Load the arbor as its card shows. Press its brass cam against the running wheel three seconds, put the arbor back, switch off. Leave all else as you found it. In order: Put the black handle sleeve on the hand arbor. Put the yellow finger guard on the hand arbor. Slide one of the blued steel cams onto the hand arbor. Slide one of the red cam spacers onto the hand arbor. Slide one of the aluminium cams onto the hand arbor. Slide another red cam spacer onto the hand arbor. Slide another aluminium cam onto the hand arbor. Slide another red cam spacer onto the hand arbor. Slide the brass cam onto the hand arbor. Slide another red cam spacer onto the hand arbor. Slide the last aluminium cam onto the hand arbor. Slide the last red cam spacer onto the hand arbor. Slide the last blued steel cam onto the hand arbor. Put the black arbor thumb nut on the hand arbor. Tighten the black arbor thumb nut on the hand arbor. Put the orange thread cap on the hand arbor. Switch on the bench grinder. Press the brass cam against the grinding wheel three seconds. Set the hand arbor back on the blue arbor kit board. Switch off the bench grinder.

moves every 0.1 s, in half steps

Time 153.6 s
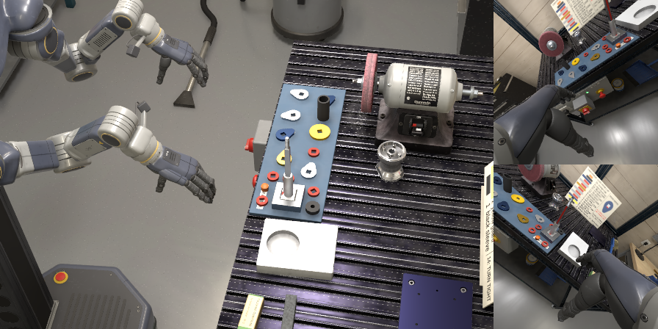C547 R446825536500600500599500489096t515488623i521606624m504606625r487607622l472604602e374825569 L437836641500600500401500511096t515512623i521394624m504394625r487393622l472396602e362839669

R498498498 L498498498
R498494498 L498494498
R497482497e500484500 L496482499e500482500
R497472497e498472500 L496470499e497472497
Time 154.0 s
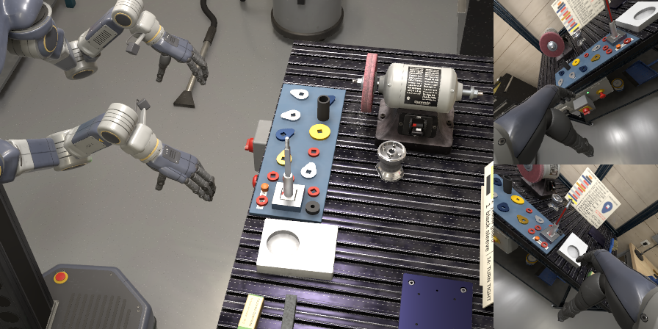C547 R446823536500600500599500489096t515488623i521606624m504606625r487607622l472604602e375823569 L437834641500600500401500511096t515512623i521394624m504394625r487393622l472396602e363838669

R496474499e496472499 L497472497e498472498
R496486499e498486500 L498486498e500486500
R498496498
hold
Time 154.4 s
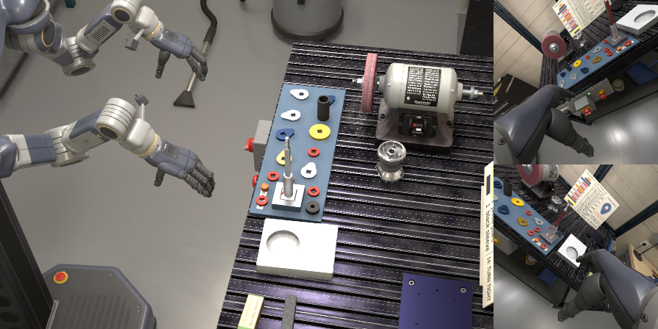C547 R446820536500600500599500489096t515488623i521606624m504606625r487607622l472604602e374820569 L437831641500600500401500511096t515512623i521394624m504394625r487393622l472396602e362834668

hold
hold
R499504496506498491500 L486490489491500496500
R504510491514498483500 L474482478481502494500
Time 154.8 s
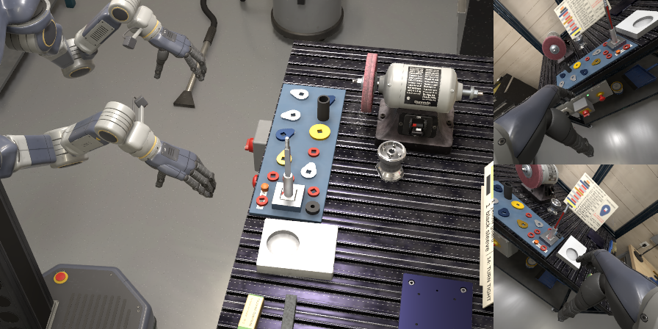C547 R447821536504600503599496490096t515488623i521606624m504606625r487607622l472604602e374821569 L436830639502600495401502511096t515512623i521394624m504394625r487393622l472396602e361835668

R514520483518502473500 L464468468469504491500
R526528473518508463500 L461450461459506489500
R533526460519516457500 L468428458453506490500
R536516448520522455500 L478410459450506493500e516484522
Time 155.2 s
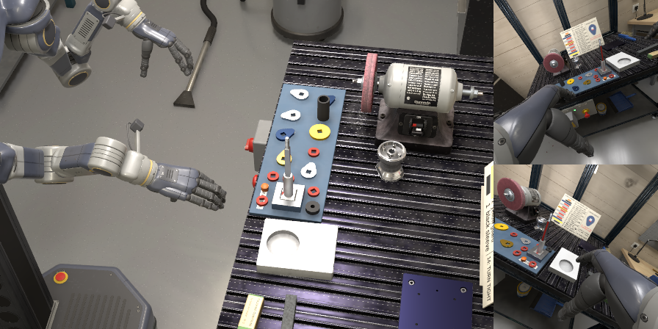C547 R454826530533593515593471479096t515488623i521606624m504606625r487607622l472604602e365830564 L429816630508593464402514513096t515512623i521394624m504394625r487393622l472396602e358838663

R532502437520520453500 L497402456461506502500e547452557
R528490428521514451500 L512404452476504509500e576424574
R517482422520500455500 L519426441499500514500e599402570
R507480418521484461500 L518452434519496516500
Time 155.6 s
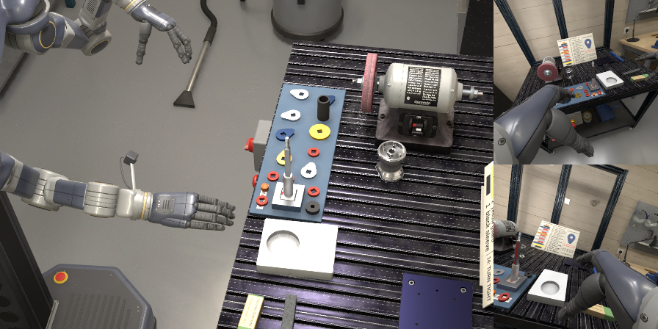C547 R461823517560576524579448468096t515488623i521606624m504606625r487607622l472604602e360840553 L431800620502588452401509513096t515512623i521394624m504394625r487393622l472396602e374823677

R497484426521470470500e548512439 L512474443524494513500e589396535
R491488439519460478500e575494446 L506490460521496507500e550416525
R487490454516452483500e589484439 L500498482512498503500e521450517
R485498464515448489500e590476431
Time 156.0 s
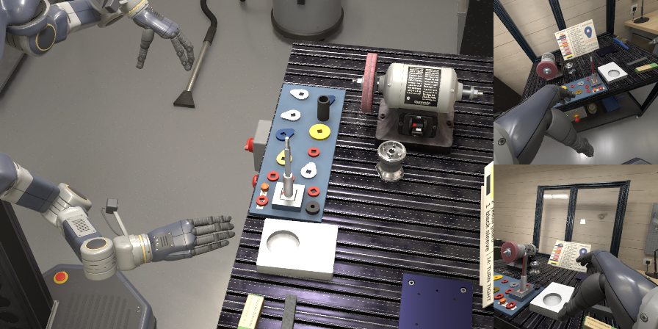C547 R459821503559559556577438486096t515488623i521606624m504606625r487607622l472604602e374840539 L433797611497594466401500511096t515512623i521394624m504394625r487393622l472396602e387804683

R486502470514450493500e578470431
R487506477513454497500e563472434
R490508481508464500500e539482443
R492506488504476501500e514494454
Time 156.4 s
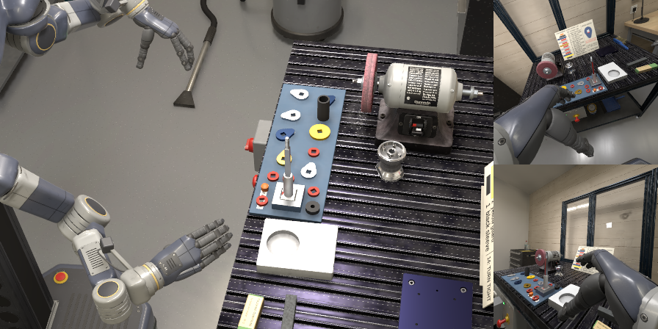C547 R457822499539553575577436505096t515488623i521606624m504606625r487607622l472604602e388835524 L433797611497594466401500511096t515512623i521394624m504394625r487393622l472396602e387804684

R495502495504486501500e502500472
R496502499502496500500
hold
hold
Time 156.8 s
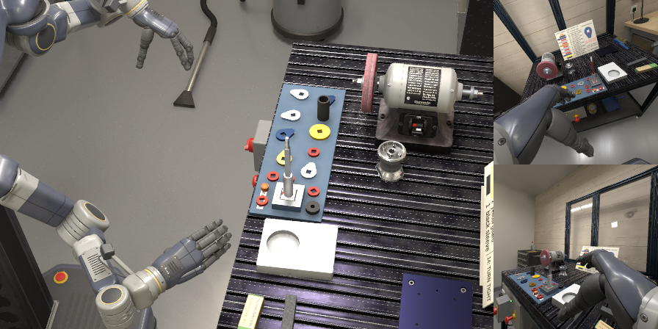C547 R456822499536552577577436507096t515488623i521606624m504606625r487607622l472604602e388835521 L433797612497594466401501511096t515512623i521394624m504394625r487393622l472396602e387804684

R498498500 L498498498
hold
hold
R496498499
hold
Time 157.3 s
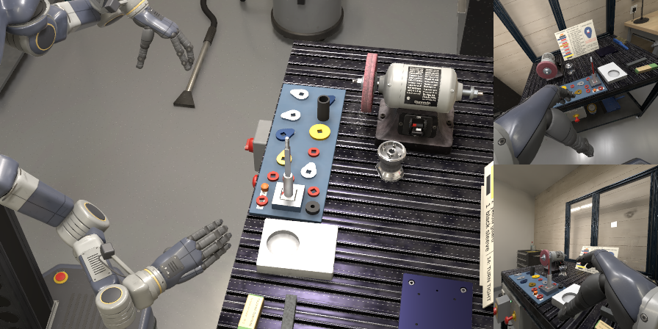C547 R456822499536552577577436507096t515488623i521606624m504606625r487607622l472604602e387835521 L433797611497594466401501511096t515512623i521394624m504394625r487393622l472396602e387804683

hold
hold
B503501499
B511505497
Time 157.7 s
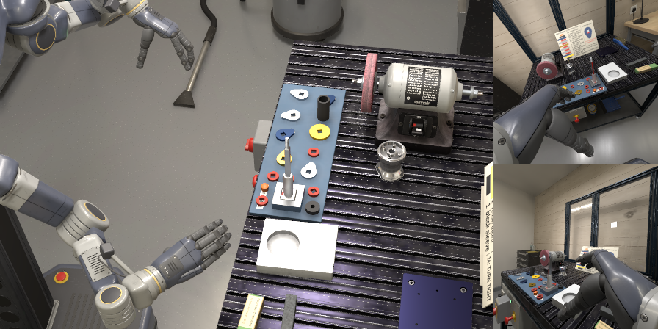C547 R456822499536552577577436507096t515488623i521606624m504606625r487607622l472604602e388835521 L433797611497594466401501511096t515512623i521394624m504394625r487393622l472396602e387804684

B522509494
B532513492
B540516490
B546519488
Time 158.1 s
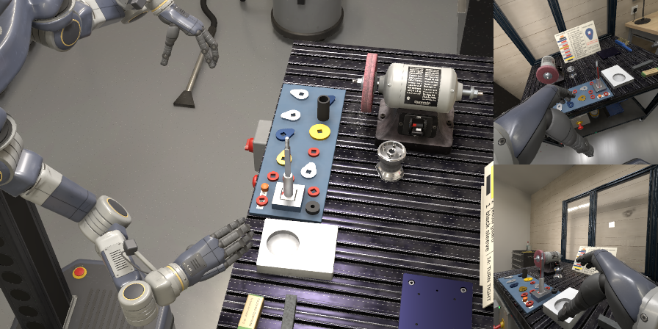C547 R471822500538552576577436505096t515488623i521606624m504606625r487607622l472604602e400835523 L451797613496594466401501514096t515512623i521394624m504394625r487393622l472396602e404804686

B549520486
B551521486
B551521486
B549520487
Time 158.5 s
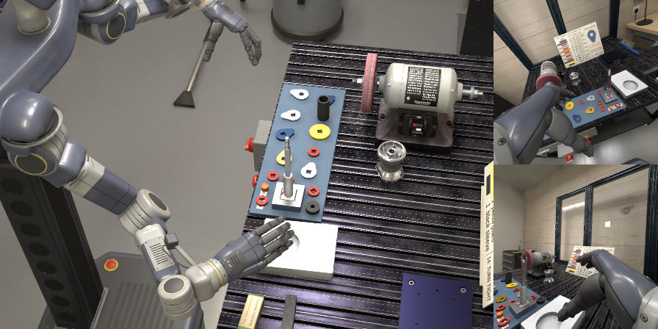C547 R491822500542552574577436501096t515488623i521606624m504606625r487607622l472604602e422835527 L476797614494594466402501518096t515512623i521394624m504394625r487393622l472396602e432804689

B545518488
B539515489
B531512491
B521509494
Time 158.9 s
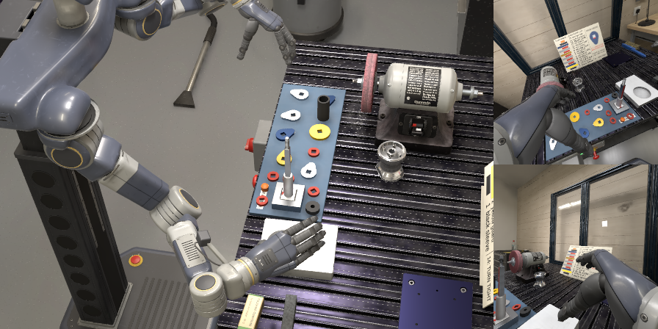C547 R505822500544552573577437499096t515488623i521606624m504606625r487607622l472604602e438835529 L494797614493594466402500521096t515512623i521394624m504394625r487393622l472396602e454804690

B511505497
hold
L492498498
hold
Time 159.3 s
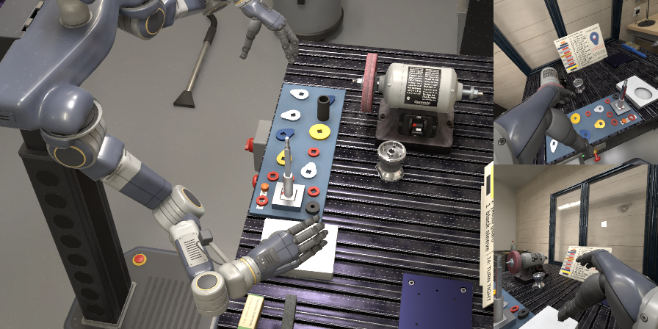C547 R506822500544552573577436499096t515488623i521606624m504606625r487607622l472604602e441835529 L495797614493594466402501521096t515512623i521394624m504394625r487393622l472396602e458804691

hold
hold
hold
hold
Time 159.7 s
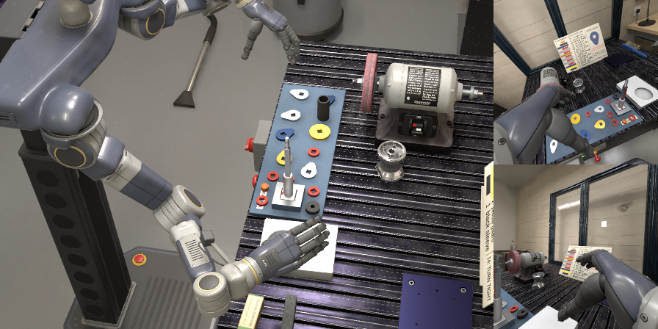C547 R507822500544552573577436499096t515488623i521606624m504606625r487607622l472604602e441835529 L496797614493594466402500521096t515512623i521394624m504394625r487393622l472396602e458804691

hold
hold
hold
Lm500501500
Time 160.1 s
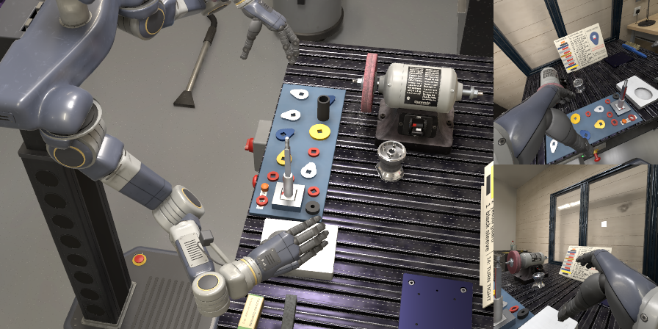C547 R507822500544552573577436499096t515488623i521606624m504606625r487607622l472604602e441835529 L496797614493594466402501521096t515512623i521394624m504394625r487393622l472396602e458804691

Li498500500m500515500r500508501l500501501
Li496500500m500547485r500538496l502520507
Li495500500m501556465r502563471l505552499
Lm502543453r502555450l507563472
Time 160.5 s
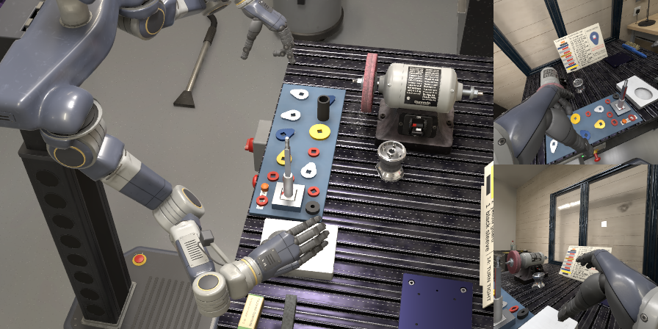C547 R507822500544552573577436499096t515488623i521606624m504606625r487607622l472604602e441835529 L496797614493594466402501521076t515512623i517395624m505446602r488445607l475432608e458804691

Li498500500m502519463r502529451l505543452
Lr501506472
Ll500500481
Lr501499497
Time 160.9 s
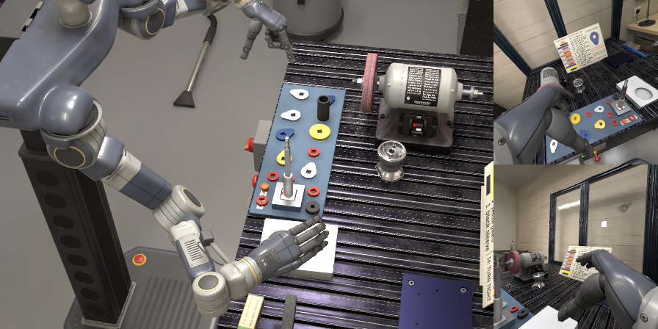C547 R507822500544552573577436499096t515488623i521606624m504606625r487607622l472604602e441835529 L496797614493594466402501521071t515512623i516395624m506457575r490460568l478461562e458804691

L509502506t500492501i500508501r500499498l501500498
L527506518t500488501i500511501
L545524530t500487501i500512501r500500499
L557554539500500500500t500487500i500513500
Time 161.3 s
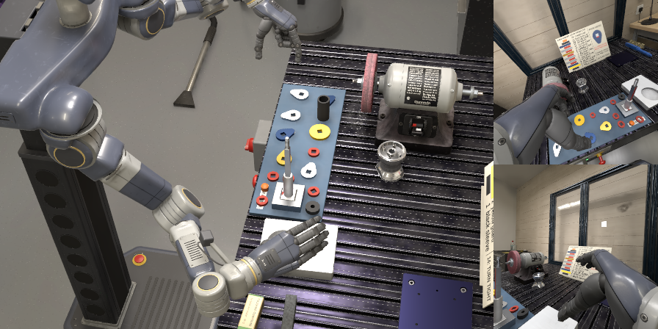C547 R507822500544552573577436499096t515488623i521606624m504606625r487607622l472604602e441835529 L502799618493594466402500522055t515501624i516405625m506457575r490460566l479461560e455807690

L562580544t499487500i499514500
L563594542t499491500i499507500e452558486
L561600542t500487500i500512500m500500498r500500499l500500499
L561602542t500498500i500503500m500500499r499500500
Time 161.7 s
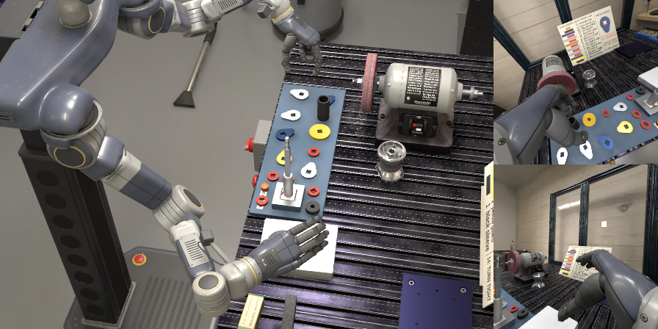C547 R507822500544552573577436499096t515488623i521606624m504606625r487607622l472604602e441835529 L518822628492594466402500522032t515486624i515421625m506457574r490460566l479461560e445820687

L557600539t501495500i501507500r500500499
L554594536502500498500t500501500i500498500m500500501r500500501
L541578527i500499500e490516488
L521558515
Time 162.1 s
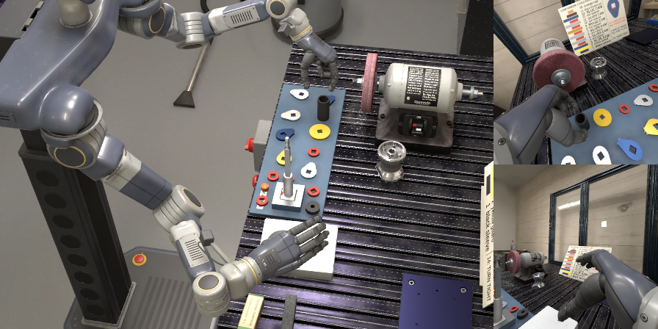C547 R507822500544552573577436499096t515488623i521606624m504606625r487607622l472604602e441835529 L529842635492594467403499522031t515486624i515421625m506457574r490460566l479461559e441827682

L507536508
L500514502
hold
hold
hold
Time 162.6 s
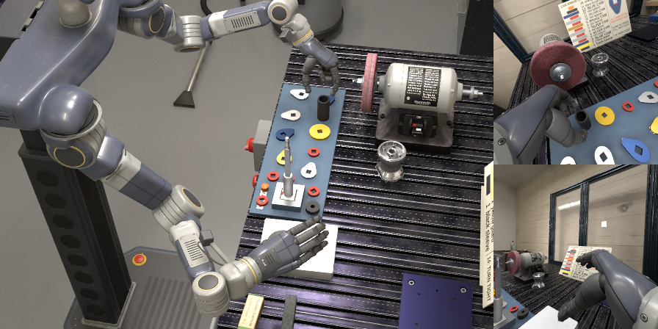C547 R507822500544552573577436499096t515488623i521606624m504606625r487607622l472604602e441835529 L529845636493594467402500522032t515486624i515421625m506457574r490460566l479461559e440829681

hold
hold
L497496497
hold
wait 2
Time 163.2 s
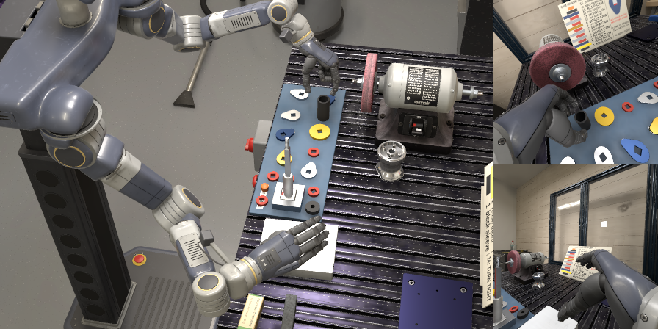C547 R507822500544552573577436499096t515488623i521606624m504606625r487607622l472604602e441835529 L529845636493594467402500522032t515486624i515421625m506457574r490460566l479461559e440829681

L506510493
L511522488
L509528488
L506530493
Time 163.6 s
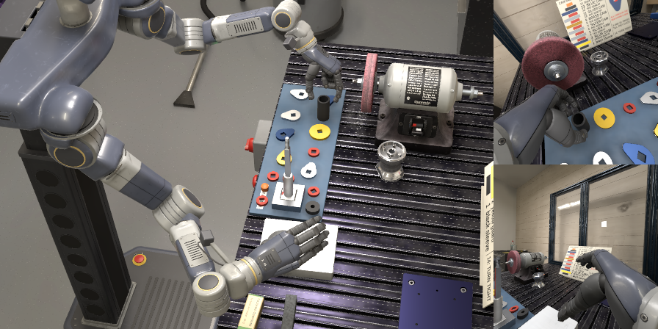C547 R507822500544552573577436499096t515488623i521606624m504606625r487607622l472604602e441835529 L532850634492594467402500522032t515486624i515421625m506457574r490460566l479461559e441830680

L501526496498500500500
L498522500
L498512500500500500500
L498502500
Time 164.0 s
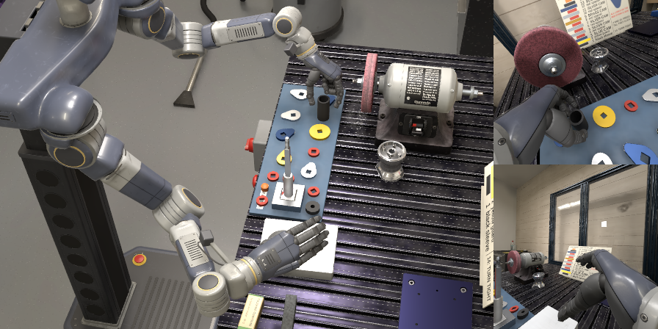C547 R507822500544552573577436499096t515488623i521606624m504606625r487607622l472604602e441835529 L532854633492594466402500522032t515486624i515421625m506457574r490460566l479461559e440832678

hold
Lt500496500i500504500
Lt500488500i500512500
L498500500i500512500
Lt500489500i500512500
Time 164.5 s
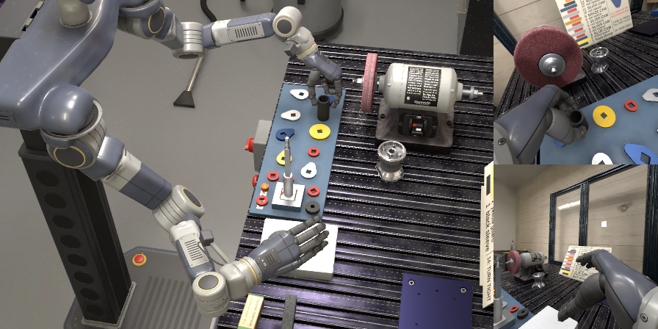C547 R507822500544552573577436499096t515488623i521606624m504606625r487607622l472604602e441835529 L532854633492594466402500522019t515477625i515430625m506457574r490460566l479461559e440832678

Lt500496500i500505500
Lt500498499i500504499r500500499
Lt501491497i501509497m500500497r500500497l500500498
Lt501484495i502515495l501500497
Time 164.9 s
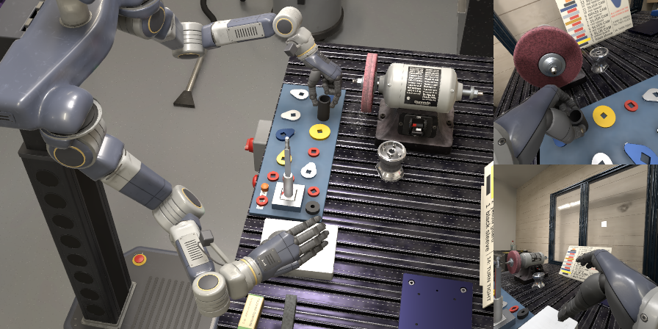C547 R507822500544552573577436499096t515488623i521606624m504606625r487607622l472604602e441835529 L532854633492594466402500522016t515476624i515433625m506457574r490460566l479461559e440832678

Lt502483495i503515495m500500497r500500497
Lt501482496i502516496m500500497r500500497l501499497
Lt501488498i501511498m500500497r500500497
Lt500493499i500506499m500500497r500500497l500500498
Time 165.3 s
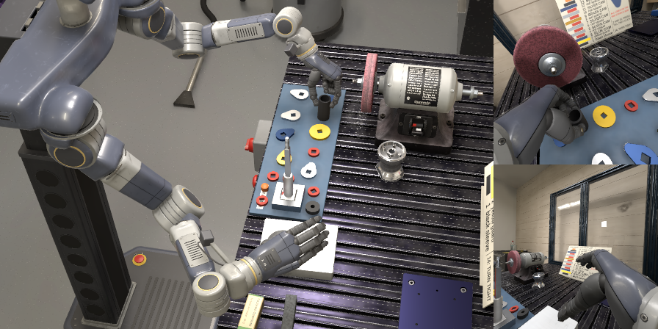C547 R507822500544552573577436499096t515488623i521606624m504606625r487607622l472604602e441835529 L532854633492594466402500522014t515475624i516434625m506456570r490460562l479460555e440832678

Li501507498m500500497r500500497l500500498
Lm500500497l500500498
Lm500500497r500499498l500499498
L498496500
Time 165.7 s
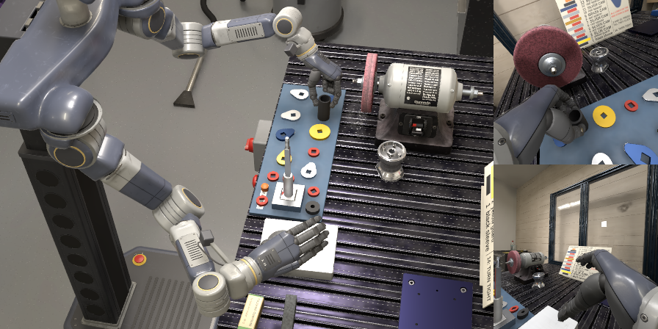C547 R507822500544552573577436499096t515488623i521606624m504606625r487607622l472604602e441835529 L532854633492594466402500522015t515475624i515433625m506456566r490460559l479460552e440832678

L497478497m500499498r500499499l500499499
L493454492
L487434473r499499499l500499499e523478517
L478424448e532474515
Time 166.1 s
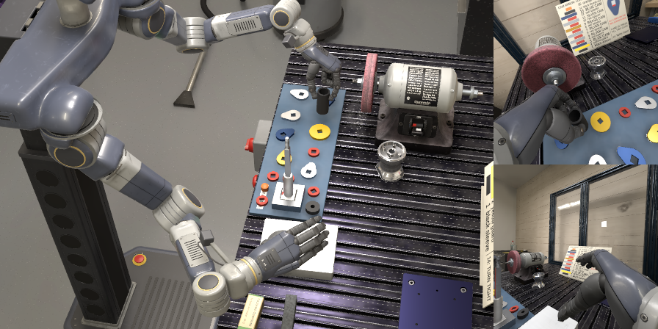C547 R507822500544552573577436499096t515488623i521606624m504606625r487607622l472604602e441835529 L530843629493594466402500522016t515475624i515433625m506455564r490459558l478459552e442829680

L472420429t501492498i501508498m500500499e541472507
L468418420t501490498i501510498r500499499e551470501
L467418417t501488497i501512497e560466496
L467418417t501486497i502513497r500499499e568458490
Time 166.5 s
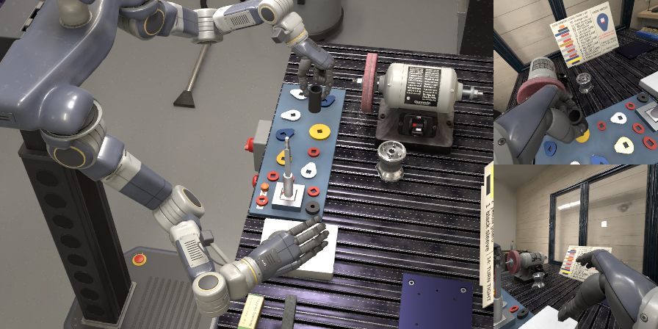C547 R507822500544552573577436499096t515488623i521606624m504606625r487607622l472604602e441835529 L524825612493594467402500522015t515475624i515433625m507455563r490458557l478458551e453823680

L467418417t501485496i502515496r500499499e575450483
L467420417t501483496i503517495e579444476
L467420417
L467418417
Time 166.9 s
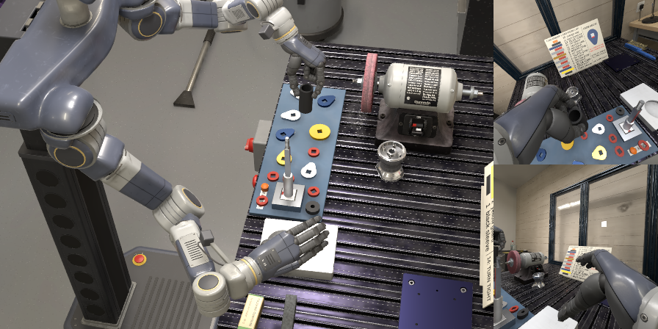C547 R507822500544552573577436499096t515488623i521606624m504606625r487607622l472604602e441835529 L517810595492594467402500522015t515474624i515434625m507455563r490457556l478458551e470810675

L465422415
L465430413e569428437
L464452412
L465476417
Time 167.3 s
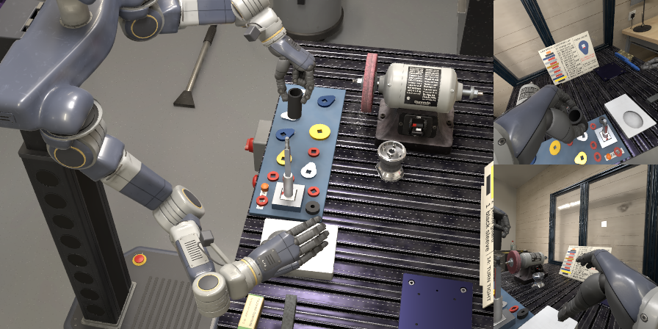C547 R507822500544552573577436499096t515488623i521606624m504606625r487607622l472604602e441835529 L509795574492594467402500522015t515474624i516434625m507455563r490457556l478458551e485795661

L474500439
L484514468t501486497i501514496m500499499
L494512489t501488497i501512497
Lt501493498i501507498
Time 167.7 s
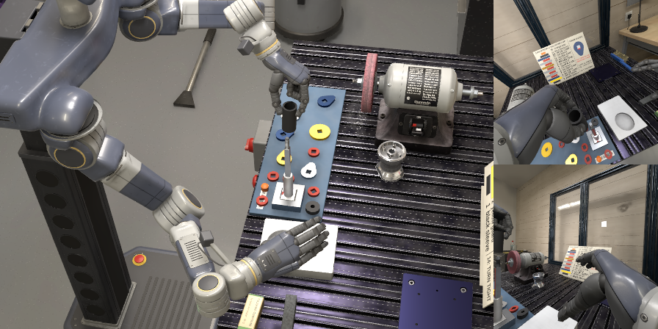C547 R507822500544552573577436499096t515488623i521606624m504606625r487607622l472604602e441835529 L507797567492594467402500522015t515475624i515434625m507455562r490457556l478458551e488794654

hold
Lm500501501
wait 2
L498500502
L497500503
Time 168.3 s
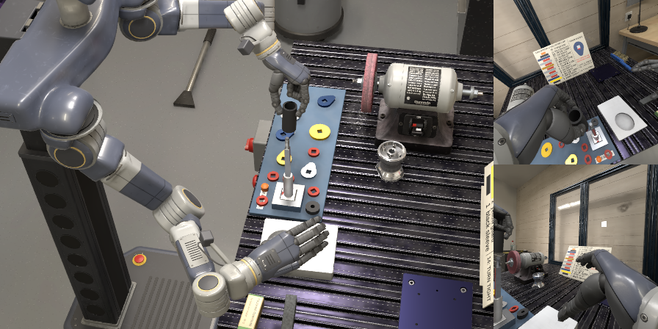C547 R507822500544552573577436499096t515488623i521606624m504606625r487607622l472604602e441835529 L507797567492594467402500522016t515475624i515433625m507455563r490457556l478458551e488795654

hold
hold
hold
L489500483501500494500
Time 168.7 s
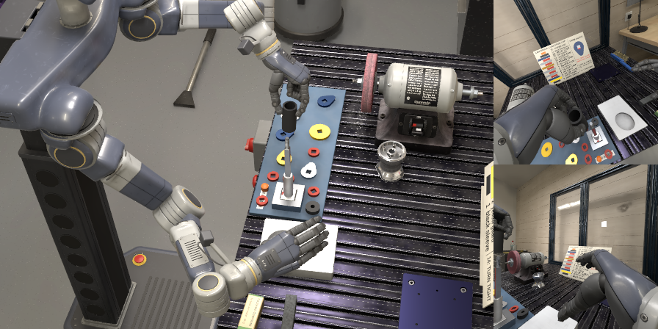C547 R507822500544552573577436499096t515488623i521606624m504606625r487607622l472604602e441835529 L507797567493594467402500522016t515475624i515433625m507455563r490457556l478458551e488795654

L484502468504500493500
L486510470503500495500e508490481
L490524481501500496500
L493536492
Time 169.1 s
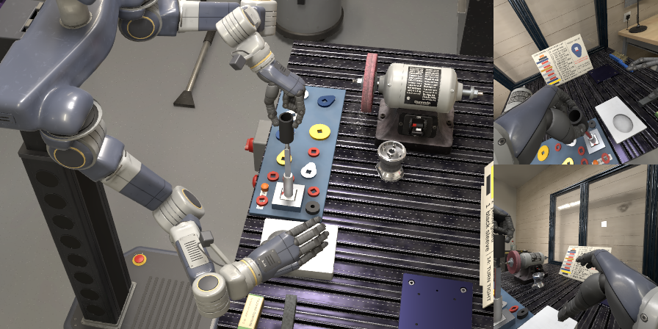C547 R507822499544552573577436499096t515488623i521606624m504606625r487607622l472604602e441835529 L504800561497595468403504522016t515475624i515433625m507455563r490457556l478458551e490794650

L498548502500500498500
L499560504
L498570502e479544520
L498576502e475546521
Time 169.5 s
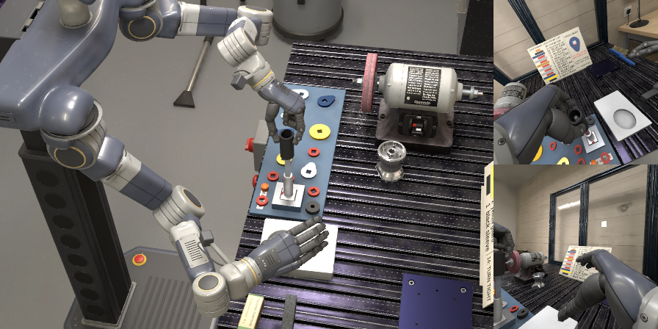C547 R507822500544552573577436499096t515488623i521606624m504606625r487607622l472604602e441835529 L504815561497595469403504522016t515475624i515433625m507455563r490457556l478458551e486802653

L498578502e471548520
L496564501e476536515
L498544502i501508498
L498522502t500493499i501507499
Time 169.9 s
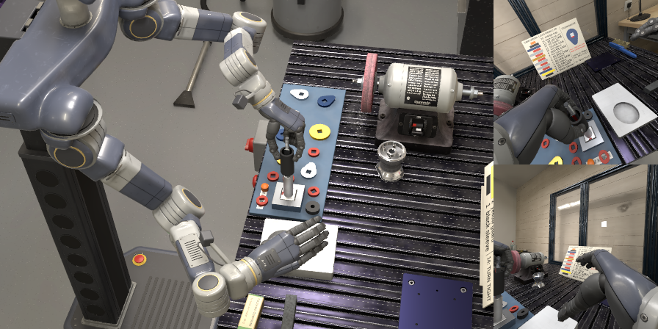C547 R507822500544552573577436499096t515488623i521606624m504606625r487607622l472604602e441835529 L504828561497595469403504522016t515475624i515433625m507455563r490457556l478458551e481811656

hold
hold
hold
L498506500
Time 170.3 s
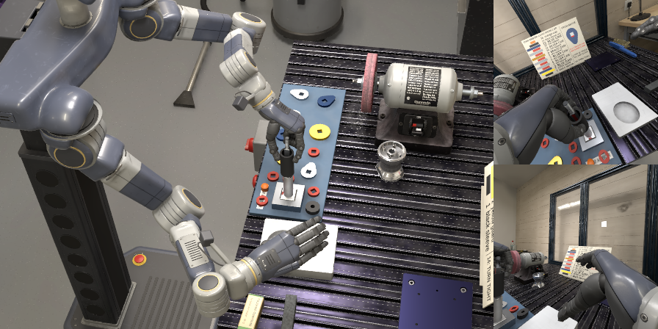C547 R507822500544552573577436499096t515488623i521606624m504606625r487607622l472604602e441835529 L504828561497595469403505522016t515475624i516433626m507455563r490457556l478458551e480811657

L500514500
L500514502
L498514502
L498526502
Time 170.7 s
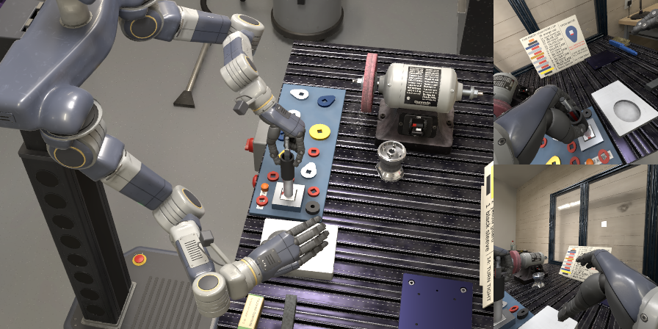C547 R507822500544552573577436499096t515488623i521606624m504606625r487607622l472604602e441835529 L504833561497595469403505522016t515475624i516433626m507455563r490457556l478458551e479813657

L498542502
L498554502e479524510
L498558502e478524510
L498548502e480522508
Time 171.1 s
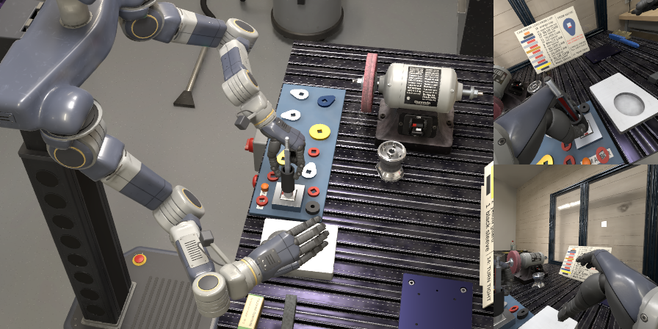C547 R507822500544552573577436499096t515488623i521606624m504606625r487607622l472604602e441835529 L504845561497595469403504522016t515475624i516433626m507455563r490457556l478458551e474819659

L498534502t500494499i500506499e485514505
L498518500t500498500i500502500
L498506500t500501500i500499500
Lt500502500i500498500
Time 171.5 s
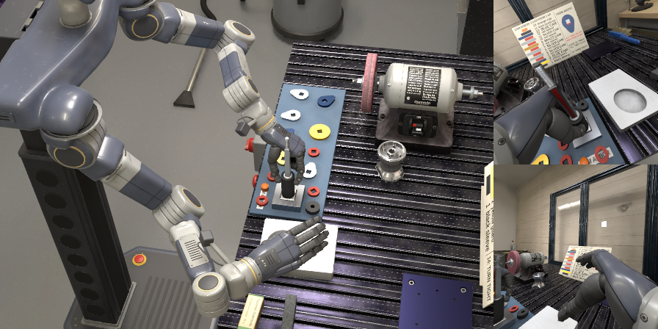C547 R507822500544552573577436499096t515488623i521606624m504606625r487607622l472604602e441835529 L504848561497595468403505522018t515477624i515432626m507455563r490457556l478458551e472821660

Lt500503500i500497500
Lt500504500i500496500
Lt500509500i500490500m500501505r500502503l500501501
Lt500507500m500500506r500503504l501502505
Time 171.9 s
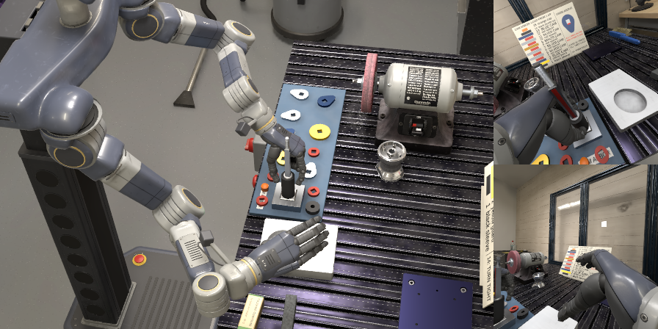C547 R507822500544552573577436499096t515488623i521606624m504606625r487607622l472604602e441835529 L505848561497595468403505522024t514481624i515427626m507456564r490457557l478459551e472821660

Lm500500506r500501505l500501504
Lm500500506r500501503l500501503
L499498504t501502500i500498500m500501505r500500502l500500502
L502490519500500502500t501508500i500492500r500500502
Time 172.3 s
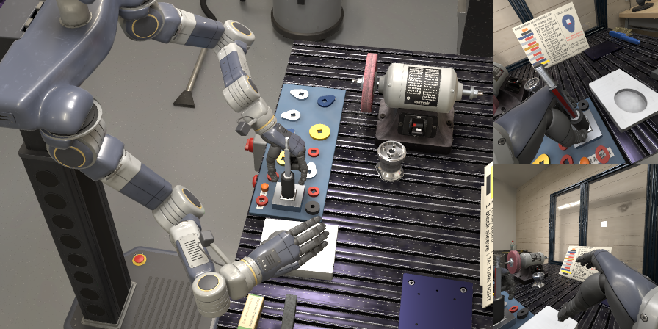C547 R507822500544552573577436499096t515488623i521606624m504606625r487607622l472604602e441835529 L505848562497595469403504522032t515486624i515420626m507457573r490460562l478460556e472821660

L508482541501500504500r500500502l501500502
L514478560501500506500t500506500r500500502
L520478578501500506500r500500502l500500502e477482560
L529486594r500500502l500500502e462480572
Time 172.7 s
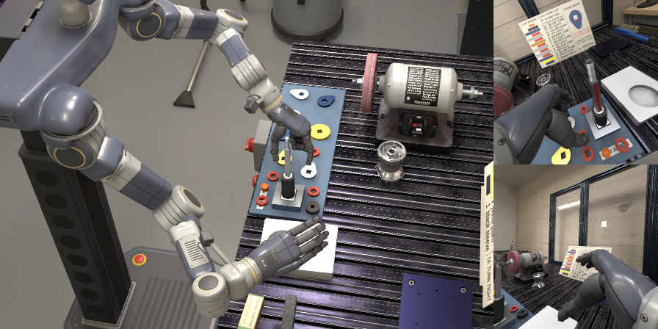C547 R507822500544552573577436499096t515488623i521606624m504606625r487607622l472604602e441835529 L509844577493595469402500522043t515493624i515413626m507457574r490459564l478460558e468818670

L537494604500500502500r500500502e447486577
L540502609e438488571
L540510611498500502500e436490562
L538522608e436494550
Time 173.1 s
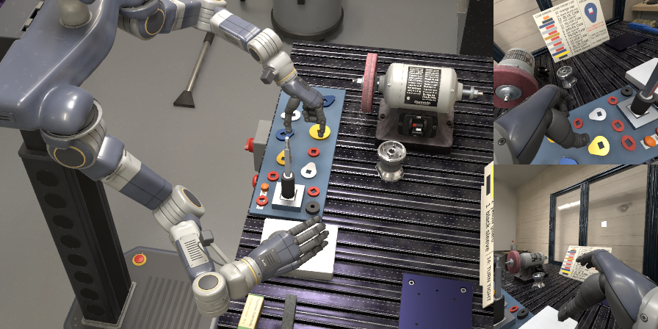C547 R507822500544552573577436499096t515488623i521606624m504606625r487607622l472604602e441835529 L518845601492594468402500522043t515493624i515413626m507457574r490459566l478460559e454815686

L537536602e443498535
L534544591498500500500e450502522
L527548575e463506512
L516544548
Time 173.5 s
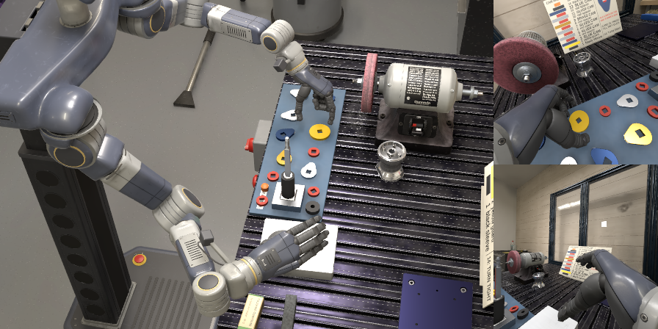C547 R507822500544552573577436499096t515488623i521606624m504606625r487607622l472604602e441835529 L525855620492594466402500522043t515493624i515413626m507457574r490459566l478460559e443816692

L506536522
L501520506
hold
L498500500
hold
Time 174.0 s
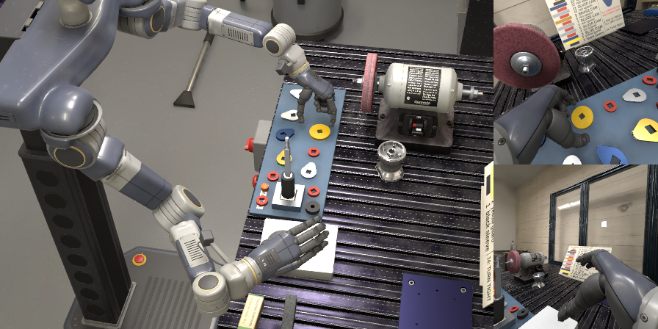C547 R507822500544552573577436499096t515488623i521606624m504606625r487607622l472604602e441835529 L526859621492594467402500522043t515493624i515413626m507457574r490459566l478460559e441818691

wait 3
L497498497
hold
hold
L498498500
hold
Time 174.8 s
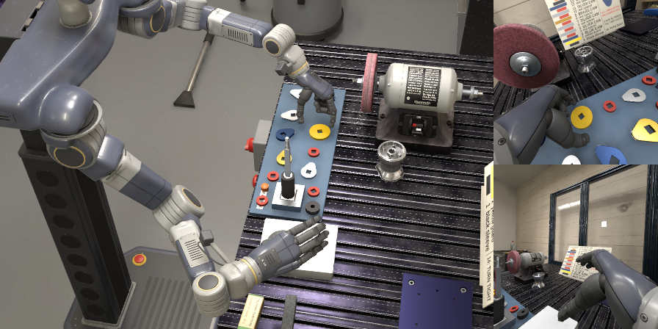C547 R507822500544552573577436499096t515488623i521606624m504606625r487607622l472604602e441835529 L526859621492594467402500522043t515493624i515413626m507457574r490459566l478460559e441818691

L500500498
L503502497
L503504495
L504506493
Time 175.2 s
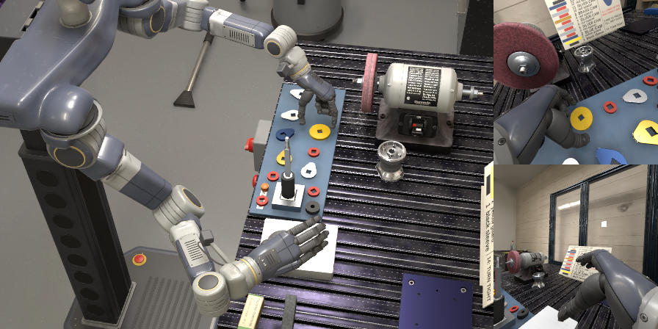C547 R507822500544552573577436499096t515488623i521606624m504606625r487607622l472604602e441835529 L527860620492594467402500522043t515493624i515413626m507457574r490459566l478460559e442818691

L504506493
L504504493
L506504493
L506504493
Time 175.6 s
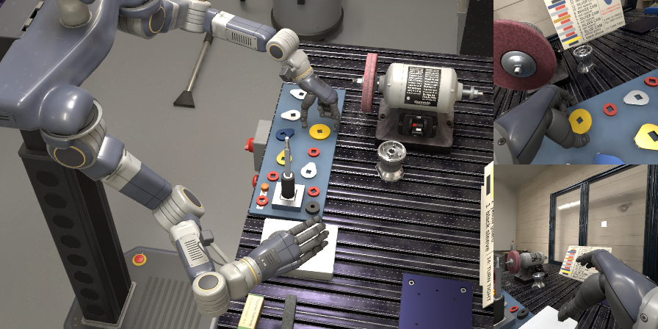C547 R507822500544552573577436499096t515488623i521606624m504606625r487607622l472604602e441835529 L528862619492594467402500522043t515493624i515413626m507457574r490459566l478460559e444819689

L503506495
L498508498
L496510499
L498510502
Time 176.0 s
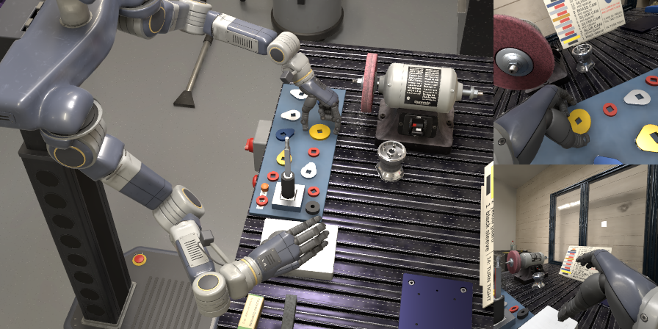C547 R507822500544552573577436499096t515488623i521606624m504606625r487607622l472604602e441835529 L529864618492594467402500522043t515493624i515413626m507457574r490459566l478460559e444820689

L498510502
L498510500
L498510500
L498512500i500498500
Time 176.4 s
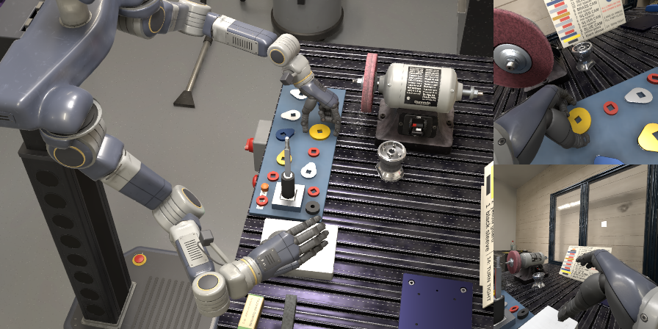C547 R507822500544552573577436499096t515488623i521606624m504606625r487607622l472604602e441835529 L529865618492594466402500522043t516494624i515413626m507457574r490459566l478460559e443820688

L498498500t500493500i500504500
Lt500486500i500511500m500500497r500500497l501500498
Lt501482499i501517499
Li501515498m500500497r500500497l501500497
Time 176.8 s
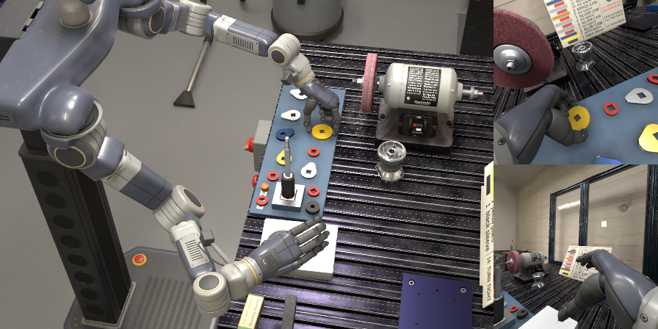C547 R507822500544552573577436499096t515488623i521606624m504606625r487607622l472604602e441835529 L529865618492594467402500522032t516485625i515419626m507457571r490459563l479460558e444820688

Lt500483497i501518497m500500497r500500497
L496500499m500500497l500500498
Lt500485498i501515498m500500497r500500497l500500498
Lt499495499i500506499m500500497r500500497l500500498
L498502500m500500497l500499498
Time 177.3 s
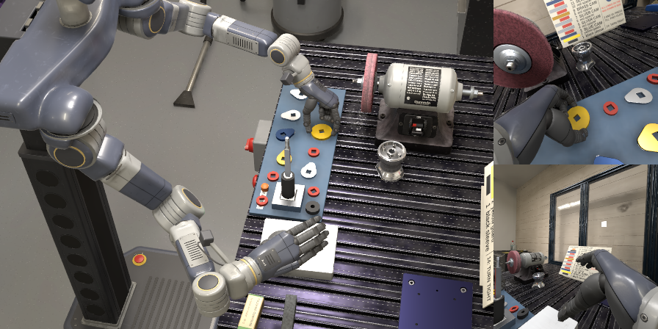C547 R507822500544552573577436499096t515488623i521606624m504606625r487607622l472604602e441835529 L529865618492594467402500522031t516485624i515420625m507457567r490460560l479460555e443820688

Lr500499498l500499498
Li501507500m500499498
Lt500494500m500499499l500499499
Lm500499500r499499500
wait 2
L497480497
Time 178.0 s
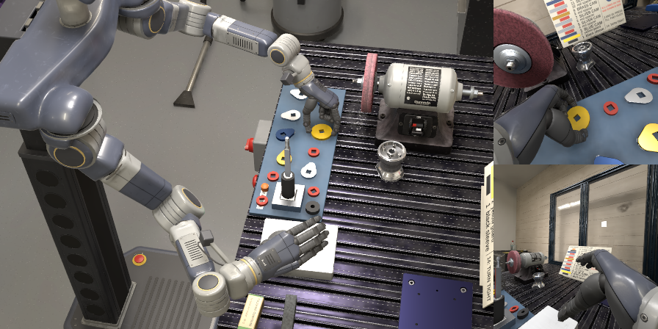C547 R507822500544552573577436499096t515488623i521606624m504606625r487607622l472604602e441835529 L529865618492594467402500522032t516485624i515419625m507456565r490458558l478459552e443820688

L495454493
L491430474500504498500
L484416452500510498500e540466504
L479408434500512500500e555458500
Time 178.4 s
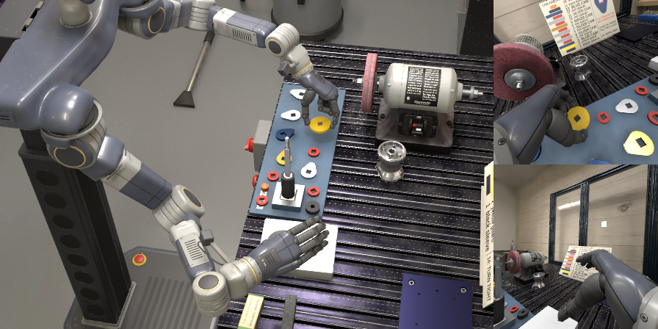C547 R507822500544552573577436499096t515488623i521606624m504606625r487607622l472604602e441835529 L527851613492594467403500525033t515486624i515420626m507456565r490458558l478459552e448816689

L479406424500512500500e566456490
L478406420498514500500e572454481
L476406419498514500500e573450475
L476406421500514500500e573446466
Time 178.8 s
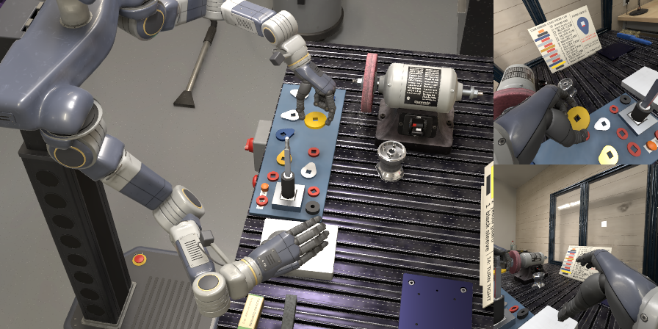C547 R507822500544552573577436499096t515488623i521606624m504606625r487607622l472604602e441835529 L523833598489594468406500534033t515486624i515420626m507456565r490458558l478459552e463805686

L477408424500514500500e573440456
L477408424500514500500
L476412421500512500500
L475434415498512500500
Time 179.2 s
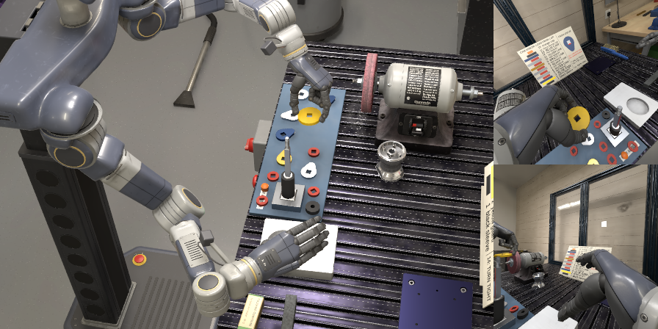C547 R507822500544552573577436499096t515488623i521606624m504606625r487607622l472604602e441835529 L518810578485594470410500544033t515486624i515420626m507456565r490458558l478459552e479792675

L475460415498512500500e546464438
L481490437500508500500
L489510465500504500500
L495512487
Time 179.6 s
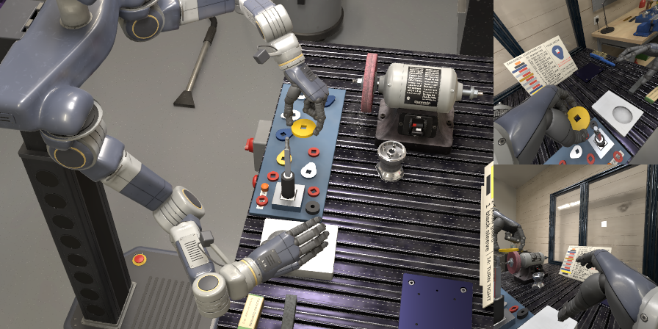C547 R507822499544552573577436499096t515488623i521606624m504606625r487607622l472604602e441835529 L514806564483594471413500550033t515486624i515420626m507456565r490458558l478459552e486787665

hold
hold
hold
hold
hold
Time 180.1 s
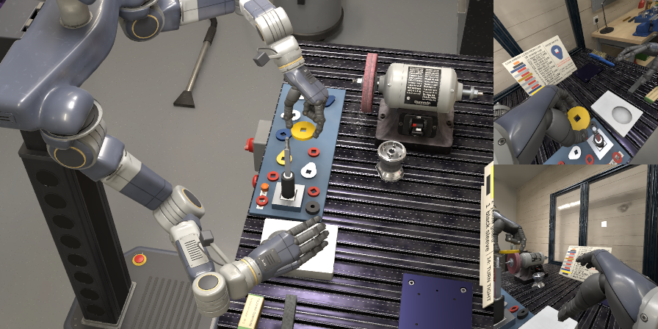C547 R507822500544552573577436499096t515488623i521606624m504606625r487607622l472604602e441835529 L514808563483594470413500550033t515486624i515420626m507456565r490458558l478459552e486788665

L480498496504502501500
L461496492510502500500
L453496490515500499500
L455500488515500499500
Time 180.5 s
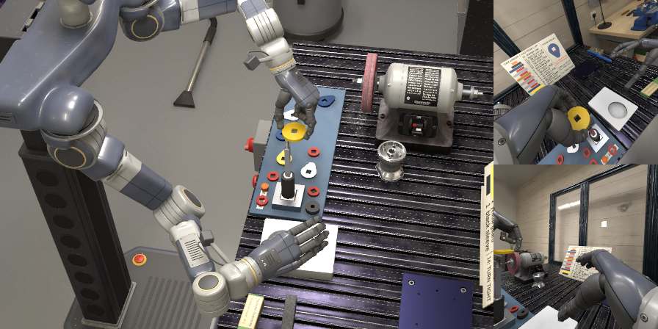C547 R507822500544552573577436499096t515488623i521606624m504606625r487607622l472604602e441835529 L507807562483596477414497551033t515486624i515420626m507456565r490458558l478459552e488785662

L471504492508502500500
L490510498
L498512502e499502506
L497514503
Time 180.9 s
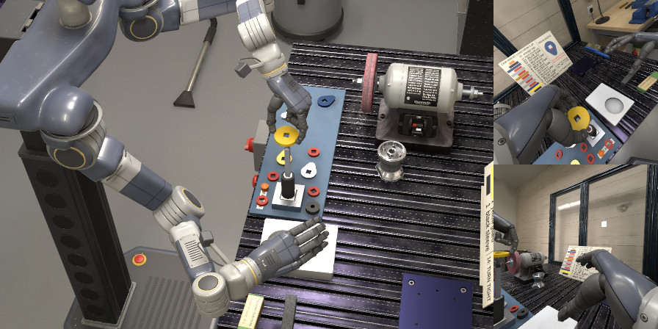C547 R507822500544552573577436499096t515488623i521606624m504606625r487607622l472604602e441835529 L504809561483597480414495551033t515486624i515420626m507456565r490458558l478459552e488783660

L498524502
L498538500
L498540502
L498536502
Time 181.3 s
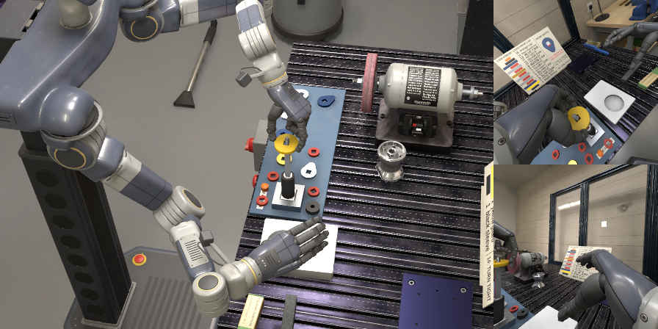C547 R507822500544552573577436499096t515488623i521606624m504606625r487607622l472604602e441835529 L504817561483597480414495551033t515486624i515420626m507456565r490458558l478459552e487788661

L498542502
L498556502e490526508
L498572500
L498578500
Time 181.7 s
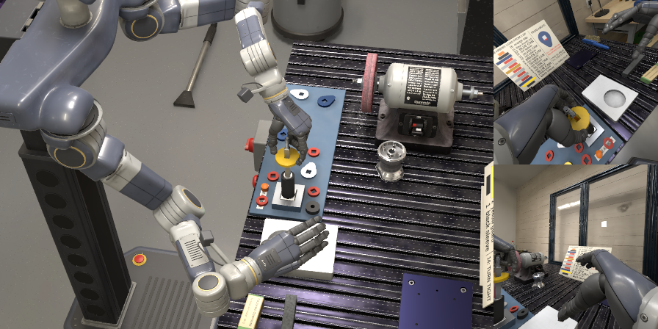C547 R507822500544552573577436499096t515488623i521606624m504606625r487607622l472604602e441835529 L504829561483597480414495551033t515486624i515420626m507456565r490458558l478459552e485794663

L496564501
L496544501t501494500i500504500
L498524502t500498500i500501500
L498508500t500501500i500499500
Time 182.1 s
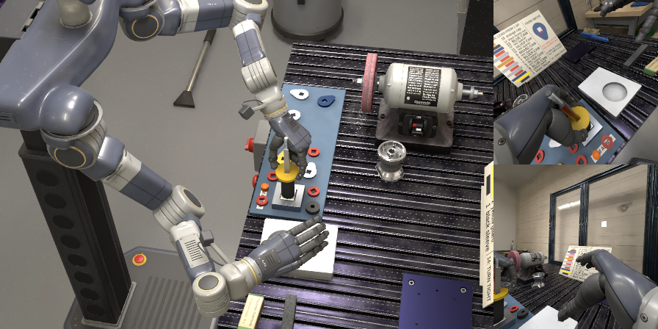C547 R507822500544552573577436499096t515488623i521606624m504606625r487607622l472604602e441835529 L504840561483596480414495551033t515485625i515419626m507456565r490458558l478459552e482801663

Lt500503500i500498500
Lt500504500i500497500
Lt500505500i500496500
Lt500506500i500496500m500501504r500500502l500501502
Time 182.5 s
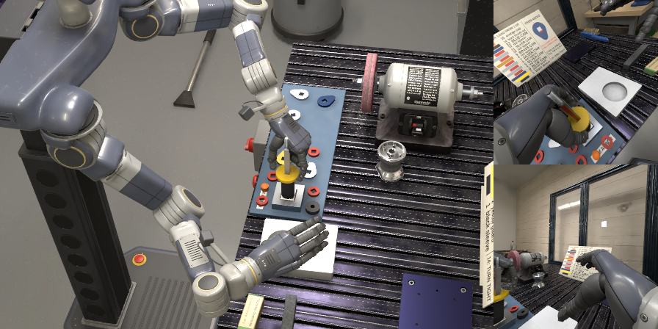C547 R507822500544552573577436499096t515488623i521606624m504606625r487607622l472604602e441835529 L504840561483596480414495551038t515489625i515416626m507456565r490458558l478459552e482801663

Lt500504500m500500506r500500504l501502505
Lm500500506
L498500502m500500505r500500503l500500503e502492500
Lm500501504r500500502l500500502
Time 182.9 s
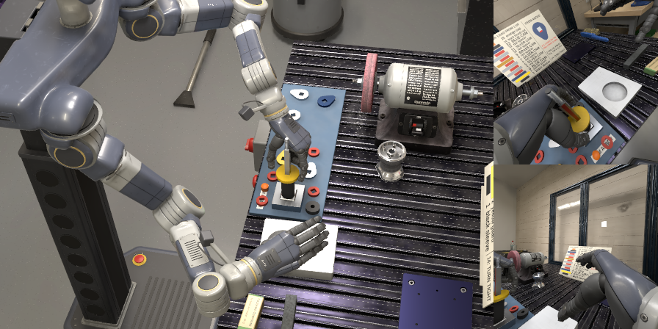C547 R507822500544552573577436499096t515488623i521606624m504606625r487607622l472604602e441835529 L504841561483597480414495551043t515493625i515414626m507456571r490458562l479460557e483801663

Lm500500503r500500502l500500502
L498498502r500500502
Lm499500502
Lr500501501
L500494500t500499500i500501500m499500500r500501501
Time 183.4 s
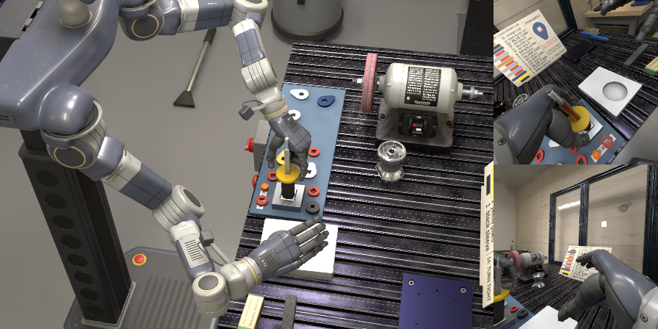C547 R507822500544552573577436499096t515488623i521606624m504606625r487607622l472604602e441835529 L504840561483597480414495551043t515493625i515414626m506457575r490459565l478461559e483800664

L504486501t500495500i500506500m500500497r500501499l501500499
L504484501r500500497l501500497
Lt500494500i500506500m501500497
Lt500494500i500505500m501500497r500500497
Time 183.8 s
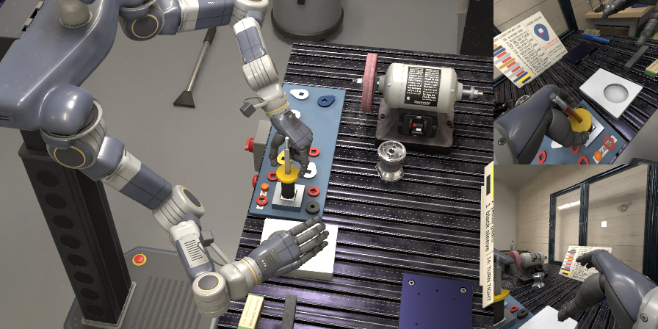C547 R507822500544552573577436499096t515488623i521606624m504606625r487607622l472604602e441835529 L505838561483596480414495551036t515489625i515419626m506457572r490459563l479460557e483799663

Li500506500m500500502r500501503l500501503
Lt500490500i500505500
Lt500491500i500506500l500500503
Lt500496500i500506500
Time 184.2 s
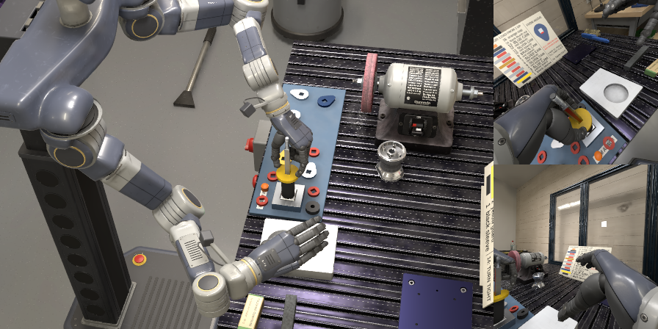C547 R507822500544552573577436499096t515488623i521606624m504606625r487607622l472604602e441835529 L505838561483597480414495551023t515479625i515426626m506457574r490460565l479461559e483799663

Lt500496500
Lt500496499i500505499
Lt500498500i500502500
L498502502
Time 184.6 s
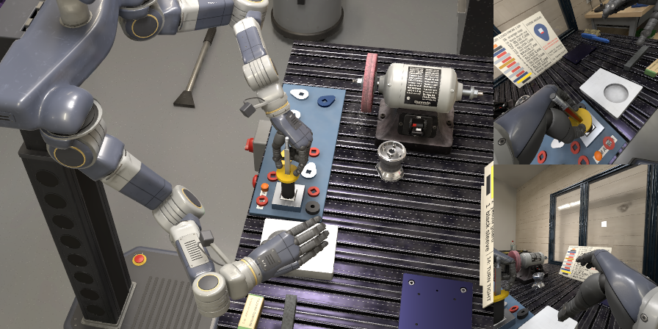C547 R507822500544552573577436499096t515488623i521606624m504606625r487607622l472604602e441835529 L505838561483597480414495551016t515475624i515431625m506457574r490460566l479461560e483799663

L498508502
L498514502
L498518502
L498520502
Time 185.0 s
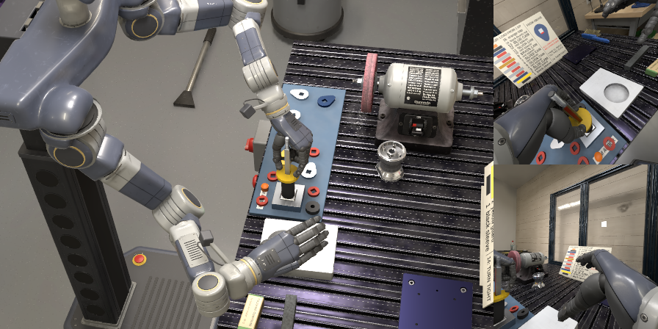C547 R507822500544552573577436499096t515488623i521606624m504606625r487607622l472604602e441835529 L505839561484597480414496551017t515477625i516432625m506457574r490460566l479461560e482800664

Li499499500
L496514501t500502500i499496500
L496504501i499495500
L496494501t500502499i499495500
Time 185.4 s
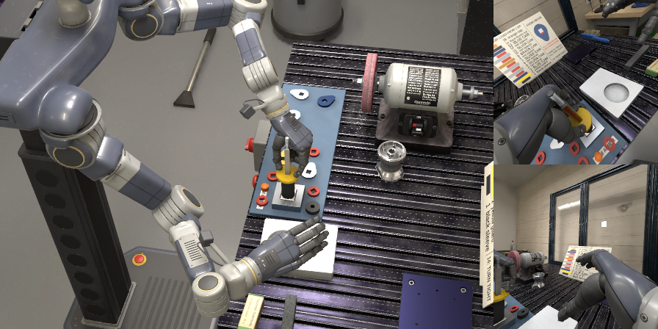C547 R507822500544552573577436499096t515488623i521606624m504606625r487607622l472604602e441835529 L505840561484597480414496551018t515477625i516431625m506457574r490460566l479461560e482801664

L496488501i499495500
L502484511i499498500
L513482527i500501500e495484522
L522474541
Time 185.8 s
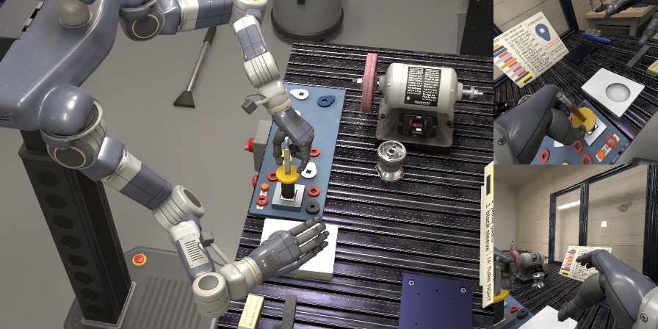C547 R507822500544552573577436499096t515488623i521606624m504606625r487607622l472604602e441835529 L506837563483597480414495551022t515478624i515426625m506457574r490460566l479461560e482798666

L526466549t500500501
L525462546
L517464534i500501500
L508474518
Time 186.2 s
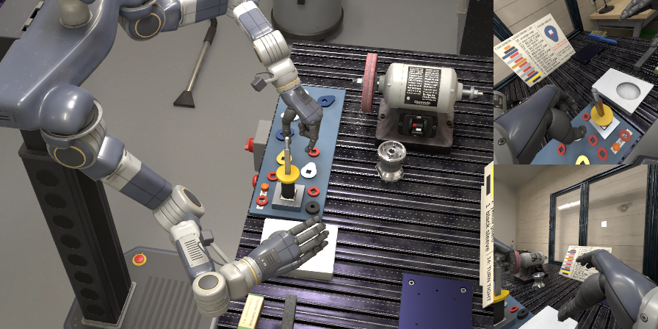C547 R507822500544552573577436499096t515488623i521606624m504606625r487607622l472604602e441835529 L511830573483597480414495551022t515479625i515427625m506457574r490460566l479461560e479795673

L503488507
hold
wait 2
Lt500501500i500499501
Lt500508501i500491502
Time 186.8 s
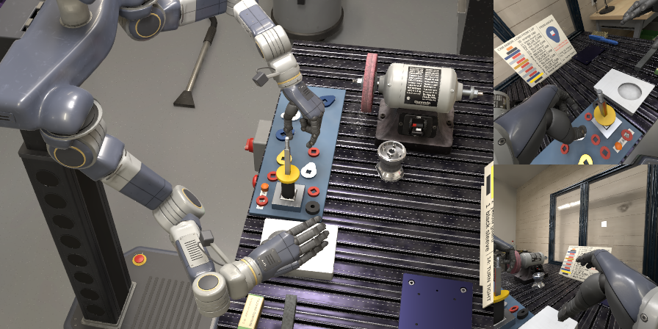C547 R507822500544552573577436499096t515488623i521606624m504606625r487607622l472604602e441835529 L512828574483597480414495551022t515479625i515426626m506457574r490460566l479461560e479794673

Lt500520501i500479501
Lt500528499i500474498
Lt500526497i500476496
Li500486497
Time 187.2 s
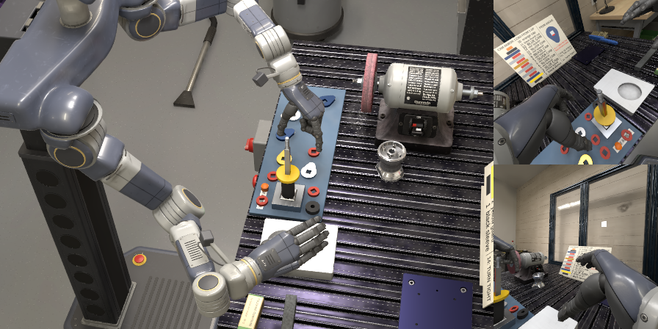C547 R507822500544552573577436499096t515488623i521606624m504606625r487607622l472604602e441835529 L512828574483597480414495551061t515504625i515401625m506457574r490460566l479461560e479794673

hold
hold
hold
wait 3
L497498503500502500500t500498501i500501500
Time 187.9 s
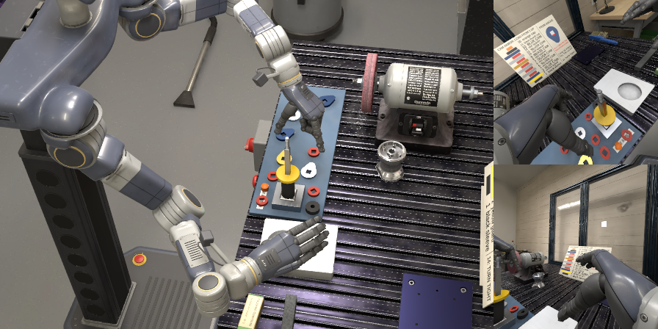C547 R507822500544552573577436499096t515488623i521606624m504606625r487607622l472604602e441835529 L512828574483597480414495551071t515512623i515394624m506457574r490460566l479461560e479794673

L495500522498510500500t500485502i500509502
L493506543495522497500t500483499i500511501e465512541
L488522567495538497500i500516497
L484540585494552499500t500492493i500513493
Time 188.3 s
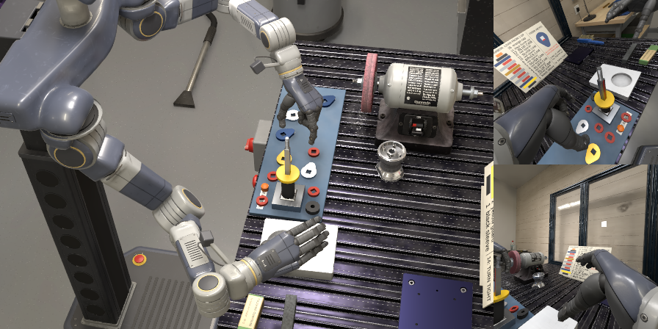C547 R507822500544552573577436499096t515488623i521606624m504606625r487607622l472604602e441835529 L510831586480596482428498569046t515495622i515410624m506457574r490460566l479461560e472797682

L485558591493558503500t501490487i501514484
L485570589497562505500t501490492i500506496
L485576589499564506500t500495499i500504499m500500497r500499498l500500498
L485574587497564503500t500499495i500502494m501500500r500499500l501500500
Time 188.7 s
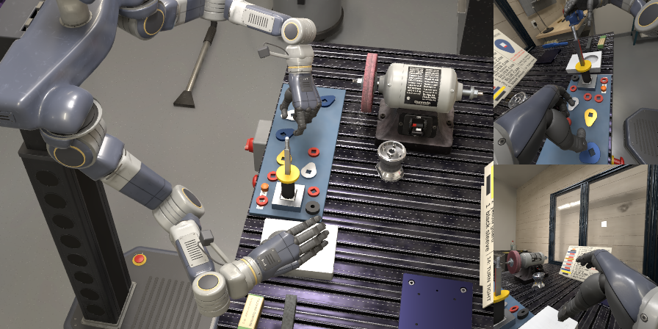C547 R507822500544552573577436499096t515488623i521606624m504606625r487607622l472604602e441835529 L507847606469595490467499594032t516485615i515420616m506457573r490460565l478461559e460808687

L484570583497560503500t499500496i500500498
L485564572499552504500t500497495i500501499m500500499r500500499l500500499e510504490
L488554547502536502500t500501499i500498500m500500501r500500501l500500501e512500490
L495542523502518500500t500500501i500503497m499500499r500500499l500500499e508506490
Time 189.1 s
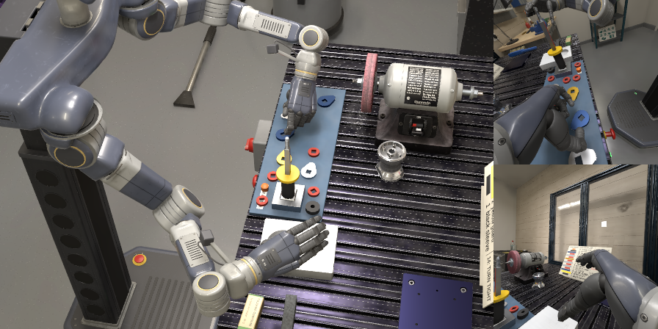C547 R507822500544552573577436499096t515488623i521606624m504606625r487607622l472604602e441835529 L505861620465594499499500600030t516484610i515421612m506457573r490460565l479461559e459810686

L496524507t500501497i500500495m500500502r500500501l500500501e504506493
Lt500500499i500500501m500500501
Lt500497499i500501501m500500498r500500498l500500498
Lt500499500i500500499m500499500r500500501l501500500
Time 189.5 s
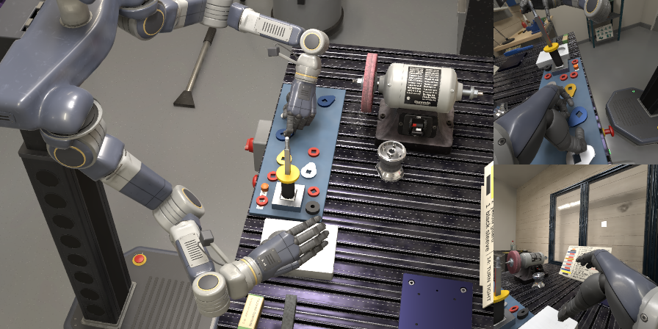C547 R507822500544552573577436499096t515488623i521606624m504606625r487607622l472604602e441835529 L504863620465594500500500600029t515484609i515422611m506457573r490460564l478461558e460811685

Lt500497499i500503497m500500499r500500499l501500499
Li500502498m500500497r500500497l500499498
Lt500502499i500498500m500500501r500500501l500500501
L498498498t500502499i500498499
Lr500500502l500500502
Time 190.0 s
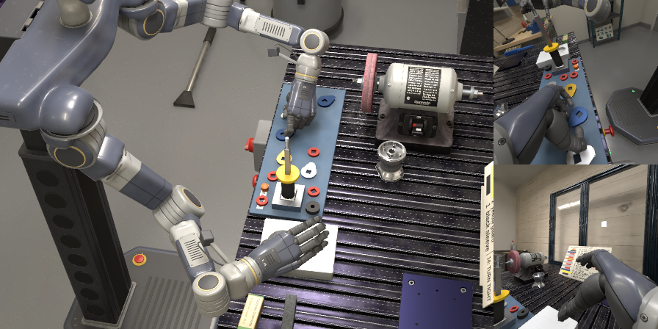C547 R507822500544552573577436499096t515488623i521606624m504606625r487607622l472604602e441835529 L504862620465594500500500600029t516484607i516422609m506456573r490460565l479461559e460811685

Lr500500501l500500501
hold
hold
L492514490
L485528483
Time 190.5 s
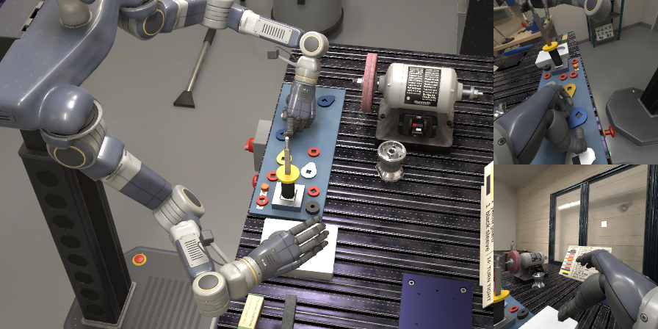C547 R507822500544552573577436499096t515488623i521606624m504606625r487607622l472604602e441835529 L504865619465594500500500600030t516484607i516422608m506456574r490460566l478461560e460812685

L487530485
L493526492
L497516497
hold
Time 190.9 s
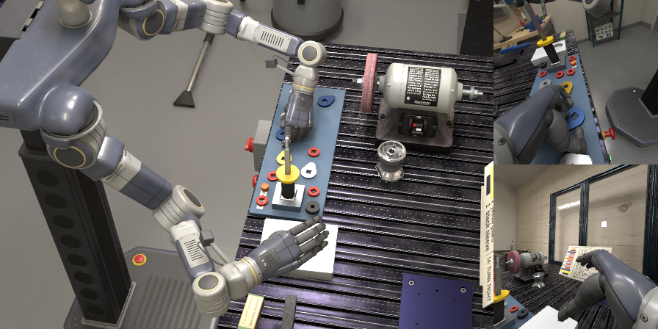C547 R507822500544552573577436499096t515488623i521606624m504606625r487607622l472604602e441835529 L503869617465594500500500600030t516484607i516422608m506456574r490460566l478461560e459815683

L498500502
Lt501492499i501508500
L498502500t501493500i500502500
Lt501494499i501505498m500500498r500500499l500500499
Lt500491498i501509497m500500497r500500497l501500497
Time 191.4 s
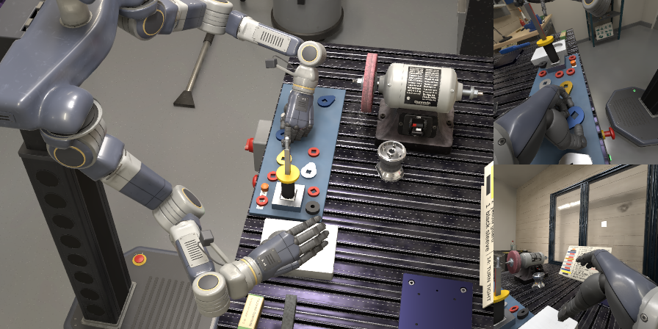C547 R507822500544552573577436499096t515488623i521606624m504606625r487607622l472604602e441835529 L503870617465594500500500600023t517479607i516426608m506456574r490460566l478461560e459815683

Lt501487496i502513495
Li502512496m500500497r500500497
Lt501487496i502512496m500500497r500500497l501500497
Lt501486496i502513496m500500497
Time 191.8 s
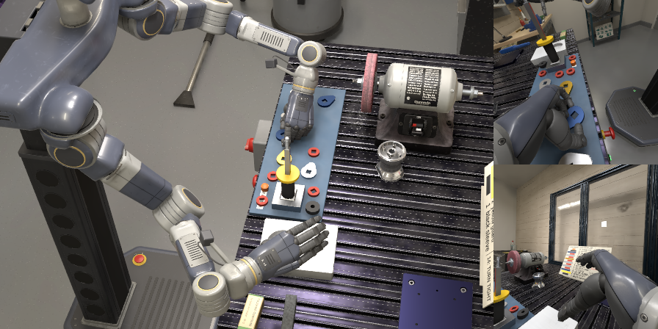C547 R507822500544552573577436499096t515488623i521606624m504606625r487607622l472604602e441835529 L503870617465594500500500600021t517478606i517428607m506456570r490460562l479461556e459815683

Lm500500497r500500497
Lm500500497r500500497l500500498
hold
L496488499498500500500m500500497r500499497l500499498
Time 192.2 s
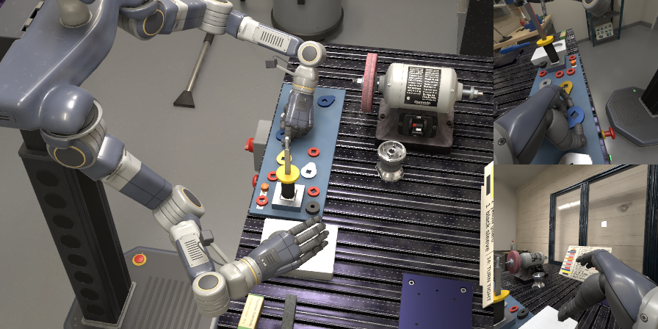C547 R507822500544552573577436499096t515488623i521606624m504606625r487607622l472604602e441835529 L503870617465594500500500600021t517478607i517428607m506456567r490460559l479461554e459815683

L497466497498498500500e502486511
L498444491500484498500t500490497i501509497m500500497l500499498e494482519
L496434479500464500500t500494498i501506499m500499498r500499499l500499499e477490524
L495436468498448500500t500493497i501507498e466496523
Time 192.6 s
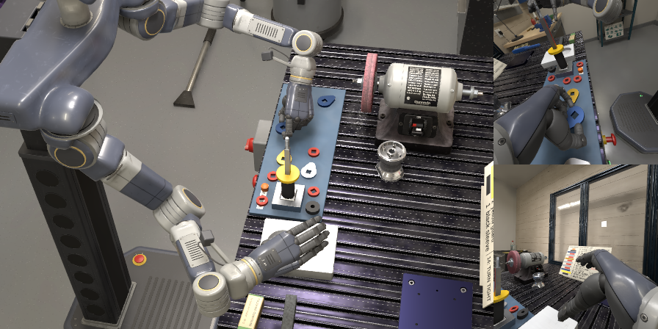C547 R507822500544552573577436499096t515488623i521606624m504606625r487607622l472604602e441835529 L503861616466594497491500600021t517478607i517428607m506456564r490459557l479460552e456813687

L496440462500440500500t500491497i501509497r499499499l500499499
L496444460500438500500t501490496i502510496r499499499
L496446460500438500500t501488496i502512496r499498499
L494446460498436502500t501487495i502513495
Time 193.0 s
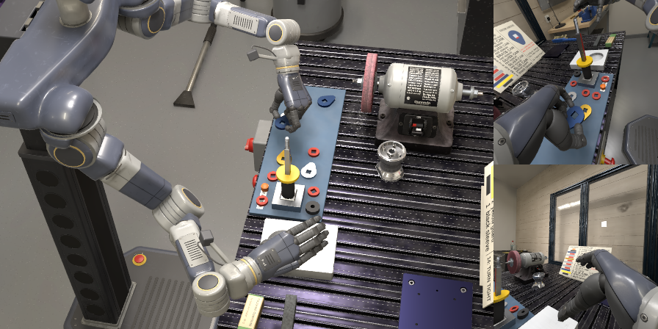C547 R507822500544552573577436499096t515488623i521606624m504606625r487607622l472604602e441835529 L502848607471594482448500586021t517478606i517428607m506455563r490458556l478458551e449812692

L494446460500436502500t501486495e502484511
L492446459500436500500e520480502
L493446458500436500500
L495444458500436500500
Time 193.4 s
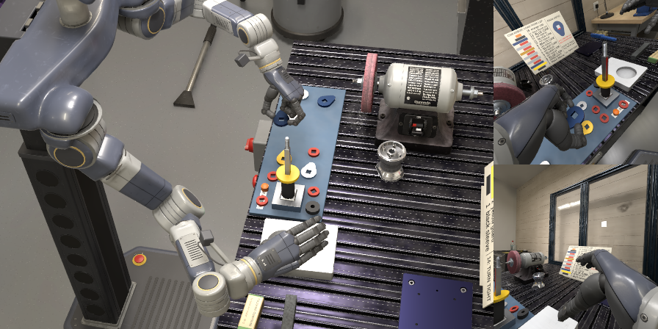C547 R507822500544552573577436499096t515488623i521606624m504606625r487607622l472604602e441835529 L502835596484594470411500546021t517478606i517428607m506455563r490457556l478458550e452809692

L495444458500436500500
L495446458498436500500
L495446458498436502500
L495446458500436502500e610456388
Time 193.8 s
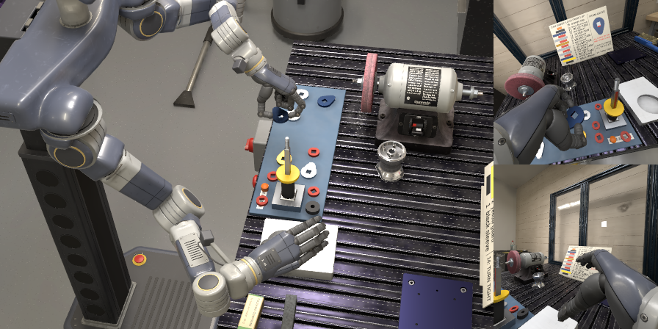C547 R507822500544552573577436499096t515488623i521606624m504606625r487607622l472604602e441835529 L501823587500594465400500499021t517478606i517428607m506455563r490457556l478458550e472805677

L493446456502436500500e606430376
L493450456502438500500e588408376
L493458458502442502500e564380391
Re500500500 L493468458502446502500e541352402
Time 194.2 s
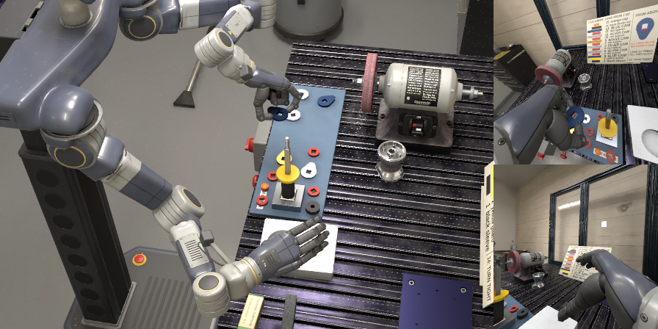C547 R507822500544552573577436499096t515488623i521606624m504606625r487607622l472604602e441835529 L501813578514594468409500459021t517478606i517428607m506455563r490457556l478458550e491785652

L494478454502446500500e519354402
L496490452500448500500e501388402
L496504462498462500500e493434427
L496512479500478500500e493468456
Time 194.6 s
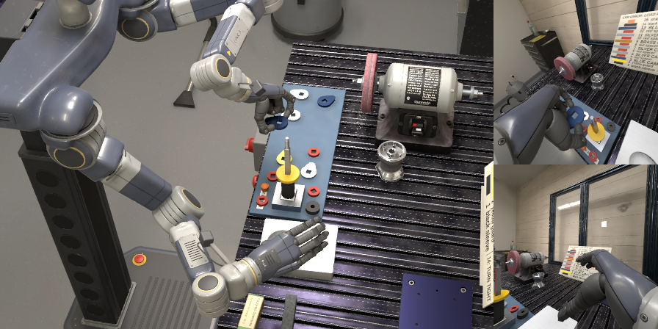C547 R507822499544552573577436499096t515488623i521606624m504606625r487607622l472604602e441835529 L501810568526594477433500425021t517478606i517428607m506455563r490457556l478458550e492761631

L497510495e497488483
hold
L499498504
hold
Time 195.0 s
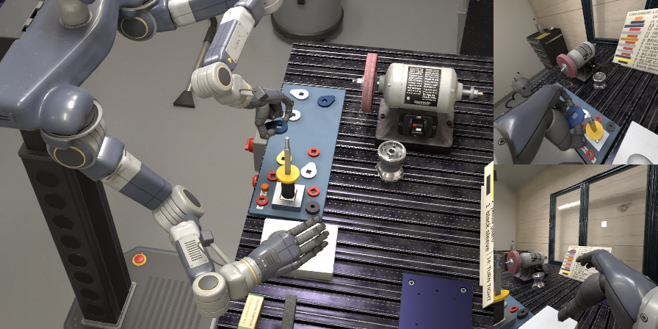C547 R507822500544552573577436499096t515488623i521606624m504606625r487607622l472604602e441835529 L501812567527594478436500423021t517478606i517428607m506455563r490457556l478458550e492759629

L500498498
L507500487e496486491
L513502478e492474482
L513504476e492478480
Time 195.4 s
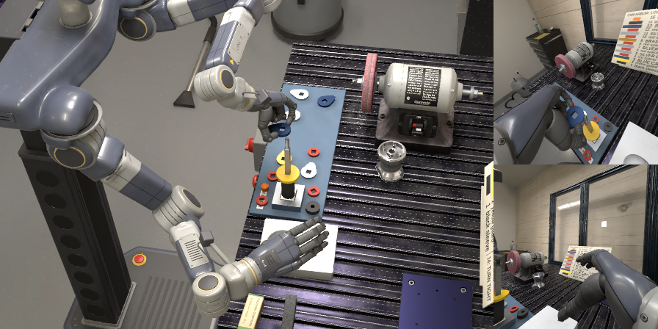C547 R507822500544552573577436499096t515488623i521606624m504606625r487607622l472604602e441835529 L503812564527594478436500423021t517478606i517428607m506455563r490457556l478458550e491756627

L510506482e495486485
L506506491e496490491
L500506500498500500500e497490497
L497508503e498496500
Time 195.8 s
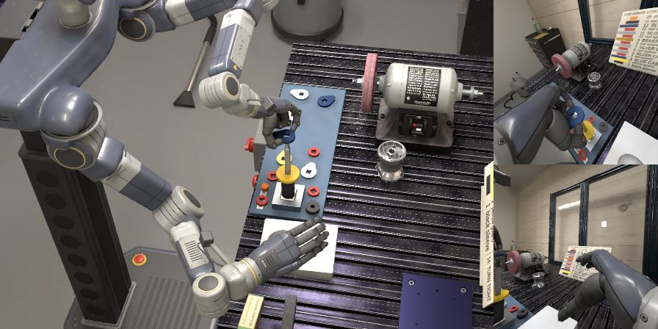C547 R507822499544552573577436499096t515488623i521606624m504606625r487607622l472604602e441835529 L505814561527594478436500423021t517478606i517428607m506455563r490457556l478458550e490753624

L497512503
L498526502
L498538502
L498538502
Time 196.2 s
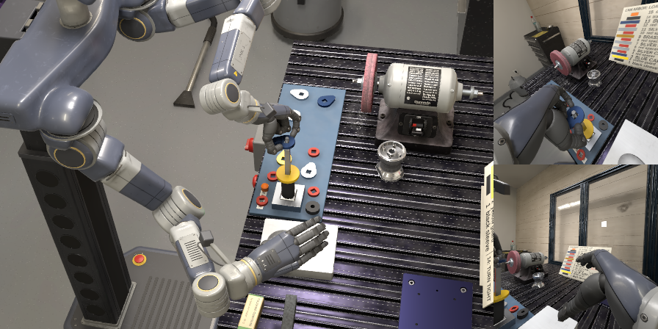C547 R507822500544552573577436499096t515488623i521606624m504606625r487607622l472604602e441835529 L505819561527594478436500423021t517478606i517428607m506455563r490457556l478458550e491756624

L498534502
L498540502e504518493
L498552502e504524491
L498566502e504536489
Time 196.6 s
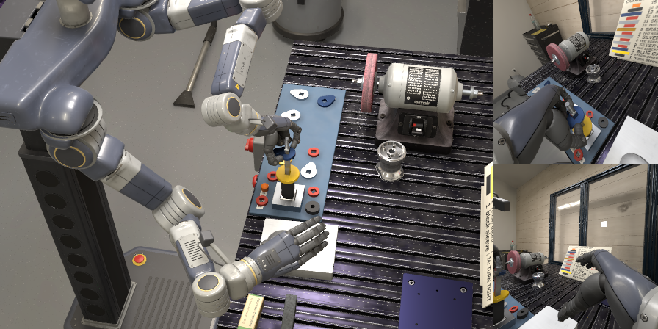C547 R507822500544552573577436499096t515488623i521606624m504606625r487607622l472604602e441835529 L505830561527594478436500423021t517478606i517427607m506455563r490457556l478458550e492761622

L498572502
L498560502
L498540502t501490497i502510497e503536497
L498518502t500497499i500503499
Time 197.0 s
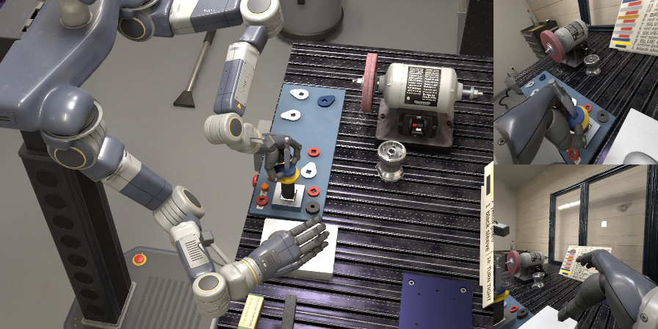C547 R507822499544552573577436499096t515488623i521606624m504606625r487607622l472604602e441835529 L505843561527594478436500423021t517478606i517427607m506455563r490457556l478458550e492770620

L498504502t500501500i500499500
L498500502t500503500i500498500
Lt500504500i500497500
Lt499505501i500496500m500500501
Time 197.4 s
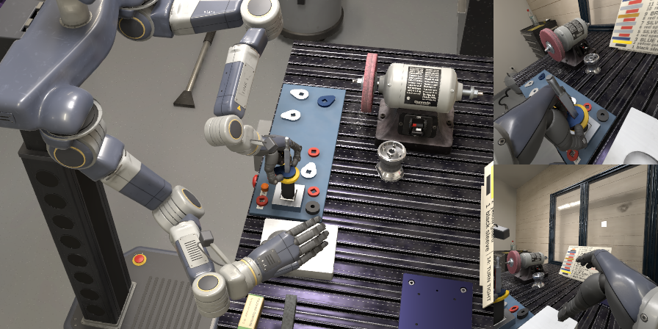C547 R507822500544552573577436499096t515488623i521606624m504606625r487607622l472604602e441835529 L505844561527594478436500423024t517479606i517425607m506455563r490457556l478458550e492771620

Li499496501m500501505r500501502l500501501
Li499498500m500502507r500502506l501502505
Lt499502500m500502508r500502504l500502504
L497500503m500500506r500501507l501501506
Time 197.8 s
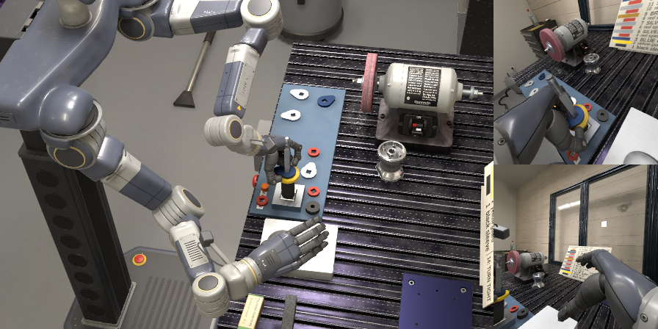C547 R507822499544552573577436499096t515488623i521606624m504606625r487607622l472604602e441835529 L505844561527594478436500423029t516484607i516422608m506457569r490459560l478460554e492771620

L497500505m500499504r500501505
Lm500499503l501500504
Lr500500502
Lr500500501
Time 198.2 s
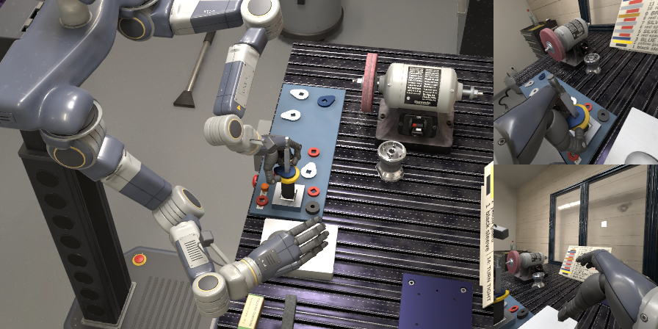C547 R507822499544552573577436499096t515488623i521606624m504606625r487607622l472604602e441835529 L504844561527594478436500423030t515485607i516422608m506456574r490460565l479461559e492771620

Lt500499500i500501500l500500501
L493488505t501498500
L485472511t501495499i501505499m500500499r500500499l500500499
L477454520t501498499i501503500m500501500r500500501l501500500
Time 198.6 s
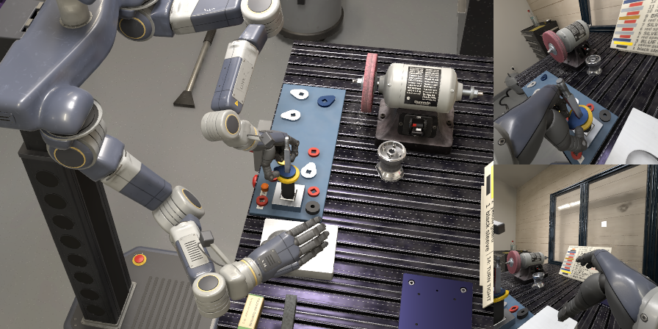C547 R507822499544552573577436499096t515488623i521606624m504606625r487607622l472604602e441835529 L502840563527594478436500423026t516482607i516425607m506456574r490460565l479461559e493770621

L472442527t500497499i500505499m500500499r501500500e501466525
L470468536500510500500t500492498i501508498m500500497r500500498l500500498e500474531
L472518547502522500500t500499500i499499500m500500501r500500501l500500501e506494550
L475560552500532500500t500501500i499497501m500500501r500500501l500500501e504516550
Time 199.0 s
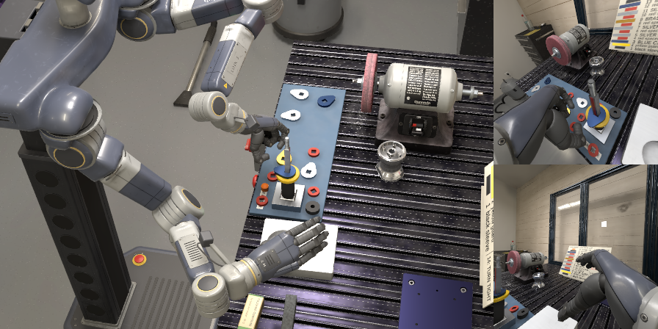C547 R507822499544552573577436499096t515488623i521606624m504606625r487607622l472604602e441835529 L497836570525594476430500429018t516477605i517430606m506456572r490460565l479461558e493765629

L477586550500538500500t500504501m500500502e505532554
L478592544500536500500e504564560
L479584539500530500500e496590569
L486568528500522500500e489584561
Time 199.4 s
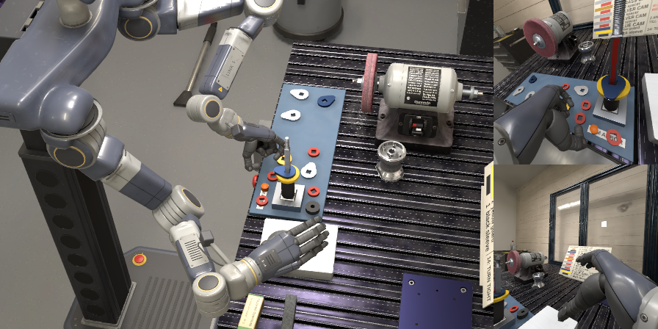C547 R507822500544552573577436499096t515488623i521606624m504606625r487607622l472604602e441835529 L492856579517594470414500450024t516480606i516426607m506456574r490460566l479461560e493778642

L491548512500512500500e489564543
L497526505e491538521
L498510502
hold
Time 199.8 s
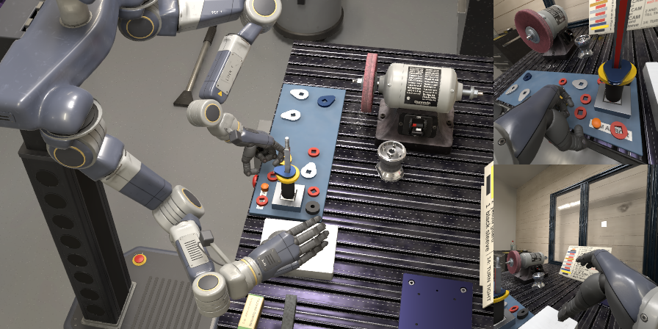C547 R507822500544552573577436499096t515488623i521606624m504606625r487607622l472604602e441835529 L491863581516594469411500454024t516480606i516426607m506456574r490460566l479461560e491788648

hold
hold
hold
L513512499e495516513
L525526497e487538522
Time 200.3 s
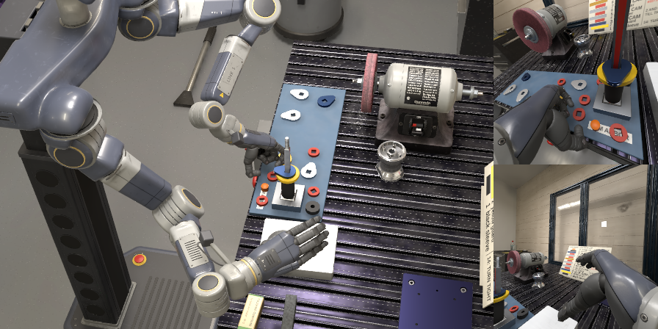C547 R507822500544552573577436499096t515488623i521606624m504606625r487607622l472604602e441835529 L493865581516594469411500454024t516480606i516426607m506456574r490460566l479461560e491789648

L518532500e485544523
L508528502e484542517
L500516502e490526510
Le496510501
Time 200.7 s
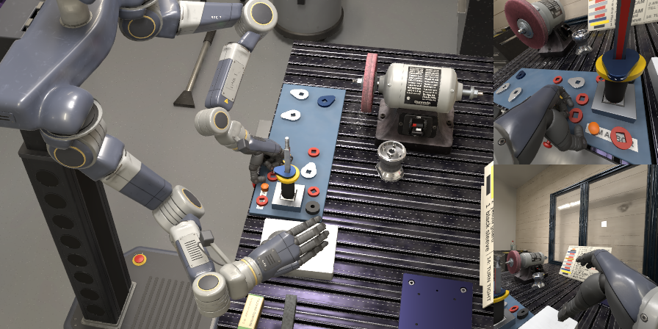C547 R507822500544552573577436499096t515488623i521606624m504606625r487607622l472604602e441835529 L495870581516594469411500454024t516480606i516426607m506456574r490460566l479461560e488798652

hold
Lt501497500i501504500
Lt501489500i501512500e495510505
L500502500
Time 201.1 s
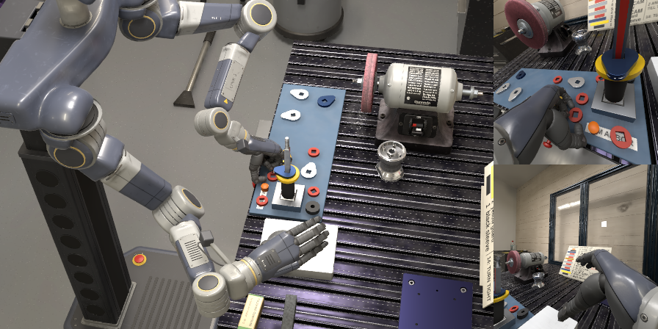C547 R507822500544552573577436499096t515488623i521606624m504606625r487607622l472604602e441835529 L495870581515594469411500454016t517475606i517432608m506456574r490460566l479461560e487799653

Lt501491500i501505500
L500500502t500500499
Lt500496497i501507496m500500498r500500497l500500498
L502502502t500492495i502513493m500500497
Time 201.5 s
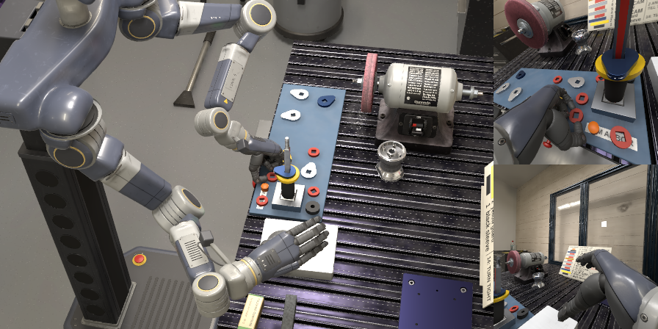C547 R507822500544552573577436499096t515488623i521606624m504606625r487607622l472604602e441835529 L495870581516594469411500454014t517475606i517434607m506456573r490460565l479461559e487799653

Lt500493498i501509496m500500497l501500497
Lt500495498i501507497m500500497r500500497l501499497
Lt499494497i501508496m500500497
Lt499495498i501507497m500500497r500500497l500500498
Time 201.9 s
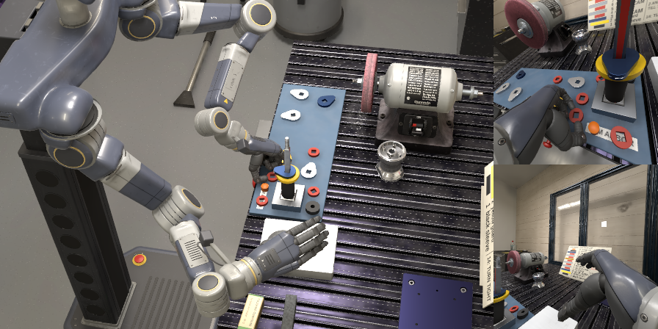C547 R507822500544552573577436499096t515488623i521606624m504606625r487607622l472604602e441835529 L495870581516594469411500454014t518474606i517434607m506456569r490460562l479460556e487799653

Lt499498498i501505498m500500497r500500497l500500498
Lm500500497l500500498
L498496500t499495498i501508497m500500497r500500497l500500498
L498480500t499498499i501505498m500500497l500499498
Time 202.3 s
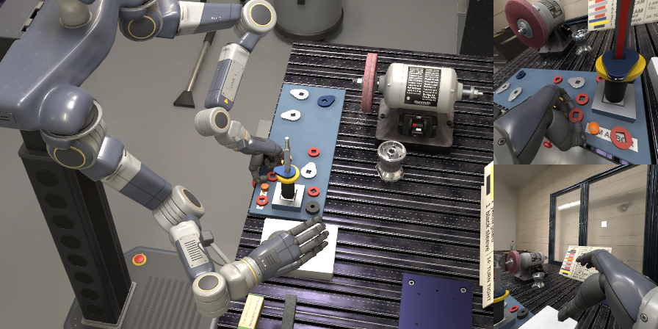C547 R507822500544552573577436499096t515488623i521606624m504606625r487607622l472604602e441835529 L495870581516594469411500454014t518474606i517434607m506456566r491460559l479460553e487799653

L500460498m500500497r499499498l500499498
L503436495500502500500m500499498
L504416491500506500500l500499499e509460506
L509402486500508500500m500499499r500499499e512446503
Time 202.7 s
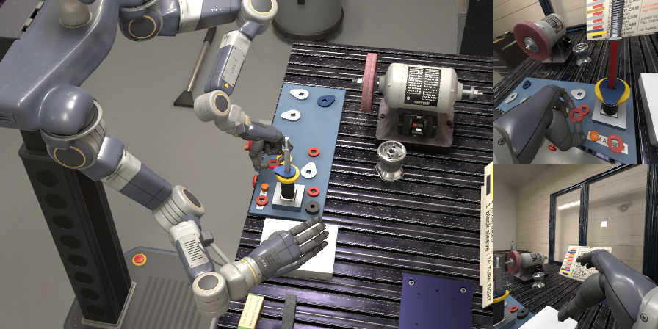C547 R507822500544552573577436499096t515488623i521606624m504606625r487607622l472604602e441835529 L497853579515594469410500457014t517474606i518434607m506455563r490459557l478459551e488793654

L512394480500508500500t500497498i501506497e512444501
L513392476500510500500t500495498i501508497r500498499e509446496
L513392476500510500500t500494497i502509496e507444495
L513392478500510500500t500492496i502510495e505446497
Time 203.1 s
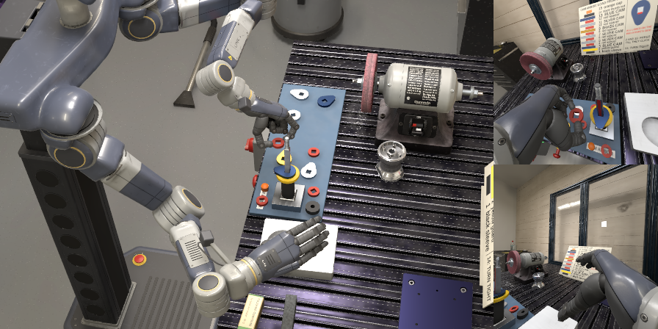C547 R507822500544552573577436499096t515488623i521606624m504606625r487607622l472604602e441835529 L500829574512594468407500463014t518474606i518434607m506455562r490457556l478458551e491781654

Re498498500 L512394480500510500500t500491496i502512495e503448497
L513406478500510500500t500492496i501511495e501452494
L515424479500508500500t500497498i501507497e501464488
L512462480t499498498i501505498l500500499
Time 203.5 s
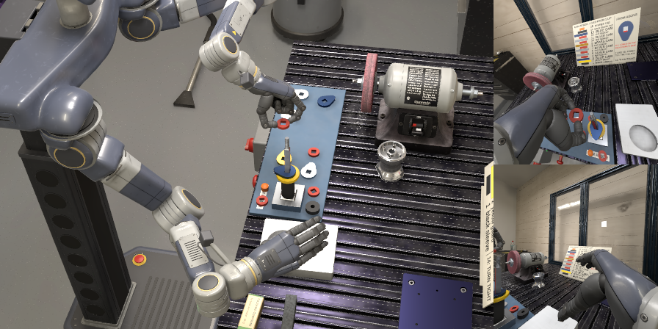C547 R507822500544552573577436499096t515488623i521606624m504606625r487607622l472604602e441835529 L503810569510594468405500469014t518474606i517434607m506455562r490457556l478458551e491770652

L510500484498502500500
L506512493
L500504500
L498500502
hold
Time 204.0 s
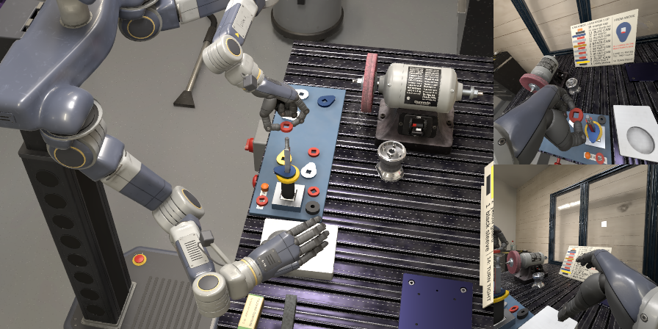C547 R507822500544552573577436499096t515488623i521606624m504606625r487607622l472604602e441835529 L504812567510594467405499470014t517474606i517433608m506455562r490457556l478458550e491771651

hold
hold
L498500500
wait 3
L497500483500502498500
L497502467500504498500
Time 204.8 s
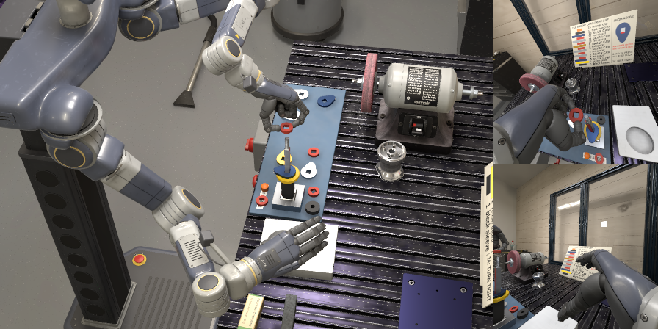C547 R507822500544552573577436499096t515488623i521606624m504606625r487607622l472604602e441835529 L504812565510594467404500471014t517474606i517433608m506455562r490457556l478458550e492771649

L497508475500504500500
L498512489
L498512498
L498512502
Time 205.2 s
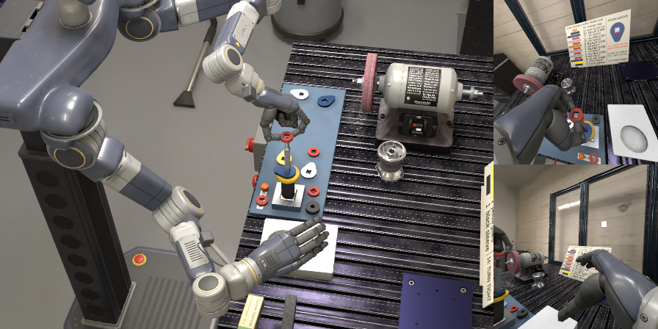C547 R507822499544552573577436499096t515488623i521606624m504606625r487607622l472604602e441835529 L504814562509594467404500472014t517474606i517433608m506455562r490457556l478458550e493773646

L497524503e500506502
L498538502e501514504
L498536502e502516502
L498532502
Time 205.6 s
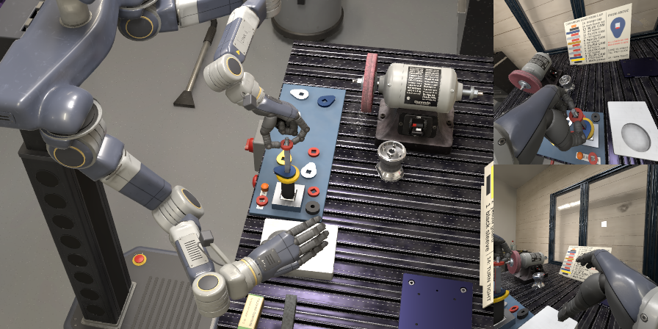C547 R507822500544552573577436499096t515488623i521606624m504606625r487607622l472604602e441835529 L504822562510594467404500472014t517474606i517433608m506455562r490457556l478458550e493775646

L498536502
L498546502
L498560502e498532500
L498568502e498530500
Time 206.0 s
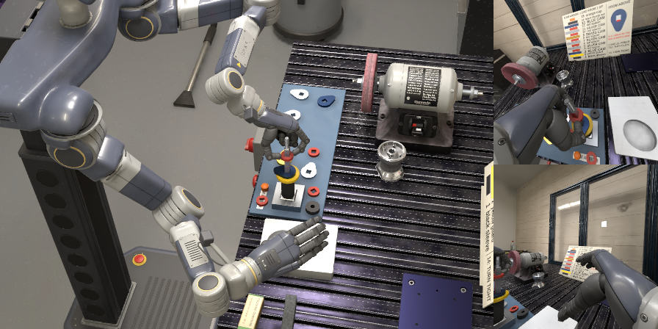C547 R507822500544552573577436499096t515488623i521606624m504606625r487607622l472604602e441835529 L504830562509594467404500472014t517474606i517433608m506455562r490457556l478458550e492781646

L498556502i501506497
L498538502t500498500i501505498
L498520502t500499500i500502500
L498506502t500501500i500499500
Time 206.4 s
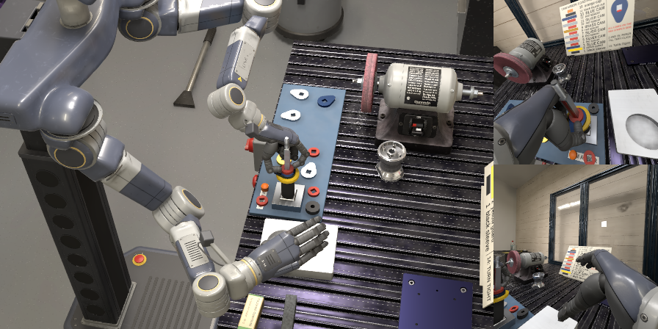C547 R507822500544552573577436499096t515488623i521606624m504606625r487607622l472604602e441835529 L504842562509594467404500472014t517474607i518433608m506455562r490457556l478458550e492786646

Lt500502500i500498500
Lt500504500i500497500
Lt499505500i499496500
Lt499505500i499494500m500501505r500502503l501502502
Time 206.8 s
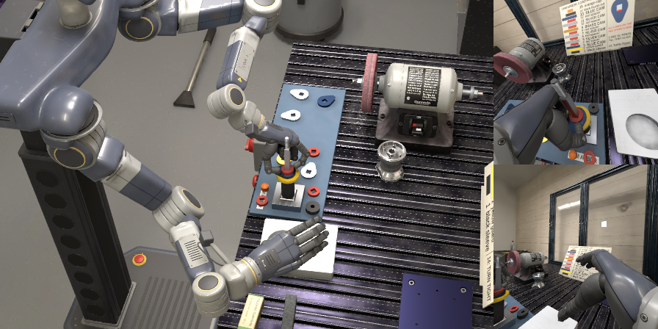C547 R507822500544552573577436499096t515488623i521606624m504606625r487607622l472604602e441835529 L504842562510594467404500472020t517477606i517430608m506455562r490457556l478458550e492786646

Lm500501506r500502506l501502505
L498496502t499502500i499496500m500500506r500501505l500501504
L497478503t499505501i499495500m500500506r500501503l500501506
L497454505t500504501m500500506r500500502e502474502
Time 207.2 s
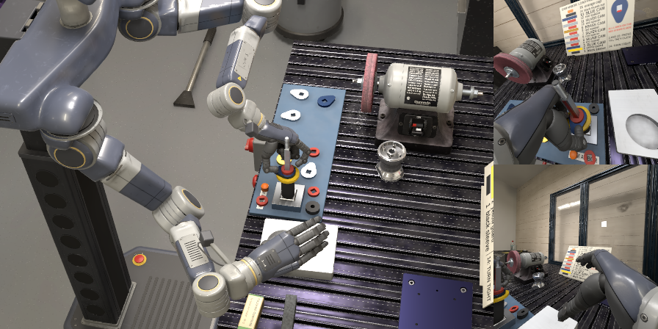C547 R507822500544552573577436499096t515488623i521606624m504606625r487607622l472604602e441835529 L504840562510594467404500472027t516482607i516424608m506456569r490459561l478460555e492785646

L497430505r500500502l501501504e503462507
L496416507t500501500r500500502e502456511
L496412507r500500502e501458506
Re500500498 L496414511r500500502e498458510
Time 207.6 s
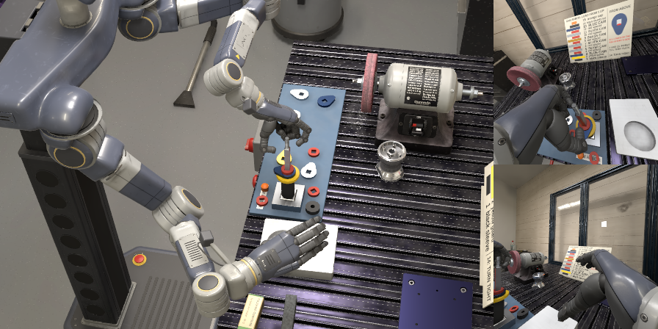C547 R507822500544552573577436499096t515488623i521606624m504606625r487607622l472604602e441835529 L504825563510594467404500472031t516485607i516421608m506456574r490459564l479461559e492776648

L498420528r500500502e493464525
L502430549500498500500e486470546
L507460583500496500500e473486580
L511488613500494500500e455506613
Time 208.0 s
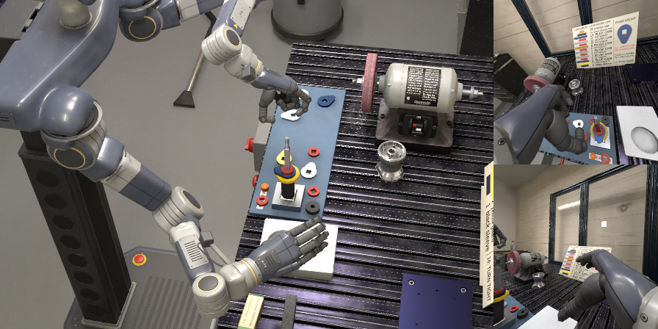C547 R507822499544552573577436499096t515488623i521606624m504606625r487607622l472604602e441836529 L504809571510594467404500471031t516485607i516421608m506456574r490459566l479461559e489769659

L512498625500494500500e438518628
L512500625500494500500e421518620
Re504500501 L511504621500494500500e406524615
L511510621500494500500e392532604
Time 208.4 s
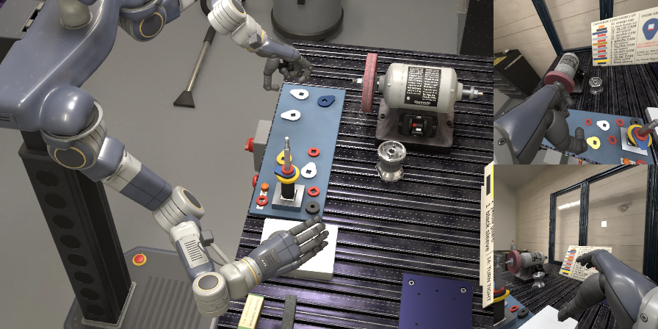C547 R507822500544552573577437499096t515488623i521606624m504606625r487607622l472604602e441836529 L508809602512594468406500466031t516485607i516421608m506456574r490459566l479461559e472774687

L510526617500494500500e382540591
L509546612502492500500e385548568
L509562602502492500500e389552550
L509578590500494500500e395554533
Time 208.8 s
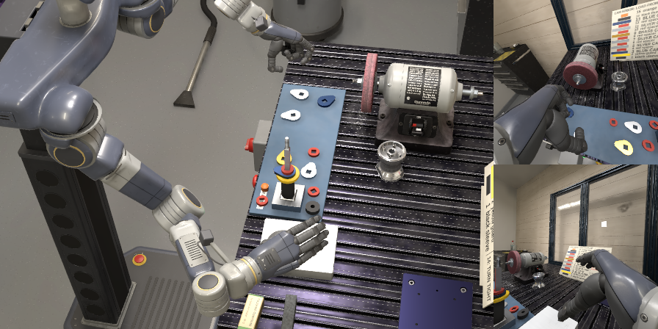C547 R507822500544552573577436499096t515488623i521606624m504606625r487607622l472604602e441835529 L511819627513594468408500461031t516485607i516421608m506456574r490459566l479461559e445784703

L508590579500494500500e406556519
L505598571500492498500e417554507
L504600568500492498500e427548499
L504600566500494500500e438542493
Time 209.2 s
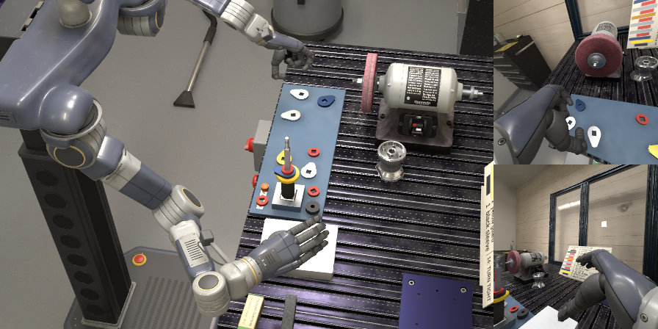C547 R507822500544552573577436499096t515488623i521606624m504606625r487607622l472604602e441835529 L512838642514594469409500458031t516485607i516421608m506456574r490459566l479461559e425796705

L503594562502494500500e451540490
L503584554e464534488
L501566533500496500500e480528490
L499546514e491522492
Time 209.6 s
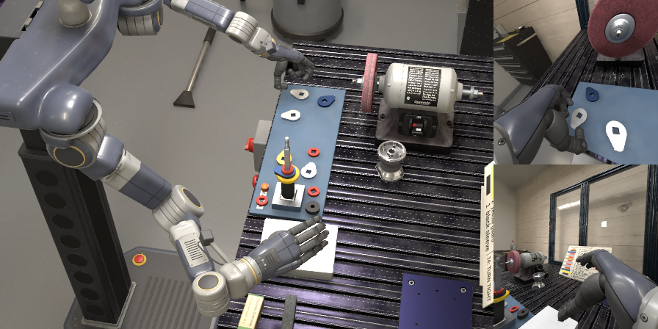C547 R507822500544552573577436499096t515488623i521606624m504606625r487607622l472604602e441835529 L514859655515594469411499454031t516485607i516421608m506456574r490459566l479461559e417803703

L499522504e499512496
L498504502
hold
hold
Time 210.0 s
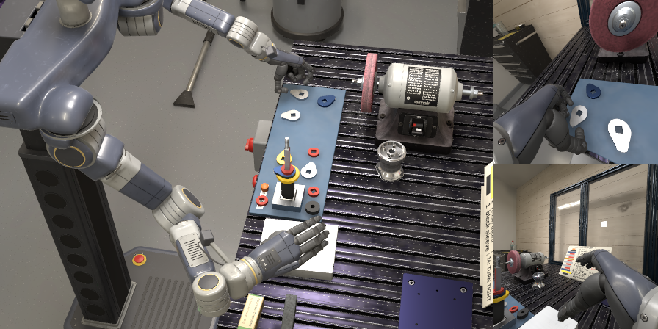C547 R507822500544552573577436499096t515488623i521606624m504606625r487607622l472604602e441835529 L514863656515594469411499454031t516485607i516421608m506456574r490459566l479461559e416805703

hold
hold
L498498498
hold
hold
L498498500
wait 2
L513512499
L523526497500500498500
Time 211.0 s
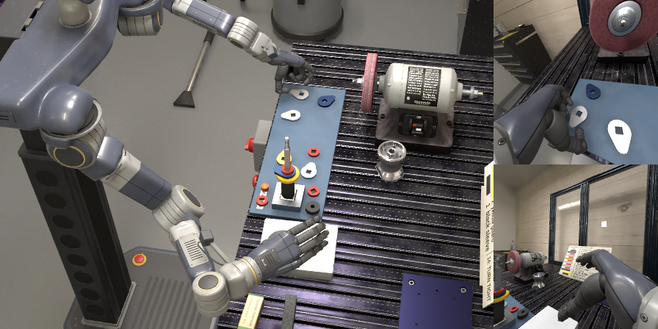C547 R507822500544552573577436499096t515488623i521606624m504606625r487607622l472604602e441835529 L514863656515594470411499454031t516485607i516421608m506456574r490459566l479461559e418805702

L517530496
L506528499
L500516500
hold
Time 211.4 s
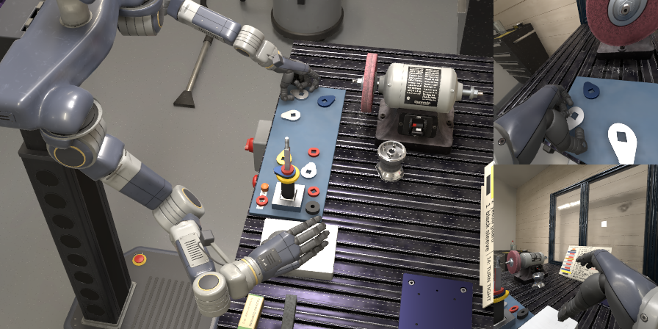C547 R507822500544552573577436499096t515488623i521606624m504606625r487607622l472604602e441835529 L518869656516594470411500454031t516485607i516421608m506456574r490459566l479461559e419809700

hold
Lt500497500i500504500
Lt501488499i501512500
L498500500
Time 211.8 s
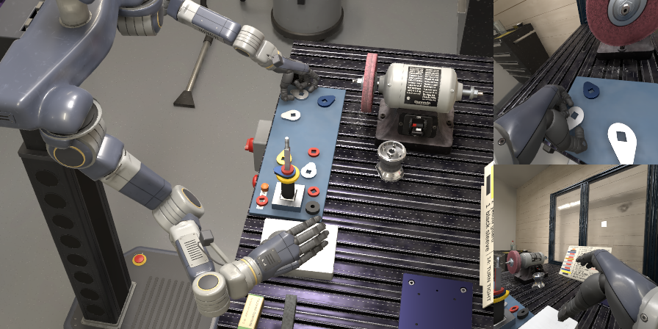C547 R507822500544552573577436499096t515488623i521606624m504606625r487607622l472604602e441835529 L518869655516594470411500454029t516484607i516423608m506456574r490459566l479461559e419810700

Lt500498499i500501499
Lt500496498i501504497m500500498r500500498l500499499
Lt501491497i502510495m500500497r500500497l501500497
Lt501488497i502513495m500500497
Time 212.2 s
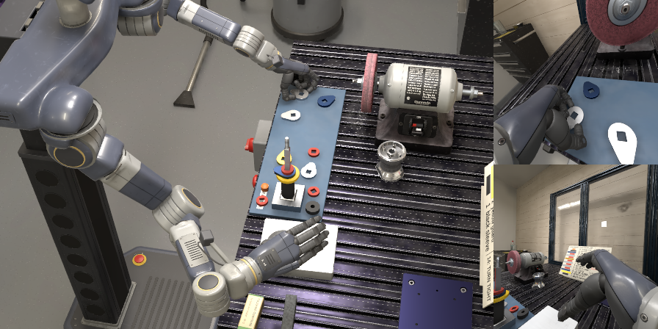C547 R507822500544552573577436499096t515488623i521606624m504606625r487607622l472604602e441835529 L518870656516594470411500454022t516479606i517428607m506456572r490459564l479461558e419810700

Li502512496m500500497r500500497l501500497
Lt501486496i502514495m500500497r500500497
Lm500500497l500500498
Lt501485495m500500497r500500497l500500498
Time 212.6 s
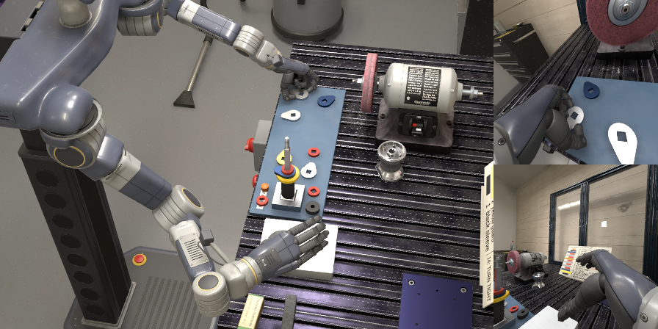C547 R507822500544552573577436499096t515488623i521606624m504606625r487607622l472604602e441835529 L518869656516594470411500454021t516479607i517428607m506456569r490459561l479461555e419810700

L498496498
L497478495m500500497r500499497l500499498
L496456489e510478510
L491438467500498500500e521480509
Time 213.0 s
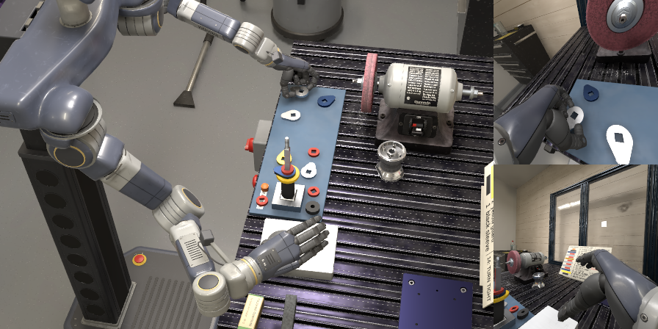C547 R507822500544552573577436499096t515488623i521606624m504606625r487607622l472604602e441835529 L518865654516594470411500454021t516478607i517428607m506456565r490459558l479460553e420807701

L486428440500494500500m500499498r499499498l500499499e535498499
L483426419500492500500e557510490
L481428406500492500500e578514482
L482428402500492500500m500500499r500499499l500499499e598512472
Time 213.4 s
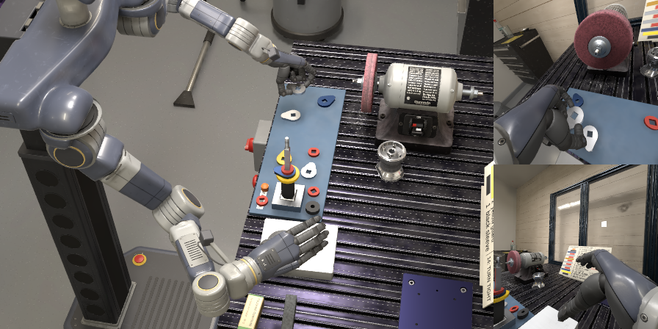C547 R507822500544552573577436499096t515488623i521606624m504606625r487607622l472604602e441835529 L514849638518594470414500449022t516478607i517428607m506455563r490458556l478459552e431808700

L483428400500492500500e617506460
L480430402500494502500e629498444
L480430402500494502500e634490426
L480430402500492500500e634482408
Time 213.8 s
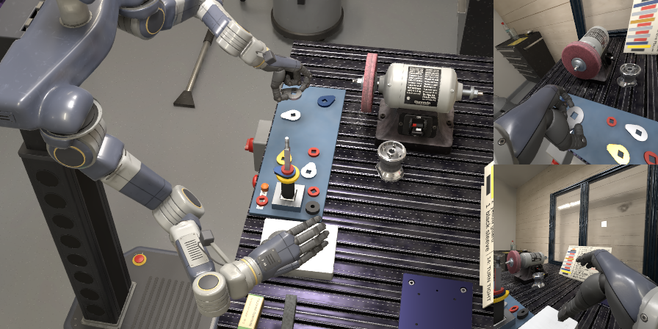C547 R507822500544552573577436499096t515488623i521606624m504606625r487607622l472604602e441835529 L511835619519594471417500445022t516478607i517428607m506455563r490457556l478458551e458808688

L480430402500492500500e634440402
L480428402500492500500e625394402
L480428402500492500500e604374395
L479434397500492500500e578368384
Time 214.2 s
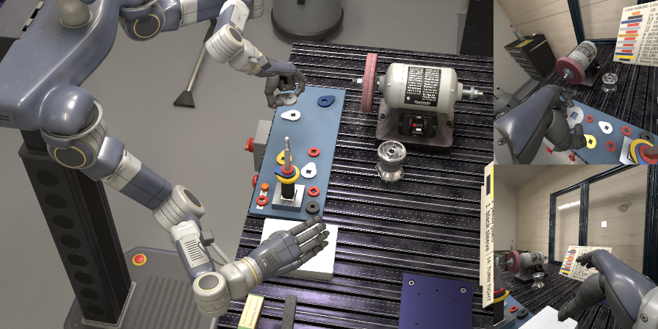C547 R507822500544552573577436499096t515488623i521606624m504606625r487607622l472604602e441835529 L507817595521594473421500439022t516478607i517428607m506455563r490457556l478458551e485788666

Re502498498 L477444395500492500500e552376382
L479466397500494502500e527394385
L481488406500494502500e510416398
L485504435e501446431
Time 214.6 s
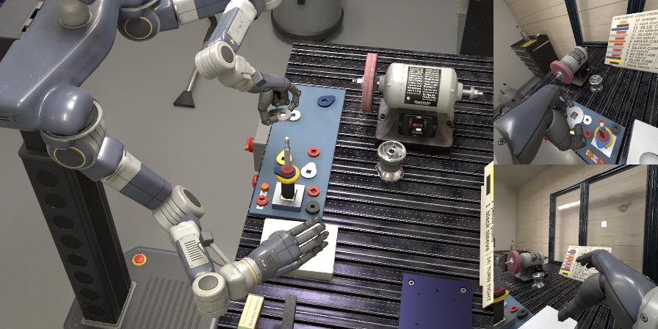C547 R507822499544552573577436499096t515488623i521606624m504606625r487607622l472604602e441835529 L503810572522594475425500434022t517478607i517428607m506455563r490457556l478458551e493764640

L491514465498498500500e496468460
L496512489
hold
hold
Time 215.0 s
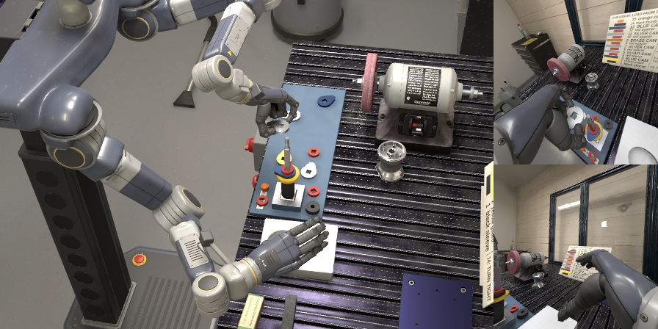C547 R507822500544552573577436499096t515488623i521606624m504606625r487607622l472604602e441835529 L502812567523594474426500433022t517478607i517428607m506455563r490457556l478458551e492760634

L498498502
hold
hold
hold
L497500503
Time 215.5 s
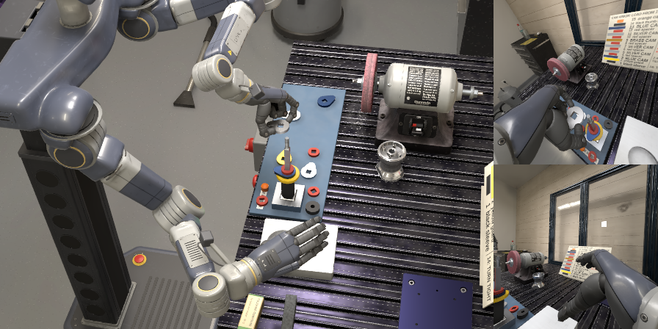C547 R507822499544552573577436499096t515488623i521606624m504606625r487607622l472604602e441835529 L502812567523594474425500433022t517478607i517428607m506455563r490457556l478458551e492760635

hold
hold
hold
L505500487e497486487
L510502473500498500500e494474472
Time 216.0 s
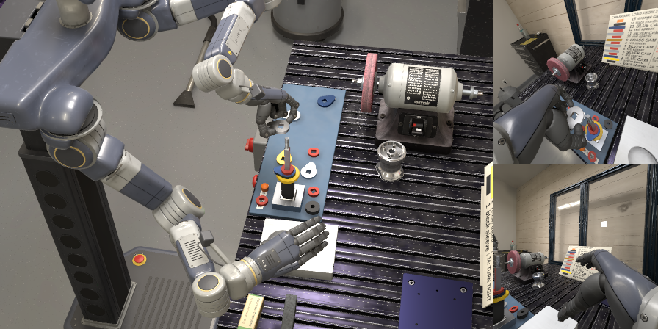C547 R507822500544552573577436499096t515488623i521606624m504606625r487607622l472604602e441835529 L502812566523594474425500433022t517478607i517428607m506455563r490457556l478458551e492759634

L510504472e496484472
L509506477500498500500
L504506489
L500508498
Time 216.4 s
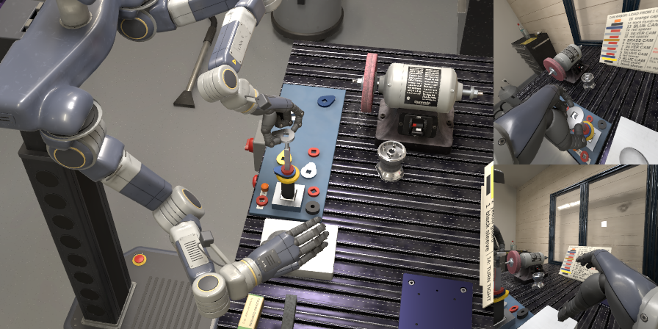C547 R507822499544552573577436499096t515488623i521606624m504606625r487607622l472604602e441835529 L505813561523594475426500432022t517478607i517428607m506455563r490457556l478458551e492758629

L497508503
L497510503
L498524502
L498536502
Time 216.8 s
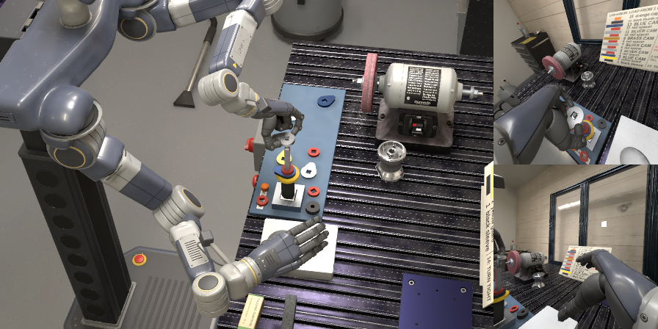C547 R507822500544552573577436499096t515488623i521606624m504606625r487607622l472604602e441835529 L505817561523594475426500432022t517478607i517428607m506455563r490457556l478458551e492760628

L498536502
L498530502e501512494
L497532503e501508496
L497540503
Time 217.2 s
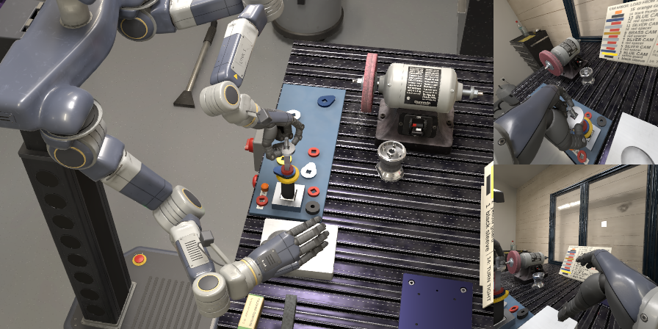C547 R507822500544552573577436499096t515488623i521606624m504606625r487607622l472604602e441835529 L505825561523594475427500432022t517478607i517428607m506455563r490457556l478458551e493763627

L498554502
L498562502
L498552502
L498536502t501489497i502511497e500516492
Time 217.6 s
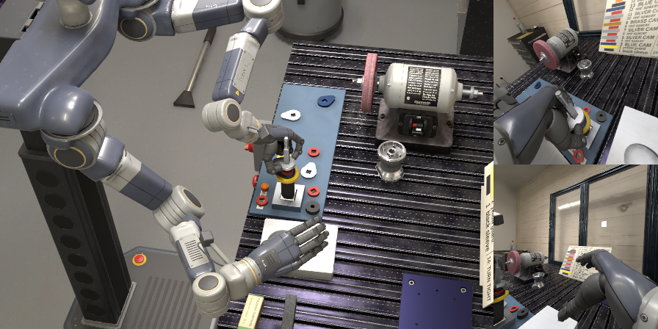C547 R507822499544552573577436499096t515488623i521606624m504606625r487607622l472604602e441835529 L505837561523594475426500432022t517478607i517428607m506455563r490457556l478458551e493771626

L498518502t500496499i500504499
Lt500501500i500499500
L498500502t500503500i500498500
Lt499504500i500497500
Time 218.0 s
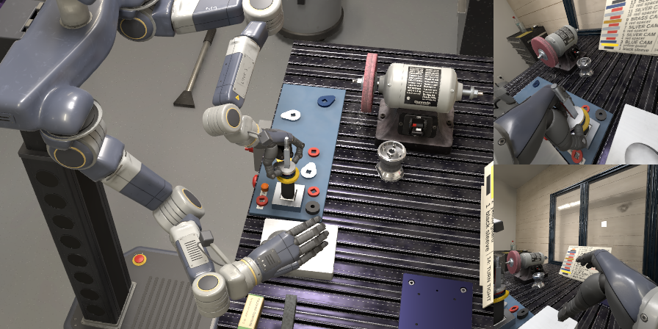C547 R507822500544552573577436499096t515488623i521606624m504606625r487607622l472604602e441835529 L505840561523594475426500432024t517480607i517426608m506455563r490457556l478458551e493771626

Lt498504501i500496500
Lt499504501i499496500m500501505r500502504l501502504
Lm500501506r500501504l500501503
L497496503t501498499i500503500m500501511r500502510l501502508
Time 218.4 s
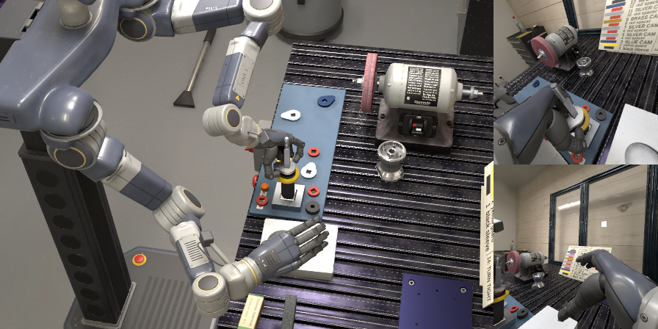C547 R507822499544552573577436499096t515488623i521606624m504606625r487607622l472604602e441835529 L504840561523594475426500432030t515484608i516422608m506456568r490459559l478460554e493772625

L490480510t501495498i500504499m500500507r500501507
L482460519t500498499i500503500m500500505
L477438524500498500500t500497499i500502499
L474422525t501494499i501506499m500500498r500500498l500500498e496454520
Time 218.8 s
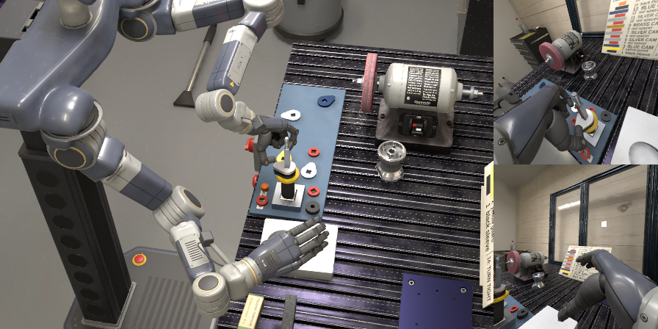C547 R507822500544552573577436499096t515488623i521606624m504606625r487607622l472604602e441835529 L501830565523594475427500432024t516480606i516426607m506456574r490460566l479461559e493768629

L478404516502498500500t501500500i500500501m500500501r500500501l500500501e488422510
L481390502503496503500i500499501m500500501r500500501l500500501e482414500
L479384493503494505500t500503501e479428491
L472394488503494505500e481446484
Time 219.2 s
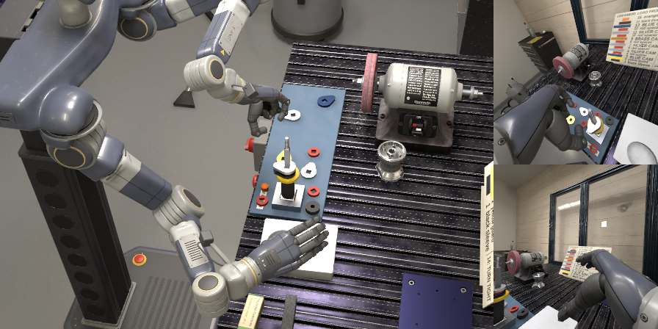C547 R507822500544552573577436499096t515488623i521606624m504606625r487607622l472604602e441835529 L497809566522595477429500430024t517480606i517426608m506456575r490460566l479461560e490751629

L454452478503494503500e489480457
L439522471503494503500e491502435
L456578478503494503500e492508441
L479608491503494503500e501528457
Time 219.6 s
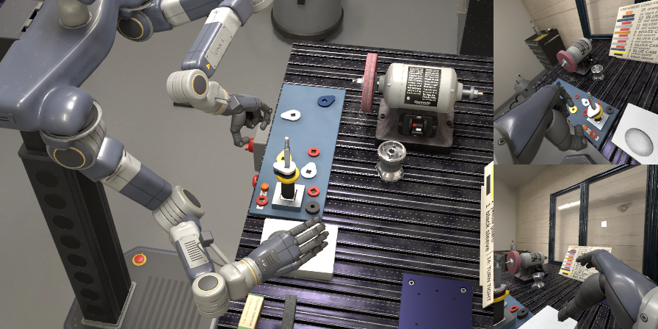C547 R507822499544552573577436499096t515488623i521606624m504606625r487607622l472604602e441835529 L487813560521596481433501426024t517480607i517426608m506456575r490460566l479461560e487749618

L490620500503494505500e504534464
L494622501503494505500e502542462
L494620501501494504500e511584470
L492618500501494504500e516630485
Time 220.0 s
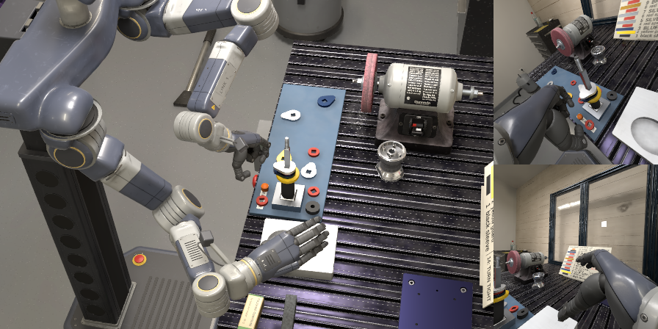C547 R507822499544552573577436499096t515488623i521606624m504606625r487607622l472604602e441835529 L485841560519597484437500423024t517480607i517426608m506456575r490460566l479461560e489761610

Re502500498 L492612500502494502500e509634496
L494600501502496502500e498610500
L496574501e493570496
L496548501500498500500e494540499
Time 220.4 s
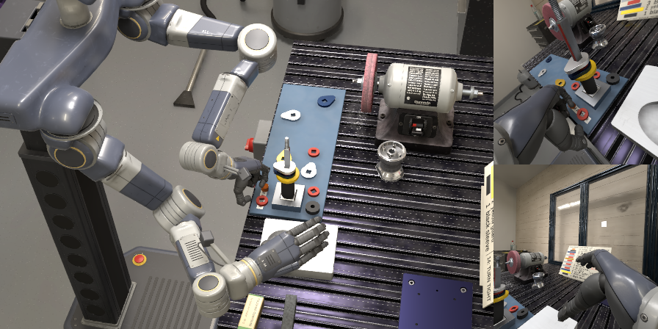C547 R507822499544552573577436499096t515488623i521606624m504606625r487607622l472604602e441835529 L484861560518598487439500421024t517480607i517426608m506456575r490460566l479461560e489785609

L496522501e496520499
hold
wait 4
L500498502
hold
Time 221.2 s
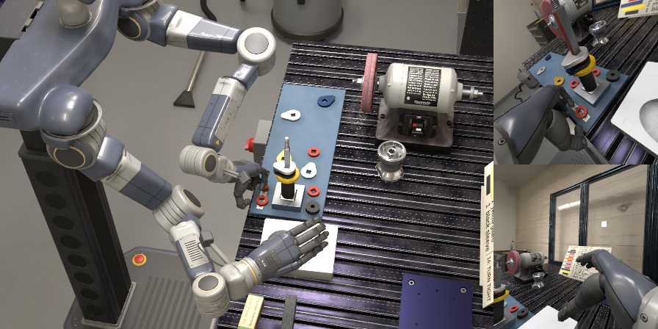C547 R507822499544552573577436499096t515488623i521606624m504606625r487607622l472604602e441835529 L484863560518597486439500421024t517480607i517426608m506456575r490460566l479461560e488788609

hold
hold
L512514509
L524528513
L516532510
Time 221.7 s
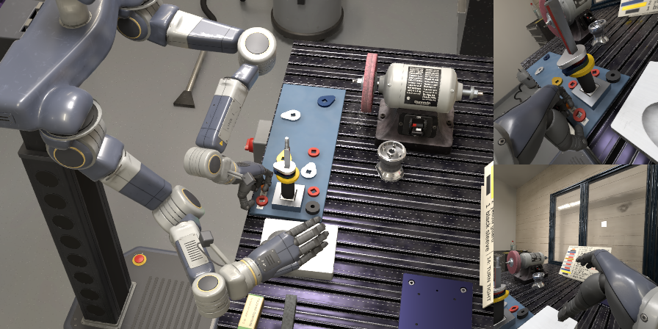C547 R507822499544552573577436499096t515488623i521606624m504606625r487607622l472604602e441835529 L486865560518597487439500421024t517480607i517426608m506456575r490460566l479461560e489789610

L505528505
L500516502
hold
Lt501491500i501509500
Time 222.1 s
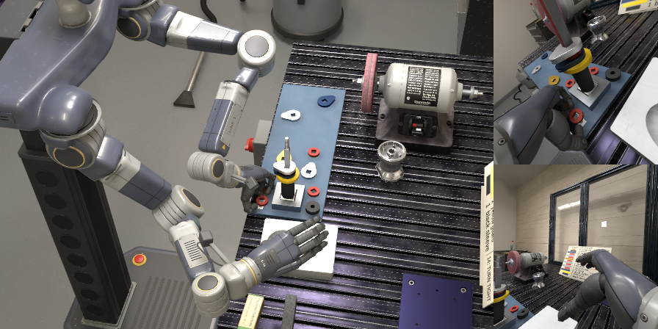C547 R506822499544552573577436499096t515488623i521606624m504606625r487607622l472604602e441835529 L488869561518597487439501421024t517480607i517426608m506456575r490460566l479461560e488791610

L500508502t501488500i501512500
Lt501489500i501511500
Lt500499499i500501499m500500499r500500499l500500499
Lt500499498i501501497m500500498r500500498l500500498
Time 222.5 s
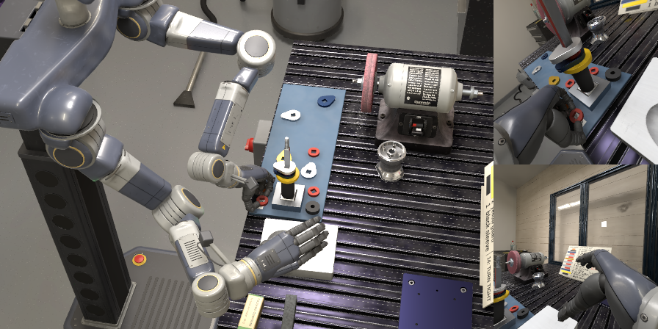C547 R507822499544552573577436499096t515488623i521606624m504606625r487607622l472604602e441835529 L488869561518597487439501421013t517473607i517433609m506457574r490460566l479461560e488791610

Lm500500497r500500497l500500497
Lt500497499i500504499m500500497
Li500503500m500500497r500499498
hold
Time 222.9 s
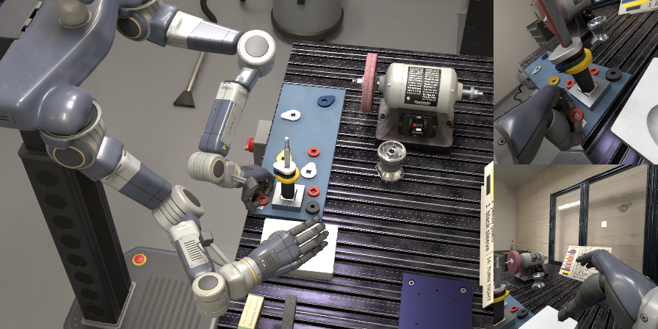C547 R507822500544552573577436499096t515488623i521606624m504606625r487607622l472604602e441835529 L488869561518598488439501421014t517473606i517433607m506456572r490460563l478461557e488791610

Lt500497499
hold
hold
hold
L492496498
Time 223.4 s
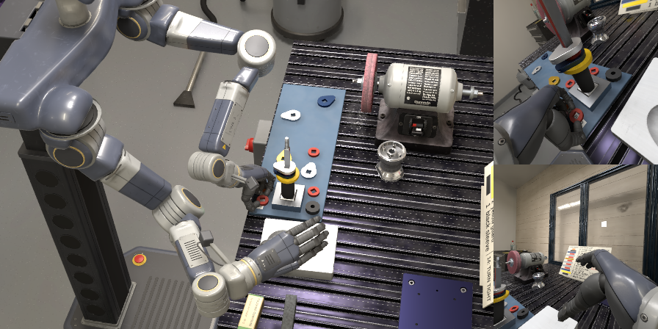C547 R507822500544552573577436499096t515488623i521606624m504606625r487607622l472604602e441835529 L488869562518598487439501421014t517473606i517433607m506456571r490459563l478461557e488791610

L482478498
L476450499498508500500t500496499i500504499e506468499
L475424501500520500500i500505499m500500499r500500499l501499499e511450506
L481412502500534500500t501495498i501506498m500500497r500500498l501499498e514442521
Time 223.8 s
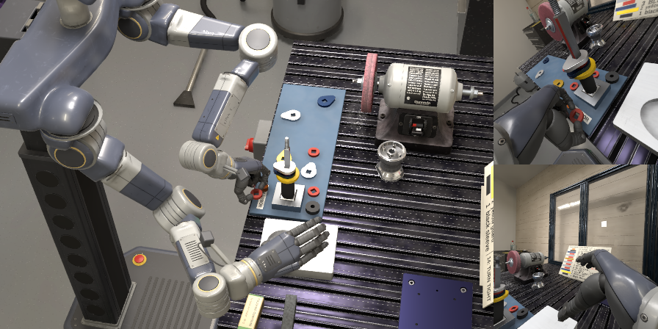C547 R507822499544552573577436499096t515488623i521606624m504606625r487607622l472604602e441835529 L485861561517597486435500424013t517473606i517433608m506456570r490459563l478461557e490785611

L491410504500548500500t501494498r500500497e516430538
L499410504500558500500t500493497i501507497m500500497l500500498e516420557
L502410502500560500500t500492497m500499498r500499497l500500498e512420568
L502410502500560500500t500491497i501508497m500499498e504424577
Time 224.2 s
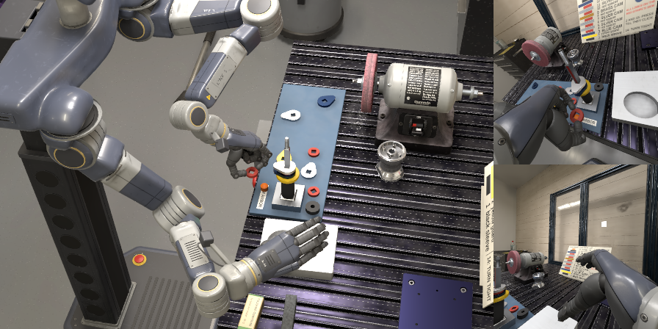C547 R507822499544552573577436499096t515488623i521606624m504606625r487607622l472604602e441835529 L483839561509597480409500459013t517473607i517433608m506456566r490459559l479460554e492768622

L500410502500562500500t500492497m500499498l500499498e497428589
L502412502500562500500t501491496i502509496m500500498r500499498e489440598
L505414503500562500500t501492497i501508497m500500498l500499498e481452606
L515426505500562502500t501490496i502509496e476474613
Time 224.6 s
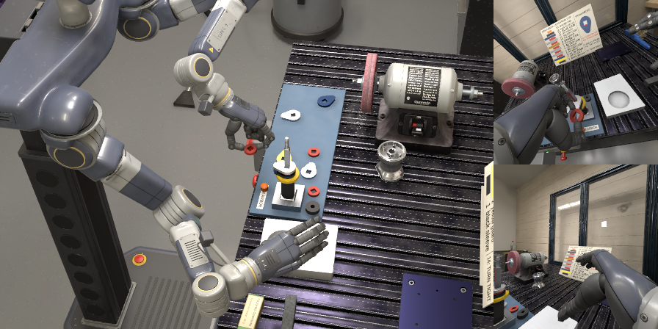C547 R507822499544552573577436499096t515488623i521606624m504606625r487607622l472604602e441835529 L483821561500598478400500499014t517473607i517434608m506455564r490458557l478459552e490754643

L531442507500562502500t501489496i502510496m500500499r499499499e474500613
L551462509500560500500t501488495i502511495e476524603
L569480513500560500500t501487495i502512495e478540585
L577492514498558500500t501486494i502513494e482550566
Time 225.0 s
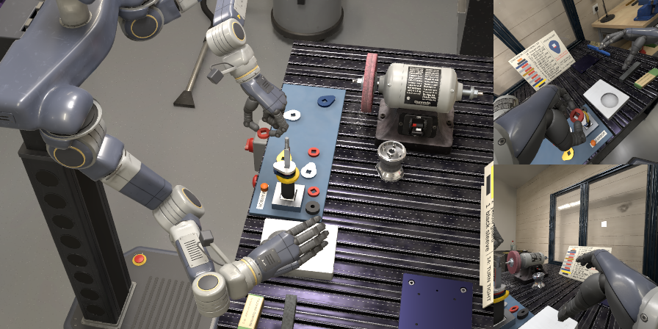C547 R507822500544552573577436499096t515488623i521606624m504606625r487607622l472604602e441835529 L494810563488598482413499550014t517473607i518434608m507455563r490457556l478459551e485757664

L579498515498554500500t501485494
L565504512498544500500i502514493
L541514507498530500500t501484493
L520516504500516498500
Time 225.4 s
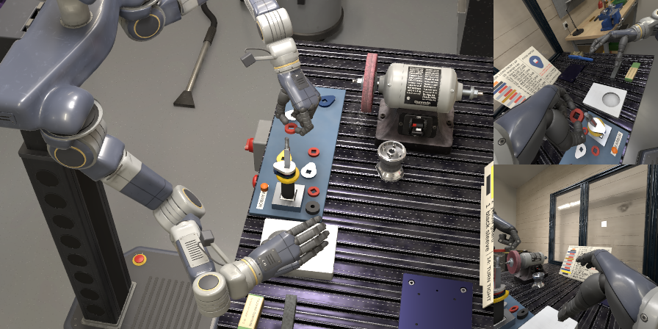C547 R507822500544552573577436499096t515488623i521606624m504606625r487607622l472604602e441835529 L508811565482597485434500575014t517473607i517434608m507455563r490457556l478459551e484768670

L504510501500506498500
L498502500t501486494i502513495
Lt501490496i502509497m500499499r500500499
Lt501492497i501507498
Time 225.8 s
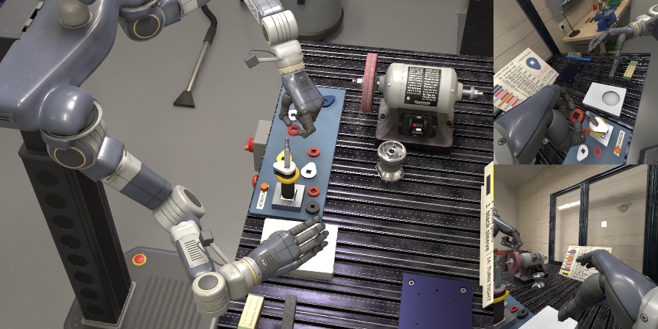C547 R507822500544552573577436499096t515488623i521606624m504606625r487607622l472604602e441835529 L509812565483597485437500577014t517473607i517434608m507455563r490457556l478459551e484770670

L491500496i501507497
L479498483500504500500
L474500478
L483506486500502500500e505494487
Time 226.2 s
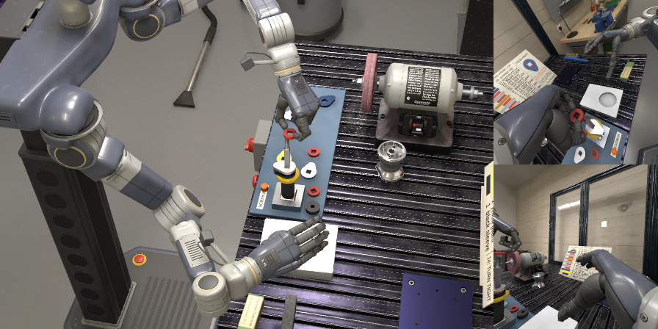C547 R507822500544552573577436499096t515488623i521606624m504606625r487607622l472604602e441835529 L506812563482597486438500578014t517473607i517434608m506454562r490457556l478459551e485770668

L491510494500502500500
L496510499
L498518502
L498530502
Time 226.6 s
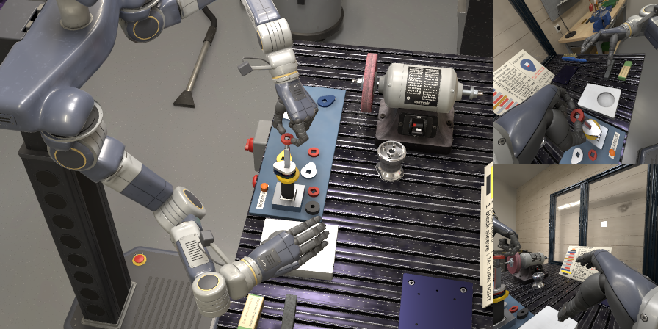C547 R507822500544552573577436499096t515488623i521606624m504606625r487607622l472604602e442836529 L505815562482597486439500579014t517473607i517434608m506454562r490457556l478459551e485770668

L498534502
L498532500
L498532500
L498532502
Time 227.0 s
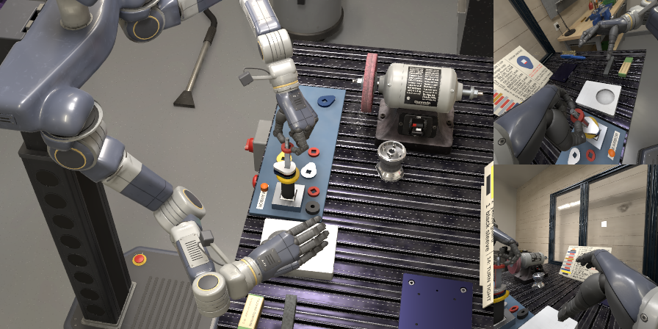C547 R507822500544552573577436499096t515488623i521606624m504606625r487607622l472604602e442836529 L505823562482597486439500579014t518473607i517434608m506454562r490457556l478459551e485775668

Re500498498 L498540502m500501500e500516498
L500550500e501520496
L498554500e501526494
L498544500
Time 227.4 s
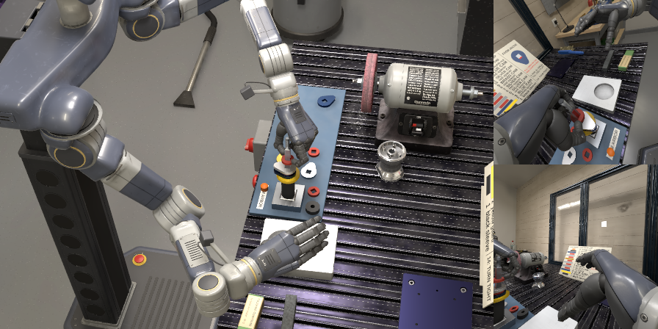C547 R507822500544552573577436499096t515488623i521606624m504606625r487607622l472604602e441835529 L505832562482597486439500579014t518473607i517434608m506455562r490457556l478459551e485779667

L498528502t500496498i501504498
L498512502t500499500i500501500
Lt500501500i500498500
L498504500t500503500i500497500
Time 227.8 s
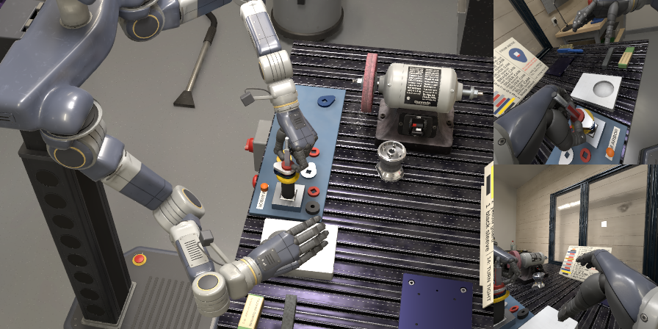C547 R507822500544552573577436499096t515488623i521606624m504606625r487607622l472604602e441835529 L505837562482597486439501579014t518474607i517434608m506455562r490457556l478459551e485781668

Lt499505500i499495500
Lt499508501i499493500m500500502r500501502l500501501
Lt499506500m500501506r500502504l500501503
Lt499503499r501503505
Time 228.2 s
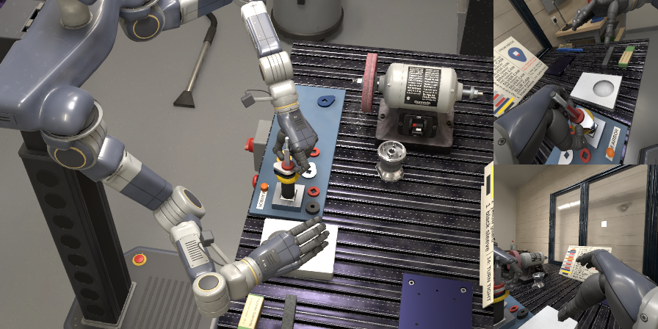C547 R507822500544552573577436499096t515488623i521606624m504606625r487607622l472604602e441835529 L505838562482597486439500579025t517481607i516427608m506456564r490458557l478459552e485782667

Lt500500499m500500506r500501506l501501505
L496498501m500500506
Lt500499500m500500505r500500502
Lm500500504r500500502l500500502
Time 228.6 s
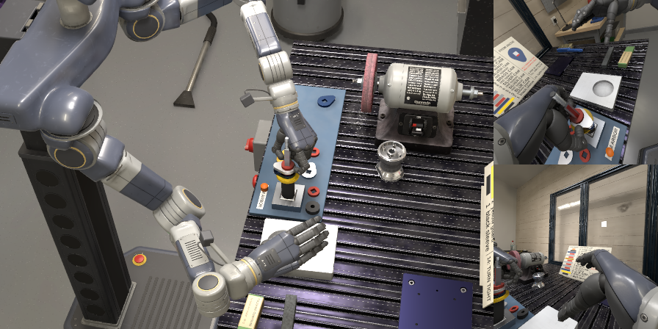C547 R507822500544552573577436499096t515488623i521606624m504606625r487607622l472604602e441835529 L505838562482597486439500579025t517481606i516426608m506456572r490459563l479460557e485782667

Lr500500502
Lr500500502l500500502
L500496502t500503501i500496500r500500502
L512490513t499504501
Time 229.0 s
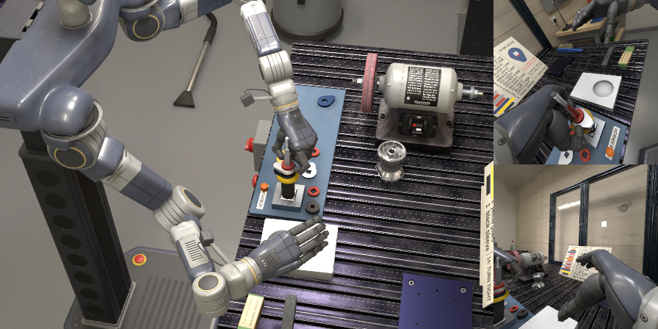C547 R507822500544552573577436499096t515488623i521606624m504606625r487607622l472604602e441835529 L505837562482597486439500579027t516482607i516424608m506456574r490460566l478461559e485782668

L529482527
L536478551500502500500
L536478573500506502500e469504551
L520494598499510504500e454516564
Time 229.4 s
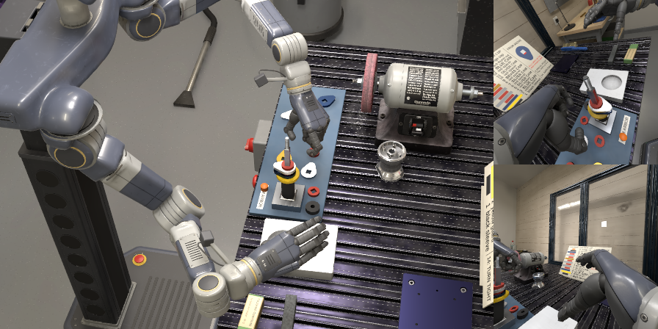C547 R507822500544552573577436499096t515488623i521606624m504606625r487607622l472604602e441835529 L513833575481597486441500581031t516485607i516422608m506456574r490460566l478460559e481782675

L502514615497514503500e437534573
L493534619497516505500e430548567
L494546615497516505500e431550553
L494552613499518506500e436548540
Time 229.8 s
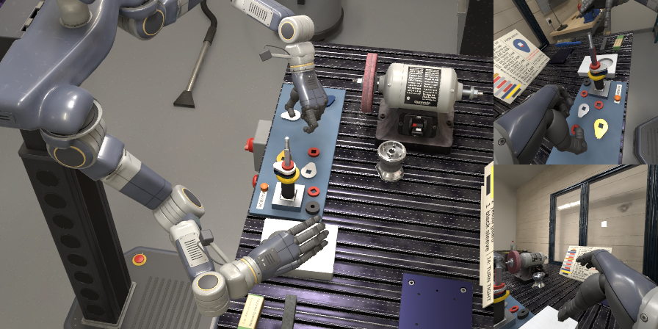C547 R507822500544552573577436499096t515488623i521606624m504606625r487607622l472604602e441835529 L512841602476596486451500587031t515485607i516422608m506456574r490460566l478461559e465791690

L494552613499518506500e443542529
L494550613499516506500e450534522
L495550611499516504500e460524516
L494548605499516504500e472520508
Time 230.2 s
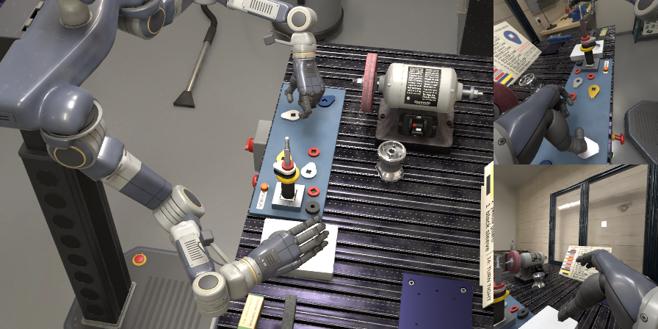C547 R507822500544552573577436499096t515488623i521606624m504606625r487607622l472604602e441835529 L511852624471595487460500592031t515485607i516422608m506456574r490460566l478461559e453799696

L494546595499514504500e485518501
L496542565499510504500e495516497
L497538532502506502500e504512493
L498524510
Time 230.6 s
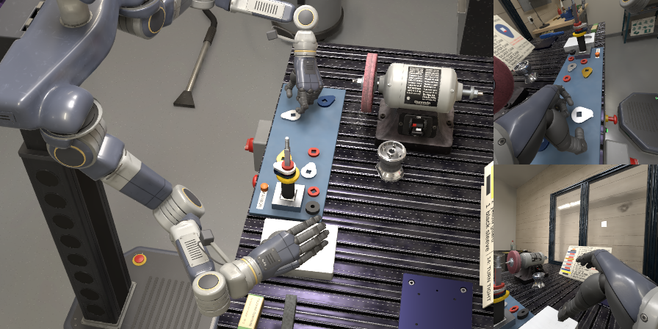C547 R507822500544552573577436499096t515488623i521606624m504606625r487607622l472604602e441835529 L511862639467594489468500595031t515485607i516422608m506456574r490460566l478460559e450803696

hold
hold
hold
hold
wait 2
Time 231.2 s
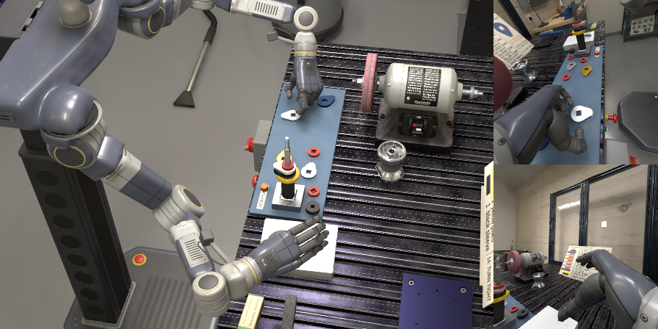C547 R507822500544552573577436499096t515488623i521606624m504606625r487607622l472604602e441835529 L511862639467594489468499595031t515485607i516422608m506456574r490460566l478460559e450803696

L500498498
hold
L498498498
hold
hold
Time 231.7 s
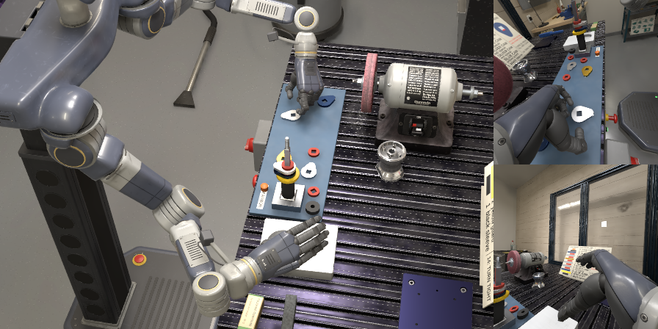C547 R507822500544552573577436499096t515488623i521606624m504606625r487607622l472604602e441835529 L511862639467594489468499595031t515485607i516422608m506456574r490460566l478460559e451803695

L495512485498500500500
L491526474
L492532480
L496528491
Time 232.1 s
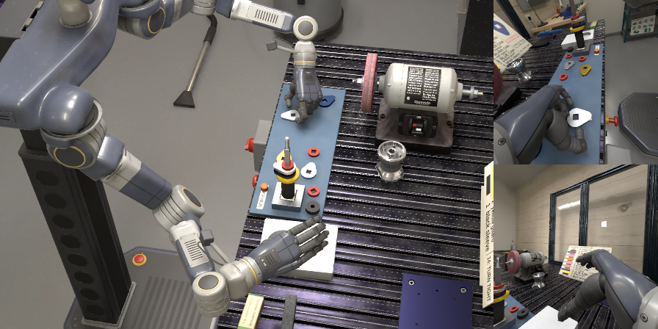C547 R507822500544552573577436499096t515488623i521606624m504606625r487607622l472604602e441835529 L510868635467594489468500595031t515485607i516422608m506456574r490460566l478461559e451806694

L498516498
hold
L498500500500500498500
Lt500497499i500504500
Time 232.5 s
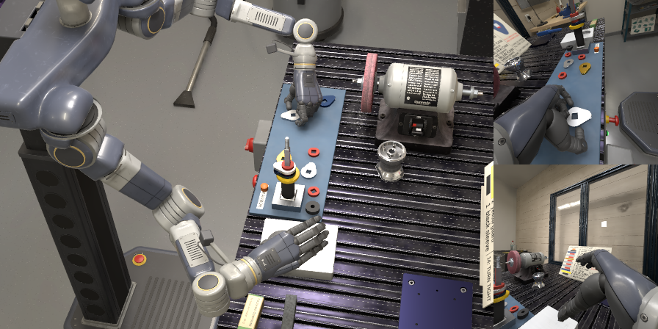C547 R507822500544552573577436499096t515488623i521606624m504606625r487607622l472604602e441835529 L510869635468594489468500595030t516485607i516422608m506456574r490460566l478461559e451807693

Lt501489499i501512500
L498502500t501489499
L498500500t500498499i500501499
Lt500495498i501504497m500500498r500500498l501500499
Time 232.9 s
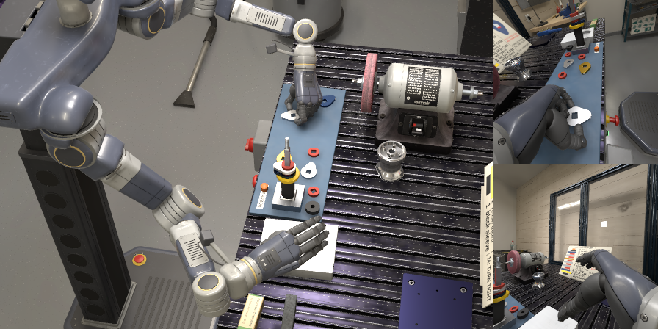C547 R507822500544552573577436499096t515488623i521606624m504606625r487607622l472604602e441835529 L510870635468594489468500595022t516479606i517428608m506456574r490460566l478460559e451807693

Lt501489497i502509495m500500497r500500497l501500497
Lt501487496i502512495
Lt501486496i502514495m500500497r500500497
Lt501486496m500500497r500500497l500500498
Lt500490497i501510497m500500497l500500498
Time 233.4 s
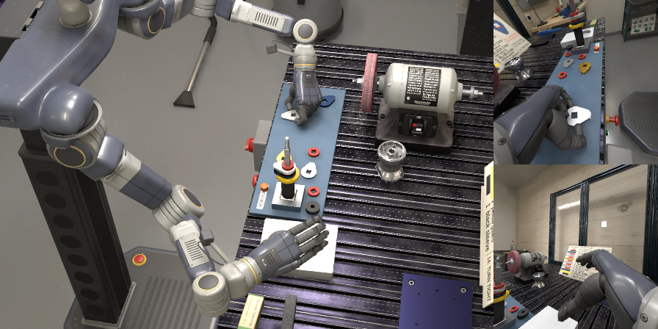C547 R507822500544552573577436499096t515488623i521606624m504606625r487607622l472604602e441835529 L510870635468594489468500595021t517478606i517428607m507456570r490460562l479460556e451808693

Lt500494499i501506499m500500497r500500497l500499498
Lm500500497l501499498
Lm500500497r500499497l500499498
L498496500m500500497l500499498
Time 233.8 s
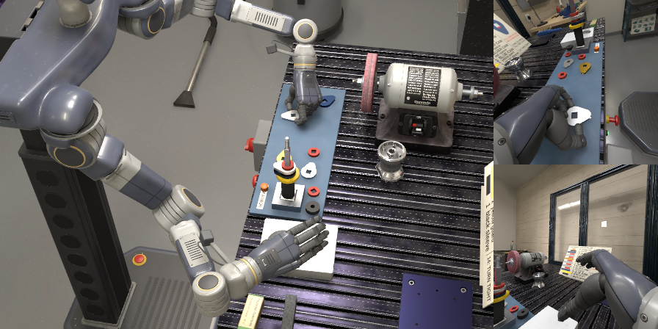C547 R507822500544552573577436499096t515488623i521606624m504606625r487607622l472604602e441835529 L510870635468594489468500595021t516478607i517428608m507456567r490460559l479459553e451807693

L497476497e507484506
L496452489m500499498r500499498l500499498
L496434462500502500500
L497422436500506500500
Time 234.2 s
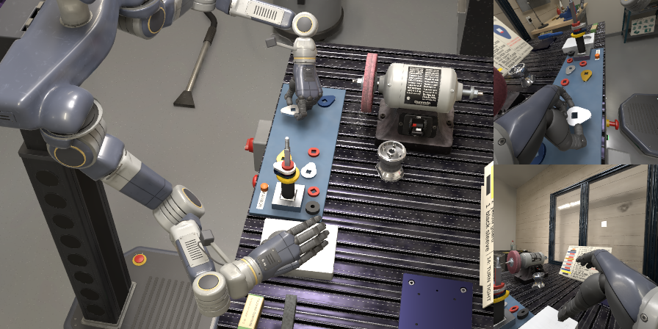C547 R507822500544552573577436499096t515488623i521606624m504606625r487607622l472604602e441835529 L510863633468594489468500595021t516478607i517428608m507455564r490458557l478458551e452803695

L496418415500508500500m500500499r499499499e548462488
L496418403500508500500e555458481
L495418399500508500500e562462470
L495420401500508500500e563462462
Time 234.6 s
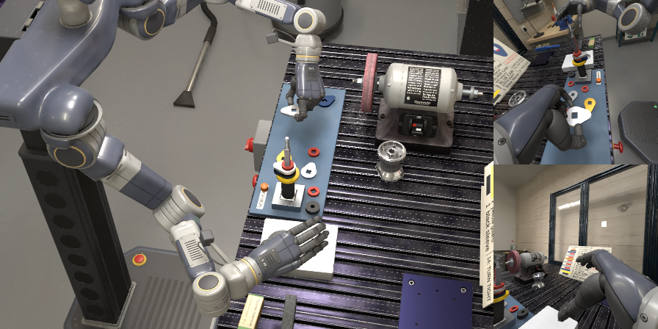C547 R507822500544552573577436499096t515488623i521606624m504606625r487607622l472604602e441835529 L510842611467594492475500597022t516478607i517428608m507455563r490458556l478458551e463795691

L494420403498508500500e563460456
L495418401498508500500e565458446
L497418401500508500500e564454438
L497420401500508500500e560458431
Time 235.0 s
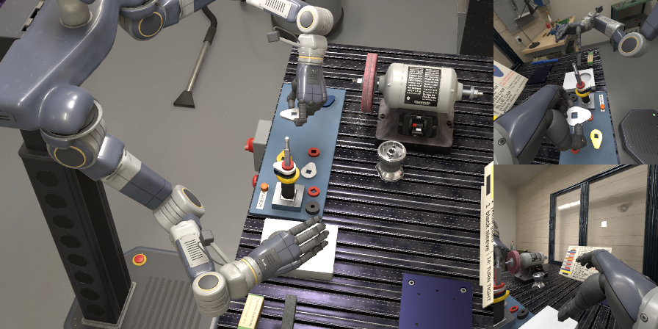C547 R507822500544552573577436499096t515488623i521606624m504606625r487607622l472604602e441835529 L509824589467594494481500598021t516478607i517428608m507455563r490458556l478458551e477784679

L495424401498508500500e555458424
L493430398498508500500e551456417
L494452396498508500500e543468413
L495478401498508500500e535486413
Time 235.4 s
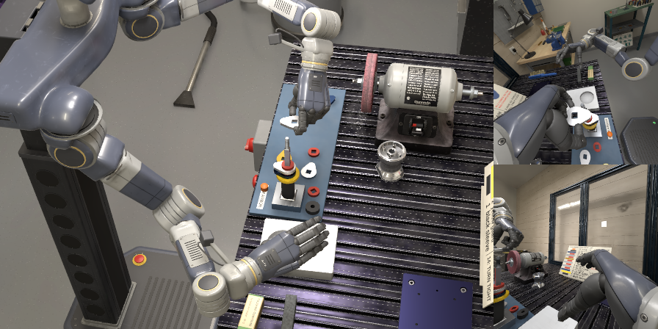C547 R507822500544552573577436499096t515488623i521606624m504606625r487607622l472604602e441835529 L508810566466594496488500599021t516478607i517428608m507455563r490458556l478458551e488775662

L497502428500504500500t501492497i501508497r500499500e522498433
L499514459500502500500t501491497i501509497
L497512485t501490497i501510497
Lt500492498i501508498
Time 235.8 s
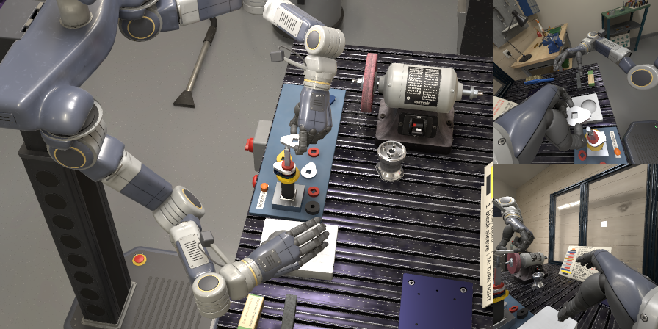C547 R507822499544552573577436499096t515488623i521606624m504606625r487607622l472604602e441835529 L508812555466594497490500600021t517478607i517428608m507455563r490457556l478458551e492776651

Lt500494498i501506498
hold
hold
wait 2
L497500503
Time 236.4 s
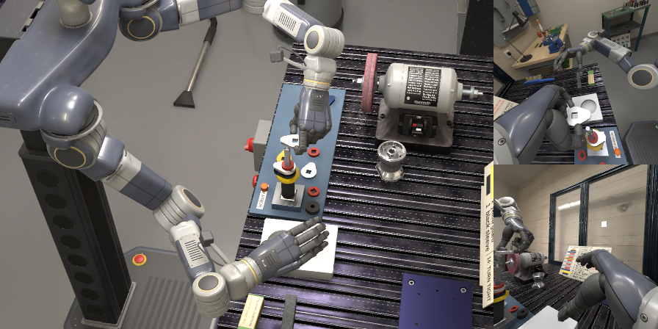C547 R507822500544552573577436499096t515488623i521606624m504606625r487607622l472604602e441835529 L508812555466594497490500600022t516478606i517428608m507455563r490457556l478458551e491776652

hold
hold
hold
L489498514
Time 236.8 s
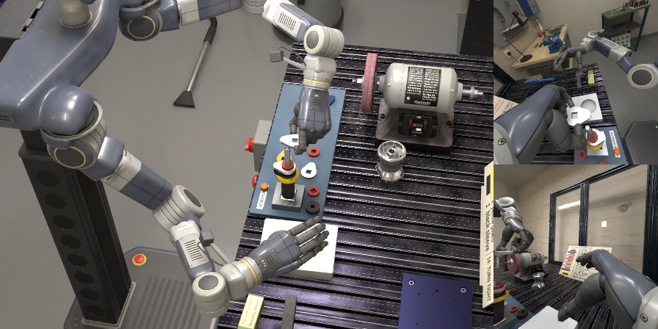C547 R507822500544552573577436499096t515488623i521606624m504606625r487607622l472604602e441835529 L508812555466594496490500600022t516478606i517428608m507455563r490457556l478458551e491776652

L480500526
L477502530
L480504526
L488506516
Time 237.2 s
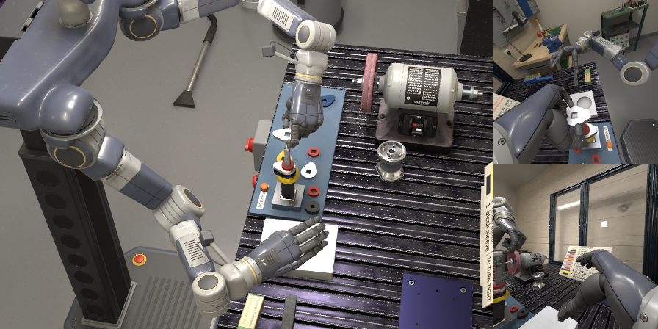C547 R507822500544552573577436499096t515488623i521606624m504606625r487607622l472604602e441835529 L504813562466594496490500600022t516478606i517428608m507455563r490457556l478458551e489777659

L495508503
L498510500
L498512500
L498526502e500508498
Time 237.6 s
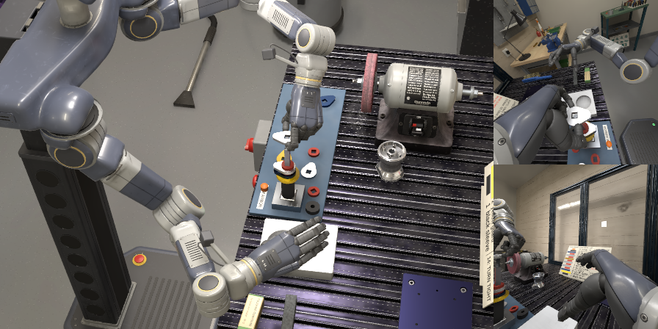C547 R507822500544552573577436499096t515488623i521606624m504606625r487607622l472604602e441835529 L504816561466594496490500600022t516478606i517428608m507455563r490457556l478458551e489779659

L498540502e500512498
L498538502e498522502
L498534502e498522500
L498542500e499524496
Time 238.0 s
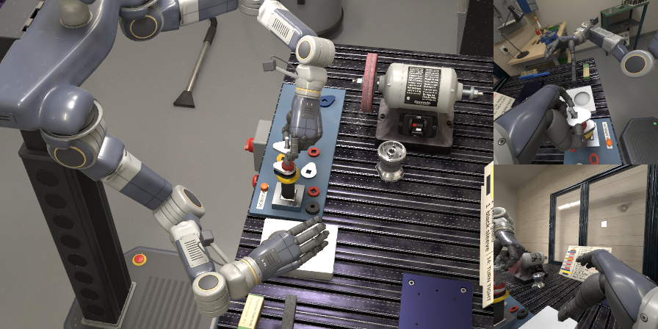C547 R507822500544552573577436499096t515488623i521606624m504606625r487607622l472604602e441835529 L504825562466594496490500600022t516478606i517428608m507455563r490457556l478458551e489782660

L498554500e496530499
L498552500e497528497
L498540502t501495499i501505499
L498524502t500498500i500502500
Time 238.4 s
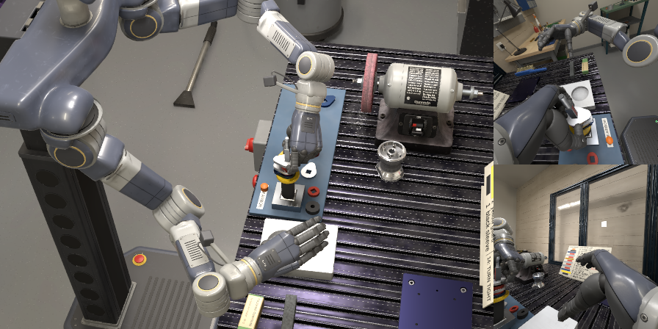C547 R507822500544552573577436499096t515488623i521606624m504606625r487607622l472604602e441835529 L504835562466594497490500600022t517478606i517428608m507455563r490457556l478458551e488788659

Lt500501500i500499500
Lt500502500i500498500
Lt499504500i500497500
Lt498504500i500496499
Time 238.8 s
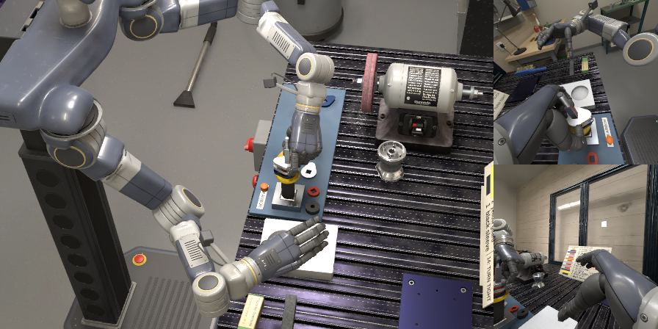C547 R507822500544552573577436499096t515488623i521606624m504606625r487607622l472604602e441835529 L504836562466594496490500600026t516481607i517425608m507455563r490457556l478458551e488789659

L498500500t499504500i499496499m500501505r500502503l500502504
Lm500501506r500501503l500501503
L498496502t501497499i500502500m500501511r500503510l501502508
L508480502i501504500m500500507r500501507
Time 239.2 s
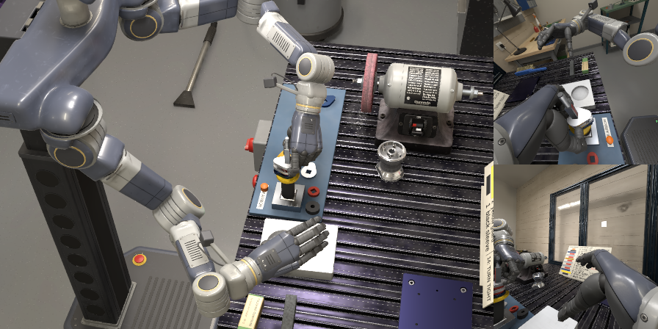C547 R507822500544552573577436499096t515488623i521606624m504606625r487607622l472604602e441835529 L504835562466594497490500600027t516483606i516424607m507457571r490460562l479460556e488789659

L520462504t500498500i500503501m500500505r500501506l501501505
L525444505500498500500t500497500i500503500r500500501
L527428510500492500500t501500500i499500500r500500501e506458499
L511420527500474500500t501500500e492446535
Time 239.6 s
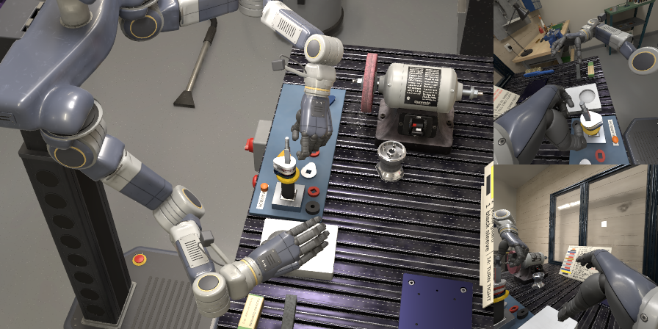C547 R507822499544552573577436499096t515488623i521606624m504606625r487607622l472604602e441835529 L510822563466594495485500599023t516480606i516426607m507456574r490460566l479461559e489783659

L490428547500456500500i500499500
L475486558500446500500
L474548556500444500500
L479590542500444500500e458498563
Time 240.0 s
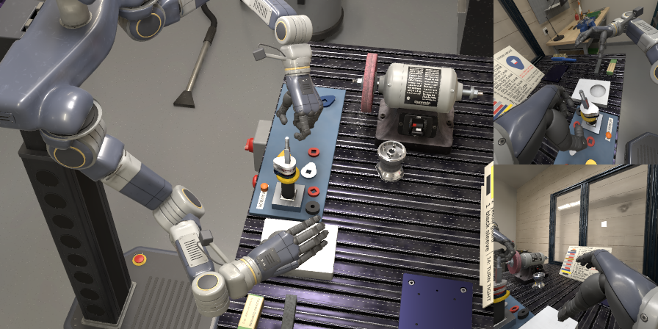C547 R507822500544552573577436499096t515488623i521606624m504606625r487607622l472604602e441835529 L506823575472594482446500584025t517481606i516426608m507456574r490460566l479461559e480776677

L486608528500444500500
L488604520500448500500
L486594517500454500500
L486592517500456500500e486574507
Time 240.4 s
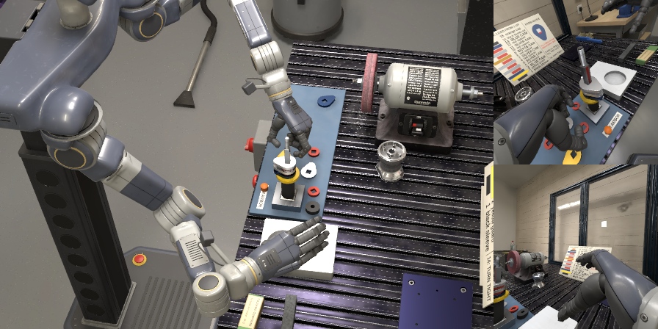C547 R507822500544552573577436499096t515488623i521606624m504606625r487607622l472604602e441835529 L504846579480594473419500558025t517481606i516426608m507456574r490460566l479461559e475778683

L488592518500456500500
L491578514498464498500
L496556507500478498500
L500534502
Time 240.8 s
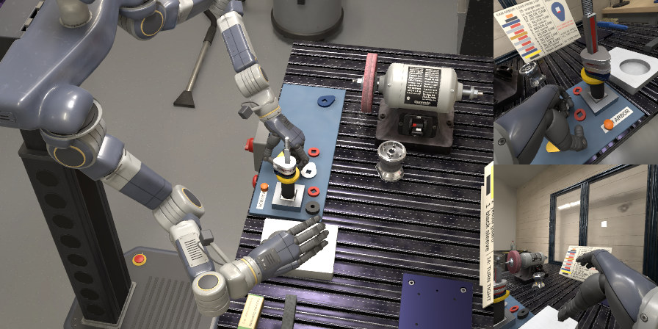C547 R507822500544552573577436499096t515488623i521606624m504606625r487607622l472604602e441835529 L503862581486594468408500539025t517481606i516426608m507456574r490460566l479461559e468800684

L500514500
hold
L498498502
hold
hold
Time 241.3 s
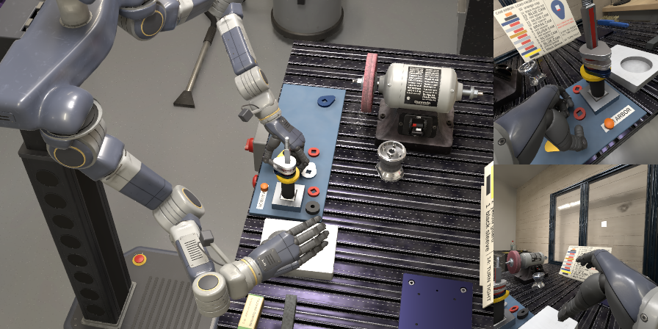C547 R507822500544552573577436499096t515488623i521606624m504606625r487607622l472604602e441835529 L503863581487594469408500539025t517481606i516426608m507456574r490460566l479461559e468801684

L506514489e511506486
L512528480e515516477
L510532484500498500500e509520479
L504526493
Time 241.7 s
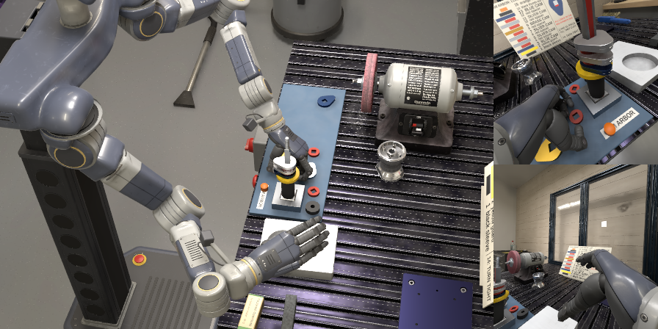C547 R507822500544552573577436499096t515488623i521606624m504606625r487607622l472604602e441835529 L505868578486594469408499538025t517481606i516426608m507456574r490460566l479461559e470804680

L500516500
hold
hold
Lt500496500i500504500
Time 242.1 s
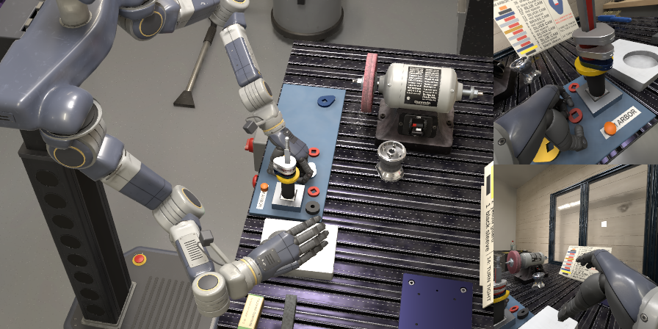C547 R507822500544552573577436499096t515488623i521606624m504606625r487607622l472604602e441835529 L505870578487594468408500538025t517481606i516426607m507456574r490460566l479461559e469806680

Lt501489500i501512500
hold
Li501505500
Lt499500500i500502499
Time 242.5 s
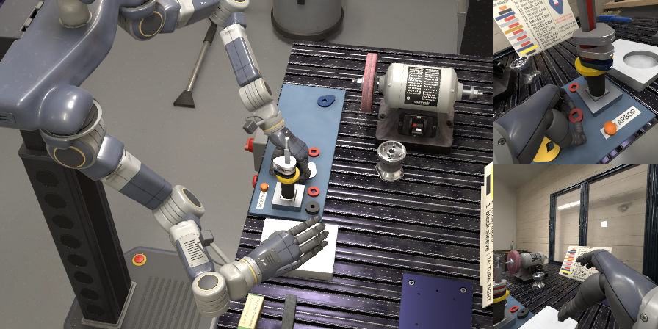C547 R507822500544552573577436499096t515488623i521606624m504606625r487607622l472604602e441835529 L505870578487594468408500538014t518474607i517433608m507456574r490460566l479461559e469805680

Lt499497497i501507496m500500498r500500498l500500498
Lt500492496i502512494m500500497r500500497
L498502500t500489496i502513494m500500497l501500497
Lt500494497i501509496m500500497r500500497
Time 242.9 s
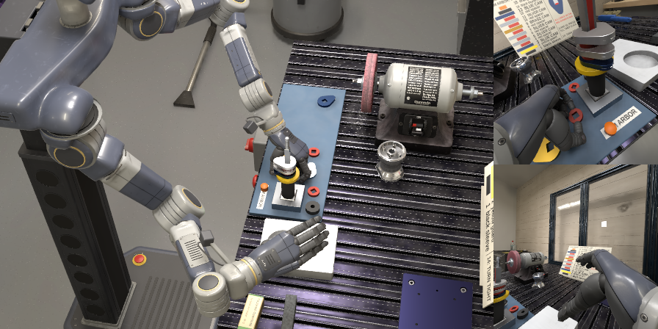C547 R507822500544552573577436499096t515488623i521606624m504606625r487607622l472604602e441835529 L505870578487594469408500538014t517474606i517434607m507456571r490460563l479461557e469806680

Lt500493497i502510496m500500497r500500497l501499497
Lt500491497i502511495m500500497
Lt500490496i502513494m500500497r500500497l500500498
Lm500500497l500500498
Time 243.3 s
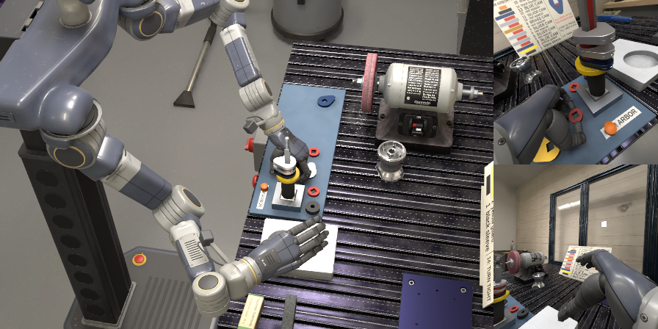C547 R507822500544552573577436499096t515488623i521606624m504606625r487607622l472604602e441835529 L505870578487594469408500538014t518474606i517434608m507456567r490460560l479460554e469806680

L498498500m500500497r500499497l500500498
L498480500m500500497r500499497l500499498
L498458498t500492496i502511495m500500497l500499498
L498430498t499496498i501507497m500499498r500499498
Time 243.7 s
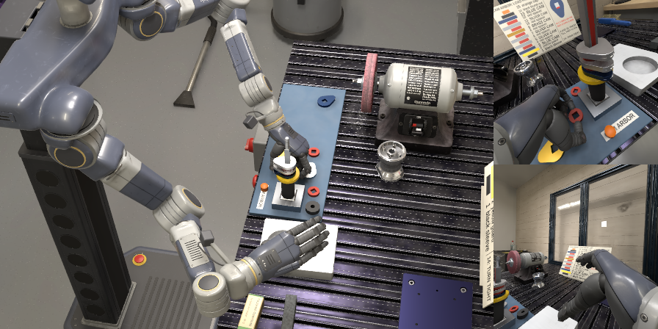C547 R507822500544552573577436499096t515488623i521606624m504606625r487607622l472604602e441835529 L505865578487594468408500538014t518474607i517434608m507456564r490459557l479459552e470803680

L499410496500502500500t499498498i501505498l500499499e523440505
L500396492m500499499r500499499e528426502
L500388490500502500500t499497498i501507497r499498499e524424501
L500386490500504500500t500495498i502508497e522418494
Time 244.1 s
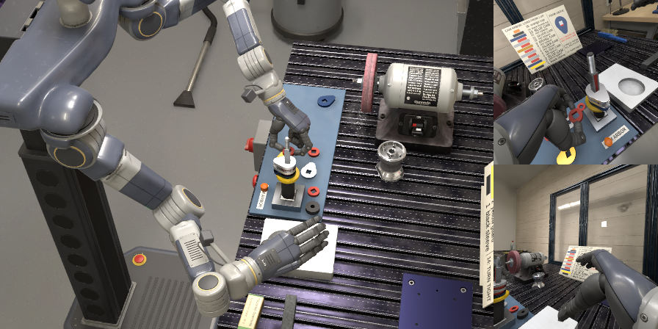C547 R507822500544552573577436499096t515488623i521606624m504606625r487607622l472604602e441835529 L506843577487594469408500539014t517474606i517434608m507455563r490458556l478458551e475789681

L498386489t500494497i502510495e515424497
Re500500498 L498386489t500492497i502511495e511430494
Re504504499 L501390488500502500500t501491496i502512494e511434488
L504410470500504500500t500490496i502513494e518448475
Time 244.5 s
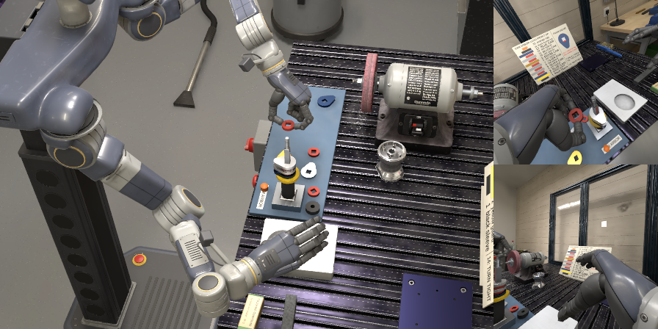C547 R507822500544552573577436499096t515488623i521606624m504606625r487607622l472604602e441835529 L506818574486594469409500541014t517474607i518434608m507455562r490457556l478458551e478772680

L510438455t501487494i503516493
L509478459t500489495i502514494
L506506473498502500500t500493497i501510496
L503512488t500495498i500509497
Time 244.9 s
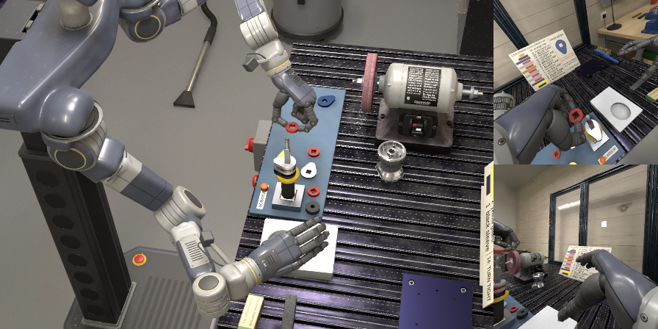C547 R507822499544552573577436499096t515488623i521606624m504606625r487607622l472604602e442836529 L508811566485594469409500543014t518474607i518434608m507455562r490457556l478458551e482768672

L498504500
hold
hold
L486500487
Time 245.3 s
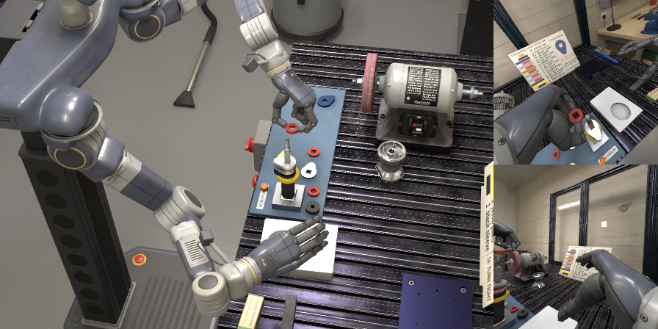C547 R507822500544552573577436499096t515488623i521606624m504606625r487607622l472604602e441836529 L508812566486594469410500543014t518474607i517434608m507455562r490457556l478458551e483769672

L477502475
L482508480
L490512490
L494512499
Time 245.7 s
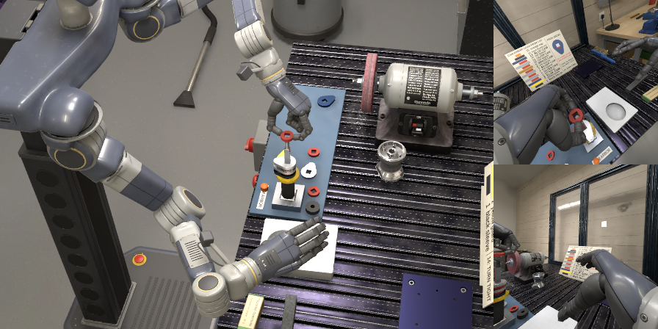C547 R507822499544552573577436499096t515488623i521606624m504606625r487607622l472604602e441836529 L505814562486594469410500543014t518474607i517434608m507455562r490457556l478458551e485769668

L498512502e500498498
L498524502e502510500
Re498496500 L498538502e502522498
L498540500
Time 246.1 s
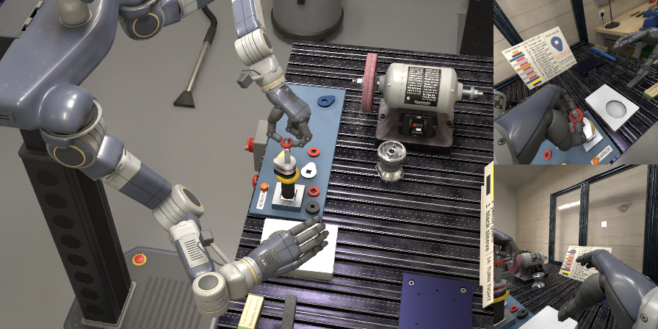C547 R507823500544552573577436499096t515488623i521606624m504606625r487607622l472604602e441835529 L505821562486594469410500543014t518474607i517434608m507455562r490457556l478458551e485772669

L498534500
L498536500
L498544502
L498544502e500522500
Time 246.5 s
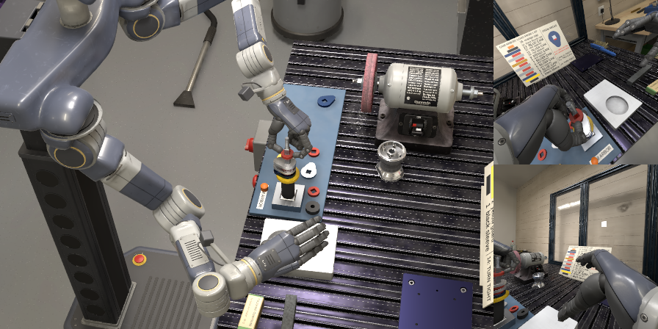C547 R507822500544552573577436499096t515488623i521606624m504606625r487607622l472604602e441835529 L505830562485594469410500543014t518474607i517434608m507455562r490457556l478458551e485778668

L498536502t499496498i501506497
L498522502t500499499i501502499
Lt500501500i500499500
Lt500503500i500498500
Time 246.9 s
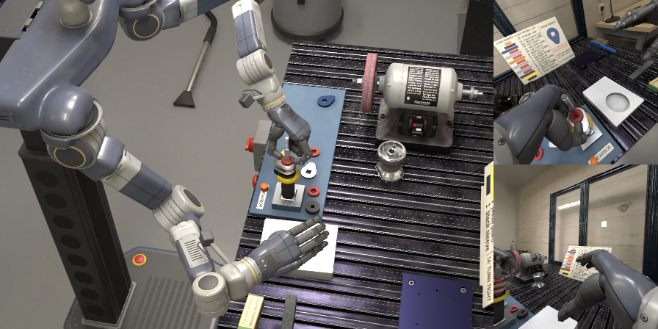C547 R507822500544552573577436499096t515488623i521606624m504606625r487607622l472604602e441835529 L505834562485594469410500543015t518474607i518433609m507455562r490457556l478458551e485780668

Lt499504501i499497500
L498500500t499505500i499496500
Lt499505499i499493499m500501505r500502504l500502504
Lt499503499m500501506r500501503l500501503
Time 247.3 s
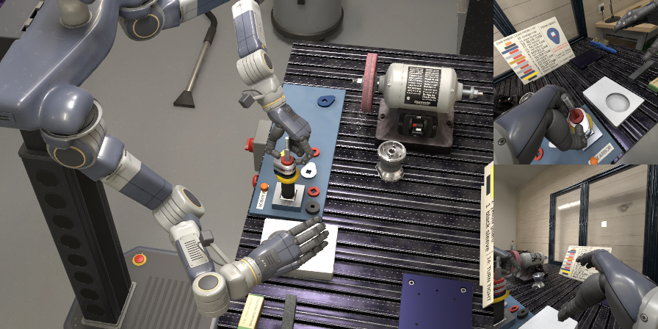C547 R507822500544552573577436499096t515488623i521606624m504606625r487607622l472604602e441835529 L505834562486594469410500543024t517480607i516427608m507456565r490458558l478459553e485780668

Lm500499507r500502507l501502506
L499496504t499504501i499496500m500500506r500500504l501500503
L501478513t498504501m500500505r500500504l500500503
L508458522t500503501i500497500m500501504r500500502l500500502
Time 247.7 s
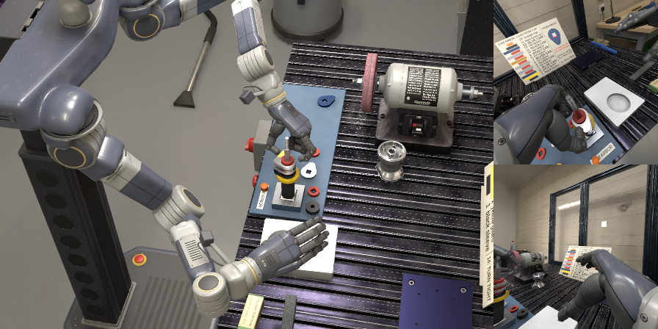C547 R507822500544552573577436499096t515488623i521606624m504606625r487607622l472604602e441835529 L505832563486594469410500543029t516484607i516423608m507456572r490459563l478460557e484779669

L512438529t500501500r500500502
L511424533502502500500e482450527
L501422545502510500500r500500502l501500501e471450541
L491428560500520500500r500501501e454472560
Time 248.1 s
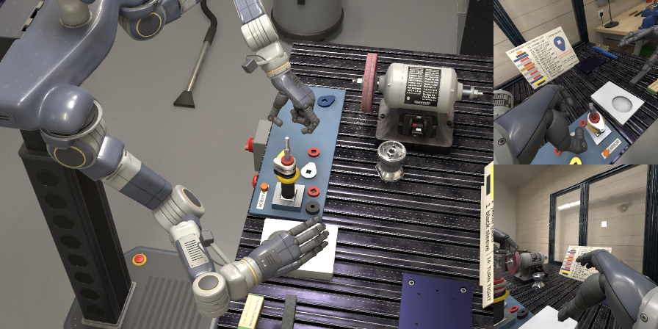C547 R507822500544552573577436499096t515488623i521606624m504606625r487607622l472604602e441835529 L507815572484594470412500547030t516485607i516422608m507456574r490459565l478460559e480770677

L482456586500530502500
L477490610500538502500r500501501
L477524608500538500500
L481552588500532500500e433572547
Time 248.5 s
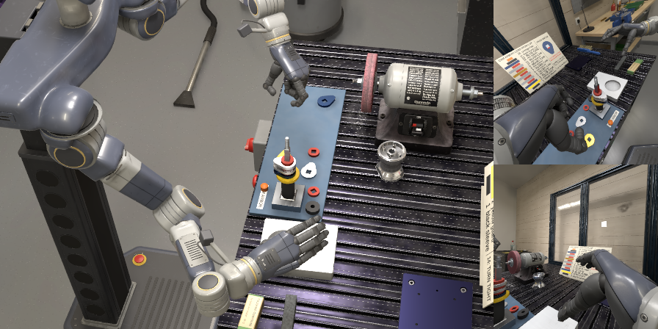C547 R507822500544552573577436499096t515488623i521606624m504606625r487607622l472604602e441835529 L503815595477594475427500568030t516485607i516422608m507456574r490460566l479460559e463777694

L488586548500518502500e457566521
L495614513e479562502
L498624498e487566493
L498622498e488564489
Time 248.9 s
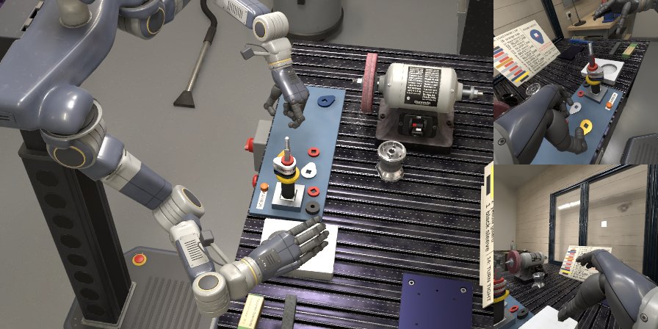C547 R507822500544552573577436499096t515488623i521606624m504606625r487607622l472604602e441835529 L502837598475594476431500572030t516485607i516422608m507456574r490460566l479460559e456792696

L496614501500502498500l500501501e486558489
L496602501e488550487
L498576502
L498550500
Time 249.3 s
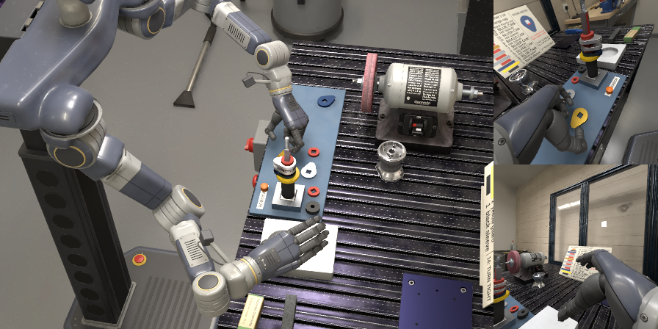C547 R507822500544552573577436499096t515488623i521606624m504606625r487607622l472604602e441835529 L502861599475594476431500573030t516485607i516422608m507456574r490460566l478461560e453804694

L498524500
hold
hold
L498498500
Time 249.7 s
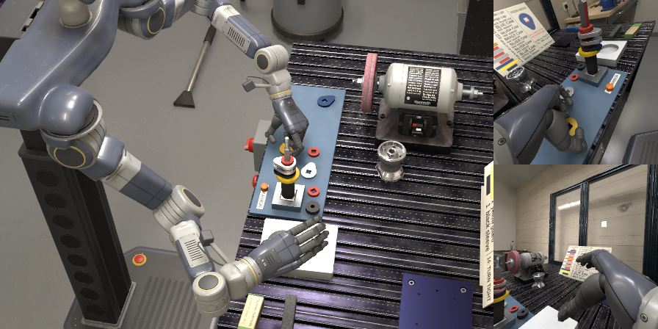C547 R507822500544552573577436499096t515488623i521606624m504606625r487607622l472604602e441835529 L502863599475594476431500573030t516485607i516422608m507456574r490460566l478461560e452805693

hold
hold
hold
L500488508500488500500
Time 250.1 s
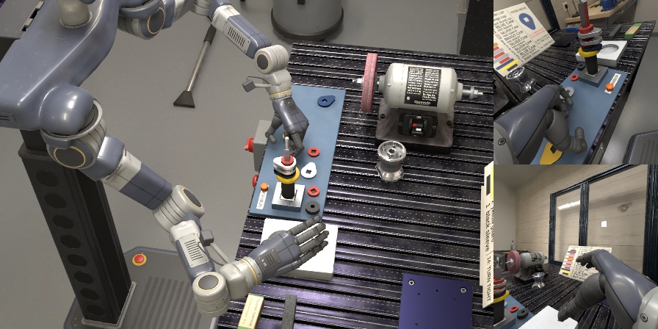C547 R507822500544552573577436499096t515488623i521606624m504606625r487607622l472604602e441835529 L502862599475594476430500572030t516485607i516422608m507456574r490460566l478461560e452805693

L502478521500472500500
L502480539500458500500
L504486556500448500500
L505492564500444500500
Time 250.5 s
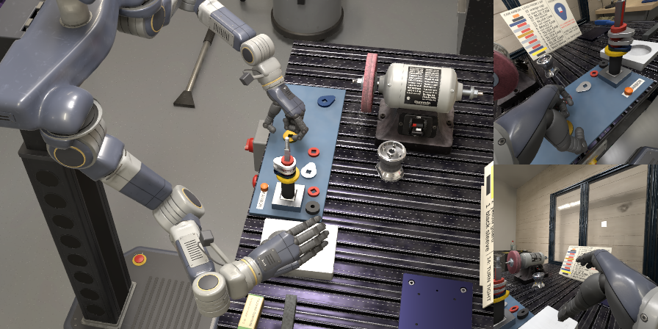C547 R507822500544552573577436499096t515488623i521606624m504606625r487607622l472604602e441835529 L503859608485594469410500544030t516485607i516422608m507456574r490460566l478461560e442805698

L505500560500448500500
L505514542500464500500
L501526523502480500500
L500518508502490500500
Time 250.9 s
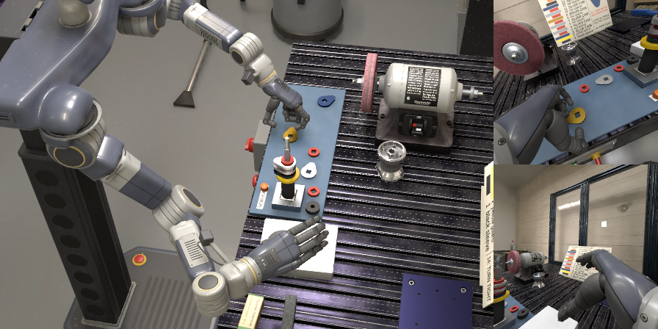C547 R507822500544552573577436499096t515488623i521606624m504606625r487607622l472604602e441835529 L505862616493594466402500522030t516485607i516422608m507456574r490460566l478461560e430812698

hold
L498500500
hold
L498502500
L506512491
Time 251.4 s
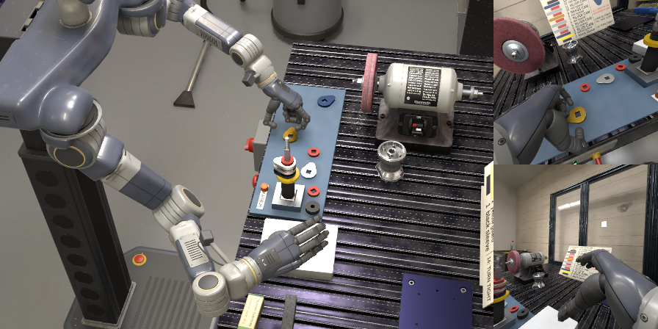C547 R507822500544552573577436499096t515488623i521606624m504606625r487607622l472604602e441835529 L505863616493594467402500520030t516485607i516422608m507456574r490460566l478461560e429813698

L514526483e525512487
L511530486e519512488
L503528495e506512491
L500516498e501510494
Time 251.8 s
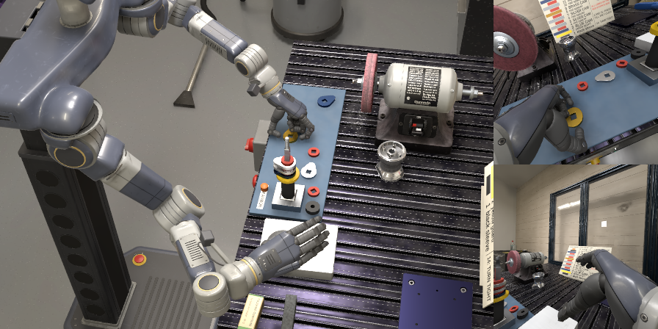C547 R507822500544552573577436499096t515488623i521606624m504606625r487607622l472604602e441835529 L508869614493594467402500521030t516485607i516422608m507456574r490460566l478461560e432816695

Le501504496
hold
Lt500497499i500504500
L498502500t501489499i501512500
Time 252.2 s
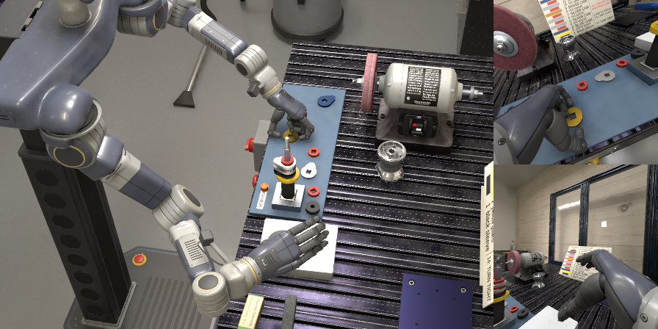C547 R507822500544552573577436499096t515488623i521606624m504606625r487607622l472604602e441835529 L508869614493594467402500521030t516484607i516422608m507456574r490460566l478461560e432816695

hold
Lt501496499i501503499r500500499l500499499
Lt501493498i501506497m500500497r500500497l501500498
Lt501488496i502511494l501500497
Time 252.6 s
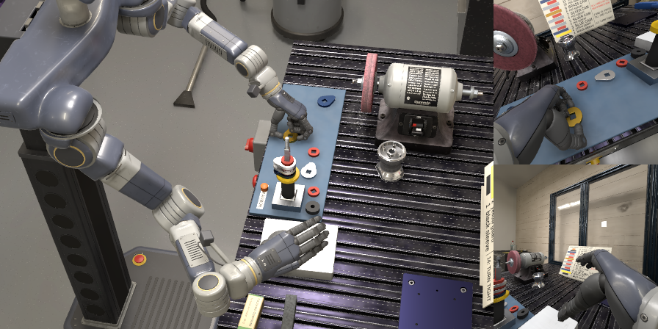C547 R507822500544552573577436499096t515488623i521606624m504606625r487607622l472604602e441835529 L508870614493594467402500521021t517478606i517428607m507456572r490460565l479461559e432816695

Lt500492498i501508497m500500497r500500497l501499497
Lt500494498i501506498m500500497r500500497l501499497
Lm500500497r500500497
Lm500500497r500500497l500500498
Lt500494499m500500497r500500497l500500498
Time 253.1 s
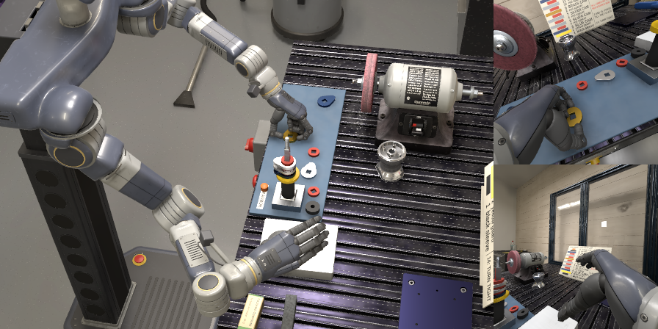C547 R507822500544552573577436499096t515488623i521606624m504606625r487607622l472604602e441835529 L508870614493594467402500520021t517478606i517428607m507456568r490460561l479460555e432816695

hold
Lm500500497r500499497l500499498
L498496500500502500500
L498476500
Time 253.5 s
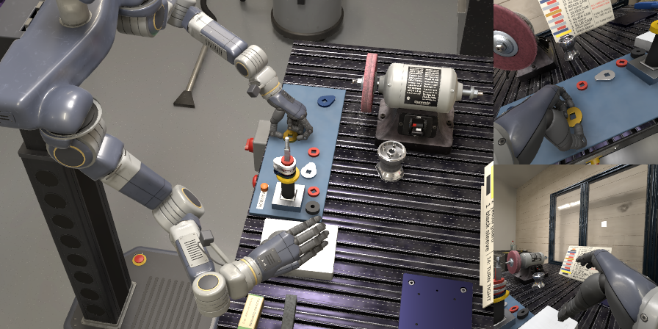C547 R507822500544552573577436499096t515488623i521606624m504606625r487607622l472604602e441835529 L508870614492594467402500521021t517478606i517428607m507456565r490459558l478459553e432816695

L499450496500506500500m500499498r500499499l500499498
L499424484500522500500
L498402471500538500500t500493498i501507498r500499499
L500390461500552500500t500491498i501508498r500499499
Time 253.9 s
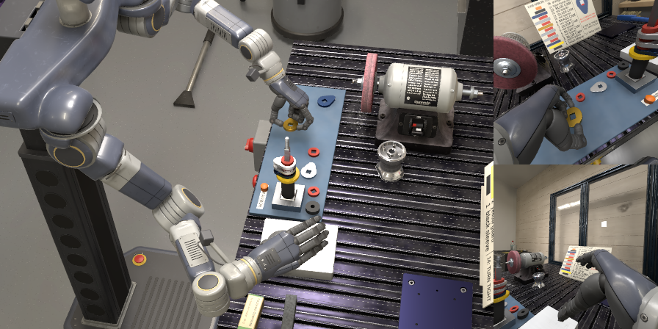C547 R507822500544552573577436499096t515488623i521606624m504606625r487607622l472604602e441835529 L508854611487594468407500536021t517478606i517428607m507455563r490459557l478458551e441804699

L500386453500560500500t500490497i501510497r500498499
L500384451500564500500t501488497i502511496
L498386451498564500500t501487496i502513495
L498394444498564502500t501486495i502514494
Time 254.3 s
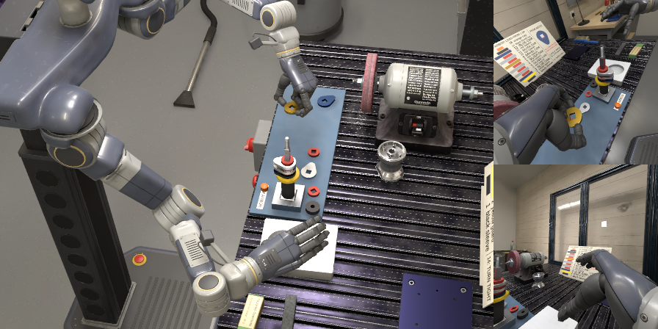C547 R507822500544552573577436499096t515488623i521606624m504606625r487607622l472604602e441835529 L508829601475594478434500575021t516478607i517428608m507455563r490457556l478458551e459790695

L497404436500562502500i502514494e594460434
L498424424500562500500e596462416
L497444409498564500500e594474395
L496466395498564502500e588482376
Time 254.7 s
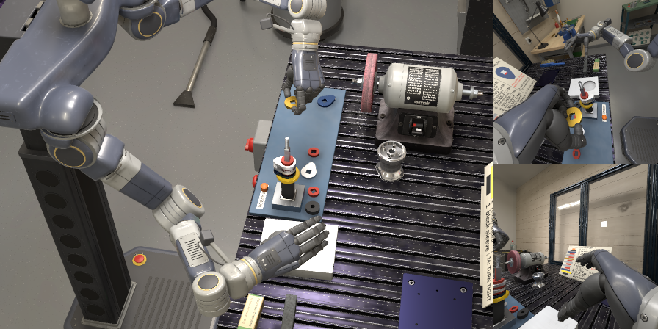C547 R507822500544552573577436499096t515488623i521606624m504606625r487607622l472604602e441835529 L507812585467594493478500598021t516478607i517428608m507455563r490457556l478458551e479782677

L496482387500562500500e578480357
L497492389500558500500e558482353
L495498397500552500500e540484351
L495510427500536498500
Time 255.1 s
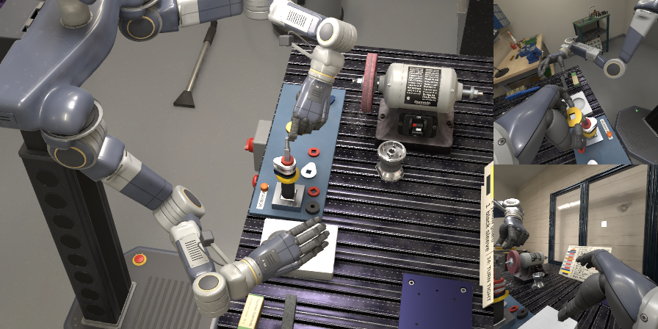C547 R507822500544552573577436499096t515488623i521606624m504606625r487607622l472604602e441835529 L507809561466594508523500597021t516478606i517428608m507455563r490457556l478458551e493778645

L494516460498520498500
L497510487498508500500
L498502500
hold
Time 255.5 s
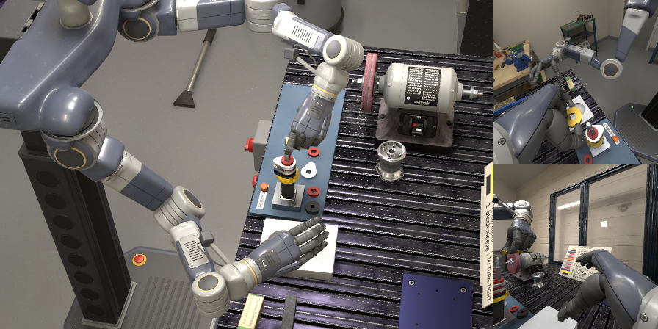C547 R507822500544552573577436499096t515488623i521606624m504606625r487607622l472604602e441835529 L507812556467594511532500595021t516478606i517428608m507455563r490457556l478458551e494779637

hold
L499492514500490498500
L499484533500478498500
L501488562500462500500
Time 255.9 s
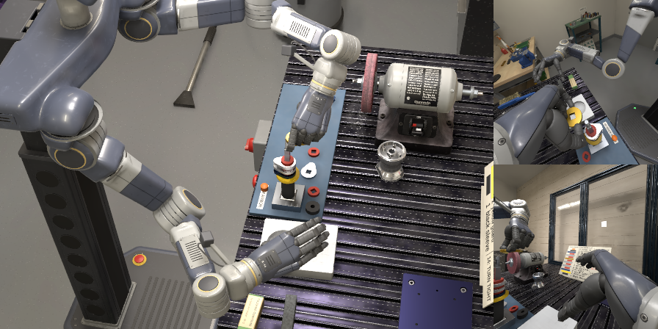C547 R507822499544552573577436499096t515488623i521606624m504606625r487607622l472604602e441835529 L507810558467594508524500597021t516478606i517428608m507455563r490457556l478458551e493779643

L500496584500450500500e470508622
L501502592498442500500e456508630
L499508592498438500500e443512623
L498520584500438502500e433512612
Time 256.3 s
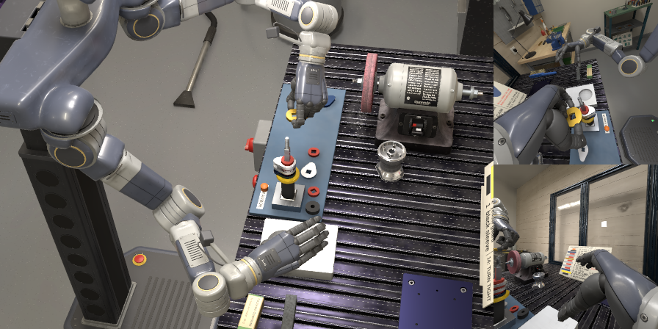C547 R507822500544552573577436499096t515488623i521606624m504606625r487607622l472604602e441835529 L508811577467594493481500598021t516478606i517428608m507455563r490457556l478458551e483781671

L499532571500438502500e431510594
L500548559502438500500e432510578
L499562551502438500500e436512562
L499576543500438500500e440512551
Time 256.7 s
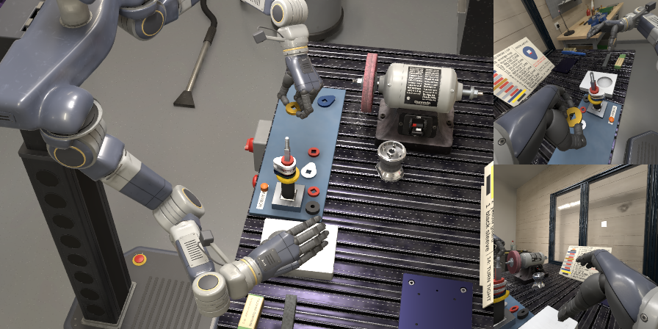C547 R507822500544552573577436499096t515488623i521606624m504606625r487607622l472604602e441835529 L508822591473594479437500578021t516478606i517428608m507455563r490457556l478458551e468784690

L498584536500436500500e451508537
L497586532500436500500e460522526
L495588532500438500500
L495588532500438498500
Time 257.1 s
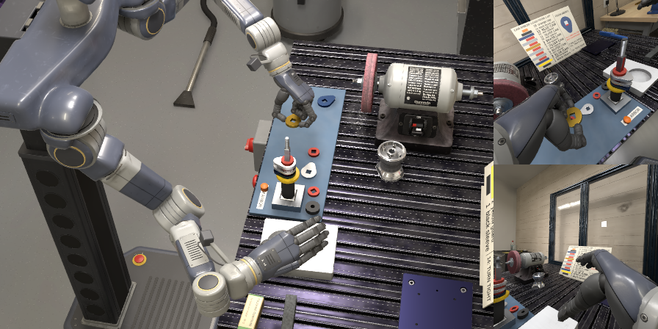C547 R507822500544552573577436499096t515488623i521606624m504606625r487607622l472604602e441835529 L509842598486594468408499540021t516478606i517428608m507455563r490457556l478458551e457790696

L498586530502438498500
L500582527502444498500
L499576522502454498500e461590473
L499562514502472500500e472558478
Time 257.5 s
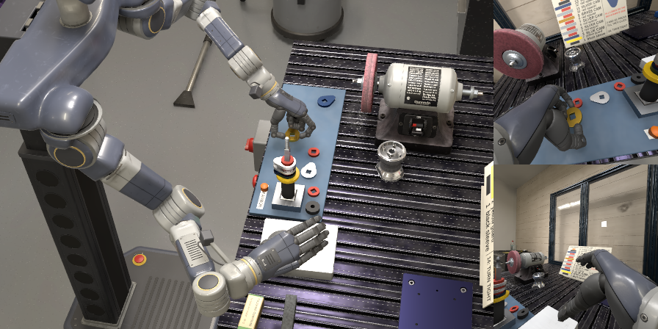C547 R507822500544552573577436499096t515488623i521606624m504606625r487607622l472604602e441835529 L509858603499594465400500503021t516478606i517428608m507455563r490457556l478458551e447812693

L499548506502488500500e485532484
L498538502e492518490
L498528502
L498514502
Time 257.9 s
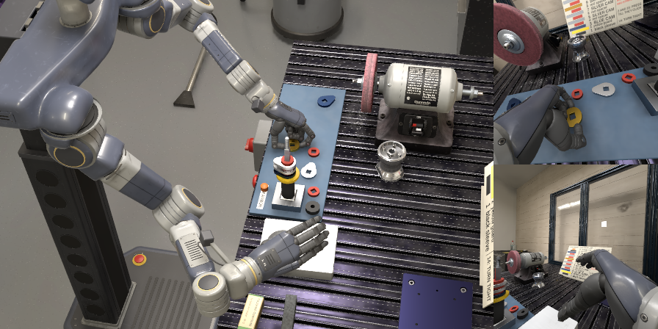C547 R507822500544552573577436499096t515488623i521606624m504606625r487607622l472604602e441835529 L509868604502594466400500494021t516478606i517428608m507455563r490457556l478458551e444817690

L500506500t501489497i502511496
Lt500496499i500504499
L498500500t500501500i500499500
Lt500502500i500498500
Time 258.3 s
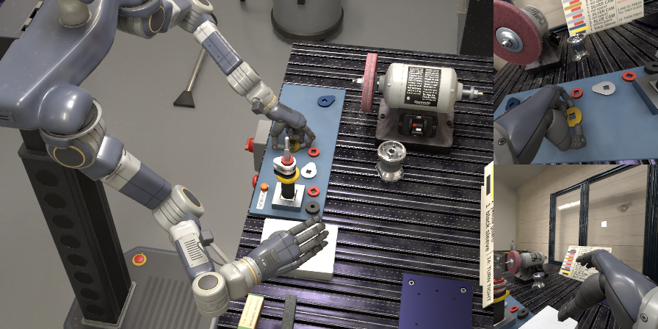C547 R507822500544552573577436499096t515488623i521606624m504606625r487607622l472604602e441835529 L509870605502594466400500494021t516478606i517428608m507455563r490457556l478458551e444817690

Lt499504500i499496500
Lt498505501i499495500
Lt498506501i499494500m500501505r500502504l500501504
Lt500506501i500495500m500502507l500501503
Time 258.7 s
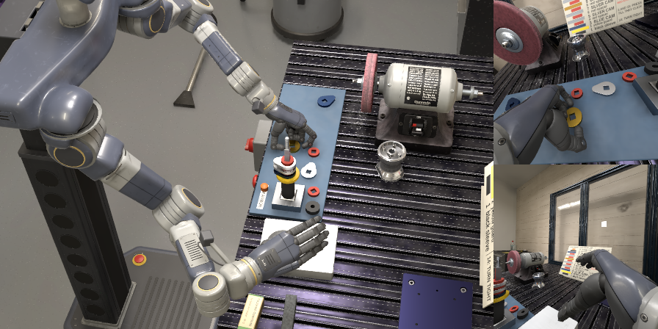C547 R507822500544552573577436499096t515488623i521606624m504606625r487607622l472604602e441835529 L509869605502594466400500494028t515482607i516422608m507456565r490458558l478459552e444817690

Li500498500m500501508r500502507l501502506
Lt500505501m500500506r500500504l500501503
L496500499t500505501i500501500m500500504r500500504
L496494499l500500502
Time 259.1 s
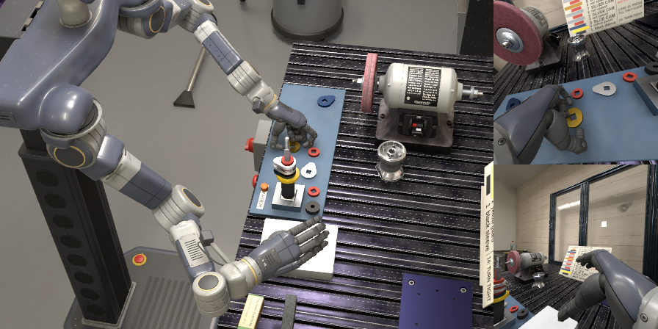C547 R507822500544552573577436499096t515488623i521606624m504606625r487607622l472604602e441835529 L509869605502594466400500494030t516484608i516421608m507457572r490459563l478460556e444817690

L496486499t500504500m500500502r500500502
L498470500t500500499
L498464500t500497499r500501502l501500502
L498476500
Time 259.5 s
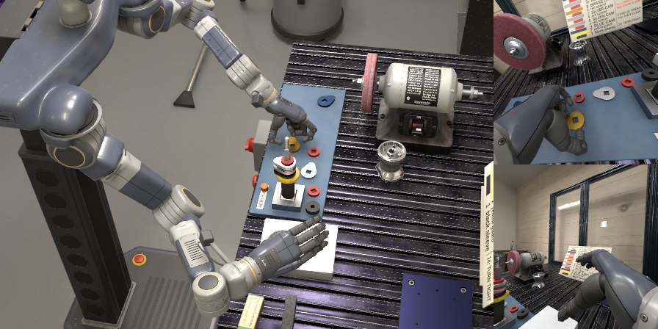C547 R507822500544552573577436499096t515488623i521606624m504606625r487607622l472604602e441835529 L509864605502594466400500494032t516486608i516421608m507457574r490459565l478460558e445815691

hold
L498496500
L498498500
L498498500500502500500
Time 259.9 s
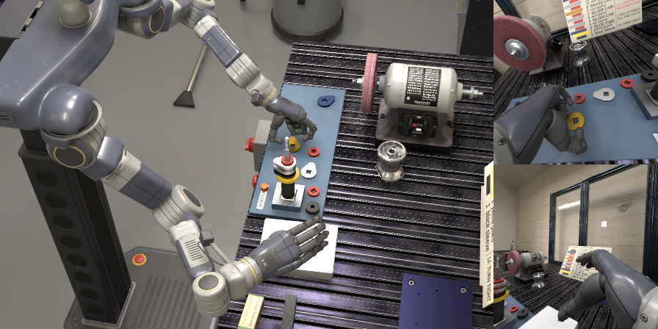C547 R507822500544552573577436499096t515488623i521606624m504606625r487607622l472604602e441835529 L509863604502594466400500494030t516485607i516421608m507457574r490460566l479460559e445815691

L498494502500512500500
L497486503500524500500e513454523
L497482505500538500500e523422534
L494482509500550500500e532392533
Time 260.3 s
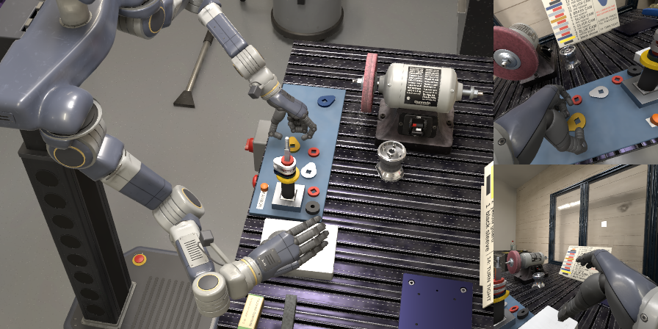C547 R507822500544552573577436499096t515488623i521606624m504606625r487607622l472604602e441835529 L509861605496594466401500512030t516485607i516421608m507457574r490460566l479460559e448805696

L493486515500552500500
L490492516498550500500
L493506515498536500500
L498520510498520500500
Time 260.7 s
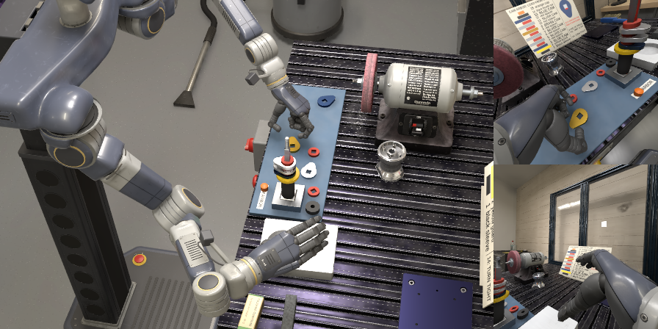C547 R507822500544552573577436499096t515488623i521606624m504606625r487607622l472604602e441835529 L507860609484594470412500547030t516485607i516421608m507457574r490460566l479460559e456780699

L497520505500510500500
hold
hold
hold
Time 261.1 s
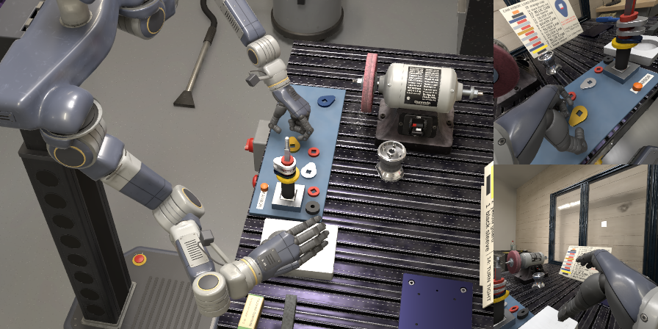C547 R507822500544552573577436499096t515488623i521606624m504606625r487607622l472604602e441835529 L507862609483594470413500549030t516485607i516421608m507457574r490460566l479460559e457778698

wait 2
L498500498
hold
L497498497
hold
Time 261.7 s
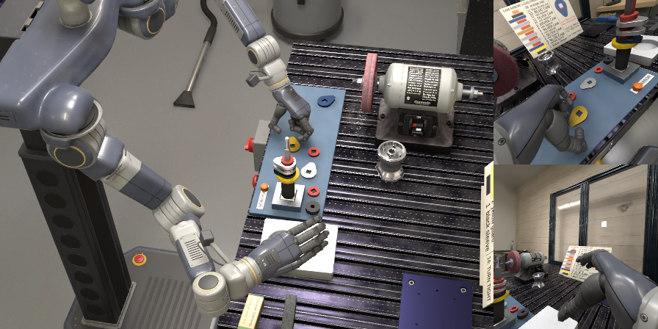C547 R507822500544552573577436499096t515488623i521606624m504606625r487607622l472604602e441835529 L507862609483594470413500549030t516485607i516421608m507457574r490460566l479460559e457779698

hold
L504514489
L511528478
L508532483
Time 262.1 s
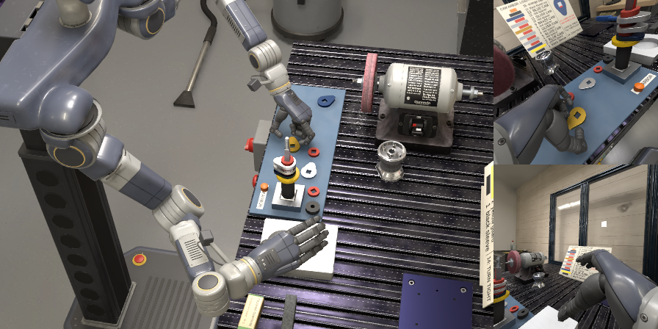C547 R507822500544552573577436499096t515488623i521606624m504606625r487607622l472604602e441835529 L508865607483594470413500549030t516485607i516421608m507457574r490460566l479460559e459783696

L502528492
L498516498
Le507498495
L498502502500500500500
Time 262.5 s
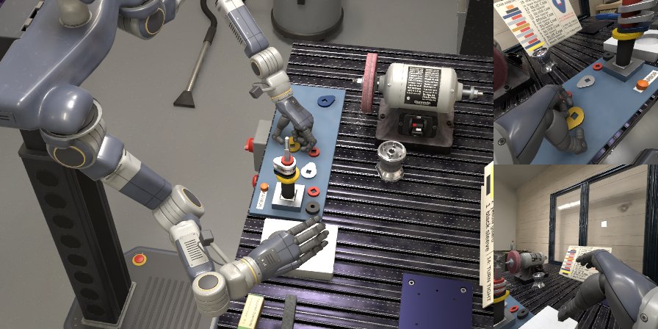C547 R507822500544552573577436499096t515488623i521606624m504606625r487607622l472604602e441835529 L509869606483594470413500549030t516485607i516422607m507457574r490460566l479460559e460786695

L498502500t500497499i500504500
Lt501488499i501512500
Lt500496500i500503500m500500499
Lt501492498i501507498m500500497r500500497l500500498
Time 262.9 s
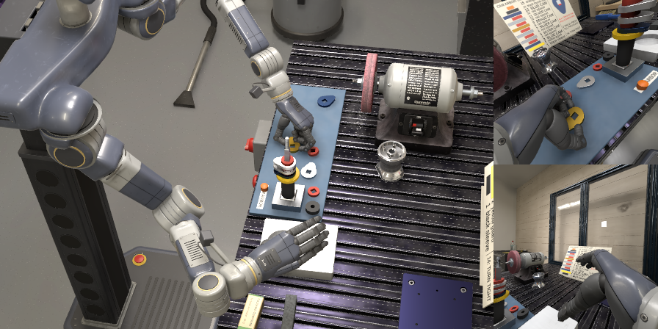C547 R507822500544552573577436499096t515488623i521606624m504606625r487607622l472604602e441835529 L509869606484594470413501550022t516479606i517428607m507457574r490460566l479460559e460786695

Lt501489497i502510496
Lt501488496i502512495m500500497l500500497
Lt501488496i502513496m500500497r500500497
Lt501486496i502514496m500500497l501499498
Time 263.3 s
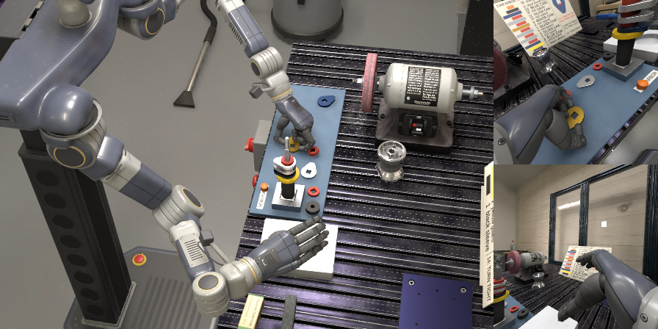C547 R507822500544552573577436499096t515488623i521606624m504606625r487607622l472604602e441835529 L509869606484594470413501549021t517478606i517428607m507457570r491460563l479460557e460786695

Lm500500497r500500497l501499498
Lm500500497r500500497l500499498
hold
Lm500500497r499500497l500500498
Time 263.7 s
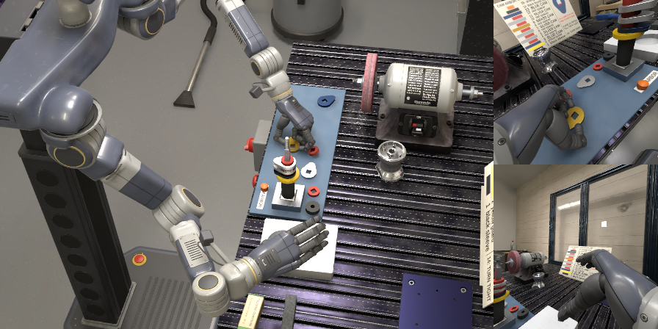C547 R507822500544552573577436499096t515488623i521606624m504606625r487607622l472604602e441835529 L509869606484594470413501549021t517478607i517428607m507456567r491460559l479459554e460786695

hold
L496500499m500500497r500499498l500499498
L497482497500498500500
L495458493500494500500
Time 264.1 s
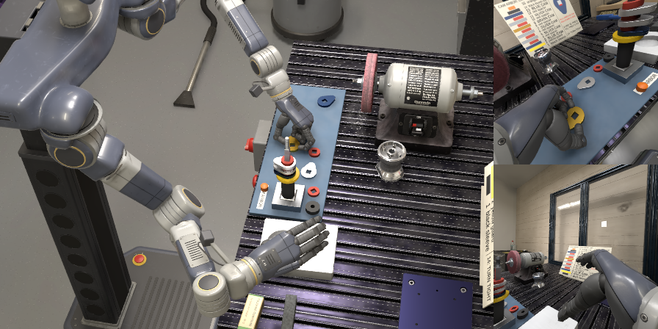C547 R507822500544552573577436499096t515488623i521606624m504606625r487607622l472604602e441835529 L509868606484594470413500549021t517478607i517428608m507456564r490459557l478459552e460785695

L490432481500482502500t500490496i501509496m500499499r499499499l500499499
L487414466502466502500t500492497i500508497
L487408454502452500500t501490496i501509496r499499499l500500499e503556484
L489408448500442498500t501489496i502511496m500499500r500498499e537554459
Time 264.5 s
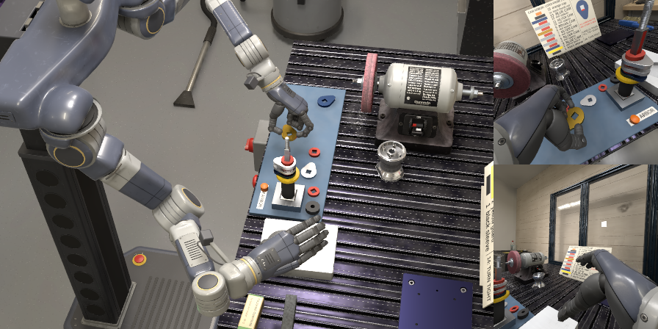C547 R507822500544552573577436499096t515488623i521606624m504606625r487607622l472604602e441835529 L507848598492594467402499521021t517478607i517428608m507456563r490458556l478458551e457793696

L489408445500438498500t501487495i502512495e576534432
L487408444500438500500t501486495i502513495e604510406
L486408442500440500500e616488378
L484408441500440500500e613466354
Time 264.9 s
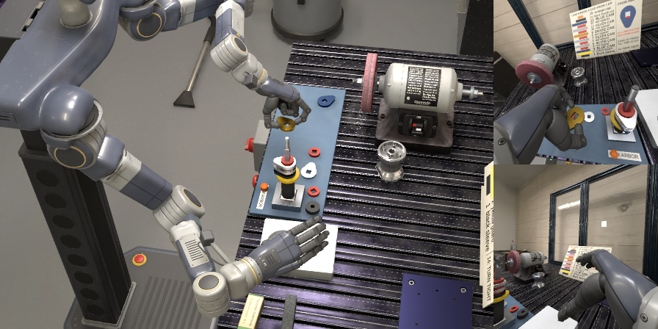C547 R507822500544552573577436499096t515488623i521606624m504606625r487607622l472604602e441835529 L505828586509594466403500474022t517478607i517428608m507455563r490457555l478458551e476796676

L482408441502440500500e600428348
L480412440502442500500e575390348
Re500500500 L479430434502446500500e545364358
L481452435502452500500e516364377
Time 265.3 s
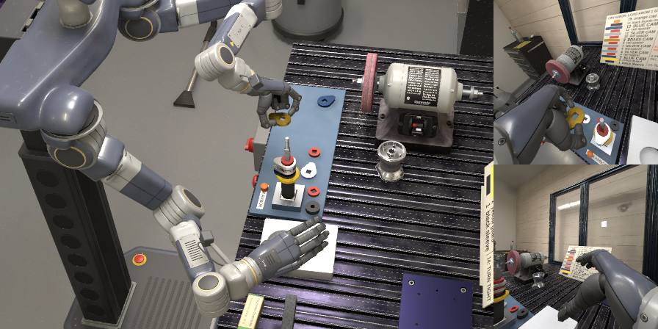C547 R507822500544552573577436499096t515488623i521606624m504606625r487607622l472604602e441835529 L502812572522594474423500436022t517478607i517428608m507455563r490457555l478458551e493774644

L486482452500466500500e498406414
L490506471500480500500e494454450
L496510489e497484477
Le499496496
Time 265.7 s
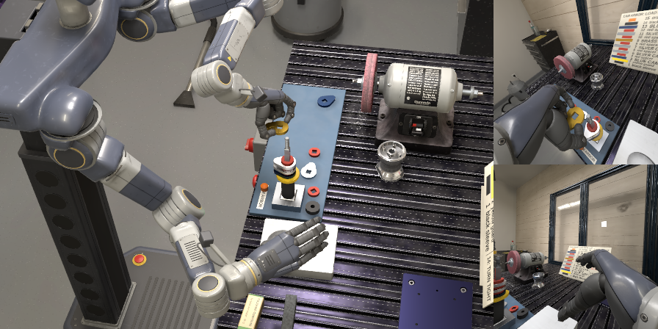C547 R507822499544552573577436499096t515488623i521606624m504606625r487607622l472604602e441835529 L501812567526594477433501426022t517478607i517428608m507455563r490457555l478458551e492761630

hold
hold
hold
hold
hold
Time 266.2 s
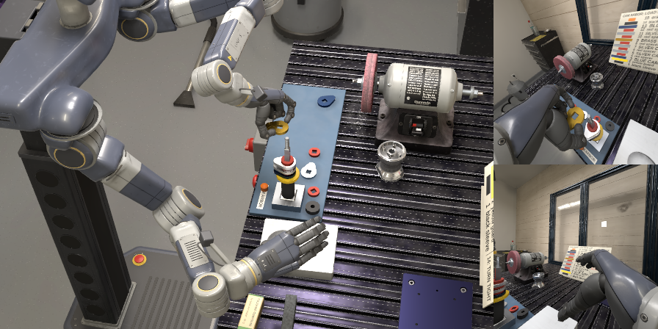C547 R507822499544552573577436499096t515488623i521606624m504606625r487607622l472604602e441835529 L501812567526594477432500426022t517478607i517428608m507455563r490457555l478458551e492761631

L497498503
hold
hold
hold
L506500489e497484493
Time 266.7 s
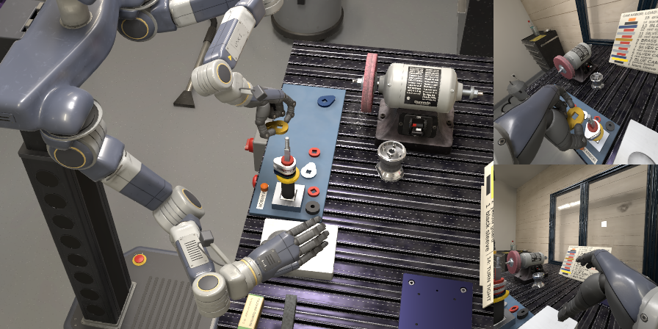C547 R507822500544552573577436499096t515488623i521606624m504606625r487607622l472604602e441835529 L501812567525594477432500426022t517478607i517428608m507455563r490457555l478458551e492761631

L513500476e494472482
L514502474500498500500e494480478
L510506480e496486483
L506506489e496486491
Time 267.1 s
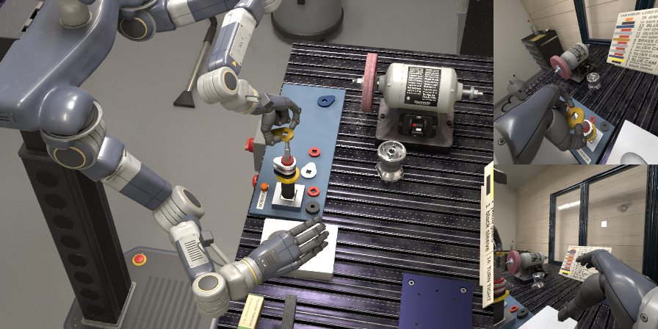C547 R507822499544552573577436499096t515488623i521606624m504606625r487607622l472604602e441835529 L504813562525594478433500426022t517478607i517428608m507455563r490457555l478458551e491756626

L502506500e497488497
L497508503e498496498
L498510502
L498522502
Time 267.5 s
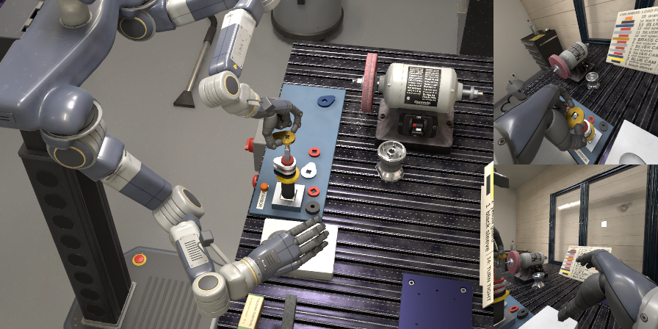C547 R507822500544552573577436499096t515488623i521606624m504606625r487607622l472604602e441835529 L505815561526594477433500426022t517478607i517428608m507455563r490457555l478458551e491755626

L498534502
L498536502
L498532502
L498532502e503514497
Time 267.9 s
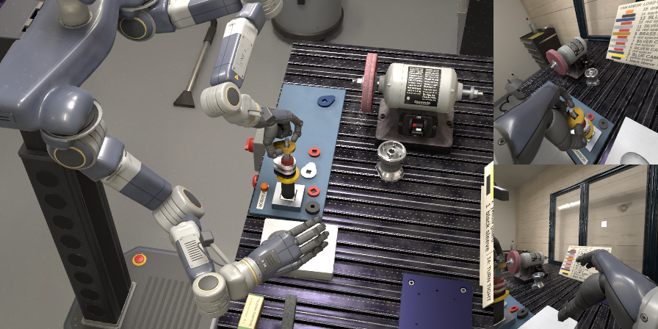C547 R507822499544552573577436499096t515488623i521606624m504606625r487607622l472604602e441835529 L505822561525594478433500426022t517478607i517428608m507455563r490457555l478458551e492760625

L498536502e503514497
L497536503e503518497
L498530502t500489496i502510496
L498518502t500496499i501504499
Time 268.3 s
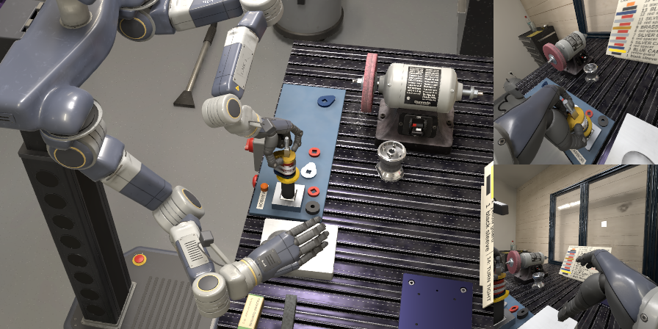C547 R507822499544552573577436499096t515488623i521606624m504606625r487607622l472604602e441835529 L505830561525594477433500426022t517478607i517428608m507455563r490457555l478458551e492764623

L497506503t500501500i500499500
Lt500503500i499498500
L498500502t498504500i499496500
Lt499504500i499496500
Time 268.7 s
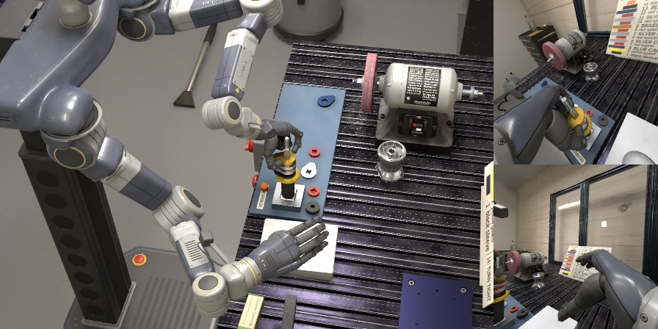C547 R507822500544552573577436499096t515488623i521606624m504606625r487607622l472604602e441835529 L505832561526594477433500426024t517480607i517427608m507455563r490457555l478458551e492764623

Lt500504501i499495500m500501505r500502504l501502504
Lm500501506r500501503l500501503
L497496503t501498499i500502500m499501511r500502510l501502508
L490480510t500495498i500504499m500501507r500501507
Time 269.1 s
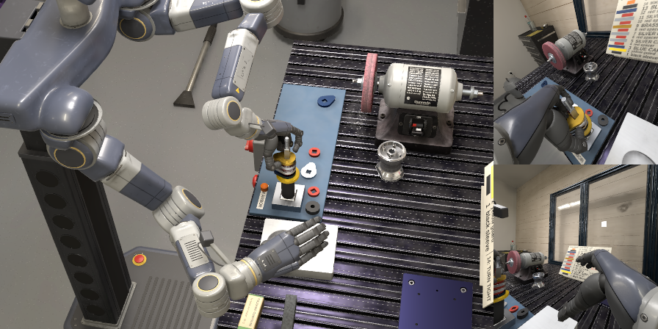C547 R507822499544552573577436499096t515488623i521606624m504606625r487607622l472604602e441835529 L505832561525594477433500426030t516484607i516422608m506456569r490459560l478460555e492764623

L482460519t500498499i500503500m500500505r500501506
L479444532t500497500i500502500e497464532
L484446548498502500500t501493499i501506498m500500498r500500499l500500499e495462550
L509490563498504500500t500499500i500502500m499500500r500500501l500501500e499486571
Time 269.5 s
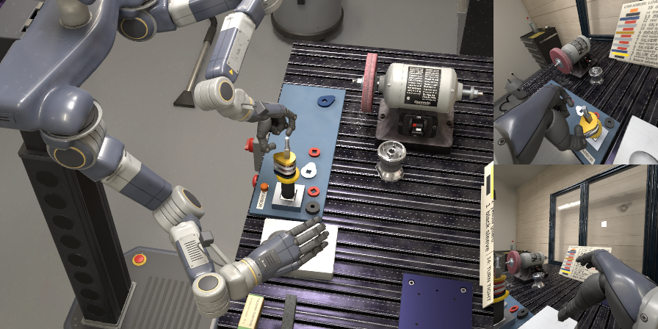C547 R507822499544552573577436499096t515488623i521606624m504606625r487607622l472604602e441835529 L501821568526594476432500426022t516479606i517427607m506456574r490460565l479461559e492758631

L535542577500504500500t500502500i500499500m500500501e500512584
L543578577500506502500r500500501l500500501e499530582
L540592570500506500500e498538569
L537596567500506500500e494538558
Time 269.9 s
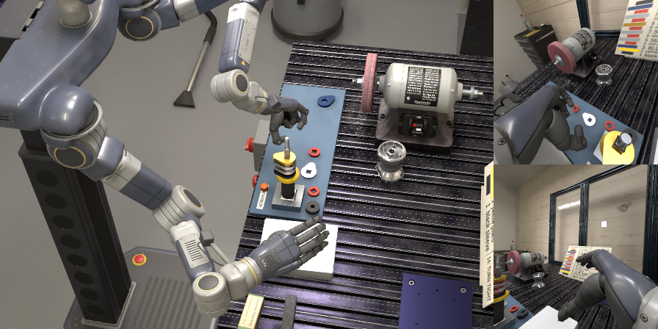C547 R507822500544552573577436499096t515488623i521606624m504606625r487607622l472604602e441835529 L509833582524594475430499429024t516481606i517426607m506456575r490460566l478461559e491763648

L535596567500506500500e490544555
L532590562500506500500e486568565
Re498498500 L529580555500504500500e479590567
L519564537500502498500e479582551
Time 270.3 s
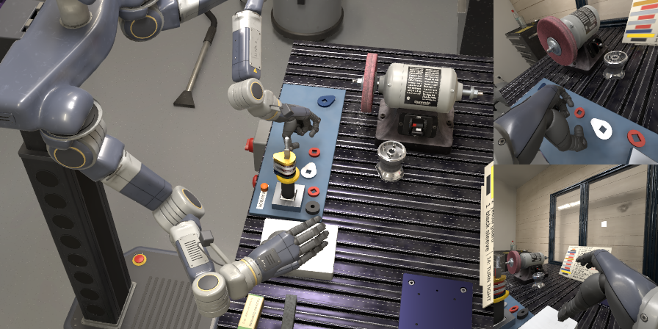C547 R507822500544552573577436499096t515488623i521606624m504606625r487607622l472604602e441835529 L517854596522594474427499432025t516481606i517426607m506456575r490460566l478461560e488777662

L507546516e485564523
L501522504e492536509
hold
L498498500
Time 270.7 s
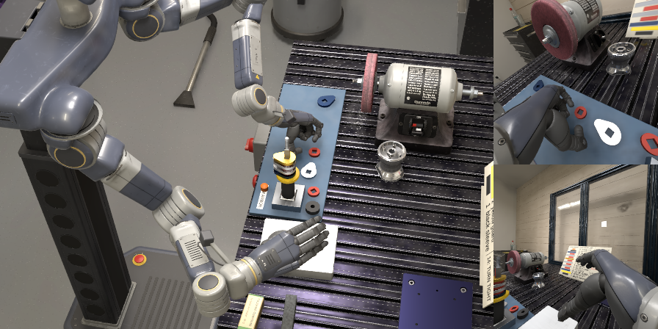C547 R507822500544552573577436499096t515488623i521606624m504606625r487607622l472604602e441835529 L519863600523594474426500433025t516481606i517426607m506456575r490460566l478461560e486786666

hold
L500502500
L512514503
L522524505
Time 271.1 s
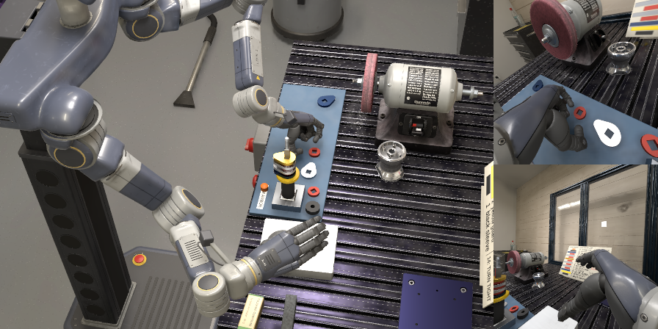C547 R507822500544552573577436499096t515488623i521606624m504606625r487607622l472604602e441835529 L519863600523594474426500432025t516481606i517426607m506456575r490460566l478461560e486787665

L518530504
L506528501e494528499
L500516500
hold
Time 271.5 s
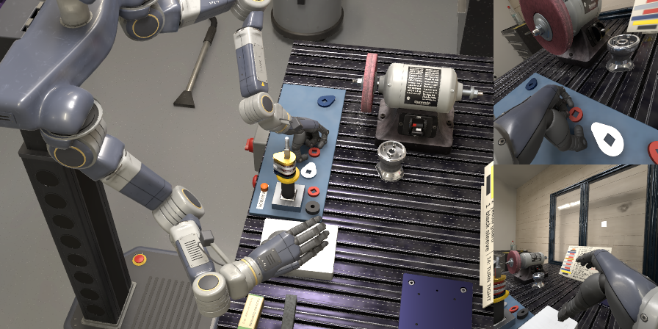C547 R507822500544552573577436499096t515488623i521606624m504606625r487607622l472604602e441835529 L523870600523594474426500432025t516481606i517426607m506456575r490460566l478461560e485791665

Lt501500500
Lt500496500i500504500
Lt501488500i501511500
hold
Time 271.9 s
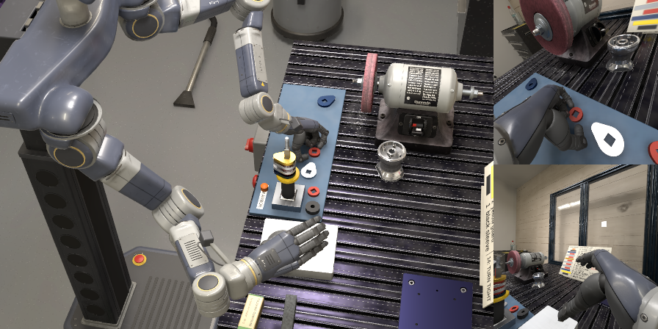C547 R507822500544552573577436499096t515488623i521606624m504606625r487607622l472604602e441835529 L523870600523594474426500432020t517478606i517430607m506456575r490460566l478461560e485791665

Li501505500
L498502502t499501500m500500499
Lt499499498i501507497m500500497r500500498l501500498
L500502502t500494496i502512494r500500497
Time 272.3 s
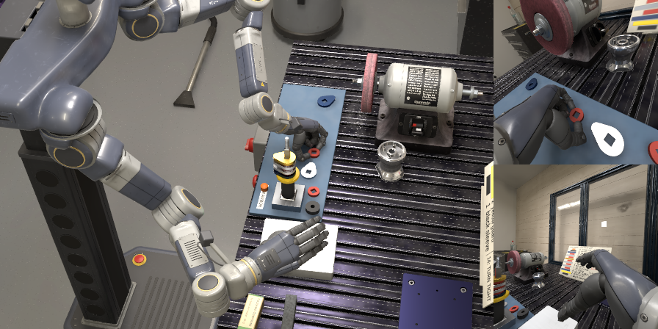C547 R507822500544552573577436499096t515488623i521606624m504606625r487607622l472604602e441835529 L523870600523594474426500432014t518474606i518434608m506456574r490460566l479461559e485791665

Lt500491496i502512494m500500497l501500497
Lt501488496i503515494m500500497r500500497
Lt500487496m500500497r500500497l501500497
Lt500487495m500500497
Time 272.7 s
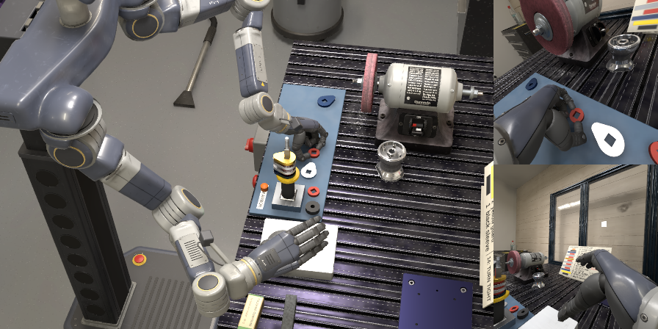C547 R507822500544552573577436499096t515488623i521606624m504606625r487607622l472604602e441835529 L523870600523594474426500432014t518474607i518435608m507456570r490460562l479461556e485791665

Li502515493m500500497r500500497l500500498
Lm500500497l500500498
L498498500
L498478498502502500500m500500497r500499497l500499498
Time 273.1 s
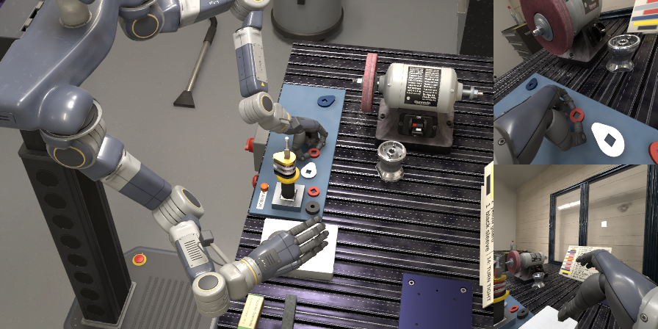C547 R507822500544552573577436499096t515488623i521606624m504606625r487607622l472604602e441835529 L523870600523594474426500432014t518474607i518435608m507456566r490460560l479461554e485791665

L495454495t500489495i502514493m500500497
L486426481t500494497i502510496l500499498e509466496
L477406466500502500500t499495498i501508497m500499498r499499498l500499499e515452487
L471396453500504500500t500495497i502509496e518452473
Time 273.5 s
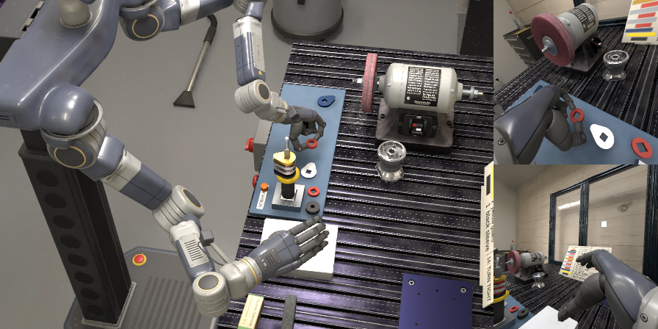C547 R507822500544552573577436499096t515488623i521606624m504606625r487607622l472604602e441835529 L520855596523594475425500434014t518474607i518435608m507456563r490459557l479459551e487784664

L467394446500504500500t500493496i502510495r499499499l500499499e519460461
L465394443t500492496i502511495r500498499e520458455
Re500500500 L465392443500504500500t500490496i502513494e517454450
L465392443500504500500t500489495i502514493r500499500e515454448
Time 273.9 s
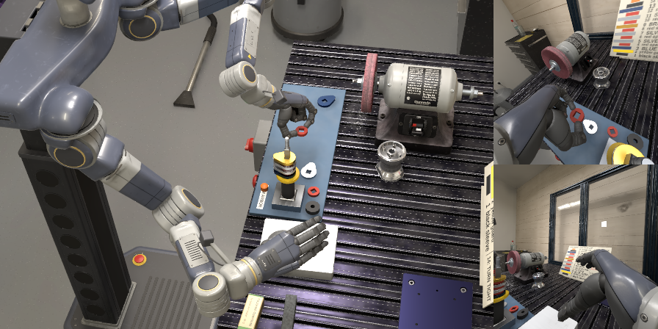C547 R507822500544552573577436499096t515488623i521606624m504606625r487607622l472604602e441835529 L513831584522594474423500436014t518474607i518435608m507455562r490457555l478458551e490773655

L465396445500504500500t500487494i503515492e509436440
L464412441500504500500e501410437
L462434441e494418431
L469472453t500489495i502514493e497462446
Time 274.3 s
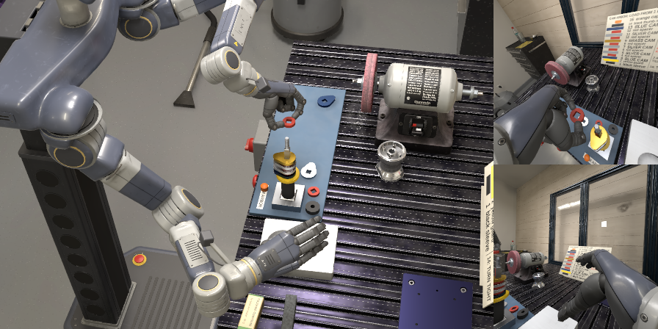C547 R507822500544552573577436499096t515488623i521606624m504606625r487607622l472604602e441835529 L505811571522594474422500437014t518474607i518435608m507455562r490457556l478458550e491757641

L480504469500502500500t500491496i501513494e503500466
L490510488t500492496i501511495e503508484
L496504499t500496497i502508496e502504498
Le502504502
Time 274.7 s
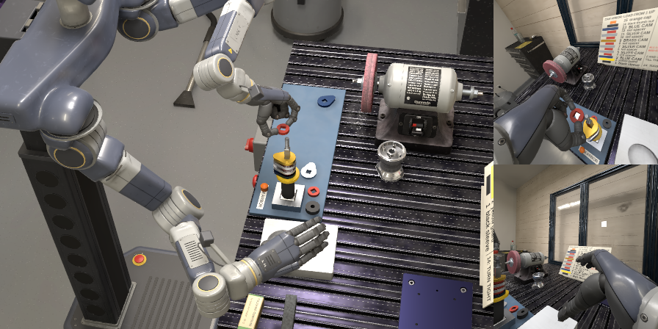C547 R507822499544552573577436499096t515488623i521606624m504606625r487607622l472604602e441835529 L502812566521594474421500438014t518474607i517435608m507455562r490457556l478458550e491757636

hold
L498500500
L505500487
L510502473498498500500
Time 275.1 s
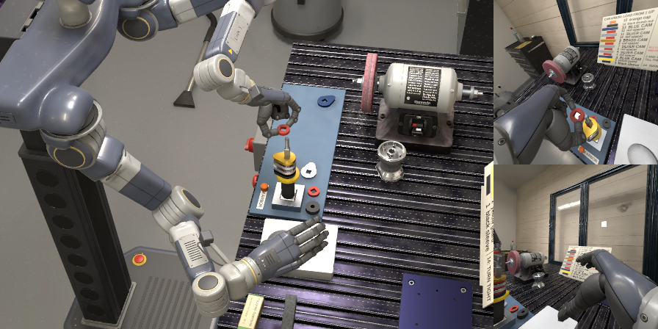C547 R507822500544552573577436499096t515488623i521606624m504606625r487607622l472604602e441835529 L503812566521594474421500438014t518474607i518434608m507455562r490457556l478458550e492757635

L509508479
L502512492
L498512502500500500500
L497512503e500500500
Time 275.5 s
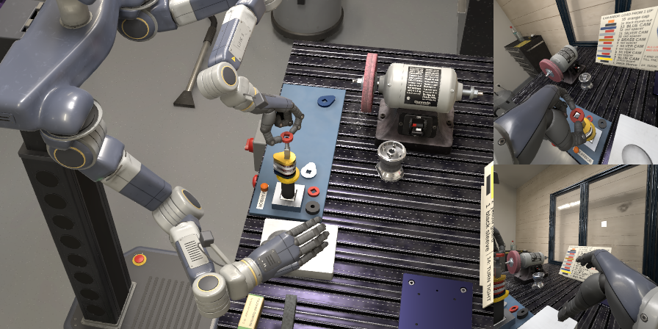C547 R507822499544552573577436499096t515488623i521606624m504606625r487607622l472604602e441835529 L504815562521594473422500437014t518474607i518434608m507455562r490457556l478458550e492759632

L498522502
L498532502
L498534502
L498530502
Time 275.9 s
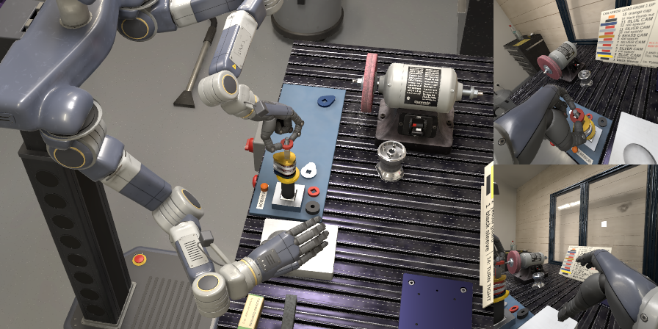C547 R507822499544552573577436499096t515488623i521606624m504606625r487607622l472604602e441835529 L504821562521594473422500437014t518474607i518434608m507455562r490457556l478458550e492762631

L498528502
L498530502e502510498
L498528502
L498526502t499497498i500506497
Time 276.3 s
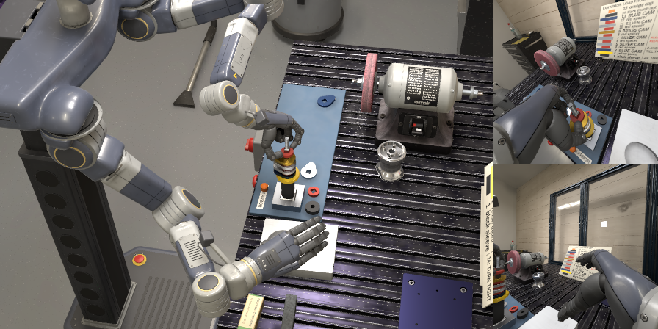C547 R507822500544552573577436499096t515488623i521606624m504606625r487607622l472604602e441835529 L504828562522594473422500437014t518474607i518434608m507455562r490457556l478458550e493765630

L498516502t500499499i500502499
L498506502t500501500i500499500
Lt500503500i501498500
Lt499504501i500497500
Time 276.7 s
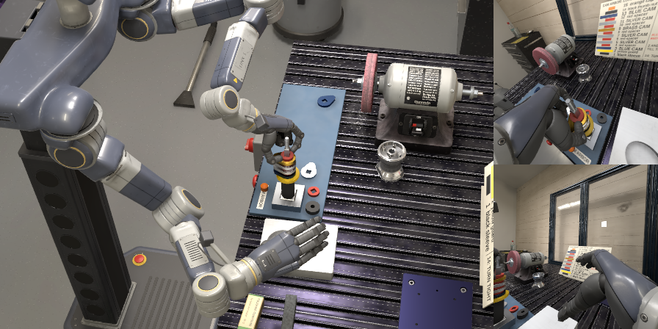C547 R507822500544552573577436499096t515488623i521606624m504606625r487607622l472604602e441835529 L504830562522594473422500437016t518475607i518433608m507455562r490457556l478458550e493766630

Lt500505501i500496500
Lt499505500i499493500m500501505r500502504l500501503
Lt499504500m500501506r500501503
Lt498503499i499497499m500499507r500502507l501502506
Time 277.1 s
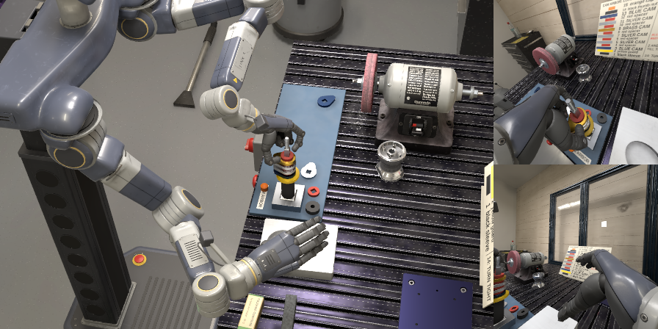C547 R507822500544552573577436499096t515488623i521606624m504606625r487607622l472604602e441835529 L504830562521594473422500437024t517481607i517426608m507456566r490458558l478459553e493766630

L498496502t498503499i499497499m500500506r500500504l501501503
L497480503t499504500i499496500m500500505r500501503
L494458507t500503501m500501504r500500502l500500502
L492438510r500500502e495466513
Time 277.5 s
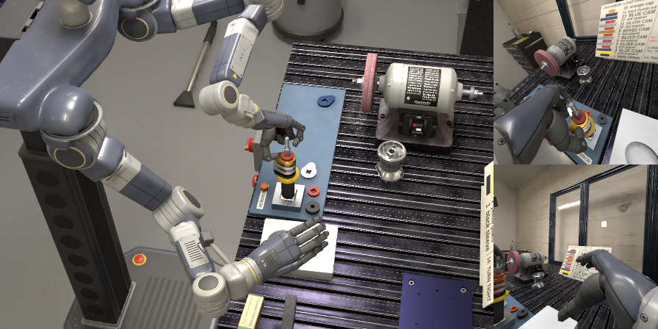C547 R507822499544552573577436499096t515488623i521606624m504606625r487607622l472604602e441835529 L504826563522594473422500437030t516484607i516422608m507456573r490459563l479461556e493764631

L493426513500502500500r500500502e492460517
L500426518500514500500r500500502l500500502e491458543
L509442526500530502500
L520490533500544502500
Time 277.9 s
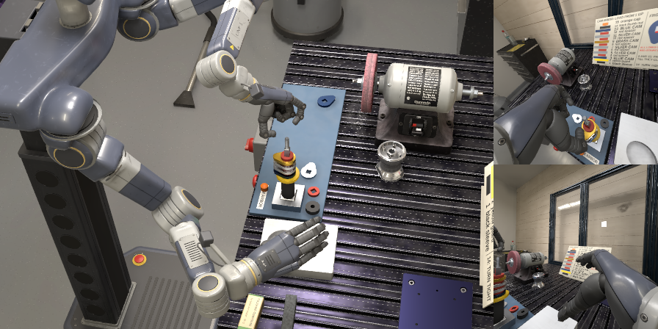C547 R507822499544552573577436499096t515488623i521606624m504606625r487607622l472604602e441835529 L504811566518594471415500447031t516485607i516422608m507456574r490459565l478461559e491756641

L525542538500552500500r500501501l501500501e485524609
L523568538500556500500e477536608
L518576532498558500500e470548602
L516578528498560500500e465552599
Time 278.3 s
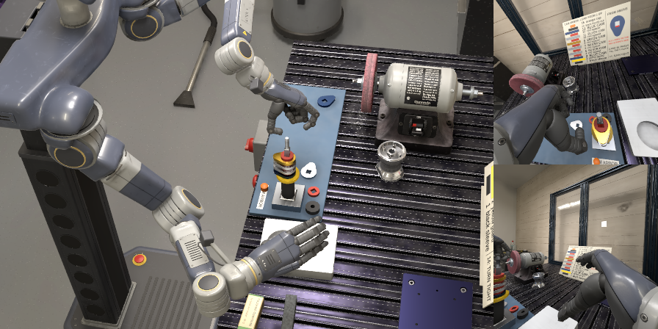C547 R507822500544552573577436499096t515488623i521606624m504606625r487607622l472604602e441835529 L509821573506594467402499480031t516485607i516422608m507456574r490460566l479461560e486763664

L515578528498560500500e460544581
L516580528498558500500e461534565
L516578528500558500500e473514541
L515568524500552500500e486496519
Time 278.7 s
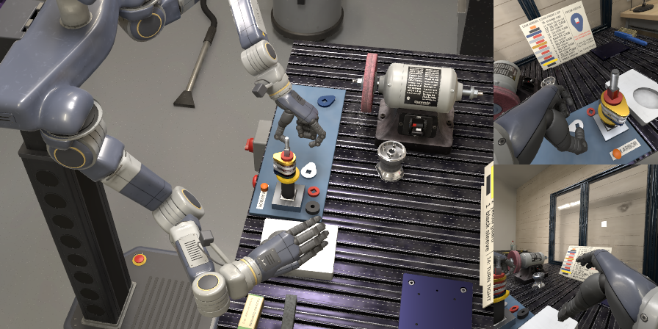C547 R507822500544552573577436499096t515488623i521606624m504606625r487607622l472604602e441835529 L512841580488594468405499531031t516485607i516422608m507456574r490460566l479461560e478769679

L512562521498544500500e501478494
L512556519498540500500e510474482
L515546517500534498500e508502490
L513540515500528498500e498556510
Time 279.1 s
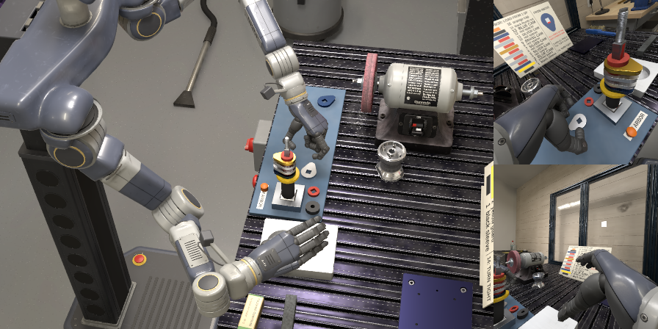C547 R507822500544552573577436499096t515488623i521606624m504606625r487607622l472604602e441835529 L515853584479594473419499559031t516485607i516422608m507456574r490460566l479461560e479767677

L508538512500526500500e487596522
L502538509498520500500e484594517
L499536506498512498500e489566506
L498522502e496532499
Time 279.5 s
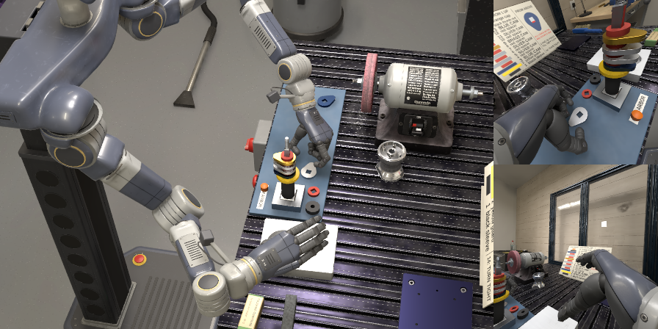C547 R507822500544552573577436499096t515488623i521606624m504606625r487607622l472604602e441835529 L517861586476594475428500569031t516485607i516422608m507456574r490460566l479461560e476784681

hold
L496500499502500500500
hold
L498500500
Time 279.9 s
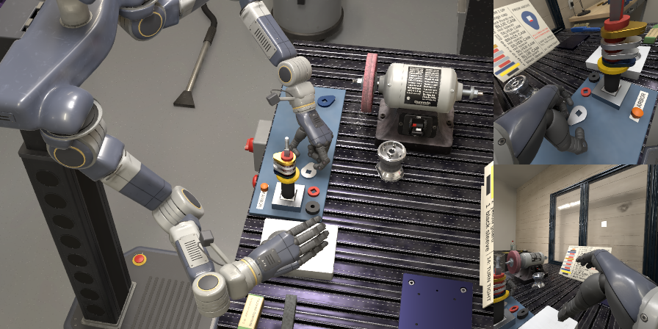C547 R507822500544552573577436499096t515488623i521606624m504606625r487607622l472604602e441835529 L517863586476594476429500570031t516485607i516422608m507456574r490460566l479461560e476785681

L503512488
L505524477
L502528480
L500528490
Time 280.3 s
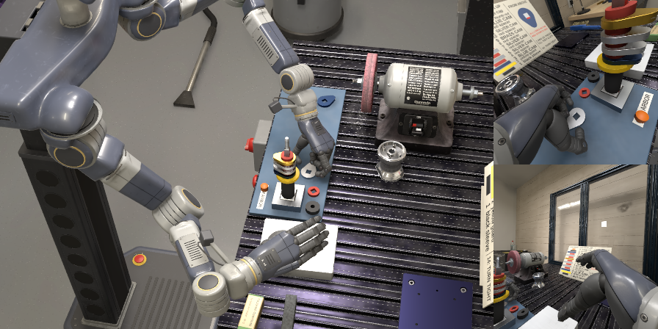C547 R507822500544552573577436499096t515488623i521606624m504606625r487607622l472604602e441835529 L518866583475594476429499570031t516485607i516422608m507456574r490460566l479461560e478788677

L498518498
hold
hold
Lt500498499i500503499
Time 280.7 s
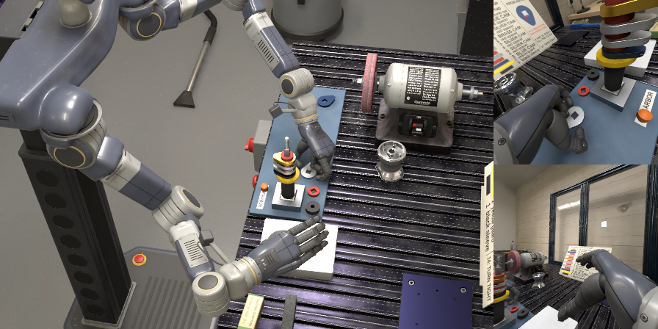C547 R507822500544552573577436499096t515488623i521606624m504606625r487607622l472604602e441835529 L518869582476594476429500570030t516484607i516422608m507456574r490460566l479461560e478790677

L498502500t501489499i501511500
Li501511500
Lt499497499i500502499
Lt500495498i501505497m500500498r500500498l500500498
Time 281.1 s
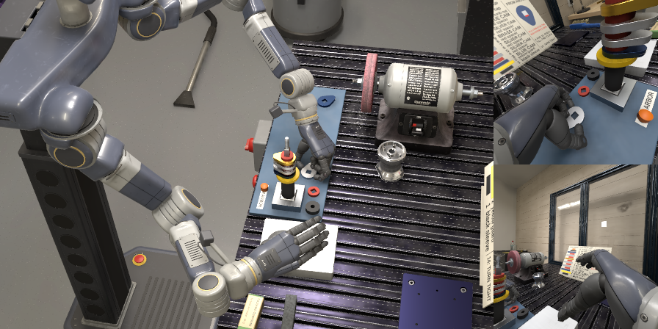C547 R507822500544552573577436499096t515488623i521606624m504606625r487607622l472604602e441835529 L518870582476594476429500570022t517479607i517427608m507456574r490460566l479461560e478790677

Lt500489496i502510495m500500497r500500497
Lt500491498i501508497m500500497l501500497
Lt500494499i501506499m500500497r500500497
Lm500500497r500500497l501500497
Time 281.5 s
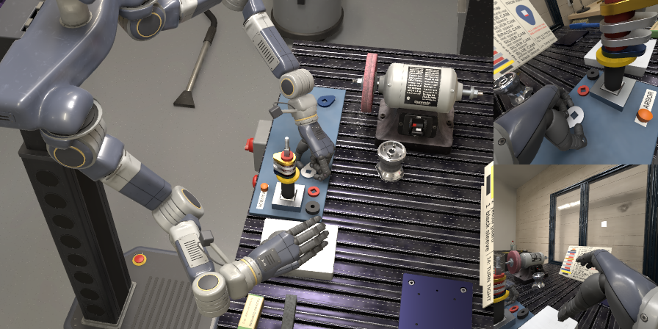C547 R507822500544552573577436499096t515488623i521606624m504606625r487607622l472604602e441835529 L518870582476594476429500570021t517478606i517428607m507456570r490460563l479461557e478790677

Lm500500497
Lm500500497r500500497l500500498
Lm500500497r500500497l500500498
hold
L498498500m500500497r500499497l500499498
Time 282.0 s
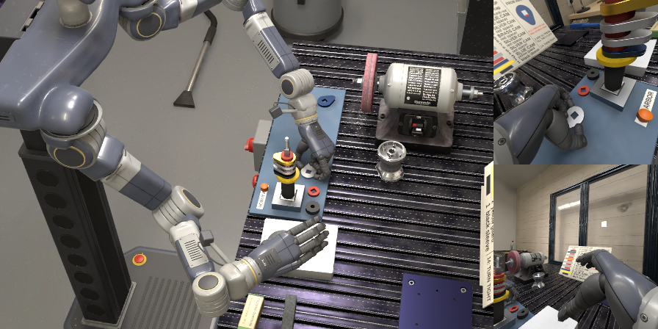C547 R507822500544552573577436499096t515488623i521606624m504606625r487607622l472604602e441835529 L518870582476594476429500570021t517478606i517428607m507456566r490460559l479461553e478790677

L496478499
L496456499500496500500e505462503
L495448497500486498500m500499498r500499499l500499499e513432497
L489450494500476500500e517416489
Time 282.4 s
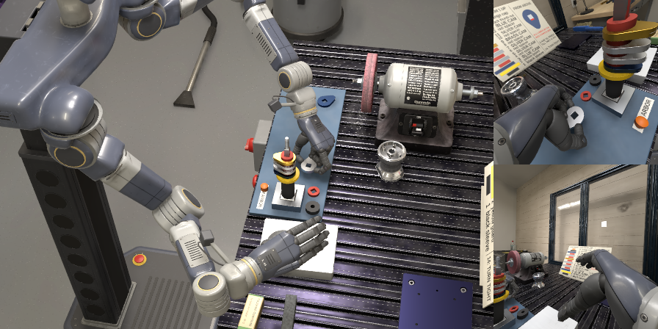C547 R507822500544552573577436499096t515488623i521606624m504606625r487607622l472604602e441835529 L518862582477594475425500566021t517478606i517428607m507456563r490459557l479459552e480781677

L484452490500472502500e508436493
L482452488500466502500t501492498i501507498r499498499l500499499e494492511
Re500500498 L482448488500458500500t501491497i501509497e486534519
L482442488500450500500t501489497i501510497e492540510
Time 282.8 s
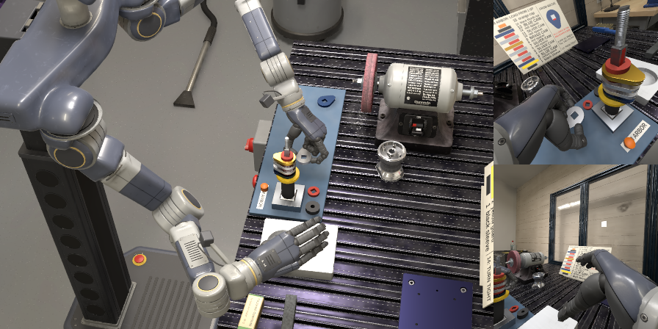C547 R507822500544552573577436499096t515488623i521606624m504606625r487607622l472604602e441835529 L514852580484594470411499545021t517478606i517428607m507455562r490458556l478458551e478777679

L483434486500442500500t501488496i502511496e506532489
L479430483500438500500t501487496i502513495e524512462
L478426481500436498500t501486496e539498443
L476426480500436498500t501485496i502514495e547484424
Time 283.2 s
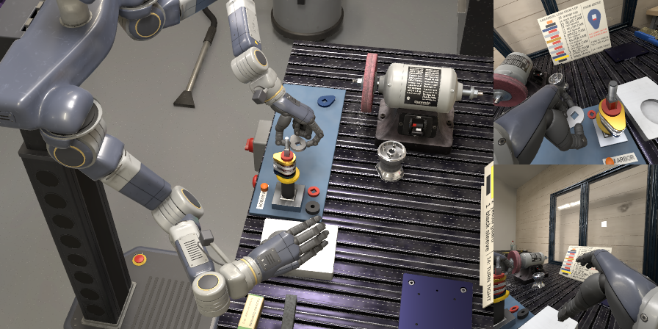C547 R507822500544552573577436499096t515488623i521606624m504606625r487607622l472604602e441835529 L512838577497594466400500506021t517478606i517428607m507455562r490457556l478458551e483780673

L476428480500436500500t501485495e549474406
L476428478502436502500e546470391
L476428478502438502500e534456387
L474430480502438502500e520424388
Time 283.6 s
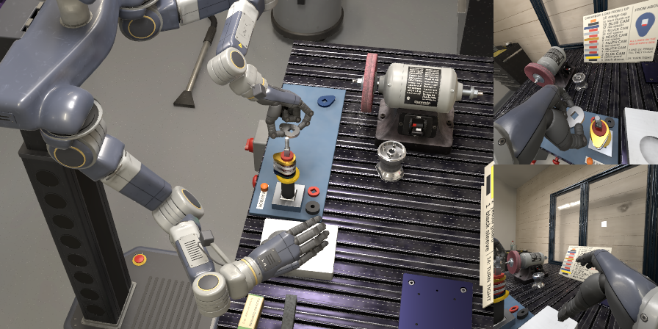C547 R507822500544552573577436499096t515488623i521606624m504606625r487607622l472604602e441835529 L507820572516594469412500453021t517478607i517428607m507455562r490457556l478458551e492773651

L472440478502440502500e507416393
L469452475502446502500e495426401
L472480480502460500500e492450425
L479508485502476500500e492474449
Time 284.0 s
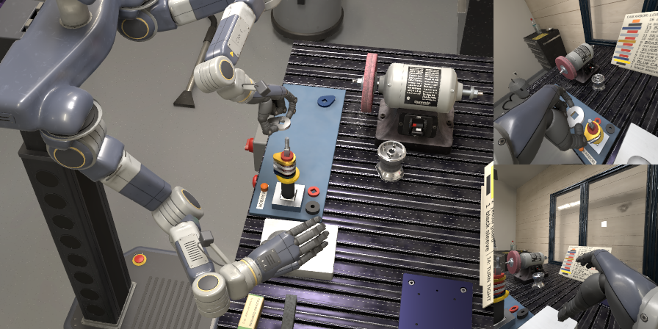C547 R507822499544552573577436499096t515488623i521606624m504606625r487607622l472604602e441835529 L502810567527594478437500423021t517478607i517428607m507455562r490457556l478458551e492758630

L489512494t501487495i502513495e495488474
L496504501500498502500t500491497i501509497
Lt500493498i501507498
L498500502500500500500
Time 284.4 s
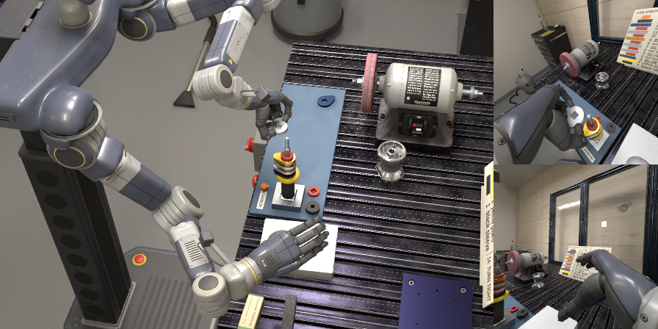C547 R507822500544552573577436499096t515488623i521606624m504606625r487607622l472604602e441835529 L501812567527594479440500420021t517478607i517428607m507455562r490457556l478458551e491756627

hold
L498498500
L506500491e495488493
L514502481e491476484
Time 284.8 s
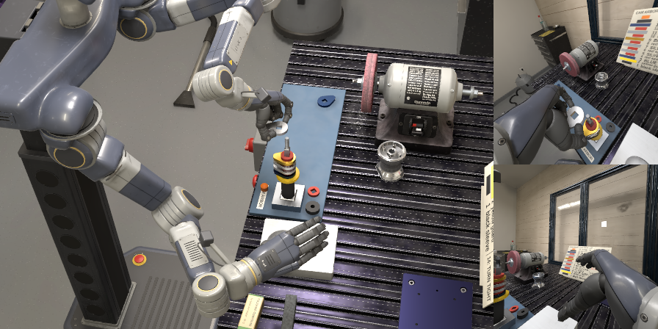C547 R507822500544552573577436499096t515488623i521606624m504606625r487607622l472604602e441835529 L501812565527594480440500420021t517478607i517428608m507455562r490457556l478458551e491755626

L517502477e494484482
L514504481
L506508491
L500508498
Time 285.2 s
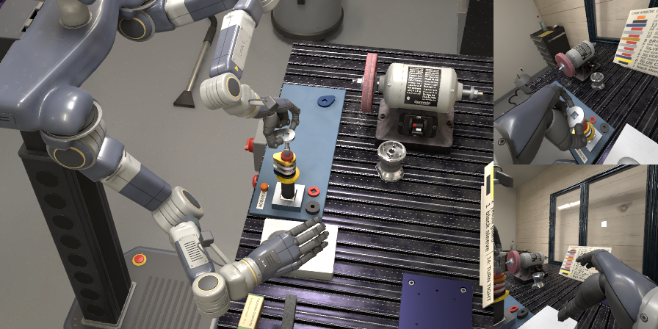C547 R507822499544552573577436499096t515488623i521606624m504606625r487607622l472604602e441835529 L505814561527594480440500420021t517478607i517428608m507455562r490457556l478458551e490754623

L498508502
L497510503
L498524502
L498538502
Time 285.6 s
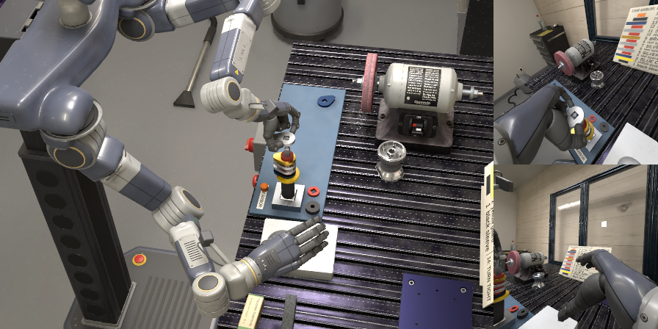C547 R507822500544552573577436499096t515488623i521606624m504606625r487607622l472604602e441835529 L505817561527594480440500420021t517478607i517428608m507455562r490457556l478458551e490756622

L498540502e504520493
L498532502e502514492
L497530503e503514497
L497530503t500495499i501506499
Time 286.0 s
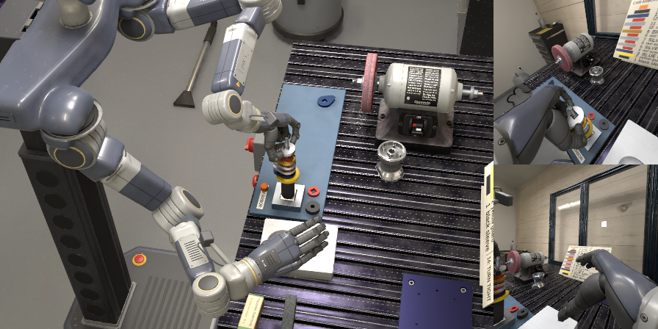C547 R507822499544552573577436499096t515488623i521606624m504606625r487607622l472604602e441835529 L505824561528594480440500420021t517478607i517428608m507455562r490457556l478458551e491760621

L498520502t500498499i500502499
L498506500t500501500i500499500
L498500502t500502500i500498500
Lt500504500i500497500
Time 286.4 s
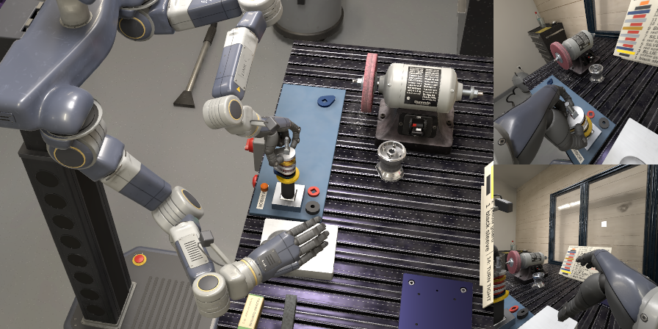C547 R507822500544552573577436499096t515488623i521606624m504606625r487607622l472604602e441835529 L505828561527594480440500420023t517479607i516426608m507455562r490457556l478458551e491761621

Lt498504501i499496500
Lt499504501i499496500m500501505r500502503l500501501
Lm500502507r500502506l501502505
L497498503t500498499i500503500m500501511r500502510l501503509
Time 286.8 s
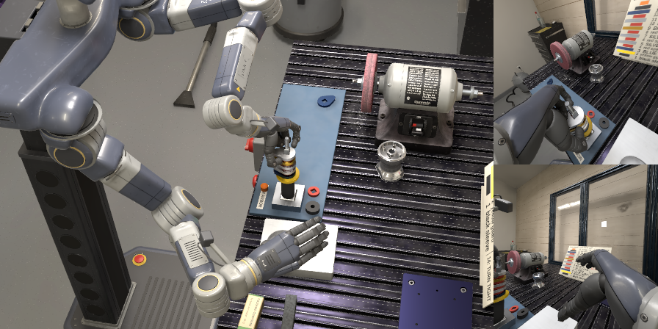C547 R507822499544552573577436499096t515488623i521606624m504606625r487607622l472604602e441835529 L505828561527594479440500420029t516483607i516422608m507456565r490458557l478458551e491761621

L490484508t500495498i500503499r500501507l501502507
L483464515t500497499i500502500r500500504
L475444519500502500500t500496499i500503499
L471430520500508500500t501493499i501507498m500500497r500499498l500499498e492456527
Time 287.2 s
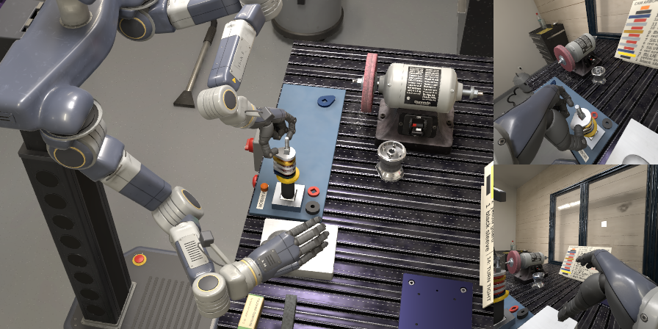C547 R507822499544552573577436499096t515488623i521606624m504606625r487607622l472604602e441835529 L501821564527594479440500420024t516480606i516425608m507456574r490460566l479461559e491758624

L480418516500526500500t501500500i500502500m499500500r500500501l500500501e488444545
L494410511500542500500t500503501i500498501m500500501r500500501l500500501e486446566
L518424512500552500500m500500502e490474586
L542444513500558500500e497512600
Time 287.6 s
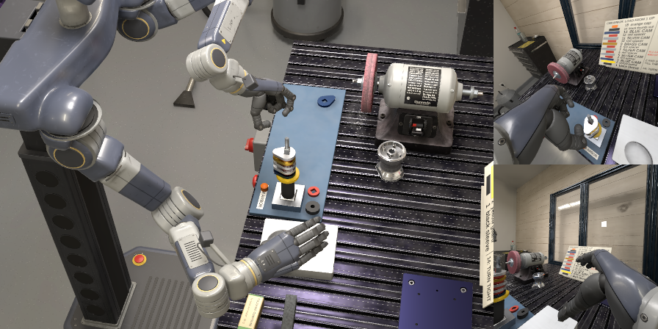C547 R507822499544552573577436499096t515488623i521606624m504606625r487607622l472604602e441836529 L500803566520594472420500441024t516480607i517426608m506457574r490460566l478461560e488748637

L566472516500558500500e495530607
L582496520500558500500e487536608
L573520520500560500500e485552599
L556540516498560498500e484562583
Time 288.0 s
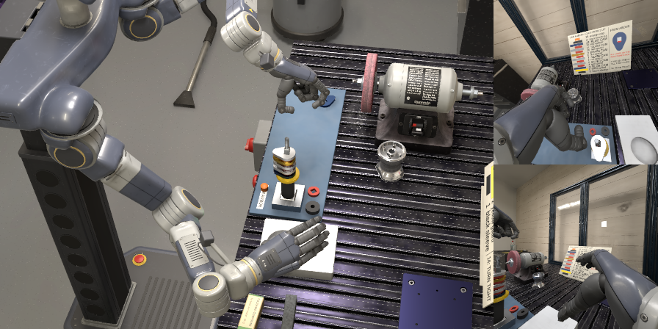C547 R507822500544552573577436499096t515488623i521606624m504606625r487607622l472604602e441835529 L516801569505594467402499482025t516481607i517425608m506457574r490460566l478461560e486756660

L533564507498558498500e486570565
L516586503498558500500e488578548
L506598501498558500500e485576542
Re506500501 L500602500500558500500
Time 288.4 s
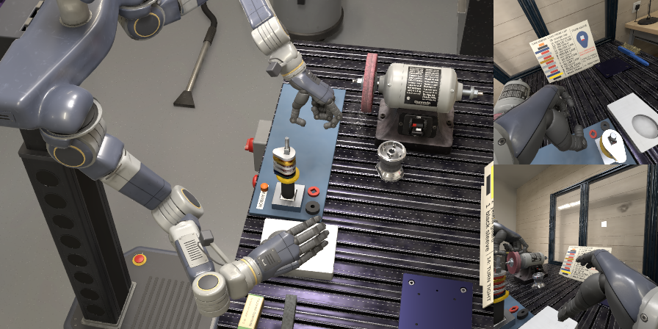C547 R507822500544552573577436499096t515488623i521606624m504606625r487607622l472604602e441835529 L521818570491594467404500527025t516481607i517425608m506457574r490460566l478461560e483771672

L498604500500560500500
L498602500498560500500
L498604500500558500500
L497602497500558500500
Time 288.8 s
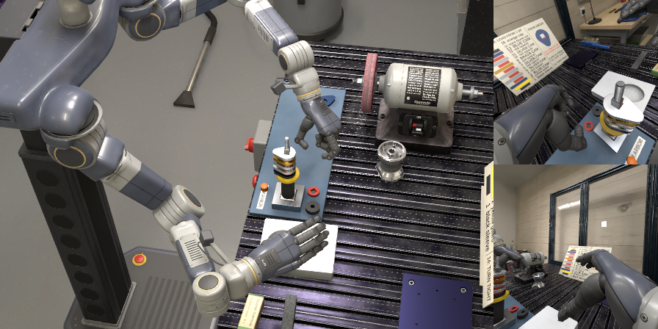C547 R507822500544552573577436499096t515488623i521606624m504606625r487607622l472604602e441835529 L521841571477594475425500566025t516481607i517425608m506457574r490460566l478461560e481788673

L497594497500554500500
L498584498500548498500
L496566499500532498500e501542465
L496546499500516498500e500524480
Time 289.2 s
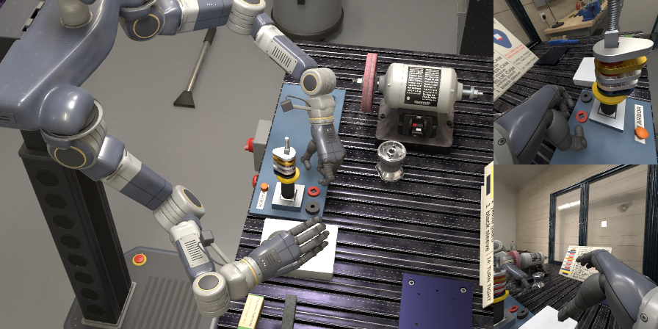C547 R507822500544552573577436499096t515488623i521606624m504606625r487607622l472604602e441835529 L520859570469594484452500588025t516481607i517425608m506457574r490460566l478461560e481802666

L498524502e500512490
L498506502
hold
hold
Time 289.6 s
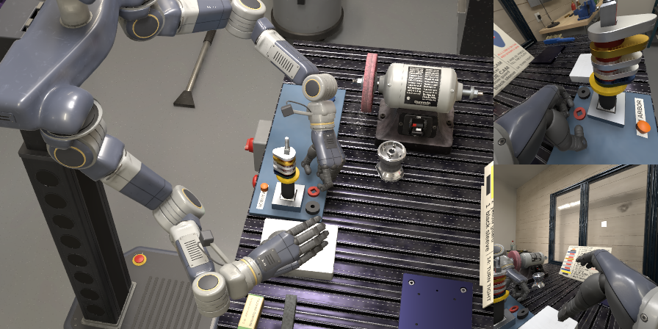C547 R507822500544552573577436499096t515488623i521606624m504606625r487607622l472604602e441835529 L520863570469594484454500589025t516481607i517425608m506457574r490460566l478461560e481804665

L497512487
L497526475
L496530479
L498526491
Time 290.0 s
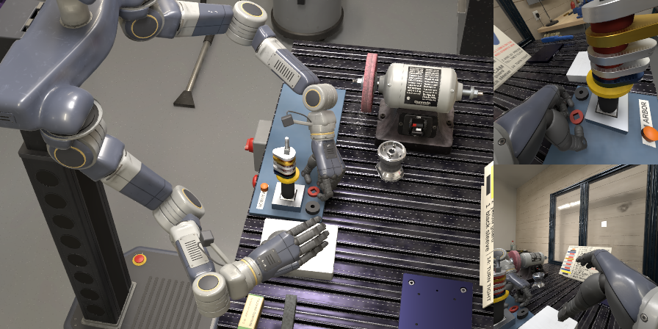C547 R507822500544552573577436499096t515488623i521606624m504606625r487607622l472604602e441835529 L520868566469594485454500589025t516481607i517425608m506457574r490460566l478461560e481806661

L498516498
L498504502
hold
Lt500496500i500504500
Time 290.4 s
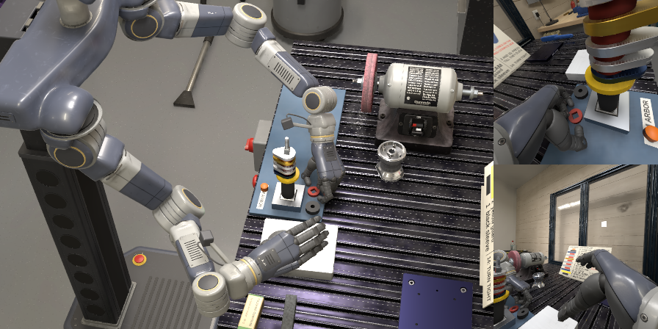C547 R507822500544552573577436499096t515488623i521606624m504606625r487607622l472604602e441835529 L520870566470594485454500589025t516481607i517425608m506457574r490460566l478461560e481808660

L498500500t501488500i501512500
Li501512500
Li501505500
Lt500501499i501503498
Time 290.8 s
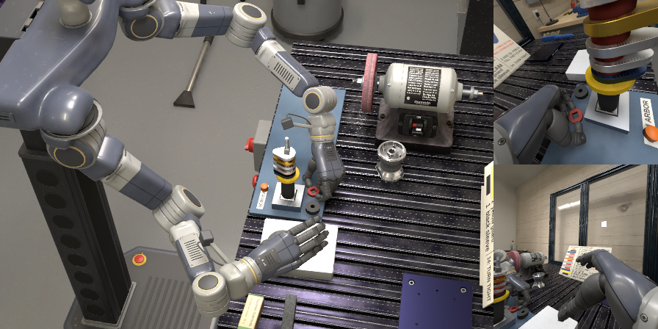C547 R507822500544552573577436499096t515488623i521606624m504606625r487607622l472604602e441835529 L520869567470594485454500589014t517474608i517433609m506457574r490460566l478461560e481808660

L498502500t500498497i502508496m500500498r500500498l501500498
Lt500493495i502514493m500500497r500500497
Lt500490496i502513494m500500497l501500497
L498498502498500500500t500487495i502515493m500500497r500500497l501500497
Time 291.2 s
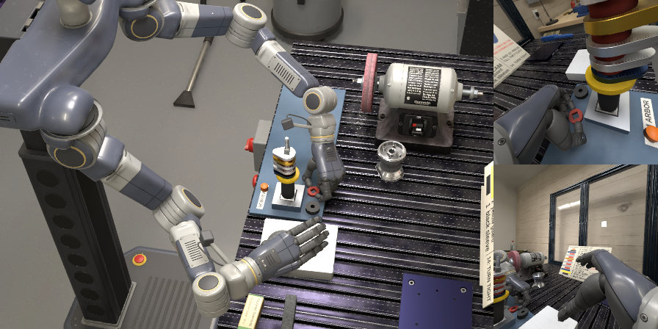C547 R507822500544552573577436499096t515488623i521606624m504606625r487607622l472604602e441835529 L520870566470594485454500589014t518475606i517435607m506456571r490460564l479461558e481808660

Lt500489496i502514495m500500497r500500497
Lt500494498i502510497m500500497l500500498
Lt499496498i501509497m500500497r500500497l500500498
Lt500495497i502509496m500500497l500500498
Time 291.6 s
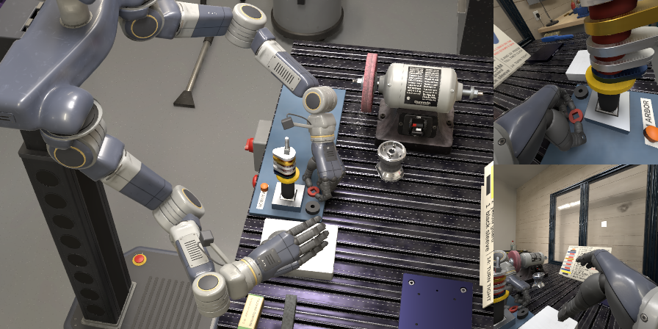C547 R507822500544552573577436499096t515488623i521606624m504606625r487607622l472604602e441835529 L520870566470594484454500589014t518475607i517435608m506456567r490460560l479461554e481808660

L496498501m500500497r500499497l500499498
L496480501m500500497r500499497l500499498
L498454500t499496498m500500497e511472506
L500432500m500499498r500499498l500499498e514458511
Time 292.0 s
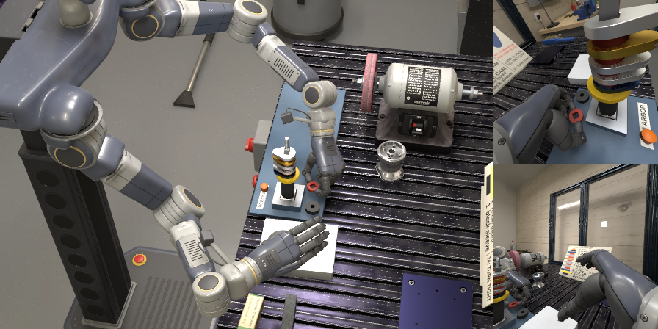C547 R507822500544552573577436499096t515488623i521606624m504606625r487607622l472604602e441835529 L520863566470594484454500589014t518474607i518435608m506456564r490459557l479460552e481805662

L498418500500502500500
L494408499500510500500
L493402496500520500500t500495497r499498499l500499500
L491392492500534500500t500493496i501511495e526450475
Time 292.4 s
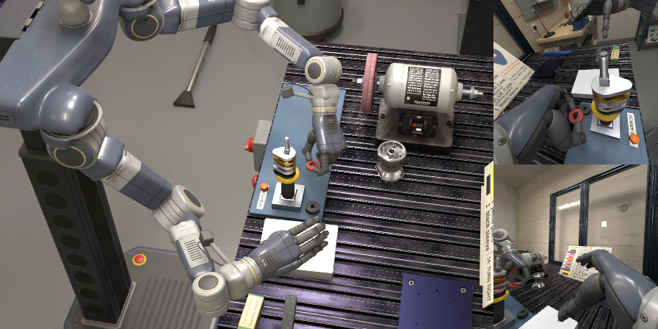C547 R507822500544552573577436499096t515488623i521606624m504606625r487607622l472604602e441835529 L519842566468594487464500593014t517474607i518435608m506455563r490457556l478459551e484796663

L488382489500546502500t500492496i502512494e532440458
L486378489500552502500t500490496i502513494e533436444
L484382488500552500500t500489495i503515493
L472402480500550500500t501487494i503516492
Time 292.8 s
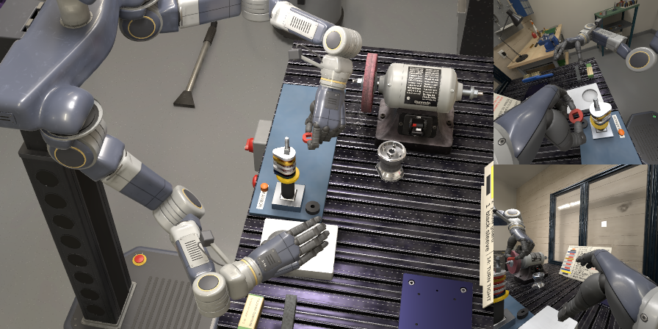C547 R507822500544552573577436499096t515488623i521606624m504606625r487607622l472604602e441835529 L517819564466594499498501600014t517474607i518435608m506455563r489457556l478458551e491782653

L459432471502546500500t500487494
L461474473502532500500
L471506482500518500500t500492496i501512494m500499499
L485512493t500496497i500509496
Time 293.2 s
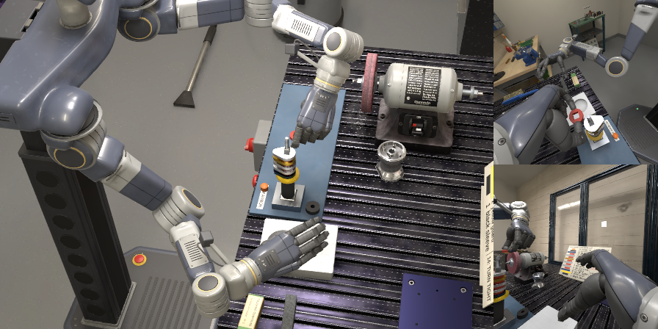C547 R507822499544552573577436499096t515488623i521606624m504606625r487607622l472604602e441835529 L509812559467594508524500597014t517474607i518435609m506455563r489457556l478458551e493779642

hold
L497500503
hold
L495500503
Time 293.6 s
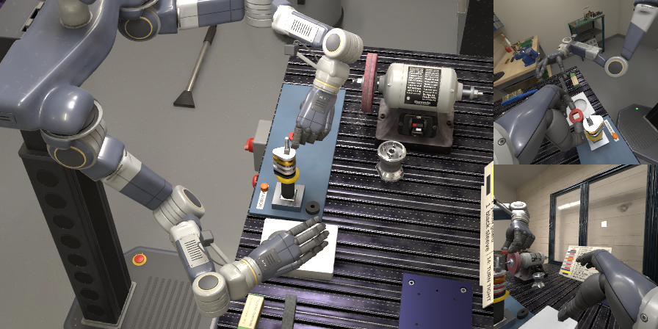C547 R507822500544552573577436499096t515488623i521606624m504606625r487607622l472604602e441835529 L509812559467594508524500597015t518474607i517435609m506454562r489457556l478458551e493779642

L482500508e499498512
L468500516e496500528
L474504515
L486510507500502502500
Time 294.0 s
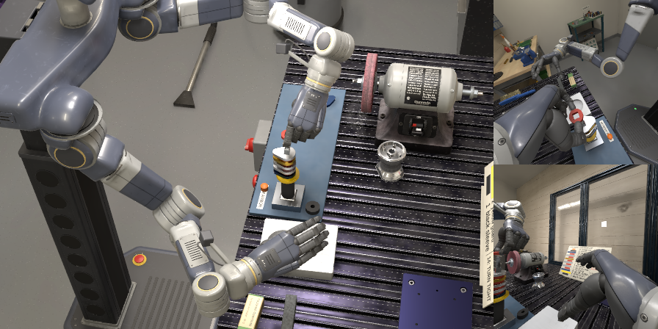C547 R507822500544552573577436499096t515488623i521606624m504606625r487607622l472604602e441835529 L505813561467594508524500597015t518474607i517435609m506454562r489457556l478458551e492779647

L496512501
L498514500500500500500
L498524502
L498536502
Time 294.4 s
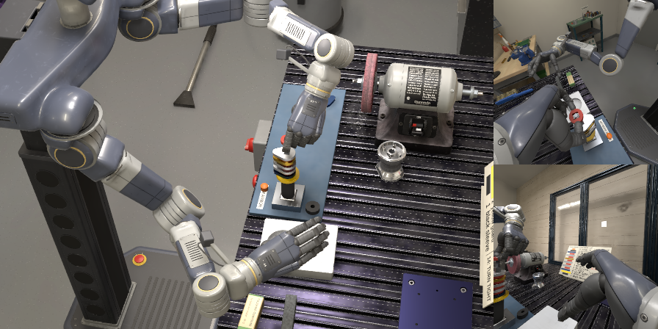C547 R507822499544552573577436499096t515488623i521606624m504606625r487607622l472604602e441835529 L504818561467594508524500597015t518474607i517435609m506454562r489457556l478458551e492782647

L498536502
L498530502
L498524502
L498520502t499497498i501507497e500504498
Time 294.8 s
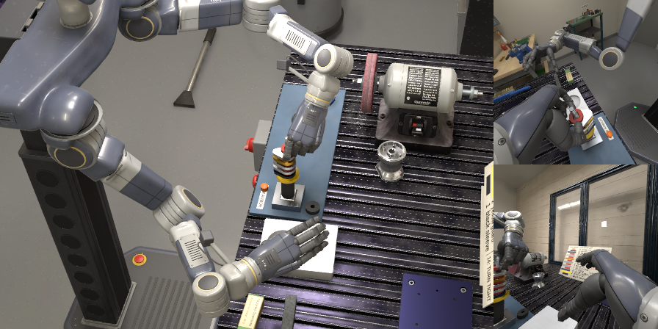C547 R507822500544552573577436499096t515488623i521606624m504606625r487607622l472604602e441835529 L504824561467594508524500597015t518474607i517435609m506454562r489457556l478458551e492786647

L498512502t500499499i501502499
L498504502t500501500i500499500
Lt500503500i500498500
Lt499504501i499497500
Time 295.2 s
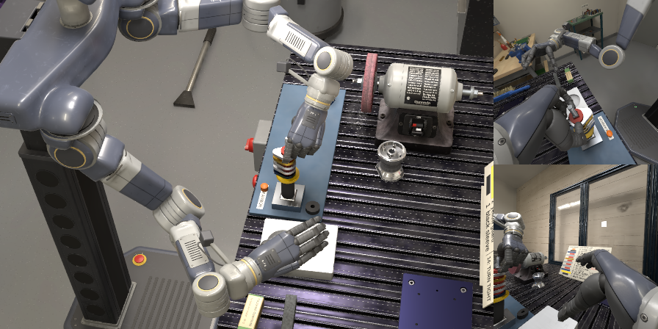C547 R507822500544552573577436499096t515488623i521606624m504606625r487607622l472604602e441835529 L504826561467594508524500597018t518476607i517433609m506454562r489457556l478458551e492786648

Lt499505501i499496500
Lt499505499i499492499m500501505r500502503l501502503
Lt499503499i499494499m500501506r500501503l500501503
Lm500502508r500502506l501502505
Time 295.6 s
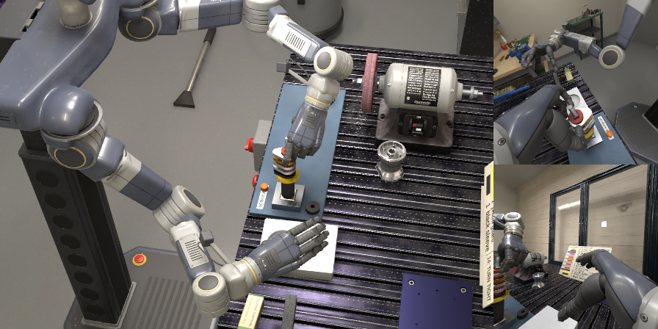C547 R507822500544552573577436499096t515488623i521606624m504606625r487607622l472604602e441835529 L504826561467594508524500597026t516482607i516425608m506456567r490458559l478459553e492786648

L502498500t499503500i499496499m500501507r500501503l500501503
L517490496r500500502l500500502
L536482495i500497500m500500503r500500502l500500502
L550478513500498500500m500500502
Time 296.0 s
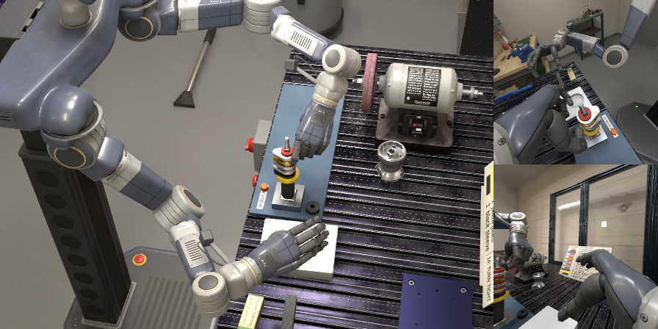C547 R507822500544552573577436499096t515488623i521606624m504606625r487607622l472604602e441835529 L509824561467594508524500597029t516484607i516422607m506457573r490459562l478460556e492785644

L555478538500494498500r500500502
L543484577501492496500r500500502l501500502e496484540
L528494608501490496500r500500502e484496576
L521498623498490498500e473506588
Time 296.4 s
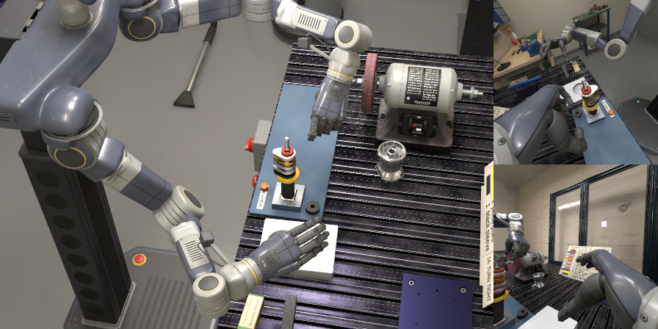C547 R507822500544552573577436499096t515488623i521606624m504606625r487607622l472604602e441835529 L520821579468595506517500599030t516484607i516422608m506457574r490459565l479460559e491783653

L519500623498490498500r500501501e471508580
L520500619500488498500e468500573
L522500617501488496500r500501501e470496563
L522498617501490496500e468502554
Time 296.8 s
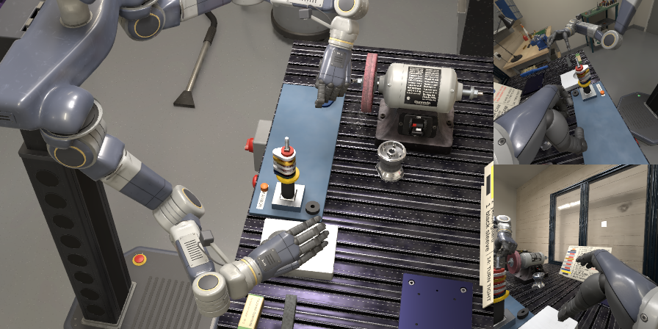C547 R507822500544552573577436499096t515488623i521606624m504606625r487607622l472604602e441835529 L524821603470595503509500600030t516484607i516422608m506457574r490460566l479460559e483783671

L520498619500490498500e470500547
L520498619500490498500e471494541
L522500619501490496500e474492533
L522504617501488496500e478496526
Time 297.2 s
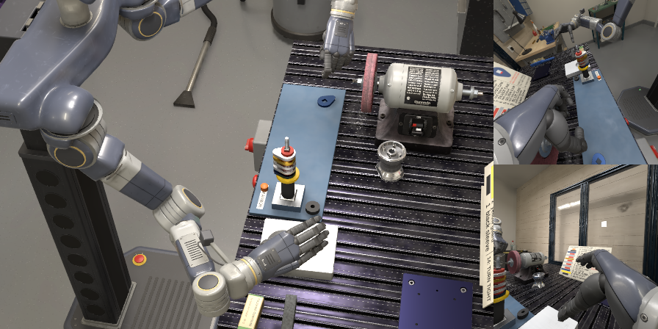C547 R507822500544552573577436499096t515488623i521606624m504606625r487607622l472604602e441835529 L530821633473596499500500600030t516484607i516422608m506457574r490460566l479460559e476783681

L519514610501488496500e484500519
L515546591501488496500e489512512
L510582568501486496500e490532508
L505604536503486497500e487548503
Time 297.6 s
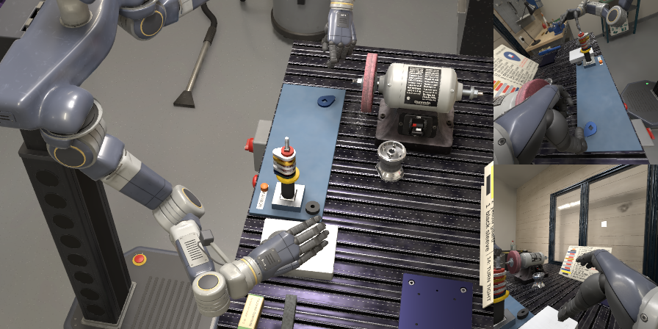C547 R507822500544552573577436499096t515488623i521606624m504606625r487607622l472604602e441835529 L534832650475597497490501600030t516484607i516422608m506457574r490460566l479460559e472786685

L500614510503488497500e488554497
L496608499501490496500e489552494
L497596497501492496500e492548488
L497572497e499534485
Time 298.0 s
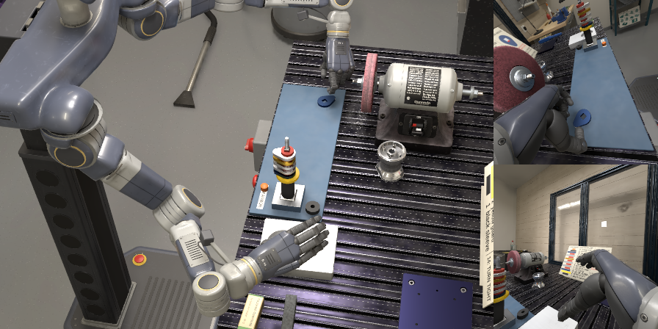C547 R507822500544552573577436499096t515488623i521606624m504606625r487607622l472604602e441835529 L534858652477597496482500598030t516484607i516422608m506457574r490460566l479460559e469798684

L496548499500498498500e503520488
L498522500
L498504498
hold
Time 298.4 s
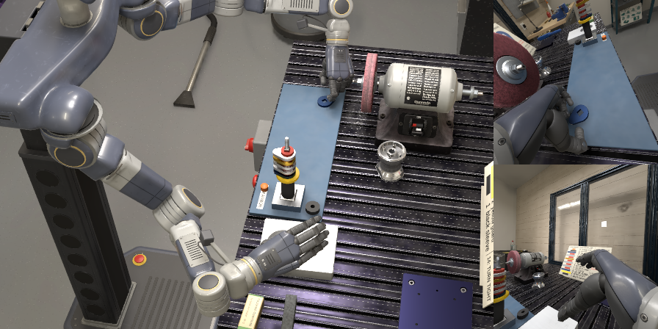C547 R507822500544552573577436499096t515488623i521606624m504606625r487607622l472604602e441835529 L534863652478597495482500598030t516484607i516422608m506457574r490460566l479460559e469801683

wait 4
L497496497
hold
hold
L498498500
hold
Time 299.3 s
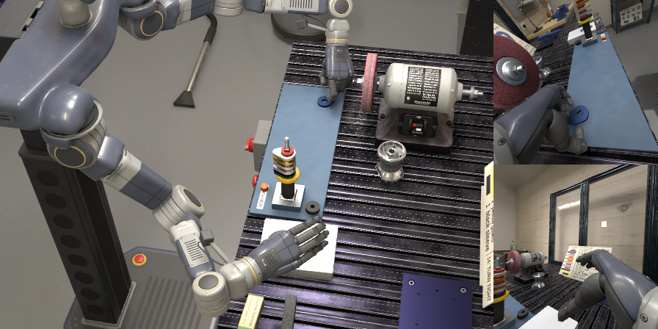C547 R507822500544552573577436499096t515488623i521606624m504606625r487607622l472604602e441835529 L534862652478597495482500598030t516484607i516422608m506457574r490460566l479460559e469801683

L496506491
L490518479
L488528479
L492530488
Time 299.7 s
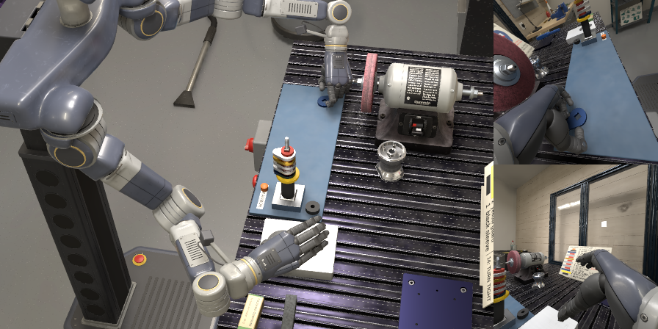C547 R507822500544552573577436499096t515488623i521606624m504606625r487607622l472604602e441835529 L533866649478597495482500598030t516484607i516422608m506457574r490460566l479460559e468803682

L497522495
L498508498
hold
Lt500497500i500504500
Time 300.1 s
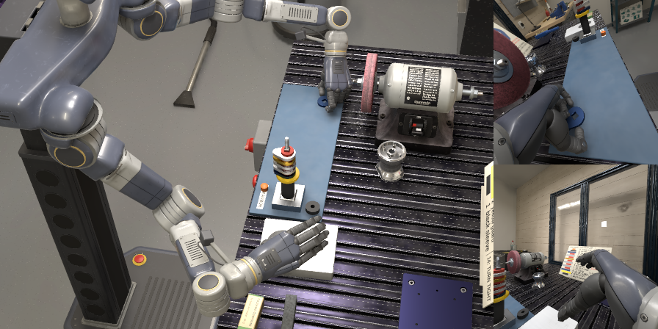C547 R507822500544552573577436499096t515488623i521606624m504606625r487607622l472604602e441835529 L533869648478597495482500598030t516484607i516422608m506457574r490460566l479460559e468804681

L498500500t501488499i501512500
Lt500496499i500503499
Lt501491498i501507497m500500497r500500497l500500498
Lt501489496i502510495
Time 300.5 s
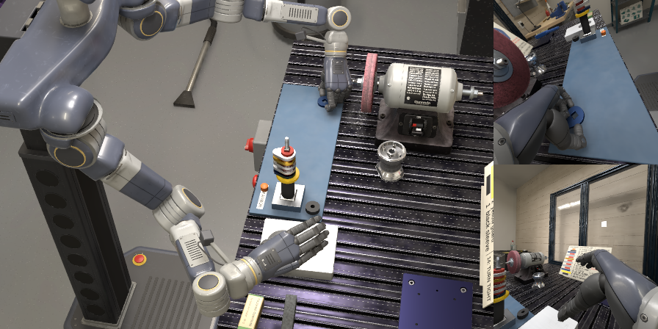C547 R507822500544552573577436499096t515488623i521606624m504606625r487607622l472604602e441835529 L533870648478597495482500598021t516478606i517427607m506457573r490460565l479460558e468805681

Lt501487496i502512495m500500497l501500497
Li502512496m500500497r500500497
Lt501486496i502514496m500500497l501499498
Lm500500497r500500497l500500498
Lm500500497r500500497l500500498
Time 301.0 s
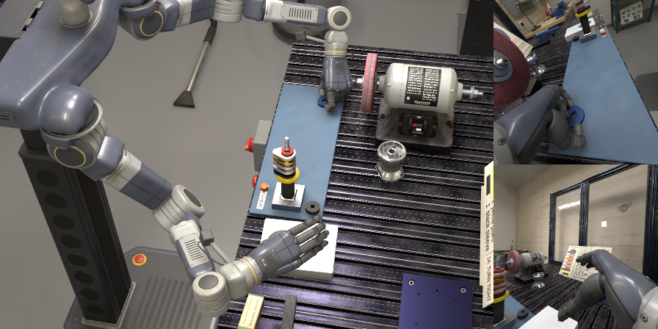C547 R507822500544552573577436499096t515488623i521606624m504606625r487607622l472604602e441835529 L533870648478597495482500598020t516478607i517428607m506457569r490460561l479460555e468805681

hold
L496496499m500500497r500499497l500499498
L495476497500498498500
L494454491500492498500m500500497l500499498
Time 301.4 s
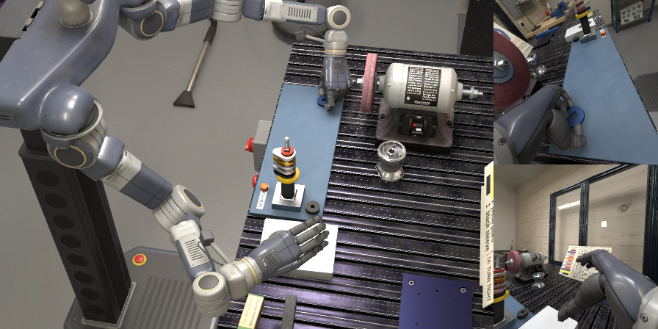C547 R507822500544552573577436499096t515488623i521606624m504606625r487607622l472604602e441835529 L533869648478597496482500598020t516478607i517428607m506456566r490460558l478460553e467804683

L487440473500474500500e467486538
L476434452502456500500m500499498r500499499l500499498
L469434436500446500500
L468438430498440500500
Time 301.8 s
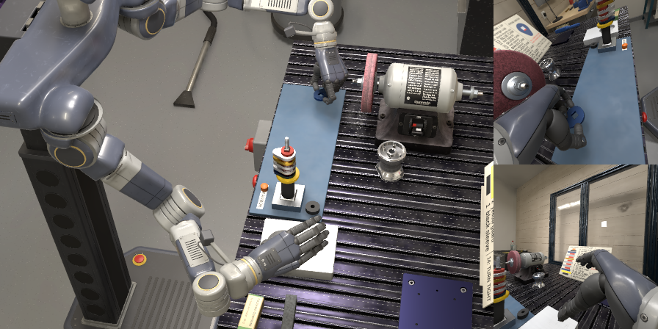C547 R507822500544552573577436499096t515488623i521606624m504606625r487607622l472604602e441835529 L529854638480598490453499588021t516478607i517428608m506456563r490459557l478458551e456802692

L466442427498436500500m500499500r500498499e456480534
L466442427500436500500e473462529
L466444427498440502500e488474516
L466448429498444502500e505502497
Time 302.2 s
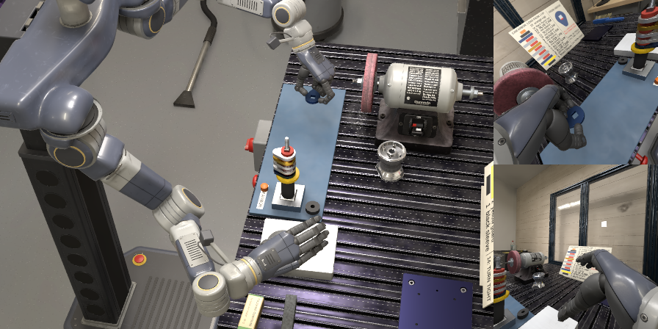C547 R507822500544552573577436499096t515488623i521606624m504606625r487607622l472604602e441835529 L522842622487598482418500557021t516478607i517428608m506455563r490457556l478458550e449797699

L469448434498442500500e521508486
L471446434498442500500
L470444432500440500500
L468444428500438502500
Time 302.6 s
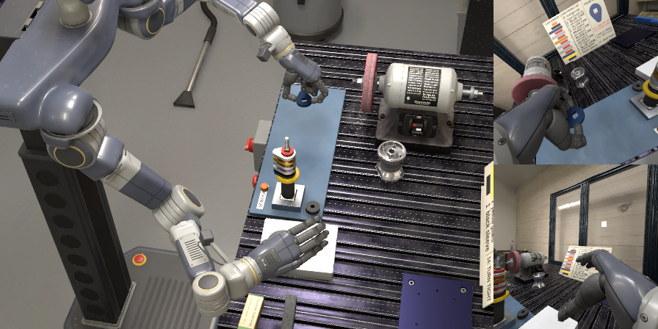C547 R507822500544552573577436499096t515488623i521606624m504606625r487607622l472604602e441835529 L517832610495597478403500522021t516478607i517428608m506455563r490457556l478458550e458796694

L469444426500436500500
L469444426500436500500e621456385
L467444425500436500500e612430367
L467444425500436502500e593404354
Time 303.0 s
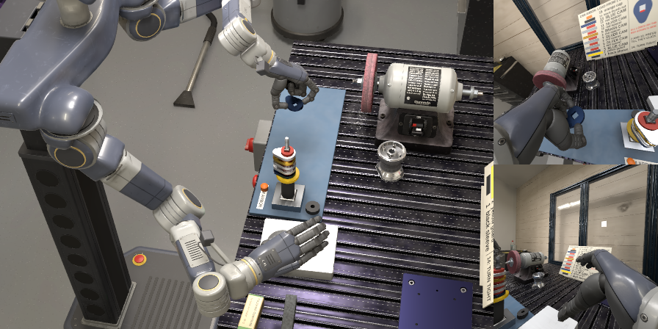C547 R507822500544552573577436499096t515488623i521606624m504606625r487607622l472604602e441835529 L510818591508597478405500468021t516478607i517428608m506455563r490457556l478458550e483786670

Re502498498 L465450423502436502500e566392346
L462462420502438502500e535378344
L464476421502440500500e507378352
L467488425500442500500e486402364
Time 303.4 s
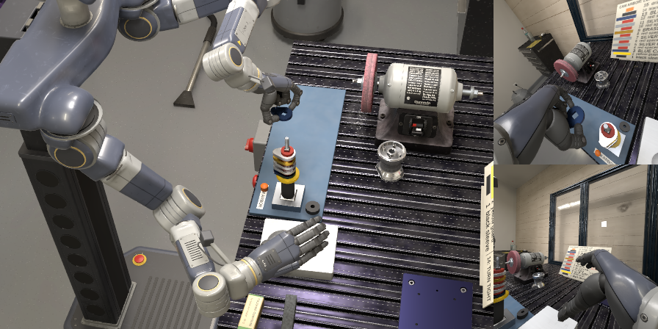C547 R507822500544552573577436499096t515488623i521606624m504606625r487607622l472604602e441835529 L503810574517597485430501428021t516478607i517428608m506455563r490457556l478458550e492760637

L472500441498456500500e481444398
L481510463498472502500e487482436
L491512486500486502500e495500468
L498506500
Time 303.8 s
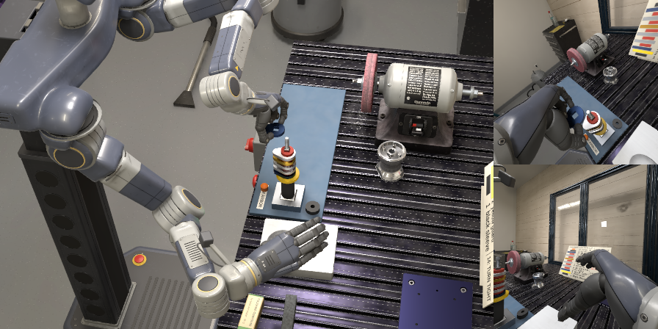C547 R507822499544552573577436499096t515488623i521606624m504606625r487607622l472604602e441835529 L499812564520597489450500414021t516478607i517428608m506455563r490457556l478458550e489753620

hold
hold
hold
hold
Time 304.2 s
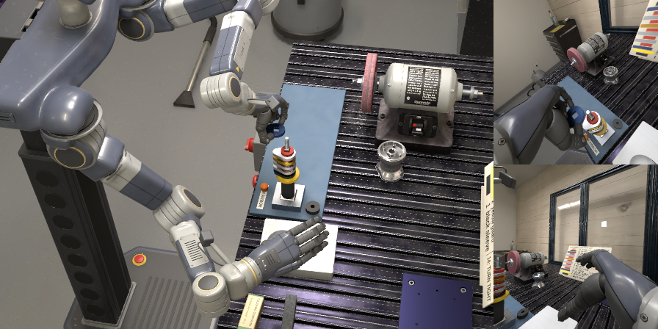C547 R507822500544552573577436499096t515488623i521606624m504606625r487607622l472604602e441835529 L499812565520597489450500414021t516478607i517428608m506455563r490457556l478458550e489753620

L498500502
L497500503
hold
L499500504
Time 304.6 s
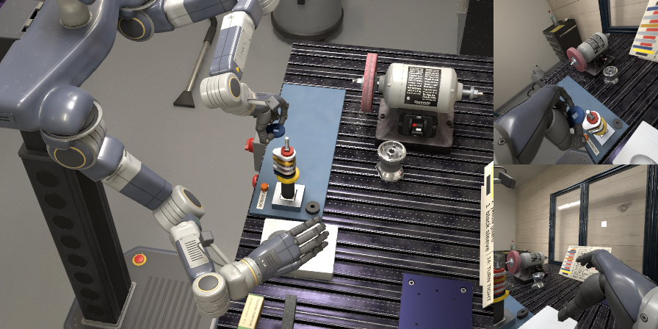C547 R507822499544552573577436499096t515488623i521606624m504606625r487607622l472604602e441835529 L499812565520597489449500414021t516478607i517428608m506455563r490457556l478458550e489753620

hold
hold
L509498494e495488495
L521500486e490478488
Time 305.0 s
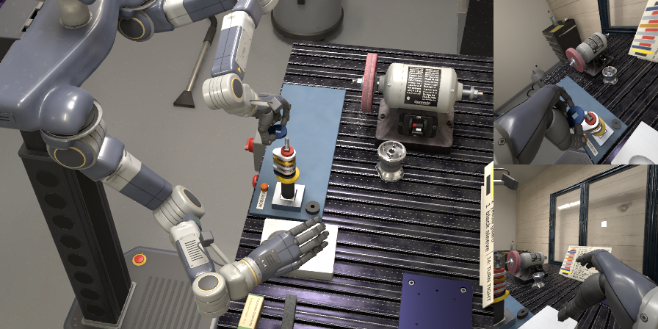C547 R507822500544552573577436499096t515488623i521606624m504606625r487607622l472604602e441835529 L500812564519597489449500414021t516478607i517428608m506455563r490457556l478458550e489752620

L523502487e494488489
L519506490e498500491
L509508496
L502508500
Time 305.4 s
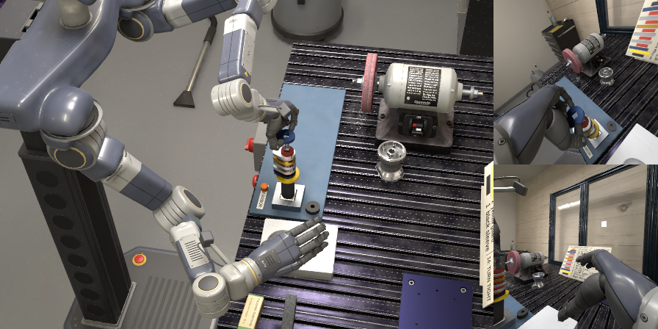C547 R507822499544552573577436499096t515488623i521606624m504606625r487607622l472604602e441835529 L504814561519597489449500414021t516478607i517428608m506455563r490457556l478458550e488751618

L498508502
L497510503
L497524503
L498538502e503512495
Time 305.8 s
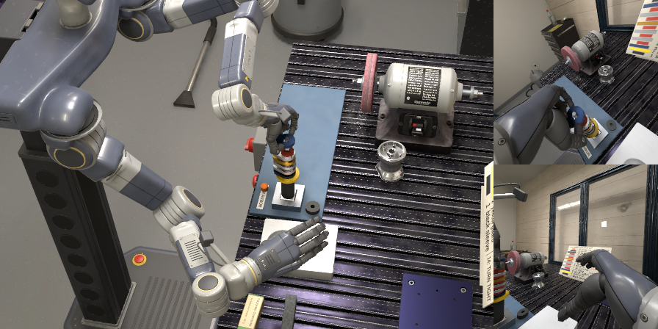C547 R507822499544552573577436499096t515488623i521606624m504606625r487607622l472604602e441835529 L504818561519597489449500414021t516478607i517428608m506455563r490457556l478458550e489753618

L498538502e498500489
L498528502t501489496i502510497e497496493
L498514502t500496499i500504499
L497504503t500501500i500499500
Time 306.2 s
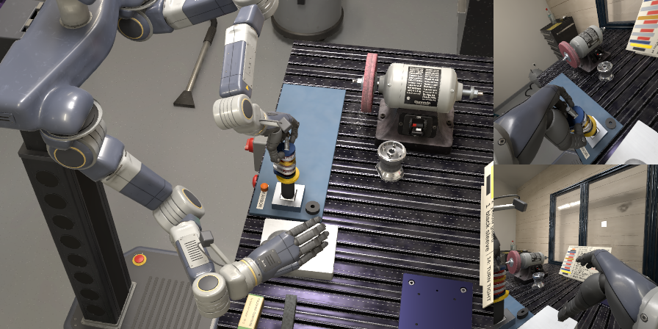C547 R507822499544552573577436499096t515488623i521606624m504606625r487607622l472604602e441835529 L504824561520597489449500414021t516478607i517428608m506455563r490457556l478458550e488753616

Lt500503500i500498500
L498500502t499504500i500497500
Lt498504501i500496500
Lt499504501i499496500m500501505r500502504l500502504
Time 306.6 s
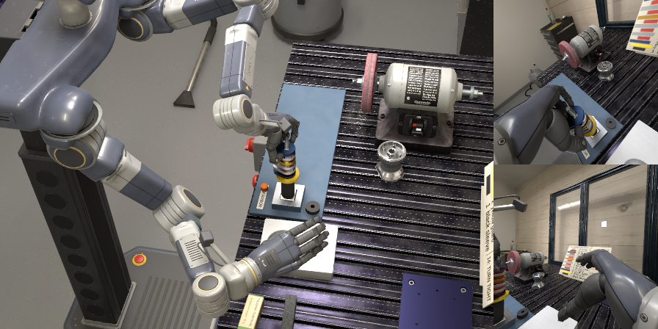C547 R507822499544552573577436499096t515488623i521606624m504606625r487607622l472604602e441835529 L504824561520597489449500414028t515482607i517424608m506455563r490457556l478458550e488753616

Lt500503500m500501506l500501503
L495498505m500500506r500502507l501502506
L481492512m500500506r500500504l501501502
L464484523m500501505r500500504l501502503
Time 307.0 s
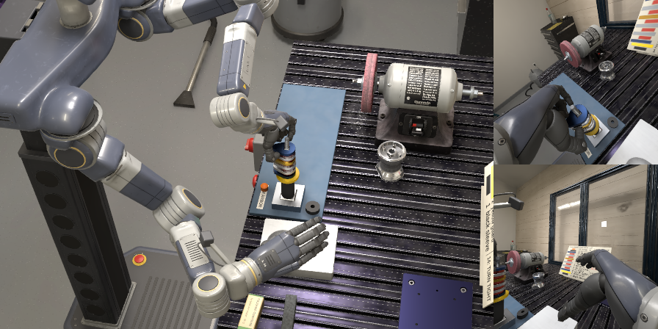C547 R507822499544552573577436499096t515488623i521606624m504606625r487607622l472604602e441835529 L502823563520597489449500414031t516485607i516422608m506456571r490459563l479461556e488753617

L453472529m500501504l501501503
L451462530r500500502e494472519
L460462526m500500501r500500502l500500502e492470517
L472468518
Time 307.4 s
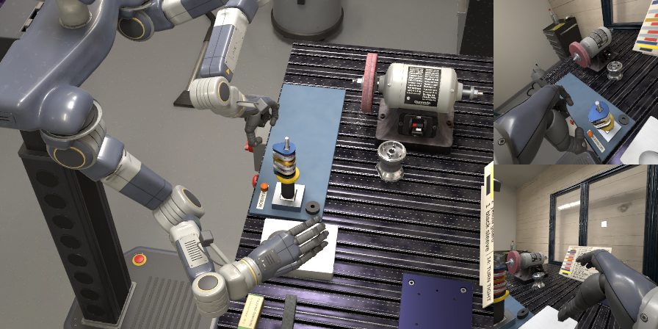C547 R507822500544552573577436499096t515488623i521606624m504606625r487607622l472604602e441835529 L492816569520597488449500414030t516485607i516422608m506457574r490459565l479461559e487748621

L484482509r500501501l500499501
hold
hold
L500498502
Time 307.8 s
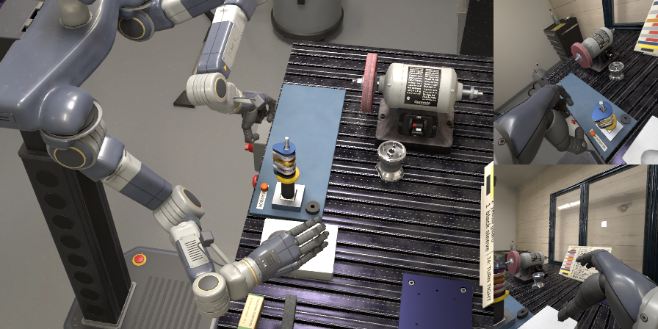C547 R507822499544552573577436499096t515488623i521606624m504606625r487607622l472604602e441835529 L491815569520597489449500414030t516485607i516422608m506457574r490460566l479461559e487746621

hold
Lt501502504i500497506m500500505
Lt504509512i502488514m499495523
L498500502t500518516i504479516m498472544
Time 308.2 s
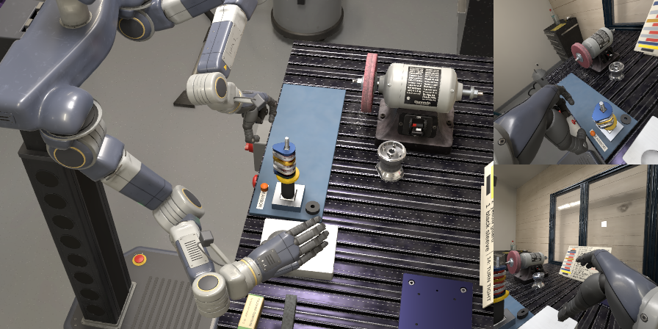C547 R507822500544552573577436499096t515488623i521606624m504606625r487607622l472604602e441835529 L492814569520597489449500414035t517487612i516417615m507457581r490460566l479461559e487746622

Lt498523512i505479510m498448544
Lt499518505i505489504m500444528
Lt499510500i505496500m503464508
Lt499504499i503498499m502482500
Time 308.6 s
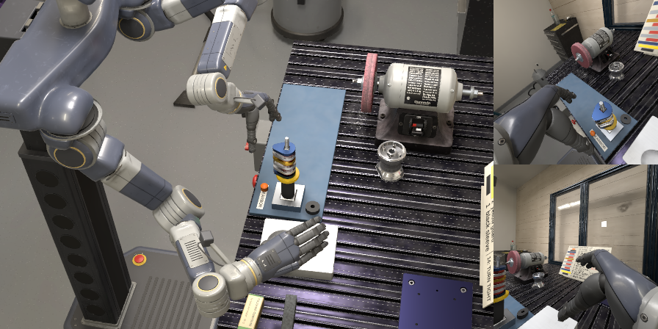C547 R507822499544552573577436499096t515488623i521606624m504606625r487607622l472604602e441835529 L491814569520597489449500414096t516511623i523398625m506399626r490460566l479461559e487746621

hold
L498496502500502500500t499496501i501501500m500505500
L498482502500512500500t500488501i501509500m500512500e503502513
L499466504502522500500t500489501m500512500e507508524
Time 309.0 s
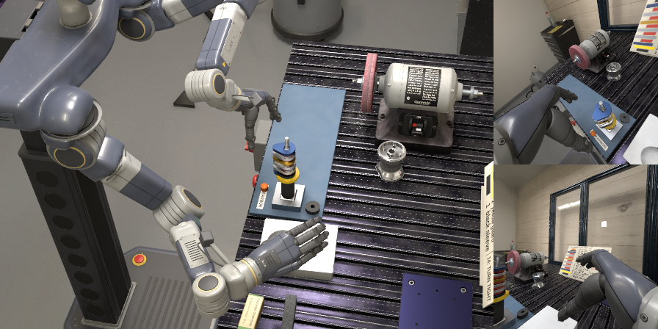C547 R507822499544552573577436499096t515488623i521606624m504606625r487607622l472604602e441835529 L491812569519598488444500417085t515504625i524405627m506403625r490460566l479461559e487746623

L501448504502536502500t500488500m500512500e508508539
L504434501503550503500t500489500i500506499m500512500e506504548
L515434495503556503500t500488500i500509499m500512500e505504552
L531444490503558503500t500488500i500510500m500506500e500502555
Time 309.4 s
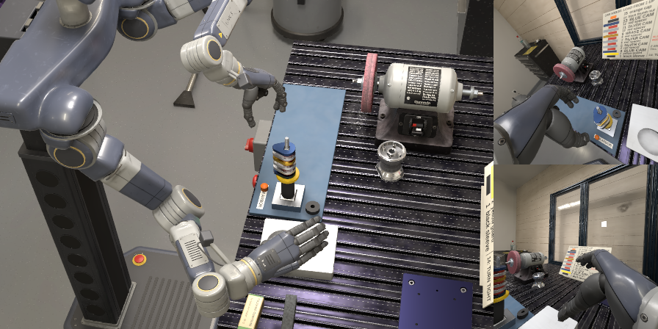C547 R507822500544552573577436499096t515488623i521606624m504606625r487607622l472604602e441835529 L494798568510598485417500444059t515491625i524415625m506417625r490460566l479461559e488747632

L549464482503560503500t500496500i500505500m500505500e498502555
L563480475504562501500t500497500i500505500m500503500e500508549
L572492468504562499500i500501500m500502500e503518542
L577500467504560499500t500490499i499505500m500505499r500500498l500500499e505528532
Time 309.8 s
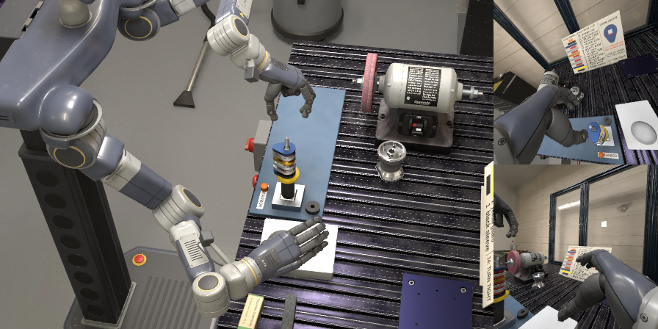C547 R507822500544552573577436499096t515488623i521606624m504606625r487607622l472604602e441835529 L506794563503599485402500482051t515487625i524420625m506421625r490460566l479461559e489749643

L570510470504560499500t500498500i500502500m500502500r499500500l500501500e506536528
L559522474504562499500t501490499i499507499m500506499r500500499l500500499e509544526
L541542480502562498500t500503500i501500500m500498500r500500501l500500501e509552526
L525560489503560497500i500499500e508562530
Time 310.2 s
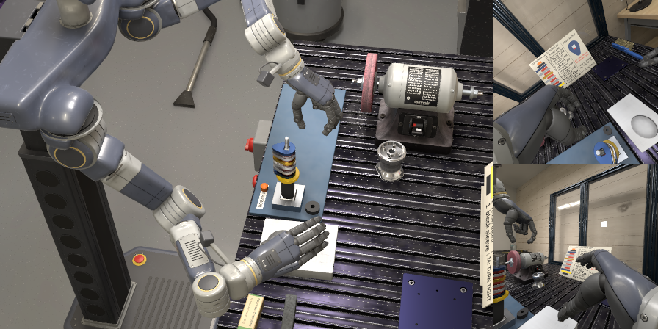C547 R507822500544552573577436499096t515488623i521606624m504606625r487607622l472604602e441835529 L520801556497599490406500535041t516480624i524424625m506424625r490460565l479461559e490758649

L511576496503560495500e504564529
L500586498501562496500e499566533
L496590499501562496500
L496588499503560495500
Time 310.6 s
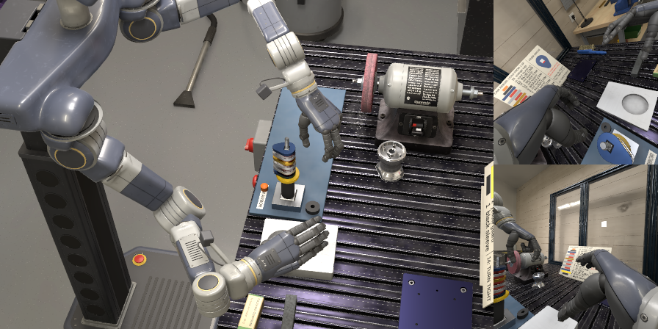C547 R507822500544552573577436499096t515488623i521606624m504606625r487607622l472604602e441836529 L521820556496600494432502574047t515484624i524422625m506422625r490460566l479461560e490773656

L496588499503560495500
L496588499503560497500e494570501
L498588500503562497500e494564489
L496588499503562495500e494562478
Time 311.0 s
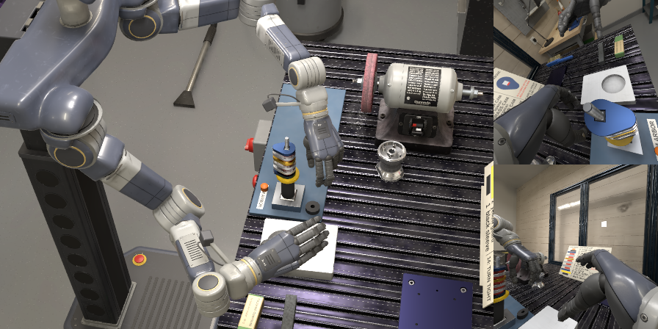C547 R507822500544552573577436499096t515488623i521606624m504606625r487607622l472604602e441835529 L521840556497600498473501596047t515484624i524422625m506422625r490460566l479461560e489788655

L496582501503556495500e494562472
L496572501501550494500e497548467
L496558501501534496500
L498542502500516498500
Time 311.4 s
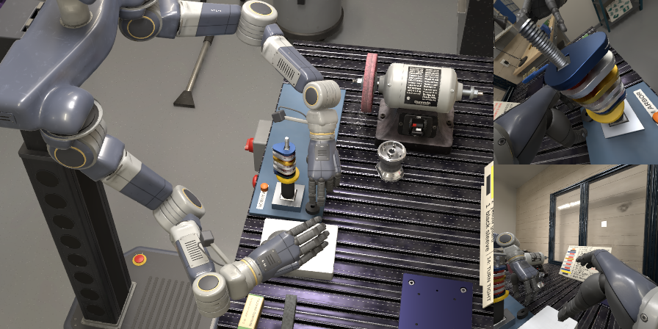C547 R507822500544552573577436499096t515488623i521606624m504606625r487607622l472604602e441835529 L521854556499600500503500600047t515484624i524422625m506422625r490460566l479461560e488798650

L498522502
hold
hold
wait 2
L492508490
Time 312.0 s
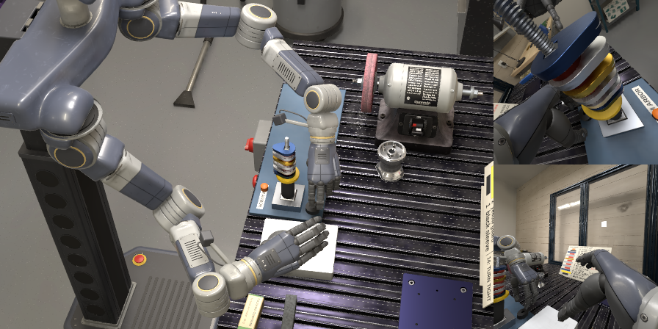C547 R507822500544552573577436499096t515488623i521606624m504606625r487607622l472604602e441835529 L521857556500600500505500600047t515484624i524422625m506422625r490460566l479461560e488800649

L488516481
L487522483
L491524492
L496524499
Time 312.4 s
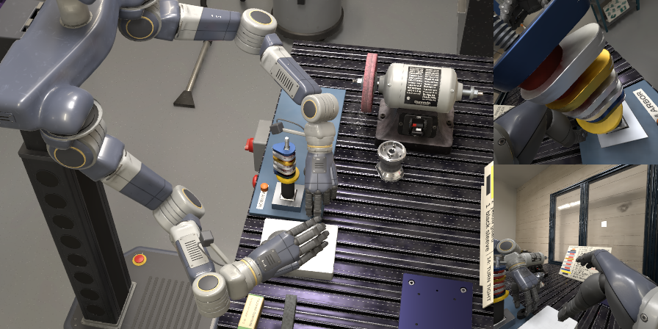C547 R507822499544552573577436499096t515488623i521606624m504606625r487607622l472604602e441835529 L519861552499600500505500600047t515484624i524422625m506422625r490460566l479461560e487803646

L498520502
L498510502
L498502500
hold
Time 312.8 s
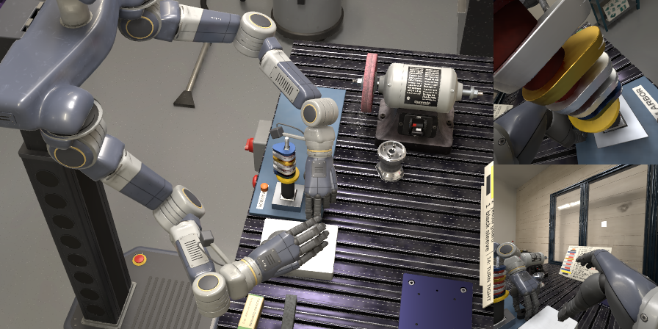C547 R507822500544552573577436499096t515488623i521606624m504606625r487607622l472604602e441835529 L519864552500600500505500600047t515484624i524422625m506422625r490460566l479461560e487804646

Lt500492500i500508500m500508500
L498500502t500488500i500512500m500511500
Lt500488500i500512500m500511500
Lt500499500i500501500m500501500
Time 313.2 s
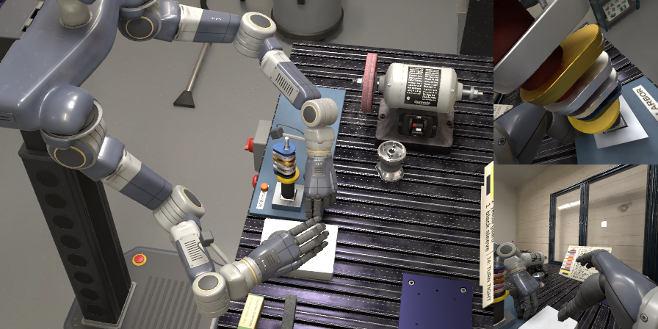C547 R507822500544552573577436499096t515488623i521606624m504606625r487607622l472604602e441835529 L519865552500600500505500600031t515476624i524430626m506430625r490460566l479461560e487804646

Lt501493498i499502499m500501499r500500498l500500498
Lt501483495i499507497m500505497r500500497l501500497
Lt502477493i499511497m500509497
Lt502480494i499511497m500509497r500500497l501499497
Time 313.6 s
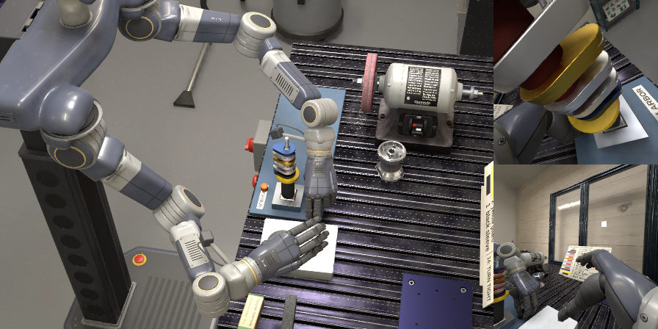C547 R507822500544552573577436499096t515488623i521606624m504606625r487607622l472604602e441835529 L519865552500600500505500600028t515474624i524431625m506431624r490460564l479461558e487804646

Lt502478494i498513497m500512497r500500497
Ll500500498
Lt501485496i499509498m500508498r500500497l500500498
Lt501485496l500500498
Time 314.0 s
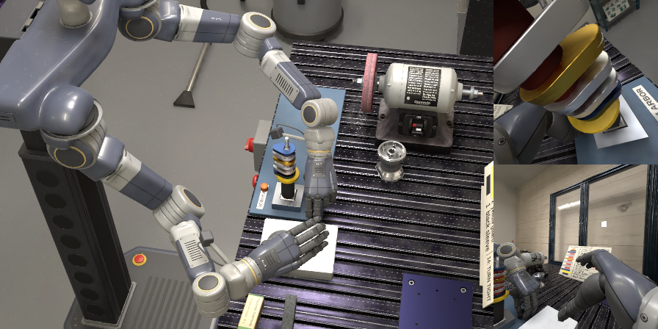C547 R507822500544552573577436499096t515488623i521606624m504606625r487607622l472604602e441835529 L519865552500600500505500600027t515474624i524432625m506431625r490460560l479460555e487804646

Lr500499497l500499498
L498488502l500499498
L498468502e507478504
L498442502r499499499l500499498
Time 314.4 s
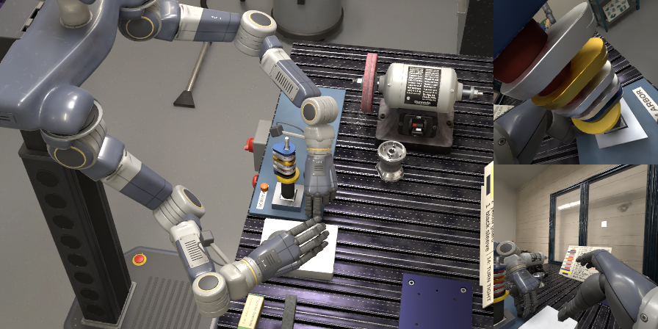C547 R507822500544552573577436499096t515488623i521606624m504606625r487607622l472604602e441835529 L519862552500600500505500600027t515474624i524432625m506431625r490459558l478459552e487802646

L495420503
L492402507
L492392509r500499499e514444511
L492388509t501483495e515434507
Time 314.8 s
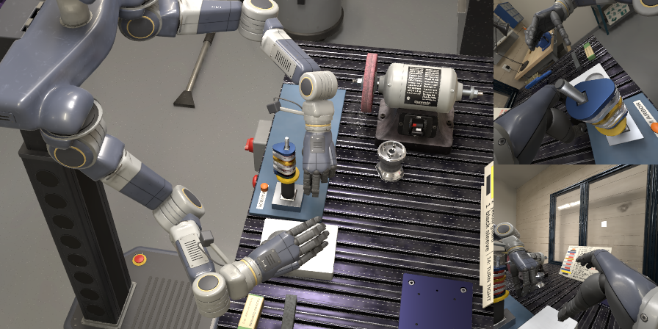C547 R507822500544552573577436499096t515488623i521606624m504606625r487607622l472604602e441835529 L518841553500600500505500600027t515474624i524432625m506431625r490458557l478458551e490792650

L492386507t502481494i498510497m499509496r500499499
L491386506t501483495i498509498m499508497r500499499
L490386508t502481495i498510498m500509497e507440497
L484400515t501483495i499509498m500508498
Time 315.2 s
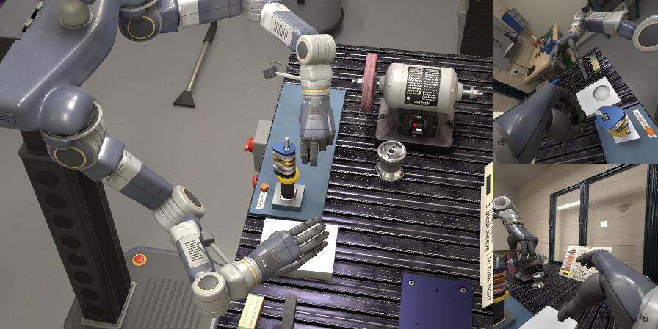C547 R507822500544552573577436499096t515488623i521606624m504606625r487607622l472604602e441835529 L517816555500600500505500600027t515474624i523432625m506432624r490457556l478458551e492779651

L474422527t501481494i499510497m500509497
L471458531500500500500t502478493i499512496m500510496
L476494526t501481494i499510497m500509496
L486512517t501483495i499509498m500508497
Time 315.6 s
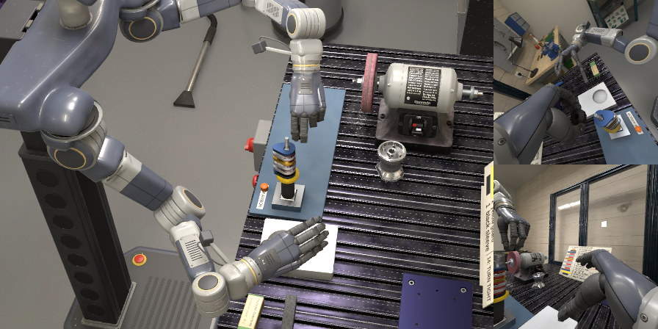C547 R507822500544552573577436499096t515488623i521606624m504606625r487607622l472604602e441836529 L511806561500600500505500600027t515474624i524432625m506432624r490457556l478458551e490775657

Lt501485496i499508498m500507498
hold
L496498499
hold
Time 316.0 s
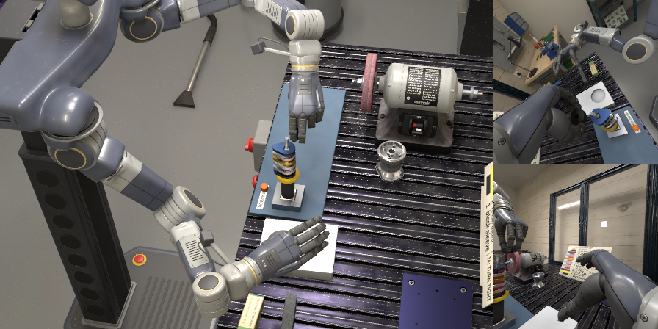C547 R507822500544552573577436499096t515488623i521606624m504606625r487607622l472604602e441836529 L511807561500600500505500600027t515474624i524432625m506431625r490457556l478458551e490775658

L489500502
L475500503
L469502502e498496510
L471504502
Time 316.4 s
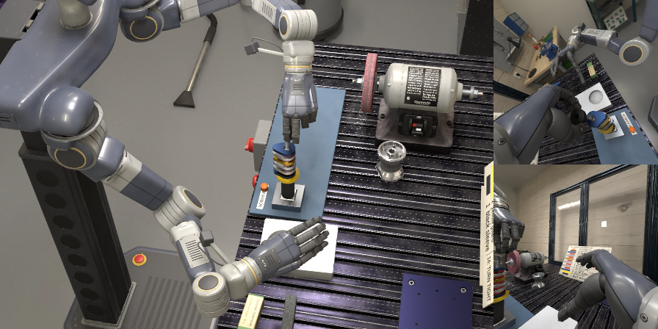C547 R507822500544552573577436499096t515488623i521606624m504606625r487607622l472604602e441835529 L507807561500600500505500600027t515474624i524432625m506431625r490457556l478458551e489775659

L479508502
L489510502
L496508501
L498508500
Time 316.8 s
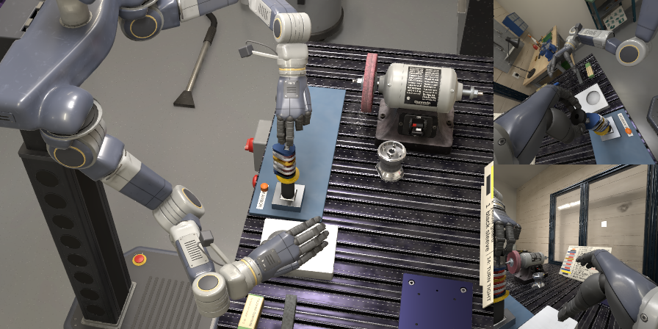C547 R507822500544552573577436499096t515488623i521606624m504606625r487607622l472604602e441835529 L504809562500600500505500600027t515474624i524432625m506431625r490457556l478458551e489776660

L498512500
L498520502
L498522502
L498522500
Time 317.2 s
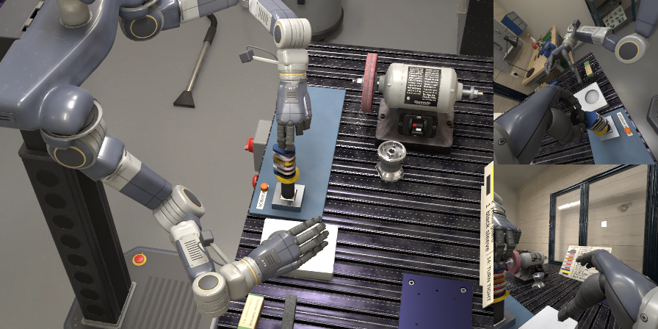C547 R507822500544552573577436499096t515488623i521606624m504606625r487607622l472604602e441835529 L504813562500600500505500600027t515474624i524432625m506431625r490457556l478458551e489779660

L498518500
hold
hold
hold
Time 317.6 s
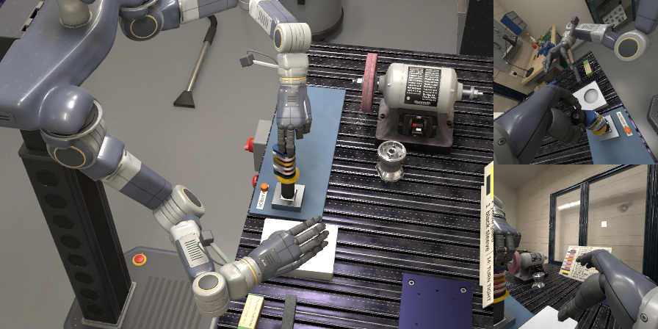C547 R507822500544552573577436499096t515488623i521606624m504606625r487607622l472604602e441835529 L504816562500600500505500600027t515474624i524432625m506431625r490457556l478458551e488780661

L498500500500518500500t502483495m499508497e505500487
L498500500500538500500t502482495i498509498
L498500500500556500500
L498500500500566500500t500487496i499507498m500506498
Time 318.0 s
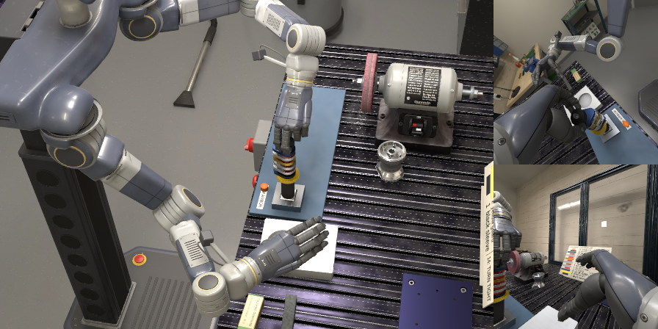C547 R507822500544552573577436499096t515488623i521606624m504606625r487607622l472604602e441835529 L505816562500600500537500593027t517474624i523432625m506432624r490457556l478458551e490782656

L498500500500560500500t500495499i500502499m500502499e513502450
L496500499500542500500t499501500i501499500m500499500
L496498499500508498500t499502500i500498500m500497500
L496498501500472500500t499503500i500497500m500496500
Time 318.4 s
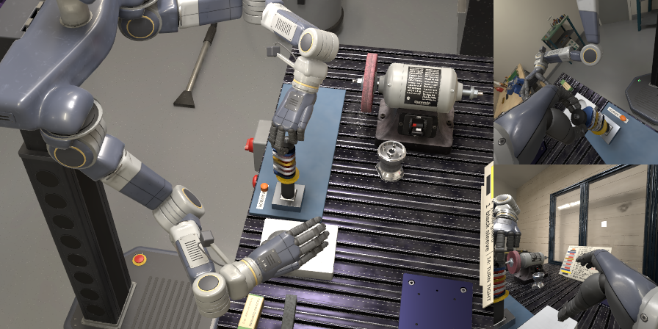C547 R507822499544552573577436499096t515488623i521606624m504606625r487607622l472604602e441835529 L504816561500600500554500584032t517477624i524430625m506430624r490457556l478458551e492782649

L496498501500434500500t499503500i500495500m500495500e487494552
L498498502500408500500t499505500i500495500m501496500r500500503l500502504
L498496502500406500500t499505500m501497501r500501504l500501503e484462554
L496498501498412500500t499503500r500502507l501502506
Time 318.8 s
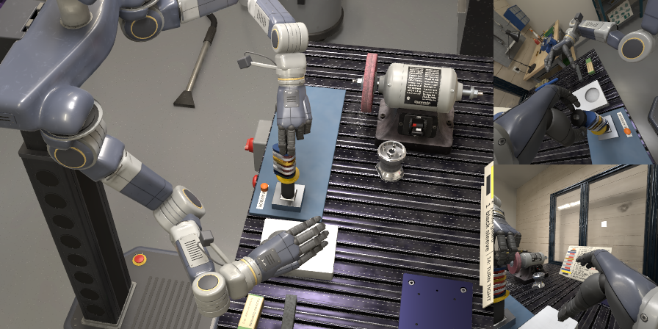C547 R507822500544552573577436499096t515488623i521606624m504606625r487607622l472604602e441835529 L504816562500600501491499600042t515482624i524425625m506425625r490458559l478460554e488778661

L496498499498416500500r500501504
L498498500500418500500m500499500r500499504l500500503e499454494
L498500500500418500500r500500502l500500502
L496498499498416500500r500500502l500500502
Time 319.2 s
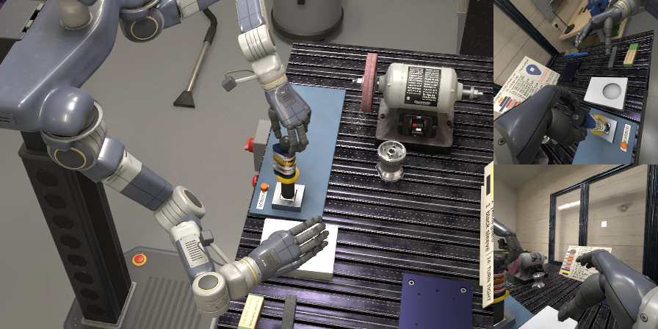C547 R507822500544552573577436499096t515488623i521606624m504606625r487607622l472604602e442836529 L504816562500600501434500575043t515483624i524425625m506424625r490458564l478460558e488767661

L496498499500410500500
L498498500500404500500r500501501
L498500500500396500500r500501501e518474397
L498500500500392500500l501500501
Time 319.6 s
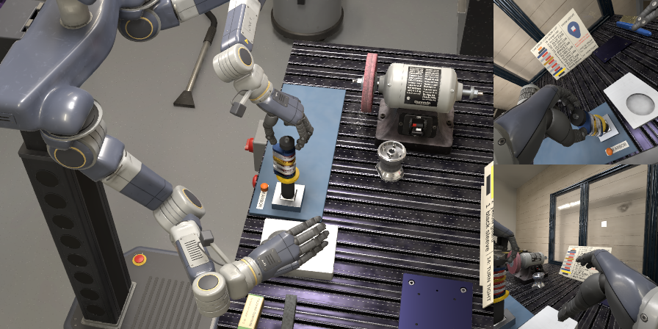C547 R507822500544552573577436499096t515488623i521606624m504606625r487607622l472604602e441835529 L504816561500600499400500509043t515483624i524425625m506424625r490460565l478461559e491760645

L498498500502390500500r500500501e504488384
L496502501502390500500r500500501e489464391
L496500501502392500500e477452399
L498498502502390500500e472462410
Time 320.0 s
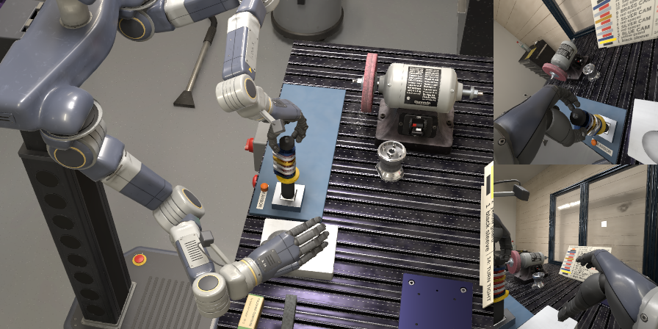C547 R507822499544552573577436499096t515488623i521606624m504606625r487607622l472604602e441835529 L504816561500600500427500432043t515483624i524425625m506424625r490460566l479461560e489753621

L497498503500390500500e469468418
L498498502500402500500t500493500i500506500m500506500e471478434
L498496502500430500500t500488500i500511500m500512500e481490457
L497498503500458500500i500511500m500512500
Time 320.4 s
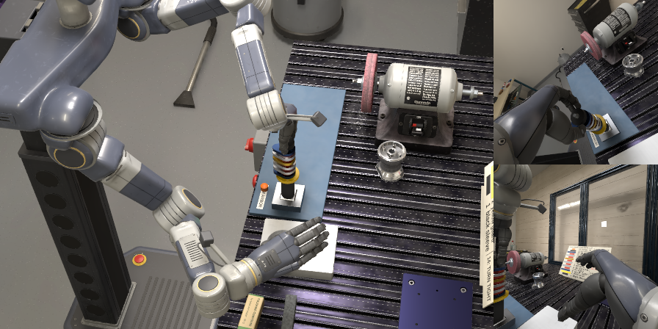C547 R507822499544552573577436499096t515488623i521606624m504606625r487607622l472604602e441835529 L504816561501600501482501402030t515476624i524431625m507431626r490460566l479461560e484748607

Lt500490500i500498500m500502500
L498500502t501493498i499502499m500502498r500500499l500500499
L498500502500500500500t503483495i498507498m499507496r500500497l500500497
Lt504476491i498516496m499515494
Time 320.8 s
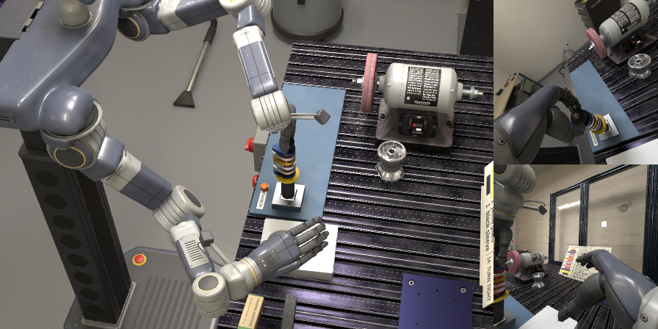C547 R507822499544552573577436499096t515488623i521606624m504606625r487607622l472604602e441835529 L504816561500600501487501401027t515473624i524430625m506430625r490460564l479461558e484749606

Lr500500497
L498498502498506500500t503475492i498516496m500515495r500500497l501500498
L498498502498522500500t503475491l501499498e497486505
L497498503500548500500r500500497l501499498
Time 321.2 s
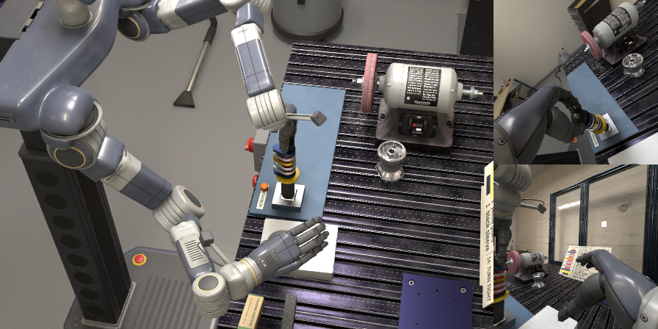C547 R507822499544552573577436499096t515488623i521606624m504606625r487607622l472604602e441835529 L504816561501600500474500403026t515473624i524432625m507432625r490460561l479460555e483747607

L499500504500578500500t503474491r500500497l500500498e506482538
L500500502500600502500e520500561
L498500502500608500500r500499497l500500498e523506576
L498500502498608500500e522512589
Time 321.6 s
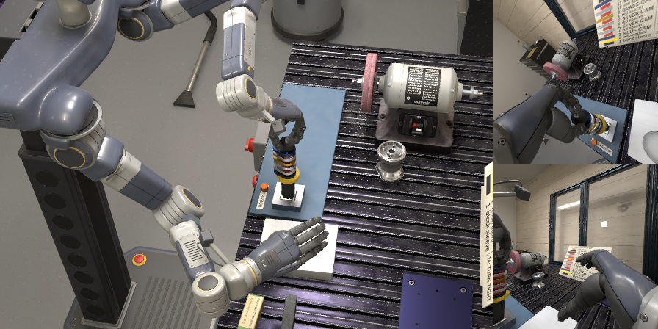C547 R507822500544552573577436499096t515488623i521606624m504606625r487607622l472604602e441835529 L504816561500600500415500448026t515473624i524432625m507433625r490459558l479460553e486745620

L498500502500608500500e523530601
L498500502500608500500t502474491m499513495r499499499l500499499
L498500502500608500500
L498500502500604500500e493524611
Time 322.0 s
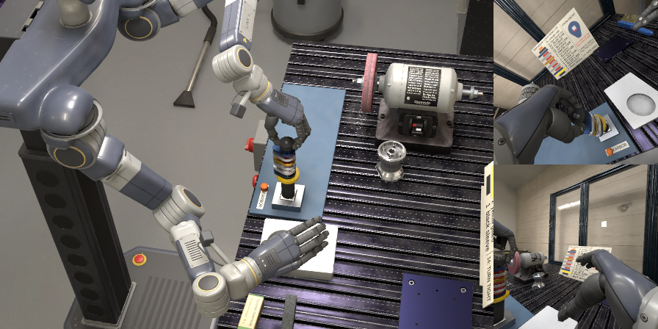C547 R507822500544552573577436499096t515488623i521606624m504606625r487607622l472604602e441835529 L504816561500600500404500528026t515473624i524432625m506433625r490458557l478459552e489751643

L498500502498598500500r500499499l500499499
L498500502498592502500e487538581
L498500502500586502500
L498500500500580500500
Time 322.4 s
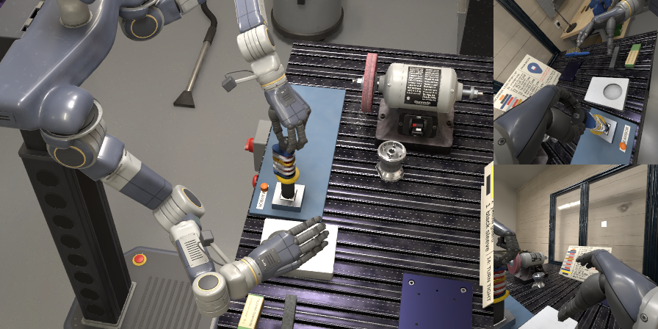C547 R507822500544552573577436499096t515488623i521606624m504606625r487607622l472604602e441835529 L504816562500600500444500583026t515473624i524432625m506433625r490458556l478458551e486758661

L498500500500578500500
L498500500500578500500
L498498500498580500500e514596481
Re500500498 L498500500498586500500e517600459
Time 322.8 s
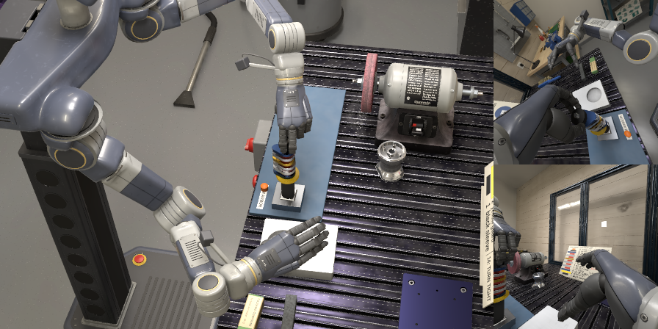C547 R507822500544552573577436499096t515488623i521606624m504606625r487607622l472604602e441836529 L504816561499600500493500600026t515473624i524432625m506433625r490458556l478458551e488775662

L498500502500596500500
L496500499500592498500t500484496i499509498m500508498
L494500499500570498500t500497500i500502500m500501500
L496500499500538500500t500501500i500499500m500499500
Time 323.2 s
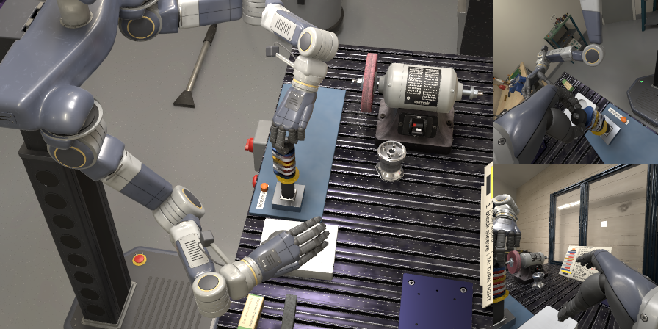C547 R507822500544552573577436499096t515488623i521606624m504606625r487607622l472604602e441835529 L504816561499600499557501582028t515475625i524431626m506432626r490458556l478458551e491784650

L496500501502498498500t500502500i500497500m500498500
L497502503502460498500t500503499i500496499m500496499e493494533
L497500503500424498500t500506500i500494500m500493500r500501501l500501501
L497498503500406500500t500507500r500503503l500500503e483480562
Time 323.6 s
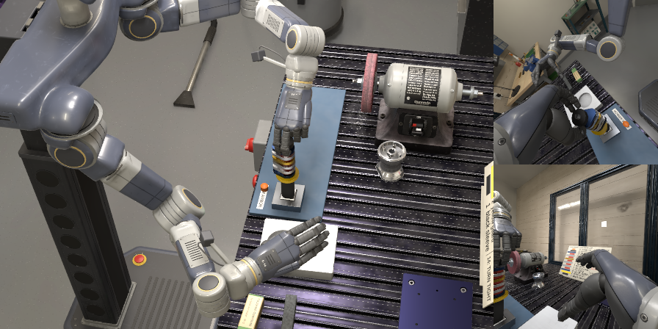C547 R507822500544552573577436499096t515488623i521606624m504606625r487607622l472604602e441835529 L504816561500600501530499595036t515479624i524427625m506428625r490458556l478458551e490783656

L496498501500408500500r500502506l501502505
L498498500498414500500t500502500l500501503e491454533
L498498500498416500500t500499500l501502505e495458513
L498500500500416500500r500500502
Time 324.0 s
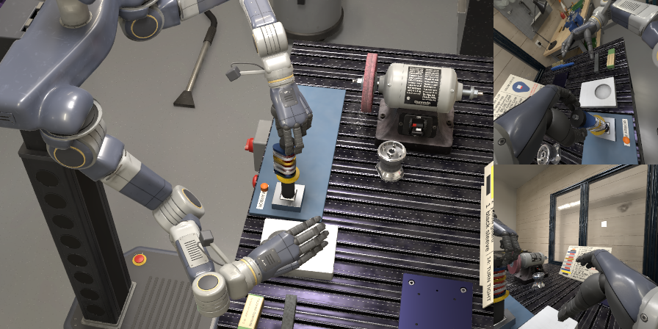C547 R507822500544552573577436499096t515488623i521606624m504606625r487607622l472604602e441835529 L504816562500600500456500590043t515483624i524425626m506425625r490460562l478461557e487774663

L498500500500416500500r500500502l501501503
L498498502500412500500r500500502l500500502
L496498499500406500500r500500502
L498500500500400500500r500500502e519468410
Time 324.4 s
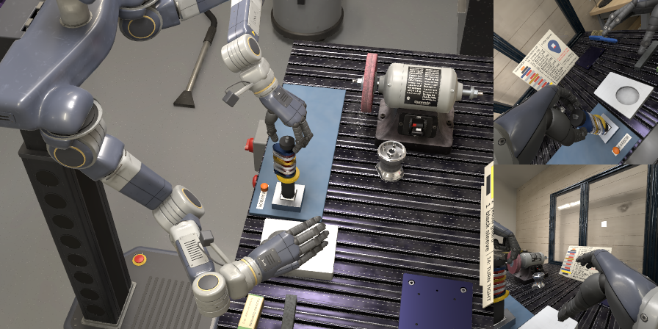C547 R507822500544552573577436499096t515488623i521606624m504606625r487607622l472604602e441835529 L504816562499600500409500541042t515482624i524425626m506424625r490460565l478461560e490766654

L498498500500394500500
L498498500502392500500e510484388
L496500499502390500500e496464387
L496500501502390500500e480438391
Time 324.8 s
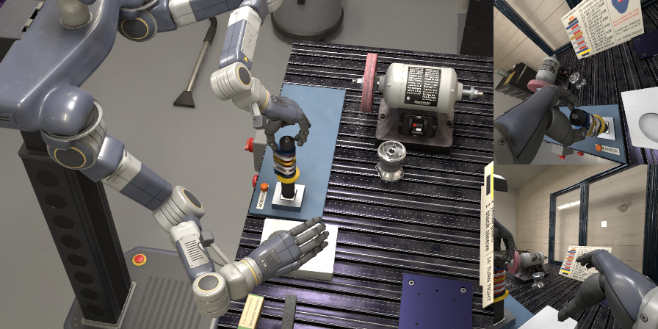C547 R507822500544552573577436499096t515488623i521606624m504606625r487607622l472604602e441835529 L504816561500600499408500460042t515482624i524425626m506424625r490460566l478461560e492759630

L496498501502390500500e472442402
L498496502502390500500e470462412
L497498503502392500500t500498500i500502500m500502500e469474424
L498498502500412500500t500490500i500511500m500510500e477488446
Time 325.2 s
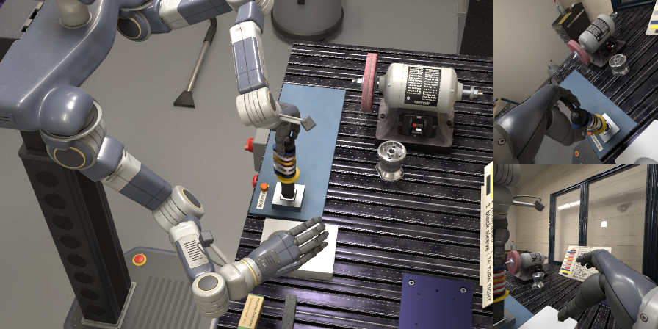C547 R507822499544552573577436499096t515488623i521606624m504606625r487607622l472604602e441835529 L504816561500600501467501406041t515481624i524425626m506425625r490460566l478461560e485749611

L498498502498442500500t500488500i500513500m500512500
L499498504498470500500t500488500i500512500m500512500e497506485
L497500503500490502500t500498499i499502499m500501499
Lt502486496i498505498m500504497r500499499l501500498
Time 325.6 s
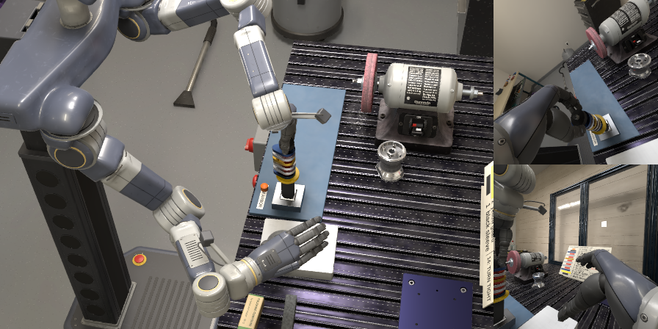C547 R507822500544552573577436499096t515488623i521606624m504606625r487607622l472604602e441835529 L504816561500600500487500401029t514477625i524433626m506432626r490460566l478461560e484749607

Lt504475492i498509496m500509495r500500497
Lt504472490i498513495m500513494l501500497
Lt504474491r500500497
L498498502500512500500t504473491i498516496m499515495r500500497l501500497
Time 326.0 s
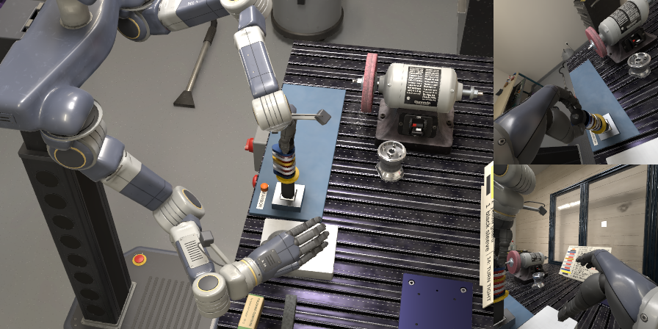C547 R507822499544552573577436499096t515488623i521606624m504606625r487607622l472604602e441835529 L504816561500600500485500401026t515474624i524433625m506432625r490460562l479461557e484750607

L497498503500530500500m499515495r500500497
L497498503498560500500r500500497l500500498e499474524
L497500503498590500500r500500497l500500498e506476546
L497500503500604500500e517492565
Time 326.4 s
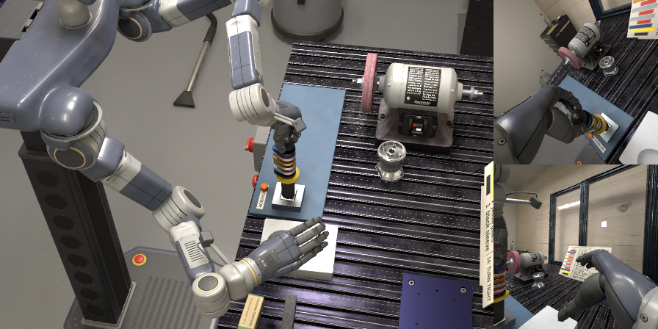C547 R507822499544552573577436499096t515488623i521606624m504606625r487607622l472604602e441835529 L504816561499600500436500423026t517474624i525434626m506433625r490460559l479461554e484745613

L498500502500608500500t501472490i497515495r500499498l500499498e520504578
L498500502500608500500e521516592
L498500502500608500500e523538605
L498500502498608500500t501472490r499499499l500499499
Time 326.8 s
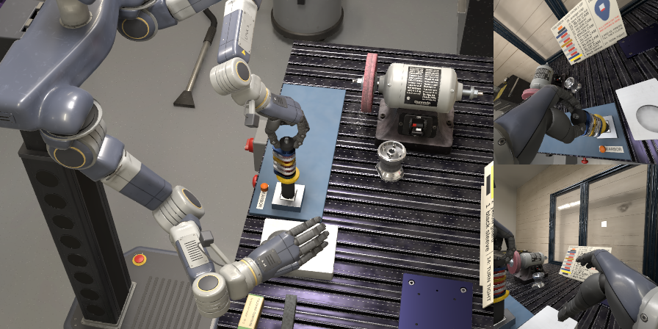C547 R507822499544552573577436499096t515488623i521606624m504606625r487607622l472604602e441835529 L504816561500600501401500485026t516474624i524434626m506433625r491459557l479460552e489749633

L498500502498608500500
L497498503500602500500
L497498503500594500500t501472490r500499499l500499499
L498500500498588500500e488542573
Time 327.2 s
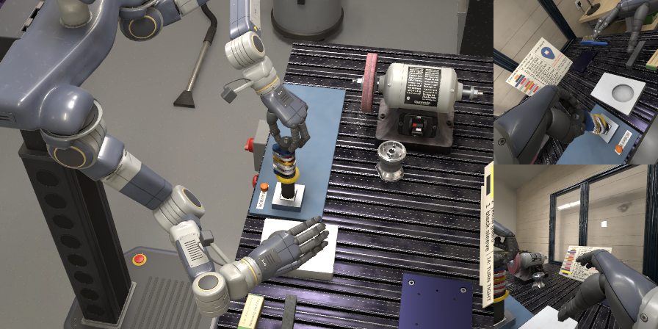C547 R507822500544552573577436499096t515488623i521606624m504606625r487607622l472604602e441835529 L504816562500600501425500566026t516474624i524434626m506433625r490458556l478458551e488757656

L498500500498584500500
L500498502500580500500
L500498502500578500500
L498498500498580500500
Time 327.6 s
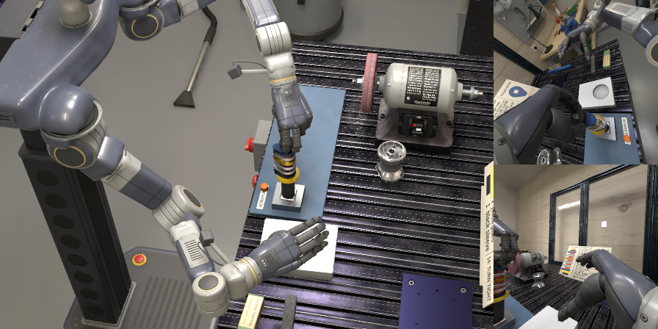C547 R507822500544552573577436499096t515488623i521606624m504606625r487607622l472604602e441835529 L504816562500600500469500595026t515474624i524434626m506433625r490458556l478458551e487768664

L498498500500582500500e515588470
L498498500500590500500e518590446
L496500499500600500500t501476492i498513496m500512495r500499500
L496500499500586498500t500490498i499505499m500505499
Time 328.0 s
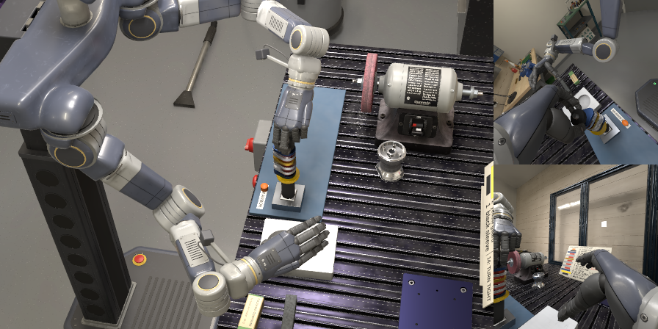C547 R507822500544552573577436499096t515488623i521606624m504606625r487607622l472604602e441835529 L504816562500600499544501590026t515474624i524434626m506433625r490458556l478458551e490784654

L496498499500558498500t500501500i500499500m500499500r500501500
L496498499500516500500t500502500i500498500m500498500r500501500
L498500502502478500500t500502500i500497500m500497500
L497500503502442498500t500503500i500496500m500496500e491492543
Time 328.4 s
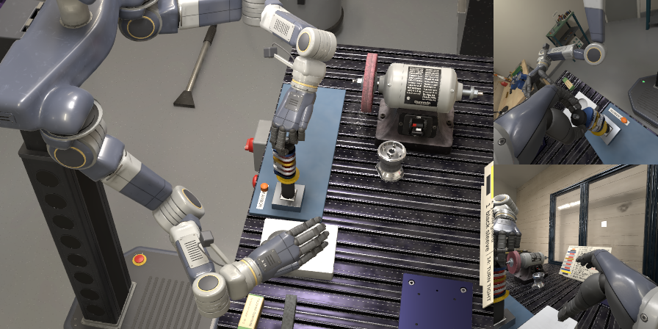C547 R507822499544552573577436499096t515488623i521606624m504606625r487607622l472604602e441835529 L504816561500600500546500589032t515478624i524431626m506430626r490458556l478458551e491785650

L497500503502412498500t500507500i500492500m500493500r500501502l500501503
L497498503500406500500r500501506e484474558
L498498502498412500500t500503500i500496500r500501505l501502506
L498500500498416500500l500501503
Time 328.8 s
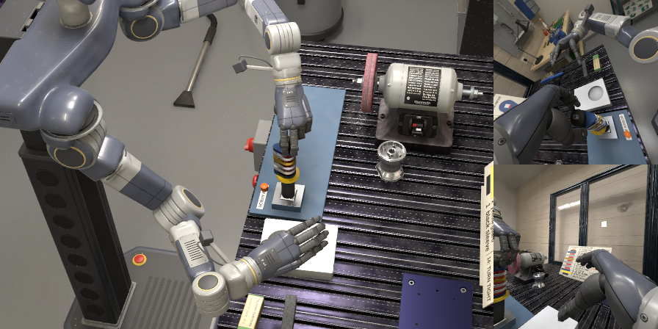C547 R507822500544552573577436499096t515488623i521606624m504606625r487607622l472604602e441835529 L504816562500600500479500598044t515483624i524424626m506424626r490460561l478460555e488779662

L496500499500416500500t500499500r500500502l500500503e502468500
L498498500500416500500r500500502l500500502
L498498500500414500500
L496498499500408500500r500500502e518460443
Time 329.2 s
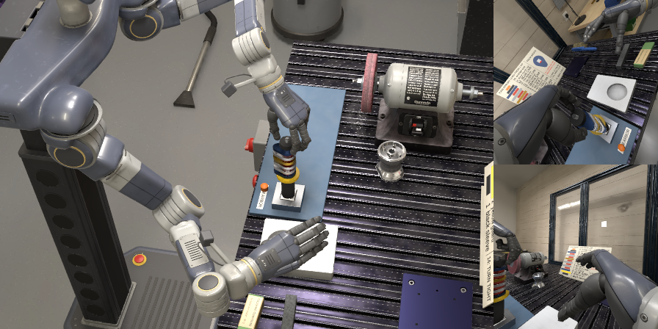C547 R507822500544552573577436499096t515488623i521606624m504606625r487607622l472604602e441835529 L504816562500600500423500564043t515483624i524424626m506424626r490460563l478460558e489771659

L498500500500404500500r500500502l501500501
L498500500500398500500r500500502e517468399
L498498500500392500500r500500502
L498498500502390500500l500501501e502466386
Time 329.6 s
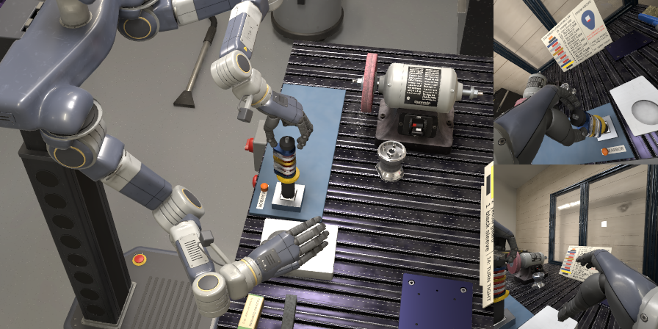C547 R507822500544552573577436499096t515488623i521606624m504606625r487607622l472604602e441835529 L504816561500600499400500491043t515483624i524424626m506424626r490460566l479460559e493765639

L496502501503390503500e487436391
L495498503502390500500e473424398
L496496501502390500500e469444407
L498496502500392500500e471470418
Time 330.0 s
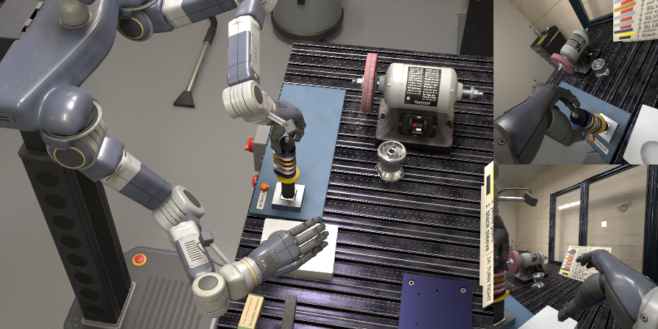C547 R507822499544552573577436499096t515488623i521606624m504606625r487607622l472604602e441835529 L504816561500600500441500419043t515483624i524424626m506424626r490460566l479461559e488751617

L498498502500400500500t500494500i499507500m501507500e473484433
L500498502500426500500t500488500i499513500m501513500e480490451
L500498502500456500500t500488500i500514500m500513500e487494473
L497498503500480500500t500489500i500500499m500500499
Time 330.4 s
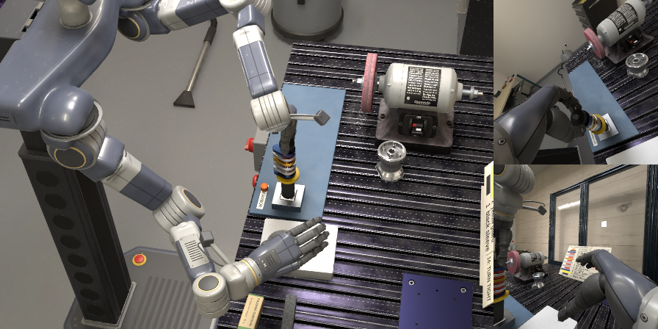C547 R507822499544552573577436499096t515488623i521606624m504606625r487607622l472604602e441835529 L505816561500600500486500401029t514477625i524433627m506432627r490460566l479461559e483748607

Lt501493498i499504498m499503498r500500499
Lt503482494i498509496m500508495r500500497l500500498
Lt504476491i497518495m499517494l501500497
Lt504475491i498517495r500500497
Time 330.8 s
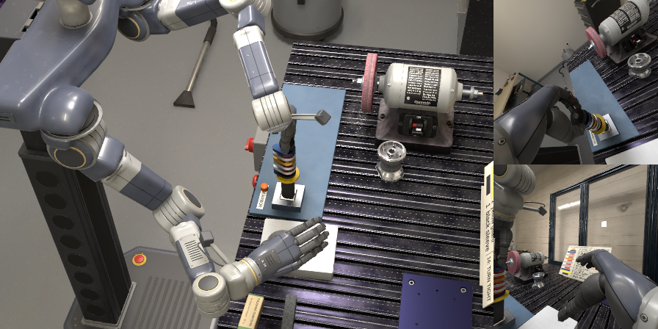C547 R507822499544552573577436499096t515488623i521606624m504606625r487607622l472604602e441835529 L504816561500600500487500401026t515474624i524432625m506433625r490460563l479461557e483748606

Lt504474491i498517495r500500497l501499497
Lr500500497
L498498502500506500500t503473491r500500497l500500498
L498498502500522500500r500500497l500500498
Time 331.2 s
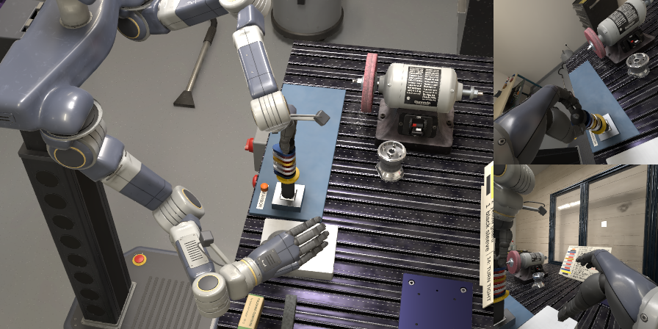C547 R507822499544552573577436499096t515488623i521606624m504606625r487607622l472604602e441835529 L504816561500600500482500402026t515474624i524433625m506433625r490460560l479460555e483748607

L498498502498544500500e497478516
L497498503500574500500r500499497l500499498e504480538
L499498504500598500500e518496561
L499498504500606500500e523502576
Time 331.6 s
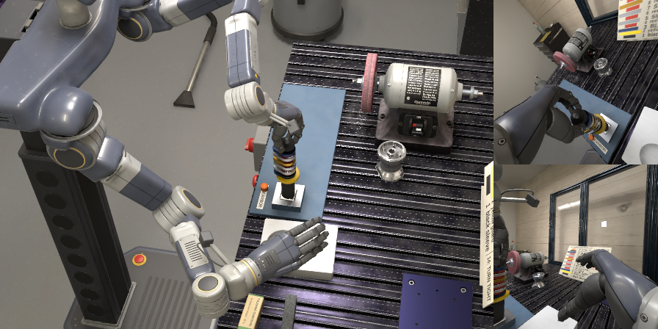C547 R507822499544552573577436499096t515488623i521606624m504606625r487607622l472604602e441835529 L504816561500600500436500423026t516474624i524433625m505434625r491459557l479460552e485745615

L497498503500608500500r499499499l500499499e522510589
L498500502498608500500e521526601
L498498502498608500500
L498498502500608500500t502473490m500512495r500498499l500499499
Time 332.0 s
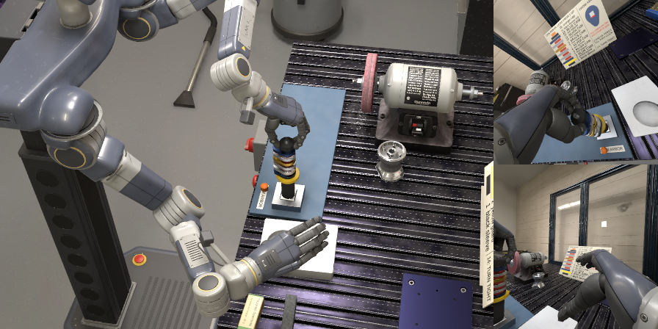C547 R507822500544552573577436499096t515488623i521606624m504606625r487607622l472604602e441835529 L504816561500600500400500506026t516474624i524433625m505434625r490458557l478459552e489749637

L498498502500604500500
L498498502498596500500e489530598
L498498502498590500500
L498498502500584500500
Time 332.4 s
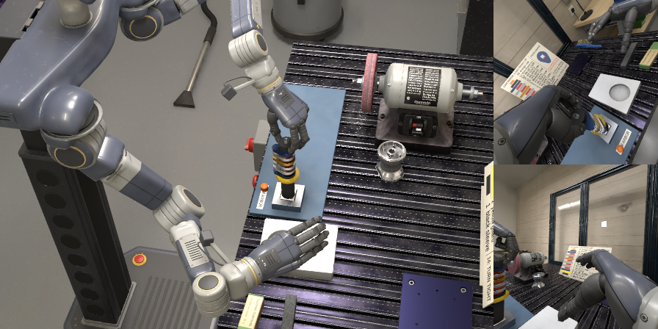C547 R507822500544552573577436499096t515488623i521606624m504606625r487607622l472604602e441835529 L504816562500600500430500571026t516474624i524433625m506434625r490457556l478458551e487755657

L498498500498580500500e495548544
L498498500498578500500
L498498500500578500500
L498498500500580500500e515596487
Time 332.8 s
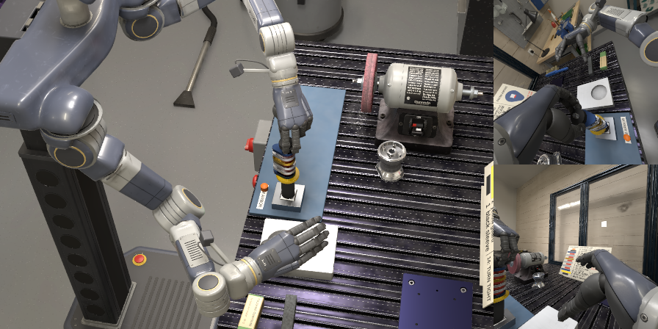C547 R507822500544552573577436499096t515488623i521606624m504606625r487607622l472604602e441835529 L504816562500600500482500598026t516474624i524433625m506434625r490457556l478458551e487767664

L498498500500586500500e516610465
L498498502500594500500
L496498501500596500500t501481494i498512497m500509497
L494498499500576500500t500494499i499503499m500503499
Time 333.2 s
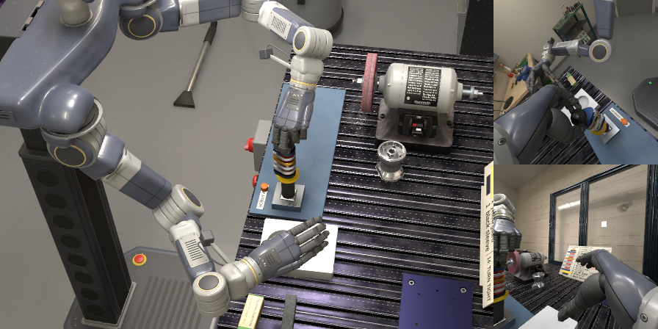C547 R507822500544552573577436499096t515488623i521606624m504606625r487607622l472604602e441834529 L505817562499600500542501591026t516474624i524433625m506434625r490457556l478458551e491783653

L494498499500544498500t500501500i500499500m500499500
L496498501500504498500t500502500i500497500m500498500e503492495
L497498503500468500500t500502500i500496500m500496500
L497498503502432500500t500503500i500496500m500495500
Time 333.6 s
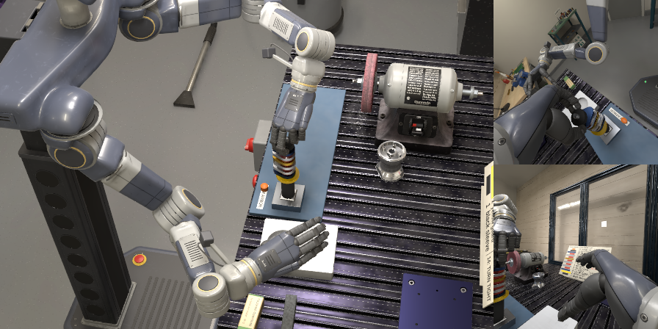C547 R507822499544552573577436499096t515488623i521606624m504606625r487607622l472604602e441835529 L504816561500600500548501587032t515478624i524430625m506431625r490457556l478458551e491783652

L498500502502408500500t500506500i500494500m500493500r500501502l500500503e482482564
L498500502500406498500t500505500i500496500r500502506l501502505
L496498501498412498500m501497500r500502504l501503506
L496498499498416500500t500501500r500502506l500501503e492446519
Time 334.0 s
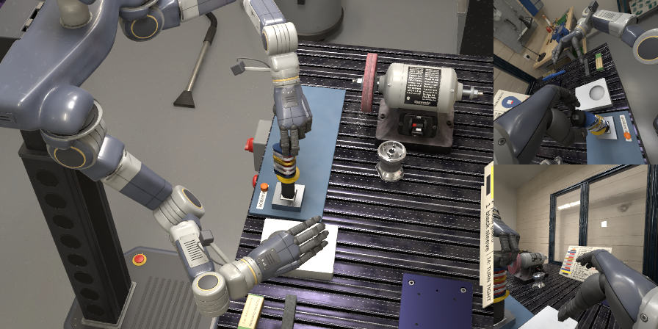C547 R507822500544552573577436499096t515488623i521606624m504606625r487607622l472604602e441835529 L504816562500600500474500597044t515483624i524424625m506425625r490459561l479460556e488777663

Re500498500 L498500500500418500500t500499500r500501505l500500502e500454498
L500498500500418500500l500500502
L498498500500414500500
L496500499500410500500r500500501
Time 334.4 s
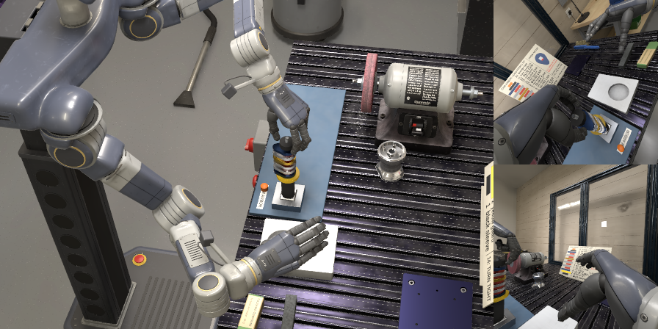C547 R507822500544552573577436499096t515488623i521606624m504606625r487607622l472604602e441835529 L504817562500600500421500561043t515482624i524424625m507425625r490460565l478460558e489767659

L496498499500404500500r500500501l500500501e518466414
L498500500500396500500
L498498500500392500500e512484388
L496500501502390500500l501501501e502474388
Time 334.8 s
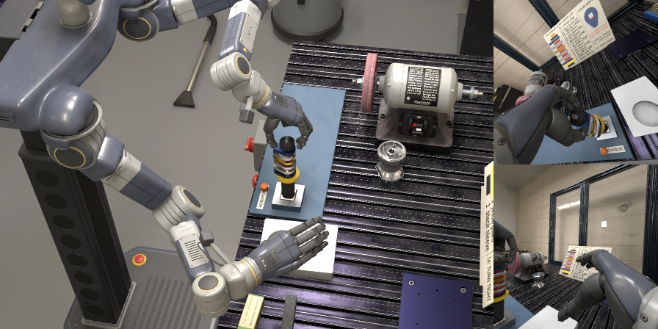C547 R507822500544552573577436499096t515488623i521606624m504606625r487607622l472604602e441835529 L504816561500600499400500497043t515482624i524424625m507425625r490460566l478460559e492762638

L496500501502390500500e486450393
L496500501502390502500e475444398
L498498502502390502500e470456410
L498496502502392500500e469468418
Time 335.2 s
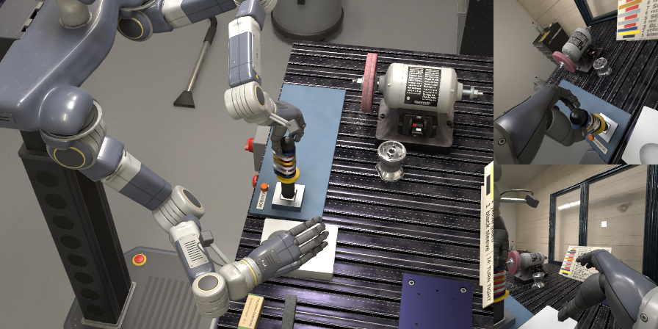C547 R507822499544552573577436499096t515488623i521606624m504606625r487607622l472604602e441835529 L504817561500600500444500417043t515482624i524424625m507425625r490460566l479461560e488751616

L498496502502406500500t500493500i500508500m500508500e473480437
L498498502500432500500t500488500i500512500m500512500e484496460
L497498503500460500500t500488500i500513500m500512500
L497500503500484500500t500490500i500499500m500498500e496502491
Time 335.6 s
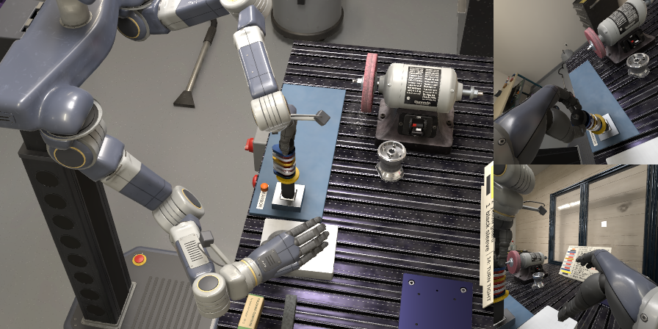C547 R507822499544552573577436499096t515488623i521606624m504606625r487607622l472604602e441835529 L504816561500600500486500401028t514476625i525434626m507432627r490460566l479461560e484749607

L497500503t501491498i499503499m499504498r500500499l500500499
Lt503481494i498509497m499510495r500500497l500500497
Lt504476491i497517495m499518493l501500497
Lt504476491r500500497
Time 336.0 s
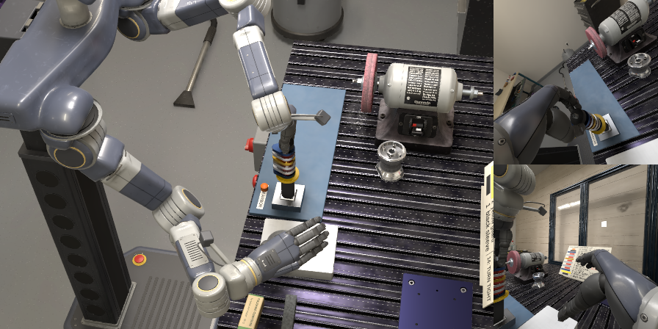C547 R507822499544552573577436499096t515488623i521606624m504606625r487607622l472604602e441835529 L504816561500600500486500401026t515474624i524433626m506432625r490460564l479461557e483748606

Lt503473491i498517495m499517494r500500497l501499497
Lt503473490
L498498502500508500500t503472490r500500497
L498498502498524500500i497515495r500500497l500500498
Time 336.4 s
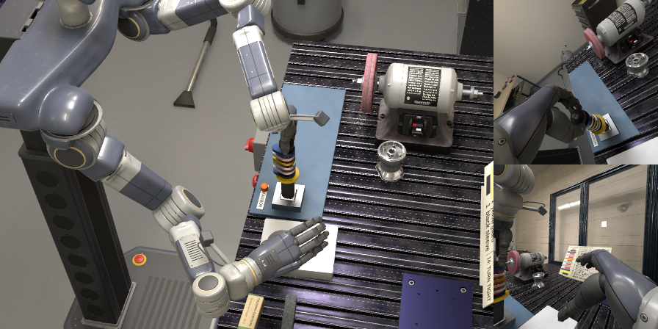C547 R507822499544552573577436499096t515488623i521606624m504606625r487607622l472604602e441835529 L504816561500600500481500402025t516474624i525434625m505433625r490460560l479460554e483748607

L497498503498550500500
L497500503500580500500r500499497l500500498
L497500503500600500500e518496561
L497500503500608500500e522504580
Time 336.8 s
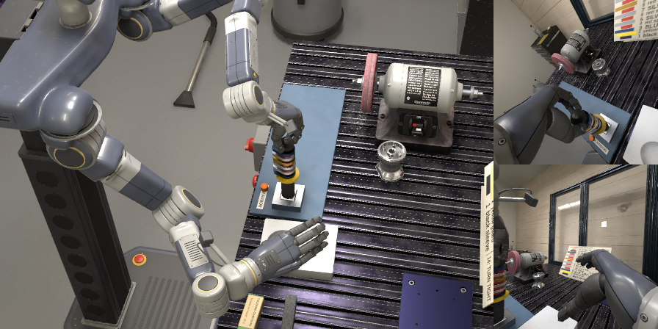C547 R507822499544552573577436499096t515488623i521606624m504606625r487607622l472604602e441835529 L504817561500600500433500425025t517474624i523434625m505433625r491459558l479460552e485745616

L498500502498608500500t500472490r499499499l500499499e522514591
L498500502500608500500e523530603
L498500502500608500500
L498500502498608500500r500499499l500499499
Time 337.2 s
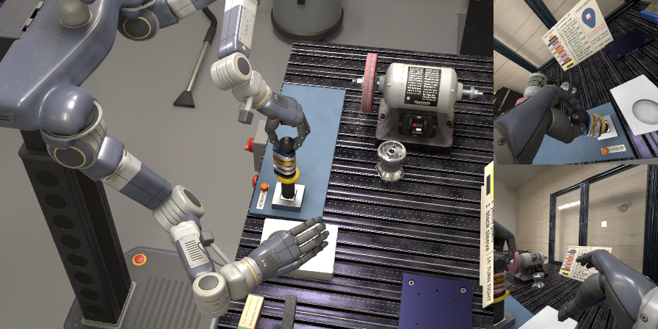C547 R507822500544552573577436499096t515488623i521606624m504606625r487607622l472604602e441835529 L504817561500600500400500500025t516474624i523434625m505433625r490458557l479459551e489749638

L498498502498604500500
L497498503500596500500
L498500502500588500500e488536577
L498498500498582500500
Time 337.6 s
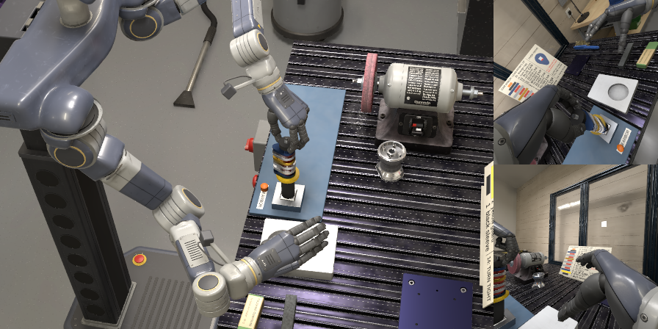C547 R507822500544552573577436499096t515488623i521606624m504606625r487607622l472604602e441835529 L504817562500600500427500568025t516474624i523434625m505433625r490458556l478458551e487756658

L500498500498578500500
L500498500498578500500
L498498502500580500500
L498498500500582500500e512598482
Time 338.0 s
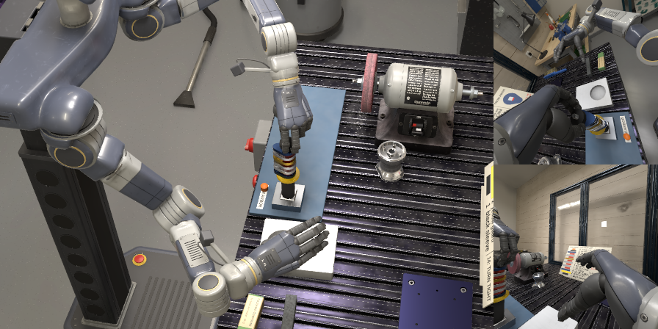C547 R507822500544552573577436499096t515488623i521606624m504606625r487607622l472604602e441835529 L504817562499600500478500598025t516474624i523434625m505433626r490458556l478458551e487769664

Re502498500 L498498500498586500500t500472490m501515494r500499500e517598457
L498500500500594500500
L496498499500592498500t499482495i499509498m500509497
L496498499500570498500t500497500i500501500m499502500r500501500
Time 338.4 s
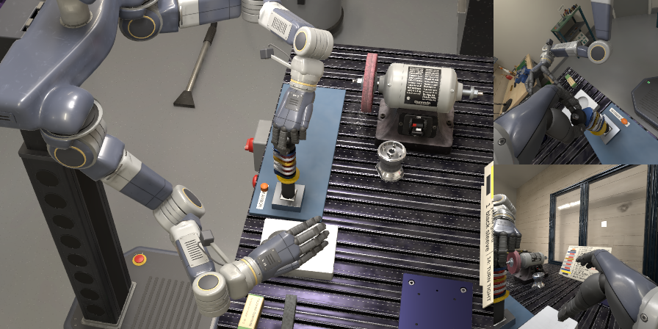C547 R507822500544552573577436499096t515488623i521606624m504606625r487607622l472604602e441835529 L504817561499600499550501587026t515475624i524434626m506433626r490457556l478458551e491784652

L496498499500538500500t501501500i500499500m499499500r500501500
L496500501500498500500t501502500i500498500m499498500
L497500503502460498500t500502499i499496499m499496499e493494533
L499500504502426498500t500505500i499494500m500494500r500500501l500501501
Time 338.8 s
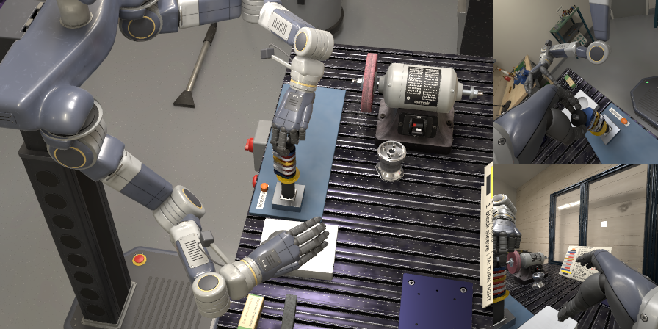C547 R507822500544552573577436499096t515488623i521606624m504606625r487607622l472604602e441835529 L504817561500600500539500592033t516478624i523431625m505430626r490458556l478458551e491784652

L498500502500406500500t499507500i500493500m501493500r500501502l500501503e483476562
L496498501500406500500t499505500m501495500r500501506l500501503
L498498502500414500500t499501500r500501505l501501506
L498500500500416500500t500499500l500500504
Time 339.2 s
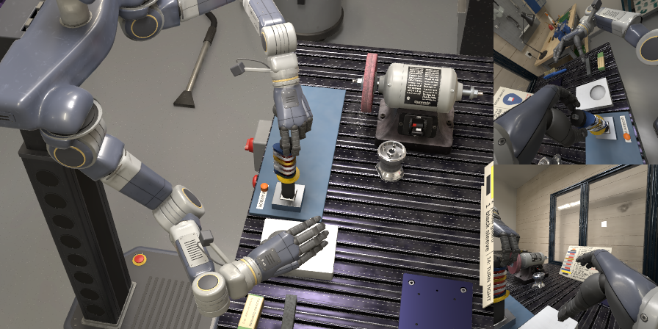C547 R507822500544552573577436499096t515488623i521606624m504606625r487607622l472604602e441835529 L504817562500600500479500598044t515484624i524425626m506424626r490459561l478460554e488776663

L498500500500416500500m501500500r500500502l500500502e502460490
Re500500498 L496498499500416500500r500500502l500500502
L498498500500412500500e516464454
L498498500500408500500r500500502
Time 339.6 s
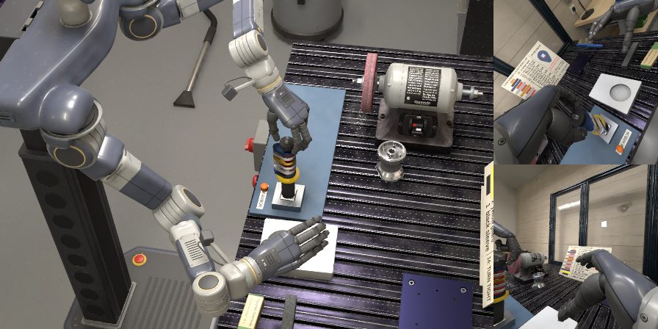C547 R507822500544552573577436499096t515488623i521606624m504606625r487607622l472604602e441835529 L504817562500600500424500564043t515482624i524424626m506424626r490459564l478460558e489767658

L496500499500400500500r500500502l500500501e520472408
L498500500500394500500
L498500500502392500500e510490386
L496500501504390501500l501501501e498466387
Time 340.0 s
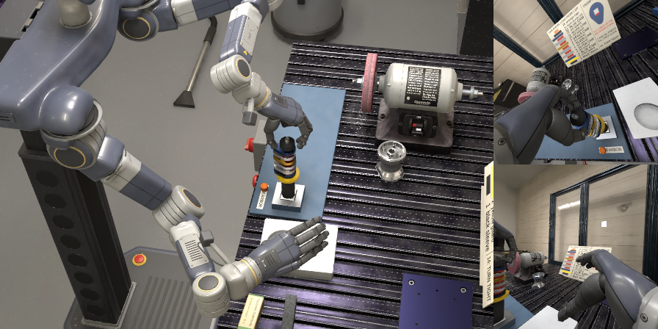C547 R507822500544552573577436499096t515488623i521606624m504606625r487607622l472604602e441835529 L504817561499600499402499481043t515482624i524424626m507424626r490459565l478460559e493763636

L496500501502390500500e480434393
L498498502502390500500e471440404
L497498503502390502500e468456411
L497498503500392502500t500498500i500502500m500502500e471472426
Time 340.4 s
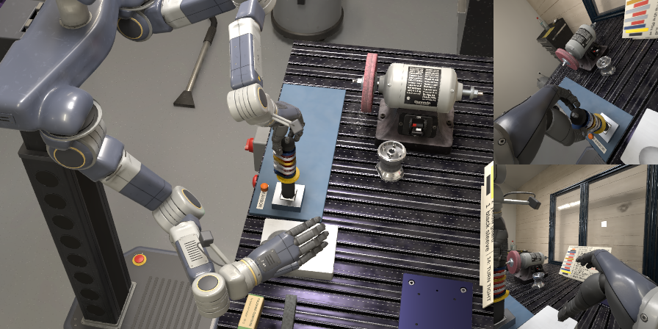C547 R507822499544552573577436499096t515488623i521606624m504606625r487607622l472604602e441835529 L504817561499600500441500419043t515482624i524424626m507424626r490459566l479461560e487751615

L498496502500412500500t500490500i500511500m500511500e479490446
L498498502500442500500t500488500i500513500m500513500e484494462
L497500503500470500500t500488500i500513500m500513500
L498498502500490500500t500498499i500501499m500501499
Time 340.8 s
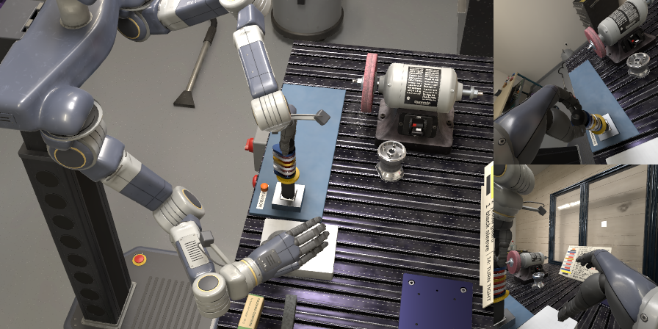C547 R507822499544552573577436499096t515488623i521606624m504606625r487607622l472604602e441835529 L504817561500600500486500401028t514477625i525434627m507434627r490459566l479461560e483748607

Lt502486496i499505498m499504497r500500499l500500498
Lt504475492i498509496m499509495r500500497
Lt504472490i498514495m499513494l501500497
L497498503t504474491r500500497
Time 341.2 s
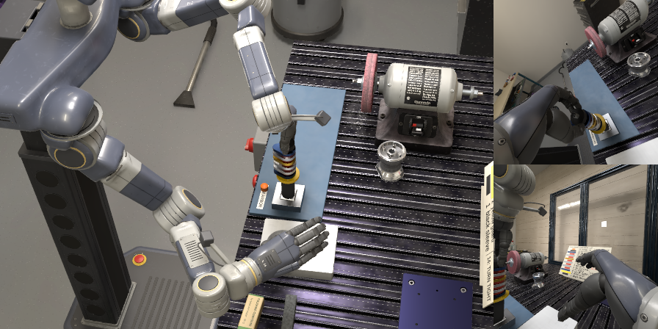C547 R507822499544552573577436499096t515488623i521606624m504606625r487607622l472604602e441835529 L504817561500600500486500401026t514474624i524432626m506433625r490459563l479461558e483749606

L497498503500512500500t504473491i497517495m500515494r500500497l501499497e498490502
L498498502500530500500
L498498502498558500500r500500497l500500498
L499498504498588500500r499500497l500500498e513490552
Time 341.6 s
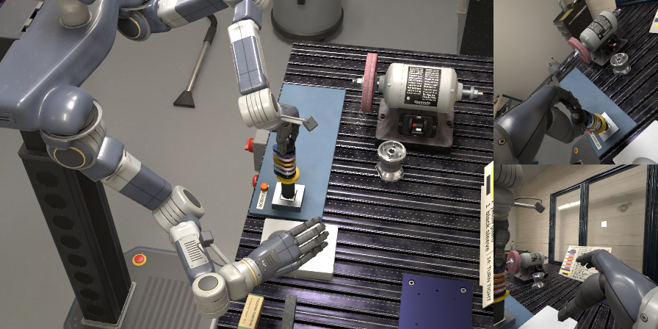C547 R507822499544552573577436499096t515488623i521606624m504606625r487607622l472604602e441835529 L504817561500600500454499411026t515474624i524433625m507434625r491460560l479460554e483745609

L499498504500604500500e522502570
L499500504500608500500e521508582
L498500502498608500500t503472490m499513495r500499498l500499498e521516594
L498498502498608500500e519528604
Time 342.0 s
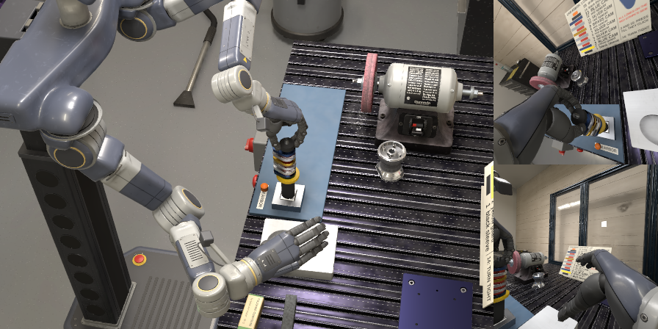C547 R507822500544552573577436499096t515488623i521606624m504606625r487607622l472604602e441835529 L504817561499600500403499475026t516474624i524432626m506434625r490459557l479460552e488747627

L498498502500608500500
L498498502500608500500e497520612
L498498502498602500500t502472490r500498499l500499499
L498498502498592500500e487530587
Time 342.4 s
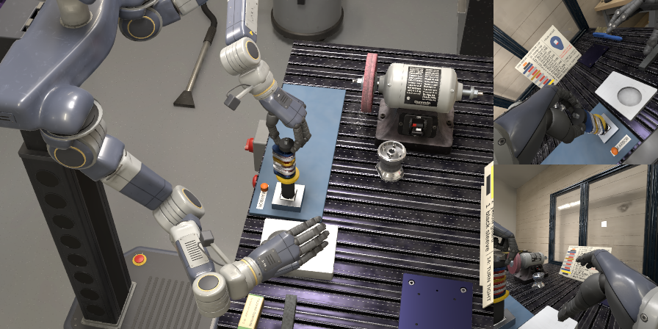C547 R507822500544552573577436499096t515488623i521606624m504606625r487607622l472604602e441835529 L504817561499600500415499552026t516474624i524432626m506434625r490458556l478459551e488752651

L498498502498586500500
L498498502498582500500
L498498500498578500500
L498498500500578500500e504560517
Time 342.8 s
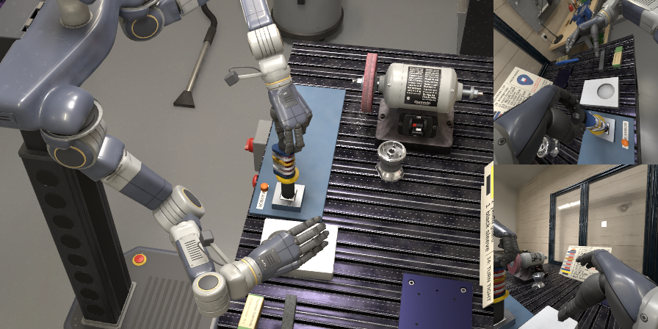C547 R507822500544552573577436499096t515488623i521606624m504606625r487607622l472604602e441835529 L504817562499600500461500592026t516474624i524432626m506434625r490457556l478458551e486762663

L498498500500580500500e511580496
L498498500498582498500e515604477
Re504504499 L498498500498588498500
L496498501500598500500t501474491i498516495m500512495e521546431
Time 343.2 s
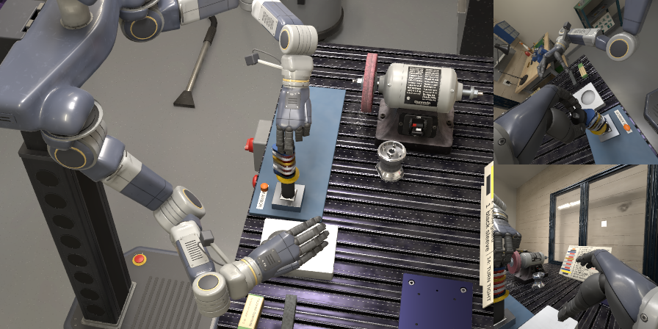C547 R507822500544552573577436499096t515488623i521606624m504606625r487607622l472604602e441836529 L505817562500600500525500597026t516474624i524432626m506434625r490457556l478458551e489780659

L496498499500588500500t500487497i499508498m500506498
L494498499500562500500t500501500i500499500m500500499
L494498501500524498500t500502500i500498500m500499500
L496498501500486500500t500502500i500497500m500497500
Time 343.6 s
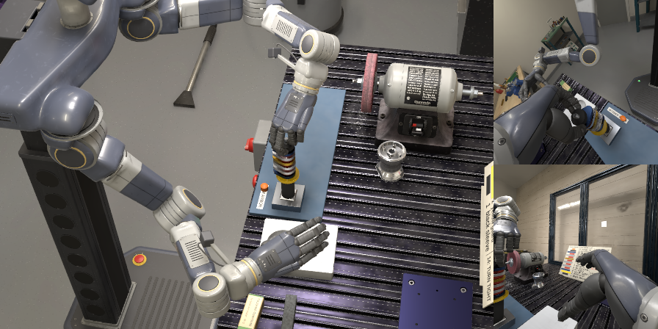C547 R507822499544552573577436499096t515488623i521606624m504606625r487607622l472604602e441835529 L504817561500600499556501583030t516477624i524431626m506432625r490457556l478458551e492783649

L497500503502448500500t500503500i500496500m500496500e489496543
L497500503502416500500t500506500i500493500m500492500r500502502l500501502
L497498503500406500500t500506500i500495500r500501504l500501503e483472560
L498500502500410500500r500503505l501502506
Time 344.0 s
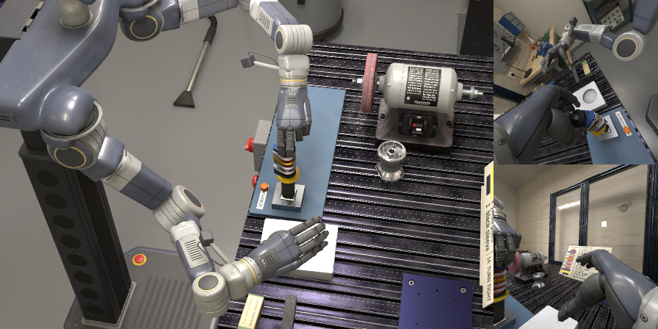C547 R507822500544552573577436499096t515488623i521606624m504606625r487607622l472604602e441835529 L504817562499600500498500600043t515483624i524424626m506425625r490458558l478459553e489780660

L498498500500414500500t500501500r500501506l500500504
L498498500500418500500t500499500l500500502
L498500500500420500500m501500500r500500504l500500502e504464491
L496500499500418500500
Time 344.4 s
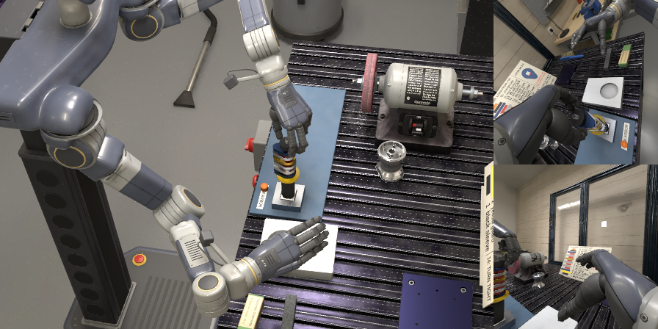C547 R507822500544552573577436499096t515488623i521606624m504606625r487607622l472604602e441835529 L504817562499600500439500580043t515483624i524424626m506424625r490460564l478460557e488770663

L496500499500410500500r500500502
L498500500500406500500l500500502e518462426
L498498500500400500500
L498498500502394500500r500500501e515478391
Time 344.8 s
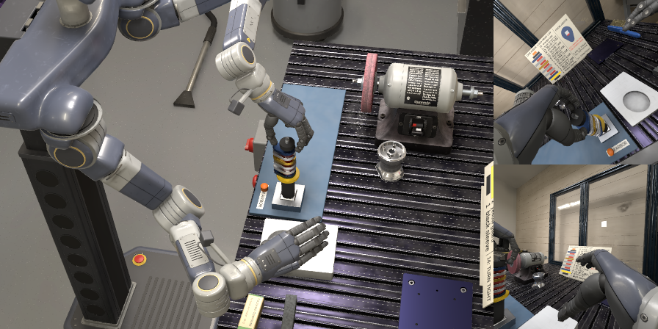C547 R507822500544552573577436499096t515488623i521606624m504606625r487607622l472604602e441835529 L504817561499600499402499518043t515482624i524424626m507424625r490460566l478460559e491763648

L498498500502390500500l501501501e508482385
L496500501502390500500e494462386
L495500503504390501500e480446393
L497496503504390501500e470446402
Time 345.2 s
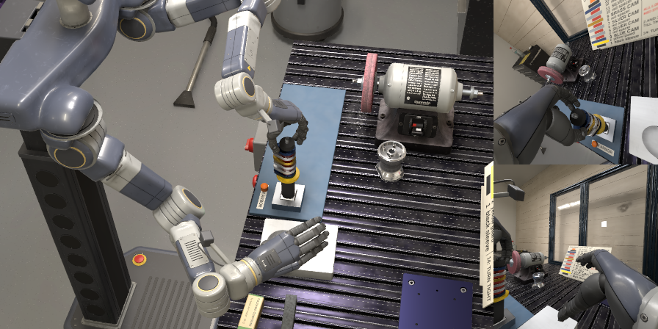C547 R507822499544552573577436499096t515488623i521606624m504606625r487607622l472604602e441835529 L504817562500600500421500439043t515482624i524424626m507424625r490460566l479461560e490755624

L496496501502390502500e467458413
L498498502500394502500t500496500i500504500m500504500e473480427
L498498502500418500500t500488500i500513500m500512500e478490448
L498498502500448500500t500488500i500513500m500512500e486496468
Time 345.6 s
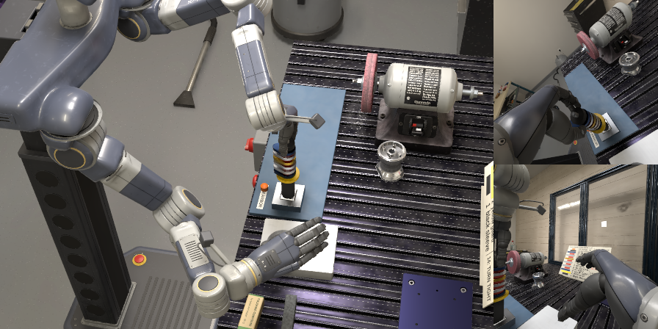C547 R507822499544552573577436499096t515488623i521606624m504606625r487607622l472604602e441835529 L504817561500600500479500402030t515476625i524431626m507431626r490460566l479461560e484749608

L497498503500474500500t500489500m500511500
L497500503t501494498i499503498m499502498r500500499
Lt503482494i498506497m499506496r500500497l500500498
L498500502t504472490i498511495m499511494
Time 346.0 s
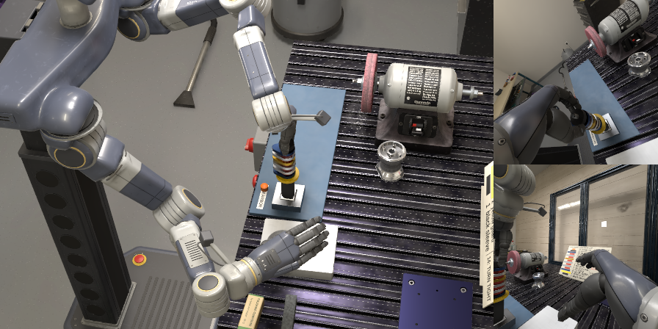C547 R507822500544552573577436499096t515488623i521606624m504606625r487607622l472604602e441835529 L504817561500600500486500401028t514475624i524432626m506432625r490460565l479461559e484749607

L498498502500500500500i498514496m499513495r500500497l501500497
Lt504473491i498516496m499515495r500500497l501499497
L497496503500502500500
L497498503500516500500r500500497l500500498
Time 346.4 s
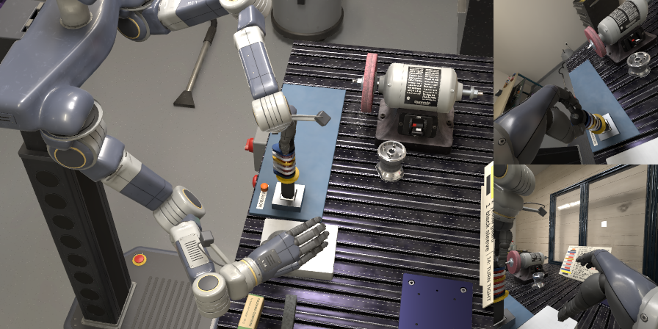C547 R507822499544552573577436499096t515488623i521606624m504606625r487607622l472604602e441835529 L504817561499600500484500401026t515474624i524433626m506433625r491460561l479460555e484749607

L498498502498534500500r500500497l500500498
L498498502498564500500
L497498503500594500500t501472490i498515495r500499497l500499498e510482551
L497498503500606500500e520498570
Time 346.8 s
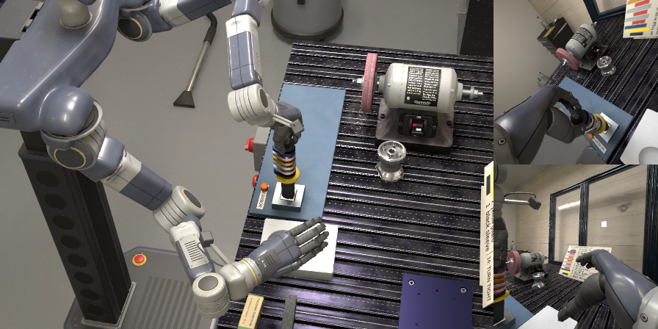C547 R507822499544552573577436499096t515488623i521606624m504606625r487607622l472604602e441835529 L504817561499600500433500426026t517474624i524433626m505433625r491460558l479460553e485745614

L498500502498608500500e522508587
L498500502498608500500t500472490r499499499l500499498e522524597
L497498503500608500500e518534606
L498498502500608500500
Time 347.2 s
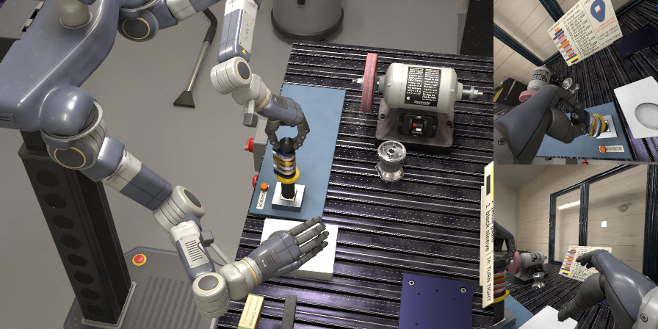C547 R507822500544552573577436499096t515488623i521606624m504606625r487607622l472604602e441835529 L504817561499600500400499500026t516474624i524433625m505433625r490459557l478459551e489750635

L498498502498606500500r500499499l500499499e495520611
L498498502498600500500
L498498502498594500500e487534587
L498498502498588500500
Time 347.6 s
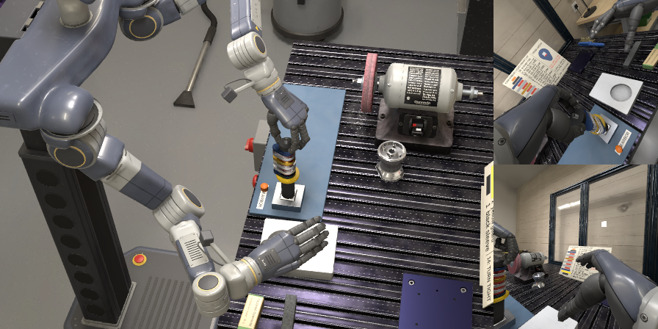C547 R507822500544552573577436499096t515488623i521606624m504606625r487607622l472604602e441835529 L504817562500600500427499569026t515474624i524433625m505433625r490458556l478458551e487755657

L498498502498582500500
L498498500500578500500
L498498500500578500500
L498498500498580500500e510588492
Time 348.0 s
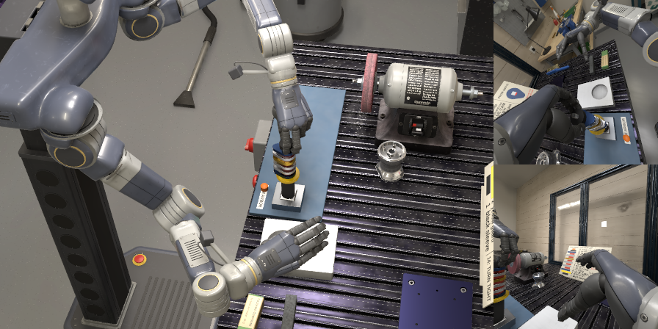C547 R507822500544552573577436499096t515488623i521606624m504606625r487607622l472604602e441835529 L504817562500600500472500596026t515474624i524433625m505433626r490458556l478458551e487767664

L498498500498584500500t500473490r500499500e515600466
L498498500500592500500
L496498499500598498500t500478493i498512497m500511496
L496498499500580498500t500491498i499504499m500504498
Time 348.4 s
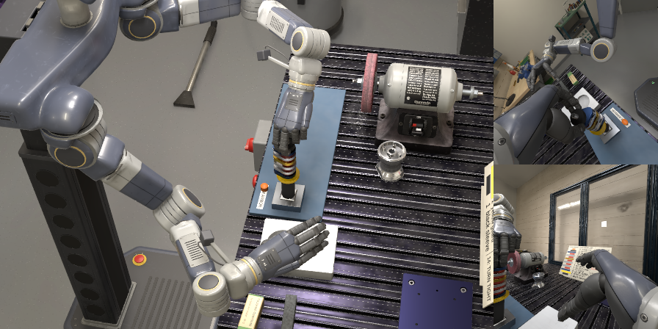C547 R507822500544552573577436499096t515488623i521606624m504606625r487607622l472604602e441835529 L504817562500600499546501589026t515474624i524433626m505433626r490457556l478458551e490783654

L496498499500552500500t501500500i500499500m500499500r500501500
L496498501502512500500t501502500i500498500m500498500
L498498502502474500500t500503500i500497500m500497500
L497500503502438498500t500503500i500496500m500496500e487494550
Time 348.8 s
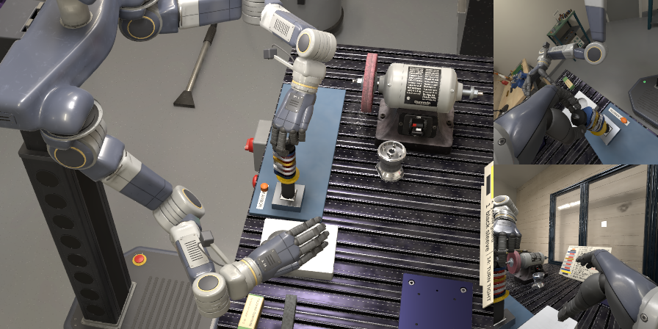C547 R507822499544552573577436499096t515488623i521606624m504606625r487607622l472604602e441835529 L505817561499600500544500590033t515478624i524430626m505430626r490458556l478458550e491784651

L497500503502412498500t500507500i500493500m500493500r500501502l500501501
L497498503500406500500r500502506l501502505e484466556
L498498502498412500500t500503500m501497500r500500505l500502504
L498500500500416500500r500501504l501502506
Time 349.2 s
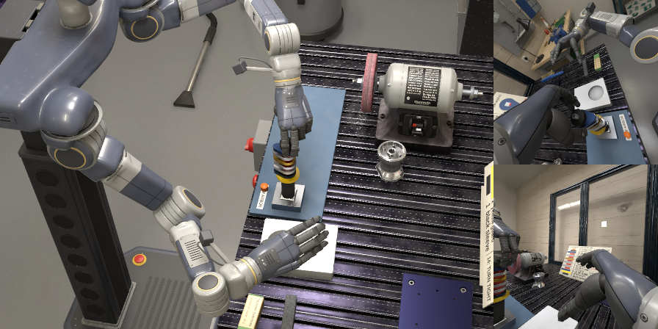C547 R507822500544552573577436499096t515488623i521606624m504606625r487607622l472604602e441836529 L504817562500600500477500597044t515483624i524424626m506424626r490459561l478460555e488777663

L496500499500416500500t500499500r500500502e500460498
L496498499500416500500r500500502l501501504
L496498499500414500500r500500502l500500502
L498500500500408500500r500500502
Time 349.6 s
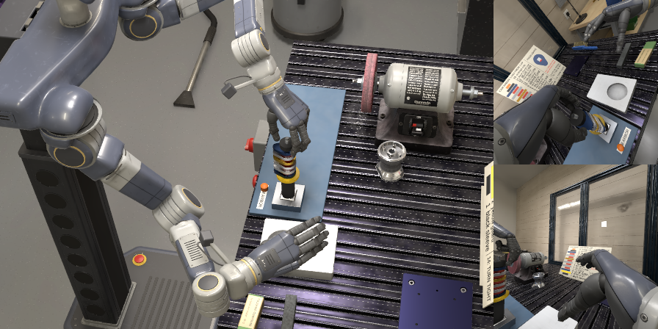C547 R507822500544552573577436499096t515488623i521606624m504606625r487607622l472604602e441835529 L504817562499600500428499570043t515483624i524424626m506424626r490459563l479461559e489768659

L498498500500402500500r500500502l500500501e520466418
L498498500500398500500r500500502
L498498500500392500500e512482386
L498500500502390500500e502476384
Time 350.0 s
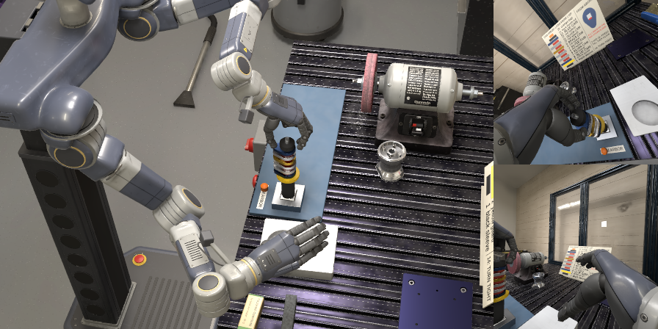C547 R507822500544552573577436499096t515488623i521606624m504606625r487607622l472604602e441835529 L504817561500600499401500488043t515483624i524424626m506424626r490460566l479461560e492763639

L496500501504390501500e487450389
L495500503503390503500e475438398
L498498502502390500500e470452410
L498498502500392500500e471470418
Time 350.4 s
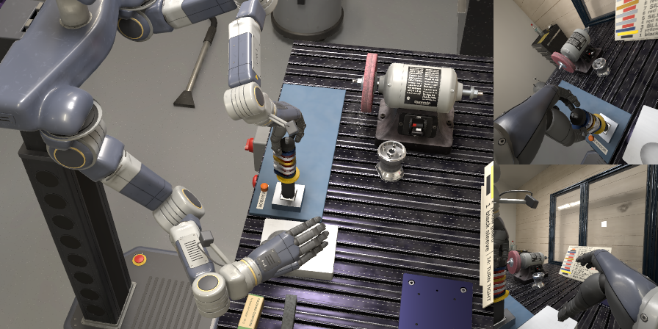C547 R507822499544552573577436499096t515488623i521606624m504606625r487607622l472604602e441835529 L504817561500600500443500418043t515483624i524424626m506424626r490460566l479461560e488752617

L498496502500402500500t500493500i500508499m500508499e473480435
L498496502500430500500t500488500i500513499m500513499
L497498503500458500500t500488500i500513500m500513500e492502478
L497500503500482502500t500489500i500510500m500498500
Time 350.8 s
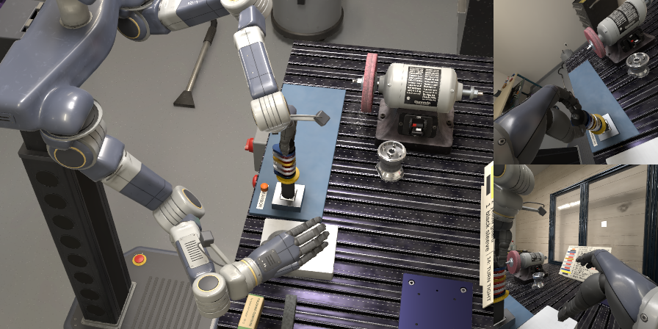C547 R507822499544552573577436499096t515488623i521606624m504606625r487607622l472604602e441835529 L504817561500600500486500401028t514477625i524433626m507433626r490460566l479461560e484749607

Lt501492498i499501499m500502498r500500499l500500499
Lt503481494i498506497m499508496r500500497l500500498
Lt503477492i497511496m499513495l501500497
Lt503483495i498511497m500510497r500500497
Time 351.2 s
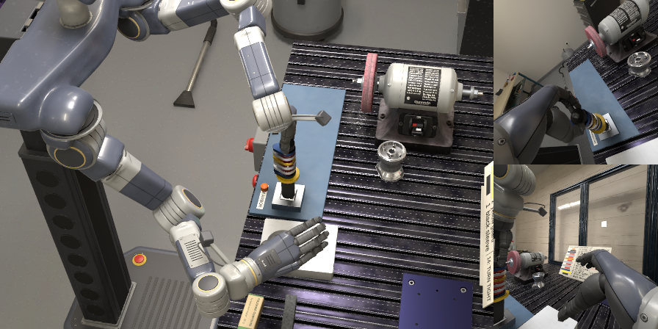C547 R507822499544552573577436499096t515488623i521606624m504606625r487607622l472604602e441835529 L504817561499600500486500401026t515473624i524431625m506432625r491460563l479461557e484749607

Lt503481494i498513496m500512496r499500497l501499497
L497500503500514500500i499514496
L498500502500532500500t503479494r500500497l500500498
L500498502498562500500r500499497l500500498
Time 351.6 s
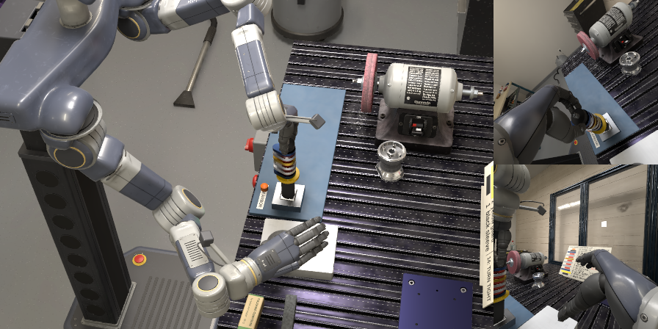C547 R507822499544552573577436499096t515488623i521606624m504606625r487607622l472604602e441835529 L504817561499600500469500405026t516474624i525432625m506434625r490460560l479461555e484748608

L500500502498592500500t501477493l500500498
L497500503500606500500t501476492i497514496m500511496r500499497l500499498e516494567
L498500502500608498500t502473491i497515496m500512496l500499498
L500500502498608500500t502472490m500513495r500499498e519514592
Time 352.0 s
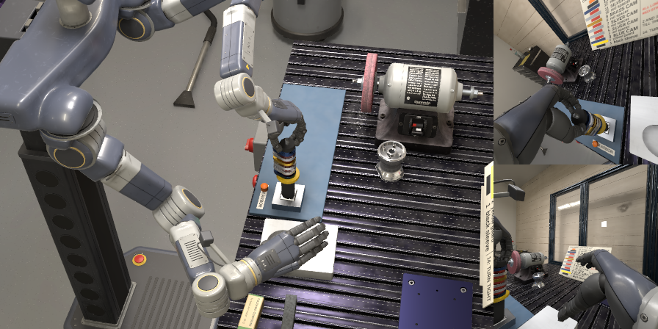C547 R507822500544552573577436499096t515488623i521606624m504606625r487607622l472604602e441835529 L504817561500600500409500457026t516474624i524432625m506434625r490459557l478460552e486745622

L498500502500608500500l500499499e524544605
L497500503500606500500r499499499l500499499
L498500502498606500500
L498500502498602500500e489526608
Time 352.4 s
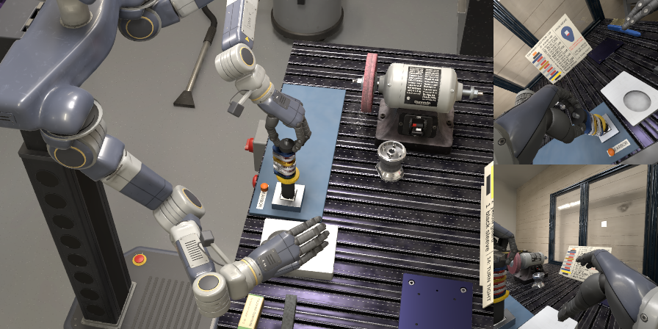C547 R507822500544552573577436499096t515488623i521606624m504606625r487607622l472604602e441835529 L504817561500600500404500528026t516474624i524432625m506434625r490458556l478459551e489753646

L497500503500596500500
L498500502500588500500
L498500500500582502500e492542547
L498500500500578500500
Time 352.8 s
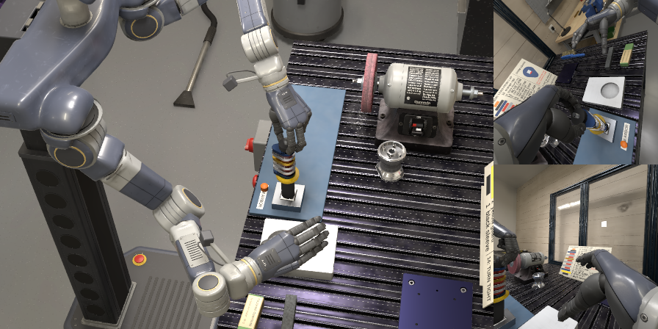C547 R507822500544552573577436499096t515488623i521606624m504606625r487607622l472604602e441835529 L504817562500600501444499583026t516474624i524432625m506434625r490458556l478459551e487760662

L498500500498578500500t501473490i498516495r500499500
L498498500498580500500e511592496
L498498502500582500500e514606472
L498500502500590500500
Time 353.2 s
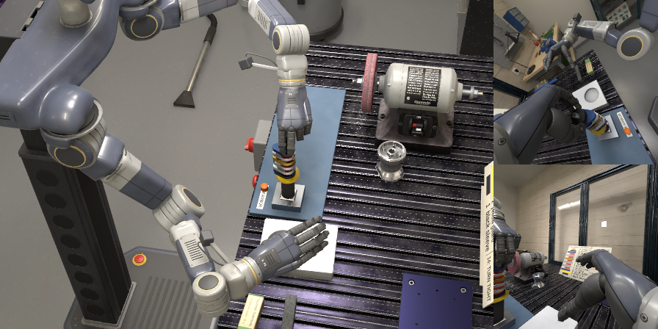C547 R507822500544552573577436499096t515488623i521606624m504606625r487607622l472604602e441835529 L505817562500600500510500600026t516474624i524432625m506434625r490457556l478459551e488779661

L496500499500598498500t500477492i498514496m500511496
L494500499500584498500t500490498i499506499m500505499
L494498499500556500500t500501500i500499500m500499500
L496498501502516500500t500501500i500498500m500498500
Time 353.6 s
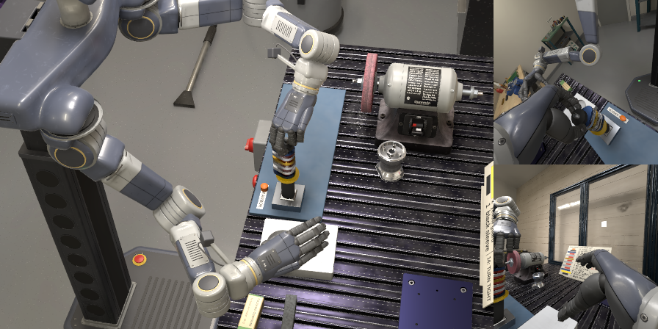C547 R507822500544552573577436499096t515488623i521606624m504606625r487607622l472604602e441835529 L504817561500600499557501582028t516475624i524432626m506433625r490457556l478459551e491784649

L498500502502478500500t500502500i500496500m500497500e497496516
L499500504500442498500t500503500i500496500m500496500
L497500503500416498500t500506500i500494500m500493500r500502503l500500502e482488564
L496500501500408500500t500506500r500503504l500501503
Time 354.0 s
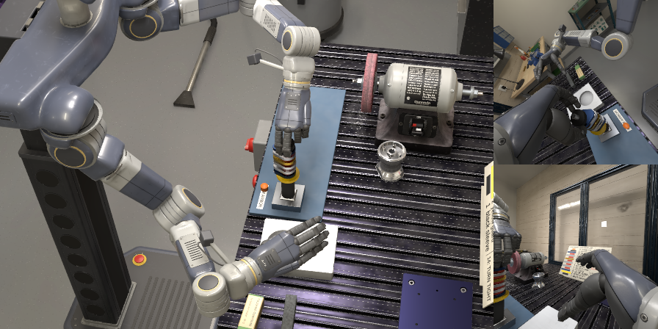C547 R507822500544552573577436499096t515488623i521606624m504606625r487607622l472604602e441835529 L504817562500600500522500598037t516480624i524427626m506429625r490457556l478459551e489782658

L498498502500410500500t499504500r500502506l501502506e487462540
L498498500498414500500t499501500
L498500500498416500500l500500503
L498500500500416500500t500499500r500500502l500500502
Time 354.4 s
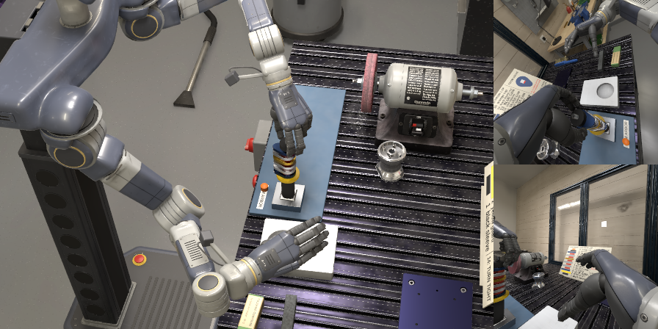C547 R507822500544552573577436499096t515488623i521606624m504606625r487607622l472604602e441835529 L504818562500600500449500586043t515483624i524424626m506425625r490459562l478460557e487773663

L496498499500414500500r500500502
L498498500500412500500l501501502
L498498500500408500500r500500502l501500501
L498498500500402500500r500500502l501500501e519476404
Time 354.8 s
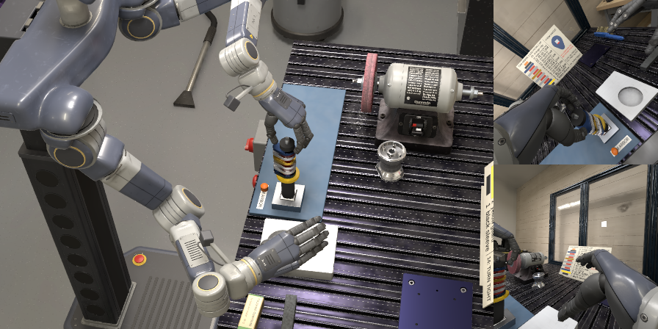C547 R507822500544552573577436499096t515488623i521606624m504606625r487607622l472604602e441835529 L504817562500600500410500543043t515482624i524424626m506425625r490460565l479461559e491766652

L498498500500400500500
L498500500500398500500l500500501e506482395
L496502501502398502500e492450396
L496500501502402502500t500497500i500503500m500502500e480438402
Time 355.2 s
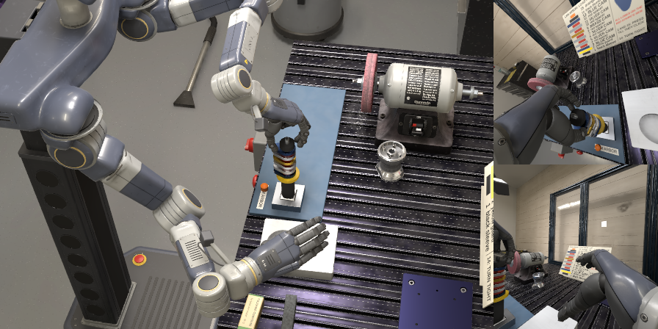C547 R507822500544552573577436499096t515488623i521606624m504606625r487607622l472604602e441835529 L504818561500600499409500459043t515482624i524424626m506425625r490460566l479461560e492759630

L496496501502420500500t500489500i500511500m500511500e477450424
L497496503502444500500t500488500i500513500m500512500e484472452
L499498504500470500500t500489500i500512500m500512500
Lt500500499i500502500m500500499
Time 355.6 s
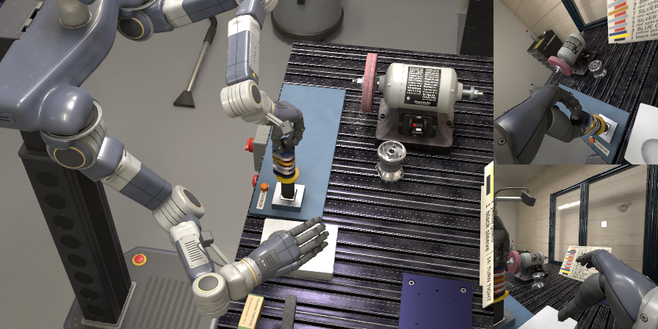C547 R507822499544552573577436499096t515488623i521606624m504606625r487607622l472604602e441835529 L505817561500600500429500429027t514476625i525435626m507432627r490460566l479461560e488752618

Lt502490497i499504498m499505497r500500499l500500499
Lt503478493i498508496m499510495r500500497l501500497
Lt504470490i497514495m499515494
Lr500500497
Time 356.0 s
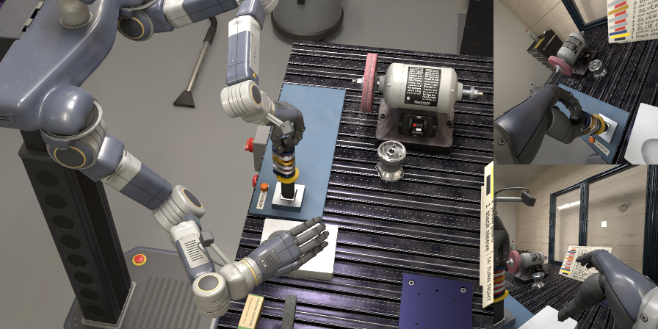C547 R507822499544552573577436499096t515488623i521606624m504606625r487607622l472604602e441835529 L504817561500600500429500430025t514474624i524435625m506432625r490460563l479461557e488752618

L498498502500506500500t505465486i497518494m499519492r500500497l501500498
L498498502500522500500t506462483i497520493m499521491l501500498
L497498503500542500500t505461482i497521492m500522490r500500497l500500498
L497498503500562500500r500500497l500500498e502484549
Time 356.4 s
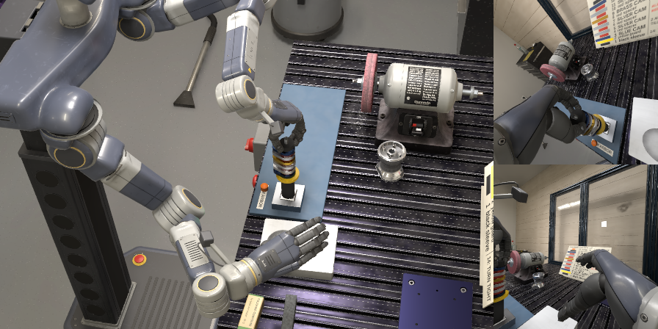C547 R507822499544552573577436499096t515488623i521606624m504606625r487607622l472604602e441835529 L504817561500600500418500443024t517473624i523434625m505433625r490460561l479461555e489751622

L498498502498576500500m500521491l500500498
L498498502498580500500t501461482r500499497l500499498e506506577
L497498503500580500500
L498498502500582500500
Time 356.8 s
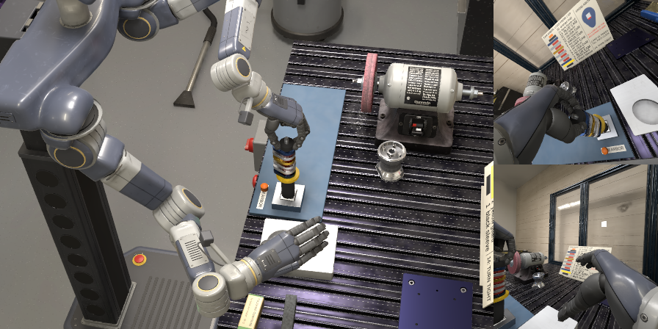C547 R507822500544552573577436499096t515488623i521606624m504606625r487607622l472604602e441835529 L504817561500600500400500499024t519473624i523434625m504434625r490459558l479460553e490751638

L498498502500582500500t499461482i498522492r500499499l500499499
L498498502500580500500
L498498502498580500500t497461482m502519491r500499499l500499499e488528577
L498498502498582500500
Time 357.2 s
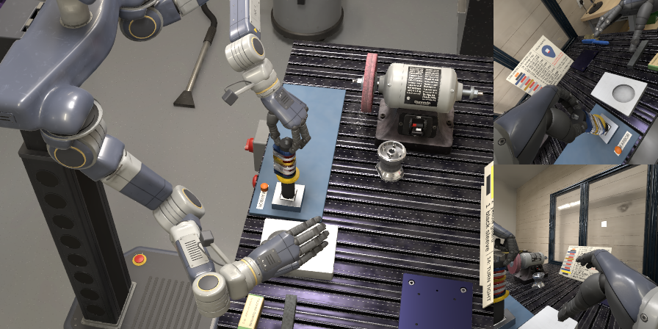C547 R507822500544552573577436499096t515488623i521606624m504606625r487607622l472604602e441835529 L504817562500600500423500564024t520473624i523434625m505434625r490458557l478459552e488756655

L498498502498576500500t495461482r499499499
L498498502498560500500
L498498500500542500500e499524516
Lt493461482m499518492
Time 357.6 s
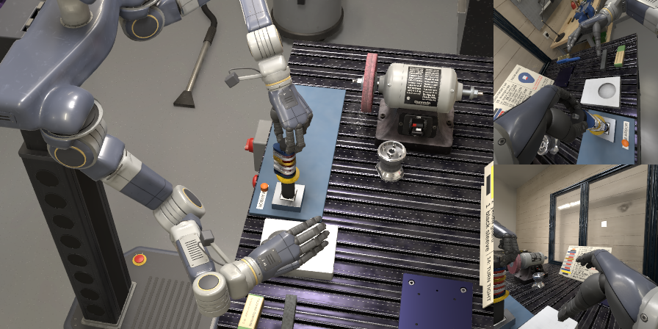C547 R507822500544552573577436499096t515488623i521606624m504606625r487607622l472604602e441835529 L505817562499600500452500588024t522473624i523434625m506434625r489458556l478458551e486763663

hold
Lt491461482i498521492
hold
L496498499498504500500
Lt491466485i498518494m500516493
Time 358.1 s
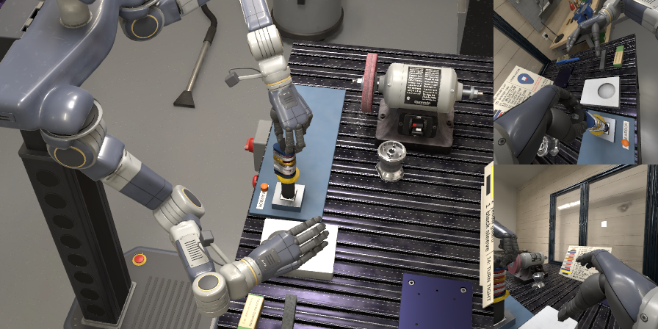C547 R507822500544552573577436499096t515488623i521606624m504606625r487607622l472604602e441835529 L504817562500600500453500588023t521473624i524434625m505434625r489458556l478458551e486763664

Lt495485496i499507498m500507498
Lt500501500i499499500m500499500
Lt500502500i499498500m500498500
L498498502t500503500i500497500m500497500
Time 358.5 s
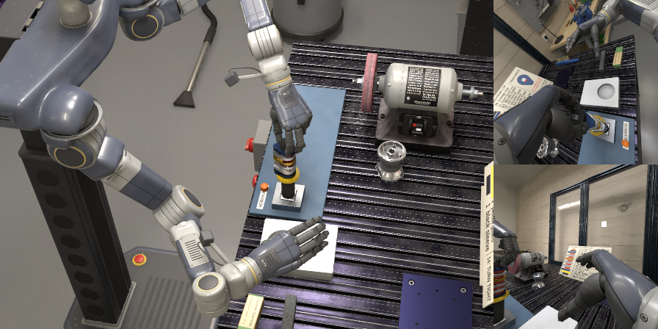C547 R507822500544552573577436499096t515488623i521606624m504606625r487607622l472604602e441835529 L504817561500600499454501589028t522476624i524433625m505432625r489458556l478458551e486763664

L498498502t500503500i500496500m500496500
Lt497510500i500490500m501490500r500500503l500501501
L498500502502500500500t495509500r500501504l501503503
Lt495506500m501494500r500502507l501502505
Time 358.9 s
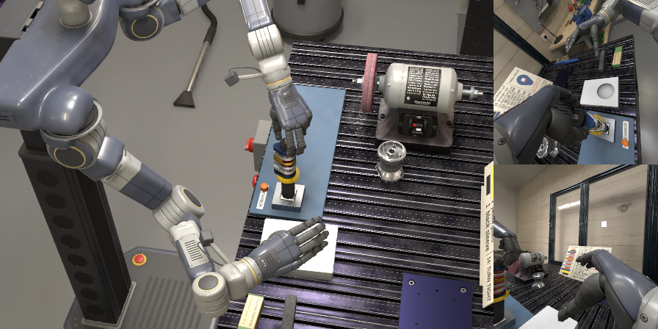C547 R507822500544552573577436499096t515488623i521606624m504606625r487607622l472604602e441835529 L504817562499600500454500589046t518484624i524423625m506423626r490458559l478461553e486763664

Lt496501500l501501503
Lr500500504l500500502
L498496502r500500502l500500502
L498490502r500500502
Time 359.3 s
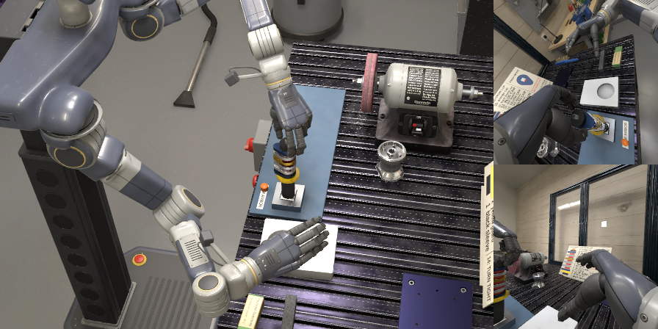C547 R507822500544552573577436499096t515488623i521606624m504606625r487607622l472604602e441835529 L504817562499600500454500589047t515484624i524422625m506422626r490459564l478461556e486763663

L498474500
L498456500r500500502l501500502
L498448502
L498450502e496478499
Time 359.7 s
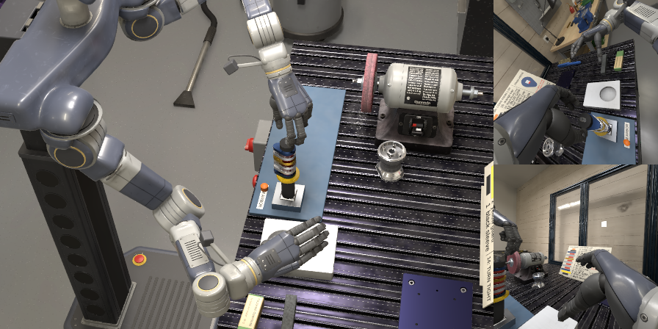C547 R507822500544552573577436499096t515488623i521606624m504606625r487607622l472604602e441835529 L504809562499600500454500589047t515484624i524422625m506422626r490459566l479461559e486760663

L498468502l500500501e496482499
hold
L498498500
hold
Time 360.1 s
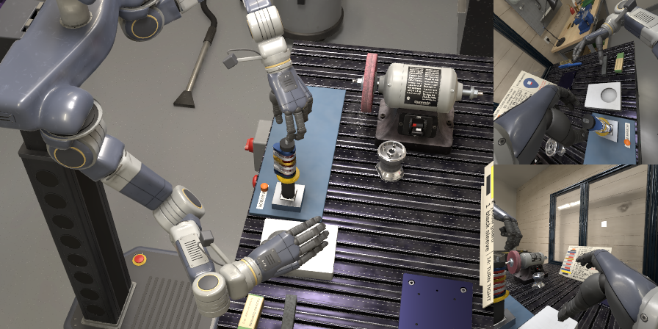C547 R507822500544552573577436499096t515488623i521606624m504606625r487607622l472604602e441835529 L504805561499600500454500589047t515484624i524422625m506422626r490459566l478461560e485758663

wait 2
Li500499500
Lt500505501i499493501m500508496
Lt500514501i496484501m499525482
Lt500523500i493479500m499530466
Lt500523498i494480498m501524456
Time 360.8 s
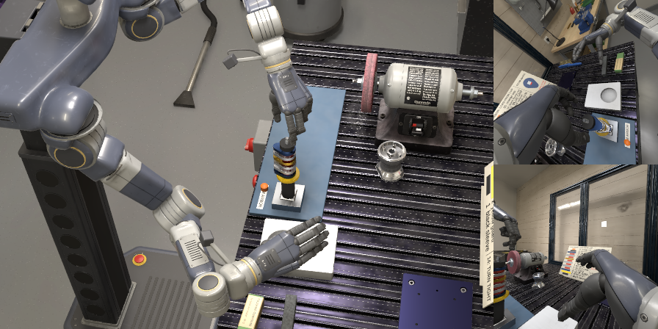C547 R507822500544552573577436499096t515488623i521606624m504606625r487607622l472604602e441835529 L504805561499600500454500589055t515497626i520407627m505446608r490459566l478461560e485758663

Li495487497m501511470
Lm501503483
Lm500501494
hold
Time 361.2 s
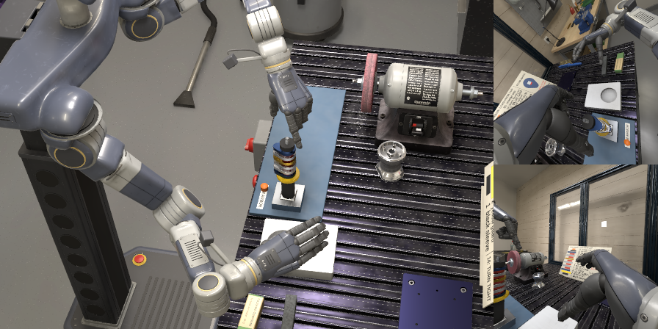C547 R507822500544552573577436499096t515488623i521606624m504606625r487607622l472604602e441835529 L504805561499600500454500589071t515512623i515394624m506457576r490459566l478461560e485758663

L505496505t500494501i500507502
L521486515t500489501i500512502
L526480524498494500500t500486501
L510478529500480500500t500487500i500512500e490492518
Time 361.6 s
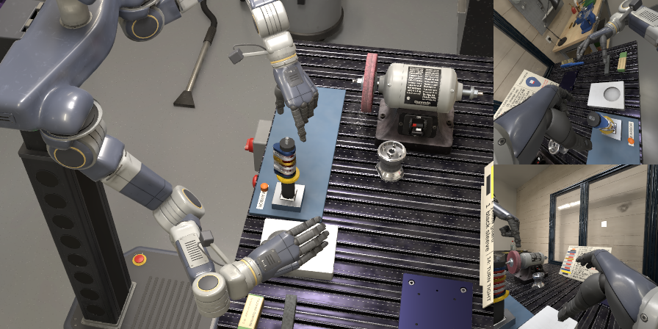C547 R507822500544552573577436499096t515488623i521606624m504606625r487607622l472604602e441835529 L508803563499600500454500589059t515504624i515403626m506457575r490459566l478461560e484758665

L479480530500464498500t500488500i500510500e491494514
L438488523500448498500t500487500i500511500e501508504
L415500517500440500500t500486500i500511500e510502482
L414512510500438500500t500488500i500511500e517488457
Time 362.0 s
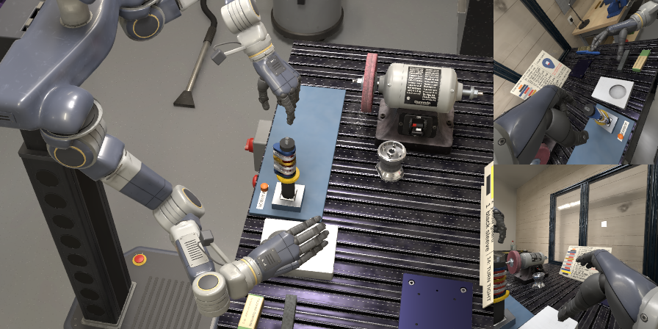C547 R507822500544552573577436499096t515488623i521606624m504606625r487607622l472604602e441835529 L498800570500600499424501565034t515486624i515418626m506457575r490459566l478461560e484757666

L429528507502436500500t500491500i500511500e526490436
L452548506502436500500t500495499i500507499m500500499r500500499
L471568504502438500500t500502500i500502500m500499500
L483584503502438500500t500500499i500504500e522500417
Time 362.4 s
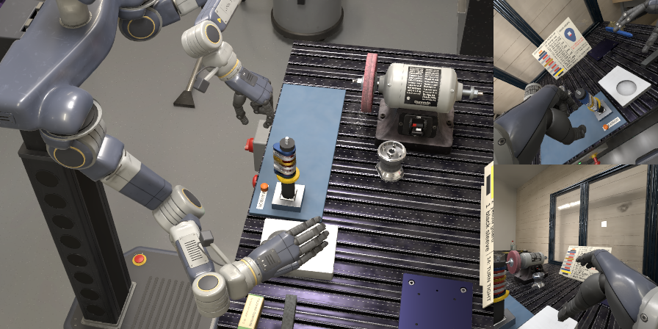C547 R507822500544552573577436499096t515488623i521606624m504606625r487607622l472604602e441835529 L487808571500600499404500528020t515478624i516428625m506457574r490459566l478461560e489756650

L492592500500438500500t501485497i502517496m500500498r500500498l501500498e518514414
L496594499500438500500t500499500i500502499m501500500r500500501l501500500e515530413
L498594500500438500500t501488498i501512497m500500499r500500499l500500499e509530418
L498594502500436500500t499506502i498491502m500500501r500500501l500500501e506544426
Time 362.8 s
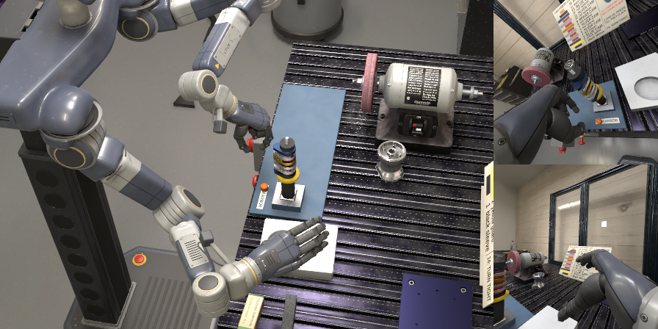C547 R507822500544552573577436499096t515488623i521606624m504606625r487607622l472604602e441835529 L486832571500600500403500475012t516473623i516436624m506457573r490459566l479461559e492761631

L498592502500438500500e505566440
L498588502500444500500m500500501e500572451
Re501498496 L498576502500454500500e497562465
L498558502500472500500e496546479
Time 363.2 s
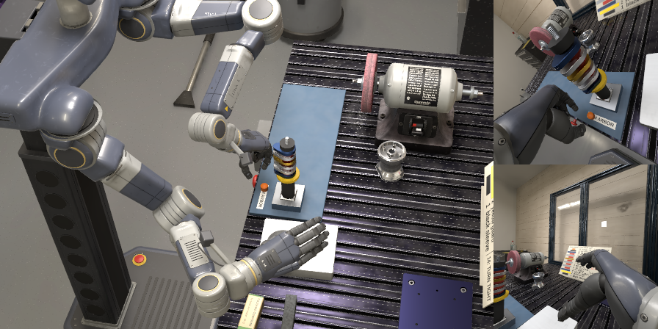C547 R507822499544552573577436499096t515488623i521606624m504606625r487607622l472604602e441835529 L486851571500600500422500437018t515476625i515430625m506457574r490459566l479461559e492775620

L498538502500488500500
L500518502
hold
L498498502
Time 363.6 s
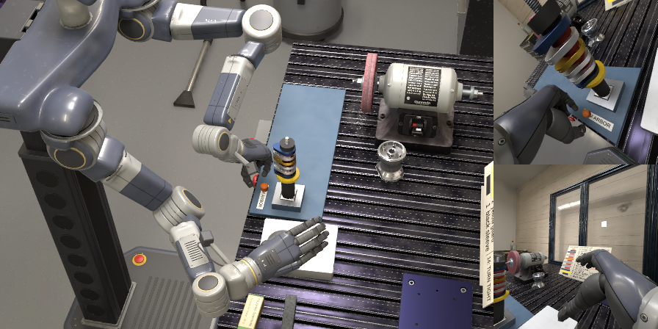C547 R507822499544552573577436499096t515488623i521606624m504606625r487607622l472604602e441835529 L486857571500600500426500433018t515477625i515430625m506456574r490459566l479461559e492779619

hold
L503502503
L513510505
L519516506
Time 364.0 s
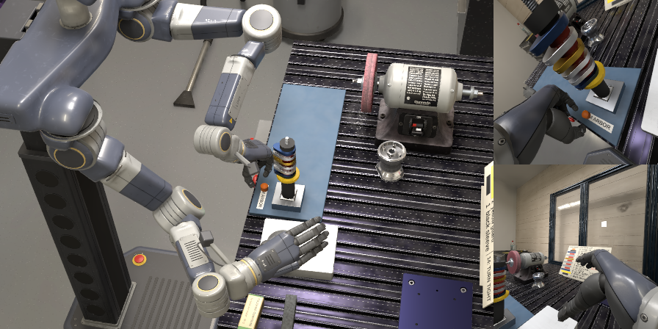C547 R507822499544552573577436499096t515488623i521606624m504606625r487607622l472604602e441835529 L487858571500600500426500433018t515477625i515430625m506456574r490459566l479461559e492780619

L513522505
L507526504
L502524502
L498518502
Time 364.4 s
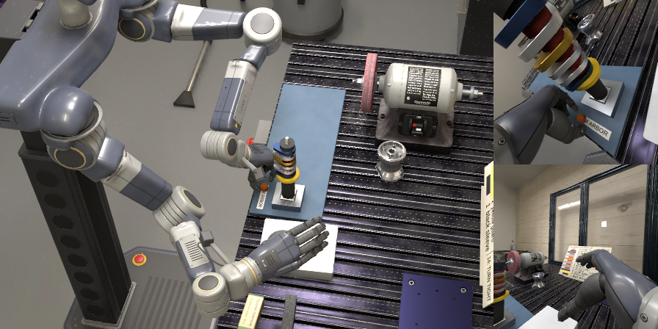C547 R507822500544552573577436499096t515488623i521606624m504606625r487607622l472604602e441835529 L490863572500600500426500433018t515477625i515430625m506456574r490459566l479461559e492783620

hold
hold
Lt500496500i500502500
Lt500493500i500505500
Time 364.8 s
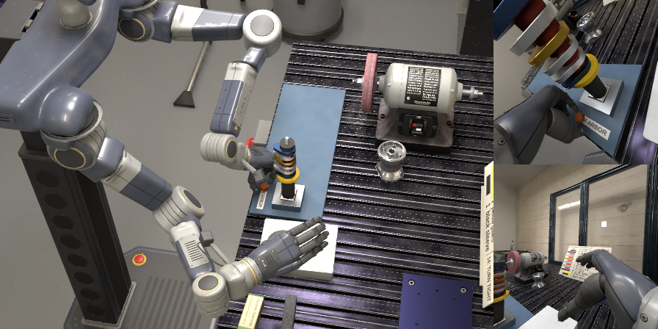C547 R507822499544552573577436499096t515488623i521606624m504606625r487607622l472604602e441835529 L490864572500600500426500433016t515475625i515430625m506456574r490459566l479461559e492783620

L500500502
Lt500494500i500505500
L498500502t500495500i500505500
Lt500495500i500505500
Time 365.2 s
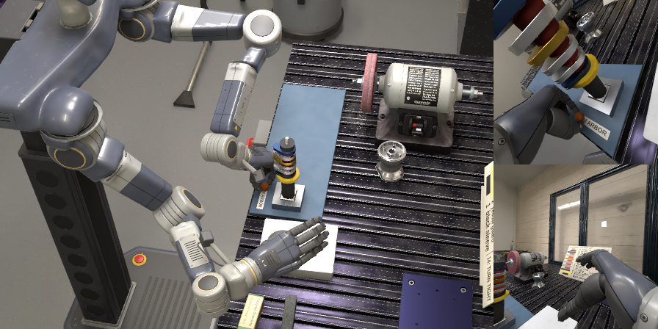C547 R507822499544552573577436499096t515488623i521606624m504606625r487607622l472604602e441835529 L490865572500600500426500433007t515468625i515436626m506457574r490459566l479461559e492783620

Lt500495500i500505500
Lt501495498i501505498
Lt501489496i502512496m500500497r500500498l500499498
Lt502483493i503517493r500500497l501500497
Lm500500497
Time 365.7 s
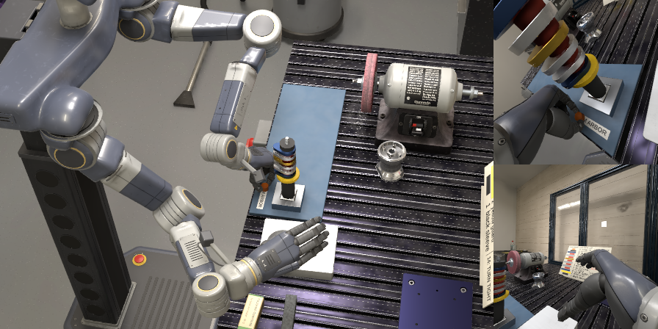C547 R507822499544552573577436499096t515488623i521606624m504606625r487607622l472604602e441835529 L490865572500600500426500433004t515466624i515438625m506456572r490459564l479461558e492784620

Lm500500497r500500497l501499497
Li502516495m500500497r500500497l501499498
Lm500500497l500500498
Lm500500497r500500497l500500498
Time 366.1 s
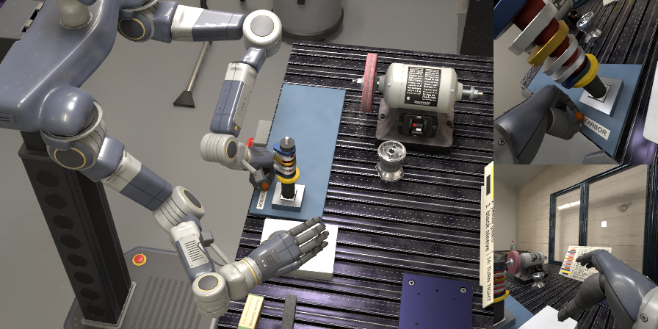C547 R507822499544552573577436499096t515488623i521606624m504606625r487607622l472604602e441835529 L490865572500600500426500433004t515466624i515438625m506456568r490460561l479460555e492784620

hold
L500482502t501484495m500500497r500499497l500499498e502486502
L500460502498502500500e503468505
L502434500500514500500m500500497r500499498l500499498
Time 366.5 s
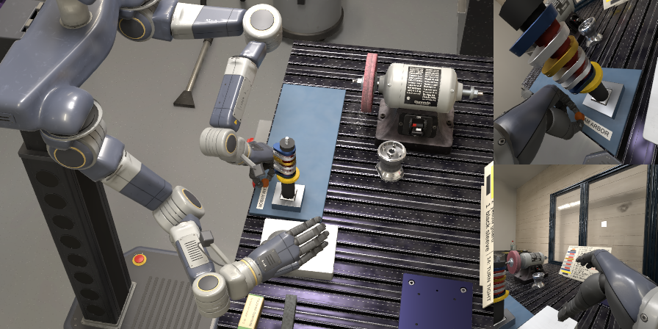C547 R507822499544552573577436499096t515488623i521606624m504606625r487607622l472604602e441835529 L490859572500600500424500435004t515466624i515438625m507456565r490459558l478459552e492780620

L504410499500526500500
L509394498500538500500e502426537
L509386498500548500500i503516494m500499499r500499499l500499499e496414546
L509384498500550500500e490416555
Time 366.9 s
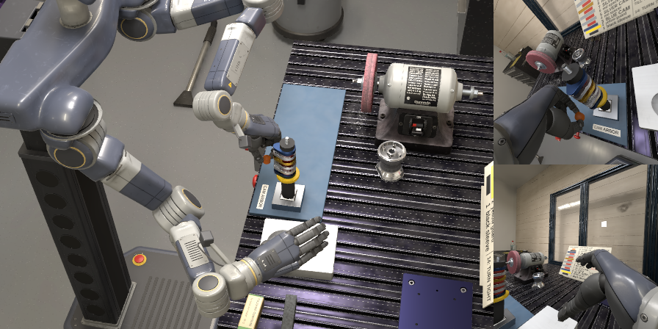C547 R507822499544552573577436499096t515488623i521606624m504606625r487607622l472604602e441835529 L492835571500600500408500461004t515466624i515438625m507456563r490458557l478458551e493764628

L511384498500550500500e484424564
L513382497500552500500e479432571
L513386497500552500500
L529412490500550500500e489492563
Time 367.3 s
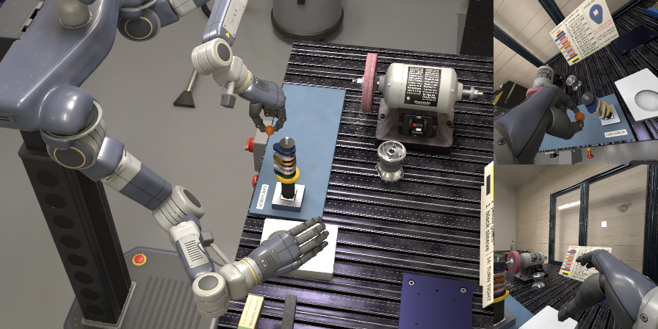C547 R507822500544552573577436499096t515488623i521606624m504606625r487607622l472604602e441835529 L495812570500600500400500495004t515466624i516438625m507455563r490458556l478458551e488749643

L551446480500546500500e501526545
L551484480500534500500
L535510487500520500500
L516514493
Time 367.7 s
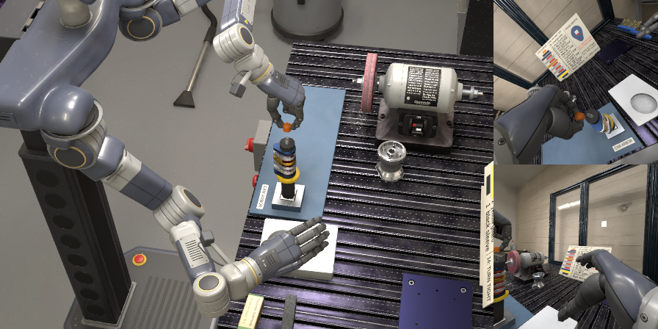C547 R507822500544552573577436499096t515488623i521606624m504606625r487607622l472604602e441835529 L505807566499600500402499522004t515466624i516438625m507455563r490458556l478458551e489754650

L502504498498502498500
hold
hold
L494502491502500500500
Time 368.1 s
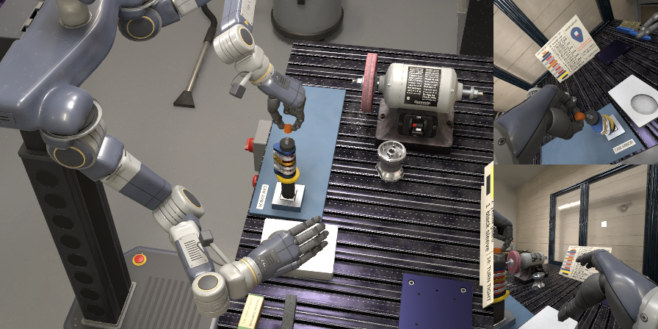C547 R507822500544552573577436499096t515488623i521606624m504606625r487607622l472604602e441835529 L505807565500600500403500522004t515466624i516438625m507455563r490458556l478458551e489754650

L492506480
L493510484t503483495r500499499
L495510493
L498510502
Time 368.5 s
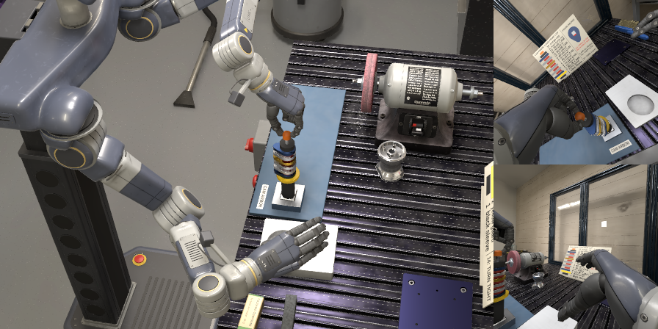C547 R507822499544552573577436499096t515488623i521606624m504606625r487607622l472604602e441835529 L504809562500600501403500522004t515466624i516438625m507455563r490457556l478458551e490755646

L497510503
L498508502
L498508500
L498510502
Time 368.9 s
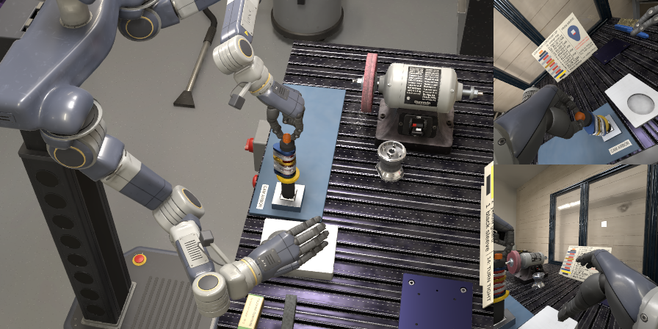C547 R507822500544552573577436499096t515488623i521606624m504606625r487607622l472604602e441835529 L504812562500600501403500522004t515466624i516438625m507455563r490457555l478458551e490756646

L498512502
L498514502
L498516502
L498514502
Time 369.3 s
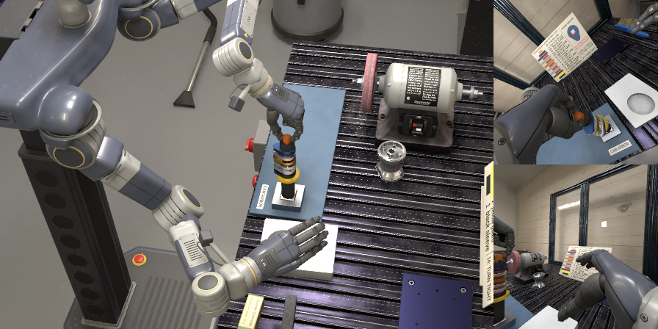C547 R507822500544552573577436499096t515488623i521606624m504606625r487607622l472604602e441835529 L504813562501600500403500522004t515466624i516439625m507455563r490457555l478458551e491758646

L498510502502500500500
hold
hold
L498500502500500500500
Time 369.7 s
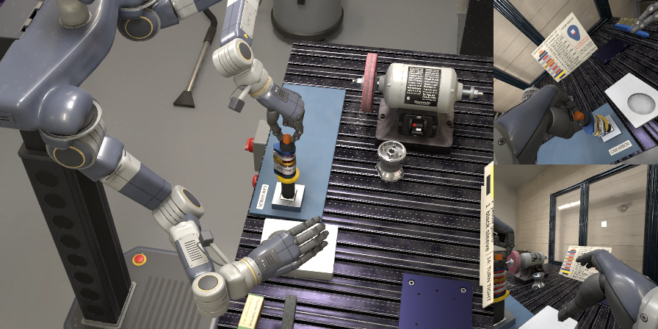C547 R507822500544552573577436499096t515488623i521606624m504606625r487607622l472604602e441835529 L504813562501600501403501522004t515466624i516439624m507455563r490457555l478458551e491758646

hold
hold
L498500502
L498498502t503483494i502514496
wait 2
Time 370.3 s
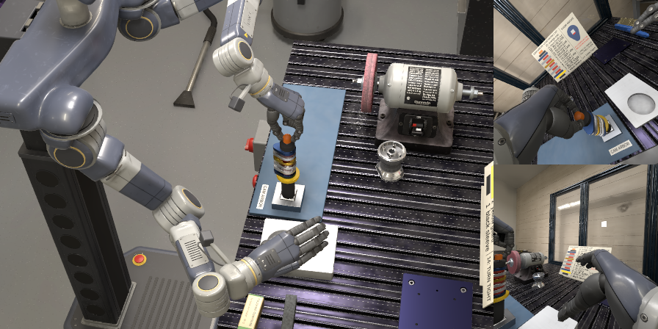C547 R507822500544552573577436499096t515488623i521606624m504606625r487607622l472604602e441835529 L505813562501600501403501522004t516466624i516439625m507455563r490457555l478458551e490757646

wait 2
L498502502t501491498i501508498
L498508502t499500500i500501500
L498510502t500502500i500498500
Lt500503500i500497500
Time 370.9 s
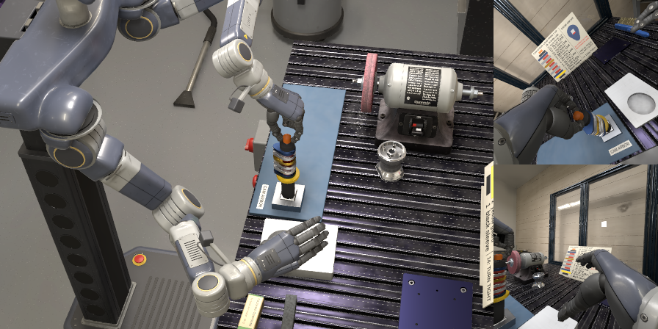C547 R507822500544552573577436499096t515488623i521606624m504606625r487607622l472604602e441835529 L504814562501600501403501522006t515468625i516437625m507455563r490457555l478458551e491758646

Lt501504500i500496500
Lt501508500i500493500m500500502r500501502l500501501
Lt500507500i499491501m500501505r500502506l501503503
Li499491501m500500506r500501504l500501504
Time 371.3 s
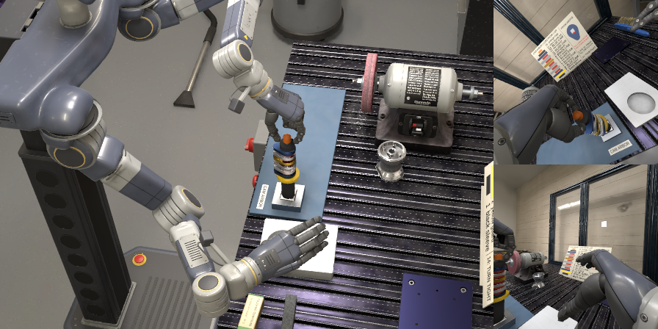C547 R507822500544552573577436499096t515488623i521606624m504606625r487607622l472604602e441835529 L504814562501600501403501522017t516475625i516430626m507456566r490459559l478460552e491758646

Lt499501500i499499500m500500506r500503504l501502505
Li500502500m500500506r500501505l501501506
L498496502l501501504
L498494502i500502500m500501503
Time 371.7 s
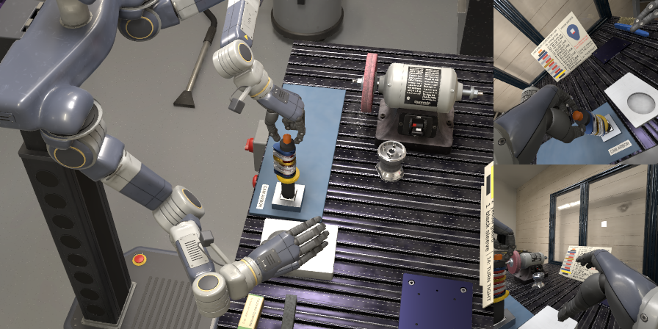C547 R507822500544552573577436499096t515488623i521606624m504606625r487607622l472604602e441835529 L504814562501600501403500522017t515475625i515430626m507456573r490460564l479461558e491758646

L498480502r500500502l500500501
L498460502l500500501
L498448502
L498448502e492474500
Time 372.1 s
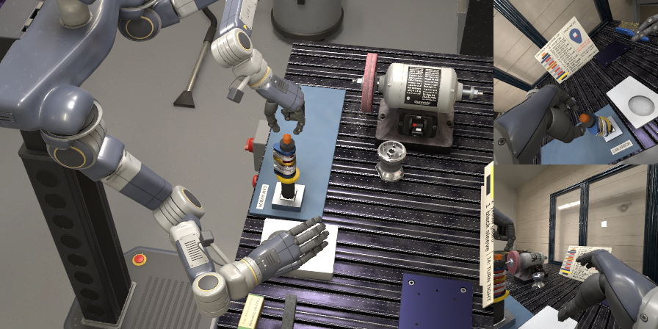C547 R507822500544552573577436499096t515488623i521606624m504606625r487607622l472604602e441835529 L504805562501600501403501522016t515475625i515431626m507457574r490460566l479461559e490755646

L498462502
hold
hold
hold
hold
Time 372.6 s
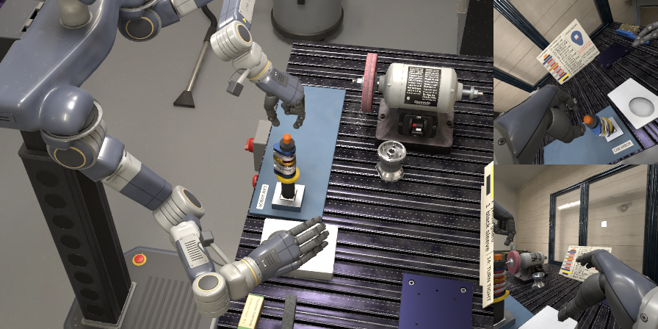C547 R507822500544552573577436499096t515488623i521606624m504606625r487607622l472604602e441835529 L504802562501600501403501522016t515475625i515431626m507457574r490460566l479461559e489752646

L498498502
Lt515493500i500489500m499500505r500500501
Lt540476492i501464496m498490532r499500517l500501504
Lt551456477i504443485m496447551r496473549l497492529
Lt537442461i508444477m497403531r492421547l487458544
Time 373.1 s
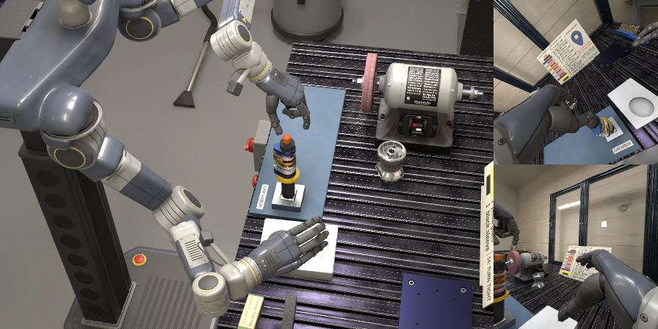C547 R507822500544552573577436499096t515488623i521606624m504606625r487607622l472604602e441835529 L504802562501600501403500522018t552456619i516397623m505447606r490460586l480462567e489752646

Lt504440455i509460475m500401497r493401517l478424526
Lt488459468i508481484r496424488l481429502
Lt490483488i504495496m502487492l491462489
Lt495500502i499507508m500506505r500491492l499490493
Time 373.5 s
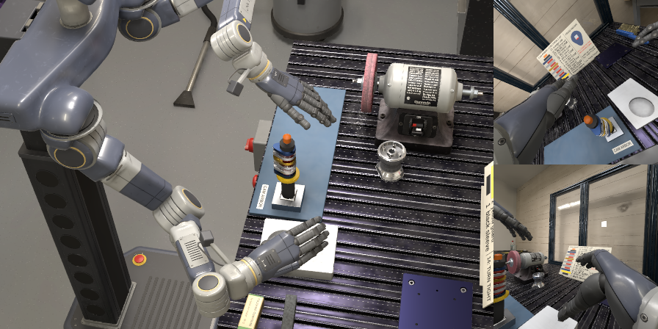C547 R507822500544552573577436499096t515488623i521606624m504606625r487607622l472604602e441835529 L504802562501600501403500522028t559397574i526358599m504351606r483362604l458386593e489752646

Lt498515511i492538526m499543520r501519512l500504502
Lt489528513i490570527m500586501r503566515l508537511
Lt477540508i494576517m502592465r507595483l517570492
Lt468542496i499557502m502561451r506576450l518567467
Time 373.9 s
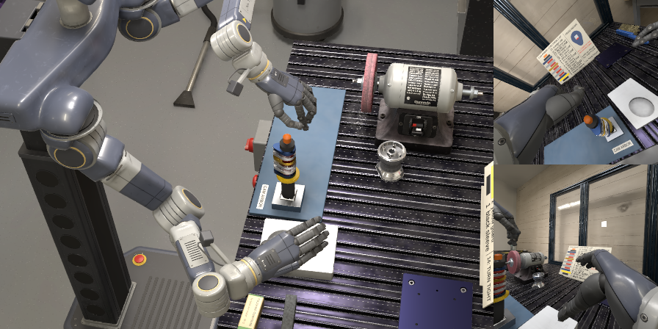C547 R507822500544552573577436499096t515488623i521606624m504606625r487607622l472604602e441835529 L504802562501600501403500522000t552416587i516409628m504418623r484403620l461407602e489752646

Lt475532493i501526496m502520465l519536457
Lt486518495i500505499m501503489l508506475
Lt493507497i500502500m500501495l501501492
L502498502t497503498i500504499m500500496l500500497
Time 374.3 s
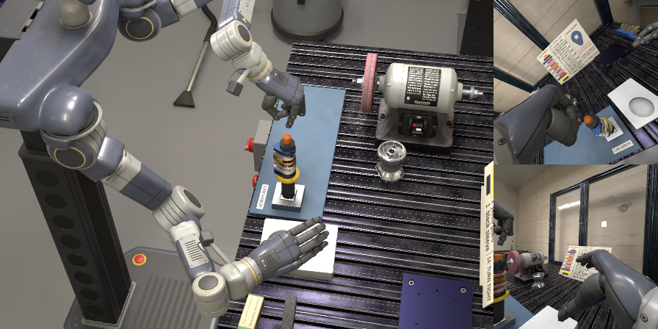C547 R507822500544552573577436499096t515488623i521606624m504606625r487607622l472604602e441835529 L504802562501600501403501522000t524453582i517448626m506456578r490460567l478461563e489752646

L516494510501500504500l500500497
L535494520501504506500
L561506531501510506500
L583520540499514506500e496532548
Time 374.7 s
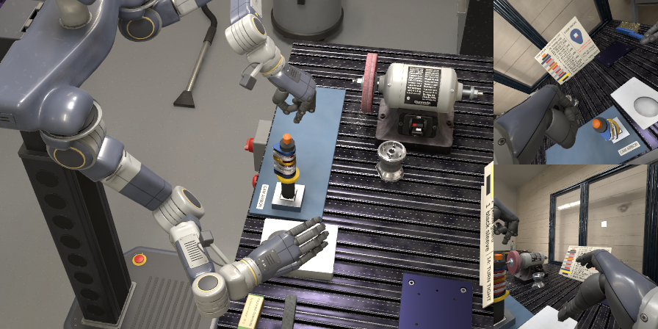C547 R507822499544552573577436499096t515488623i521606624m504606625r487607622l472604602e441835529 L510801565497600501403497525000t522456580i517452625m506456574r490460567l478461560e489755652

L594532547500518502500e495540550
L598536550500522498500e495542544
L598540548504526493500e494542536
L597542545505526487500e497544526
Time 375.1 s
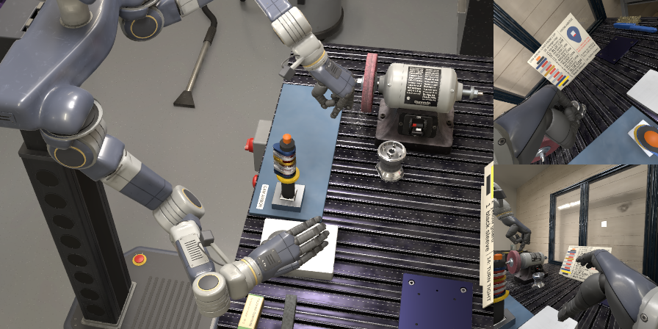C547 R507822500544552573577436499096t515488623i521606624m504606625r487607622l472604602e441835529 L535810577497600504409496542000t522456580i517452625m506456574r490460567l478461560e488764661

L595542543508526481500e499540516
L596544541513526478500e501538506
L594548539518524475500e506534493
L593552534522522472500e508524483
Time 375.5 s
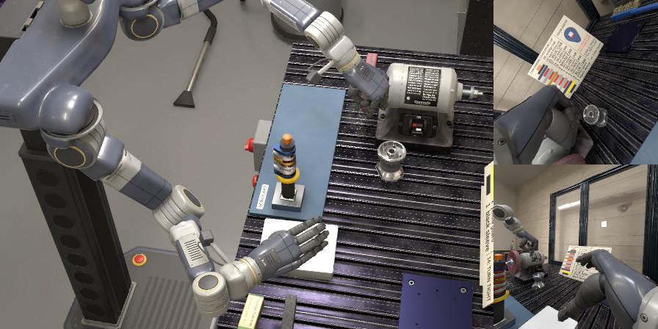C547 R507822500544552573577436499096t515488623i521606624m504606625r487607622l472604602e441835529 L557820586513598512419504558000t522456580i517452625m506456574r490460567l478461560e488772663

L592556528531518468500
L590560521538514467500
L577560512539508471500
L562560505538502475500
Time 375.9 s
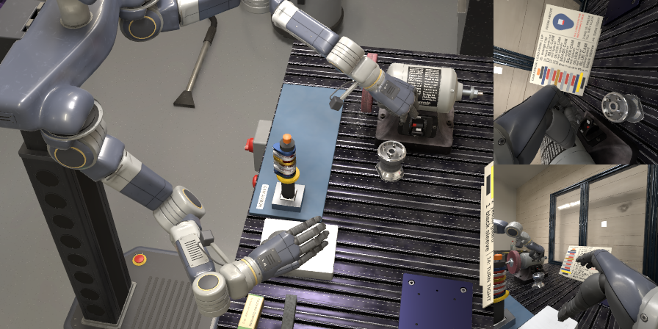C547 R507822500544552573577436499096t515488623i521606624m504606625r487607622l472604602e441835529 L576832592533589531426504567000t522456580i517452625m506456574r490460567l478461560e491777653

L541550499528500482500
L521538496517498487500
L506518499508498493500
L498504500503500497500
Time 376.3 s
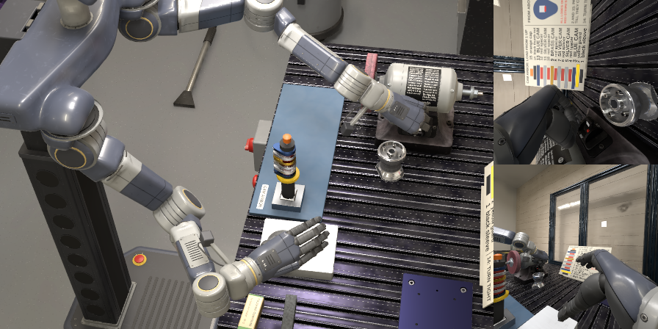C547 R507822500544552573577436499096t515488623i521606624m504606625r487607622l472604602e441835529 L585842593542577547426499567000t522456580i517452625m506456574r490460567l478461560e493782644

hold
hold
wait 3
L496498499
hold
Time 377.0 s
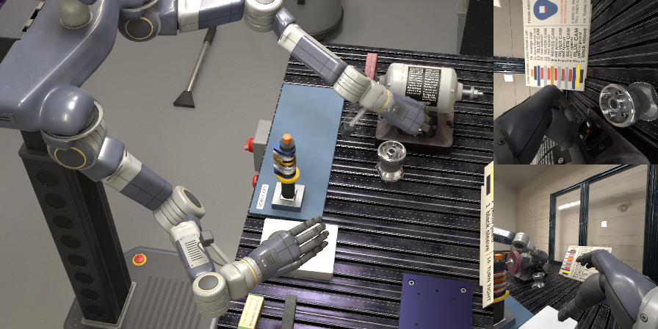C547 R507822500544552573577436499096t515488623i521606624m504606625r487607622l472604602e441835529 L585842593543577548426500567000t522456580i517452625m506456574r490460567l478461560e493782643

hold
hold
L502522502e501508486
L505544505
L506552509
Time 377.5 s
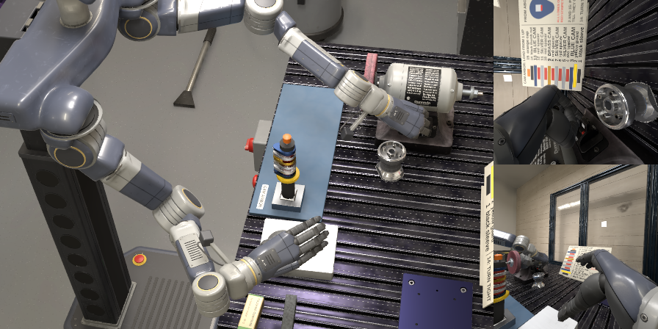C547 R507822500544552573577436499096t515488623i521606624m504606625r487607622l472604602e441835529 L586847593543577548426500567000t522456580i517452625m506456574r490460567l478461560e493784642

L505548513
L504526519
L503500523
L500484518
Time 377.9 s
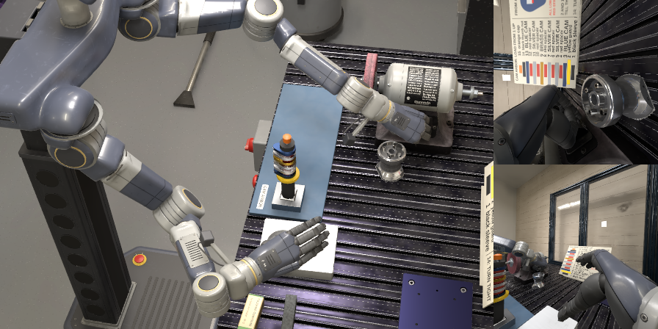C547 R507822500544552573577436499096t515488623i521606624m504606625r487607622l472604602e441835529 L587853597543577547426500567000t522456580i517452625m506456574r490460567l478461560e492788642

L498478510
L497478495
L494480478
L491462474e506476481
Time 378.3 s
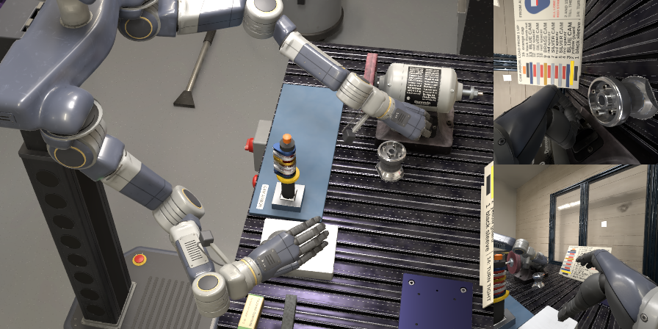C547 R507822500544552573577436499096t515488623i521606624m504606625r487607622l472604602e441835529 L587849595543577547426500567000t522456580i517452625m506456574r490460567l478461560e492786642

L494438482
L494416491
L495406497
L498422502
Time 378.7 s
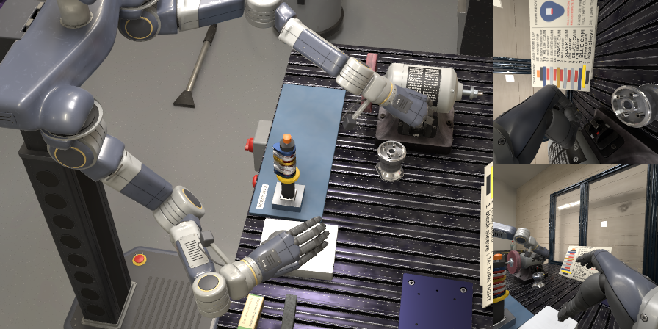C547 R507822500544552573577436499096t515488623i521606624m504606625r487607622l472604602e441835529 L586832592543577547426500567000t522456580i517452625m506456574r490460567l478461560e493777643

L498448502
L498474500
Re503498497 Le501492494
hold
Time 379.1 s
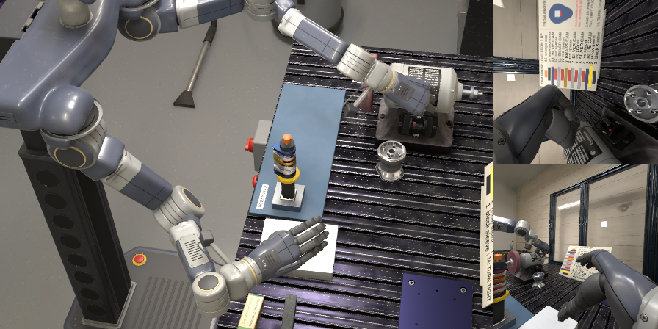C547 R507822500544552573577436499096t515488623i521606624m504606625r487607622l472604602e441835529 L586825592543577547426500567000t522456580i517452625m506456574r490460567l478461560e493773643

hold
hold
hold
hold
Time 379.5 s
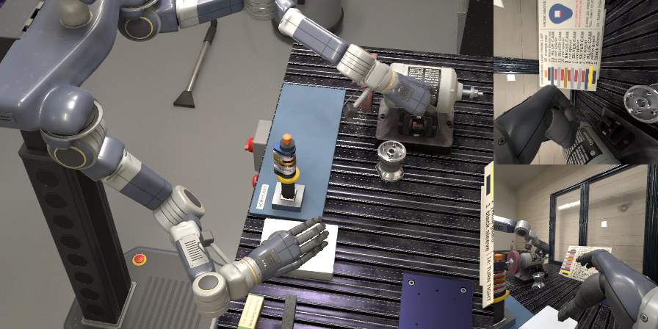C547 R507822500544552573577436499096t515488623i521606624m504606625r487607622l472604602e441835529 L586825592543577547426500567000t522456580i517452625m506456574r490460567l478461560e493773643

hold
hold
hold
hold
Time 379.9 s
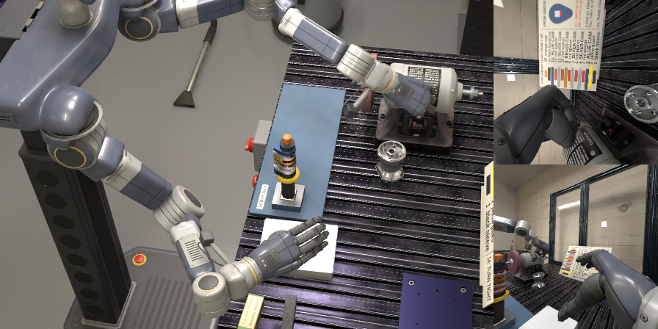C547 R507822500544552573577436499096t515488623i521606624m504606625r487607622l472604602e441835529 L586825592543577547426500567000t522456580i517452625m506456574r490460567l478461560e493773643

hold
hold
hold
hold
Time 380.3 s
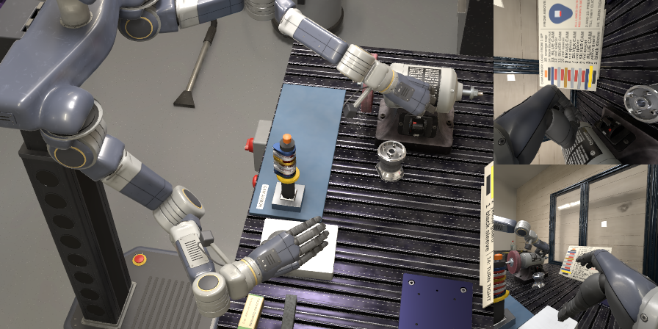C547 R507822500544552573577436499096t515488623i521606624m504606625r487607622l472604602e441835529 L586825592543577547426500567000t522456580i517452625m506456574r490460567l478461560e493773643

hold
hold
hold
hold
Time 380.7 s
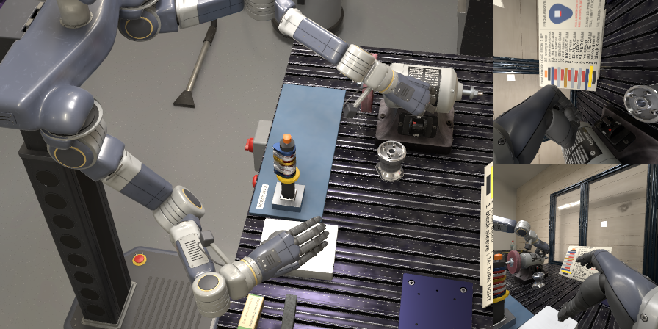C547 R507822500544552573577436499096t515488623i521606624m504606625r487607622l472604602e441835529 L586825592543577547426500567000t522456580i517452625m506456574r490460567l478461560e493773643

hold
Lt499500504i499495501m500500501
Lt498504521i499482504m499498515r500501507l500501502
Lt496523540i500461503m498486536r500498528l501503518
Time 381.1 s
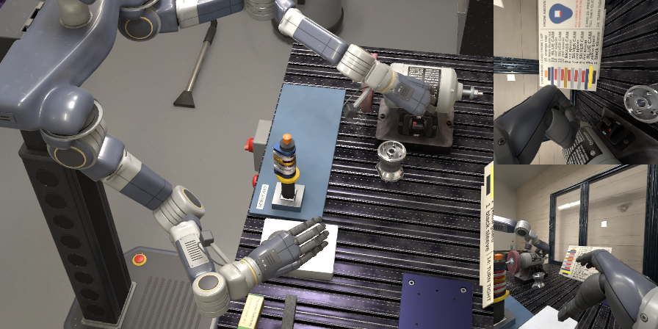C547 R507822500544552573577436499096t515488623i521606624m504606625r487607622l472604602e441835529 L586825592543577547426500567000t521456586i517448626m506457578r490460568l478462560e493773643

Lt495545540i503449500m498455548r498469551l498484542
Lt496549523i503463497m499441535r498442547l494449545
Lt498535505i504480497m500451515r497441527l492436526
Lt499518498i503488497r500461505l496448501
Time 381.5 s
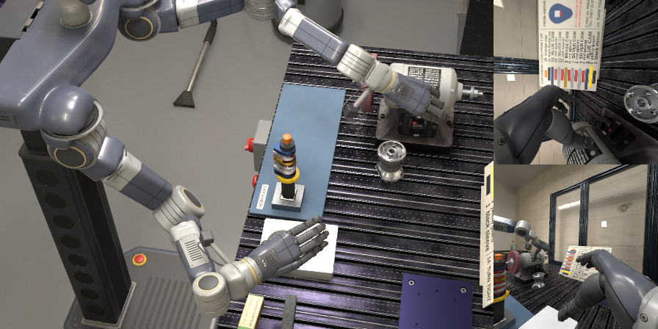C547 R507822500544552573577436499096t515488623i521606624m504606625r487607622l472604602e441835529 L586825592543577547426500567078t516500625i519404627m504409626r487422622l474433609e493773643

Lm500492499r500483498
Lt500504499r501492498
Li500498499l500497498
Lt500501500r500498500l500498499
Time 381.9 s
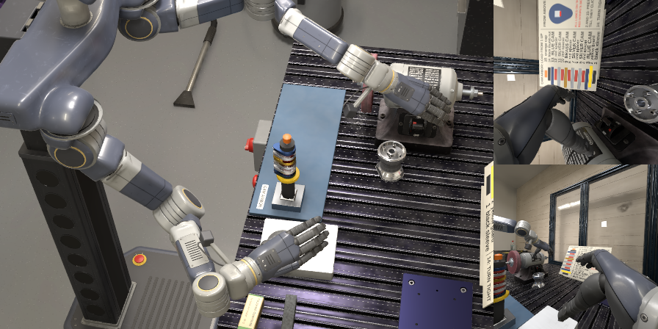C547 R507822500544552573577436499096t515488623i521606624m504606625r487607622l472604602e441835529 L586825592543577547426500567096t515512623i521395624m504394625r488394621l472397603e493773643

hold
hold
hold
hold
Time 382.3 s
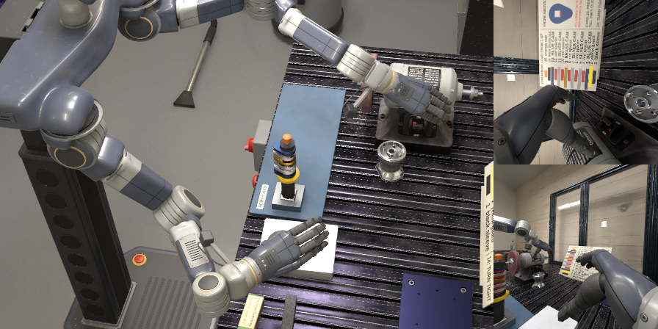C547 R507822500544552573577436499096t515488623i521606624m504606625r487607622l472604602e441835529 L586825592543577547426500567096t515513623i521398626m504394625r487393622l472396602e493773643

hold
hold
hold
hold
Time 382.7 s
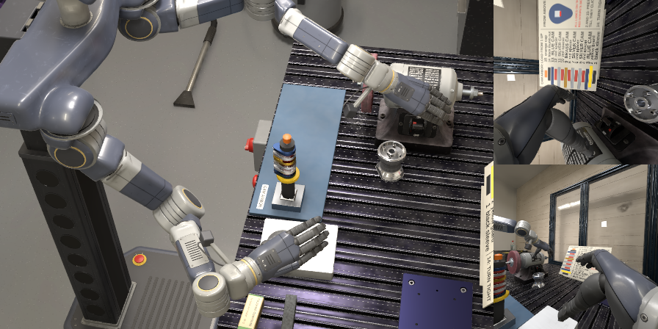C547 R507822500544552573577436499096t515488623i521606624m504606625r487607622l472604602e441835529 L586825592543577547426500567096t515512623i521398626m504394625r487393622l472396602e493773643

hold
hold
hold
hold
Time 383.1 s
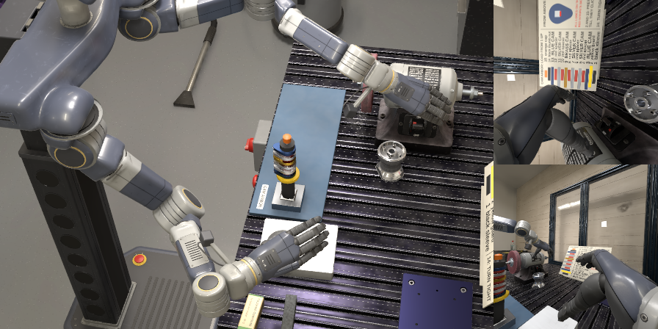C547 R507822500544552573577436499096t515488623i521606624m504606625r487607622l472604602e441835529 L586825592543577547426500567096t515512623i521398626m504394625r487393622l472396602e493773643

hold
hold
hold
hold
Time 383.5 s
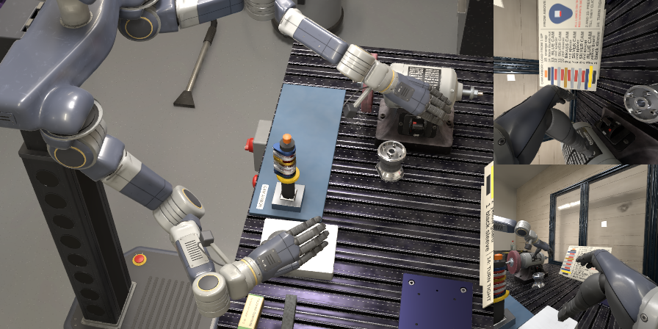C547 R507822500544552573577436499096t515488623i521606624m504606625r487607622l472604602e441835529 L586825592543577547426500567096t515512623i521398626m504394625r487393622l472396602e493773643

hold
hold
hold
hold
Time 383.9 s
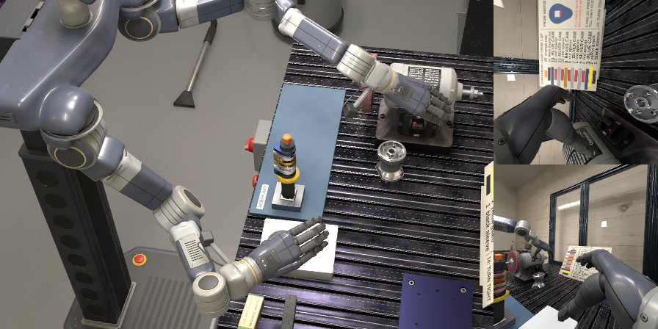C547 R507822500544552573577436499096t515488623i521606624m504606625r487607622l472604602e441835529 L586825592543577547426500567096t515512623i521398626m504394625r487393622l472396602e493773643

hold
hold
L486488497490502498500t500494501i500501500m500505500r500504500l500503502
L473478490480506496500t500486501i500509500m500513500r500512500l501509505
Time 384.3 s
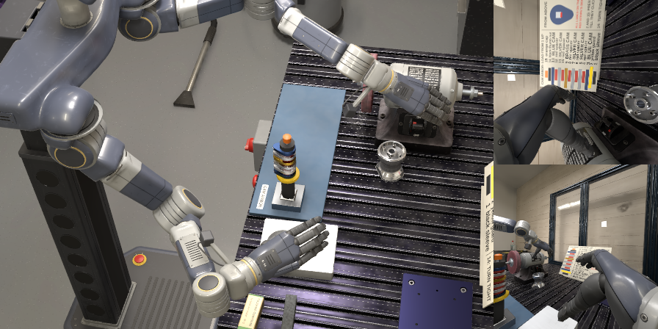C547 R507822500544552573577436499096t515488623i521606624m504606625r487607622l472604602e441835529 L586825592543577547426501567096t515512623i521398626m504394625r487393622l472396602e493773645

L459478489469510493500t500486501r500512500
L450484487456512495500t500489501i500506499m500512500r500512500l501509504
L443492490449512499500i500507499m500512500r500512500l500509503e472530582
L439500491446512503500t500497498i500510499m500512500r500512500l500509502
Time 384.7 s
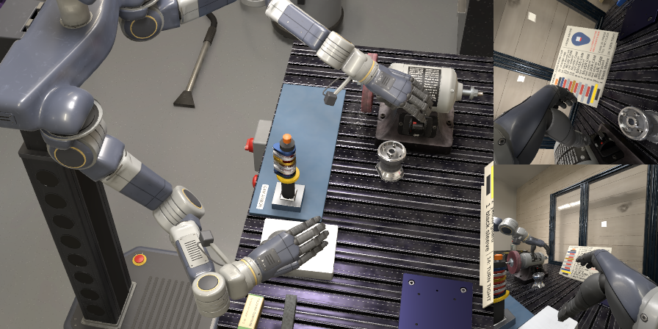C547 R507822500544552573577436499096t515488623i521606624m504606625r487607622l472604602e441836529 L575821587549585516433526569071t515496625i521409626m504411625r488410622l473408608e488776662

L438508493445512507500t500492499i500511500m500505500r500505500l500508501
L439512497447512511500t500491500i500505500m500504500r500505500l500506500
L438518501448512515500t500499500l500503500e453550555
L438522503447510517500t500494500i500505500m500505500e455536548
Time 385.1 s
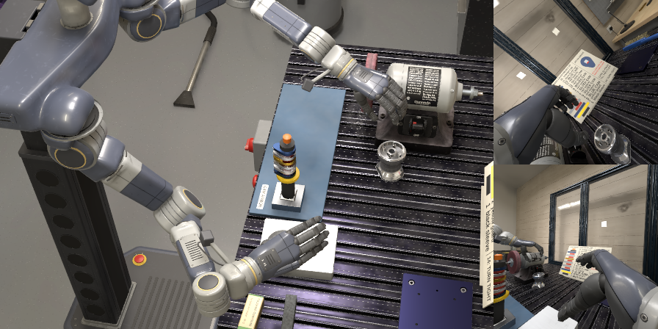C547 R507822500544552573577436499096t515488623i521606624m504606625r487607622l472604602e441835529 L562824585542587475436548560055t515489625i521419625m504418625r488418622l473417609e478789678

L442524504451508518500t500499500i500501500m499500500
L446526503457506521500t500491500i500504500m500501500
L448528503458504524500t500499500i500498500m500499500e505406515
L443534508455502527500e514396503
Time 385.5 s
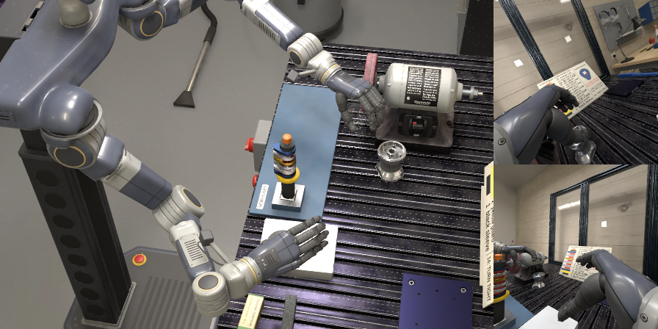C547 R507822500544552573577436499096t515488623i521606624m504606625r487607622l472604602e441835529 L549830585528578444430556544048t515484625i521422625m504420625r488419622l473417609e473784685

L437534509454500531500i500498500e501452504
L434534504454498533500e490508510
L432536502456496535500t500501500e483538513
L432536502458494536500e474552517
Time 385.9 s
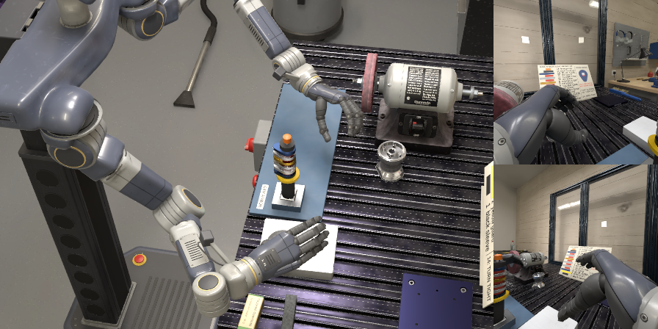C547 R507822500544552573577436499096t515488623i521606624m504606625r487607622l472604602e441835529 L535837586512559420416548523051t515486625i521420625m504420625r488419622l473417609e470782688

L431534499460490536500e466564517
L428532495462486535500e455572517
L425528488462482535500e444582515
L422524481462480535500e431592508
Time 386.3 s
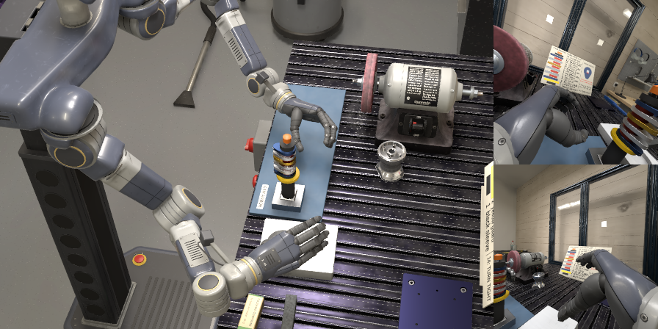C547 R507822500544552573577436499096t515488623i521606624m504606625r487607622l472604602e441835529 L521843585508537407405530504052t515487625i521420625m504420625r488419622l473417609e459799692

L422520473466478534500e425596496
L424516463471478529500e430592483
L439514460477482522500e451576473
L460514465487488514500
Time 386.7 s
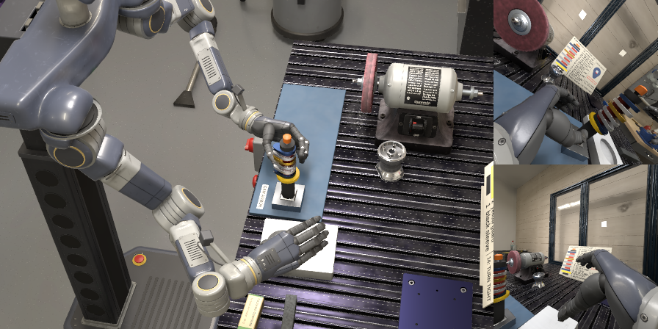C547 R507822500544552573577436499096t515488623i521606624m504606625r487607622l472604602e441835529 L504847577519514403402503481052t515487625i521420625m504420625r488419622l473417609e444819689

L480512477494494507500
L492506490
hold
hold
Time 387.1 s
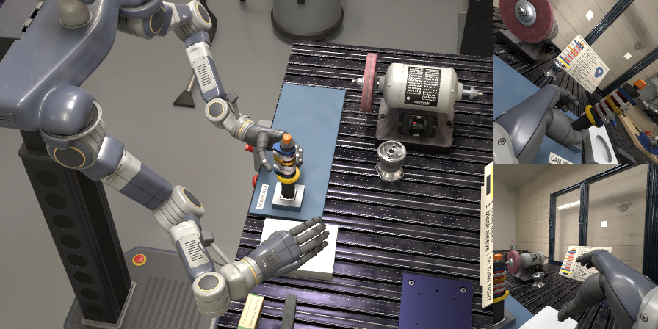C547 R507822500544552573577436499096t515488623i521606624m504606625r487607622l472604602e441835529 L502848574522512403402499478052t515487625i521420625m504420625r488419622l473417609e442823687

hold
hold
hold
hold
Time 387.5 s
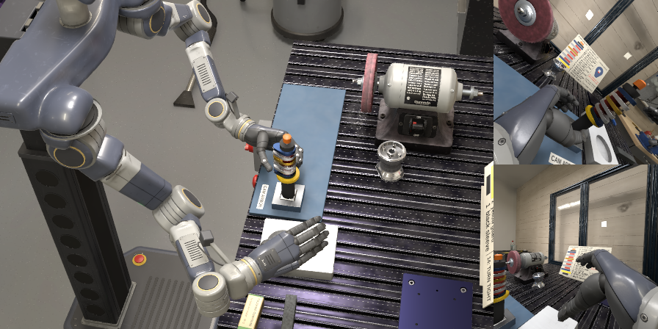C547 R507822500544552573577436499096t515488623i521606624m504606625r487607622l472604602e441835529 L502848574521512403402499478052t515487625i521420625m504420625r488419622l473417609e442822687

hold
hold
hold
hold
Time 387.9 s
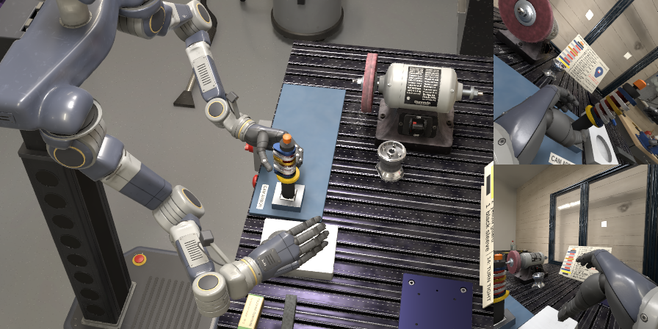C547 R507822500544552573577436499096t515488623i521606624m504606625r487607622l472604602e441835529 L502848574521512403402500478052t515487625i521420625m504420625r488419622l473417609e442822687

hold
hold
hold
hold
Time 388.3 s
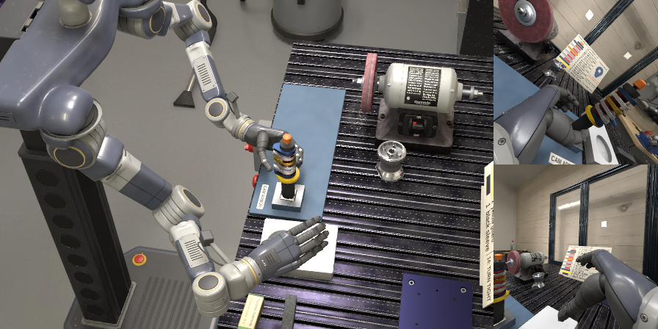C547 R507822500544552573577436499096t515488623i521606624m504606625r487607622l472604602e441835529 L502848574521512403402500478052t515487625i521420625m504420625r488419622l473417609e442822687

hold
hold
hold
hold
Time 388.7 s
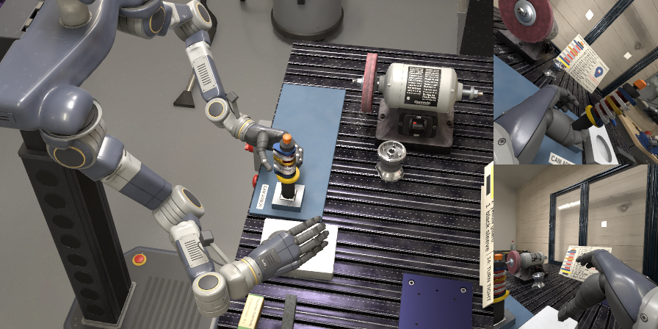C547 R507822500544552573577436499096t515488623i521606624m504606625r487607622l472604602e441835529 L502848574521512403402500478052t515487625i521420625m504420625r488419622l473417609e442822687

hold
hold
hold
hold
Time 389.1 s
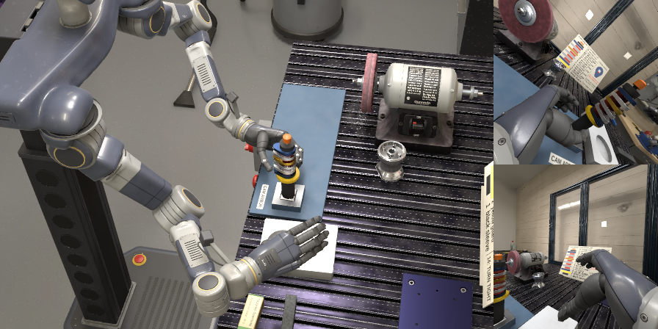C547 R507822500544552573577436499096t515488623i521606624m504606625r487607622l472604602e441835529 L502848574521512403402500478052t515487625i521420625m504420625r488419622l473417609e442822687

hold
hold
hold
hold
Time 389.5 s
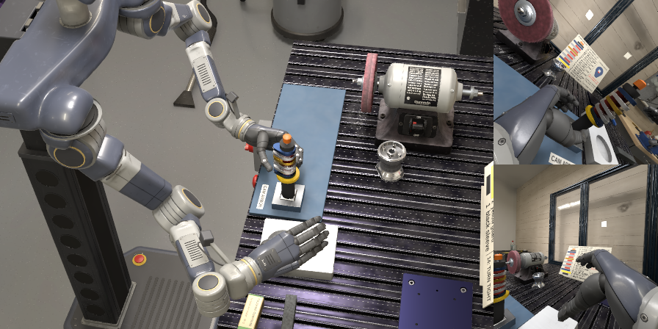C547 R507822500544552573577436499096t515488623i521606624m504606625r487607622l472604602e441835529 L502848574521512403402500478052t515487625i521420625m504420625r488419622l473417609e442822687

hold
hold
hold
hold
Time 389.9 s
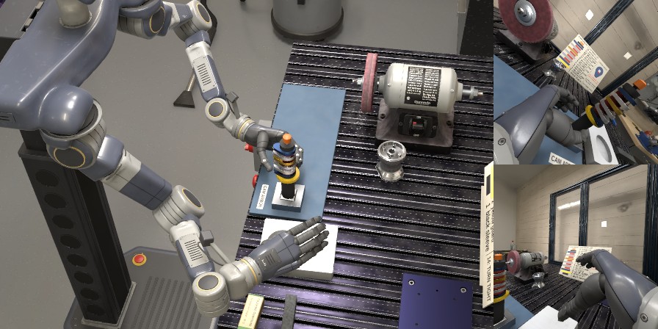C547 R507822500544552573577436499096t515488623i521606624m504606625r487607622l472604602e441835529 L502848574521512403402500478052t515487625i521420625m504420625r488419622l473417609e442822687

hold
hold
hold
hold
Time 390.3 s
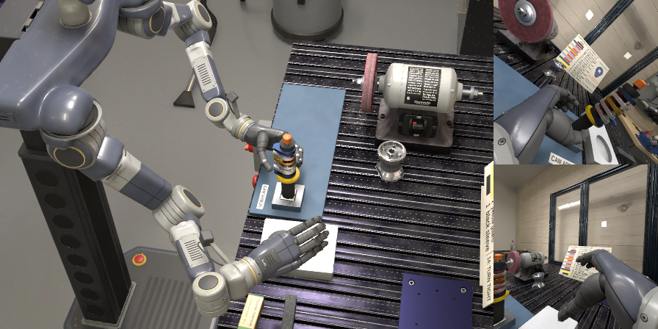C547 R507822500544552573577436499096t515488623i521606624m504606625r487607622l472604602e441835529 L502848574521512403402500478052t515487625i521420625m504420625r488419622l473417609e442822687

L501498484
L507498469
L508500463
L506500460
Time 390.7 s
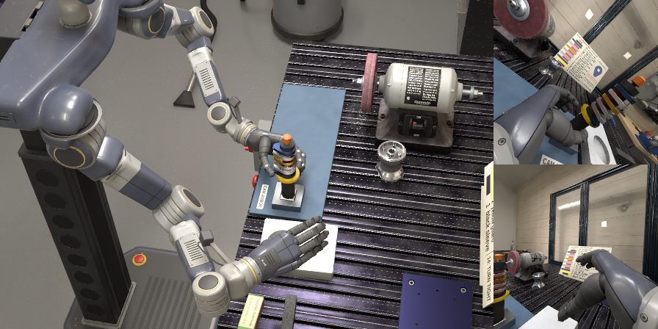C547 R507822500544552573577436499096t515488623i521606624m504606625r487607622l472604602e441835529 L503848568521512403402500478052t515487625i521420625m504420625r488419622l473417609e444826683

L506498464
L504498470
L501500484
L499500496
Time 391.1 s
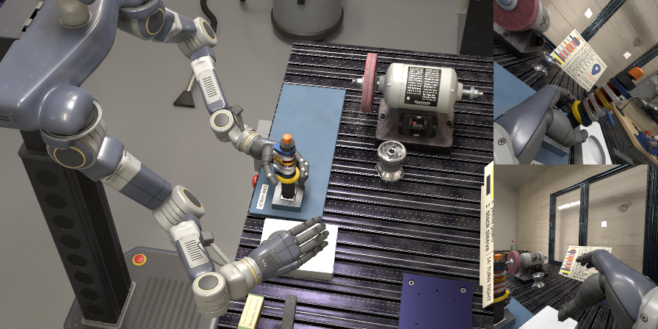C547 R507822500544552573577436499096t515488623i521606624m504606625r487607622l472604602e441835529 L504848562521512403402499478052t515487625i521420625m504420625r488419622l473417609e446830677

hold
Lt500496500i500504500m500504500r500504500l500505500
Lt500495500i500505500m500505500r500505500
Lt500495500i500505500m500505500r500505500l500505500
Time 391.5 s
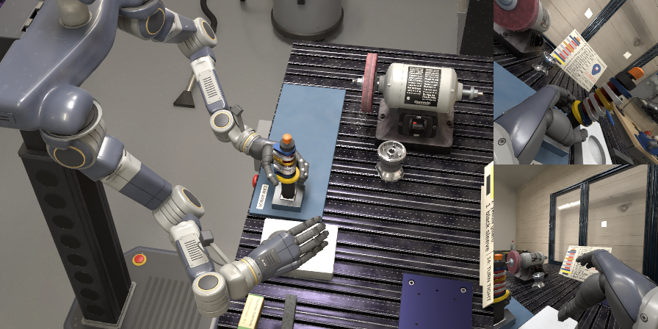C547 R507822500544552573577436499096t515488623i521606624m504606625r487607622l472604602e441835529 L505848562521512403402499478046t515484625i521423626m504423625r488422622l473421609e446830677

Lt500495500i500505500m500505500r500505500l500505500
Lt500496500i500505500m500505500r500505500l500505500
Lt500496500i500505500m500505500r500505500l500505500
Lt500496500i500505500m500505500r500505500l500505500
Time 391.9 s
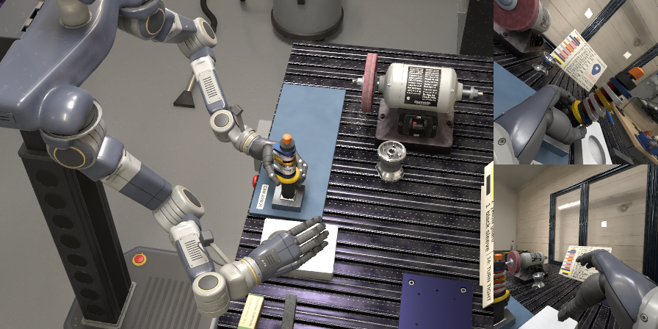C547 R507822500544552573577436499096t515488623i521606624m504606625r487607622l472604602e441835529 L505848562522512403402499478035t515479625i521428626m504429625r488428622l472426609e446830677

Lt500496500i500506500m500505500r500505500l500505500
Lt500495500i500503500m500505500r500505500l500505500
Lt500495500i500500499m500505500r500505500l500505500
Lt500492498i500505498m500501499r500501500l500505500
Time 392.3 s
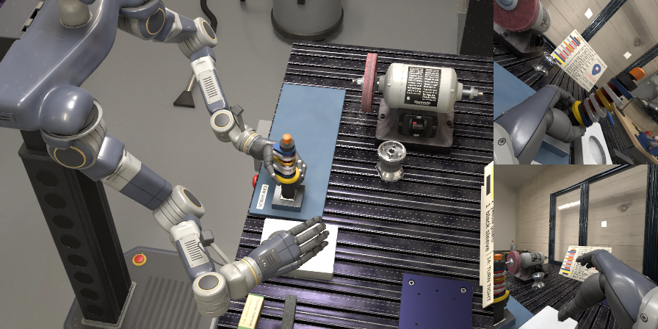C547 R507822500544552573577436499096t515488623i521606624m504606625r487607622l472604602e441835529 L505849562522512403402499478029t515476625i521431626m504433626r488433622l472433609e446830677

Lt502478493i500513497m500505498r500504499
Lt503468488i500518495m500508496r500506498
Lt502472490i500516496
Lm500509497l500501500
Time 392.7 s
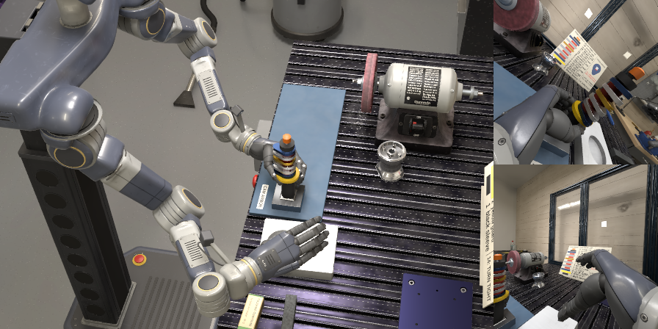C547 R507822500544552573577436499096t515488623i521606624m504606625r487607622l472604602e441835529 L505849562521512403402500478025t516473624i521434625m504433625r487432622l472436609e446830677

hold
Lt502472490
hold
Lt502468488i499517495m501510497r501506498
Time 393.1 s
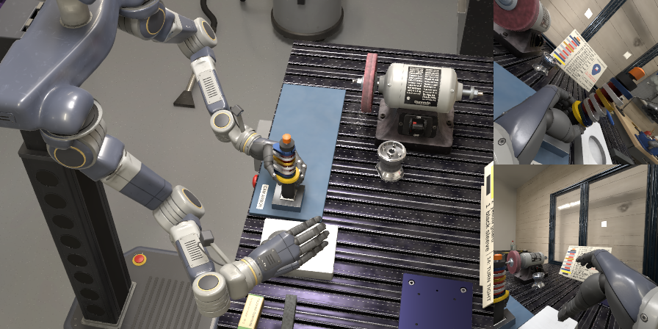C547 R507822500544552573577436499096t515488623i521606624m504606625r487607622l472604602e441835529 L505849562522512403402500478025t516473624i521434625m504433625r487433622l472437609e446830677

Lt503464485i499519494m501511496r501507498
Lt504461482i499521493m501512495
hold
hold
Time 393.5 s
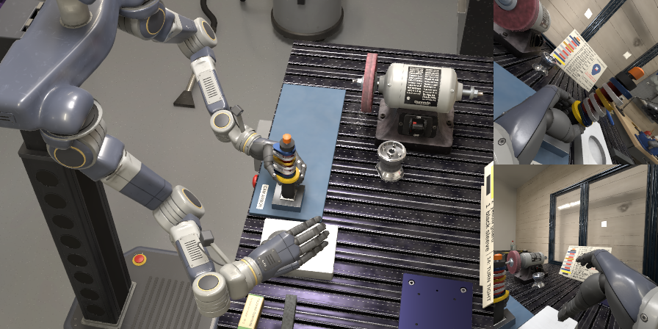C547 R507822500544552573577436499096t515488623i521606624m504606625r487607622l472604602e441835529 L505848562521512403402500478024t516473624i520434625m504433625r487433622l472437609e446830677

Lt503462482
hold
hold
hold
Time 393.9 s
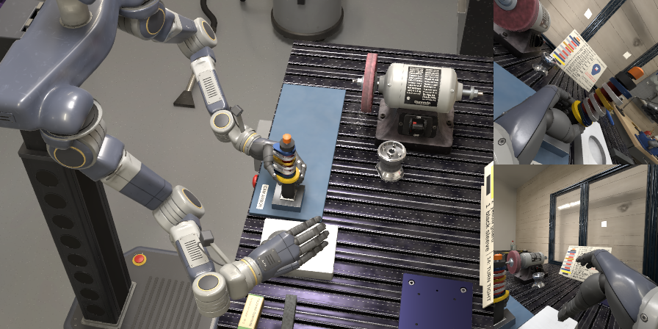C547 R507822500544552573577436499096t515488623i521606624m504606625r487607622l472604602e441835529 L505848562522512403402500478024t516472624i520434625m504433625r487432622l472437609e446830677

hold
hold
hold
hold
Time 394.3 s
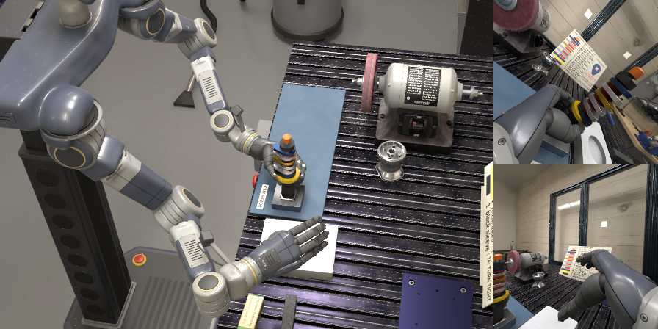C547 R507822500544552573577436499096t515488623i521606624m504606625r487607622l472604602e441835529 L505848562522512403402500478024t516472624i520434625m504433625r487432622l472437609e446830677

hold
hold
hold
hold
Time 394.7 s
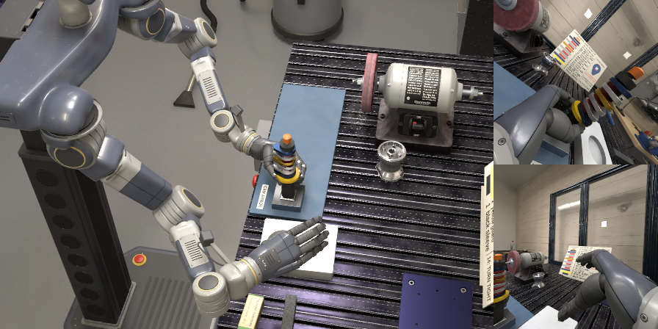C547 R507822500544552573577436499096t515488623i521606624m504606625r487607622l472604602e441835529 L505848562522512403402500478024t516472624i520434625m504433625r487432622l472437609e446830677

hold
hold
hold
hold
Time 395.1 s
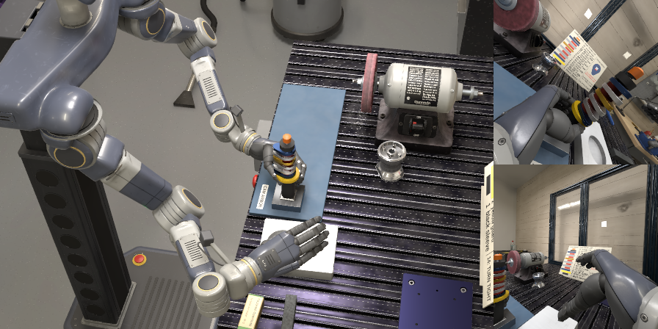C547 R507822500544552573577436499096t515488623i521606624m504606625r487607622l472604602e441835529 L505848562522512403402500478024t516472624i520434625m504433625r487432622l472437609e446830677

hold
hold
L498484502
L498470502
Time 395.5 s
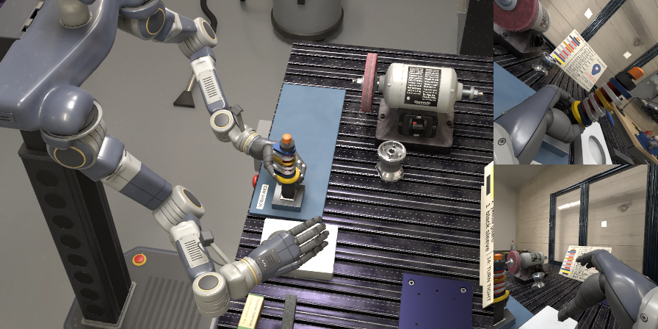C547 R507822500544552573577436499096t515488623i521606624m504606625r487607622l472604602e441835529 L505848562521513403402500478024t515473624i519434625m504433625r487432622l472437609e446830677

L498462502
L500462502
L505462507498496500500
L513464515498490500500
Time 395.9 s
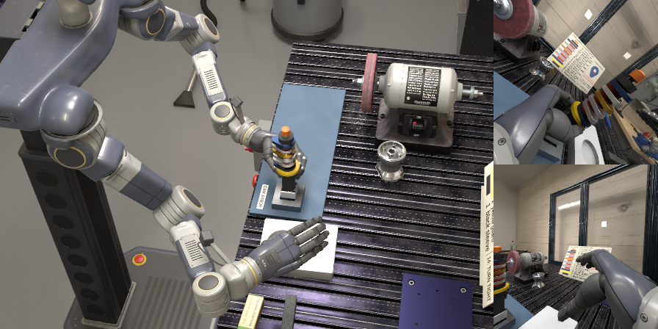C547 R507822500544552573577436499096t515488623i521606624m504606625r487607622l472604602e441835529 L505842562522512403402499478024t514473624i519435625m504433625r487432622l472437609e447828679

L527466526498482502500t505462483i501520493r501508497l501502500
L541468535497474503500
L554472544495468505500
L561476548492464507500e502512482
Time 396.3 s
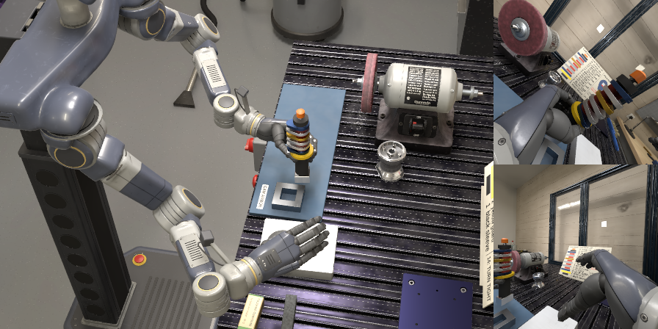C547 R507822500544552573577436499096t515488623i521606624m504606625r487607622l472604602e441835529 L515834570540511409409496459024t514473624i520435625m504433625r488432621l473437609e447829678

L565482549494460507500i501519493r500507498l499501500e505518475
L566488547495460505500e506524464
L563492542495462505500e507526459
L559496539495460505500e512524452
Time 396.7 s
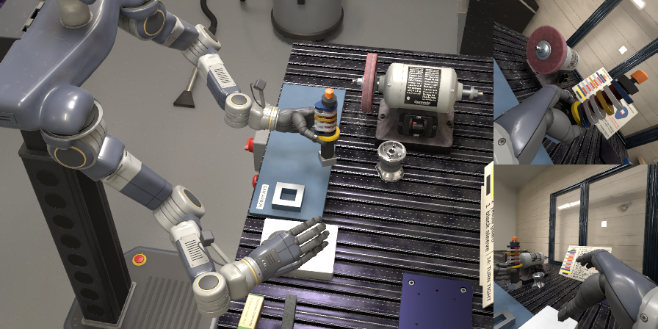C547 R507822500544552573577436499096t515488623i521606624m504606625r487607622l472604602e441835529 L532832581565509424425489434024t514473624i521435625m505433625r487432621l472437609e448833671

L554502536497460505500t506461483i499518494r501507498l499500500e518522446
L551506531496460507500e524516444
L546510526495460505500e533508444
L540514523495460503500e536502444
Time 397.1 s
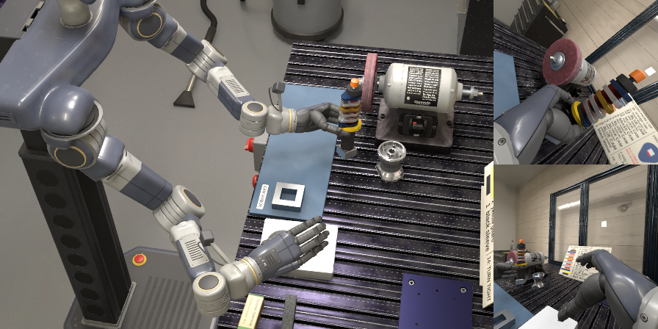C547 R507822500544552573577436499096t515488623i521606624m504606625r487607622l472604602e441835529 L545835589584511447449484415024t515473624i520435625m504433625r488432621l472437609e453837659

L533520519497462503500e538498445
L527524518497464503500e538492447
L521528519497468503500e532492454
L514528519497474503500e524492464
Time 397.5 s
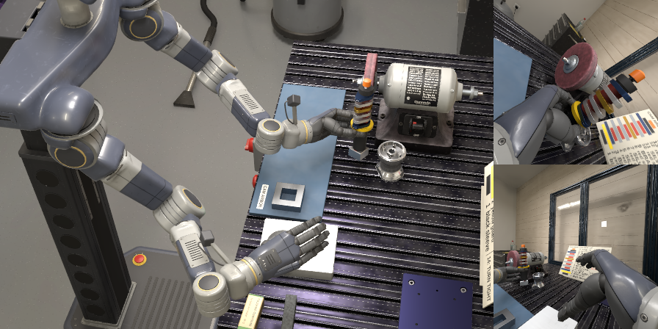C547 R507822500544552573577436499096t515488623i521606624m504606625r487607622l472604602e441835529 L552842594595513472475480405024t515473624i520435625m504433625r488432621l472437609e460836648

L506524518500482502500
L503516517500490500500
L499506512
hold
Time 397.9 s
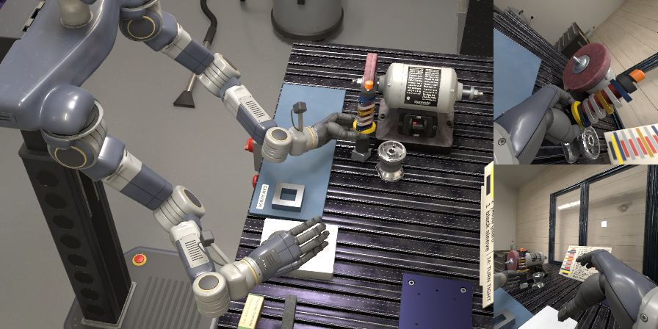C547 R507822500544552573577436499096t515488623i521606624m504606625r487607622l472604602e441835529 L554847598597514481484479403024t515473624i520435625m504433625r488432621l472437609e461836645

L496494499500500500500
hold
hold
hold
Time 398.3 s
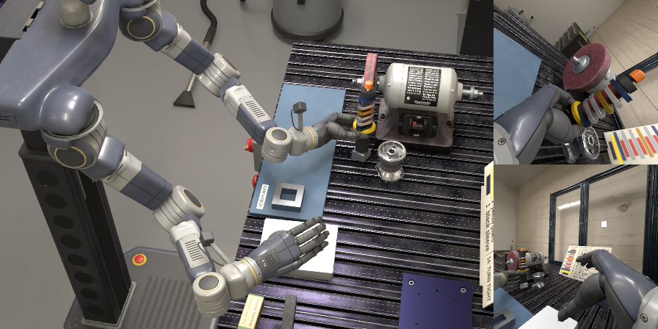C547 R507822500544552573577436499096t515488623i521606624m504606625r487607622l472604602e441835529 L554847598597514481484479403024t515473624i520435625m504433625r488432621l472437609e461836645

hold
hold
hold
hold
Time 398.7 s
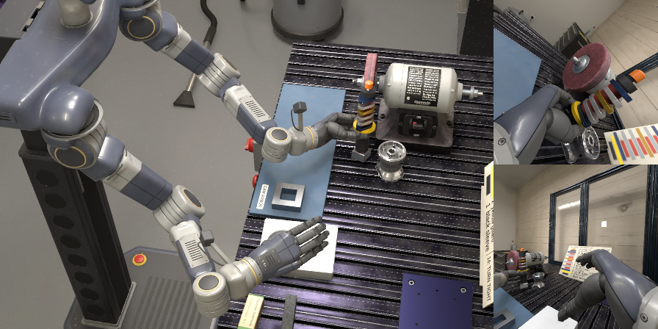C547 R507822500544552573577436499096t515488623i521606624m504606625r487607622l472604602e441835529 L554847598597514481484479403024t515473624i520435625m504433625r488432621l472437609e461836645

Li501519493m500512495r500506498l500501499
hold
hold
Li500519494l500502500
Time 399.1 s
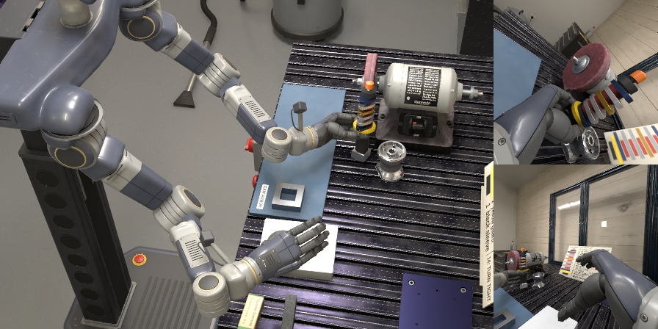C547 R507822500544552573577436499096t515488623i521606624m504606625r487607622l472604602e441835529 L554847598597514481484479403024t515473624i520435625m504433625r487432621l472437609e461836645

hold
hold
hold
hold
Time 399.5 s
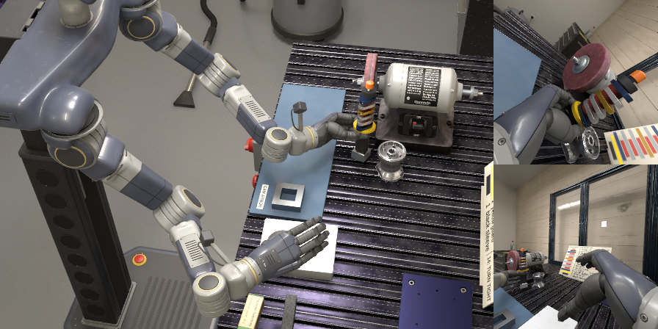C547 R507822500544552573577436499096t515488623i521606624m504606625r487607622l472604602e441835529 L554847598597514481484479403024t515473624i520435625m504433625r487432621l472437609e461836645

hold
hold
hold
hold
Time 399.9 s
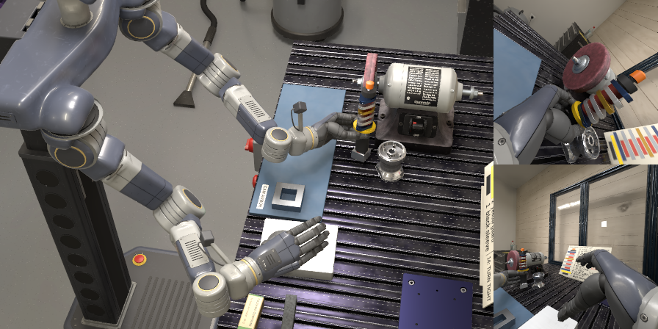C547 R507822500544552573577436499096t515488623i521606624m504606625r487607622l472604602e441835529 L554847598597514481484479403024t515473624i520435625m504433625r487432621l472437609e461836645

hold
hold
hold
hold
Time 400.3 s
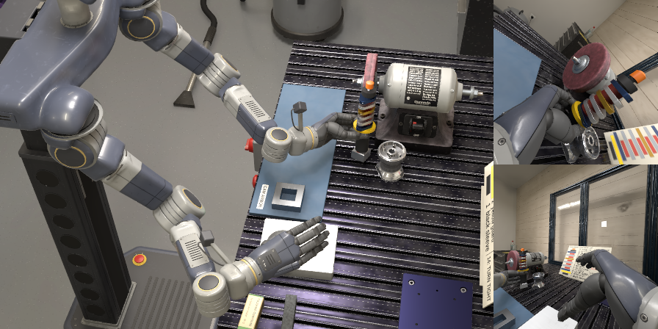C547 R507822500544552573577436499096t515488623i521606624m504606625r487607622l472604602e441835529 L554847598597514481484479403024t515473624i520435625m504433625r487432621l472437609e461836645

hold
hold
hold
hold
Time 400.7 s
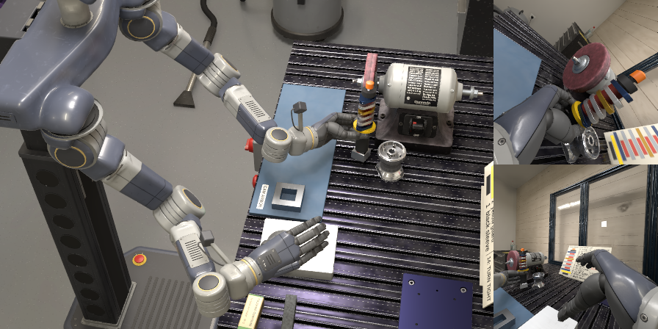C547 R507822500544552573577436499096t515488623i521606624m504606625r487607622l472604602e441835529 L554847598597514481484479403024t515473624i520435625m504433625r487432621l472437609e461836645

hold
Lt507461482r501505499
hold
hold
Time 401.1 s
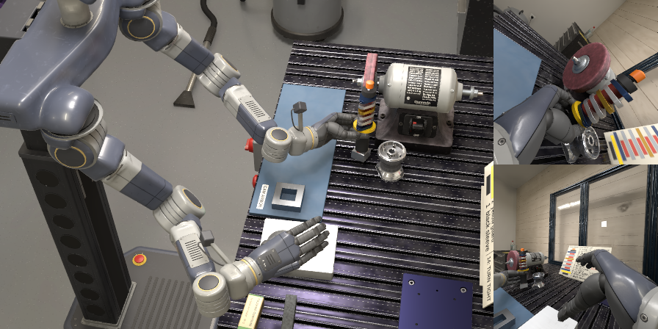C547 R507822500544552573577436499096t515488623i521606624m504606625r487607622l472604602e441835529 L554847598597514481484479403024t516473624i520435625m504433625r488432621l472438609e461836645

hold
hold
hold
L498498510498500500500
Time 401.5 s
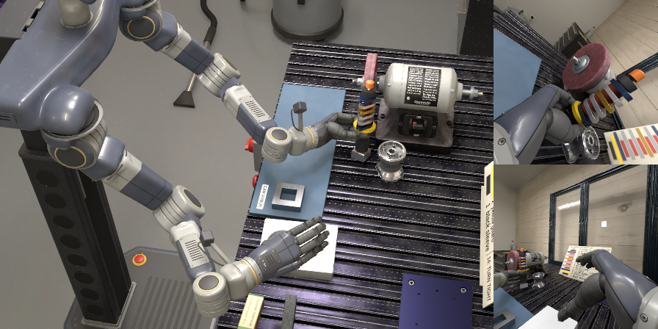C547 R507822500544552573577436499096t515488623i521606624m504606625r487607622l472604602e441835529 L554847598597514481484479403024t516473624i520434625m504433625r488432621l472438609e461836645

L498500518497500497500
L498500520497500497500
L498498518496500499500t505462483r500505499l499500500
L499498514496500499500
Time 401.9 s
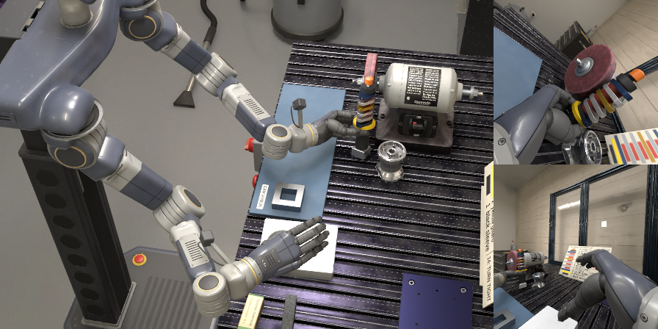C547 R507822500544552573577436499096t515488623i521606624m504606625r487607622l472604602e441835529 L554848601597512481484477404024t516473624i520434625m504433625r488432621l472438609e458837647

L499498514496498501500
L499498512494500501500
L499496512494500501500
Li500518494l500503499e505496505
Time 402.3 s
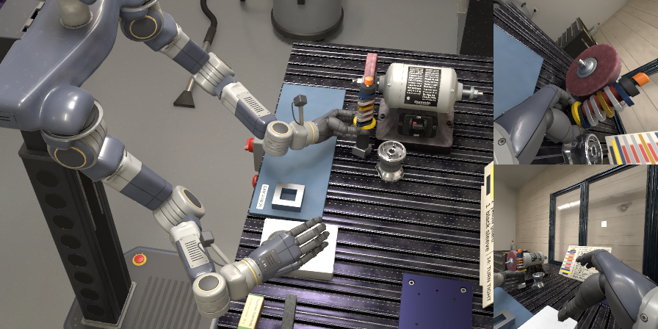C547 R507822499544552573577436499096t515488623i521606624m504606625r487607622l472604602e441835529 L555848603597512480484473405024t513474624i520436625m504433625r487431621l471436609e457838649

L496494507496498499500
hold
hold
Lt509460482i500516494
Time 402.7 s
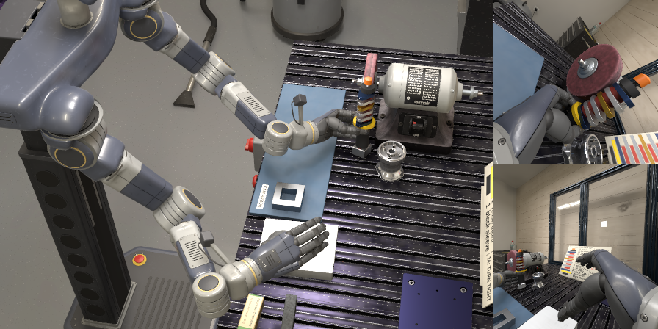C547 R507822499544552573577436499096t515488623i521606624m504606625r487607622l472604602e441835529 L555848603597512480484472405024t513474624i521436625m504434625r487431621l471436609e457838649

hold
hold
hold
hold
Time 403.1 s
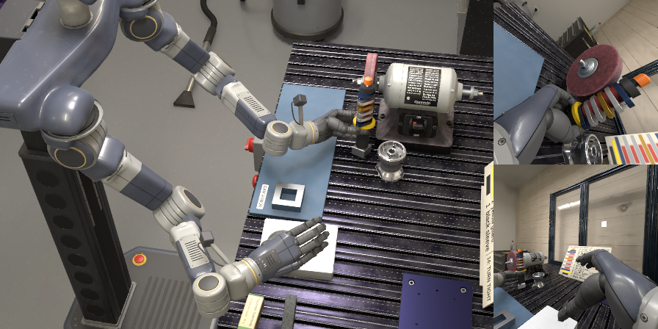C547 R507822499544552573577436499096t515488623i521606624m504606625r487607622l472604602e441835529 L555848603597512480484473405024t513474624i521436625m504434625r487431621l472436609e457838649

hold
hold
Lt510460482
hold
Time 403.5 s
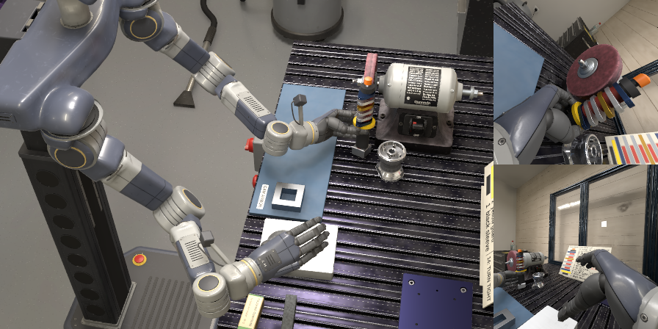C547 R507822499544552573577436499096t515488623i521606624m504606625r487607622l472604602e441835529 L555848603597512480484473405024t513474624i521436625m504434625r487431621l472436609e457838649

hold
hold
hold
hold
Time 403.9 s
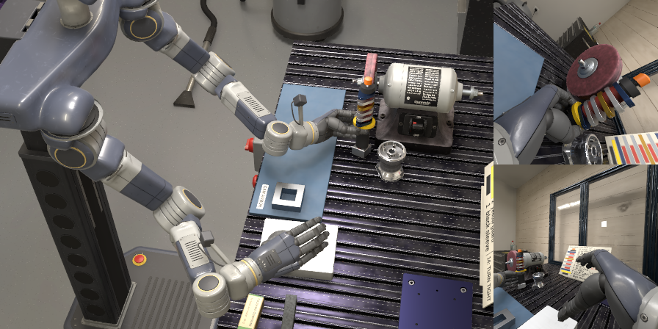C547 R507822499544552573577436499096t515488623i521606624m504606625r487607622l472604602e441835529 L555848603597512480484473405024t514474624i521436625m504434625r488431621l472436609e457838649

hold
hold
Lt511460482
hold
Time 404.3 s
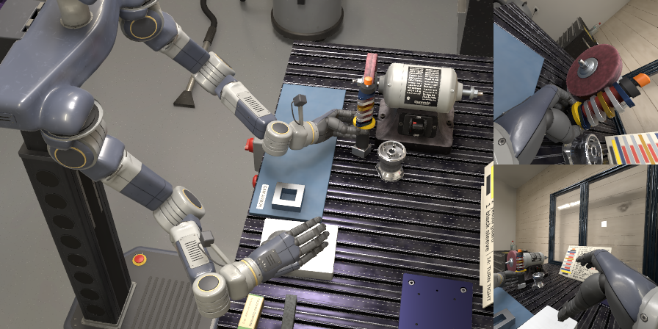C547 R507822499544552573577436499096t515488623i521606624m504606625r487607622l472604602e441835529 L555848603597512480484473405024t514474624i521436625m504434625r488431621l472436609e457838649

hold
hold
hold
hold
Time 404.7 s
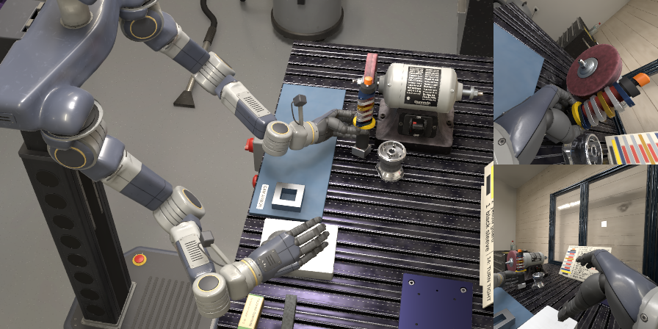C547 R507822499544552573577436499096t515488623i521606624m504606625r487607622l472604602e441835529 L555848603597512480484473405024t514474624i521436625m504434625r488431621l472436609e457838649

hold
hold
hold
hold
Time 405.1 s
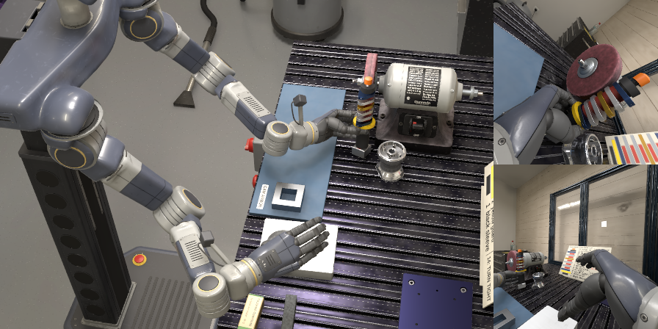C547 R507822499544552573577436499096t515488623i521606624m504606625r487607622l472604602e441835529 L555848603597512480484473405024t514474624i521436625m504434625r488431621l472436609e457838649

hold
hold
hold
hold
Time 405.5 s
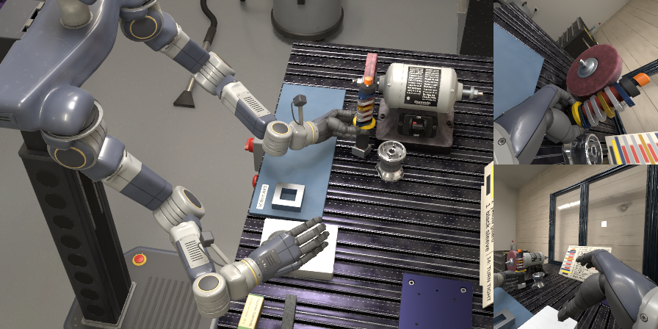C547 R507822499544552573577436499096t515488623i521606624m504606625r487607622l472604602e441835529 L555848603597512480484473405024t514474624i521436625m504434625r488431621l472436609e457838649

Lt512460482l500503500
hold
L498492508500498500500
L499492506
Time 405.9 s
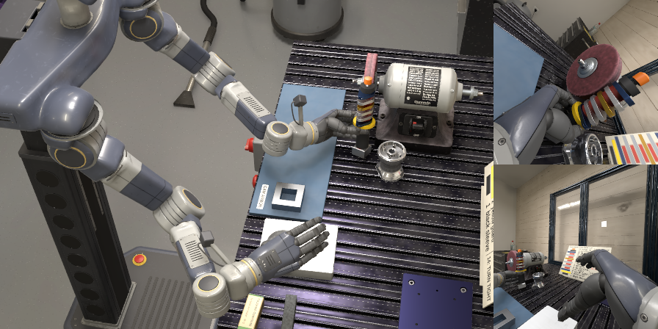C547 R507822499544552573577436499096t515488623i521606624m504606625r487607622l472604602e441835529 L555848603597512480484473405024t515474624i521436625m504434625r488432621l472437609e457838649

L497492503500500500500
L497492503500500500500
L497492503500498498500
L498492502500498498500
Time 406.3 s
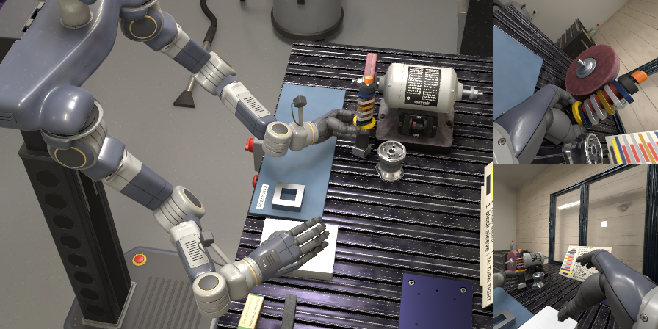C547 R507822500544552573577436499096t515488623i521606624m504606625r487607622l472604602e441835529 L554848603597512481484475404024t517474624i521435625m504434625r488432621l472438609e458837648

L498494502502500498500t509460482m500511496l499500500
L496494501504500499500
L496492499506498499500
L497490497507500497500
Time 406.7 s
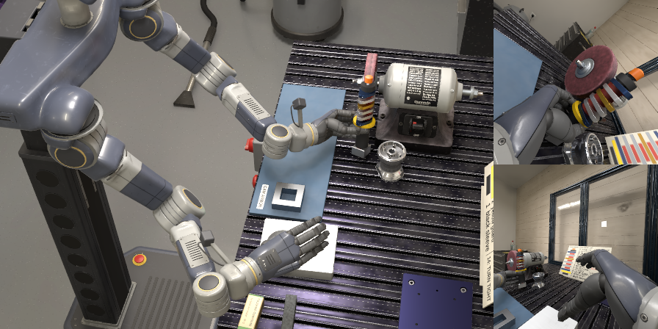C547 R507822500544552573577436499096t515488623i521606624m504606625r487607622l472604602e441835529 L554848602598512482484479404024t518473624i521434625m504434625r488433621l472438609e458837648

L497490495509500498500t506461482i500519494r500505499l501501500
L495492495511500498500
L495490493511500498500t504462482i500520493l501499500
L495492495509500498500
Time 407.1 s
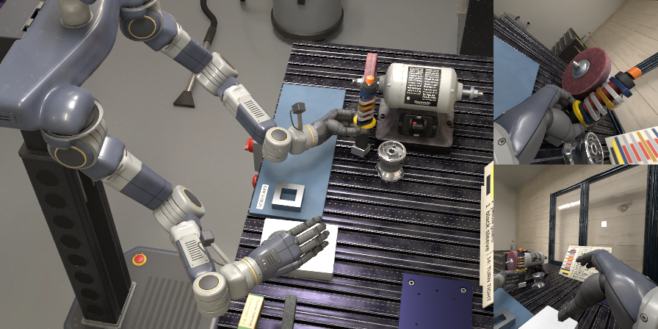C547 R507822500544552573577436499096t515488623i521606624m504606625r487607622l472604602e441835529 L554847601598512482484486402024t519472624i521434625m504434625r488433621l472438609e459837647

hold
L496494499l500502500
hold
hold
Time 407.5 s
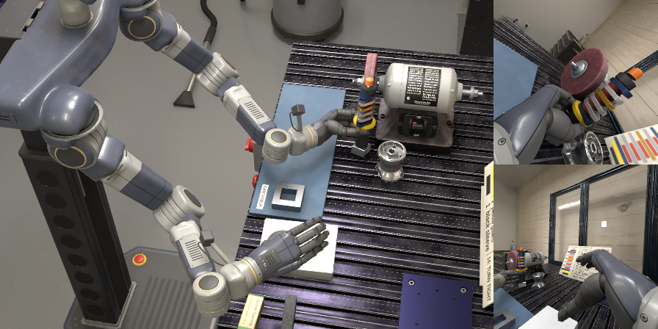C547 R507822500544552573577436499096t515488623i521606624m504606625r487607622l472604602e441835529 L554846601598512482484488402024t518473624i521434625m504434625r487433621l472438609e460837647

Lt504462482m500512495l501499500
hold
hold
L496494501t504462482l500502500
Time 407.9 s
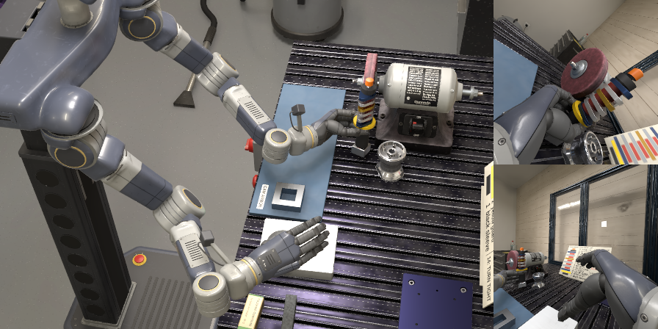C547 R507822500544552573577436499096t515488623i521606624m504606625r487607622l472604602e441835529 L554846601598512482484488402024t517473624i521434625m503434625r487433621l473437609e460837647

hold
hold
Ll501500500
hold
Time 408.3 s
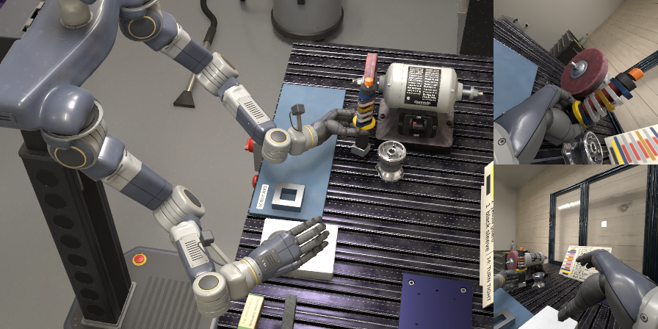C547 R507822500544552573577436499096t515488623i521606624m504606625r487607622l472604602e441835529 L554846601598512482484488402024t517473624i521434625m503434625r487433621l473438609e460837647

hold
hold
Lt503462483i500519494l500502499
hold
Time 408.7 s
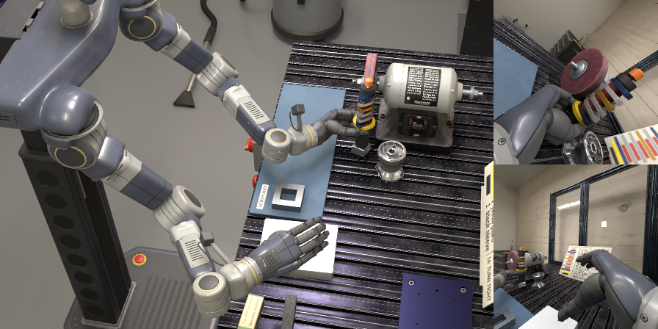C547 R507822500544552573577436499096t515488623i521606624m504606625r487607622l472604602e441835529 L554846601598512482484488402024t517473624i521434625m503434625r487433621l473437609e460837647

hold
hold
hold
hold
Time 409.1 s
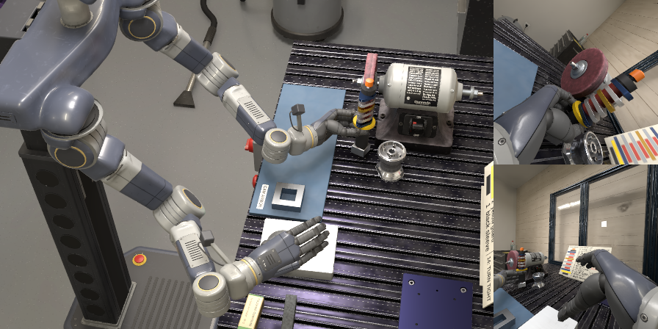C547 R507822500544552573577436499096t515488623i521606624m504606625r487607622l472604602e441835529 L554846601598512482484488402024t516473624i521434625m503434625r487433621l473437609e460837647

hold
hold
hold
hold
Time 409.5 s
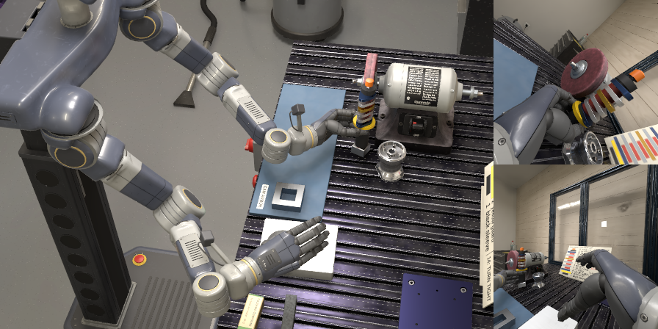C547 R507822500544552573577436499096t515488623i521606624m504606625r487607622l472604602e441835529 L554846601598512482484488402024t516473624i521434625m503434625r487433621l473437609e460837647

hold
hold
Lt502462483
hold
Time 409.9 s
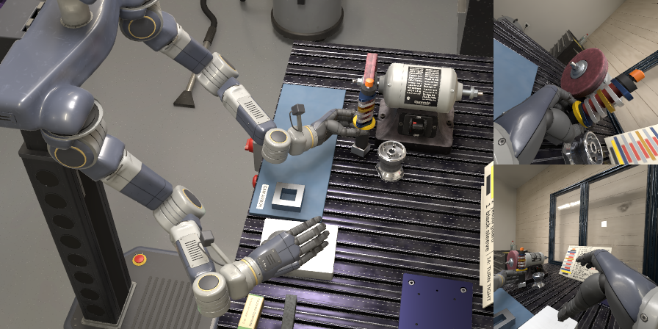C547 R507822500544552573577436499096t515488623i521606624m504606625r487607622l472604602e441835529 L554846601598512482484488402024t516473624i521434625m503434625r487433621l473437609e460837647

hold
hold
hold
hold
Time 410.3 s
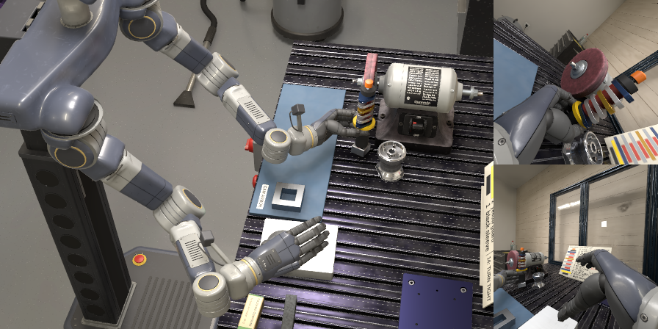C547 R507822500544552573577436499096t515488623i521606624m504606625r487607622l472604602e441835529 L554846601598512482484488402024t515473624i521435625m503434625r487432621l472437609e460837647

hold
L489490485500504498500e506496501
L478484469502510498500e503498503
L464478458502520498500e490504510
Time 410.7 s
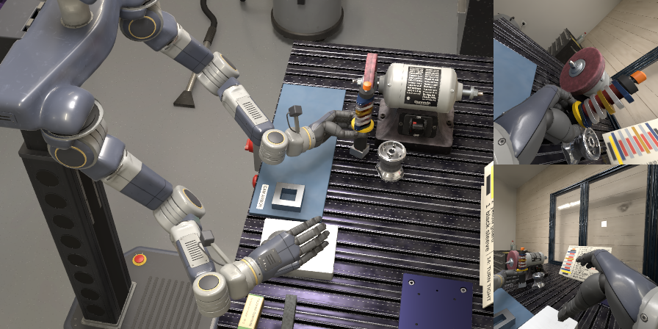C547 R507822500544552573577436499096t515488623i521606624m504606625r487607622l472604602e441835529 L553846598597511480481489402024t515473624i521435625m503434625r487432621l472437609e460837647

L449476450502530498500e477510522
L436476447503538497500e467512532
L428480446503542495500e463510537
L425482447505542495500e467504540
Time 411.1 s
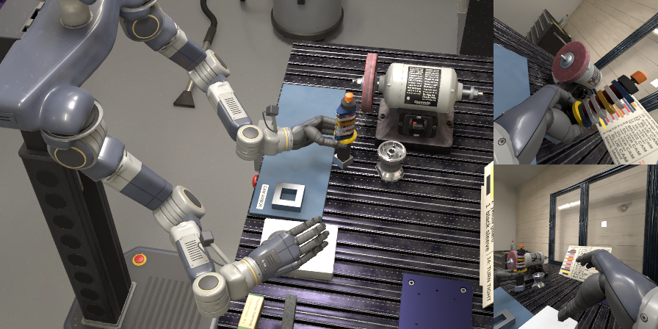C547 R507822500544552573577436499096t515488623i521606624m504606625r487607622l472604602e441835529 L539841584588510453454492412024t515473624i521435625m503434625r487432621l472437609e453839654

L423484451505542495500e476496544
L424488453505544495500e490486549
L426490455505544495500e504476550
L431490461505542495500e514468548
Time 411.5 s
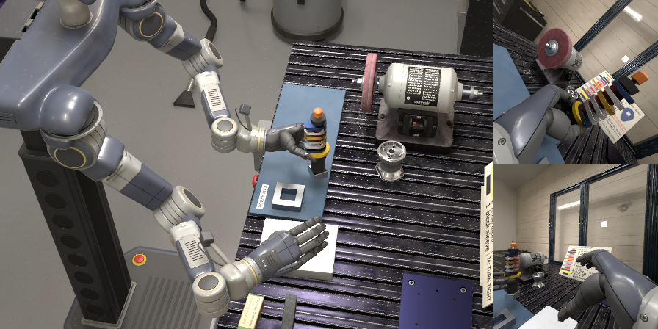C547 R507822500544552573577436499096t515488623i521606624m504606625r487607622l472604602e441835529 L521839572568510428428498431024t514473624i521435625m503434625r487432621l472437609e450836664

L434490463505542497500t505461482i499517494e521462545
L444490467505544497500e527456545
L452488473505542497500e530452541
L463488480505536497500e528454533
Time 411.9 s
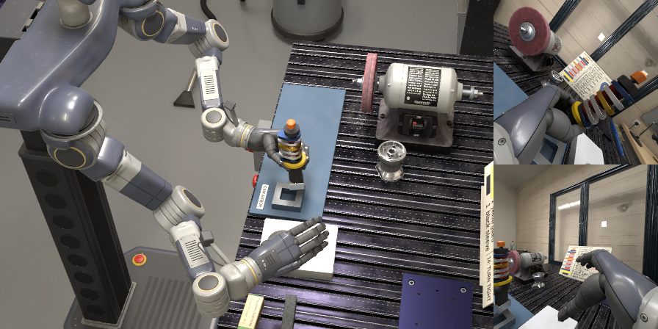C547 R507822500544552573577436499096t515488623i521606624m504606625r487607622l472604602e441835529 L509838565545511411411502455024t514473624i520435625m503434625r487432621l472437609e455827674

L475488482502532498500
L486496489502524498500
L491500494502514500500
L496500499500508500500
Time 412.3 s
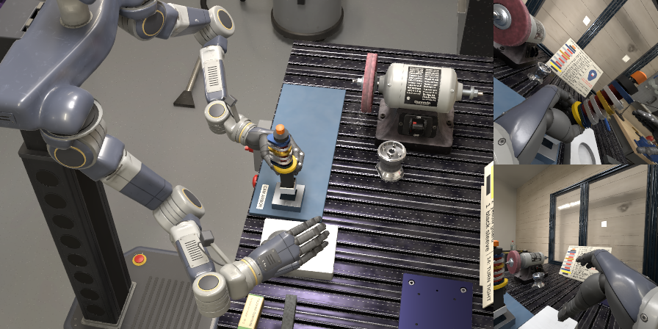C547 R507822500544552573577436499096t515488623i521606624m504606625r487607622l472604602e441835529 L504838561525513404403504475024t514473624i520435625m503434625r487432621l472437609e458821678

hold
hold
L498496502
hold
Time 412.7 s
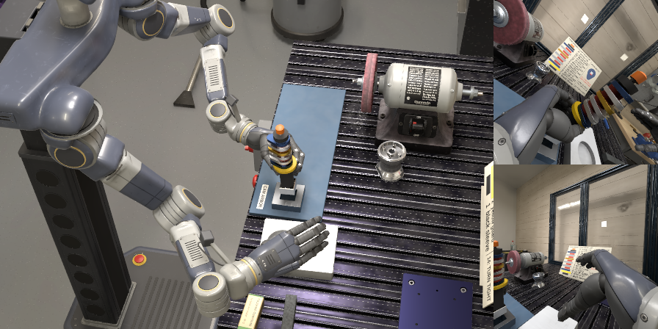C547 R507822500544552573577436499096t515488623i521606624m504606625r487607622l472604602e441835529 L504838561523513404403504477024t514473624i520435625m503434625r487432621l472437609e458821678

hold
hold
hold
hold
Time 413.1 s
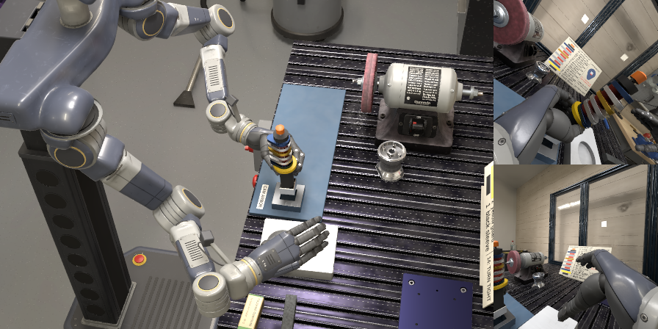C547 R507822500544552573577436499096t515488623i521606624m504606625r487607622l472604602e441835529 L504838561523513404403504477024t514473624i520435625m503434625r487432621l472437609e458821678

Lt506461482m502512495l500502500
hold
hold
hold
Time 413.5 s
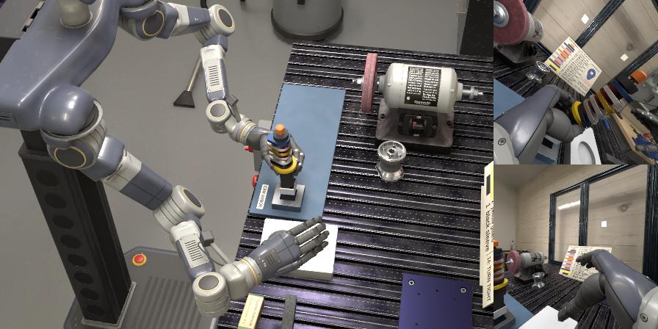C547 R507822500544552573577436499096t515488623i521606624m504606625r487607622l472604602e441835529 L504838561523513404403504477024t514473624i520435625m504434625r487432621l472437609e458821678

hold
hold
hold
hold
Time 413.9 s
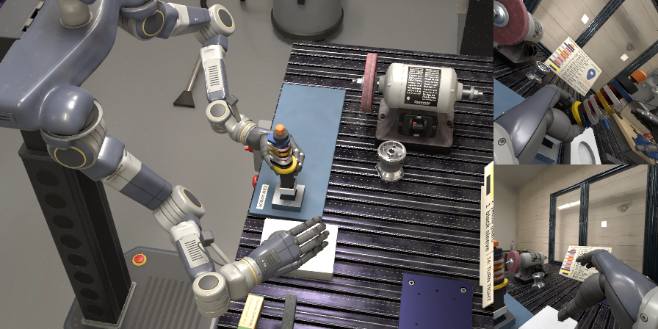C547 R507822500544552573577436499096t515488623i521606624m504606625r487607622l472604602e441835529 L504838561523513404403504477024t515473624i520435625m505434625r487432621l472437609e458821678

hold
hold
hold
hold
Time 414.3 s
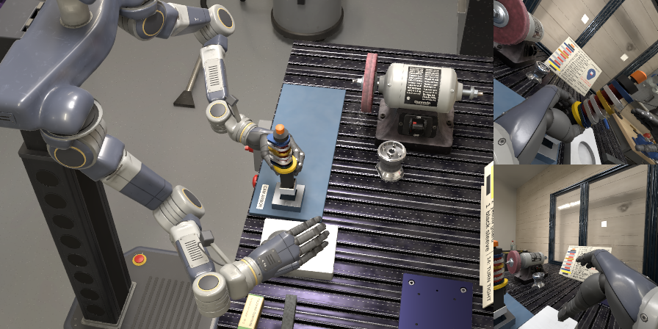C547 R507822500544552573577436499096t515488623i521606624m504606625r487607622l472604602e441835529 L504838561523513404403504477024t515473624i520435625m505434625r487432621l472437609e458821678

hold
hold
hold
hold
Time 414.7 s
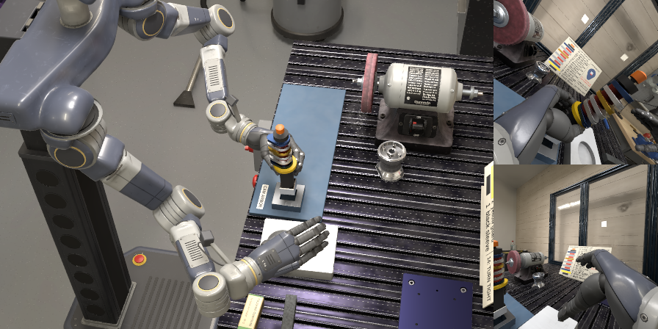C547 R507822500544552573577436499096t515488623i521606624m504606625r487607622l472604602e441835529 L504838561523513404403504477024t515473624i520435625m505434625r487432621l472437609e458821678

hold
hold
hold
hold
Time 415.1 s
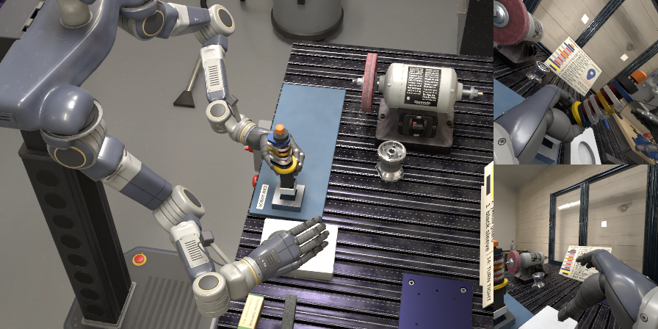C547 R507822500544552573577436499096t515488623i521606624m504606625r487607622l472604602e441835529 L504838561523513404403504477024t515473624i520435625m505434625r487432621l472437609e458821678

hold
hold
hold
hold
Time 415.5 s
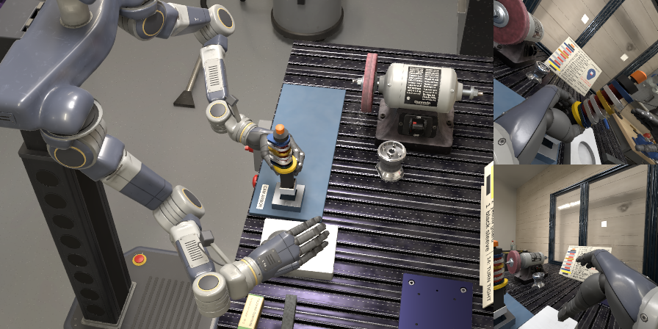C547 R507822500544552573577436499096t515488623i521606624m504606625r487607622l472604602e441835529 L504838561523513404403504477024t515473624i520435625m505434625r487432621l472437609e458821678

hold
Lt507461482i500517495m500511496l501502499
hold
hold
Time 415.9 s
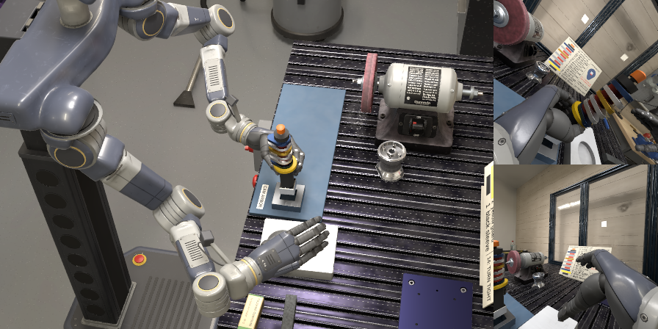C547 R507822500544552573577436499096t515488623i521606624m504606625r487607622l472604602e441835529 L504838561523513404403504477024t515473624i520435625m504433625r487432621l472437609e458821678

L496500499503500497500
L494502499505500495500
L492502498506500493500
L492500498504500493500
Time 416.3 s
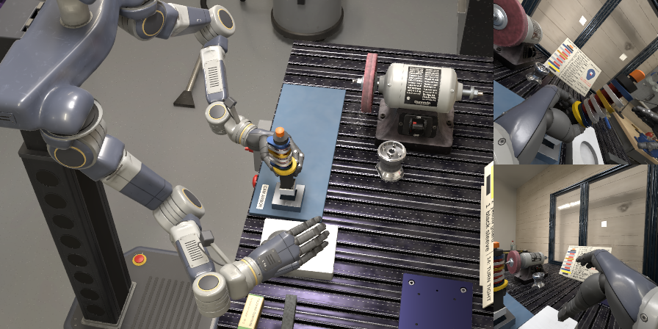C547 R507822500544552573577436499096t515488623i521606624m504606625r487607622l472604602e441835529 L503839561524515404403508477024t516473624i520434625m504433625r487432621l473438608e458821678

L492502498504500493500
L494502501504500493500
L494500501503502495500
L496500499503500495500
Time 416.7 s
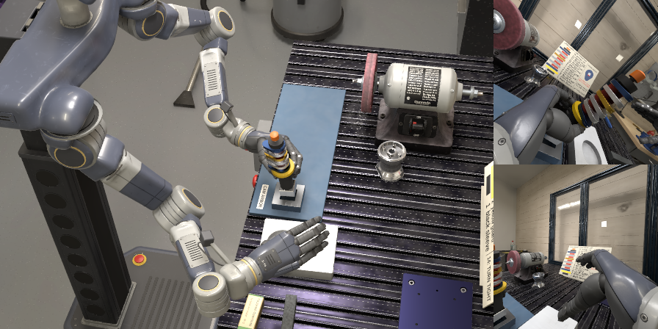C547 R507822500544552573577436499096t515488623i521606624m504606625r487607622l472604602e441835529 L502840560524516404403513478024t516473624i520435625m504433625r487432621l473438608e458821677

L498504500503500497500
L496506501
L494504501
L494500499
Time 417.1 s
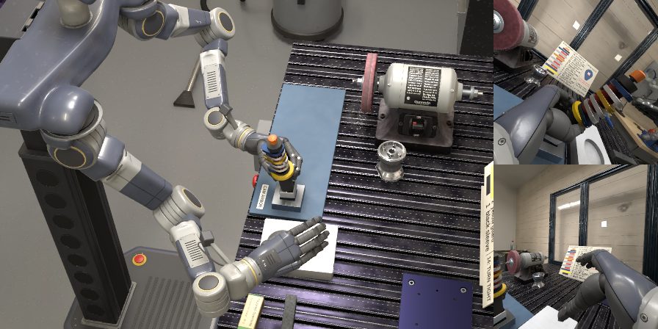C547 R507822500544552573577436499096t515488623i521606624m504606625r487607622l472604602e441835529 L502842560524517404404515478024t516473624i520435625m504433625r487432621l473438608e458822677

L491498496
L487496495
L487496495
L489498496
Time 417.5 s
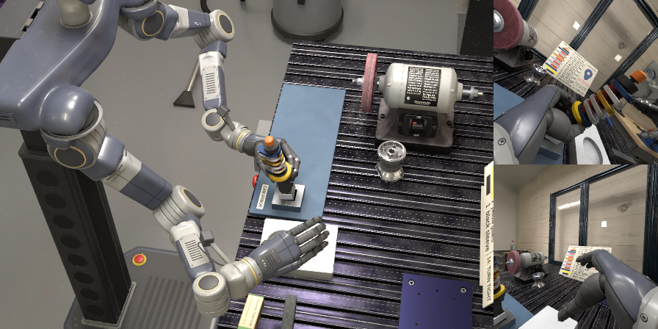C547 R507822500544552573577436499096t515488623i521606624m504606625r487607622l472604602e441835529 L501842559525517405404516478024t515473624i520435625m504433625r487432621l472437609e458823676

L491498496
L492498498
hold
hold
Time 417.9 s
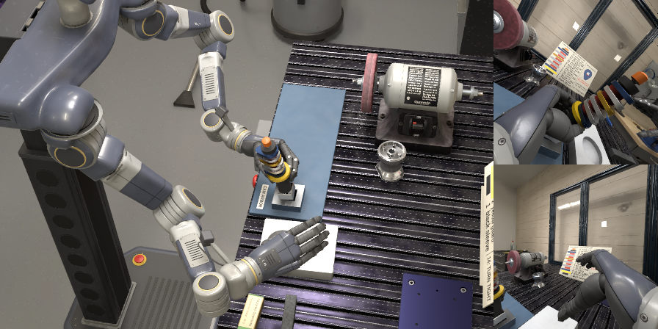C547 R507822500544552573577436499096t515488623i521606624m504606625r487607622l472604602e441835529 L500842559525517405404516478024t515473624i521435625m504433625r487431622l473436609e458823676

hold
hold
hold
hold
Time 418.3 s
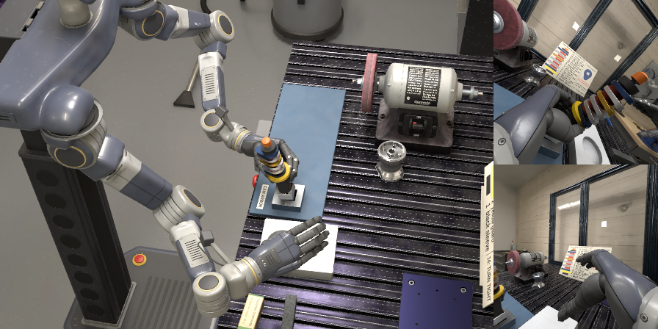C547 R507822500544552573577436499096t515488623i521606624m504606625r487607622l472604602e441835529 L500842559525517405404516478024t515473624i521435625m504433625r487431622l473436609e458823676

hold
hold
hold
hold
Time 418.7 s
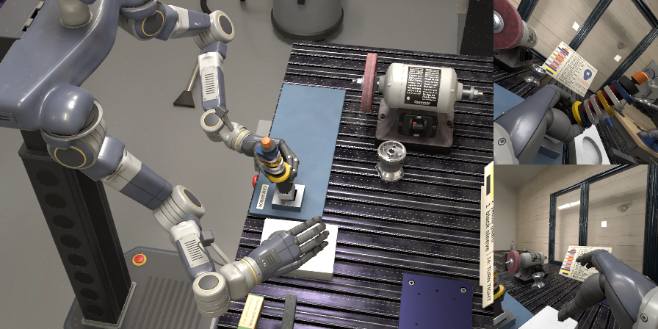C547 R507822500544552573577436499096t515488623i521606624m504606625r487607622l472604602e441835529 L500842559525517405404516478024t515473624i521435625m504433625r487431622l473436609e458823676

hold
hold
hold
hold
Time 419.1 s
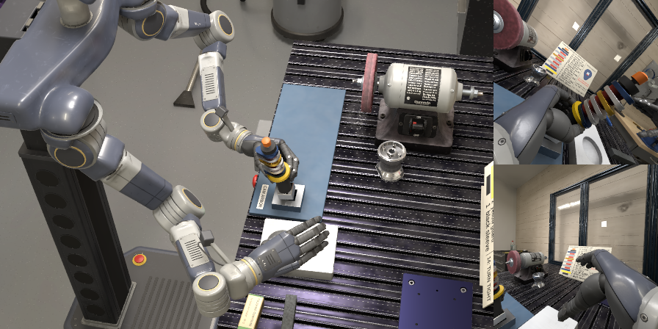C547 R507822500544552573577436499096t515488623i521606624m504606625r487607622l472604602e441835529 L500842559525517405404516478024t515473624i521435625m504433625r487431622l473436609e458823676

hold
hold
hold
hold
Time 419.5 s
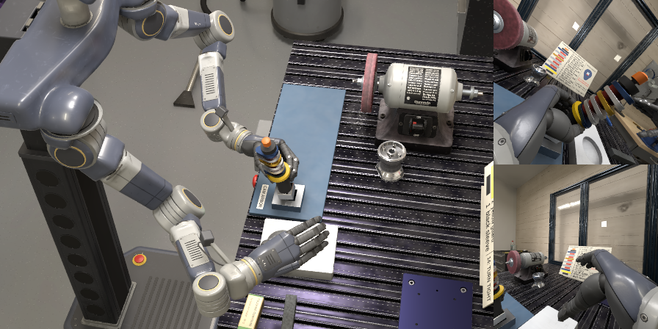C547 R507822500544552573577436499096t515488623i521606624m504606625r487607622l472604602e441835529 L500842559525517405404516478024t515473624i521435625m504433625r487431622l473436609e458823676

hold
hold
hold
hold
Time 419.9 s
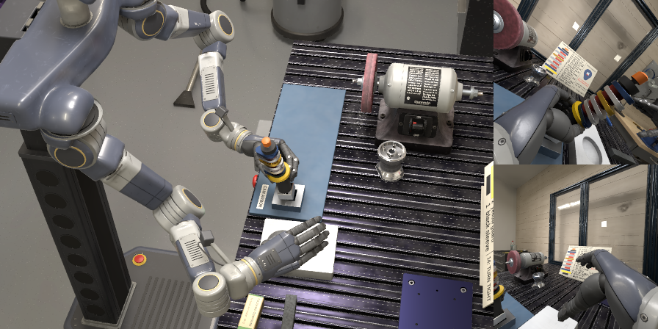C547 R507822500544552573577436499096t515488623i521606624m504606625r487607622l472604602e441835529 L500842559525517405404516478024t515473624i521435625m504433625r487431622l473436609e458823676

hold
hold
hold
hold
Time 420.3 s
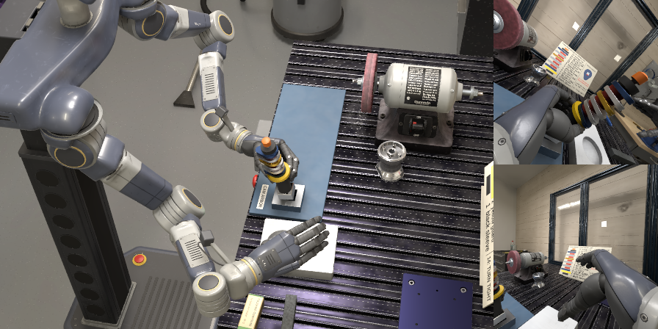C547 R507822500544552573577436499096t515488623i521606624m504606625r487607622l472604602e441835529 L500842559525517405404516478024t515473624i521435625m504433625r487431622l473436609e458823676

hold
hold
hold
hold
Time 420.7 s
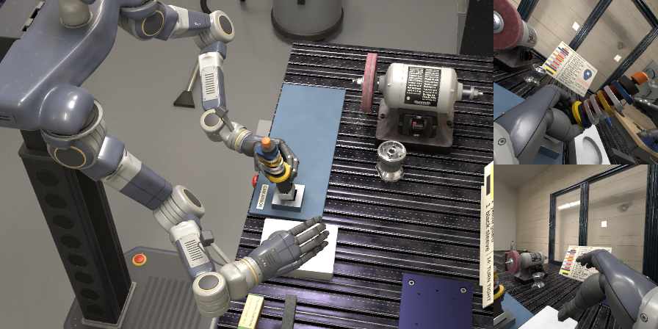C547 R507822500544552573577436499096t515488623i521606624m504606625r487607622l472604602e441835529 L500842559525517405404516478024t515473624i521435625m504433625r487431622l473436609e458823676

hold
L500502502494500509500
L505504505490500516500
L509508508490500520500e503494505
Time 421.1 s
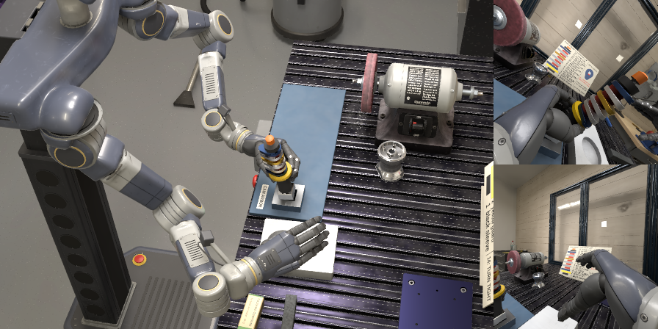C547 R507822500544552573577436499096t515488623i521606624m504606625r487607622l472604602e441835529 L501842560524515404403511477024t515473624i521435626m504433625r487431622l473436609e457823676

L507510506490502520500
L507512506490502518500
L505514505492500517500t507462483m500513495l499502500
L501514504496500511500
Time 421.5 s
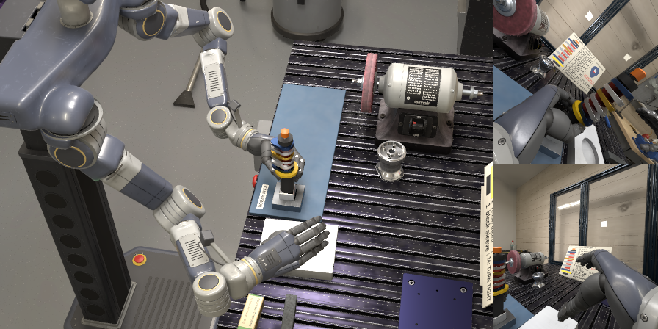C547 R507822500544552573577436499096t515488623i521606624m504606625r487607622l472604602e441835529 L504843561523510403403498477024t516472624i521434626m504433625r487431622l473437609e457822678

L498512502
L498514502
L498514502
Lt505463483i500519493r501507498l500502500
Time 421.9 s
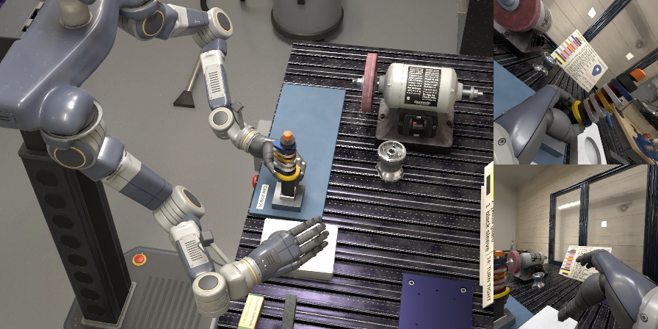C547 R507822500544552573577436499096t515488623i521606624m504606625r487607622l472604602e441835529 L505846562522510403403496477024t516472624i520434626m504433625r487431622l472437609e457823678

L498496502
hold
hold
hold
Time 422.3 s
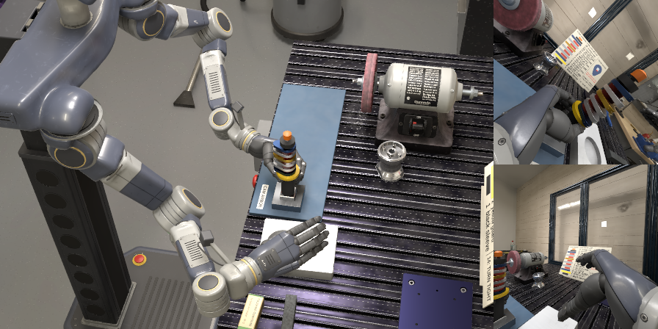C547 R507822500544552573577436499096t515488623i521606624m504606625r487607622l472604602e441835529 L505846562522510403403495477024t516472624i521434625m504433625r488431621l472437609e457823678

hold
hold
hold
hold
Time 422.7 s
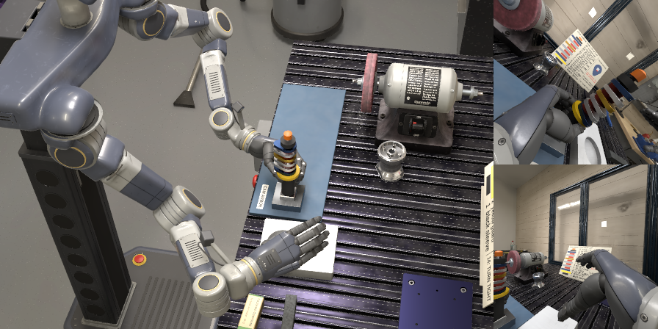C547 R507822500544552573577436499096t515488623i521606624m504606625r487607622l472604602e441835529 L505846562522510403403495477024t516472624i521434625m504433625r488431621l472437609e457823678

hold
hold
hold
Li499518494l501502499
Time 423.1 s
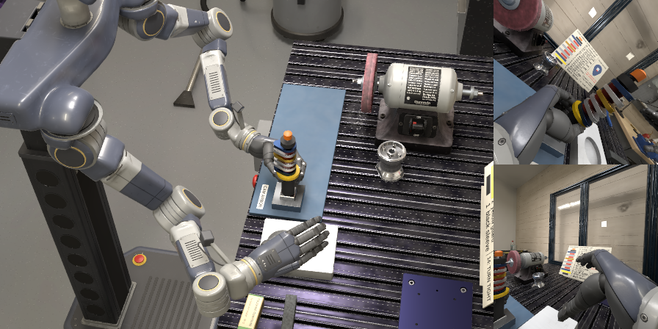C547 R507822500544552573577436499096t515488623i521606624m504606625r487607622l472604602e441835529 L505846562522510403403495477024t516472624i521434625m504433625r488431621l472437609e457823678

hold
hold
L496502501
L496512501t505464485i500517494r500506499l501502500
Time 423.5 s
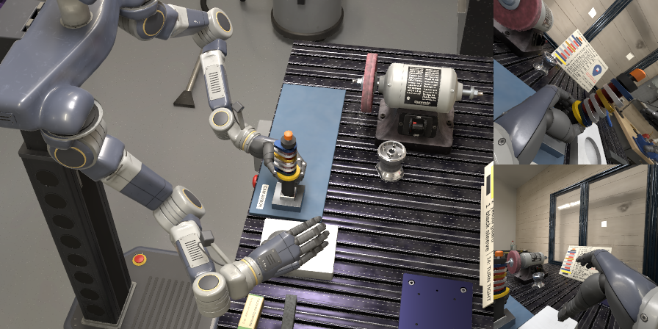C547 R507822500544552573577436499096t515488623i521606624m504606625r487607622l472604602e441835529 L505846562522510403403496477024t516472624i521434625m504433625r488431621l473437609e456823678

L496516499t502482495i500509498m500506498r500503499l501501500
Lt500501500i500499500m500500501r501500500l500499500
Lt500501500i500498500m500498500r500498500l500498500
Lt500502500i500497500m500497500r500497500l500497500
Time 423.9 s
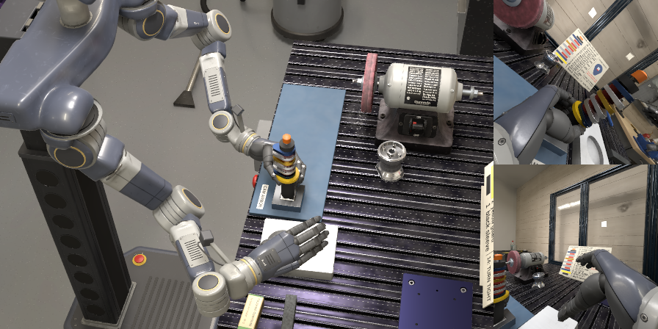C547 R507822500544552573577436499096t515488623i521606624m504606625r487607622l472604602e441835529 L505848562522510403403495477028t515475624i521433626m504432626r488430622l473436609e456824677

Lt501502499i500496500m500496499r500496500l500496500
Lt501508500i500491500m500492500r500492500l499489500
Lt500515500i500483499m500486500r500486500l500483500
Lt499512500i500487499m500490500r499490500l500486500
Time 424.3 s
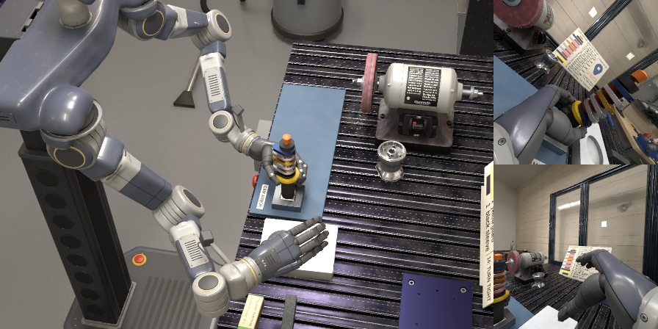C547 R507822500544552573577436499096t515488623i521606624m504606625r487607622l472604602e441835529 L505848561522510403403495477044t516482624i521424626m504423626r488422622l472425609e456824677

Lt499507500i500494500r500496500l501493500
Ll500496500
L498500502r500501500
hold
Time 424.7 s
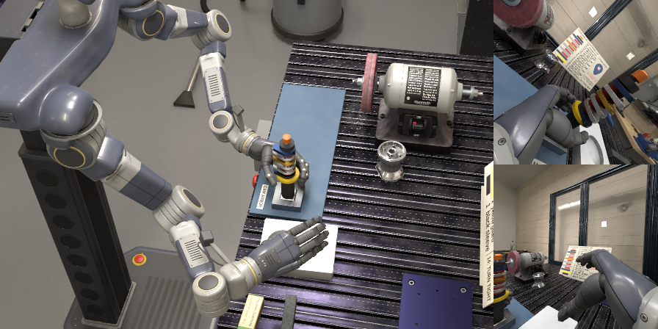C547 R507822500544552573577436499096t515488623i521606624m504606625r487607622l472604602e441835529 L505849562522510403403495477057t515489624i521417625m504418625r488417622l473416609e456824677

hold
hold
hold
L498500500
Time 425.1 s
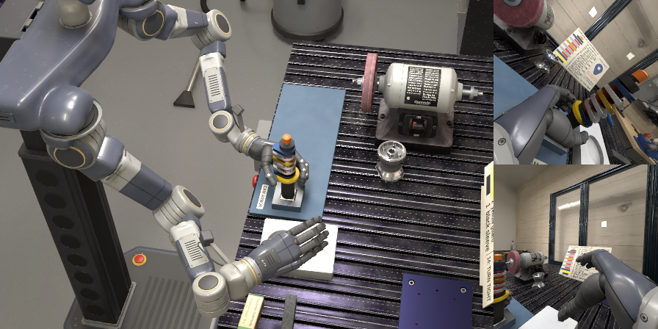C547 R507822500544552573577436499096t515488623i521606624m504606625r487607622l472604602e441835529 L504849562522510403403495477057t515489624i521418626m504418625r488417622l472415609e456824677

hold
L498500502
L496500511
L492498527
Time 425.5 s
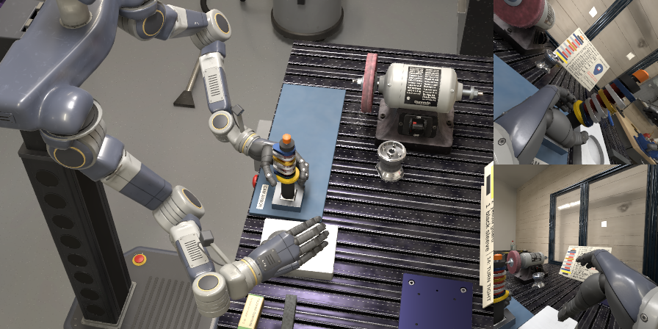C547 R507822500544552573577436499096t515488623i521606624m504606625r487607622l472604602e441835529 L504849562522510403403495477057t515489624i521418626m504418625r488417622l472415609e456823678

L489494543
L487490552500502500500e489462543
L487490550e492460539
L490490539
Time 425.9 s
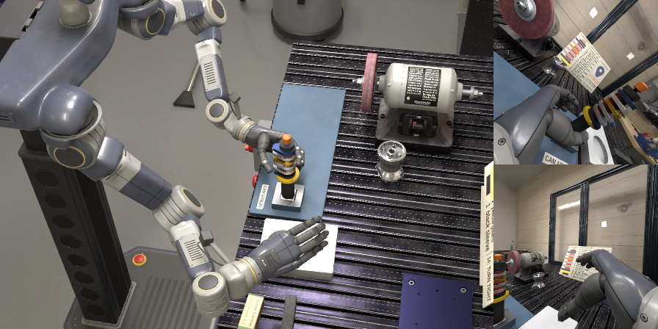C547 R507822500544552573577436499096t515488623i521606624m504606625r487607622l472604602e441835529 L502848573522511403403495478057t515489624i521418626m504418625r488417622l472415609e453816686

L493492523
hold
L498498500
hold
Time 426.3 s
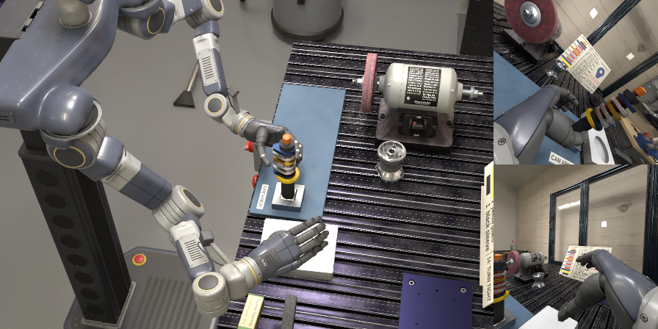C547 R507822500544552573577436499096t515488623i521606624m504606625r487607622l472604602e441835529 L501847576522511403403495478057t515489624i521418626m504418625r488417622l472415609e451814689

hold
hold
hold
hold
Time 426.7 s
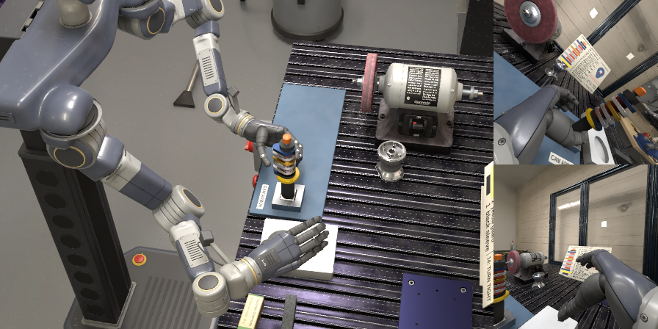C547 R507822500544552573577436499096t515488623i521606624m504606625r487607622l472604602e441835529 L501847576521510403403495478057t515489624i521418626m504418625r488417622l472415609e452814689

hold
hold
Lt501499500i500499500
Lt520491501i501486499m500493501r500498500
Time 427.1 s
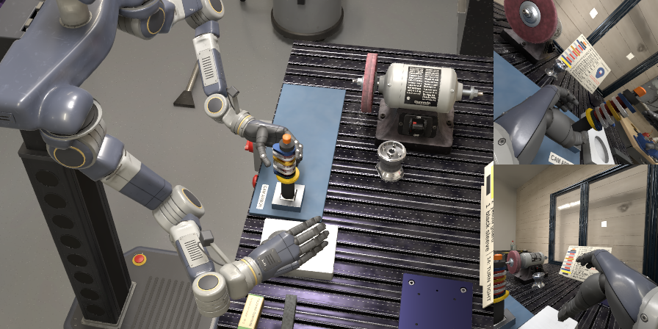C547 R507822500544552573577436499096t515488623i521606624m504606625r487607622l472604602e441835529 L501847576521510403403495478057t515489624i521418626m504418625r488417622l472415609e452814689

Lt546466492i503470494m500472501r499488500l498495499
Lt554443475i505450480m500449491r498469497l494483494
Lt533429458i505453472m500445483r496450484l491473487
Lt496434456i503472480m501461480r496456481l491473483
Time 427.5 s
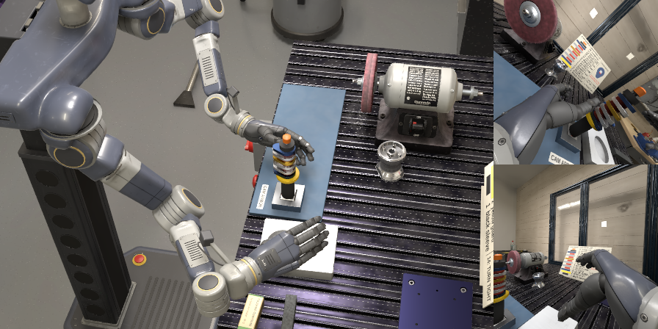C547 R507822500544552573577436499096t515488623i521606624m504606625r487607622l472604602e441835529 L501847576521510403403495478053t573438604i525369609m504369620r486387619l467400604e452814689

Lt484458470i501489489l493478482
Lt489483488i500499499m500492492r499490492l497492492
Lt497501502i496511511m499507505l499496496
Lt496517512i491542527m499548520r501529515l501512509
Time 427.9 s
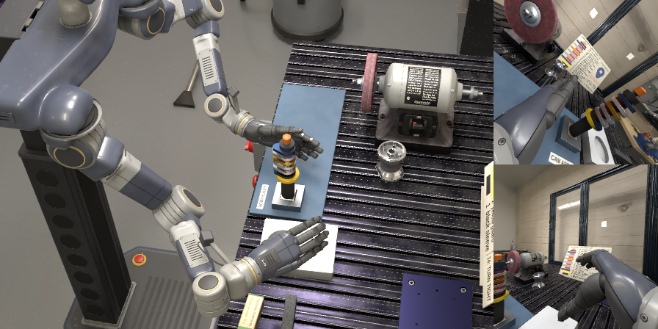C547 R507822500544552573577436499096t515488623i521606624m504606625r487607622l472604602e441835529 L501847576522510403403495478027t560399576i526361602m504351607r483360602l461381589e452814689

Lt486531514i491574527m500593501r504579509l507548515
Lt474542506i495580513m502593463r507596472l515576492
Lt468542494i499554501m503557452r506568452l515566464
Lt478529492i501524496m502517468r503525455l515532457
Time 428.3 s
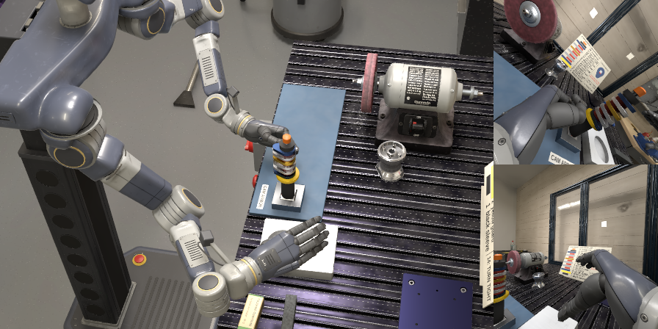C547 R507822500544552573577436499096t515488623i521606624m504606625r487607622l472604602e441835529 L501847576521511403403495478000t535439586i516444627m506455587r489457586l472456586e452814689

Lt487517497i500506498
Lt495505497i501504499m500500495r500500493
Lt497503498i500503499l500500498
Li500502500
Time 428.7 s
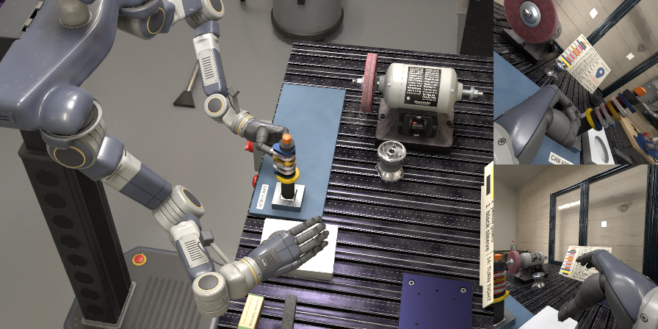C547 R507822500544552573577436499096t515488623i521606624m504606625r487607622l472604602e441835529 L501847576521511403403495478000t522455581i517451625m506456575r490460567l477461560e452814689

hold
hold
hold
hold
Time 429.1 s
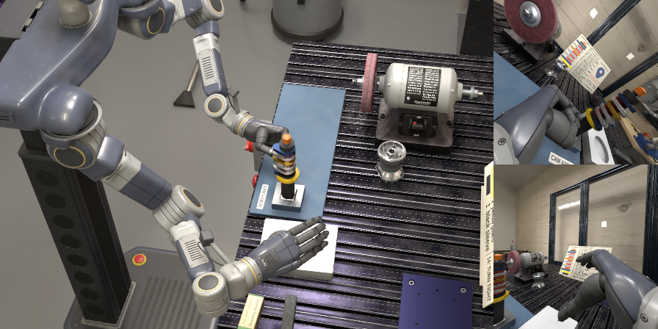C547 R507822500544552573577436499096t515488623i521606624m504606625r487607622l472604602e441835529 L501847576521510403403495478000t521456580i517454624m506456575r490460566l478461560e452814689

hold
hold
hold
hold
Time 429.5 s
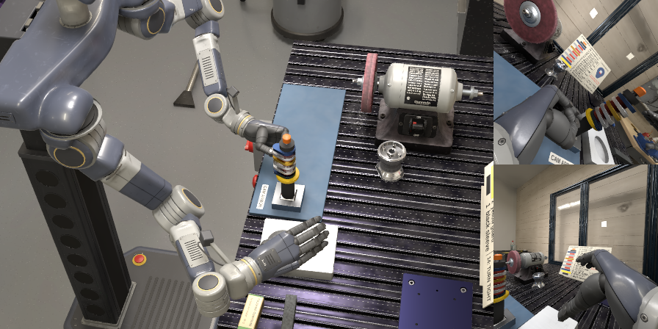C547 R507822500544552573577436499096t515488623i521606624m504606625r487607622l472604602e441835529 L501847576521510403403495478000t521456580i517454624m506456575r490460566l478461560e452814689

hold
hold
hold
hold
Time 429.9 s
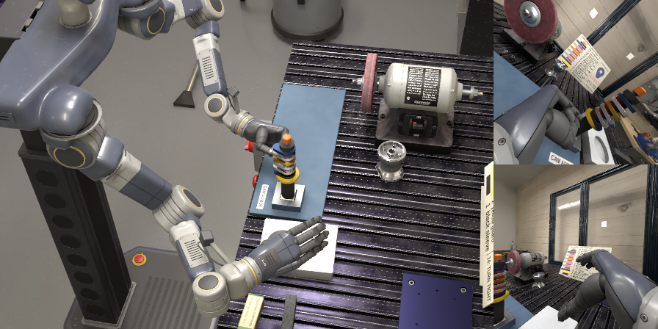C547 R507822500544552573577436499096t515488623i521606624m504606625r487607622l472604602e441835529 L501847576521510403403495478000t521456580i517454624m506456575r490460566l478461560e452814689

hold
hold
hold
hold
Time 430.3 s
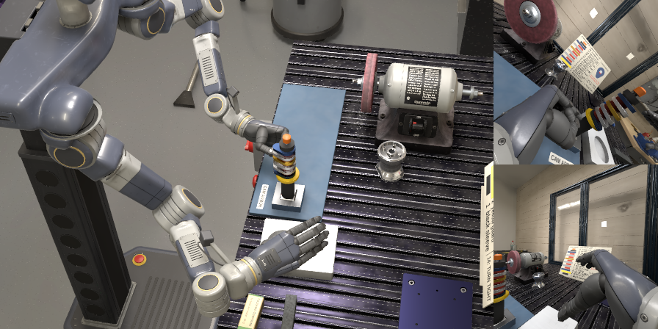C547 R507822500544552573577436499096t515488623i521606624m504606625r487607622l472604602e441835529 L501847576521510403403495478000t521456580i517454624m506456575r490460566l478461560e452814689

hold
hold
hold
hold
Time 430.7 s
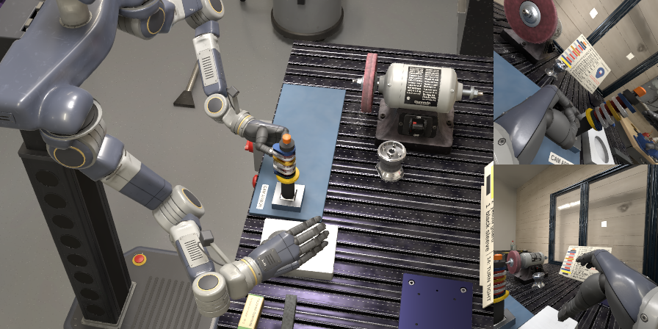C547 R507822500544552573577436499096t515488623i521606624m504606625r487607622l472604602e441835529 L501847576521510403403495478000t521456580i517454624m506456575r490460566l478461560e452814689

hold
hold
hold
hold
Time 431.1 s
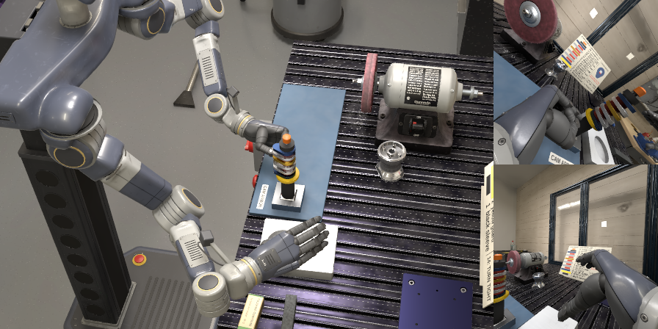C547 R507822500544552573577436499096t515488623i521606624m504606625r487607622l472604602e441835529 L501847576521510403403495478000t521456580i517454624m506456575r490460566l478461560e452814689

hold
L510480510507506497500
L524462522514512493500
L543452528525518489500
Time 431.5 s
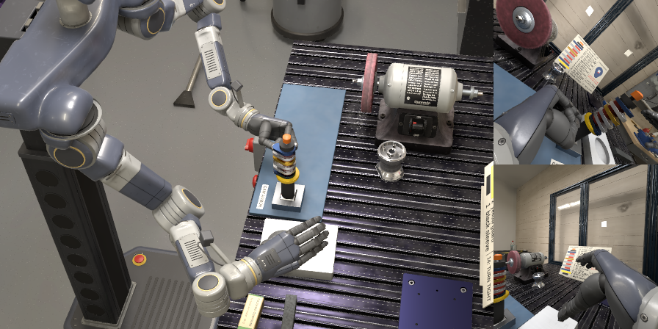C547 R507822500544552573577436499096t515488623i521606624m504606625r487607622l472604602e441835529 L504843578517515403402499482000t521456580i517454624m506456575r490460566l478461560e453808692

L561446529534522485500e544384522
L569444531540524478500e543378511
L571450530543524472500
L569454529544522468500
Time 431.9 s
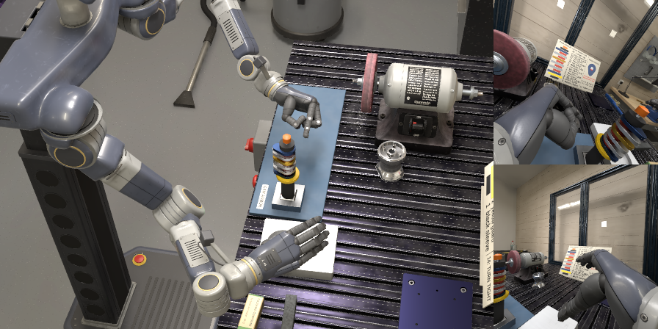C547 R507822500544552573577436499096t515488623i521606624m504606625r487607622l472604602e441835529 L519833585505542409401517502000t521456580i517454624m506456575r490460566l478461560e461783695

L567458529542518466500
L566466528542514466500
L564472526542512466500
L562474524540510464500
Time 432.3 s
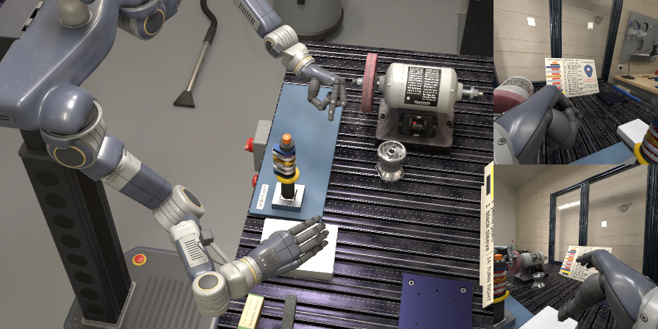C547 R507822500544552573577436499096t515488623i521606624m504606625r487607622l472604602e441835529 L534826592509568427410537523000t521456580i517454624m506456575r490460566l478461560e465768692

L561478521541508462500
L559484519543506462500
L556490516542502464500
Re500500500 L554496514544498465500e498626510
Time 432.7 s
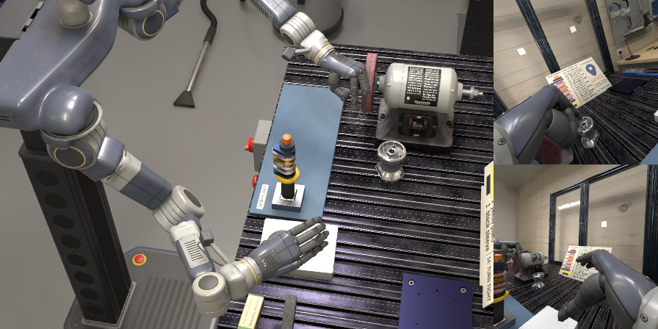C547 R507822500544552573577436499096t515488623i521606624m504606625r487607622l472604602e441835529 L549823596527583451425550543000t521456580i517454624m506456575r490460566l478461560e467771690

L557500518546494467500e511598486
L560504509547492469500
L559512500549490474500
L559520492552488478500
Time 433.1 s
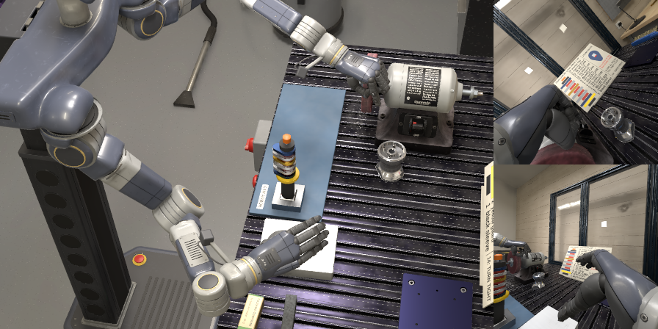C547 R507822500544552573577436499096t515488623i521606624m504606625r487607622l472604602e441835529 L563825601548586485433548557000t521456580i517454624m506456575r490460566l478461560e472787685

L558526486554488485500
L558532478555488493500
L557538471555488502500e568464392
L552542466549490509500e560462380
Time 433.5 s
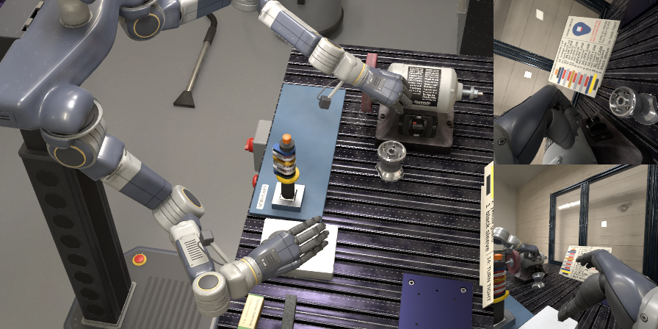C547 R507822500544552573577436499096t515488623i521606624m504606625r487607622l472604602e441835529 L577832598552582525430525567000t521456580i517454624m506456575r490460566l478461560e486784666

L544540466544494514500
L529536471532496513500
L515528479518498510500
L504516491509500506500
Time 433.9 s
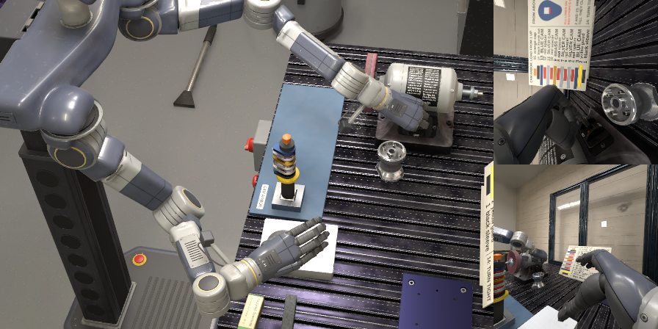C547 R507822499544552573577436499096t515488623i521606624m504606625r487607622l472604602e441835529 L585841593543577547426501567000t521456580i517454624m506456575r490460566l478461560e492782645

hold
L498498502
hold
hold
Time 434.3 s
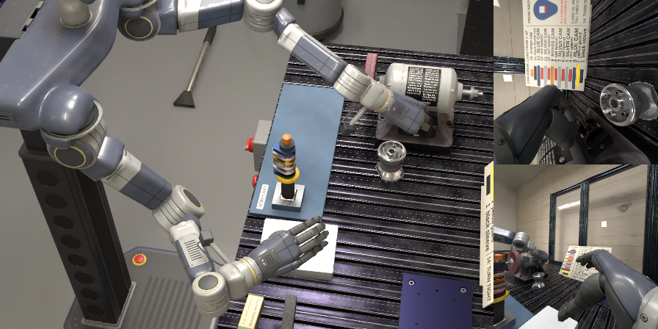C547 R507822500544552573577436499096t515488623i521606624m504606625r487607622l472604602e441835529 L585841593543577548426499567000t521456580i517454624m506456575r490460566l478461560e493782644

hold
L498500500
L500500500
hold
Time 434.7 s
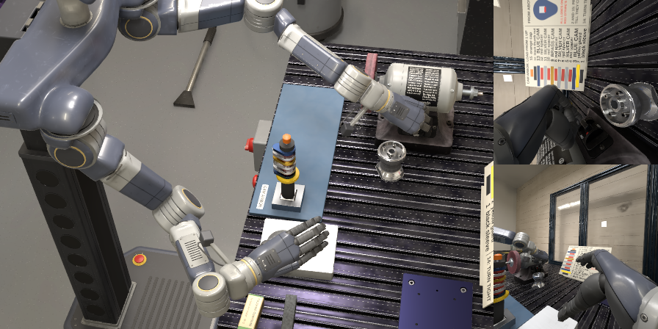C547 R507822500544552573577436499096t515488623i521606624m504606625r487607622l472604602e441835529 L585841593543577547426500567000t521456580i517454624m506456575r490460566l478461560e493782643

hold
hold
hold
hold
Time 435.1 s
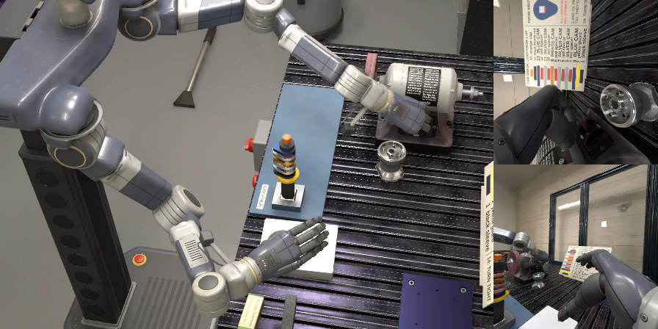C547 R507822500544552573577436499096t515488623i521606624m504606625r487607622l472604602e441835529 L585841593543577547426500567000t521456580i517454624m506456575r490460566l478461560e493782643

hold
hold
hold
hold
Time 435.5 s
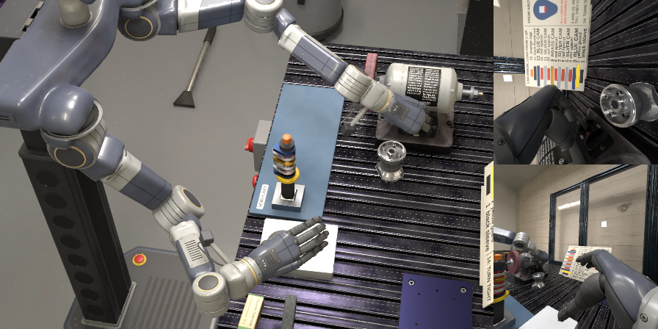C547 R507822500544552573577436499096t515488623i521606624m504606625r487607622l472604602e441835529 L585841593543577547426500567000t521456580i517454624m506456575r490460566l478461560e493782643

hold
hold
hold
L507488516
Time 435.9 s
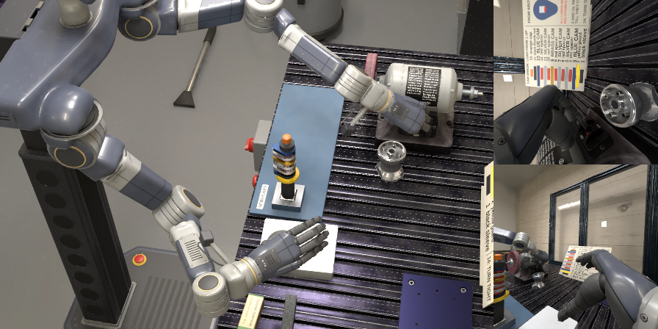C547 R507822500544552573577436499096t515488623i521606624m504606625r487607622l472604602e441835529 L585841593543577547426500567000t521456580i517454624m506456575r490460566l478461560e493782643

L518482530
L517494536
L508510530
L500520518
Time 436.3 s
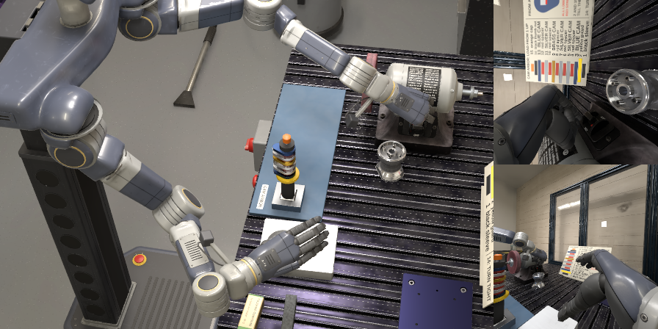C547 R507822500544552573577436499096t515488623i521606624m504606625r487607622l472604602e441835529 L589841600543577547426499567000t521456580i517454624m506456575r490460566l478461560e492783646

L498524502
L495524493
L494518491
L492502488
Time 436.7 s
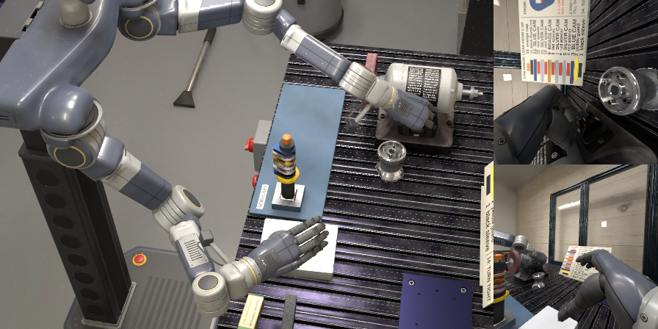C547 R507822500544552573577436499096t515488623i521606624m504606625r487607622l472604602e441835529 L589845599543577547426500567000t521456580i517454624m506456575r490460566l478461560e492786645

L494480482e505486485
L491462474e506476483
L490454471
L490440478
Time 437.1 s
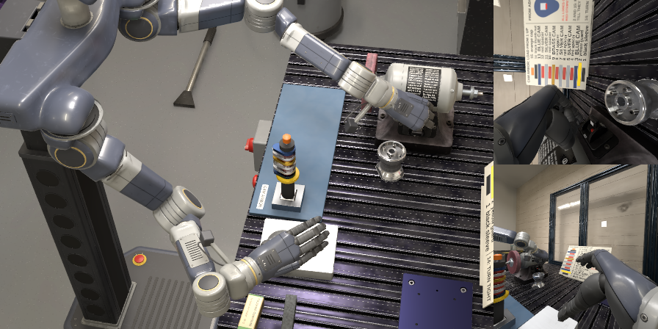C547 R507822500544552573577436499096t515488623i521606624m504606625r487607622l472604602e441835529 L587839594543577547426500567000t521456580i517454624m506456575r490460566l478461560e493781643

L494428489
L497436497
L498456502
L498478502
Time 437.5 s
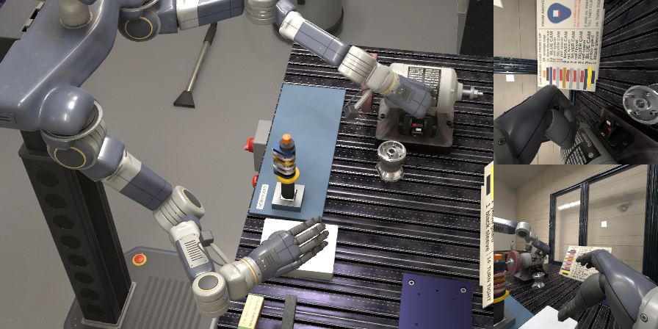C547 R507822500544552573577436499096t515488623i521606624m504606625r487607622l472604602e441835529 L587827592543577547426500567000t521456580i517454624m506456575r490460566l478461560e493776643

hold
hold
hold
hold
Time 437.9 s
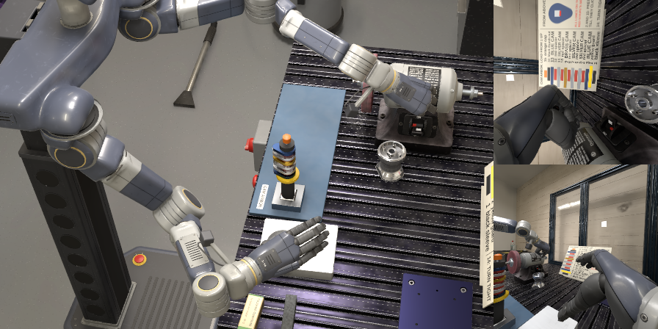C547 R507822500544552573577436499096t515488623i521606624m504606625r487607622l472604602e441835529 L587826592543577547426500567000t521456580i517454624m506456575r490460566l478461560e493775643

hold
hold
hold
hold
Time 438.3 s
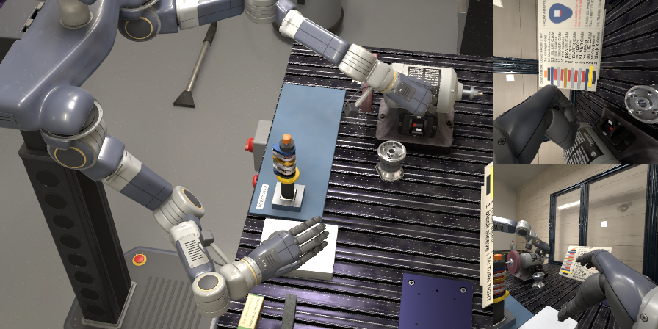C547 R507822500544552573577436499096t515488623i521606624m504606625r487607622l472604602e441835529 L587826592543577547426500567000t521456580i517454624m506456575r490460566l478461560e493775643

hold
hold
hold
hold
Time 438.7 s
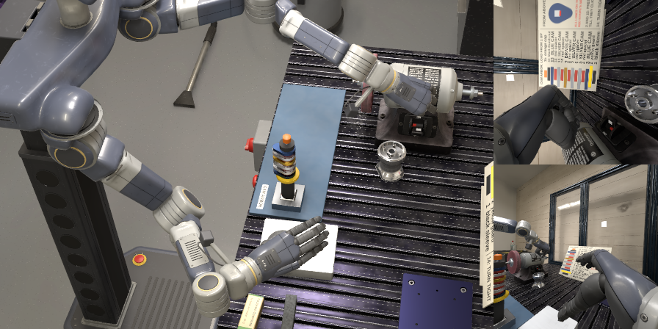C547 R507822500544552573577436499096t515488623i521606624m504606625r487607622l472604602e441835529 L587826592543577547426500567000t521456580i517454624m506456575r490460566l478461560e493775643

hold
hold
hold
hold
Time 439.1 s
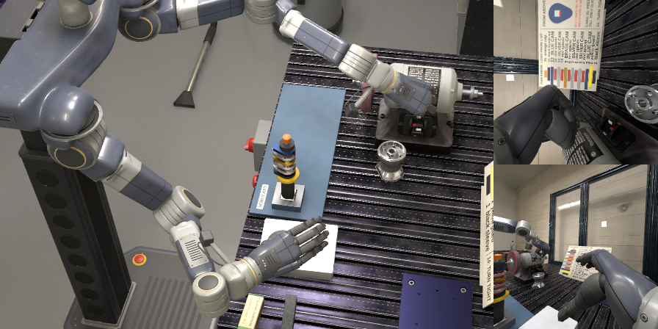C547 R507822500544552573577436499096t515488623i521606624m504606625r487607622l472604602e441835529 L587826592543577547426500567000t521456580i517454624m506456575r490460566l478461560e493775643

L494478501e498486500
L487458505498500500500e500476508
L462450514493496503500e492468535
L436452523489494506500
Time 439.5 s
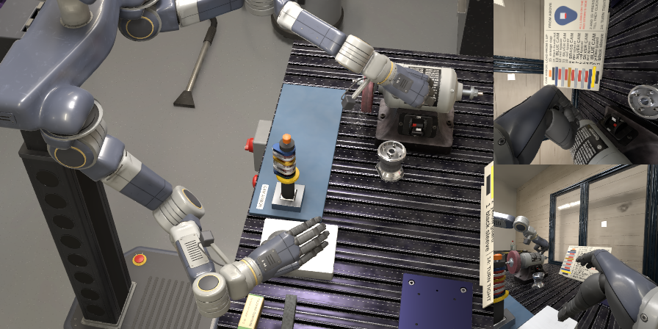C547 R507822499544552573577436499096t515488623i521606624m504606625r487607622l472604602e441835529 L583818593542578546425501567000t521456580i517454624m506456575r490460566l478461560e492770647

L414456531486492507500
L400462536484492509500
L394466539481490510500e464476580
L394466537481490512500e459474575
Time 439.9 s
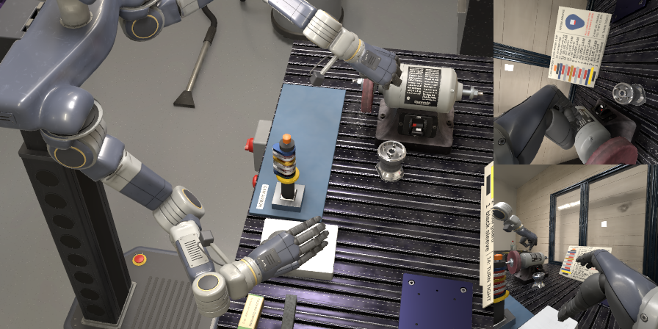C547 R507822500544552573577436499096t515488623i521606624m504606625r487607622l472604602e441835529 L563810600535586538421505562000t521456580i517454624m506456575r490460566l478461560e486764666

L394466535483490513500e456478570
L394466535483490511500e455492566
L394466537483490511500e458520561
L396466537483490513500e454522562
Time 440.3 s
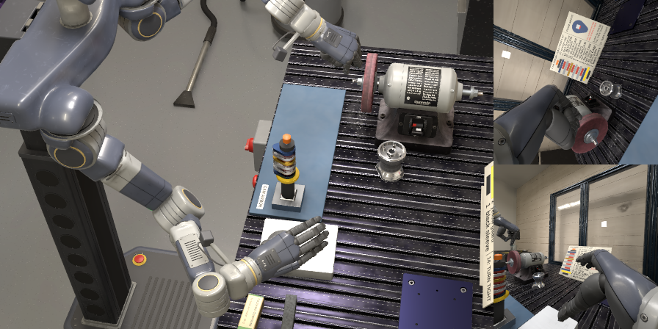C547 R507822500544552573577436499096t515488623i521606624m504606625r487607622l472604602e441835529 L539803608526592528417507555000t521456580i517454624m506456575r490460566l478461560e475764681

L396466537481490512500e447506558
L396466537483492511500e444504553
L403470532486492509500e445502548
L415474527486492509500
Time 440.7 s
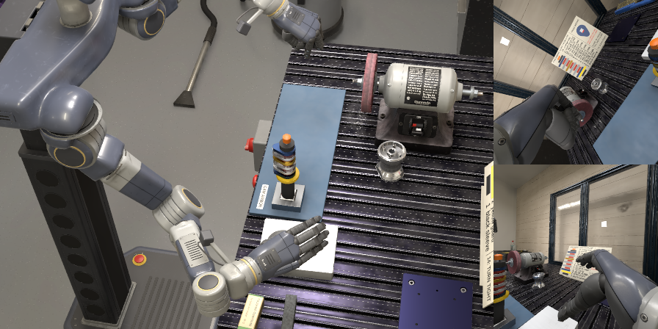C547 R507822500544552573577436499096t515488623i521606624m504606625r487607622l472604602e441835529 L519797615519596519414508550000t521456580i517454624m506456575r490460566l478461560e462765694

L436478521488494508500
L458486514492496507500
L478494506
hold
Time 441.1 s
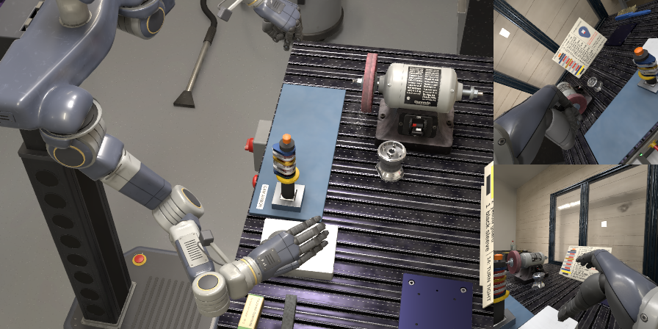C547 R507822500544552573577436499096t515488623i521606624m504606625r487607622l472604602e441835529 L507793619514598512411507546000t521456580i517454624m506456575r490460566l478461560e456766698

hold
L496498499
hold
hold
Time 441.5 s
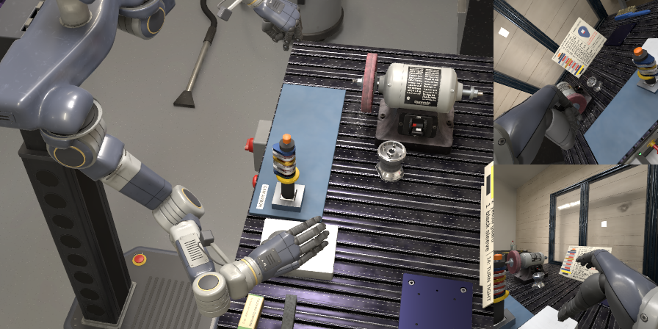C547 R507822500544552573577436499096t515488623i521606624m504606625r487607622l472604602e441835529 L507793619514598512411507546000t521456580i517454624m506456575r490460566l478461560e456766698

hold
hold
Lt500499501i499496501
Lt499500514i499489503m500499507r500501504l500501500
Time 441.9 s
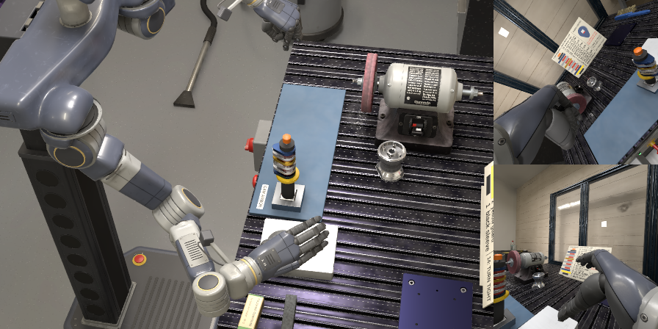C547 R507822500544552573577436499096t515488623i521606624m504606625r487607622l472604602e441835529 L507793619514598512411507546000t521456580i517454624m506456575r490460566l478461560e456766698

Lt497516537i500463505m499493529r500500522l501503512
Lt493544542i502453502m498466547r498476549l499492536
Lt495554528i503456498m498446541r498448551l495460547
Li504475497m499450522r497435532l493434530
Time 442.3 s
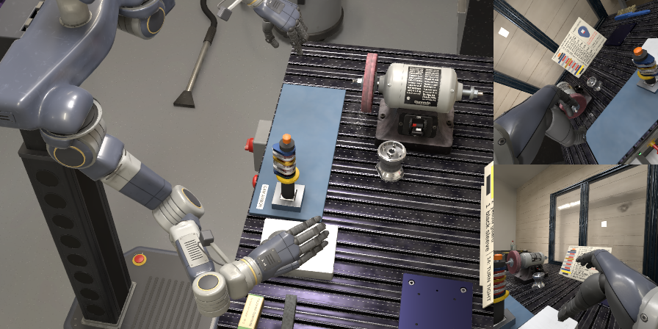C547 R507822500544552573577436499096t515488623i521606624m504606625r487607622l472604602e441835529 L507793619514598512411507546056t515491624i518412628m504428621r488441614l476454596e456766698

Lt500518499r500453508l496447509
Lt501506499i502489497m500486500r500483499l499473495
Lt500503500m500492500r500493498l500490495
Ll500494497
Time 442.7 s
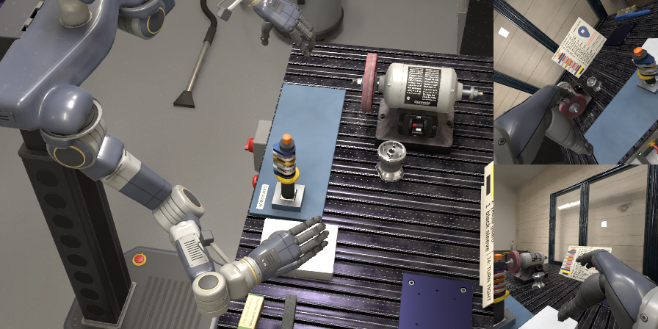C547 R507822500544552573577436499096t515488623i521606624m504606625r487607622l472604602e441835529 L507793619514598512411507546096t515510623i521397625m504397626r488397622l473404606e456766698

Ll499494497
Ll500497498
hold
hold
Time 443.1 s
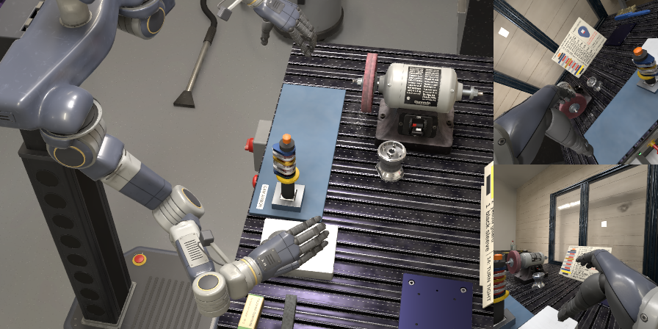C547 R507822500544552573577436499096t515488623i521606624m504606625r487607622l472604602e441835529 L507793619514598512411507546096t515512623i521394624m504394626r487393621l473398603e456766698

hold
hold
hold
hold
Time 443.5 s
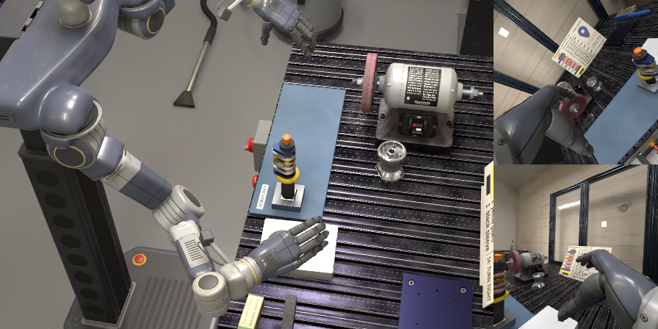C547 R507822500544552573577436499096t515488623i521606624m504606625r487607622l472604602e441835529 L507793619514598512411507546096t515512623i521394624m504394626r487393621l473398604e456766698

hold
hold
hold
hold
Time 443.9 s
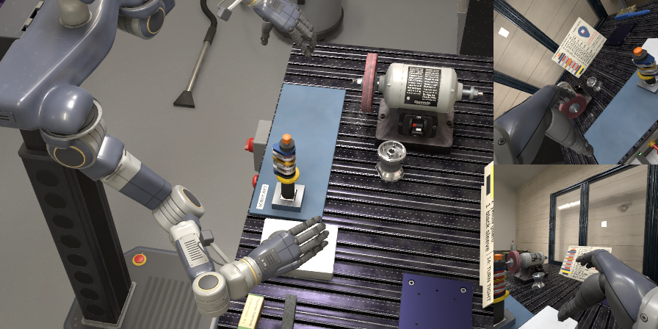C547 R507822500544552573577436499096t515488623i521606624m504606625r487607622l472604602e441835529 L507793619514598512411507546096t515512623i521394624m504394626r487393621l473398604e456766698

hold
hold
hold
hold
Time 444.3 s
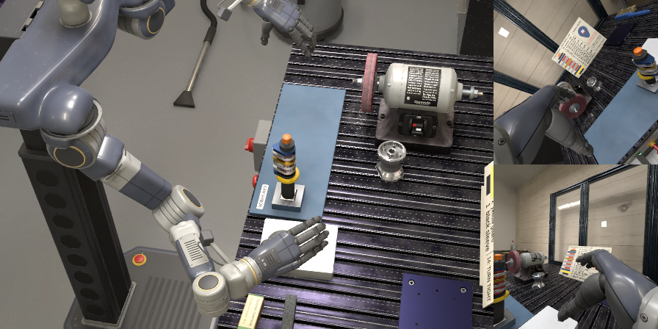C547 R507822500544552573577436499096t515488623i521606624m504606625r487607622l472604602e441835529 L507793619514598512411507546096t515512623i521394624m504394626r487393621l473398604e456766698

hold
hold
hold
hold
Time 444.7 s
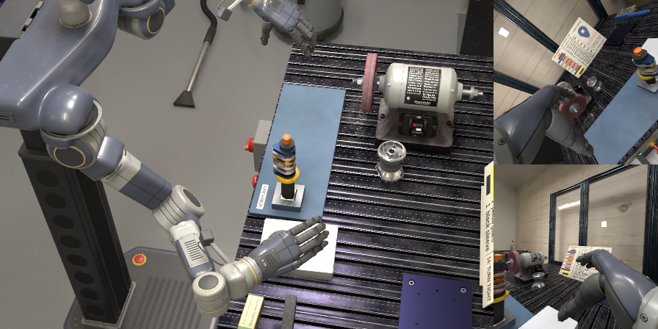C547 R507822500544552573577436499096t515488623i521606624m504606625r487607622l472604602e441835529 L507793619514598512411507546096t515512623i521394624m504394626r487393621l473398604e456766698

hold
hold
hold
hold
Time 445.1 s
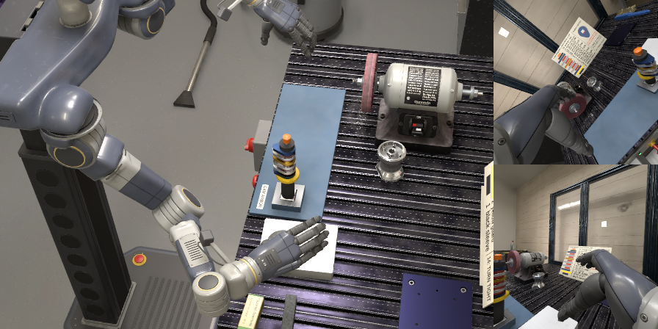C547 R507822500544552573577436499096t515488623i521606624m504606625r487607622l472604602e441835529 L507793619514598512411507546096t515512623i521394624m504394626r487393621l473398604e456766698

hold
hold
hold
hold
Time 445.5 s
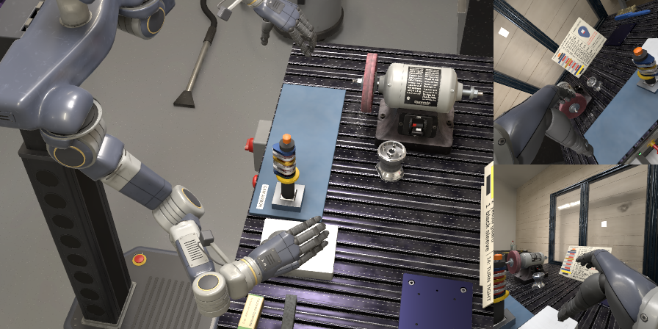C547 R507822500544552573577436499096t515488623i521606624m504606625r487607622l472604602e441835529 L507793619514598512411507546096t515512623i521394624m504394626r487393621l473398604e456766698

hold
hold
hold
hold
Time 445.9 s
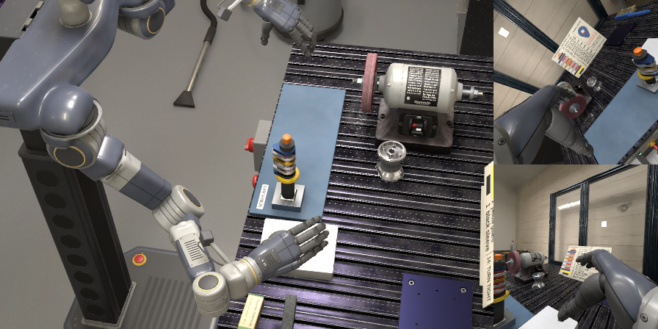C547 R507822500544552573577436499096t515488623i521606624m504606625r487607622l472604602e441835529 L507793619514598512411507546096t515512623i521394624m504394626r487393621l473398604e456766698

hold
hold
hold
hold
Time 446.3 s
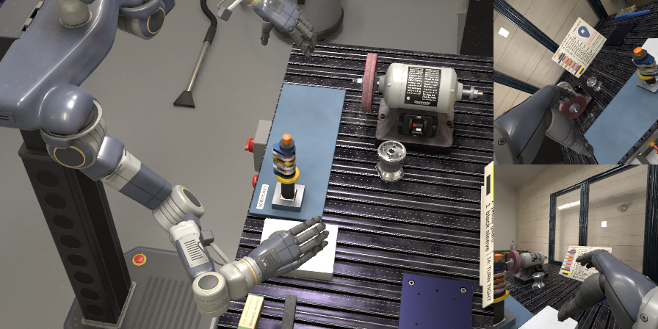C547 R507822500544552573577436499096t515488623i521606624m504606625r487607622l472604602e441835529 L507793619514598512411507546096t515512623i521394624m504394626r487393621l473398604e456766698

hold
hold
hold
hold
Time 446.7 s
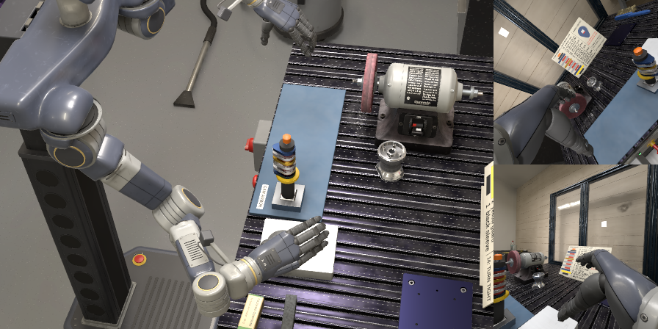C547 R507822500544552573577436499096t515488623i521606624m504606625r487607622l472604602e441835529 L507793619514598512411507546096t515512623i521394624m504394626r487393621l473398604e456766698

hold
hold
hold
hold
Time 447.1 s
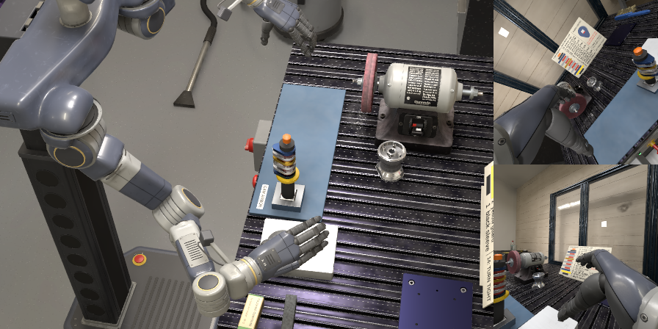C547 R507822500544552573577436499096t515488623i521606624m504606625r487607622l472604602e441835529 L507793619514598512411507546096t515512623i521394624m504394626r487393621l473398604e456766698

hold
hold
hold
hold
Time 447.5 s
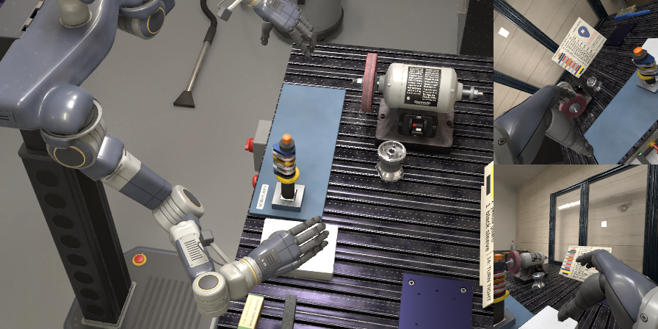C547 R507822500544552573577436499096t515488623i521606624m504606625r487607622l472604602e441835529 L507793619514598512411507546096t515512623i521394624m504394626r487393621l473398604e456766698

hold
hold
hold
hold
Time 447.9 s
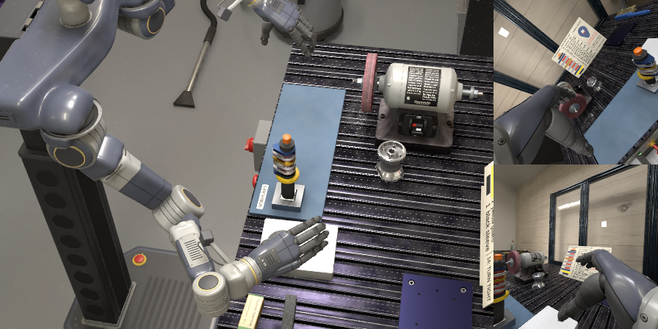C547 R507822500544552573577436499096t515488623i521606624m504606625r487607622l472604602e441835529 L507793619514598512411507546096t515512623i521394624m504394626r487393621l473398604e456766698

done
